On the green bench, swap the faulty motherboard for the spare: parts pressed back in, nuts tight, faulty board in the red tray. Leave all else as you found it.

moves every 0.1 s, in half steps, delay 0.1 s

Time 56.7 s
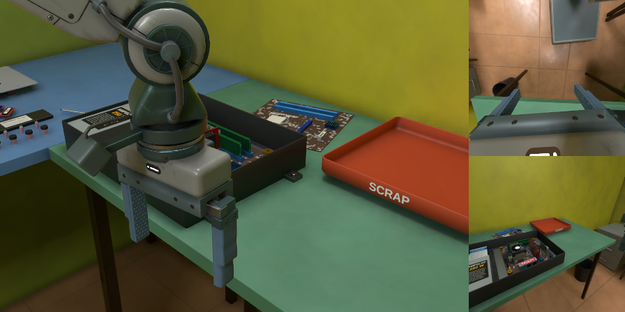C528 R485584361500600500422500563110e410483343

hold
B504500498
B513500492
B527500482
B540499472
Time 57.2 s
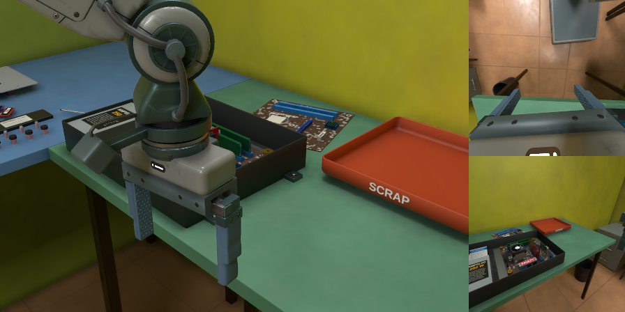C528 R488584362500600500423500564110e413483346

R502502500 B552498465
B560498461
B565498460
R502500500 B566497459
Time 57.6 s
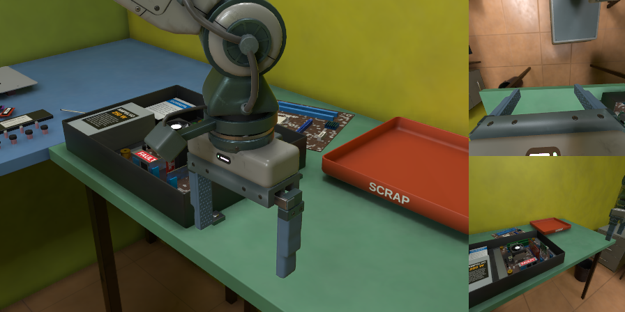C528 R507584367500600500430500572110e430483358

B564497458
B560498462
B553498469
B543499474
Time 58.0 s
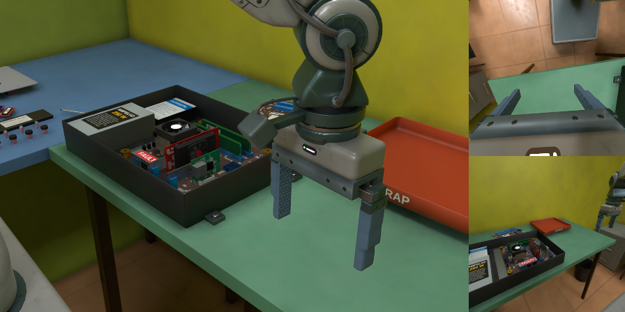C528 R527584370500600500439500579110e449483370

B530499480
B516499490
R498498501
hold
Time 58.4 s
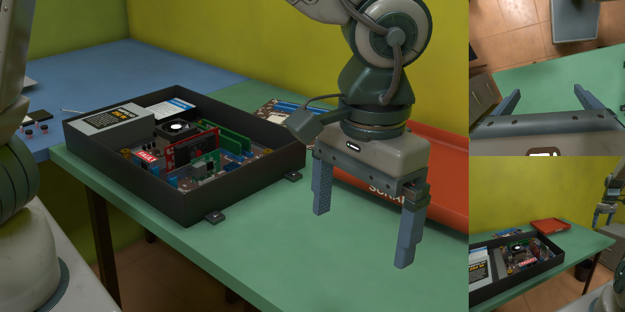C528 R534584370500600500442500582110e456483373

hold
hold
hold
R500500516500492500460 B500500500
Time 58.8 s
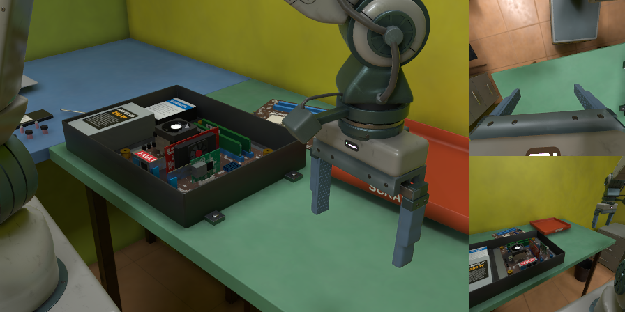C528 R533584370500600500442500581110e456483373

R499498537500482500460
R497498561500472500460
R495498575500464500465
R496498581500460500500
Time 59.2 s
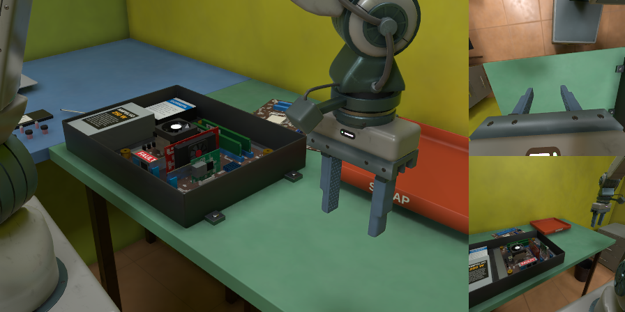C528 R533584379500600500431500572040e456482375

R498498582500460500500
R496498581500462500500
R496498581500460500500
R495498583500460500500
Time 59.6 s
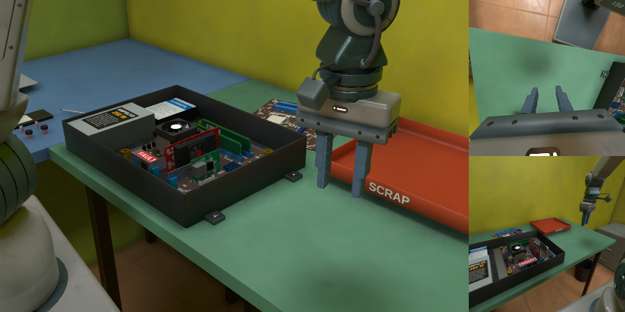C528 R532583398500600499412501547035e457483379

R497498584502460500500
R497498584502460500500
R498498582500460500500
R496498581500462500500
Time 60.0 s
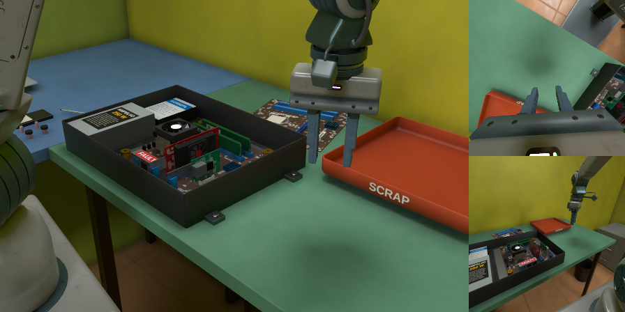C528 R532583415500600500402500520035e461484383

R496498581500460500500
R496498581500460500500
R497498584500460500500
R497498584502462500500
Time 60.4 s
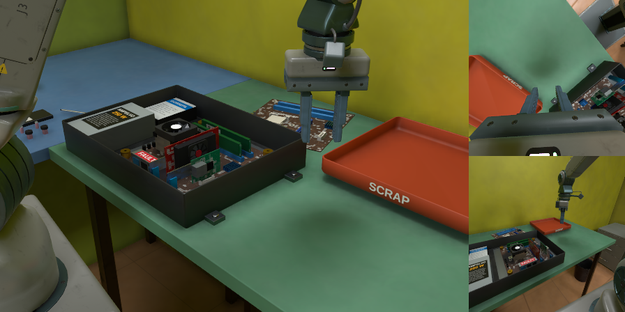C528 R531583432500600499400500491035e466487387

R496498581502462500500
R496498581500460500500
R497498584500460500500e535524525
R497498584500460500500e537526526
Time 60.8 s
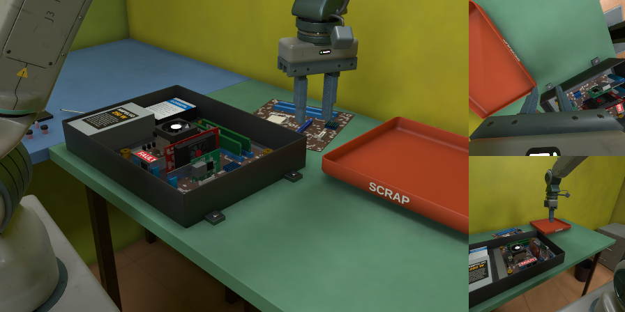C528 R531582450500600500407500464035e472491393

R498498580500460500500
R496498581502460499500
R495500583502460500500
R498498582500462500500
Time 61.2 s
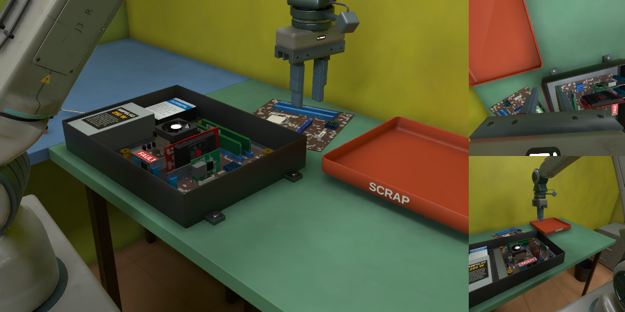C528 R530582467500600500421500439035e479497400

R498498582500462500500
R495498583500460498500
R496498580500462500500
R498498565500468500500
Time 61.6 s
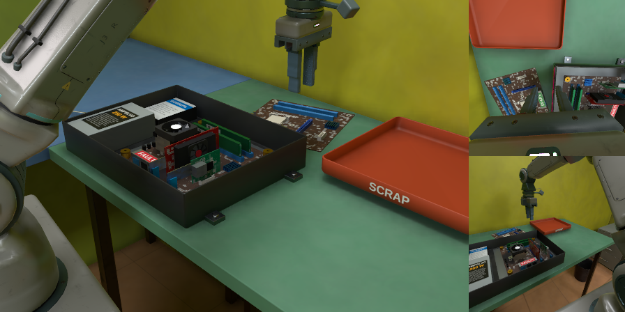C528 R530581484500600499441499419035e485505410

R498500549502476500500
R500498525
R500500508
R500500500500500500500
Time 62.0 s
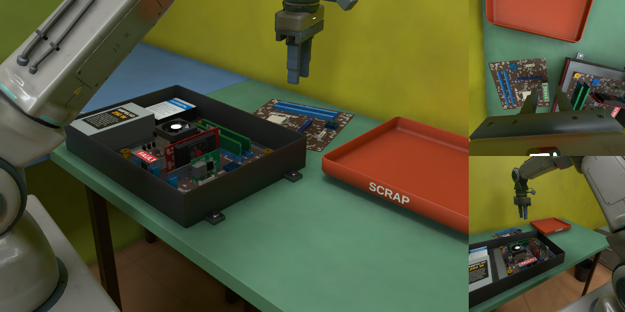C528 R529581490500600500450500413035e486508415

hold
hold
hold
R487506509
R472516522
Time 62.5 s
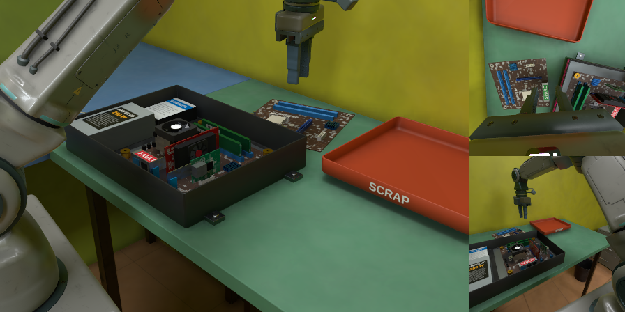C528 R529582491500600500450500413035e486508415

R451534539500500498500
R438554548
R451580537
R477594519
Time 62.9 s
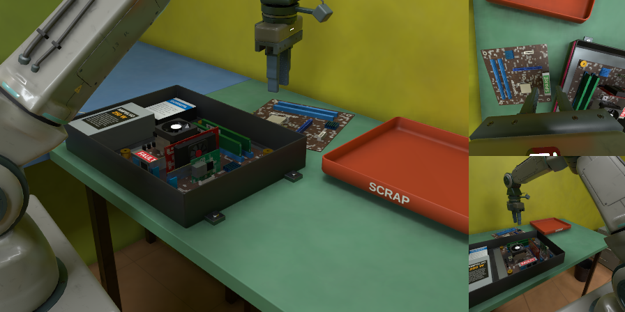C528 R518592499501600500450500413035e485510421

R495582503
R498556501
R500526502
R500510500
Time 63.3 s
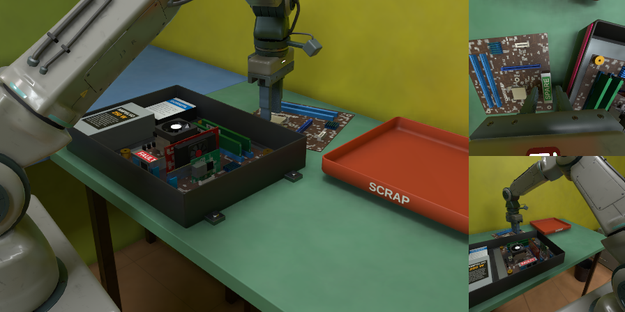C528 R517605500501600500450500413035e487514424

hold
hold
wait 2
R500508500
R500518500
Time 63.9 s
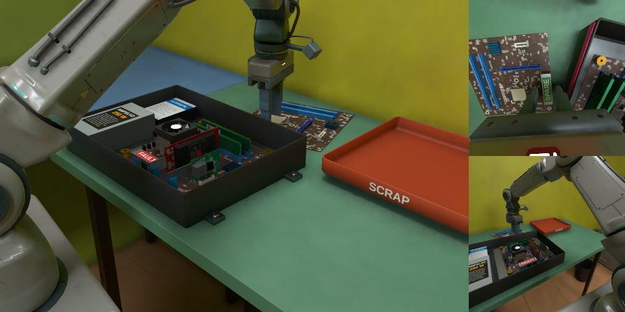C528 R517605500501600500450500413035e487514424

R500530500
R500534500
R500536500
R500532500e512516501
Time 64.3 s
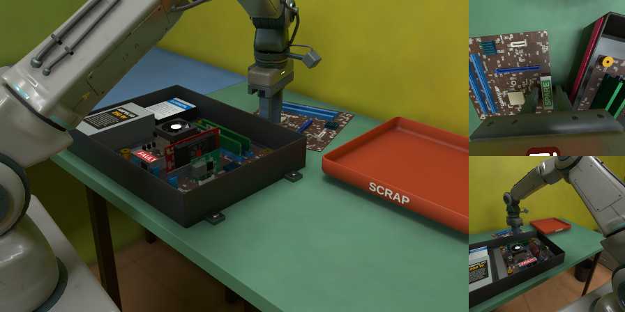C528 R517612500501600500450500413035e489517425

R500518500
hold
hold
R500500500500500500465
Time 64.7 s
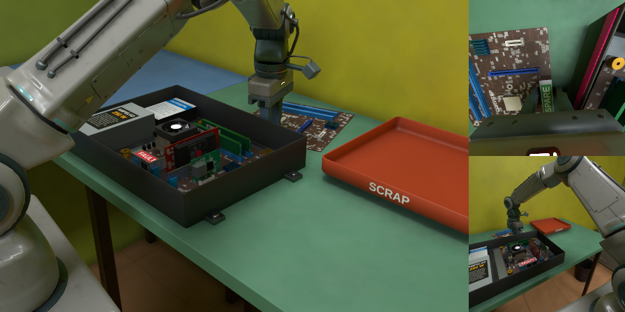C528 R517615500501600500450500413035e490518425

hold
hold
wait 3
R500486500500502500500
R500466500500504500500
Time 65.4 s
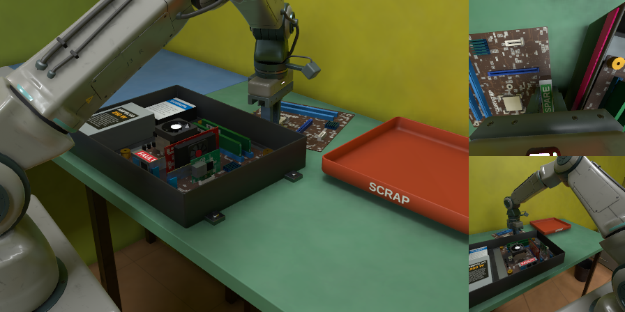C528 R517615500501600500450500413020e490518425

R500432500502512500500
R500402500502518499500
R500384500503522497500
R499384496503522497500
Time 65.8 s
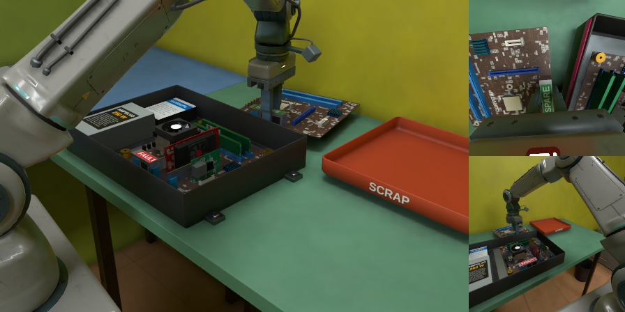C528 R517601499500600499442499419020e485512423

R498404467502518499500
R498428434500514498500
R498458404500510498500
R494478393500506498500
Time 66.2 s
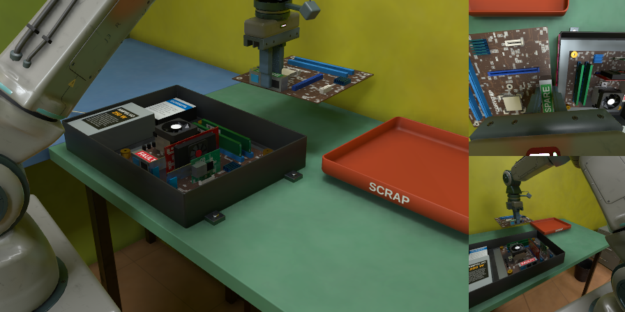C528 R517583491500600499432500426020e479500412

R494494385500504500500
R494498385
R494498385500502498500
R494496385
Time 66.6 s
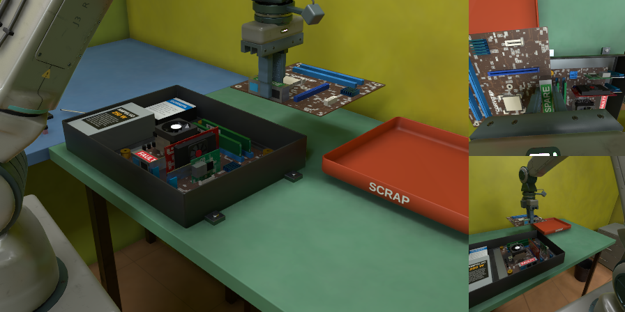C528 R515582467499600499431499428020e470490397

R494496385500504498500
R496496386
R496496387
R496496387500502498500
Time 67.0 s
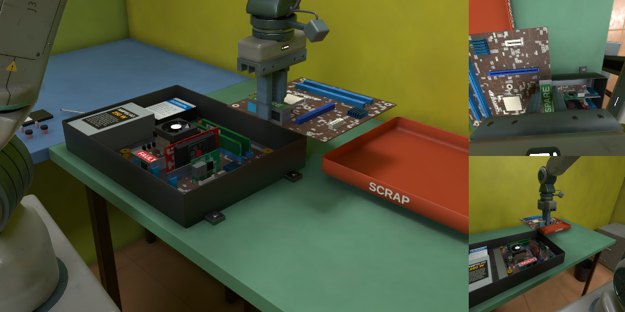C528 R514582444500600499429499429020e458483386

R494498387
R494498387500504498500
R494502387
R497510392
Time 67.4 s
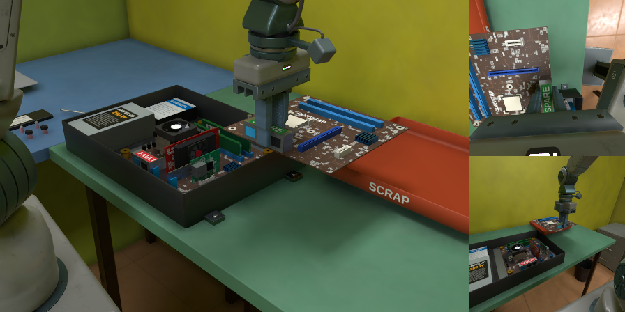C528 R512582420500600499428499430020e445479382

R498538413500502498500
R499568438
R500592469e559516470
R501596490e575524472
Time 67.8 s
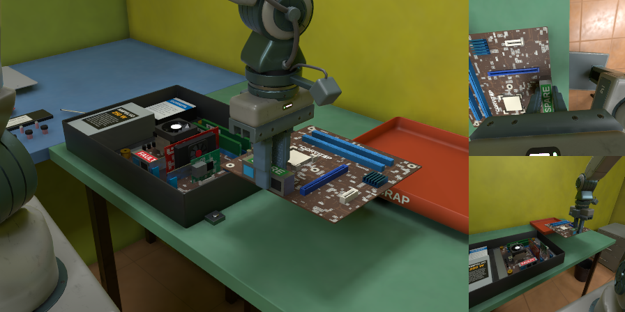C528 R512593404500600499427499431020e449480378

R500576500502500499500e562522483
R499548504
R499520504
hold
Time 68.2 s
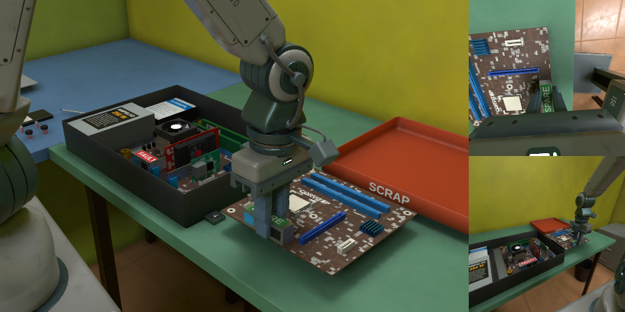C528 R512607403499600499427499431020e459484376

hold
hold
R500498500503500497500
hold
hold
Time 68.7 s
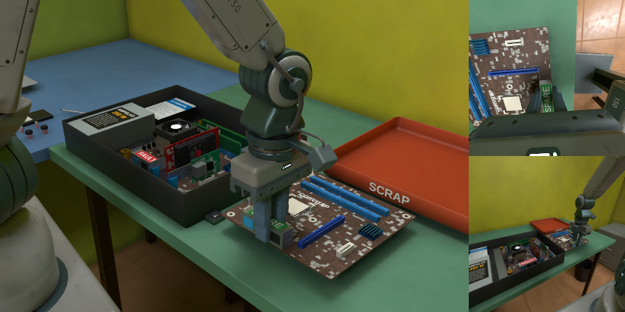C528 R511608403500600500427500431020e459484376

R501496502
hold
hold
R500510500
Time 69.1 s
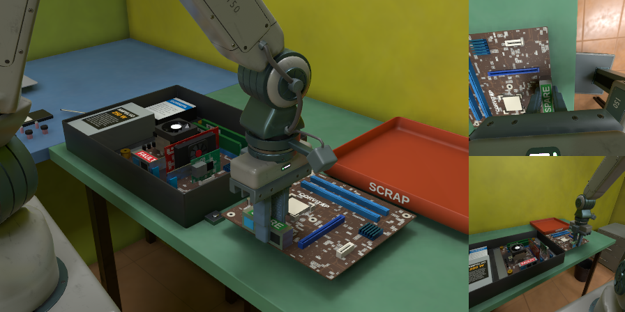C528 R512608403500600500427500431020e459484376

R500522500
R500528500
R500526500
R500520500
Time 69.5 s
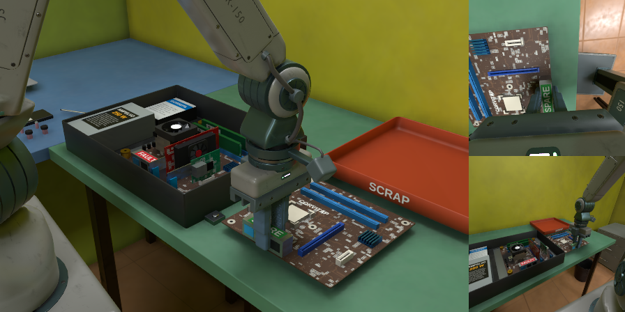C528 R512612403500600500427500431020e464486376

R500514502
R500506500
hold
R500504500
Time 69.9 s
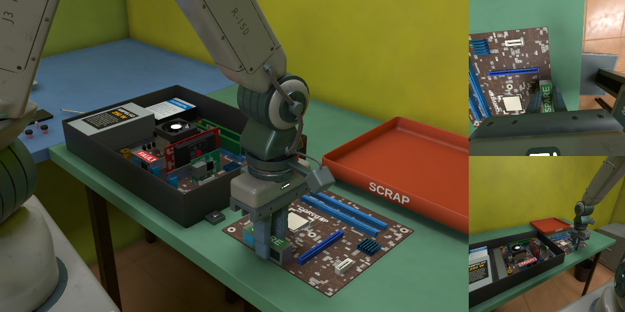C528 R512615403501600500427500431020e465486376

hold
hold
R500500500
R500498500
hold
R500500500500500500514
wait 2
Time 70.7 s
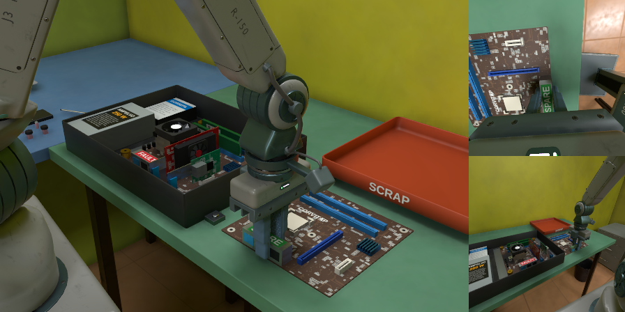C528 R512615403501600500427500431034e465486376

R500500500
R500498500
R500484500
R500462500
R500432500
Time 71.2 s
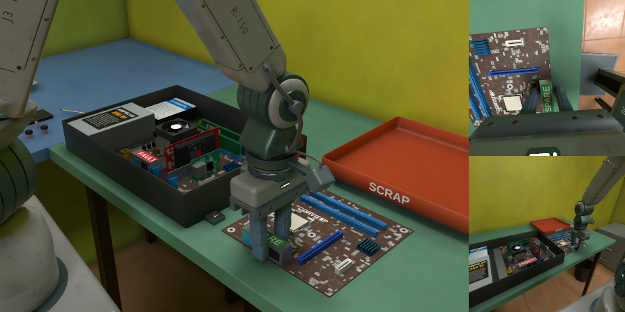C528 R512613403501600500427500431034e462485376

R500408502
R497394512
R493400527500500502480
R487428561
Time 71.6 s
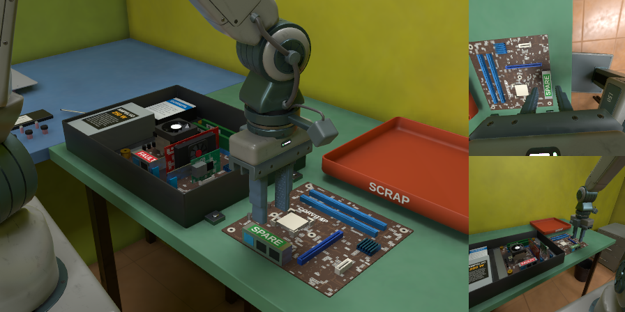C528 R511594405501600500427501431034e446479379

R481462590
R476486610
R475496613
R473500613
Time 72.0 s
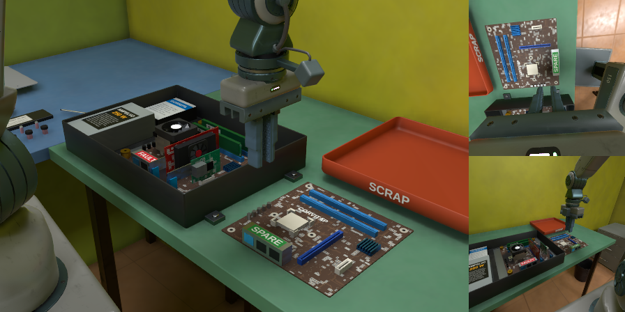C528 R507586423500600499427500431014e447479383

R475500613
R475500613
R475500613
R475500613
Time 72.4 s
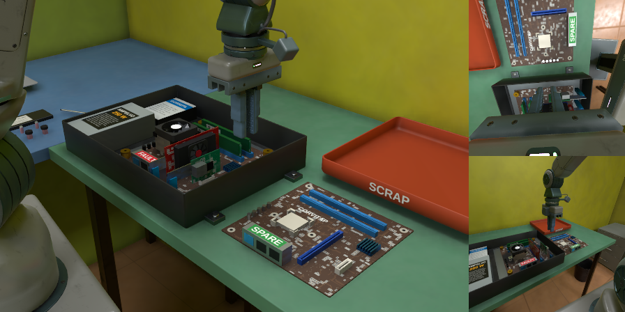C528 R502586447500600499427500431014e456482390

R476500611
R476504611502500499500e549530552
R476512610
R481534592
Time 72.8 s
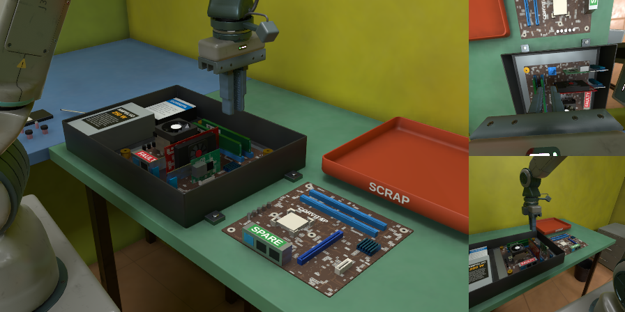C528 R497587470500600500427500431014e466489401

R484556570
R491558537
R497546514
R500524500
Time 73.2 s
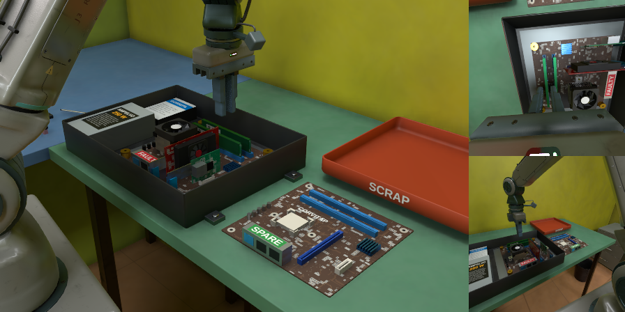C528 R495597483500600500427500431014e473495410

hold
hold
hold
hold
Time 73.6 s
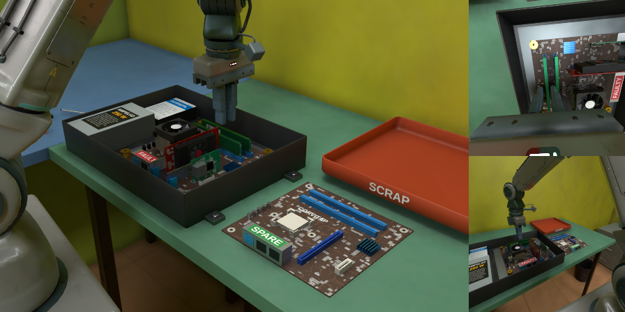C528 R495599483501600500427501431014e473495410

R500508500
R500518500
R500528500
R500530500
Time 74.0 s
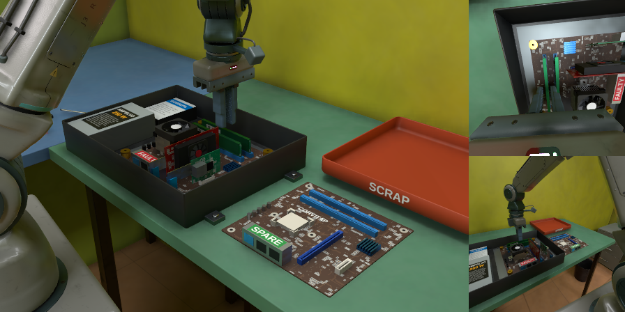C528 R495602483501600500427501431014e474496411

R500530500
R500526500
R500516500
hold
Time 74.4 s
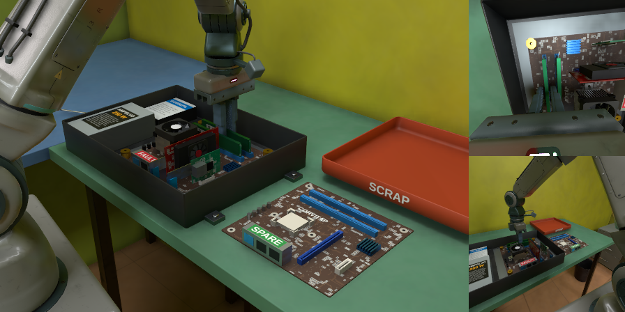C528 R495607483501600500427501431014e476498413

hold
R500498500500500500486
hold
hold
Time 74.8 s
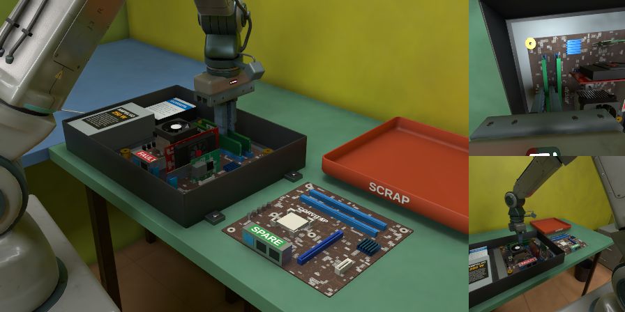C528 R495607483501600500427501431005e476498413

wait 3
R500490500
R500480500
R500466500
R500452500
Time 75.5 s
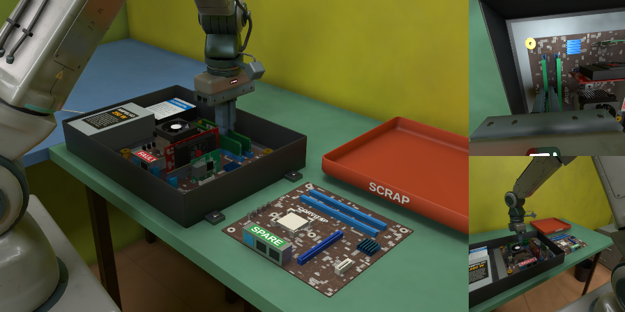C528 R495606483500600500427500431005e475497412

R500420500
R503414495
R515416481
R534430463
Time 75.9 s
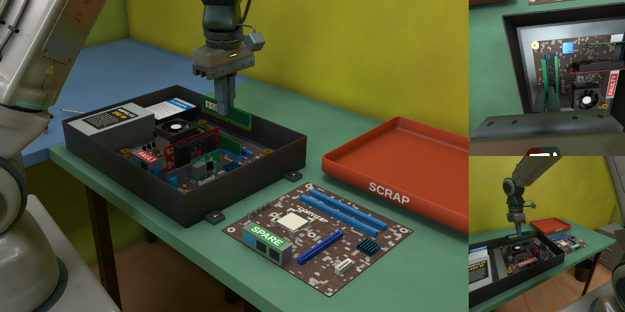C528 R495590482501600501427501431005e469492406

R556452442
R570476427
R577494418
R577500418e513500456
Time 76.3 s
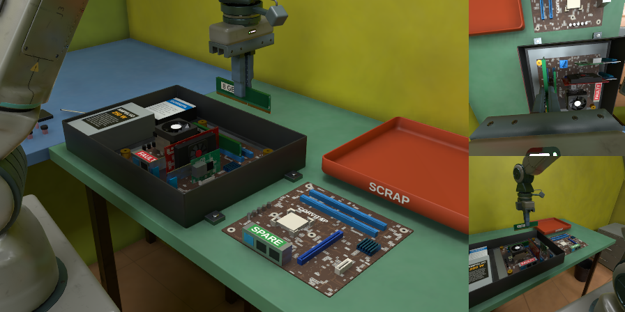C528 R507582470500600501427501431005e468489397

R577500418
R577500418
R577500418
R576502420
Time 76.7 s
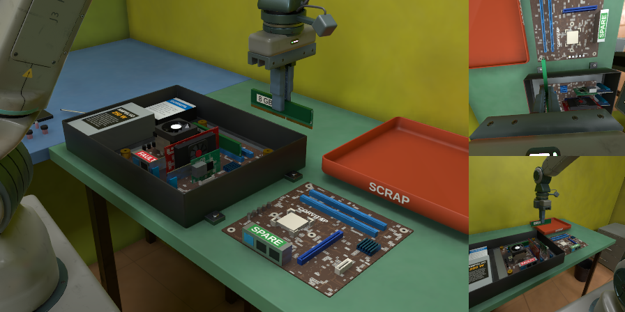C528 R523582453500600500427501431005e471489389

R577504418
R576508420
R570524427
R559548439
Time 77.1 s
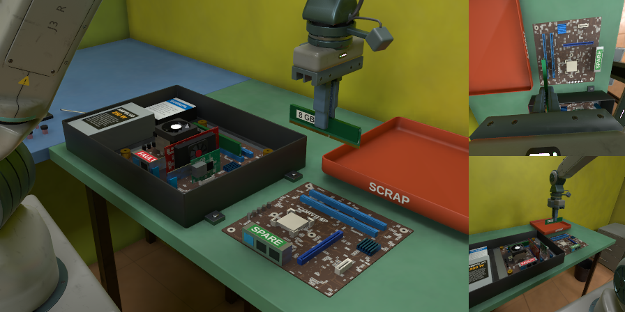C528 R538583436500600500427501431005e476492382

R536576464
R514588487
R500576502
R498552501
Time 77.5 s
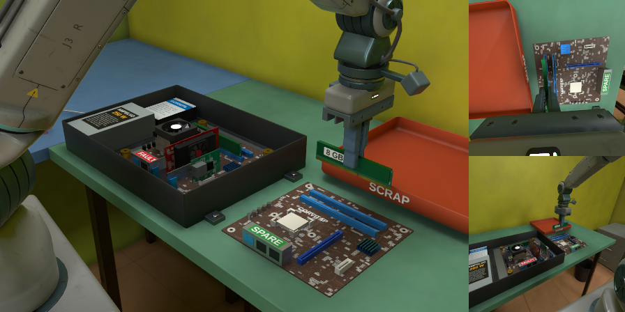C528 R544599429500600500427500431005e484498382

R498524500
hold
hold
hold
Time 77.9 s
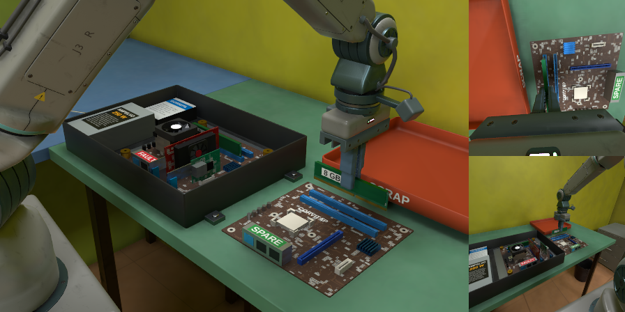C528 R544603429501600500427500431005e485499382

hold
R500516500
R500530502e517514498
R500534502
R500528500
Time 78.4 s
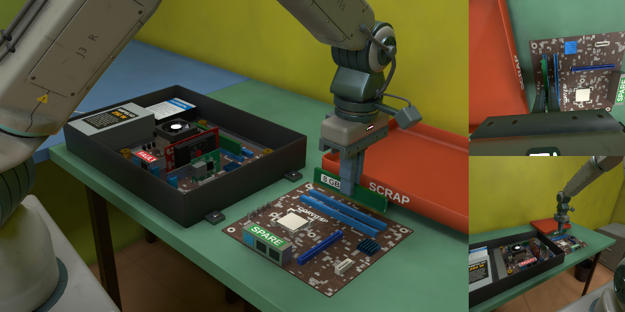C528 R544608430500600500427500431005e488501382

R498526500
R498528500
R498534500
R500542500
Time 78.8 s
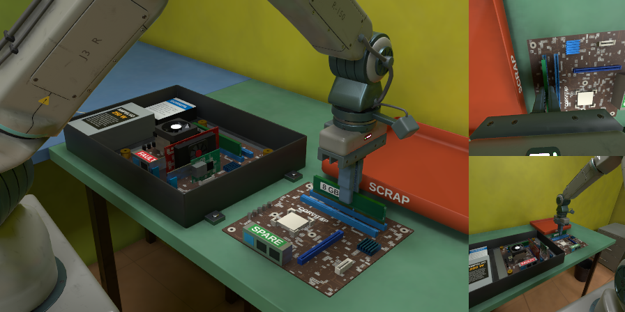C528 R544610430502600499427501431005e488502383

R500542500
hold
hold
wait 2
R500526498
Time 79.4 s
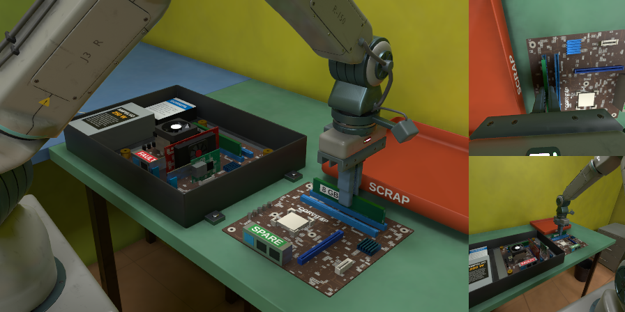C528 R544611430501600500427501431005e489503382

R500518498
R500510498
R500502498
R500500500
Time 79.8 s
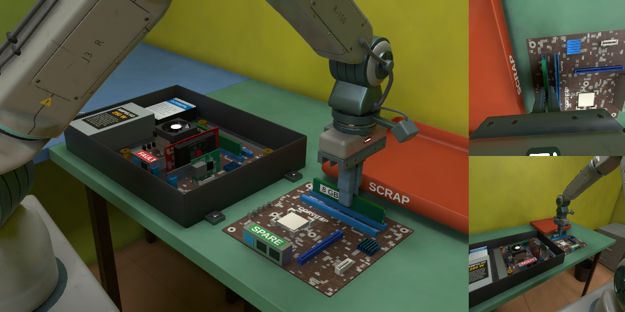C528 R544611430501600500427501431005e489502382

R500500500500498502510
hold
R500500500500500500500
hold
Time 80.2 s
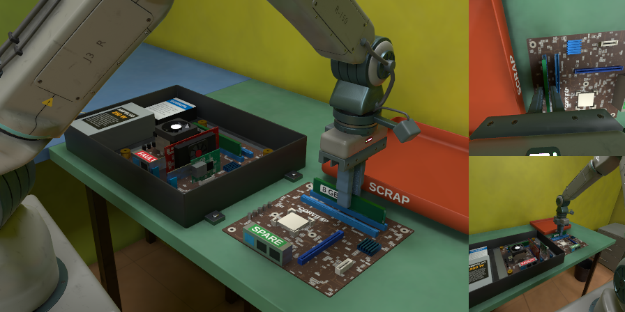C528 R544611429500600500428500431015e489503382

R498498500
R498484500
R500464500
R500430500
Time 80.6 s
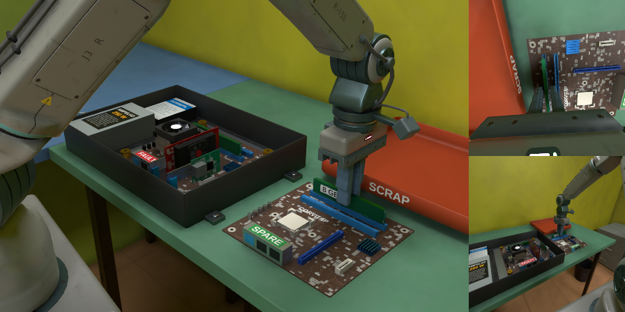C528 R544608429501600500427500431015e487501382

R497406503
R483400516
R463416532
R441446553
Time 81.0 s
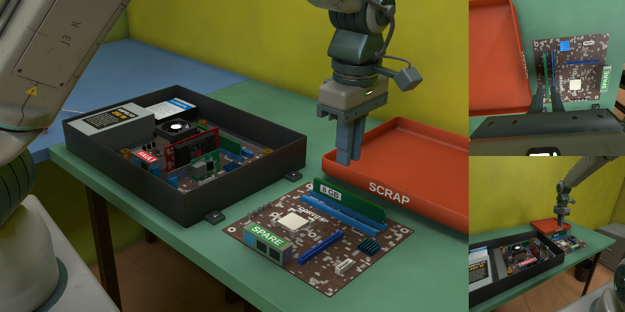C528 R541589433501600500427501431015e478494382

R423474569
R414494577
R412500579
R412500577
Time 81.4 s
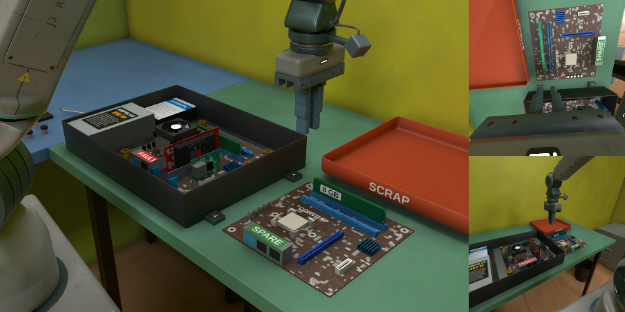C528 R524586448501600500427500431015e471489389

R414500577
R414500577e486496531
R414500577e490500532
R414504577
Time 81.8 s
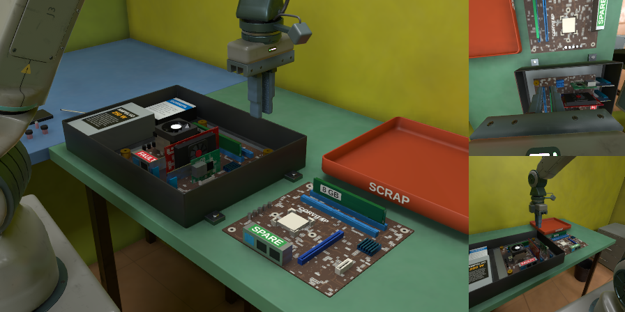C528 R506586464501600500427500431015e467488396

R415512575
R428536564
R446556548
R473558526
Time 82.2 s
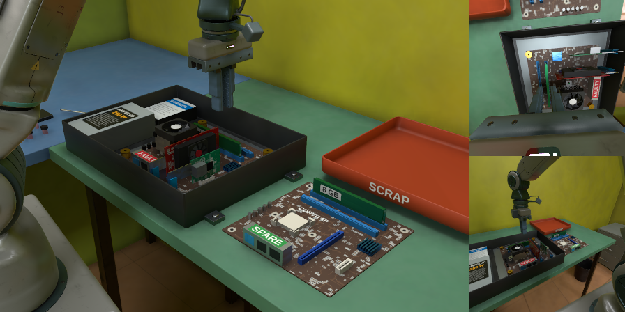C528 R492592478501600499427500431015e467490405

R489546510
R500526500
hold
hold
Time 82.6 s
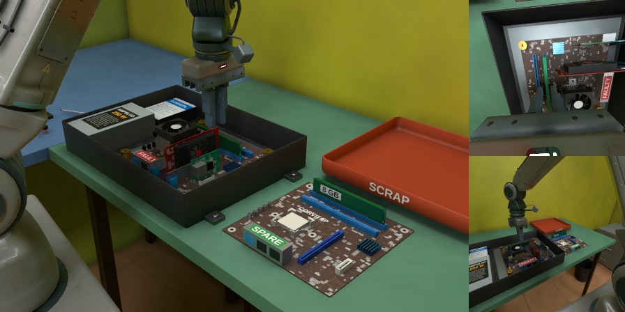C528 R490599479501600500427500431015e470492408

hold
R500500498
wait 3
R500508500
R500518500
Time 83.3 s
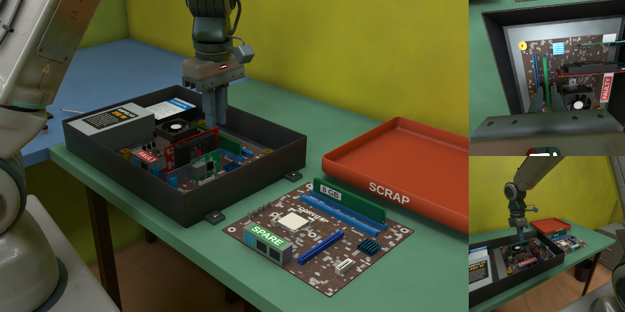C528 R490599479501600500427500431015e470493408

R500528500
R500532500
R500530500
R500524500
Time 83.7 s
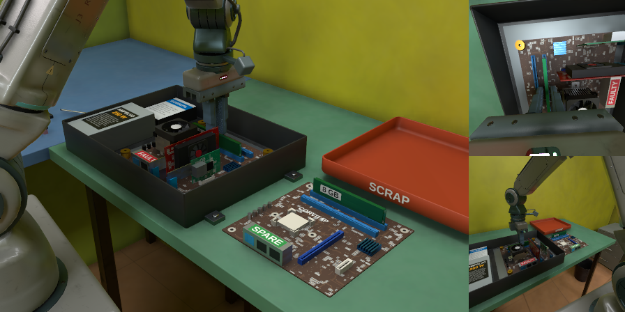C528 R490605479501600500427500431015e472495410

R500514500
R500506498
hold
hold
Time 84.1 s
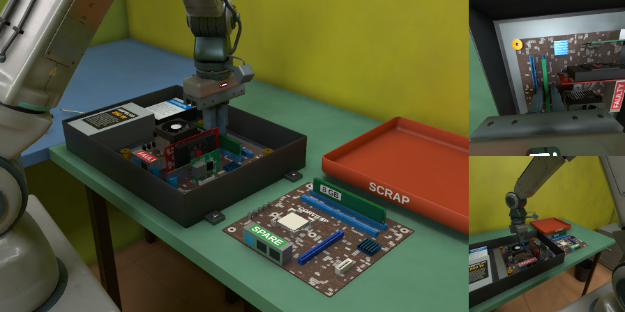C528 R490607479501600500427500431015e473495411

R500500500502502500485
hold
R500498500500500500500
hold
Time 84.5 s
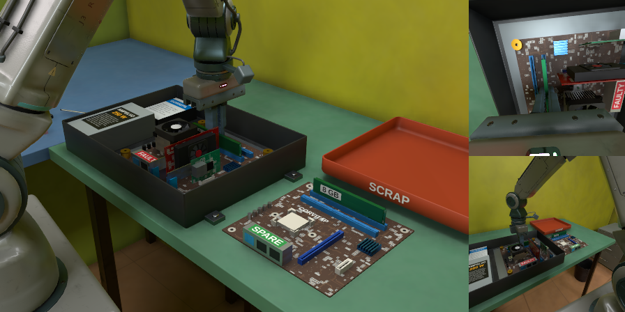C528 R490607479500600500427501432005e473495410

hold
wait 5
R500488500
R500476500
R500460500
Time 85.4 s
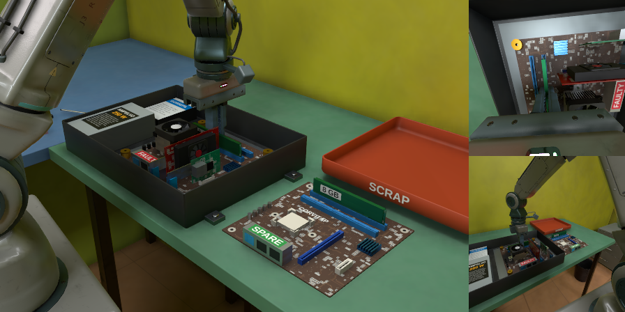C528 R490607479500600500427500432005e473495410

R500440500
R500414500
R503406495
R526414472
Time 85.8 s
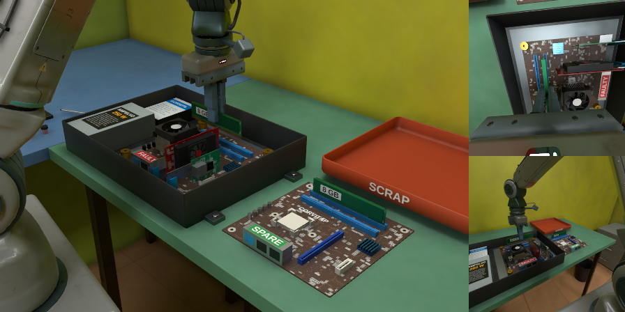C528 R491591479501600500427501432005e466490405

R549434444
R571464425
R579486417
R582498414e511498455
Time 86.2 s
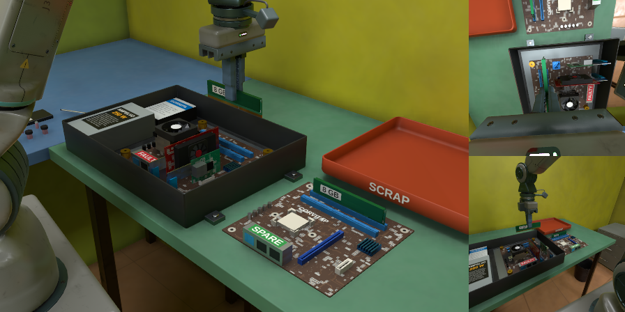C528 R503582465500600500427501432005e463486395

R582500414
R582500412
R582500414
R582500414
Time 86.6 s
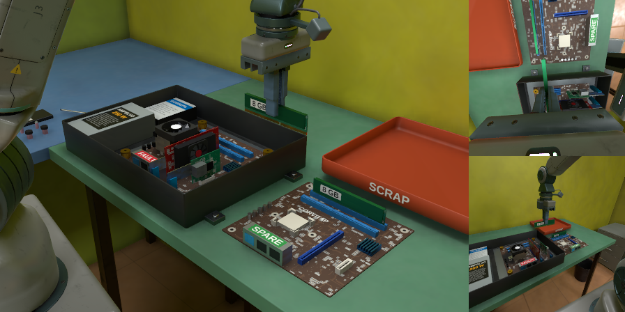C528 R520582447500600500427500432005e466486387

R582504414
R581514416
R576528422
R551560445
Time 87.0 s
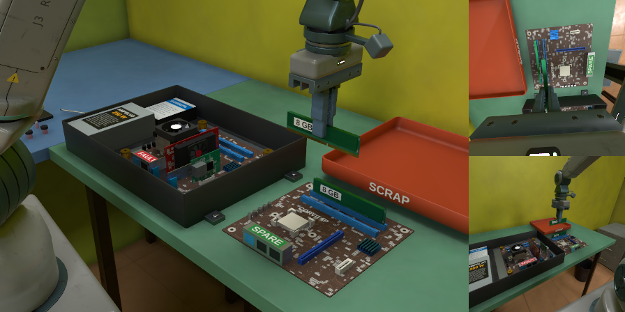C528 R536585429500600500427500432005e472490380

R526586472
R506582493
R502556500
R500526500
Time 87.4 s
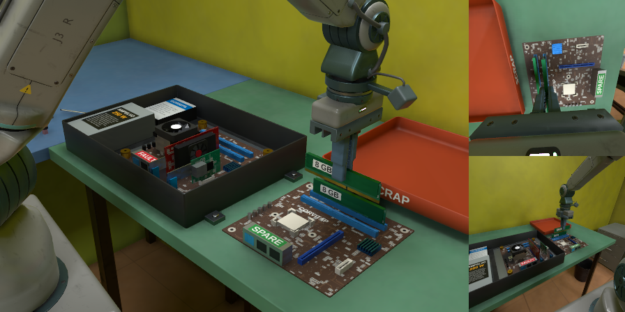C528 R540600425500600500427500431005e480495380

hold
hold
hold
hold
R500512500
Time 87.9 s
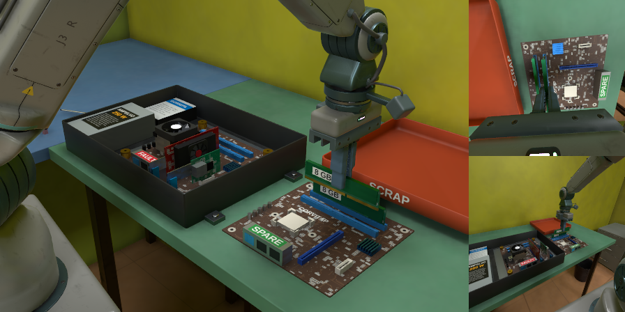C528 R540601425500600500427500432005e480495380

R500526500
R500534502
R500532502
R500528500
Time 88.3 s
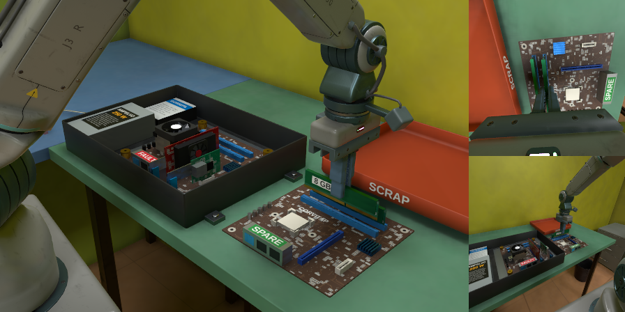C528 R540607426500600500427500431005e483497381

R500526498
R500526500
R500528500e515514498
R500532500
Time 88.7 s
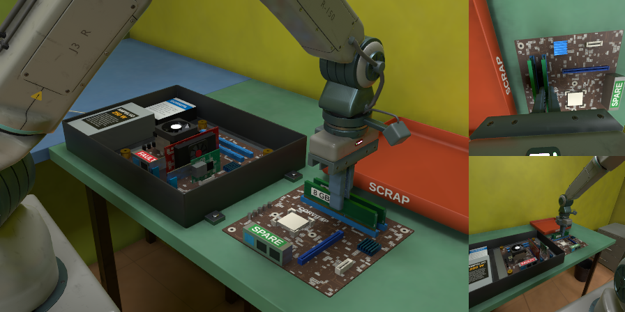C528 R540610425501600500427501432005e485499381

R500540500
R500536500
hold
hold
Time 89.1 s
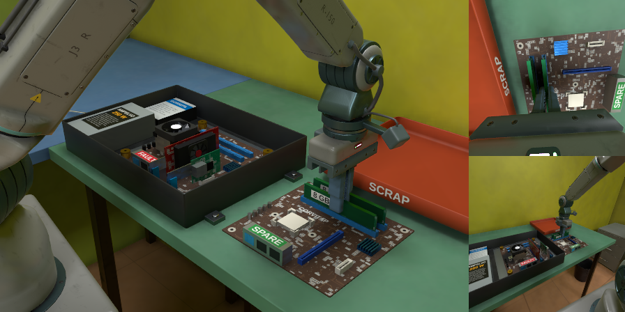C528 R540612425501600500427501432005e486500381

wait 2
R500526500
R500518500
R500508500
R500502500
R500500500
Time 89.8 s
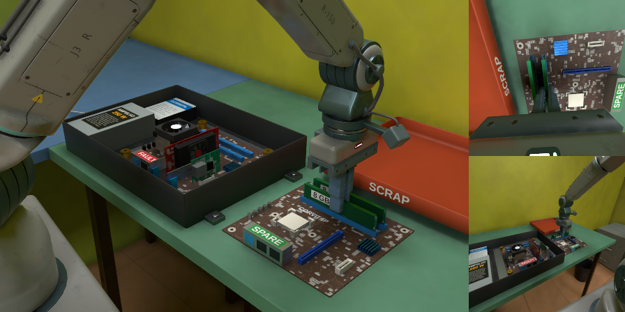C528 R540612425501600500427500431005e485500381

R500500502500500500510
hold
R500496500
R500484500
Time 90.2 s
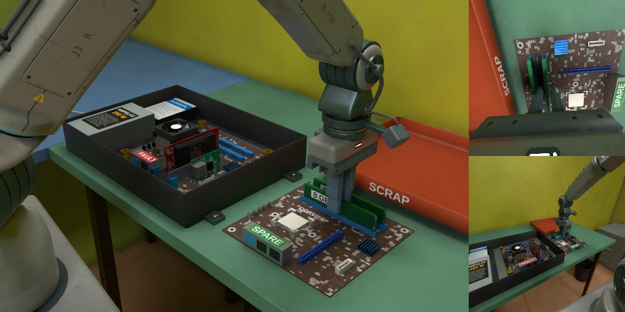C528 R540612426501600500427500431015e485499381

R500466500
R500438500
R498414500
R485404509
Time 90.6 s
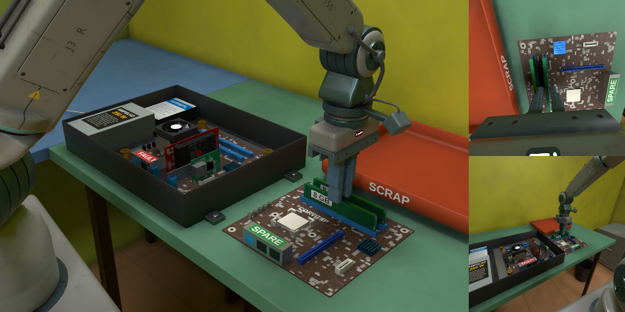C528 R540602426501600500427500432015e480495380

R470412521500500500540
R446438540500500500540
R425468553500500502540
R412490562500500502528
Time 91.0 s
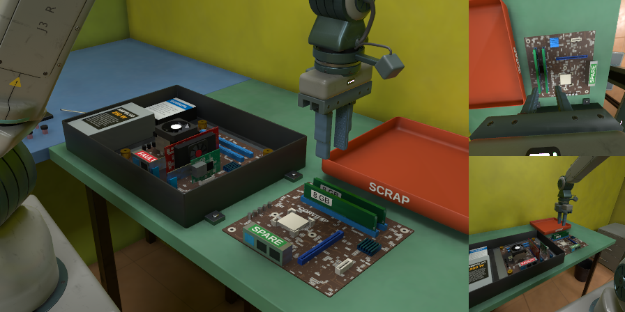C528 R532587431501600500427501432057e469488382

R409498564
R409500564
R409500564
R409502564
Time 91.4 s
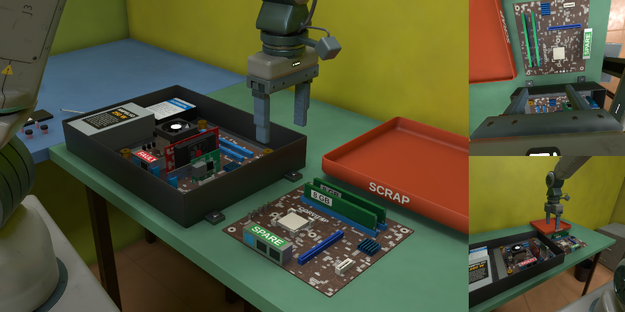C528 R513586445501600500427500432076e461484388

R409500564
R409500564e480494520
R409500564
R412502562
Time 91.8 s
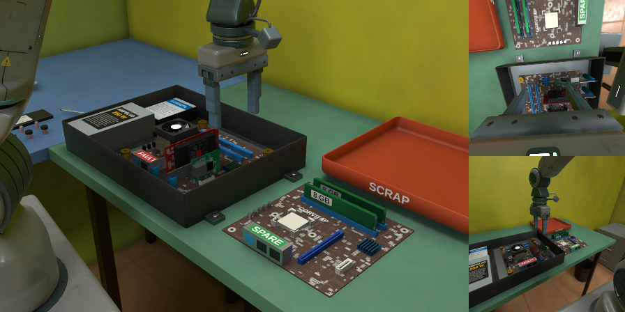C528 R495586458501600500427500432076e456483393

R411504564
R417514559
R425526553
R450534535
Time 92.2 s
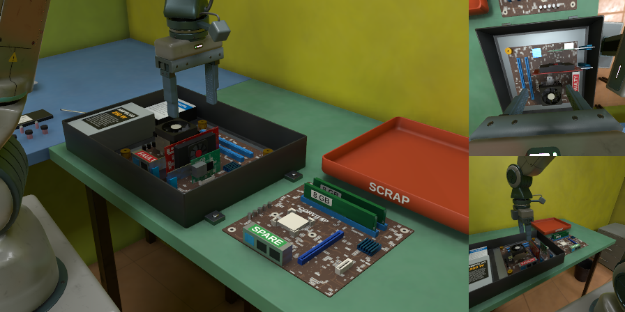C528 R477588471501600500427500432076e455484400

R477534517
R495522503
hold
hold
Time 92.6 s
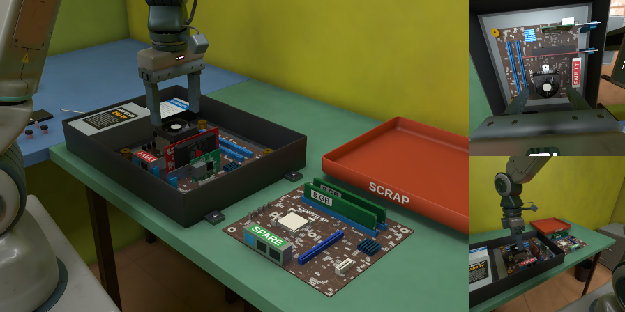C528 R472593474500600500427500432076e458485403

hold
hold
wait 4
R500510500
R500520500
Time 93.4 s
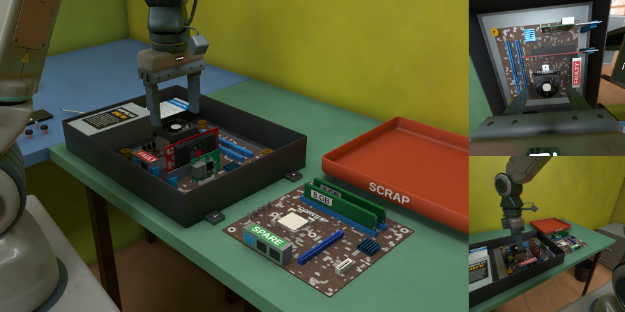C528 R472593474500600500427500432076e458485403

R500526500
R502530500
R500540500
R500546500
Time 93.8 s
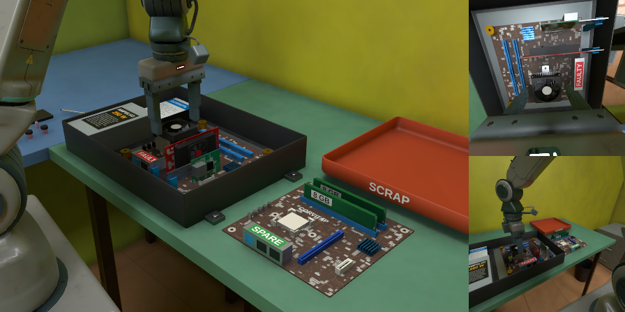C528 R472599474500600500427500432076e461488406

R500540500
R500528500
R500514500
hold
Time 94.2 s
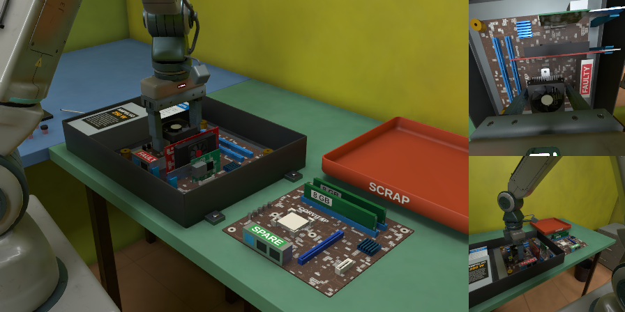C528 R472607475500600500427500432076e464490409

hold
R500500500502500500460
R500500500502500500460
R500498498500500500460
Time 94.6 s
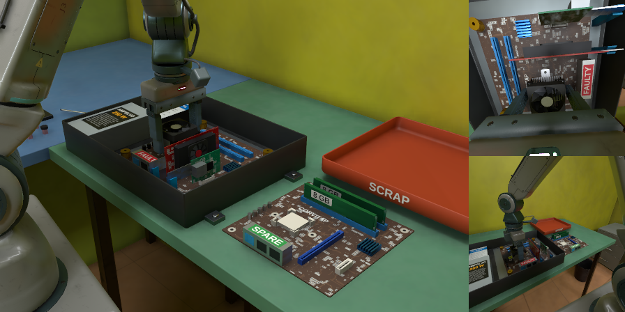C528 R472607475500600501427500432057e464490409

R500498500500500498490
R500498500500500498490
R500498500500500500490
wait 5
R500490500
R500478500
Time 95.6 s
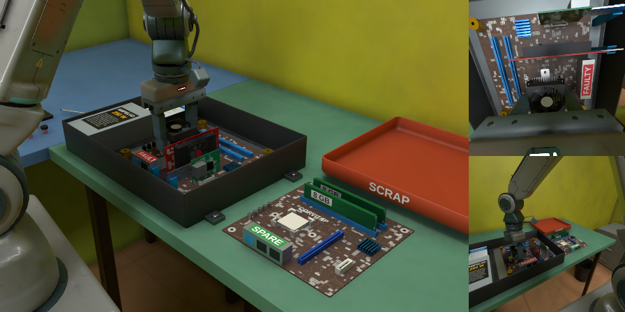C528 R472607475500600500427500432058e464490409

R500458500
R502438499
R505420503
R516404510
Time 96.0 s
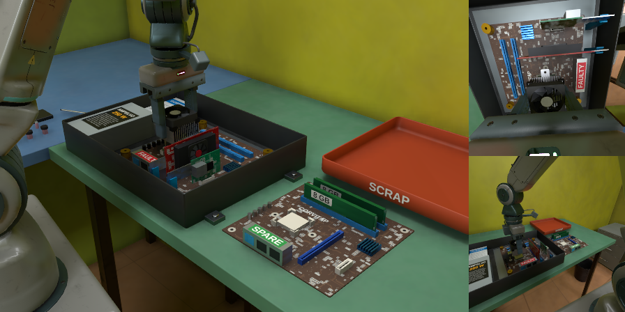C528 R473596475500600501427500432058e459486404

R544420532
R575452554
R594482567e575544540
R598494568
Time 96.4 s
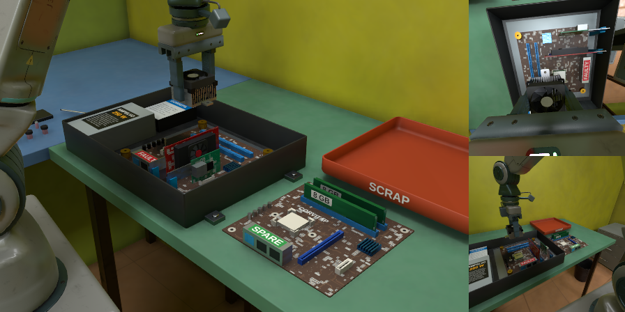C528 R486584484500600500427500432058e465489406

R598498568
R598500570
R598502570
R594508567
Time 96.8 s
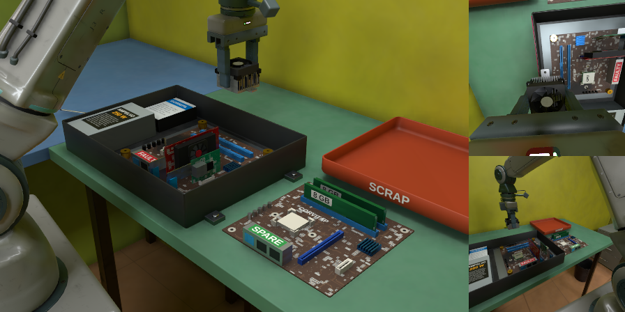C528 R506584498500600500427500432058e478502418

R584532561
R566560548
R538588528
R514604512
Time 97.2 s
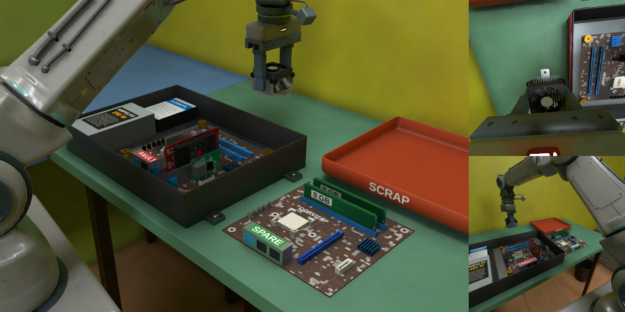C528 R520595508500600500427500432058e486517429

R500600502
R498582500
R499556498e516524502
R499536498
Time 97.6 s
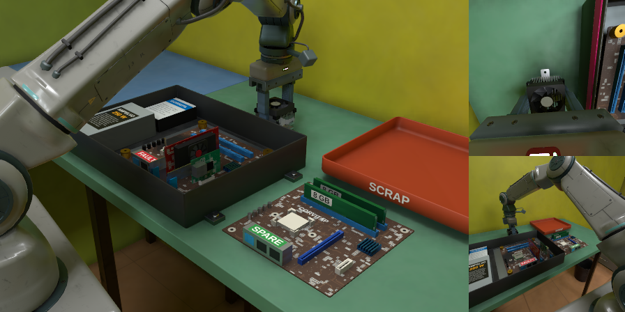C528 R520613508500600500427500432058e489523431

R500516498
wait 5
R500500500
hold
R500502500500500500519
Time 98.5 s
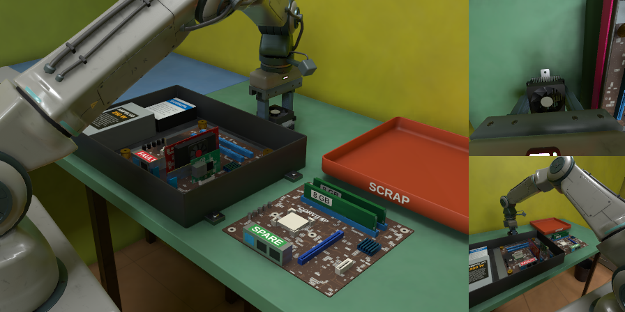C528 R520615508500600500427500432058e490524431

hold
hold
hold
R498496500
R500484500
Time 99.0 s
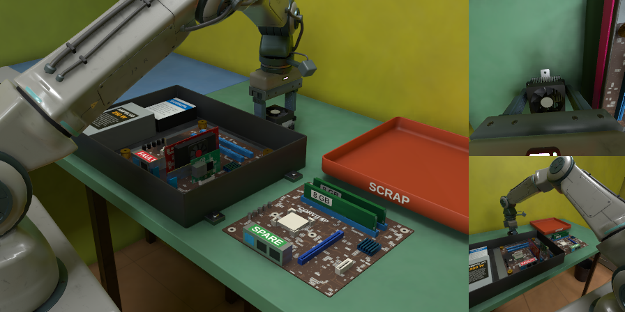C528 R520615508500600500427500432077e490524431

R500464500
R500434500
R498410500
R493396496
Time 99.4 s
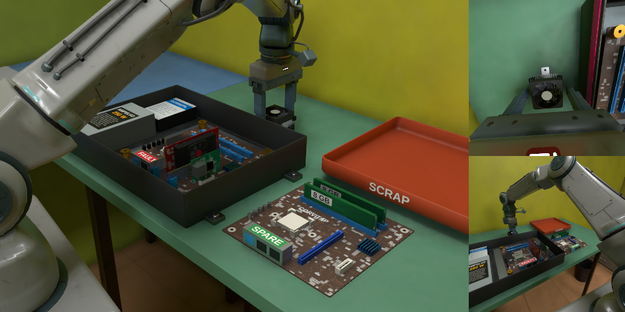C528 R520605508500600500427500432077e488520429

R485400488500500500476
R456426468
R428456449
R413482437
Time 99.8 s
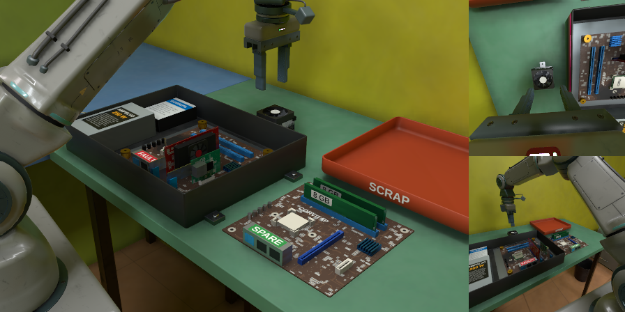C528 R514588504500600500427501432053e481507422

R409494436
R409500436
R410500434e450444446
R408500433
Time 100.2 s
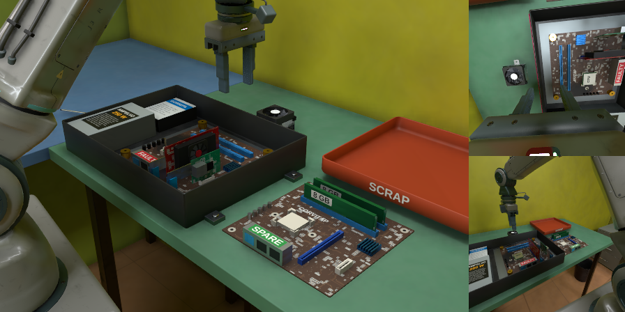C528 R495586491501600501427501432053e470494410

R409504436
R413518438
R421536445
R450564462
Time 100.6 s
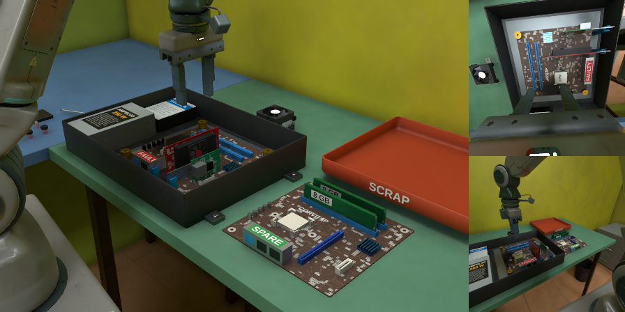C528 R477589478501600501427501432053e458485403

R479584484
R499578498
R500552500
R500522500
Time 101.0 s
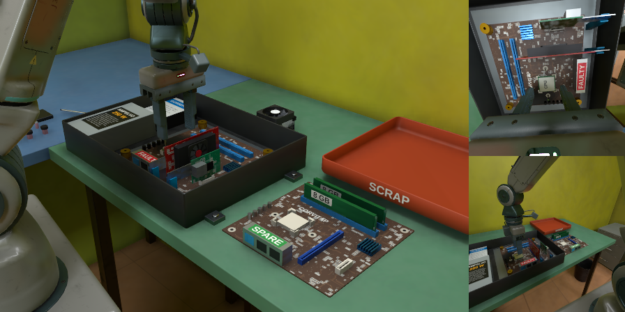C528 R472603475500600500427500432053e463489407

hold
hold
hold
hold
R500508500
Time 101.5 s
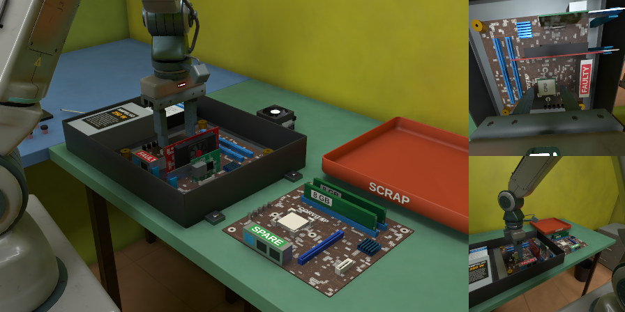C528 R472605474500600500427500432053e463489408

R502516500
R502522500
R500520500
R500518500
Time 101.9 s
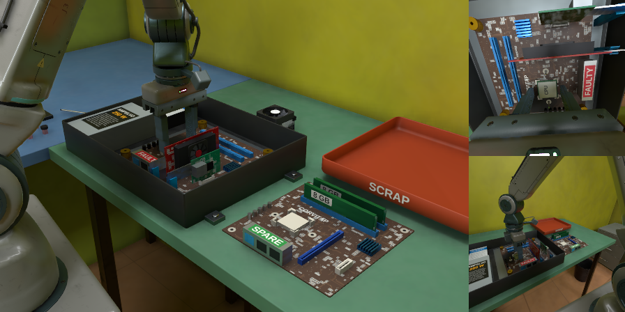C528 R473609475500600500427500432053e465491410

R500516500
R500510500
hold
R500500500
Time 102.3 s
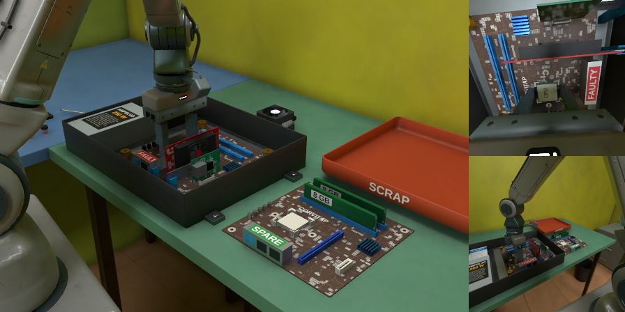C528 R472611475500600500427500432053e466491411

R500500500500500498483
hold
hold
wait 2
R500500500500500500493
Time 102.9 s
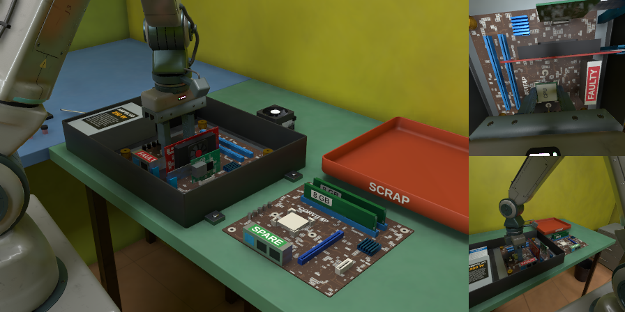C528 R472611475501600500427501432040e466491411

hold
R502500500500500500504
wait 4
R500486500
R500468500
R500438500
R502414499
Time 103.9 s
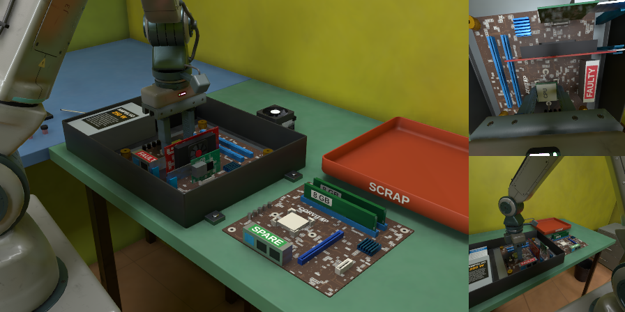C528 R472607475501600500427501432040e463489408

R511404488
R523410473
R546438450
R565468432
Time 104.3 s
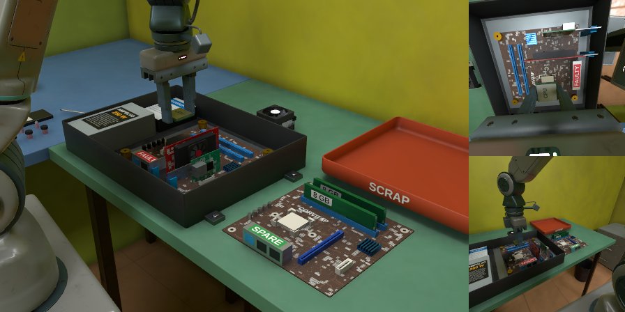C528 R476588471501600501427501432040e453482398

R576490420e491492456
R577498418
R577500418
R577500418
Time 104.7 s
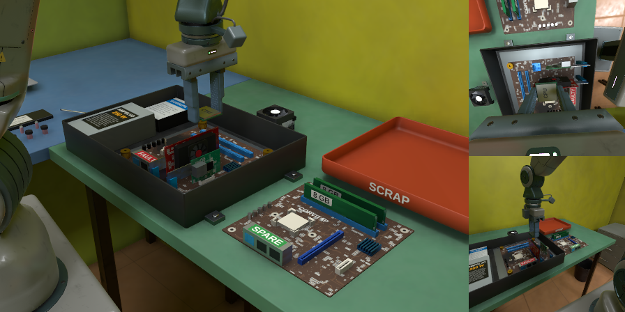C528 R491586455501600501427501432040e451481389

R577500418
R577500418
R576500420
R576504420
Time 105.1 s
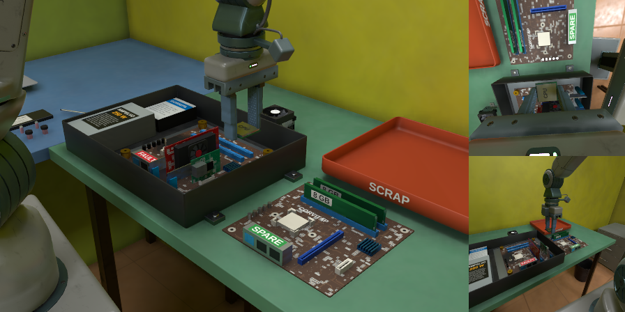C528 R506586438501600501427501432040e453481384

R574518422
R567536430
R542564455
R517584482
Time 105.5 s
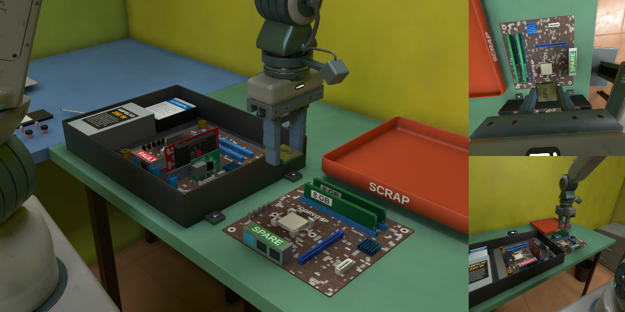C528 R521591422501600501427501432040e462485379

R503576497
R500550502
R498522501
hold
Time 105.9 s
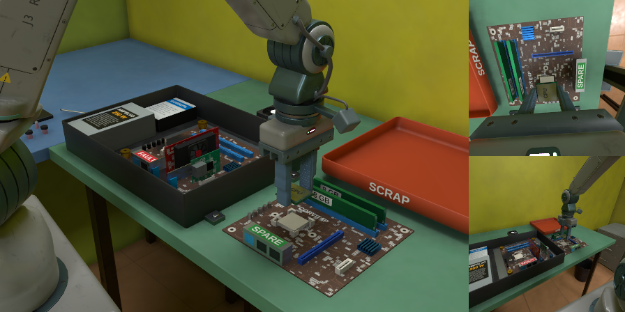C528 R522605421501600500427501432040e469488380

R500500500
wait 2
R500512500
R500524500
R500532500
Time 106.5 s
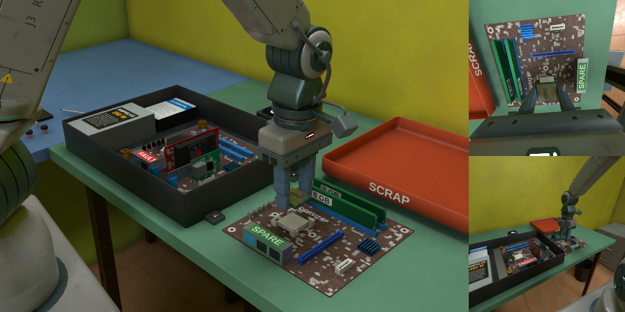C528 R521607421501600500427501432040e471489380

R500530500
R500528498
R500524498
R500520500
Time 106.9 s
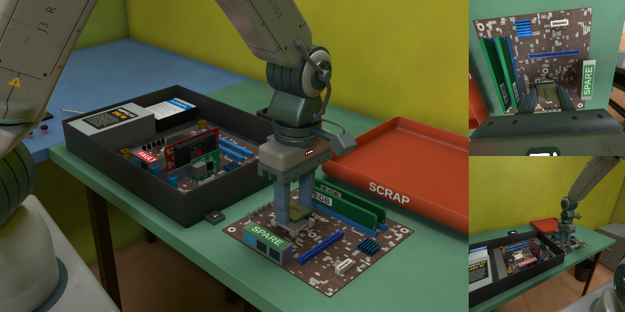C528 R522613421501600500427501432040e475491381

R500518502
hold
R500504500
hold
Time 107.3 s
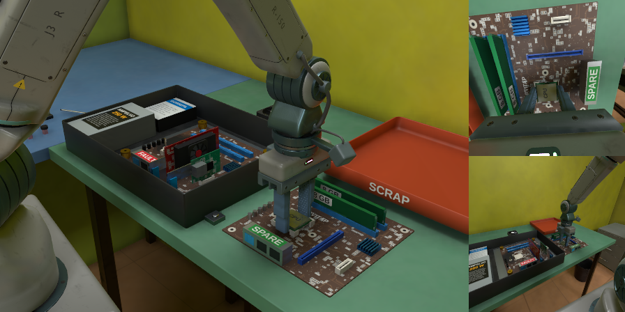C528 R522615421501600500427501432040e476492381

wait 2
R500502500
R500500500
hold
R500500500500500500512
hold
R500498500
R500482500e492494490
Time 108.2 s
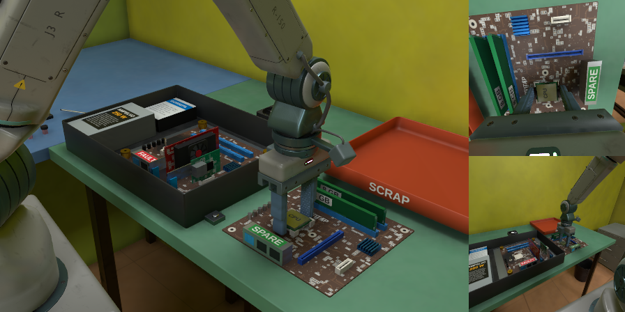C528 R522616421501600500427501432052e476492381

R500462500
R500428498
R498404500
R495396503500504500500
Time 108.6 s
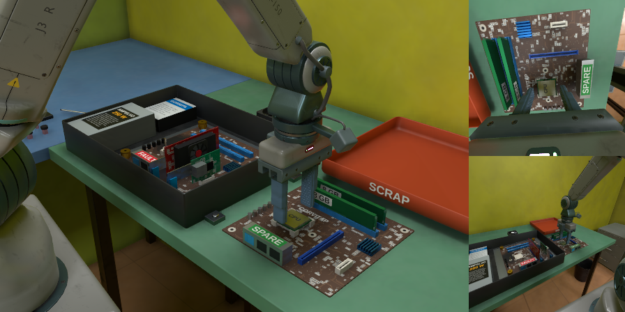C528 R522605421501600500427501432052e468487379

R492406508500510500500
R481436518500522500500
R471466526500532502475
R465488530500538502500
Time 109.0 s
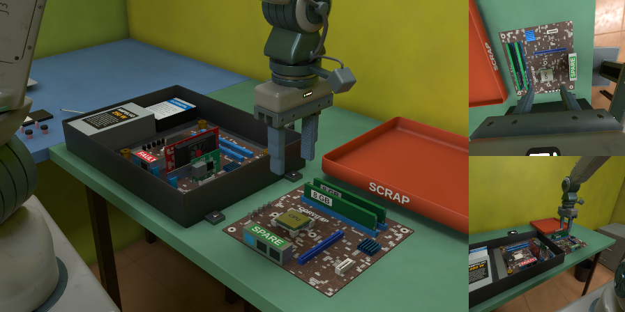C528 R519588424502600500420501440052e457482381

R465496532500540500500
R463500530500540500500
R465500530500540500500
R465502530500540500500
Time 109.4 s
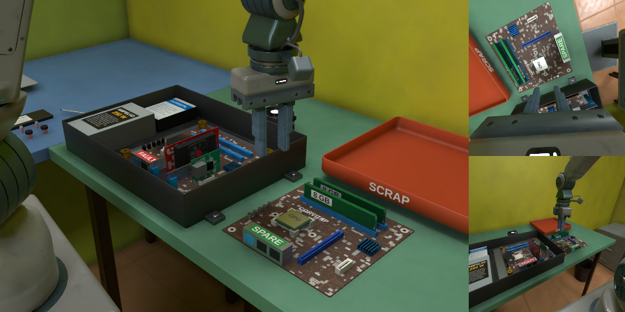C528 R512587430501600500406501465027e452481385

R465504532500540500500
R465504530502540500500
R465504530501540502500
R463504530500540502500
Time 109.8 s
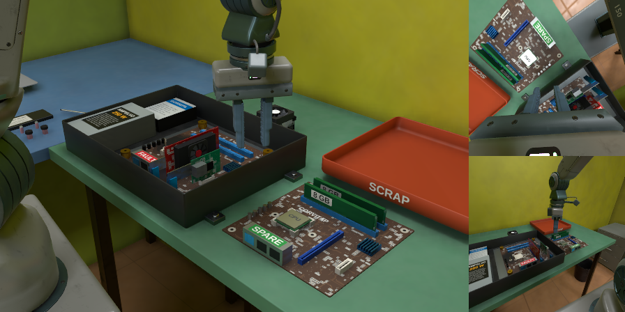C528 R505588437501600500400501493027e450480387

R465504532500538500500
R465504530500538500500
R465504530500540500500
R465506530500540500500
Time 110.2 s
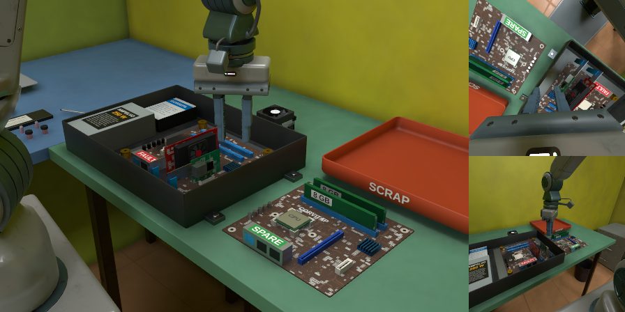C528 R497589443501600500402501521027e448480390

R465506530500540500500
R465504530502540500500
R465504530502540500500
R465504530500540500500
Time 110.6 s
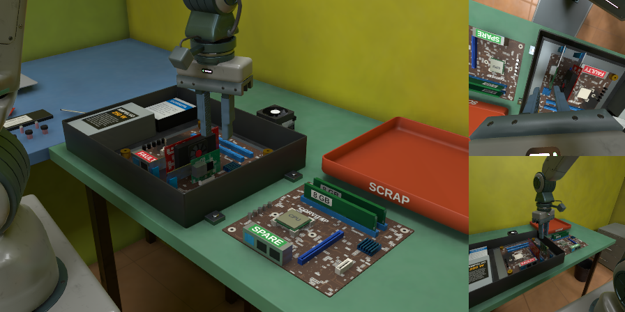C528 R490590450501600500412500548027e446480393

R465504530500540500500
R468504527500536500500
R474502522500528500500
R484502513500516500500
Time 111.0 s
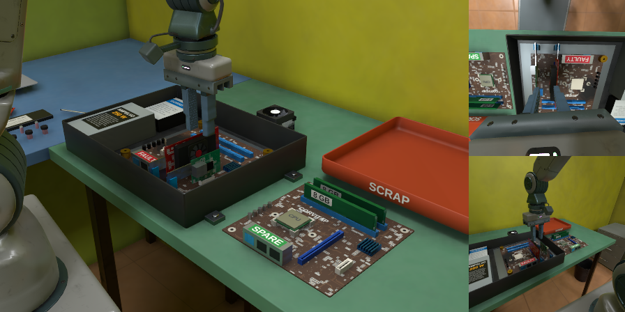C528 R483591456501600500428501569027e446480395

R495500505
hold
hold
hold
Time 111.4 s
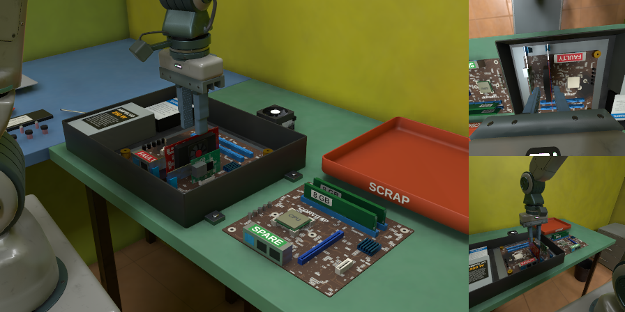C528 R482591457501600500431501573027e446480396

R500508502502502500500
R500518502
R500532500
R500540500500500502500
R500540500
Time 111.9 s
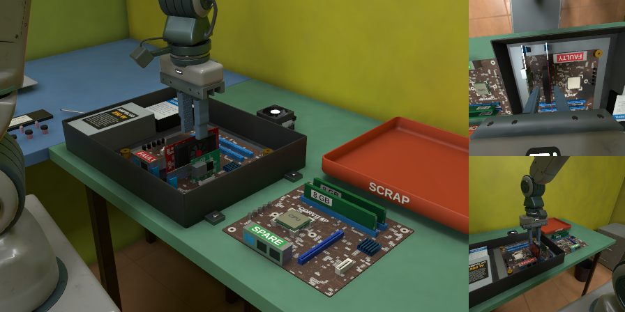C528 R482596457500600500432500573027e449481397

R500534500
R500518498
R500506500
R500500500
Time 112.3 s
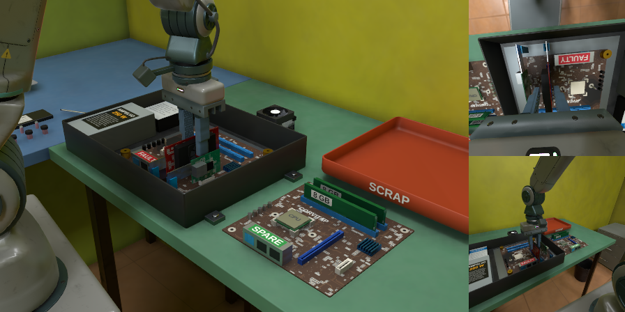C528 R482601457500600500432500573027e453483399

R500500500500500500472
hold
hold
hold
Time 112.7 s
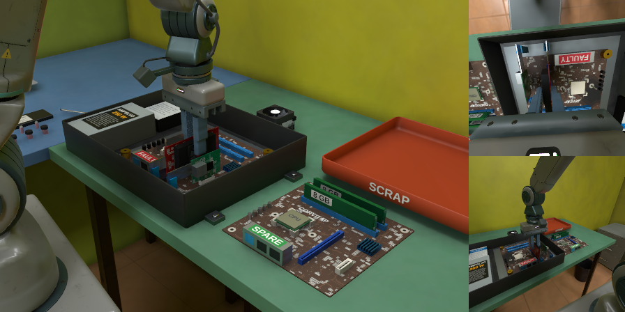C528 R482601457500600500432500573015e453483399

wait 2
R500490500
R500480500
R500466500
R498446500
R500434498
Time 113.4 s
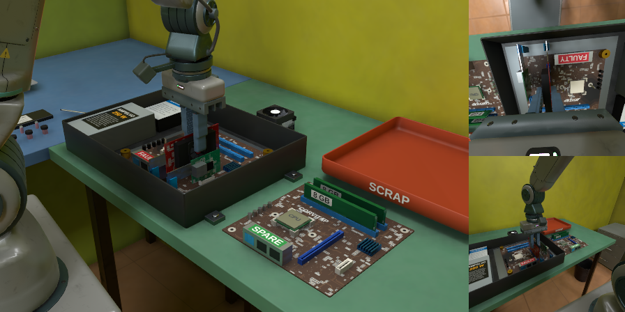C528 R482597457500600500432500573015e449481397

R506416493
R528422470
R553444445
R573470426
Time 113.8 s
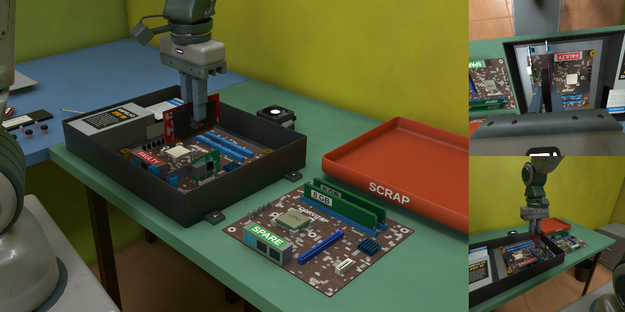C528 R485582453500600501432500573015e439478392

R577488418
R579498417
R579500417
R579500417
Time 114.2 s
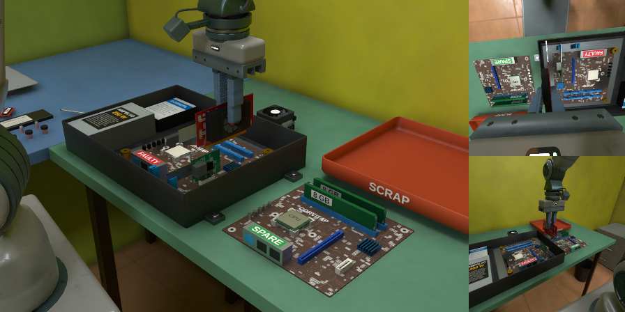C528 R501579436499600501432499573015e441478388

R579500417
R579500417e538508479
R579500417
R578508419
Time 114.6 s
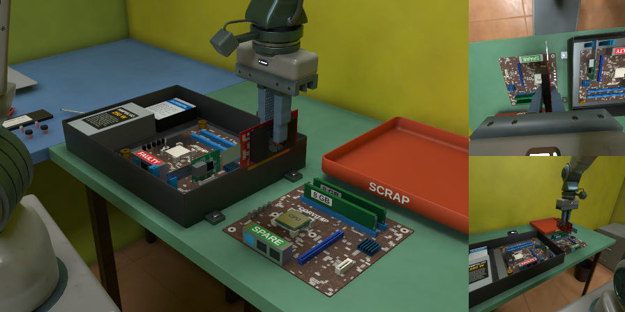C528 R517579419499600500432499573015e448480384

R575520424
R556548444
R534572465
R512570485
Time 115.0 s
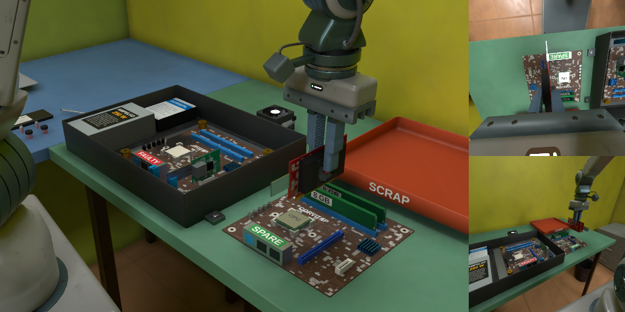C528 R531586405499600500432499573015e460484381

R503550497
R500524500
hold
hold
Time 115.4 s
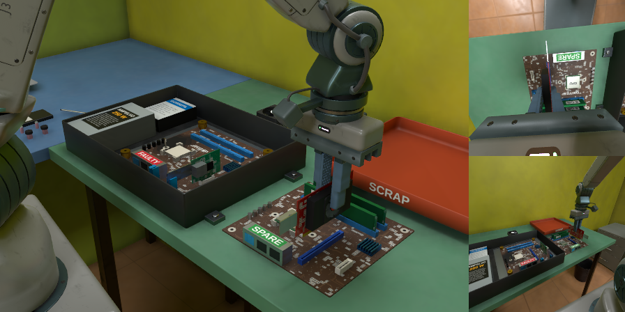C528 R532595404500600500432500573015e464485381

hold
hold
R498512500
R498524500
R500532500
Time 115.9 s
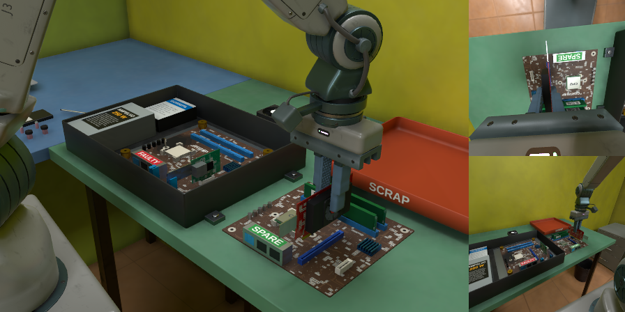C528 R531598404500600500432500573015e465486381

R500530500
R498526500
R500522500
R500520500
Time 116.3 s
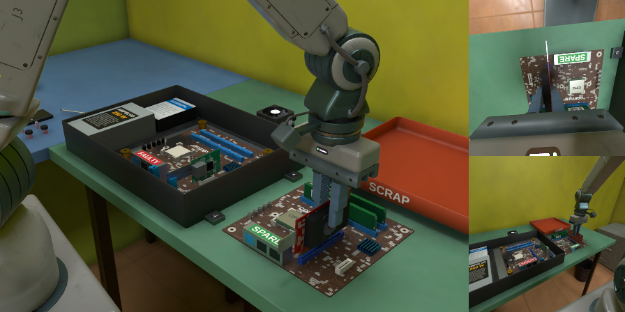C528 R531603404500600500432500573015e468487381

R500518500
R500510502
R500504500
R500502500
hold
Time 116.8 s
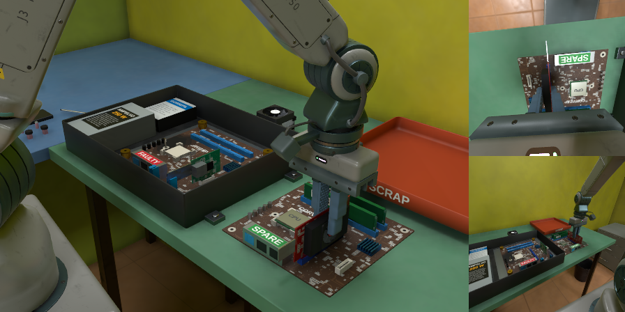C528 R531606404500600500432500573015e469488381

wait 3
R500500500
hold
R500500500500500500513
hold
hold
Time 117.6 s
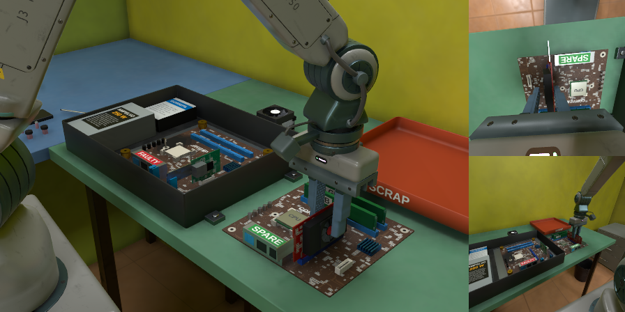C528 R531606404500600500432500573028e469488381

hold
R500496500
R500482500
R498462501
R487434509500506500500
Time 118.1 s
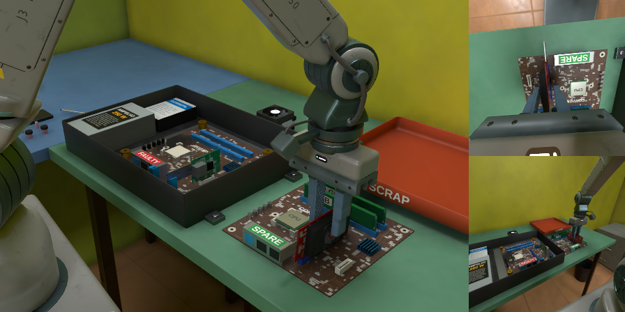C528 R531603404500600500432500573028e467487381

R474420522500512500497
R448436540500524500500
R428466556500534500500
R417488566500540500500
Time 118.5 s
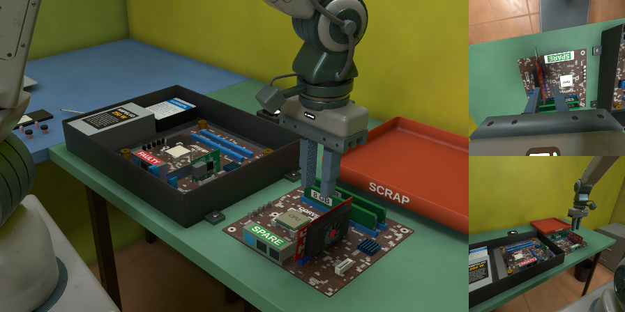C528 R524590410500600500441500581025e454481384

R417496568500542500500
R417500566500542502500
R417502566500540502500
R417500566500540500500
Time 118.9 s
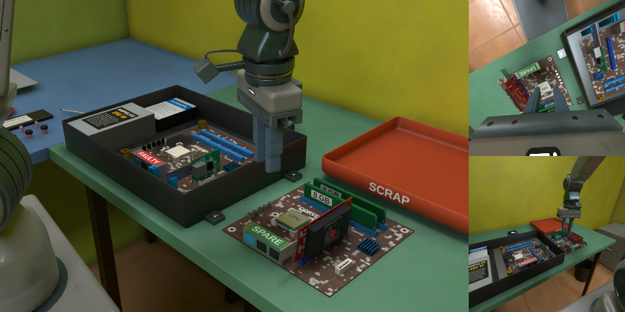C528 R507589424500600500468500595025e444479388

R417500566500542500500
R417500566500542500500
R417500566502540500500
R417500566502540500500
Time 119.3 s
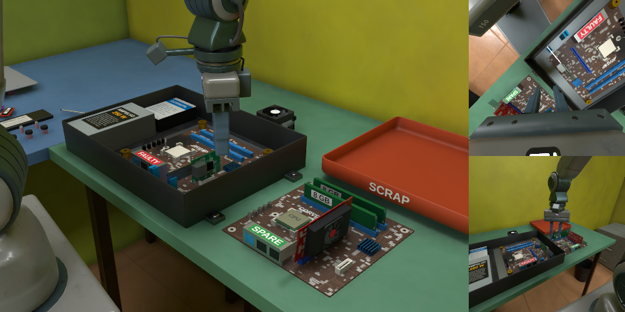C528 R490589438501600499496501600025e436478390

R417500566501542502500
R419500566500542502500
R417500566500542500500
R417500566500540500500
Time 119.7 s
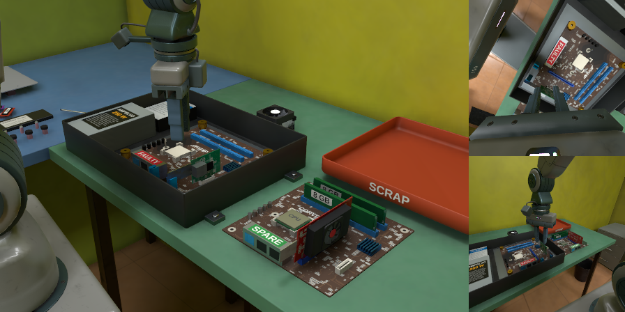C528 R473589451500600500525500597025e434478393

R417502566502540500500
R419506566502542500500
R422516565500540500500e526510536
R437544552500532502500e543516550
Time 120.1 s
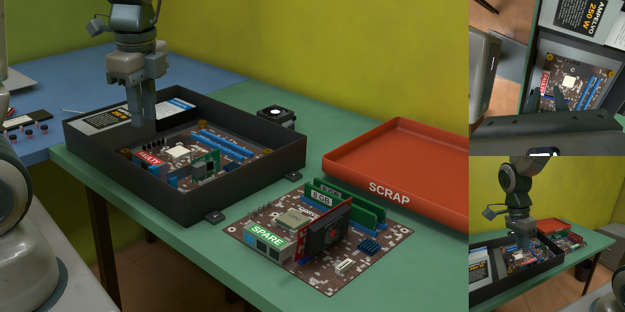C528 R456590465501600500552500586025e437479399

R458570537501524502500e549522560
R477570517e538520553
R490552506500512500500e524516537
R500528500500546498500e505508520
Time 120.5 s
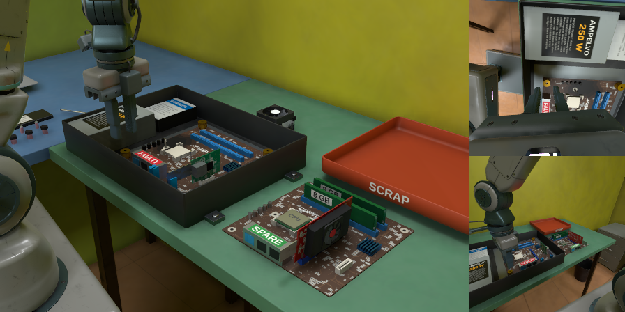C528 R448602472500600500563500578025e445483409

R500514498500584500500
R500504498500606500500
R500502500500604500500
R500500500500568498500
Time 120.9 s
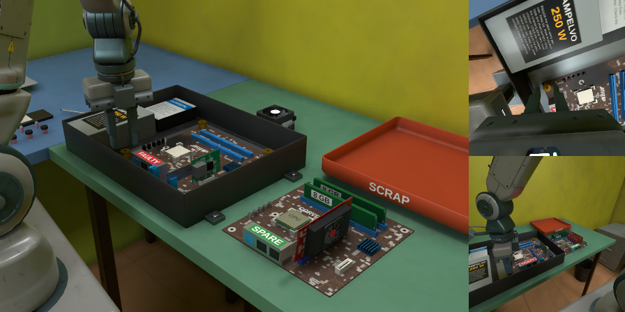C528 R448605472500600499596500530025e442483411

R502500500500528498500
hold
hold
hold
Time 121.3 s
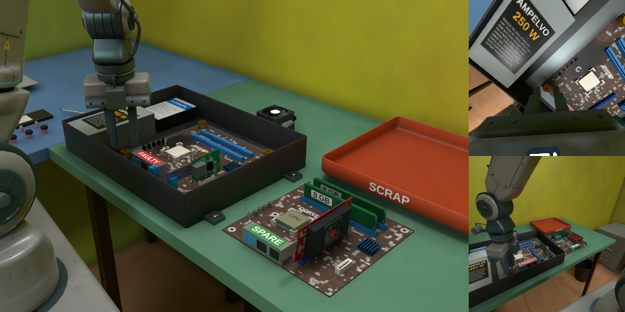C528 R448605472500600500600500509025e441483411

hold
R500506500
R500514502501500502500e497502512
R500520502e497506518
R500522500e499506518
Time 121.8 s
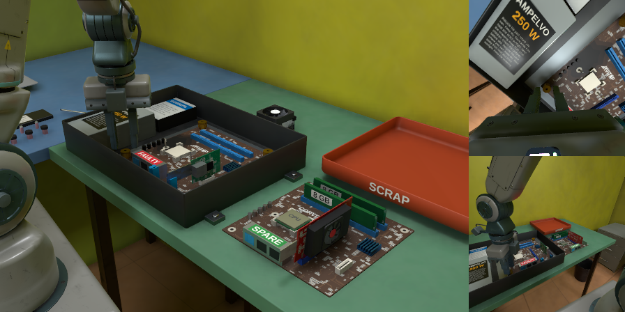C528 R448607472499600500600501509025e441483413

R500516498
hold
hold
R500500500500498500475
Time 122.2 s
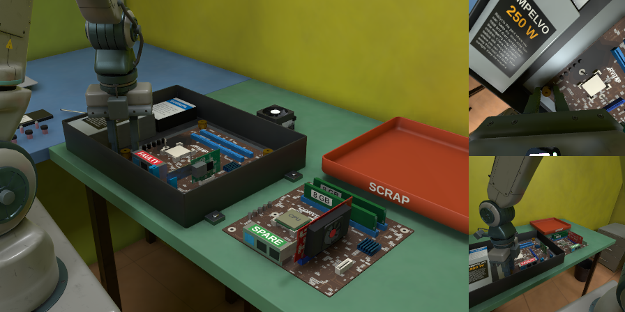C528 R448610472499600500600501509025e441484415

hold
hold
hold
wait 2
R500500500500454500500e496500501
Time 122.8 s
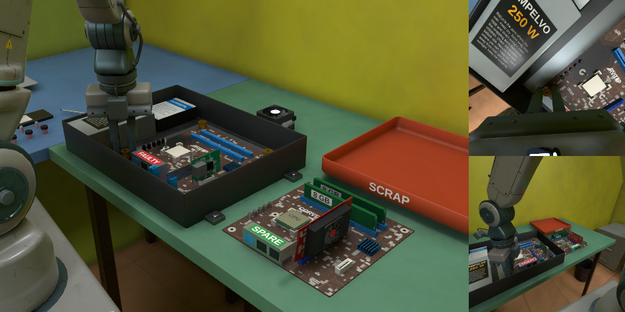C528 R448610472499600500600501510017e441484415

R500500500500408500500
R500500500500384500500
R500500500500382500500
R500500500500382500500
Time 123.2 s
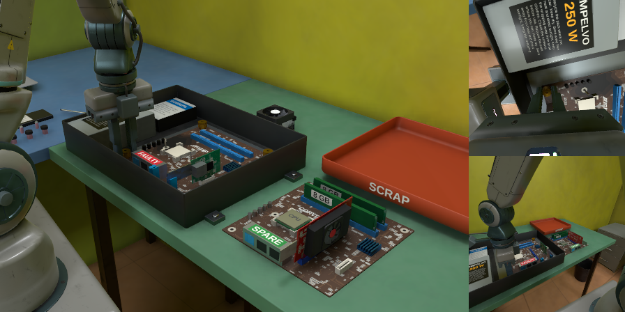C528 R448610472500600500568501573017e443484415

R500500500502382500500
R502500500502382500500e531506491
R502500500500382500500
R502500500500384500500
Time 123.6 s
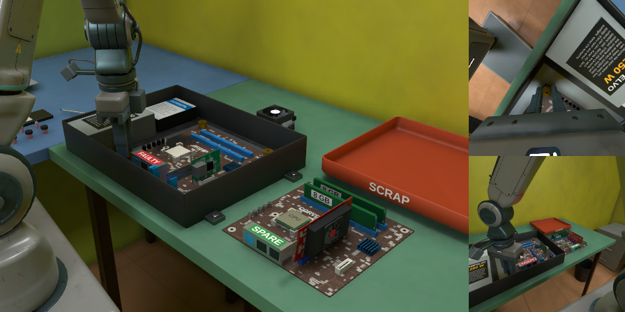C528 R448610472500600499491501600017e449485413

R502500500502384500500
R502500500500382500500e539510491
R502500500500382500500
R500500502500384502500
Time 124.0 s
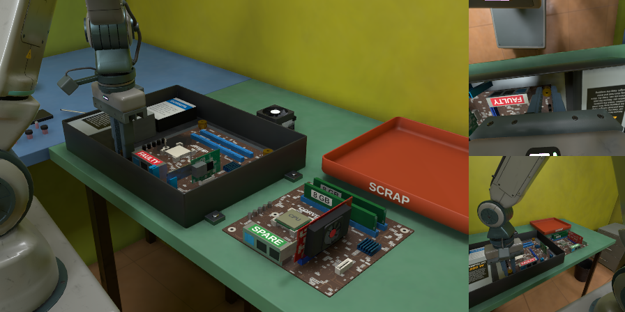C528 R448610472500600500420501560017e456487412

R500500502500384502500
R500500502500382502500e550518492
R500500502502382500500
R500500502501382502500
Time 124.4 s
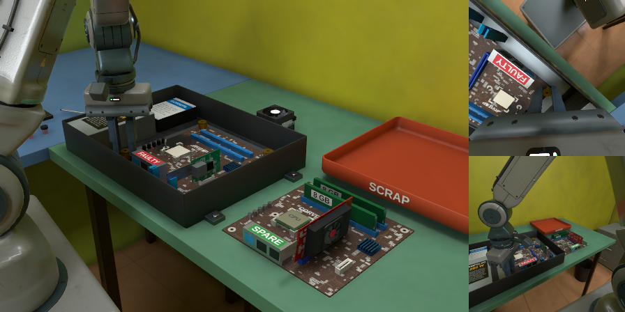C528 R448610472501600500402501481017e464491410

R500500502500382502500e562530491
R500500502500382502500
R500500500500382502500
R500500500500382502500e564544494
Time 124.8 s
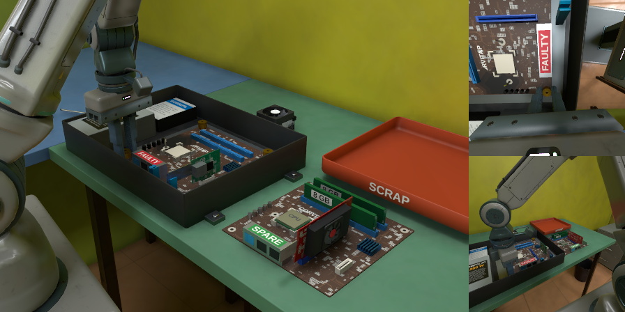C528 R448610472501600500448501415017e476497408

R500500500500384502500
R500502500500384502500
R498502500500382502500
R498502500498382501500e556556500
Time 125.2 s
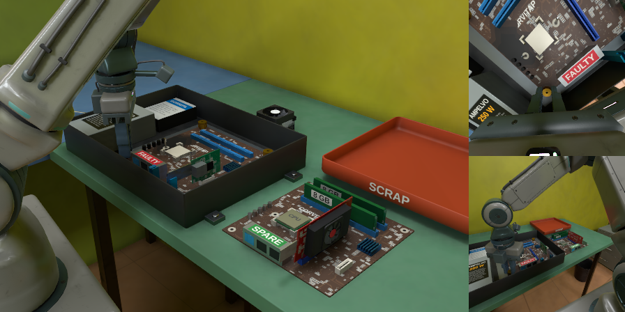C528 R448610472500600501528501404017e488506407

R498502500498382500500
R500502500498382500500
R500502500498382500500e545556503
R500502500498382500500
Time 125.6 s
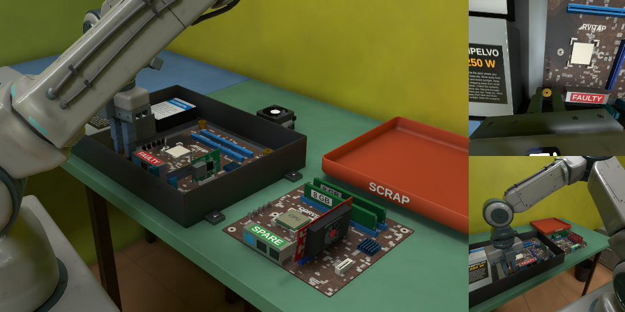C528 R448610472500600501590500457017e497517407

R500502500498384500500e542562507
R500500500498384500500e539568508
R500500500498390500500
R500500500500428500500
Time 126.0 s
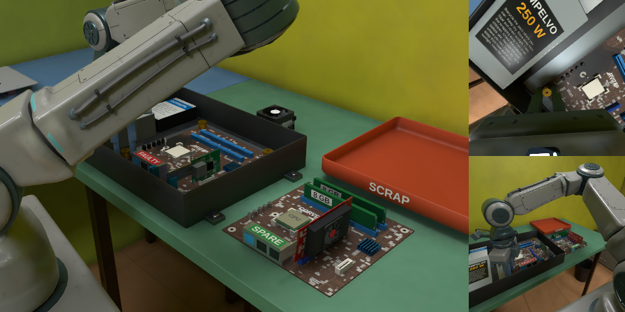C528 R448610472500600500593500536017e505530408

R500500500500470500500
hold
hold
hold
R500500500500502500510
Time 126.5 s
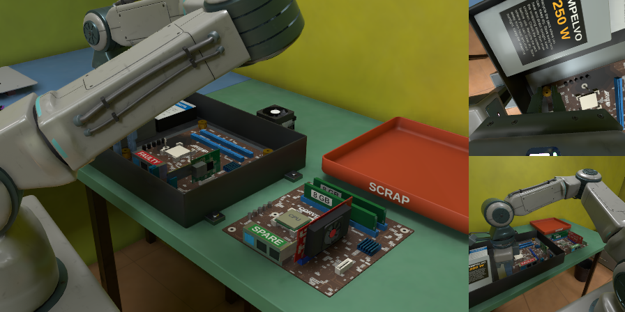C528 R448610472500600500588500548017e505531409

R502500500500502500509
hold
R500500498
R498500500500524500500
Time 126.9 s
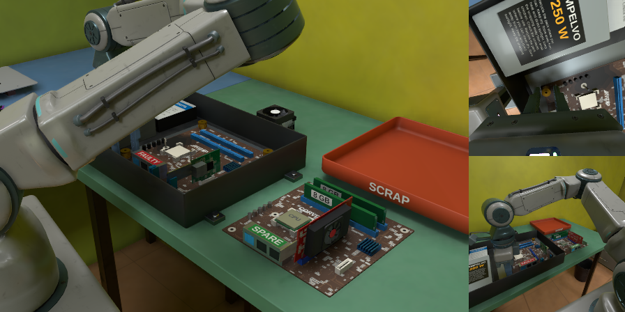C528 R448610472500600500588500547026e505531408

R498500500500568500500e488476499
R498498500500602500500
R500500498500614500500
R500500500500616500500e472452497
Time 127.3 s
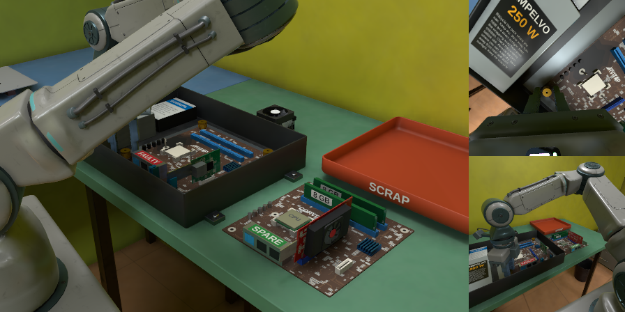C528 R448610472500600500599500488026e501523408

R500500500500616500500
R500498500500616500500
R500498498500616500500e462450496
R500500500500616500500
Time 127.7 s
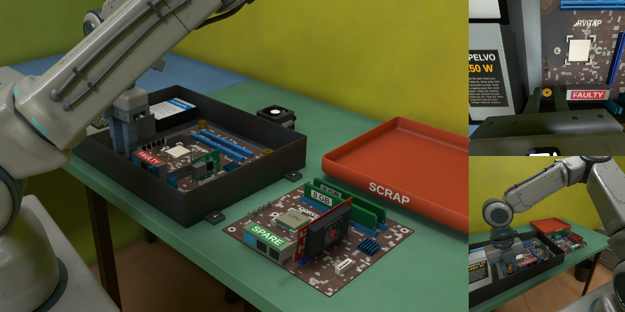C528 R448610472500600500559500419026e494513407

R500500500500616500500
R500500500500616500500e452452500
R500498500500616500500
R500500500500616500500e450458504
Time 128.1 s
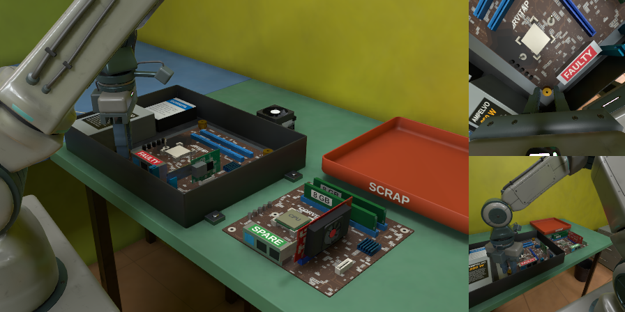C528 R448610472500600500480500402026e484503408

R500498500500616500500
R499500498500616500500
R500500498500616500500e445464507
R500500500500616500500
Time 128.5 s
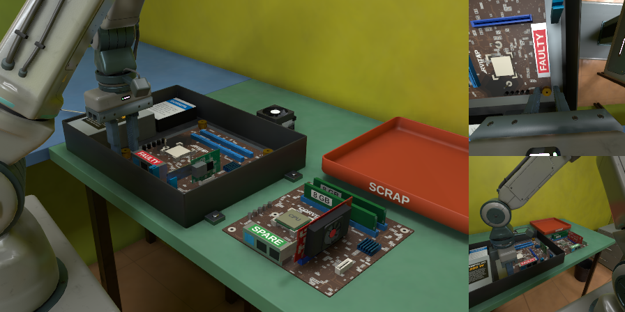C528 R448610472500600500414500448026e473495409

R500500500500616500500
R500498500500616500500e449476508
R500498500498614500500
R500500500500614500500
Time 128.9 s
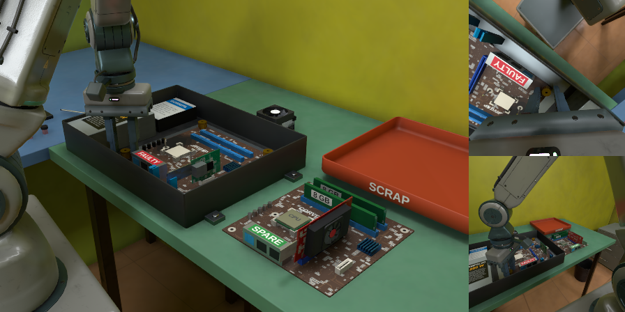C528 R448610472500600500404500528026e462489410

R500500500500616500500
R500500500500616500500e463488507
R500500500500616500500
R500500502500616500500
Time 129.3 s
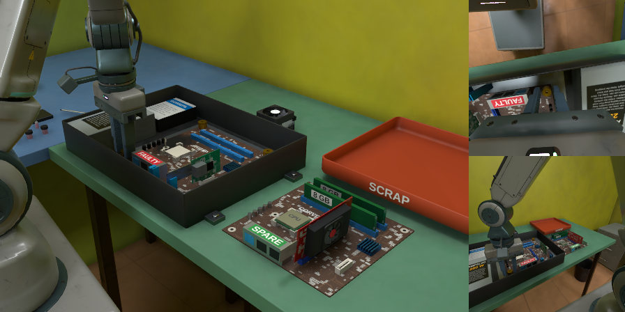C528 R448610472500600500455500589026e453487412

R500498500500616500500
R502498500500614500500
R500500500500614500500e476494504
R500500500500616500500
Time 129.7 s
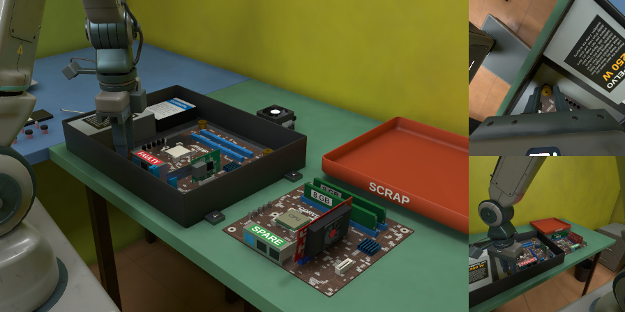C528 R448610472500600500535500594026e447485413

R500500498500616500500
R500500500500616500500
R500500500498616500500
R500500500500592500500
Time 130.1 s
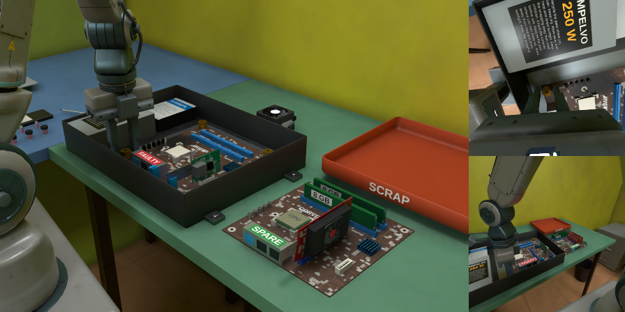C528 R448610472499600500593500538026e442484415

R500498500500548500500
hold
hold
R500502500500498500483
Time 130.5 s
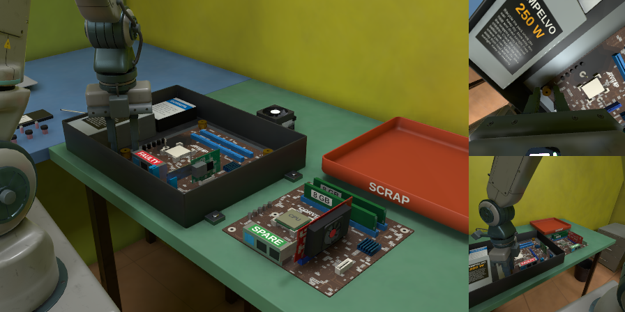C528 R448609472499600500599501517026e440484415

hold
R500500500
hold
R500500500500474500500
R500500500500430500500e517502496
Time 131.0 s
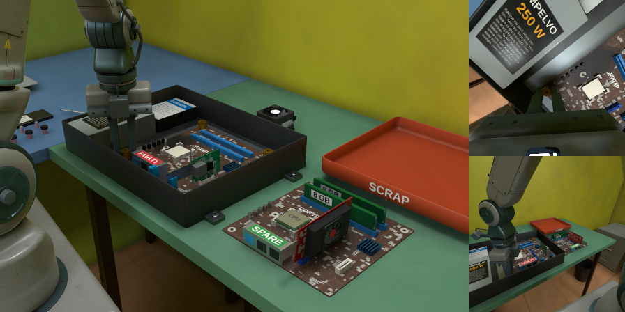C528 R448609472499600500598501519017e440484415

R500500500500396500500
R500500500500386500500
R500500500500384500500
R500500500500382500500e531506493
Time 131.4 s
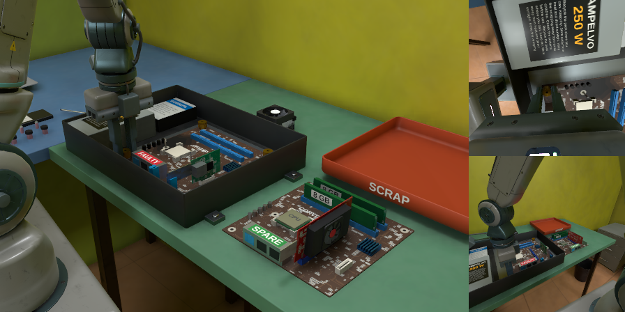C528 R448609472500600500562501578017e445485414

R500500500500382500500
R502500500500382500500
R502500500500382500500
R502500500500382500500e539510493
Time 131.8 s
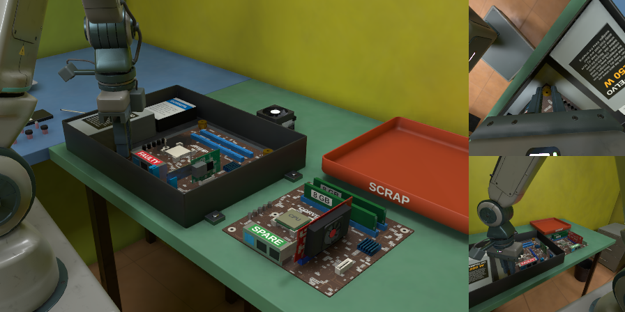C528 R448609472500600499483501599017e451486412

R500500500500384502500
R500500502500384502500
R500500502500382500500
R500500502502382500500e550518492
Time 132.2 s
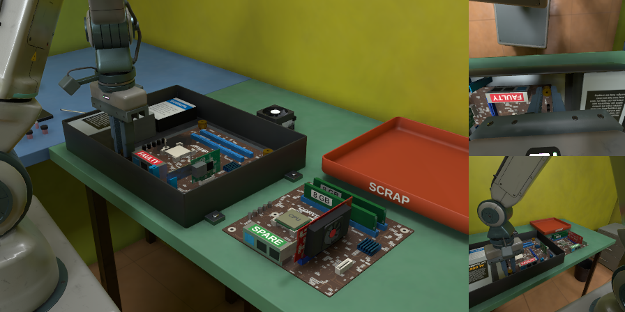C528 R448609472500600499416501554017e459488411

R500502502500382502500
R500502502500382502500
R500502502500382502500
R500502502501384502500e560534491
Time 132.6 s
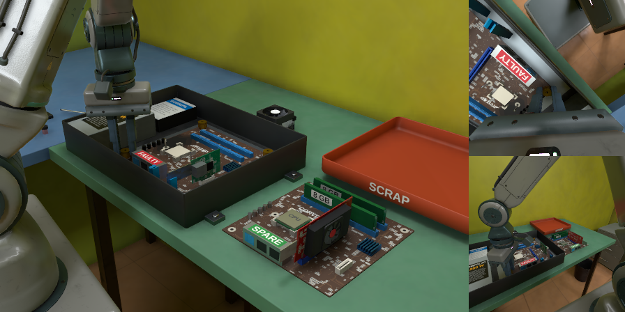C528 R448609472501600499404501473017e470493409

R500502502500384502500
R500502502500382502500
R498502501500382502500e563548495
R498502501500382502500
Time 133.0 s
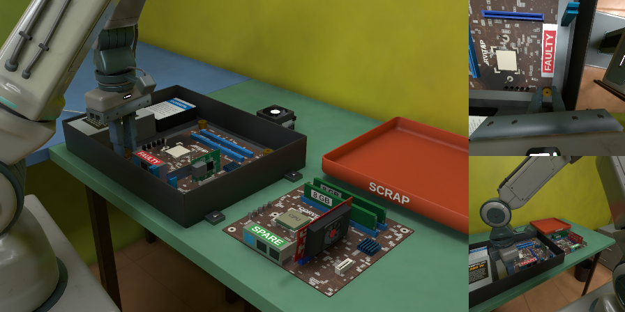C528 R448609472501600500455501411017e482501408

R498502500500382502500
R498502500500382502500e556554500
R498502500500382502500
R498502500498382500500e548558504
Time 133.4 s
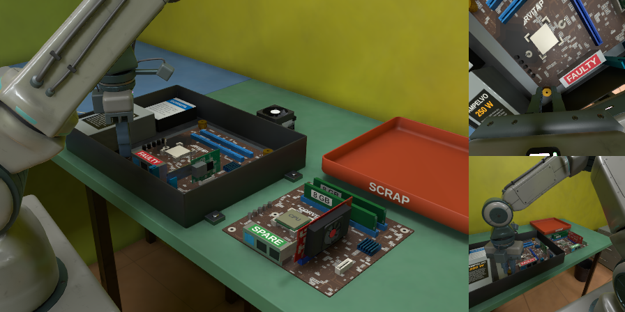C528 R448609472500600501536501407017e493511407

R498500500500382500500
R498500500500382500500
R498498500500382500500e534552505
R498498500498384500500
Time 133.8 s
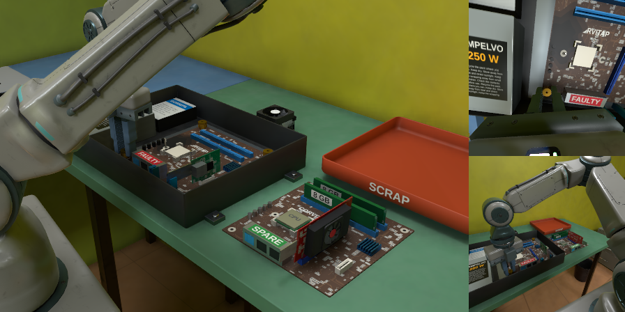C528 R448609472500600501593500465017e501522407

R498496500498384500500
R498494500500382500500e526550504
R500494500500406502500
R500494500500452502500
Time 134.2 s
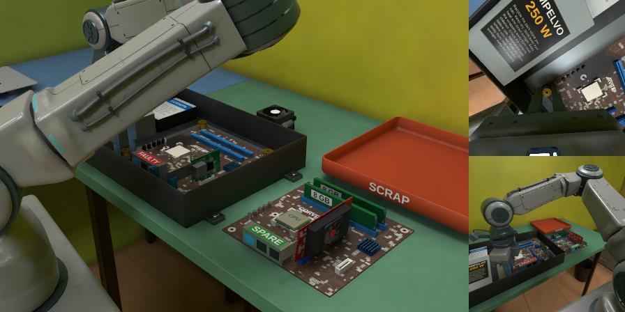C528 R448609472500600500590500544017e506532409

R500494500500486500500
hold
hold
hold
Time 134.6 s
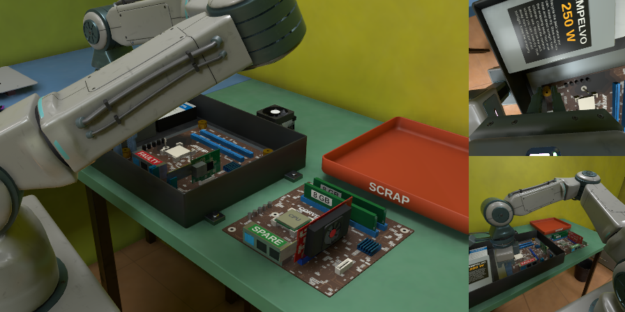C528 R448609472500600500584500555017e506532409

R500494500500500500510
hold
hold
hold
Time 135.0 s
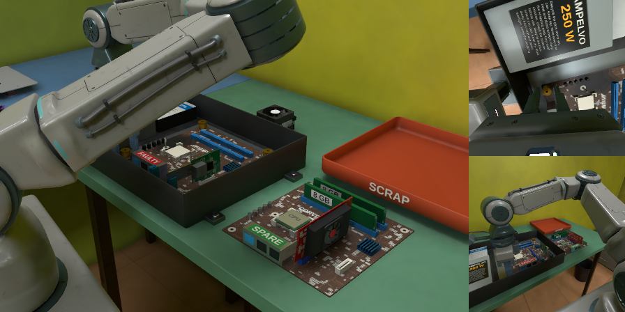C528 R448609472500600500583500555027e506532409

R500502500500526500500
R500502500500570500500
R500504498500604500500e481460495
R500504498500616500500
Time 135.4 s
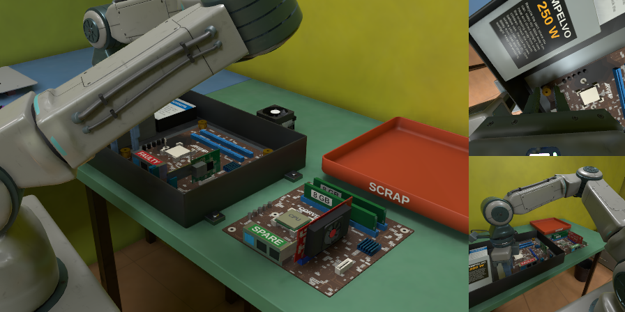C528 R448609472500600500599500516027e503527408

R500504498500618500500e474456496
R498500500500618500500
R498500500500618500500
R500500500500618500500e464450497
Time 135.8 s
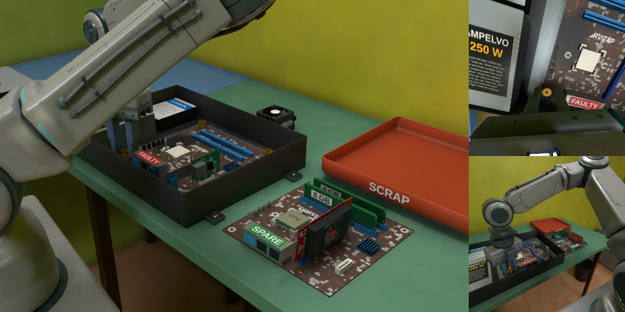C528 R448610472500600500578500438027e497517408

R500500500500616500500
R502500500500616500500
R500498500500618498500e452450500
R500498500500618498500
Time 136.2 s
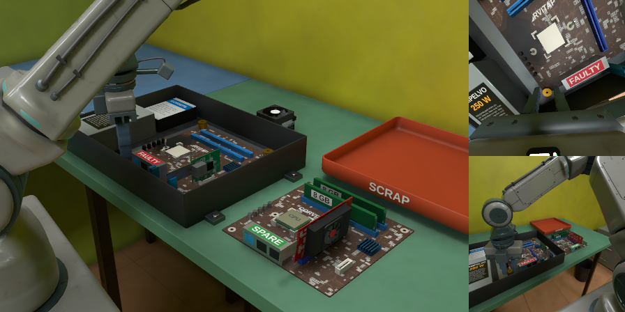C528 R448610472500600500506500400027e488507407

R500500498500618500500
R500500498500618500500
R500500500500616500500e447460505
R498498500500616500500
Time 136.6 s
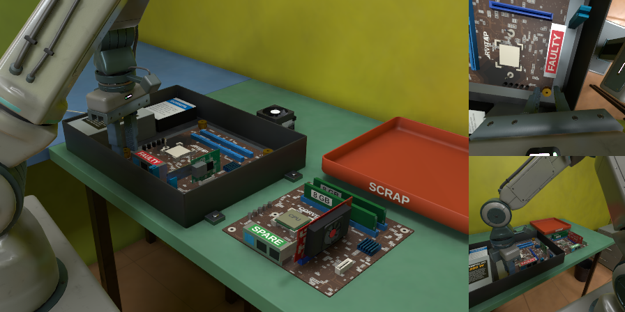C528 R448610472501600500430500428027e476497408

R500500500500618500500
R500500500500618500500e447470507
R500500502500616500500
R500498500500616500500
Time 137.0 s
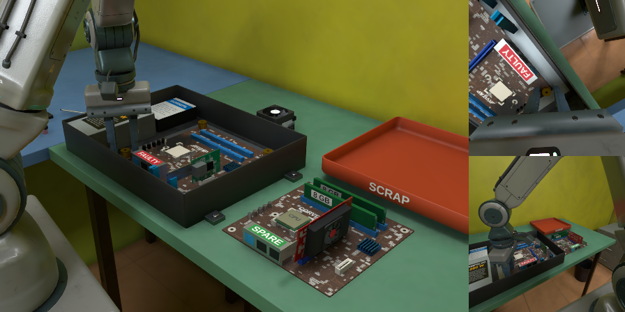C528 R448610472500600500400500504027e465491410

R500498500500618500500e453480507
R500498500500618500500
R500500500500616500500
R500500500500616500500
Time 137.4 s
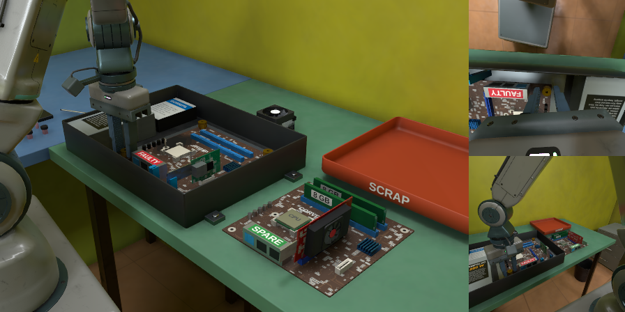C528 R448609472500600500436500577027e456487412

R500500500500618500500e467490506
R500500500500618500500
R500500500500616500500
R500500500500616500500
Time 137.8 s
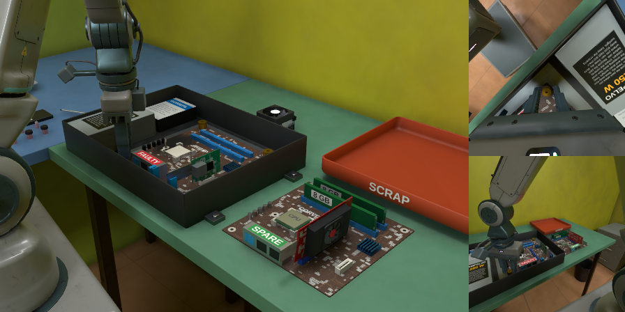C528 R448609472500600500514500599027e449485413

R500498500500618500500
R500498500498618500500e476496504
R500500500498616500500
R502500500500616500500
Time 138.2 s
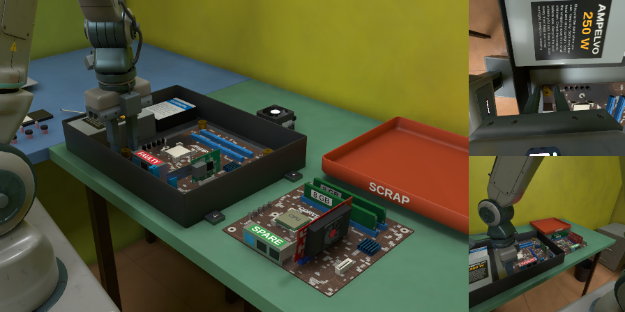C528 R448609472499600500583501556027e443484414

R500500500500592498500
R500500498500548498500
R500500498500514500500
hold
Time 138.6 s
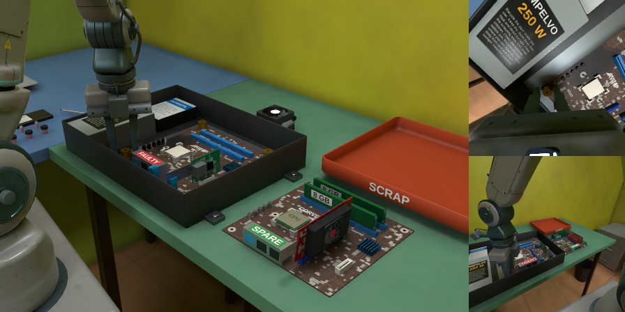C528 R448609472500600500598500517027e440484415

R500500500500500500483
hold
hold
hold
R500500500500474500500
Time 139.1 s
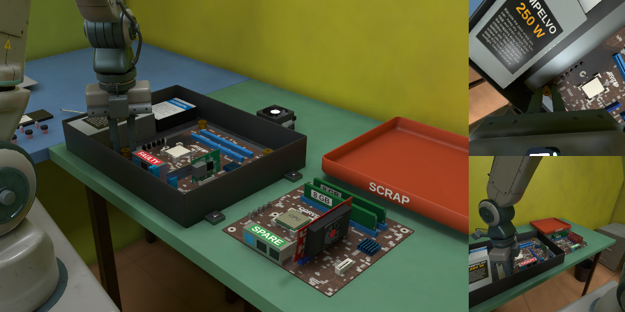C528 R448609472500600500599500517017e440484414

R500500500500430500500
R500500500500396500500e526504496
R500500500500384500500
R500500500500382500500
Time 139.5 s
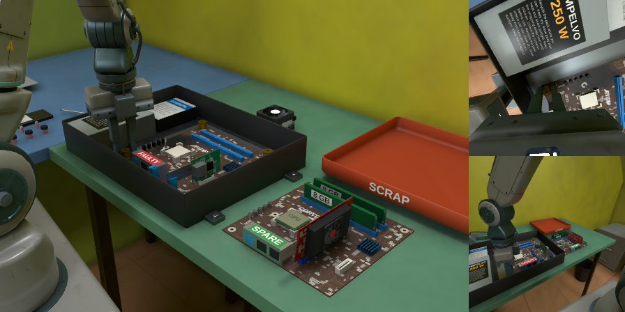C528 R448609472500600500577500564017e444484414

R500500500500382500500
R500500500500384500500
R500500500500384500500e534508494
R500500500500382500500
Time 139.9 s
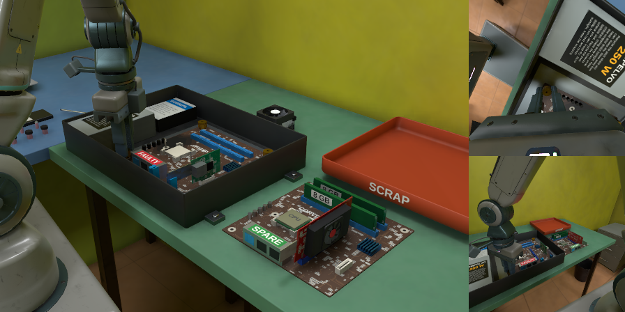C528 R448609472500600500504500600017e450485413

R500500500500382502500
R500500500500382502500
R500502500500382500500e543516492
R500502500500382500500
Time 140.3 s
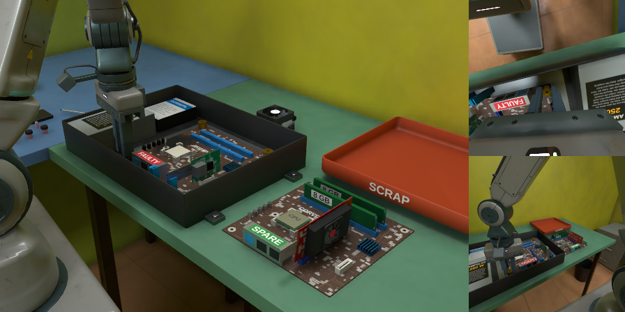C528 R448609472500600500428500570017e457488411

R500502500500384500500
R500502500500384502500
R500502500500382502500e557526494
R500502500500382500500
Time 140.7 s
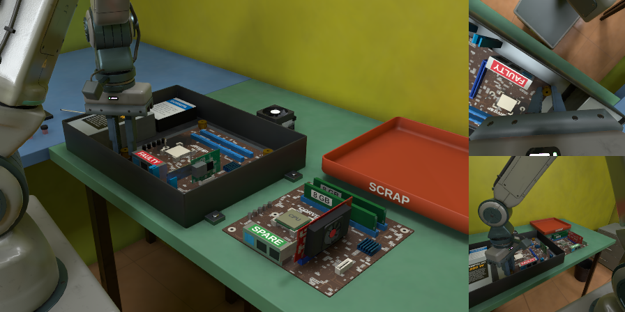C528 R448609472500600500400500494017e467492409

R500502500500382500500e564536494
R500502500500384500500
R500502500500384502500
R500502500500382502500
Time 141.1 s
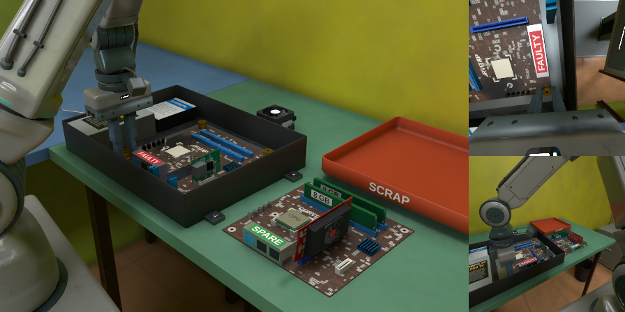C528 R448609472501600500437501422017e479499408

R500502500500382500500e561550497
R500502500500382500500
R500502500500382502500
R500502500500382502500
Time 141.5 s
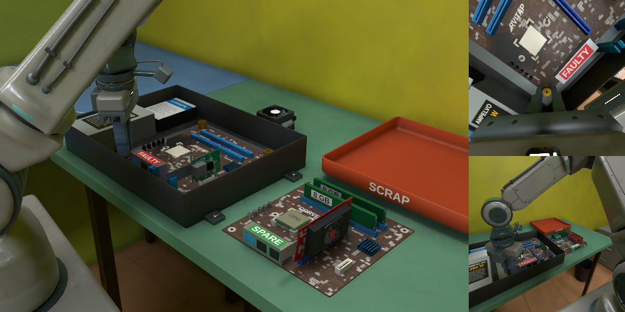C528 R448609472500600501516500401017e491509407

R500502500500384500500e547556504
R500500500500384500500
R500500500500382500500
R500498500500382500500e532552504
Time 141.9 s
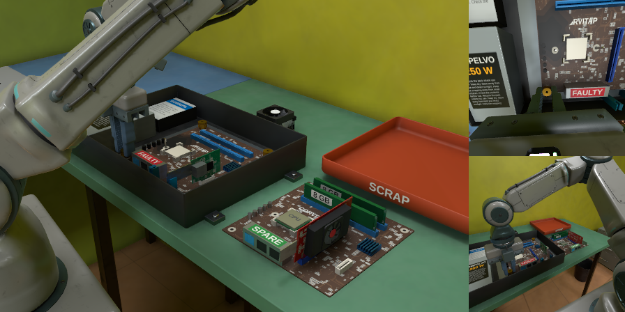C528 R448609472500600500584500445017e499519407

R500498500500382500500
R500496500500382500500
R500496502500382500500e525550508
R500494502500408500500
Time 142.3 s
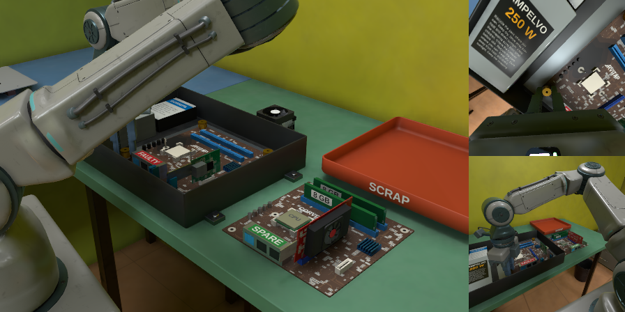C528 R448609472500600500597500526017e505530408

R500494502500452500500
hold
hold
hold
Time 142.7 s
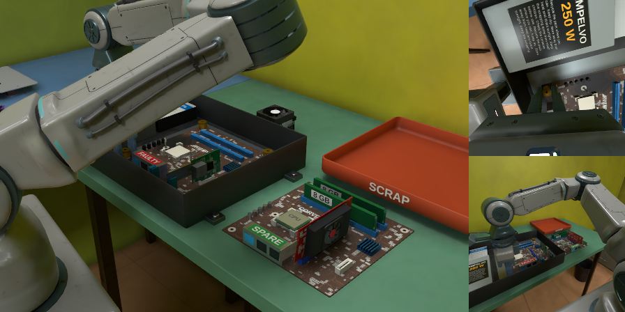C528 R448609472500600500583500555017e506533409

hold
R500494502500502500510
R500494502500502500509
hold
hold
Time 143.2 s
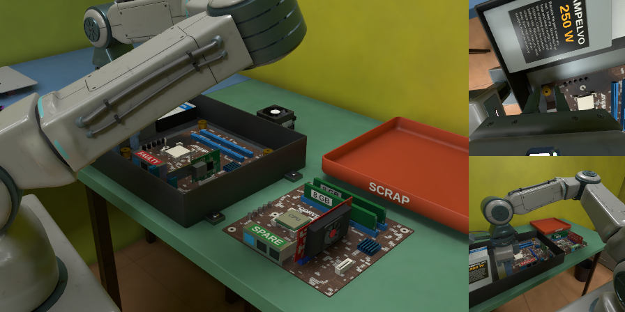C528 R448608472500600500584500555027e506532409

R500502498500524500500
R500504498500568500500e489476495
R500504498500604500500
R500502500500616500500e474454496
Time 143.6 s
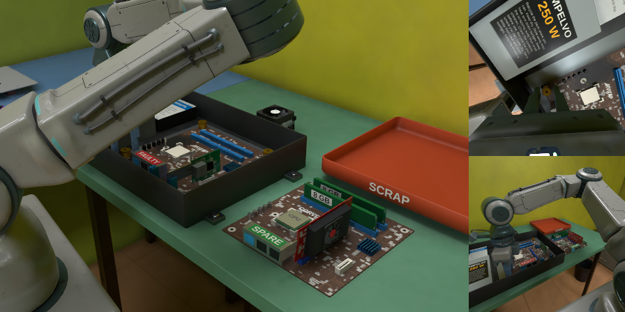C528 R448609472500600500599500517026e504528408

R500502500500618500500
R500502500500618500500e470452496
R500500498500618500500
R498500500500618500500e463450499
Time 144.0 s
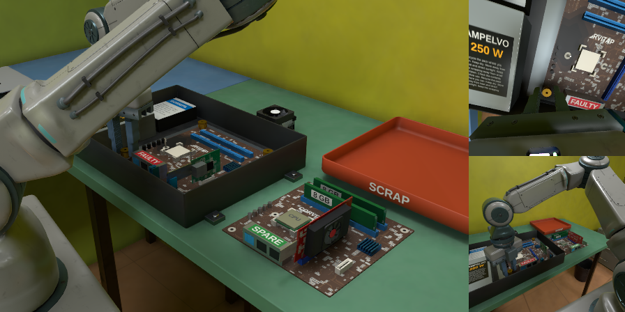C528 R448610472500600500578500438026e498517407

R498500500500618500500
R500500500500618500500
R500498498500618500500e452450500
R500498498500616500500
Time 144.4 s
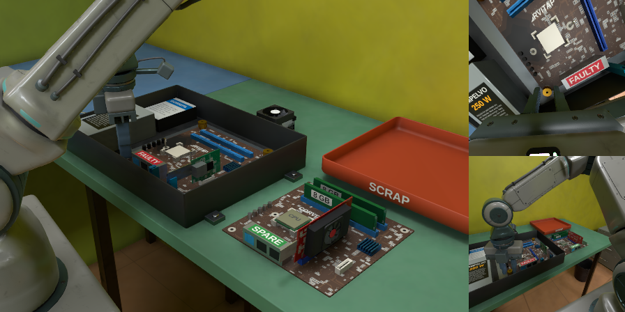C528 R448609472500600500506500400026e488507407

R500500500500616500500
R500500500500618500500e445458507
R500498500500618500500
R500498500500616500500
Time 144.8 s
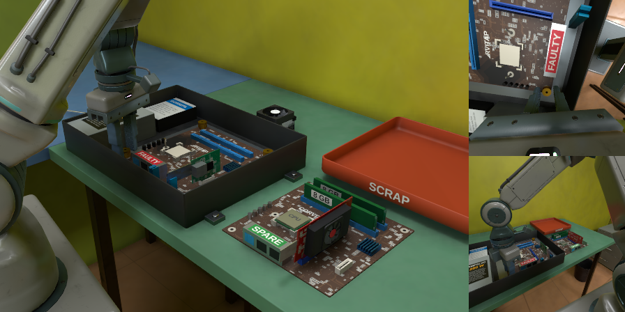C528 R448609472500600500430500429026e477497408

R498500500500616500500e444466508
R498500500500618500500
R502500500500618500500
R500498500500618500500
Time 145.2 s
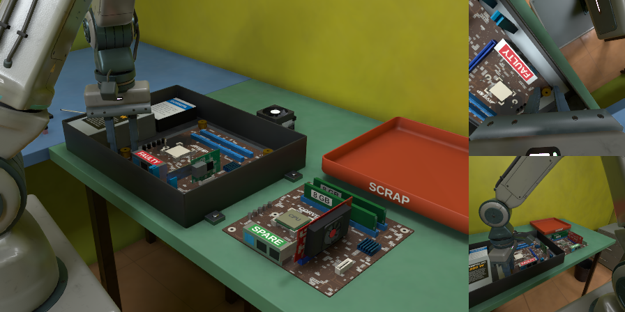C528 R448609472500600500400500504026e465490410

R500500500500616500500e457484508
R500500500500616500500
R500500500500616500500
R500498500500618500500
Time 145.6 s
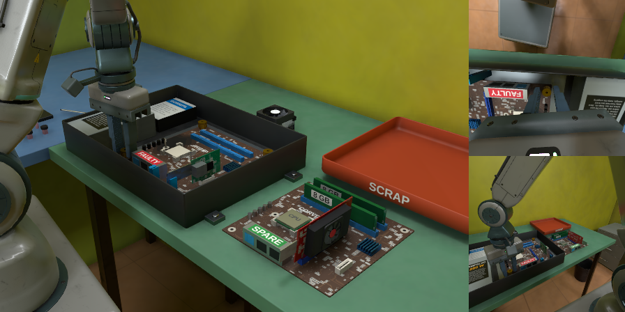C528 R448609472500600500436500576026e456487411

R500498500500618500500
R502500500500618500500e472494505
R500500500500616500500
R500500500500616500500
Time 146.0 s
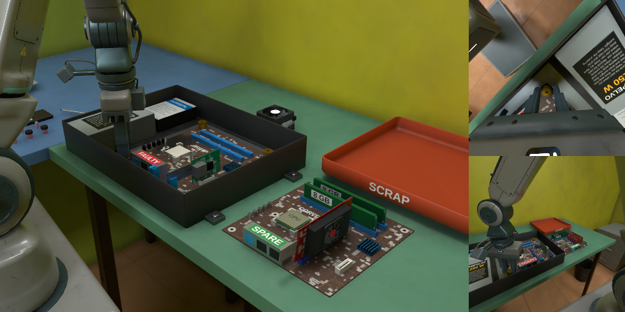C528 R448609472500600500514500599026e449485413

R500498500500616500500
R500500500500618500500
R500500500500618500500
R500500500500618500500
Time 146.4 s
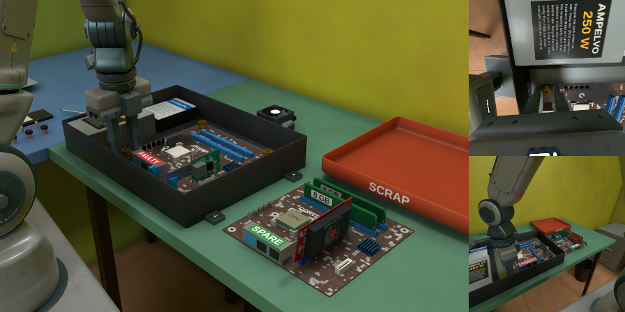C528 R448609472499600500577500564026e444484414

R500498500500592500500
R500500500500548500500
hold
hold
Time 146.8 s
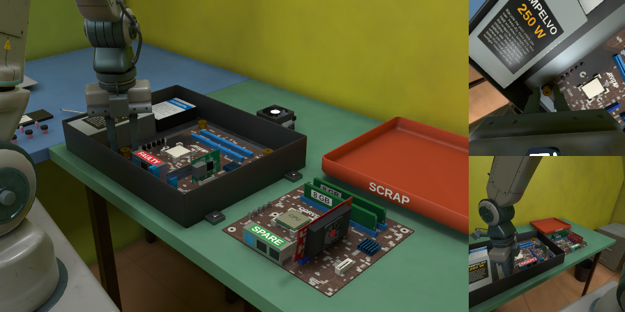C528 R448609472499600500599501517026e440484414

R502500499500498500483
hold
hold
hold
R500500500500476500500e511500499
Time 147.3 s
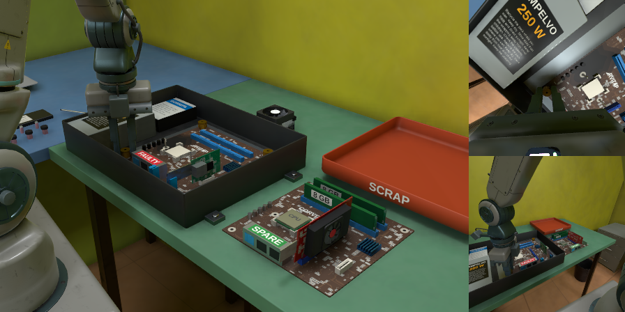C528 R448609472499600500598501518017e440484414

R500500500500432500500
R500500500500396500500
R500500500500384500500
R500500500500382500500e529504493
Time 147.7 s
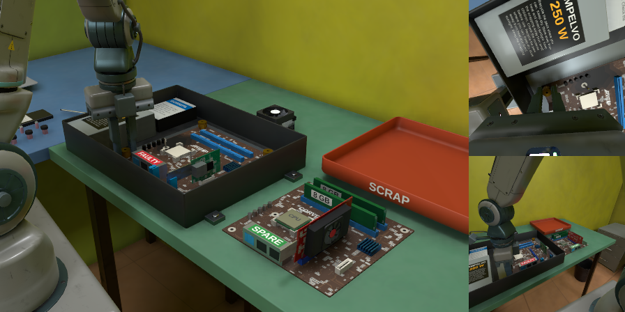C528 R448609472499600500577501564017e444484414

R500500500500382500500
R502500500500382500500
R502500500500382500500
R502500500502382500500e535508492
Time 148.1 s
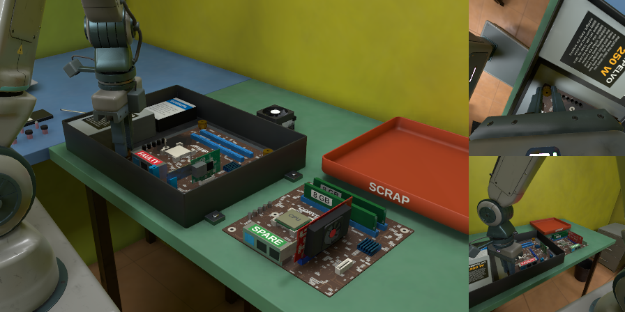C528 R448609472500600499504501600017e450486412

R502500500502384500500
R502500500500384500500
R501500502500382500500e543514492
R501500502500382500500
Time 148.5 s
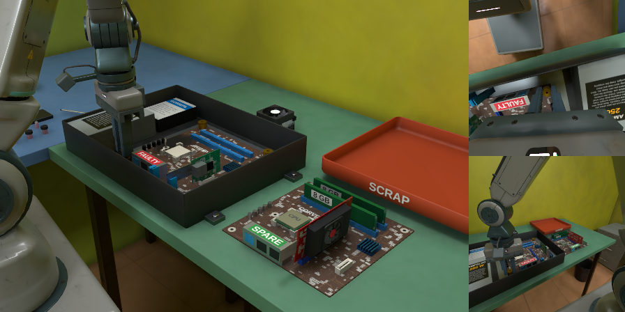C528 R448609472500600499429501570017e458488411

R500500502500382502500
R500500502500382500500e551522492
R500500502500382500500
R500500502500382502500
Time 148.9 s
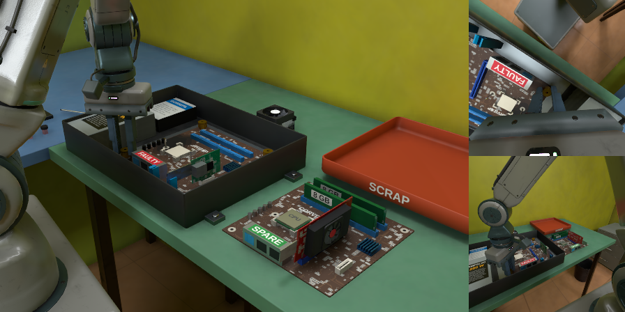C528 R448609472501600500400501494017e468492409

R500500502500382502500
R500500502500384502500e564540494
R500500502500384502500
R498500501500382502500
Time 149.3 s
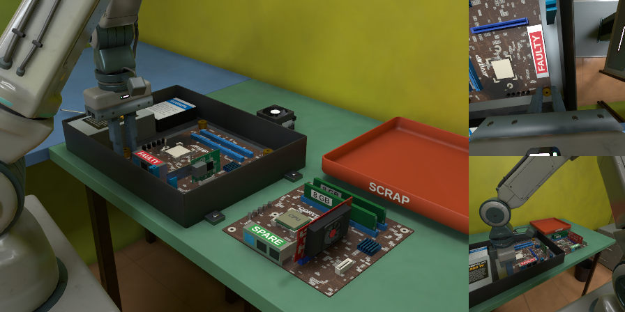C528 R448609472501600500430501429017e476497408

R498500501500382502500e561550497
R498500501500382502500
R498500500500382502500
R498500500500382500500e551556501
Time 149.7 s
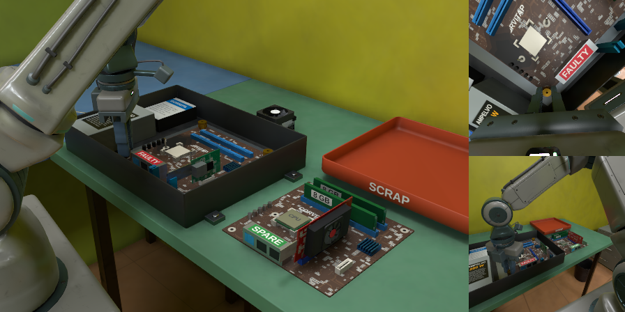C528 R448609472500600500516500401017e491509407

R498500500500382500500
R498502500500382500500
R498500500498382500500
R498498500498382500500e534554505
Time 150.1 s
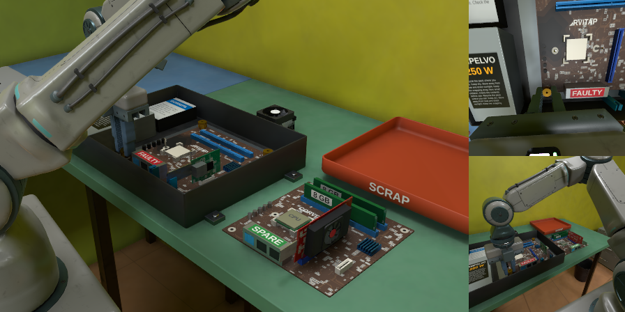C528 R448609472500600501584500446017e499519407

R500498500500384502500
R500496500500384502500
R498496500500382500500e525548506
R498498500500406500500
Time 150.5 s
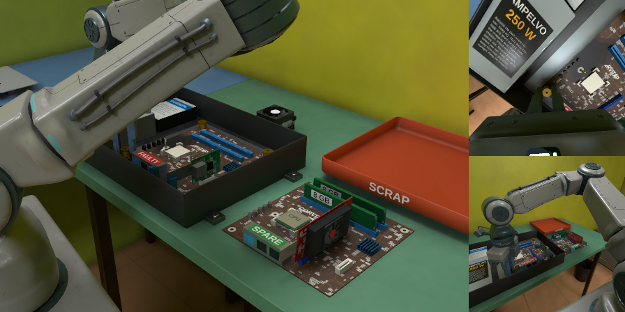C528 R448608472499600500597500525017e505530408

R500500500500452500500
hold
hold
R500500500500500500500
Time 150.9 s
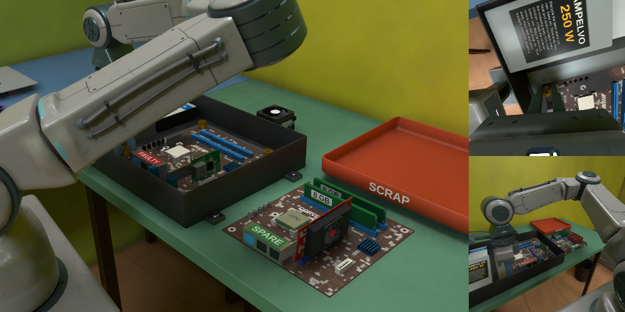C528 R448608472500600500584500555017e506533409

hold
hold
R500490500
R500482500500506500500
R500484500500540500500
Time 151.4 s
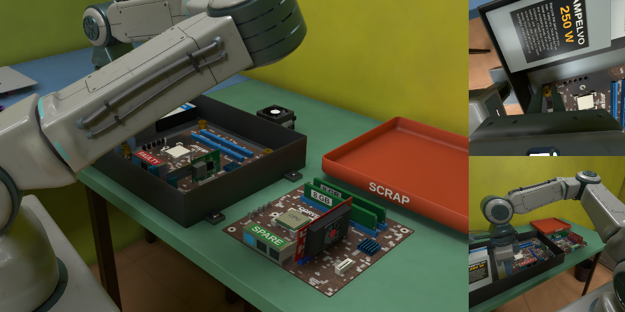C528 R448607472500600500584500554017e506532408

R500494498500578500500e483466494
R500500500500598500500
R500500500500600500500
R500500500500602500500e474456496
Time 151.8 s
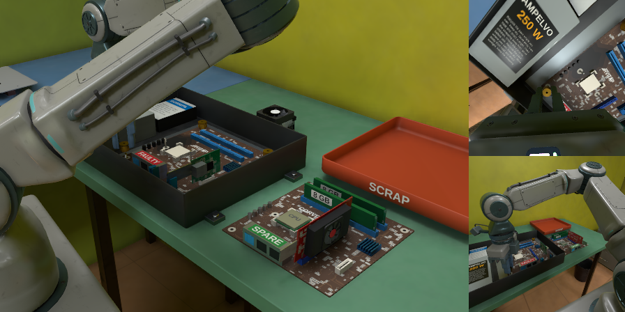C528 R448606472500600500600500495017e502523407

R500500500500602500500
R500500498500602500500
R500498500500600500500e466454495
R500500500500600500500
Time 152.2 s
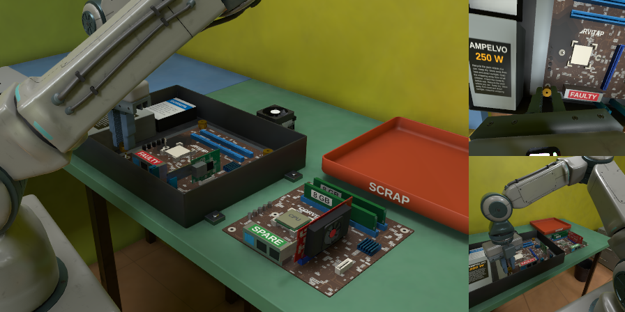C528 R448606472500600500572500430017e495514406

R500500500500602500500
R498500500500602500500e457454499
R500498500500602500500
R500500500500600500500
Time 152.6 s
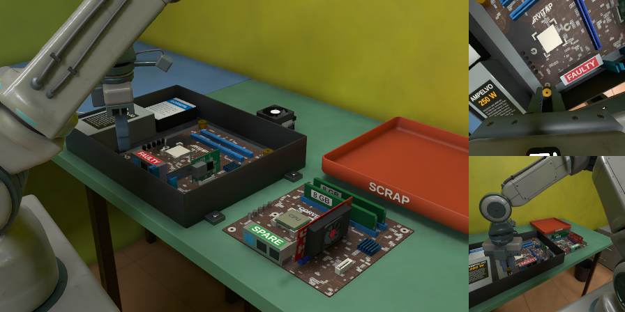C528 R448606472500600500507500400017e487504406

R500500500500596500500e454462503
R497500505500574500500
R497498514500552500500
R493498521500540500500
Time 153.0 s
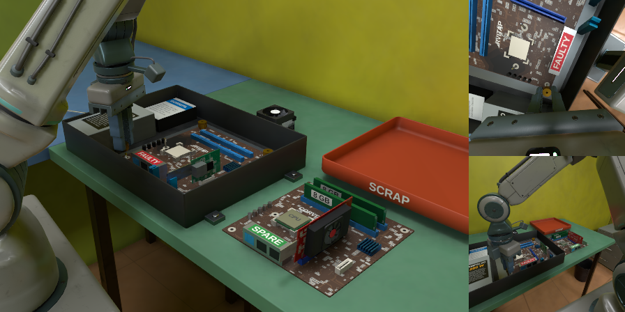C528 R447606473500600500454500411017e479498407

R491500520500540500500
R492504523500540500500
R493508521500538500500e487502526
R494524515500526500500e497510528
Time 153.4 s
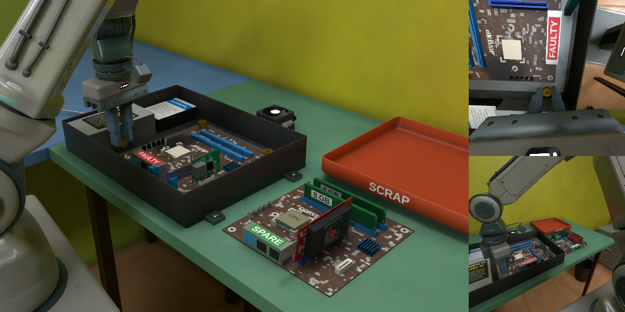C528 R446607478500600500431500427017e475497412

R497536505500514500500e503514528
R498536500
R500524500
hold
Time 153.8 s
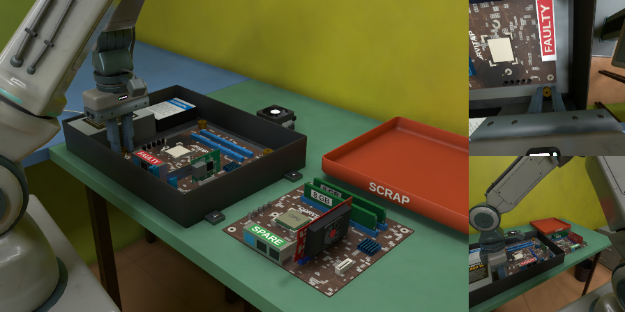C528 R445613479500600500427500432017e475500417

hold
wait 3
R502506500500500500510
hold
hold
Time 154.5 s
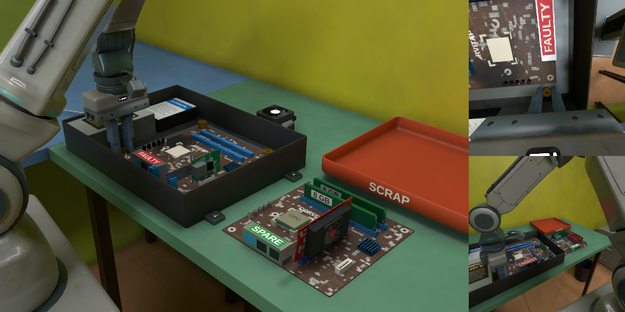C528 R445613479500600500427500432027e476500417

hold
R498492500
R500476500
R500450500
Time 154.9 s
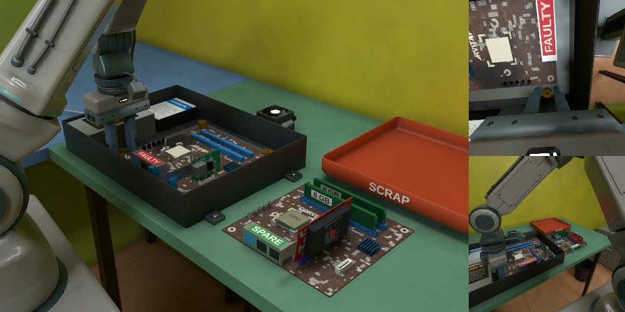C528 R445613479500600500427500432027e475499416

R500420498
R509408504500504500500
R523412516500512500500e490480460
R542432529500522500500
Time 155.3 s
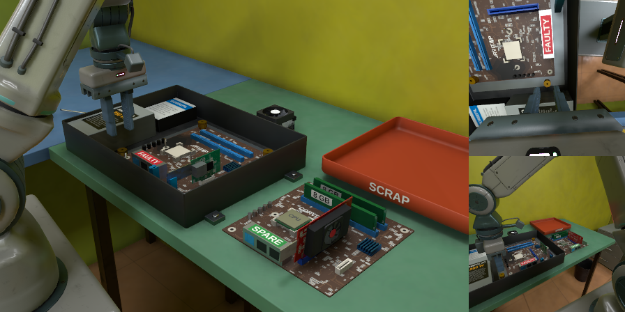C528 R446599479500600500426500433027e472494409

R558460540500532500500
R567484546500536500500
R570496549500538500500
R570500549500538500500
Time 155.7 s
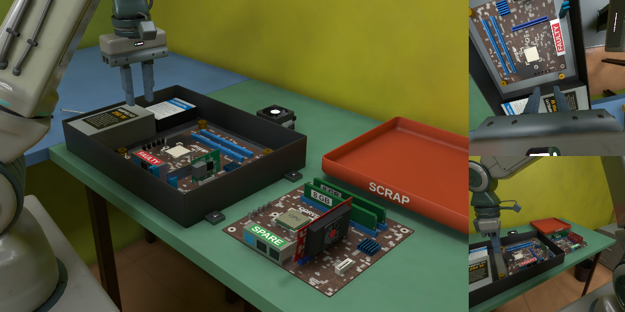C528 R458589487500600500413500451027e473495409

R571500547500538500500e523528531
R569504546500538500500e525530533
R571508547500538500500e522532535
R563522543500534498500e519534538
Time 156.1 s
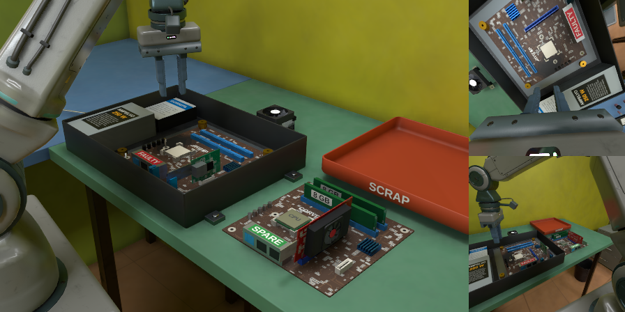C528 R473590497500600500403500477027e478501416

R553546536500528498500
R535558525500520500500
R515552512
R503534503502524499500
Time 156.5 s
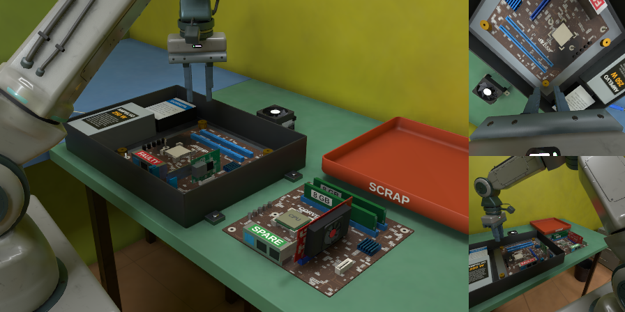C528 R483599504500600499400500495027e482508422

R499516498500562498500
R498506500500594500500
R500504500500604500500e473484510
R500502500500606500500
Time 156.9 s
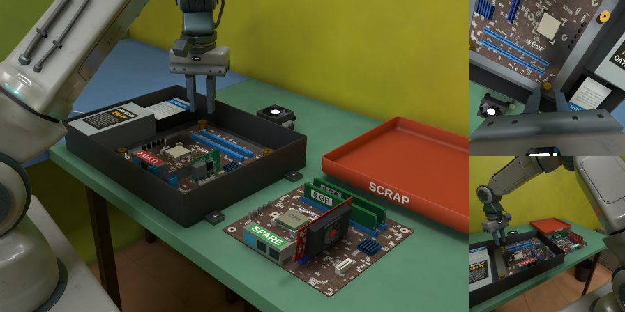C528 R483603504500600500409500541027e477506425

R498502500500606500500
R500502500500606500500
R500504500500606500500e472488512
R500504500500606500500
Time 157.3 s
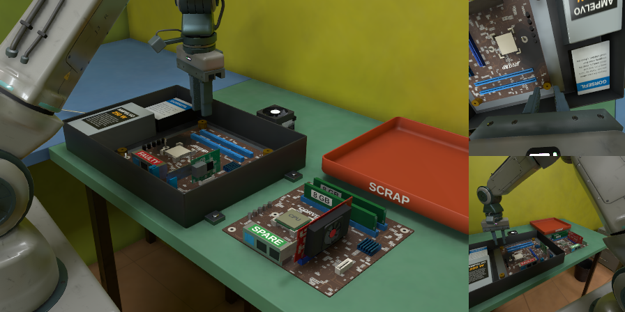C528 R483603503500600500461500592027e471503427

R500504500500606500500
R500502500500606500500
R500502500500606500500e474490512
R500504500500606500500
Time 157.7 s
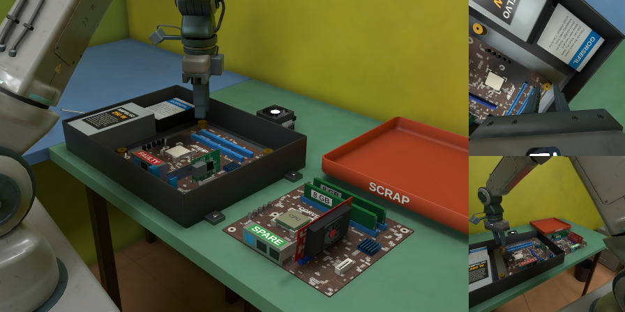C528 R483604504500600500535500594027e465500430

R500504500500606500500
R500502500500606500500
R500502500500606500500
R500504498498606500500e476498512
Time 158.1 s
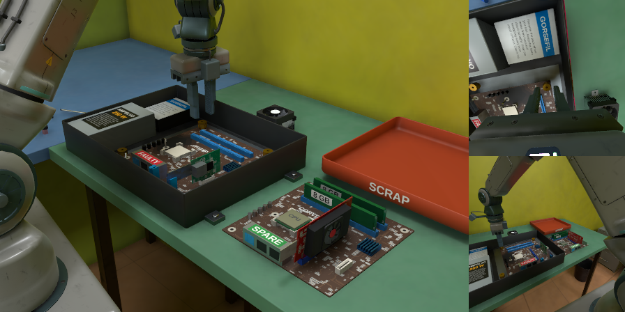C528 R483605504500600500590500544027e459499433

R498506500498606500500e465498518
R500504500500584500500e458498520
R500500502500544500500
hold
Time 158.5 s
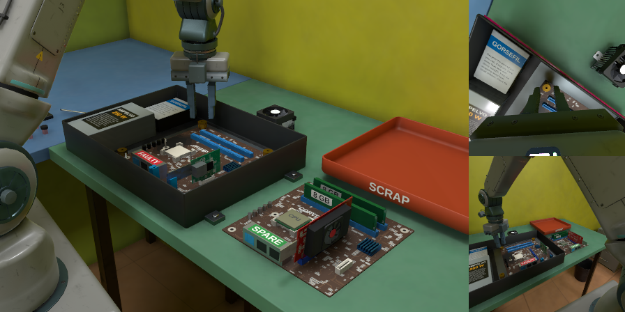C528 R482605504500600500598500480027e452499436

hold
hold
hold
R500506500
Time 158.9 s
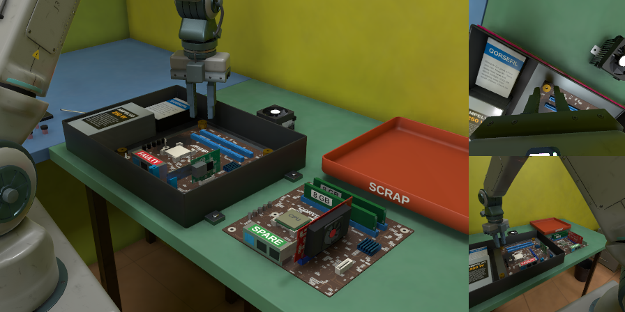C528 R483605504500600500598500479027e452499436

R500512500e494502509
R500520500e491506512
R500524500e493508513
R500518498e496506509
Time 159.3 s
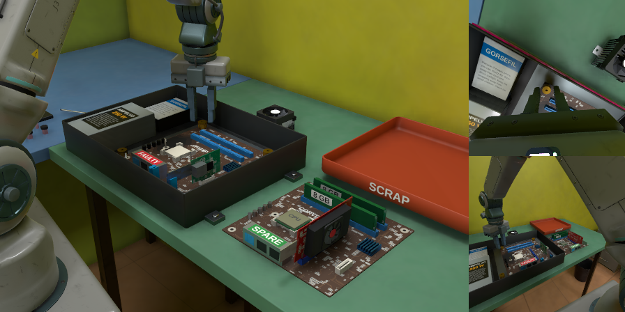C528 R482609504500600500598500479027e451500438

hold
hold
hold
R500500500500500500473
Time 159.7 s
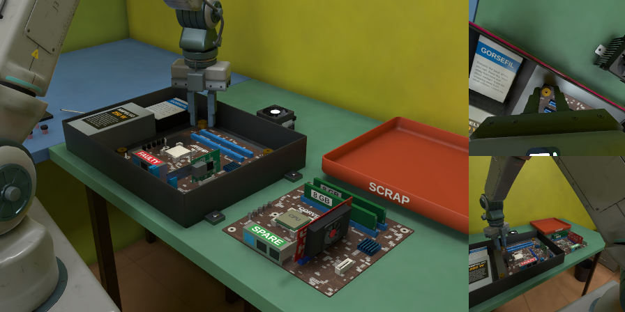C528 R483610504500600500598500479027e451500439

hold
hold
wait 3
R500500500502454500500
R500500500502406500500
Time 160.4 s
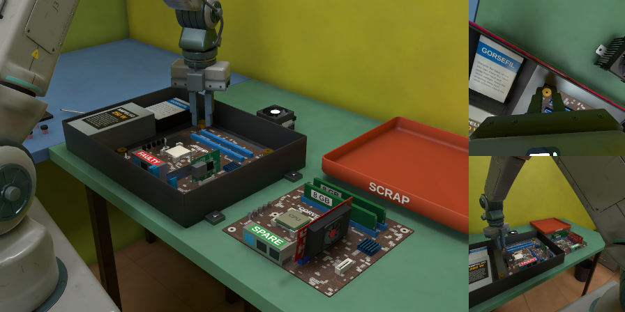C528 R482610504500600500598500481017e451500438

R500500500502384500500
R500500500502382500500
R500500500502382500500e537504483
R500500500502382500500
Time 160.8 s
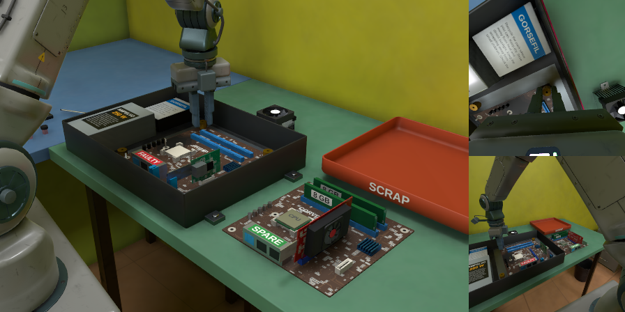C528 R482610504500600500581501558017e458501436

R502500500502382500500
R502500500502382500500
R502500500502384500500e537510485
R502500500502384500500
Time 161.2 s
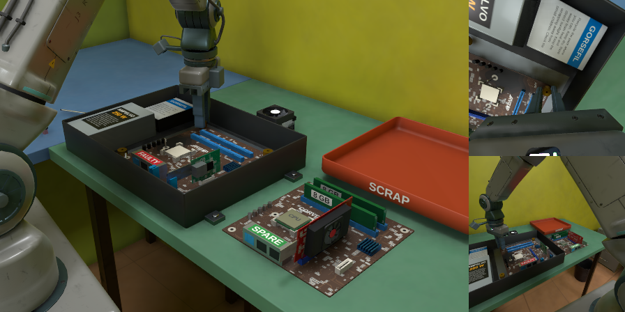C528 R482610504500600499511501599017e465502433

R502500500502382500500
R501500502502382500500
R500500502502382500500e539516483
R500500502502384500500
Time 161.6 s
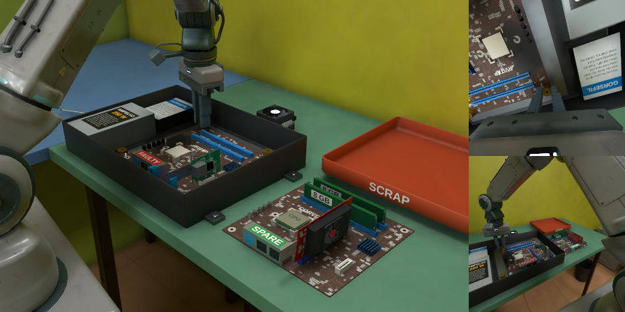C528 R482610504500600499434501575017e472505430

R500500502501384502500
R500500502501382502500
R500500502501382502500
R500500502501382502500e541526486
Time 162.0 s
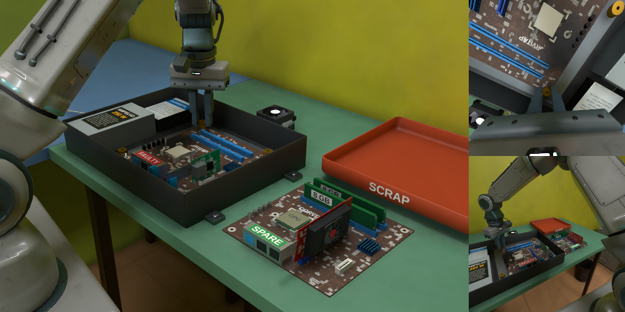C528 R482610504501600499400501501017e479508427

R500500502500382502500
R500500502500382502500
R498500500500382502500e538530487
R498500500500382502500
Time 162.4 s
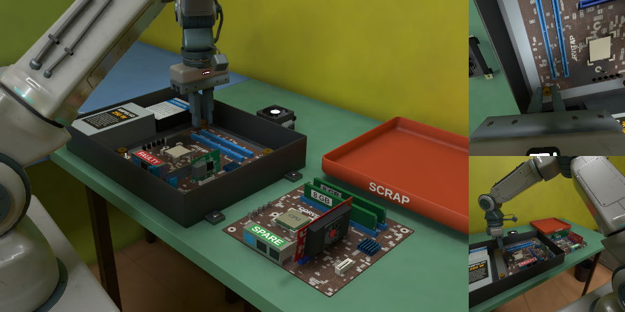C528 R482610504501600500432501427017e486514424

R498500500500384502500
R498500500500384502500
R498500500500382502500e534538490
R498500500500382500500
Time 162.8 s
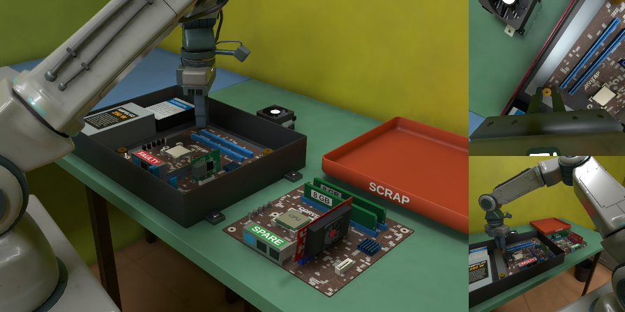C528 R482610504501600500508500400017e493520422

R498500500500382500500
R500500500500382500500e529536493
R500500500500382500500
R500500498500382500500
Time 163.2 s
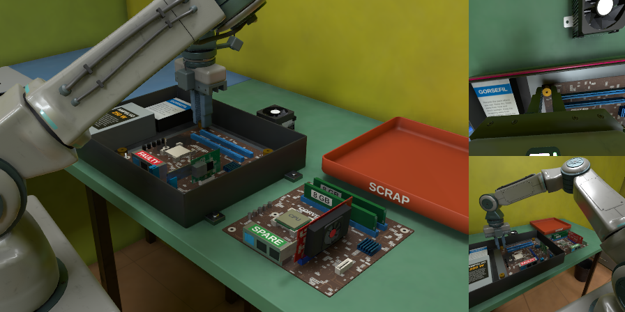C528 R482610504500600501580500440017e499527420

R500500498500382500500e521536497
R500500498500390500500
R500500500500430500500
R500500500500472500500
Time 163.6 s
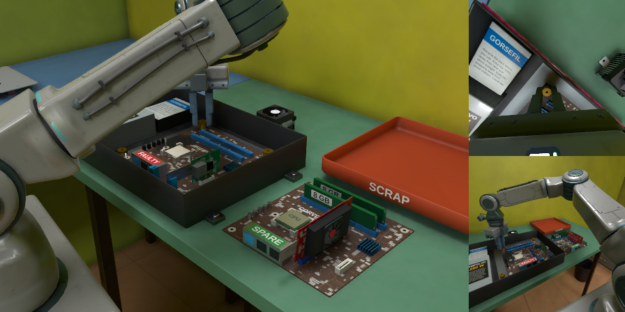C528 R482610504500600500599500514017e502533420

hold
hold
hold
R500500500500500500510
hold
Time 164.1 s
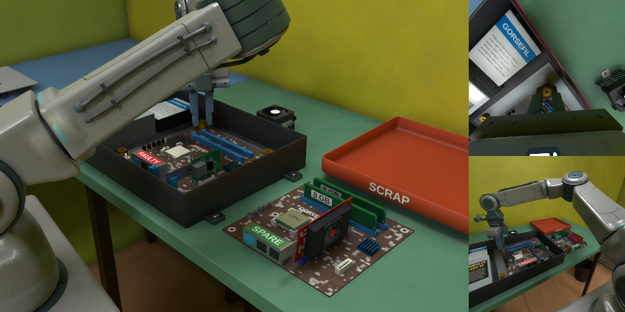C528 R482610504500600500598500519017e502533420

hold
hold
R500500498500524500500
R498500500500566500500e491484502
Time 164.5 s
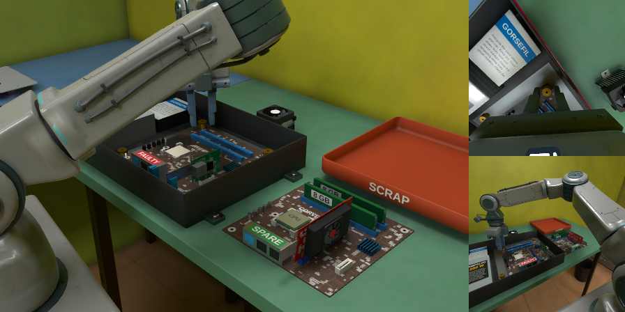C528 R482610504500600500598500518027e502533420

R498498500500598500500
R498498500500610500500
R500500498500612500500e481470503
R500500500500612500500
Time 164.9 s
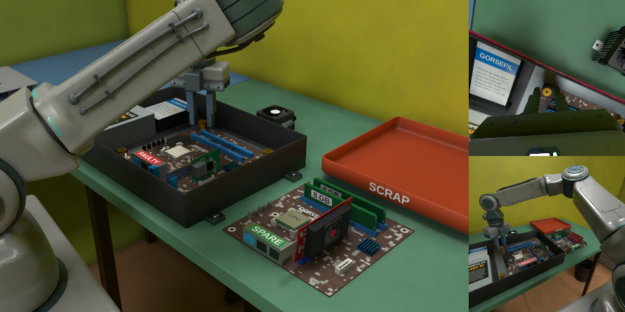C528 R482610503500600500588500452027e498527420

R500500502500612500500
R500498502500612500500
R500498500500612500500e475472508
R500500500500612500500
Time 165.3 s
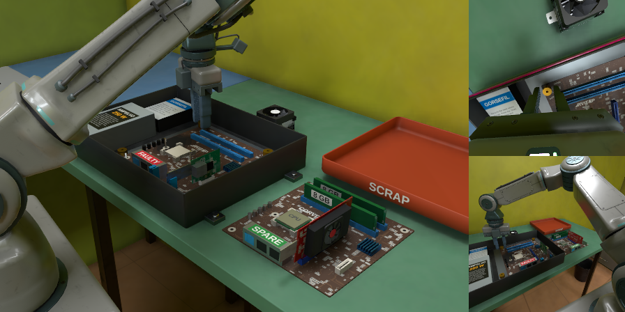C528 R482610504500600500527500404027e493520422

R500500500500612500500
R500498500500610500500
R500498500500610500500e473474510
R500500500500612500500
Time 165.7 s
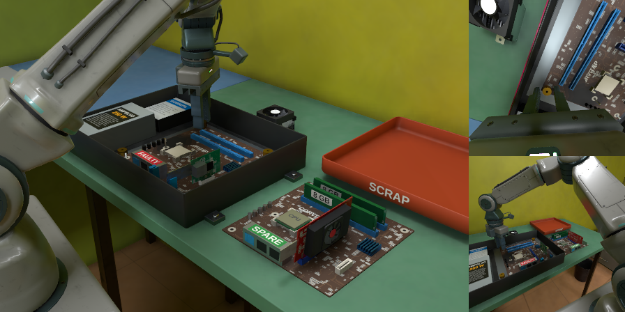C528 R482610504501600500451500413027e487514424

R500500500500612500500
R500500500500612500500
R500500500500612502500
R502500500500612502500e472484512
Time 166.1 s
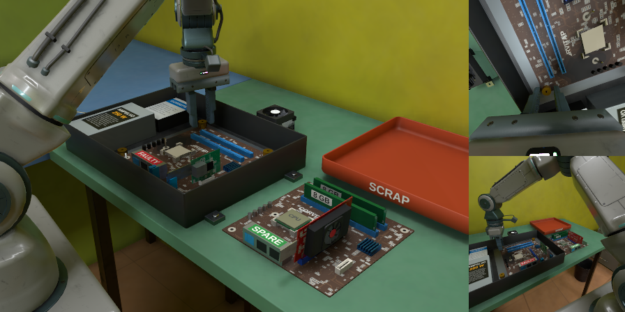C528 R482610504501600500403501475027e480509427

R500498500500610500500
R500500500500610500500
R500500500500612500500
R502500499500612500500e470486513
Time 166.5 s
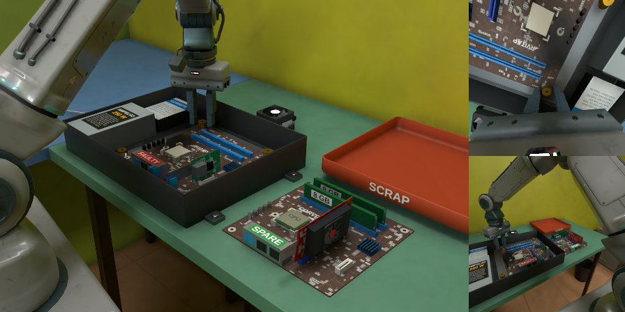C528 R482610504500600500414500551027e473505429

R500498498498612500500
R500500498500610500500
R500500500500610500500
R500498498500612500500
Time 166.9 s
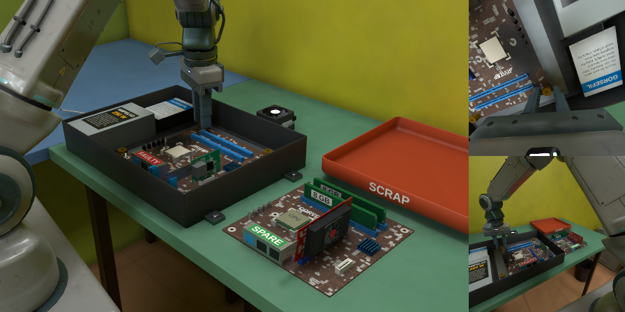C528 R482610504500600500476500597027e466503432

R500500500500612500500e472492512
R500500500500612500500
R500500498500612500500
R498498500500610500500
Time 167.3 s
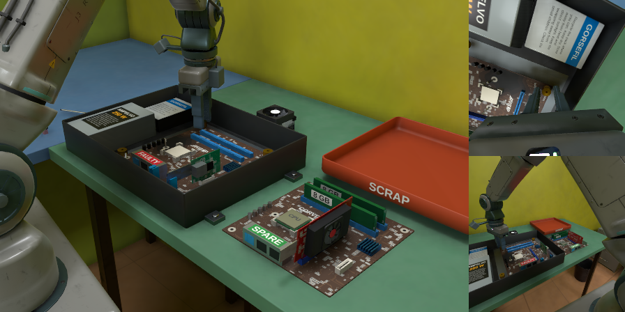C528 R483610504500600500553500585027e460501434

R498500500500610500500
R500500500500612500500
R500500500500612500500e474498512
R498500500498610500500
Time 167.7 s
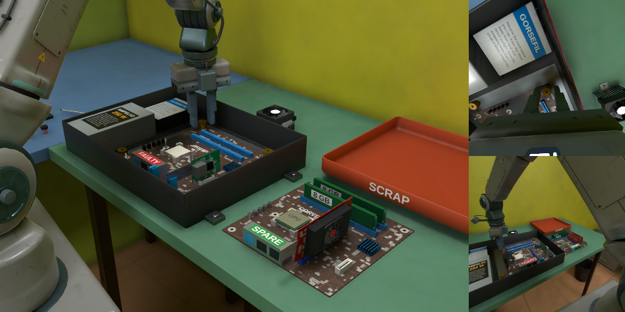C528 R482610504500600501598500522027e453500437

R500500498500588500500e465500518
R500500500500546500500
hold
hold
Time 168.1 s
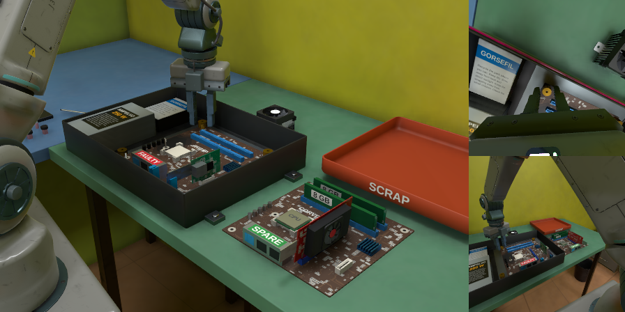C528 R482609504500600500596500473027e448500439

R500500500500498500483
hold
R500500500500500500500
hold
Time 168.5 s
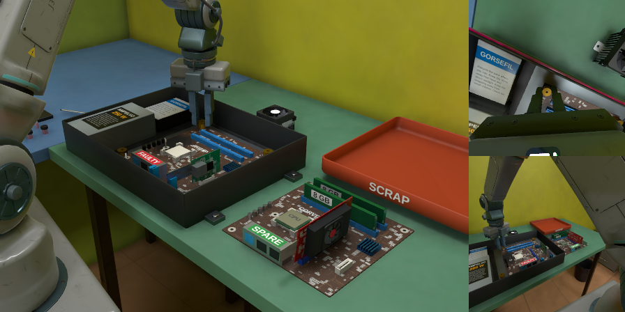C528 R482610504500600500596500473017e449500439

R500500500500476500500e495500503
R500500500500430500500
R500500500500396500500
R500500500500384500500
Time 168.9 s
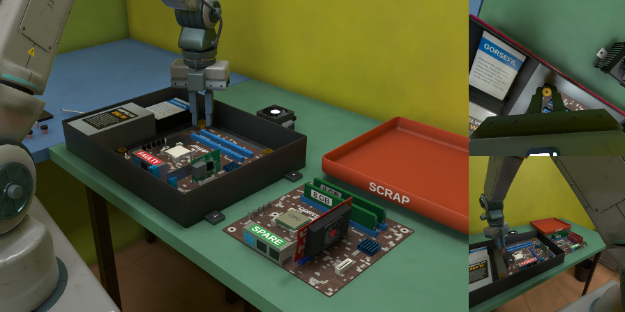C528 R482610504500600500600500504017e450500439

R500500500500382500500
R500500500500382500500
R500500500502382500500
R500500500502384500500
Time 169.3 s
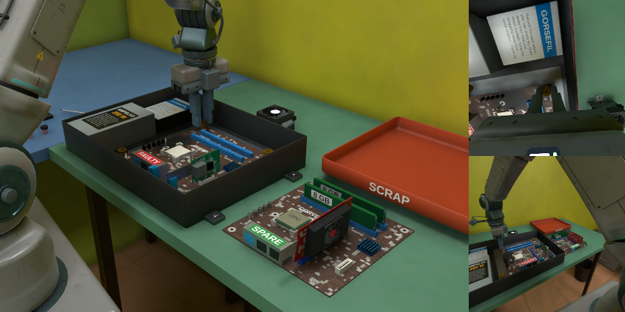C528 R482610504500600500564500577017e456500436

R500500500500384500500
R500500500500382500500
R500500500500382500500
R500500502500382500500
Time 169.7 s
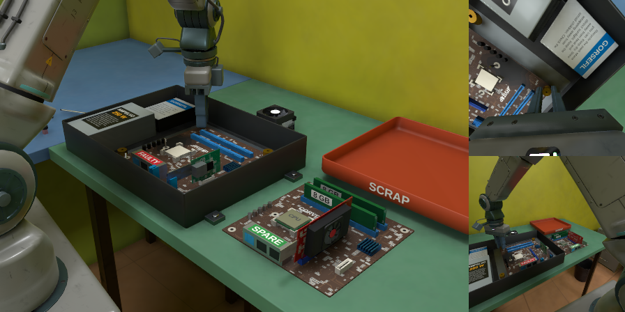C528 R482610504500600500486500599017e462501433

R500500502500382502500e539514483
R500500502500382502500
R500500502500384500500
R500500502502384500500
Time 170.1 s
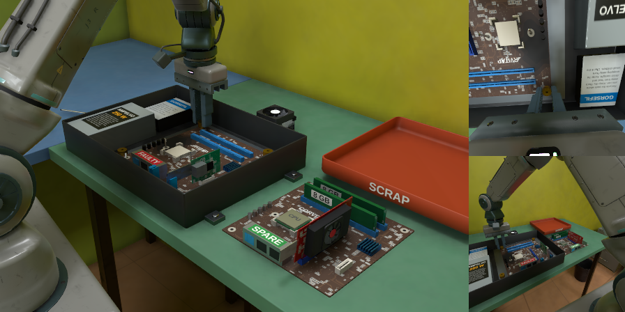C528 R482610504500600499417501556017e470504430

R500500502502382500500
R500500502502382500500
R498500501502382500500e541520484
R498500500500382502500
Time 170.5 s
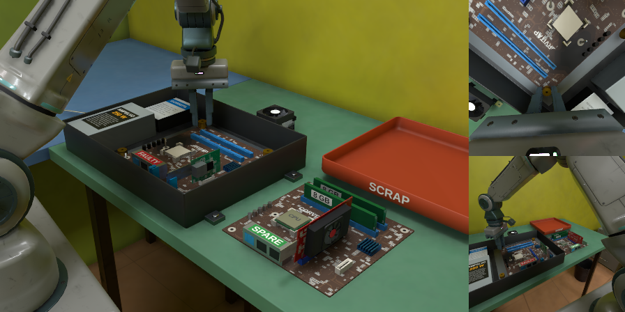C528 R482610504501600500403501477017e477507427

R498500500500382502500
R498500500500384502500
R498500500500384502500
R498500500500382502500e539530485
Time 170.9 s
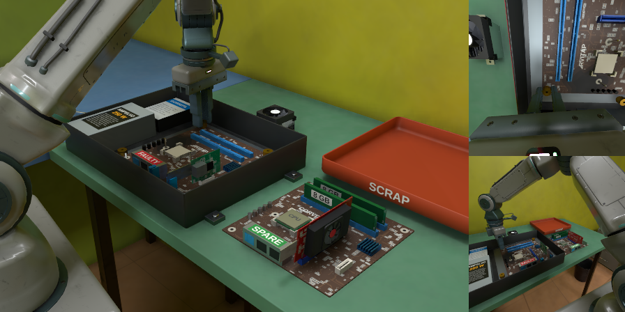C528 R482610504501600500452500412017e484512425

R498500500500382502500
R498500500500382502500
R498500500500382502500
R498498500500382502500e536536489
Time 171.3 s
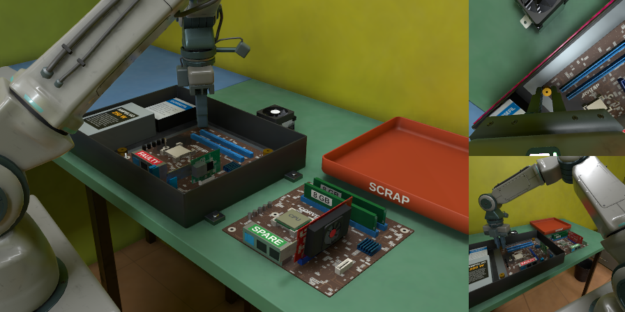C528 R482610504501600500533500406017e491518422

R498498500500384500500
R498496500500384500500e535544490
R498496500500382500500
R500494500500382502500e529542493
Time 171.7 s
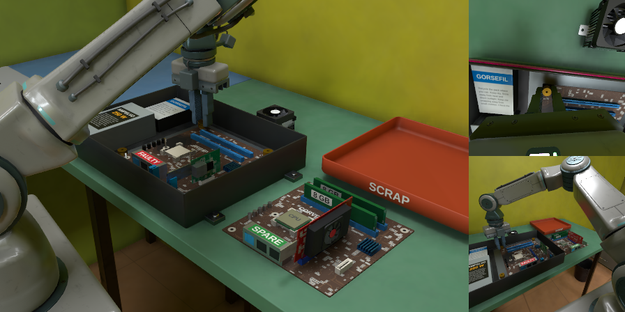C528 R482610504501600500592500461017e498526420

R500494500500408502500
R500494500500452500500
hold
hold
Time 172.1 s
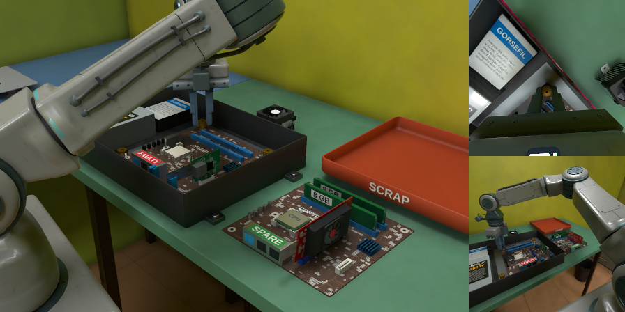C528 R482610504500600500599500513017e500530420

hold
hold
R498494500502500500510
R498494500502500500509
hold
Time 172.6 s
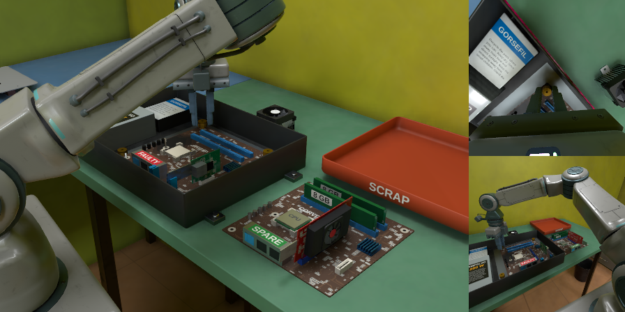C528 R482609504500600501599500513027e500530420

hold
R500502498498524500500
R500502498498568500500e491486504
R500502500500604500500
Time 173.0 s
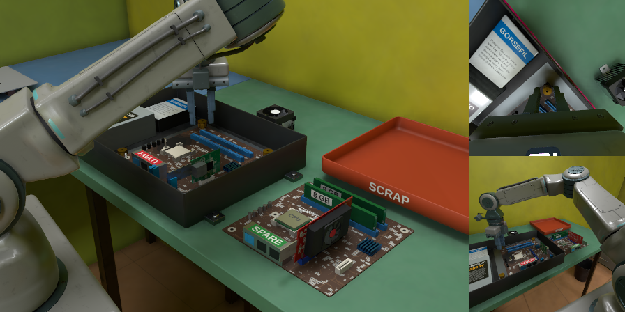C528 R482609503500600500600500501026e499528420

R500504500500616500500
R500502500500618500500
R500500502500618500500e474468506
R500500500500618500500
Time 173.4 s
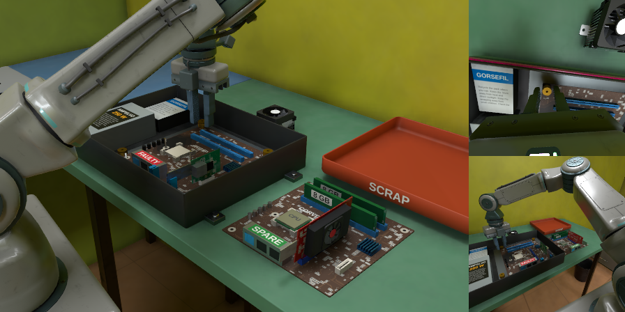C528 R482610504500600500576500435026e495523421

R498500500500618500500
R500500500500618500500e471470509
R500498500500616500500
R502500500500616500500
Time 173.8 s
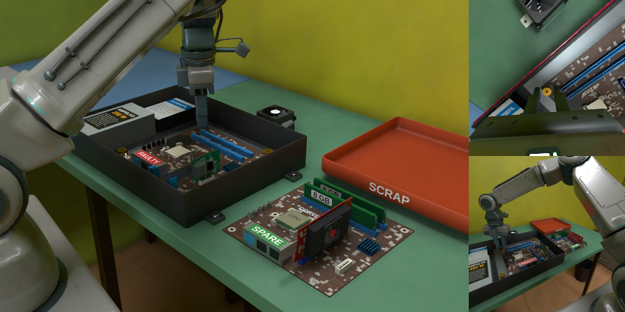C528 R482610504500600500492500400026e488515423

R498498501500618500500
R500500500500618500500e468476512
R500500500500618500500
R502500500500618500500
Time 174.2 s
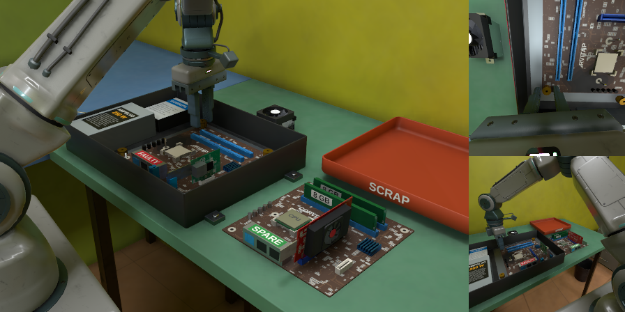C528 R482610504500600500421500439026e481510426

R500498500498618500500
R500498500500616500500
R500500500500616500500e470484511
R500500498500618500500
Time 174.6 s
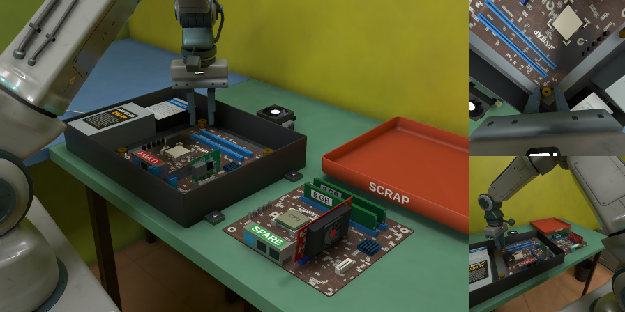C528 R482609504500600500402500517026e473505429

R502500499500618502500
R500498500500616500500
R500500500500616500500
R500500500500618500500
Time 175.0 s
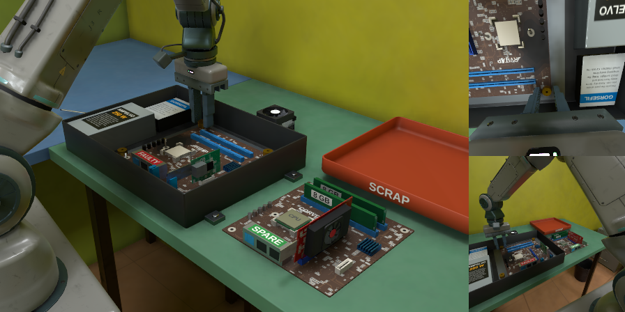C528 R482609504500600500447500585026e466503432

R500500498500618500500
R500498500500618500500e472494512
R500498500500616500500
R500500498500616500500
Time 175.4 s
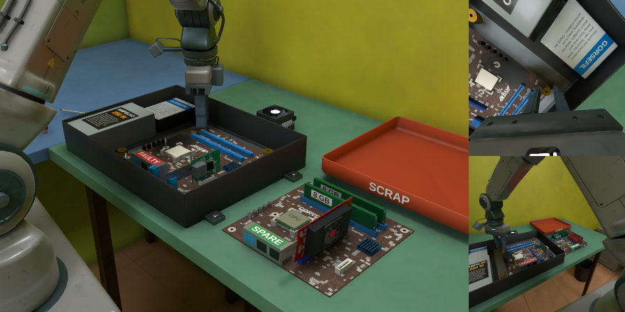C528 R482609504500600500527500596026e460501434

R498500500500618500500
R498500500500618500500
R500500500500618500500
R500500498500616500500
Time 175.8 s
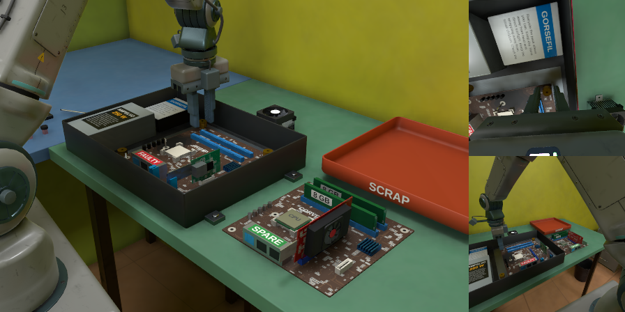C528 R482609504500600501590500544026e452500437

R500500498498616501500
R500500500500592502500e466502518
R500500502500548500500
hold
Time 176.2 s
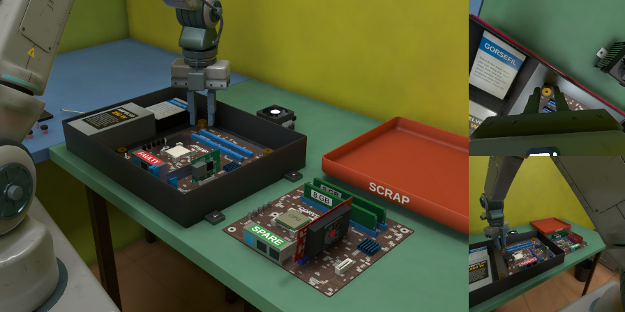C528 R482609504499600501597501475026e446500441

hold
R500500498500500500483
hold
hold
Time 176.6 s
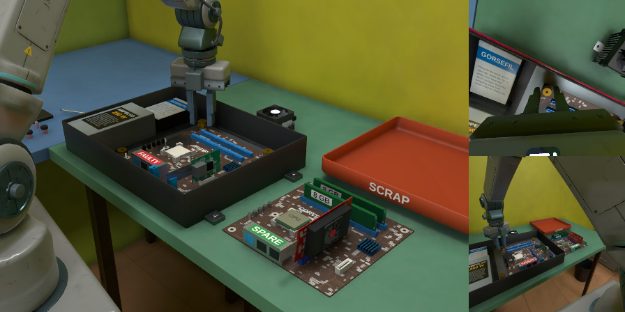C528 R482609504500600501596500473017e446500441

R500500500
R500500500500474500500
R500500500500430500500
R500500500500396500500
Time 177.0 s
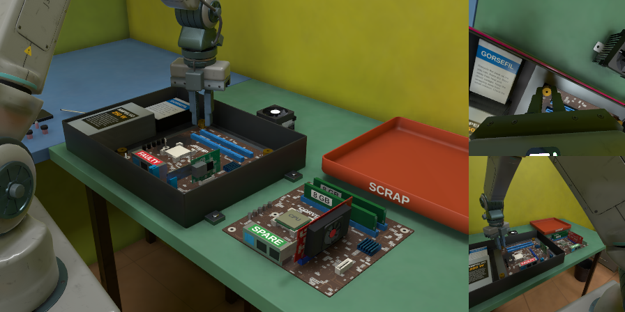C528 R482609504500600500599500485017e448500440

R500500500500384500500
R500500500500382500500
R500500500502382500500
R500500500502384500500e537504483
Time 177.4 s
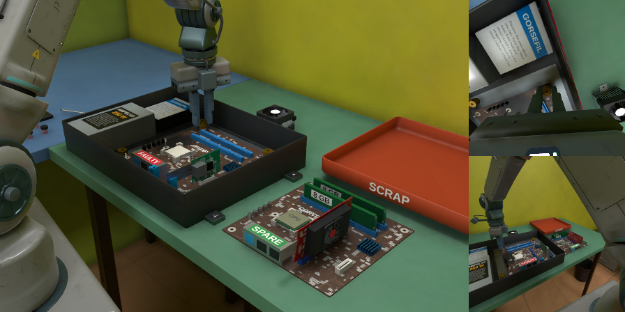C528 R482609504500600500579500562017e454500437

R500500500502384500500
R500500500500382500500
R500500500500382500500
R500500500502382500500
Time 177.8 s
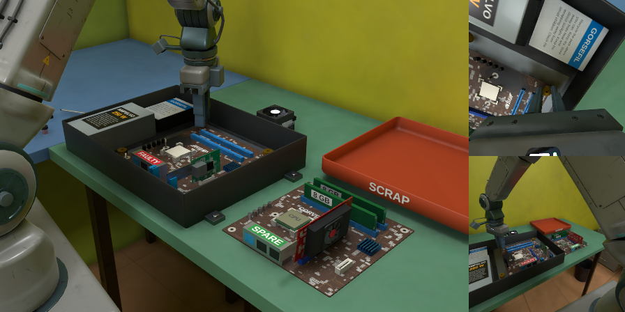C528 R482609504500600500507500600017e460501434

R500500502500384500500
R500500502500384500500e539512485
R500500502500382502500
R500500502500382502500
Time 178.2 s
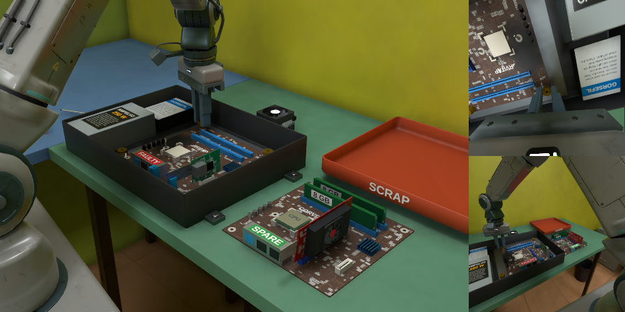C528 R482609504500600500431501573017e468503431

R500500502502382500500
R500500502502382500500
R500500502502382500500
R498500500500384500500
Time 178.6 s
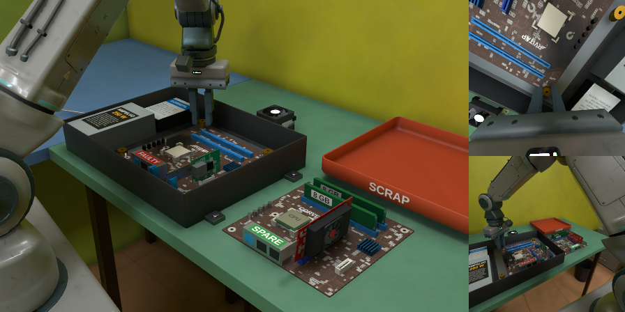C528 R482609504500600499400500507016e473505429

R498500500500384500500e541522486
R498500500500382500500
R498500500500382502500
R498500500500382502500
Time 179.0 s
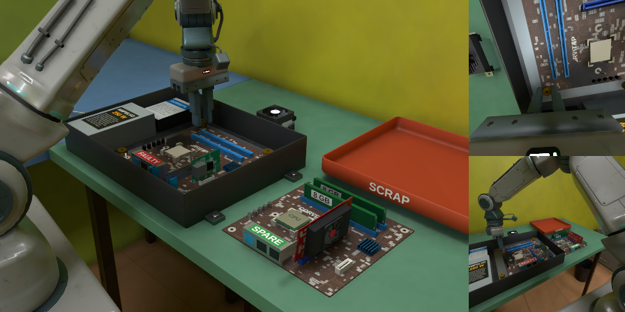C528 R482609504501600500435500424016e482510425

R498500500500382502500
R498500500500382502500
R498500500500384502500e538534487
R498500500500384500500
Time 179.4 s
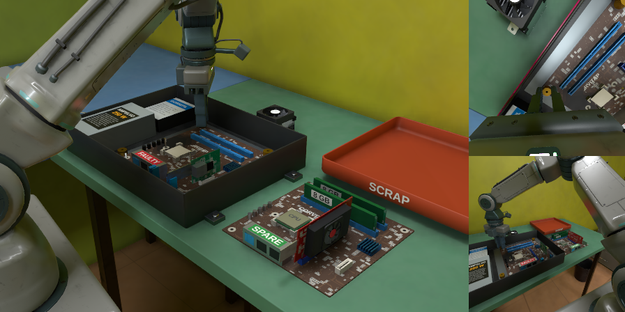C528 R482609504501600500513500401016e489516423

R498498500500382500500
R498498500500382500500
R500496500500382502500e532536489
R500496500500382502500
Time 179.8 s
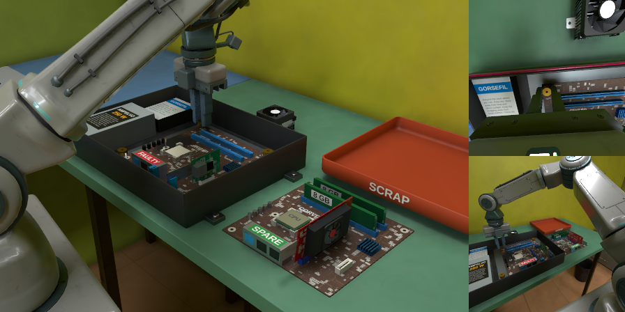C528 R482609504501600500582500443016e495523421

R500494500500382500500
R500494500502408500500
R498494500502452500500
hold
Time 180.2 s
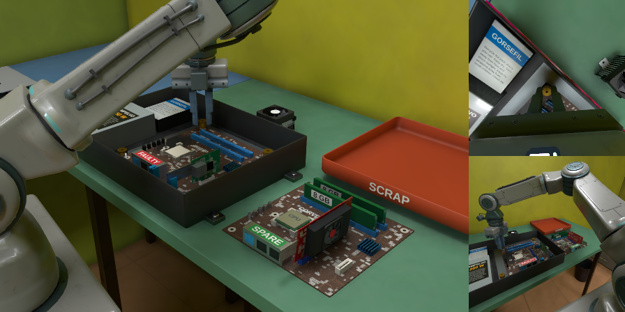C528 R482609504500600500599500511016e499528420

hold
hold
hold
R500494500500500500510
hold
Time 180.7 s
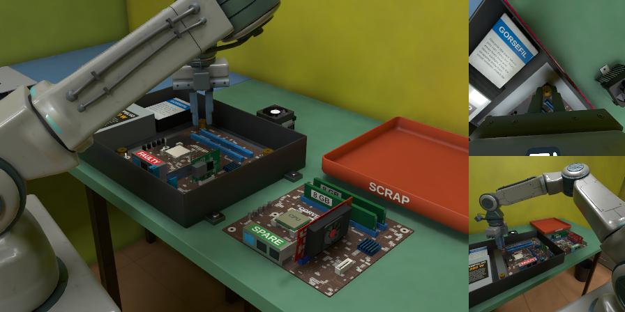C528 R482609504500600500599500513022e499528420

hold
hold
R500502498500526500500e500502500
R499504498500570500500
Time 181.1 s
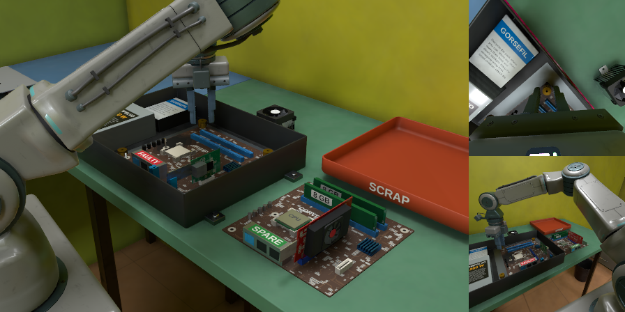C528 R482609504500600500600500507026e499527420

R500504500500604500500
R500502500500616500500
R500502500500616500500
R500502500500616500500e475472508
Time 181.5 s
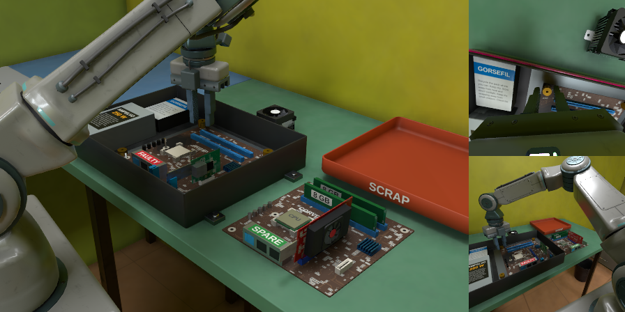C528 R482609503500600500576500435026e494521421

R498500501500618500500
R500500500500618500500
R500498500500618500500
R500498500500618500500
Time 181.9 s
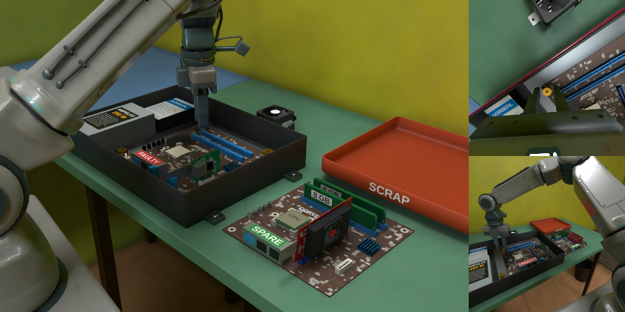C528 R482609504500600500514500401026e489516423

R500498500500618500500e468476511
R500500500500616500500
R502500500500616500500
R500498500500618500500
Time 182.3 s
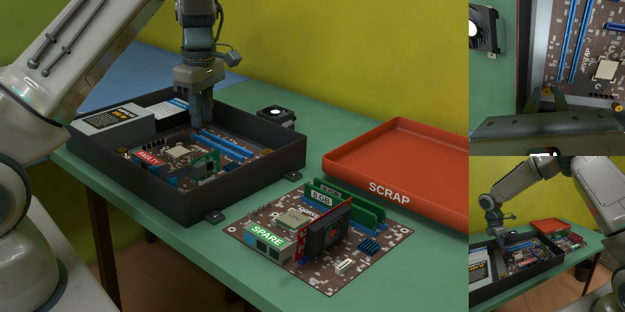C528 R482609504500600500428500430026e480510426

R500500500500618500500
R500500500500618500500
R500500500500618500500e470484513
R500498500500616500500
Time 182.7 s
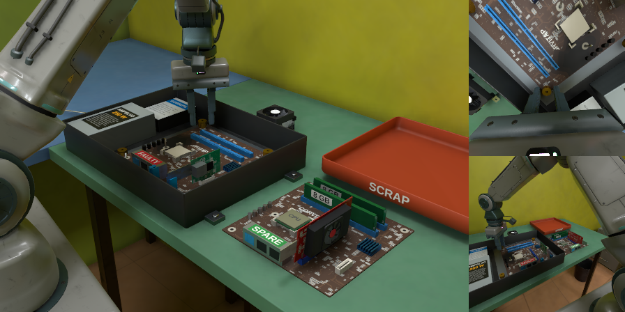C528 R482609504500600500400500507026e473505429

R502500499500616502500
R500500500500618502500
R500500500500618500500
R500498500498618500500
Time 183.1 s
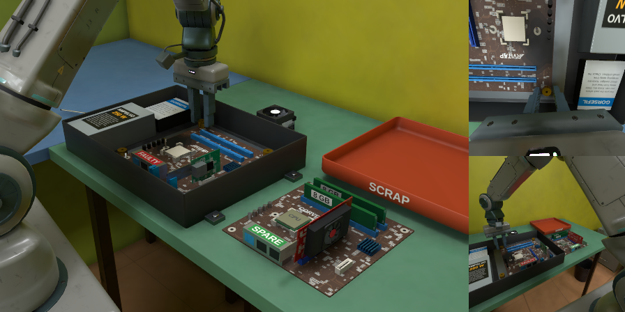C528 R482609504500600500439500579026e466502432

R500500498498616500500
R500500500500616500500e472492512
R500500500500618500500
R500500498500618500500
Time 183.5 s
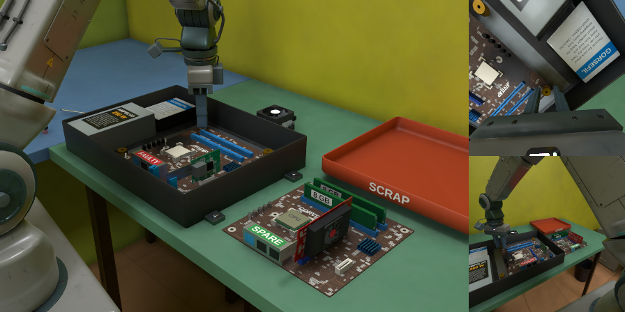C528 R482609504499600500517500599026e460501435

R500500500500616500500
R500498500500616500500
R500498500500618500500
R500500500498618500500
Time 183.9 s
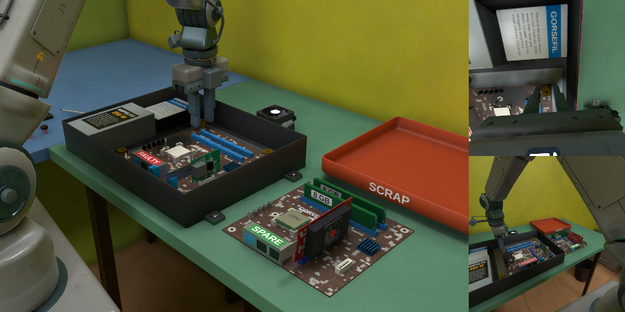C528 R482609504500600500585500553026e452500438

R499500498498618500500e472500512
R500500498500616500500
R500500498500592500500e470500513
R500500500500548500500
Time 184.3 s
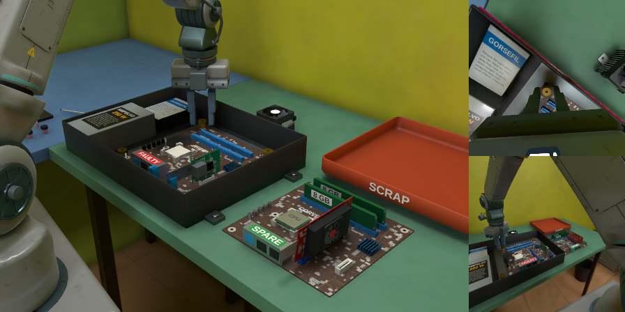C528 R482609503500600501598500479026e446500440

hold
hold
R500500500500500500483
hold
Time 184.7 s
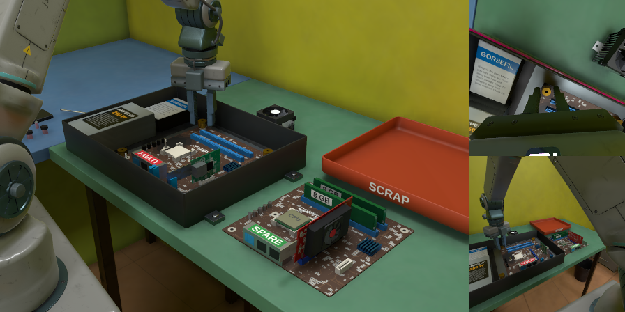C528 R482609504500600500596500473018e445500441

hold
hold
R500500500500474500500
R500500500500430500500
R500500500500396500500
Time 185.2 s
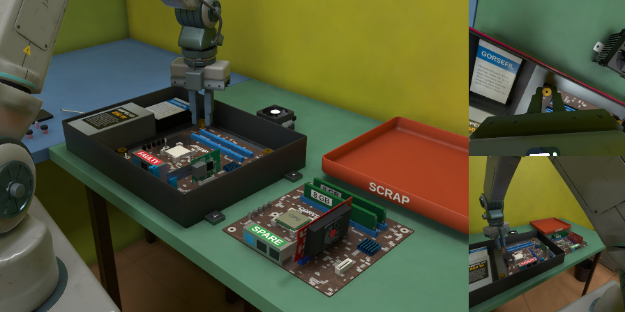C528 R482609504500600500599500485017e447500440

R500500500500384500500
R500500500500382500500
R500500500502382500500
R500500500502382500500
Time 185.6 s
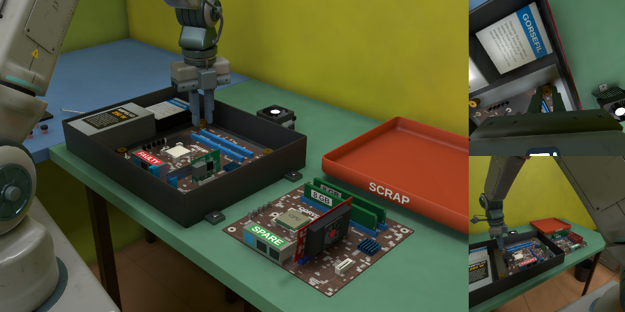C528 R482609504500600500579500562017e453500437

R500500500500382500500
R500500500500384500500e537506483
R500500500502384500500
R500500500502382500500
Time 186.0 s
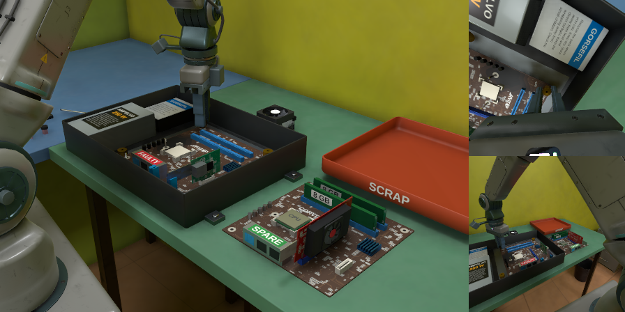C528 R482609504500600499508501600017e460501434

R500500502502382500500
R500500502502382500500
R500500502502384500500
R500500502502384500500
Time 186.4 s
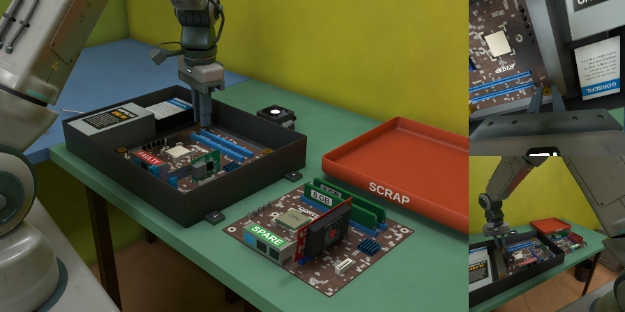C528 R482609504500600499431501572017e466503432

R500500502502382500500
R500500502500382502500e541518484
R500500502500382502500
R500500500501382502500
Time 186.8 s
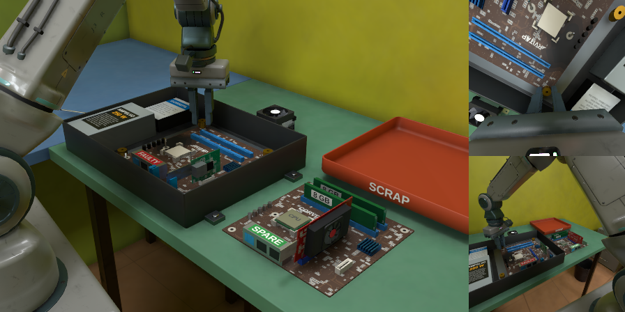C528 R482609504501600499400501497017e474506429

R498500500501382502500
R498500500501384502500
R498500500500384500500e541524486
R498500500500382500500
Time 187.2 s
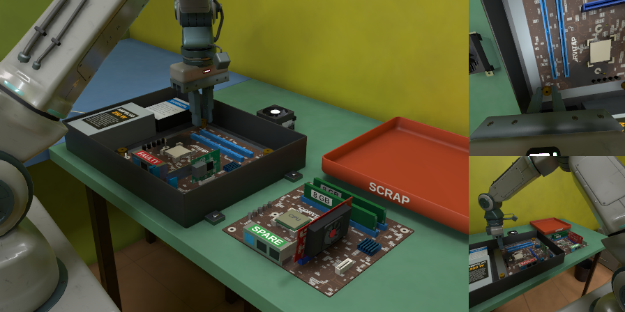C528 R482609504501600500435500424017e481510426

R498500500500382502500
R498500500500382502500
R498500500500382502500
R500500500500382500500
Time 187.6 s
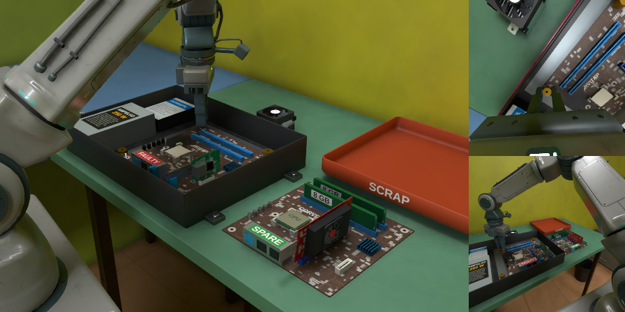C528 R482609504501600500513500401017e488515423

R500500500502384500500e534534488
R500498498500384500500
R500498498500382500500
R500496500500382500500
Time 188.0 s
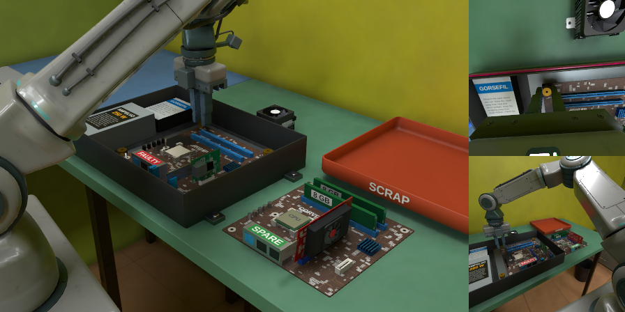C528 R482609504500600500582500443017e494522421

R500498500500382502500e529538493
R500498500500408500500
R500500500500452500500
hold
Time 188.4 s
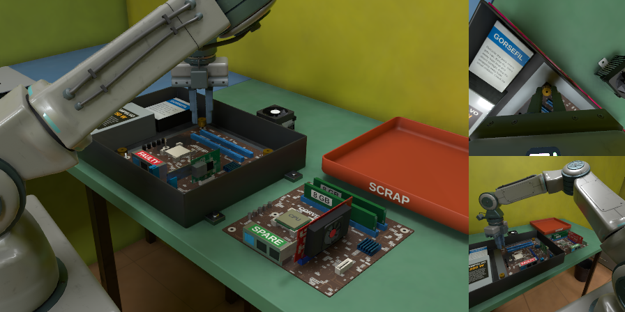C528 R482609504500600500599500511017e498527420

R500500500
hold
hold
R500490500
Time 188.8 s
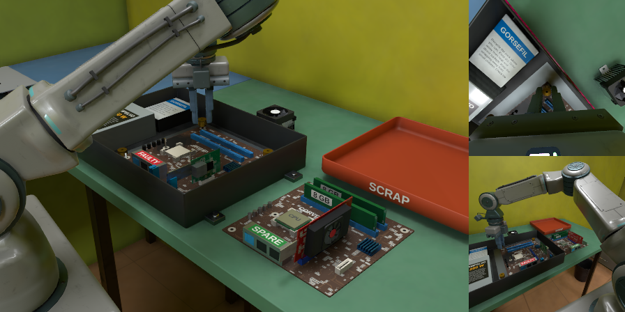C528 R482608504500600500599500513017e498527420

R500482500500508500500
R500484500500546500500
R500494500500588500500e483474502
R500498500500612500500
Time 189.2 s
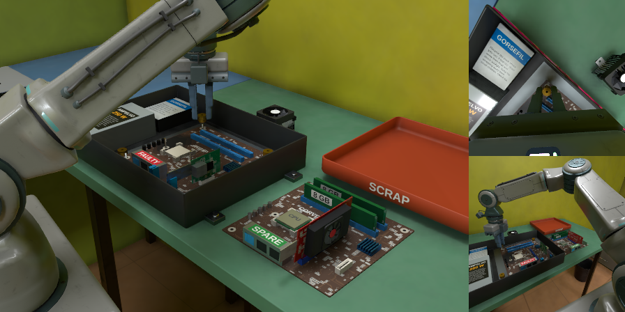C528 R482606504500600500598500482017e496523420

R500500500500616500500
R500500500500616500500
R498500500500616500500e471470507
R499498498500618500500
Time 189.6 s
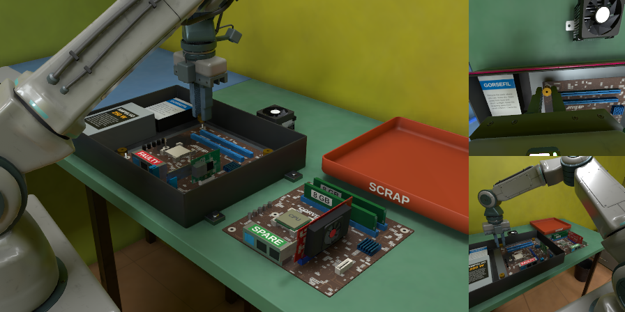C528 R482606504500600500553500415017e490516421

R500498498500618500500
R500500500500616500500
R500500502500610500500
R493500504498584500500e474484512
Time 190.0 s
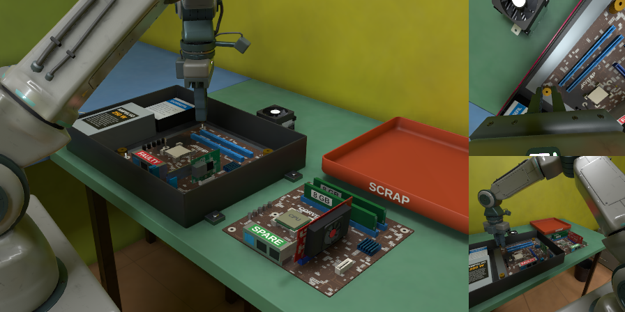C528 R482606504500600500475501403017e483510424

R486498507498556500500
R482500508500540500500
R481500510500540500500
R479502511500540500500
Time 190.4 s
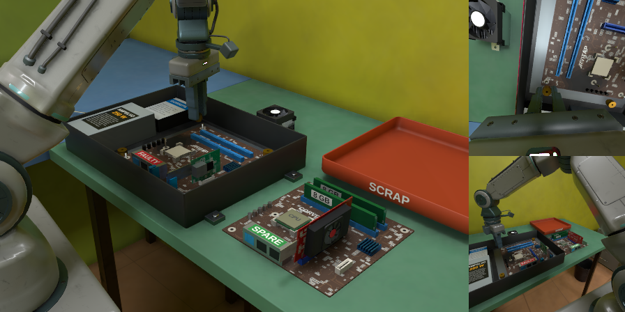C528 R479606505500600500442500418017e479508426

R481508510500538500500
R484524506500526500500
R493538502500514500500
R498536501
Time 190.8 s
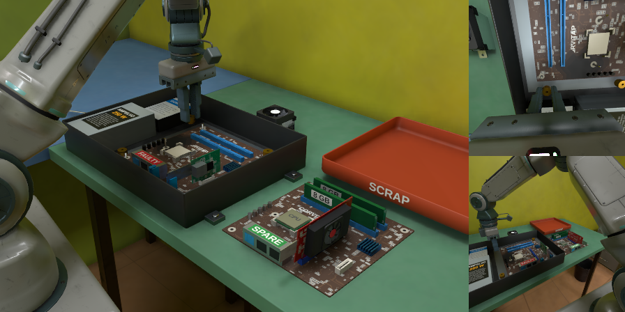C528 R476610507501600500427500431017e477509430

R500524500
hold
R500506498
hold
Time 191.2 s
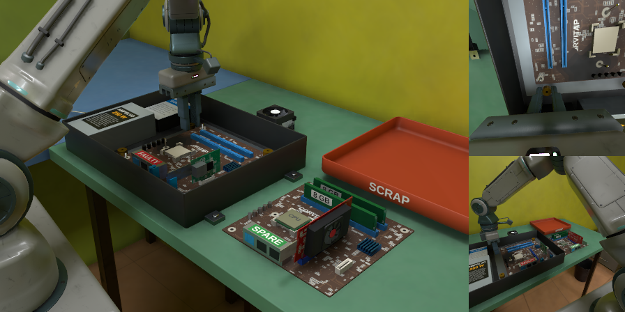C528 R476613507500600500427500432017e477510431

hold
hold
R500506498500500500510
R500506498500500500509
R500502500
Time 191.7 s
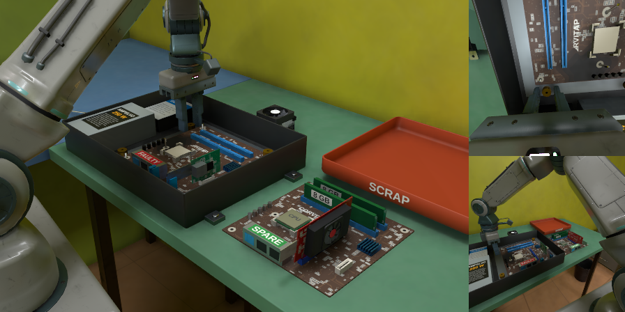C528 R476614507500600500427500432026e477510431

hold
R500490500
R500472500
R500442500
R500410500e487468470
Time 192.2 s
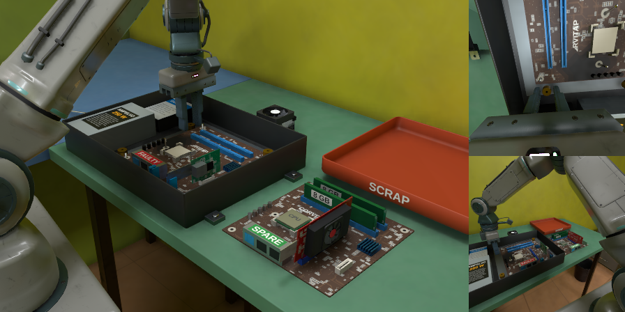C528 R476610507501600500427500432026e476508429

R511400488500506500500e488464460
R533412469500518500500
R552442451500530500500
R563470440500538500500
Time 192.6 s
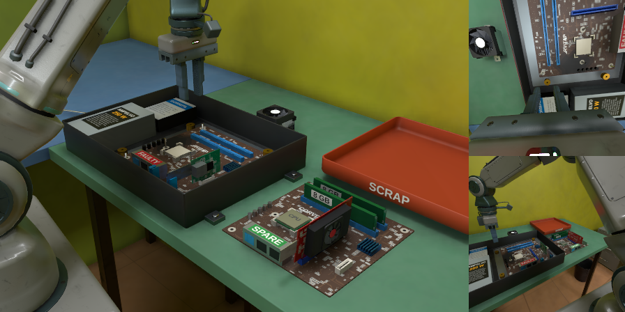C528 R480592503501600500422501438026e473500420

R568490435500540502500
R569498433500542502500
R569500433498542500500
R568500435498540500500
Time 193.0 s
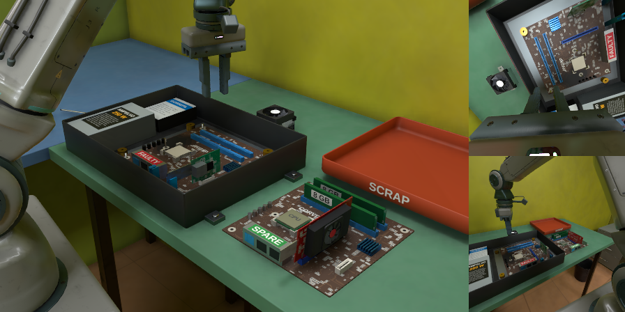C528 R493589489500600500407500463026e473495410

R568502435500540500500
R571504433500542500500
R563520438500540500500
R557542446500534500500e523508481
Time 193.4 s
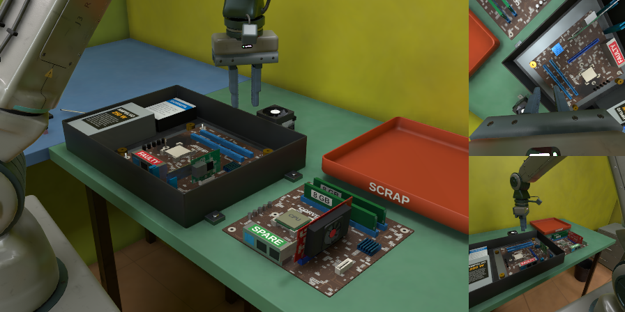C528 R508590476500600500400500492026e474494403

R541556461500524500500e529516491
R520554480
R503540495498524500500
R500520502498562500500
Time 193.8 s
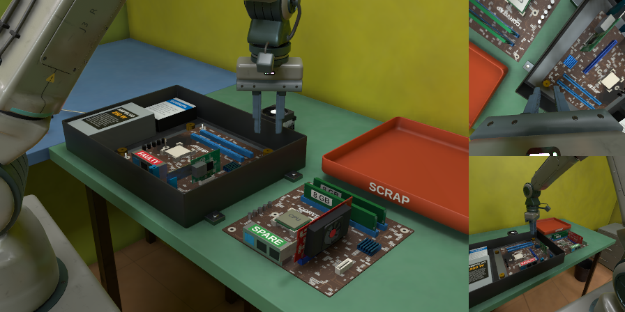C528 R514600469500600500400500507026e478497403

R500508500500594500500
R500502500500606498500
R500502500500608500500
R500502500500606500500
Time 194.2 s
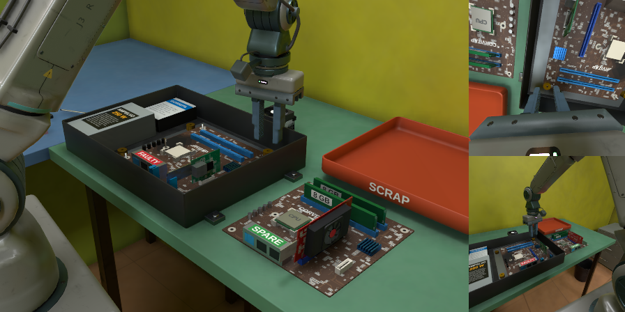C528 R514602469500600500425500566026e473495408

R500504500500606500500
R498502500500606500500e483496518
R500502500500606500500
R500504500500606500500
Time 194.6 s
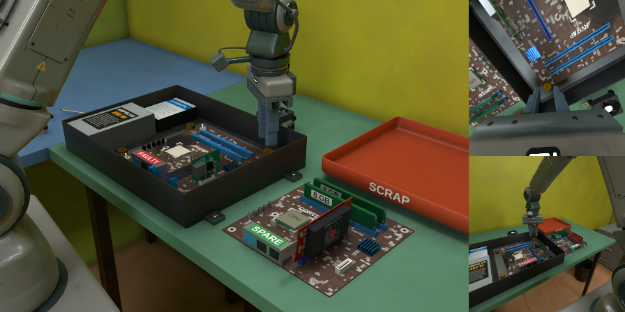C528 R514603469500600500491500600026e469494412

R500504500500608500500
R500504500500608502500
R500502500500606502500
R500504500498606500500
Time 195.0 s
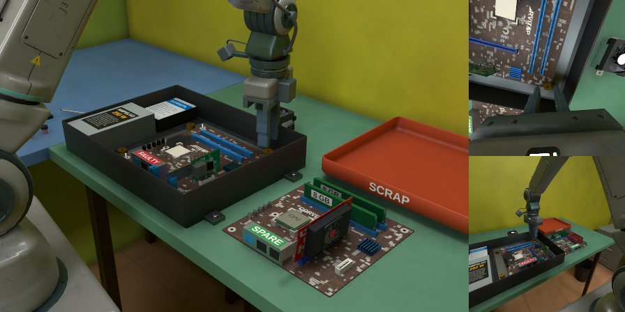C528 R514604469499600500562500578026e465494417

R500504500498606500500
R500504500500606500500e485500517
R500504500500606500500
R500504500500608500500
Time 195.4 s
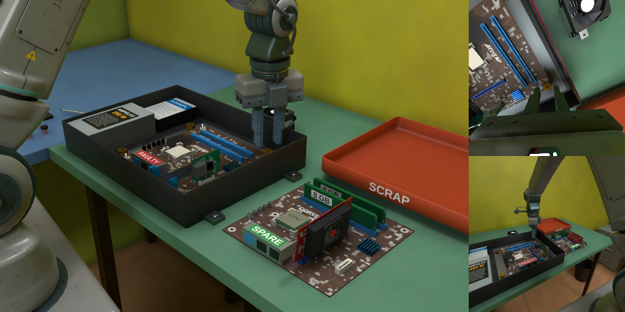C528 R514604469499600500599500514026e462494421

R500504502500608500500
R500502500500606500500
R500502498498582500500
R500502500498544500500
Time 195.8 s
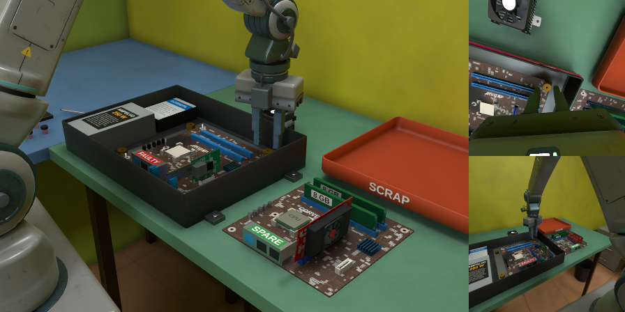C528 R514605469500600501582501443026e458494425

hold
hold
hold
hold
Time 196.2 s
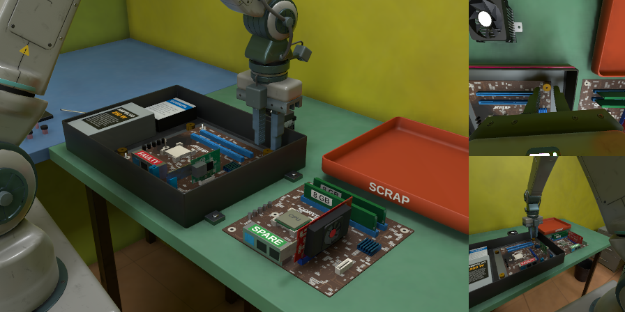C528 R514605469500600500575500434026e458494426

R502506500
R503514503e499508512
R501522502e497512518
R500522502e497510518
R500516500e499506510
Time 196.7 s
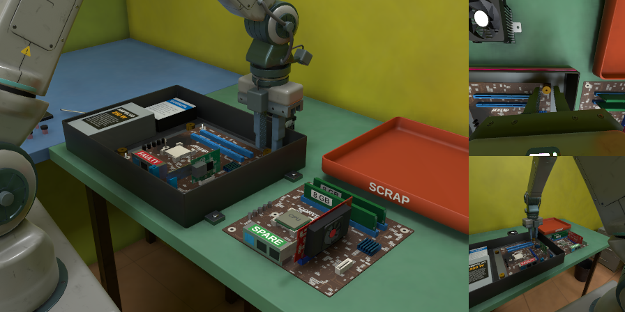C528 R515608470500600500575500434026e457496429

Re501502504
hold
R500498500502500500474
hold
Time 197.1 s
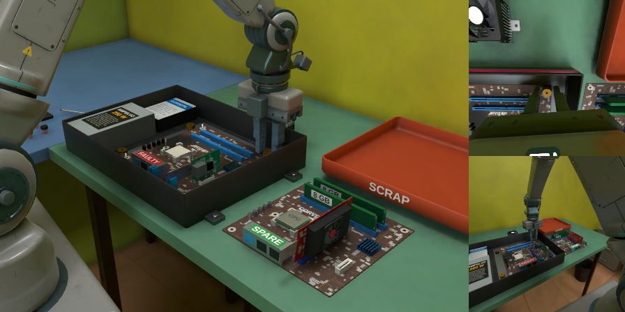C528 R515610470500600500575500434026e458497429

hold
hold
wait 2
R500500500500454500500
R498500500500406500500
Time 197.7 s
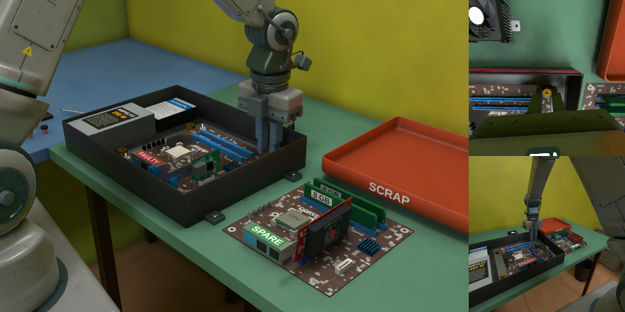C528 R515610470500600501577500436017e458496429

R498500500500384500500
R499500498500382500500
R500500498500382500500
R500500498502382500500
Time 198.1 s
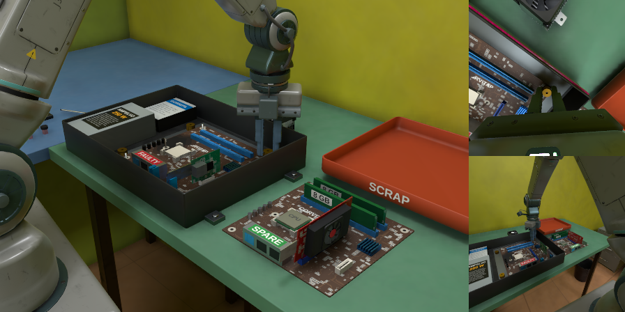C528 R514610470500600500599500512017e463496424

R500500498502382500500
R500500498500382500500
R500500498500384500500
R500500498502384500500
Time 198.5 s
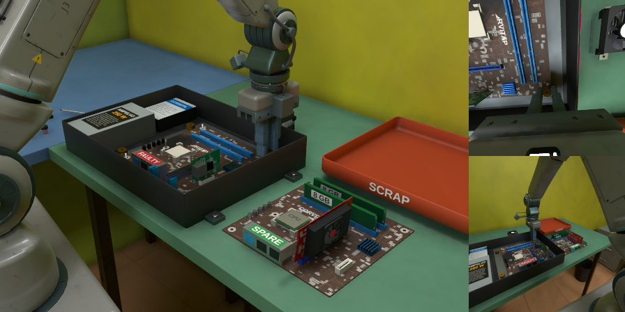C528 R514610470499600500566501575017e466496420

R500500498502382500500e528504470
R500500498502382500500
R502500499502382500500
R502500499502384500500
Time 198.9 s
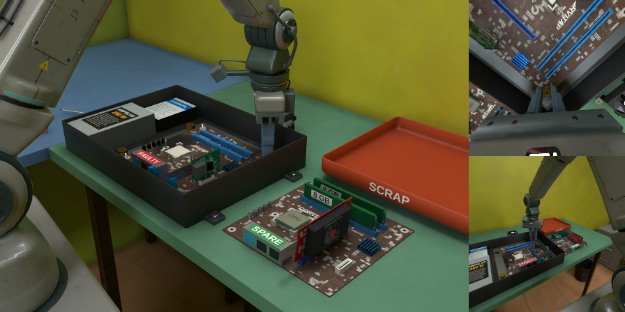C528 R514610469500600499478501598017e473497414

R502500499502384500500
R502500499502382500500
R502500500502382500500e533510469
R502500500502382500500
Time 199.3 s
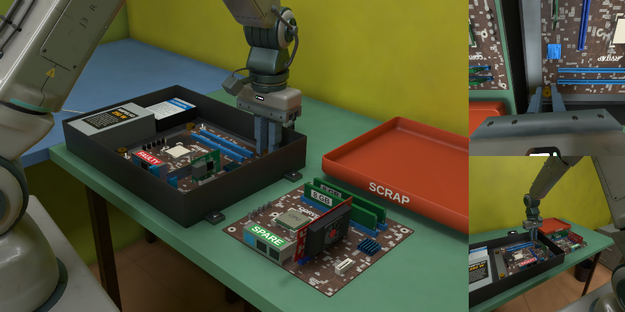C528 R514610469500600499413501549017e478498409

R502500500502382500500
R502500500502382500500
R502500500502384500500
R502500500502384500500
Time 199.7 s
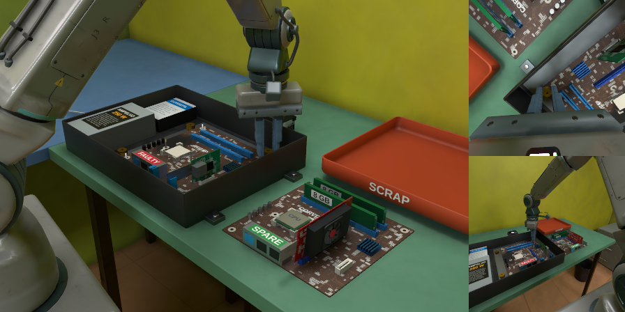C528 R515610469501600499405501468017e484501403

R500500500500382500500e537524468
R500500500500382500500
R500500500500382502500
R500500500500382502500
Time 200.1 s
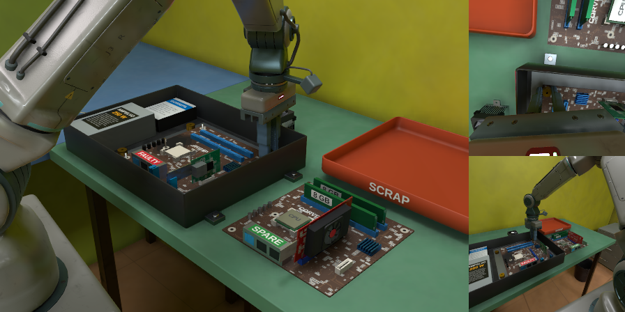C528 R515610469501600500460500409017e491506397

R500500500500384502500
R500500500500384500500
R498500500500382500500
R498500500500382500500e533540475
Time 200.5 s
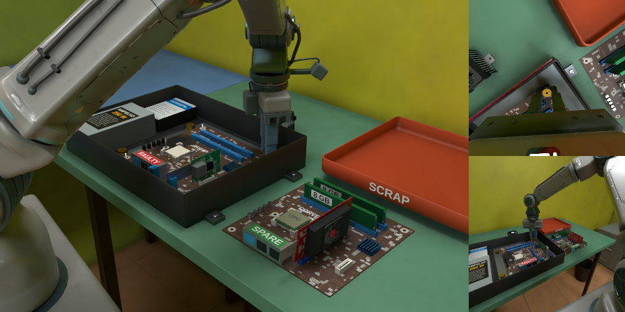C528 R515610470501600501541500409017e497512392

R498500500500382500500
R498500500500390500500
R500500498500430500500
R500500498500472500500
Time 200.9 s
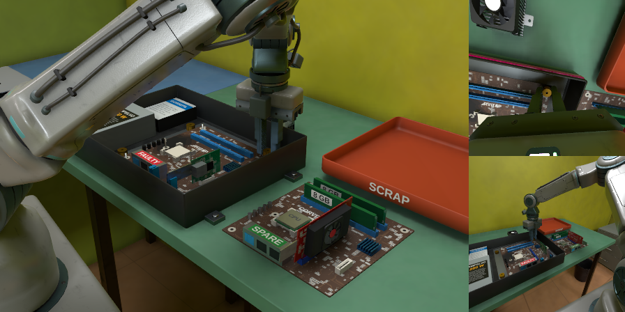C528 R514610470500600501593500464017e502519388

hold
hold
hold
R500500498500502500510
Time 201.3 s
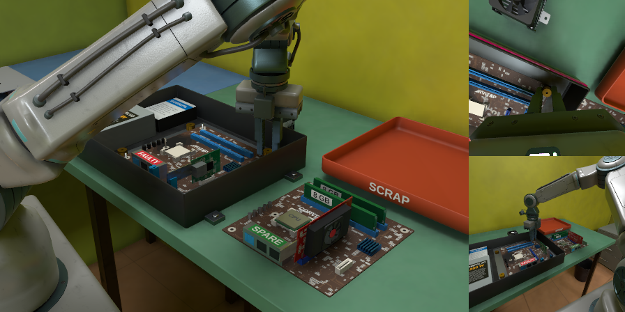C528 R514610470500600501595500470017e503519388

R500500498500502500509
hold
R498500500500500500500
R500500500500524500500
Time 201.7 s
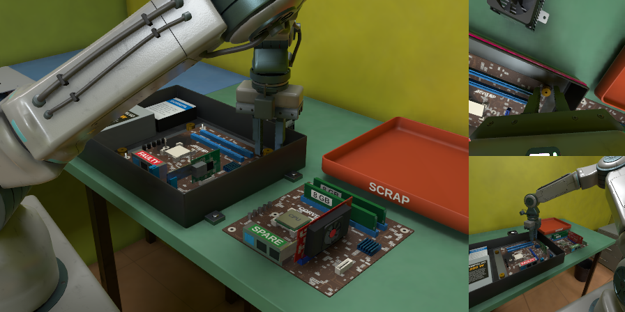C528 R515610469500600501595500469026e503519388

R500500502500566500500
R500498502500598500500e479472517
R500498500500608500500
R500500498500610500500
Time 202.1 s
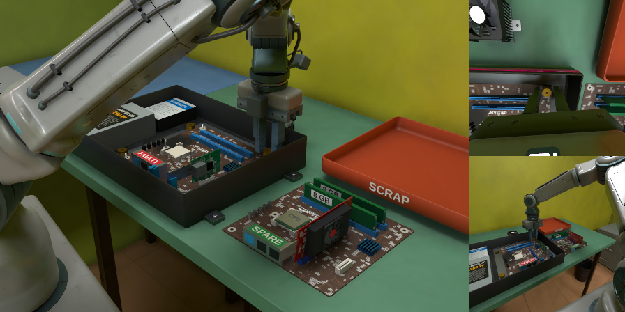C528 R515610469500600501562500422026e499514391

R500500498500610500500
R500500500500610500500
R500500498500610500500
R500498500500612500500
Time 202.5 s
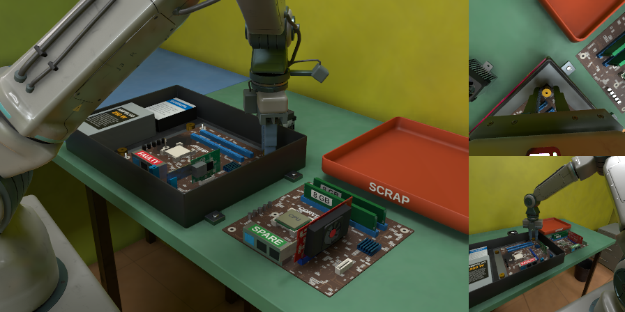C528 R515610469501600500498500400026e494509395

R498498500500612500500e474478522
R500498500500610500500
R500500498500610502500
R498500500500610500500
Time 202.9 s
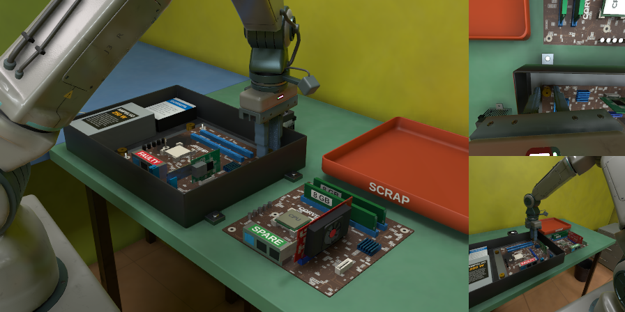C528 R515610469500600500421500438026e486503401

R498500500500610500500
R498500500500610500500
R500500500500610500500
R500500500500610500500
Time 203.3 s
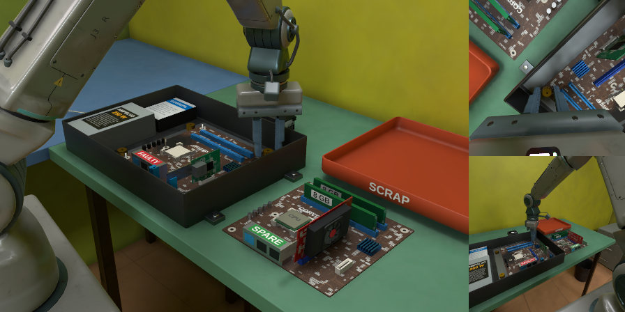C528 R514610469501600500401501512026e480499407

R500498500500610502500
R500500500500610502500
R500500502500610500500e478494521
R498500501498610500500
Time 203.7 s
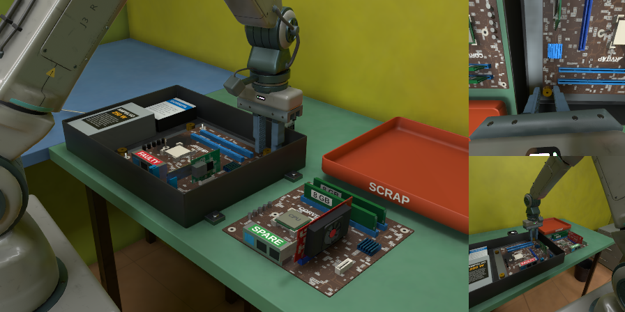C528 R514610469500600500438500579026e475497412

R498500500498612500500
R500500500500612500500
R500498500500610500500
R500498500500610500500
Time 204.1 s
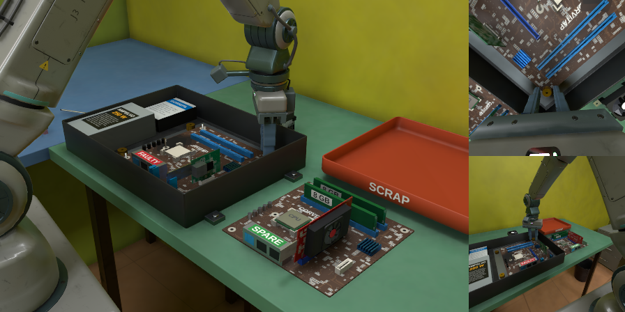C528 R514610469500600500513500599026e470496417

R500500502500610500500
R500500502500610500500
R502500500500610500500e483500518
R502500500500610500500
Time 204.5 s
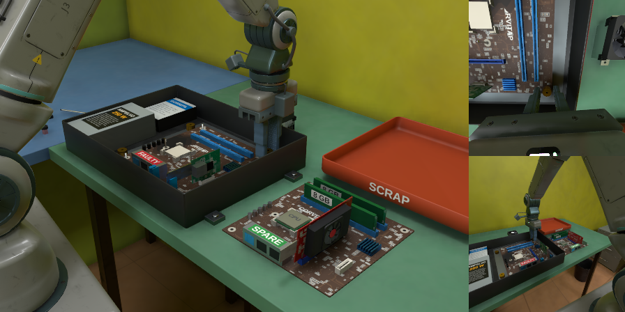C528 R514609470500600500579500561026e465496421

R502500500500610500500
R500500500500610500500
R500500500500610500500
R500500498500610500500
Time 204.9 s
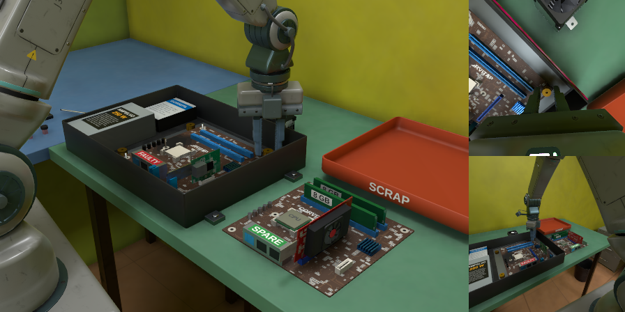C528 R515609470500600501599500487026e461496426

R500500500498610501500
R500500500498588501500
R502500500500546500500
R500500498
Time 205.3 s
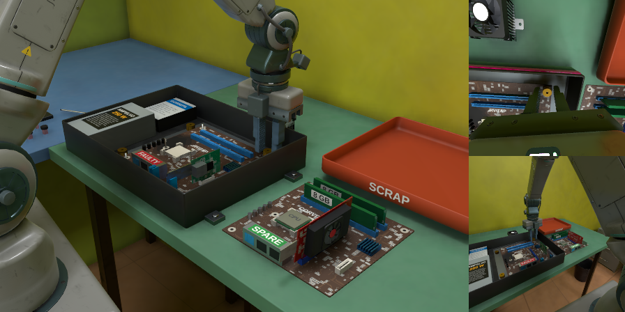C528 R515610470500600500575500434026e457497430

hold
R500500500500498500483
hold
hold
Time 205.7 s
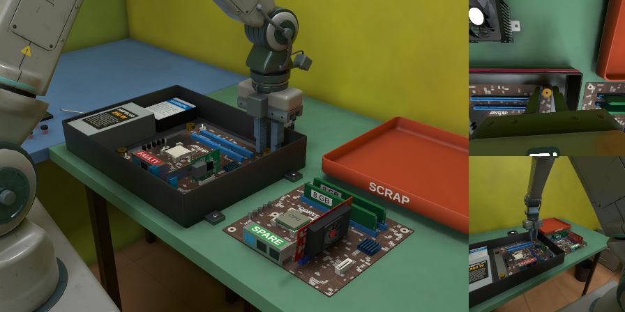C528 R515610469500600501575501434017e457497430

hold
R500500500500476500500
R500500500500432500500
R500500500500396500500
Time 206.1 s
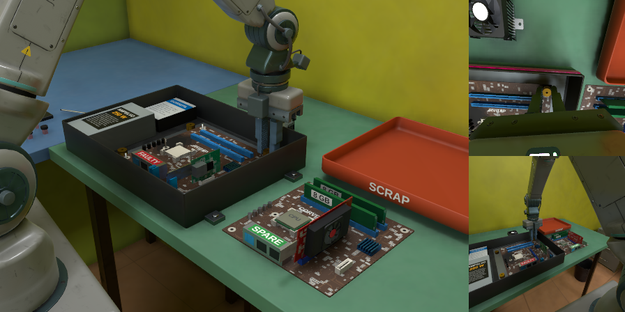C528 R515610470500600500587500451016e458496429

R500500500500384500500
R500500500500382500500
R500500500502382500500
R500500500502382500500
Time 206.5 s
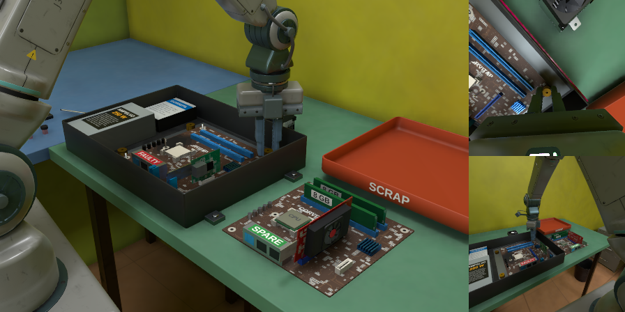C528 R514610470499600500595501531016e463496424

R500500500502382500500
R500500500502384500500
R500500498502384500500
R500500498502382499500e526500472
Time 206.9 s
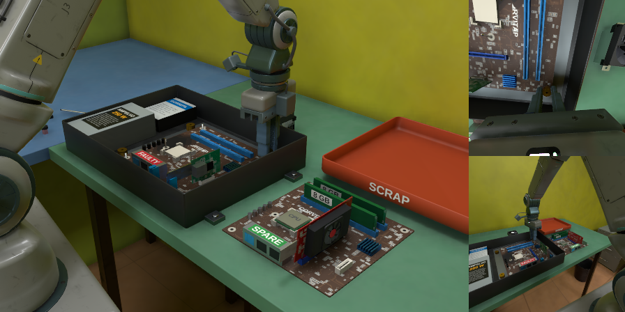C528 R514610469499600499541501591016e467496419

R500500498502382499500
R500500498502382500500
R500500498500384500500
R500500500500384500500
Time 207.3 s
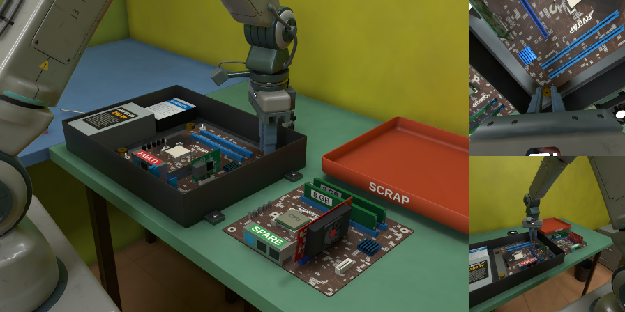C528 R514610469500600499459500591016e472496414

R500500500500382500500
R500500500500382500500e532510471
R502500500500382500500
R502500500500382500500
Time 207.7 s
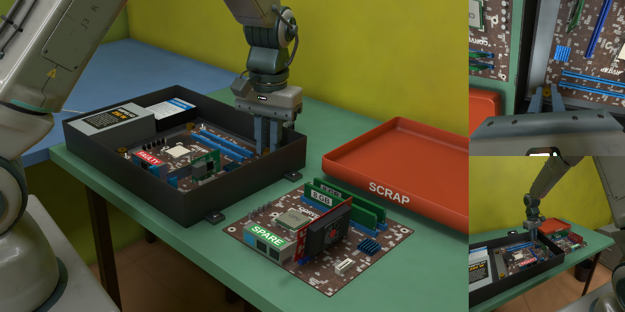C528 R514610469500600499405501531016e478498408

R502500500500384500500
R502500500500384500500
R502500500500382500500
R500500500500382500500
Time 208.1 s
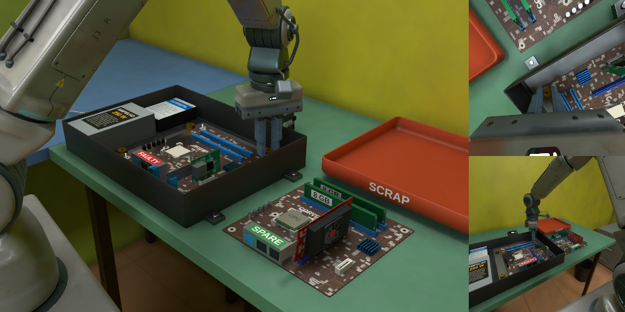C528 R515610469501600500413501450016e484501403

R500500500500382502500
R500500500500384502500e537528468
R500500500500384502500
R500500500500382500500
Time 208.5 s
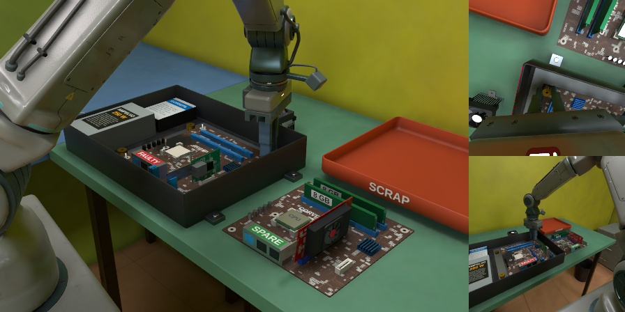C528 R515610469501600500478500402016e491506397

R500498500500382500500
R500498500500382500500
R500496500500384500500
R500496500500384500500e534538473
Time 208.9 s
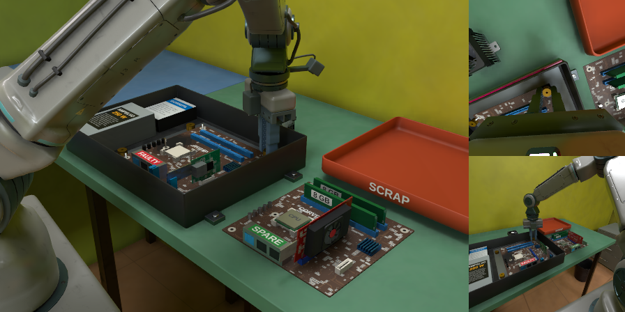C528 R515610469501600500558500419016e497512392

R500494500500382502500
R500494500500406502500
R500494500502452500500
hold
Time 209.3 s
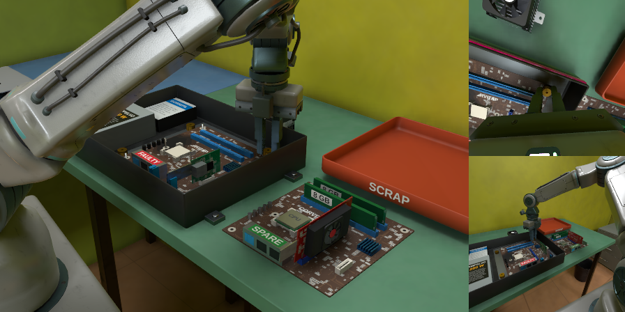C528 R514610470500600500595500468016e502518389

hold
R500494500500500500500
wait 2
R500494500500502500510
hold
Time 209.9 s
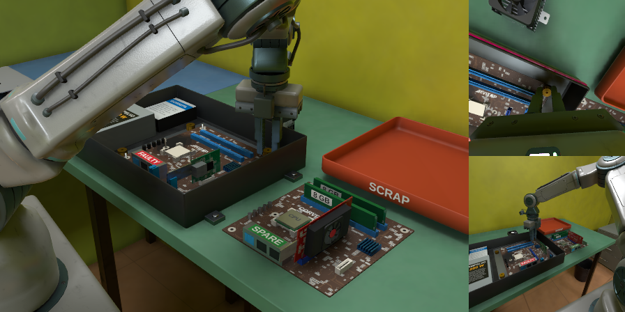C528 R514610470500600501595500469019e502518389

hold
hold
R500502500500524500500
R500502500500568500500
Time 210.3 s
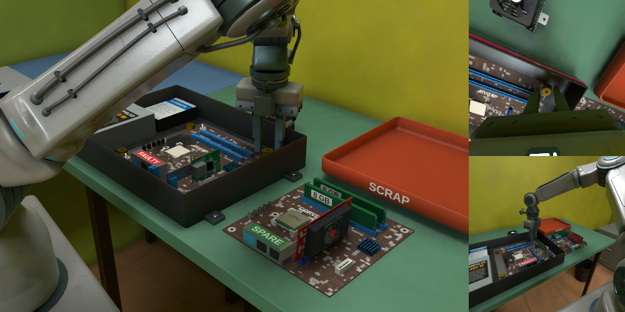C528 R515609470500600501593500463026e501517389

R498504500500604500500
R498504500500616502500
R500502498500618500500e474470522
R502500499500618500500
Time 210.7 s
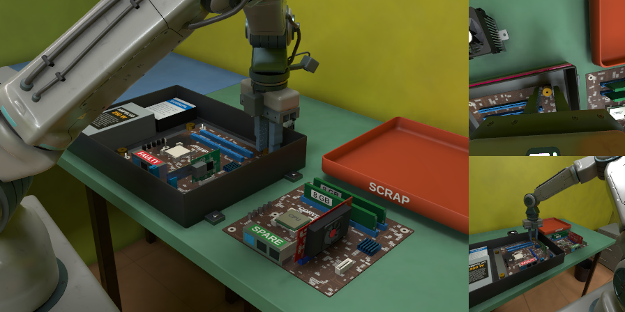C528 R515610470500600501541500409026e496511393

R500500498500618500500
R500500500500616500500
R500500500500616500500
R500500498500618500500
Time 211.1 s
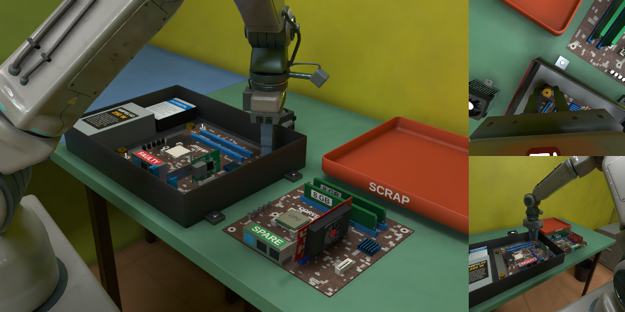C528 R515610469501600501469501405026e491506397

R499498498498618500500
R498498500498618500500
R500500500500616500500e473486524
R500500500500616500500
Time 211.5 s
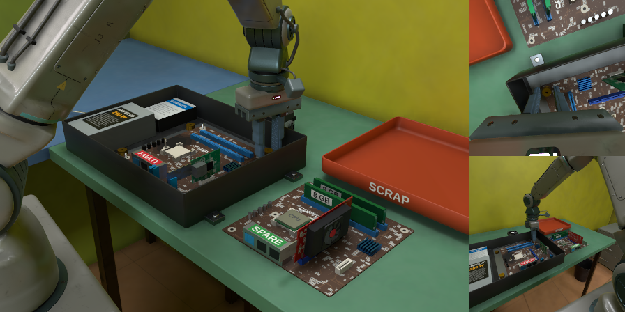C528 R514610469501600500405501469026e482500405

R499500498500618500500
R498498501500618500500
R498500500500618500500
R500500500500616500500
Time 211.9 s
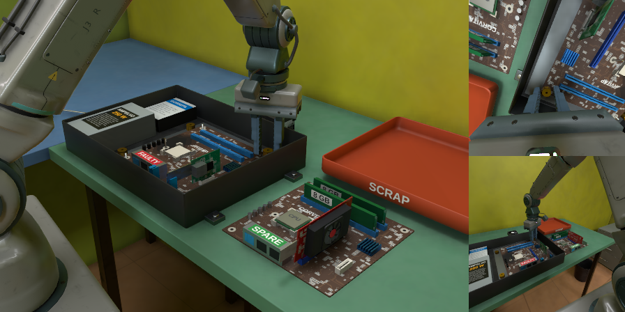C528 R514610469500600499413500550026e476498410

R500500500500616500500
R500498502500618500500
R500498500500618500500e480496520
R500500502500616500500
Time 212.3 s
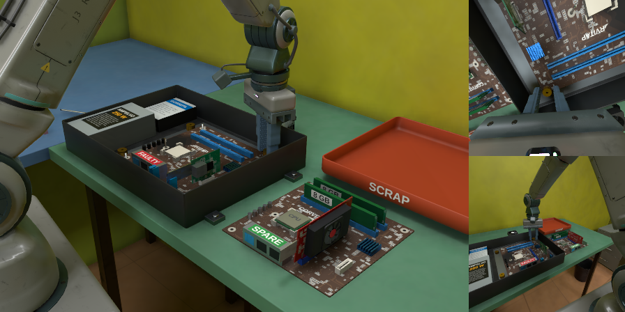C528 R514609469500600500479500598026e471496415

R500500500500616500500
R500500502500618500500
R500500500500618500500
R502500500500618500500
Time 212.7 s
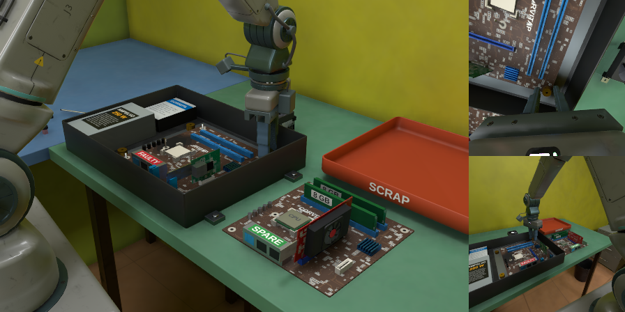C528 R514609469500600500558500581026e466496420

R502500500500616500500
R500500500500616500500
R500500500500618500500
R500500500500618500500
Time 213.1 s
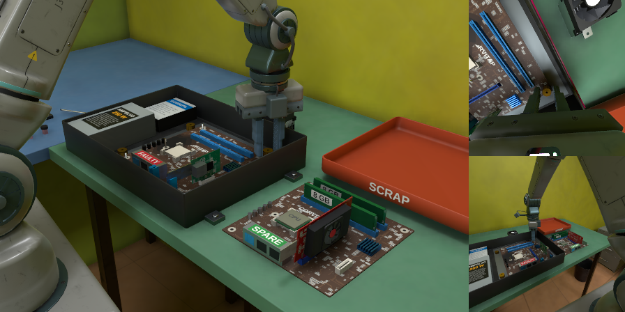C528 R514609469500600500599500511026e461496425

R502500500500616500500e482502522
R502500499500616502500
R502500499500592500500
R500500500500548500500
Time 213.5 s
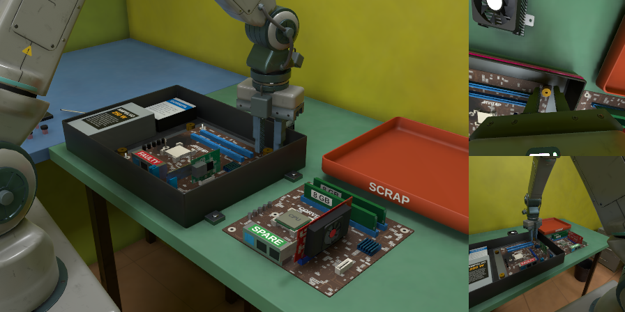C528 R515609469500600501579501439026e457496430

hold
hold
R500500500500500500483
hold
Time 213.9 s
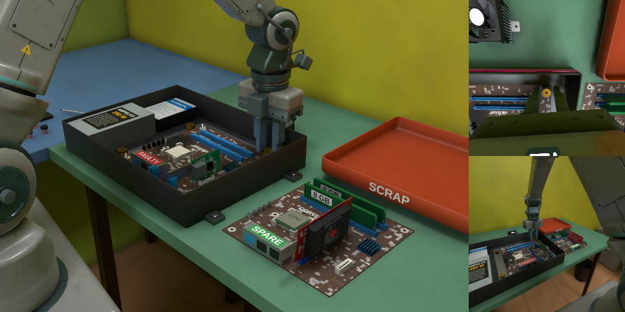C528 R515609470500600501575501434018e457496430

hold
hold
R500500500500474500500
R500500500500430500500
R500500500500396500500
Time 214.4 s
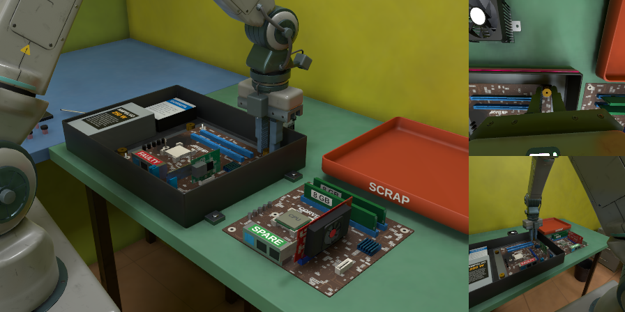C528 R515609470500600501582501443017e458496429

R498500500500384500500
R498500500500384498500
R500500498500384498500
R500500498500382500500e526500470
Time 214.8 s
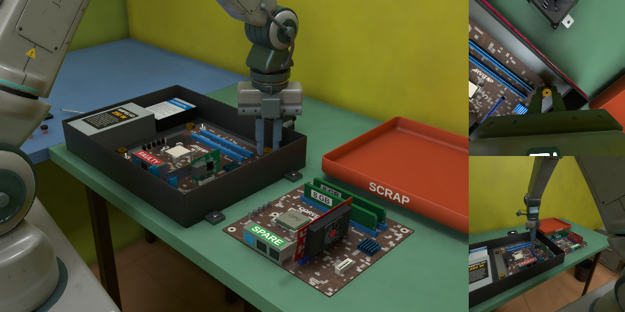C528 R514609470500600500598500521017e462496424

R500500498500382500500
R500500498502382500500
R500500498502382500500
R500500498502382500500
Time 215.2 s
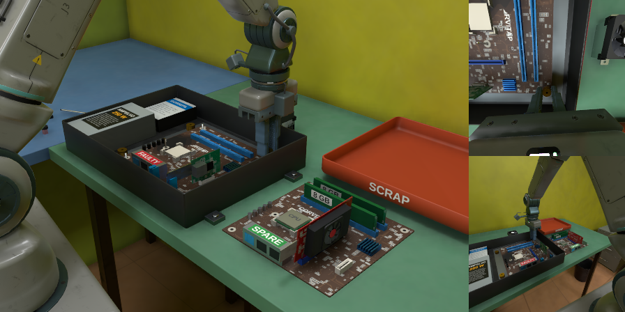C528 R514609469499600500550501587017e468496419

R500500498500384500500
R500500498502384500500
R502500499502382500500
R502500500502382500500e530506471
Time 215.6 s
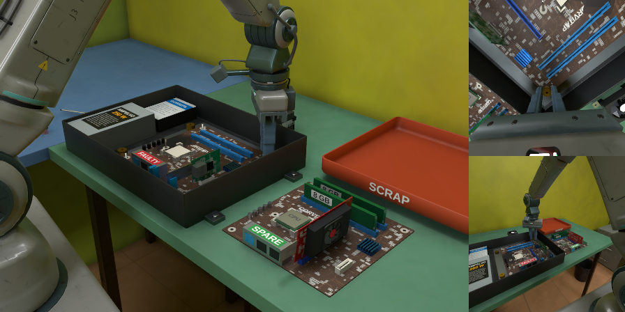C528 R514609469499600499469501595017e472497414

R502500500502382500500
R502500500502382500500
R502500500502384500500
R502500500502384500500
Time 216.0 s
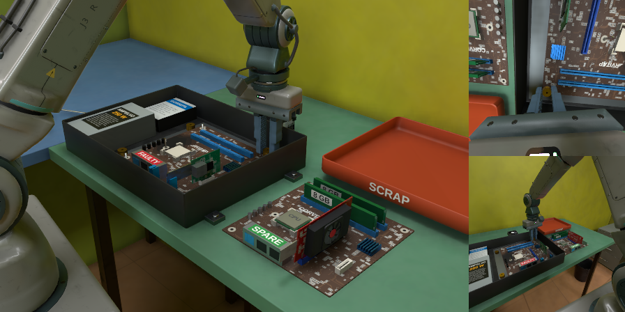C528 R514609469500600499409501541017e478498409

R502500500502382500500
R502500500502382500500
R502500500502382500500e535520468
R500500500500384500500
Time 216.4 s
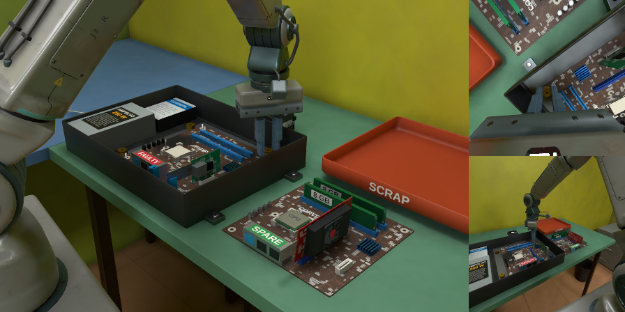C528 R515609469501600500409501460017e484501403

R500500500500384500500
R500500500500382502500
R500500500500382502500
R500500500500382500500
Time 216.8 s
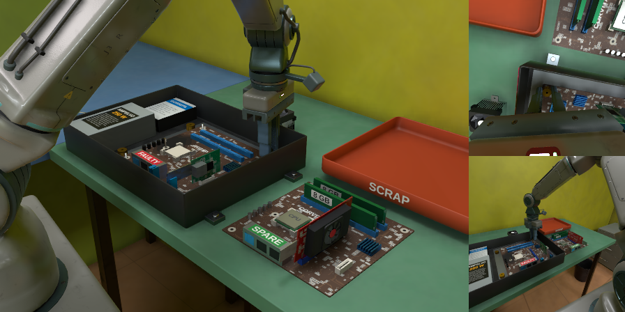C528 R515609469501600500469500405017e490506397

R500498500500382500500e538532471
R500498500500382500500
R498496500500384500500
R498496500500384500500
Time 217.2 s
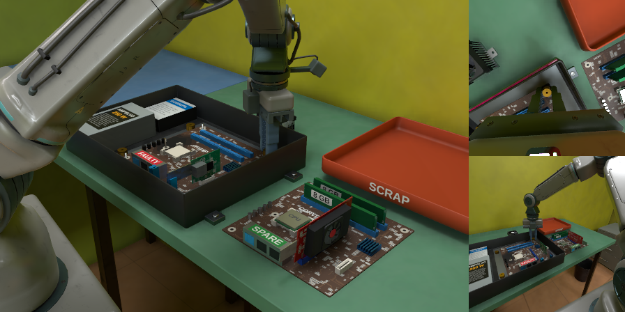C528 R515609470501600501550500413017e497512392

R498494500500382500500
R498494500500406500500
R500494500500452500500
hold
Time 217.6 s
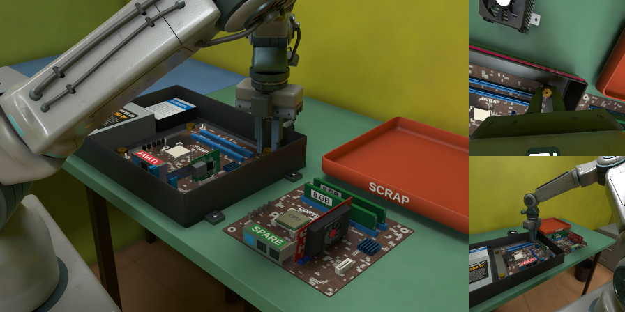C528 R514609470500600501593500463017e501517389

hold
R500494500500500500500
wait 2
R500494498500500500510
R500494498500500500509
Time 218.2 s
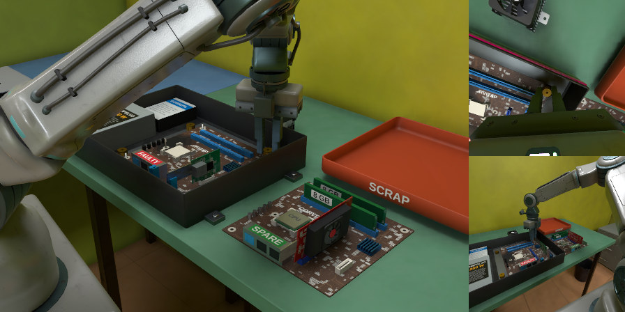C528 R514609470500600501595500469023e502517389

hold
hold
R500502500500526500500
R498502500500570500500e487486511
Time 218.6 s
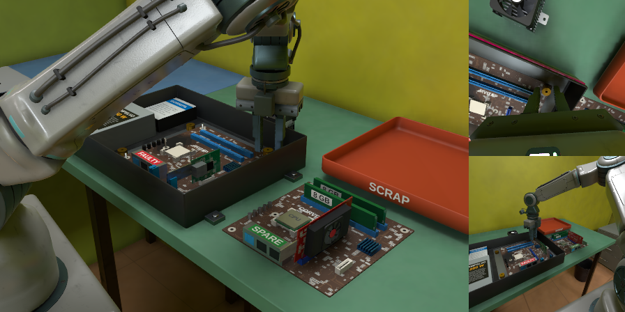C528 R515609469500600501593500463026e501517389

R498504500500602500500
R500504500500614502500
R500502500500618500500
R500500500500618500500
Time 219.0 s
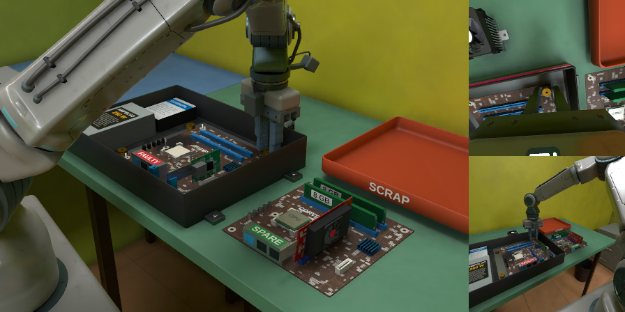C528 R515609469500600501541500409026e496511393

R499500498500618500500
R500500498500618500500
R500500498500618500500e471476526
R500498500500616500500
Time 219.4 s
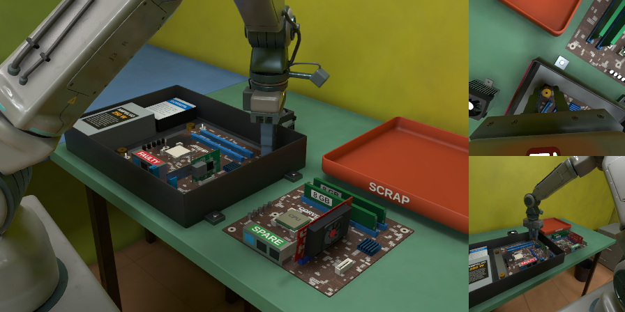C528 R515609469501600501459501409026e489504399

R500500498500616500500
R498500500500618500500
R498500500500618502500
R500498500500618502500
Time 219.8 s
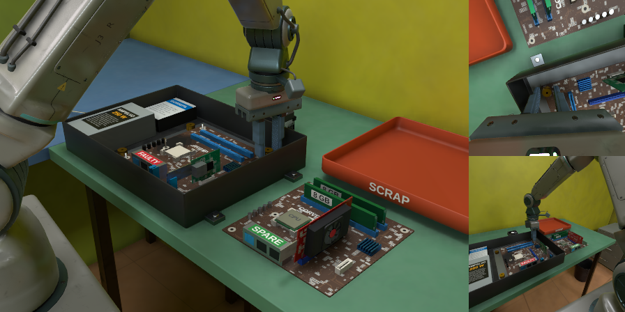C528 R514609469500600500405500469026e482500404

R500498500498616500500
R498498501498616500500e475490525
R498500501500618500500
R500500500500618500500
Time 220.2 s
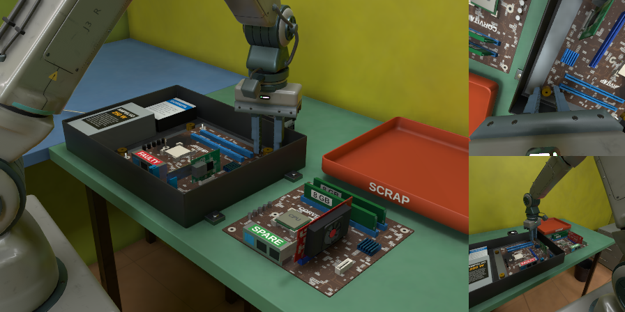C528 R514609469500600500413500550026e477498410

R500500500500618500500
R500500500500616500500
R500500500500616500500
R500498500500618500500
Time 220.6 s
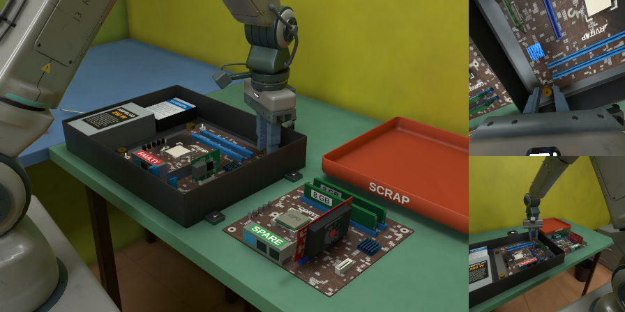C528 R514609469500600500478500598026e471496415

R500500502500618500500
R500500500500618500500
R500500500500616500500
R500500500500616500500e483500518
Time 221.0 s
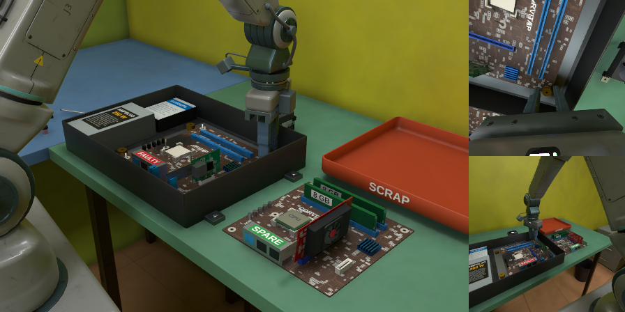C528 R514609469500600500558500581026e466495420

R502500500500616500500
R502500500500618502500
R500500502500618500500
R500500500500618500500
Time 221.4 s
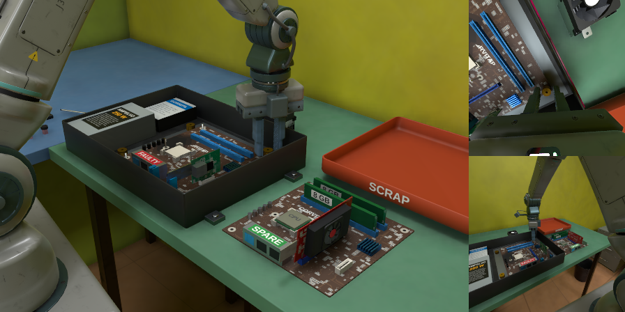C528 R515609470500600500599500511026e462496425

R500500500500616500500
R502500499500616502500
R500500500498592500500
R500500500498548500500
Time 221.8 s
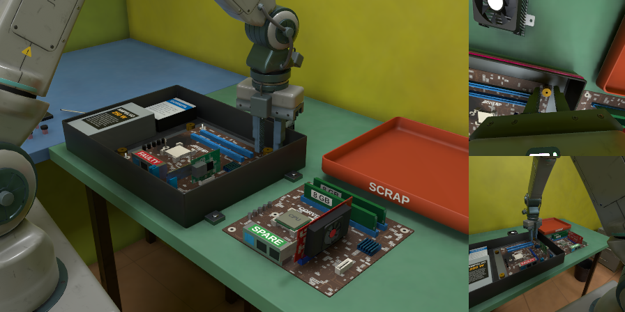C528 R515609469500600501579500439026e457496430

R500500500500514500500
hold
R500500500500500500483
hold
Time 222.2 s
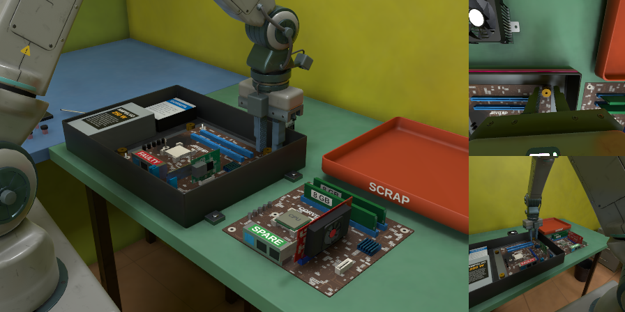C528 R515609470500600501575500434017e457497430

hold
hold
R500500500500474500500
R498500500500430500500
R498500500500396500500
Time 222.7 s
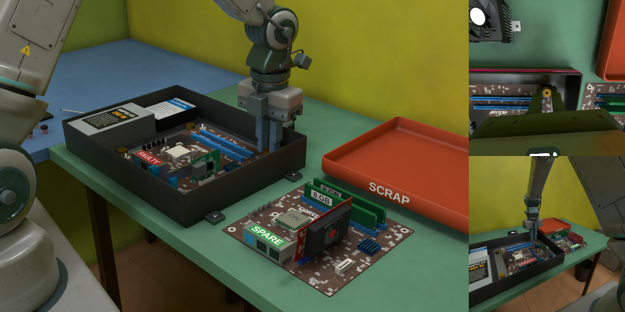C528 R515609470500600500582500443016e458496429

R498500500500384500500e528494470
R499500498500382500500
R500500498502382500500
R500500498502382500500
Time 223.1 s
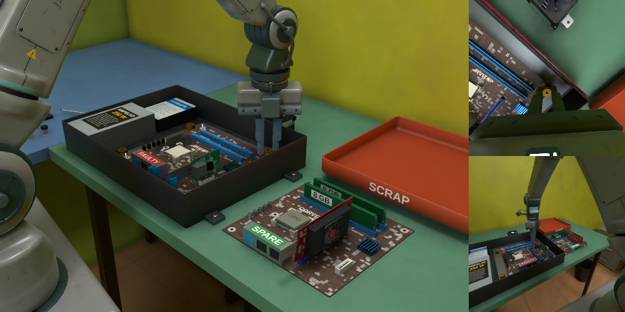C528 R514609470500600500598500522016e463496423

R500500498502384500500
R500500498500384500500
R500498498500382500500
R500498498502382500500
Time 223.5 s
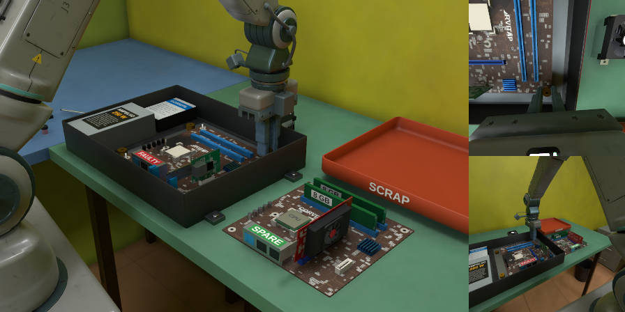C528 R514609469500600499550501587016e468496419

R500498498502382500500
R502500499500384500500
R502500499502384500500e528506472
R502500500502382500500
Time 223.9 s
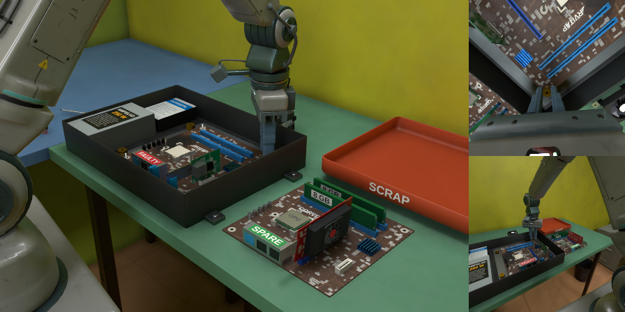C528 R514609469500600499469501595016e472496414

R502500500502382500500
R502500500502382500500
R502500500502382500500
R502500500502384500500e533512469
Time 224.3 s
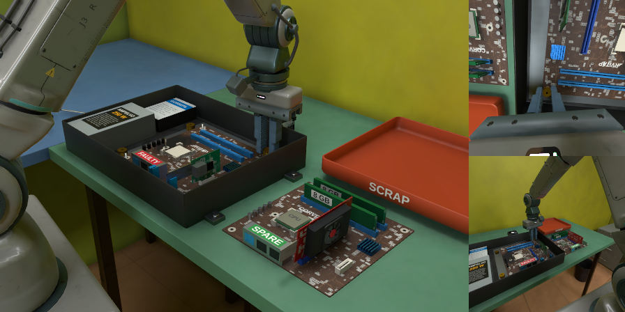C528 R514609469500600499409500541016e478498409

R502500500502384500500
R502500500502382500500
R502500500500382500500
R500500500500382500500
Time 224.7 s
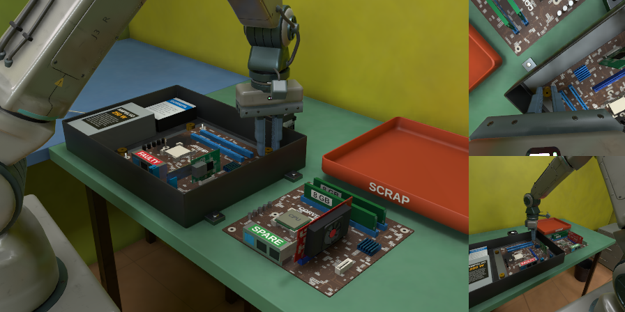C528 R515609469500600500409500459016e484501403

R500500502502382500500
R500500502500382500500e537526468
R500500502500384500500
R500500500500384500500
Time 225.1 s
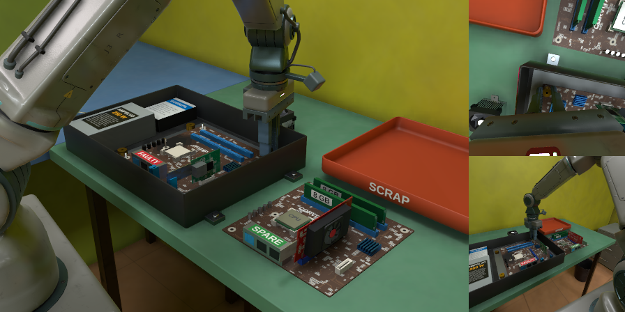C528 R515609469501600500469500405016e491506397

R500498500500382500500
R500498500500382500500
R500498500500384502500
R498498501500384502500
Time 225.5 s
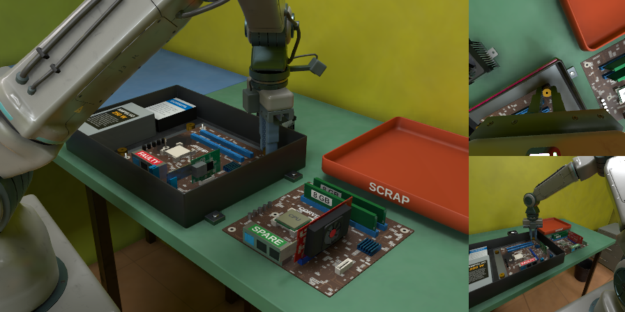C528 R515609469501600500549500413016e497512392

R498496500500382500500e531540475
R500498500502406500500
R500500500500452500500
hold
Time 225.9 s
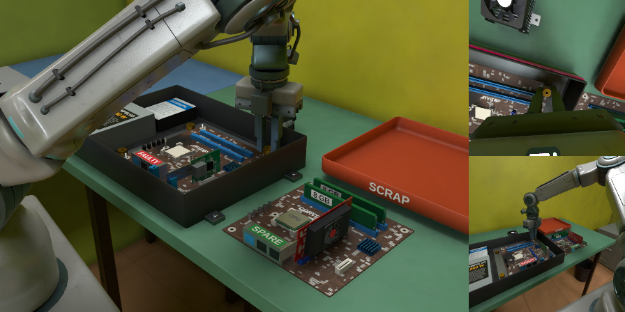C528 R515609470500600501594501467016e502518388

hold
hold
hold
hold
R500490500
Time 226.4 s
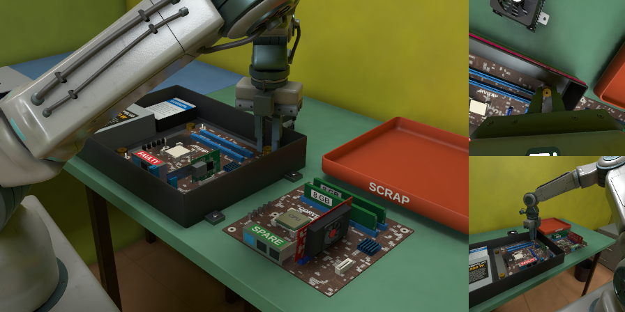C528 R514609470500600500595500468016e502518389

R500482500500506500500
R500484500500544500500
R500494500500586500500
R500498500500610500500
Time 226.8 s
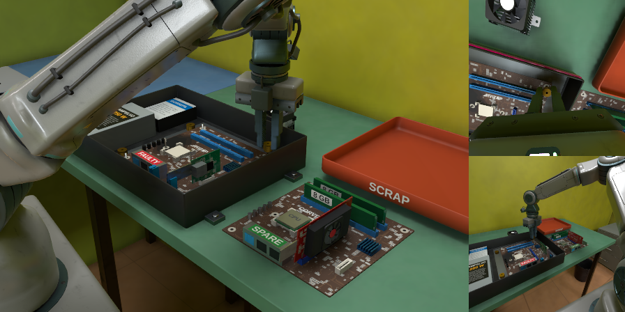C528 R515606470500600500581500442016e499514390

R500498500500614500500
R500500500500614500500e470468519
R500500500500614500500
R500500498500614500500
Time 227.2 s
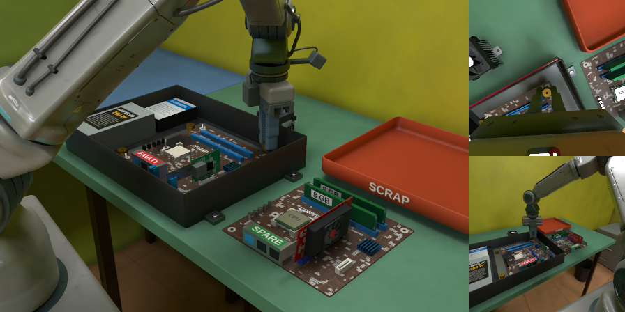C528 R515606470500600500514500401016e492507394

R500498498500610500500
R502500492500582500500
R506500483500554500500
R508500477500540500500
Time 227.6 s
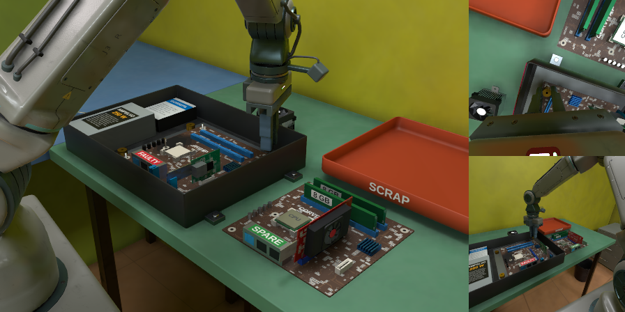C528 R515606468500600500455500411016e487502397

R510498476500540500500
R508502475498540500500
R508508477498538500500e496494493
R506524485500526500500
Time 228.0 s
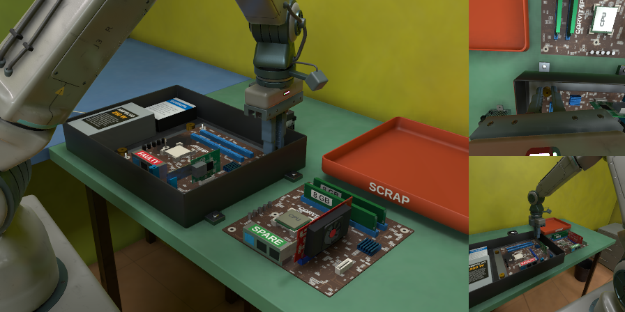C528 R517607463501600500432500427016e485500396

R504538491500514500500
R500536498
R498524501
R500512500
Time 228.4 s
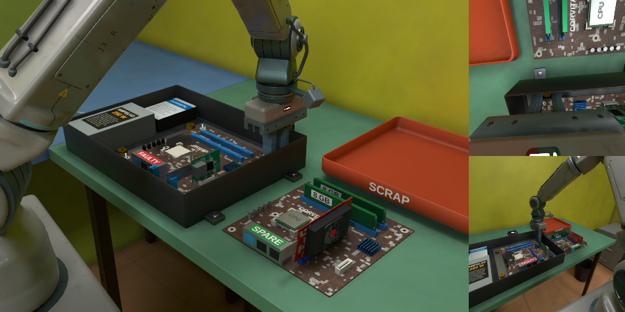C528 R517613462501600500427500431016e487503398

hold
hold
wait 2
R500506498500500500510
hold
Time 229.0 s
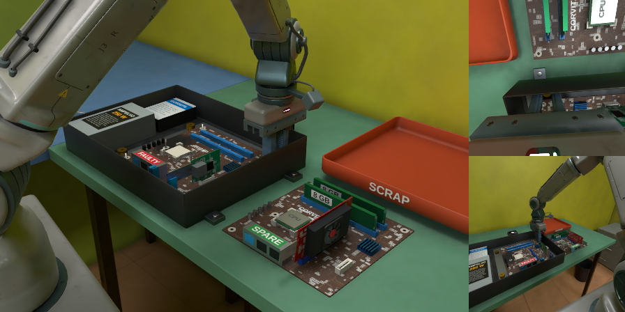C528 R517613462501600500427500431022e487503398

R500502500
hold
R500488500
R500474500
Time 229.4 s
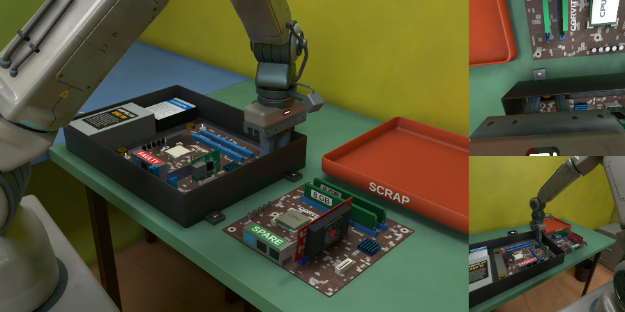C528 R517614462501600500427500431026e487503397

R500448500
R500420500
R498410500500504500500
R493422496498512500500
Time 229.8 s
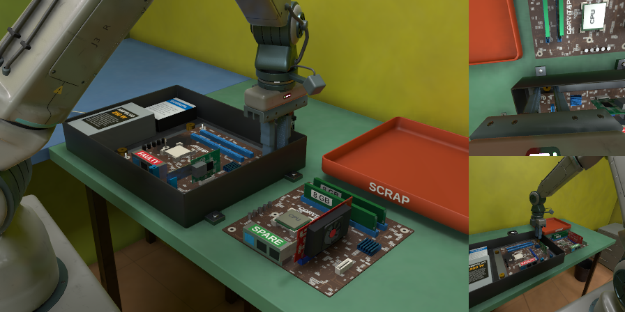C528 R517601462501600500427501432026e481497394

R485448492496522499500
R480472489497532497500
R476488488495538497500
R479494486495538497500
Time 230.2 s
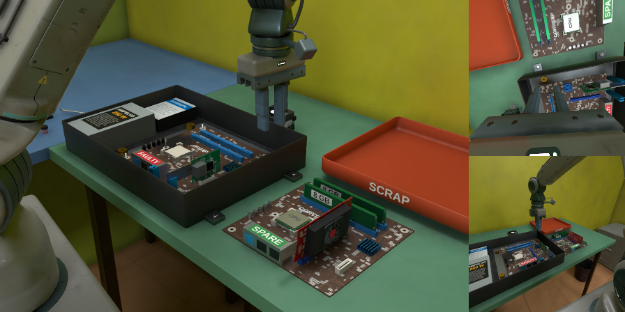C528 R514592460502600498416501446026e473492394

R478496488495538497491
R477500486492538498500
R474502487492538498500
R476502488494538499500
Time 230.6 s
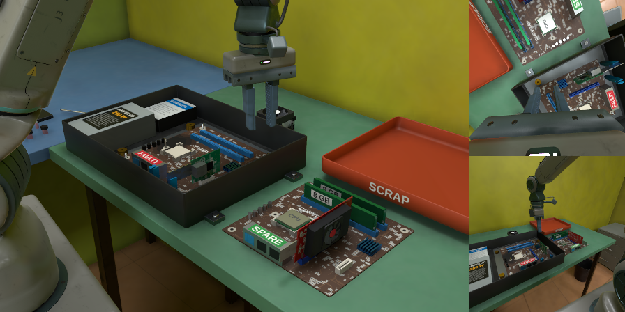C528 R509591458503600492404500470026e468489396

R477502486494538499500
R477502486494538500500
R474504487492538500500
R474504487492538500500
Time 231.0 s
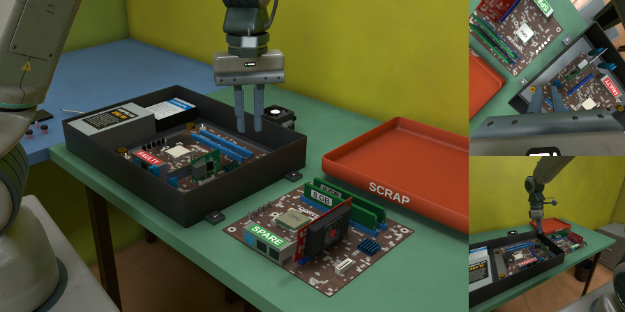C528 R504592455501599488400500498017e465487398

R474504487494538500500
R474504487493538502500
R474504487493538502500
R474504487493538502500
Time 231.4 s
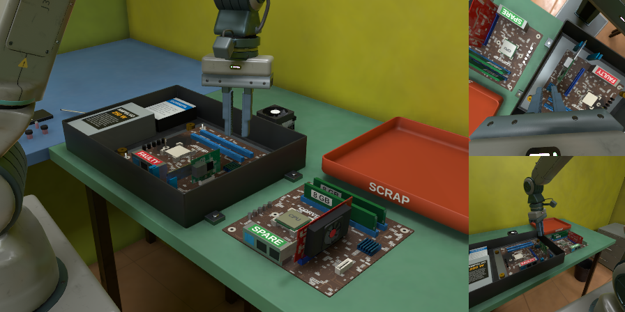C528 R499592452496598483403500525017e463487399

R474504487493540502500e497498497
R474504487493540502500
R474504489495538503500
R474504489495538503500
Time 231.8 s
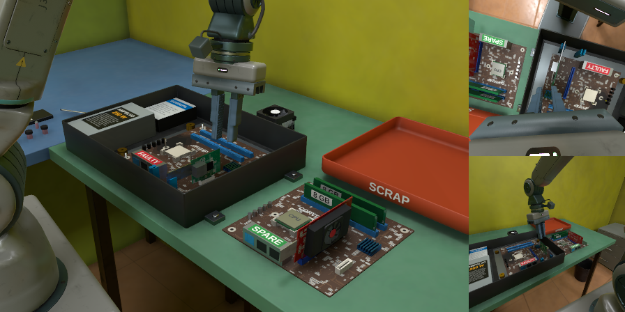C528 R494593450489597480414501551017e462486399

R474502489495536505500
R476502490495534505500
R481502493497524503500
R491502496500512502500
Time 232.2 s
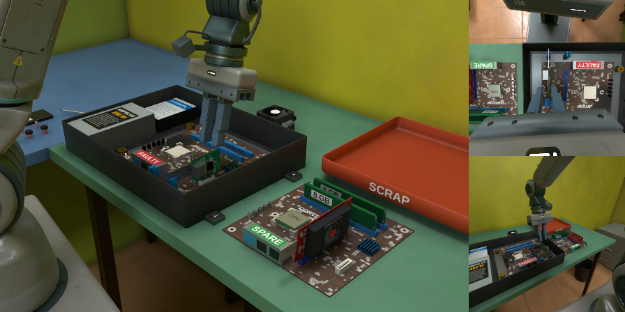C528 R488594448482596481429501571017e460486399

hold
hold
hold
hold
R502506500
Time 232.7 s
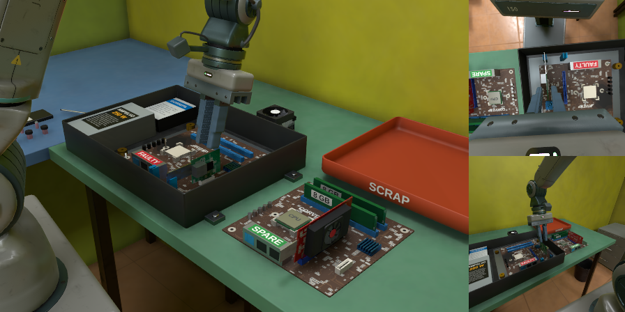C528 R488594448480596482431500573017e460486399

R502514500
R500524500
R500530500500502500500
R500530500
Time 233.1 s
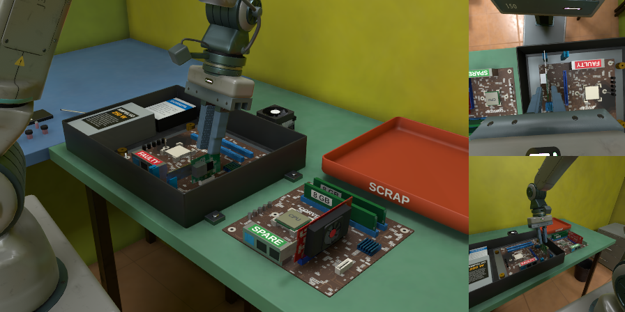C528 R488598448480596482431500573017e463487400

R500526500
R500516500
hold
hold
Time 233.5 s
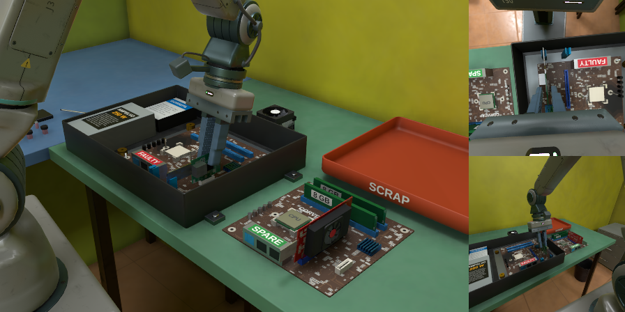C528 R488602448480596482432500573017e465488401

R500500500500500500483
hold
hold
hold
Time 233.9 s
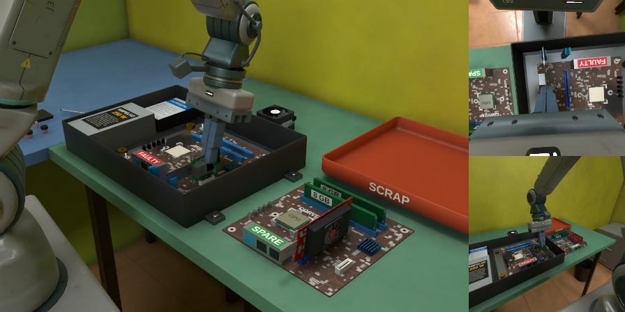C528 R488602448480596482432500573000e465488402

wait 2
R500490498
R500478498
R500458498
R500438500
R499432504500498498500
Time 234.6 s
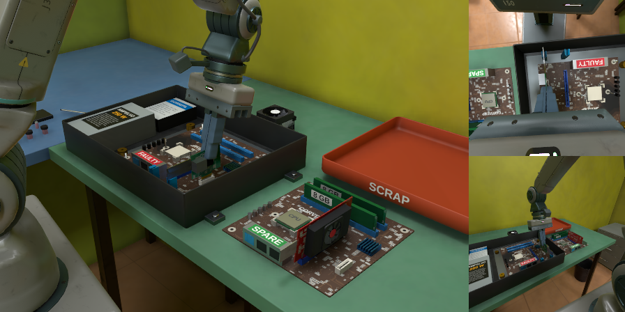C528 R488597448481596482432500573000e460486399

R498424508503494497500
R489442518508484492500
R484472529514474487500
R480494536519470484500
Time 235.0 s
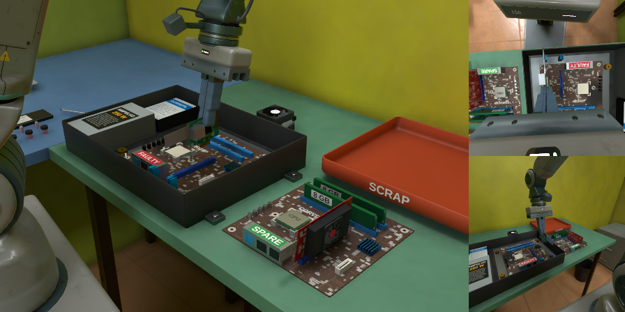C528 R487584450486598485426500568000e451482397

R480500538520470485500
R481504534520472487500
R486504530517468490500
R492502516511442497500
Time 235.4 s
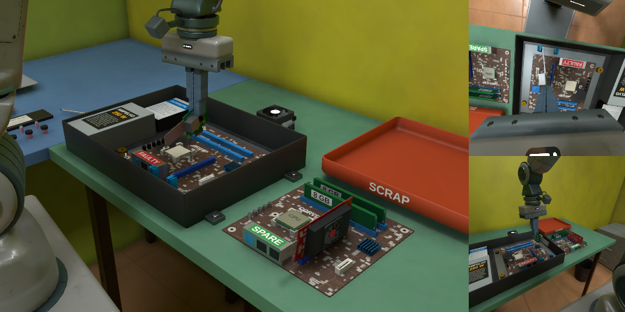C528 R483584458499600496414501551000e444480395

R497502505504410499500
R500504502502392500500e515502491
R500504500500388500500
R502504499500386500500
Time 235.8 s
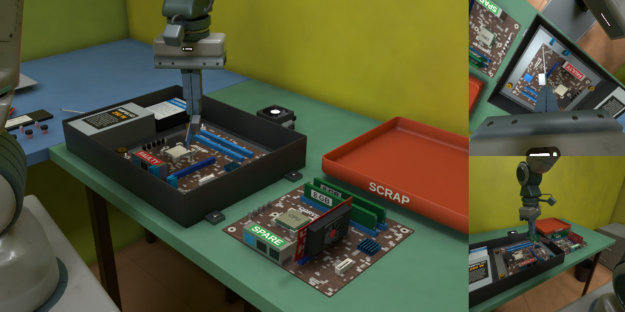C528 R482585460500600500401500490000e446480393

R500504500500386500500
R500504502500388500500
R500504500500388500500
R500502500500386502500
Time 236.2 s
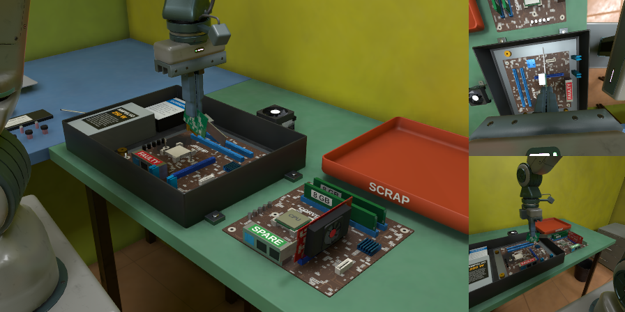C528 R482585460501600500438501421000e449481392

R500502498500386500500e529506485
R500504500500386500500
R500504500500388500500
R500504500500388500500
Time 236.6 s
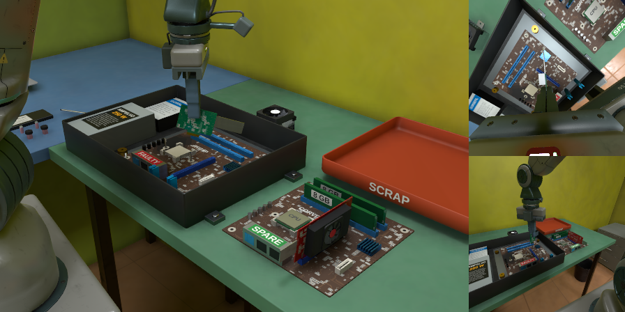C528 R482586459500600500514500401000e455482389

R500506500500394500500
R500520498500432500500
R500534500500472500500
R500542500
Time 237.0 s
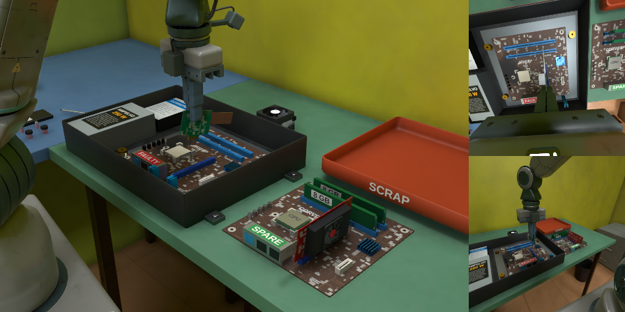C528 R482589459500600500568500426000e463485387

R500540500
R500528500
R500510500
hold
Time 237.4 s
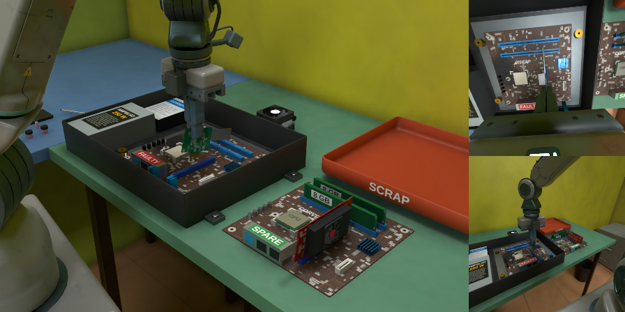C528 R482596460500600500568500427000e466487389

hold
hold
R500506500
R500512500
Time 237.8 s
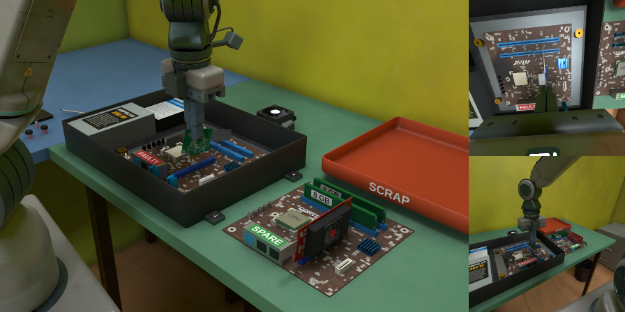C528 R482596459501600500568500427000e466487389

R500518502502500500500
R500520500
R500520498
R500518500
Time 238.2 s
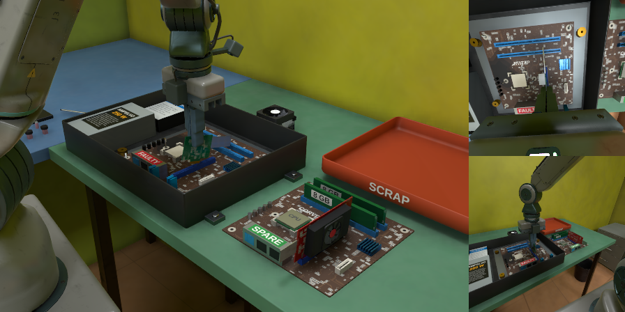C528 R482600459500600501568501427000e469488390

hold
R500504500
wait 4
R500500500
hold
R500500500500500500518
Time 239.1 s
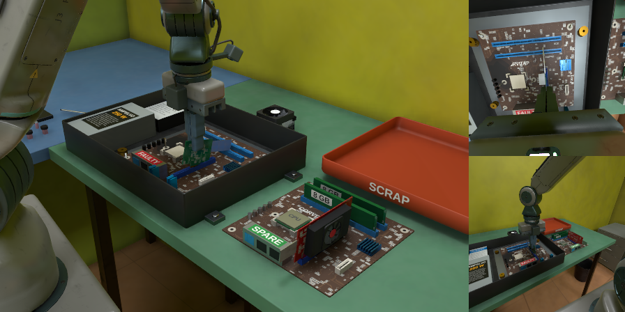C528 R482601460500600501568501427000e469488391

hold
hold
hold
R500498500
R500482500
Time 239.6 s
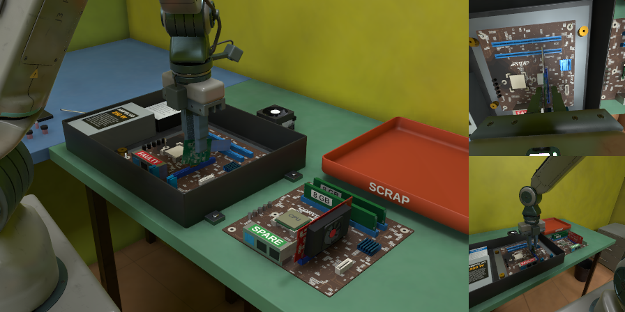C528 R482601460500600501568501427018e469488391

R500466500500502500500
R496452499500508500500
R494448499500514500500
R488460499500526500500
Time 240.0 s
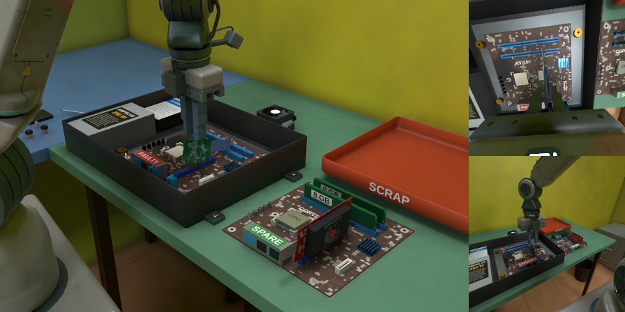C528 R482593460501600501564501423018e463485388

R484476498500534500500
R482490497498538500500
R482494497500540500517
R482496497500540502500
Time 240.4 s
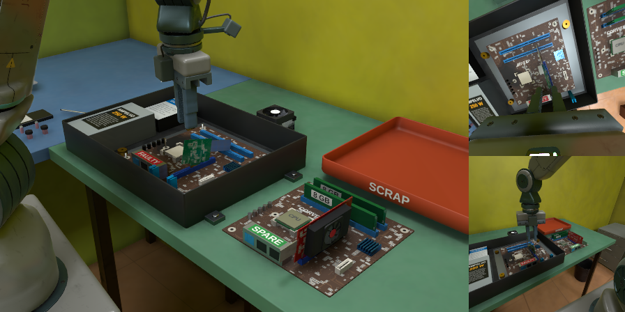C528 R478589459501600501542500409030e455482389

R482496497500540502500
R484498496500540500500
R482498497500540500500
R482498497500540500500
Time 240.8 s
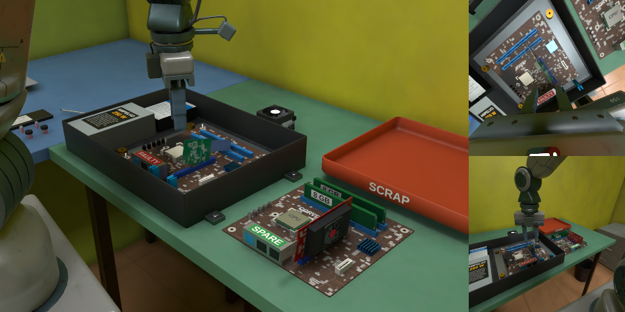C528 R474589459501600501515501401035e449480390

R482500497500540500500
R482500497500538500500
R482500497500538500500
R484500498500540500500
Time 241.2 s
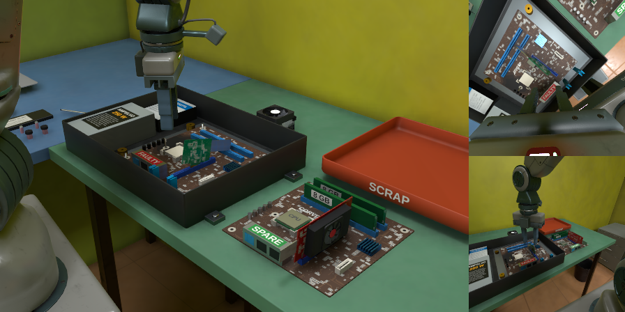C528 R471589458501600501487501401035e444479391

R482502497500540500500
R482502497500540500500
R482502497500540500500
R482504497500540500500
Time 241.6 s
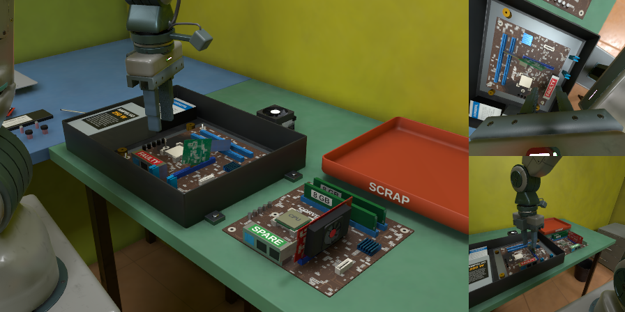C528 R467589458501600500459501409035e440478391

R482506497500538500500
R484508498500538500500
R484510498500538500500
R486518497500532502500
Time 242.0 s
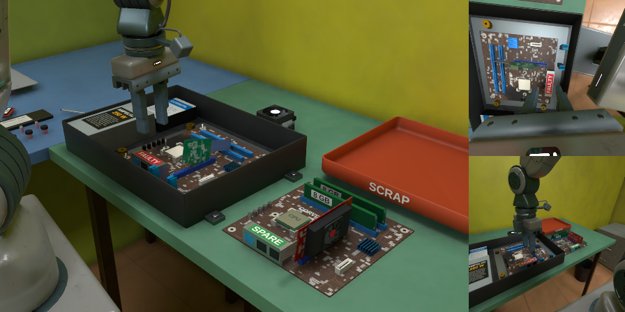C528 R464591457501600500435501424035e438478392

R490522498500524502500
R494516499500512500500
hold
hold
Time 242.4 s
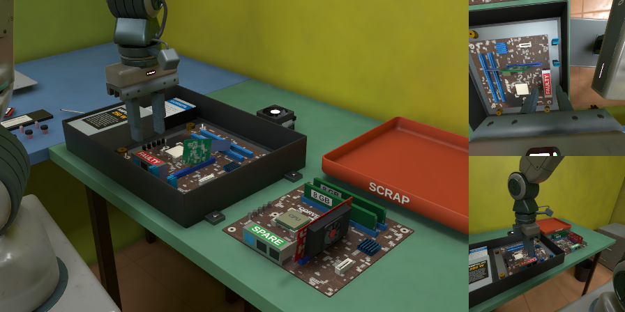C528 R462594457501600500427501431035e440478393

R502500500500500500500
hold
R500500500
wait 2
R500518500
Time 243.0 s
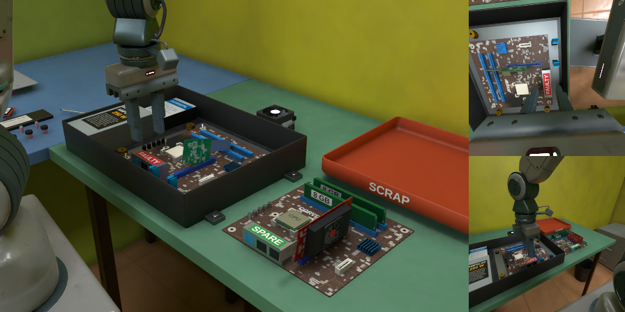C528 R462594457501600500427501431035e440478393

R500536500
R502548500
R502546500
R500544500
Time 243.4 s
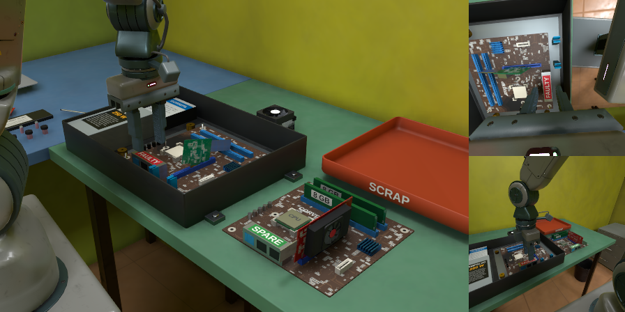C528 R462601457501600500427500431035e448481397

R500542500
R500538500
R500530500
R500518500
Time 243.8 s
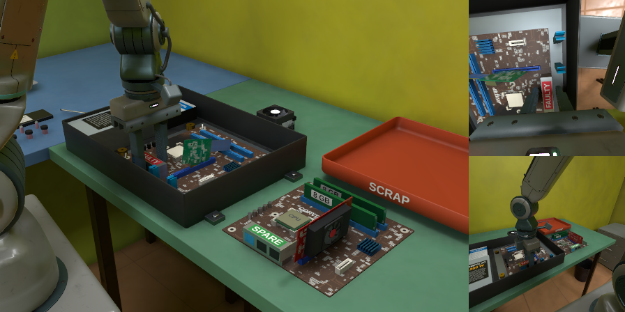C528 R462609457501600500427500431035e455484401

R500506500
hold
hold
R500500498500500500465
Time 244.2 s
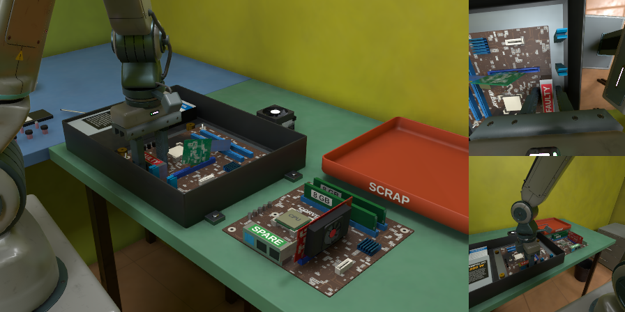C528 R462611457501600500427501431035e455484402

hold
hold
hold
hold
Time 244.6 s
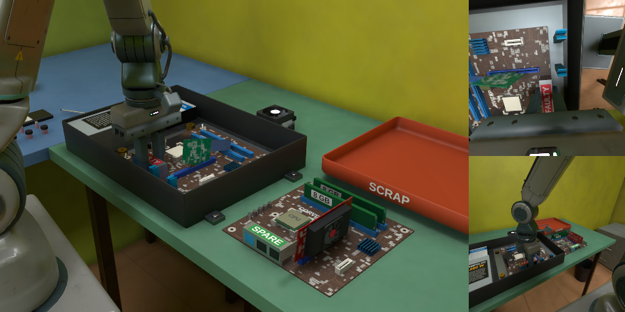C528 R462611457501600500427500431020e455484402

hold
R500490500
R500480500
R500472502
R500468502
R500458500
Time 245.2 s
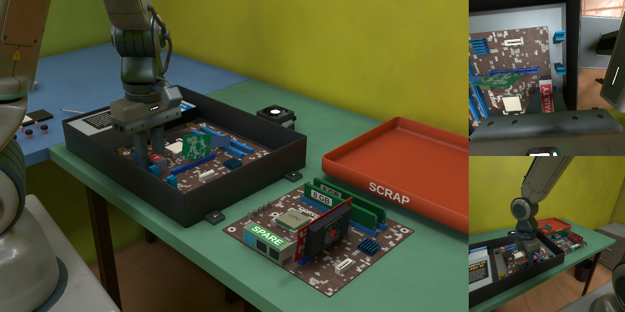C528 R462607457500600500427500431020e452482399

R502448500
R506426500
R519412497
R554424491
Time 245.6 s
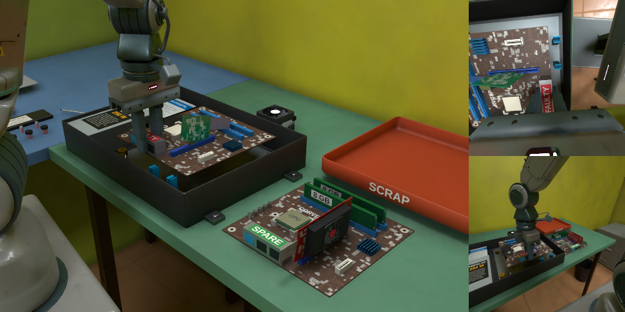C528 R463595457500600500427500431020e440478393

R588452487
R611480485
R616492482e569514489
R614498482e575520488
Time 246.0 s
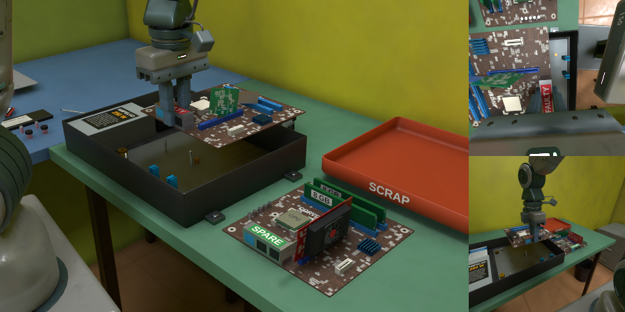C528 R481586454500600500427499431020e446479390

R616498482
R616498482
R616498482
R616498482
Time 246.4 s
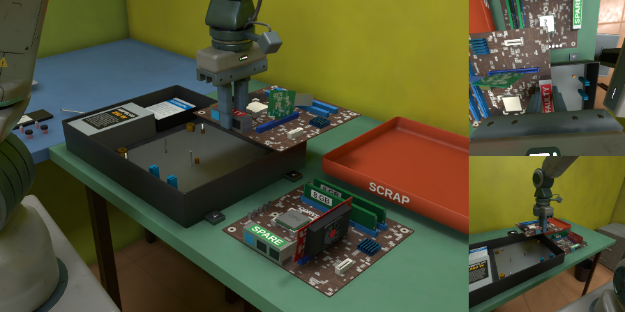C528 R505586450500600499427499431020e462485388

R614498484
R614496484
R616498484
R616498484
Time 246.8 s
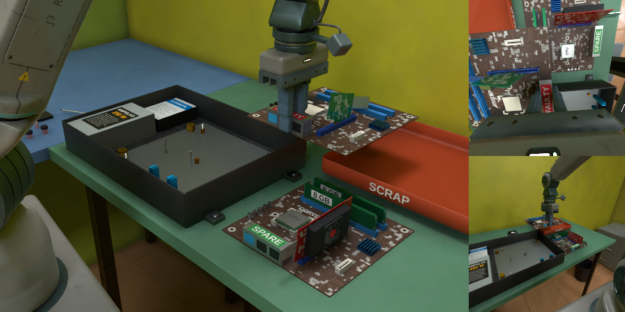C528 R528586446500600499427499431020e476492387

R614498482
R614500482
R612508483
R596530487
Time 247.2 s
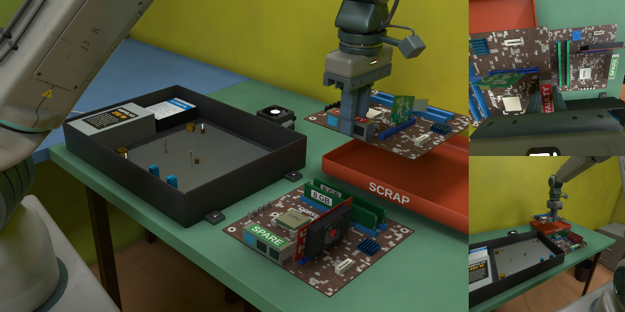C528 R552587442500600499427499431020e490504388

R573552490
R539554493
R513544499
R499522504
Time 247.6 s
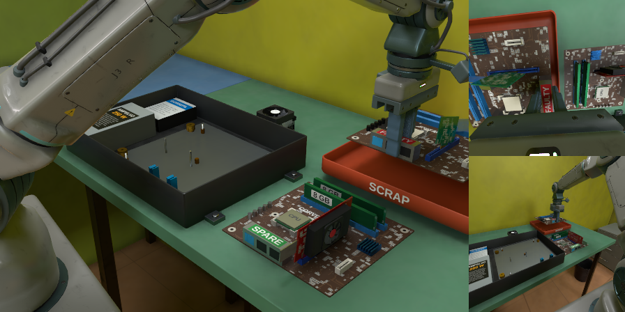C528 R565597439500600499427499432020e498513389

hold
hold
hold
hold
R501504502500498498500
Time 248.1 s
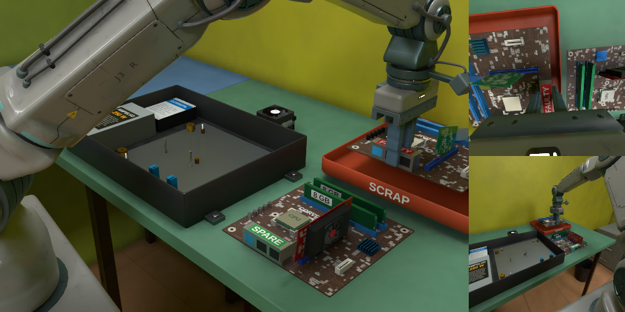C528 R565599440500600499427500431020e498513389

R503512505503496497500
R502516507503494497500
R501516504500494498500
R501518504500496498500
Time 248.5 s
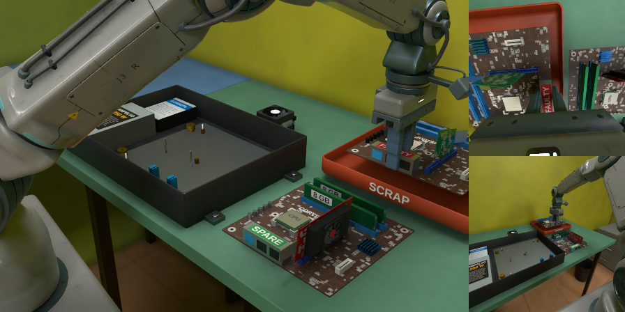C528 R565602441501600500429501429020e499514390

R501520502
R500522500
R500524500
R500524500
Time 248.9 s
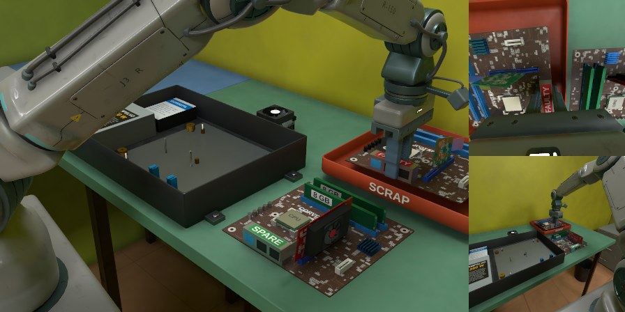C528 R565606441501600499430501428020e500516390

R500520500
R500514500
R500510500500498500500
hold
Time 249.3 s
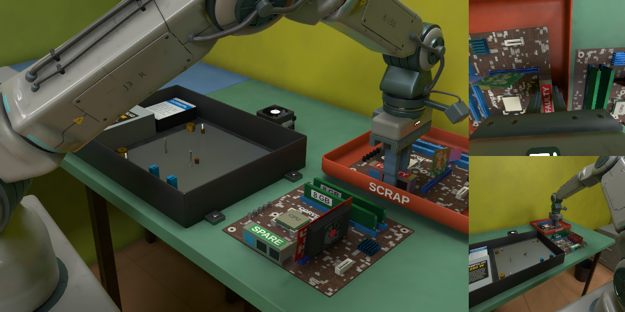C528 R565611441501600500430500428020e501518391

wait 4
R500500500
hold
R500498500
R500500500500500500514
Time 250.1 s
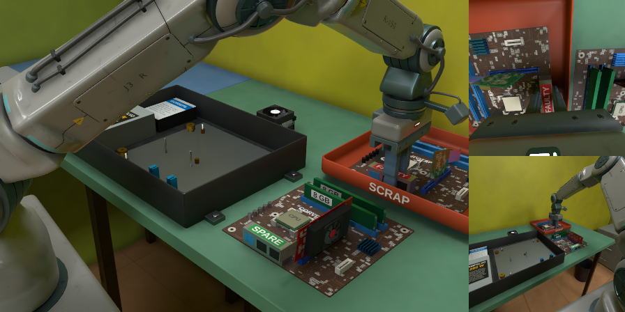C528 R565611441501600499431500428020e501518390

hold
hold
hold
R500498500
R500482500
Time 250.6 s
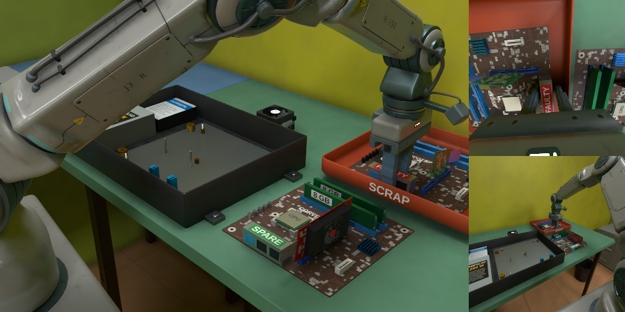C528 R565611441501600499431500428034e501518391

R500462500
R500428500
R497406497e478468488
R475404483
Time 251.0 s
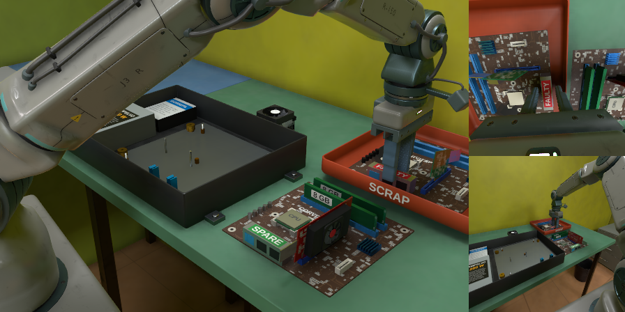C528 R565601441501600499431500428034e498513389

R451422465
R427452448500502500500
R411478438
R404496430500504502500
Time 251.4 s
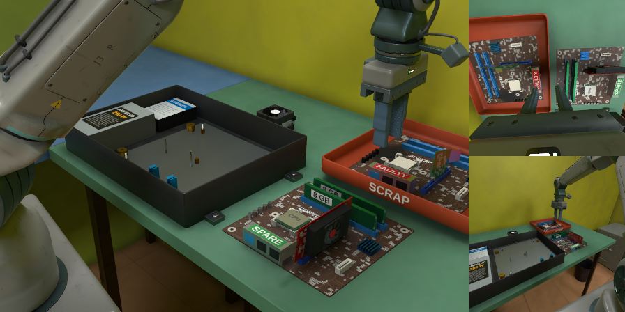C528 R554587433501600500430501428034e485499381

R404500432
R404500432500502502500
R404500432500502502500
R402502432500504502500
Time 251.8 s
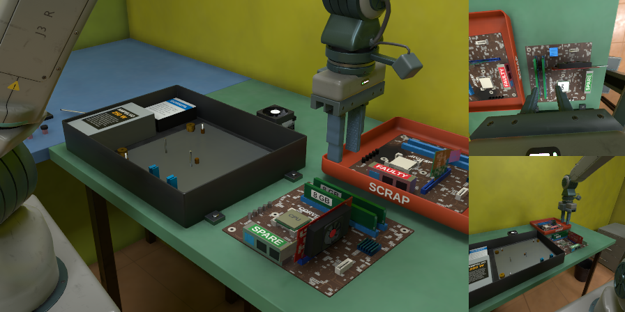C528 R534586419501600500429501430034e466486375

R406508433
R413524438500502500500
R427542448500502500500
R456548468
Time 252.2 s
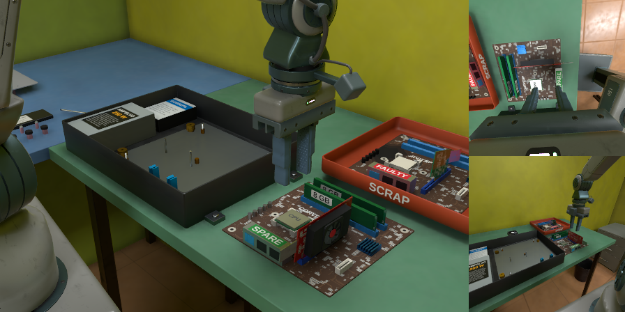C528 R515590406501600500428501431034e448480376

R485542488
R499526498
hold
hold
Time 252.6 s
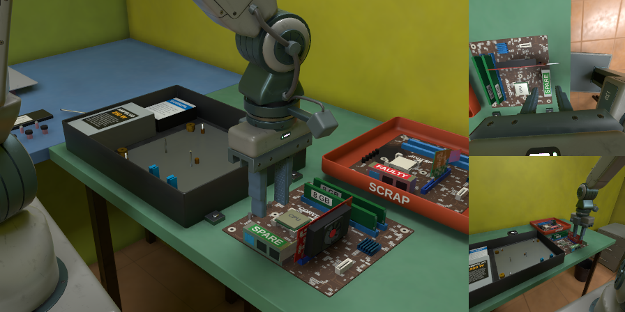C528 R511597404501600500427500431034e451480375

hold
hold
R502520500
R502540500
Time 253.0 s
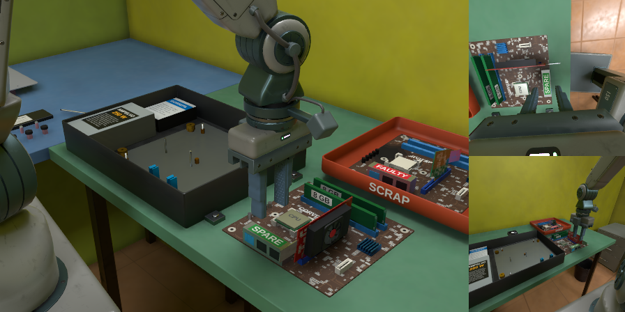C528 R511598404501600500427500431034e452481375

R502552500
R500550500e545520485
R500548500e543520486
R502544499e537518493
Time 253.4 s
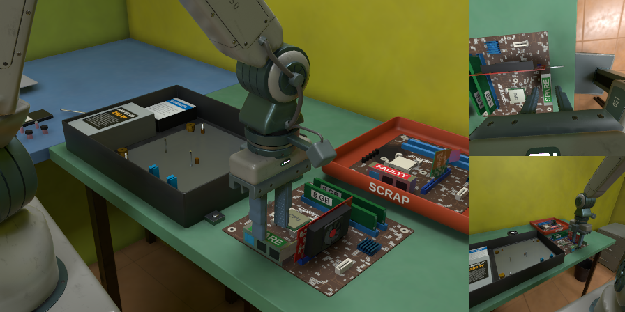C528 R512609404500600500427500431034e461485372

R500536500
R498530500
R500518500
hold
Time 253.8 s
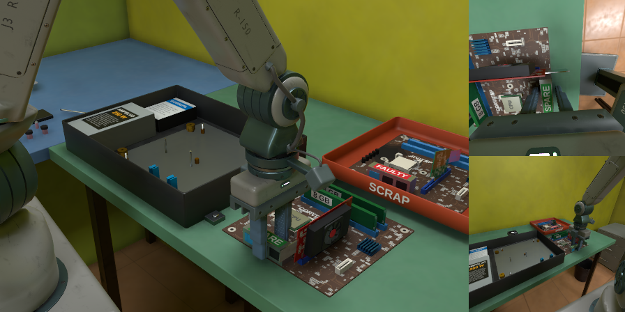C528 R512615404500600500427500431034e466487372

hold
R500498500500500500466
hold
hold
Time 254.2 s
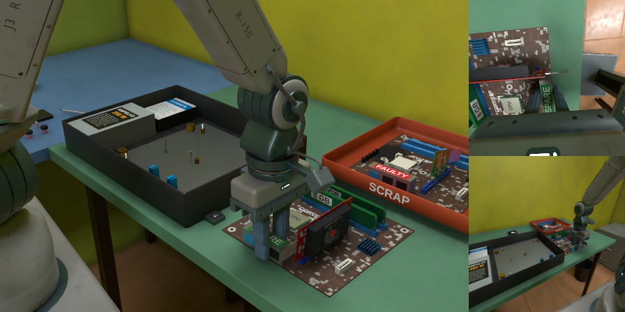C528 R512615404501600500427500431020e466487372

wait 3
R500484500
R500464500
R502430500
R502400500
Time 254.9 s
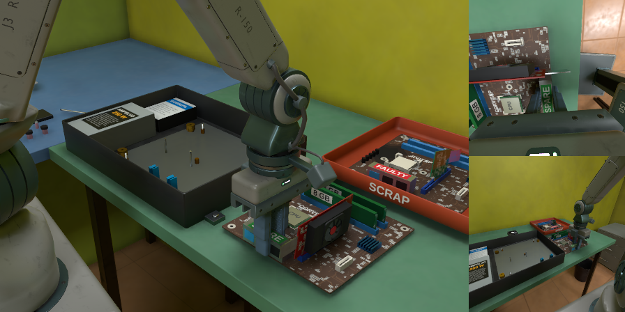C528 R512611404499600499427498431020e461485372

R501382502
R494384507
R474406530
R448434557
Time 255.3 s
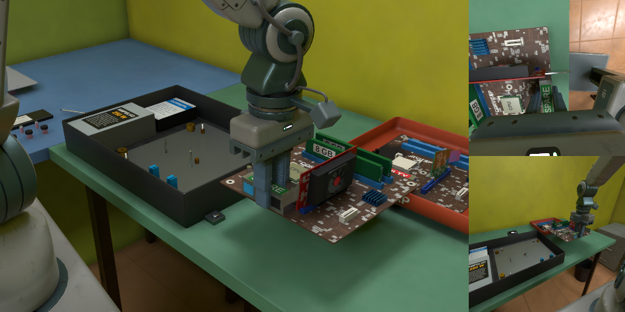C528 R511589404499600499427499431020e442478379

R429464577
R423484584
R421494585
R420498587
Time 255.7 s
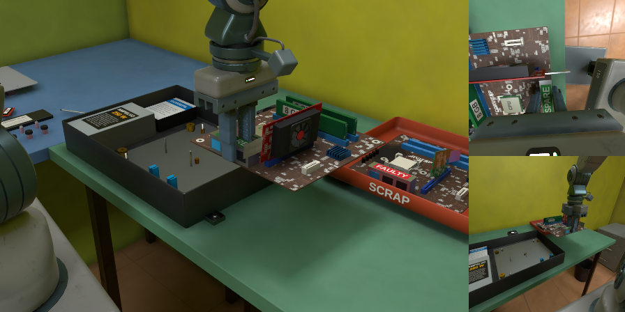C528 R496582420500600499427499431020e428477388

R420498587
R422498585e462502521
R422498585e471502515
R422498585e488502507
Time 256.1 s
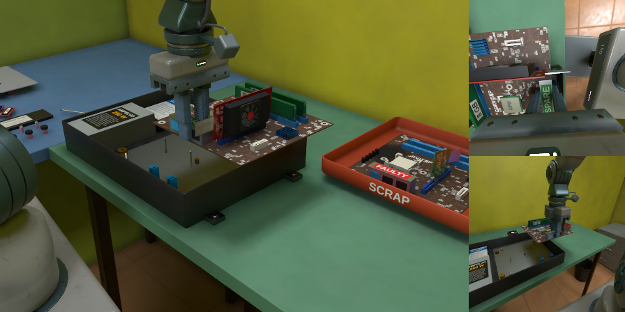C528 R480583438499600498427499431020e422477392

R422508585502500499500e533500492
R428520579e602504474
R453550556e647516482
R477574535
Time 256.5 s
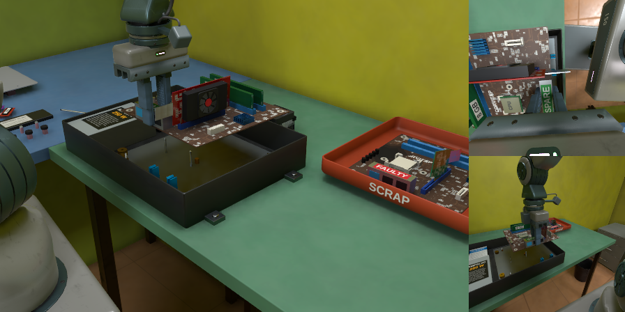C528 R464586454500600498427498432020e440478388

R487576517
R496554507
R500524498
R502506499
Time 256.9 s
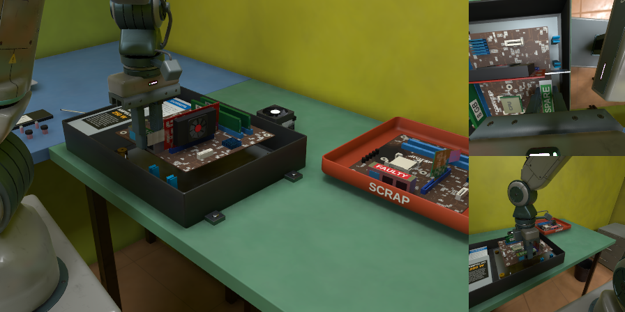C528 R462600457498600498427498431020e455483393

hold
hold
R502494500503500497500
R500496500503500495500
R500496500
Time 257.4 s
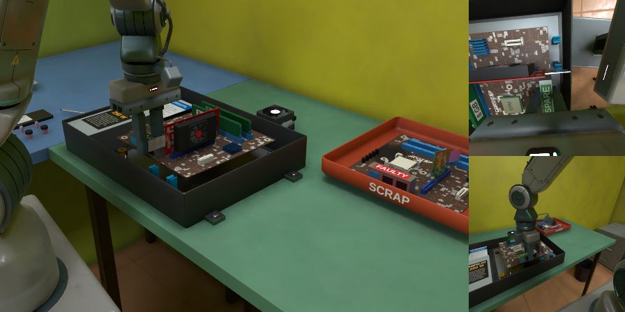C528 R462600457499600499427499431020e455482393

hold
hold
R500496500503500497500
R500500500
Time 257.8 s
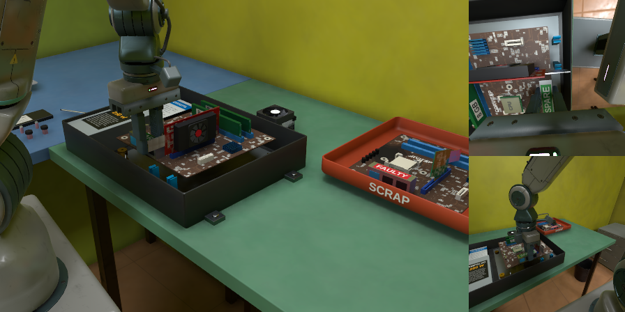C528 R462600457500600499427499431020e454482393

R502512500
R502520500503500497500
R502520500
R500514500
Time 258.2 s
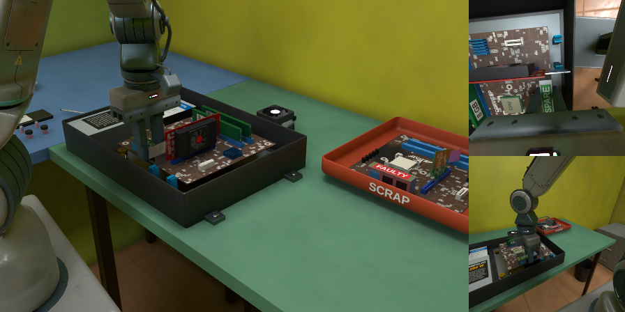C528 R462604457500600500427500431020e457483395

R500512500503500497500
R502510500
R501508502
R501504502
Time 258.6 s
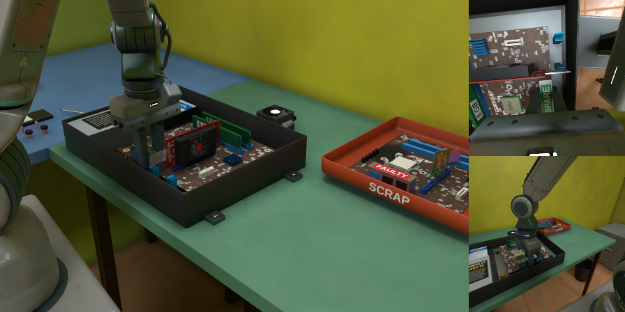C528 R462608457500600500427500431020e459485397

R500500500
R500498498
R502498499
R504500501
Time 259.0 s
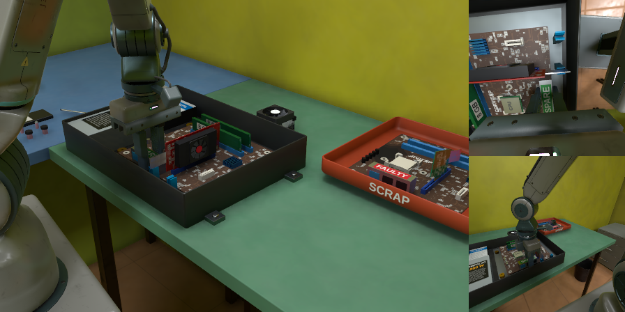C528 R462608457500600500427500431020e460485397

R502504500
R500508500
R500508500
R500506500
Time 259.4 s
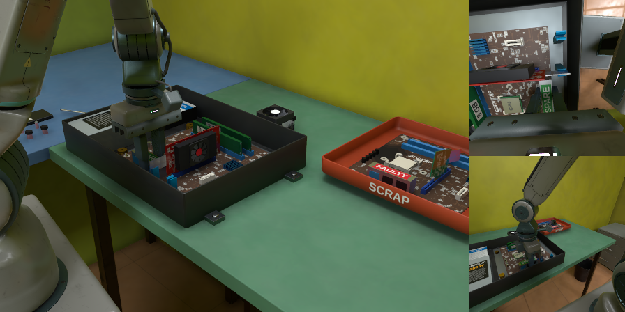C528 R462611457500600500427500431020e461486399

hold
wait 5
R500496500
hold
R501500502500500502514
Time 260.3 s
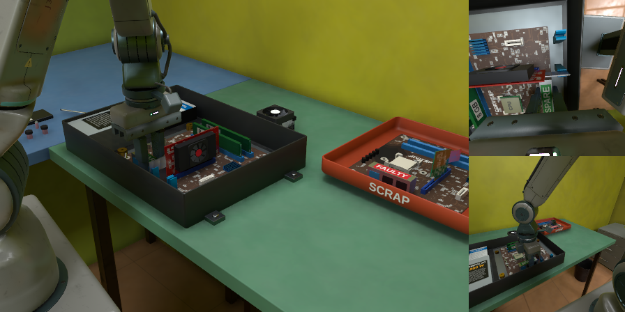C528 R462611457501600500427501431020e461486399

R501500502
R502500500500500500500
hold
R498498500
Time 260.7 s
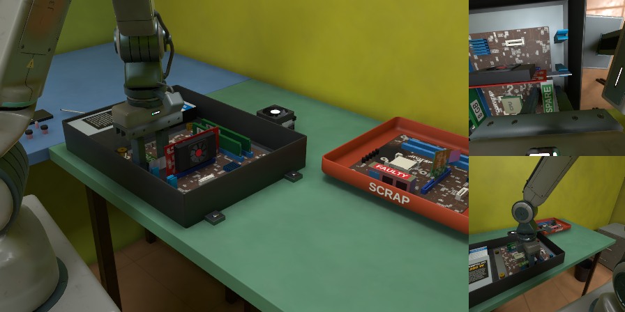C528 R462611457500600500427500431034e462486399

R500484500
R500464500
R500432498
R498410501
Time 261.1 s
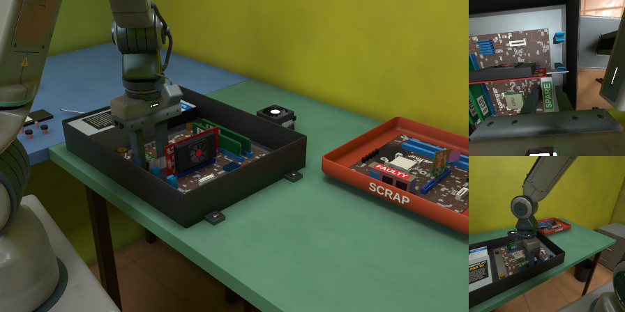C528 R463604457500600500427500431034e456483394

R485404517
R468418537500500500495
R449448563
R437480579
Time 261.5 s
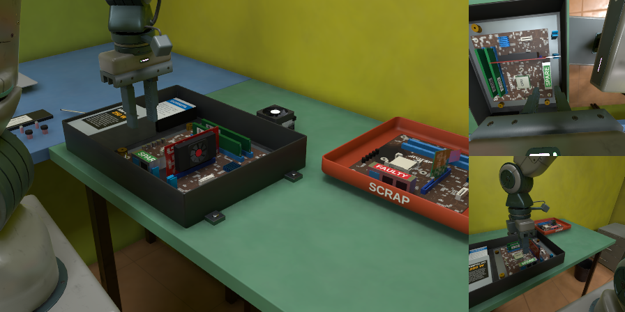C528 R457587464501600500427501432029e445479392

R433514584
R439540575
R461570546
R487590517
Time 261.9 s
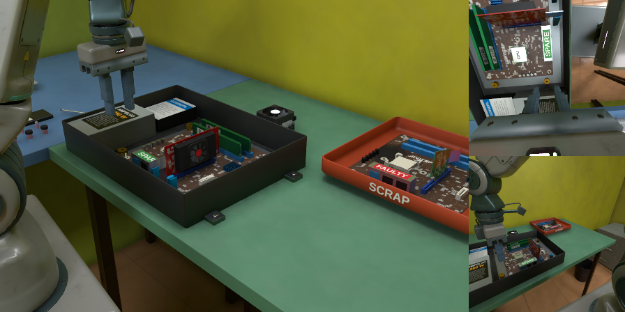C528 R445594479500600499427500431029e456486407

R500580500
R500554498
R500524500
hold
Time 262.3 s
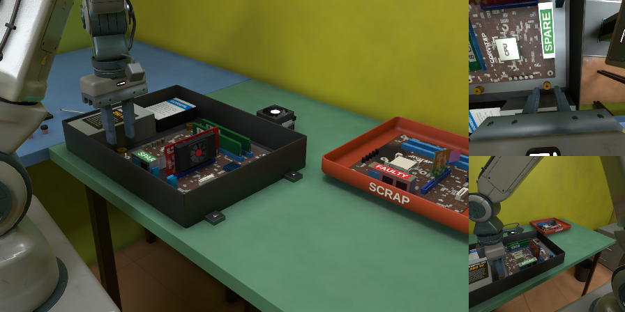C528 R445607479500600500427500432029e461490414

R500500500
hold
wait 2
R500512498
R500524498
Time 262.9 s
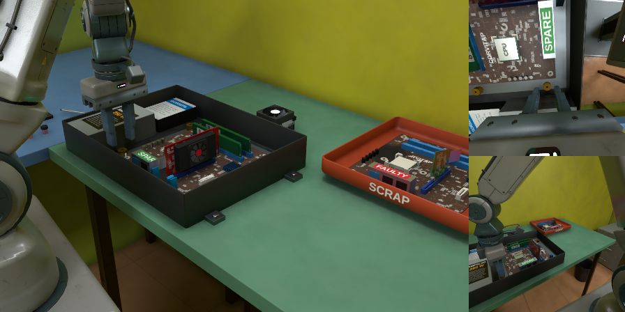C528 R445608479500600500427500432029e461491415

R500530500
R500526500
R500516500
hold
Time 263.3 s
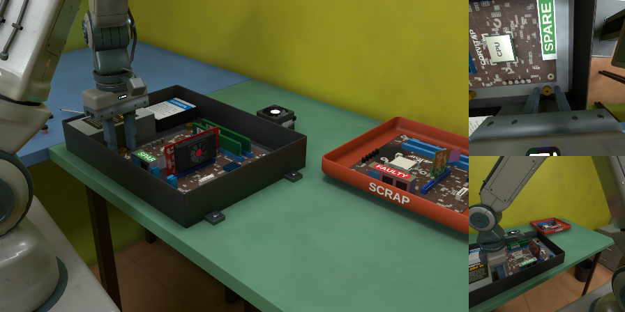C528 R445613479500600500427500432029e462493418

hold
R498498500502500500480
hold
R500500500500500500500
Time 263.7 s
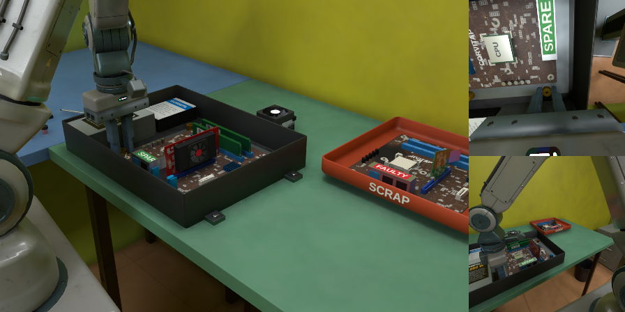C528 R445613479500600501427500432017e462492418

hold
hold
hold
R500486500
R500474498
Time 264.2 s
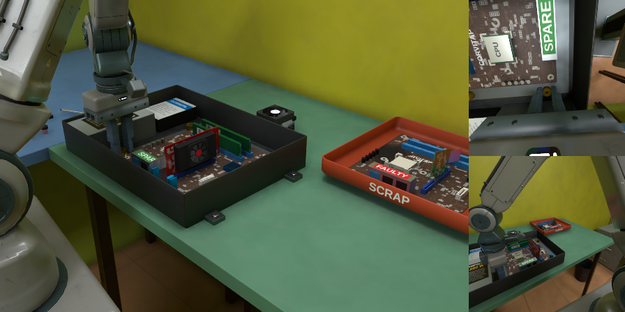C528 R445613479500600500427500432017e462492418

R503462495500494500500
R505458489500488500500
R509472480500478500500
R511490472500472500500
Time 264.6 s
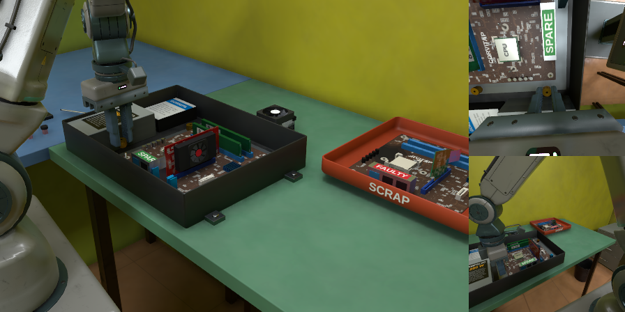C528 R446605477500600500431500427017e460489411

R513500472500470500500e517500475
R510502478500468500500e520502480
R508502485500438500500e530510487
R501502494500406502500e546520491
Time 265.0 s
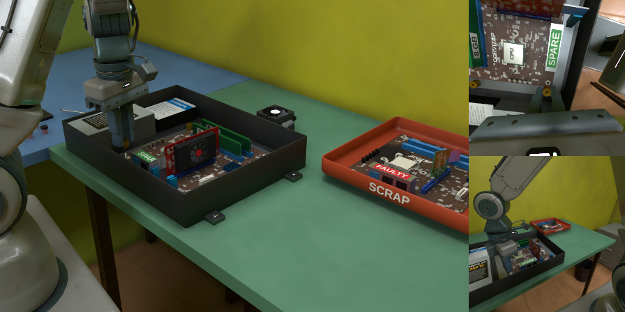C528 R448605472500600501450501413017e464489407

R502502499500388500500
R502502500500384500500
R500500500500384500500
R500500502500384500500
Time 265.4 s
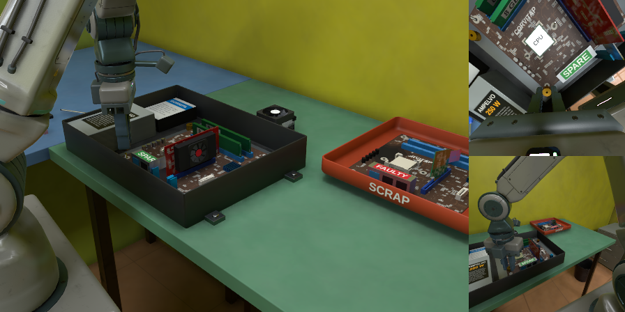C528 R448605472500600500527500404017e476496406

R500502500500384500500e564550500
R500502500500384500500
R500502500500384500500
R500502500500384500500
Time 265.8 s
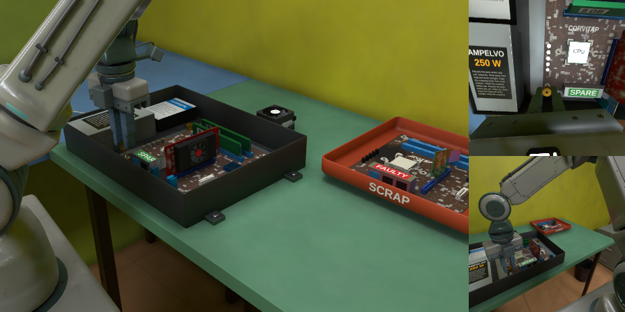C528 R448606472500600500589500455017e488506405

R500502500500382500500
R500502500500390500500
R500500500500430500500
R500500500500472500500
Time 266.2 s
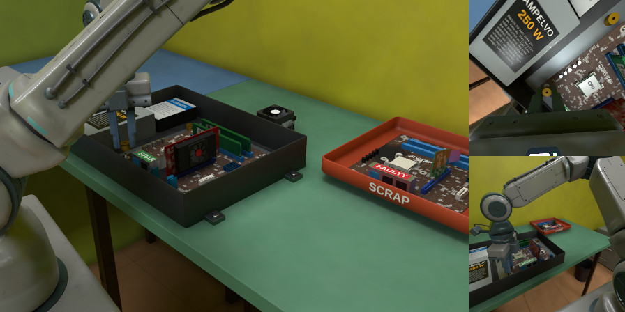C528 R448606472500600500595500531017e496515406

hold
hold
hold
R499502498
R499506498
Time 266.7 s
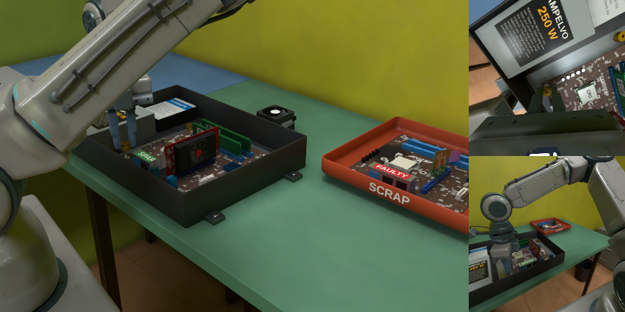C528 R448606472500600500593500536017e496515406

R500510498
R500512500
R500514500
R500512500
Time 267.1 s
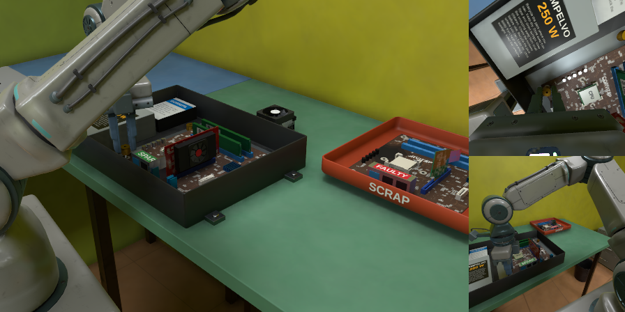C528 R448609472500600500593500536017e497516407

R500508500
hold
hold
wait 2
R500502500500546500500e490488499
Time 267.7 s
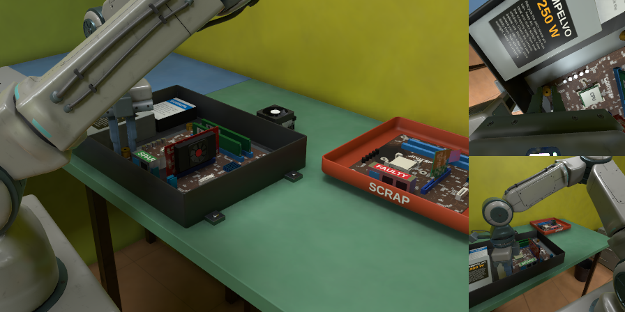C528 R448609472500600500593500536016e497516407

R500502500500592500500
R500502500500616500500
R500502500500618500500
R500502500500618500500
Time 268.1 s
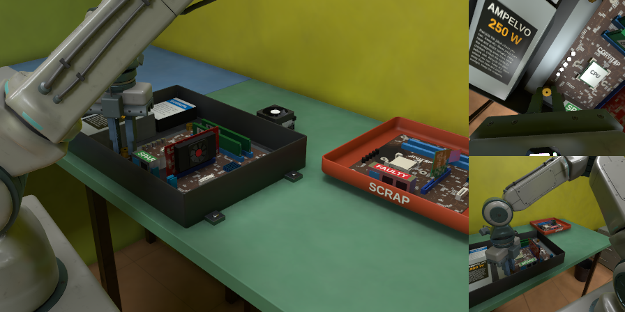C528 R448609472500600500594501465016e489508407

R500502500500618500500
R498502500500618500500e447456505
R498502500500618500500
R498502500500618500500
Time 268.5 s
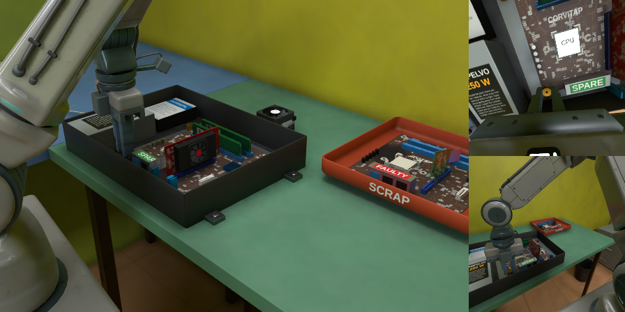C528 R448609472500600501537501407016e478498408

R500500500498618500500
R500500500500618500500
R500500500500618500500
R500500502500616500500
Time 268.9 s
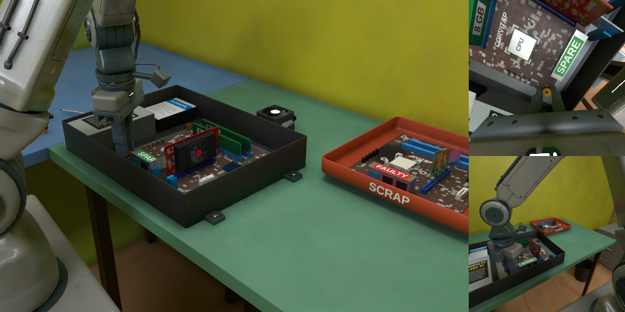C528 R448609472500600500455500411016e466491409

R500500502500616500500e454482509
R500500502500616500500
R500500502500618500500
R500500502500618500500
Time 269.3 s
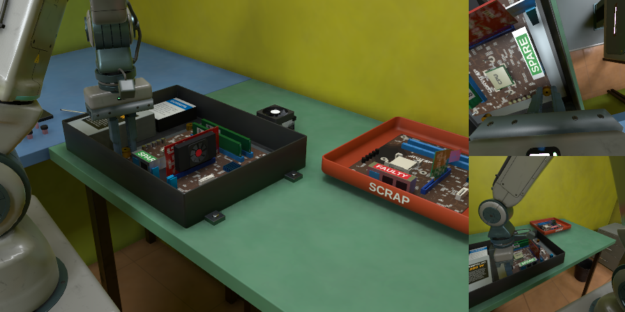C528 R448609472500600500404500473016e456487411

R500500502500618500500
R500500502500616500500
R500500502500616500500
R500500502500618500500
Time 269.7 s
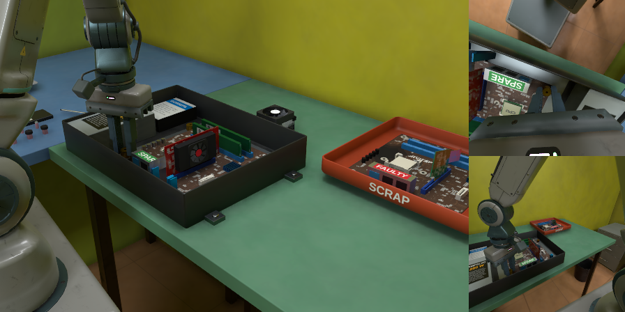C528 R448609472500600500415500553016e448485413

R500500502500618500500
R500500500500616500500e482498506
R500500500500616500500
R500498500500618500500
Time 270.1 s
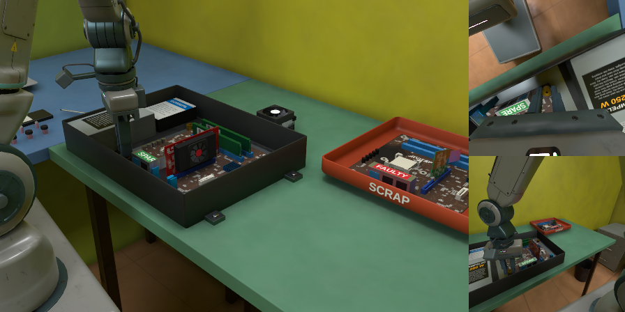C528 R448609472500600500482500598016e444484414

R500498500500618500500
R500498500500618500500
R500496500500616500500
R500496500500616500500
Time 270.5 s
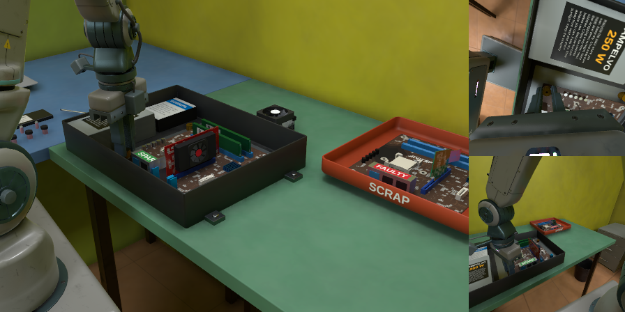C528 R448609472500600500561500579016e439484415

R500494500500610500500
R500494500500572500500
hold
R500494500500504500500
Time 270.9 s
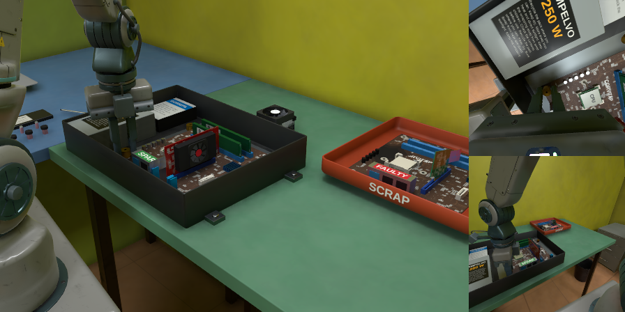C528 R448609472500600500593500538016e436483415

hold
hold
R500494500500500500510
hold
hold
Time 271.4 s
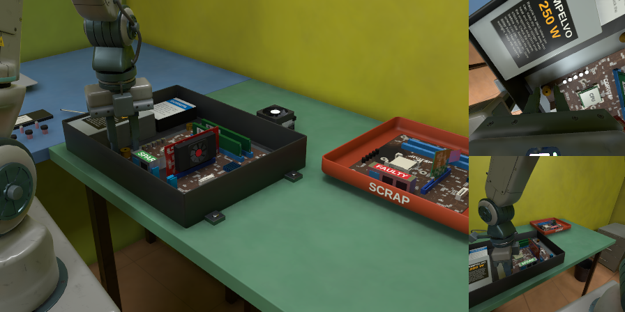C528 R448608472500600500593500537026e436483415

hold
R500502498500476500500
R500504498500432500500
R500504500500396500500
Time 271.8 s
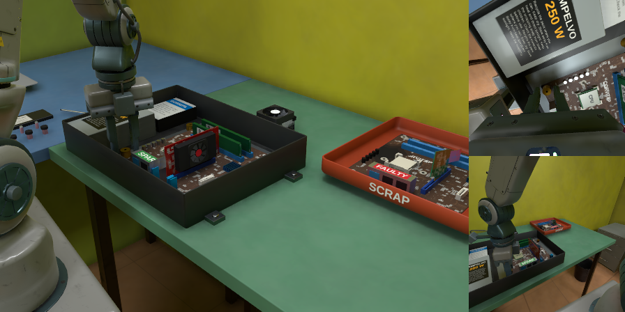C528 R448609472500600500583500556026e437483415

R500504500500384500500
R500502500500382500500e528504495
R500500500500382500500
R502500500500382500500
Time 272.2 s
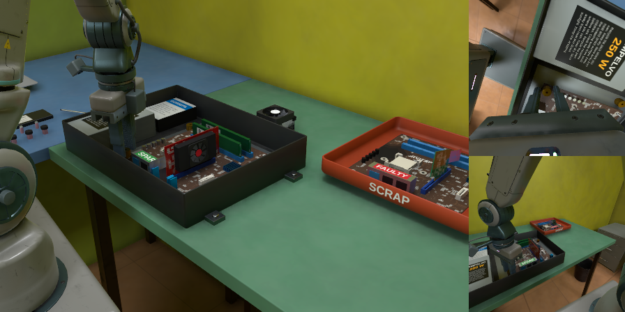C528 R448609472500600500515500599026e442484414

R500500500500382500500
R500500500500384500500
R500500500500384500500
R500500500500382500500
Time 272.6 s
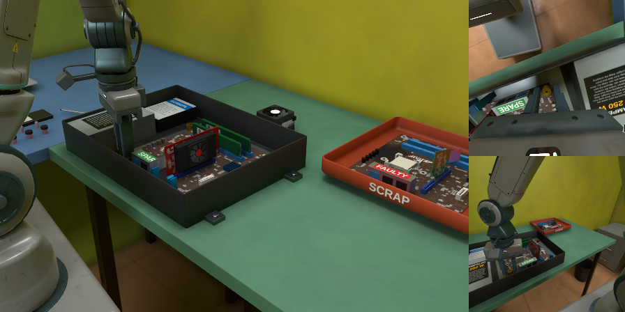C528 R448609472500600500437500577026e446485413

R500500500498382500500e534508494
R500500500498382500500
R500500500500384500500
R498500500500384502500
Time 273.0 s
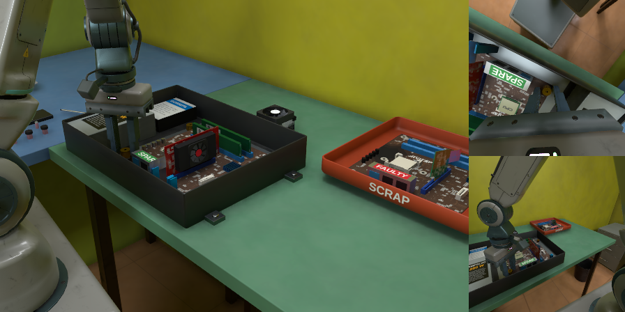C528 R448609472501600500400501505026e453486412

R498500500500382500500
R500500500500382500500e548516492
R500500498500382500500
R500500498500384502500
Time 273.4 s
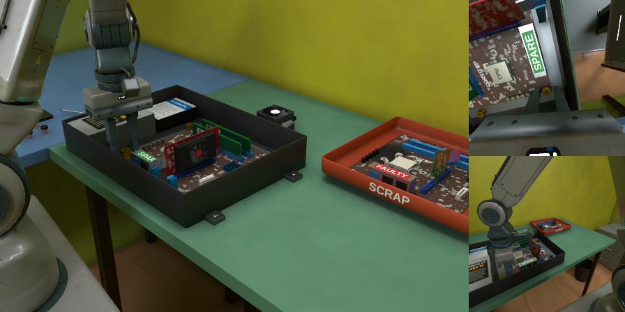C528 R448609472500600500430500429026e462489410

R500500500500384500500
R500500500500384500500
R500500500500382500500
R500500500500382500500e564538494
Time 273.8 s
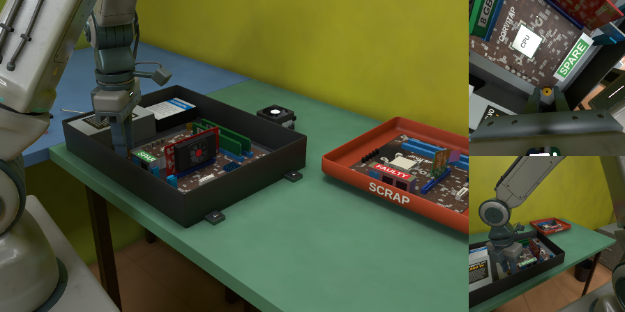C528 R448609472500600500505500400026e473495408

R500500500500382500500
R500500498500384500500
R500500498500384500500
R500500500500382500500
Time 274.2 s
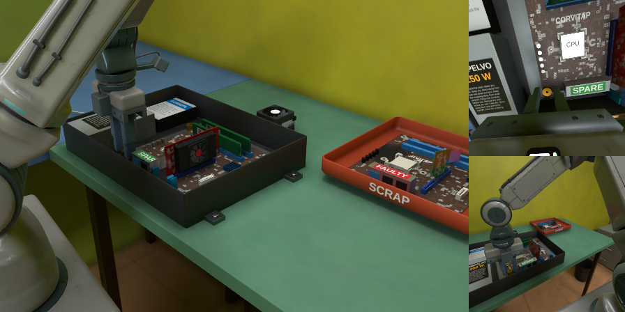C528 R448609472500600500578500437026e485503407

R500500500500382502500
R500500500500384502500
R500500500500384500500e547556502
R500500500500408500500
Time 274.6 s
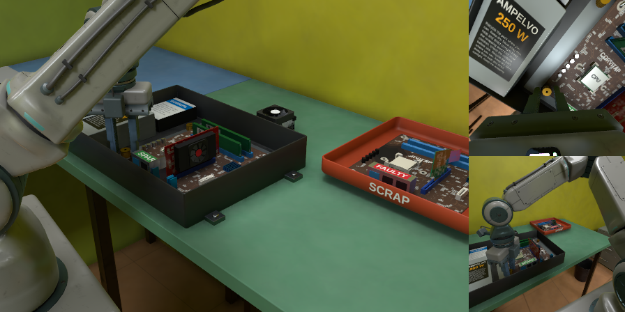C528 R448609472500600500599500515026e495514407

R500502500500452500500
R500500500500486500500
hold
R500500500500500500483
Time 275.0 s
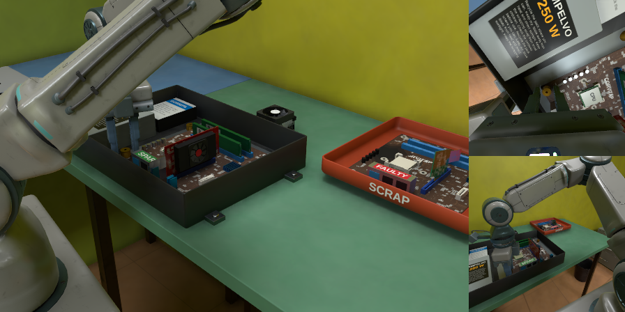C528 R448609472500600500593500536026e497517407

hold
hold
hold
R500500500500526500500
R500500500500570500500
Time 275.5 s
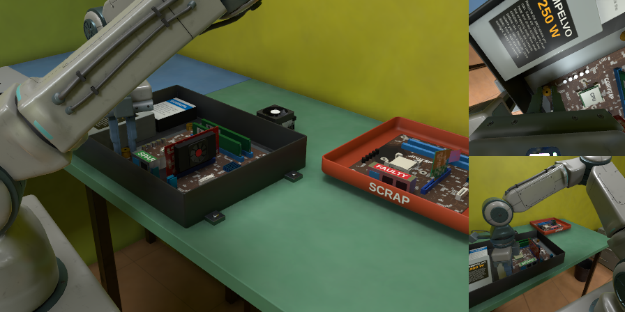C528 R448609472500600500594500535016e497516407

R500500500500604500500
R500500500500616500500e457450499
R500500500500618500500
R500500500500618500500
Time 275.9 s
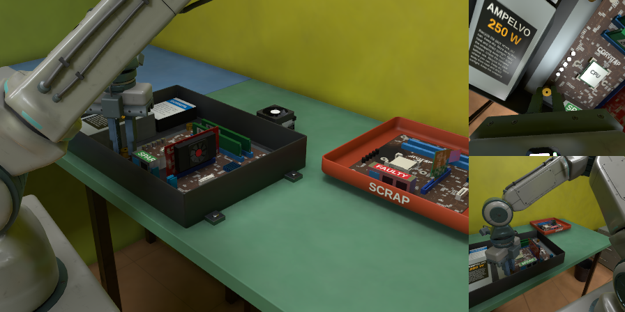C528 R448609472499600500594501465016e488506407

R498500500498616500500
R498500500498616500500e445458505
R498500500500618500500
R500500500500618498500
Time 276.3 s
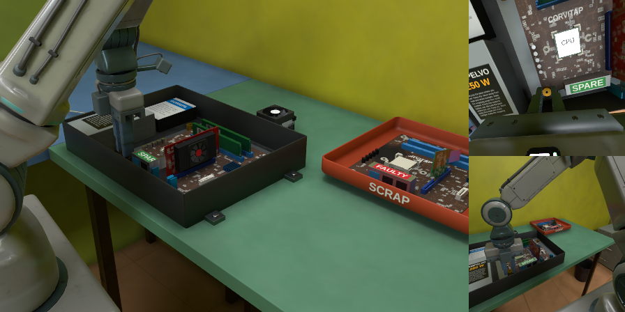C528 R448609472499600500537501407016e477497408

R500500500498618500500
R500500500498616500500
R500500502498616500500e448474509
R500500502498618500500
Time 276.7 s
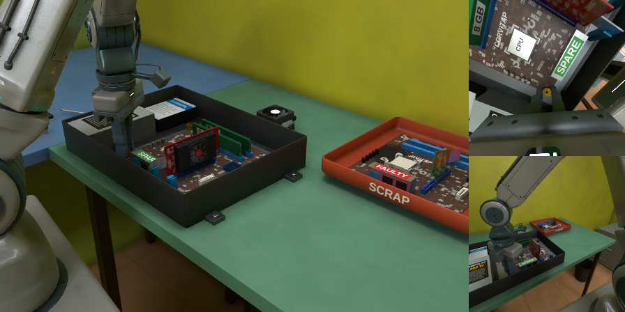C528 R448609472500600500456500410016e465490409

R500500502500618500500
R500500502500618500500
R500500502500616500500e463488509
R500500502498616500500
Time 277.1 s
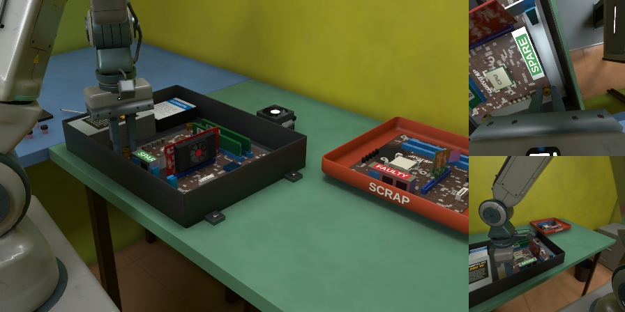C528 R448609472500600500404500473016e455487411

R500500502498616500500
R500500502500618500500
R500500502500618498500
R500500502500618500500
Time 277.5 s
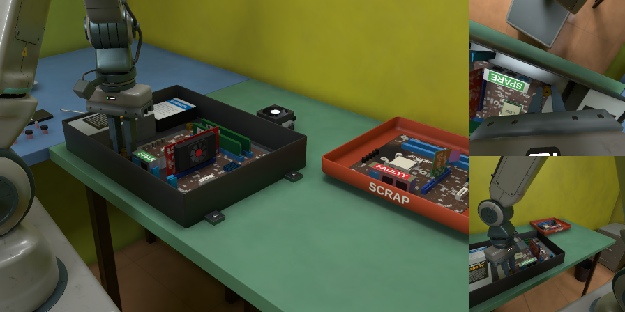C528 R448609472500600500410500544016e450485412

R500500502500616500500
R500500500500616500500
R500500500500616500500
R500500500500618500500
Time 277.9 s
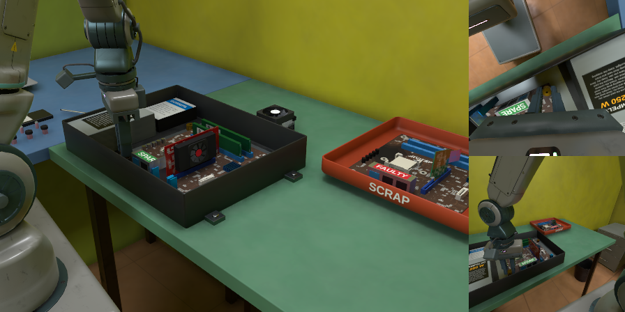C528 R448609472500600500483500598016e442484414

R500500500500618500500e484498504
R500500500498618500500
R500500500498618500500
R500500500498618500500
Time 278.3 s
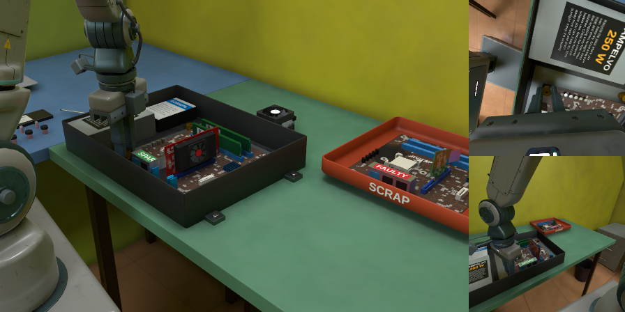C528 R448609472500600500562500579016e439484415

R500500500500592500500
R500500500500548500500
hold
hold
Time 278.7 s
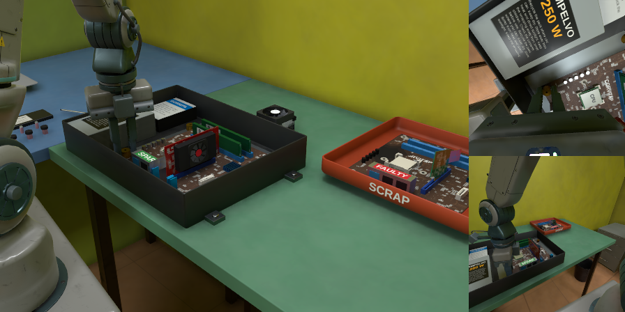C528 R448609472500600500593500537016e436483416

hold
hold
R500500500500500500510
hold
hold
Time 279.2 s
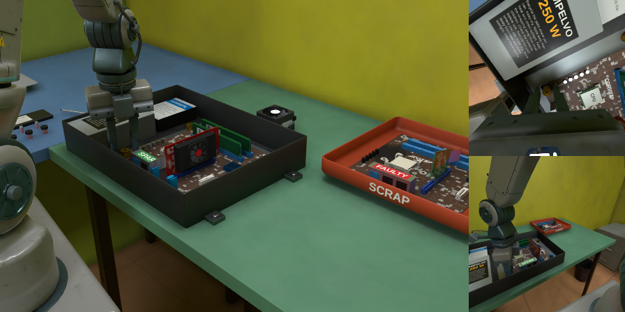C528 R448609472500600500593500537026e436483416

hold
R500500500500474500500
R500500500500430500500
R500500500500396500500
R502500500500384500500
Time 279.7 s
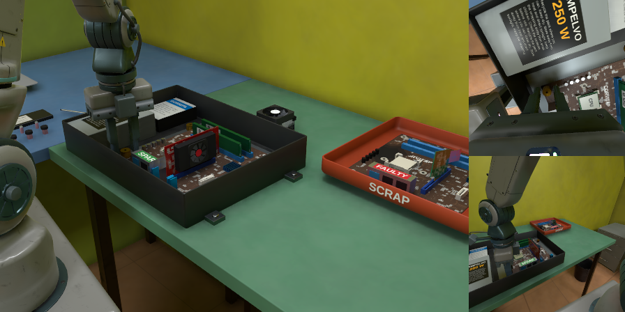C528 R448609472500600500577500564026e438484415

R502500500500382500500
R500500500500382500500e526504494
R500500500500382500500
R500500500500384500500
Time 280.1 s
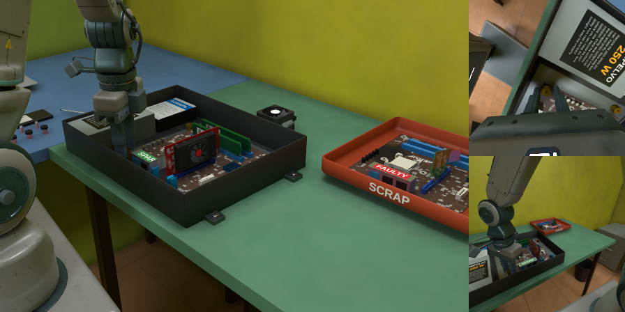C528 R448609472500600500504500600026e443484414

R500500500500384500500
R500500500500382500500
R500500498500382500500
R500500500500384500500e535508492
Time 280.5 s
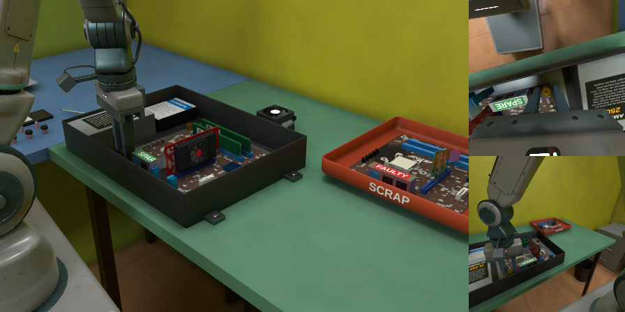C528 R448609472501600500429500570026e448485413

R498500500500384500500
R500500500500382500500
R500500500500382500500
R500500500500382500500
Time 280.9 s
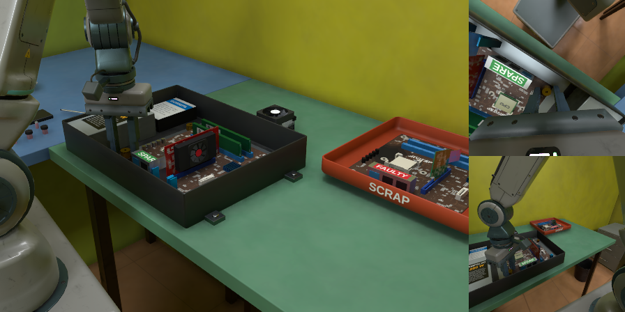C528 R448609472501600500400501494026e455487411

R500500500500384500500
R500500498500384500500e551520492
R500500498498382500500
R500500500500382500500
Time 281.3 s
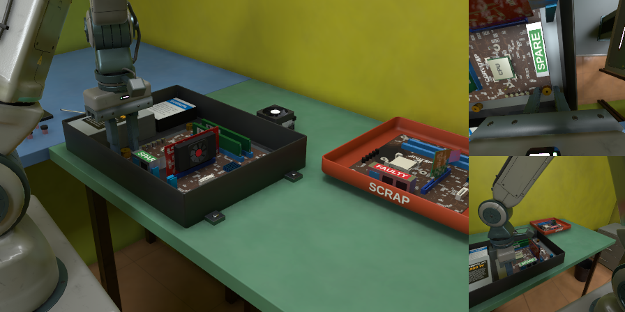C528 R448609472500600501437501422026e465491410

R498500500500382500500
R498500500500384500500
R500500500500384500500
R500500500500384502500e564544494
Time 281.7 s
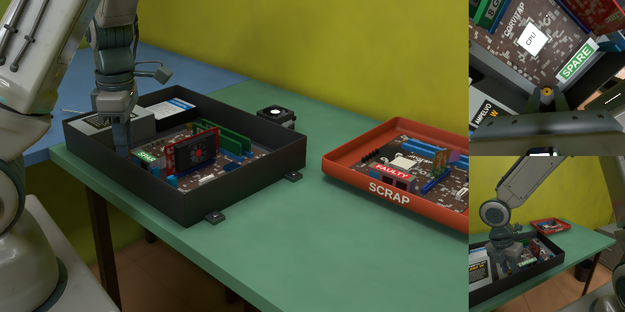C528 R448609472500600500516500401026e476496408

R500500498500382500500
R502500500500382500500
R500500500500382500500
R500502500500384500500e556556500
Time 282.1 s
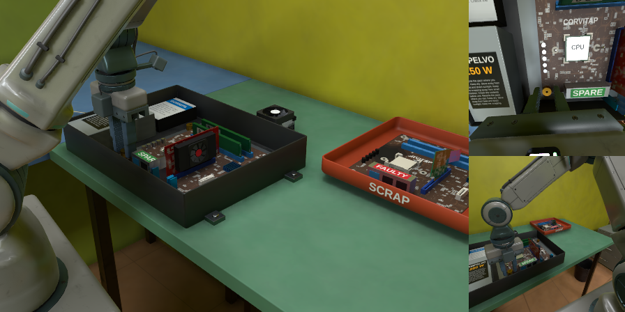C528 R448609472500600500584500446026e488506407

R500502498500384500500
R500500500500382500500
R500500500500408500500
R500500500500452500500
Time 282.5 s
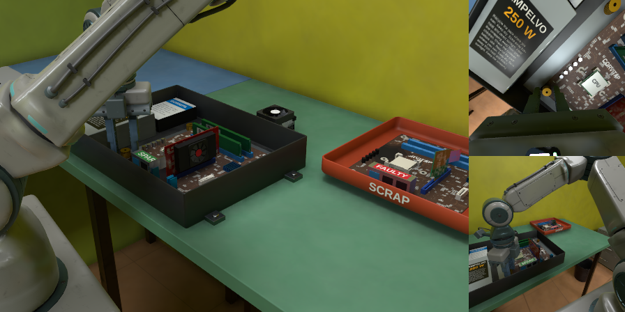C528 R448609472500600500597500525026e497516407

hold
hold
R500500500500500500483
hold
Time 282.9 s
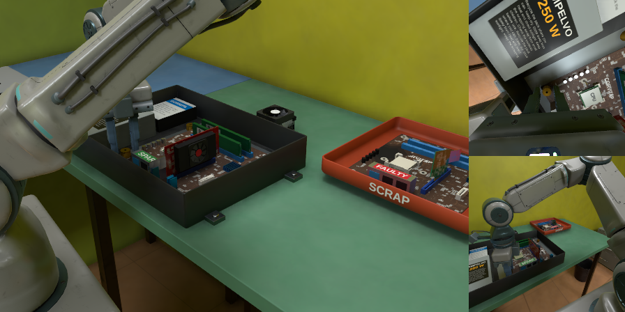C528 R448610472500600500593500536023e497517407

hold
hold
R500500500500526500500
R500500500500570500500
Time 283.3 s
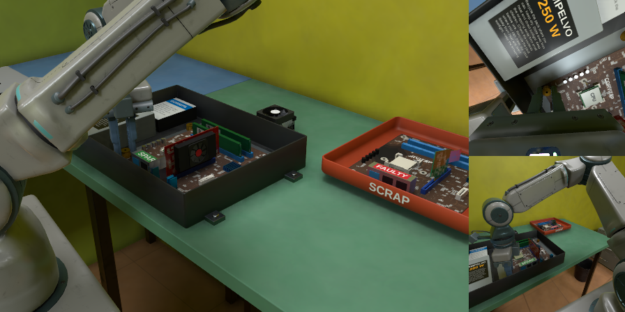C528 R448610472500600500595500531016e497516407

R500500500500604500500e465458499
R500500500500616500500
R500500500500618500500
R500500500500618500500
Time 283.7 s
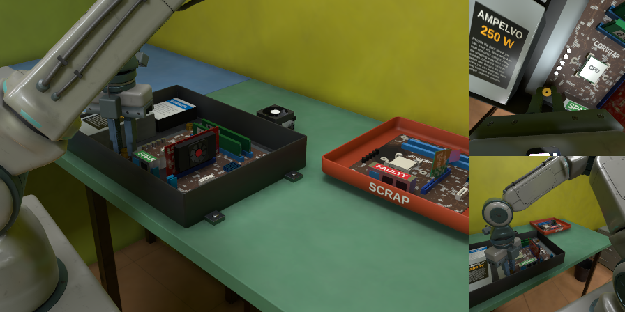C528 R448610472500600500589500455016e488507407

R500500500500618500500
R500500500500618500500
R500500500500616500500e445460505
R500500500500616500500
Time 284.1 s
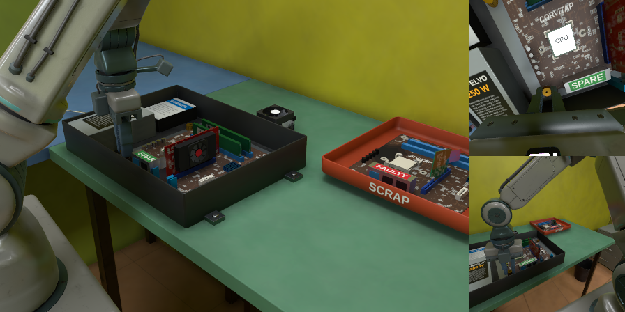C528 R448610472500600500527500404016e477497408

R500500500500618500500
R500500500500618500500
R500500502500618500500
R500500502498616500500e452480510
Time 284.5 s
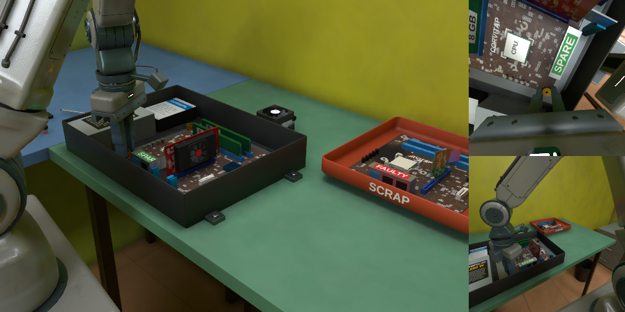C528 R448610472500600501446500416016e465490410

R500500502498616500500
R500500502500616500500
R500500502500618500500
R500500502500618500500
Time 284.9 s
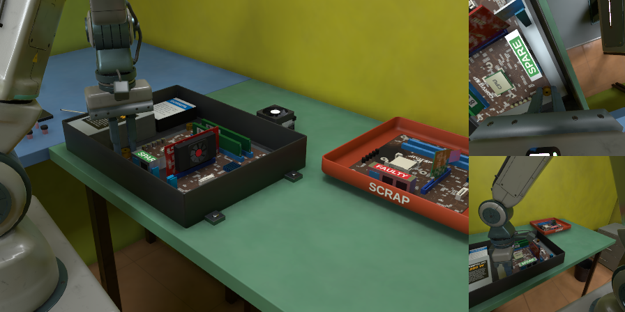C528 R448610472500600500401500483016e455487411

R500500502500618500500
R500500502500616500500e471492507
R500500500500616500500
R500500500498616500500
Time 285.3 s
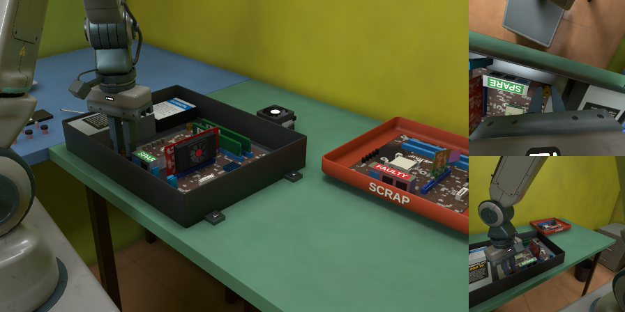C528 R448610472500600500421500562016e448485413

R500500500498618500500
R500500500500618500500
R500500500500618500500
R500500500500616500500
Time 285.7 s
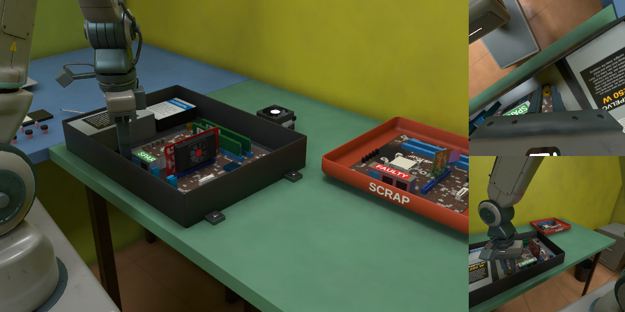C528 R448610472500600500493500600016e443484414

R500500500500616500500
R500500500498618500500
R500500500498618500500e484500504
R500500500500618500500
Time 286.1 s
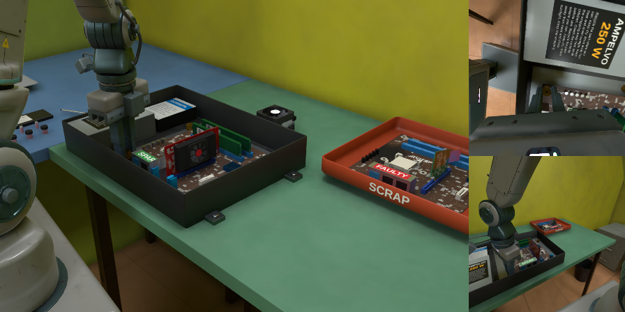C528 R448610472500600500569500572016e438484415

R500500500500592500500
R500500500500548500500
hold
hold
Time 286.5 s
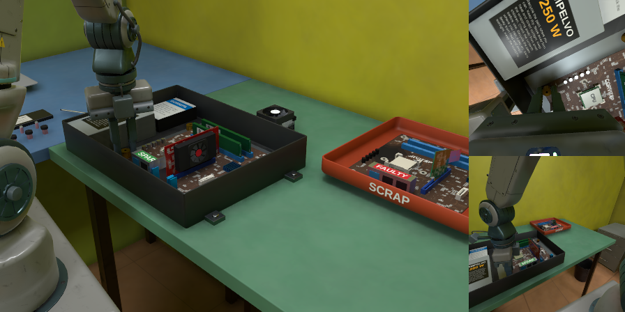C528 R448610472500600500593500537016e436484416

hold
hold
R500500500500500500510
hold
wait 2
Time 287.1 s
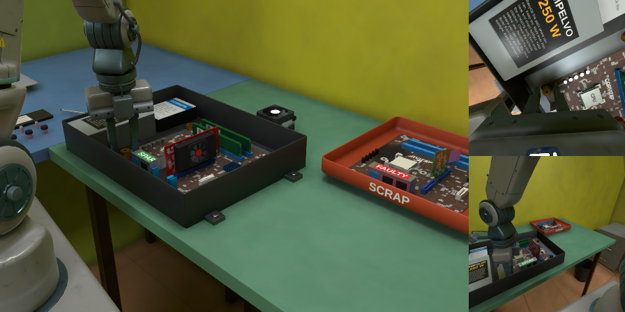C528 R448610472500600500593500537026e436484416

R500500500500474500500
R500500500500430500500
R500500500500396500500
R500500500500384500500
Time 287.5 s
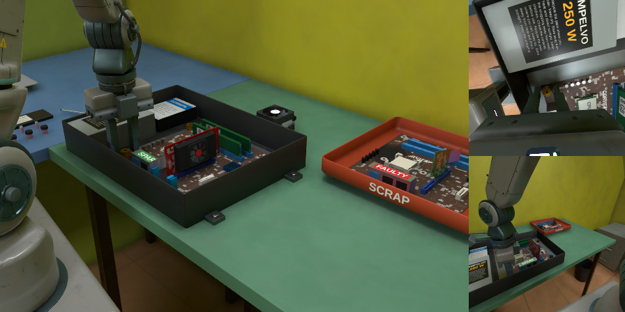C528 R448610472500600500570500572026e438484415

R500500500500382500500
R502500500500382500500
R502500500500384500500e528504495
R500500500500384500500
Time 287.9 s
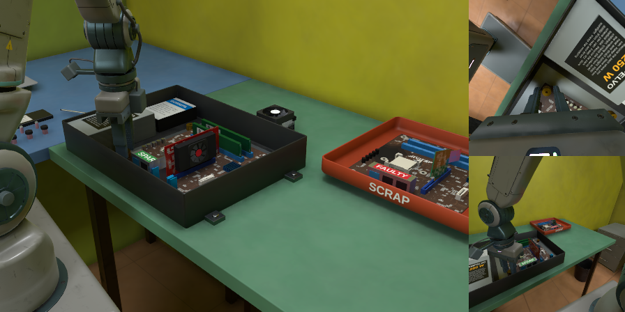C528 R448610472500600500494500600026e443484414

R500500500500382500500
R498500500500382500500
R500500500500384500500
R500500500500384500500
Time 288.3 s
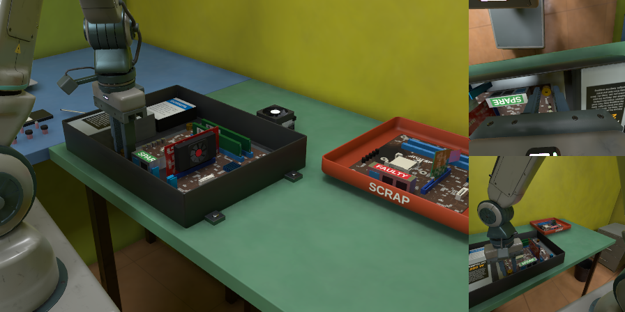C528 R448610472501600500422500562026e448485413

R500500500500382500500e539508493
R500500500498382500500
R500500498500384500500
R498500500500384500500
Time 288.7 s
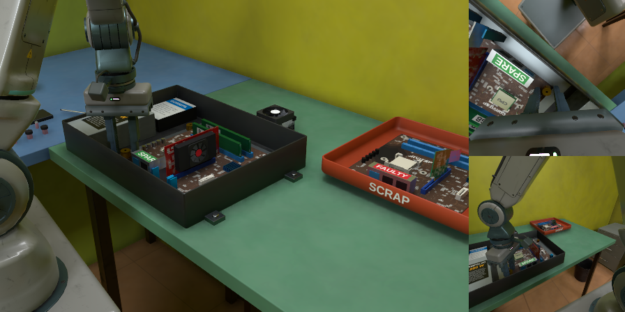C528 R448610472500600500401500484026e455487412

R498500500500382500500
R500500500500382500500e551520492
R500500498500382500500
R500500498500384500500
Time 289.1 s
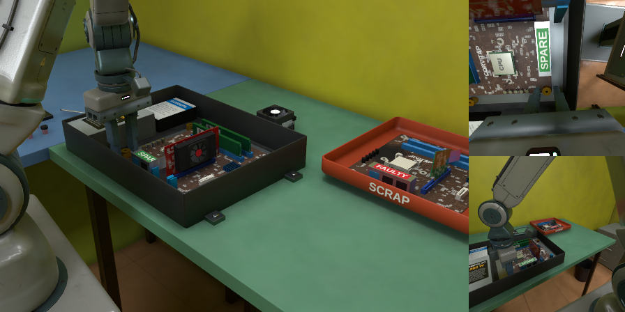C528 R448610472500600501446501416026e465491410

R500500500500384500500
R500500500500382500500
R500500500500382500500
R500500500500384500500e564546494
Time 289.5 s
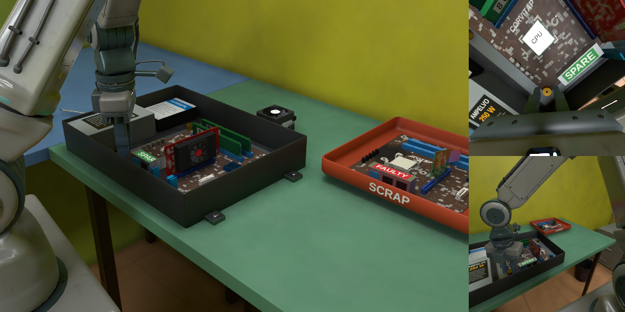C528 R448610472500600501526501404026e476497408

R500500500500384500500
R502500499500382500500
R500500500500382500500
R500500500500384500500
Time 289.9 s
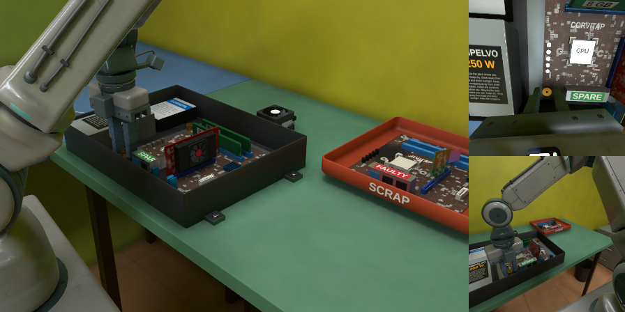C528 R448610472500600500589500455026e488507407

R500500500500384500500
R500500500500382500500
R500502500500408500500
R500502500500452500500e520526503
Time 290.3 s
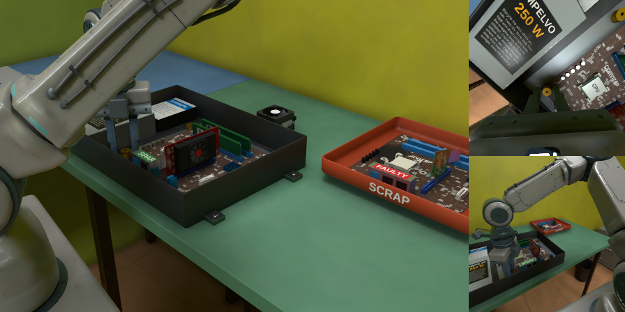C528 R448610472500600500595500530026e496516407

hold
hold
R500500500500500500474
hold
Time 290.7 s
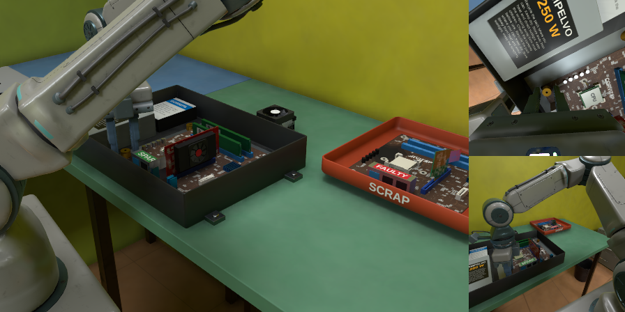C528 R448610472500600500593500536024e498517408

hold
hold
R500498500500526500500
R500498500500570500500
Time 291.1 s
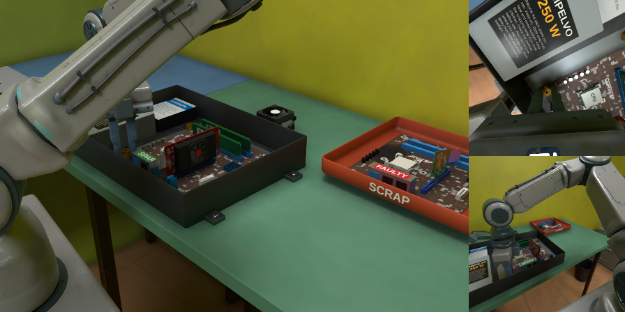C528 R448610472500600500595500531016e497517408

R500498500500604500500
R500500500500616500500
R500500500500618500500e454452501
R500500500500618500500
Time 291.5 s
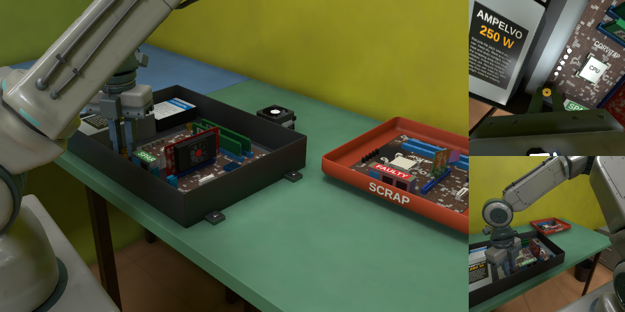C528 R448610472500600500589500455016e488507408

R498500500500618500500
R498500500500618500500
R498500500500616500500
R500500500500616500500
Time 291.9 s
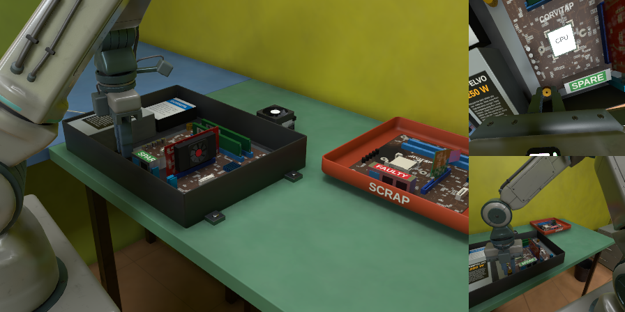C528 R448610472500600500527500404016e477497408

R500500500500618500500e445468507
R500500500500618500500
R500500502500618500500
R500500502500616500500
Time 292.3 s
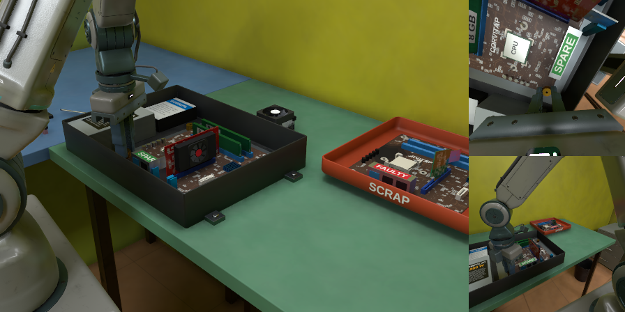C528 R448610472500600500446500416016e465491410

R500500502500616500500
R500500502500618500500
R500500502500618500500e461488507
R500500502500616500500
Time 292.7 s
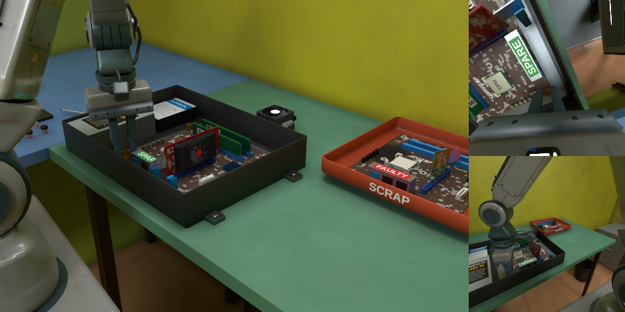C528 R448610472500600500401500483016e455487412

R500500502500616500500
R500500502500618500500
R500500502500618500500
R500500502500616500500
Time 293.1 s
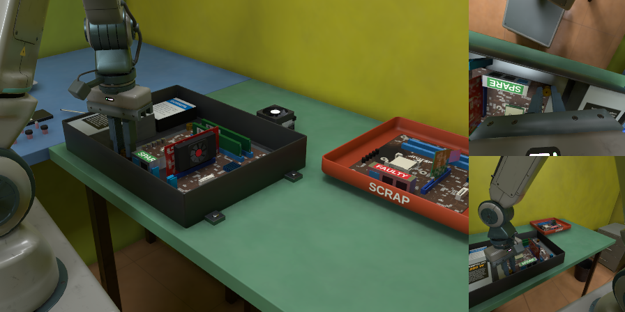C528 R448610472500600500422500562016e448485413

R500500500500616500500
R500500500500618500500
R500500500500618500500
R500500500500618500500e484498506
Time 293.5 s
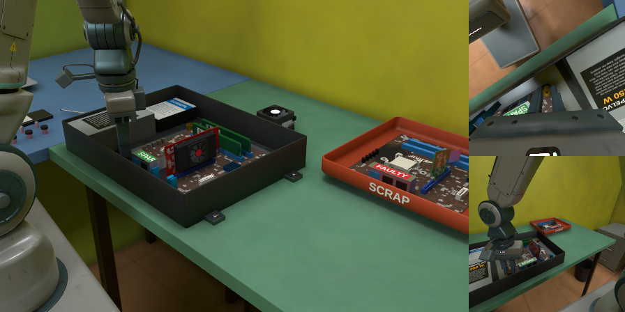C528 R448610472500600500493500600016e442484414

R500500500500616500500
R500500500500616500500
R500500500500618500500
R500498500500618500500
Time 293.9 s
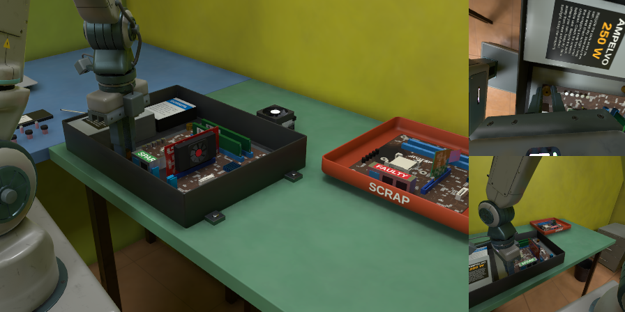C528 R448610472500600500569500572016e438484416

R500498500500592500500
R500498500500548500500
hold
hold
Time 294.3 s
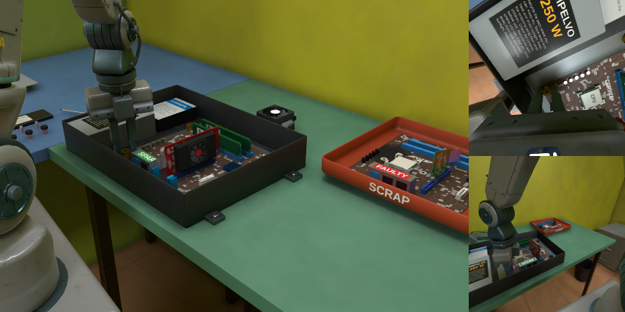C528 R448610472500600500593500538016e436484416

hold
hold
hold
R500498500500502500510
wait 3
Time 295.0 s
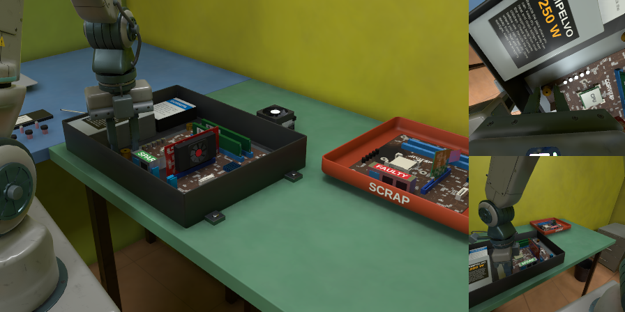C528 R448610472500600500593500537026e436484416

R500502500500492500500
R500502500500456500500
R500500500500416500500
R500500498500394502500
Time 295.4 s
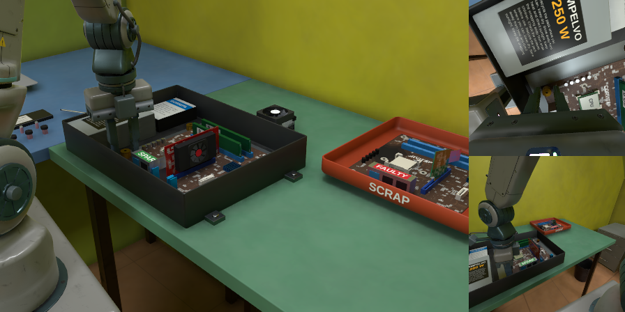C528 R448610472500600500578500562026e437484416

R500500498500390502500
R500500500500390500500
R500500502500390500500e526504494
R500500500500390500500
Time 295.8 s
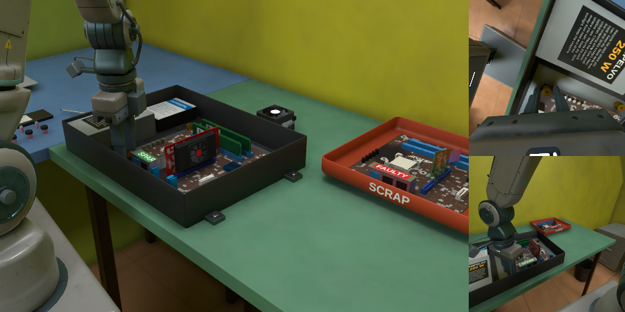C528 R448610472500600499511500599026e442484415

R502500500500390500500
R500498500500390500500
R500500500500390500500
R500500500500390500500
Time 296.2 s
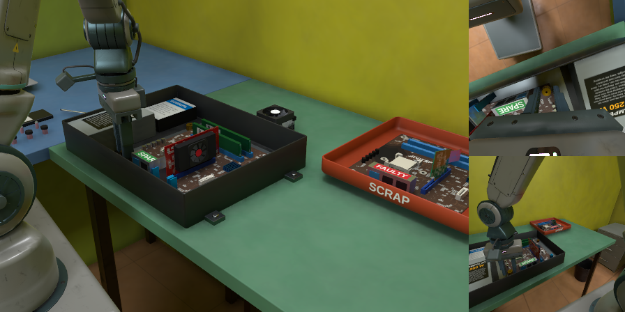C528 R448610472501600500438500578026e446485414

R500500500500390502500
R500500500500390502500e537508493
R500500500500390500500
R500500500500390500500
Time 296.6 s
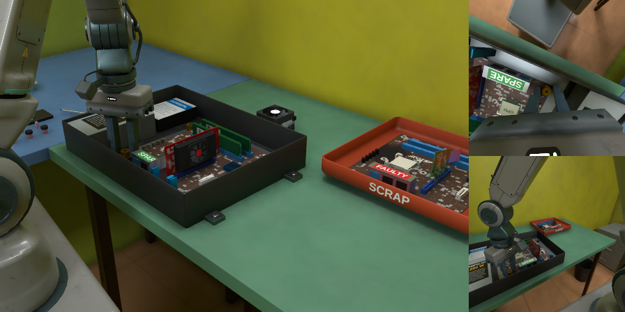C528 R448610472500600500401500511026e453486412

R498500500500396500500
R500500500500432500500
hold
R500500500500496500500
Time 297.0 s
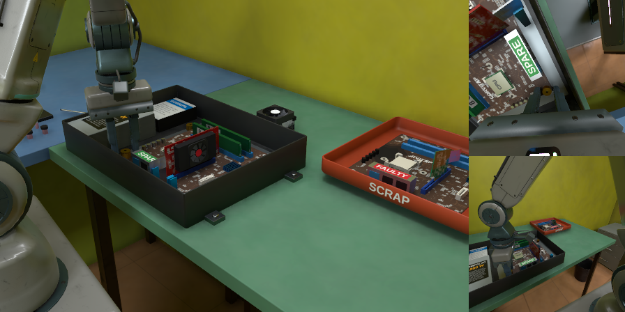C528 R448610472500600500407500462026e457488411

R500500500500500500474
hold
hold
hold
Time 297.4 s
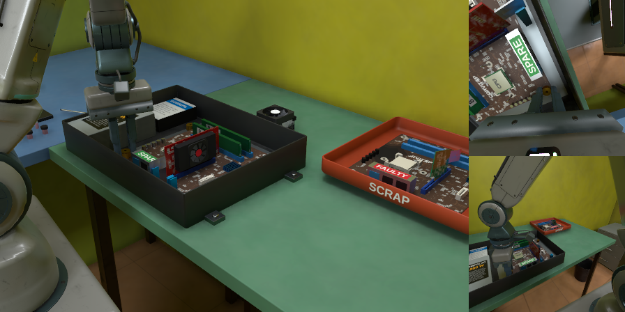C528 R448610472500600500407500462016e457488411

R500500500500508500500
R500500500500544500500
R500500500500586500500e478492505
R500500500500608500500
R500500500500612500500
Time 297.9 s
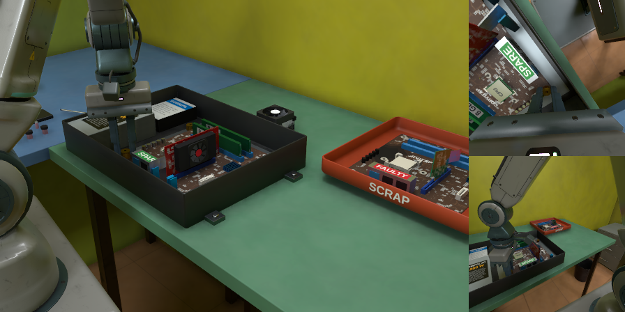C528 R448610472500600500400500500016e453486412

R500500500500612500500
R500500500500608500500
R500500500500572500500
R498500500500532500500
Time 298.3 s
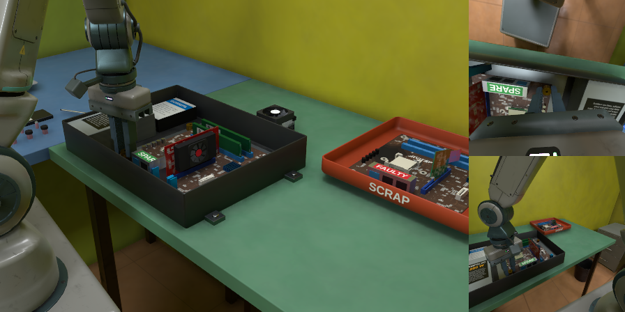C528 R448610472500600500425500567017e448485414

hold
hold
hold
R498500500500502500510
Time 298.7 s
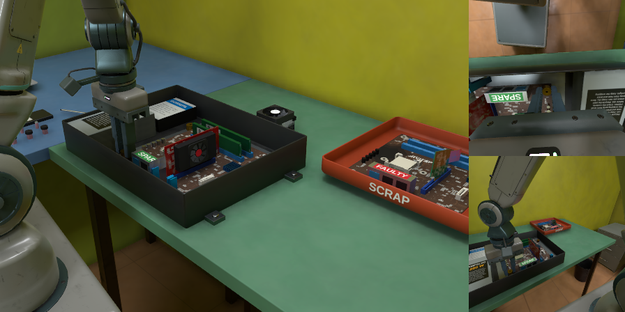C528 R448610472500600500429500571017e447485414

R498500500500502500509
hold
hold
R502492499
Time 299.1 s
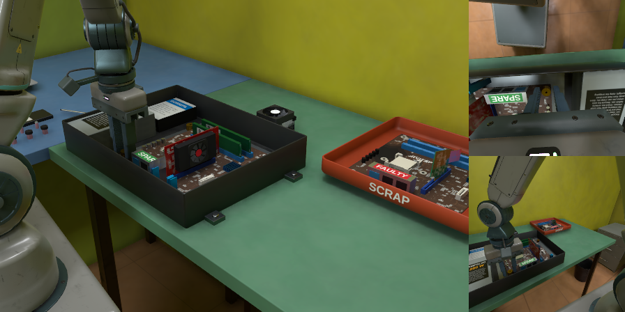C528 R448610472500600500430500571026e447485414

R500476500
R500450500
R500420500
R508408510500494500500
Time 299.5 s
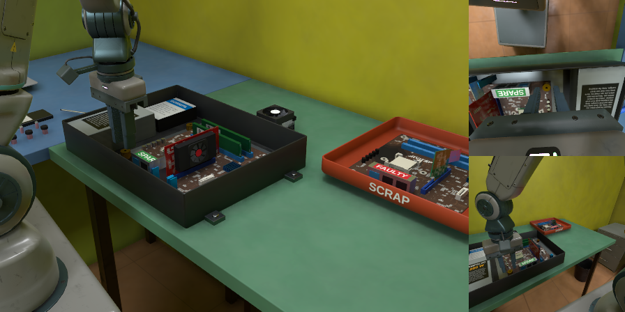C528 R448600472500600500430500572026e443482407

R518418525500484500500
R534446546500474500503
R545474559500468502500
R552496565500464502500
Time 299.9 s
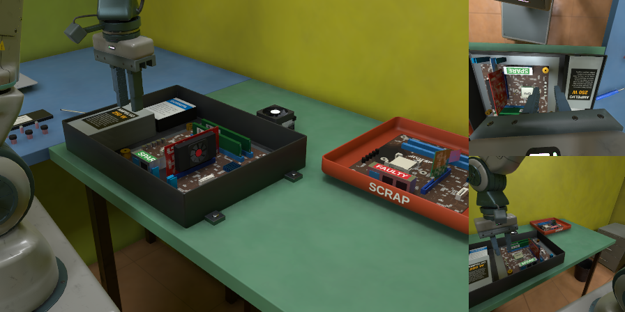C528 R454588480500600500420500559029e444482406

R553506567500462500500e568534548
R551510567500462498500
R551510567500462498500
R551510567500462500500
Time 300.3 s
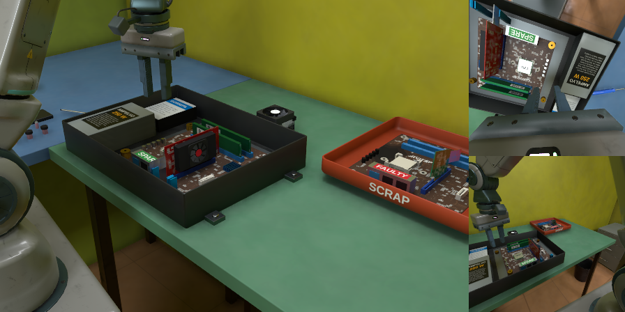C528 R465589494500600500407500536029e457489416

R551510567500462500500
R545510559502466500500
R534508546502474500500
R522504528502468499500
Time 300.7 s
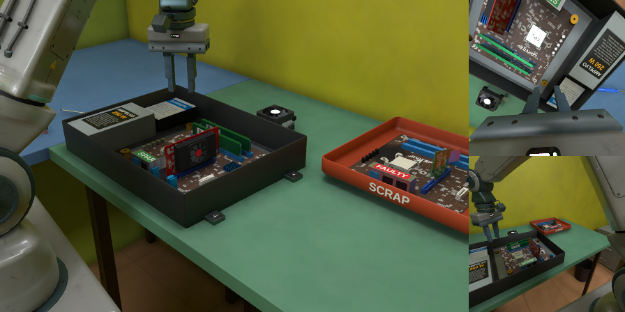C528 R474591505500600500401500513029e466498425

R509502513500446498500
R501502502500428500500
R500502498500422500500
R500504498500422500500
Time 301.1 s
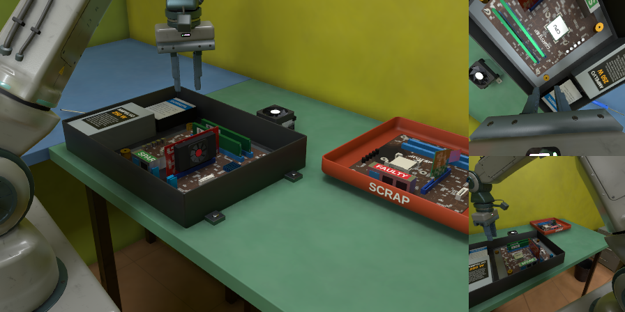C528 R476592507500600500405500468029e470501425

R498504500500420500500e529516493
R500510500500438500500
R502520499500468500500
R500538500
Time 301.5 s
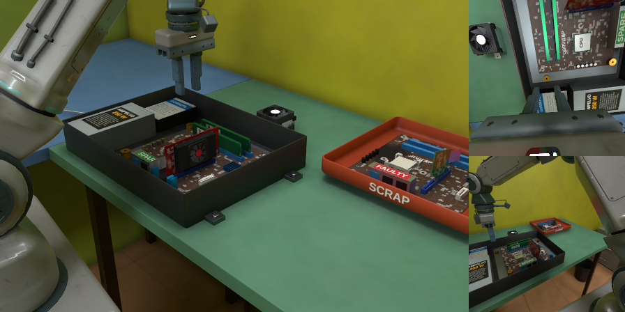C528 R476594507500600500427500432029e475504425

R498560500
R500564500
R500550500
R500528500
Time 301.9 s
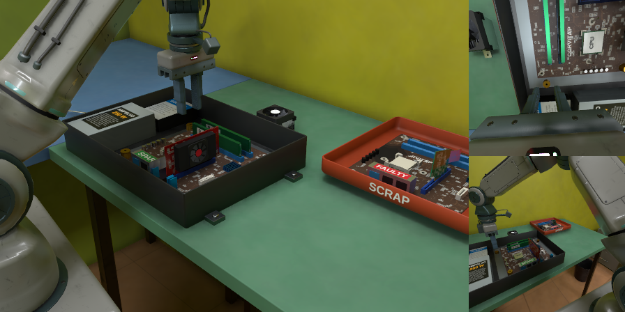C528 R475606507500600500427500432029e477508428

hold
R500502500
hold
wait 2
R502512499
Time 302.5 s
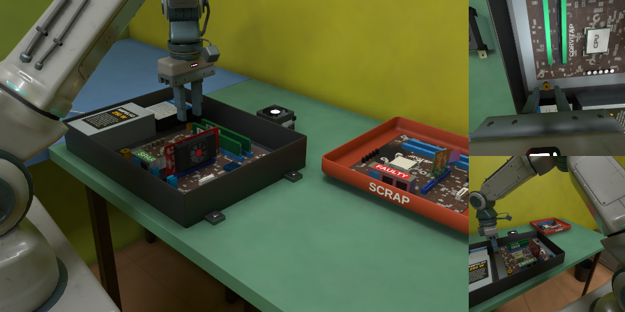C528 R475607507500600500427500432029e477508429

R502524499502500500500
R500530500
R500526500
R500516500
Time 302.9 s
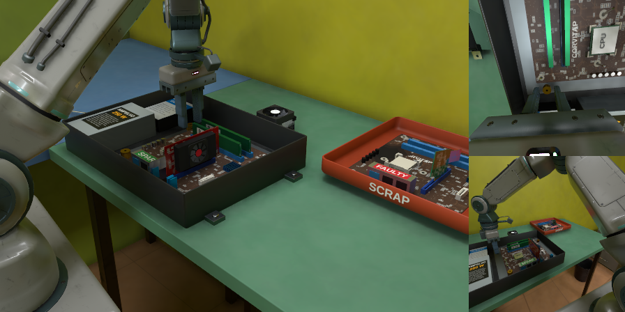C528 R476612507500600501427500432029e478510430

hold
hold
R500500498500500500480
hold
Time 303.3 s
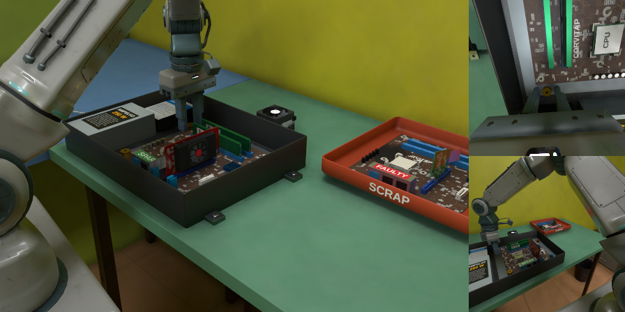C528 R476613507500600501427500432018e478510430

R500500500
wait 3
R500486500
R502472499
R505460497500494500500
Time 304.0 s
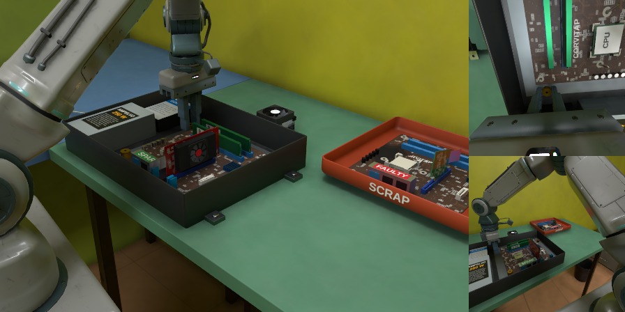C528 R476612507500600501427500432017e478509429

R510458494500488500500
R517472492500478500500
R525488490500472500500e521506483
R527500490500470500500
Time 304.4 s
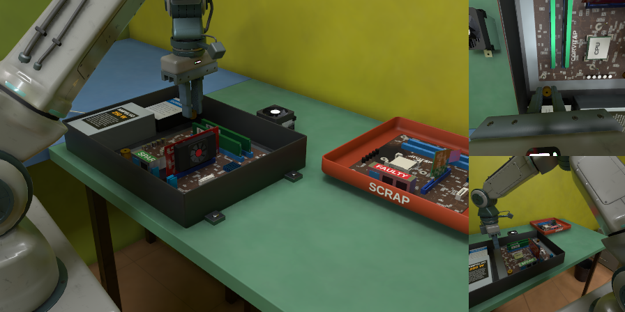C528 R478605505500600501435501424017e479508426

R523502489500466500500
R512502493500438500500
R505502497500408500500
R502502500500390500500
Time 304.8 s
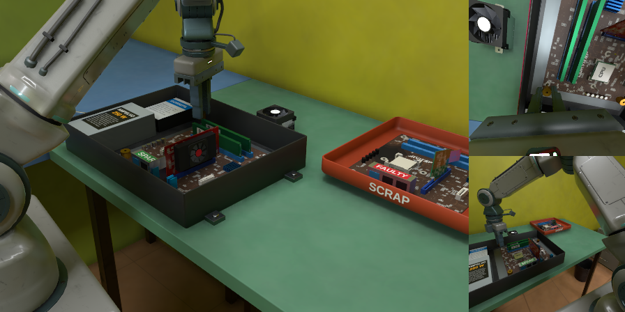C528 R482605504500600501466500406017e484511423

R500502500500386500500e537532491
R500502498500386500500
R500502498500386500500
R500502500502386500500
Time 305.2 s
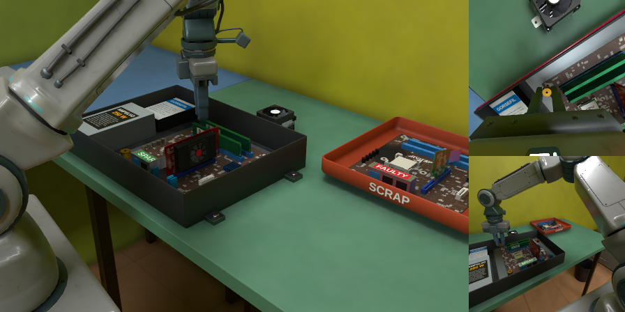C528 R482606504500600500544500410017e491517421

R498502500502386500500e531536493
R500502500500386500500
R500502500500392500500
R500500500500430500500
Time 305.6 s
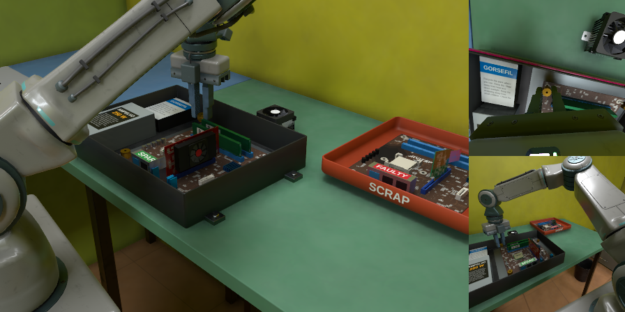C528 R482606504500600500595500470017e497524420

R500500498500472500500
hold
hold
hold
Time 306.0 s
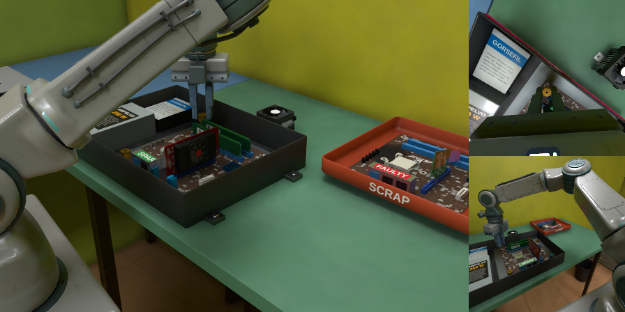C528 R482606504500600500600500491017e497525420

R500500502
R500504502
R500508500
R500512500
R500514500
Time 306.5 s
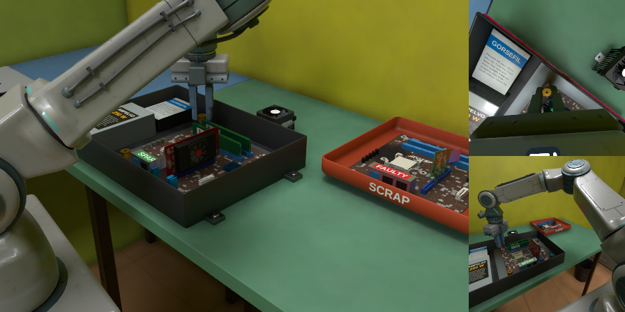C528 R482607504500600500600500491017e497526421

R500514500
hold
R500502500
hold
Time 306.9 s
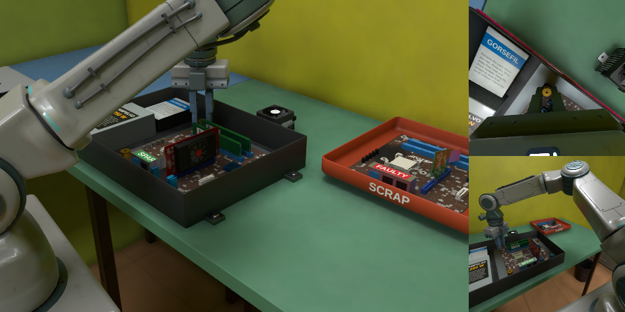C528 R482610504500600500600500491017e498526421

hold
hold
R500500500500546500500e496494501
R500502500500592500500
R500502500500616500500
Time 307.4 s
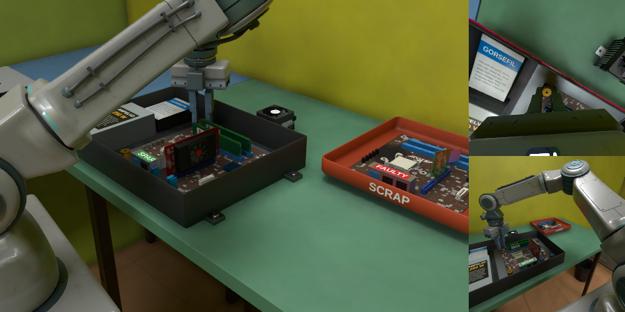C528 R482610504500600500592500461017e496525421

R500502500500616500500
R500502500500616500500e471468507
R500502500500618500500
R500502500500618500500
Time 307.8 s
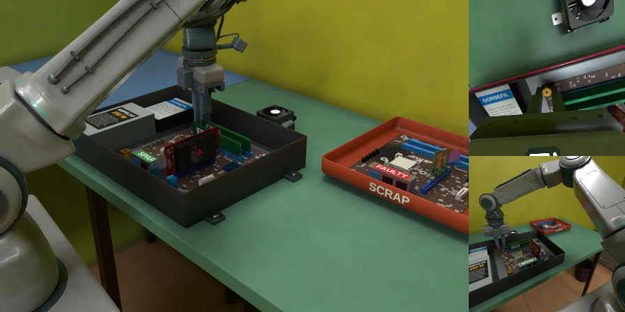C528 R482610504500600500534500406017e490517423

R500502502500618500500e468472511
R500502502500618500500
R500502502500618500500
R500502502500616500500
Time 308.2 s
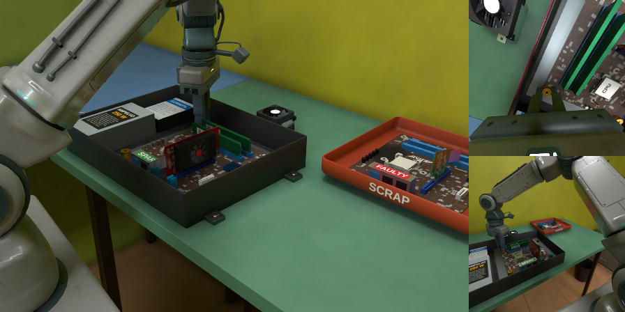C528 R482609504500600500452500412017e483511425

R500500502500616500500e467478514
R500500502500618500500
R500500502500618500500
R500500502500618500500
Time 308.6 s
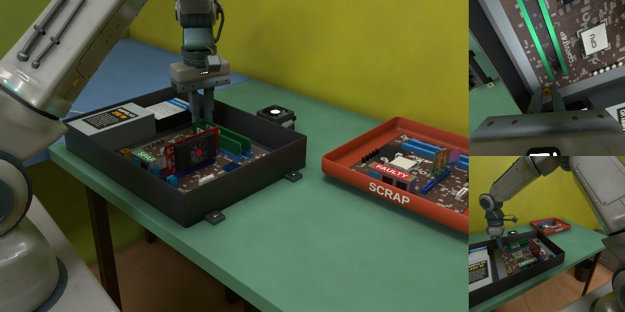C528 R482609504501600500403501476017e476506428

R500500502500618500500
R500500502500618502500
R500500502500616502500e472492513
R500500502500616500500
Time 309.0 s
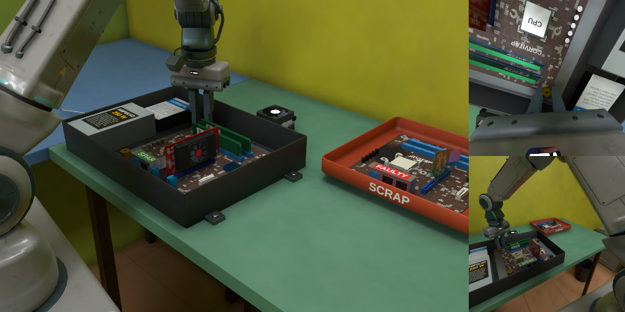C528 R482609504500600500417500556017e468503431

R500500502500618500500
R500500502500618500500
R500500502500618500500
R501500502500616500500
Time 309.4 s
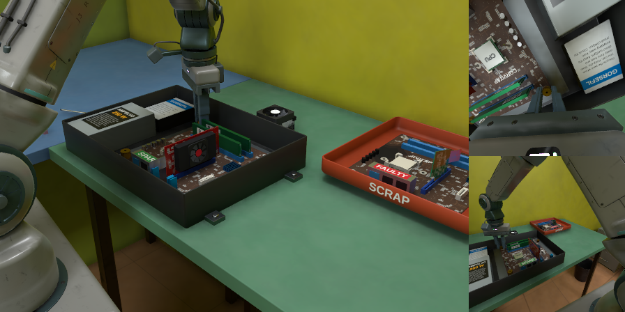C528 R482609504500600500486500599017e461501434

R501500502500616500500
R501500502500618500500e474496512
R500498502500618500500
R500498502500618500500
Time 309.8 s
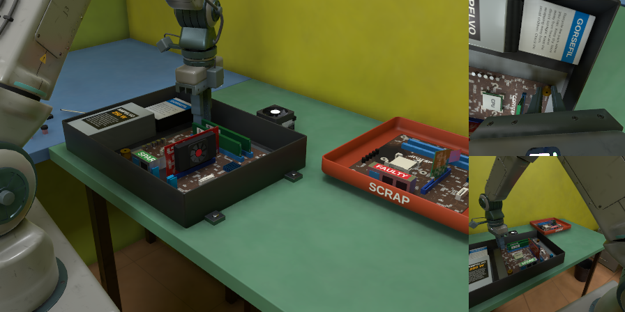C528 R482609504500600500564500577017e455500437

R500496500500616500500
R500496500500616500500
R500494500500610502500
R500494502500572502500
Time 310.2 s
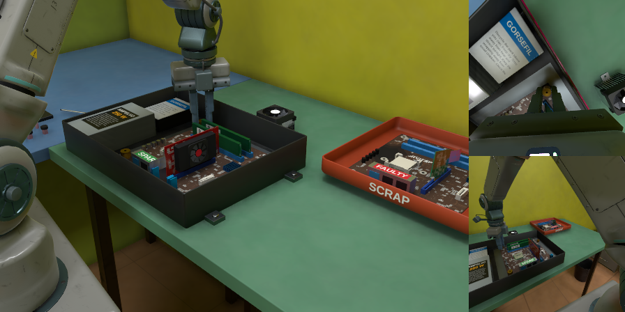C528 R482609504500600500600500506017e448500440

R500494502500528500500
hold
hold
hold
R502494500500498500510
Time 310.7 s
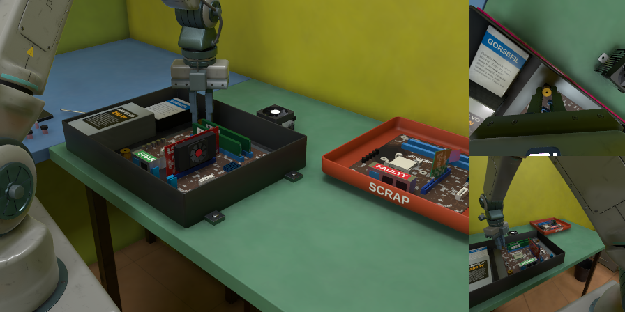C528 R482609504500600500600500493017e447500440

R502494500500498500509
hold
hold
R498502500500476500500
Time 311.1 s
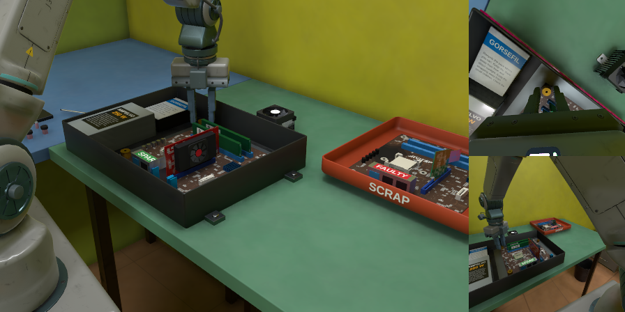C528 R483609504500600500600500493026e447500440

R498504500500432500500
R500504500500396500500
R502504499500384500500e539502483
R500502500500382500500
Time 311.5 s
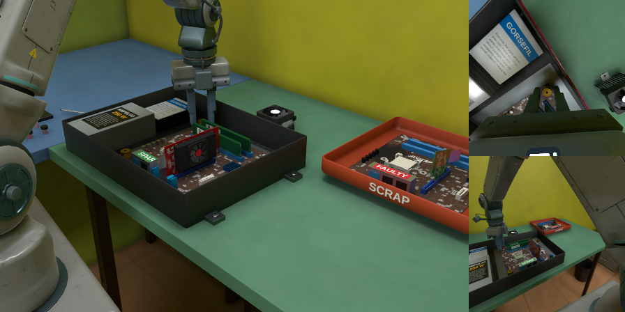C528 R482609504500600500590500544026e452500438

R500500500500382500500
R498500500500382500500
R500500500500382502500
R500500500500384502500
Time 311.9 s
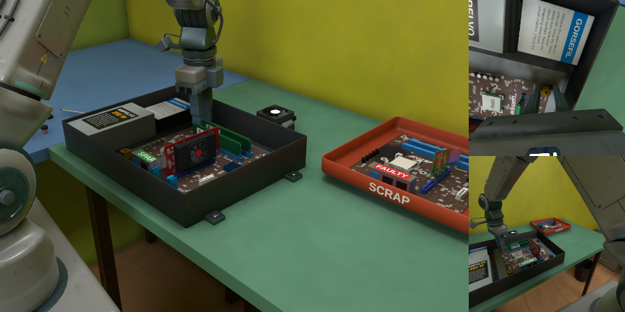C528 R482610504501600500528500596026e459501435

R500500500500384500500
R500500500502382500500e537508483
R500500498500382500500
R500500498500384500500
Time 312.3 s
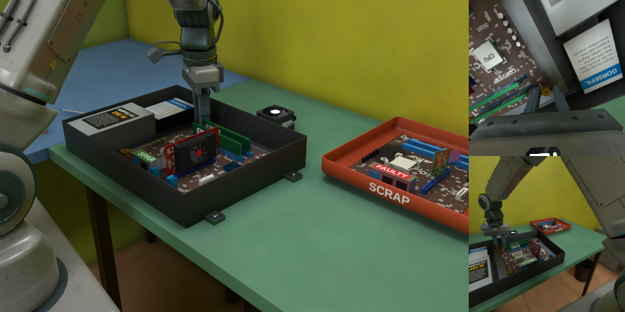C528 R482610504500600500447500585026e466503432

R498500500500382500500
R500500500500382500500
R502500500500382500500e541518484
R500500500500384500500
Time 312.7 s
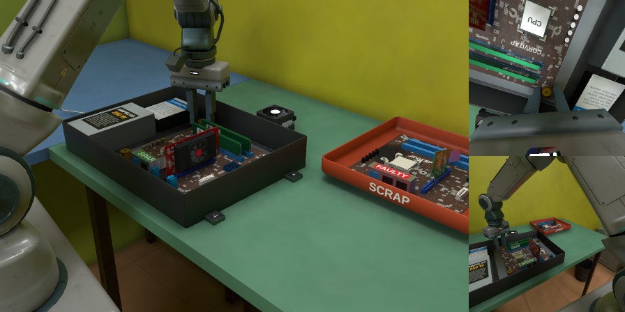C528 R482610504501600500402501518026e473505429

R500500500500384500500
R498500500500382500500
R498500500500382500500
R500500498500384500500e541528486
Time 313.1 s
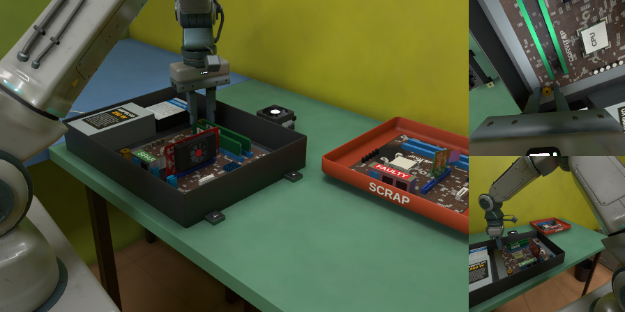C528 R482610504501600500421501439026e480509426

R500500500500384500500
R500500500500382500500
R500500500500382500500
R500500500500382500500
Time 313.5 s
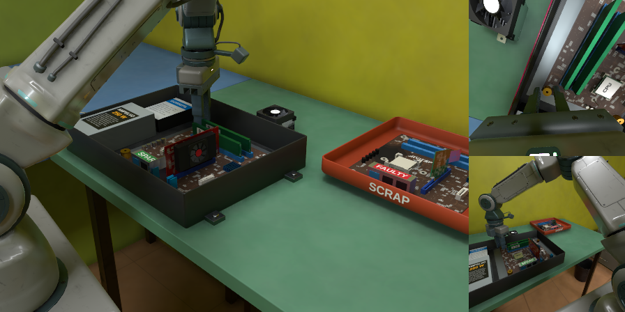C528 R482610504500600500492500400026e488515423

R502500499500384500500
R500500500500384500500e534536490
R500500500500382500500
R500500500500382500500
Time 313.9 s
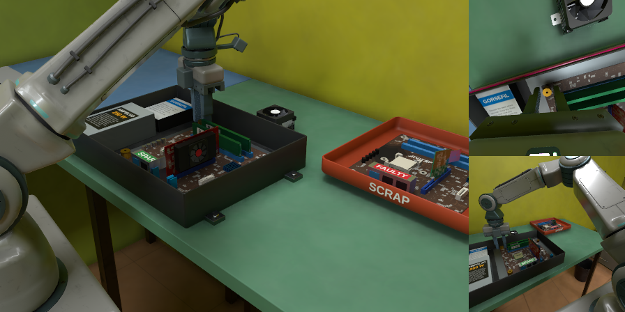C528 R482610504500600500568500427026e494522422

R500500500500382500500
R500500500500408500500
R500500500500452500500e513518497
R500500500
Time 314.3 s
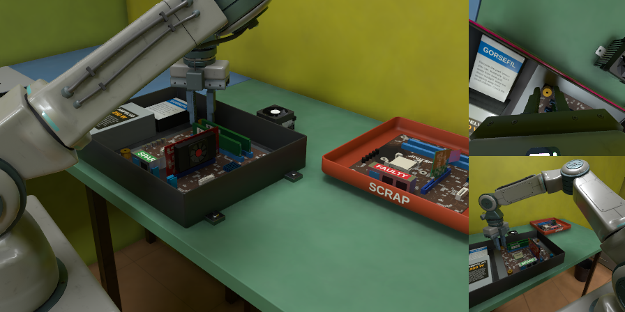C528 R482610504500600500599500490026e498527421

hold
R500500500500500500483
hold
hold
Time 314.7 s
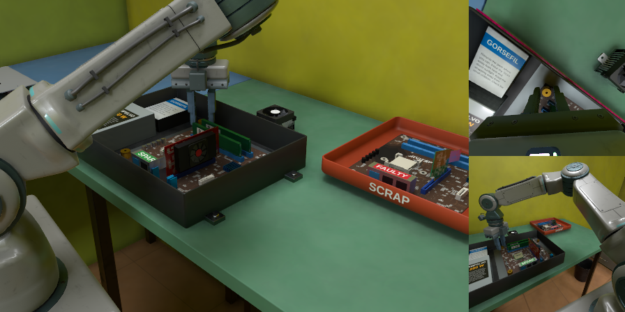C528 R482610504500600500600500492017e498527421

hold
R500500500500526500500
R500500500500570500500
R500500500500604500500
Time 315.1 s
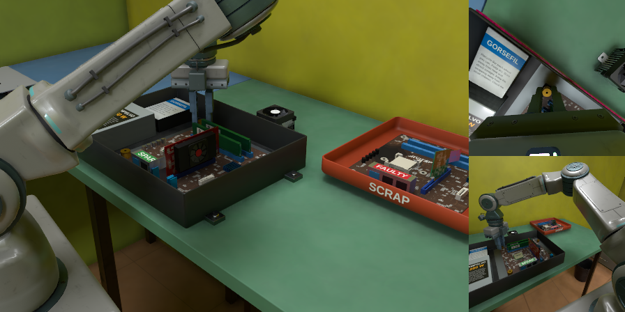C528 R482610504500600500598500480017e497525421

R498500500500616500500e476468504
R498500500500618500500
R498500500500618500500
R498500500500618500500
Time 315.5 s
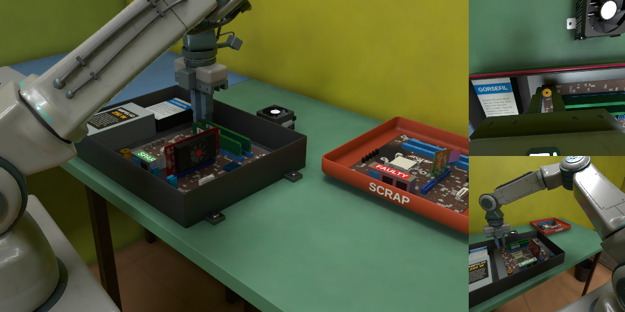C528 R482610504500600500552500415017e491519422

R498500500500616500500
R498500500500616500500e471474509
R498500501500618500500
R498500501500618500500
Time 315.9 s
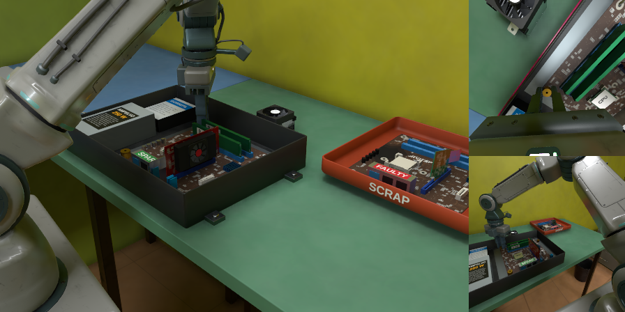C528 R483610504500600500472500404017e485512424

R498500501500618500500
R500500502500616500500
R499500504500618500500
R499500504500618500500e467484514
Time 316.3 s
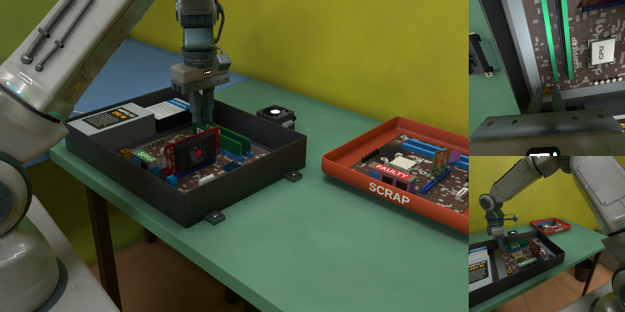C528 R482610503500600500410500456017e477507427

R499500504500618500500
R499500504500616500500
R501500504500616500500
R501500504500618500500
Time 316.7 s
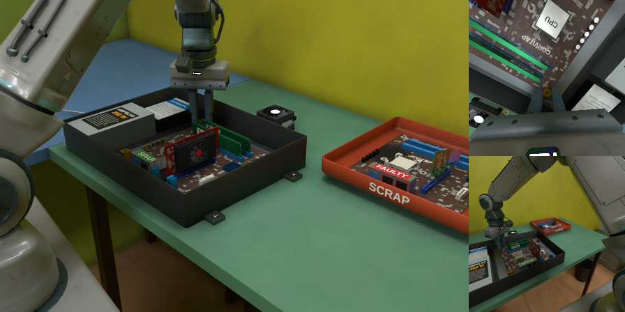C528 R482610503500600500407500537017e470504430

R501500504500618500500
R501500504500618500500e470492513
R501500502500618500500
R501500502500618500500
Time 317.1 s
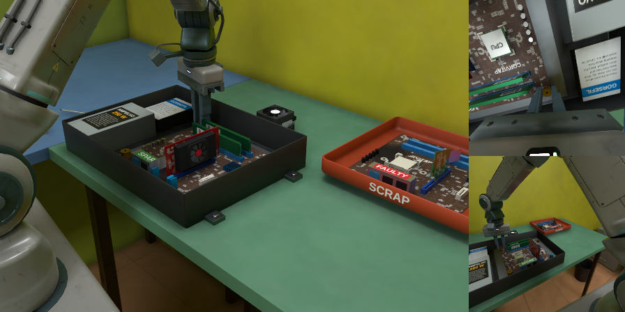C528 R482610504500600500466500594017e463502433

R501500502498616500500
R501500502498616500500
R502500500498618500500
R502500500498618500500
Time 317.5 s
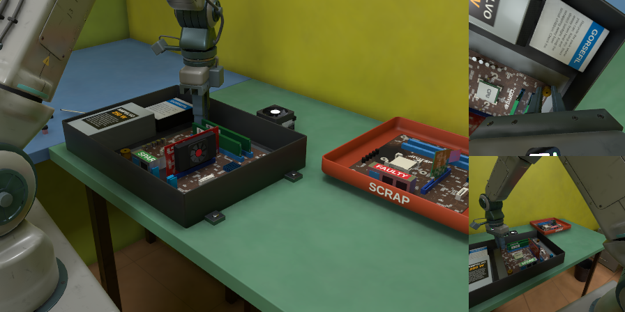C528 R482610504500600500547500588017e456501436

R502500500498618500500e474498514
R502500500498616500500
R502500500498616500500
R500500500498592500500
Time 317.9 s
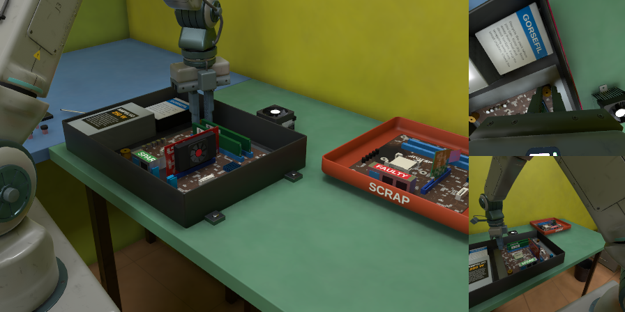C528 R482610504500600500597500525017e450500439

R500500500500548500500
R500500500500514500500
hold
hold
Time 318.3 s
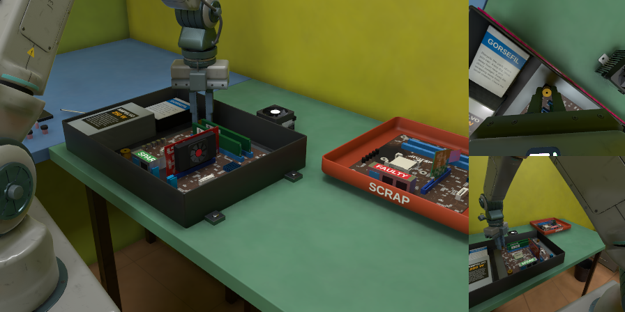C528 R482610504500600500600500493017e448500440

hold
R500500500500500500510
R500500500500500500509
hold
hold
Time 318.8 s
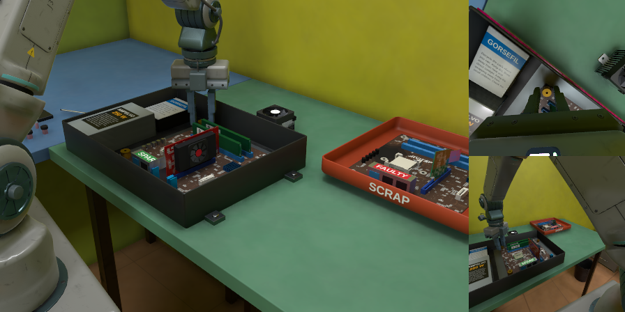C528 R482610504500600500600500493026e448500440

R500500498500474500500
R500500498500430500500
R500500500500398500500
R500500500500384500500
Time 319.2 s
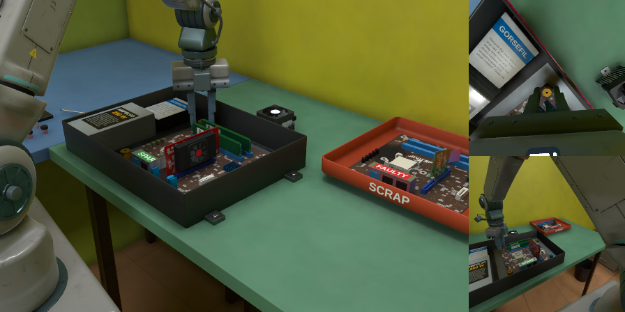C528 R482610504500600500594500534026e451500439

R500500500500382500500
R500500498500382502500e539504483
R500500500500384502500
R502500500502384500500
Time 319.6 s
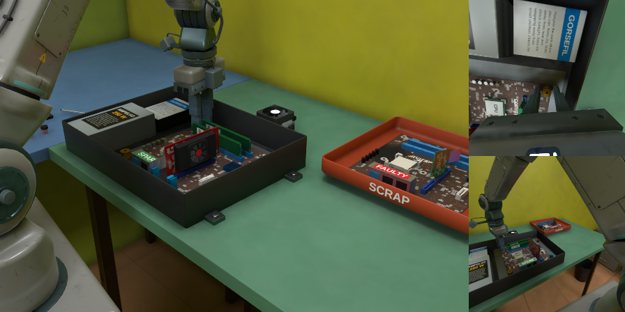C528 R482610504500600499538501593026e458501436

R500500500502382500500
R500500498500382500500
R500500500500382500500
R500500500500384500500e537512485
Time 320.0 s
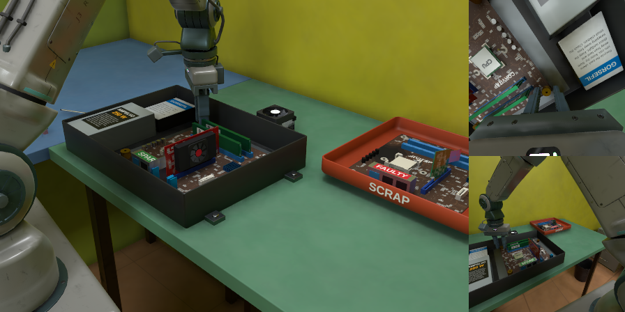C528 R482610504500600500457500590026e464502433

R500500500500384500500
R500500500500382500500
R500500500500382500500
R500500500500384500500
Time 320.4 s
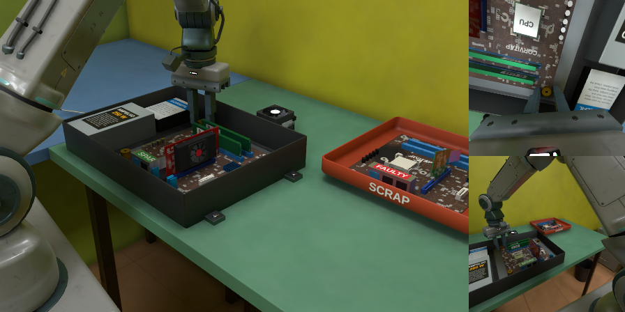C528 R482610504500600500404500528026e471505430

R500500498500384500500e541518484
R500500500500382500500
R500500500500382500500
R500500500500382500500
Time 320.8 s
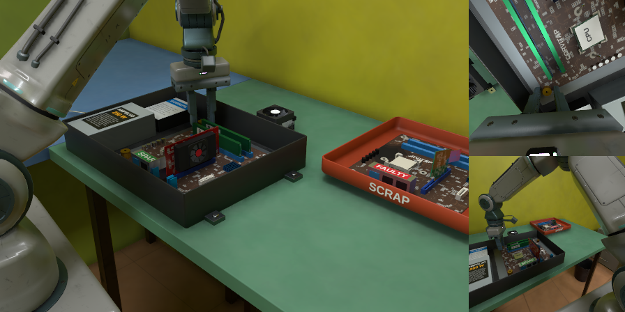C528 R482610504500600500415500448026e479509427

R498500500500382500500
R500500498500384500500
R500500500500384500500e539532485
R500500500500382502500
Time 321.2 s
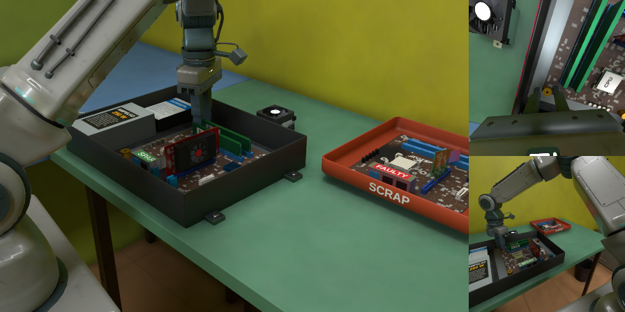C528 R482610504500600500481500402026e486514424

R500500500500382502500
R500500500502382500500
R500500500502384500500
R500500498500384500500
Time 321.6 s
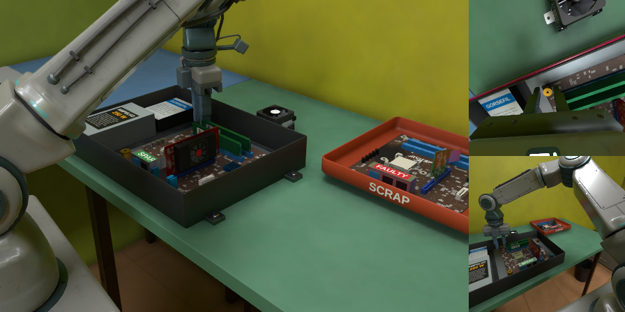C528 R482610504500600500560500420026e493520422

R500500500500382500500e531536493
R500500500500382500500
R500502500500408500500
R500500500500452500500
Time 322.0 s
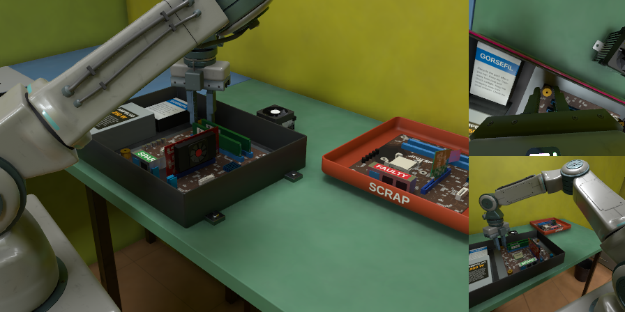C528 R482610504500600500599500485026e498527421

hold
hold
R500502500500502500483
hold
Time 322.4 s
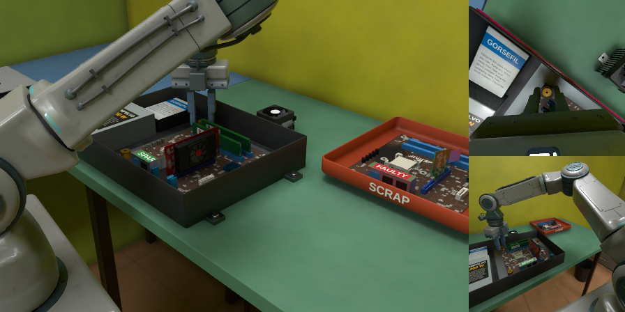C528 R482610504500600500600500491017e498527421

R500500500
hold
R500500500500524500500
R500500500500568500500e489484501
R500500500500604500500
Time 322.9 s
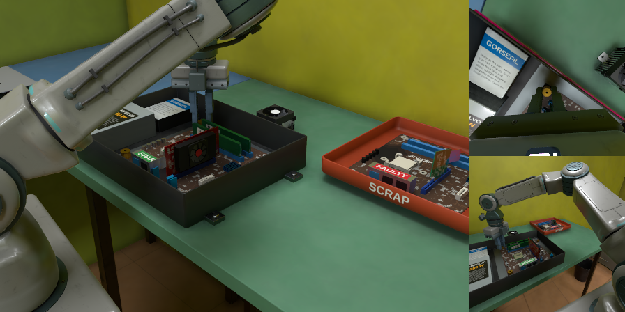C528 R482610504500600500598500480017e497526421

R500500500500616500500
R500500500500618500500e472468505
R498500500500618500500
R498500500500618500500
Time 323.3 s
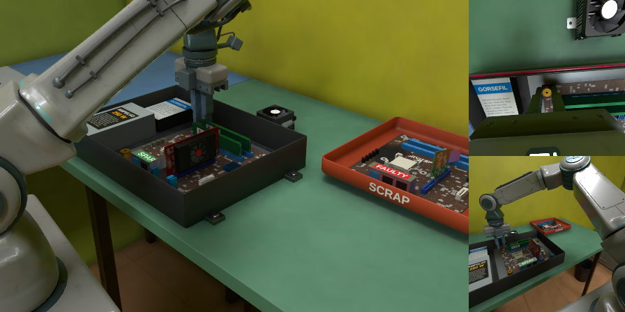C528 R482610504500600500552500415017e492519422

R498500500500616500500
R498500501498616500500e470472513
R498500501498618500500
R500500502500618500500
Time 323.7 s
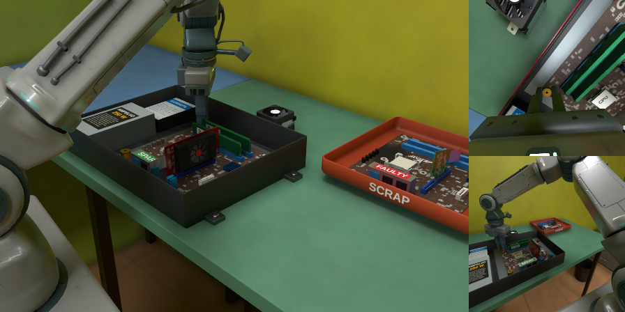C528 R482610504500600500472500404017e485513424

R500500502500618500500
R500500502500616500500
R500500502500616500500e467482514
R500500502500618500500
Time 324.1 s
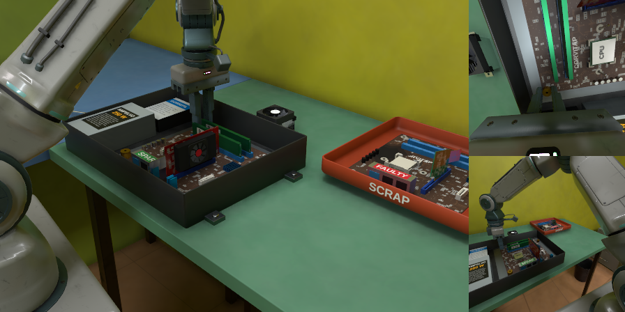C528 R482610503500600501410501456017e477507427

R499500504500618500500
R499500504500618500500
R499500504500618502500
R501500502500618502500
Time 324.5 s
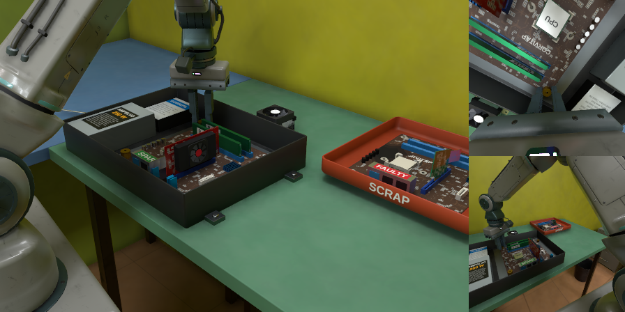C528 R482610503501600500407500538017e470504430

R501500502500616500500e472492513
R501500502500616500500
R501500502500618500500
R501500502500618500500
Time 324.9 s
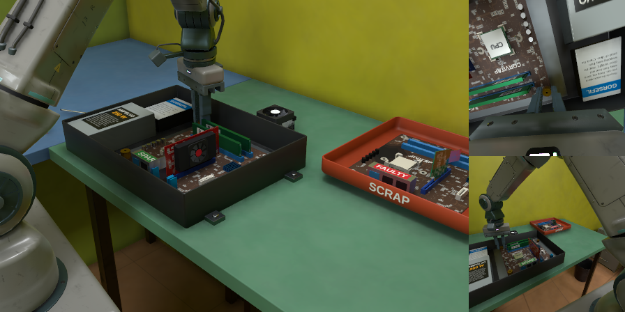C528 R482610504500600500466500594017e463502433

R501500502498618500500
R501500502498618500500
R501500502498618500500
R502500500498616500500
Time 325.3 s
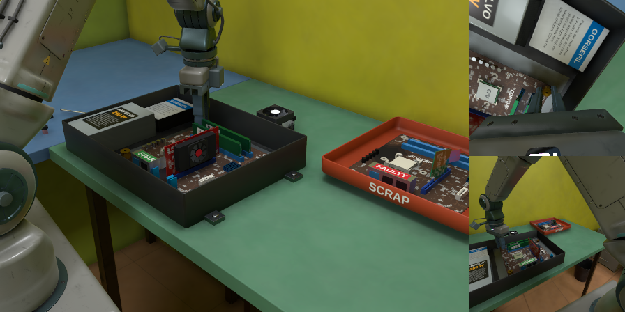C528 R482610504500600500547500588017e456501436

R502500500498616500500e474500514
R502500500498618500500
R502500500498618500500
R500500500500592500500
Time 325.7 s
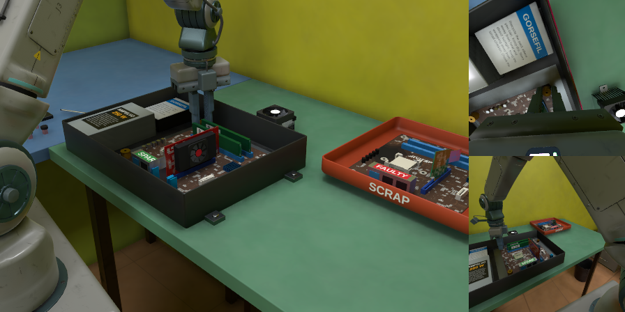C528 R482610504500600500597500524017e450500439

R500500500500548500500
hold
hold
hold
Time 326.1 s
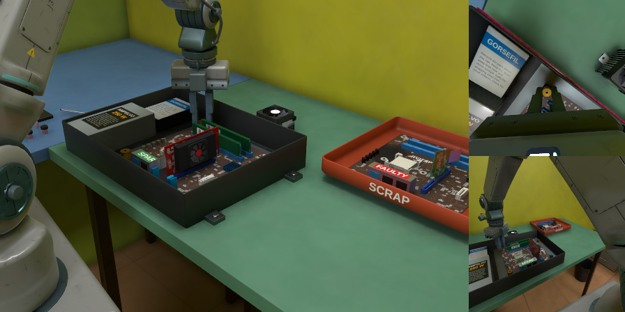C528 R482610504500600500600500493017e448500440

hold
R500500500500500500510
R500500500500500500509
hold
hold
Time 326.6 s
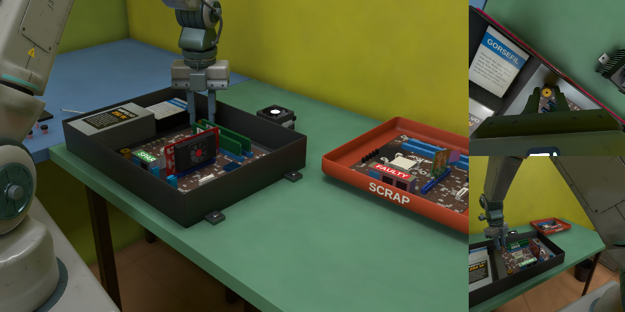C528 R482610504500600500600500493026e448500440

R500500500500474500500
R500500500500430500500
R502500499500396500500
R502500499500384500500
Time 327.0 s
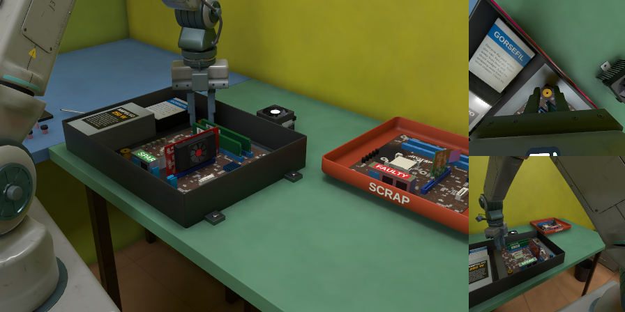C528 R482610504500600500597500524026e451500439

R500500500500382500500
R500500500500382500500e537504483
R500500500500384500500
R500500500500384500500
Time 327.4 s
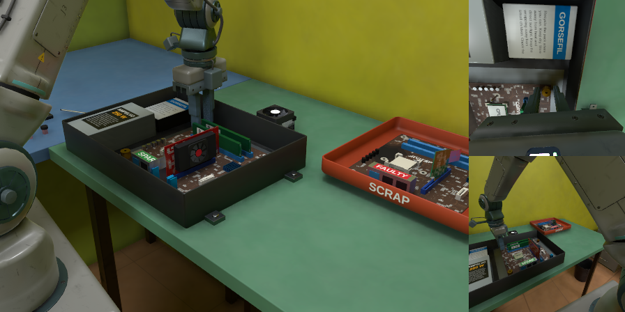C528 R482610504500600500547500588026e458501435

R498500500500382500500
R500500500500382502500
R502500499500384502500
R500500500500384500500e539510483
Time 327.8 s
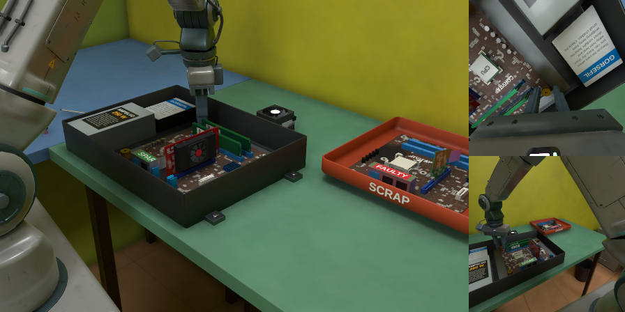C528 R482610504500600500466500594026e464503433

R498500500500382500500
R500500500500382500500
R500500500500384500500
R500500500500384500500
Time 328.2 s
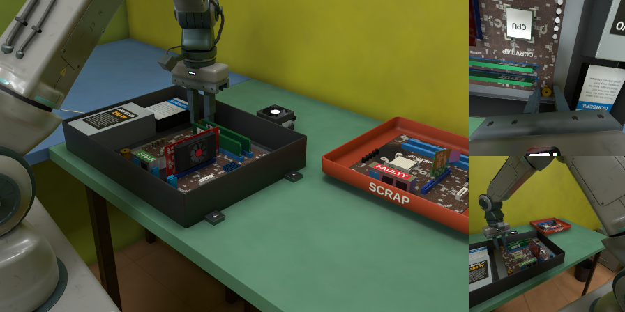C528 R482610504501600500408501538026e472505430

R500500498500382500500
R500500500500382500500
R498500500500382500500e541524484
R500500500500382502500
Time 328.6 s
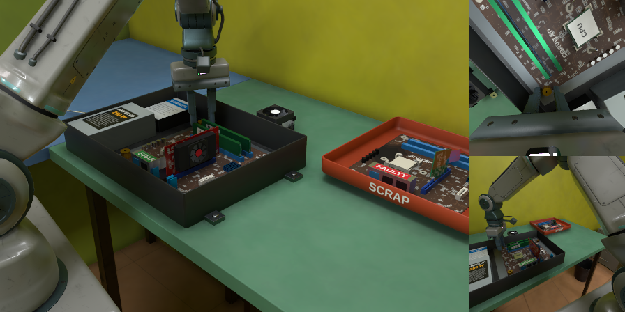C528 R482610504501600500410501457026e479509427

R502500499500384502500
R500500500500384500500
R498500500502382500500
R500502500502382500500
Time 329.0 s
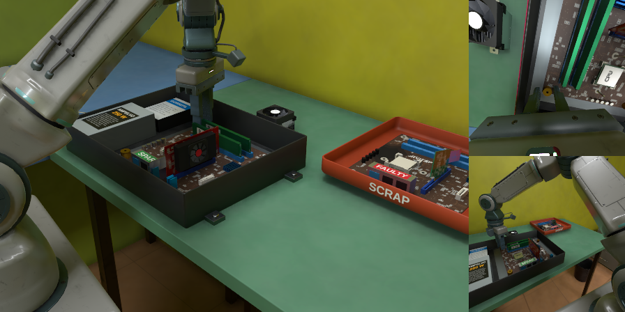C528 R482610504500600500471500404026e487514424

R500500498500382500500e536534489
R500500500500384500500
R500500500500384500500
R500500500500382500500
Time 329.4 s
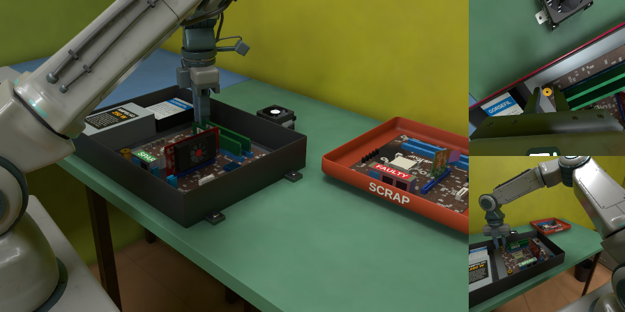C528 R482610504500600500551500414026e493521422

R500500500500382500500e529536493
R502500500500382500500
R500500500502408500500
R500500500500452500500
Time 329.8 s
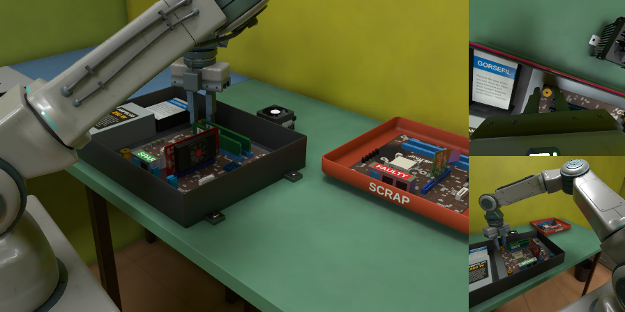C528 R482610504500600500596500471026e497526421

hold
hold
R500500500500502500474
hold
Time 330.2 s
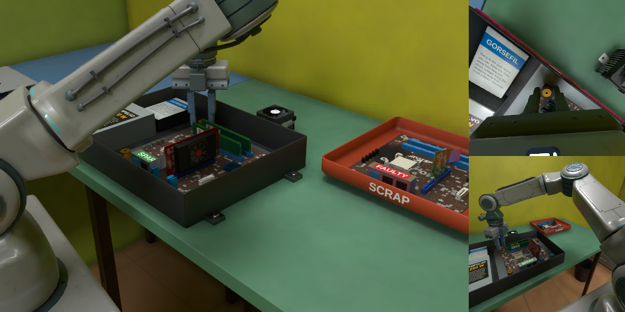C528 R482610504500600500600500492023e498528421

hold
hold
R500500500500524500500
R500500500500568500500e490482499
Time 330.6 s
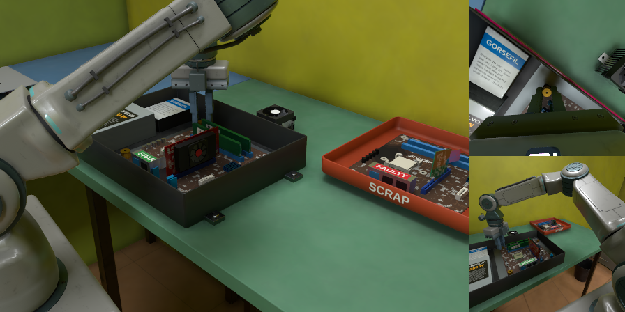C528 R482610504500600500599500486017e498527421

R500500500500604500500
R498500500500616500500
R498500500500618500500e474468504
R498500500500618500500
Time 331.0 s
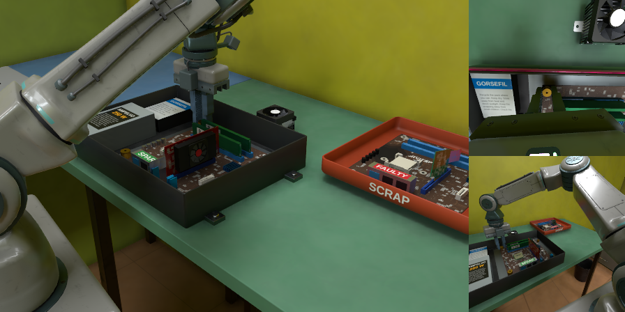C528 R482610504500600500561500421017e493521422

R498500500500618500500
R498500500500616500500
R498500500500616500500e468472511
R498500501500618500500
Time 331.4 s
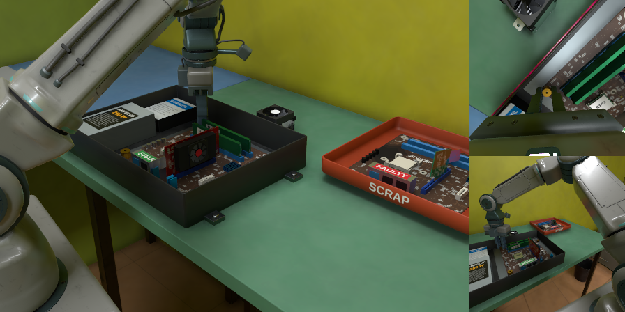C528 R483610504500600500482500402017e487514424

R498500501500618500500
R500500502498618500500
R500500502498618500500e467478514
R500500502500618500500
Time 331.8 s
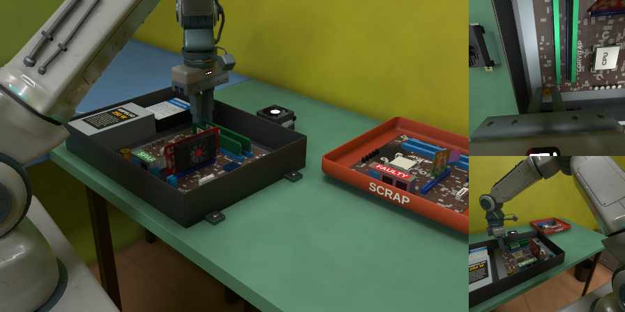C528 R482610503500600500415500448017e480509426

R499500504500616500500
R499500504500616500500
R499500504500618500500
R499500504500618500500
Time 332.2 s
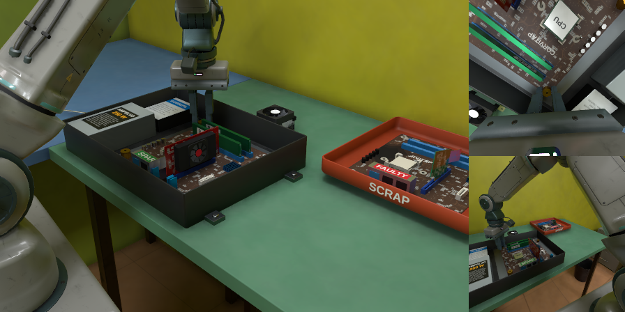C528 R482610503500600500404500528017e472505429

R501500504500618500500
R501500504500616500500e472492513
R501500502500616500500
R501500502500618500500
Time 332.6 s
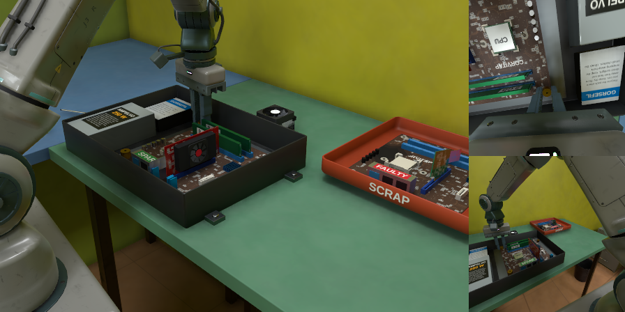C528 R482610504500600500456500590017e465502432

R501500502500618500500
R501500502500618500500
R501500502498618500500
R501500502498618500500
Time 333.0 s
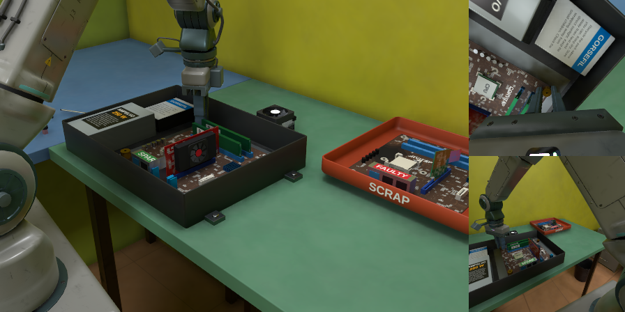C528 R482610504500600500537500593017e458501436

R502500500498616500500e474498514
R502500500498616500500
R502500500498618500500
R502500500498618501500
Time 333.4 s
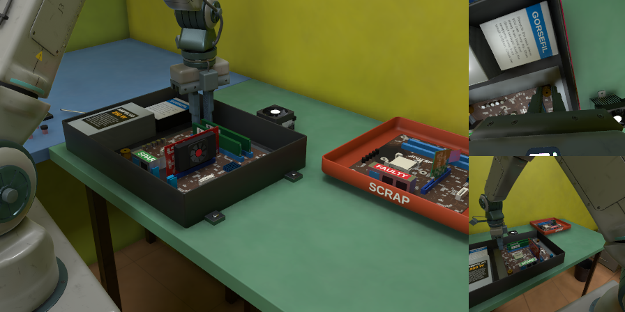C528 R482610504500600500594500535017e452500438

R500500500500592502500
R500500500500548500500
R500500500500516500500
hold
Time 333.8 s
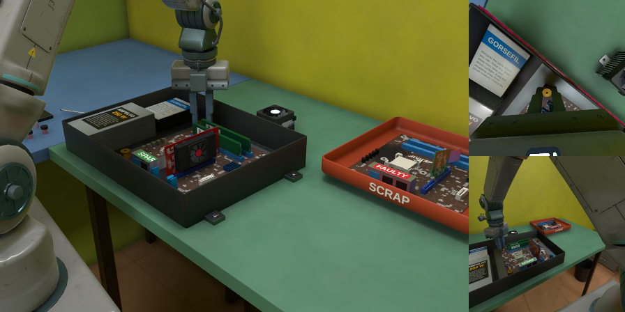C528 R482610504500600500600500494017e448500440

hold
hold
R500500500500502500510
R500500500500500500509
hold
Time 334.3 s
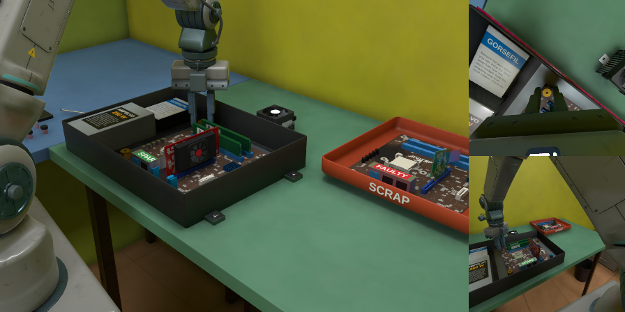C528 R482610504500600500600500493027e448500440

hold
R500500498500478500500
R500500498500436500500
R500500498500404500500
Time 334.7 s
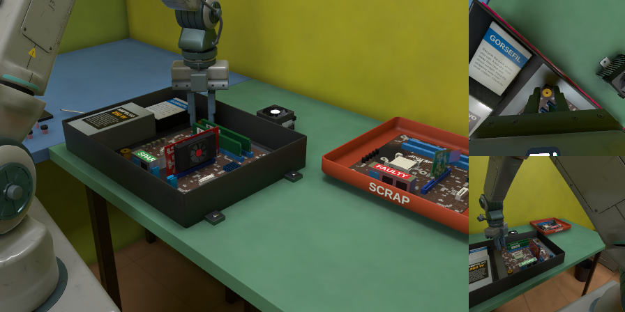C528 R482610504500600500599500513026e450500439

R500500500500392500500
R500500500500390500500e537504485
R500500500500388500500
R502500500500390500500
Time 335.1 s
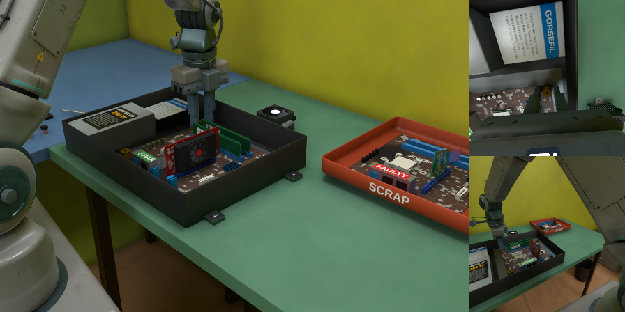C528 R482610504500600500561500579026e456501436

R500500500500390500500
R500500500500390502500
R500500500500390502500
R500500500500390500500
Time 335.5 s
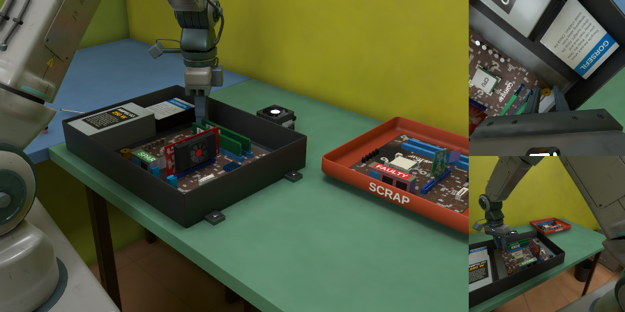C528 R482610504500600499488501599026e462502434

R500500500502390500500
R500498500502414500500e531508485
R500500500500454500500
hold
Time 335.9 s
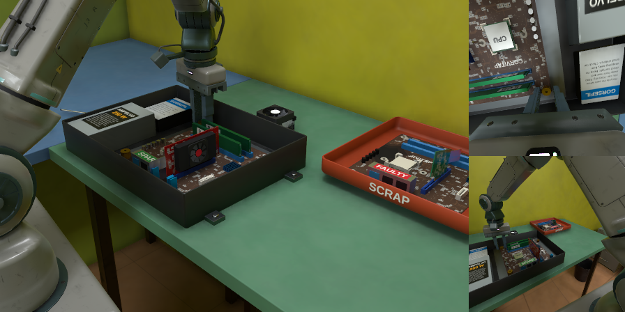C528 R482610504500600500435500576026e468503431

hold
R500500498500502500474
hold
hold
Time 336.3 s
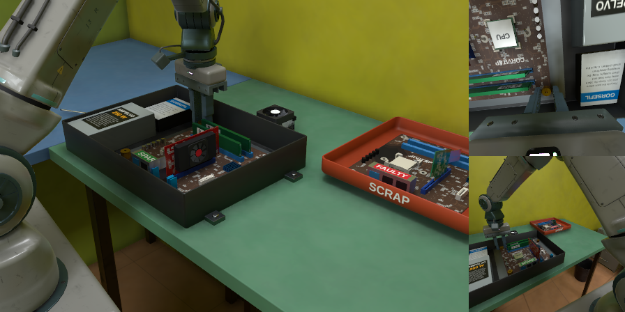C528 R482610504500600500434500575017e467503431

hold
R500500500500524500500
R500500500500566500500
R500500500500598500500
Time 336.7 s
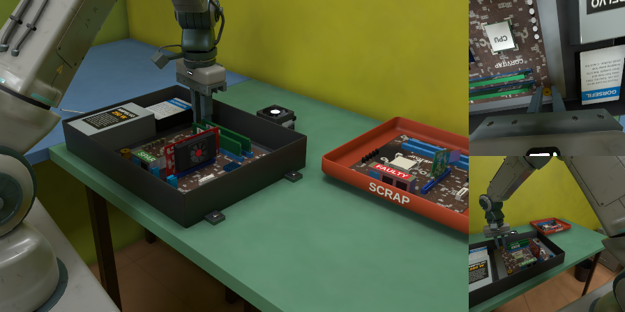C528 R482610504500600500450500586017e466503432

R500500502500612500500
R500500502500614500500
R500500502500612500500
R498500501500588500500
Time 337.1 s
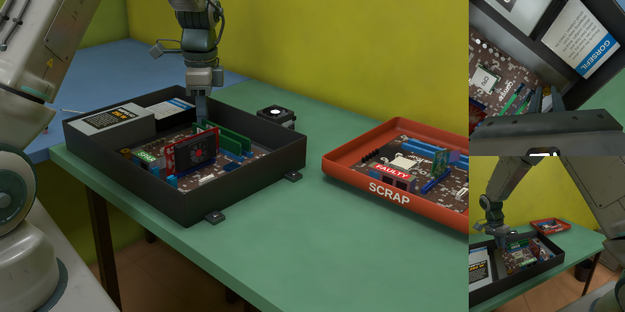C528 R483610504500600500524500597016e459501435

R500500502500550500500
hold
hold
hold
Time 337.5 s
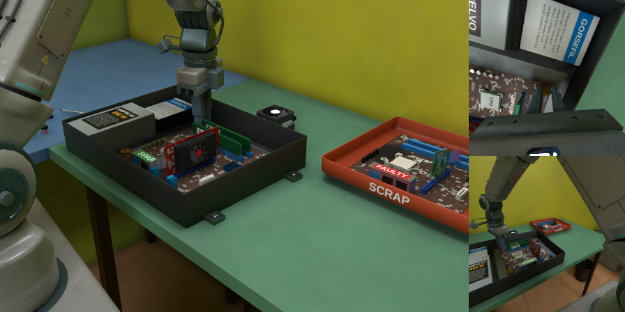C528 R482610504500600499543501590017e457501436

hold
R500500502500546500500e495498503
R500500502500582500500
R500500502500568500500
R500500502500530500500
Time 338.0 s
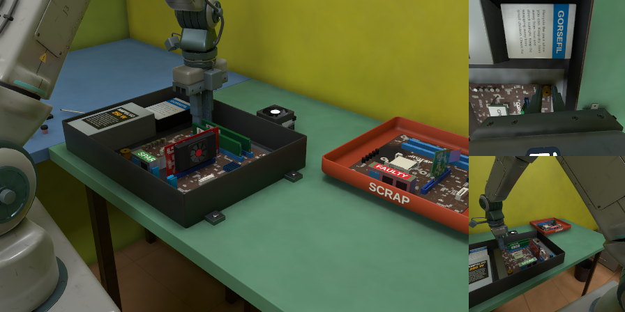C528 R482610504500600499573501568017e455501437

hold
hold
hold
R502500500500544500500
R502500500500582500500
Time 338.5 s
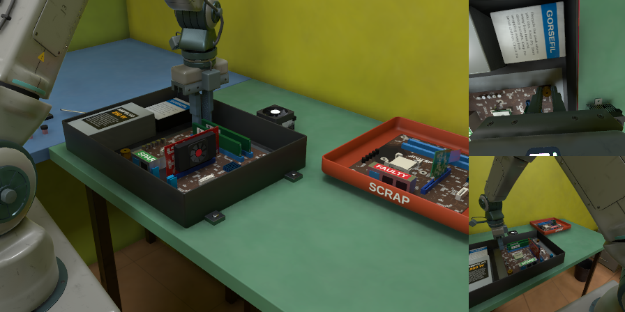C528 R482610504500600499576501565017e454501438

R500500500500568500500
hold
hold
hold
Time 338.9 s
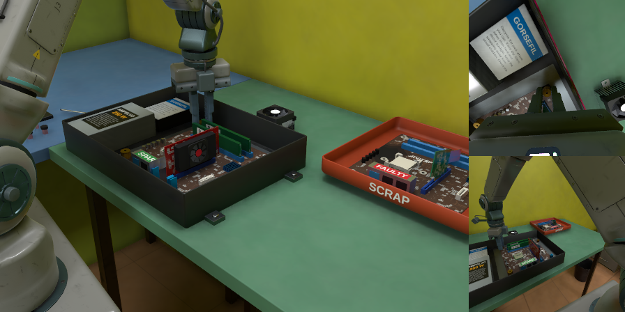C528 R482610504500600500594500534017e452500439

hold
R502500499500548500500
R502500500500584500500
R500500500500570500500
hold
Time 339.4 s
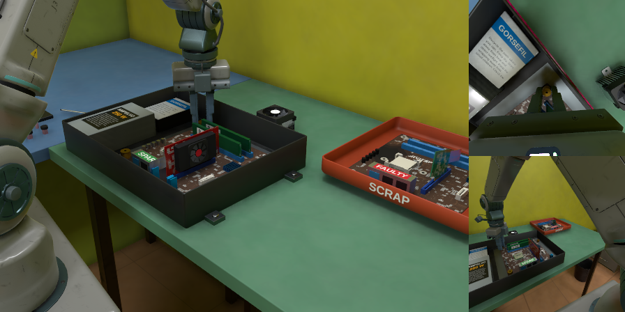C528 R482610504499600500600501499018e448500440

hold
hold
hold
R500500500498502500510
R500500500498502500509
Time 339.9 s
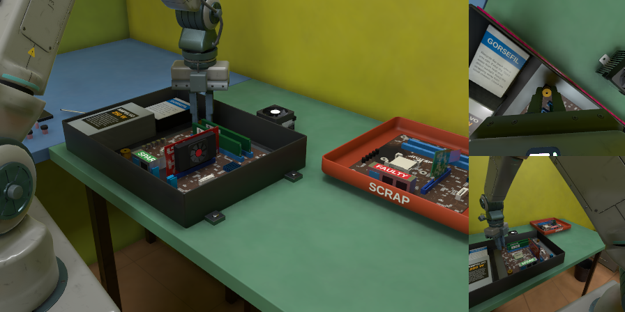C528 R482610504500600500600500494017e448500440

hold
hold
R500490500
R500474500
R500444500
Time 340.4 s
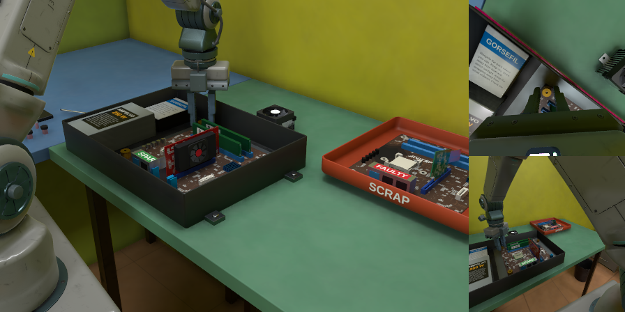C528 R482609504500600500600500493026e448500440

R500414500
R509402488500492500500
R527414468500482500500
R544440449500472500503
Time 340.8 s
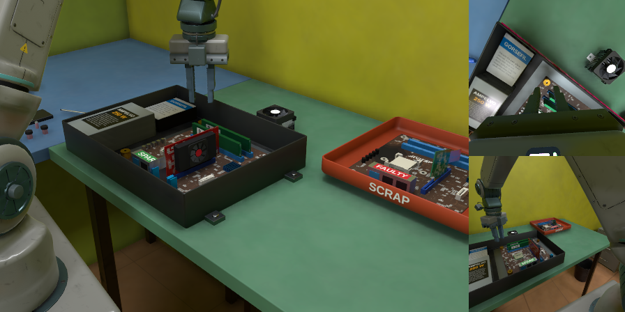C528 R484592502500600500600500497026e445493432

R553470437500464500500
R557488432500460500500
R561498429500460500500
R561500429500460500500e529490460
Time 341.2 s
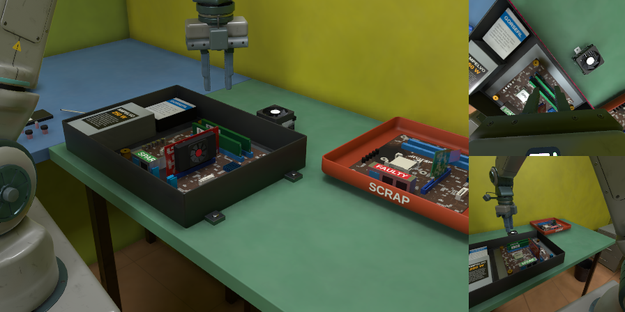C528 R494586489500600500598500522029e449489423

R559500430500460500500
R559500430500460500500
R559502430500460500500
R559512430500462500500
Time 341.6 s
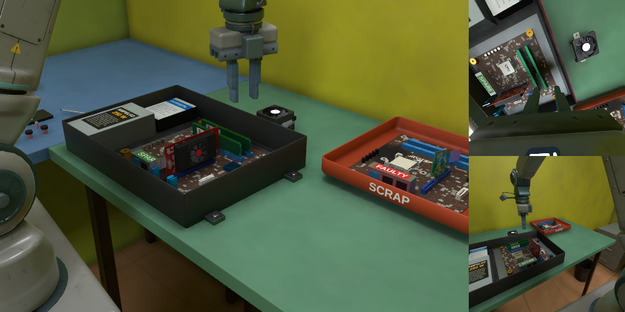C528 R507586475500600500587500549029e454488415

R559528432500462500500
R544556447500470500500
R523586473498484500500
R506590493498494500500
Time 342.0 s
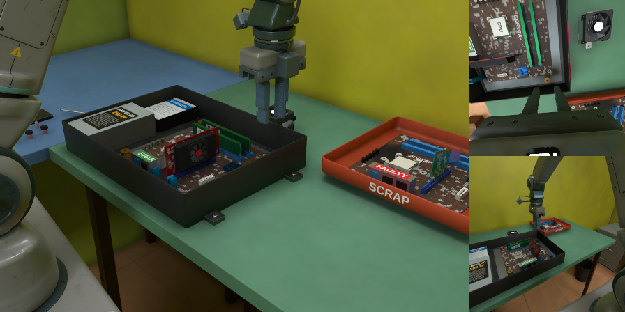C528 R517594462500600500574500568029e461490414

R500572502
R500540500
R500516500
hold
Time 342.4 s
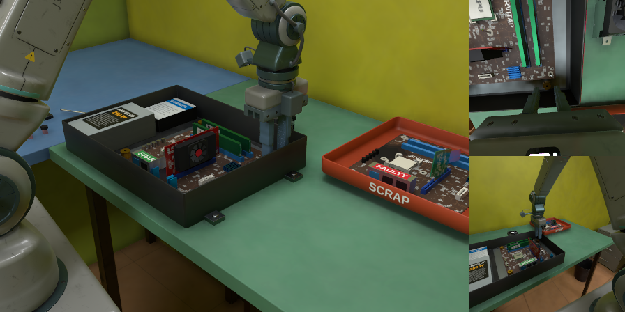C528 R517607462500600499573501569029e465493417

hold
hold
R500500500
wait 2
R500512500
R500524502502500500500
R498530501
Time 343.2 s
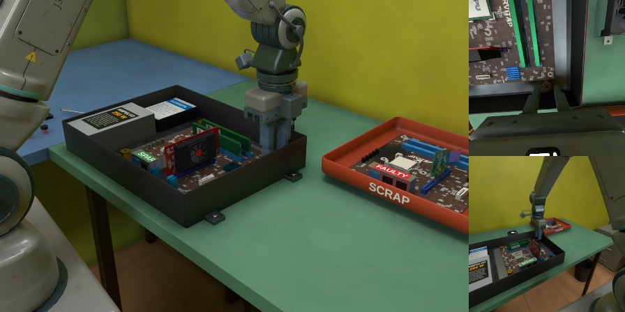C528 R517609462500600500573500569029e466494418

R498526500
R500516500
hold
hold
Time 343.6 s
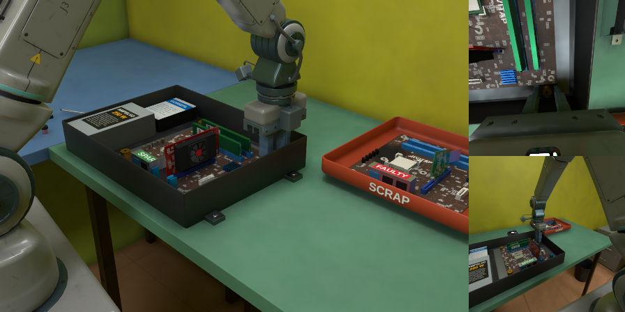C528 R517613462500600500573500569029e467496419

R498500500500500500481
hold
R500500500
hold
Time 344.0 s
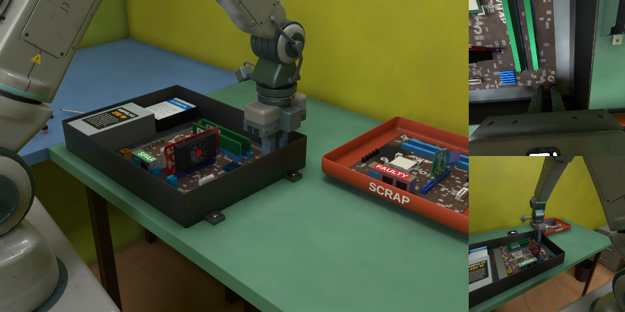C528 R517613463500600500573500569016e467496419

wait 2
R500486500
R500472500
R499460504500496500500
R495458511500488500500
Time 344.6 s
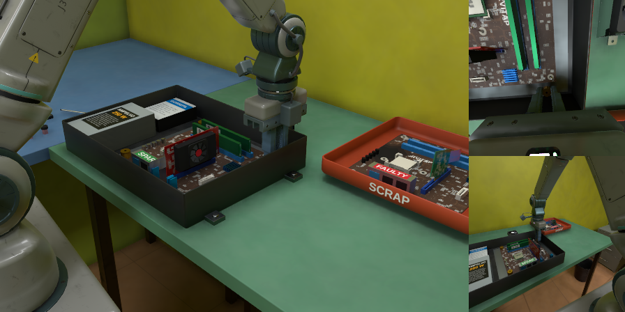C528 R517608463500600500572500569016e465494418

R493472521500478500500
R489488528500470500500
R489500528500470500500
R492502525500468500500
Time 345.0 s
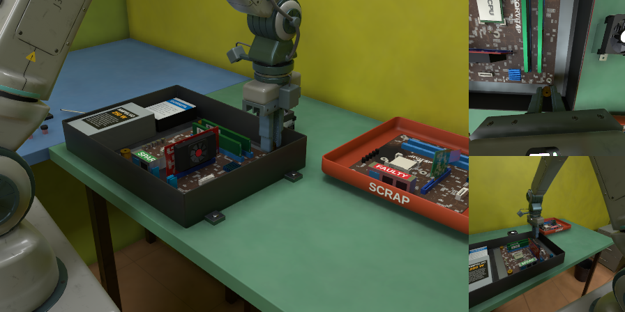C528 R515605468500600500558500581016e464494418

R495500513500442500500
R499502504500410500500
R500502498500392500500e525504475
R500502498500390500500
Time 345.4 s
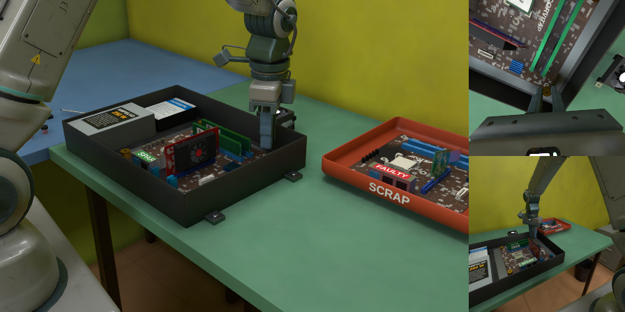C528 R514605470500600500506500600016e467494416

R500500498500390500500
R499500498500390500500
R500500498500390500500
R500500500502390500500
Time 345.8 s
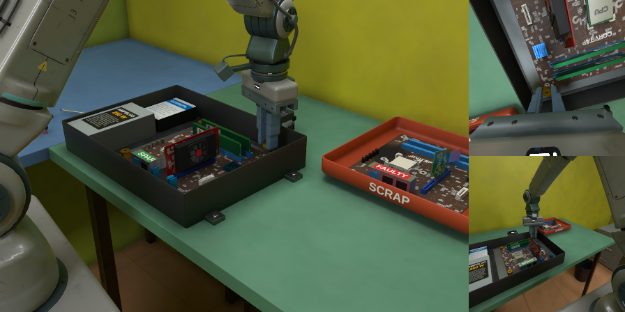C528 R514605469500600499434501575016e472495411

R500500500502390500500
R500502498500390500500
R502500500500388500500e531512475
R502500500500388500500
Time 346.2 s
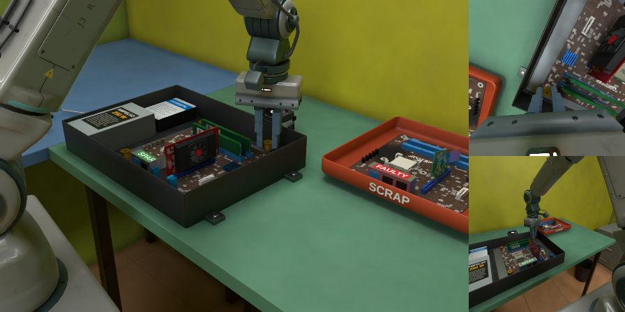C528 R514606469500600500400500506016e477497407

R500500498500390500500
R500502500500390500500
R500502502500390500500
R502500500500390500500
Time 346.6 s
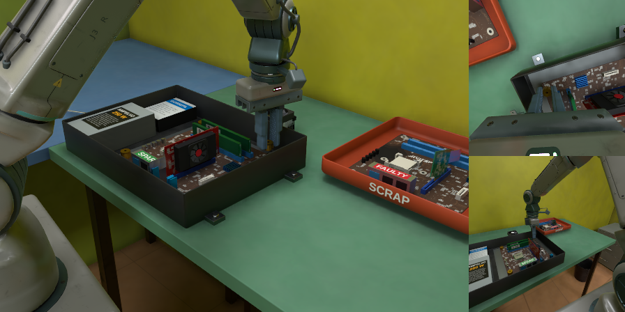C528 R515606469500600500425500433016e483500402

R500500500502390500500e534522472
R500500500502390500500
R500502500500388500500
R500500502500388500500
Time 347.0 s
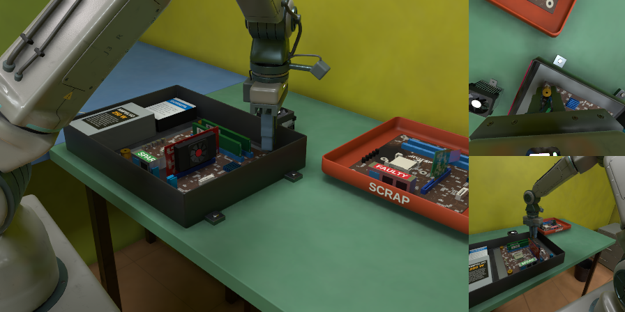C528 R515606469500600500495500400016e489505397

R500500502500390500500
R500502500500390500500
R500502500500390500500e533534475
R500500500502396500500
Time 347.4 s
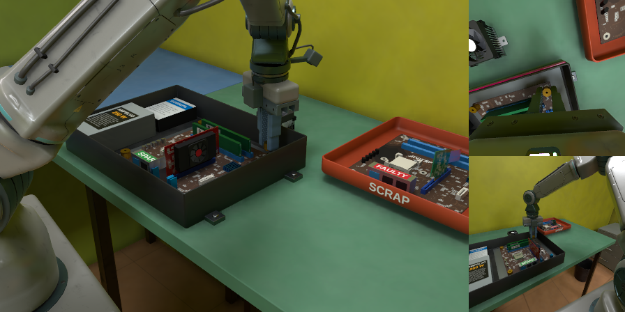C528 R514606470500600500567500426016e496510392

R500500500502434500500
R500500500500474500500
hold
hold
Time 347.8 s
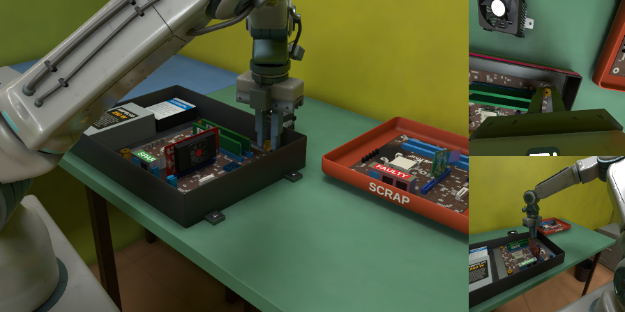C528 R515606470500600500586500449016e498513390

R500500500500500500500
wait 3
R499502498
R499504498
R499508498
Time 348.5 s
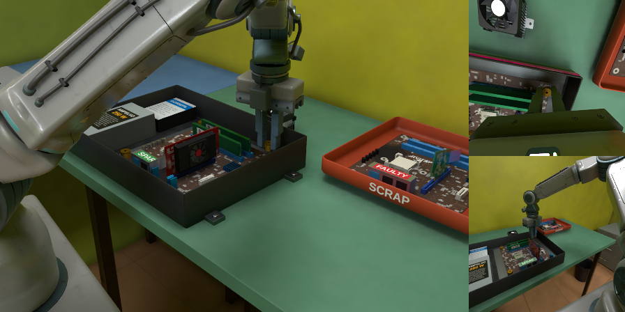C528 R514607469500600500586500449016e498513390

R500512500
R500514500
R500514500
hold
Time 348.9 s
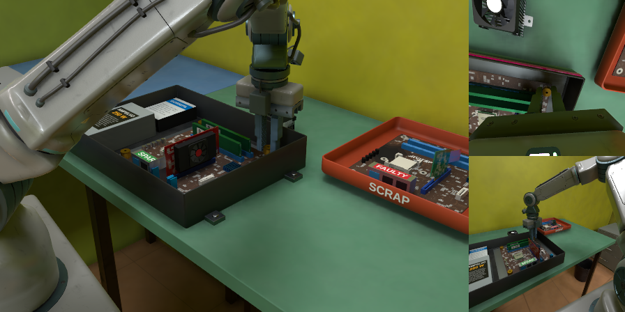C528 R514609469500600500586500449016e499514391

hold
hold
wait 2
R500502500500546500500
R500502500500592500500
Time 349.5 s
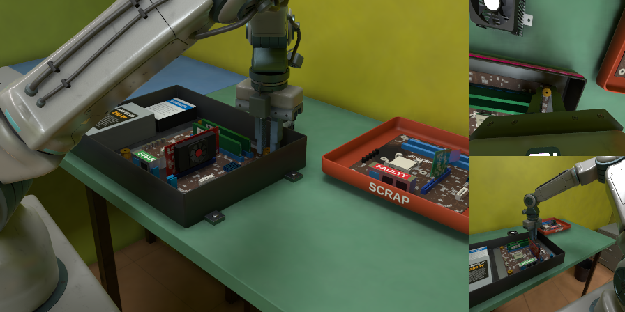C528 R514610469500600500585500447016e498513391

R500502500500616500500
R500502500500616500500e472472522
R500502500500616500500
R500502500500618500500
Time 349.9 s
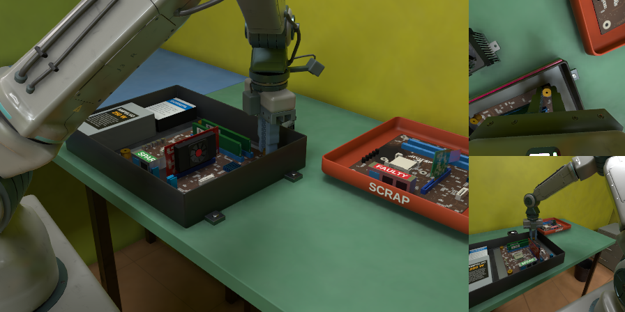C528 R514610469500600500521500402016e492507396

R500502500500618500500
R500502500500618500500
R500502500500618500500
R500502500500618500500
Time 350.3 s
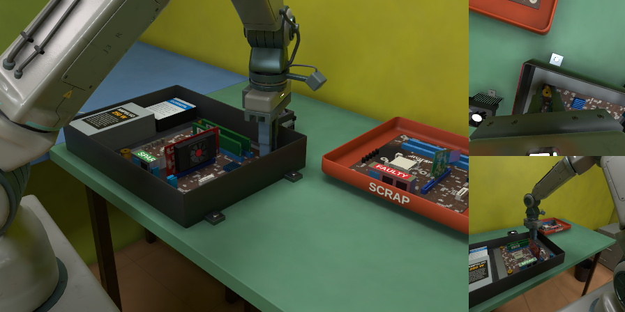C528 R514610469501600500441501419016e485502402

R500502500500616502500
R500502500500616502500
R500502500500618500500e476490523
R500502500498618500500
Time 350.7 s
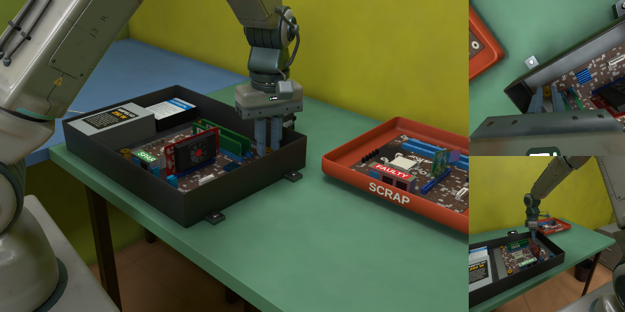C528 R514610469500600500401500489016e479499408

R500502500500618500500
R500502500500616500500
R500500500500616502500
R500500500500618502500
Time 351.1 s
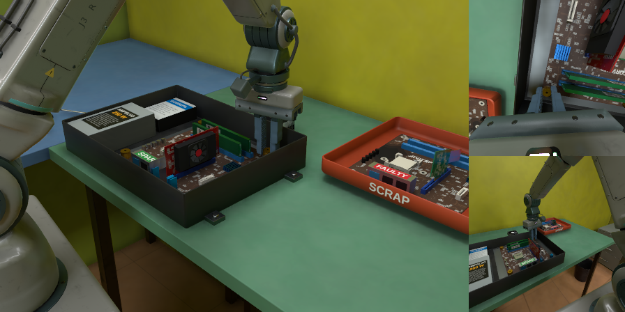C528 R514610469500600500425500567016e473497413

R500500500500618500500
R500500500500618500500
R500500500500616502500
R500500500500616500500
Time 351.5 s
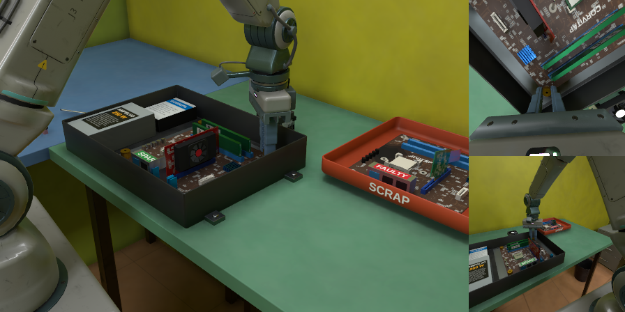C528 R514610469500600500500500600016e468496418

R500500500500616500500
R500500500500618502500e482500520
R500500500500618500500
R500498500500618500500
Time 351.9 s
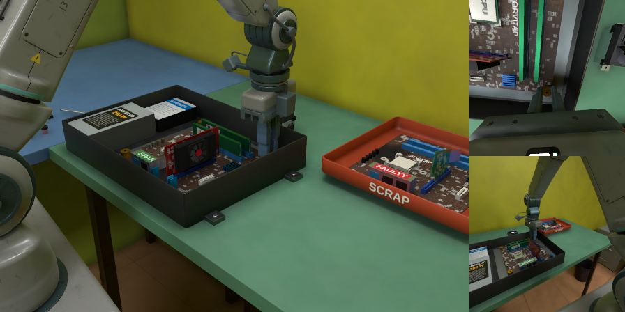C528 R514610469500600500574500567016e464496423

R500498500498616501500
R500498500498616501500
R500496500500618502500
R500496500500610500500
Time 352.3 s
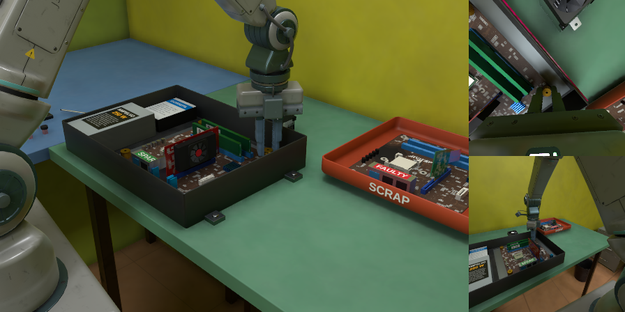C528 R514610469500600500600500491016e458496428

R500496500500570500500
R500496500500528500500
hold
hold
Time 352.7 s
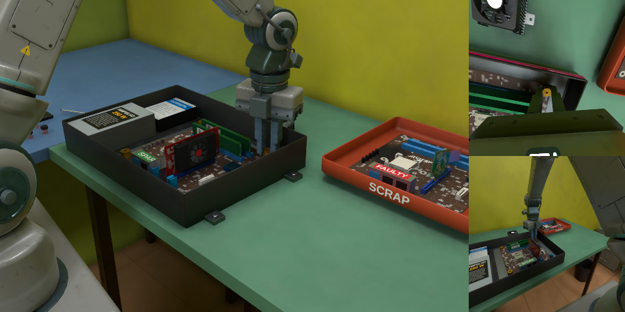C528 R514610469500600500587500451016e456497430

hold
R500496500500500500510
hold
R500498498
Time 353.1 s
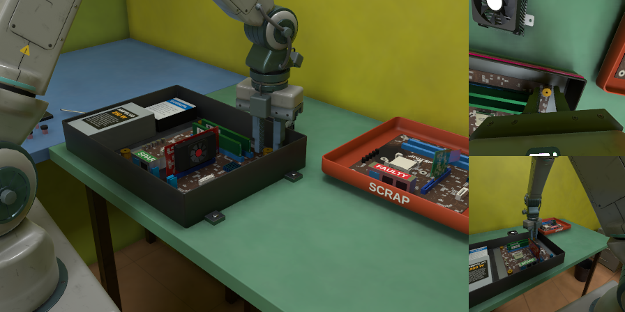C528 R514609469500600501587500451026e456496430

hold
R500500500500476500500
R500502500500430500500
R500504500500396500500e527496474
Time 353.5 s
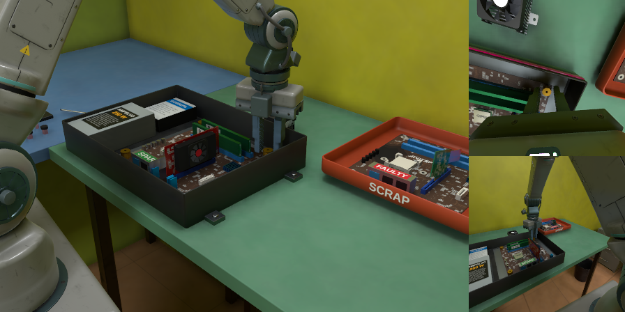C528 R514609469500600500595500470026e458496429

R500504498500384500500
R500502500500384500500
R498500500500382500500
R500500500500382500500
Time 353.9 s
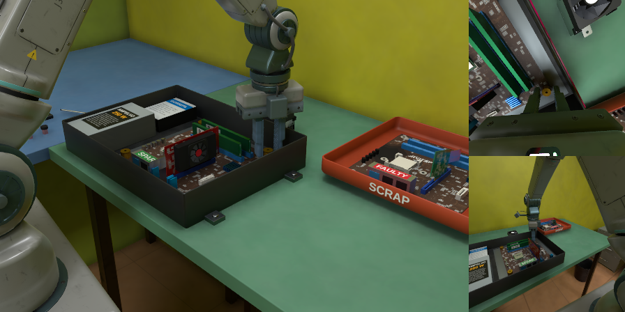C528 R514610469500600500587500550026e463496424

R500500500502382500500
R500500500502384500500
R500500500500384500500
R500500500500382500500
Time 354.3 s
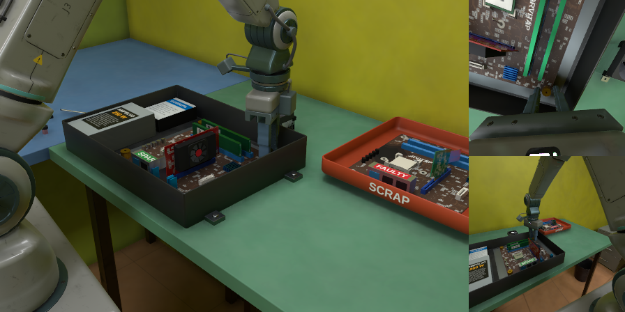C528 R514610469500600500521500598026e468496419

R500500500500382500500
R500500498500382500500e528506472
R498500500500384500500
R500500500500384500500
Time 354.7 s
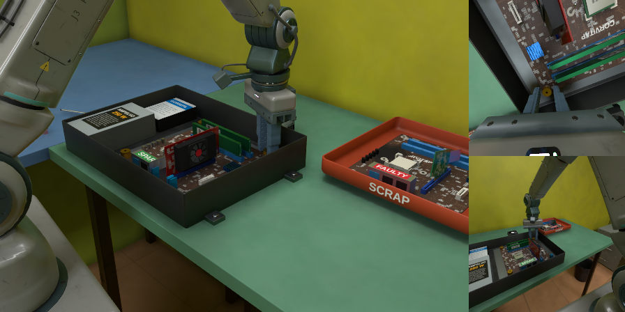C528 R514610469500600500450500587026e471496415

R500500500500382500500
R500500500500382500500
R500500500500384500500
R500500500500384500500e533512469
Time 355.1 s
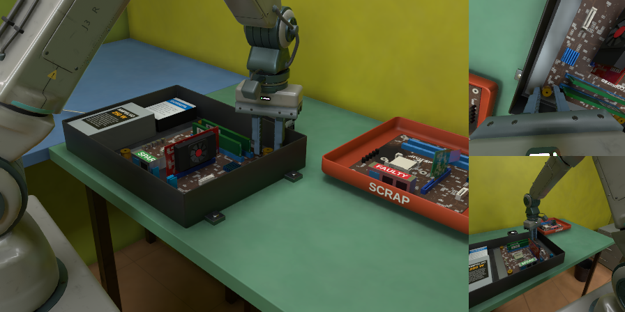C528 R514610469500600500401500511026e478499409

R499500498500382500500
R500500498500382500500
R500500500500382500500
R500500500500384500500
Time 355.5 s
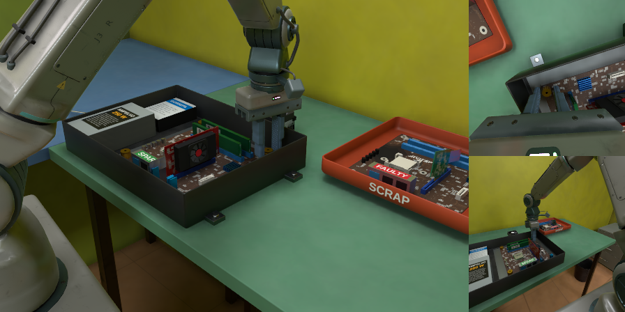C528 R514610469501600500425500433026e485502403

R500500500502384500500
R500500500500382500500
R500500500500382500500
R500500500500382500500e536532472
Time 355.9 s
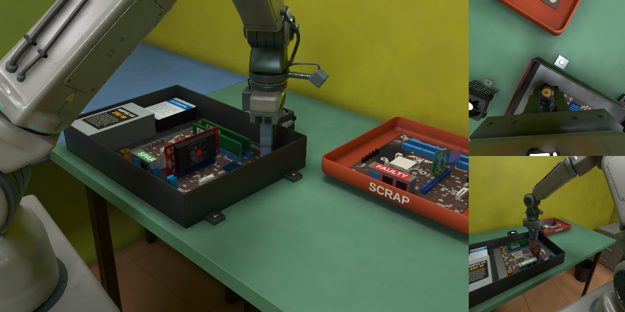C528 R514610469501600500499500400026e491506397

R500500500500384500500
R500500500500384500500
R500500500500382500500
R500500500500408500500
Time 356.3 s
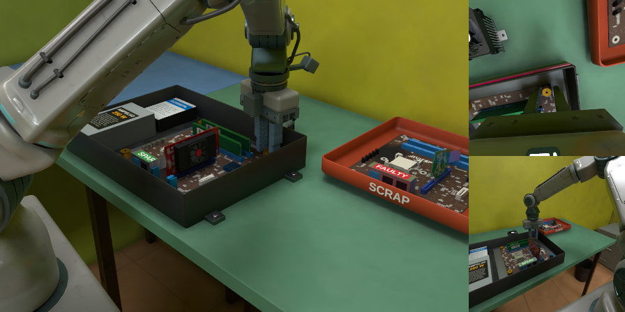C528 R514610469500600500574500432026e497513392

R500502500500452500500
hold
R500500500
R500498500500502500483
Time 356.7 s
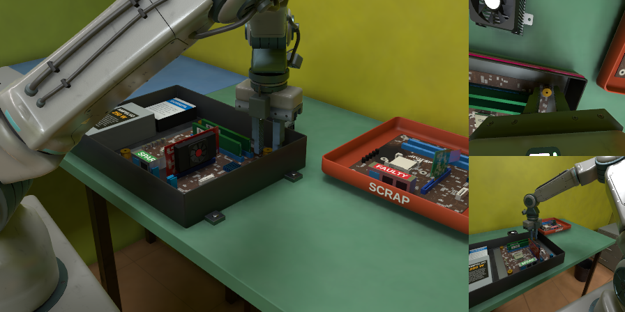C528 R514610469500600500586500449026e499514391

hold
R500500500
hold
R500500500500524500500
R500500500500568500500
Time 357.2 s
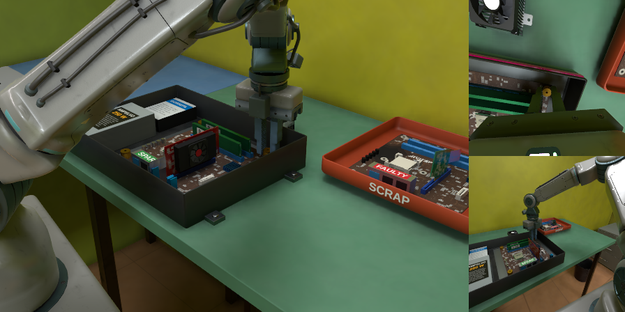C528 R514610469500600500585500448016e498514391

R500500500500604500500e477474517
R500500500500616500500
R500500500500618500500
R500500500500618500500
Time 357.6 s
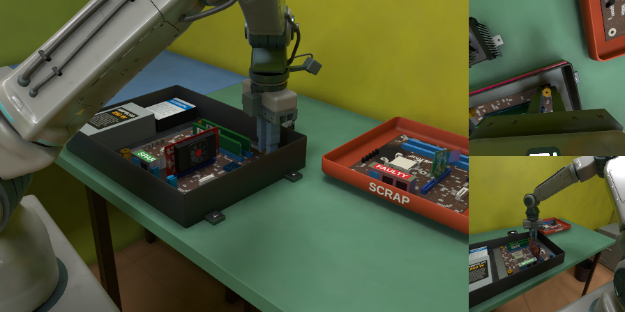C528 R514610469500600500531500405016e493508396

R500500500500618500500
R500500500500616500500
R500500500500616500500
R500500500500618500500
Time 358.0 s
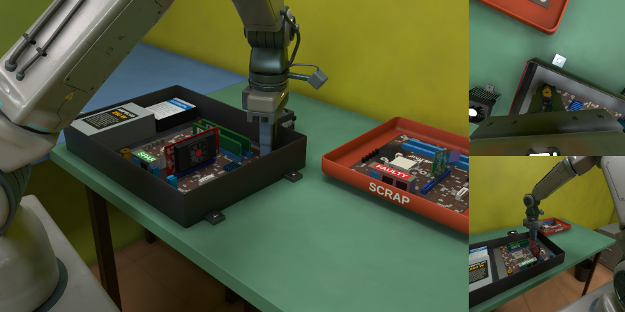C528 R514610469500600500450500413016e486503401

R500500500500618500500
R500500500500618500500e475486525
R500500500500618500500
R500500500500616500500
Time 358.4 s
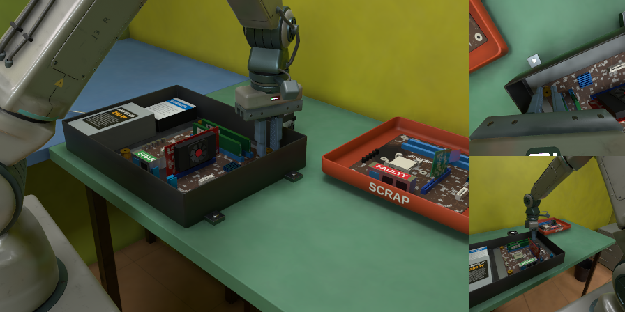C528 R514610469500600500402500479016e480499407

R500500500500616500500
R500500500500618500500
R500500500500618502500
R500500500500618502500
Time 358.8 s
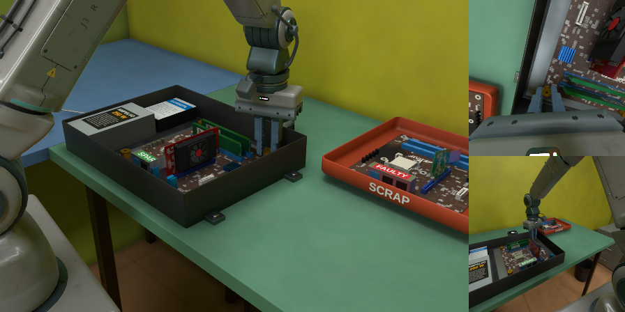C528 R514610469500600500419500559016e474497412

R500500500500616502500
R500500500500616500500
R500500500500618500500
R500500500500618500500e480500520
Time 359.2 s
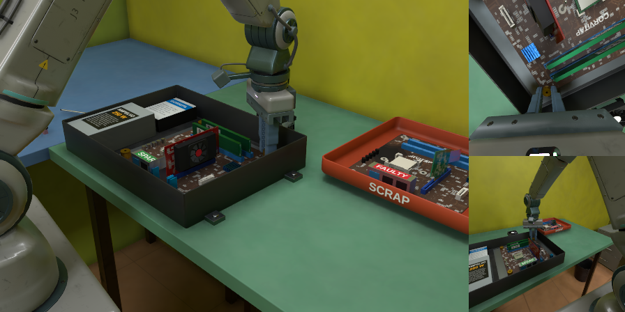C528 R514610469500600500489500599016e469496418

R500500500500618502500
R500500500500616502500
R500500500500616502500
R500500500498618501500
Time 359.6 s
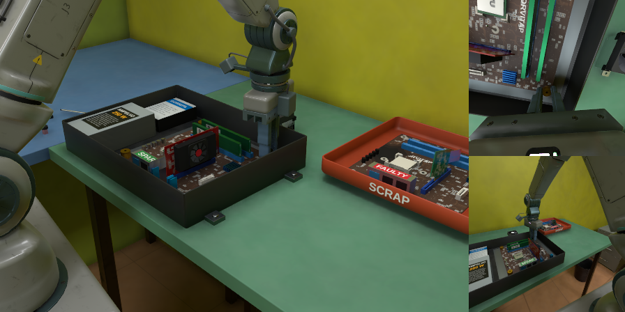C528 R514610469500600501566500575016e464496422

R500500500498618501500
R500500500498618501500
R500500500500618500500
R500500500500616500500
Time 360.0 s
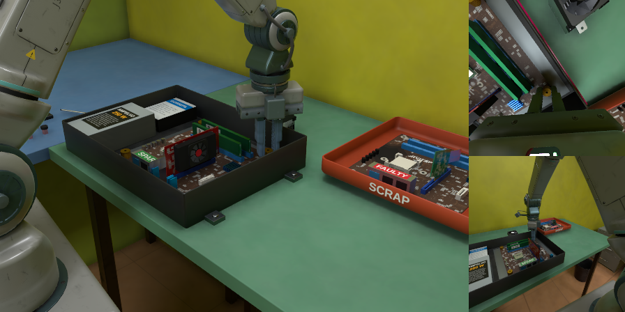C528 R514610469500600500600500501016e459496427

R500500500500592500500
R500500500500548500500
hold
hold
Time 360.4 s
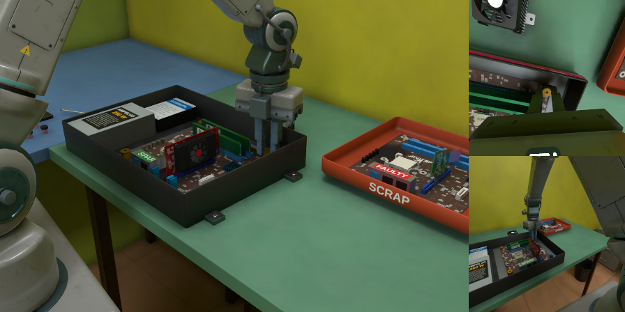C528 R514610469500600501587500450016e456497430

hold
hold
R500500500500500502510
hold
hold
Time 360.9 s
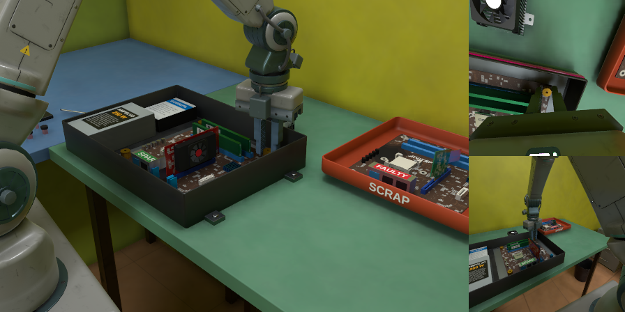C528 R514610469500600501587501450026e457497430

hold
R500500500500474498500
R500500500500430498500
R500500498500398500500e527496474
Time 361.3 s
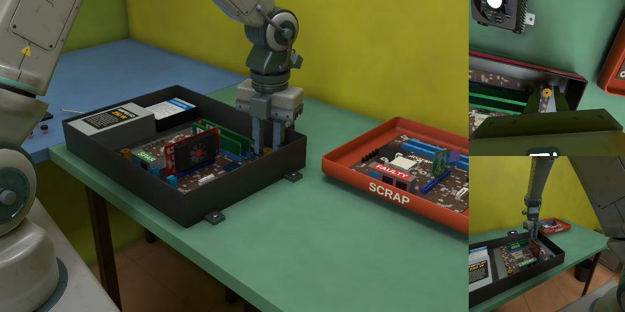C528 R514610469500600501592500462026e458496429

R502500499500384500500
R502500500500382500500
R500500502500382500500
R498500500500384500500
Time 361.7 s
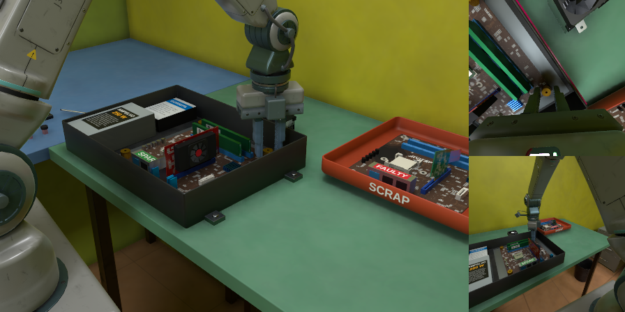C528 R514610469500600500591500541026e463496424

R500500498502384500500
R500500500502382500500
R500500500500382500500
R498500500500382500500
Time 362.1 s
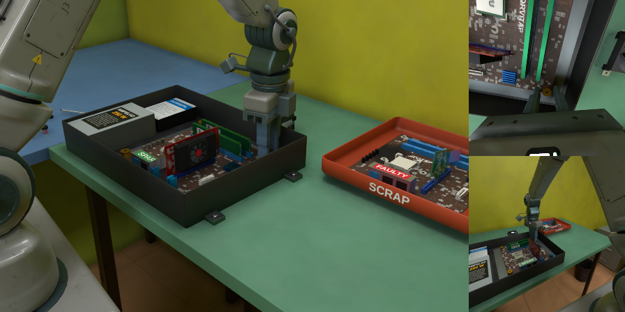C528 R515610469500600500531500595026e468496419

R500500500500384500500e528504472
R500500500500384500500
R500500500500382500500
R498498500500382500500
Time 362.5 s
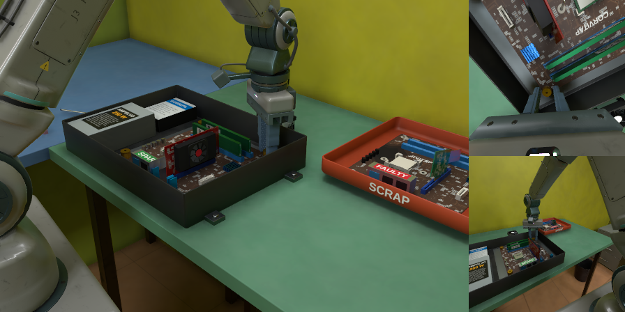C528 R514610469500600500450500587026e473497413

R500500500500384500500
R500500500500384500500
R500500500500382500500
R500500498500382500500
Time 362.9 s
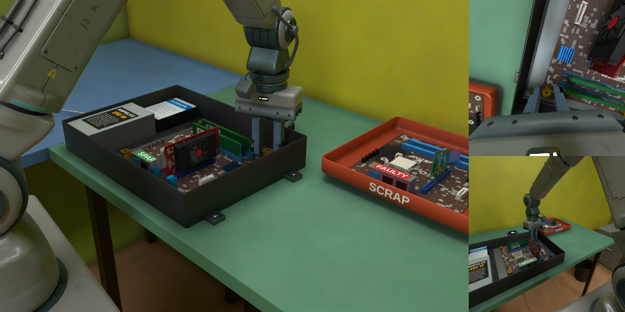C528 R514610469500600500402500522026e478498409

R500500498500382500500e535516470
R500500500500384500500
R500500500502384500500
R500500500500382500500
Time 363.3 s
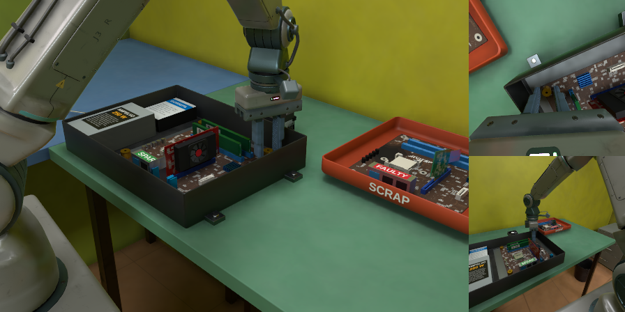C528 R514610469500600500418500442026e485502403

R500500500500382500500
R500500500500382500500
R500500500500384500500
R500500500500384500500e537532470
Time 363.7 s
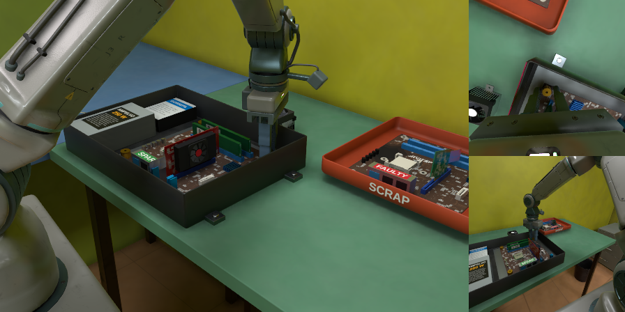C528 R514610469500600500489500401026e491506397

R500500500500382500500
R502502499500382500500
R500500500500384500500
R500500502500408500500
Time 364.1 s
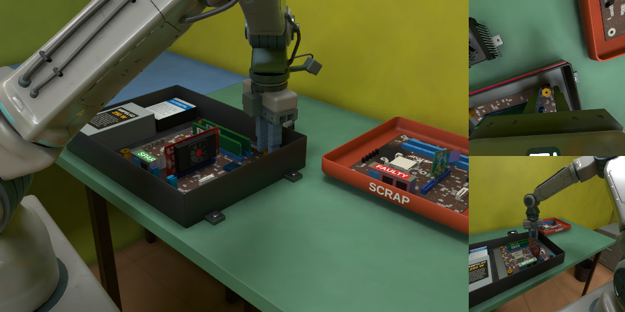C528 R514610469500600500566500425026e498513392

R500500500500452500500
hold
hold
R500500500500500500483
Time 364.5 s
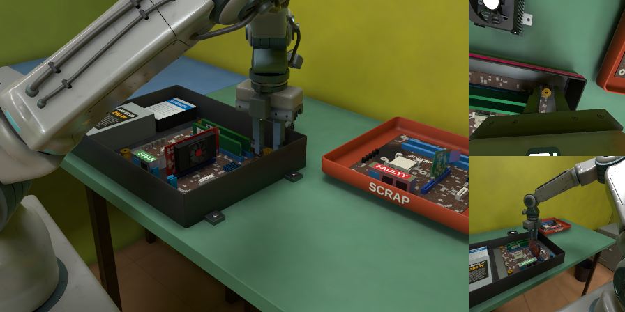C528 R514610469500600500586500449026e499515391

hold
hold
hold
R500500500500526500500
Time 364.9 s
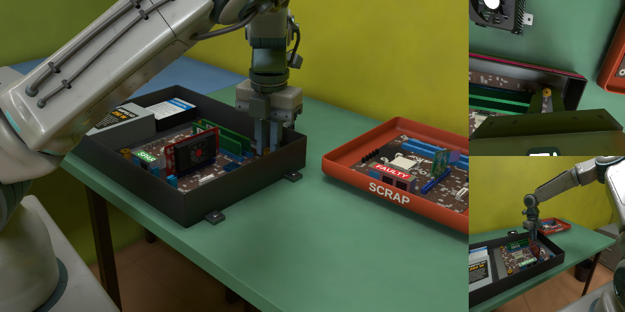C528 R514610469500600500586500449016e499515391

R500500500500570500500
R500500500500604500500
R500500500500616500500
R500500500500618500500e472472520
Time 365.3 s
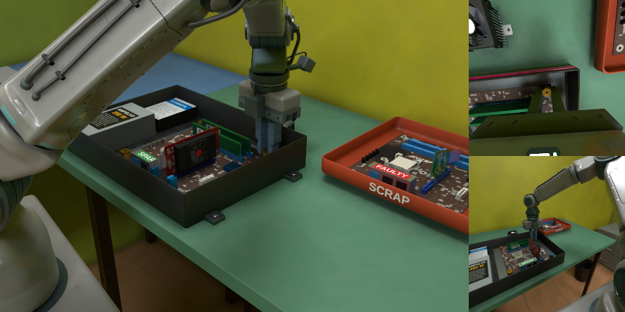C528 R514610469500600500549500413016e494509395

R500500500500618500500
R500500500500616500500
R500500500500616500500
R500500500500618500500
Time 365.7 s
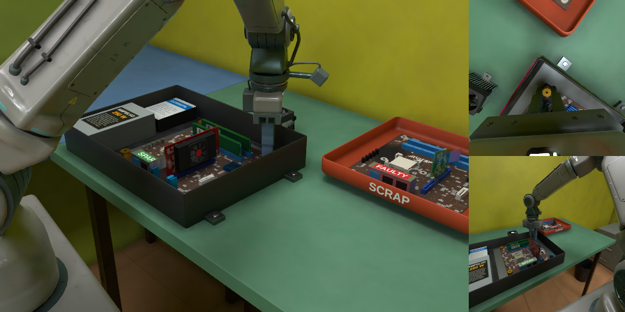C528 R514610469500600500469500405016e488504400

R500500500500618500500
R500500500500618500500
R500500500500616500500
R500500500500618500500
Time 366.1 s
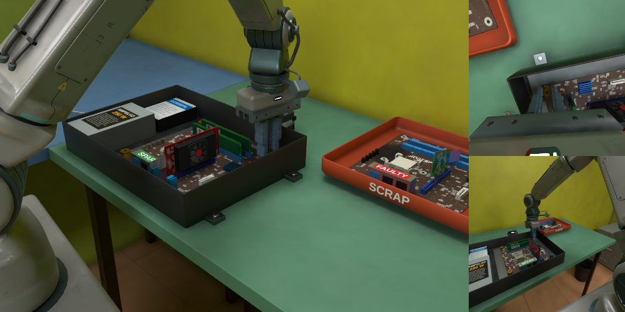C528 R514610469500600500409500460016e481500406

R500500500498618500500e475490525
R500500500498618500500
R500500500500616500500
R500500500500616500500
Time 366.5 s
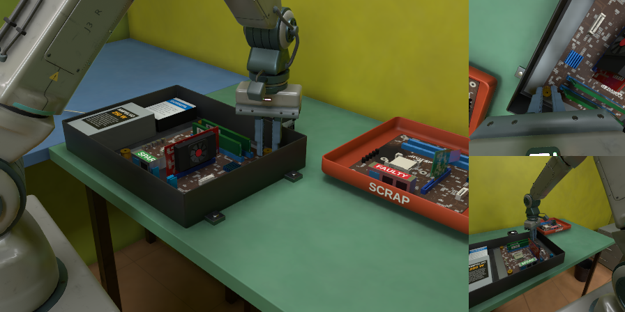C528 R514610469500600500409500541016e476498411

R500500500500618502500
R500500500500618502500
R500500500500616500500
R500500500500616500500
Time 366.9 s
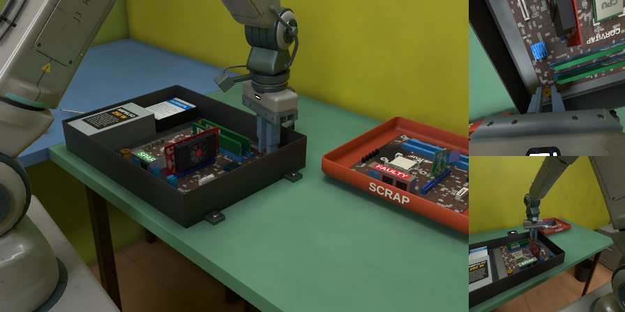C528 R514610469500600500469500595016e470496416

R500500500500618500500
R500500500500618500500
R500500500500618502500
R500500500500616502500e482500520
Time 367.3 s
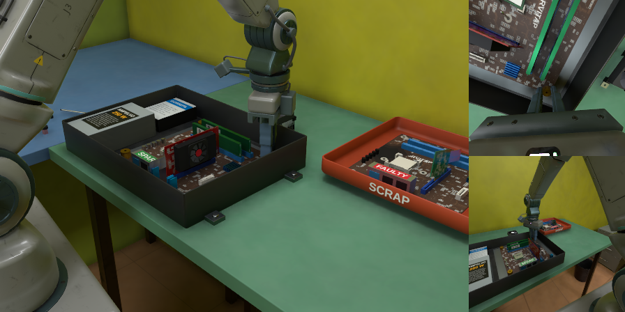C528 R514610469500600500550500587016e465496421

R500500500498616501500
R500500500498618501500
R500500500498618501500
R500500500500618500500
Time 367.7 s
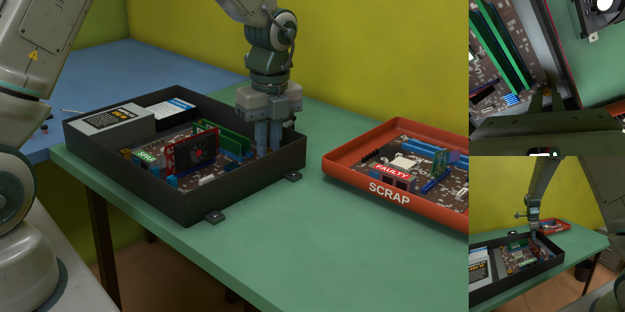C528 R514610469500600500598500521016e461496426

R500500500500618500500
R500500500500592500500
R500500500500548500500
hold
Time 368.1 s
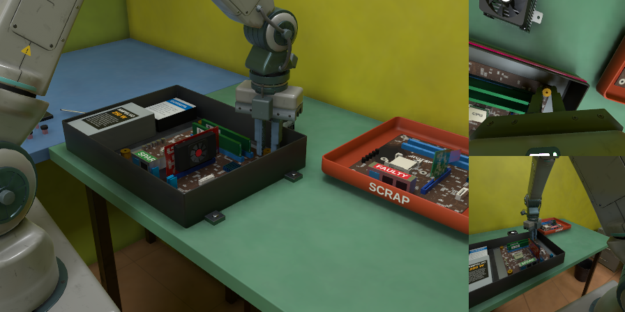C528 R514610469500600501588500452016e457497430

hold
hold
hold
R500500500500498500510
hold
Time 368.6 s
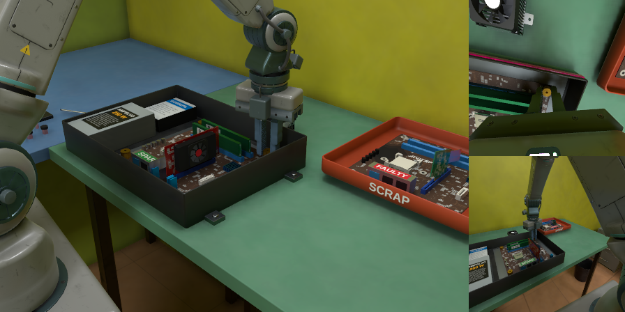C528 R514610469500600501587500450017e457497430

hold
hold
R500500500500476500500
R500500500500432500500
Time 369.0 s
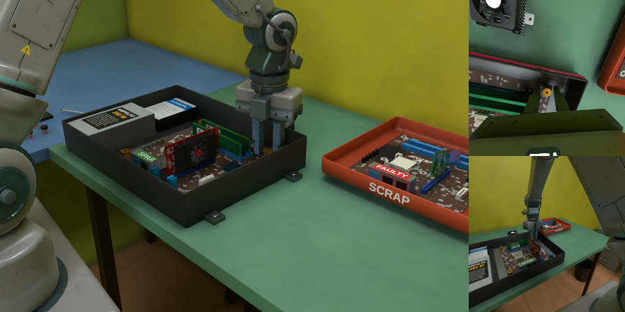C528 R514610469500600500590500456026e457497430

R502500499500398500500e527496474
R502498500500384500500
R500498500500382500500
R498500500500382500500
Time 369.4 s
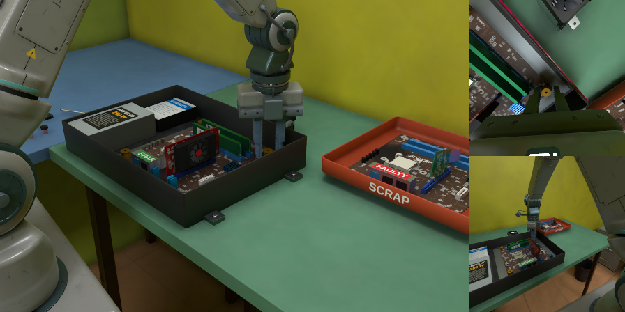C528 R515610469500600500595500531026e462496425

R498502500500382500500
R500500500500382500500
R500500500500384500500
R500500500500384500500
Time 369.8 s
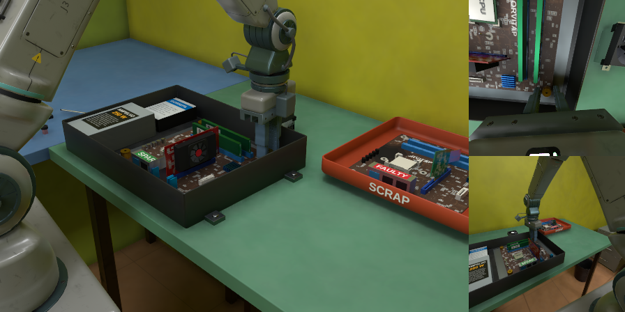C528 R514610469500600500550500587026e465496421

R500500498500382500500
R500500500500382500500e530506471
R500500500500384502500
R500500500500384502500
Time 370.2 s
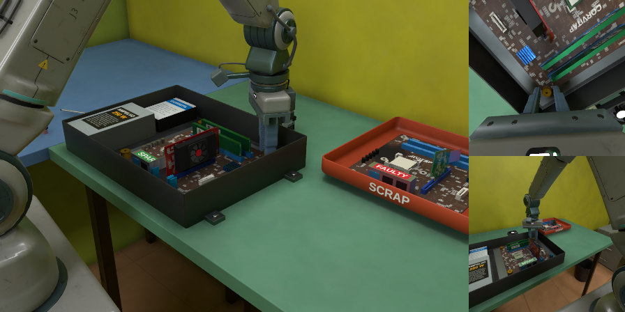C528 R514610469500600499460500592026e472497415

R500500500500382500500
R498500500502382500500
R500500500502382500500
R500500498500384500500
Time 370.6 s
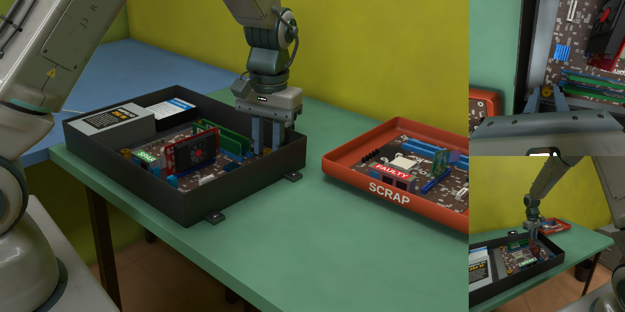C528 R514610469500600500405500531026e477498409

R500500500500384500500
R500500500500382500500
R500500498500382500500e533516469
R500500498500382500500
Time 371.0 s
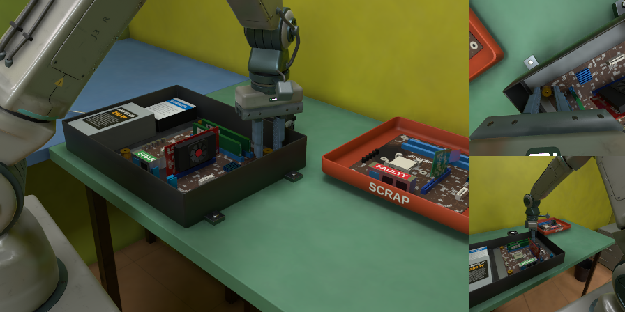C528 R514610469500600500413500450026e483501404

R500500500500384500500
R500500502502384500500
R500500500502382500500
R500500498500382500500
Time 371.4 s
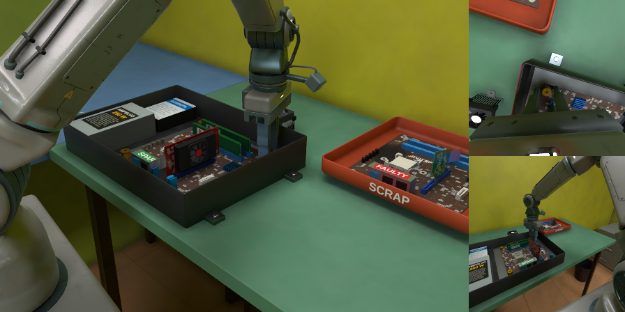C528 R514610469500600500478500402026e490505398

R500500500500382500500e534530472
R500500502500384500500
R502500500500384500500
R500500500500382500500
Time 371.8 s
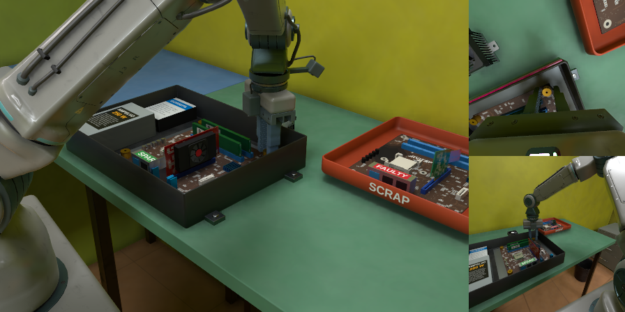C528 R514610469500600500558500418026e496511393

R500500500502408500500
R500500500502452500500
R500500500
hold
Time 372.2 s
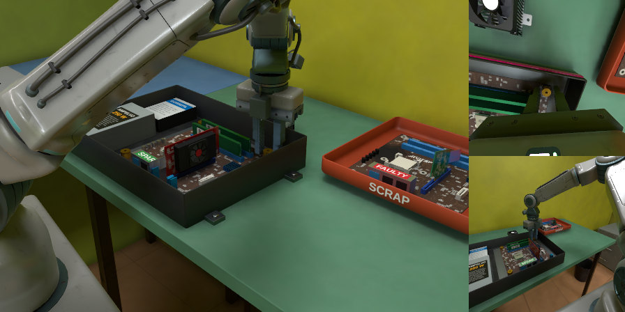C528 R514610469500600501586500450026e499515391

R500500500500502500483
hold
hold
hold
R500500500500524500500
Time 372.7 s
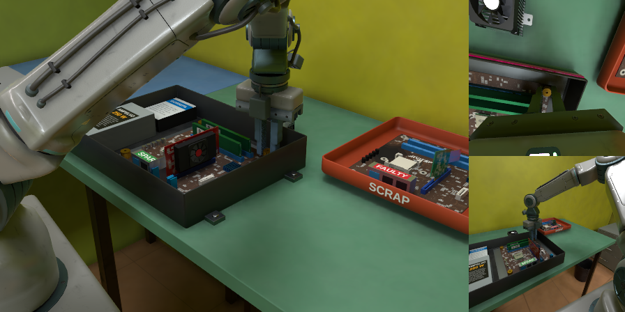C528 R514610469500600501586500449016e499515391

R500500498500568500500e487484511
R500500498498604500500
R500500498498616500500
R500500500498618500500
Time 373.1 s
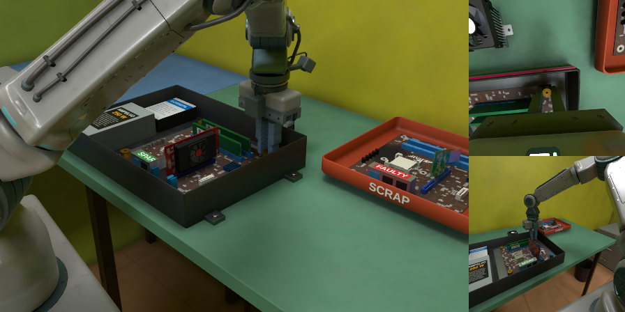C528 R514610469500600501550501413016e495510394

R500500500498618500500
R500500500500618500500
R498500500500616500500e471478524
R498500500500616502500
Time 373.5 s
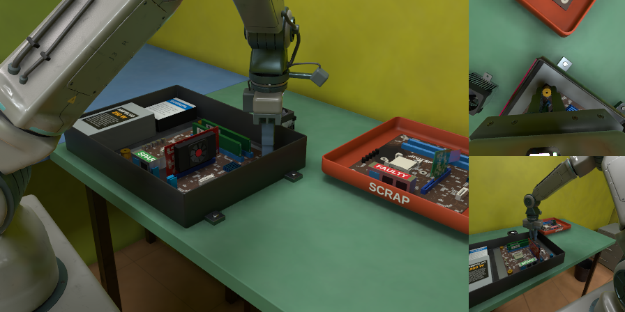C528 R514610469501600501469501405016e488504400

R500500500500618502500
R500500500500618502500
R500500500498618501500
R500500500498618501500
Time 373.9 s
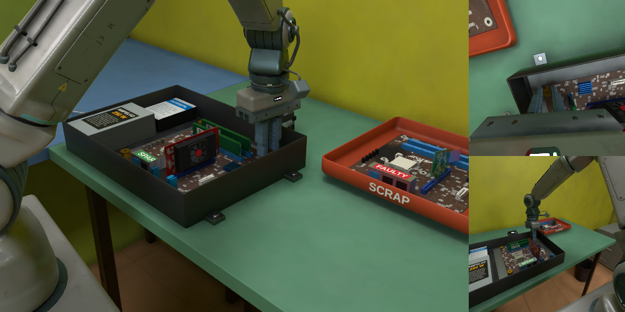C528 R514610469500600500409501459016e482500405

R500500500500618500500
R500500500500616500500
R500500500500616500500
R500500500500618500500
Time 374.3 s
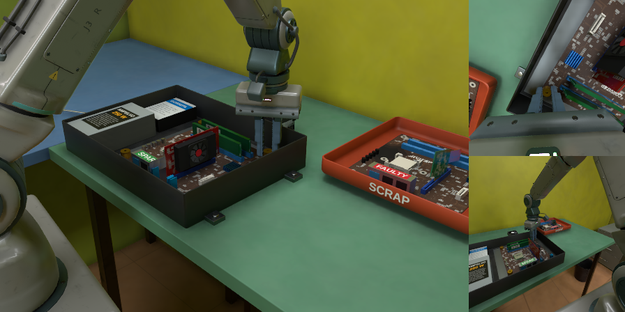C528 R514610469500600500409500540016e476497411

R500500500500618502500e480496522
R500500500500616502500
R500500500500616502500
R500500500500618500500
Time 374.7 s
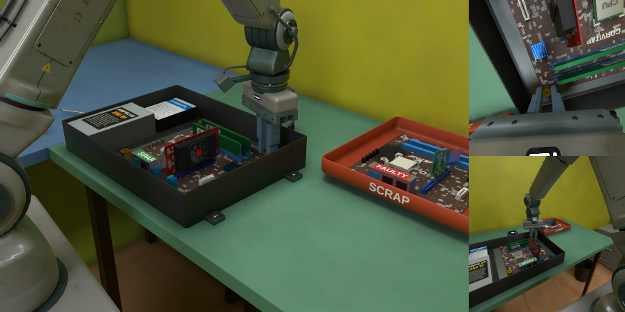C528 R514610469500600500468500595016e471496416

R500500500498618500500
R500500500498618500500
R500500500500618502500
R500500500500616502500
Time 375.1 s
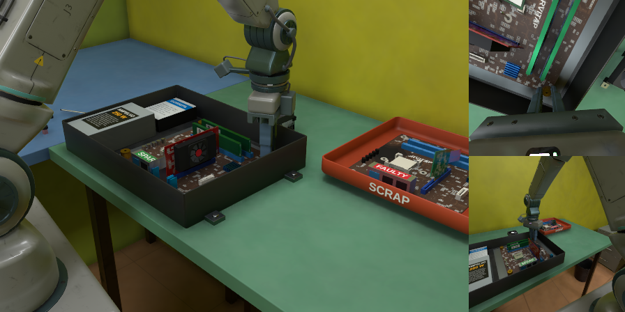C528 R514610469500600500550500587016e465496421

R500500500498616501500
R500500500498618501500e482502522
R500500500500618502500
R500500500500616500500
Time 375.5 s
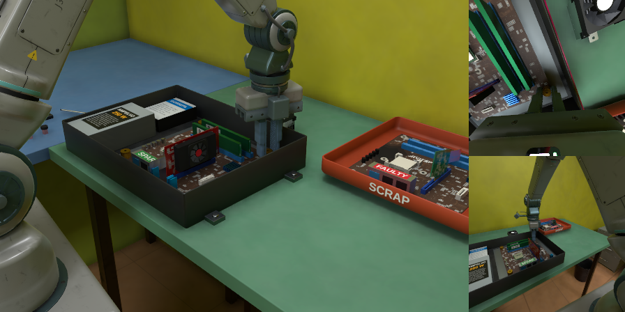C528 R514610469500600500598500521016e461496426

R500500500500616500500
R500500500500594502500
R500500500500550502500
hold
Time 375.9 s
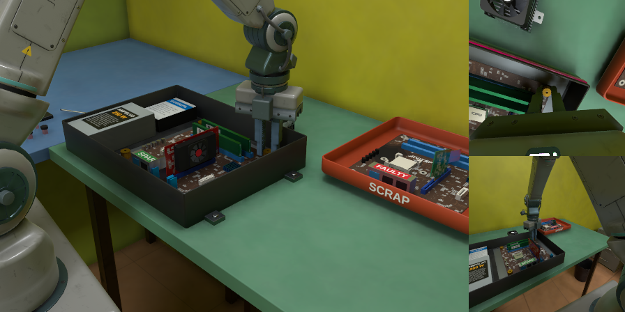C528 R514610469500600501588500453016e457497430

hold
R500500500500502500500
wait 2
R500500500500502500510
hold
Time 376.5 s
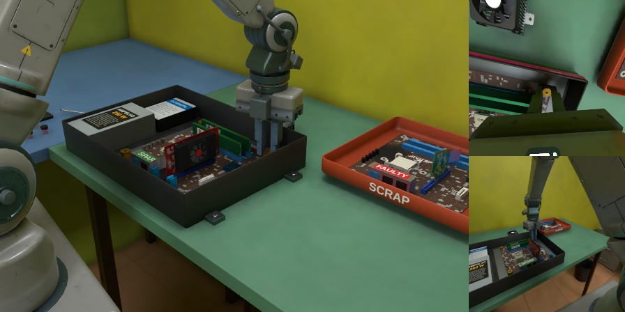C528 R514610469500600500587500451016e457497430

hold
hold
R500500498500476500500
R500500498500434500500
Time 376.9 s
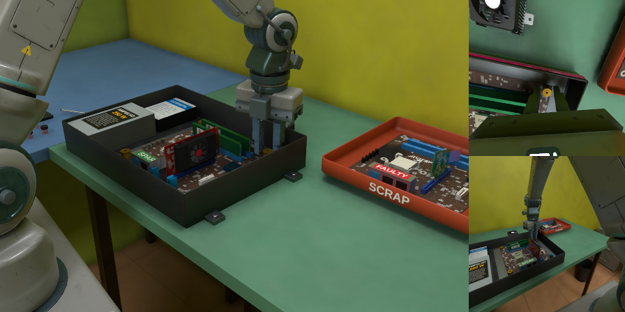C528 R514610469500600500589500455026e457497430

R500500500500402500500
R502500500500392500500
R500500500500390500500
R500500500500390500500
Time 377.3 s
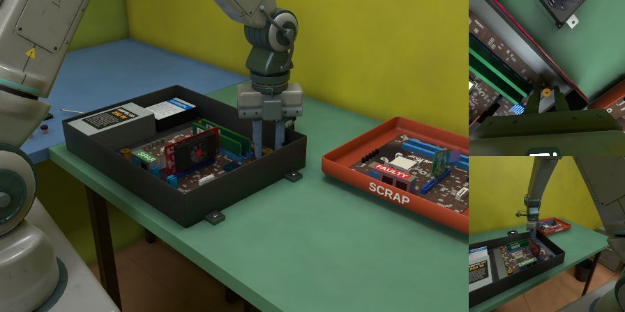C528 R515610469500600500596500526026e462496426

R500500500502390500500
R500500500502390500500e528500470
R500500500500390500500
R500498500500390500500
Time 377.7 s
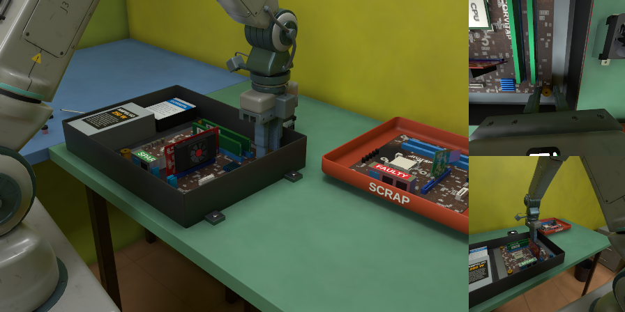C528 R515610469500600500550500587026e467496420

R498500500500390500500
R500500498500390500500
R500500500500390500500
R500500500500390500500
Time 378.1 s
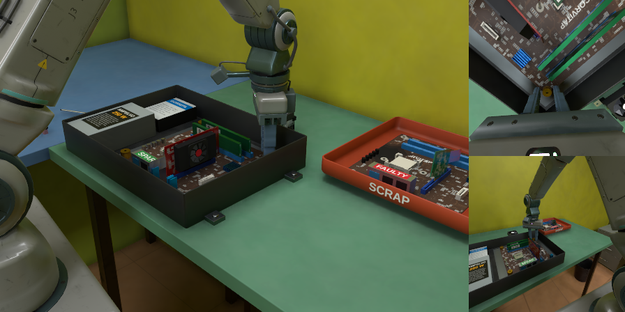C528 R514610469500600500474500597026e471497416

R500500500500390500500
R500500500500390500500
R500500500500412500500e524506477
R499500498500454500500
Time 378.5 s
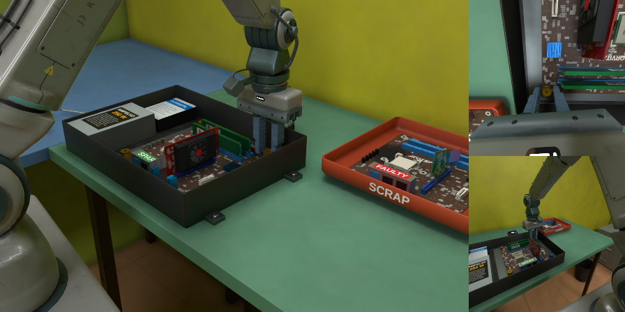C528 R514610469500600500416501554026e476498411

hold
R500500502
R500500502500502500474
hold
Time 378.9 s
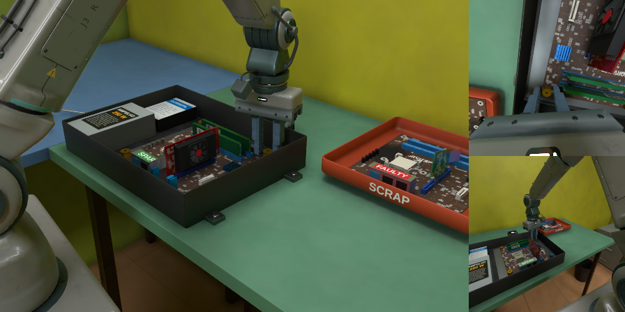C528 R514610469500600500413501549017e476498411

hold
hold
R500500500500524500500
R500500500500566500500
R500500500500600500500
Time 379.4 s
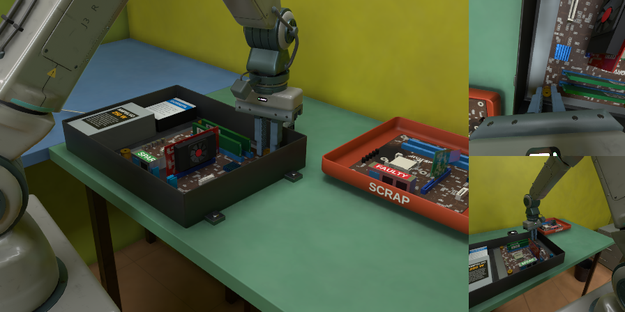C528 R514610469500600500419501558016e475497412

R500500500500612500500
R500500500500612500500
R500500500500614500500
R500500500500616500500
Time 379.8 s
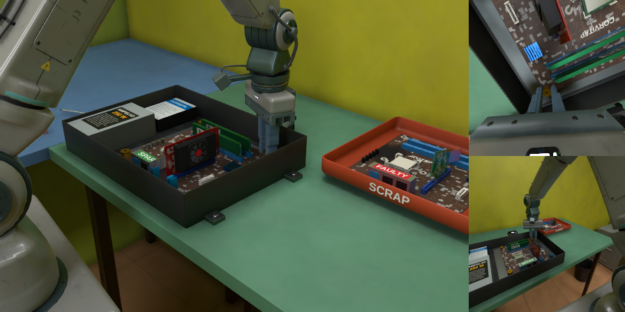C528 R514610469500600500480500598017e470496417

R500500500500616500500
R500500500500614500500
R500500500500612500500
R500500500500614500500e481500518
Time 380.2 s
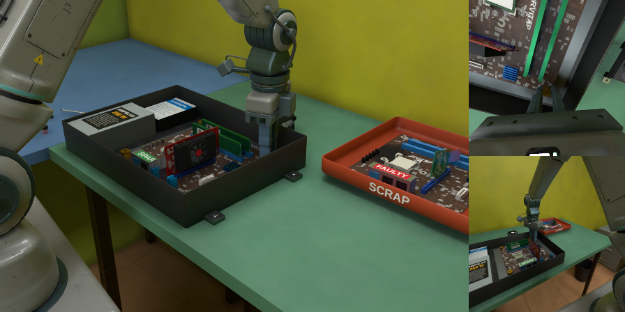C528 R514610469500600500556500583018e465496422

R500500500500614500500
R502500500500590500500
R500500500500548500500
hold
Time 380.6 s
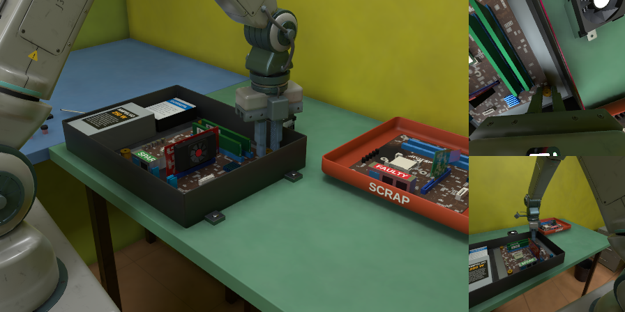C528 R514610469500600500595500530017e462496425

hold
hold
hold
R500500498500546502500
R500500498500582502500
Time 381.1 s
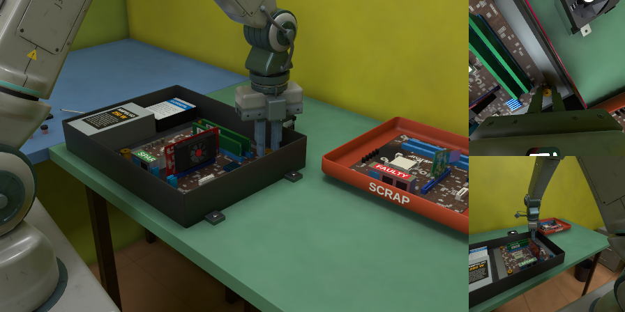C528 R514610469500600501597500526017e461496425

R500500500498570500500
hold
hold
hold
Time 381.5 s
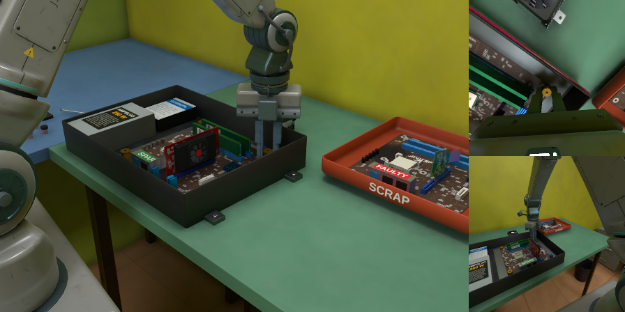C528 R514610469500600500599500488017e459496428

hold
R502500500500502500510
R502500500500502500509
R500500500
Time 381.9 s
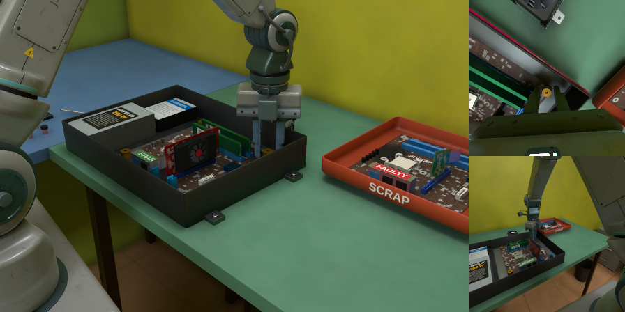C528 R515610469500600500599500487026e459496428

hold
R500490500
R500474500
R500444500
R499414498
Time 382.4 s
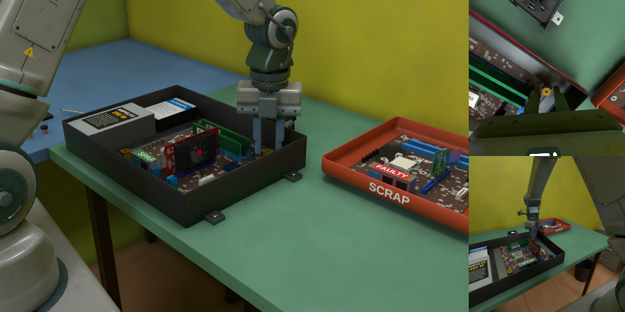C528 R515607469500600500599500487026e458494426

R516402494500504500500
R547416485500512500500
R579446473500520502491
R602478464500526502500
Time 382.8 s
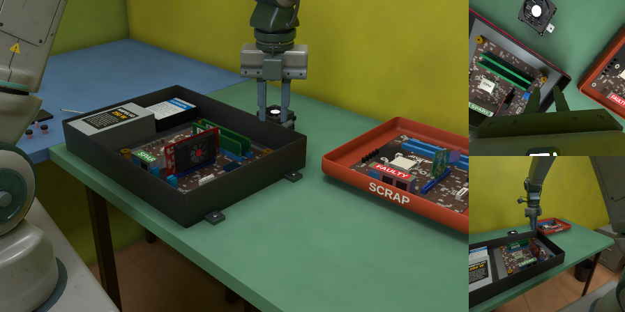C528 R521589467501600500598500482026e457492421

R611498462500528500500
R615508463500530500500
R613510463500530500500
R614510459500530498500
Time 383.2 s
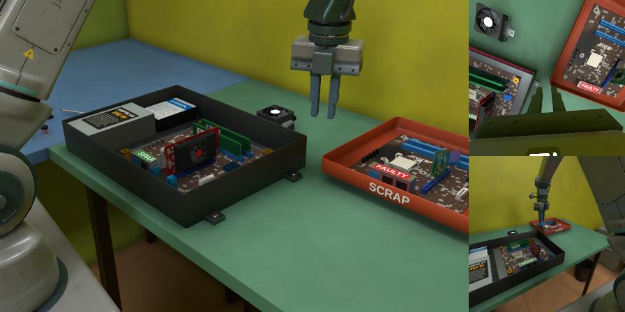C528 R543588459499600500593501462017e470500424

R613510461500530498500
R613508461500530498500
R613510463500528500500
R611508462500528500500
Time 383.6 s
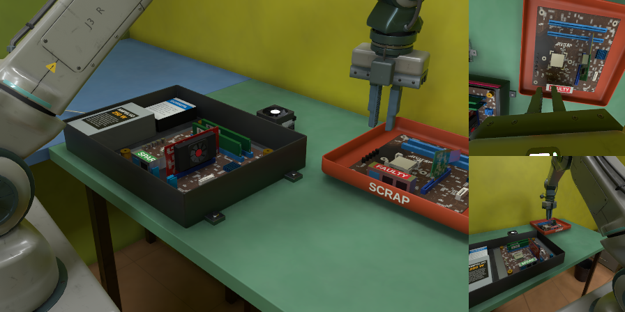C528 R566590451500600500582500443017e487514424

R595508467500524500500
R570506477500518498500
R540502488500510498500
hold
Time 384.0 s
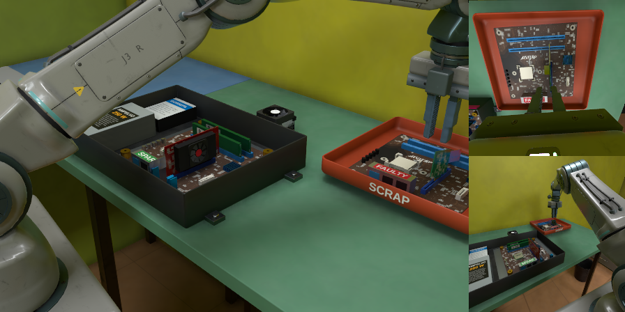C528 R583592445500600500573500432017e499529421

hold
hold
R500500500
hold
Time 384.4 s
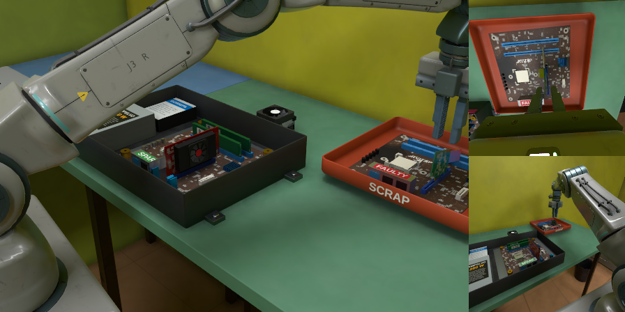C528 R584592445500600500572500431017e500529420

hold
R500512500
R498524501
R498532501
R500532502
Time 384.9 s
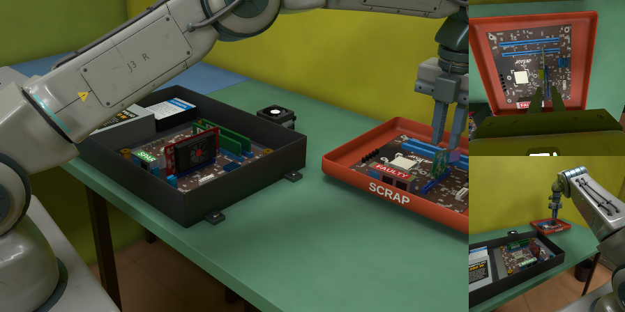C528 R584595445500600500572500431017e499530421

R500532500
R500528500
R500516500
hold
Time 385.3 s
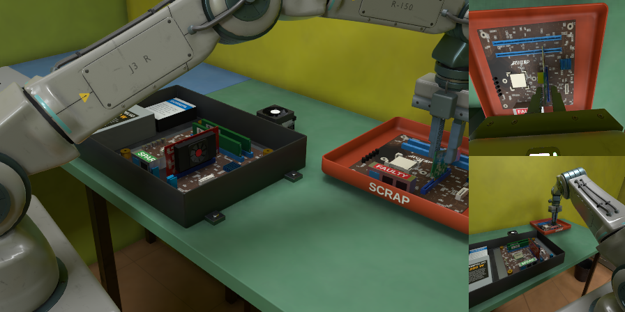C528 R584601445500600500573500431017e500531422

hold
R500498500500500500483
hold
hold
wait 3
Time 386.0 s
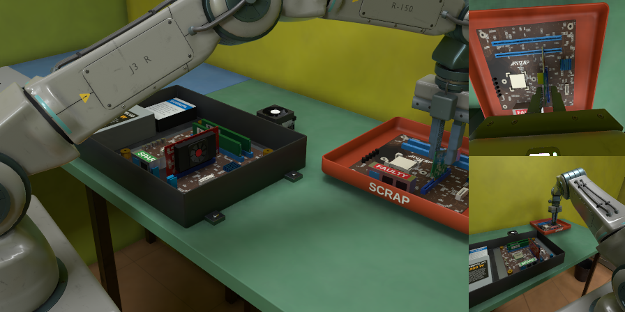C528 R584601445500600500573500431002e500531422

hold
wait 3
R498488500
R498472500
R500442500
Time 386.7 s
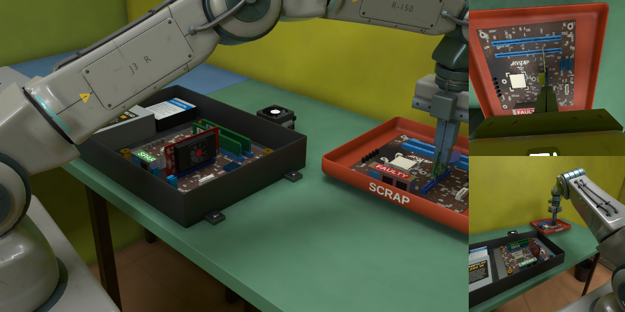C528 R584600445500600500572500431000e500530421

R498420500
R484404500500494500500
R465406501500486500500
R435434504500474500500
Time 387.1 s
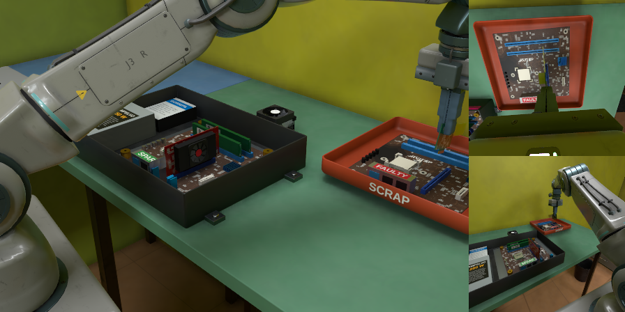C528 R582583445500600500574500433000e496523420

R410470504500466500500
R394494504500460500500e408396489
R392500503500460500500
R394504502500458500500
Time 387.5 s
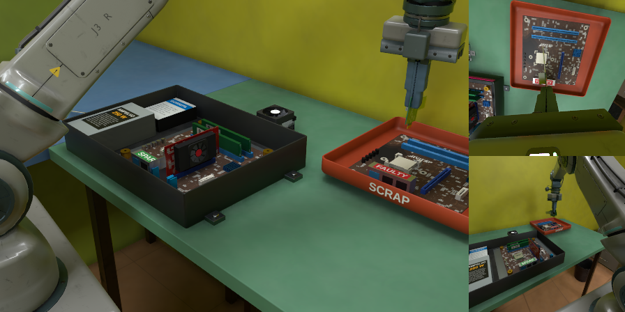C528 R564577446501600500588500453000e478503418

R394506504500458502500
R394506504500460502500
R396504504500460500500
R396504504500460500500
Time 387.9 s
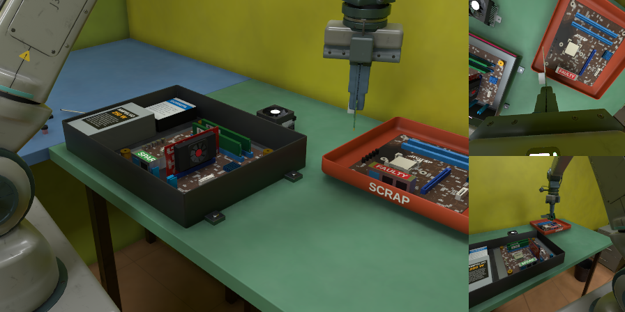C528 R542578447500600500598500481000e463491413

R394504504500460502500
R396506502500460502500
R396504502500460500500
R396504504500460500500
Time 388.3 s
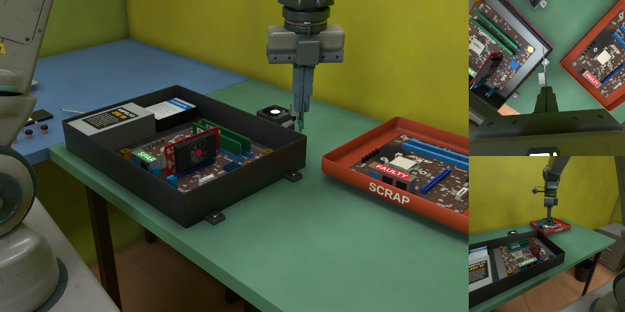C528 R521579448500600500600500510000e449483406

R396504504500460502500
R396506502500460502500
R401504501500460500500
R419502502500468500500
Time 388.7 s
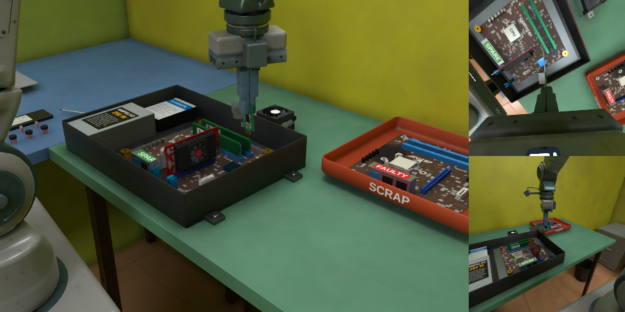C528 R499580449500600500593500538000e438479398

R446502503500472502500
R473504501500450502500
R492504500500420500500
R498502500500402500500
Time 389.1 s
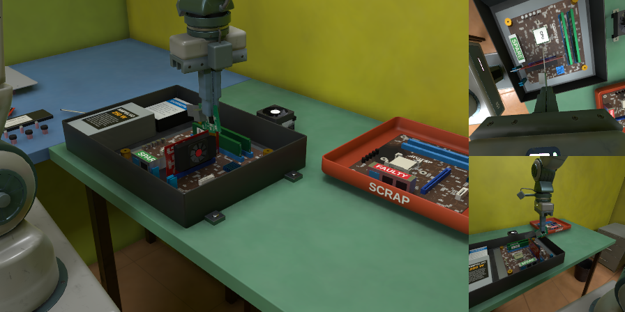C528 R489581449500600500576500565000e435478395

R500502500500400500500
R502504500500400500500
R502504500500400500500
R500504500500398500500
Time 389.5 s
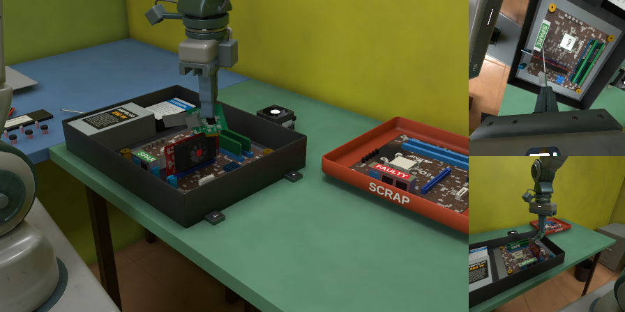C528 R489582449500600500515500599000e436478395

R500502500500398500500
R500502498500400500500
R500504500500406502500
R499514498496438507500
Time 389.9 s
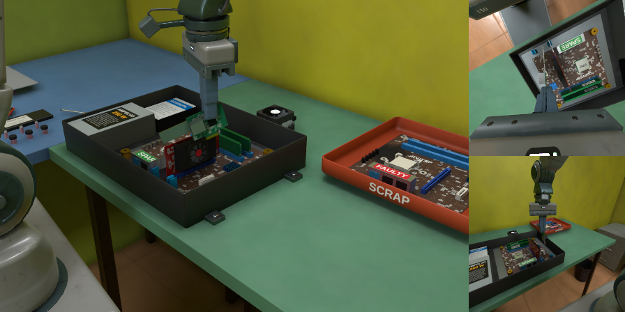C528 R489582449500600500447500585000e436478395

R497526497489476512500
R495538495481496518500
R495542497478500521500
R497540497480500522500
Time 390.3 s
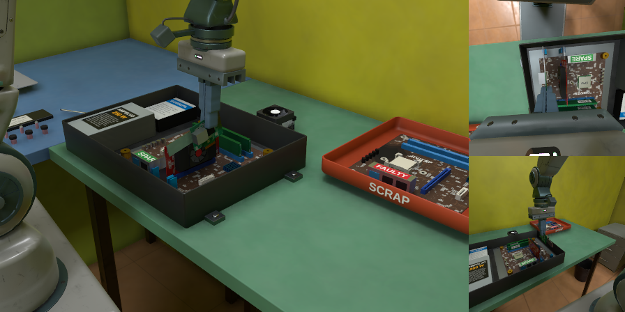C528 R488588448490599490431501573000e444481403

R497532497485500517500
R497518495492500508500
R499504498
hold
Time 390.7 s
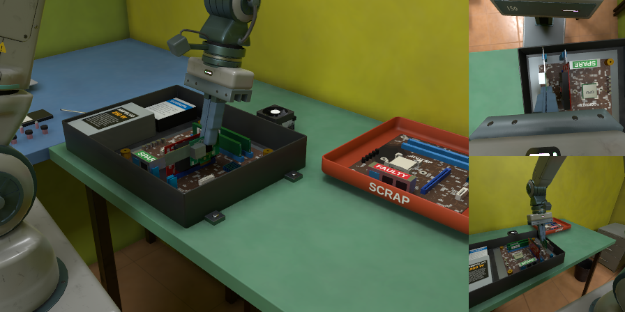C528 R488594448481596481431500573000e449484409

hold
hold
R500508498500500502500
R499516498
R500524498
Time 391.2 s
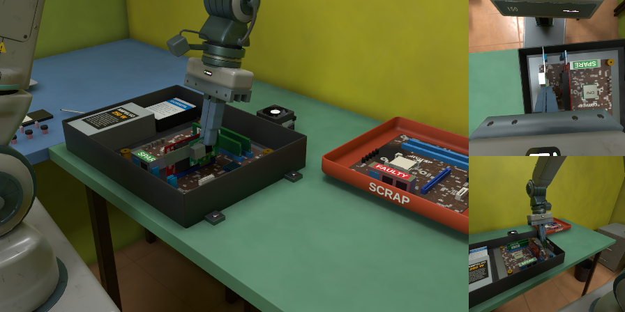C528 R488594448480596481431500573000e450484409

R500524500
R500524500
R500524500
R500526500
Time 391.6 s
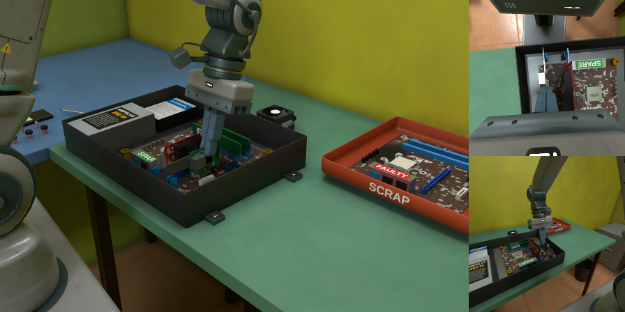C528 R488600448480596481431500573000e452486411

R500526500
R500534500
R500542500
R499544498
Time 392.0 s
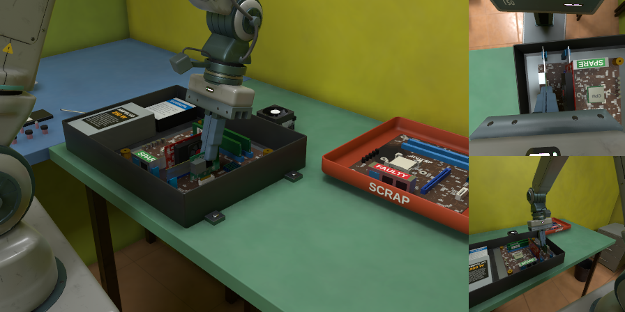C528 R488601448479596480431500573000e454487413

hold
hold
hold
hold
R497530495
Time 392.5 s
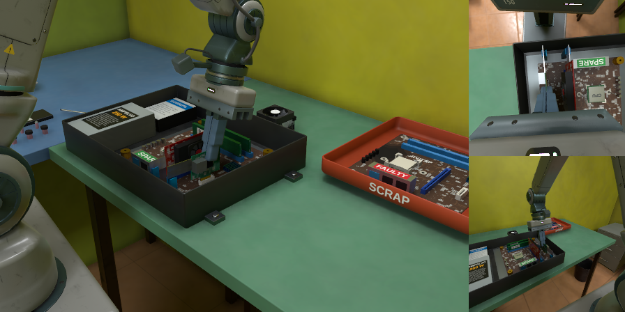C528 R488601448479596480431500573000e454487413

R497520495
R495510495
R495502495
R497500495
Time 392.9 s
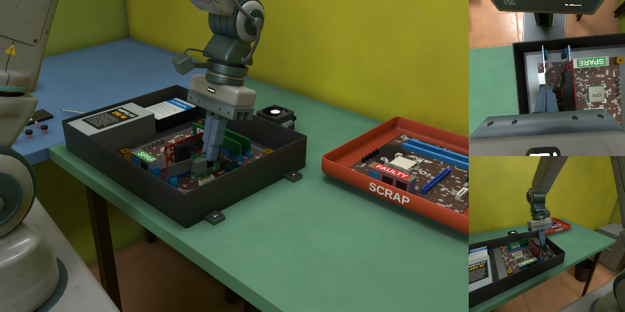C528 R488601448479596481431500573000e453487412

R499500498500500498500
hold
hold
hold
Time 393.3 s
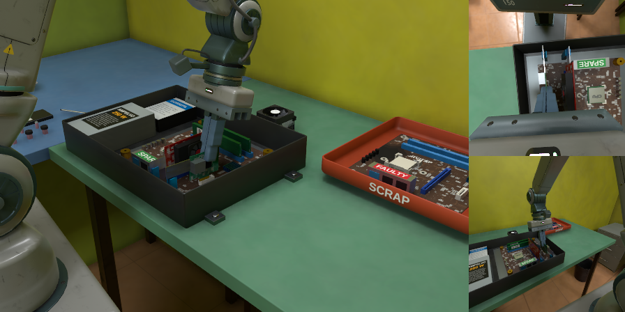C528 R488601448480596481431500573000e452486412

R502496500
R501494502
R501500502
R500508502
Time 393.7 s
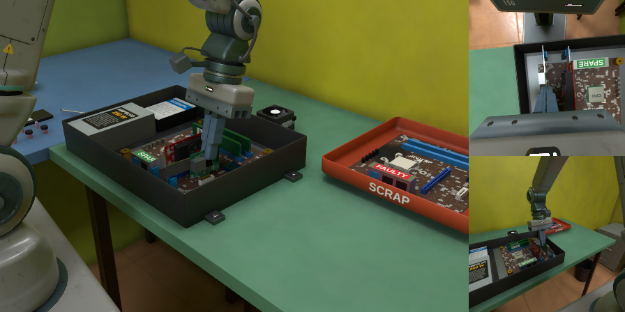C528 R488600448480596481431500573000e452486412

R500512500
R500510500
R500512500
hold
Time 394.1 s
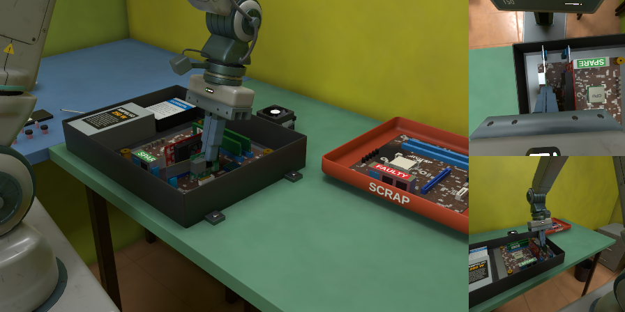C528 R488601448480596481431500573000e453486412

hold
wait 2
R500504500
R500498500
R500496500503500497500
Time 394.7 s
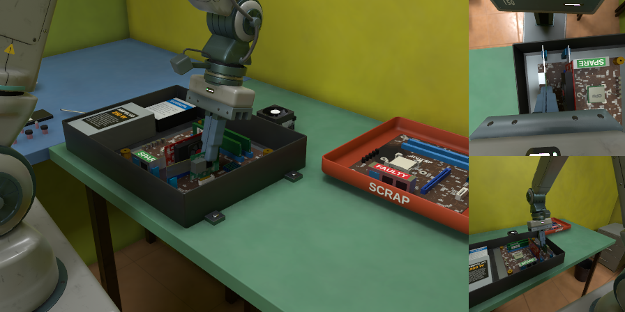C528 R488601448480596480431500573000e453486412

R500498502503500495500
R500502502503500497500
R501506502
R502508500
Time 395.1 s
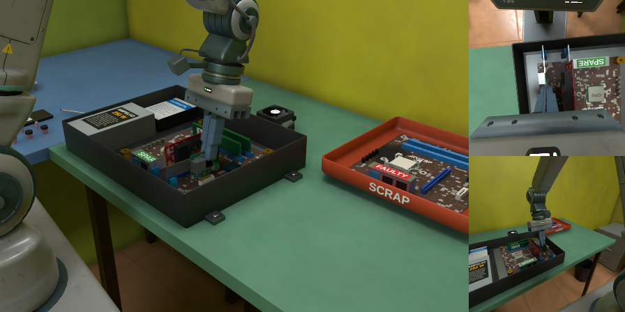C528 R488601448482597482431501573000e452486412

R502512500
hold
hold
R500512500
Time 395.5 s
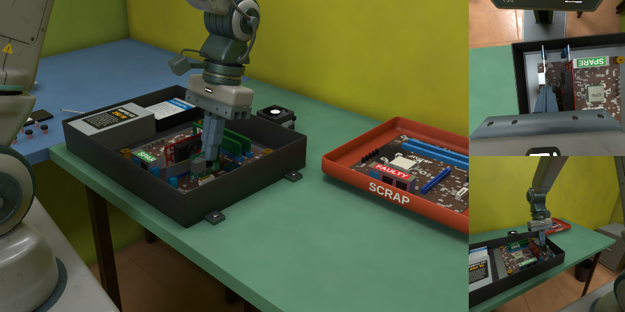C528 R488601448481597482431501573000e452486412

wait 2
R500504500
R500496500
R502496500503500497500
R502496500505500497500
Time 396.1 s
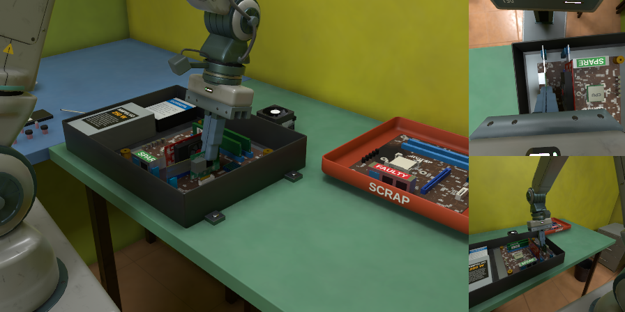C528 R488600448482597482431501573000e452486411

hold
hold
R500504500500500498500
R500508500
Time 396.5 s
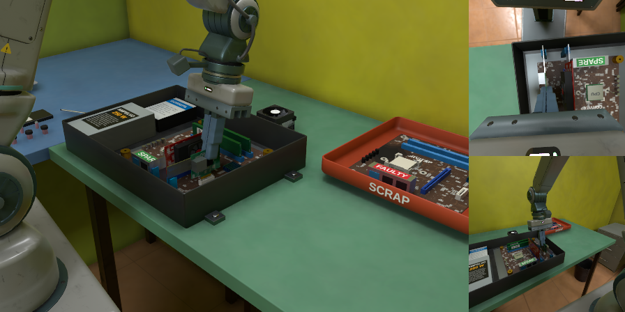C528 R488600448483597484431500573000e451485411

R500510500
R500510500
hold
hold
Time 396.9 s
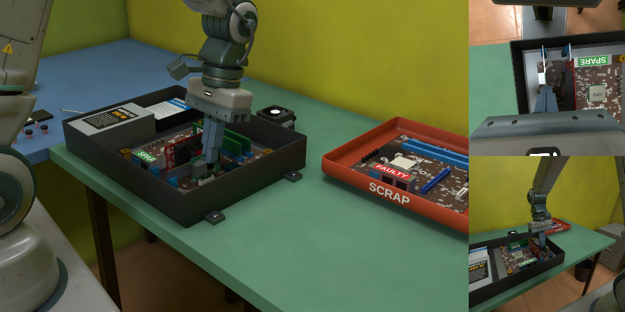C528 R488602448484597484431500573000e452486411

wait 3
R500510500
R498516500502500499500
R498524500
R500530500
R500532500
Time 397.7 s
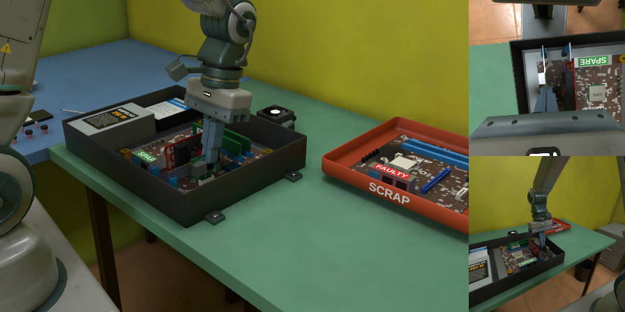C528 R488602448484598485431500573000e452486411

hold
hold
hold
hold
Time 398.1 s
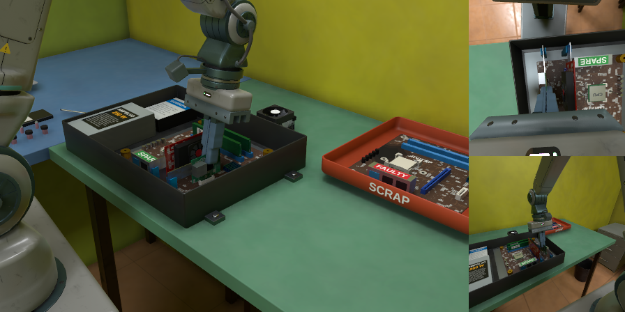C528 R488602448484598485431500573000e452486411

R498522500
R498514500
R498504500
R498498500
R498496500
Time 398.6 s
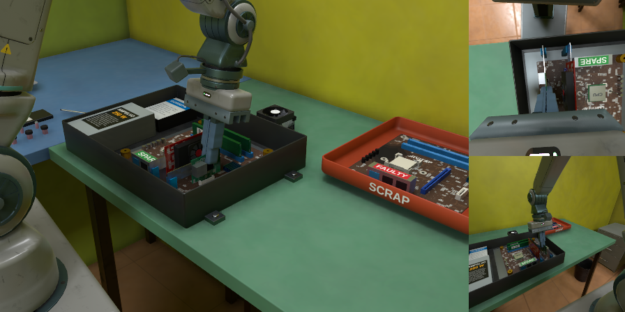C528 R488602448485598485431500573000e451485411

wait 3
R500496500
hold
hold
R500498500
R500500500
hold
R500500500498500501518
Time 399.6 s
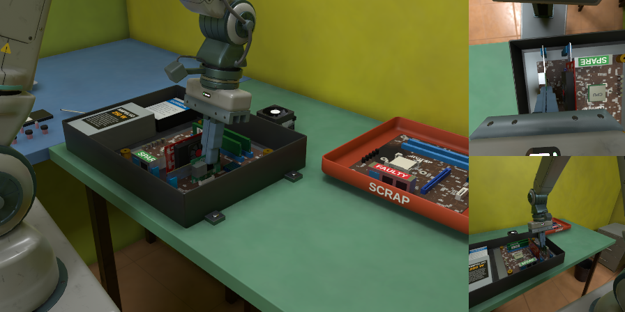C528 R488602448485598485431500573000e451485411

hold
hold
hold
hold
R500488500
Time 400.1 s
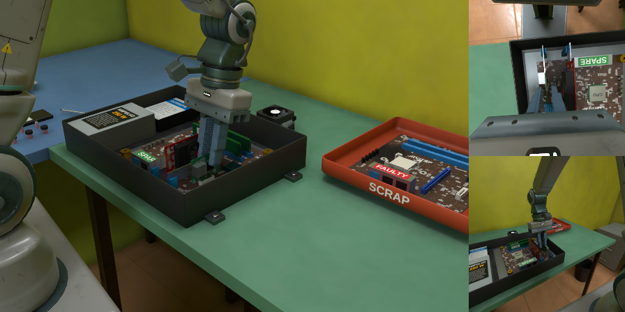C528 R488602448484598484431501573018e452485411

R498470500
R498446501502500499500
R494434507505500495510
R484452523512500486500
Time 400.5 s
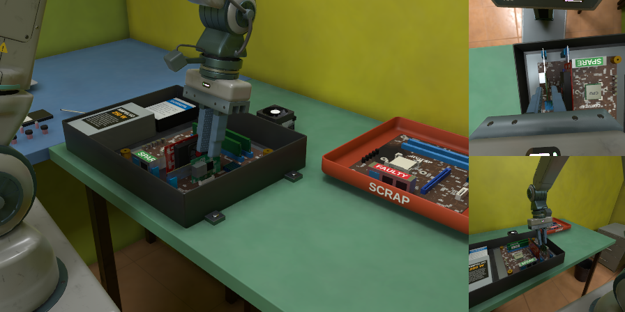C528 R488595449485598486431500573018e447483406

R472482536520500480500
R472502538520500480500
R478504529516500486500
R487504517508500492500
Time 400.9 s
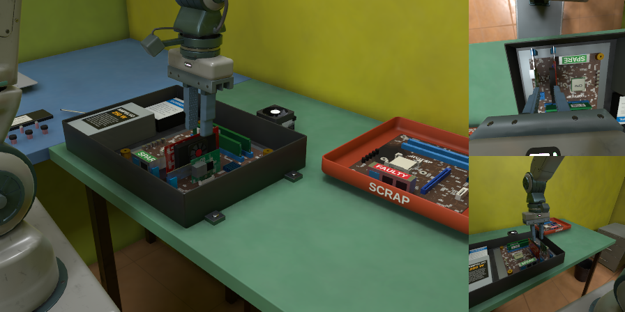C528 R484591455496600496431500573028e440480402

R494502507
hold
hold
hold
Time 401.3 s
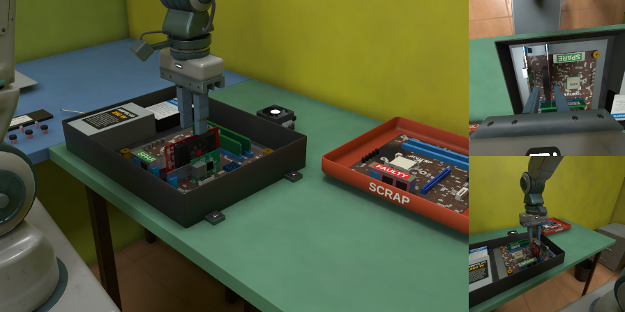C528 R482591457500600499431500573028e439480401

hold
R502508500
R502518499
R502532499
R500540498
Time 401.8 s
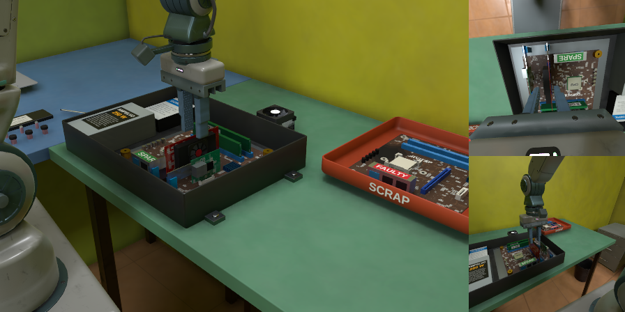C528 R482594457500600499431500573028e440480403

R500540500
R500534500
R500520500
hold
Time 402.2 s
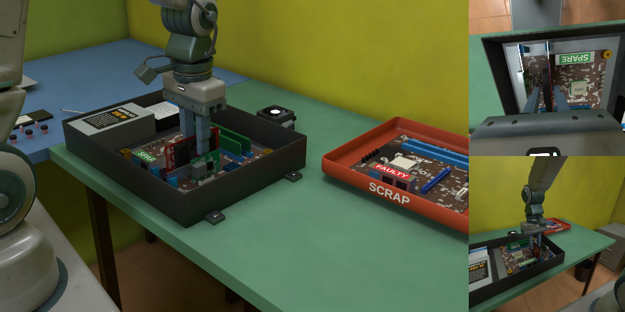C528 R482601457500600499431500573028e443482406

hold
R498498500500500498472
hold
R500500500
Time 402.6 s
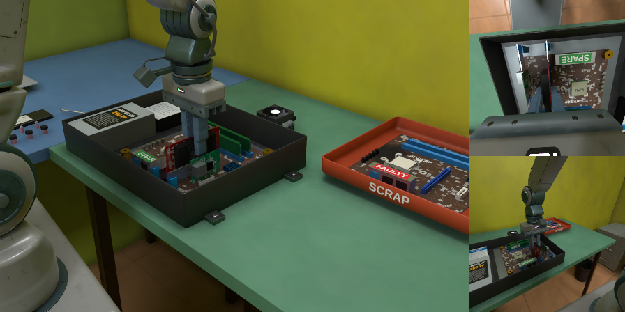C528 R482601457501600500431501573015e443482406

hold
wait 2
R500508500
R500516500
R500524500
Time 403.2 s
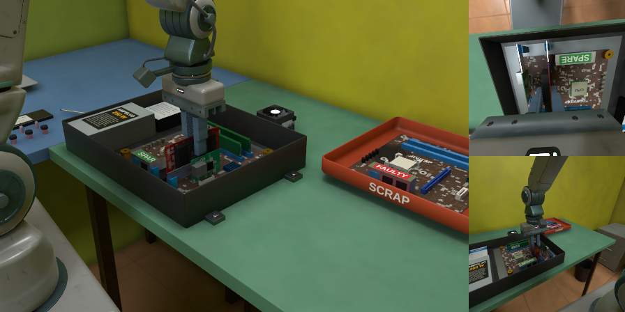C528 R482601457501600500431501573015e443482406

R500532500
hold
hold
R500530498500500502500
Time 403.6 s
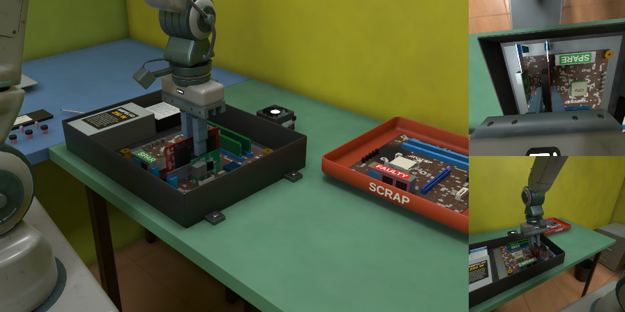C528 R482602457501600500431501573015e443482407

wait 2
R500522498
R500514498
R500506498
R500498498
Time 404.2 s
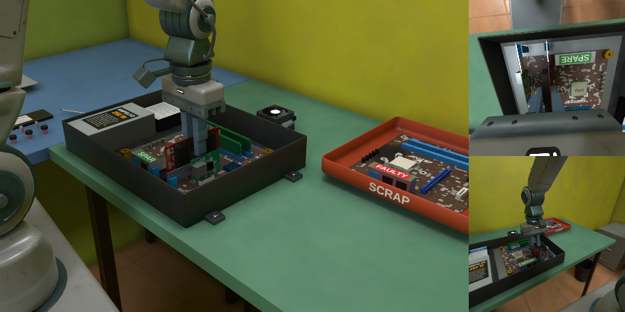C528 R482602457501600499431501573015e443482406

R500496498
hold
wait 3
R500498498
R500500498
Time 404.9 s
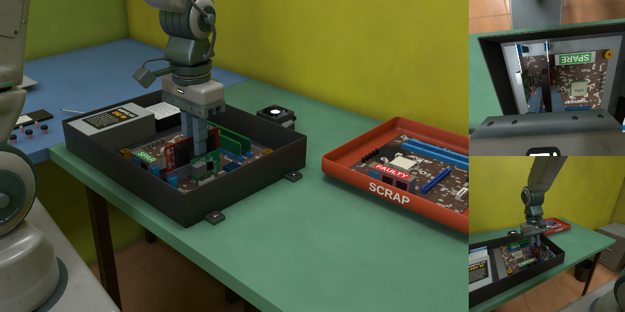C528 R482602457501600499431501573015e443482406

R500502498
R500502498502500500513
hold
hold
hold
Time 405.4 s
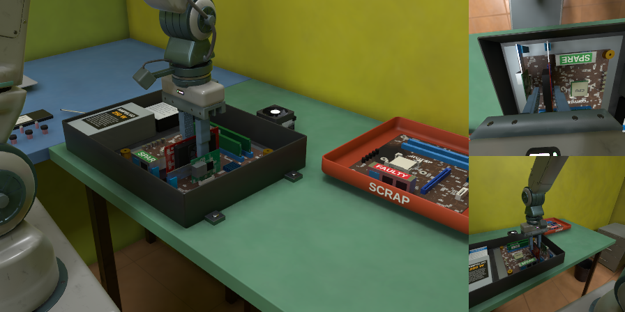C528 R482602457501600500432500573028e443482406

R500496500
R500482500
R500464500
R501448502500494500500
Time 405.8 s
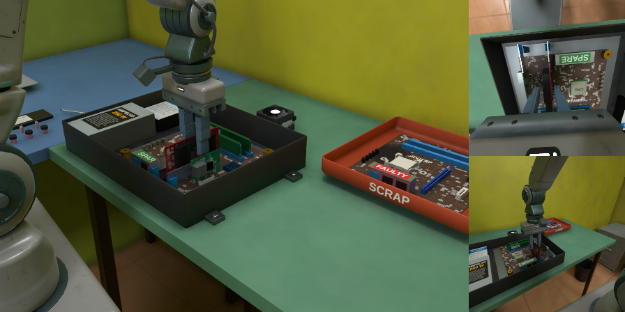C528 R482598457500600500432500573028e442481404

R502440507500488500500
R505452512500476500500
R506472516500466502500
R508488518500462502500
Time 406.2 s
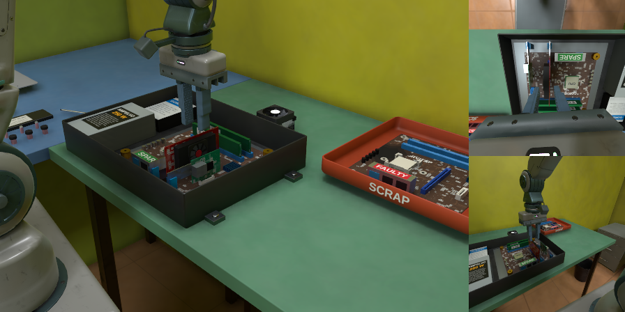C528 R483589459500600500421500561028e439480401

R507492520500460500486
R505494520500460500500
R507496520500460500500
R508498518500460500500
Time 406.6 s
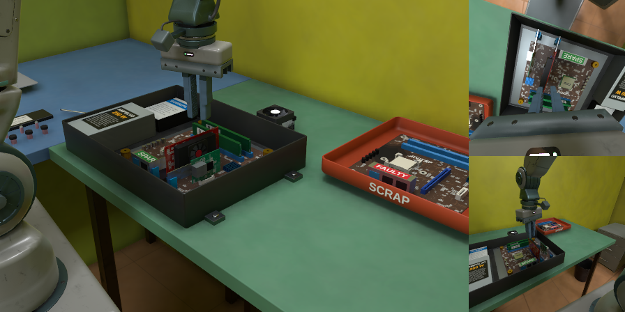C528 R485587463500600500407500537014e441481403

R508498518500460500500
R508500518500460500500
R507500520500462500500
R507500520500462500500
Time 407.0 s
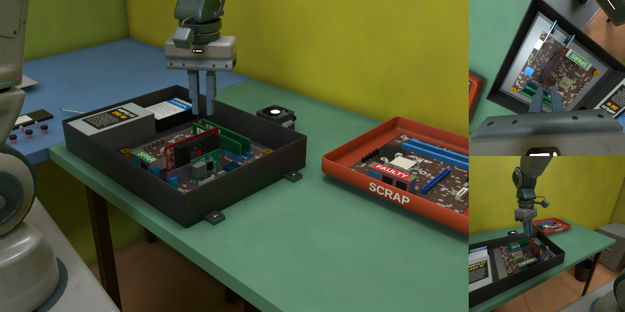C528 R486587467500600500400500509014e444482405

R505500520500460500500
R508500518500460500500
R508500518500460498500
R508502518500460498500
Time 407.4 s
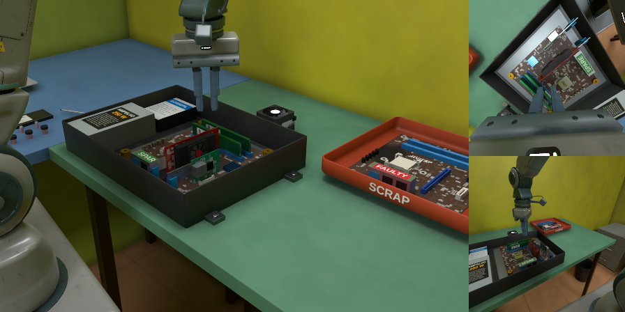C528 R488587471500600499402500480014e446483408

R507504520500460500500
R507504520500460500500
R508506518500462500500
R506508518500462500500
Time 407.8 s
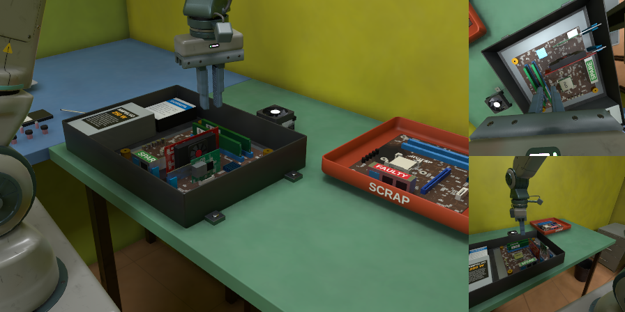C528 R489588475500600499411500453014e450485410

R506512518500462500500
R506526516500466500500
R505540514502472500500
R504546509502484500500
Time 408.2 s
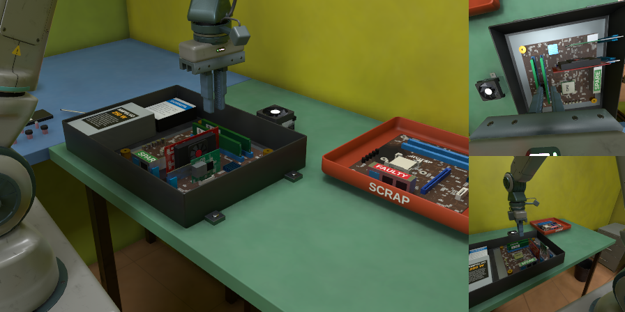C528 R490593478500600500425500433014e454487414

R501542502
R500526500
hold
hold
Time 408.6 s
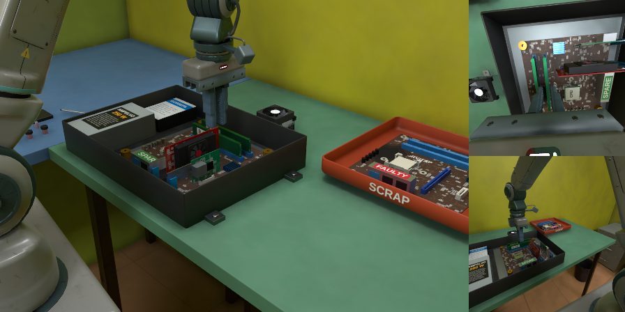C528 R490599479500600500427500432014e456489416

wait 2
R500508498
R500518498
R500528500
R500532502
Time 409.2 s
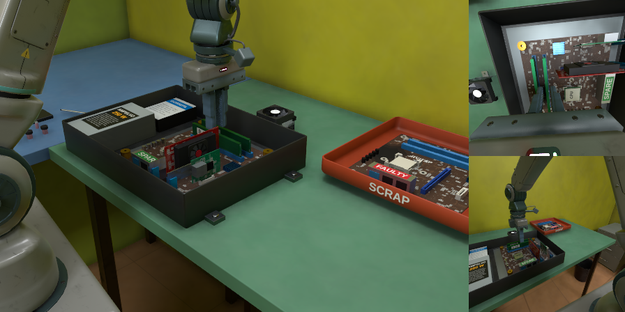C528 R491601479500600500427500432014e457490417

R500530500
R500526498
hold
R500504500
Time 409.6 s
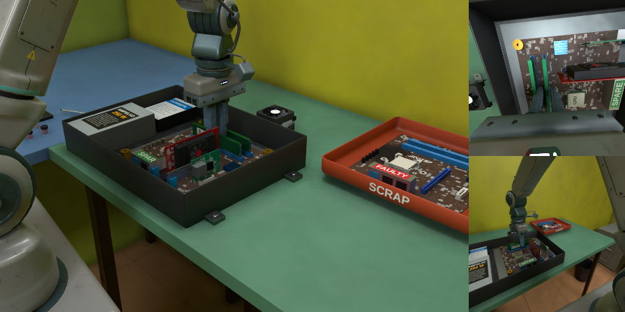C528 R490607479500600500427500432014e459492419

hold
R500500500500500500486
hold
hold
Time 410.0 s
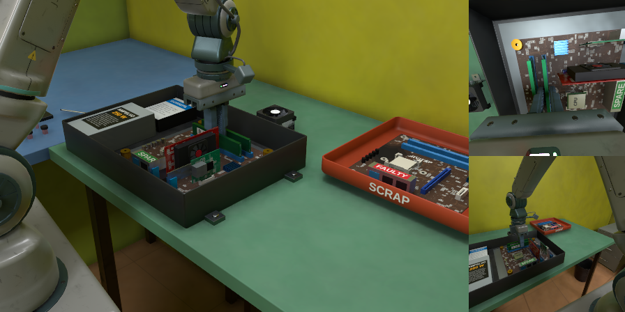C528 R490607479500600500427500432005e459492419

hold
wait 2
R500492500
R500486500
R500486500
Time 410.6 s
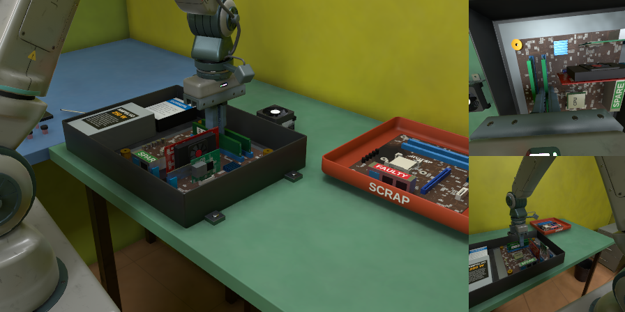C528 R490606479500600500427500432005e459491419

R500494500
R500506500
R500516500
R500522498
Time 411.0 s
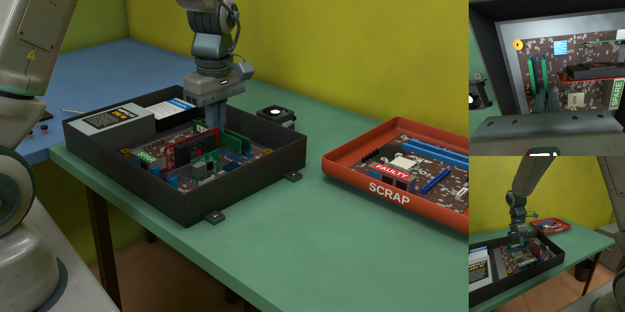C528 R490606479500600500427500432005e459491419

R500530500
R500536500
R500538500
R500536500
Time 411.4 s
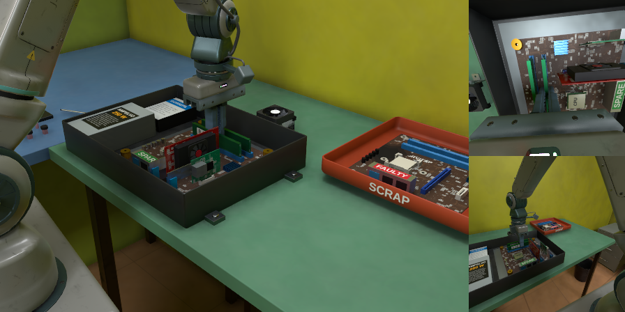C528 R490607479501600501427501432005e459492419

hold
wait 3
R500526500
R500516500
R500506500
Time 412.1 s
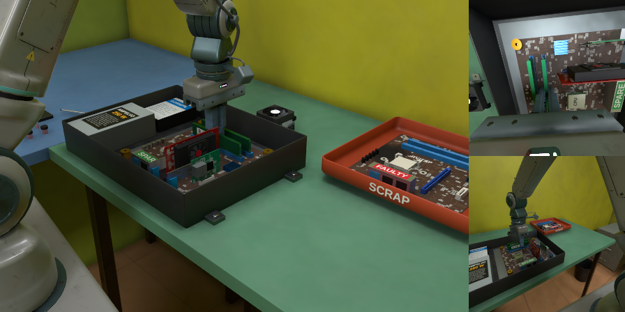C528 R490607479500600500427501432005e459492419

R500498500
R500496500
hold
hold
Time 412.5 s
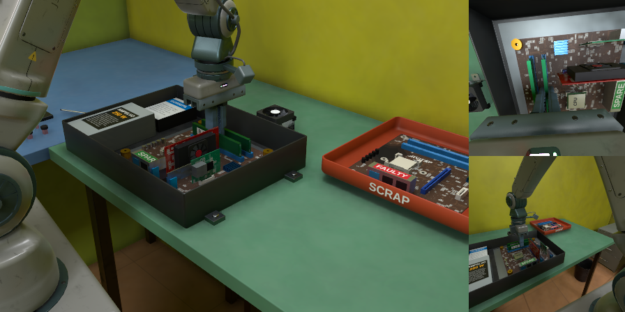C528 R490607479500600500427500432005e459492419

hold
hold
R500498500
R500500500
hold
R500500500500500498510
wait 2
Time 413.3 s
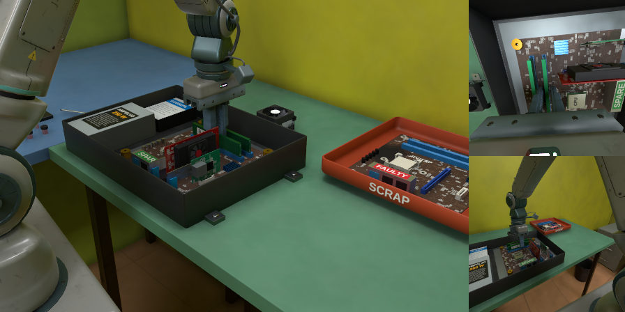C528 R490607479501600500427501431015e459491419

hold
R500500498
R500486498
R500472500
R500464500
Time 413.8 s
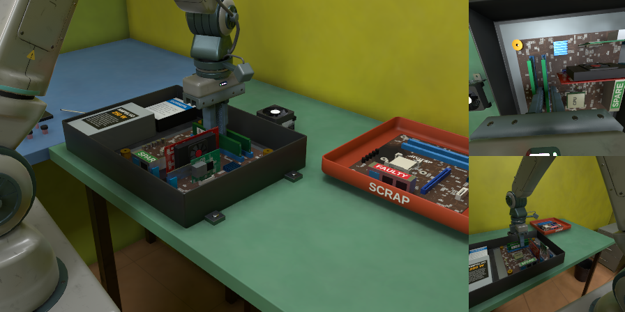C528 R490605479501600500427501432015e458490418

R502466500
R508476508
R514488516500500502500
R519496521
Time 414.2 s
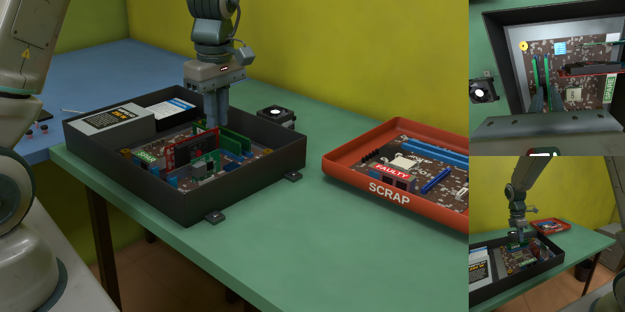C528 R492599480501600500427501432015e457490417

R520496520
R514498512
hold
R500500500
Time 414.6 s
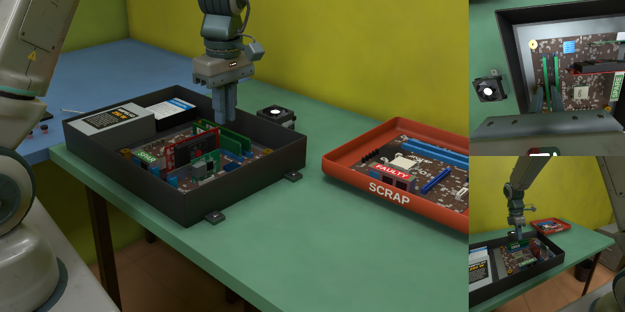C528 R495599483500600500427500432015e459491418

hold
hold
hold
R500508500
R500518500
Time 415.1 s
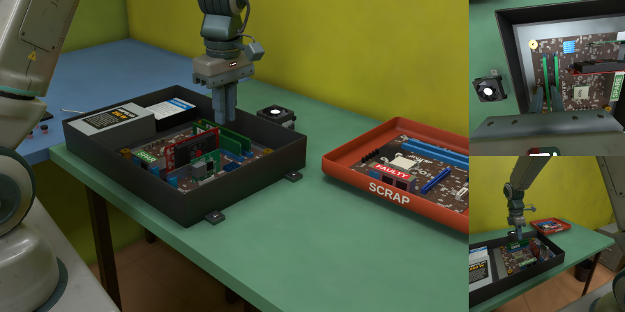C528 R495599483500600500427500432015e459491419

R500528500
R500530500
R500530498
R500526498
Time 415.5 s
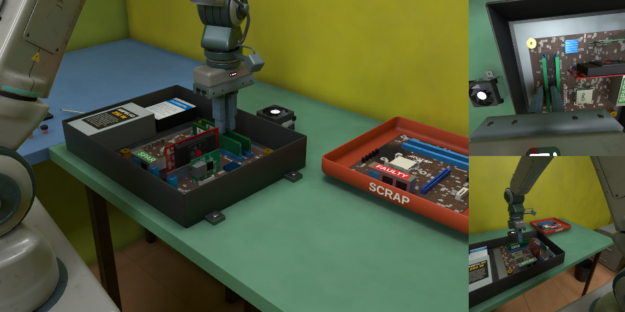C528 R495605483500600500427500432015e461493421

R500516500
hold
hold
R500498500500500500485
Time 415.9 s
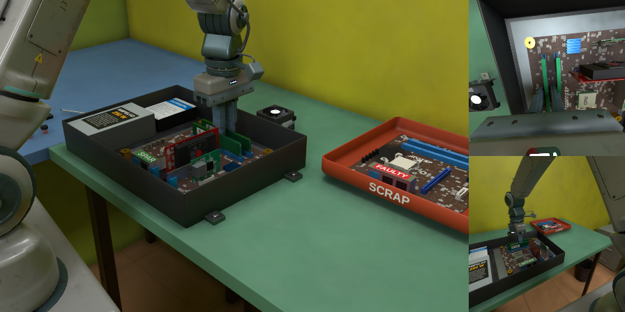C528 R495607483500600500427500432015e462494422

hold
R500500500
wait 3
R500492500
R500486500
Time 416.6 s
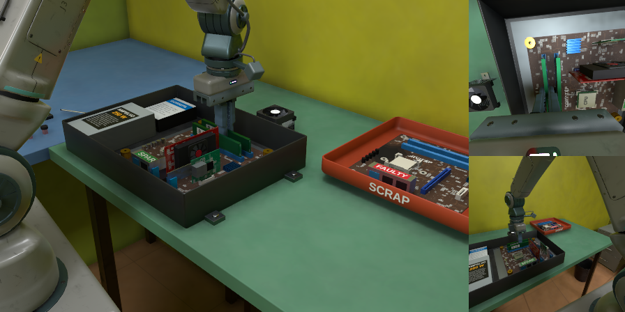C528 R495607483500600500427500432005e462494421

R500486500
R500494500
R500506500
R500516498
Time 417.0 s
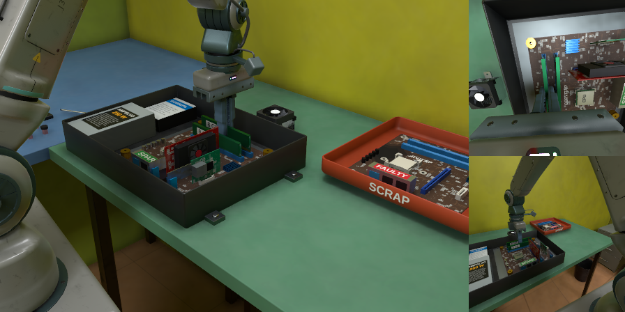C528 R495606483500600500427500432005e461494421

R500522498
R500530498
R500536500
R500540500
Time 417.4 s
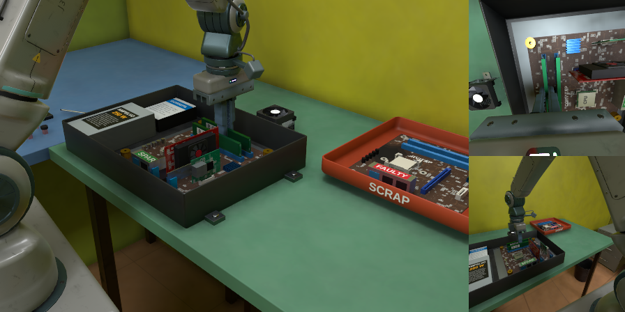C528 R495607483501600500427501432005e462494422

hold
R500536500
hold
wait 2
R500526500
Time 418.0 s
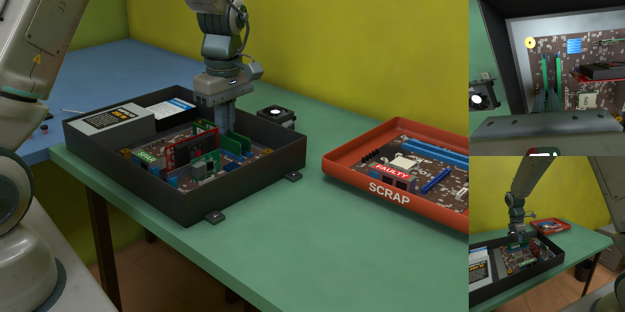C528 R495607483501600500427501432005e462494422

R500516500
R500506500
R500498500
R500496500
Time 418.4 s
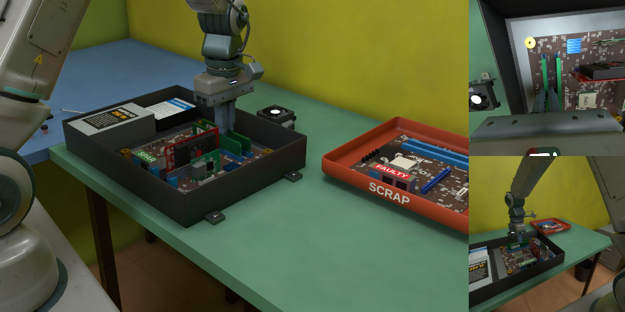C528 R495607483500600500427500431005e462494421

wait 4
R500498500
R500500500
hold
R500500500500500500510
hold
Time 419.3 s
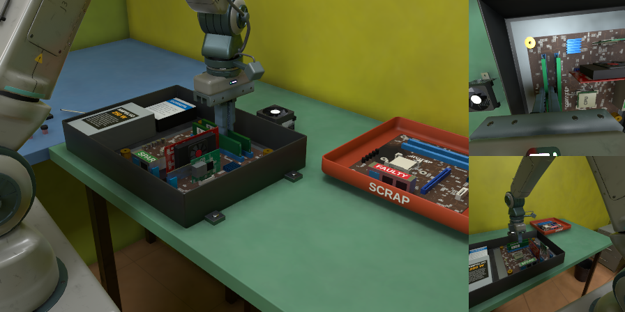C528 R495607483500600500427500432005e462494421

hold
R500502498
R500500498
R500486498
R500466500
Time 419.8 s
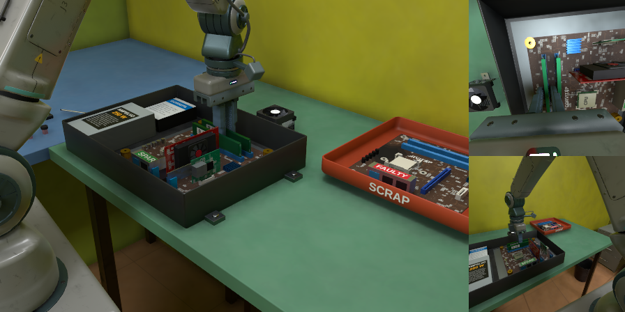C528 R495607483500600500427500432015e462494421

R500434500
R503412505
R523416522
R548436547500500500540
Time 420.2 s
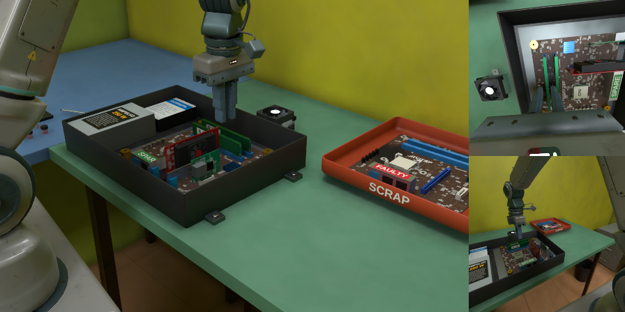C528 R495593483500600500427500431015e458490417

R570464567498500500540
R576486575498500500540
R579504580500500500528
R578520576
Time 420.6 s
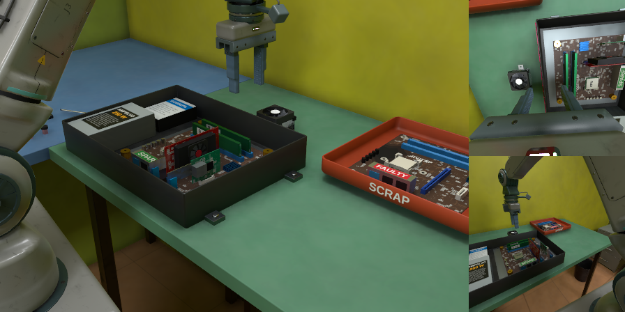C528 R509586497500600499427500432072e468501427

R560546557
R538570537
R516566519
R505548505
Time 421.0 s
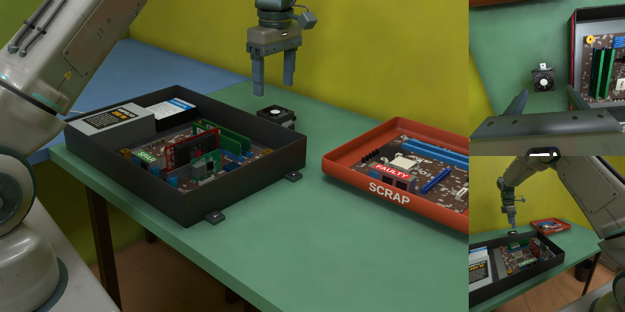C528 R520596507500600499427499432076e475513437

R500524500
hold
hold
hold
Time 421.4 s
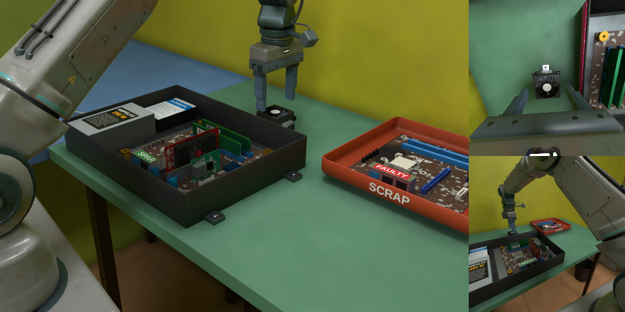C528 R520601508501600500427500432076e476514437

hold
R500508498
R502518499
R502526499
R502532500
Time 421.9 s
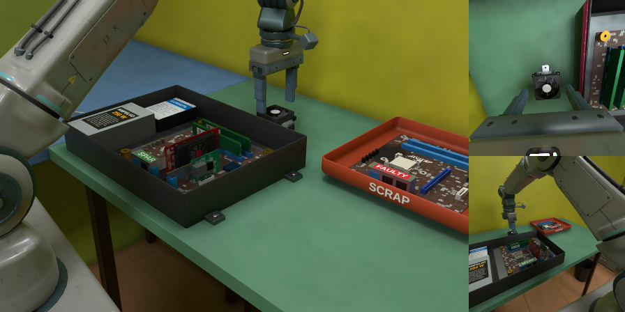C528 R521603508501600500427500432076e476515437

R500540500
R500544500
R500540500
R500528500
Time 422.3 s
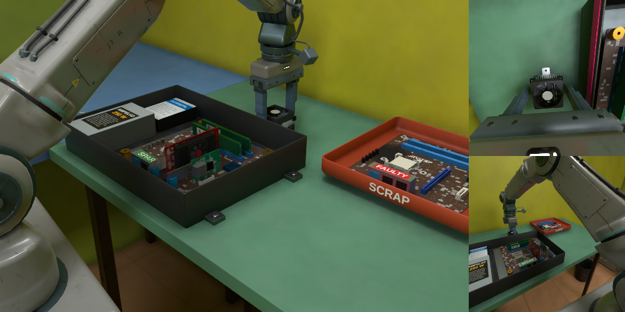C528 R521612508501600500427500431076e478518439

R500514500
hold
hold
R500500500500500500460
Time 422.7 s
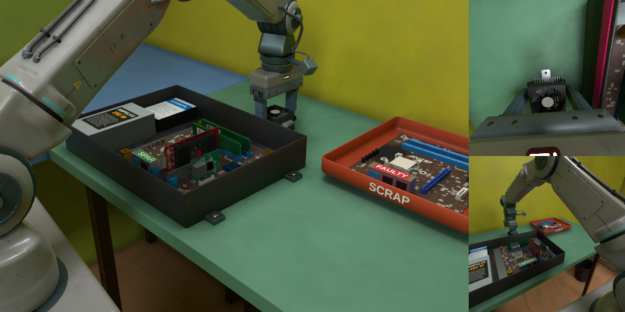C528 R521614508501600500427500431076e478519439

R500500500500500500460
R500500500500500500460
R500500500500500500490
R500500500500500500490
R500500500500500500490
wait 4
R500484498
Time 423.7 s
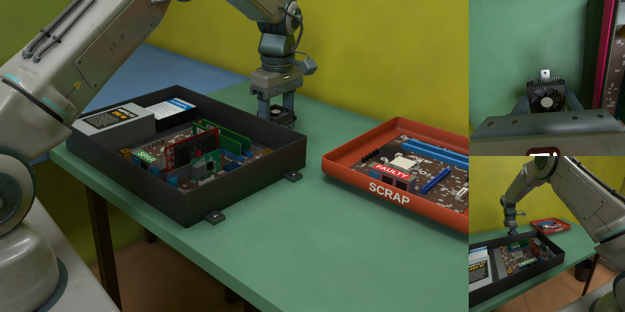C528 R521614508501600500427500431058e478519439

R500464498
R500430500
R498404500
R496390499
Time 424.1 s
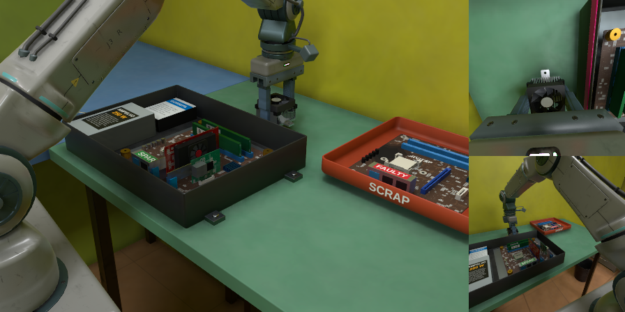C528 R521602508501600500427500432058e476515437

R489392493
R463416474
R434446452
R415472437e438422445
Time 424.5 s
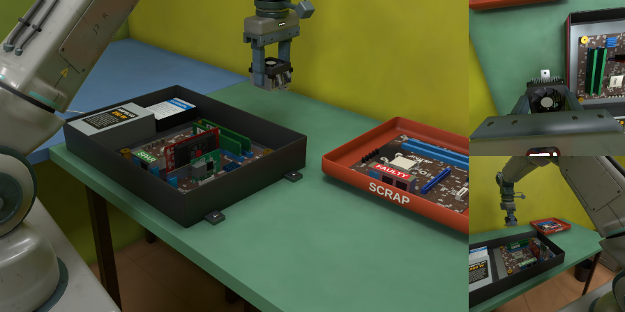C528 R514585503501600500427500431058e469503430

R409488436
R407498435
R407498435
R408498433
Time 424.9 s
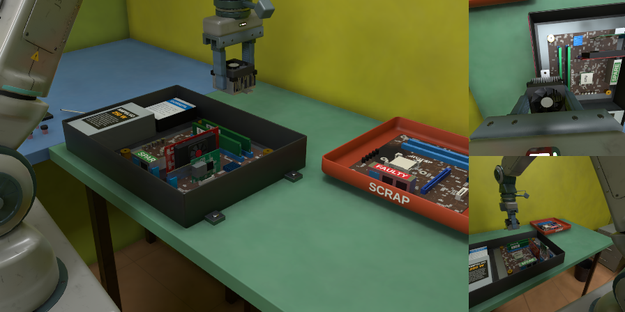C528 R495584490501600500427501432058e456490418

R409502436
R409512436500500502500
R416526441
R442554458
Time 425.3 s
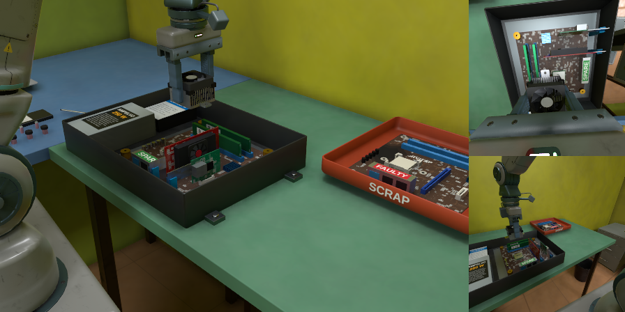C528 R476587477500600500427500432058e445483408

R472578480
R493574494
R499550498
R500520498
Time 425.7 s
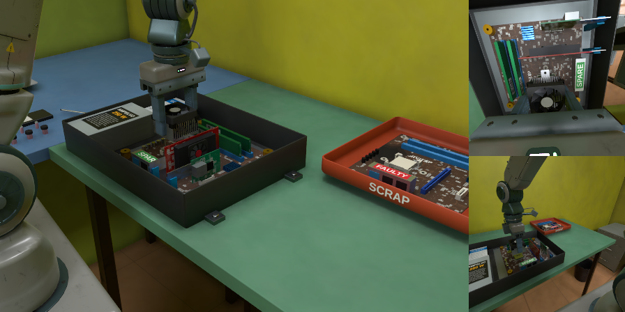C528 R472600474500600500427500431058e447485412

R500506500
hold
R500498500
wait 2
R500504500
R500512498
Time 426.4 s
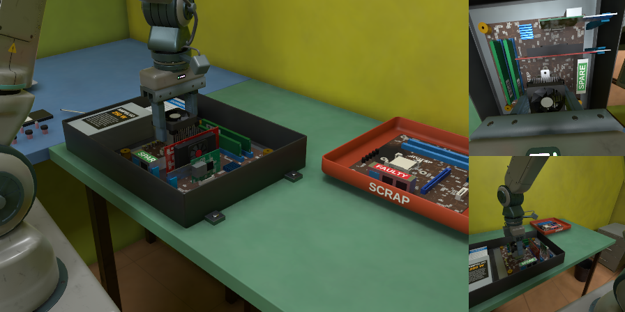C528 R472601474500600500427500432058e448485413

R500518498
R500520500
R500522500
R500524500
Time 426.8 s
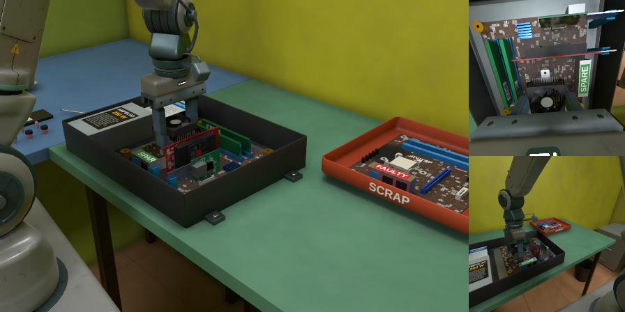C528 R472606474500600500427500432058e450486415

R500524500
R500528500
hold
R500530500
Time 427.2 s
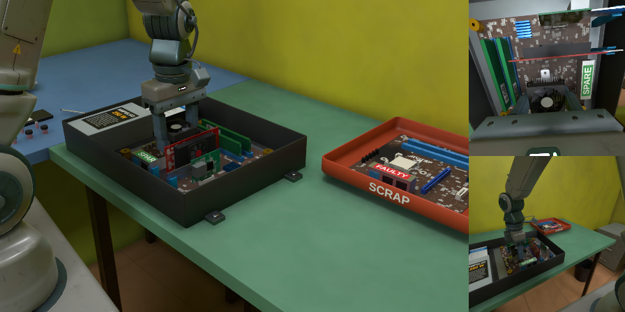C528 R472607474500600500427500432058e450487416

hold
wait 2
R500520500
R500512500
R500504500
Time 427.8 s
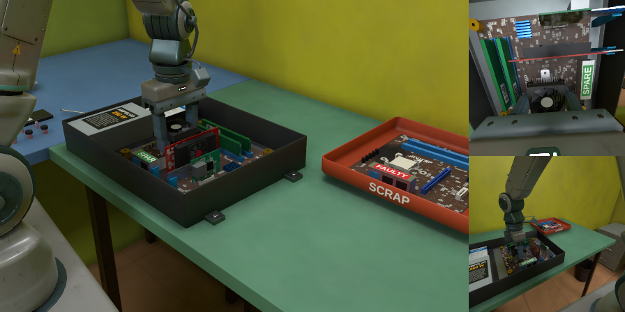C528 R472607474500600500427500432058e450487415

R498496500
R498494500
hold
hold
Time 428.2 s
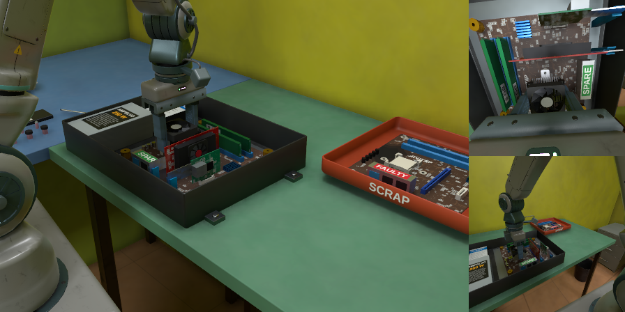C528 R472607474500600500427500432058e450487415

hold
hold
R500496500
R500498500
hold
R500500500500500500519
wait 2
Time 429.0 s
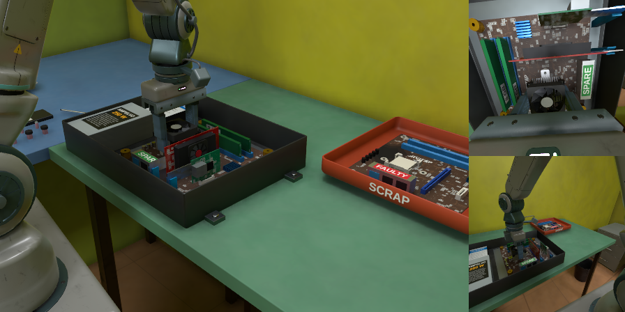C528 R472607474500600500427500432076e450486415

hold
R500498498
R500484500
R500462500
R500428498
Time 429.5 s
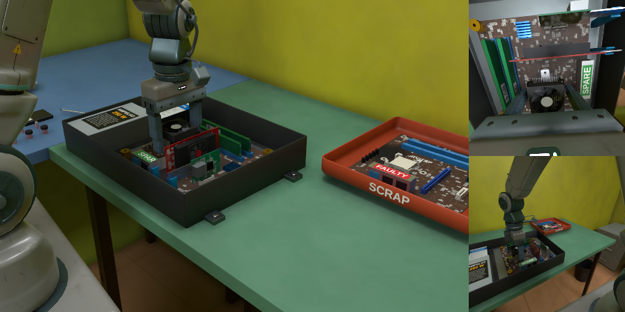C528 R472605474500600500427500432077e448485413

R504402493500500500533
R521398474
R542408457
R557420440
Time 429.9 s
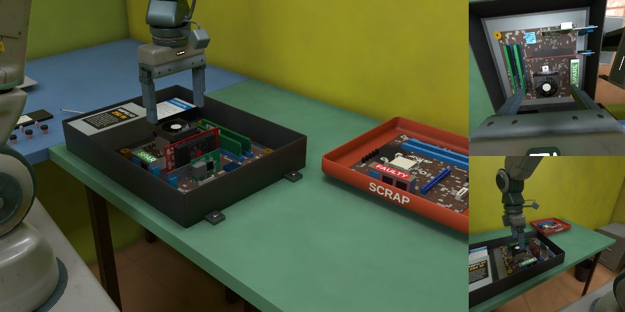C528 R475586471500600500427500431110e441480402

R559430439
R546448450
R533466467
R517484484500500500500
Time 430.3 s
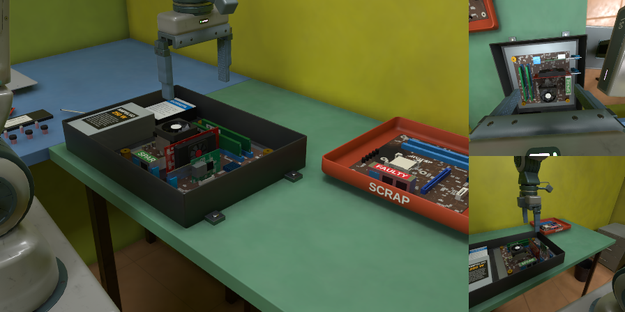C528 R485573460500600500427500432110e437478395

hold
hold
hold
hold
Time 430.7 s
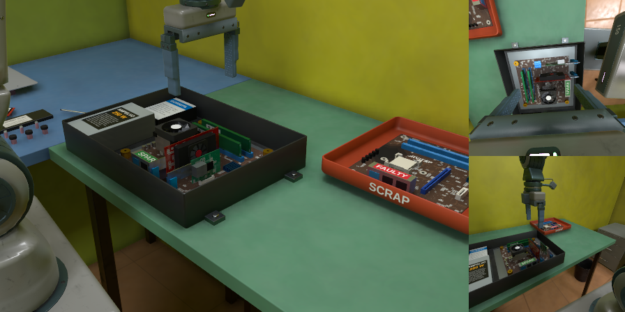C528 R487571458500600500427500432110e436478394

hold
hold
hold
hold
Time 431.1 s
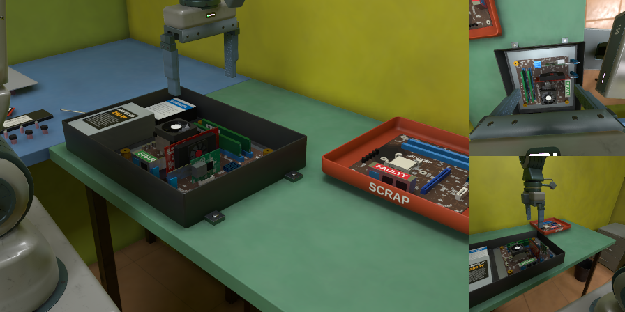C528 R487571458500600500427500432110e436478395

hold
hold
hold
hold
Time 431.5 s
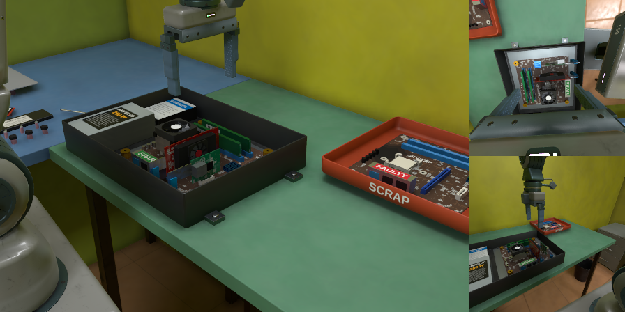C528 R487571458500600500427500432110e436478395

done
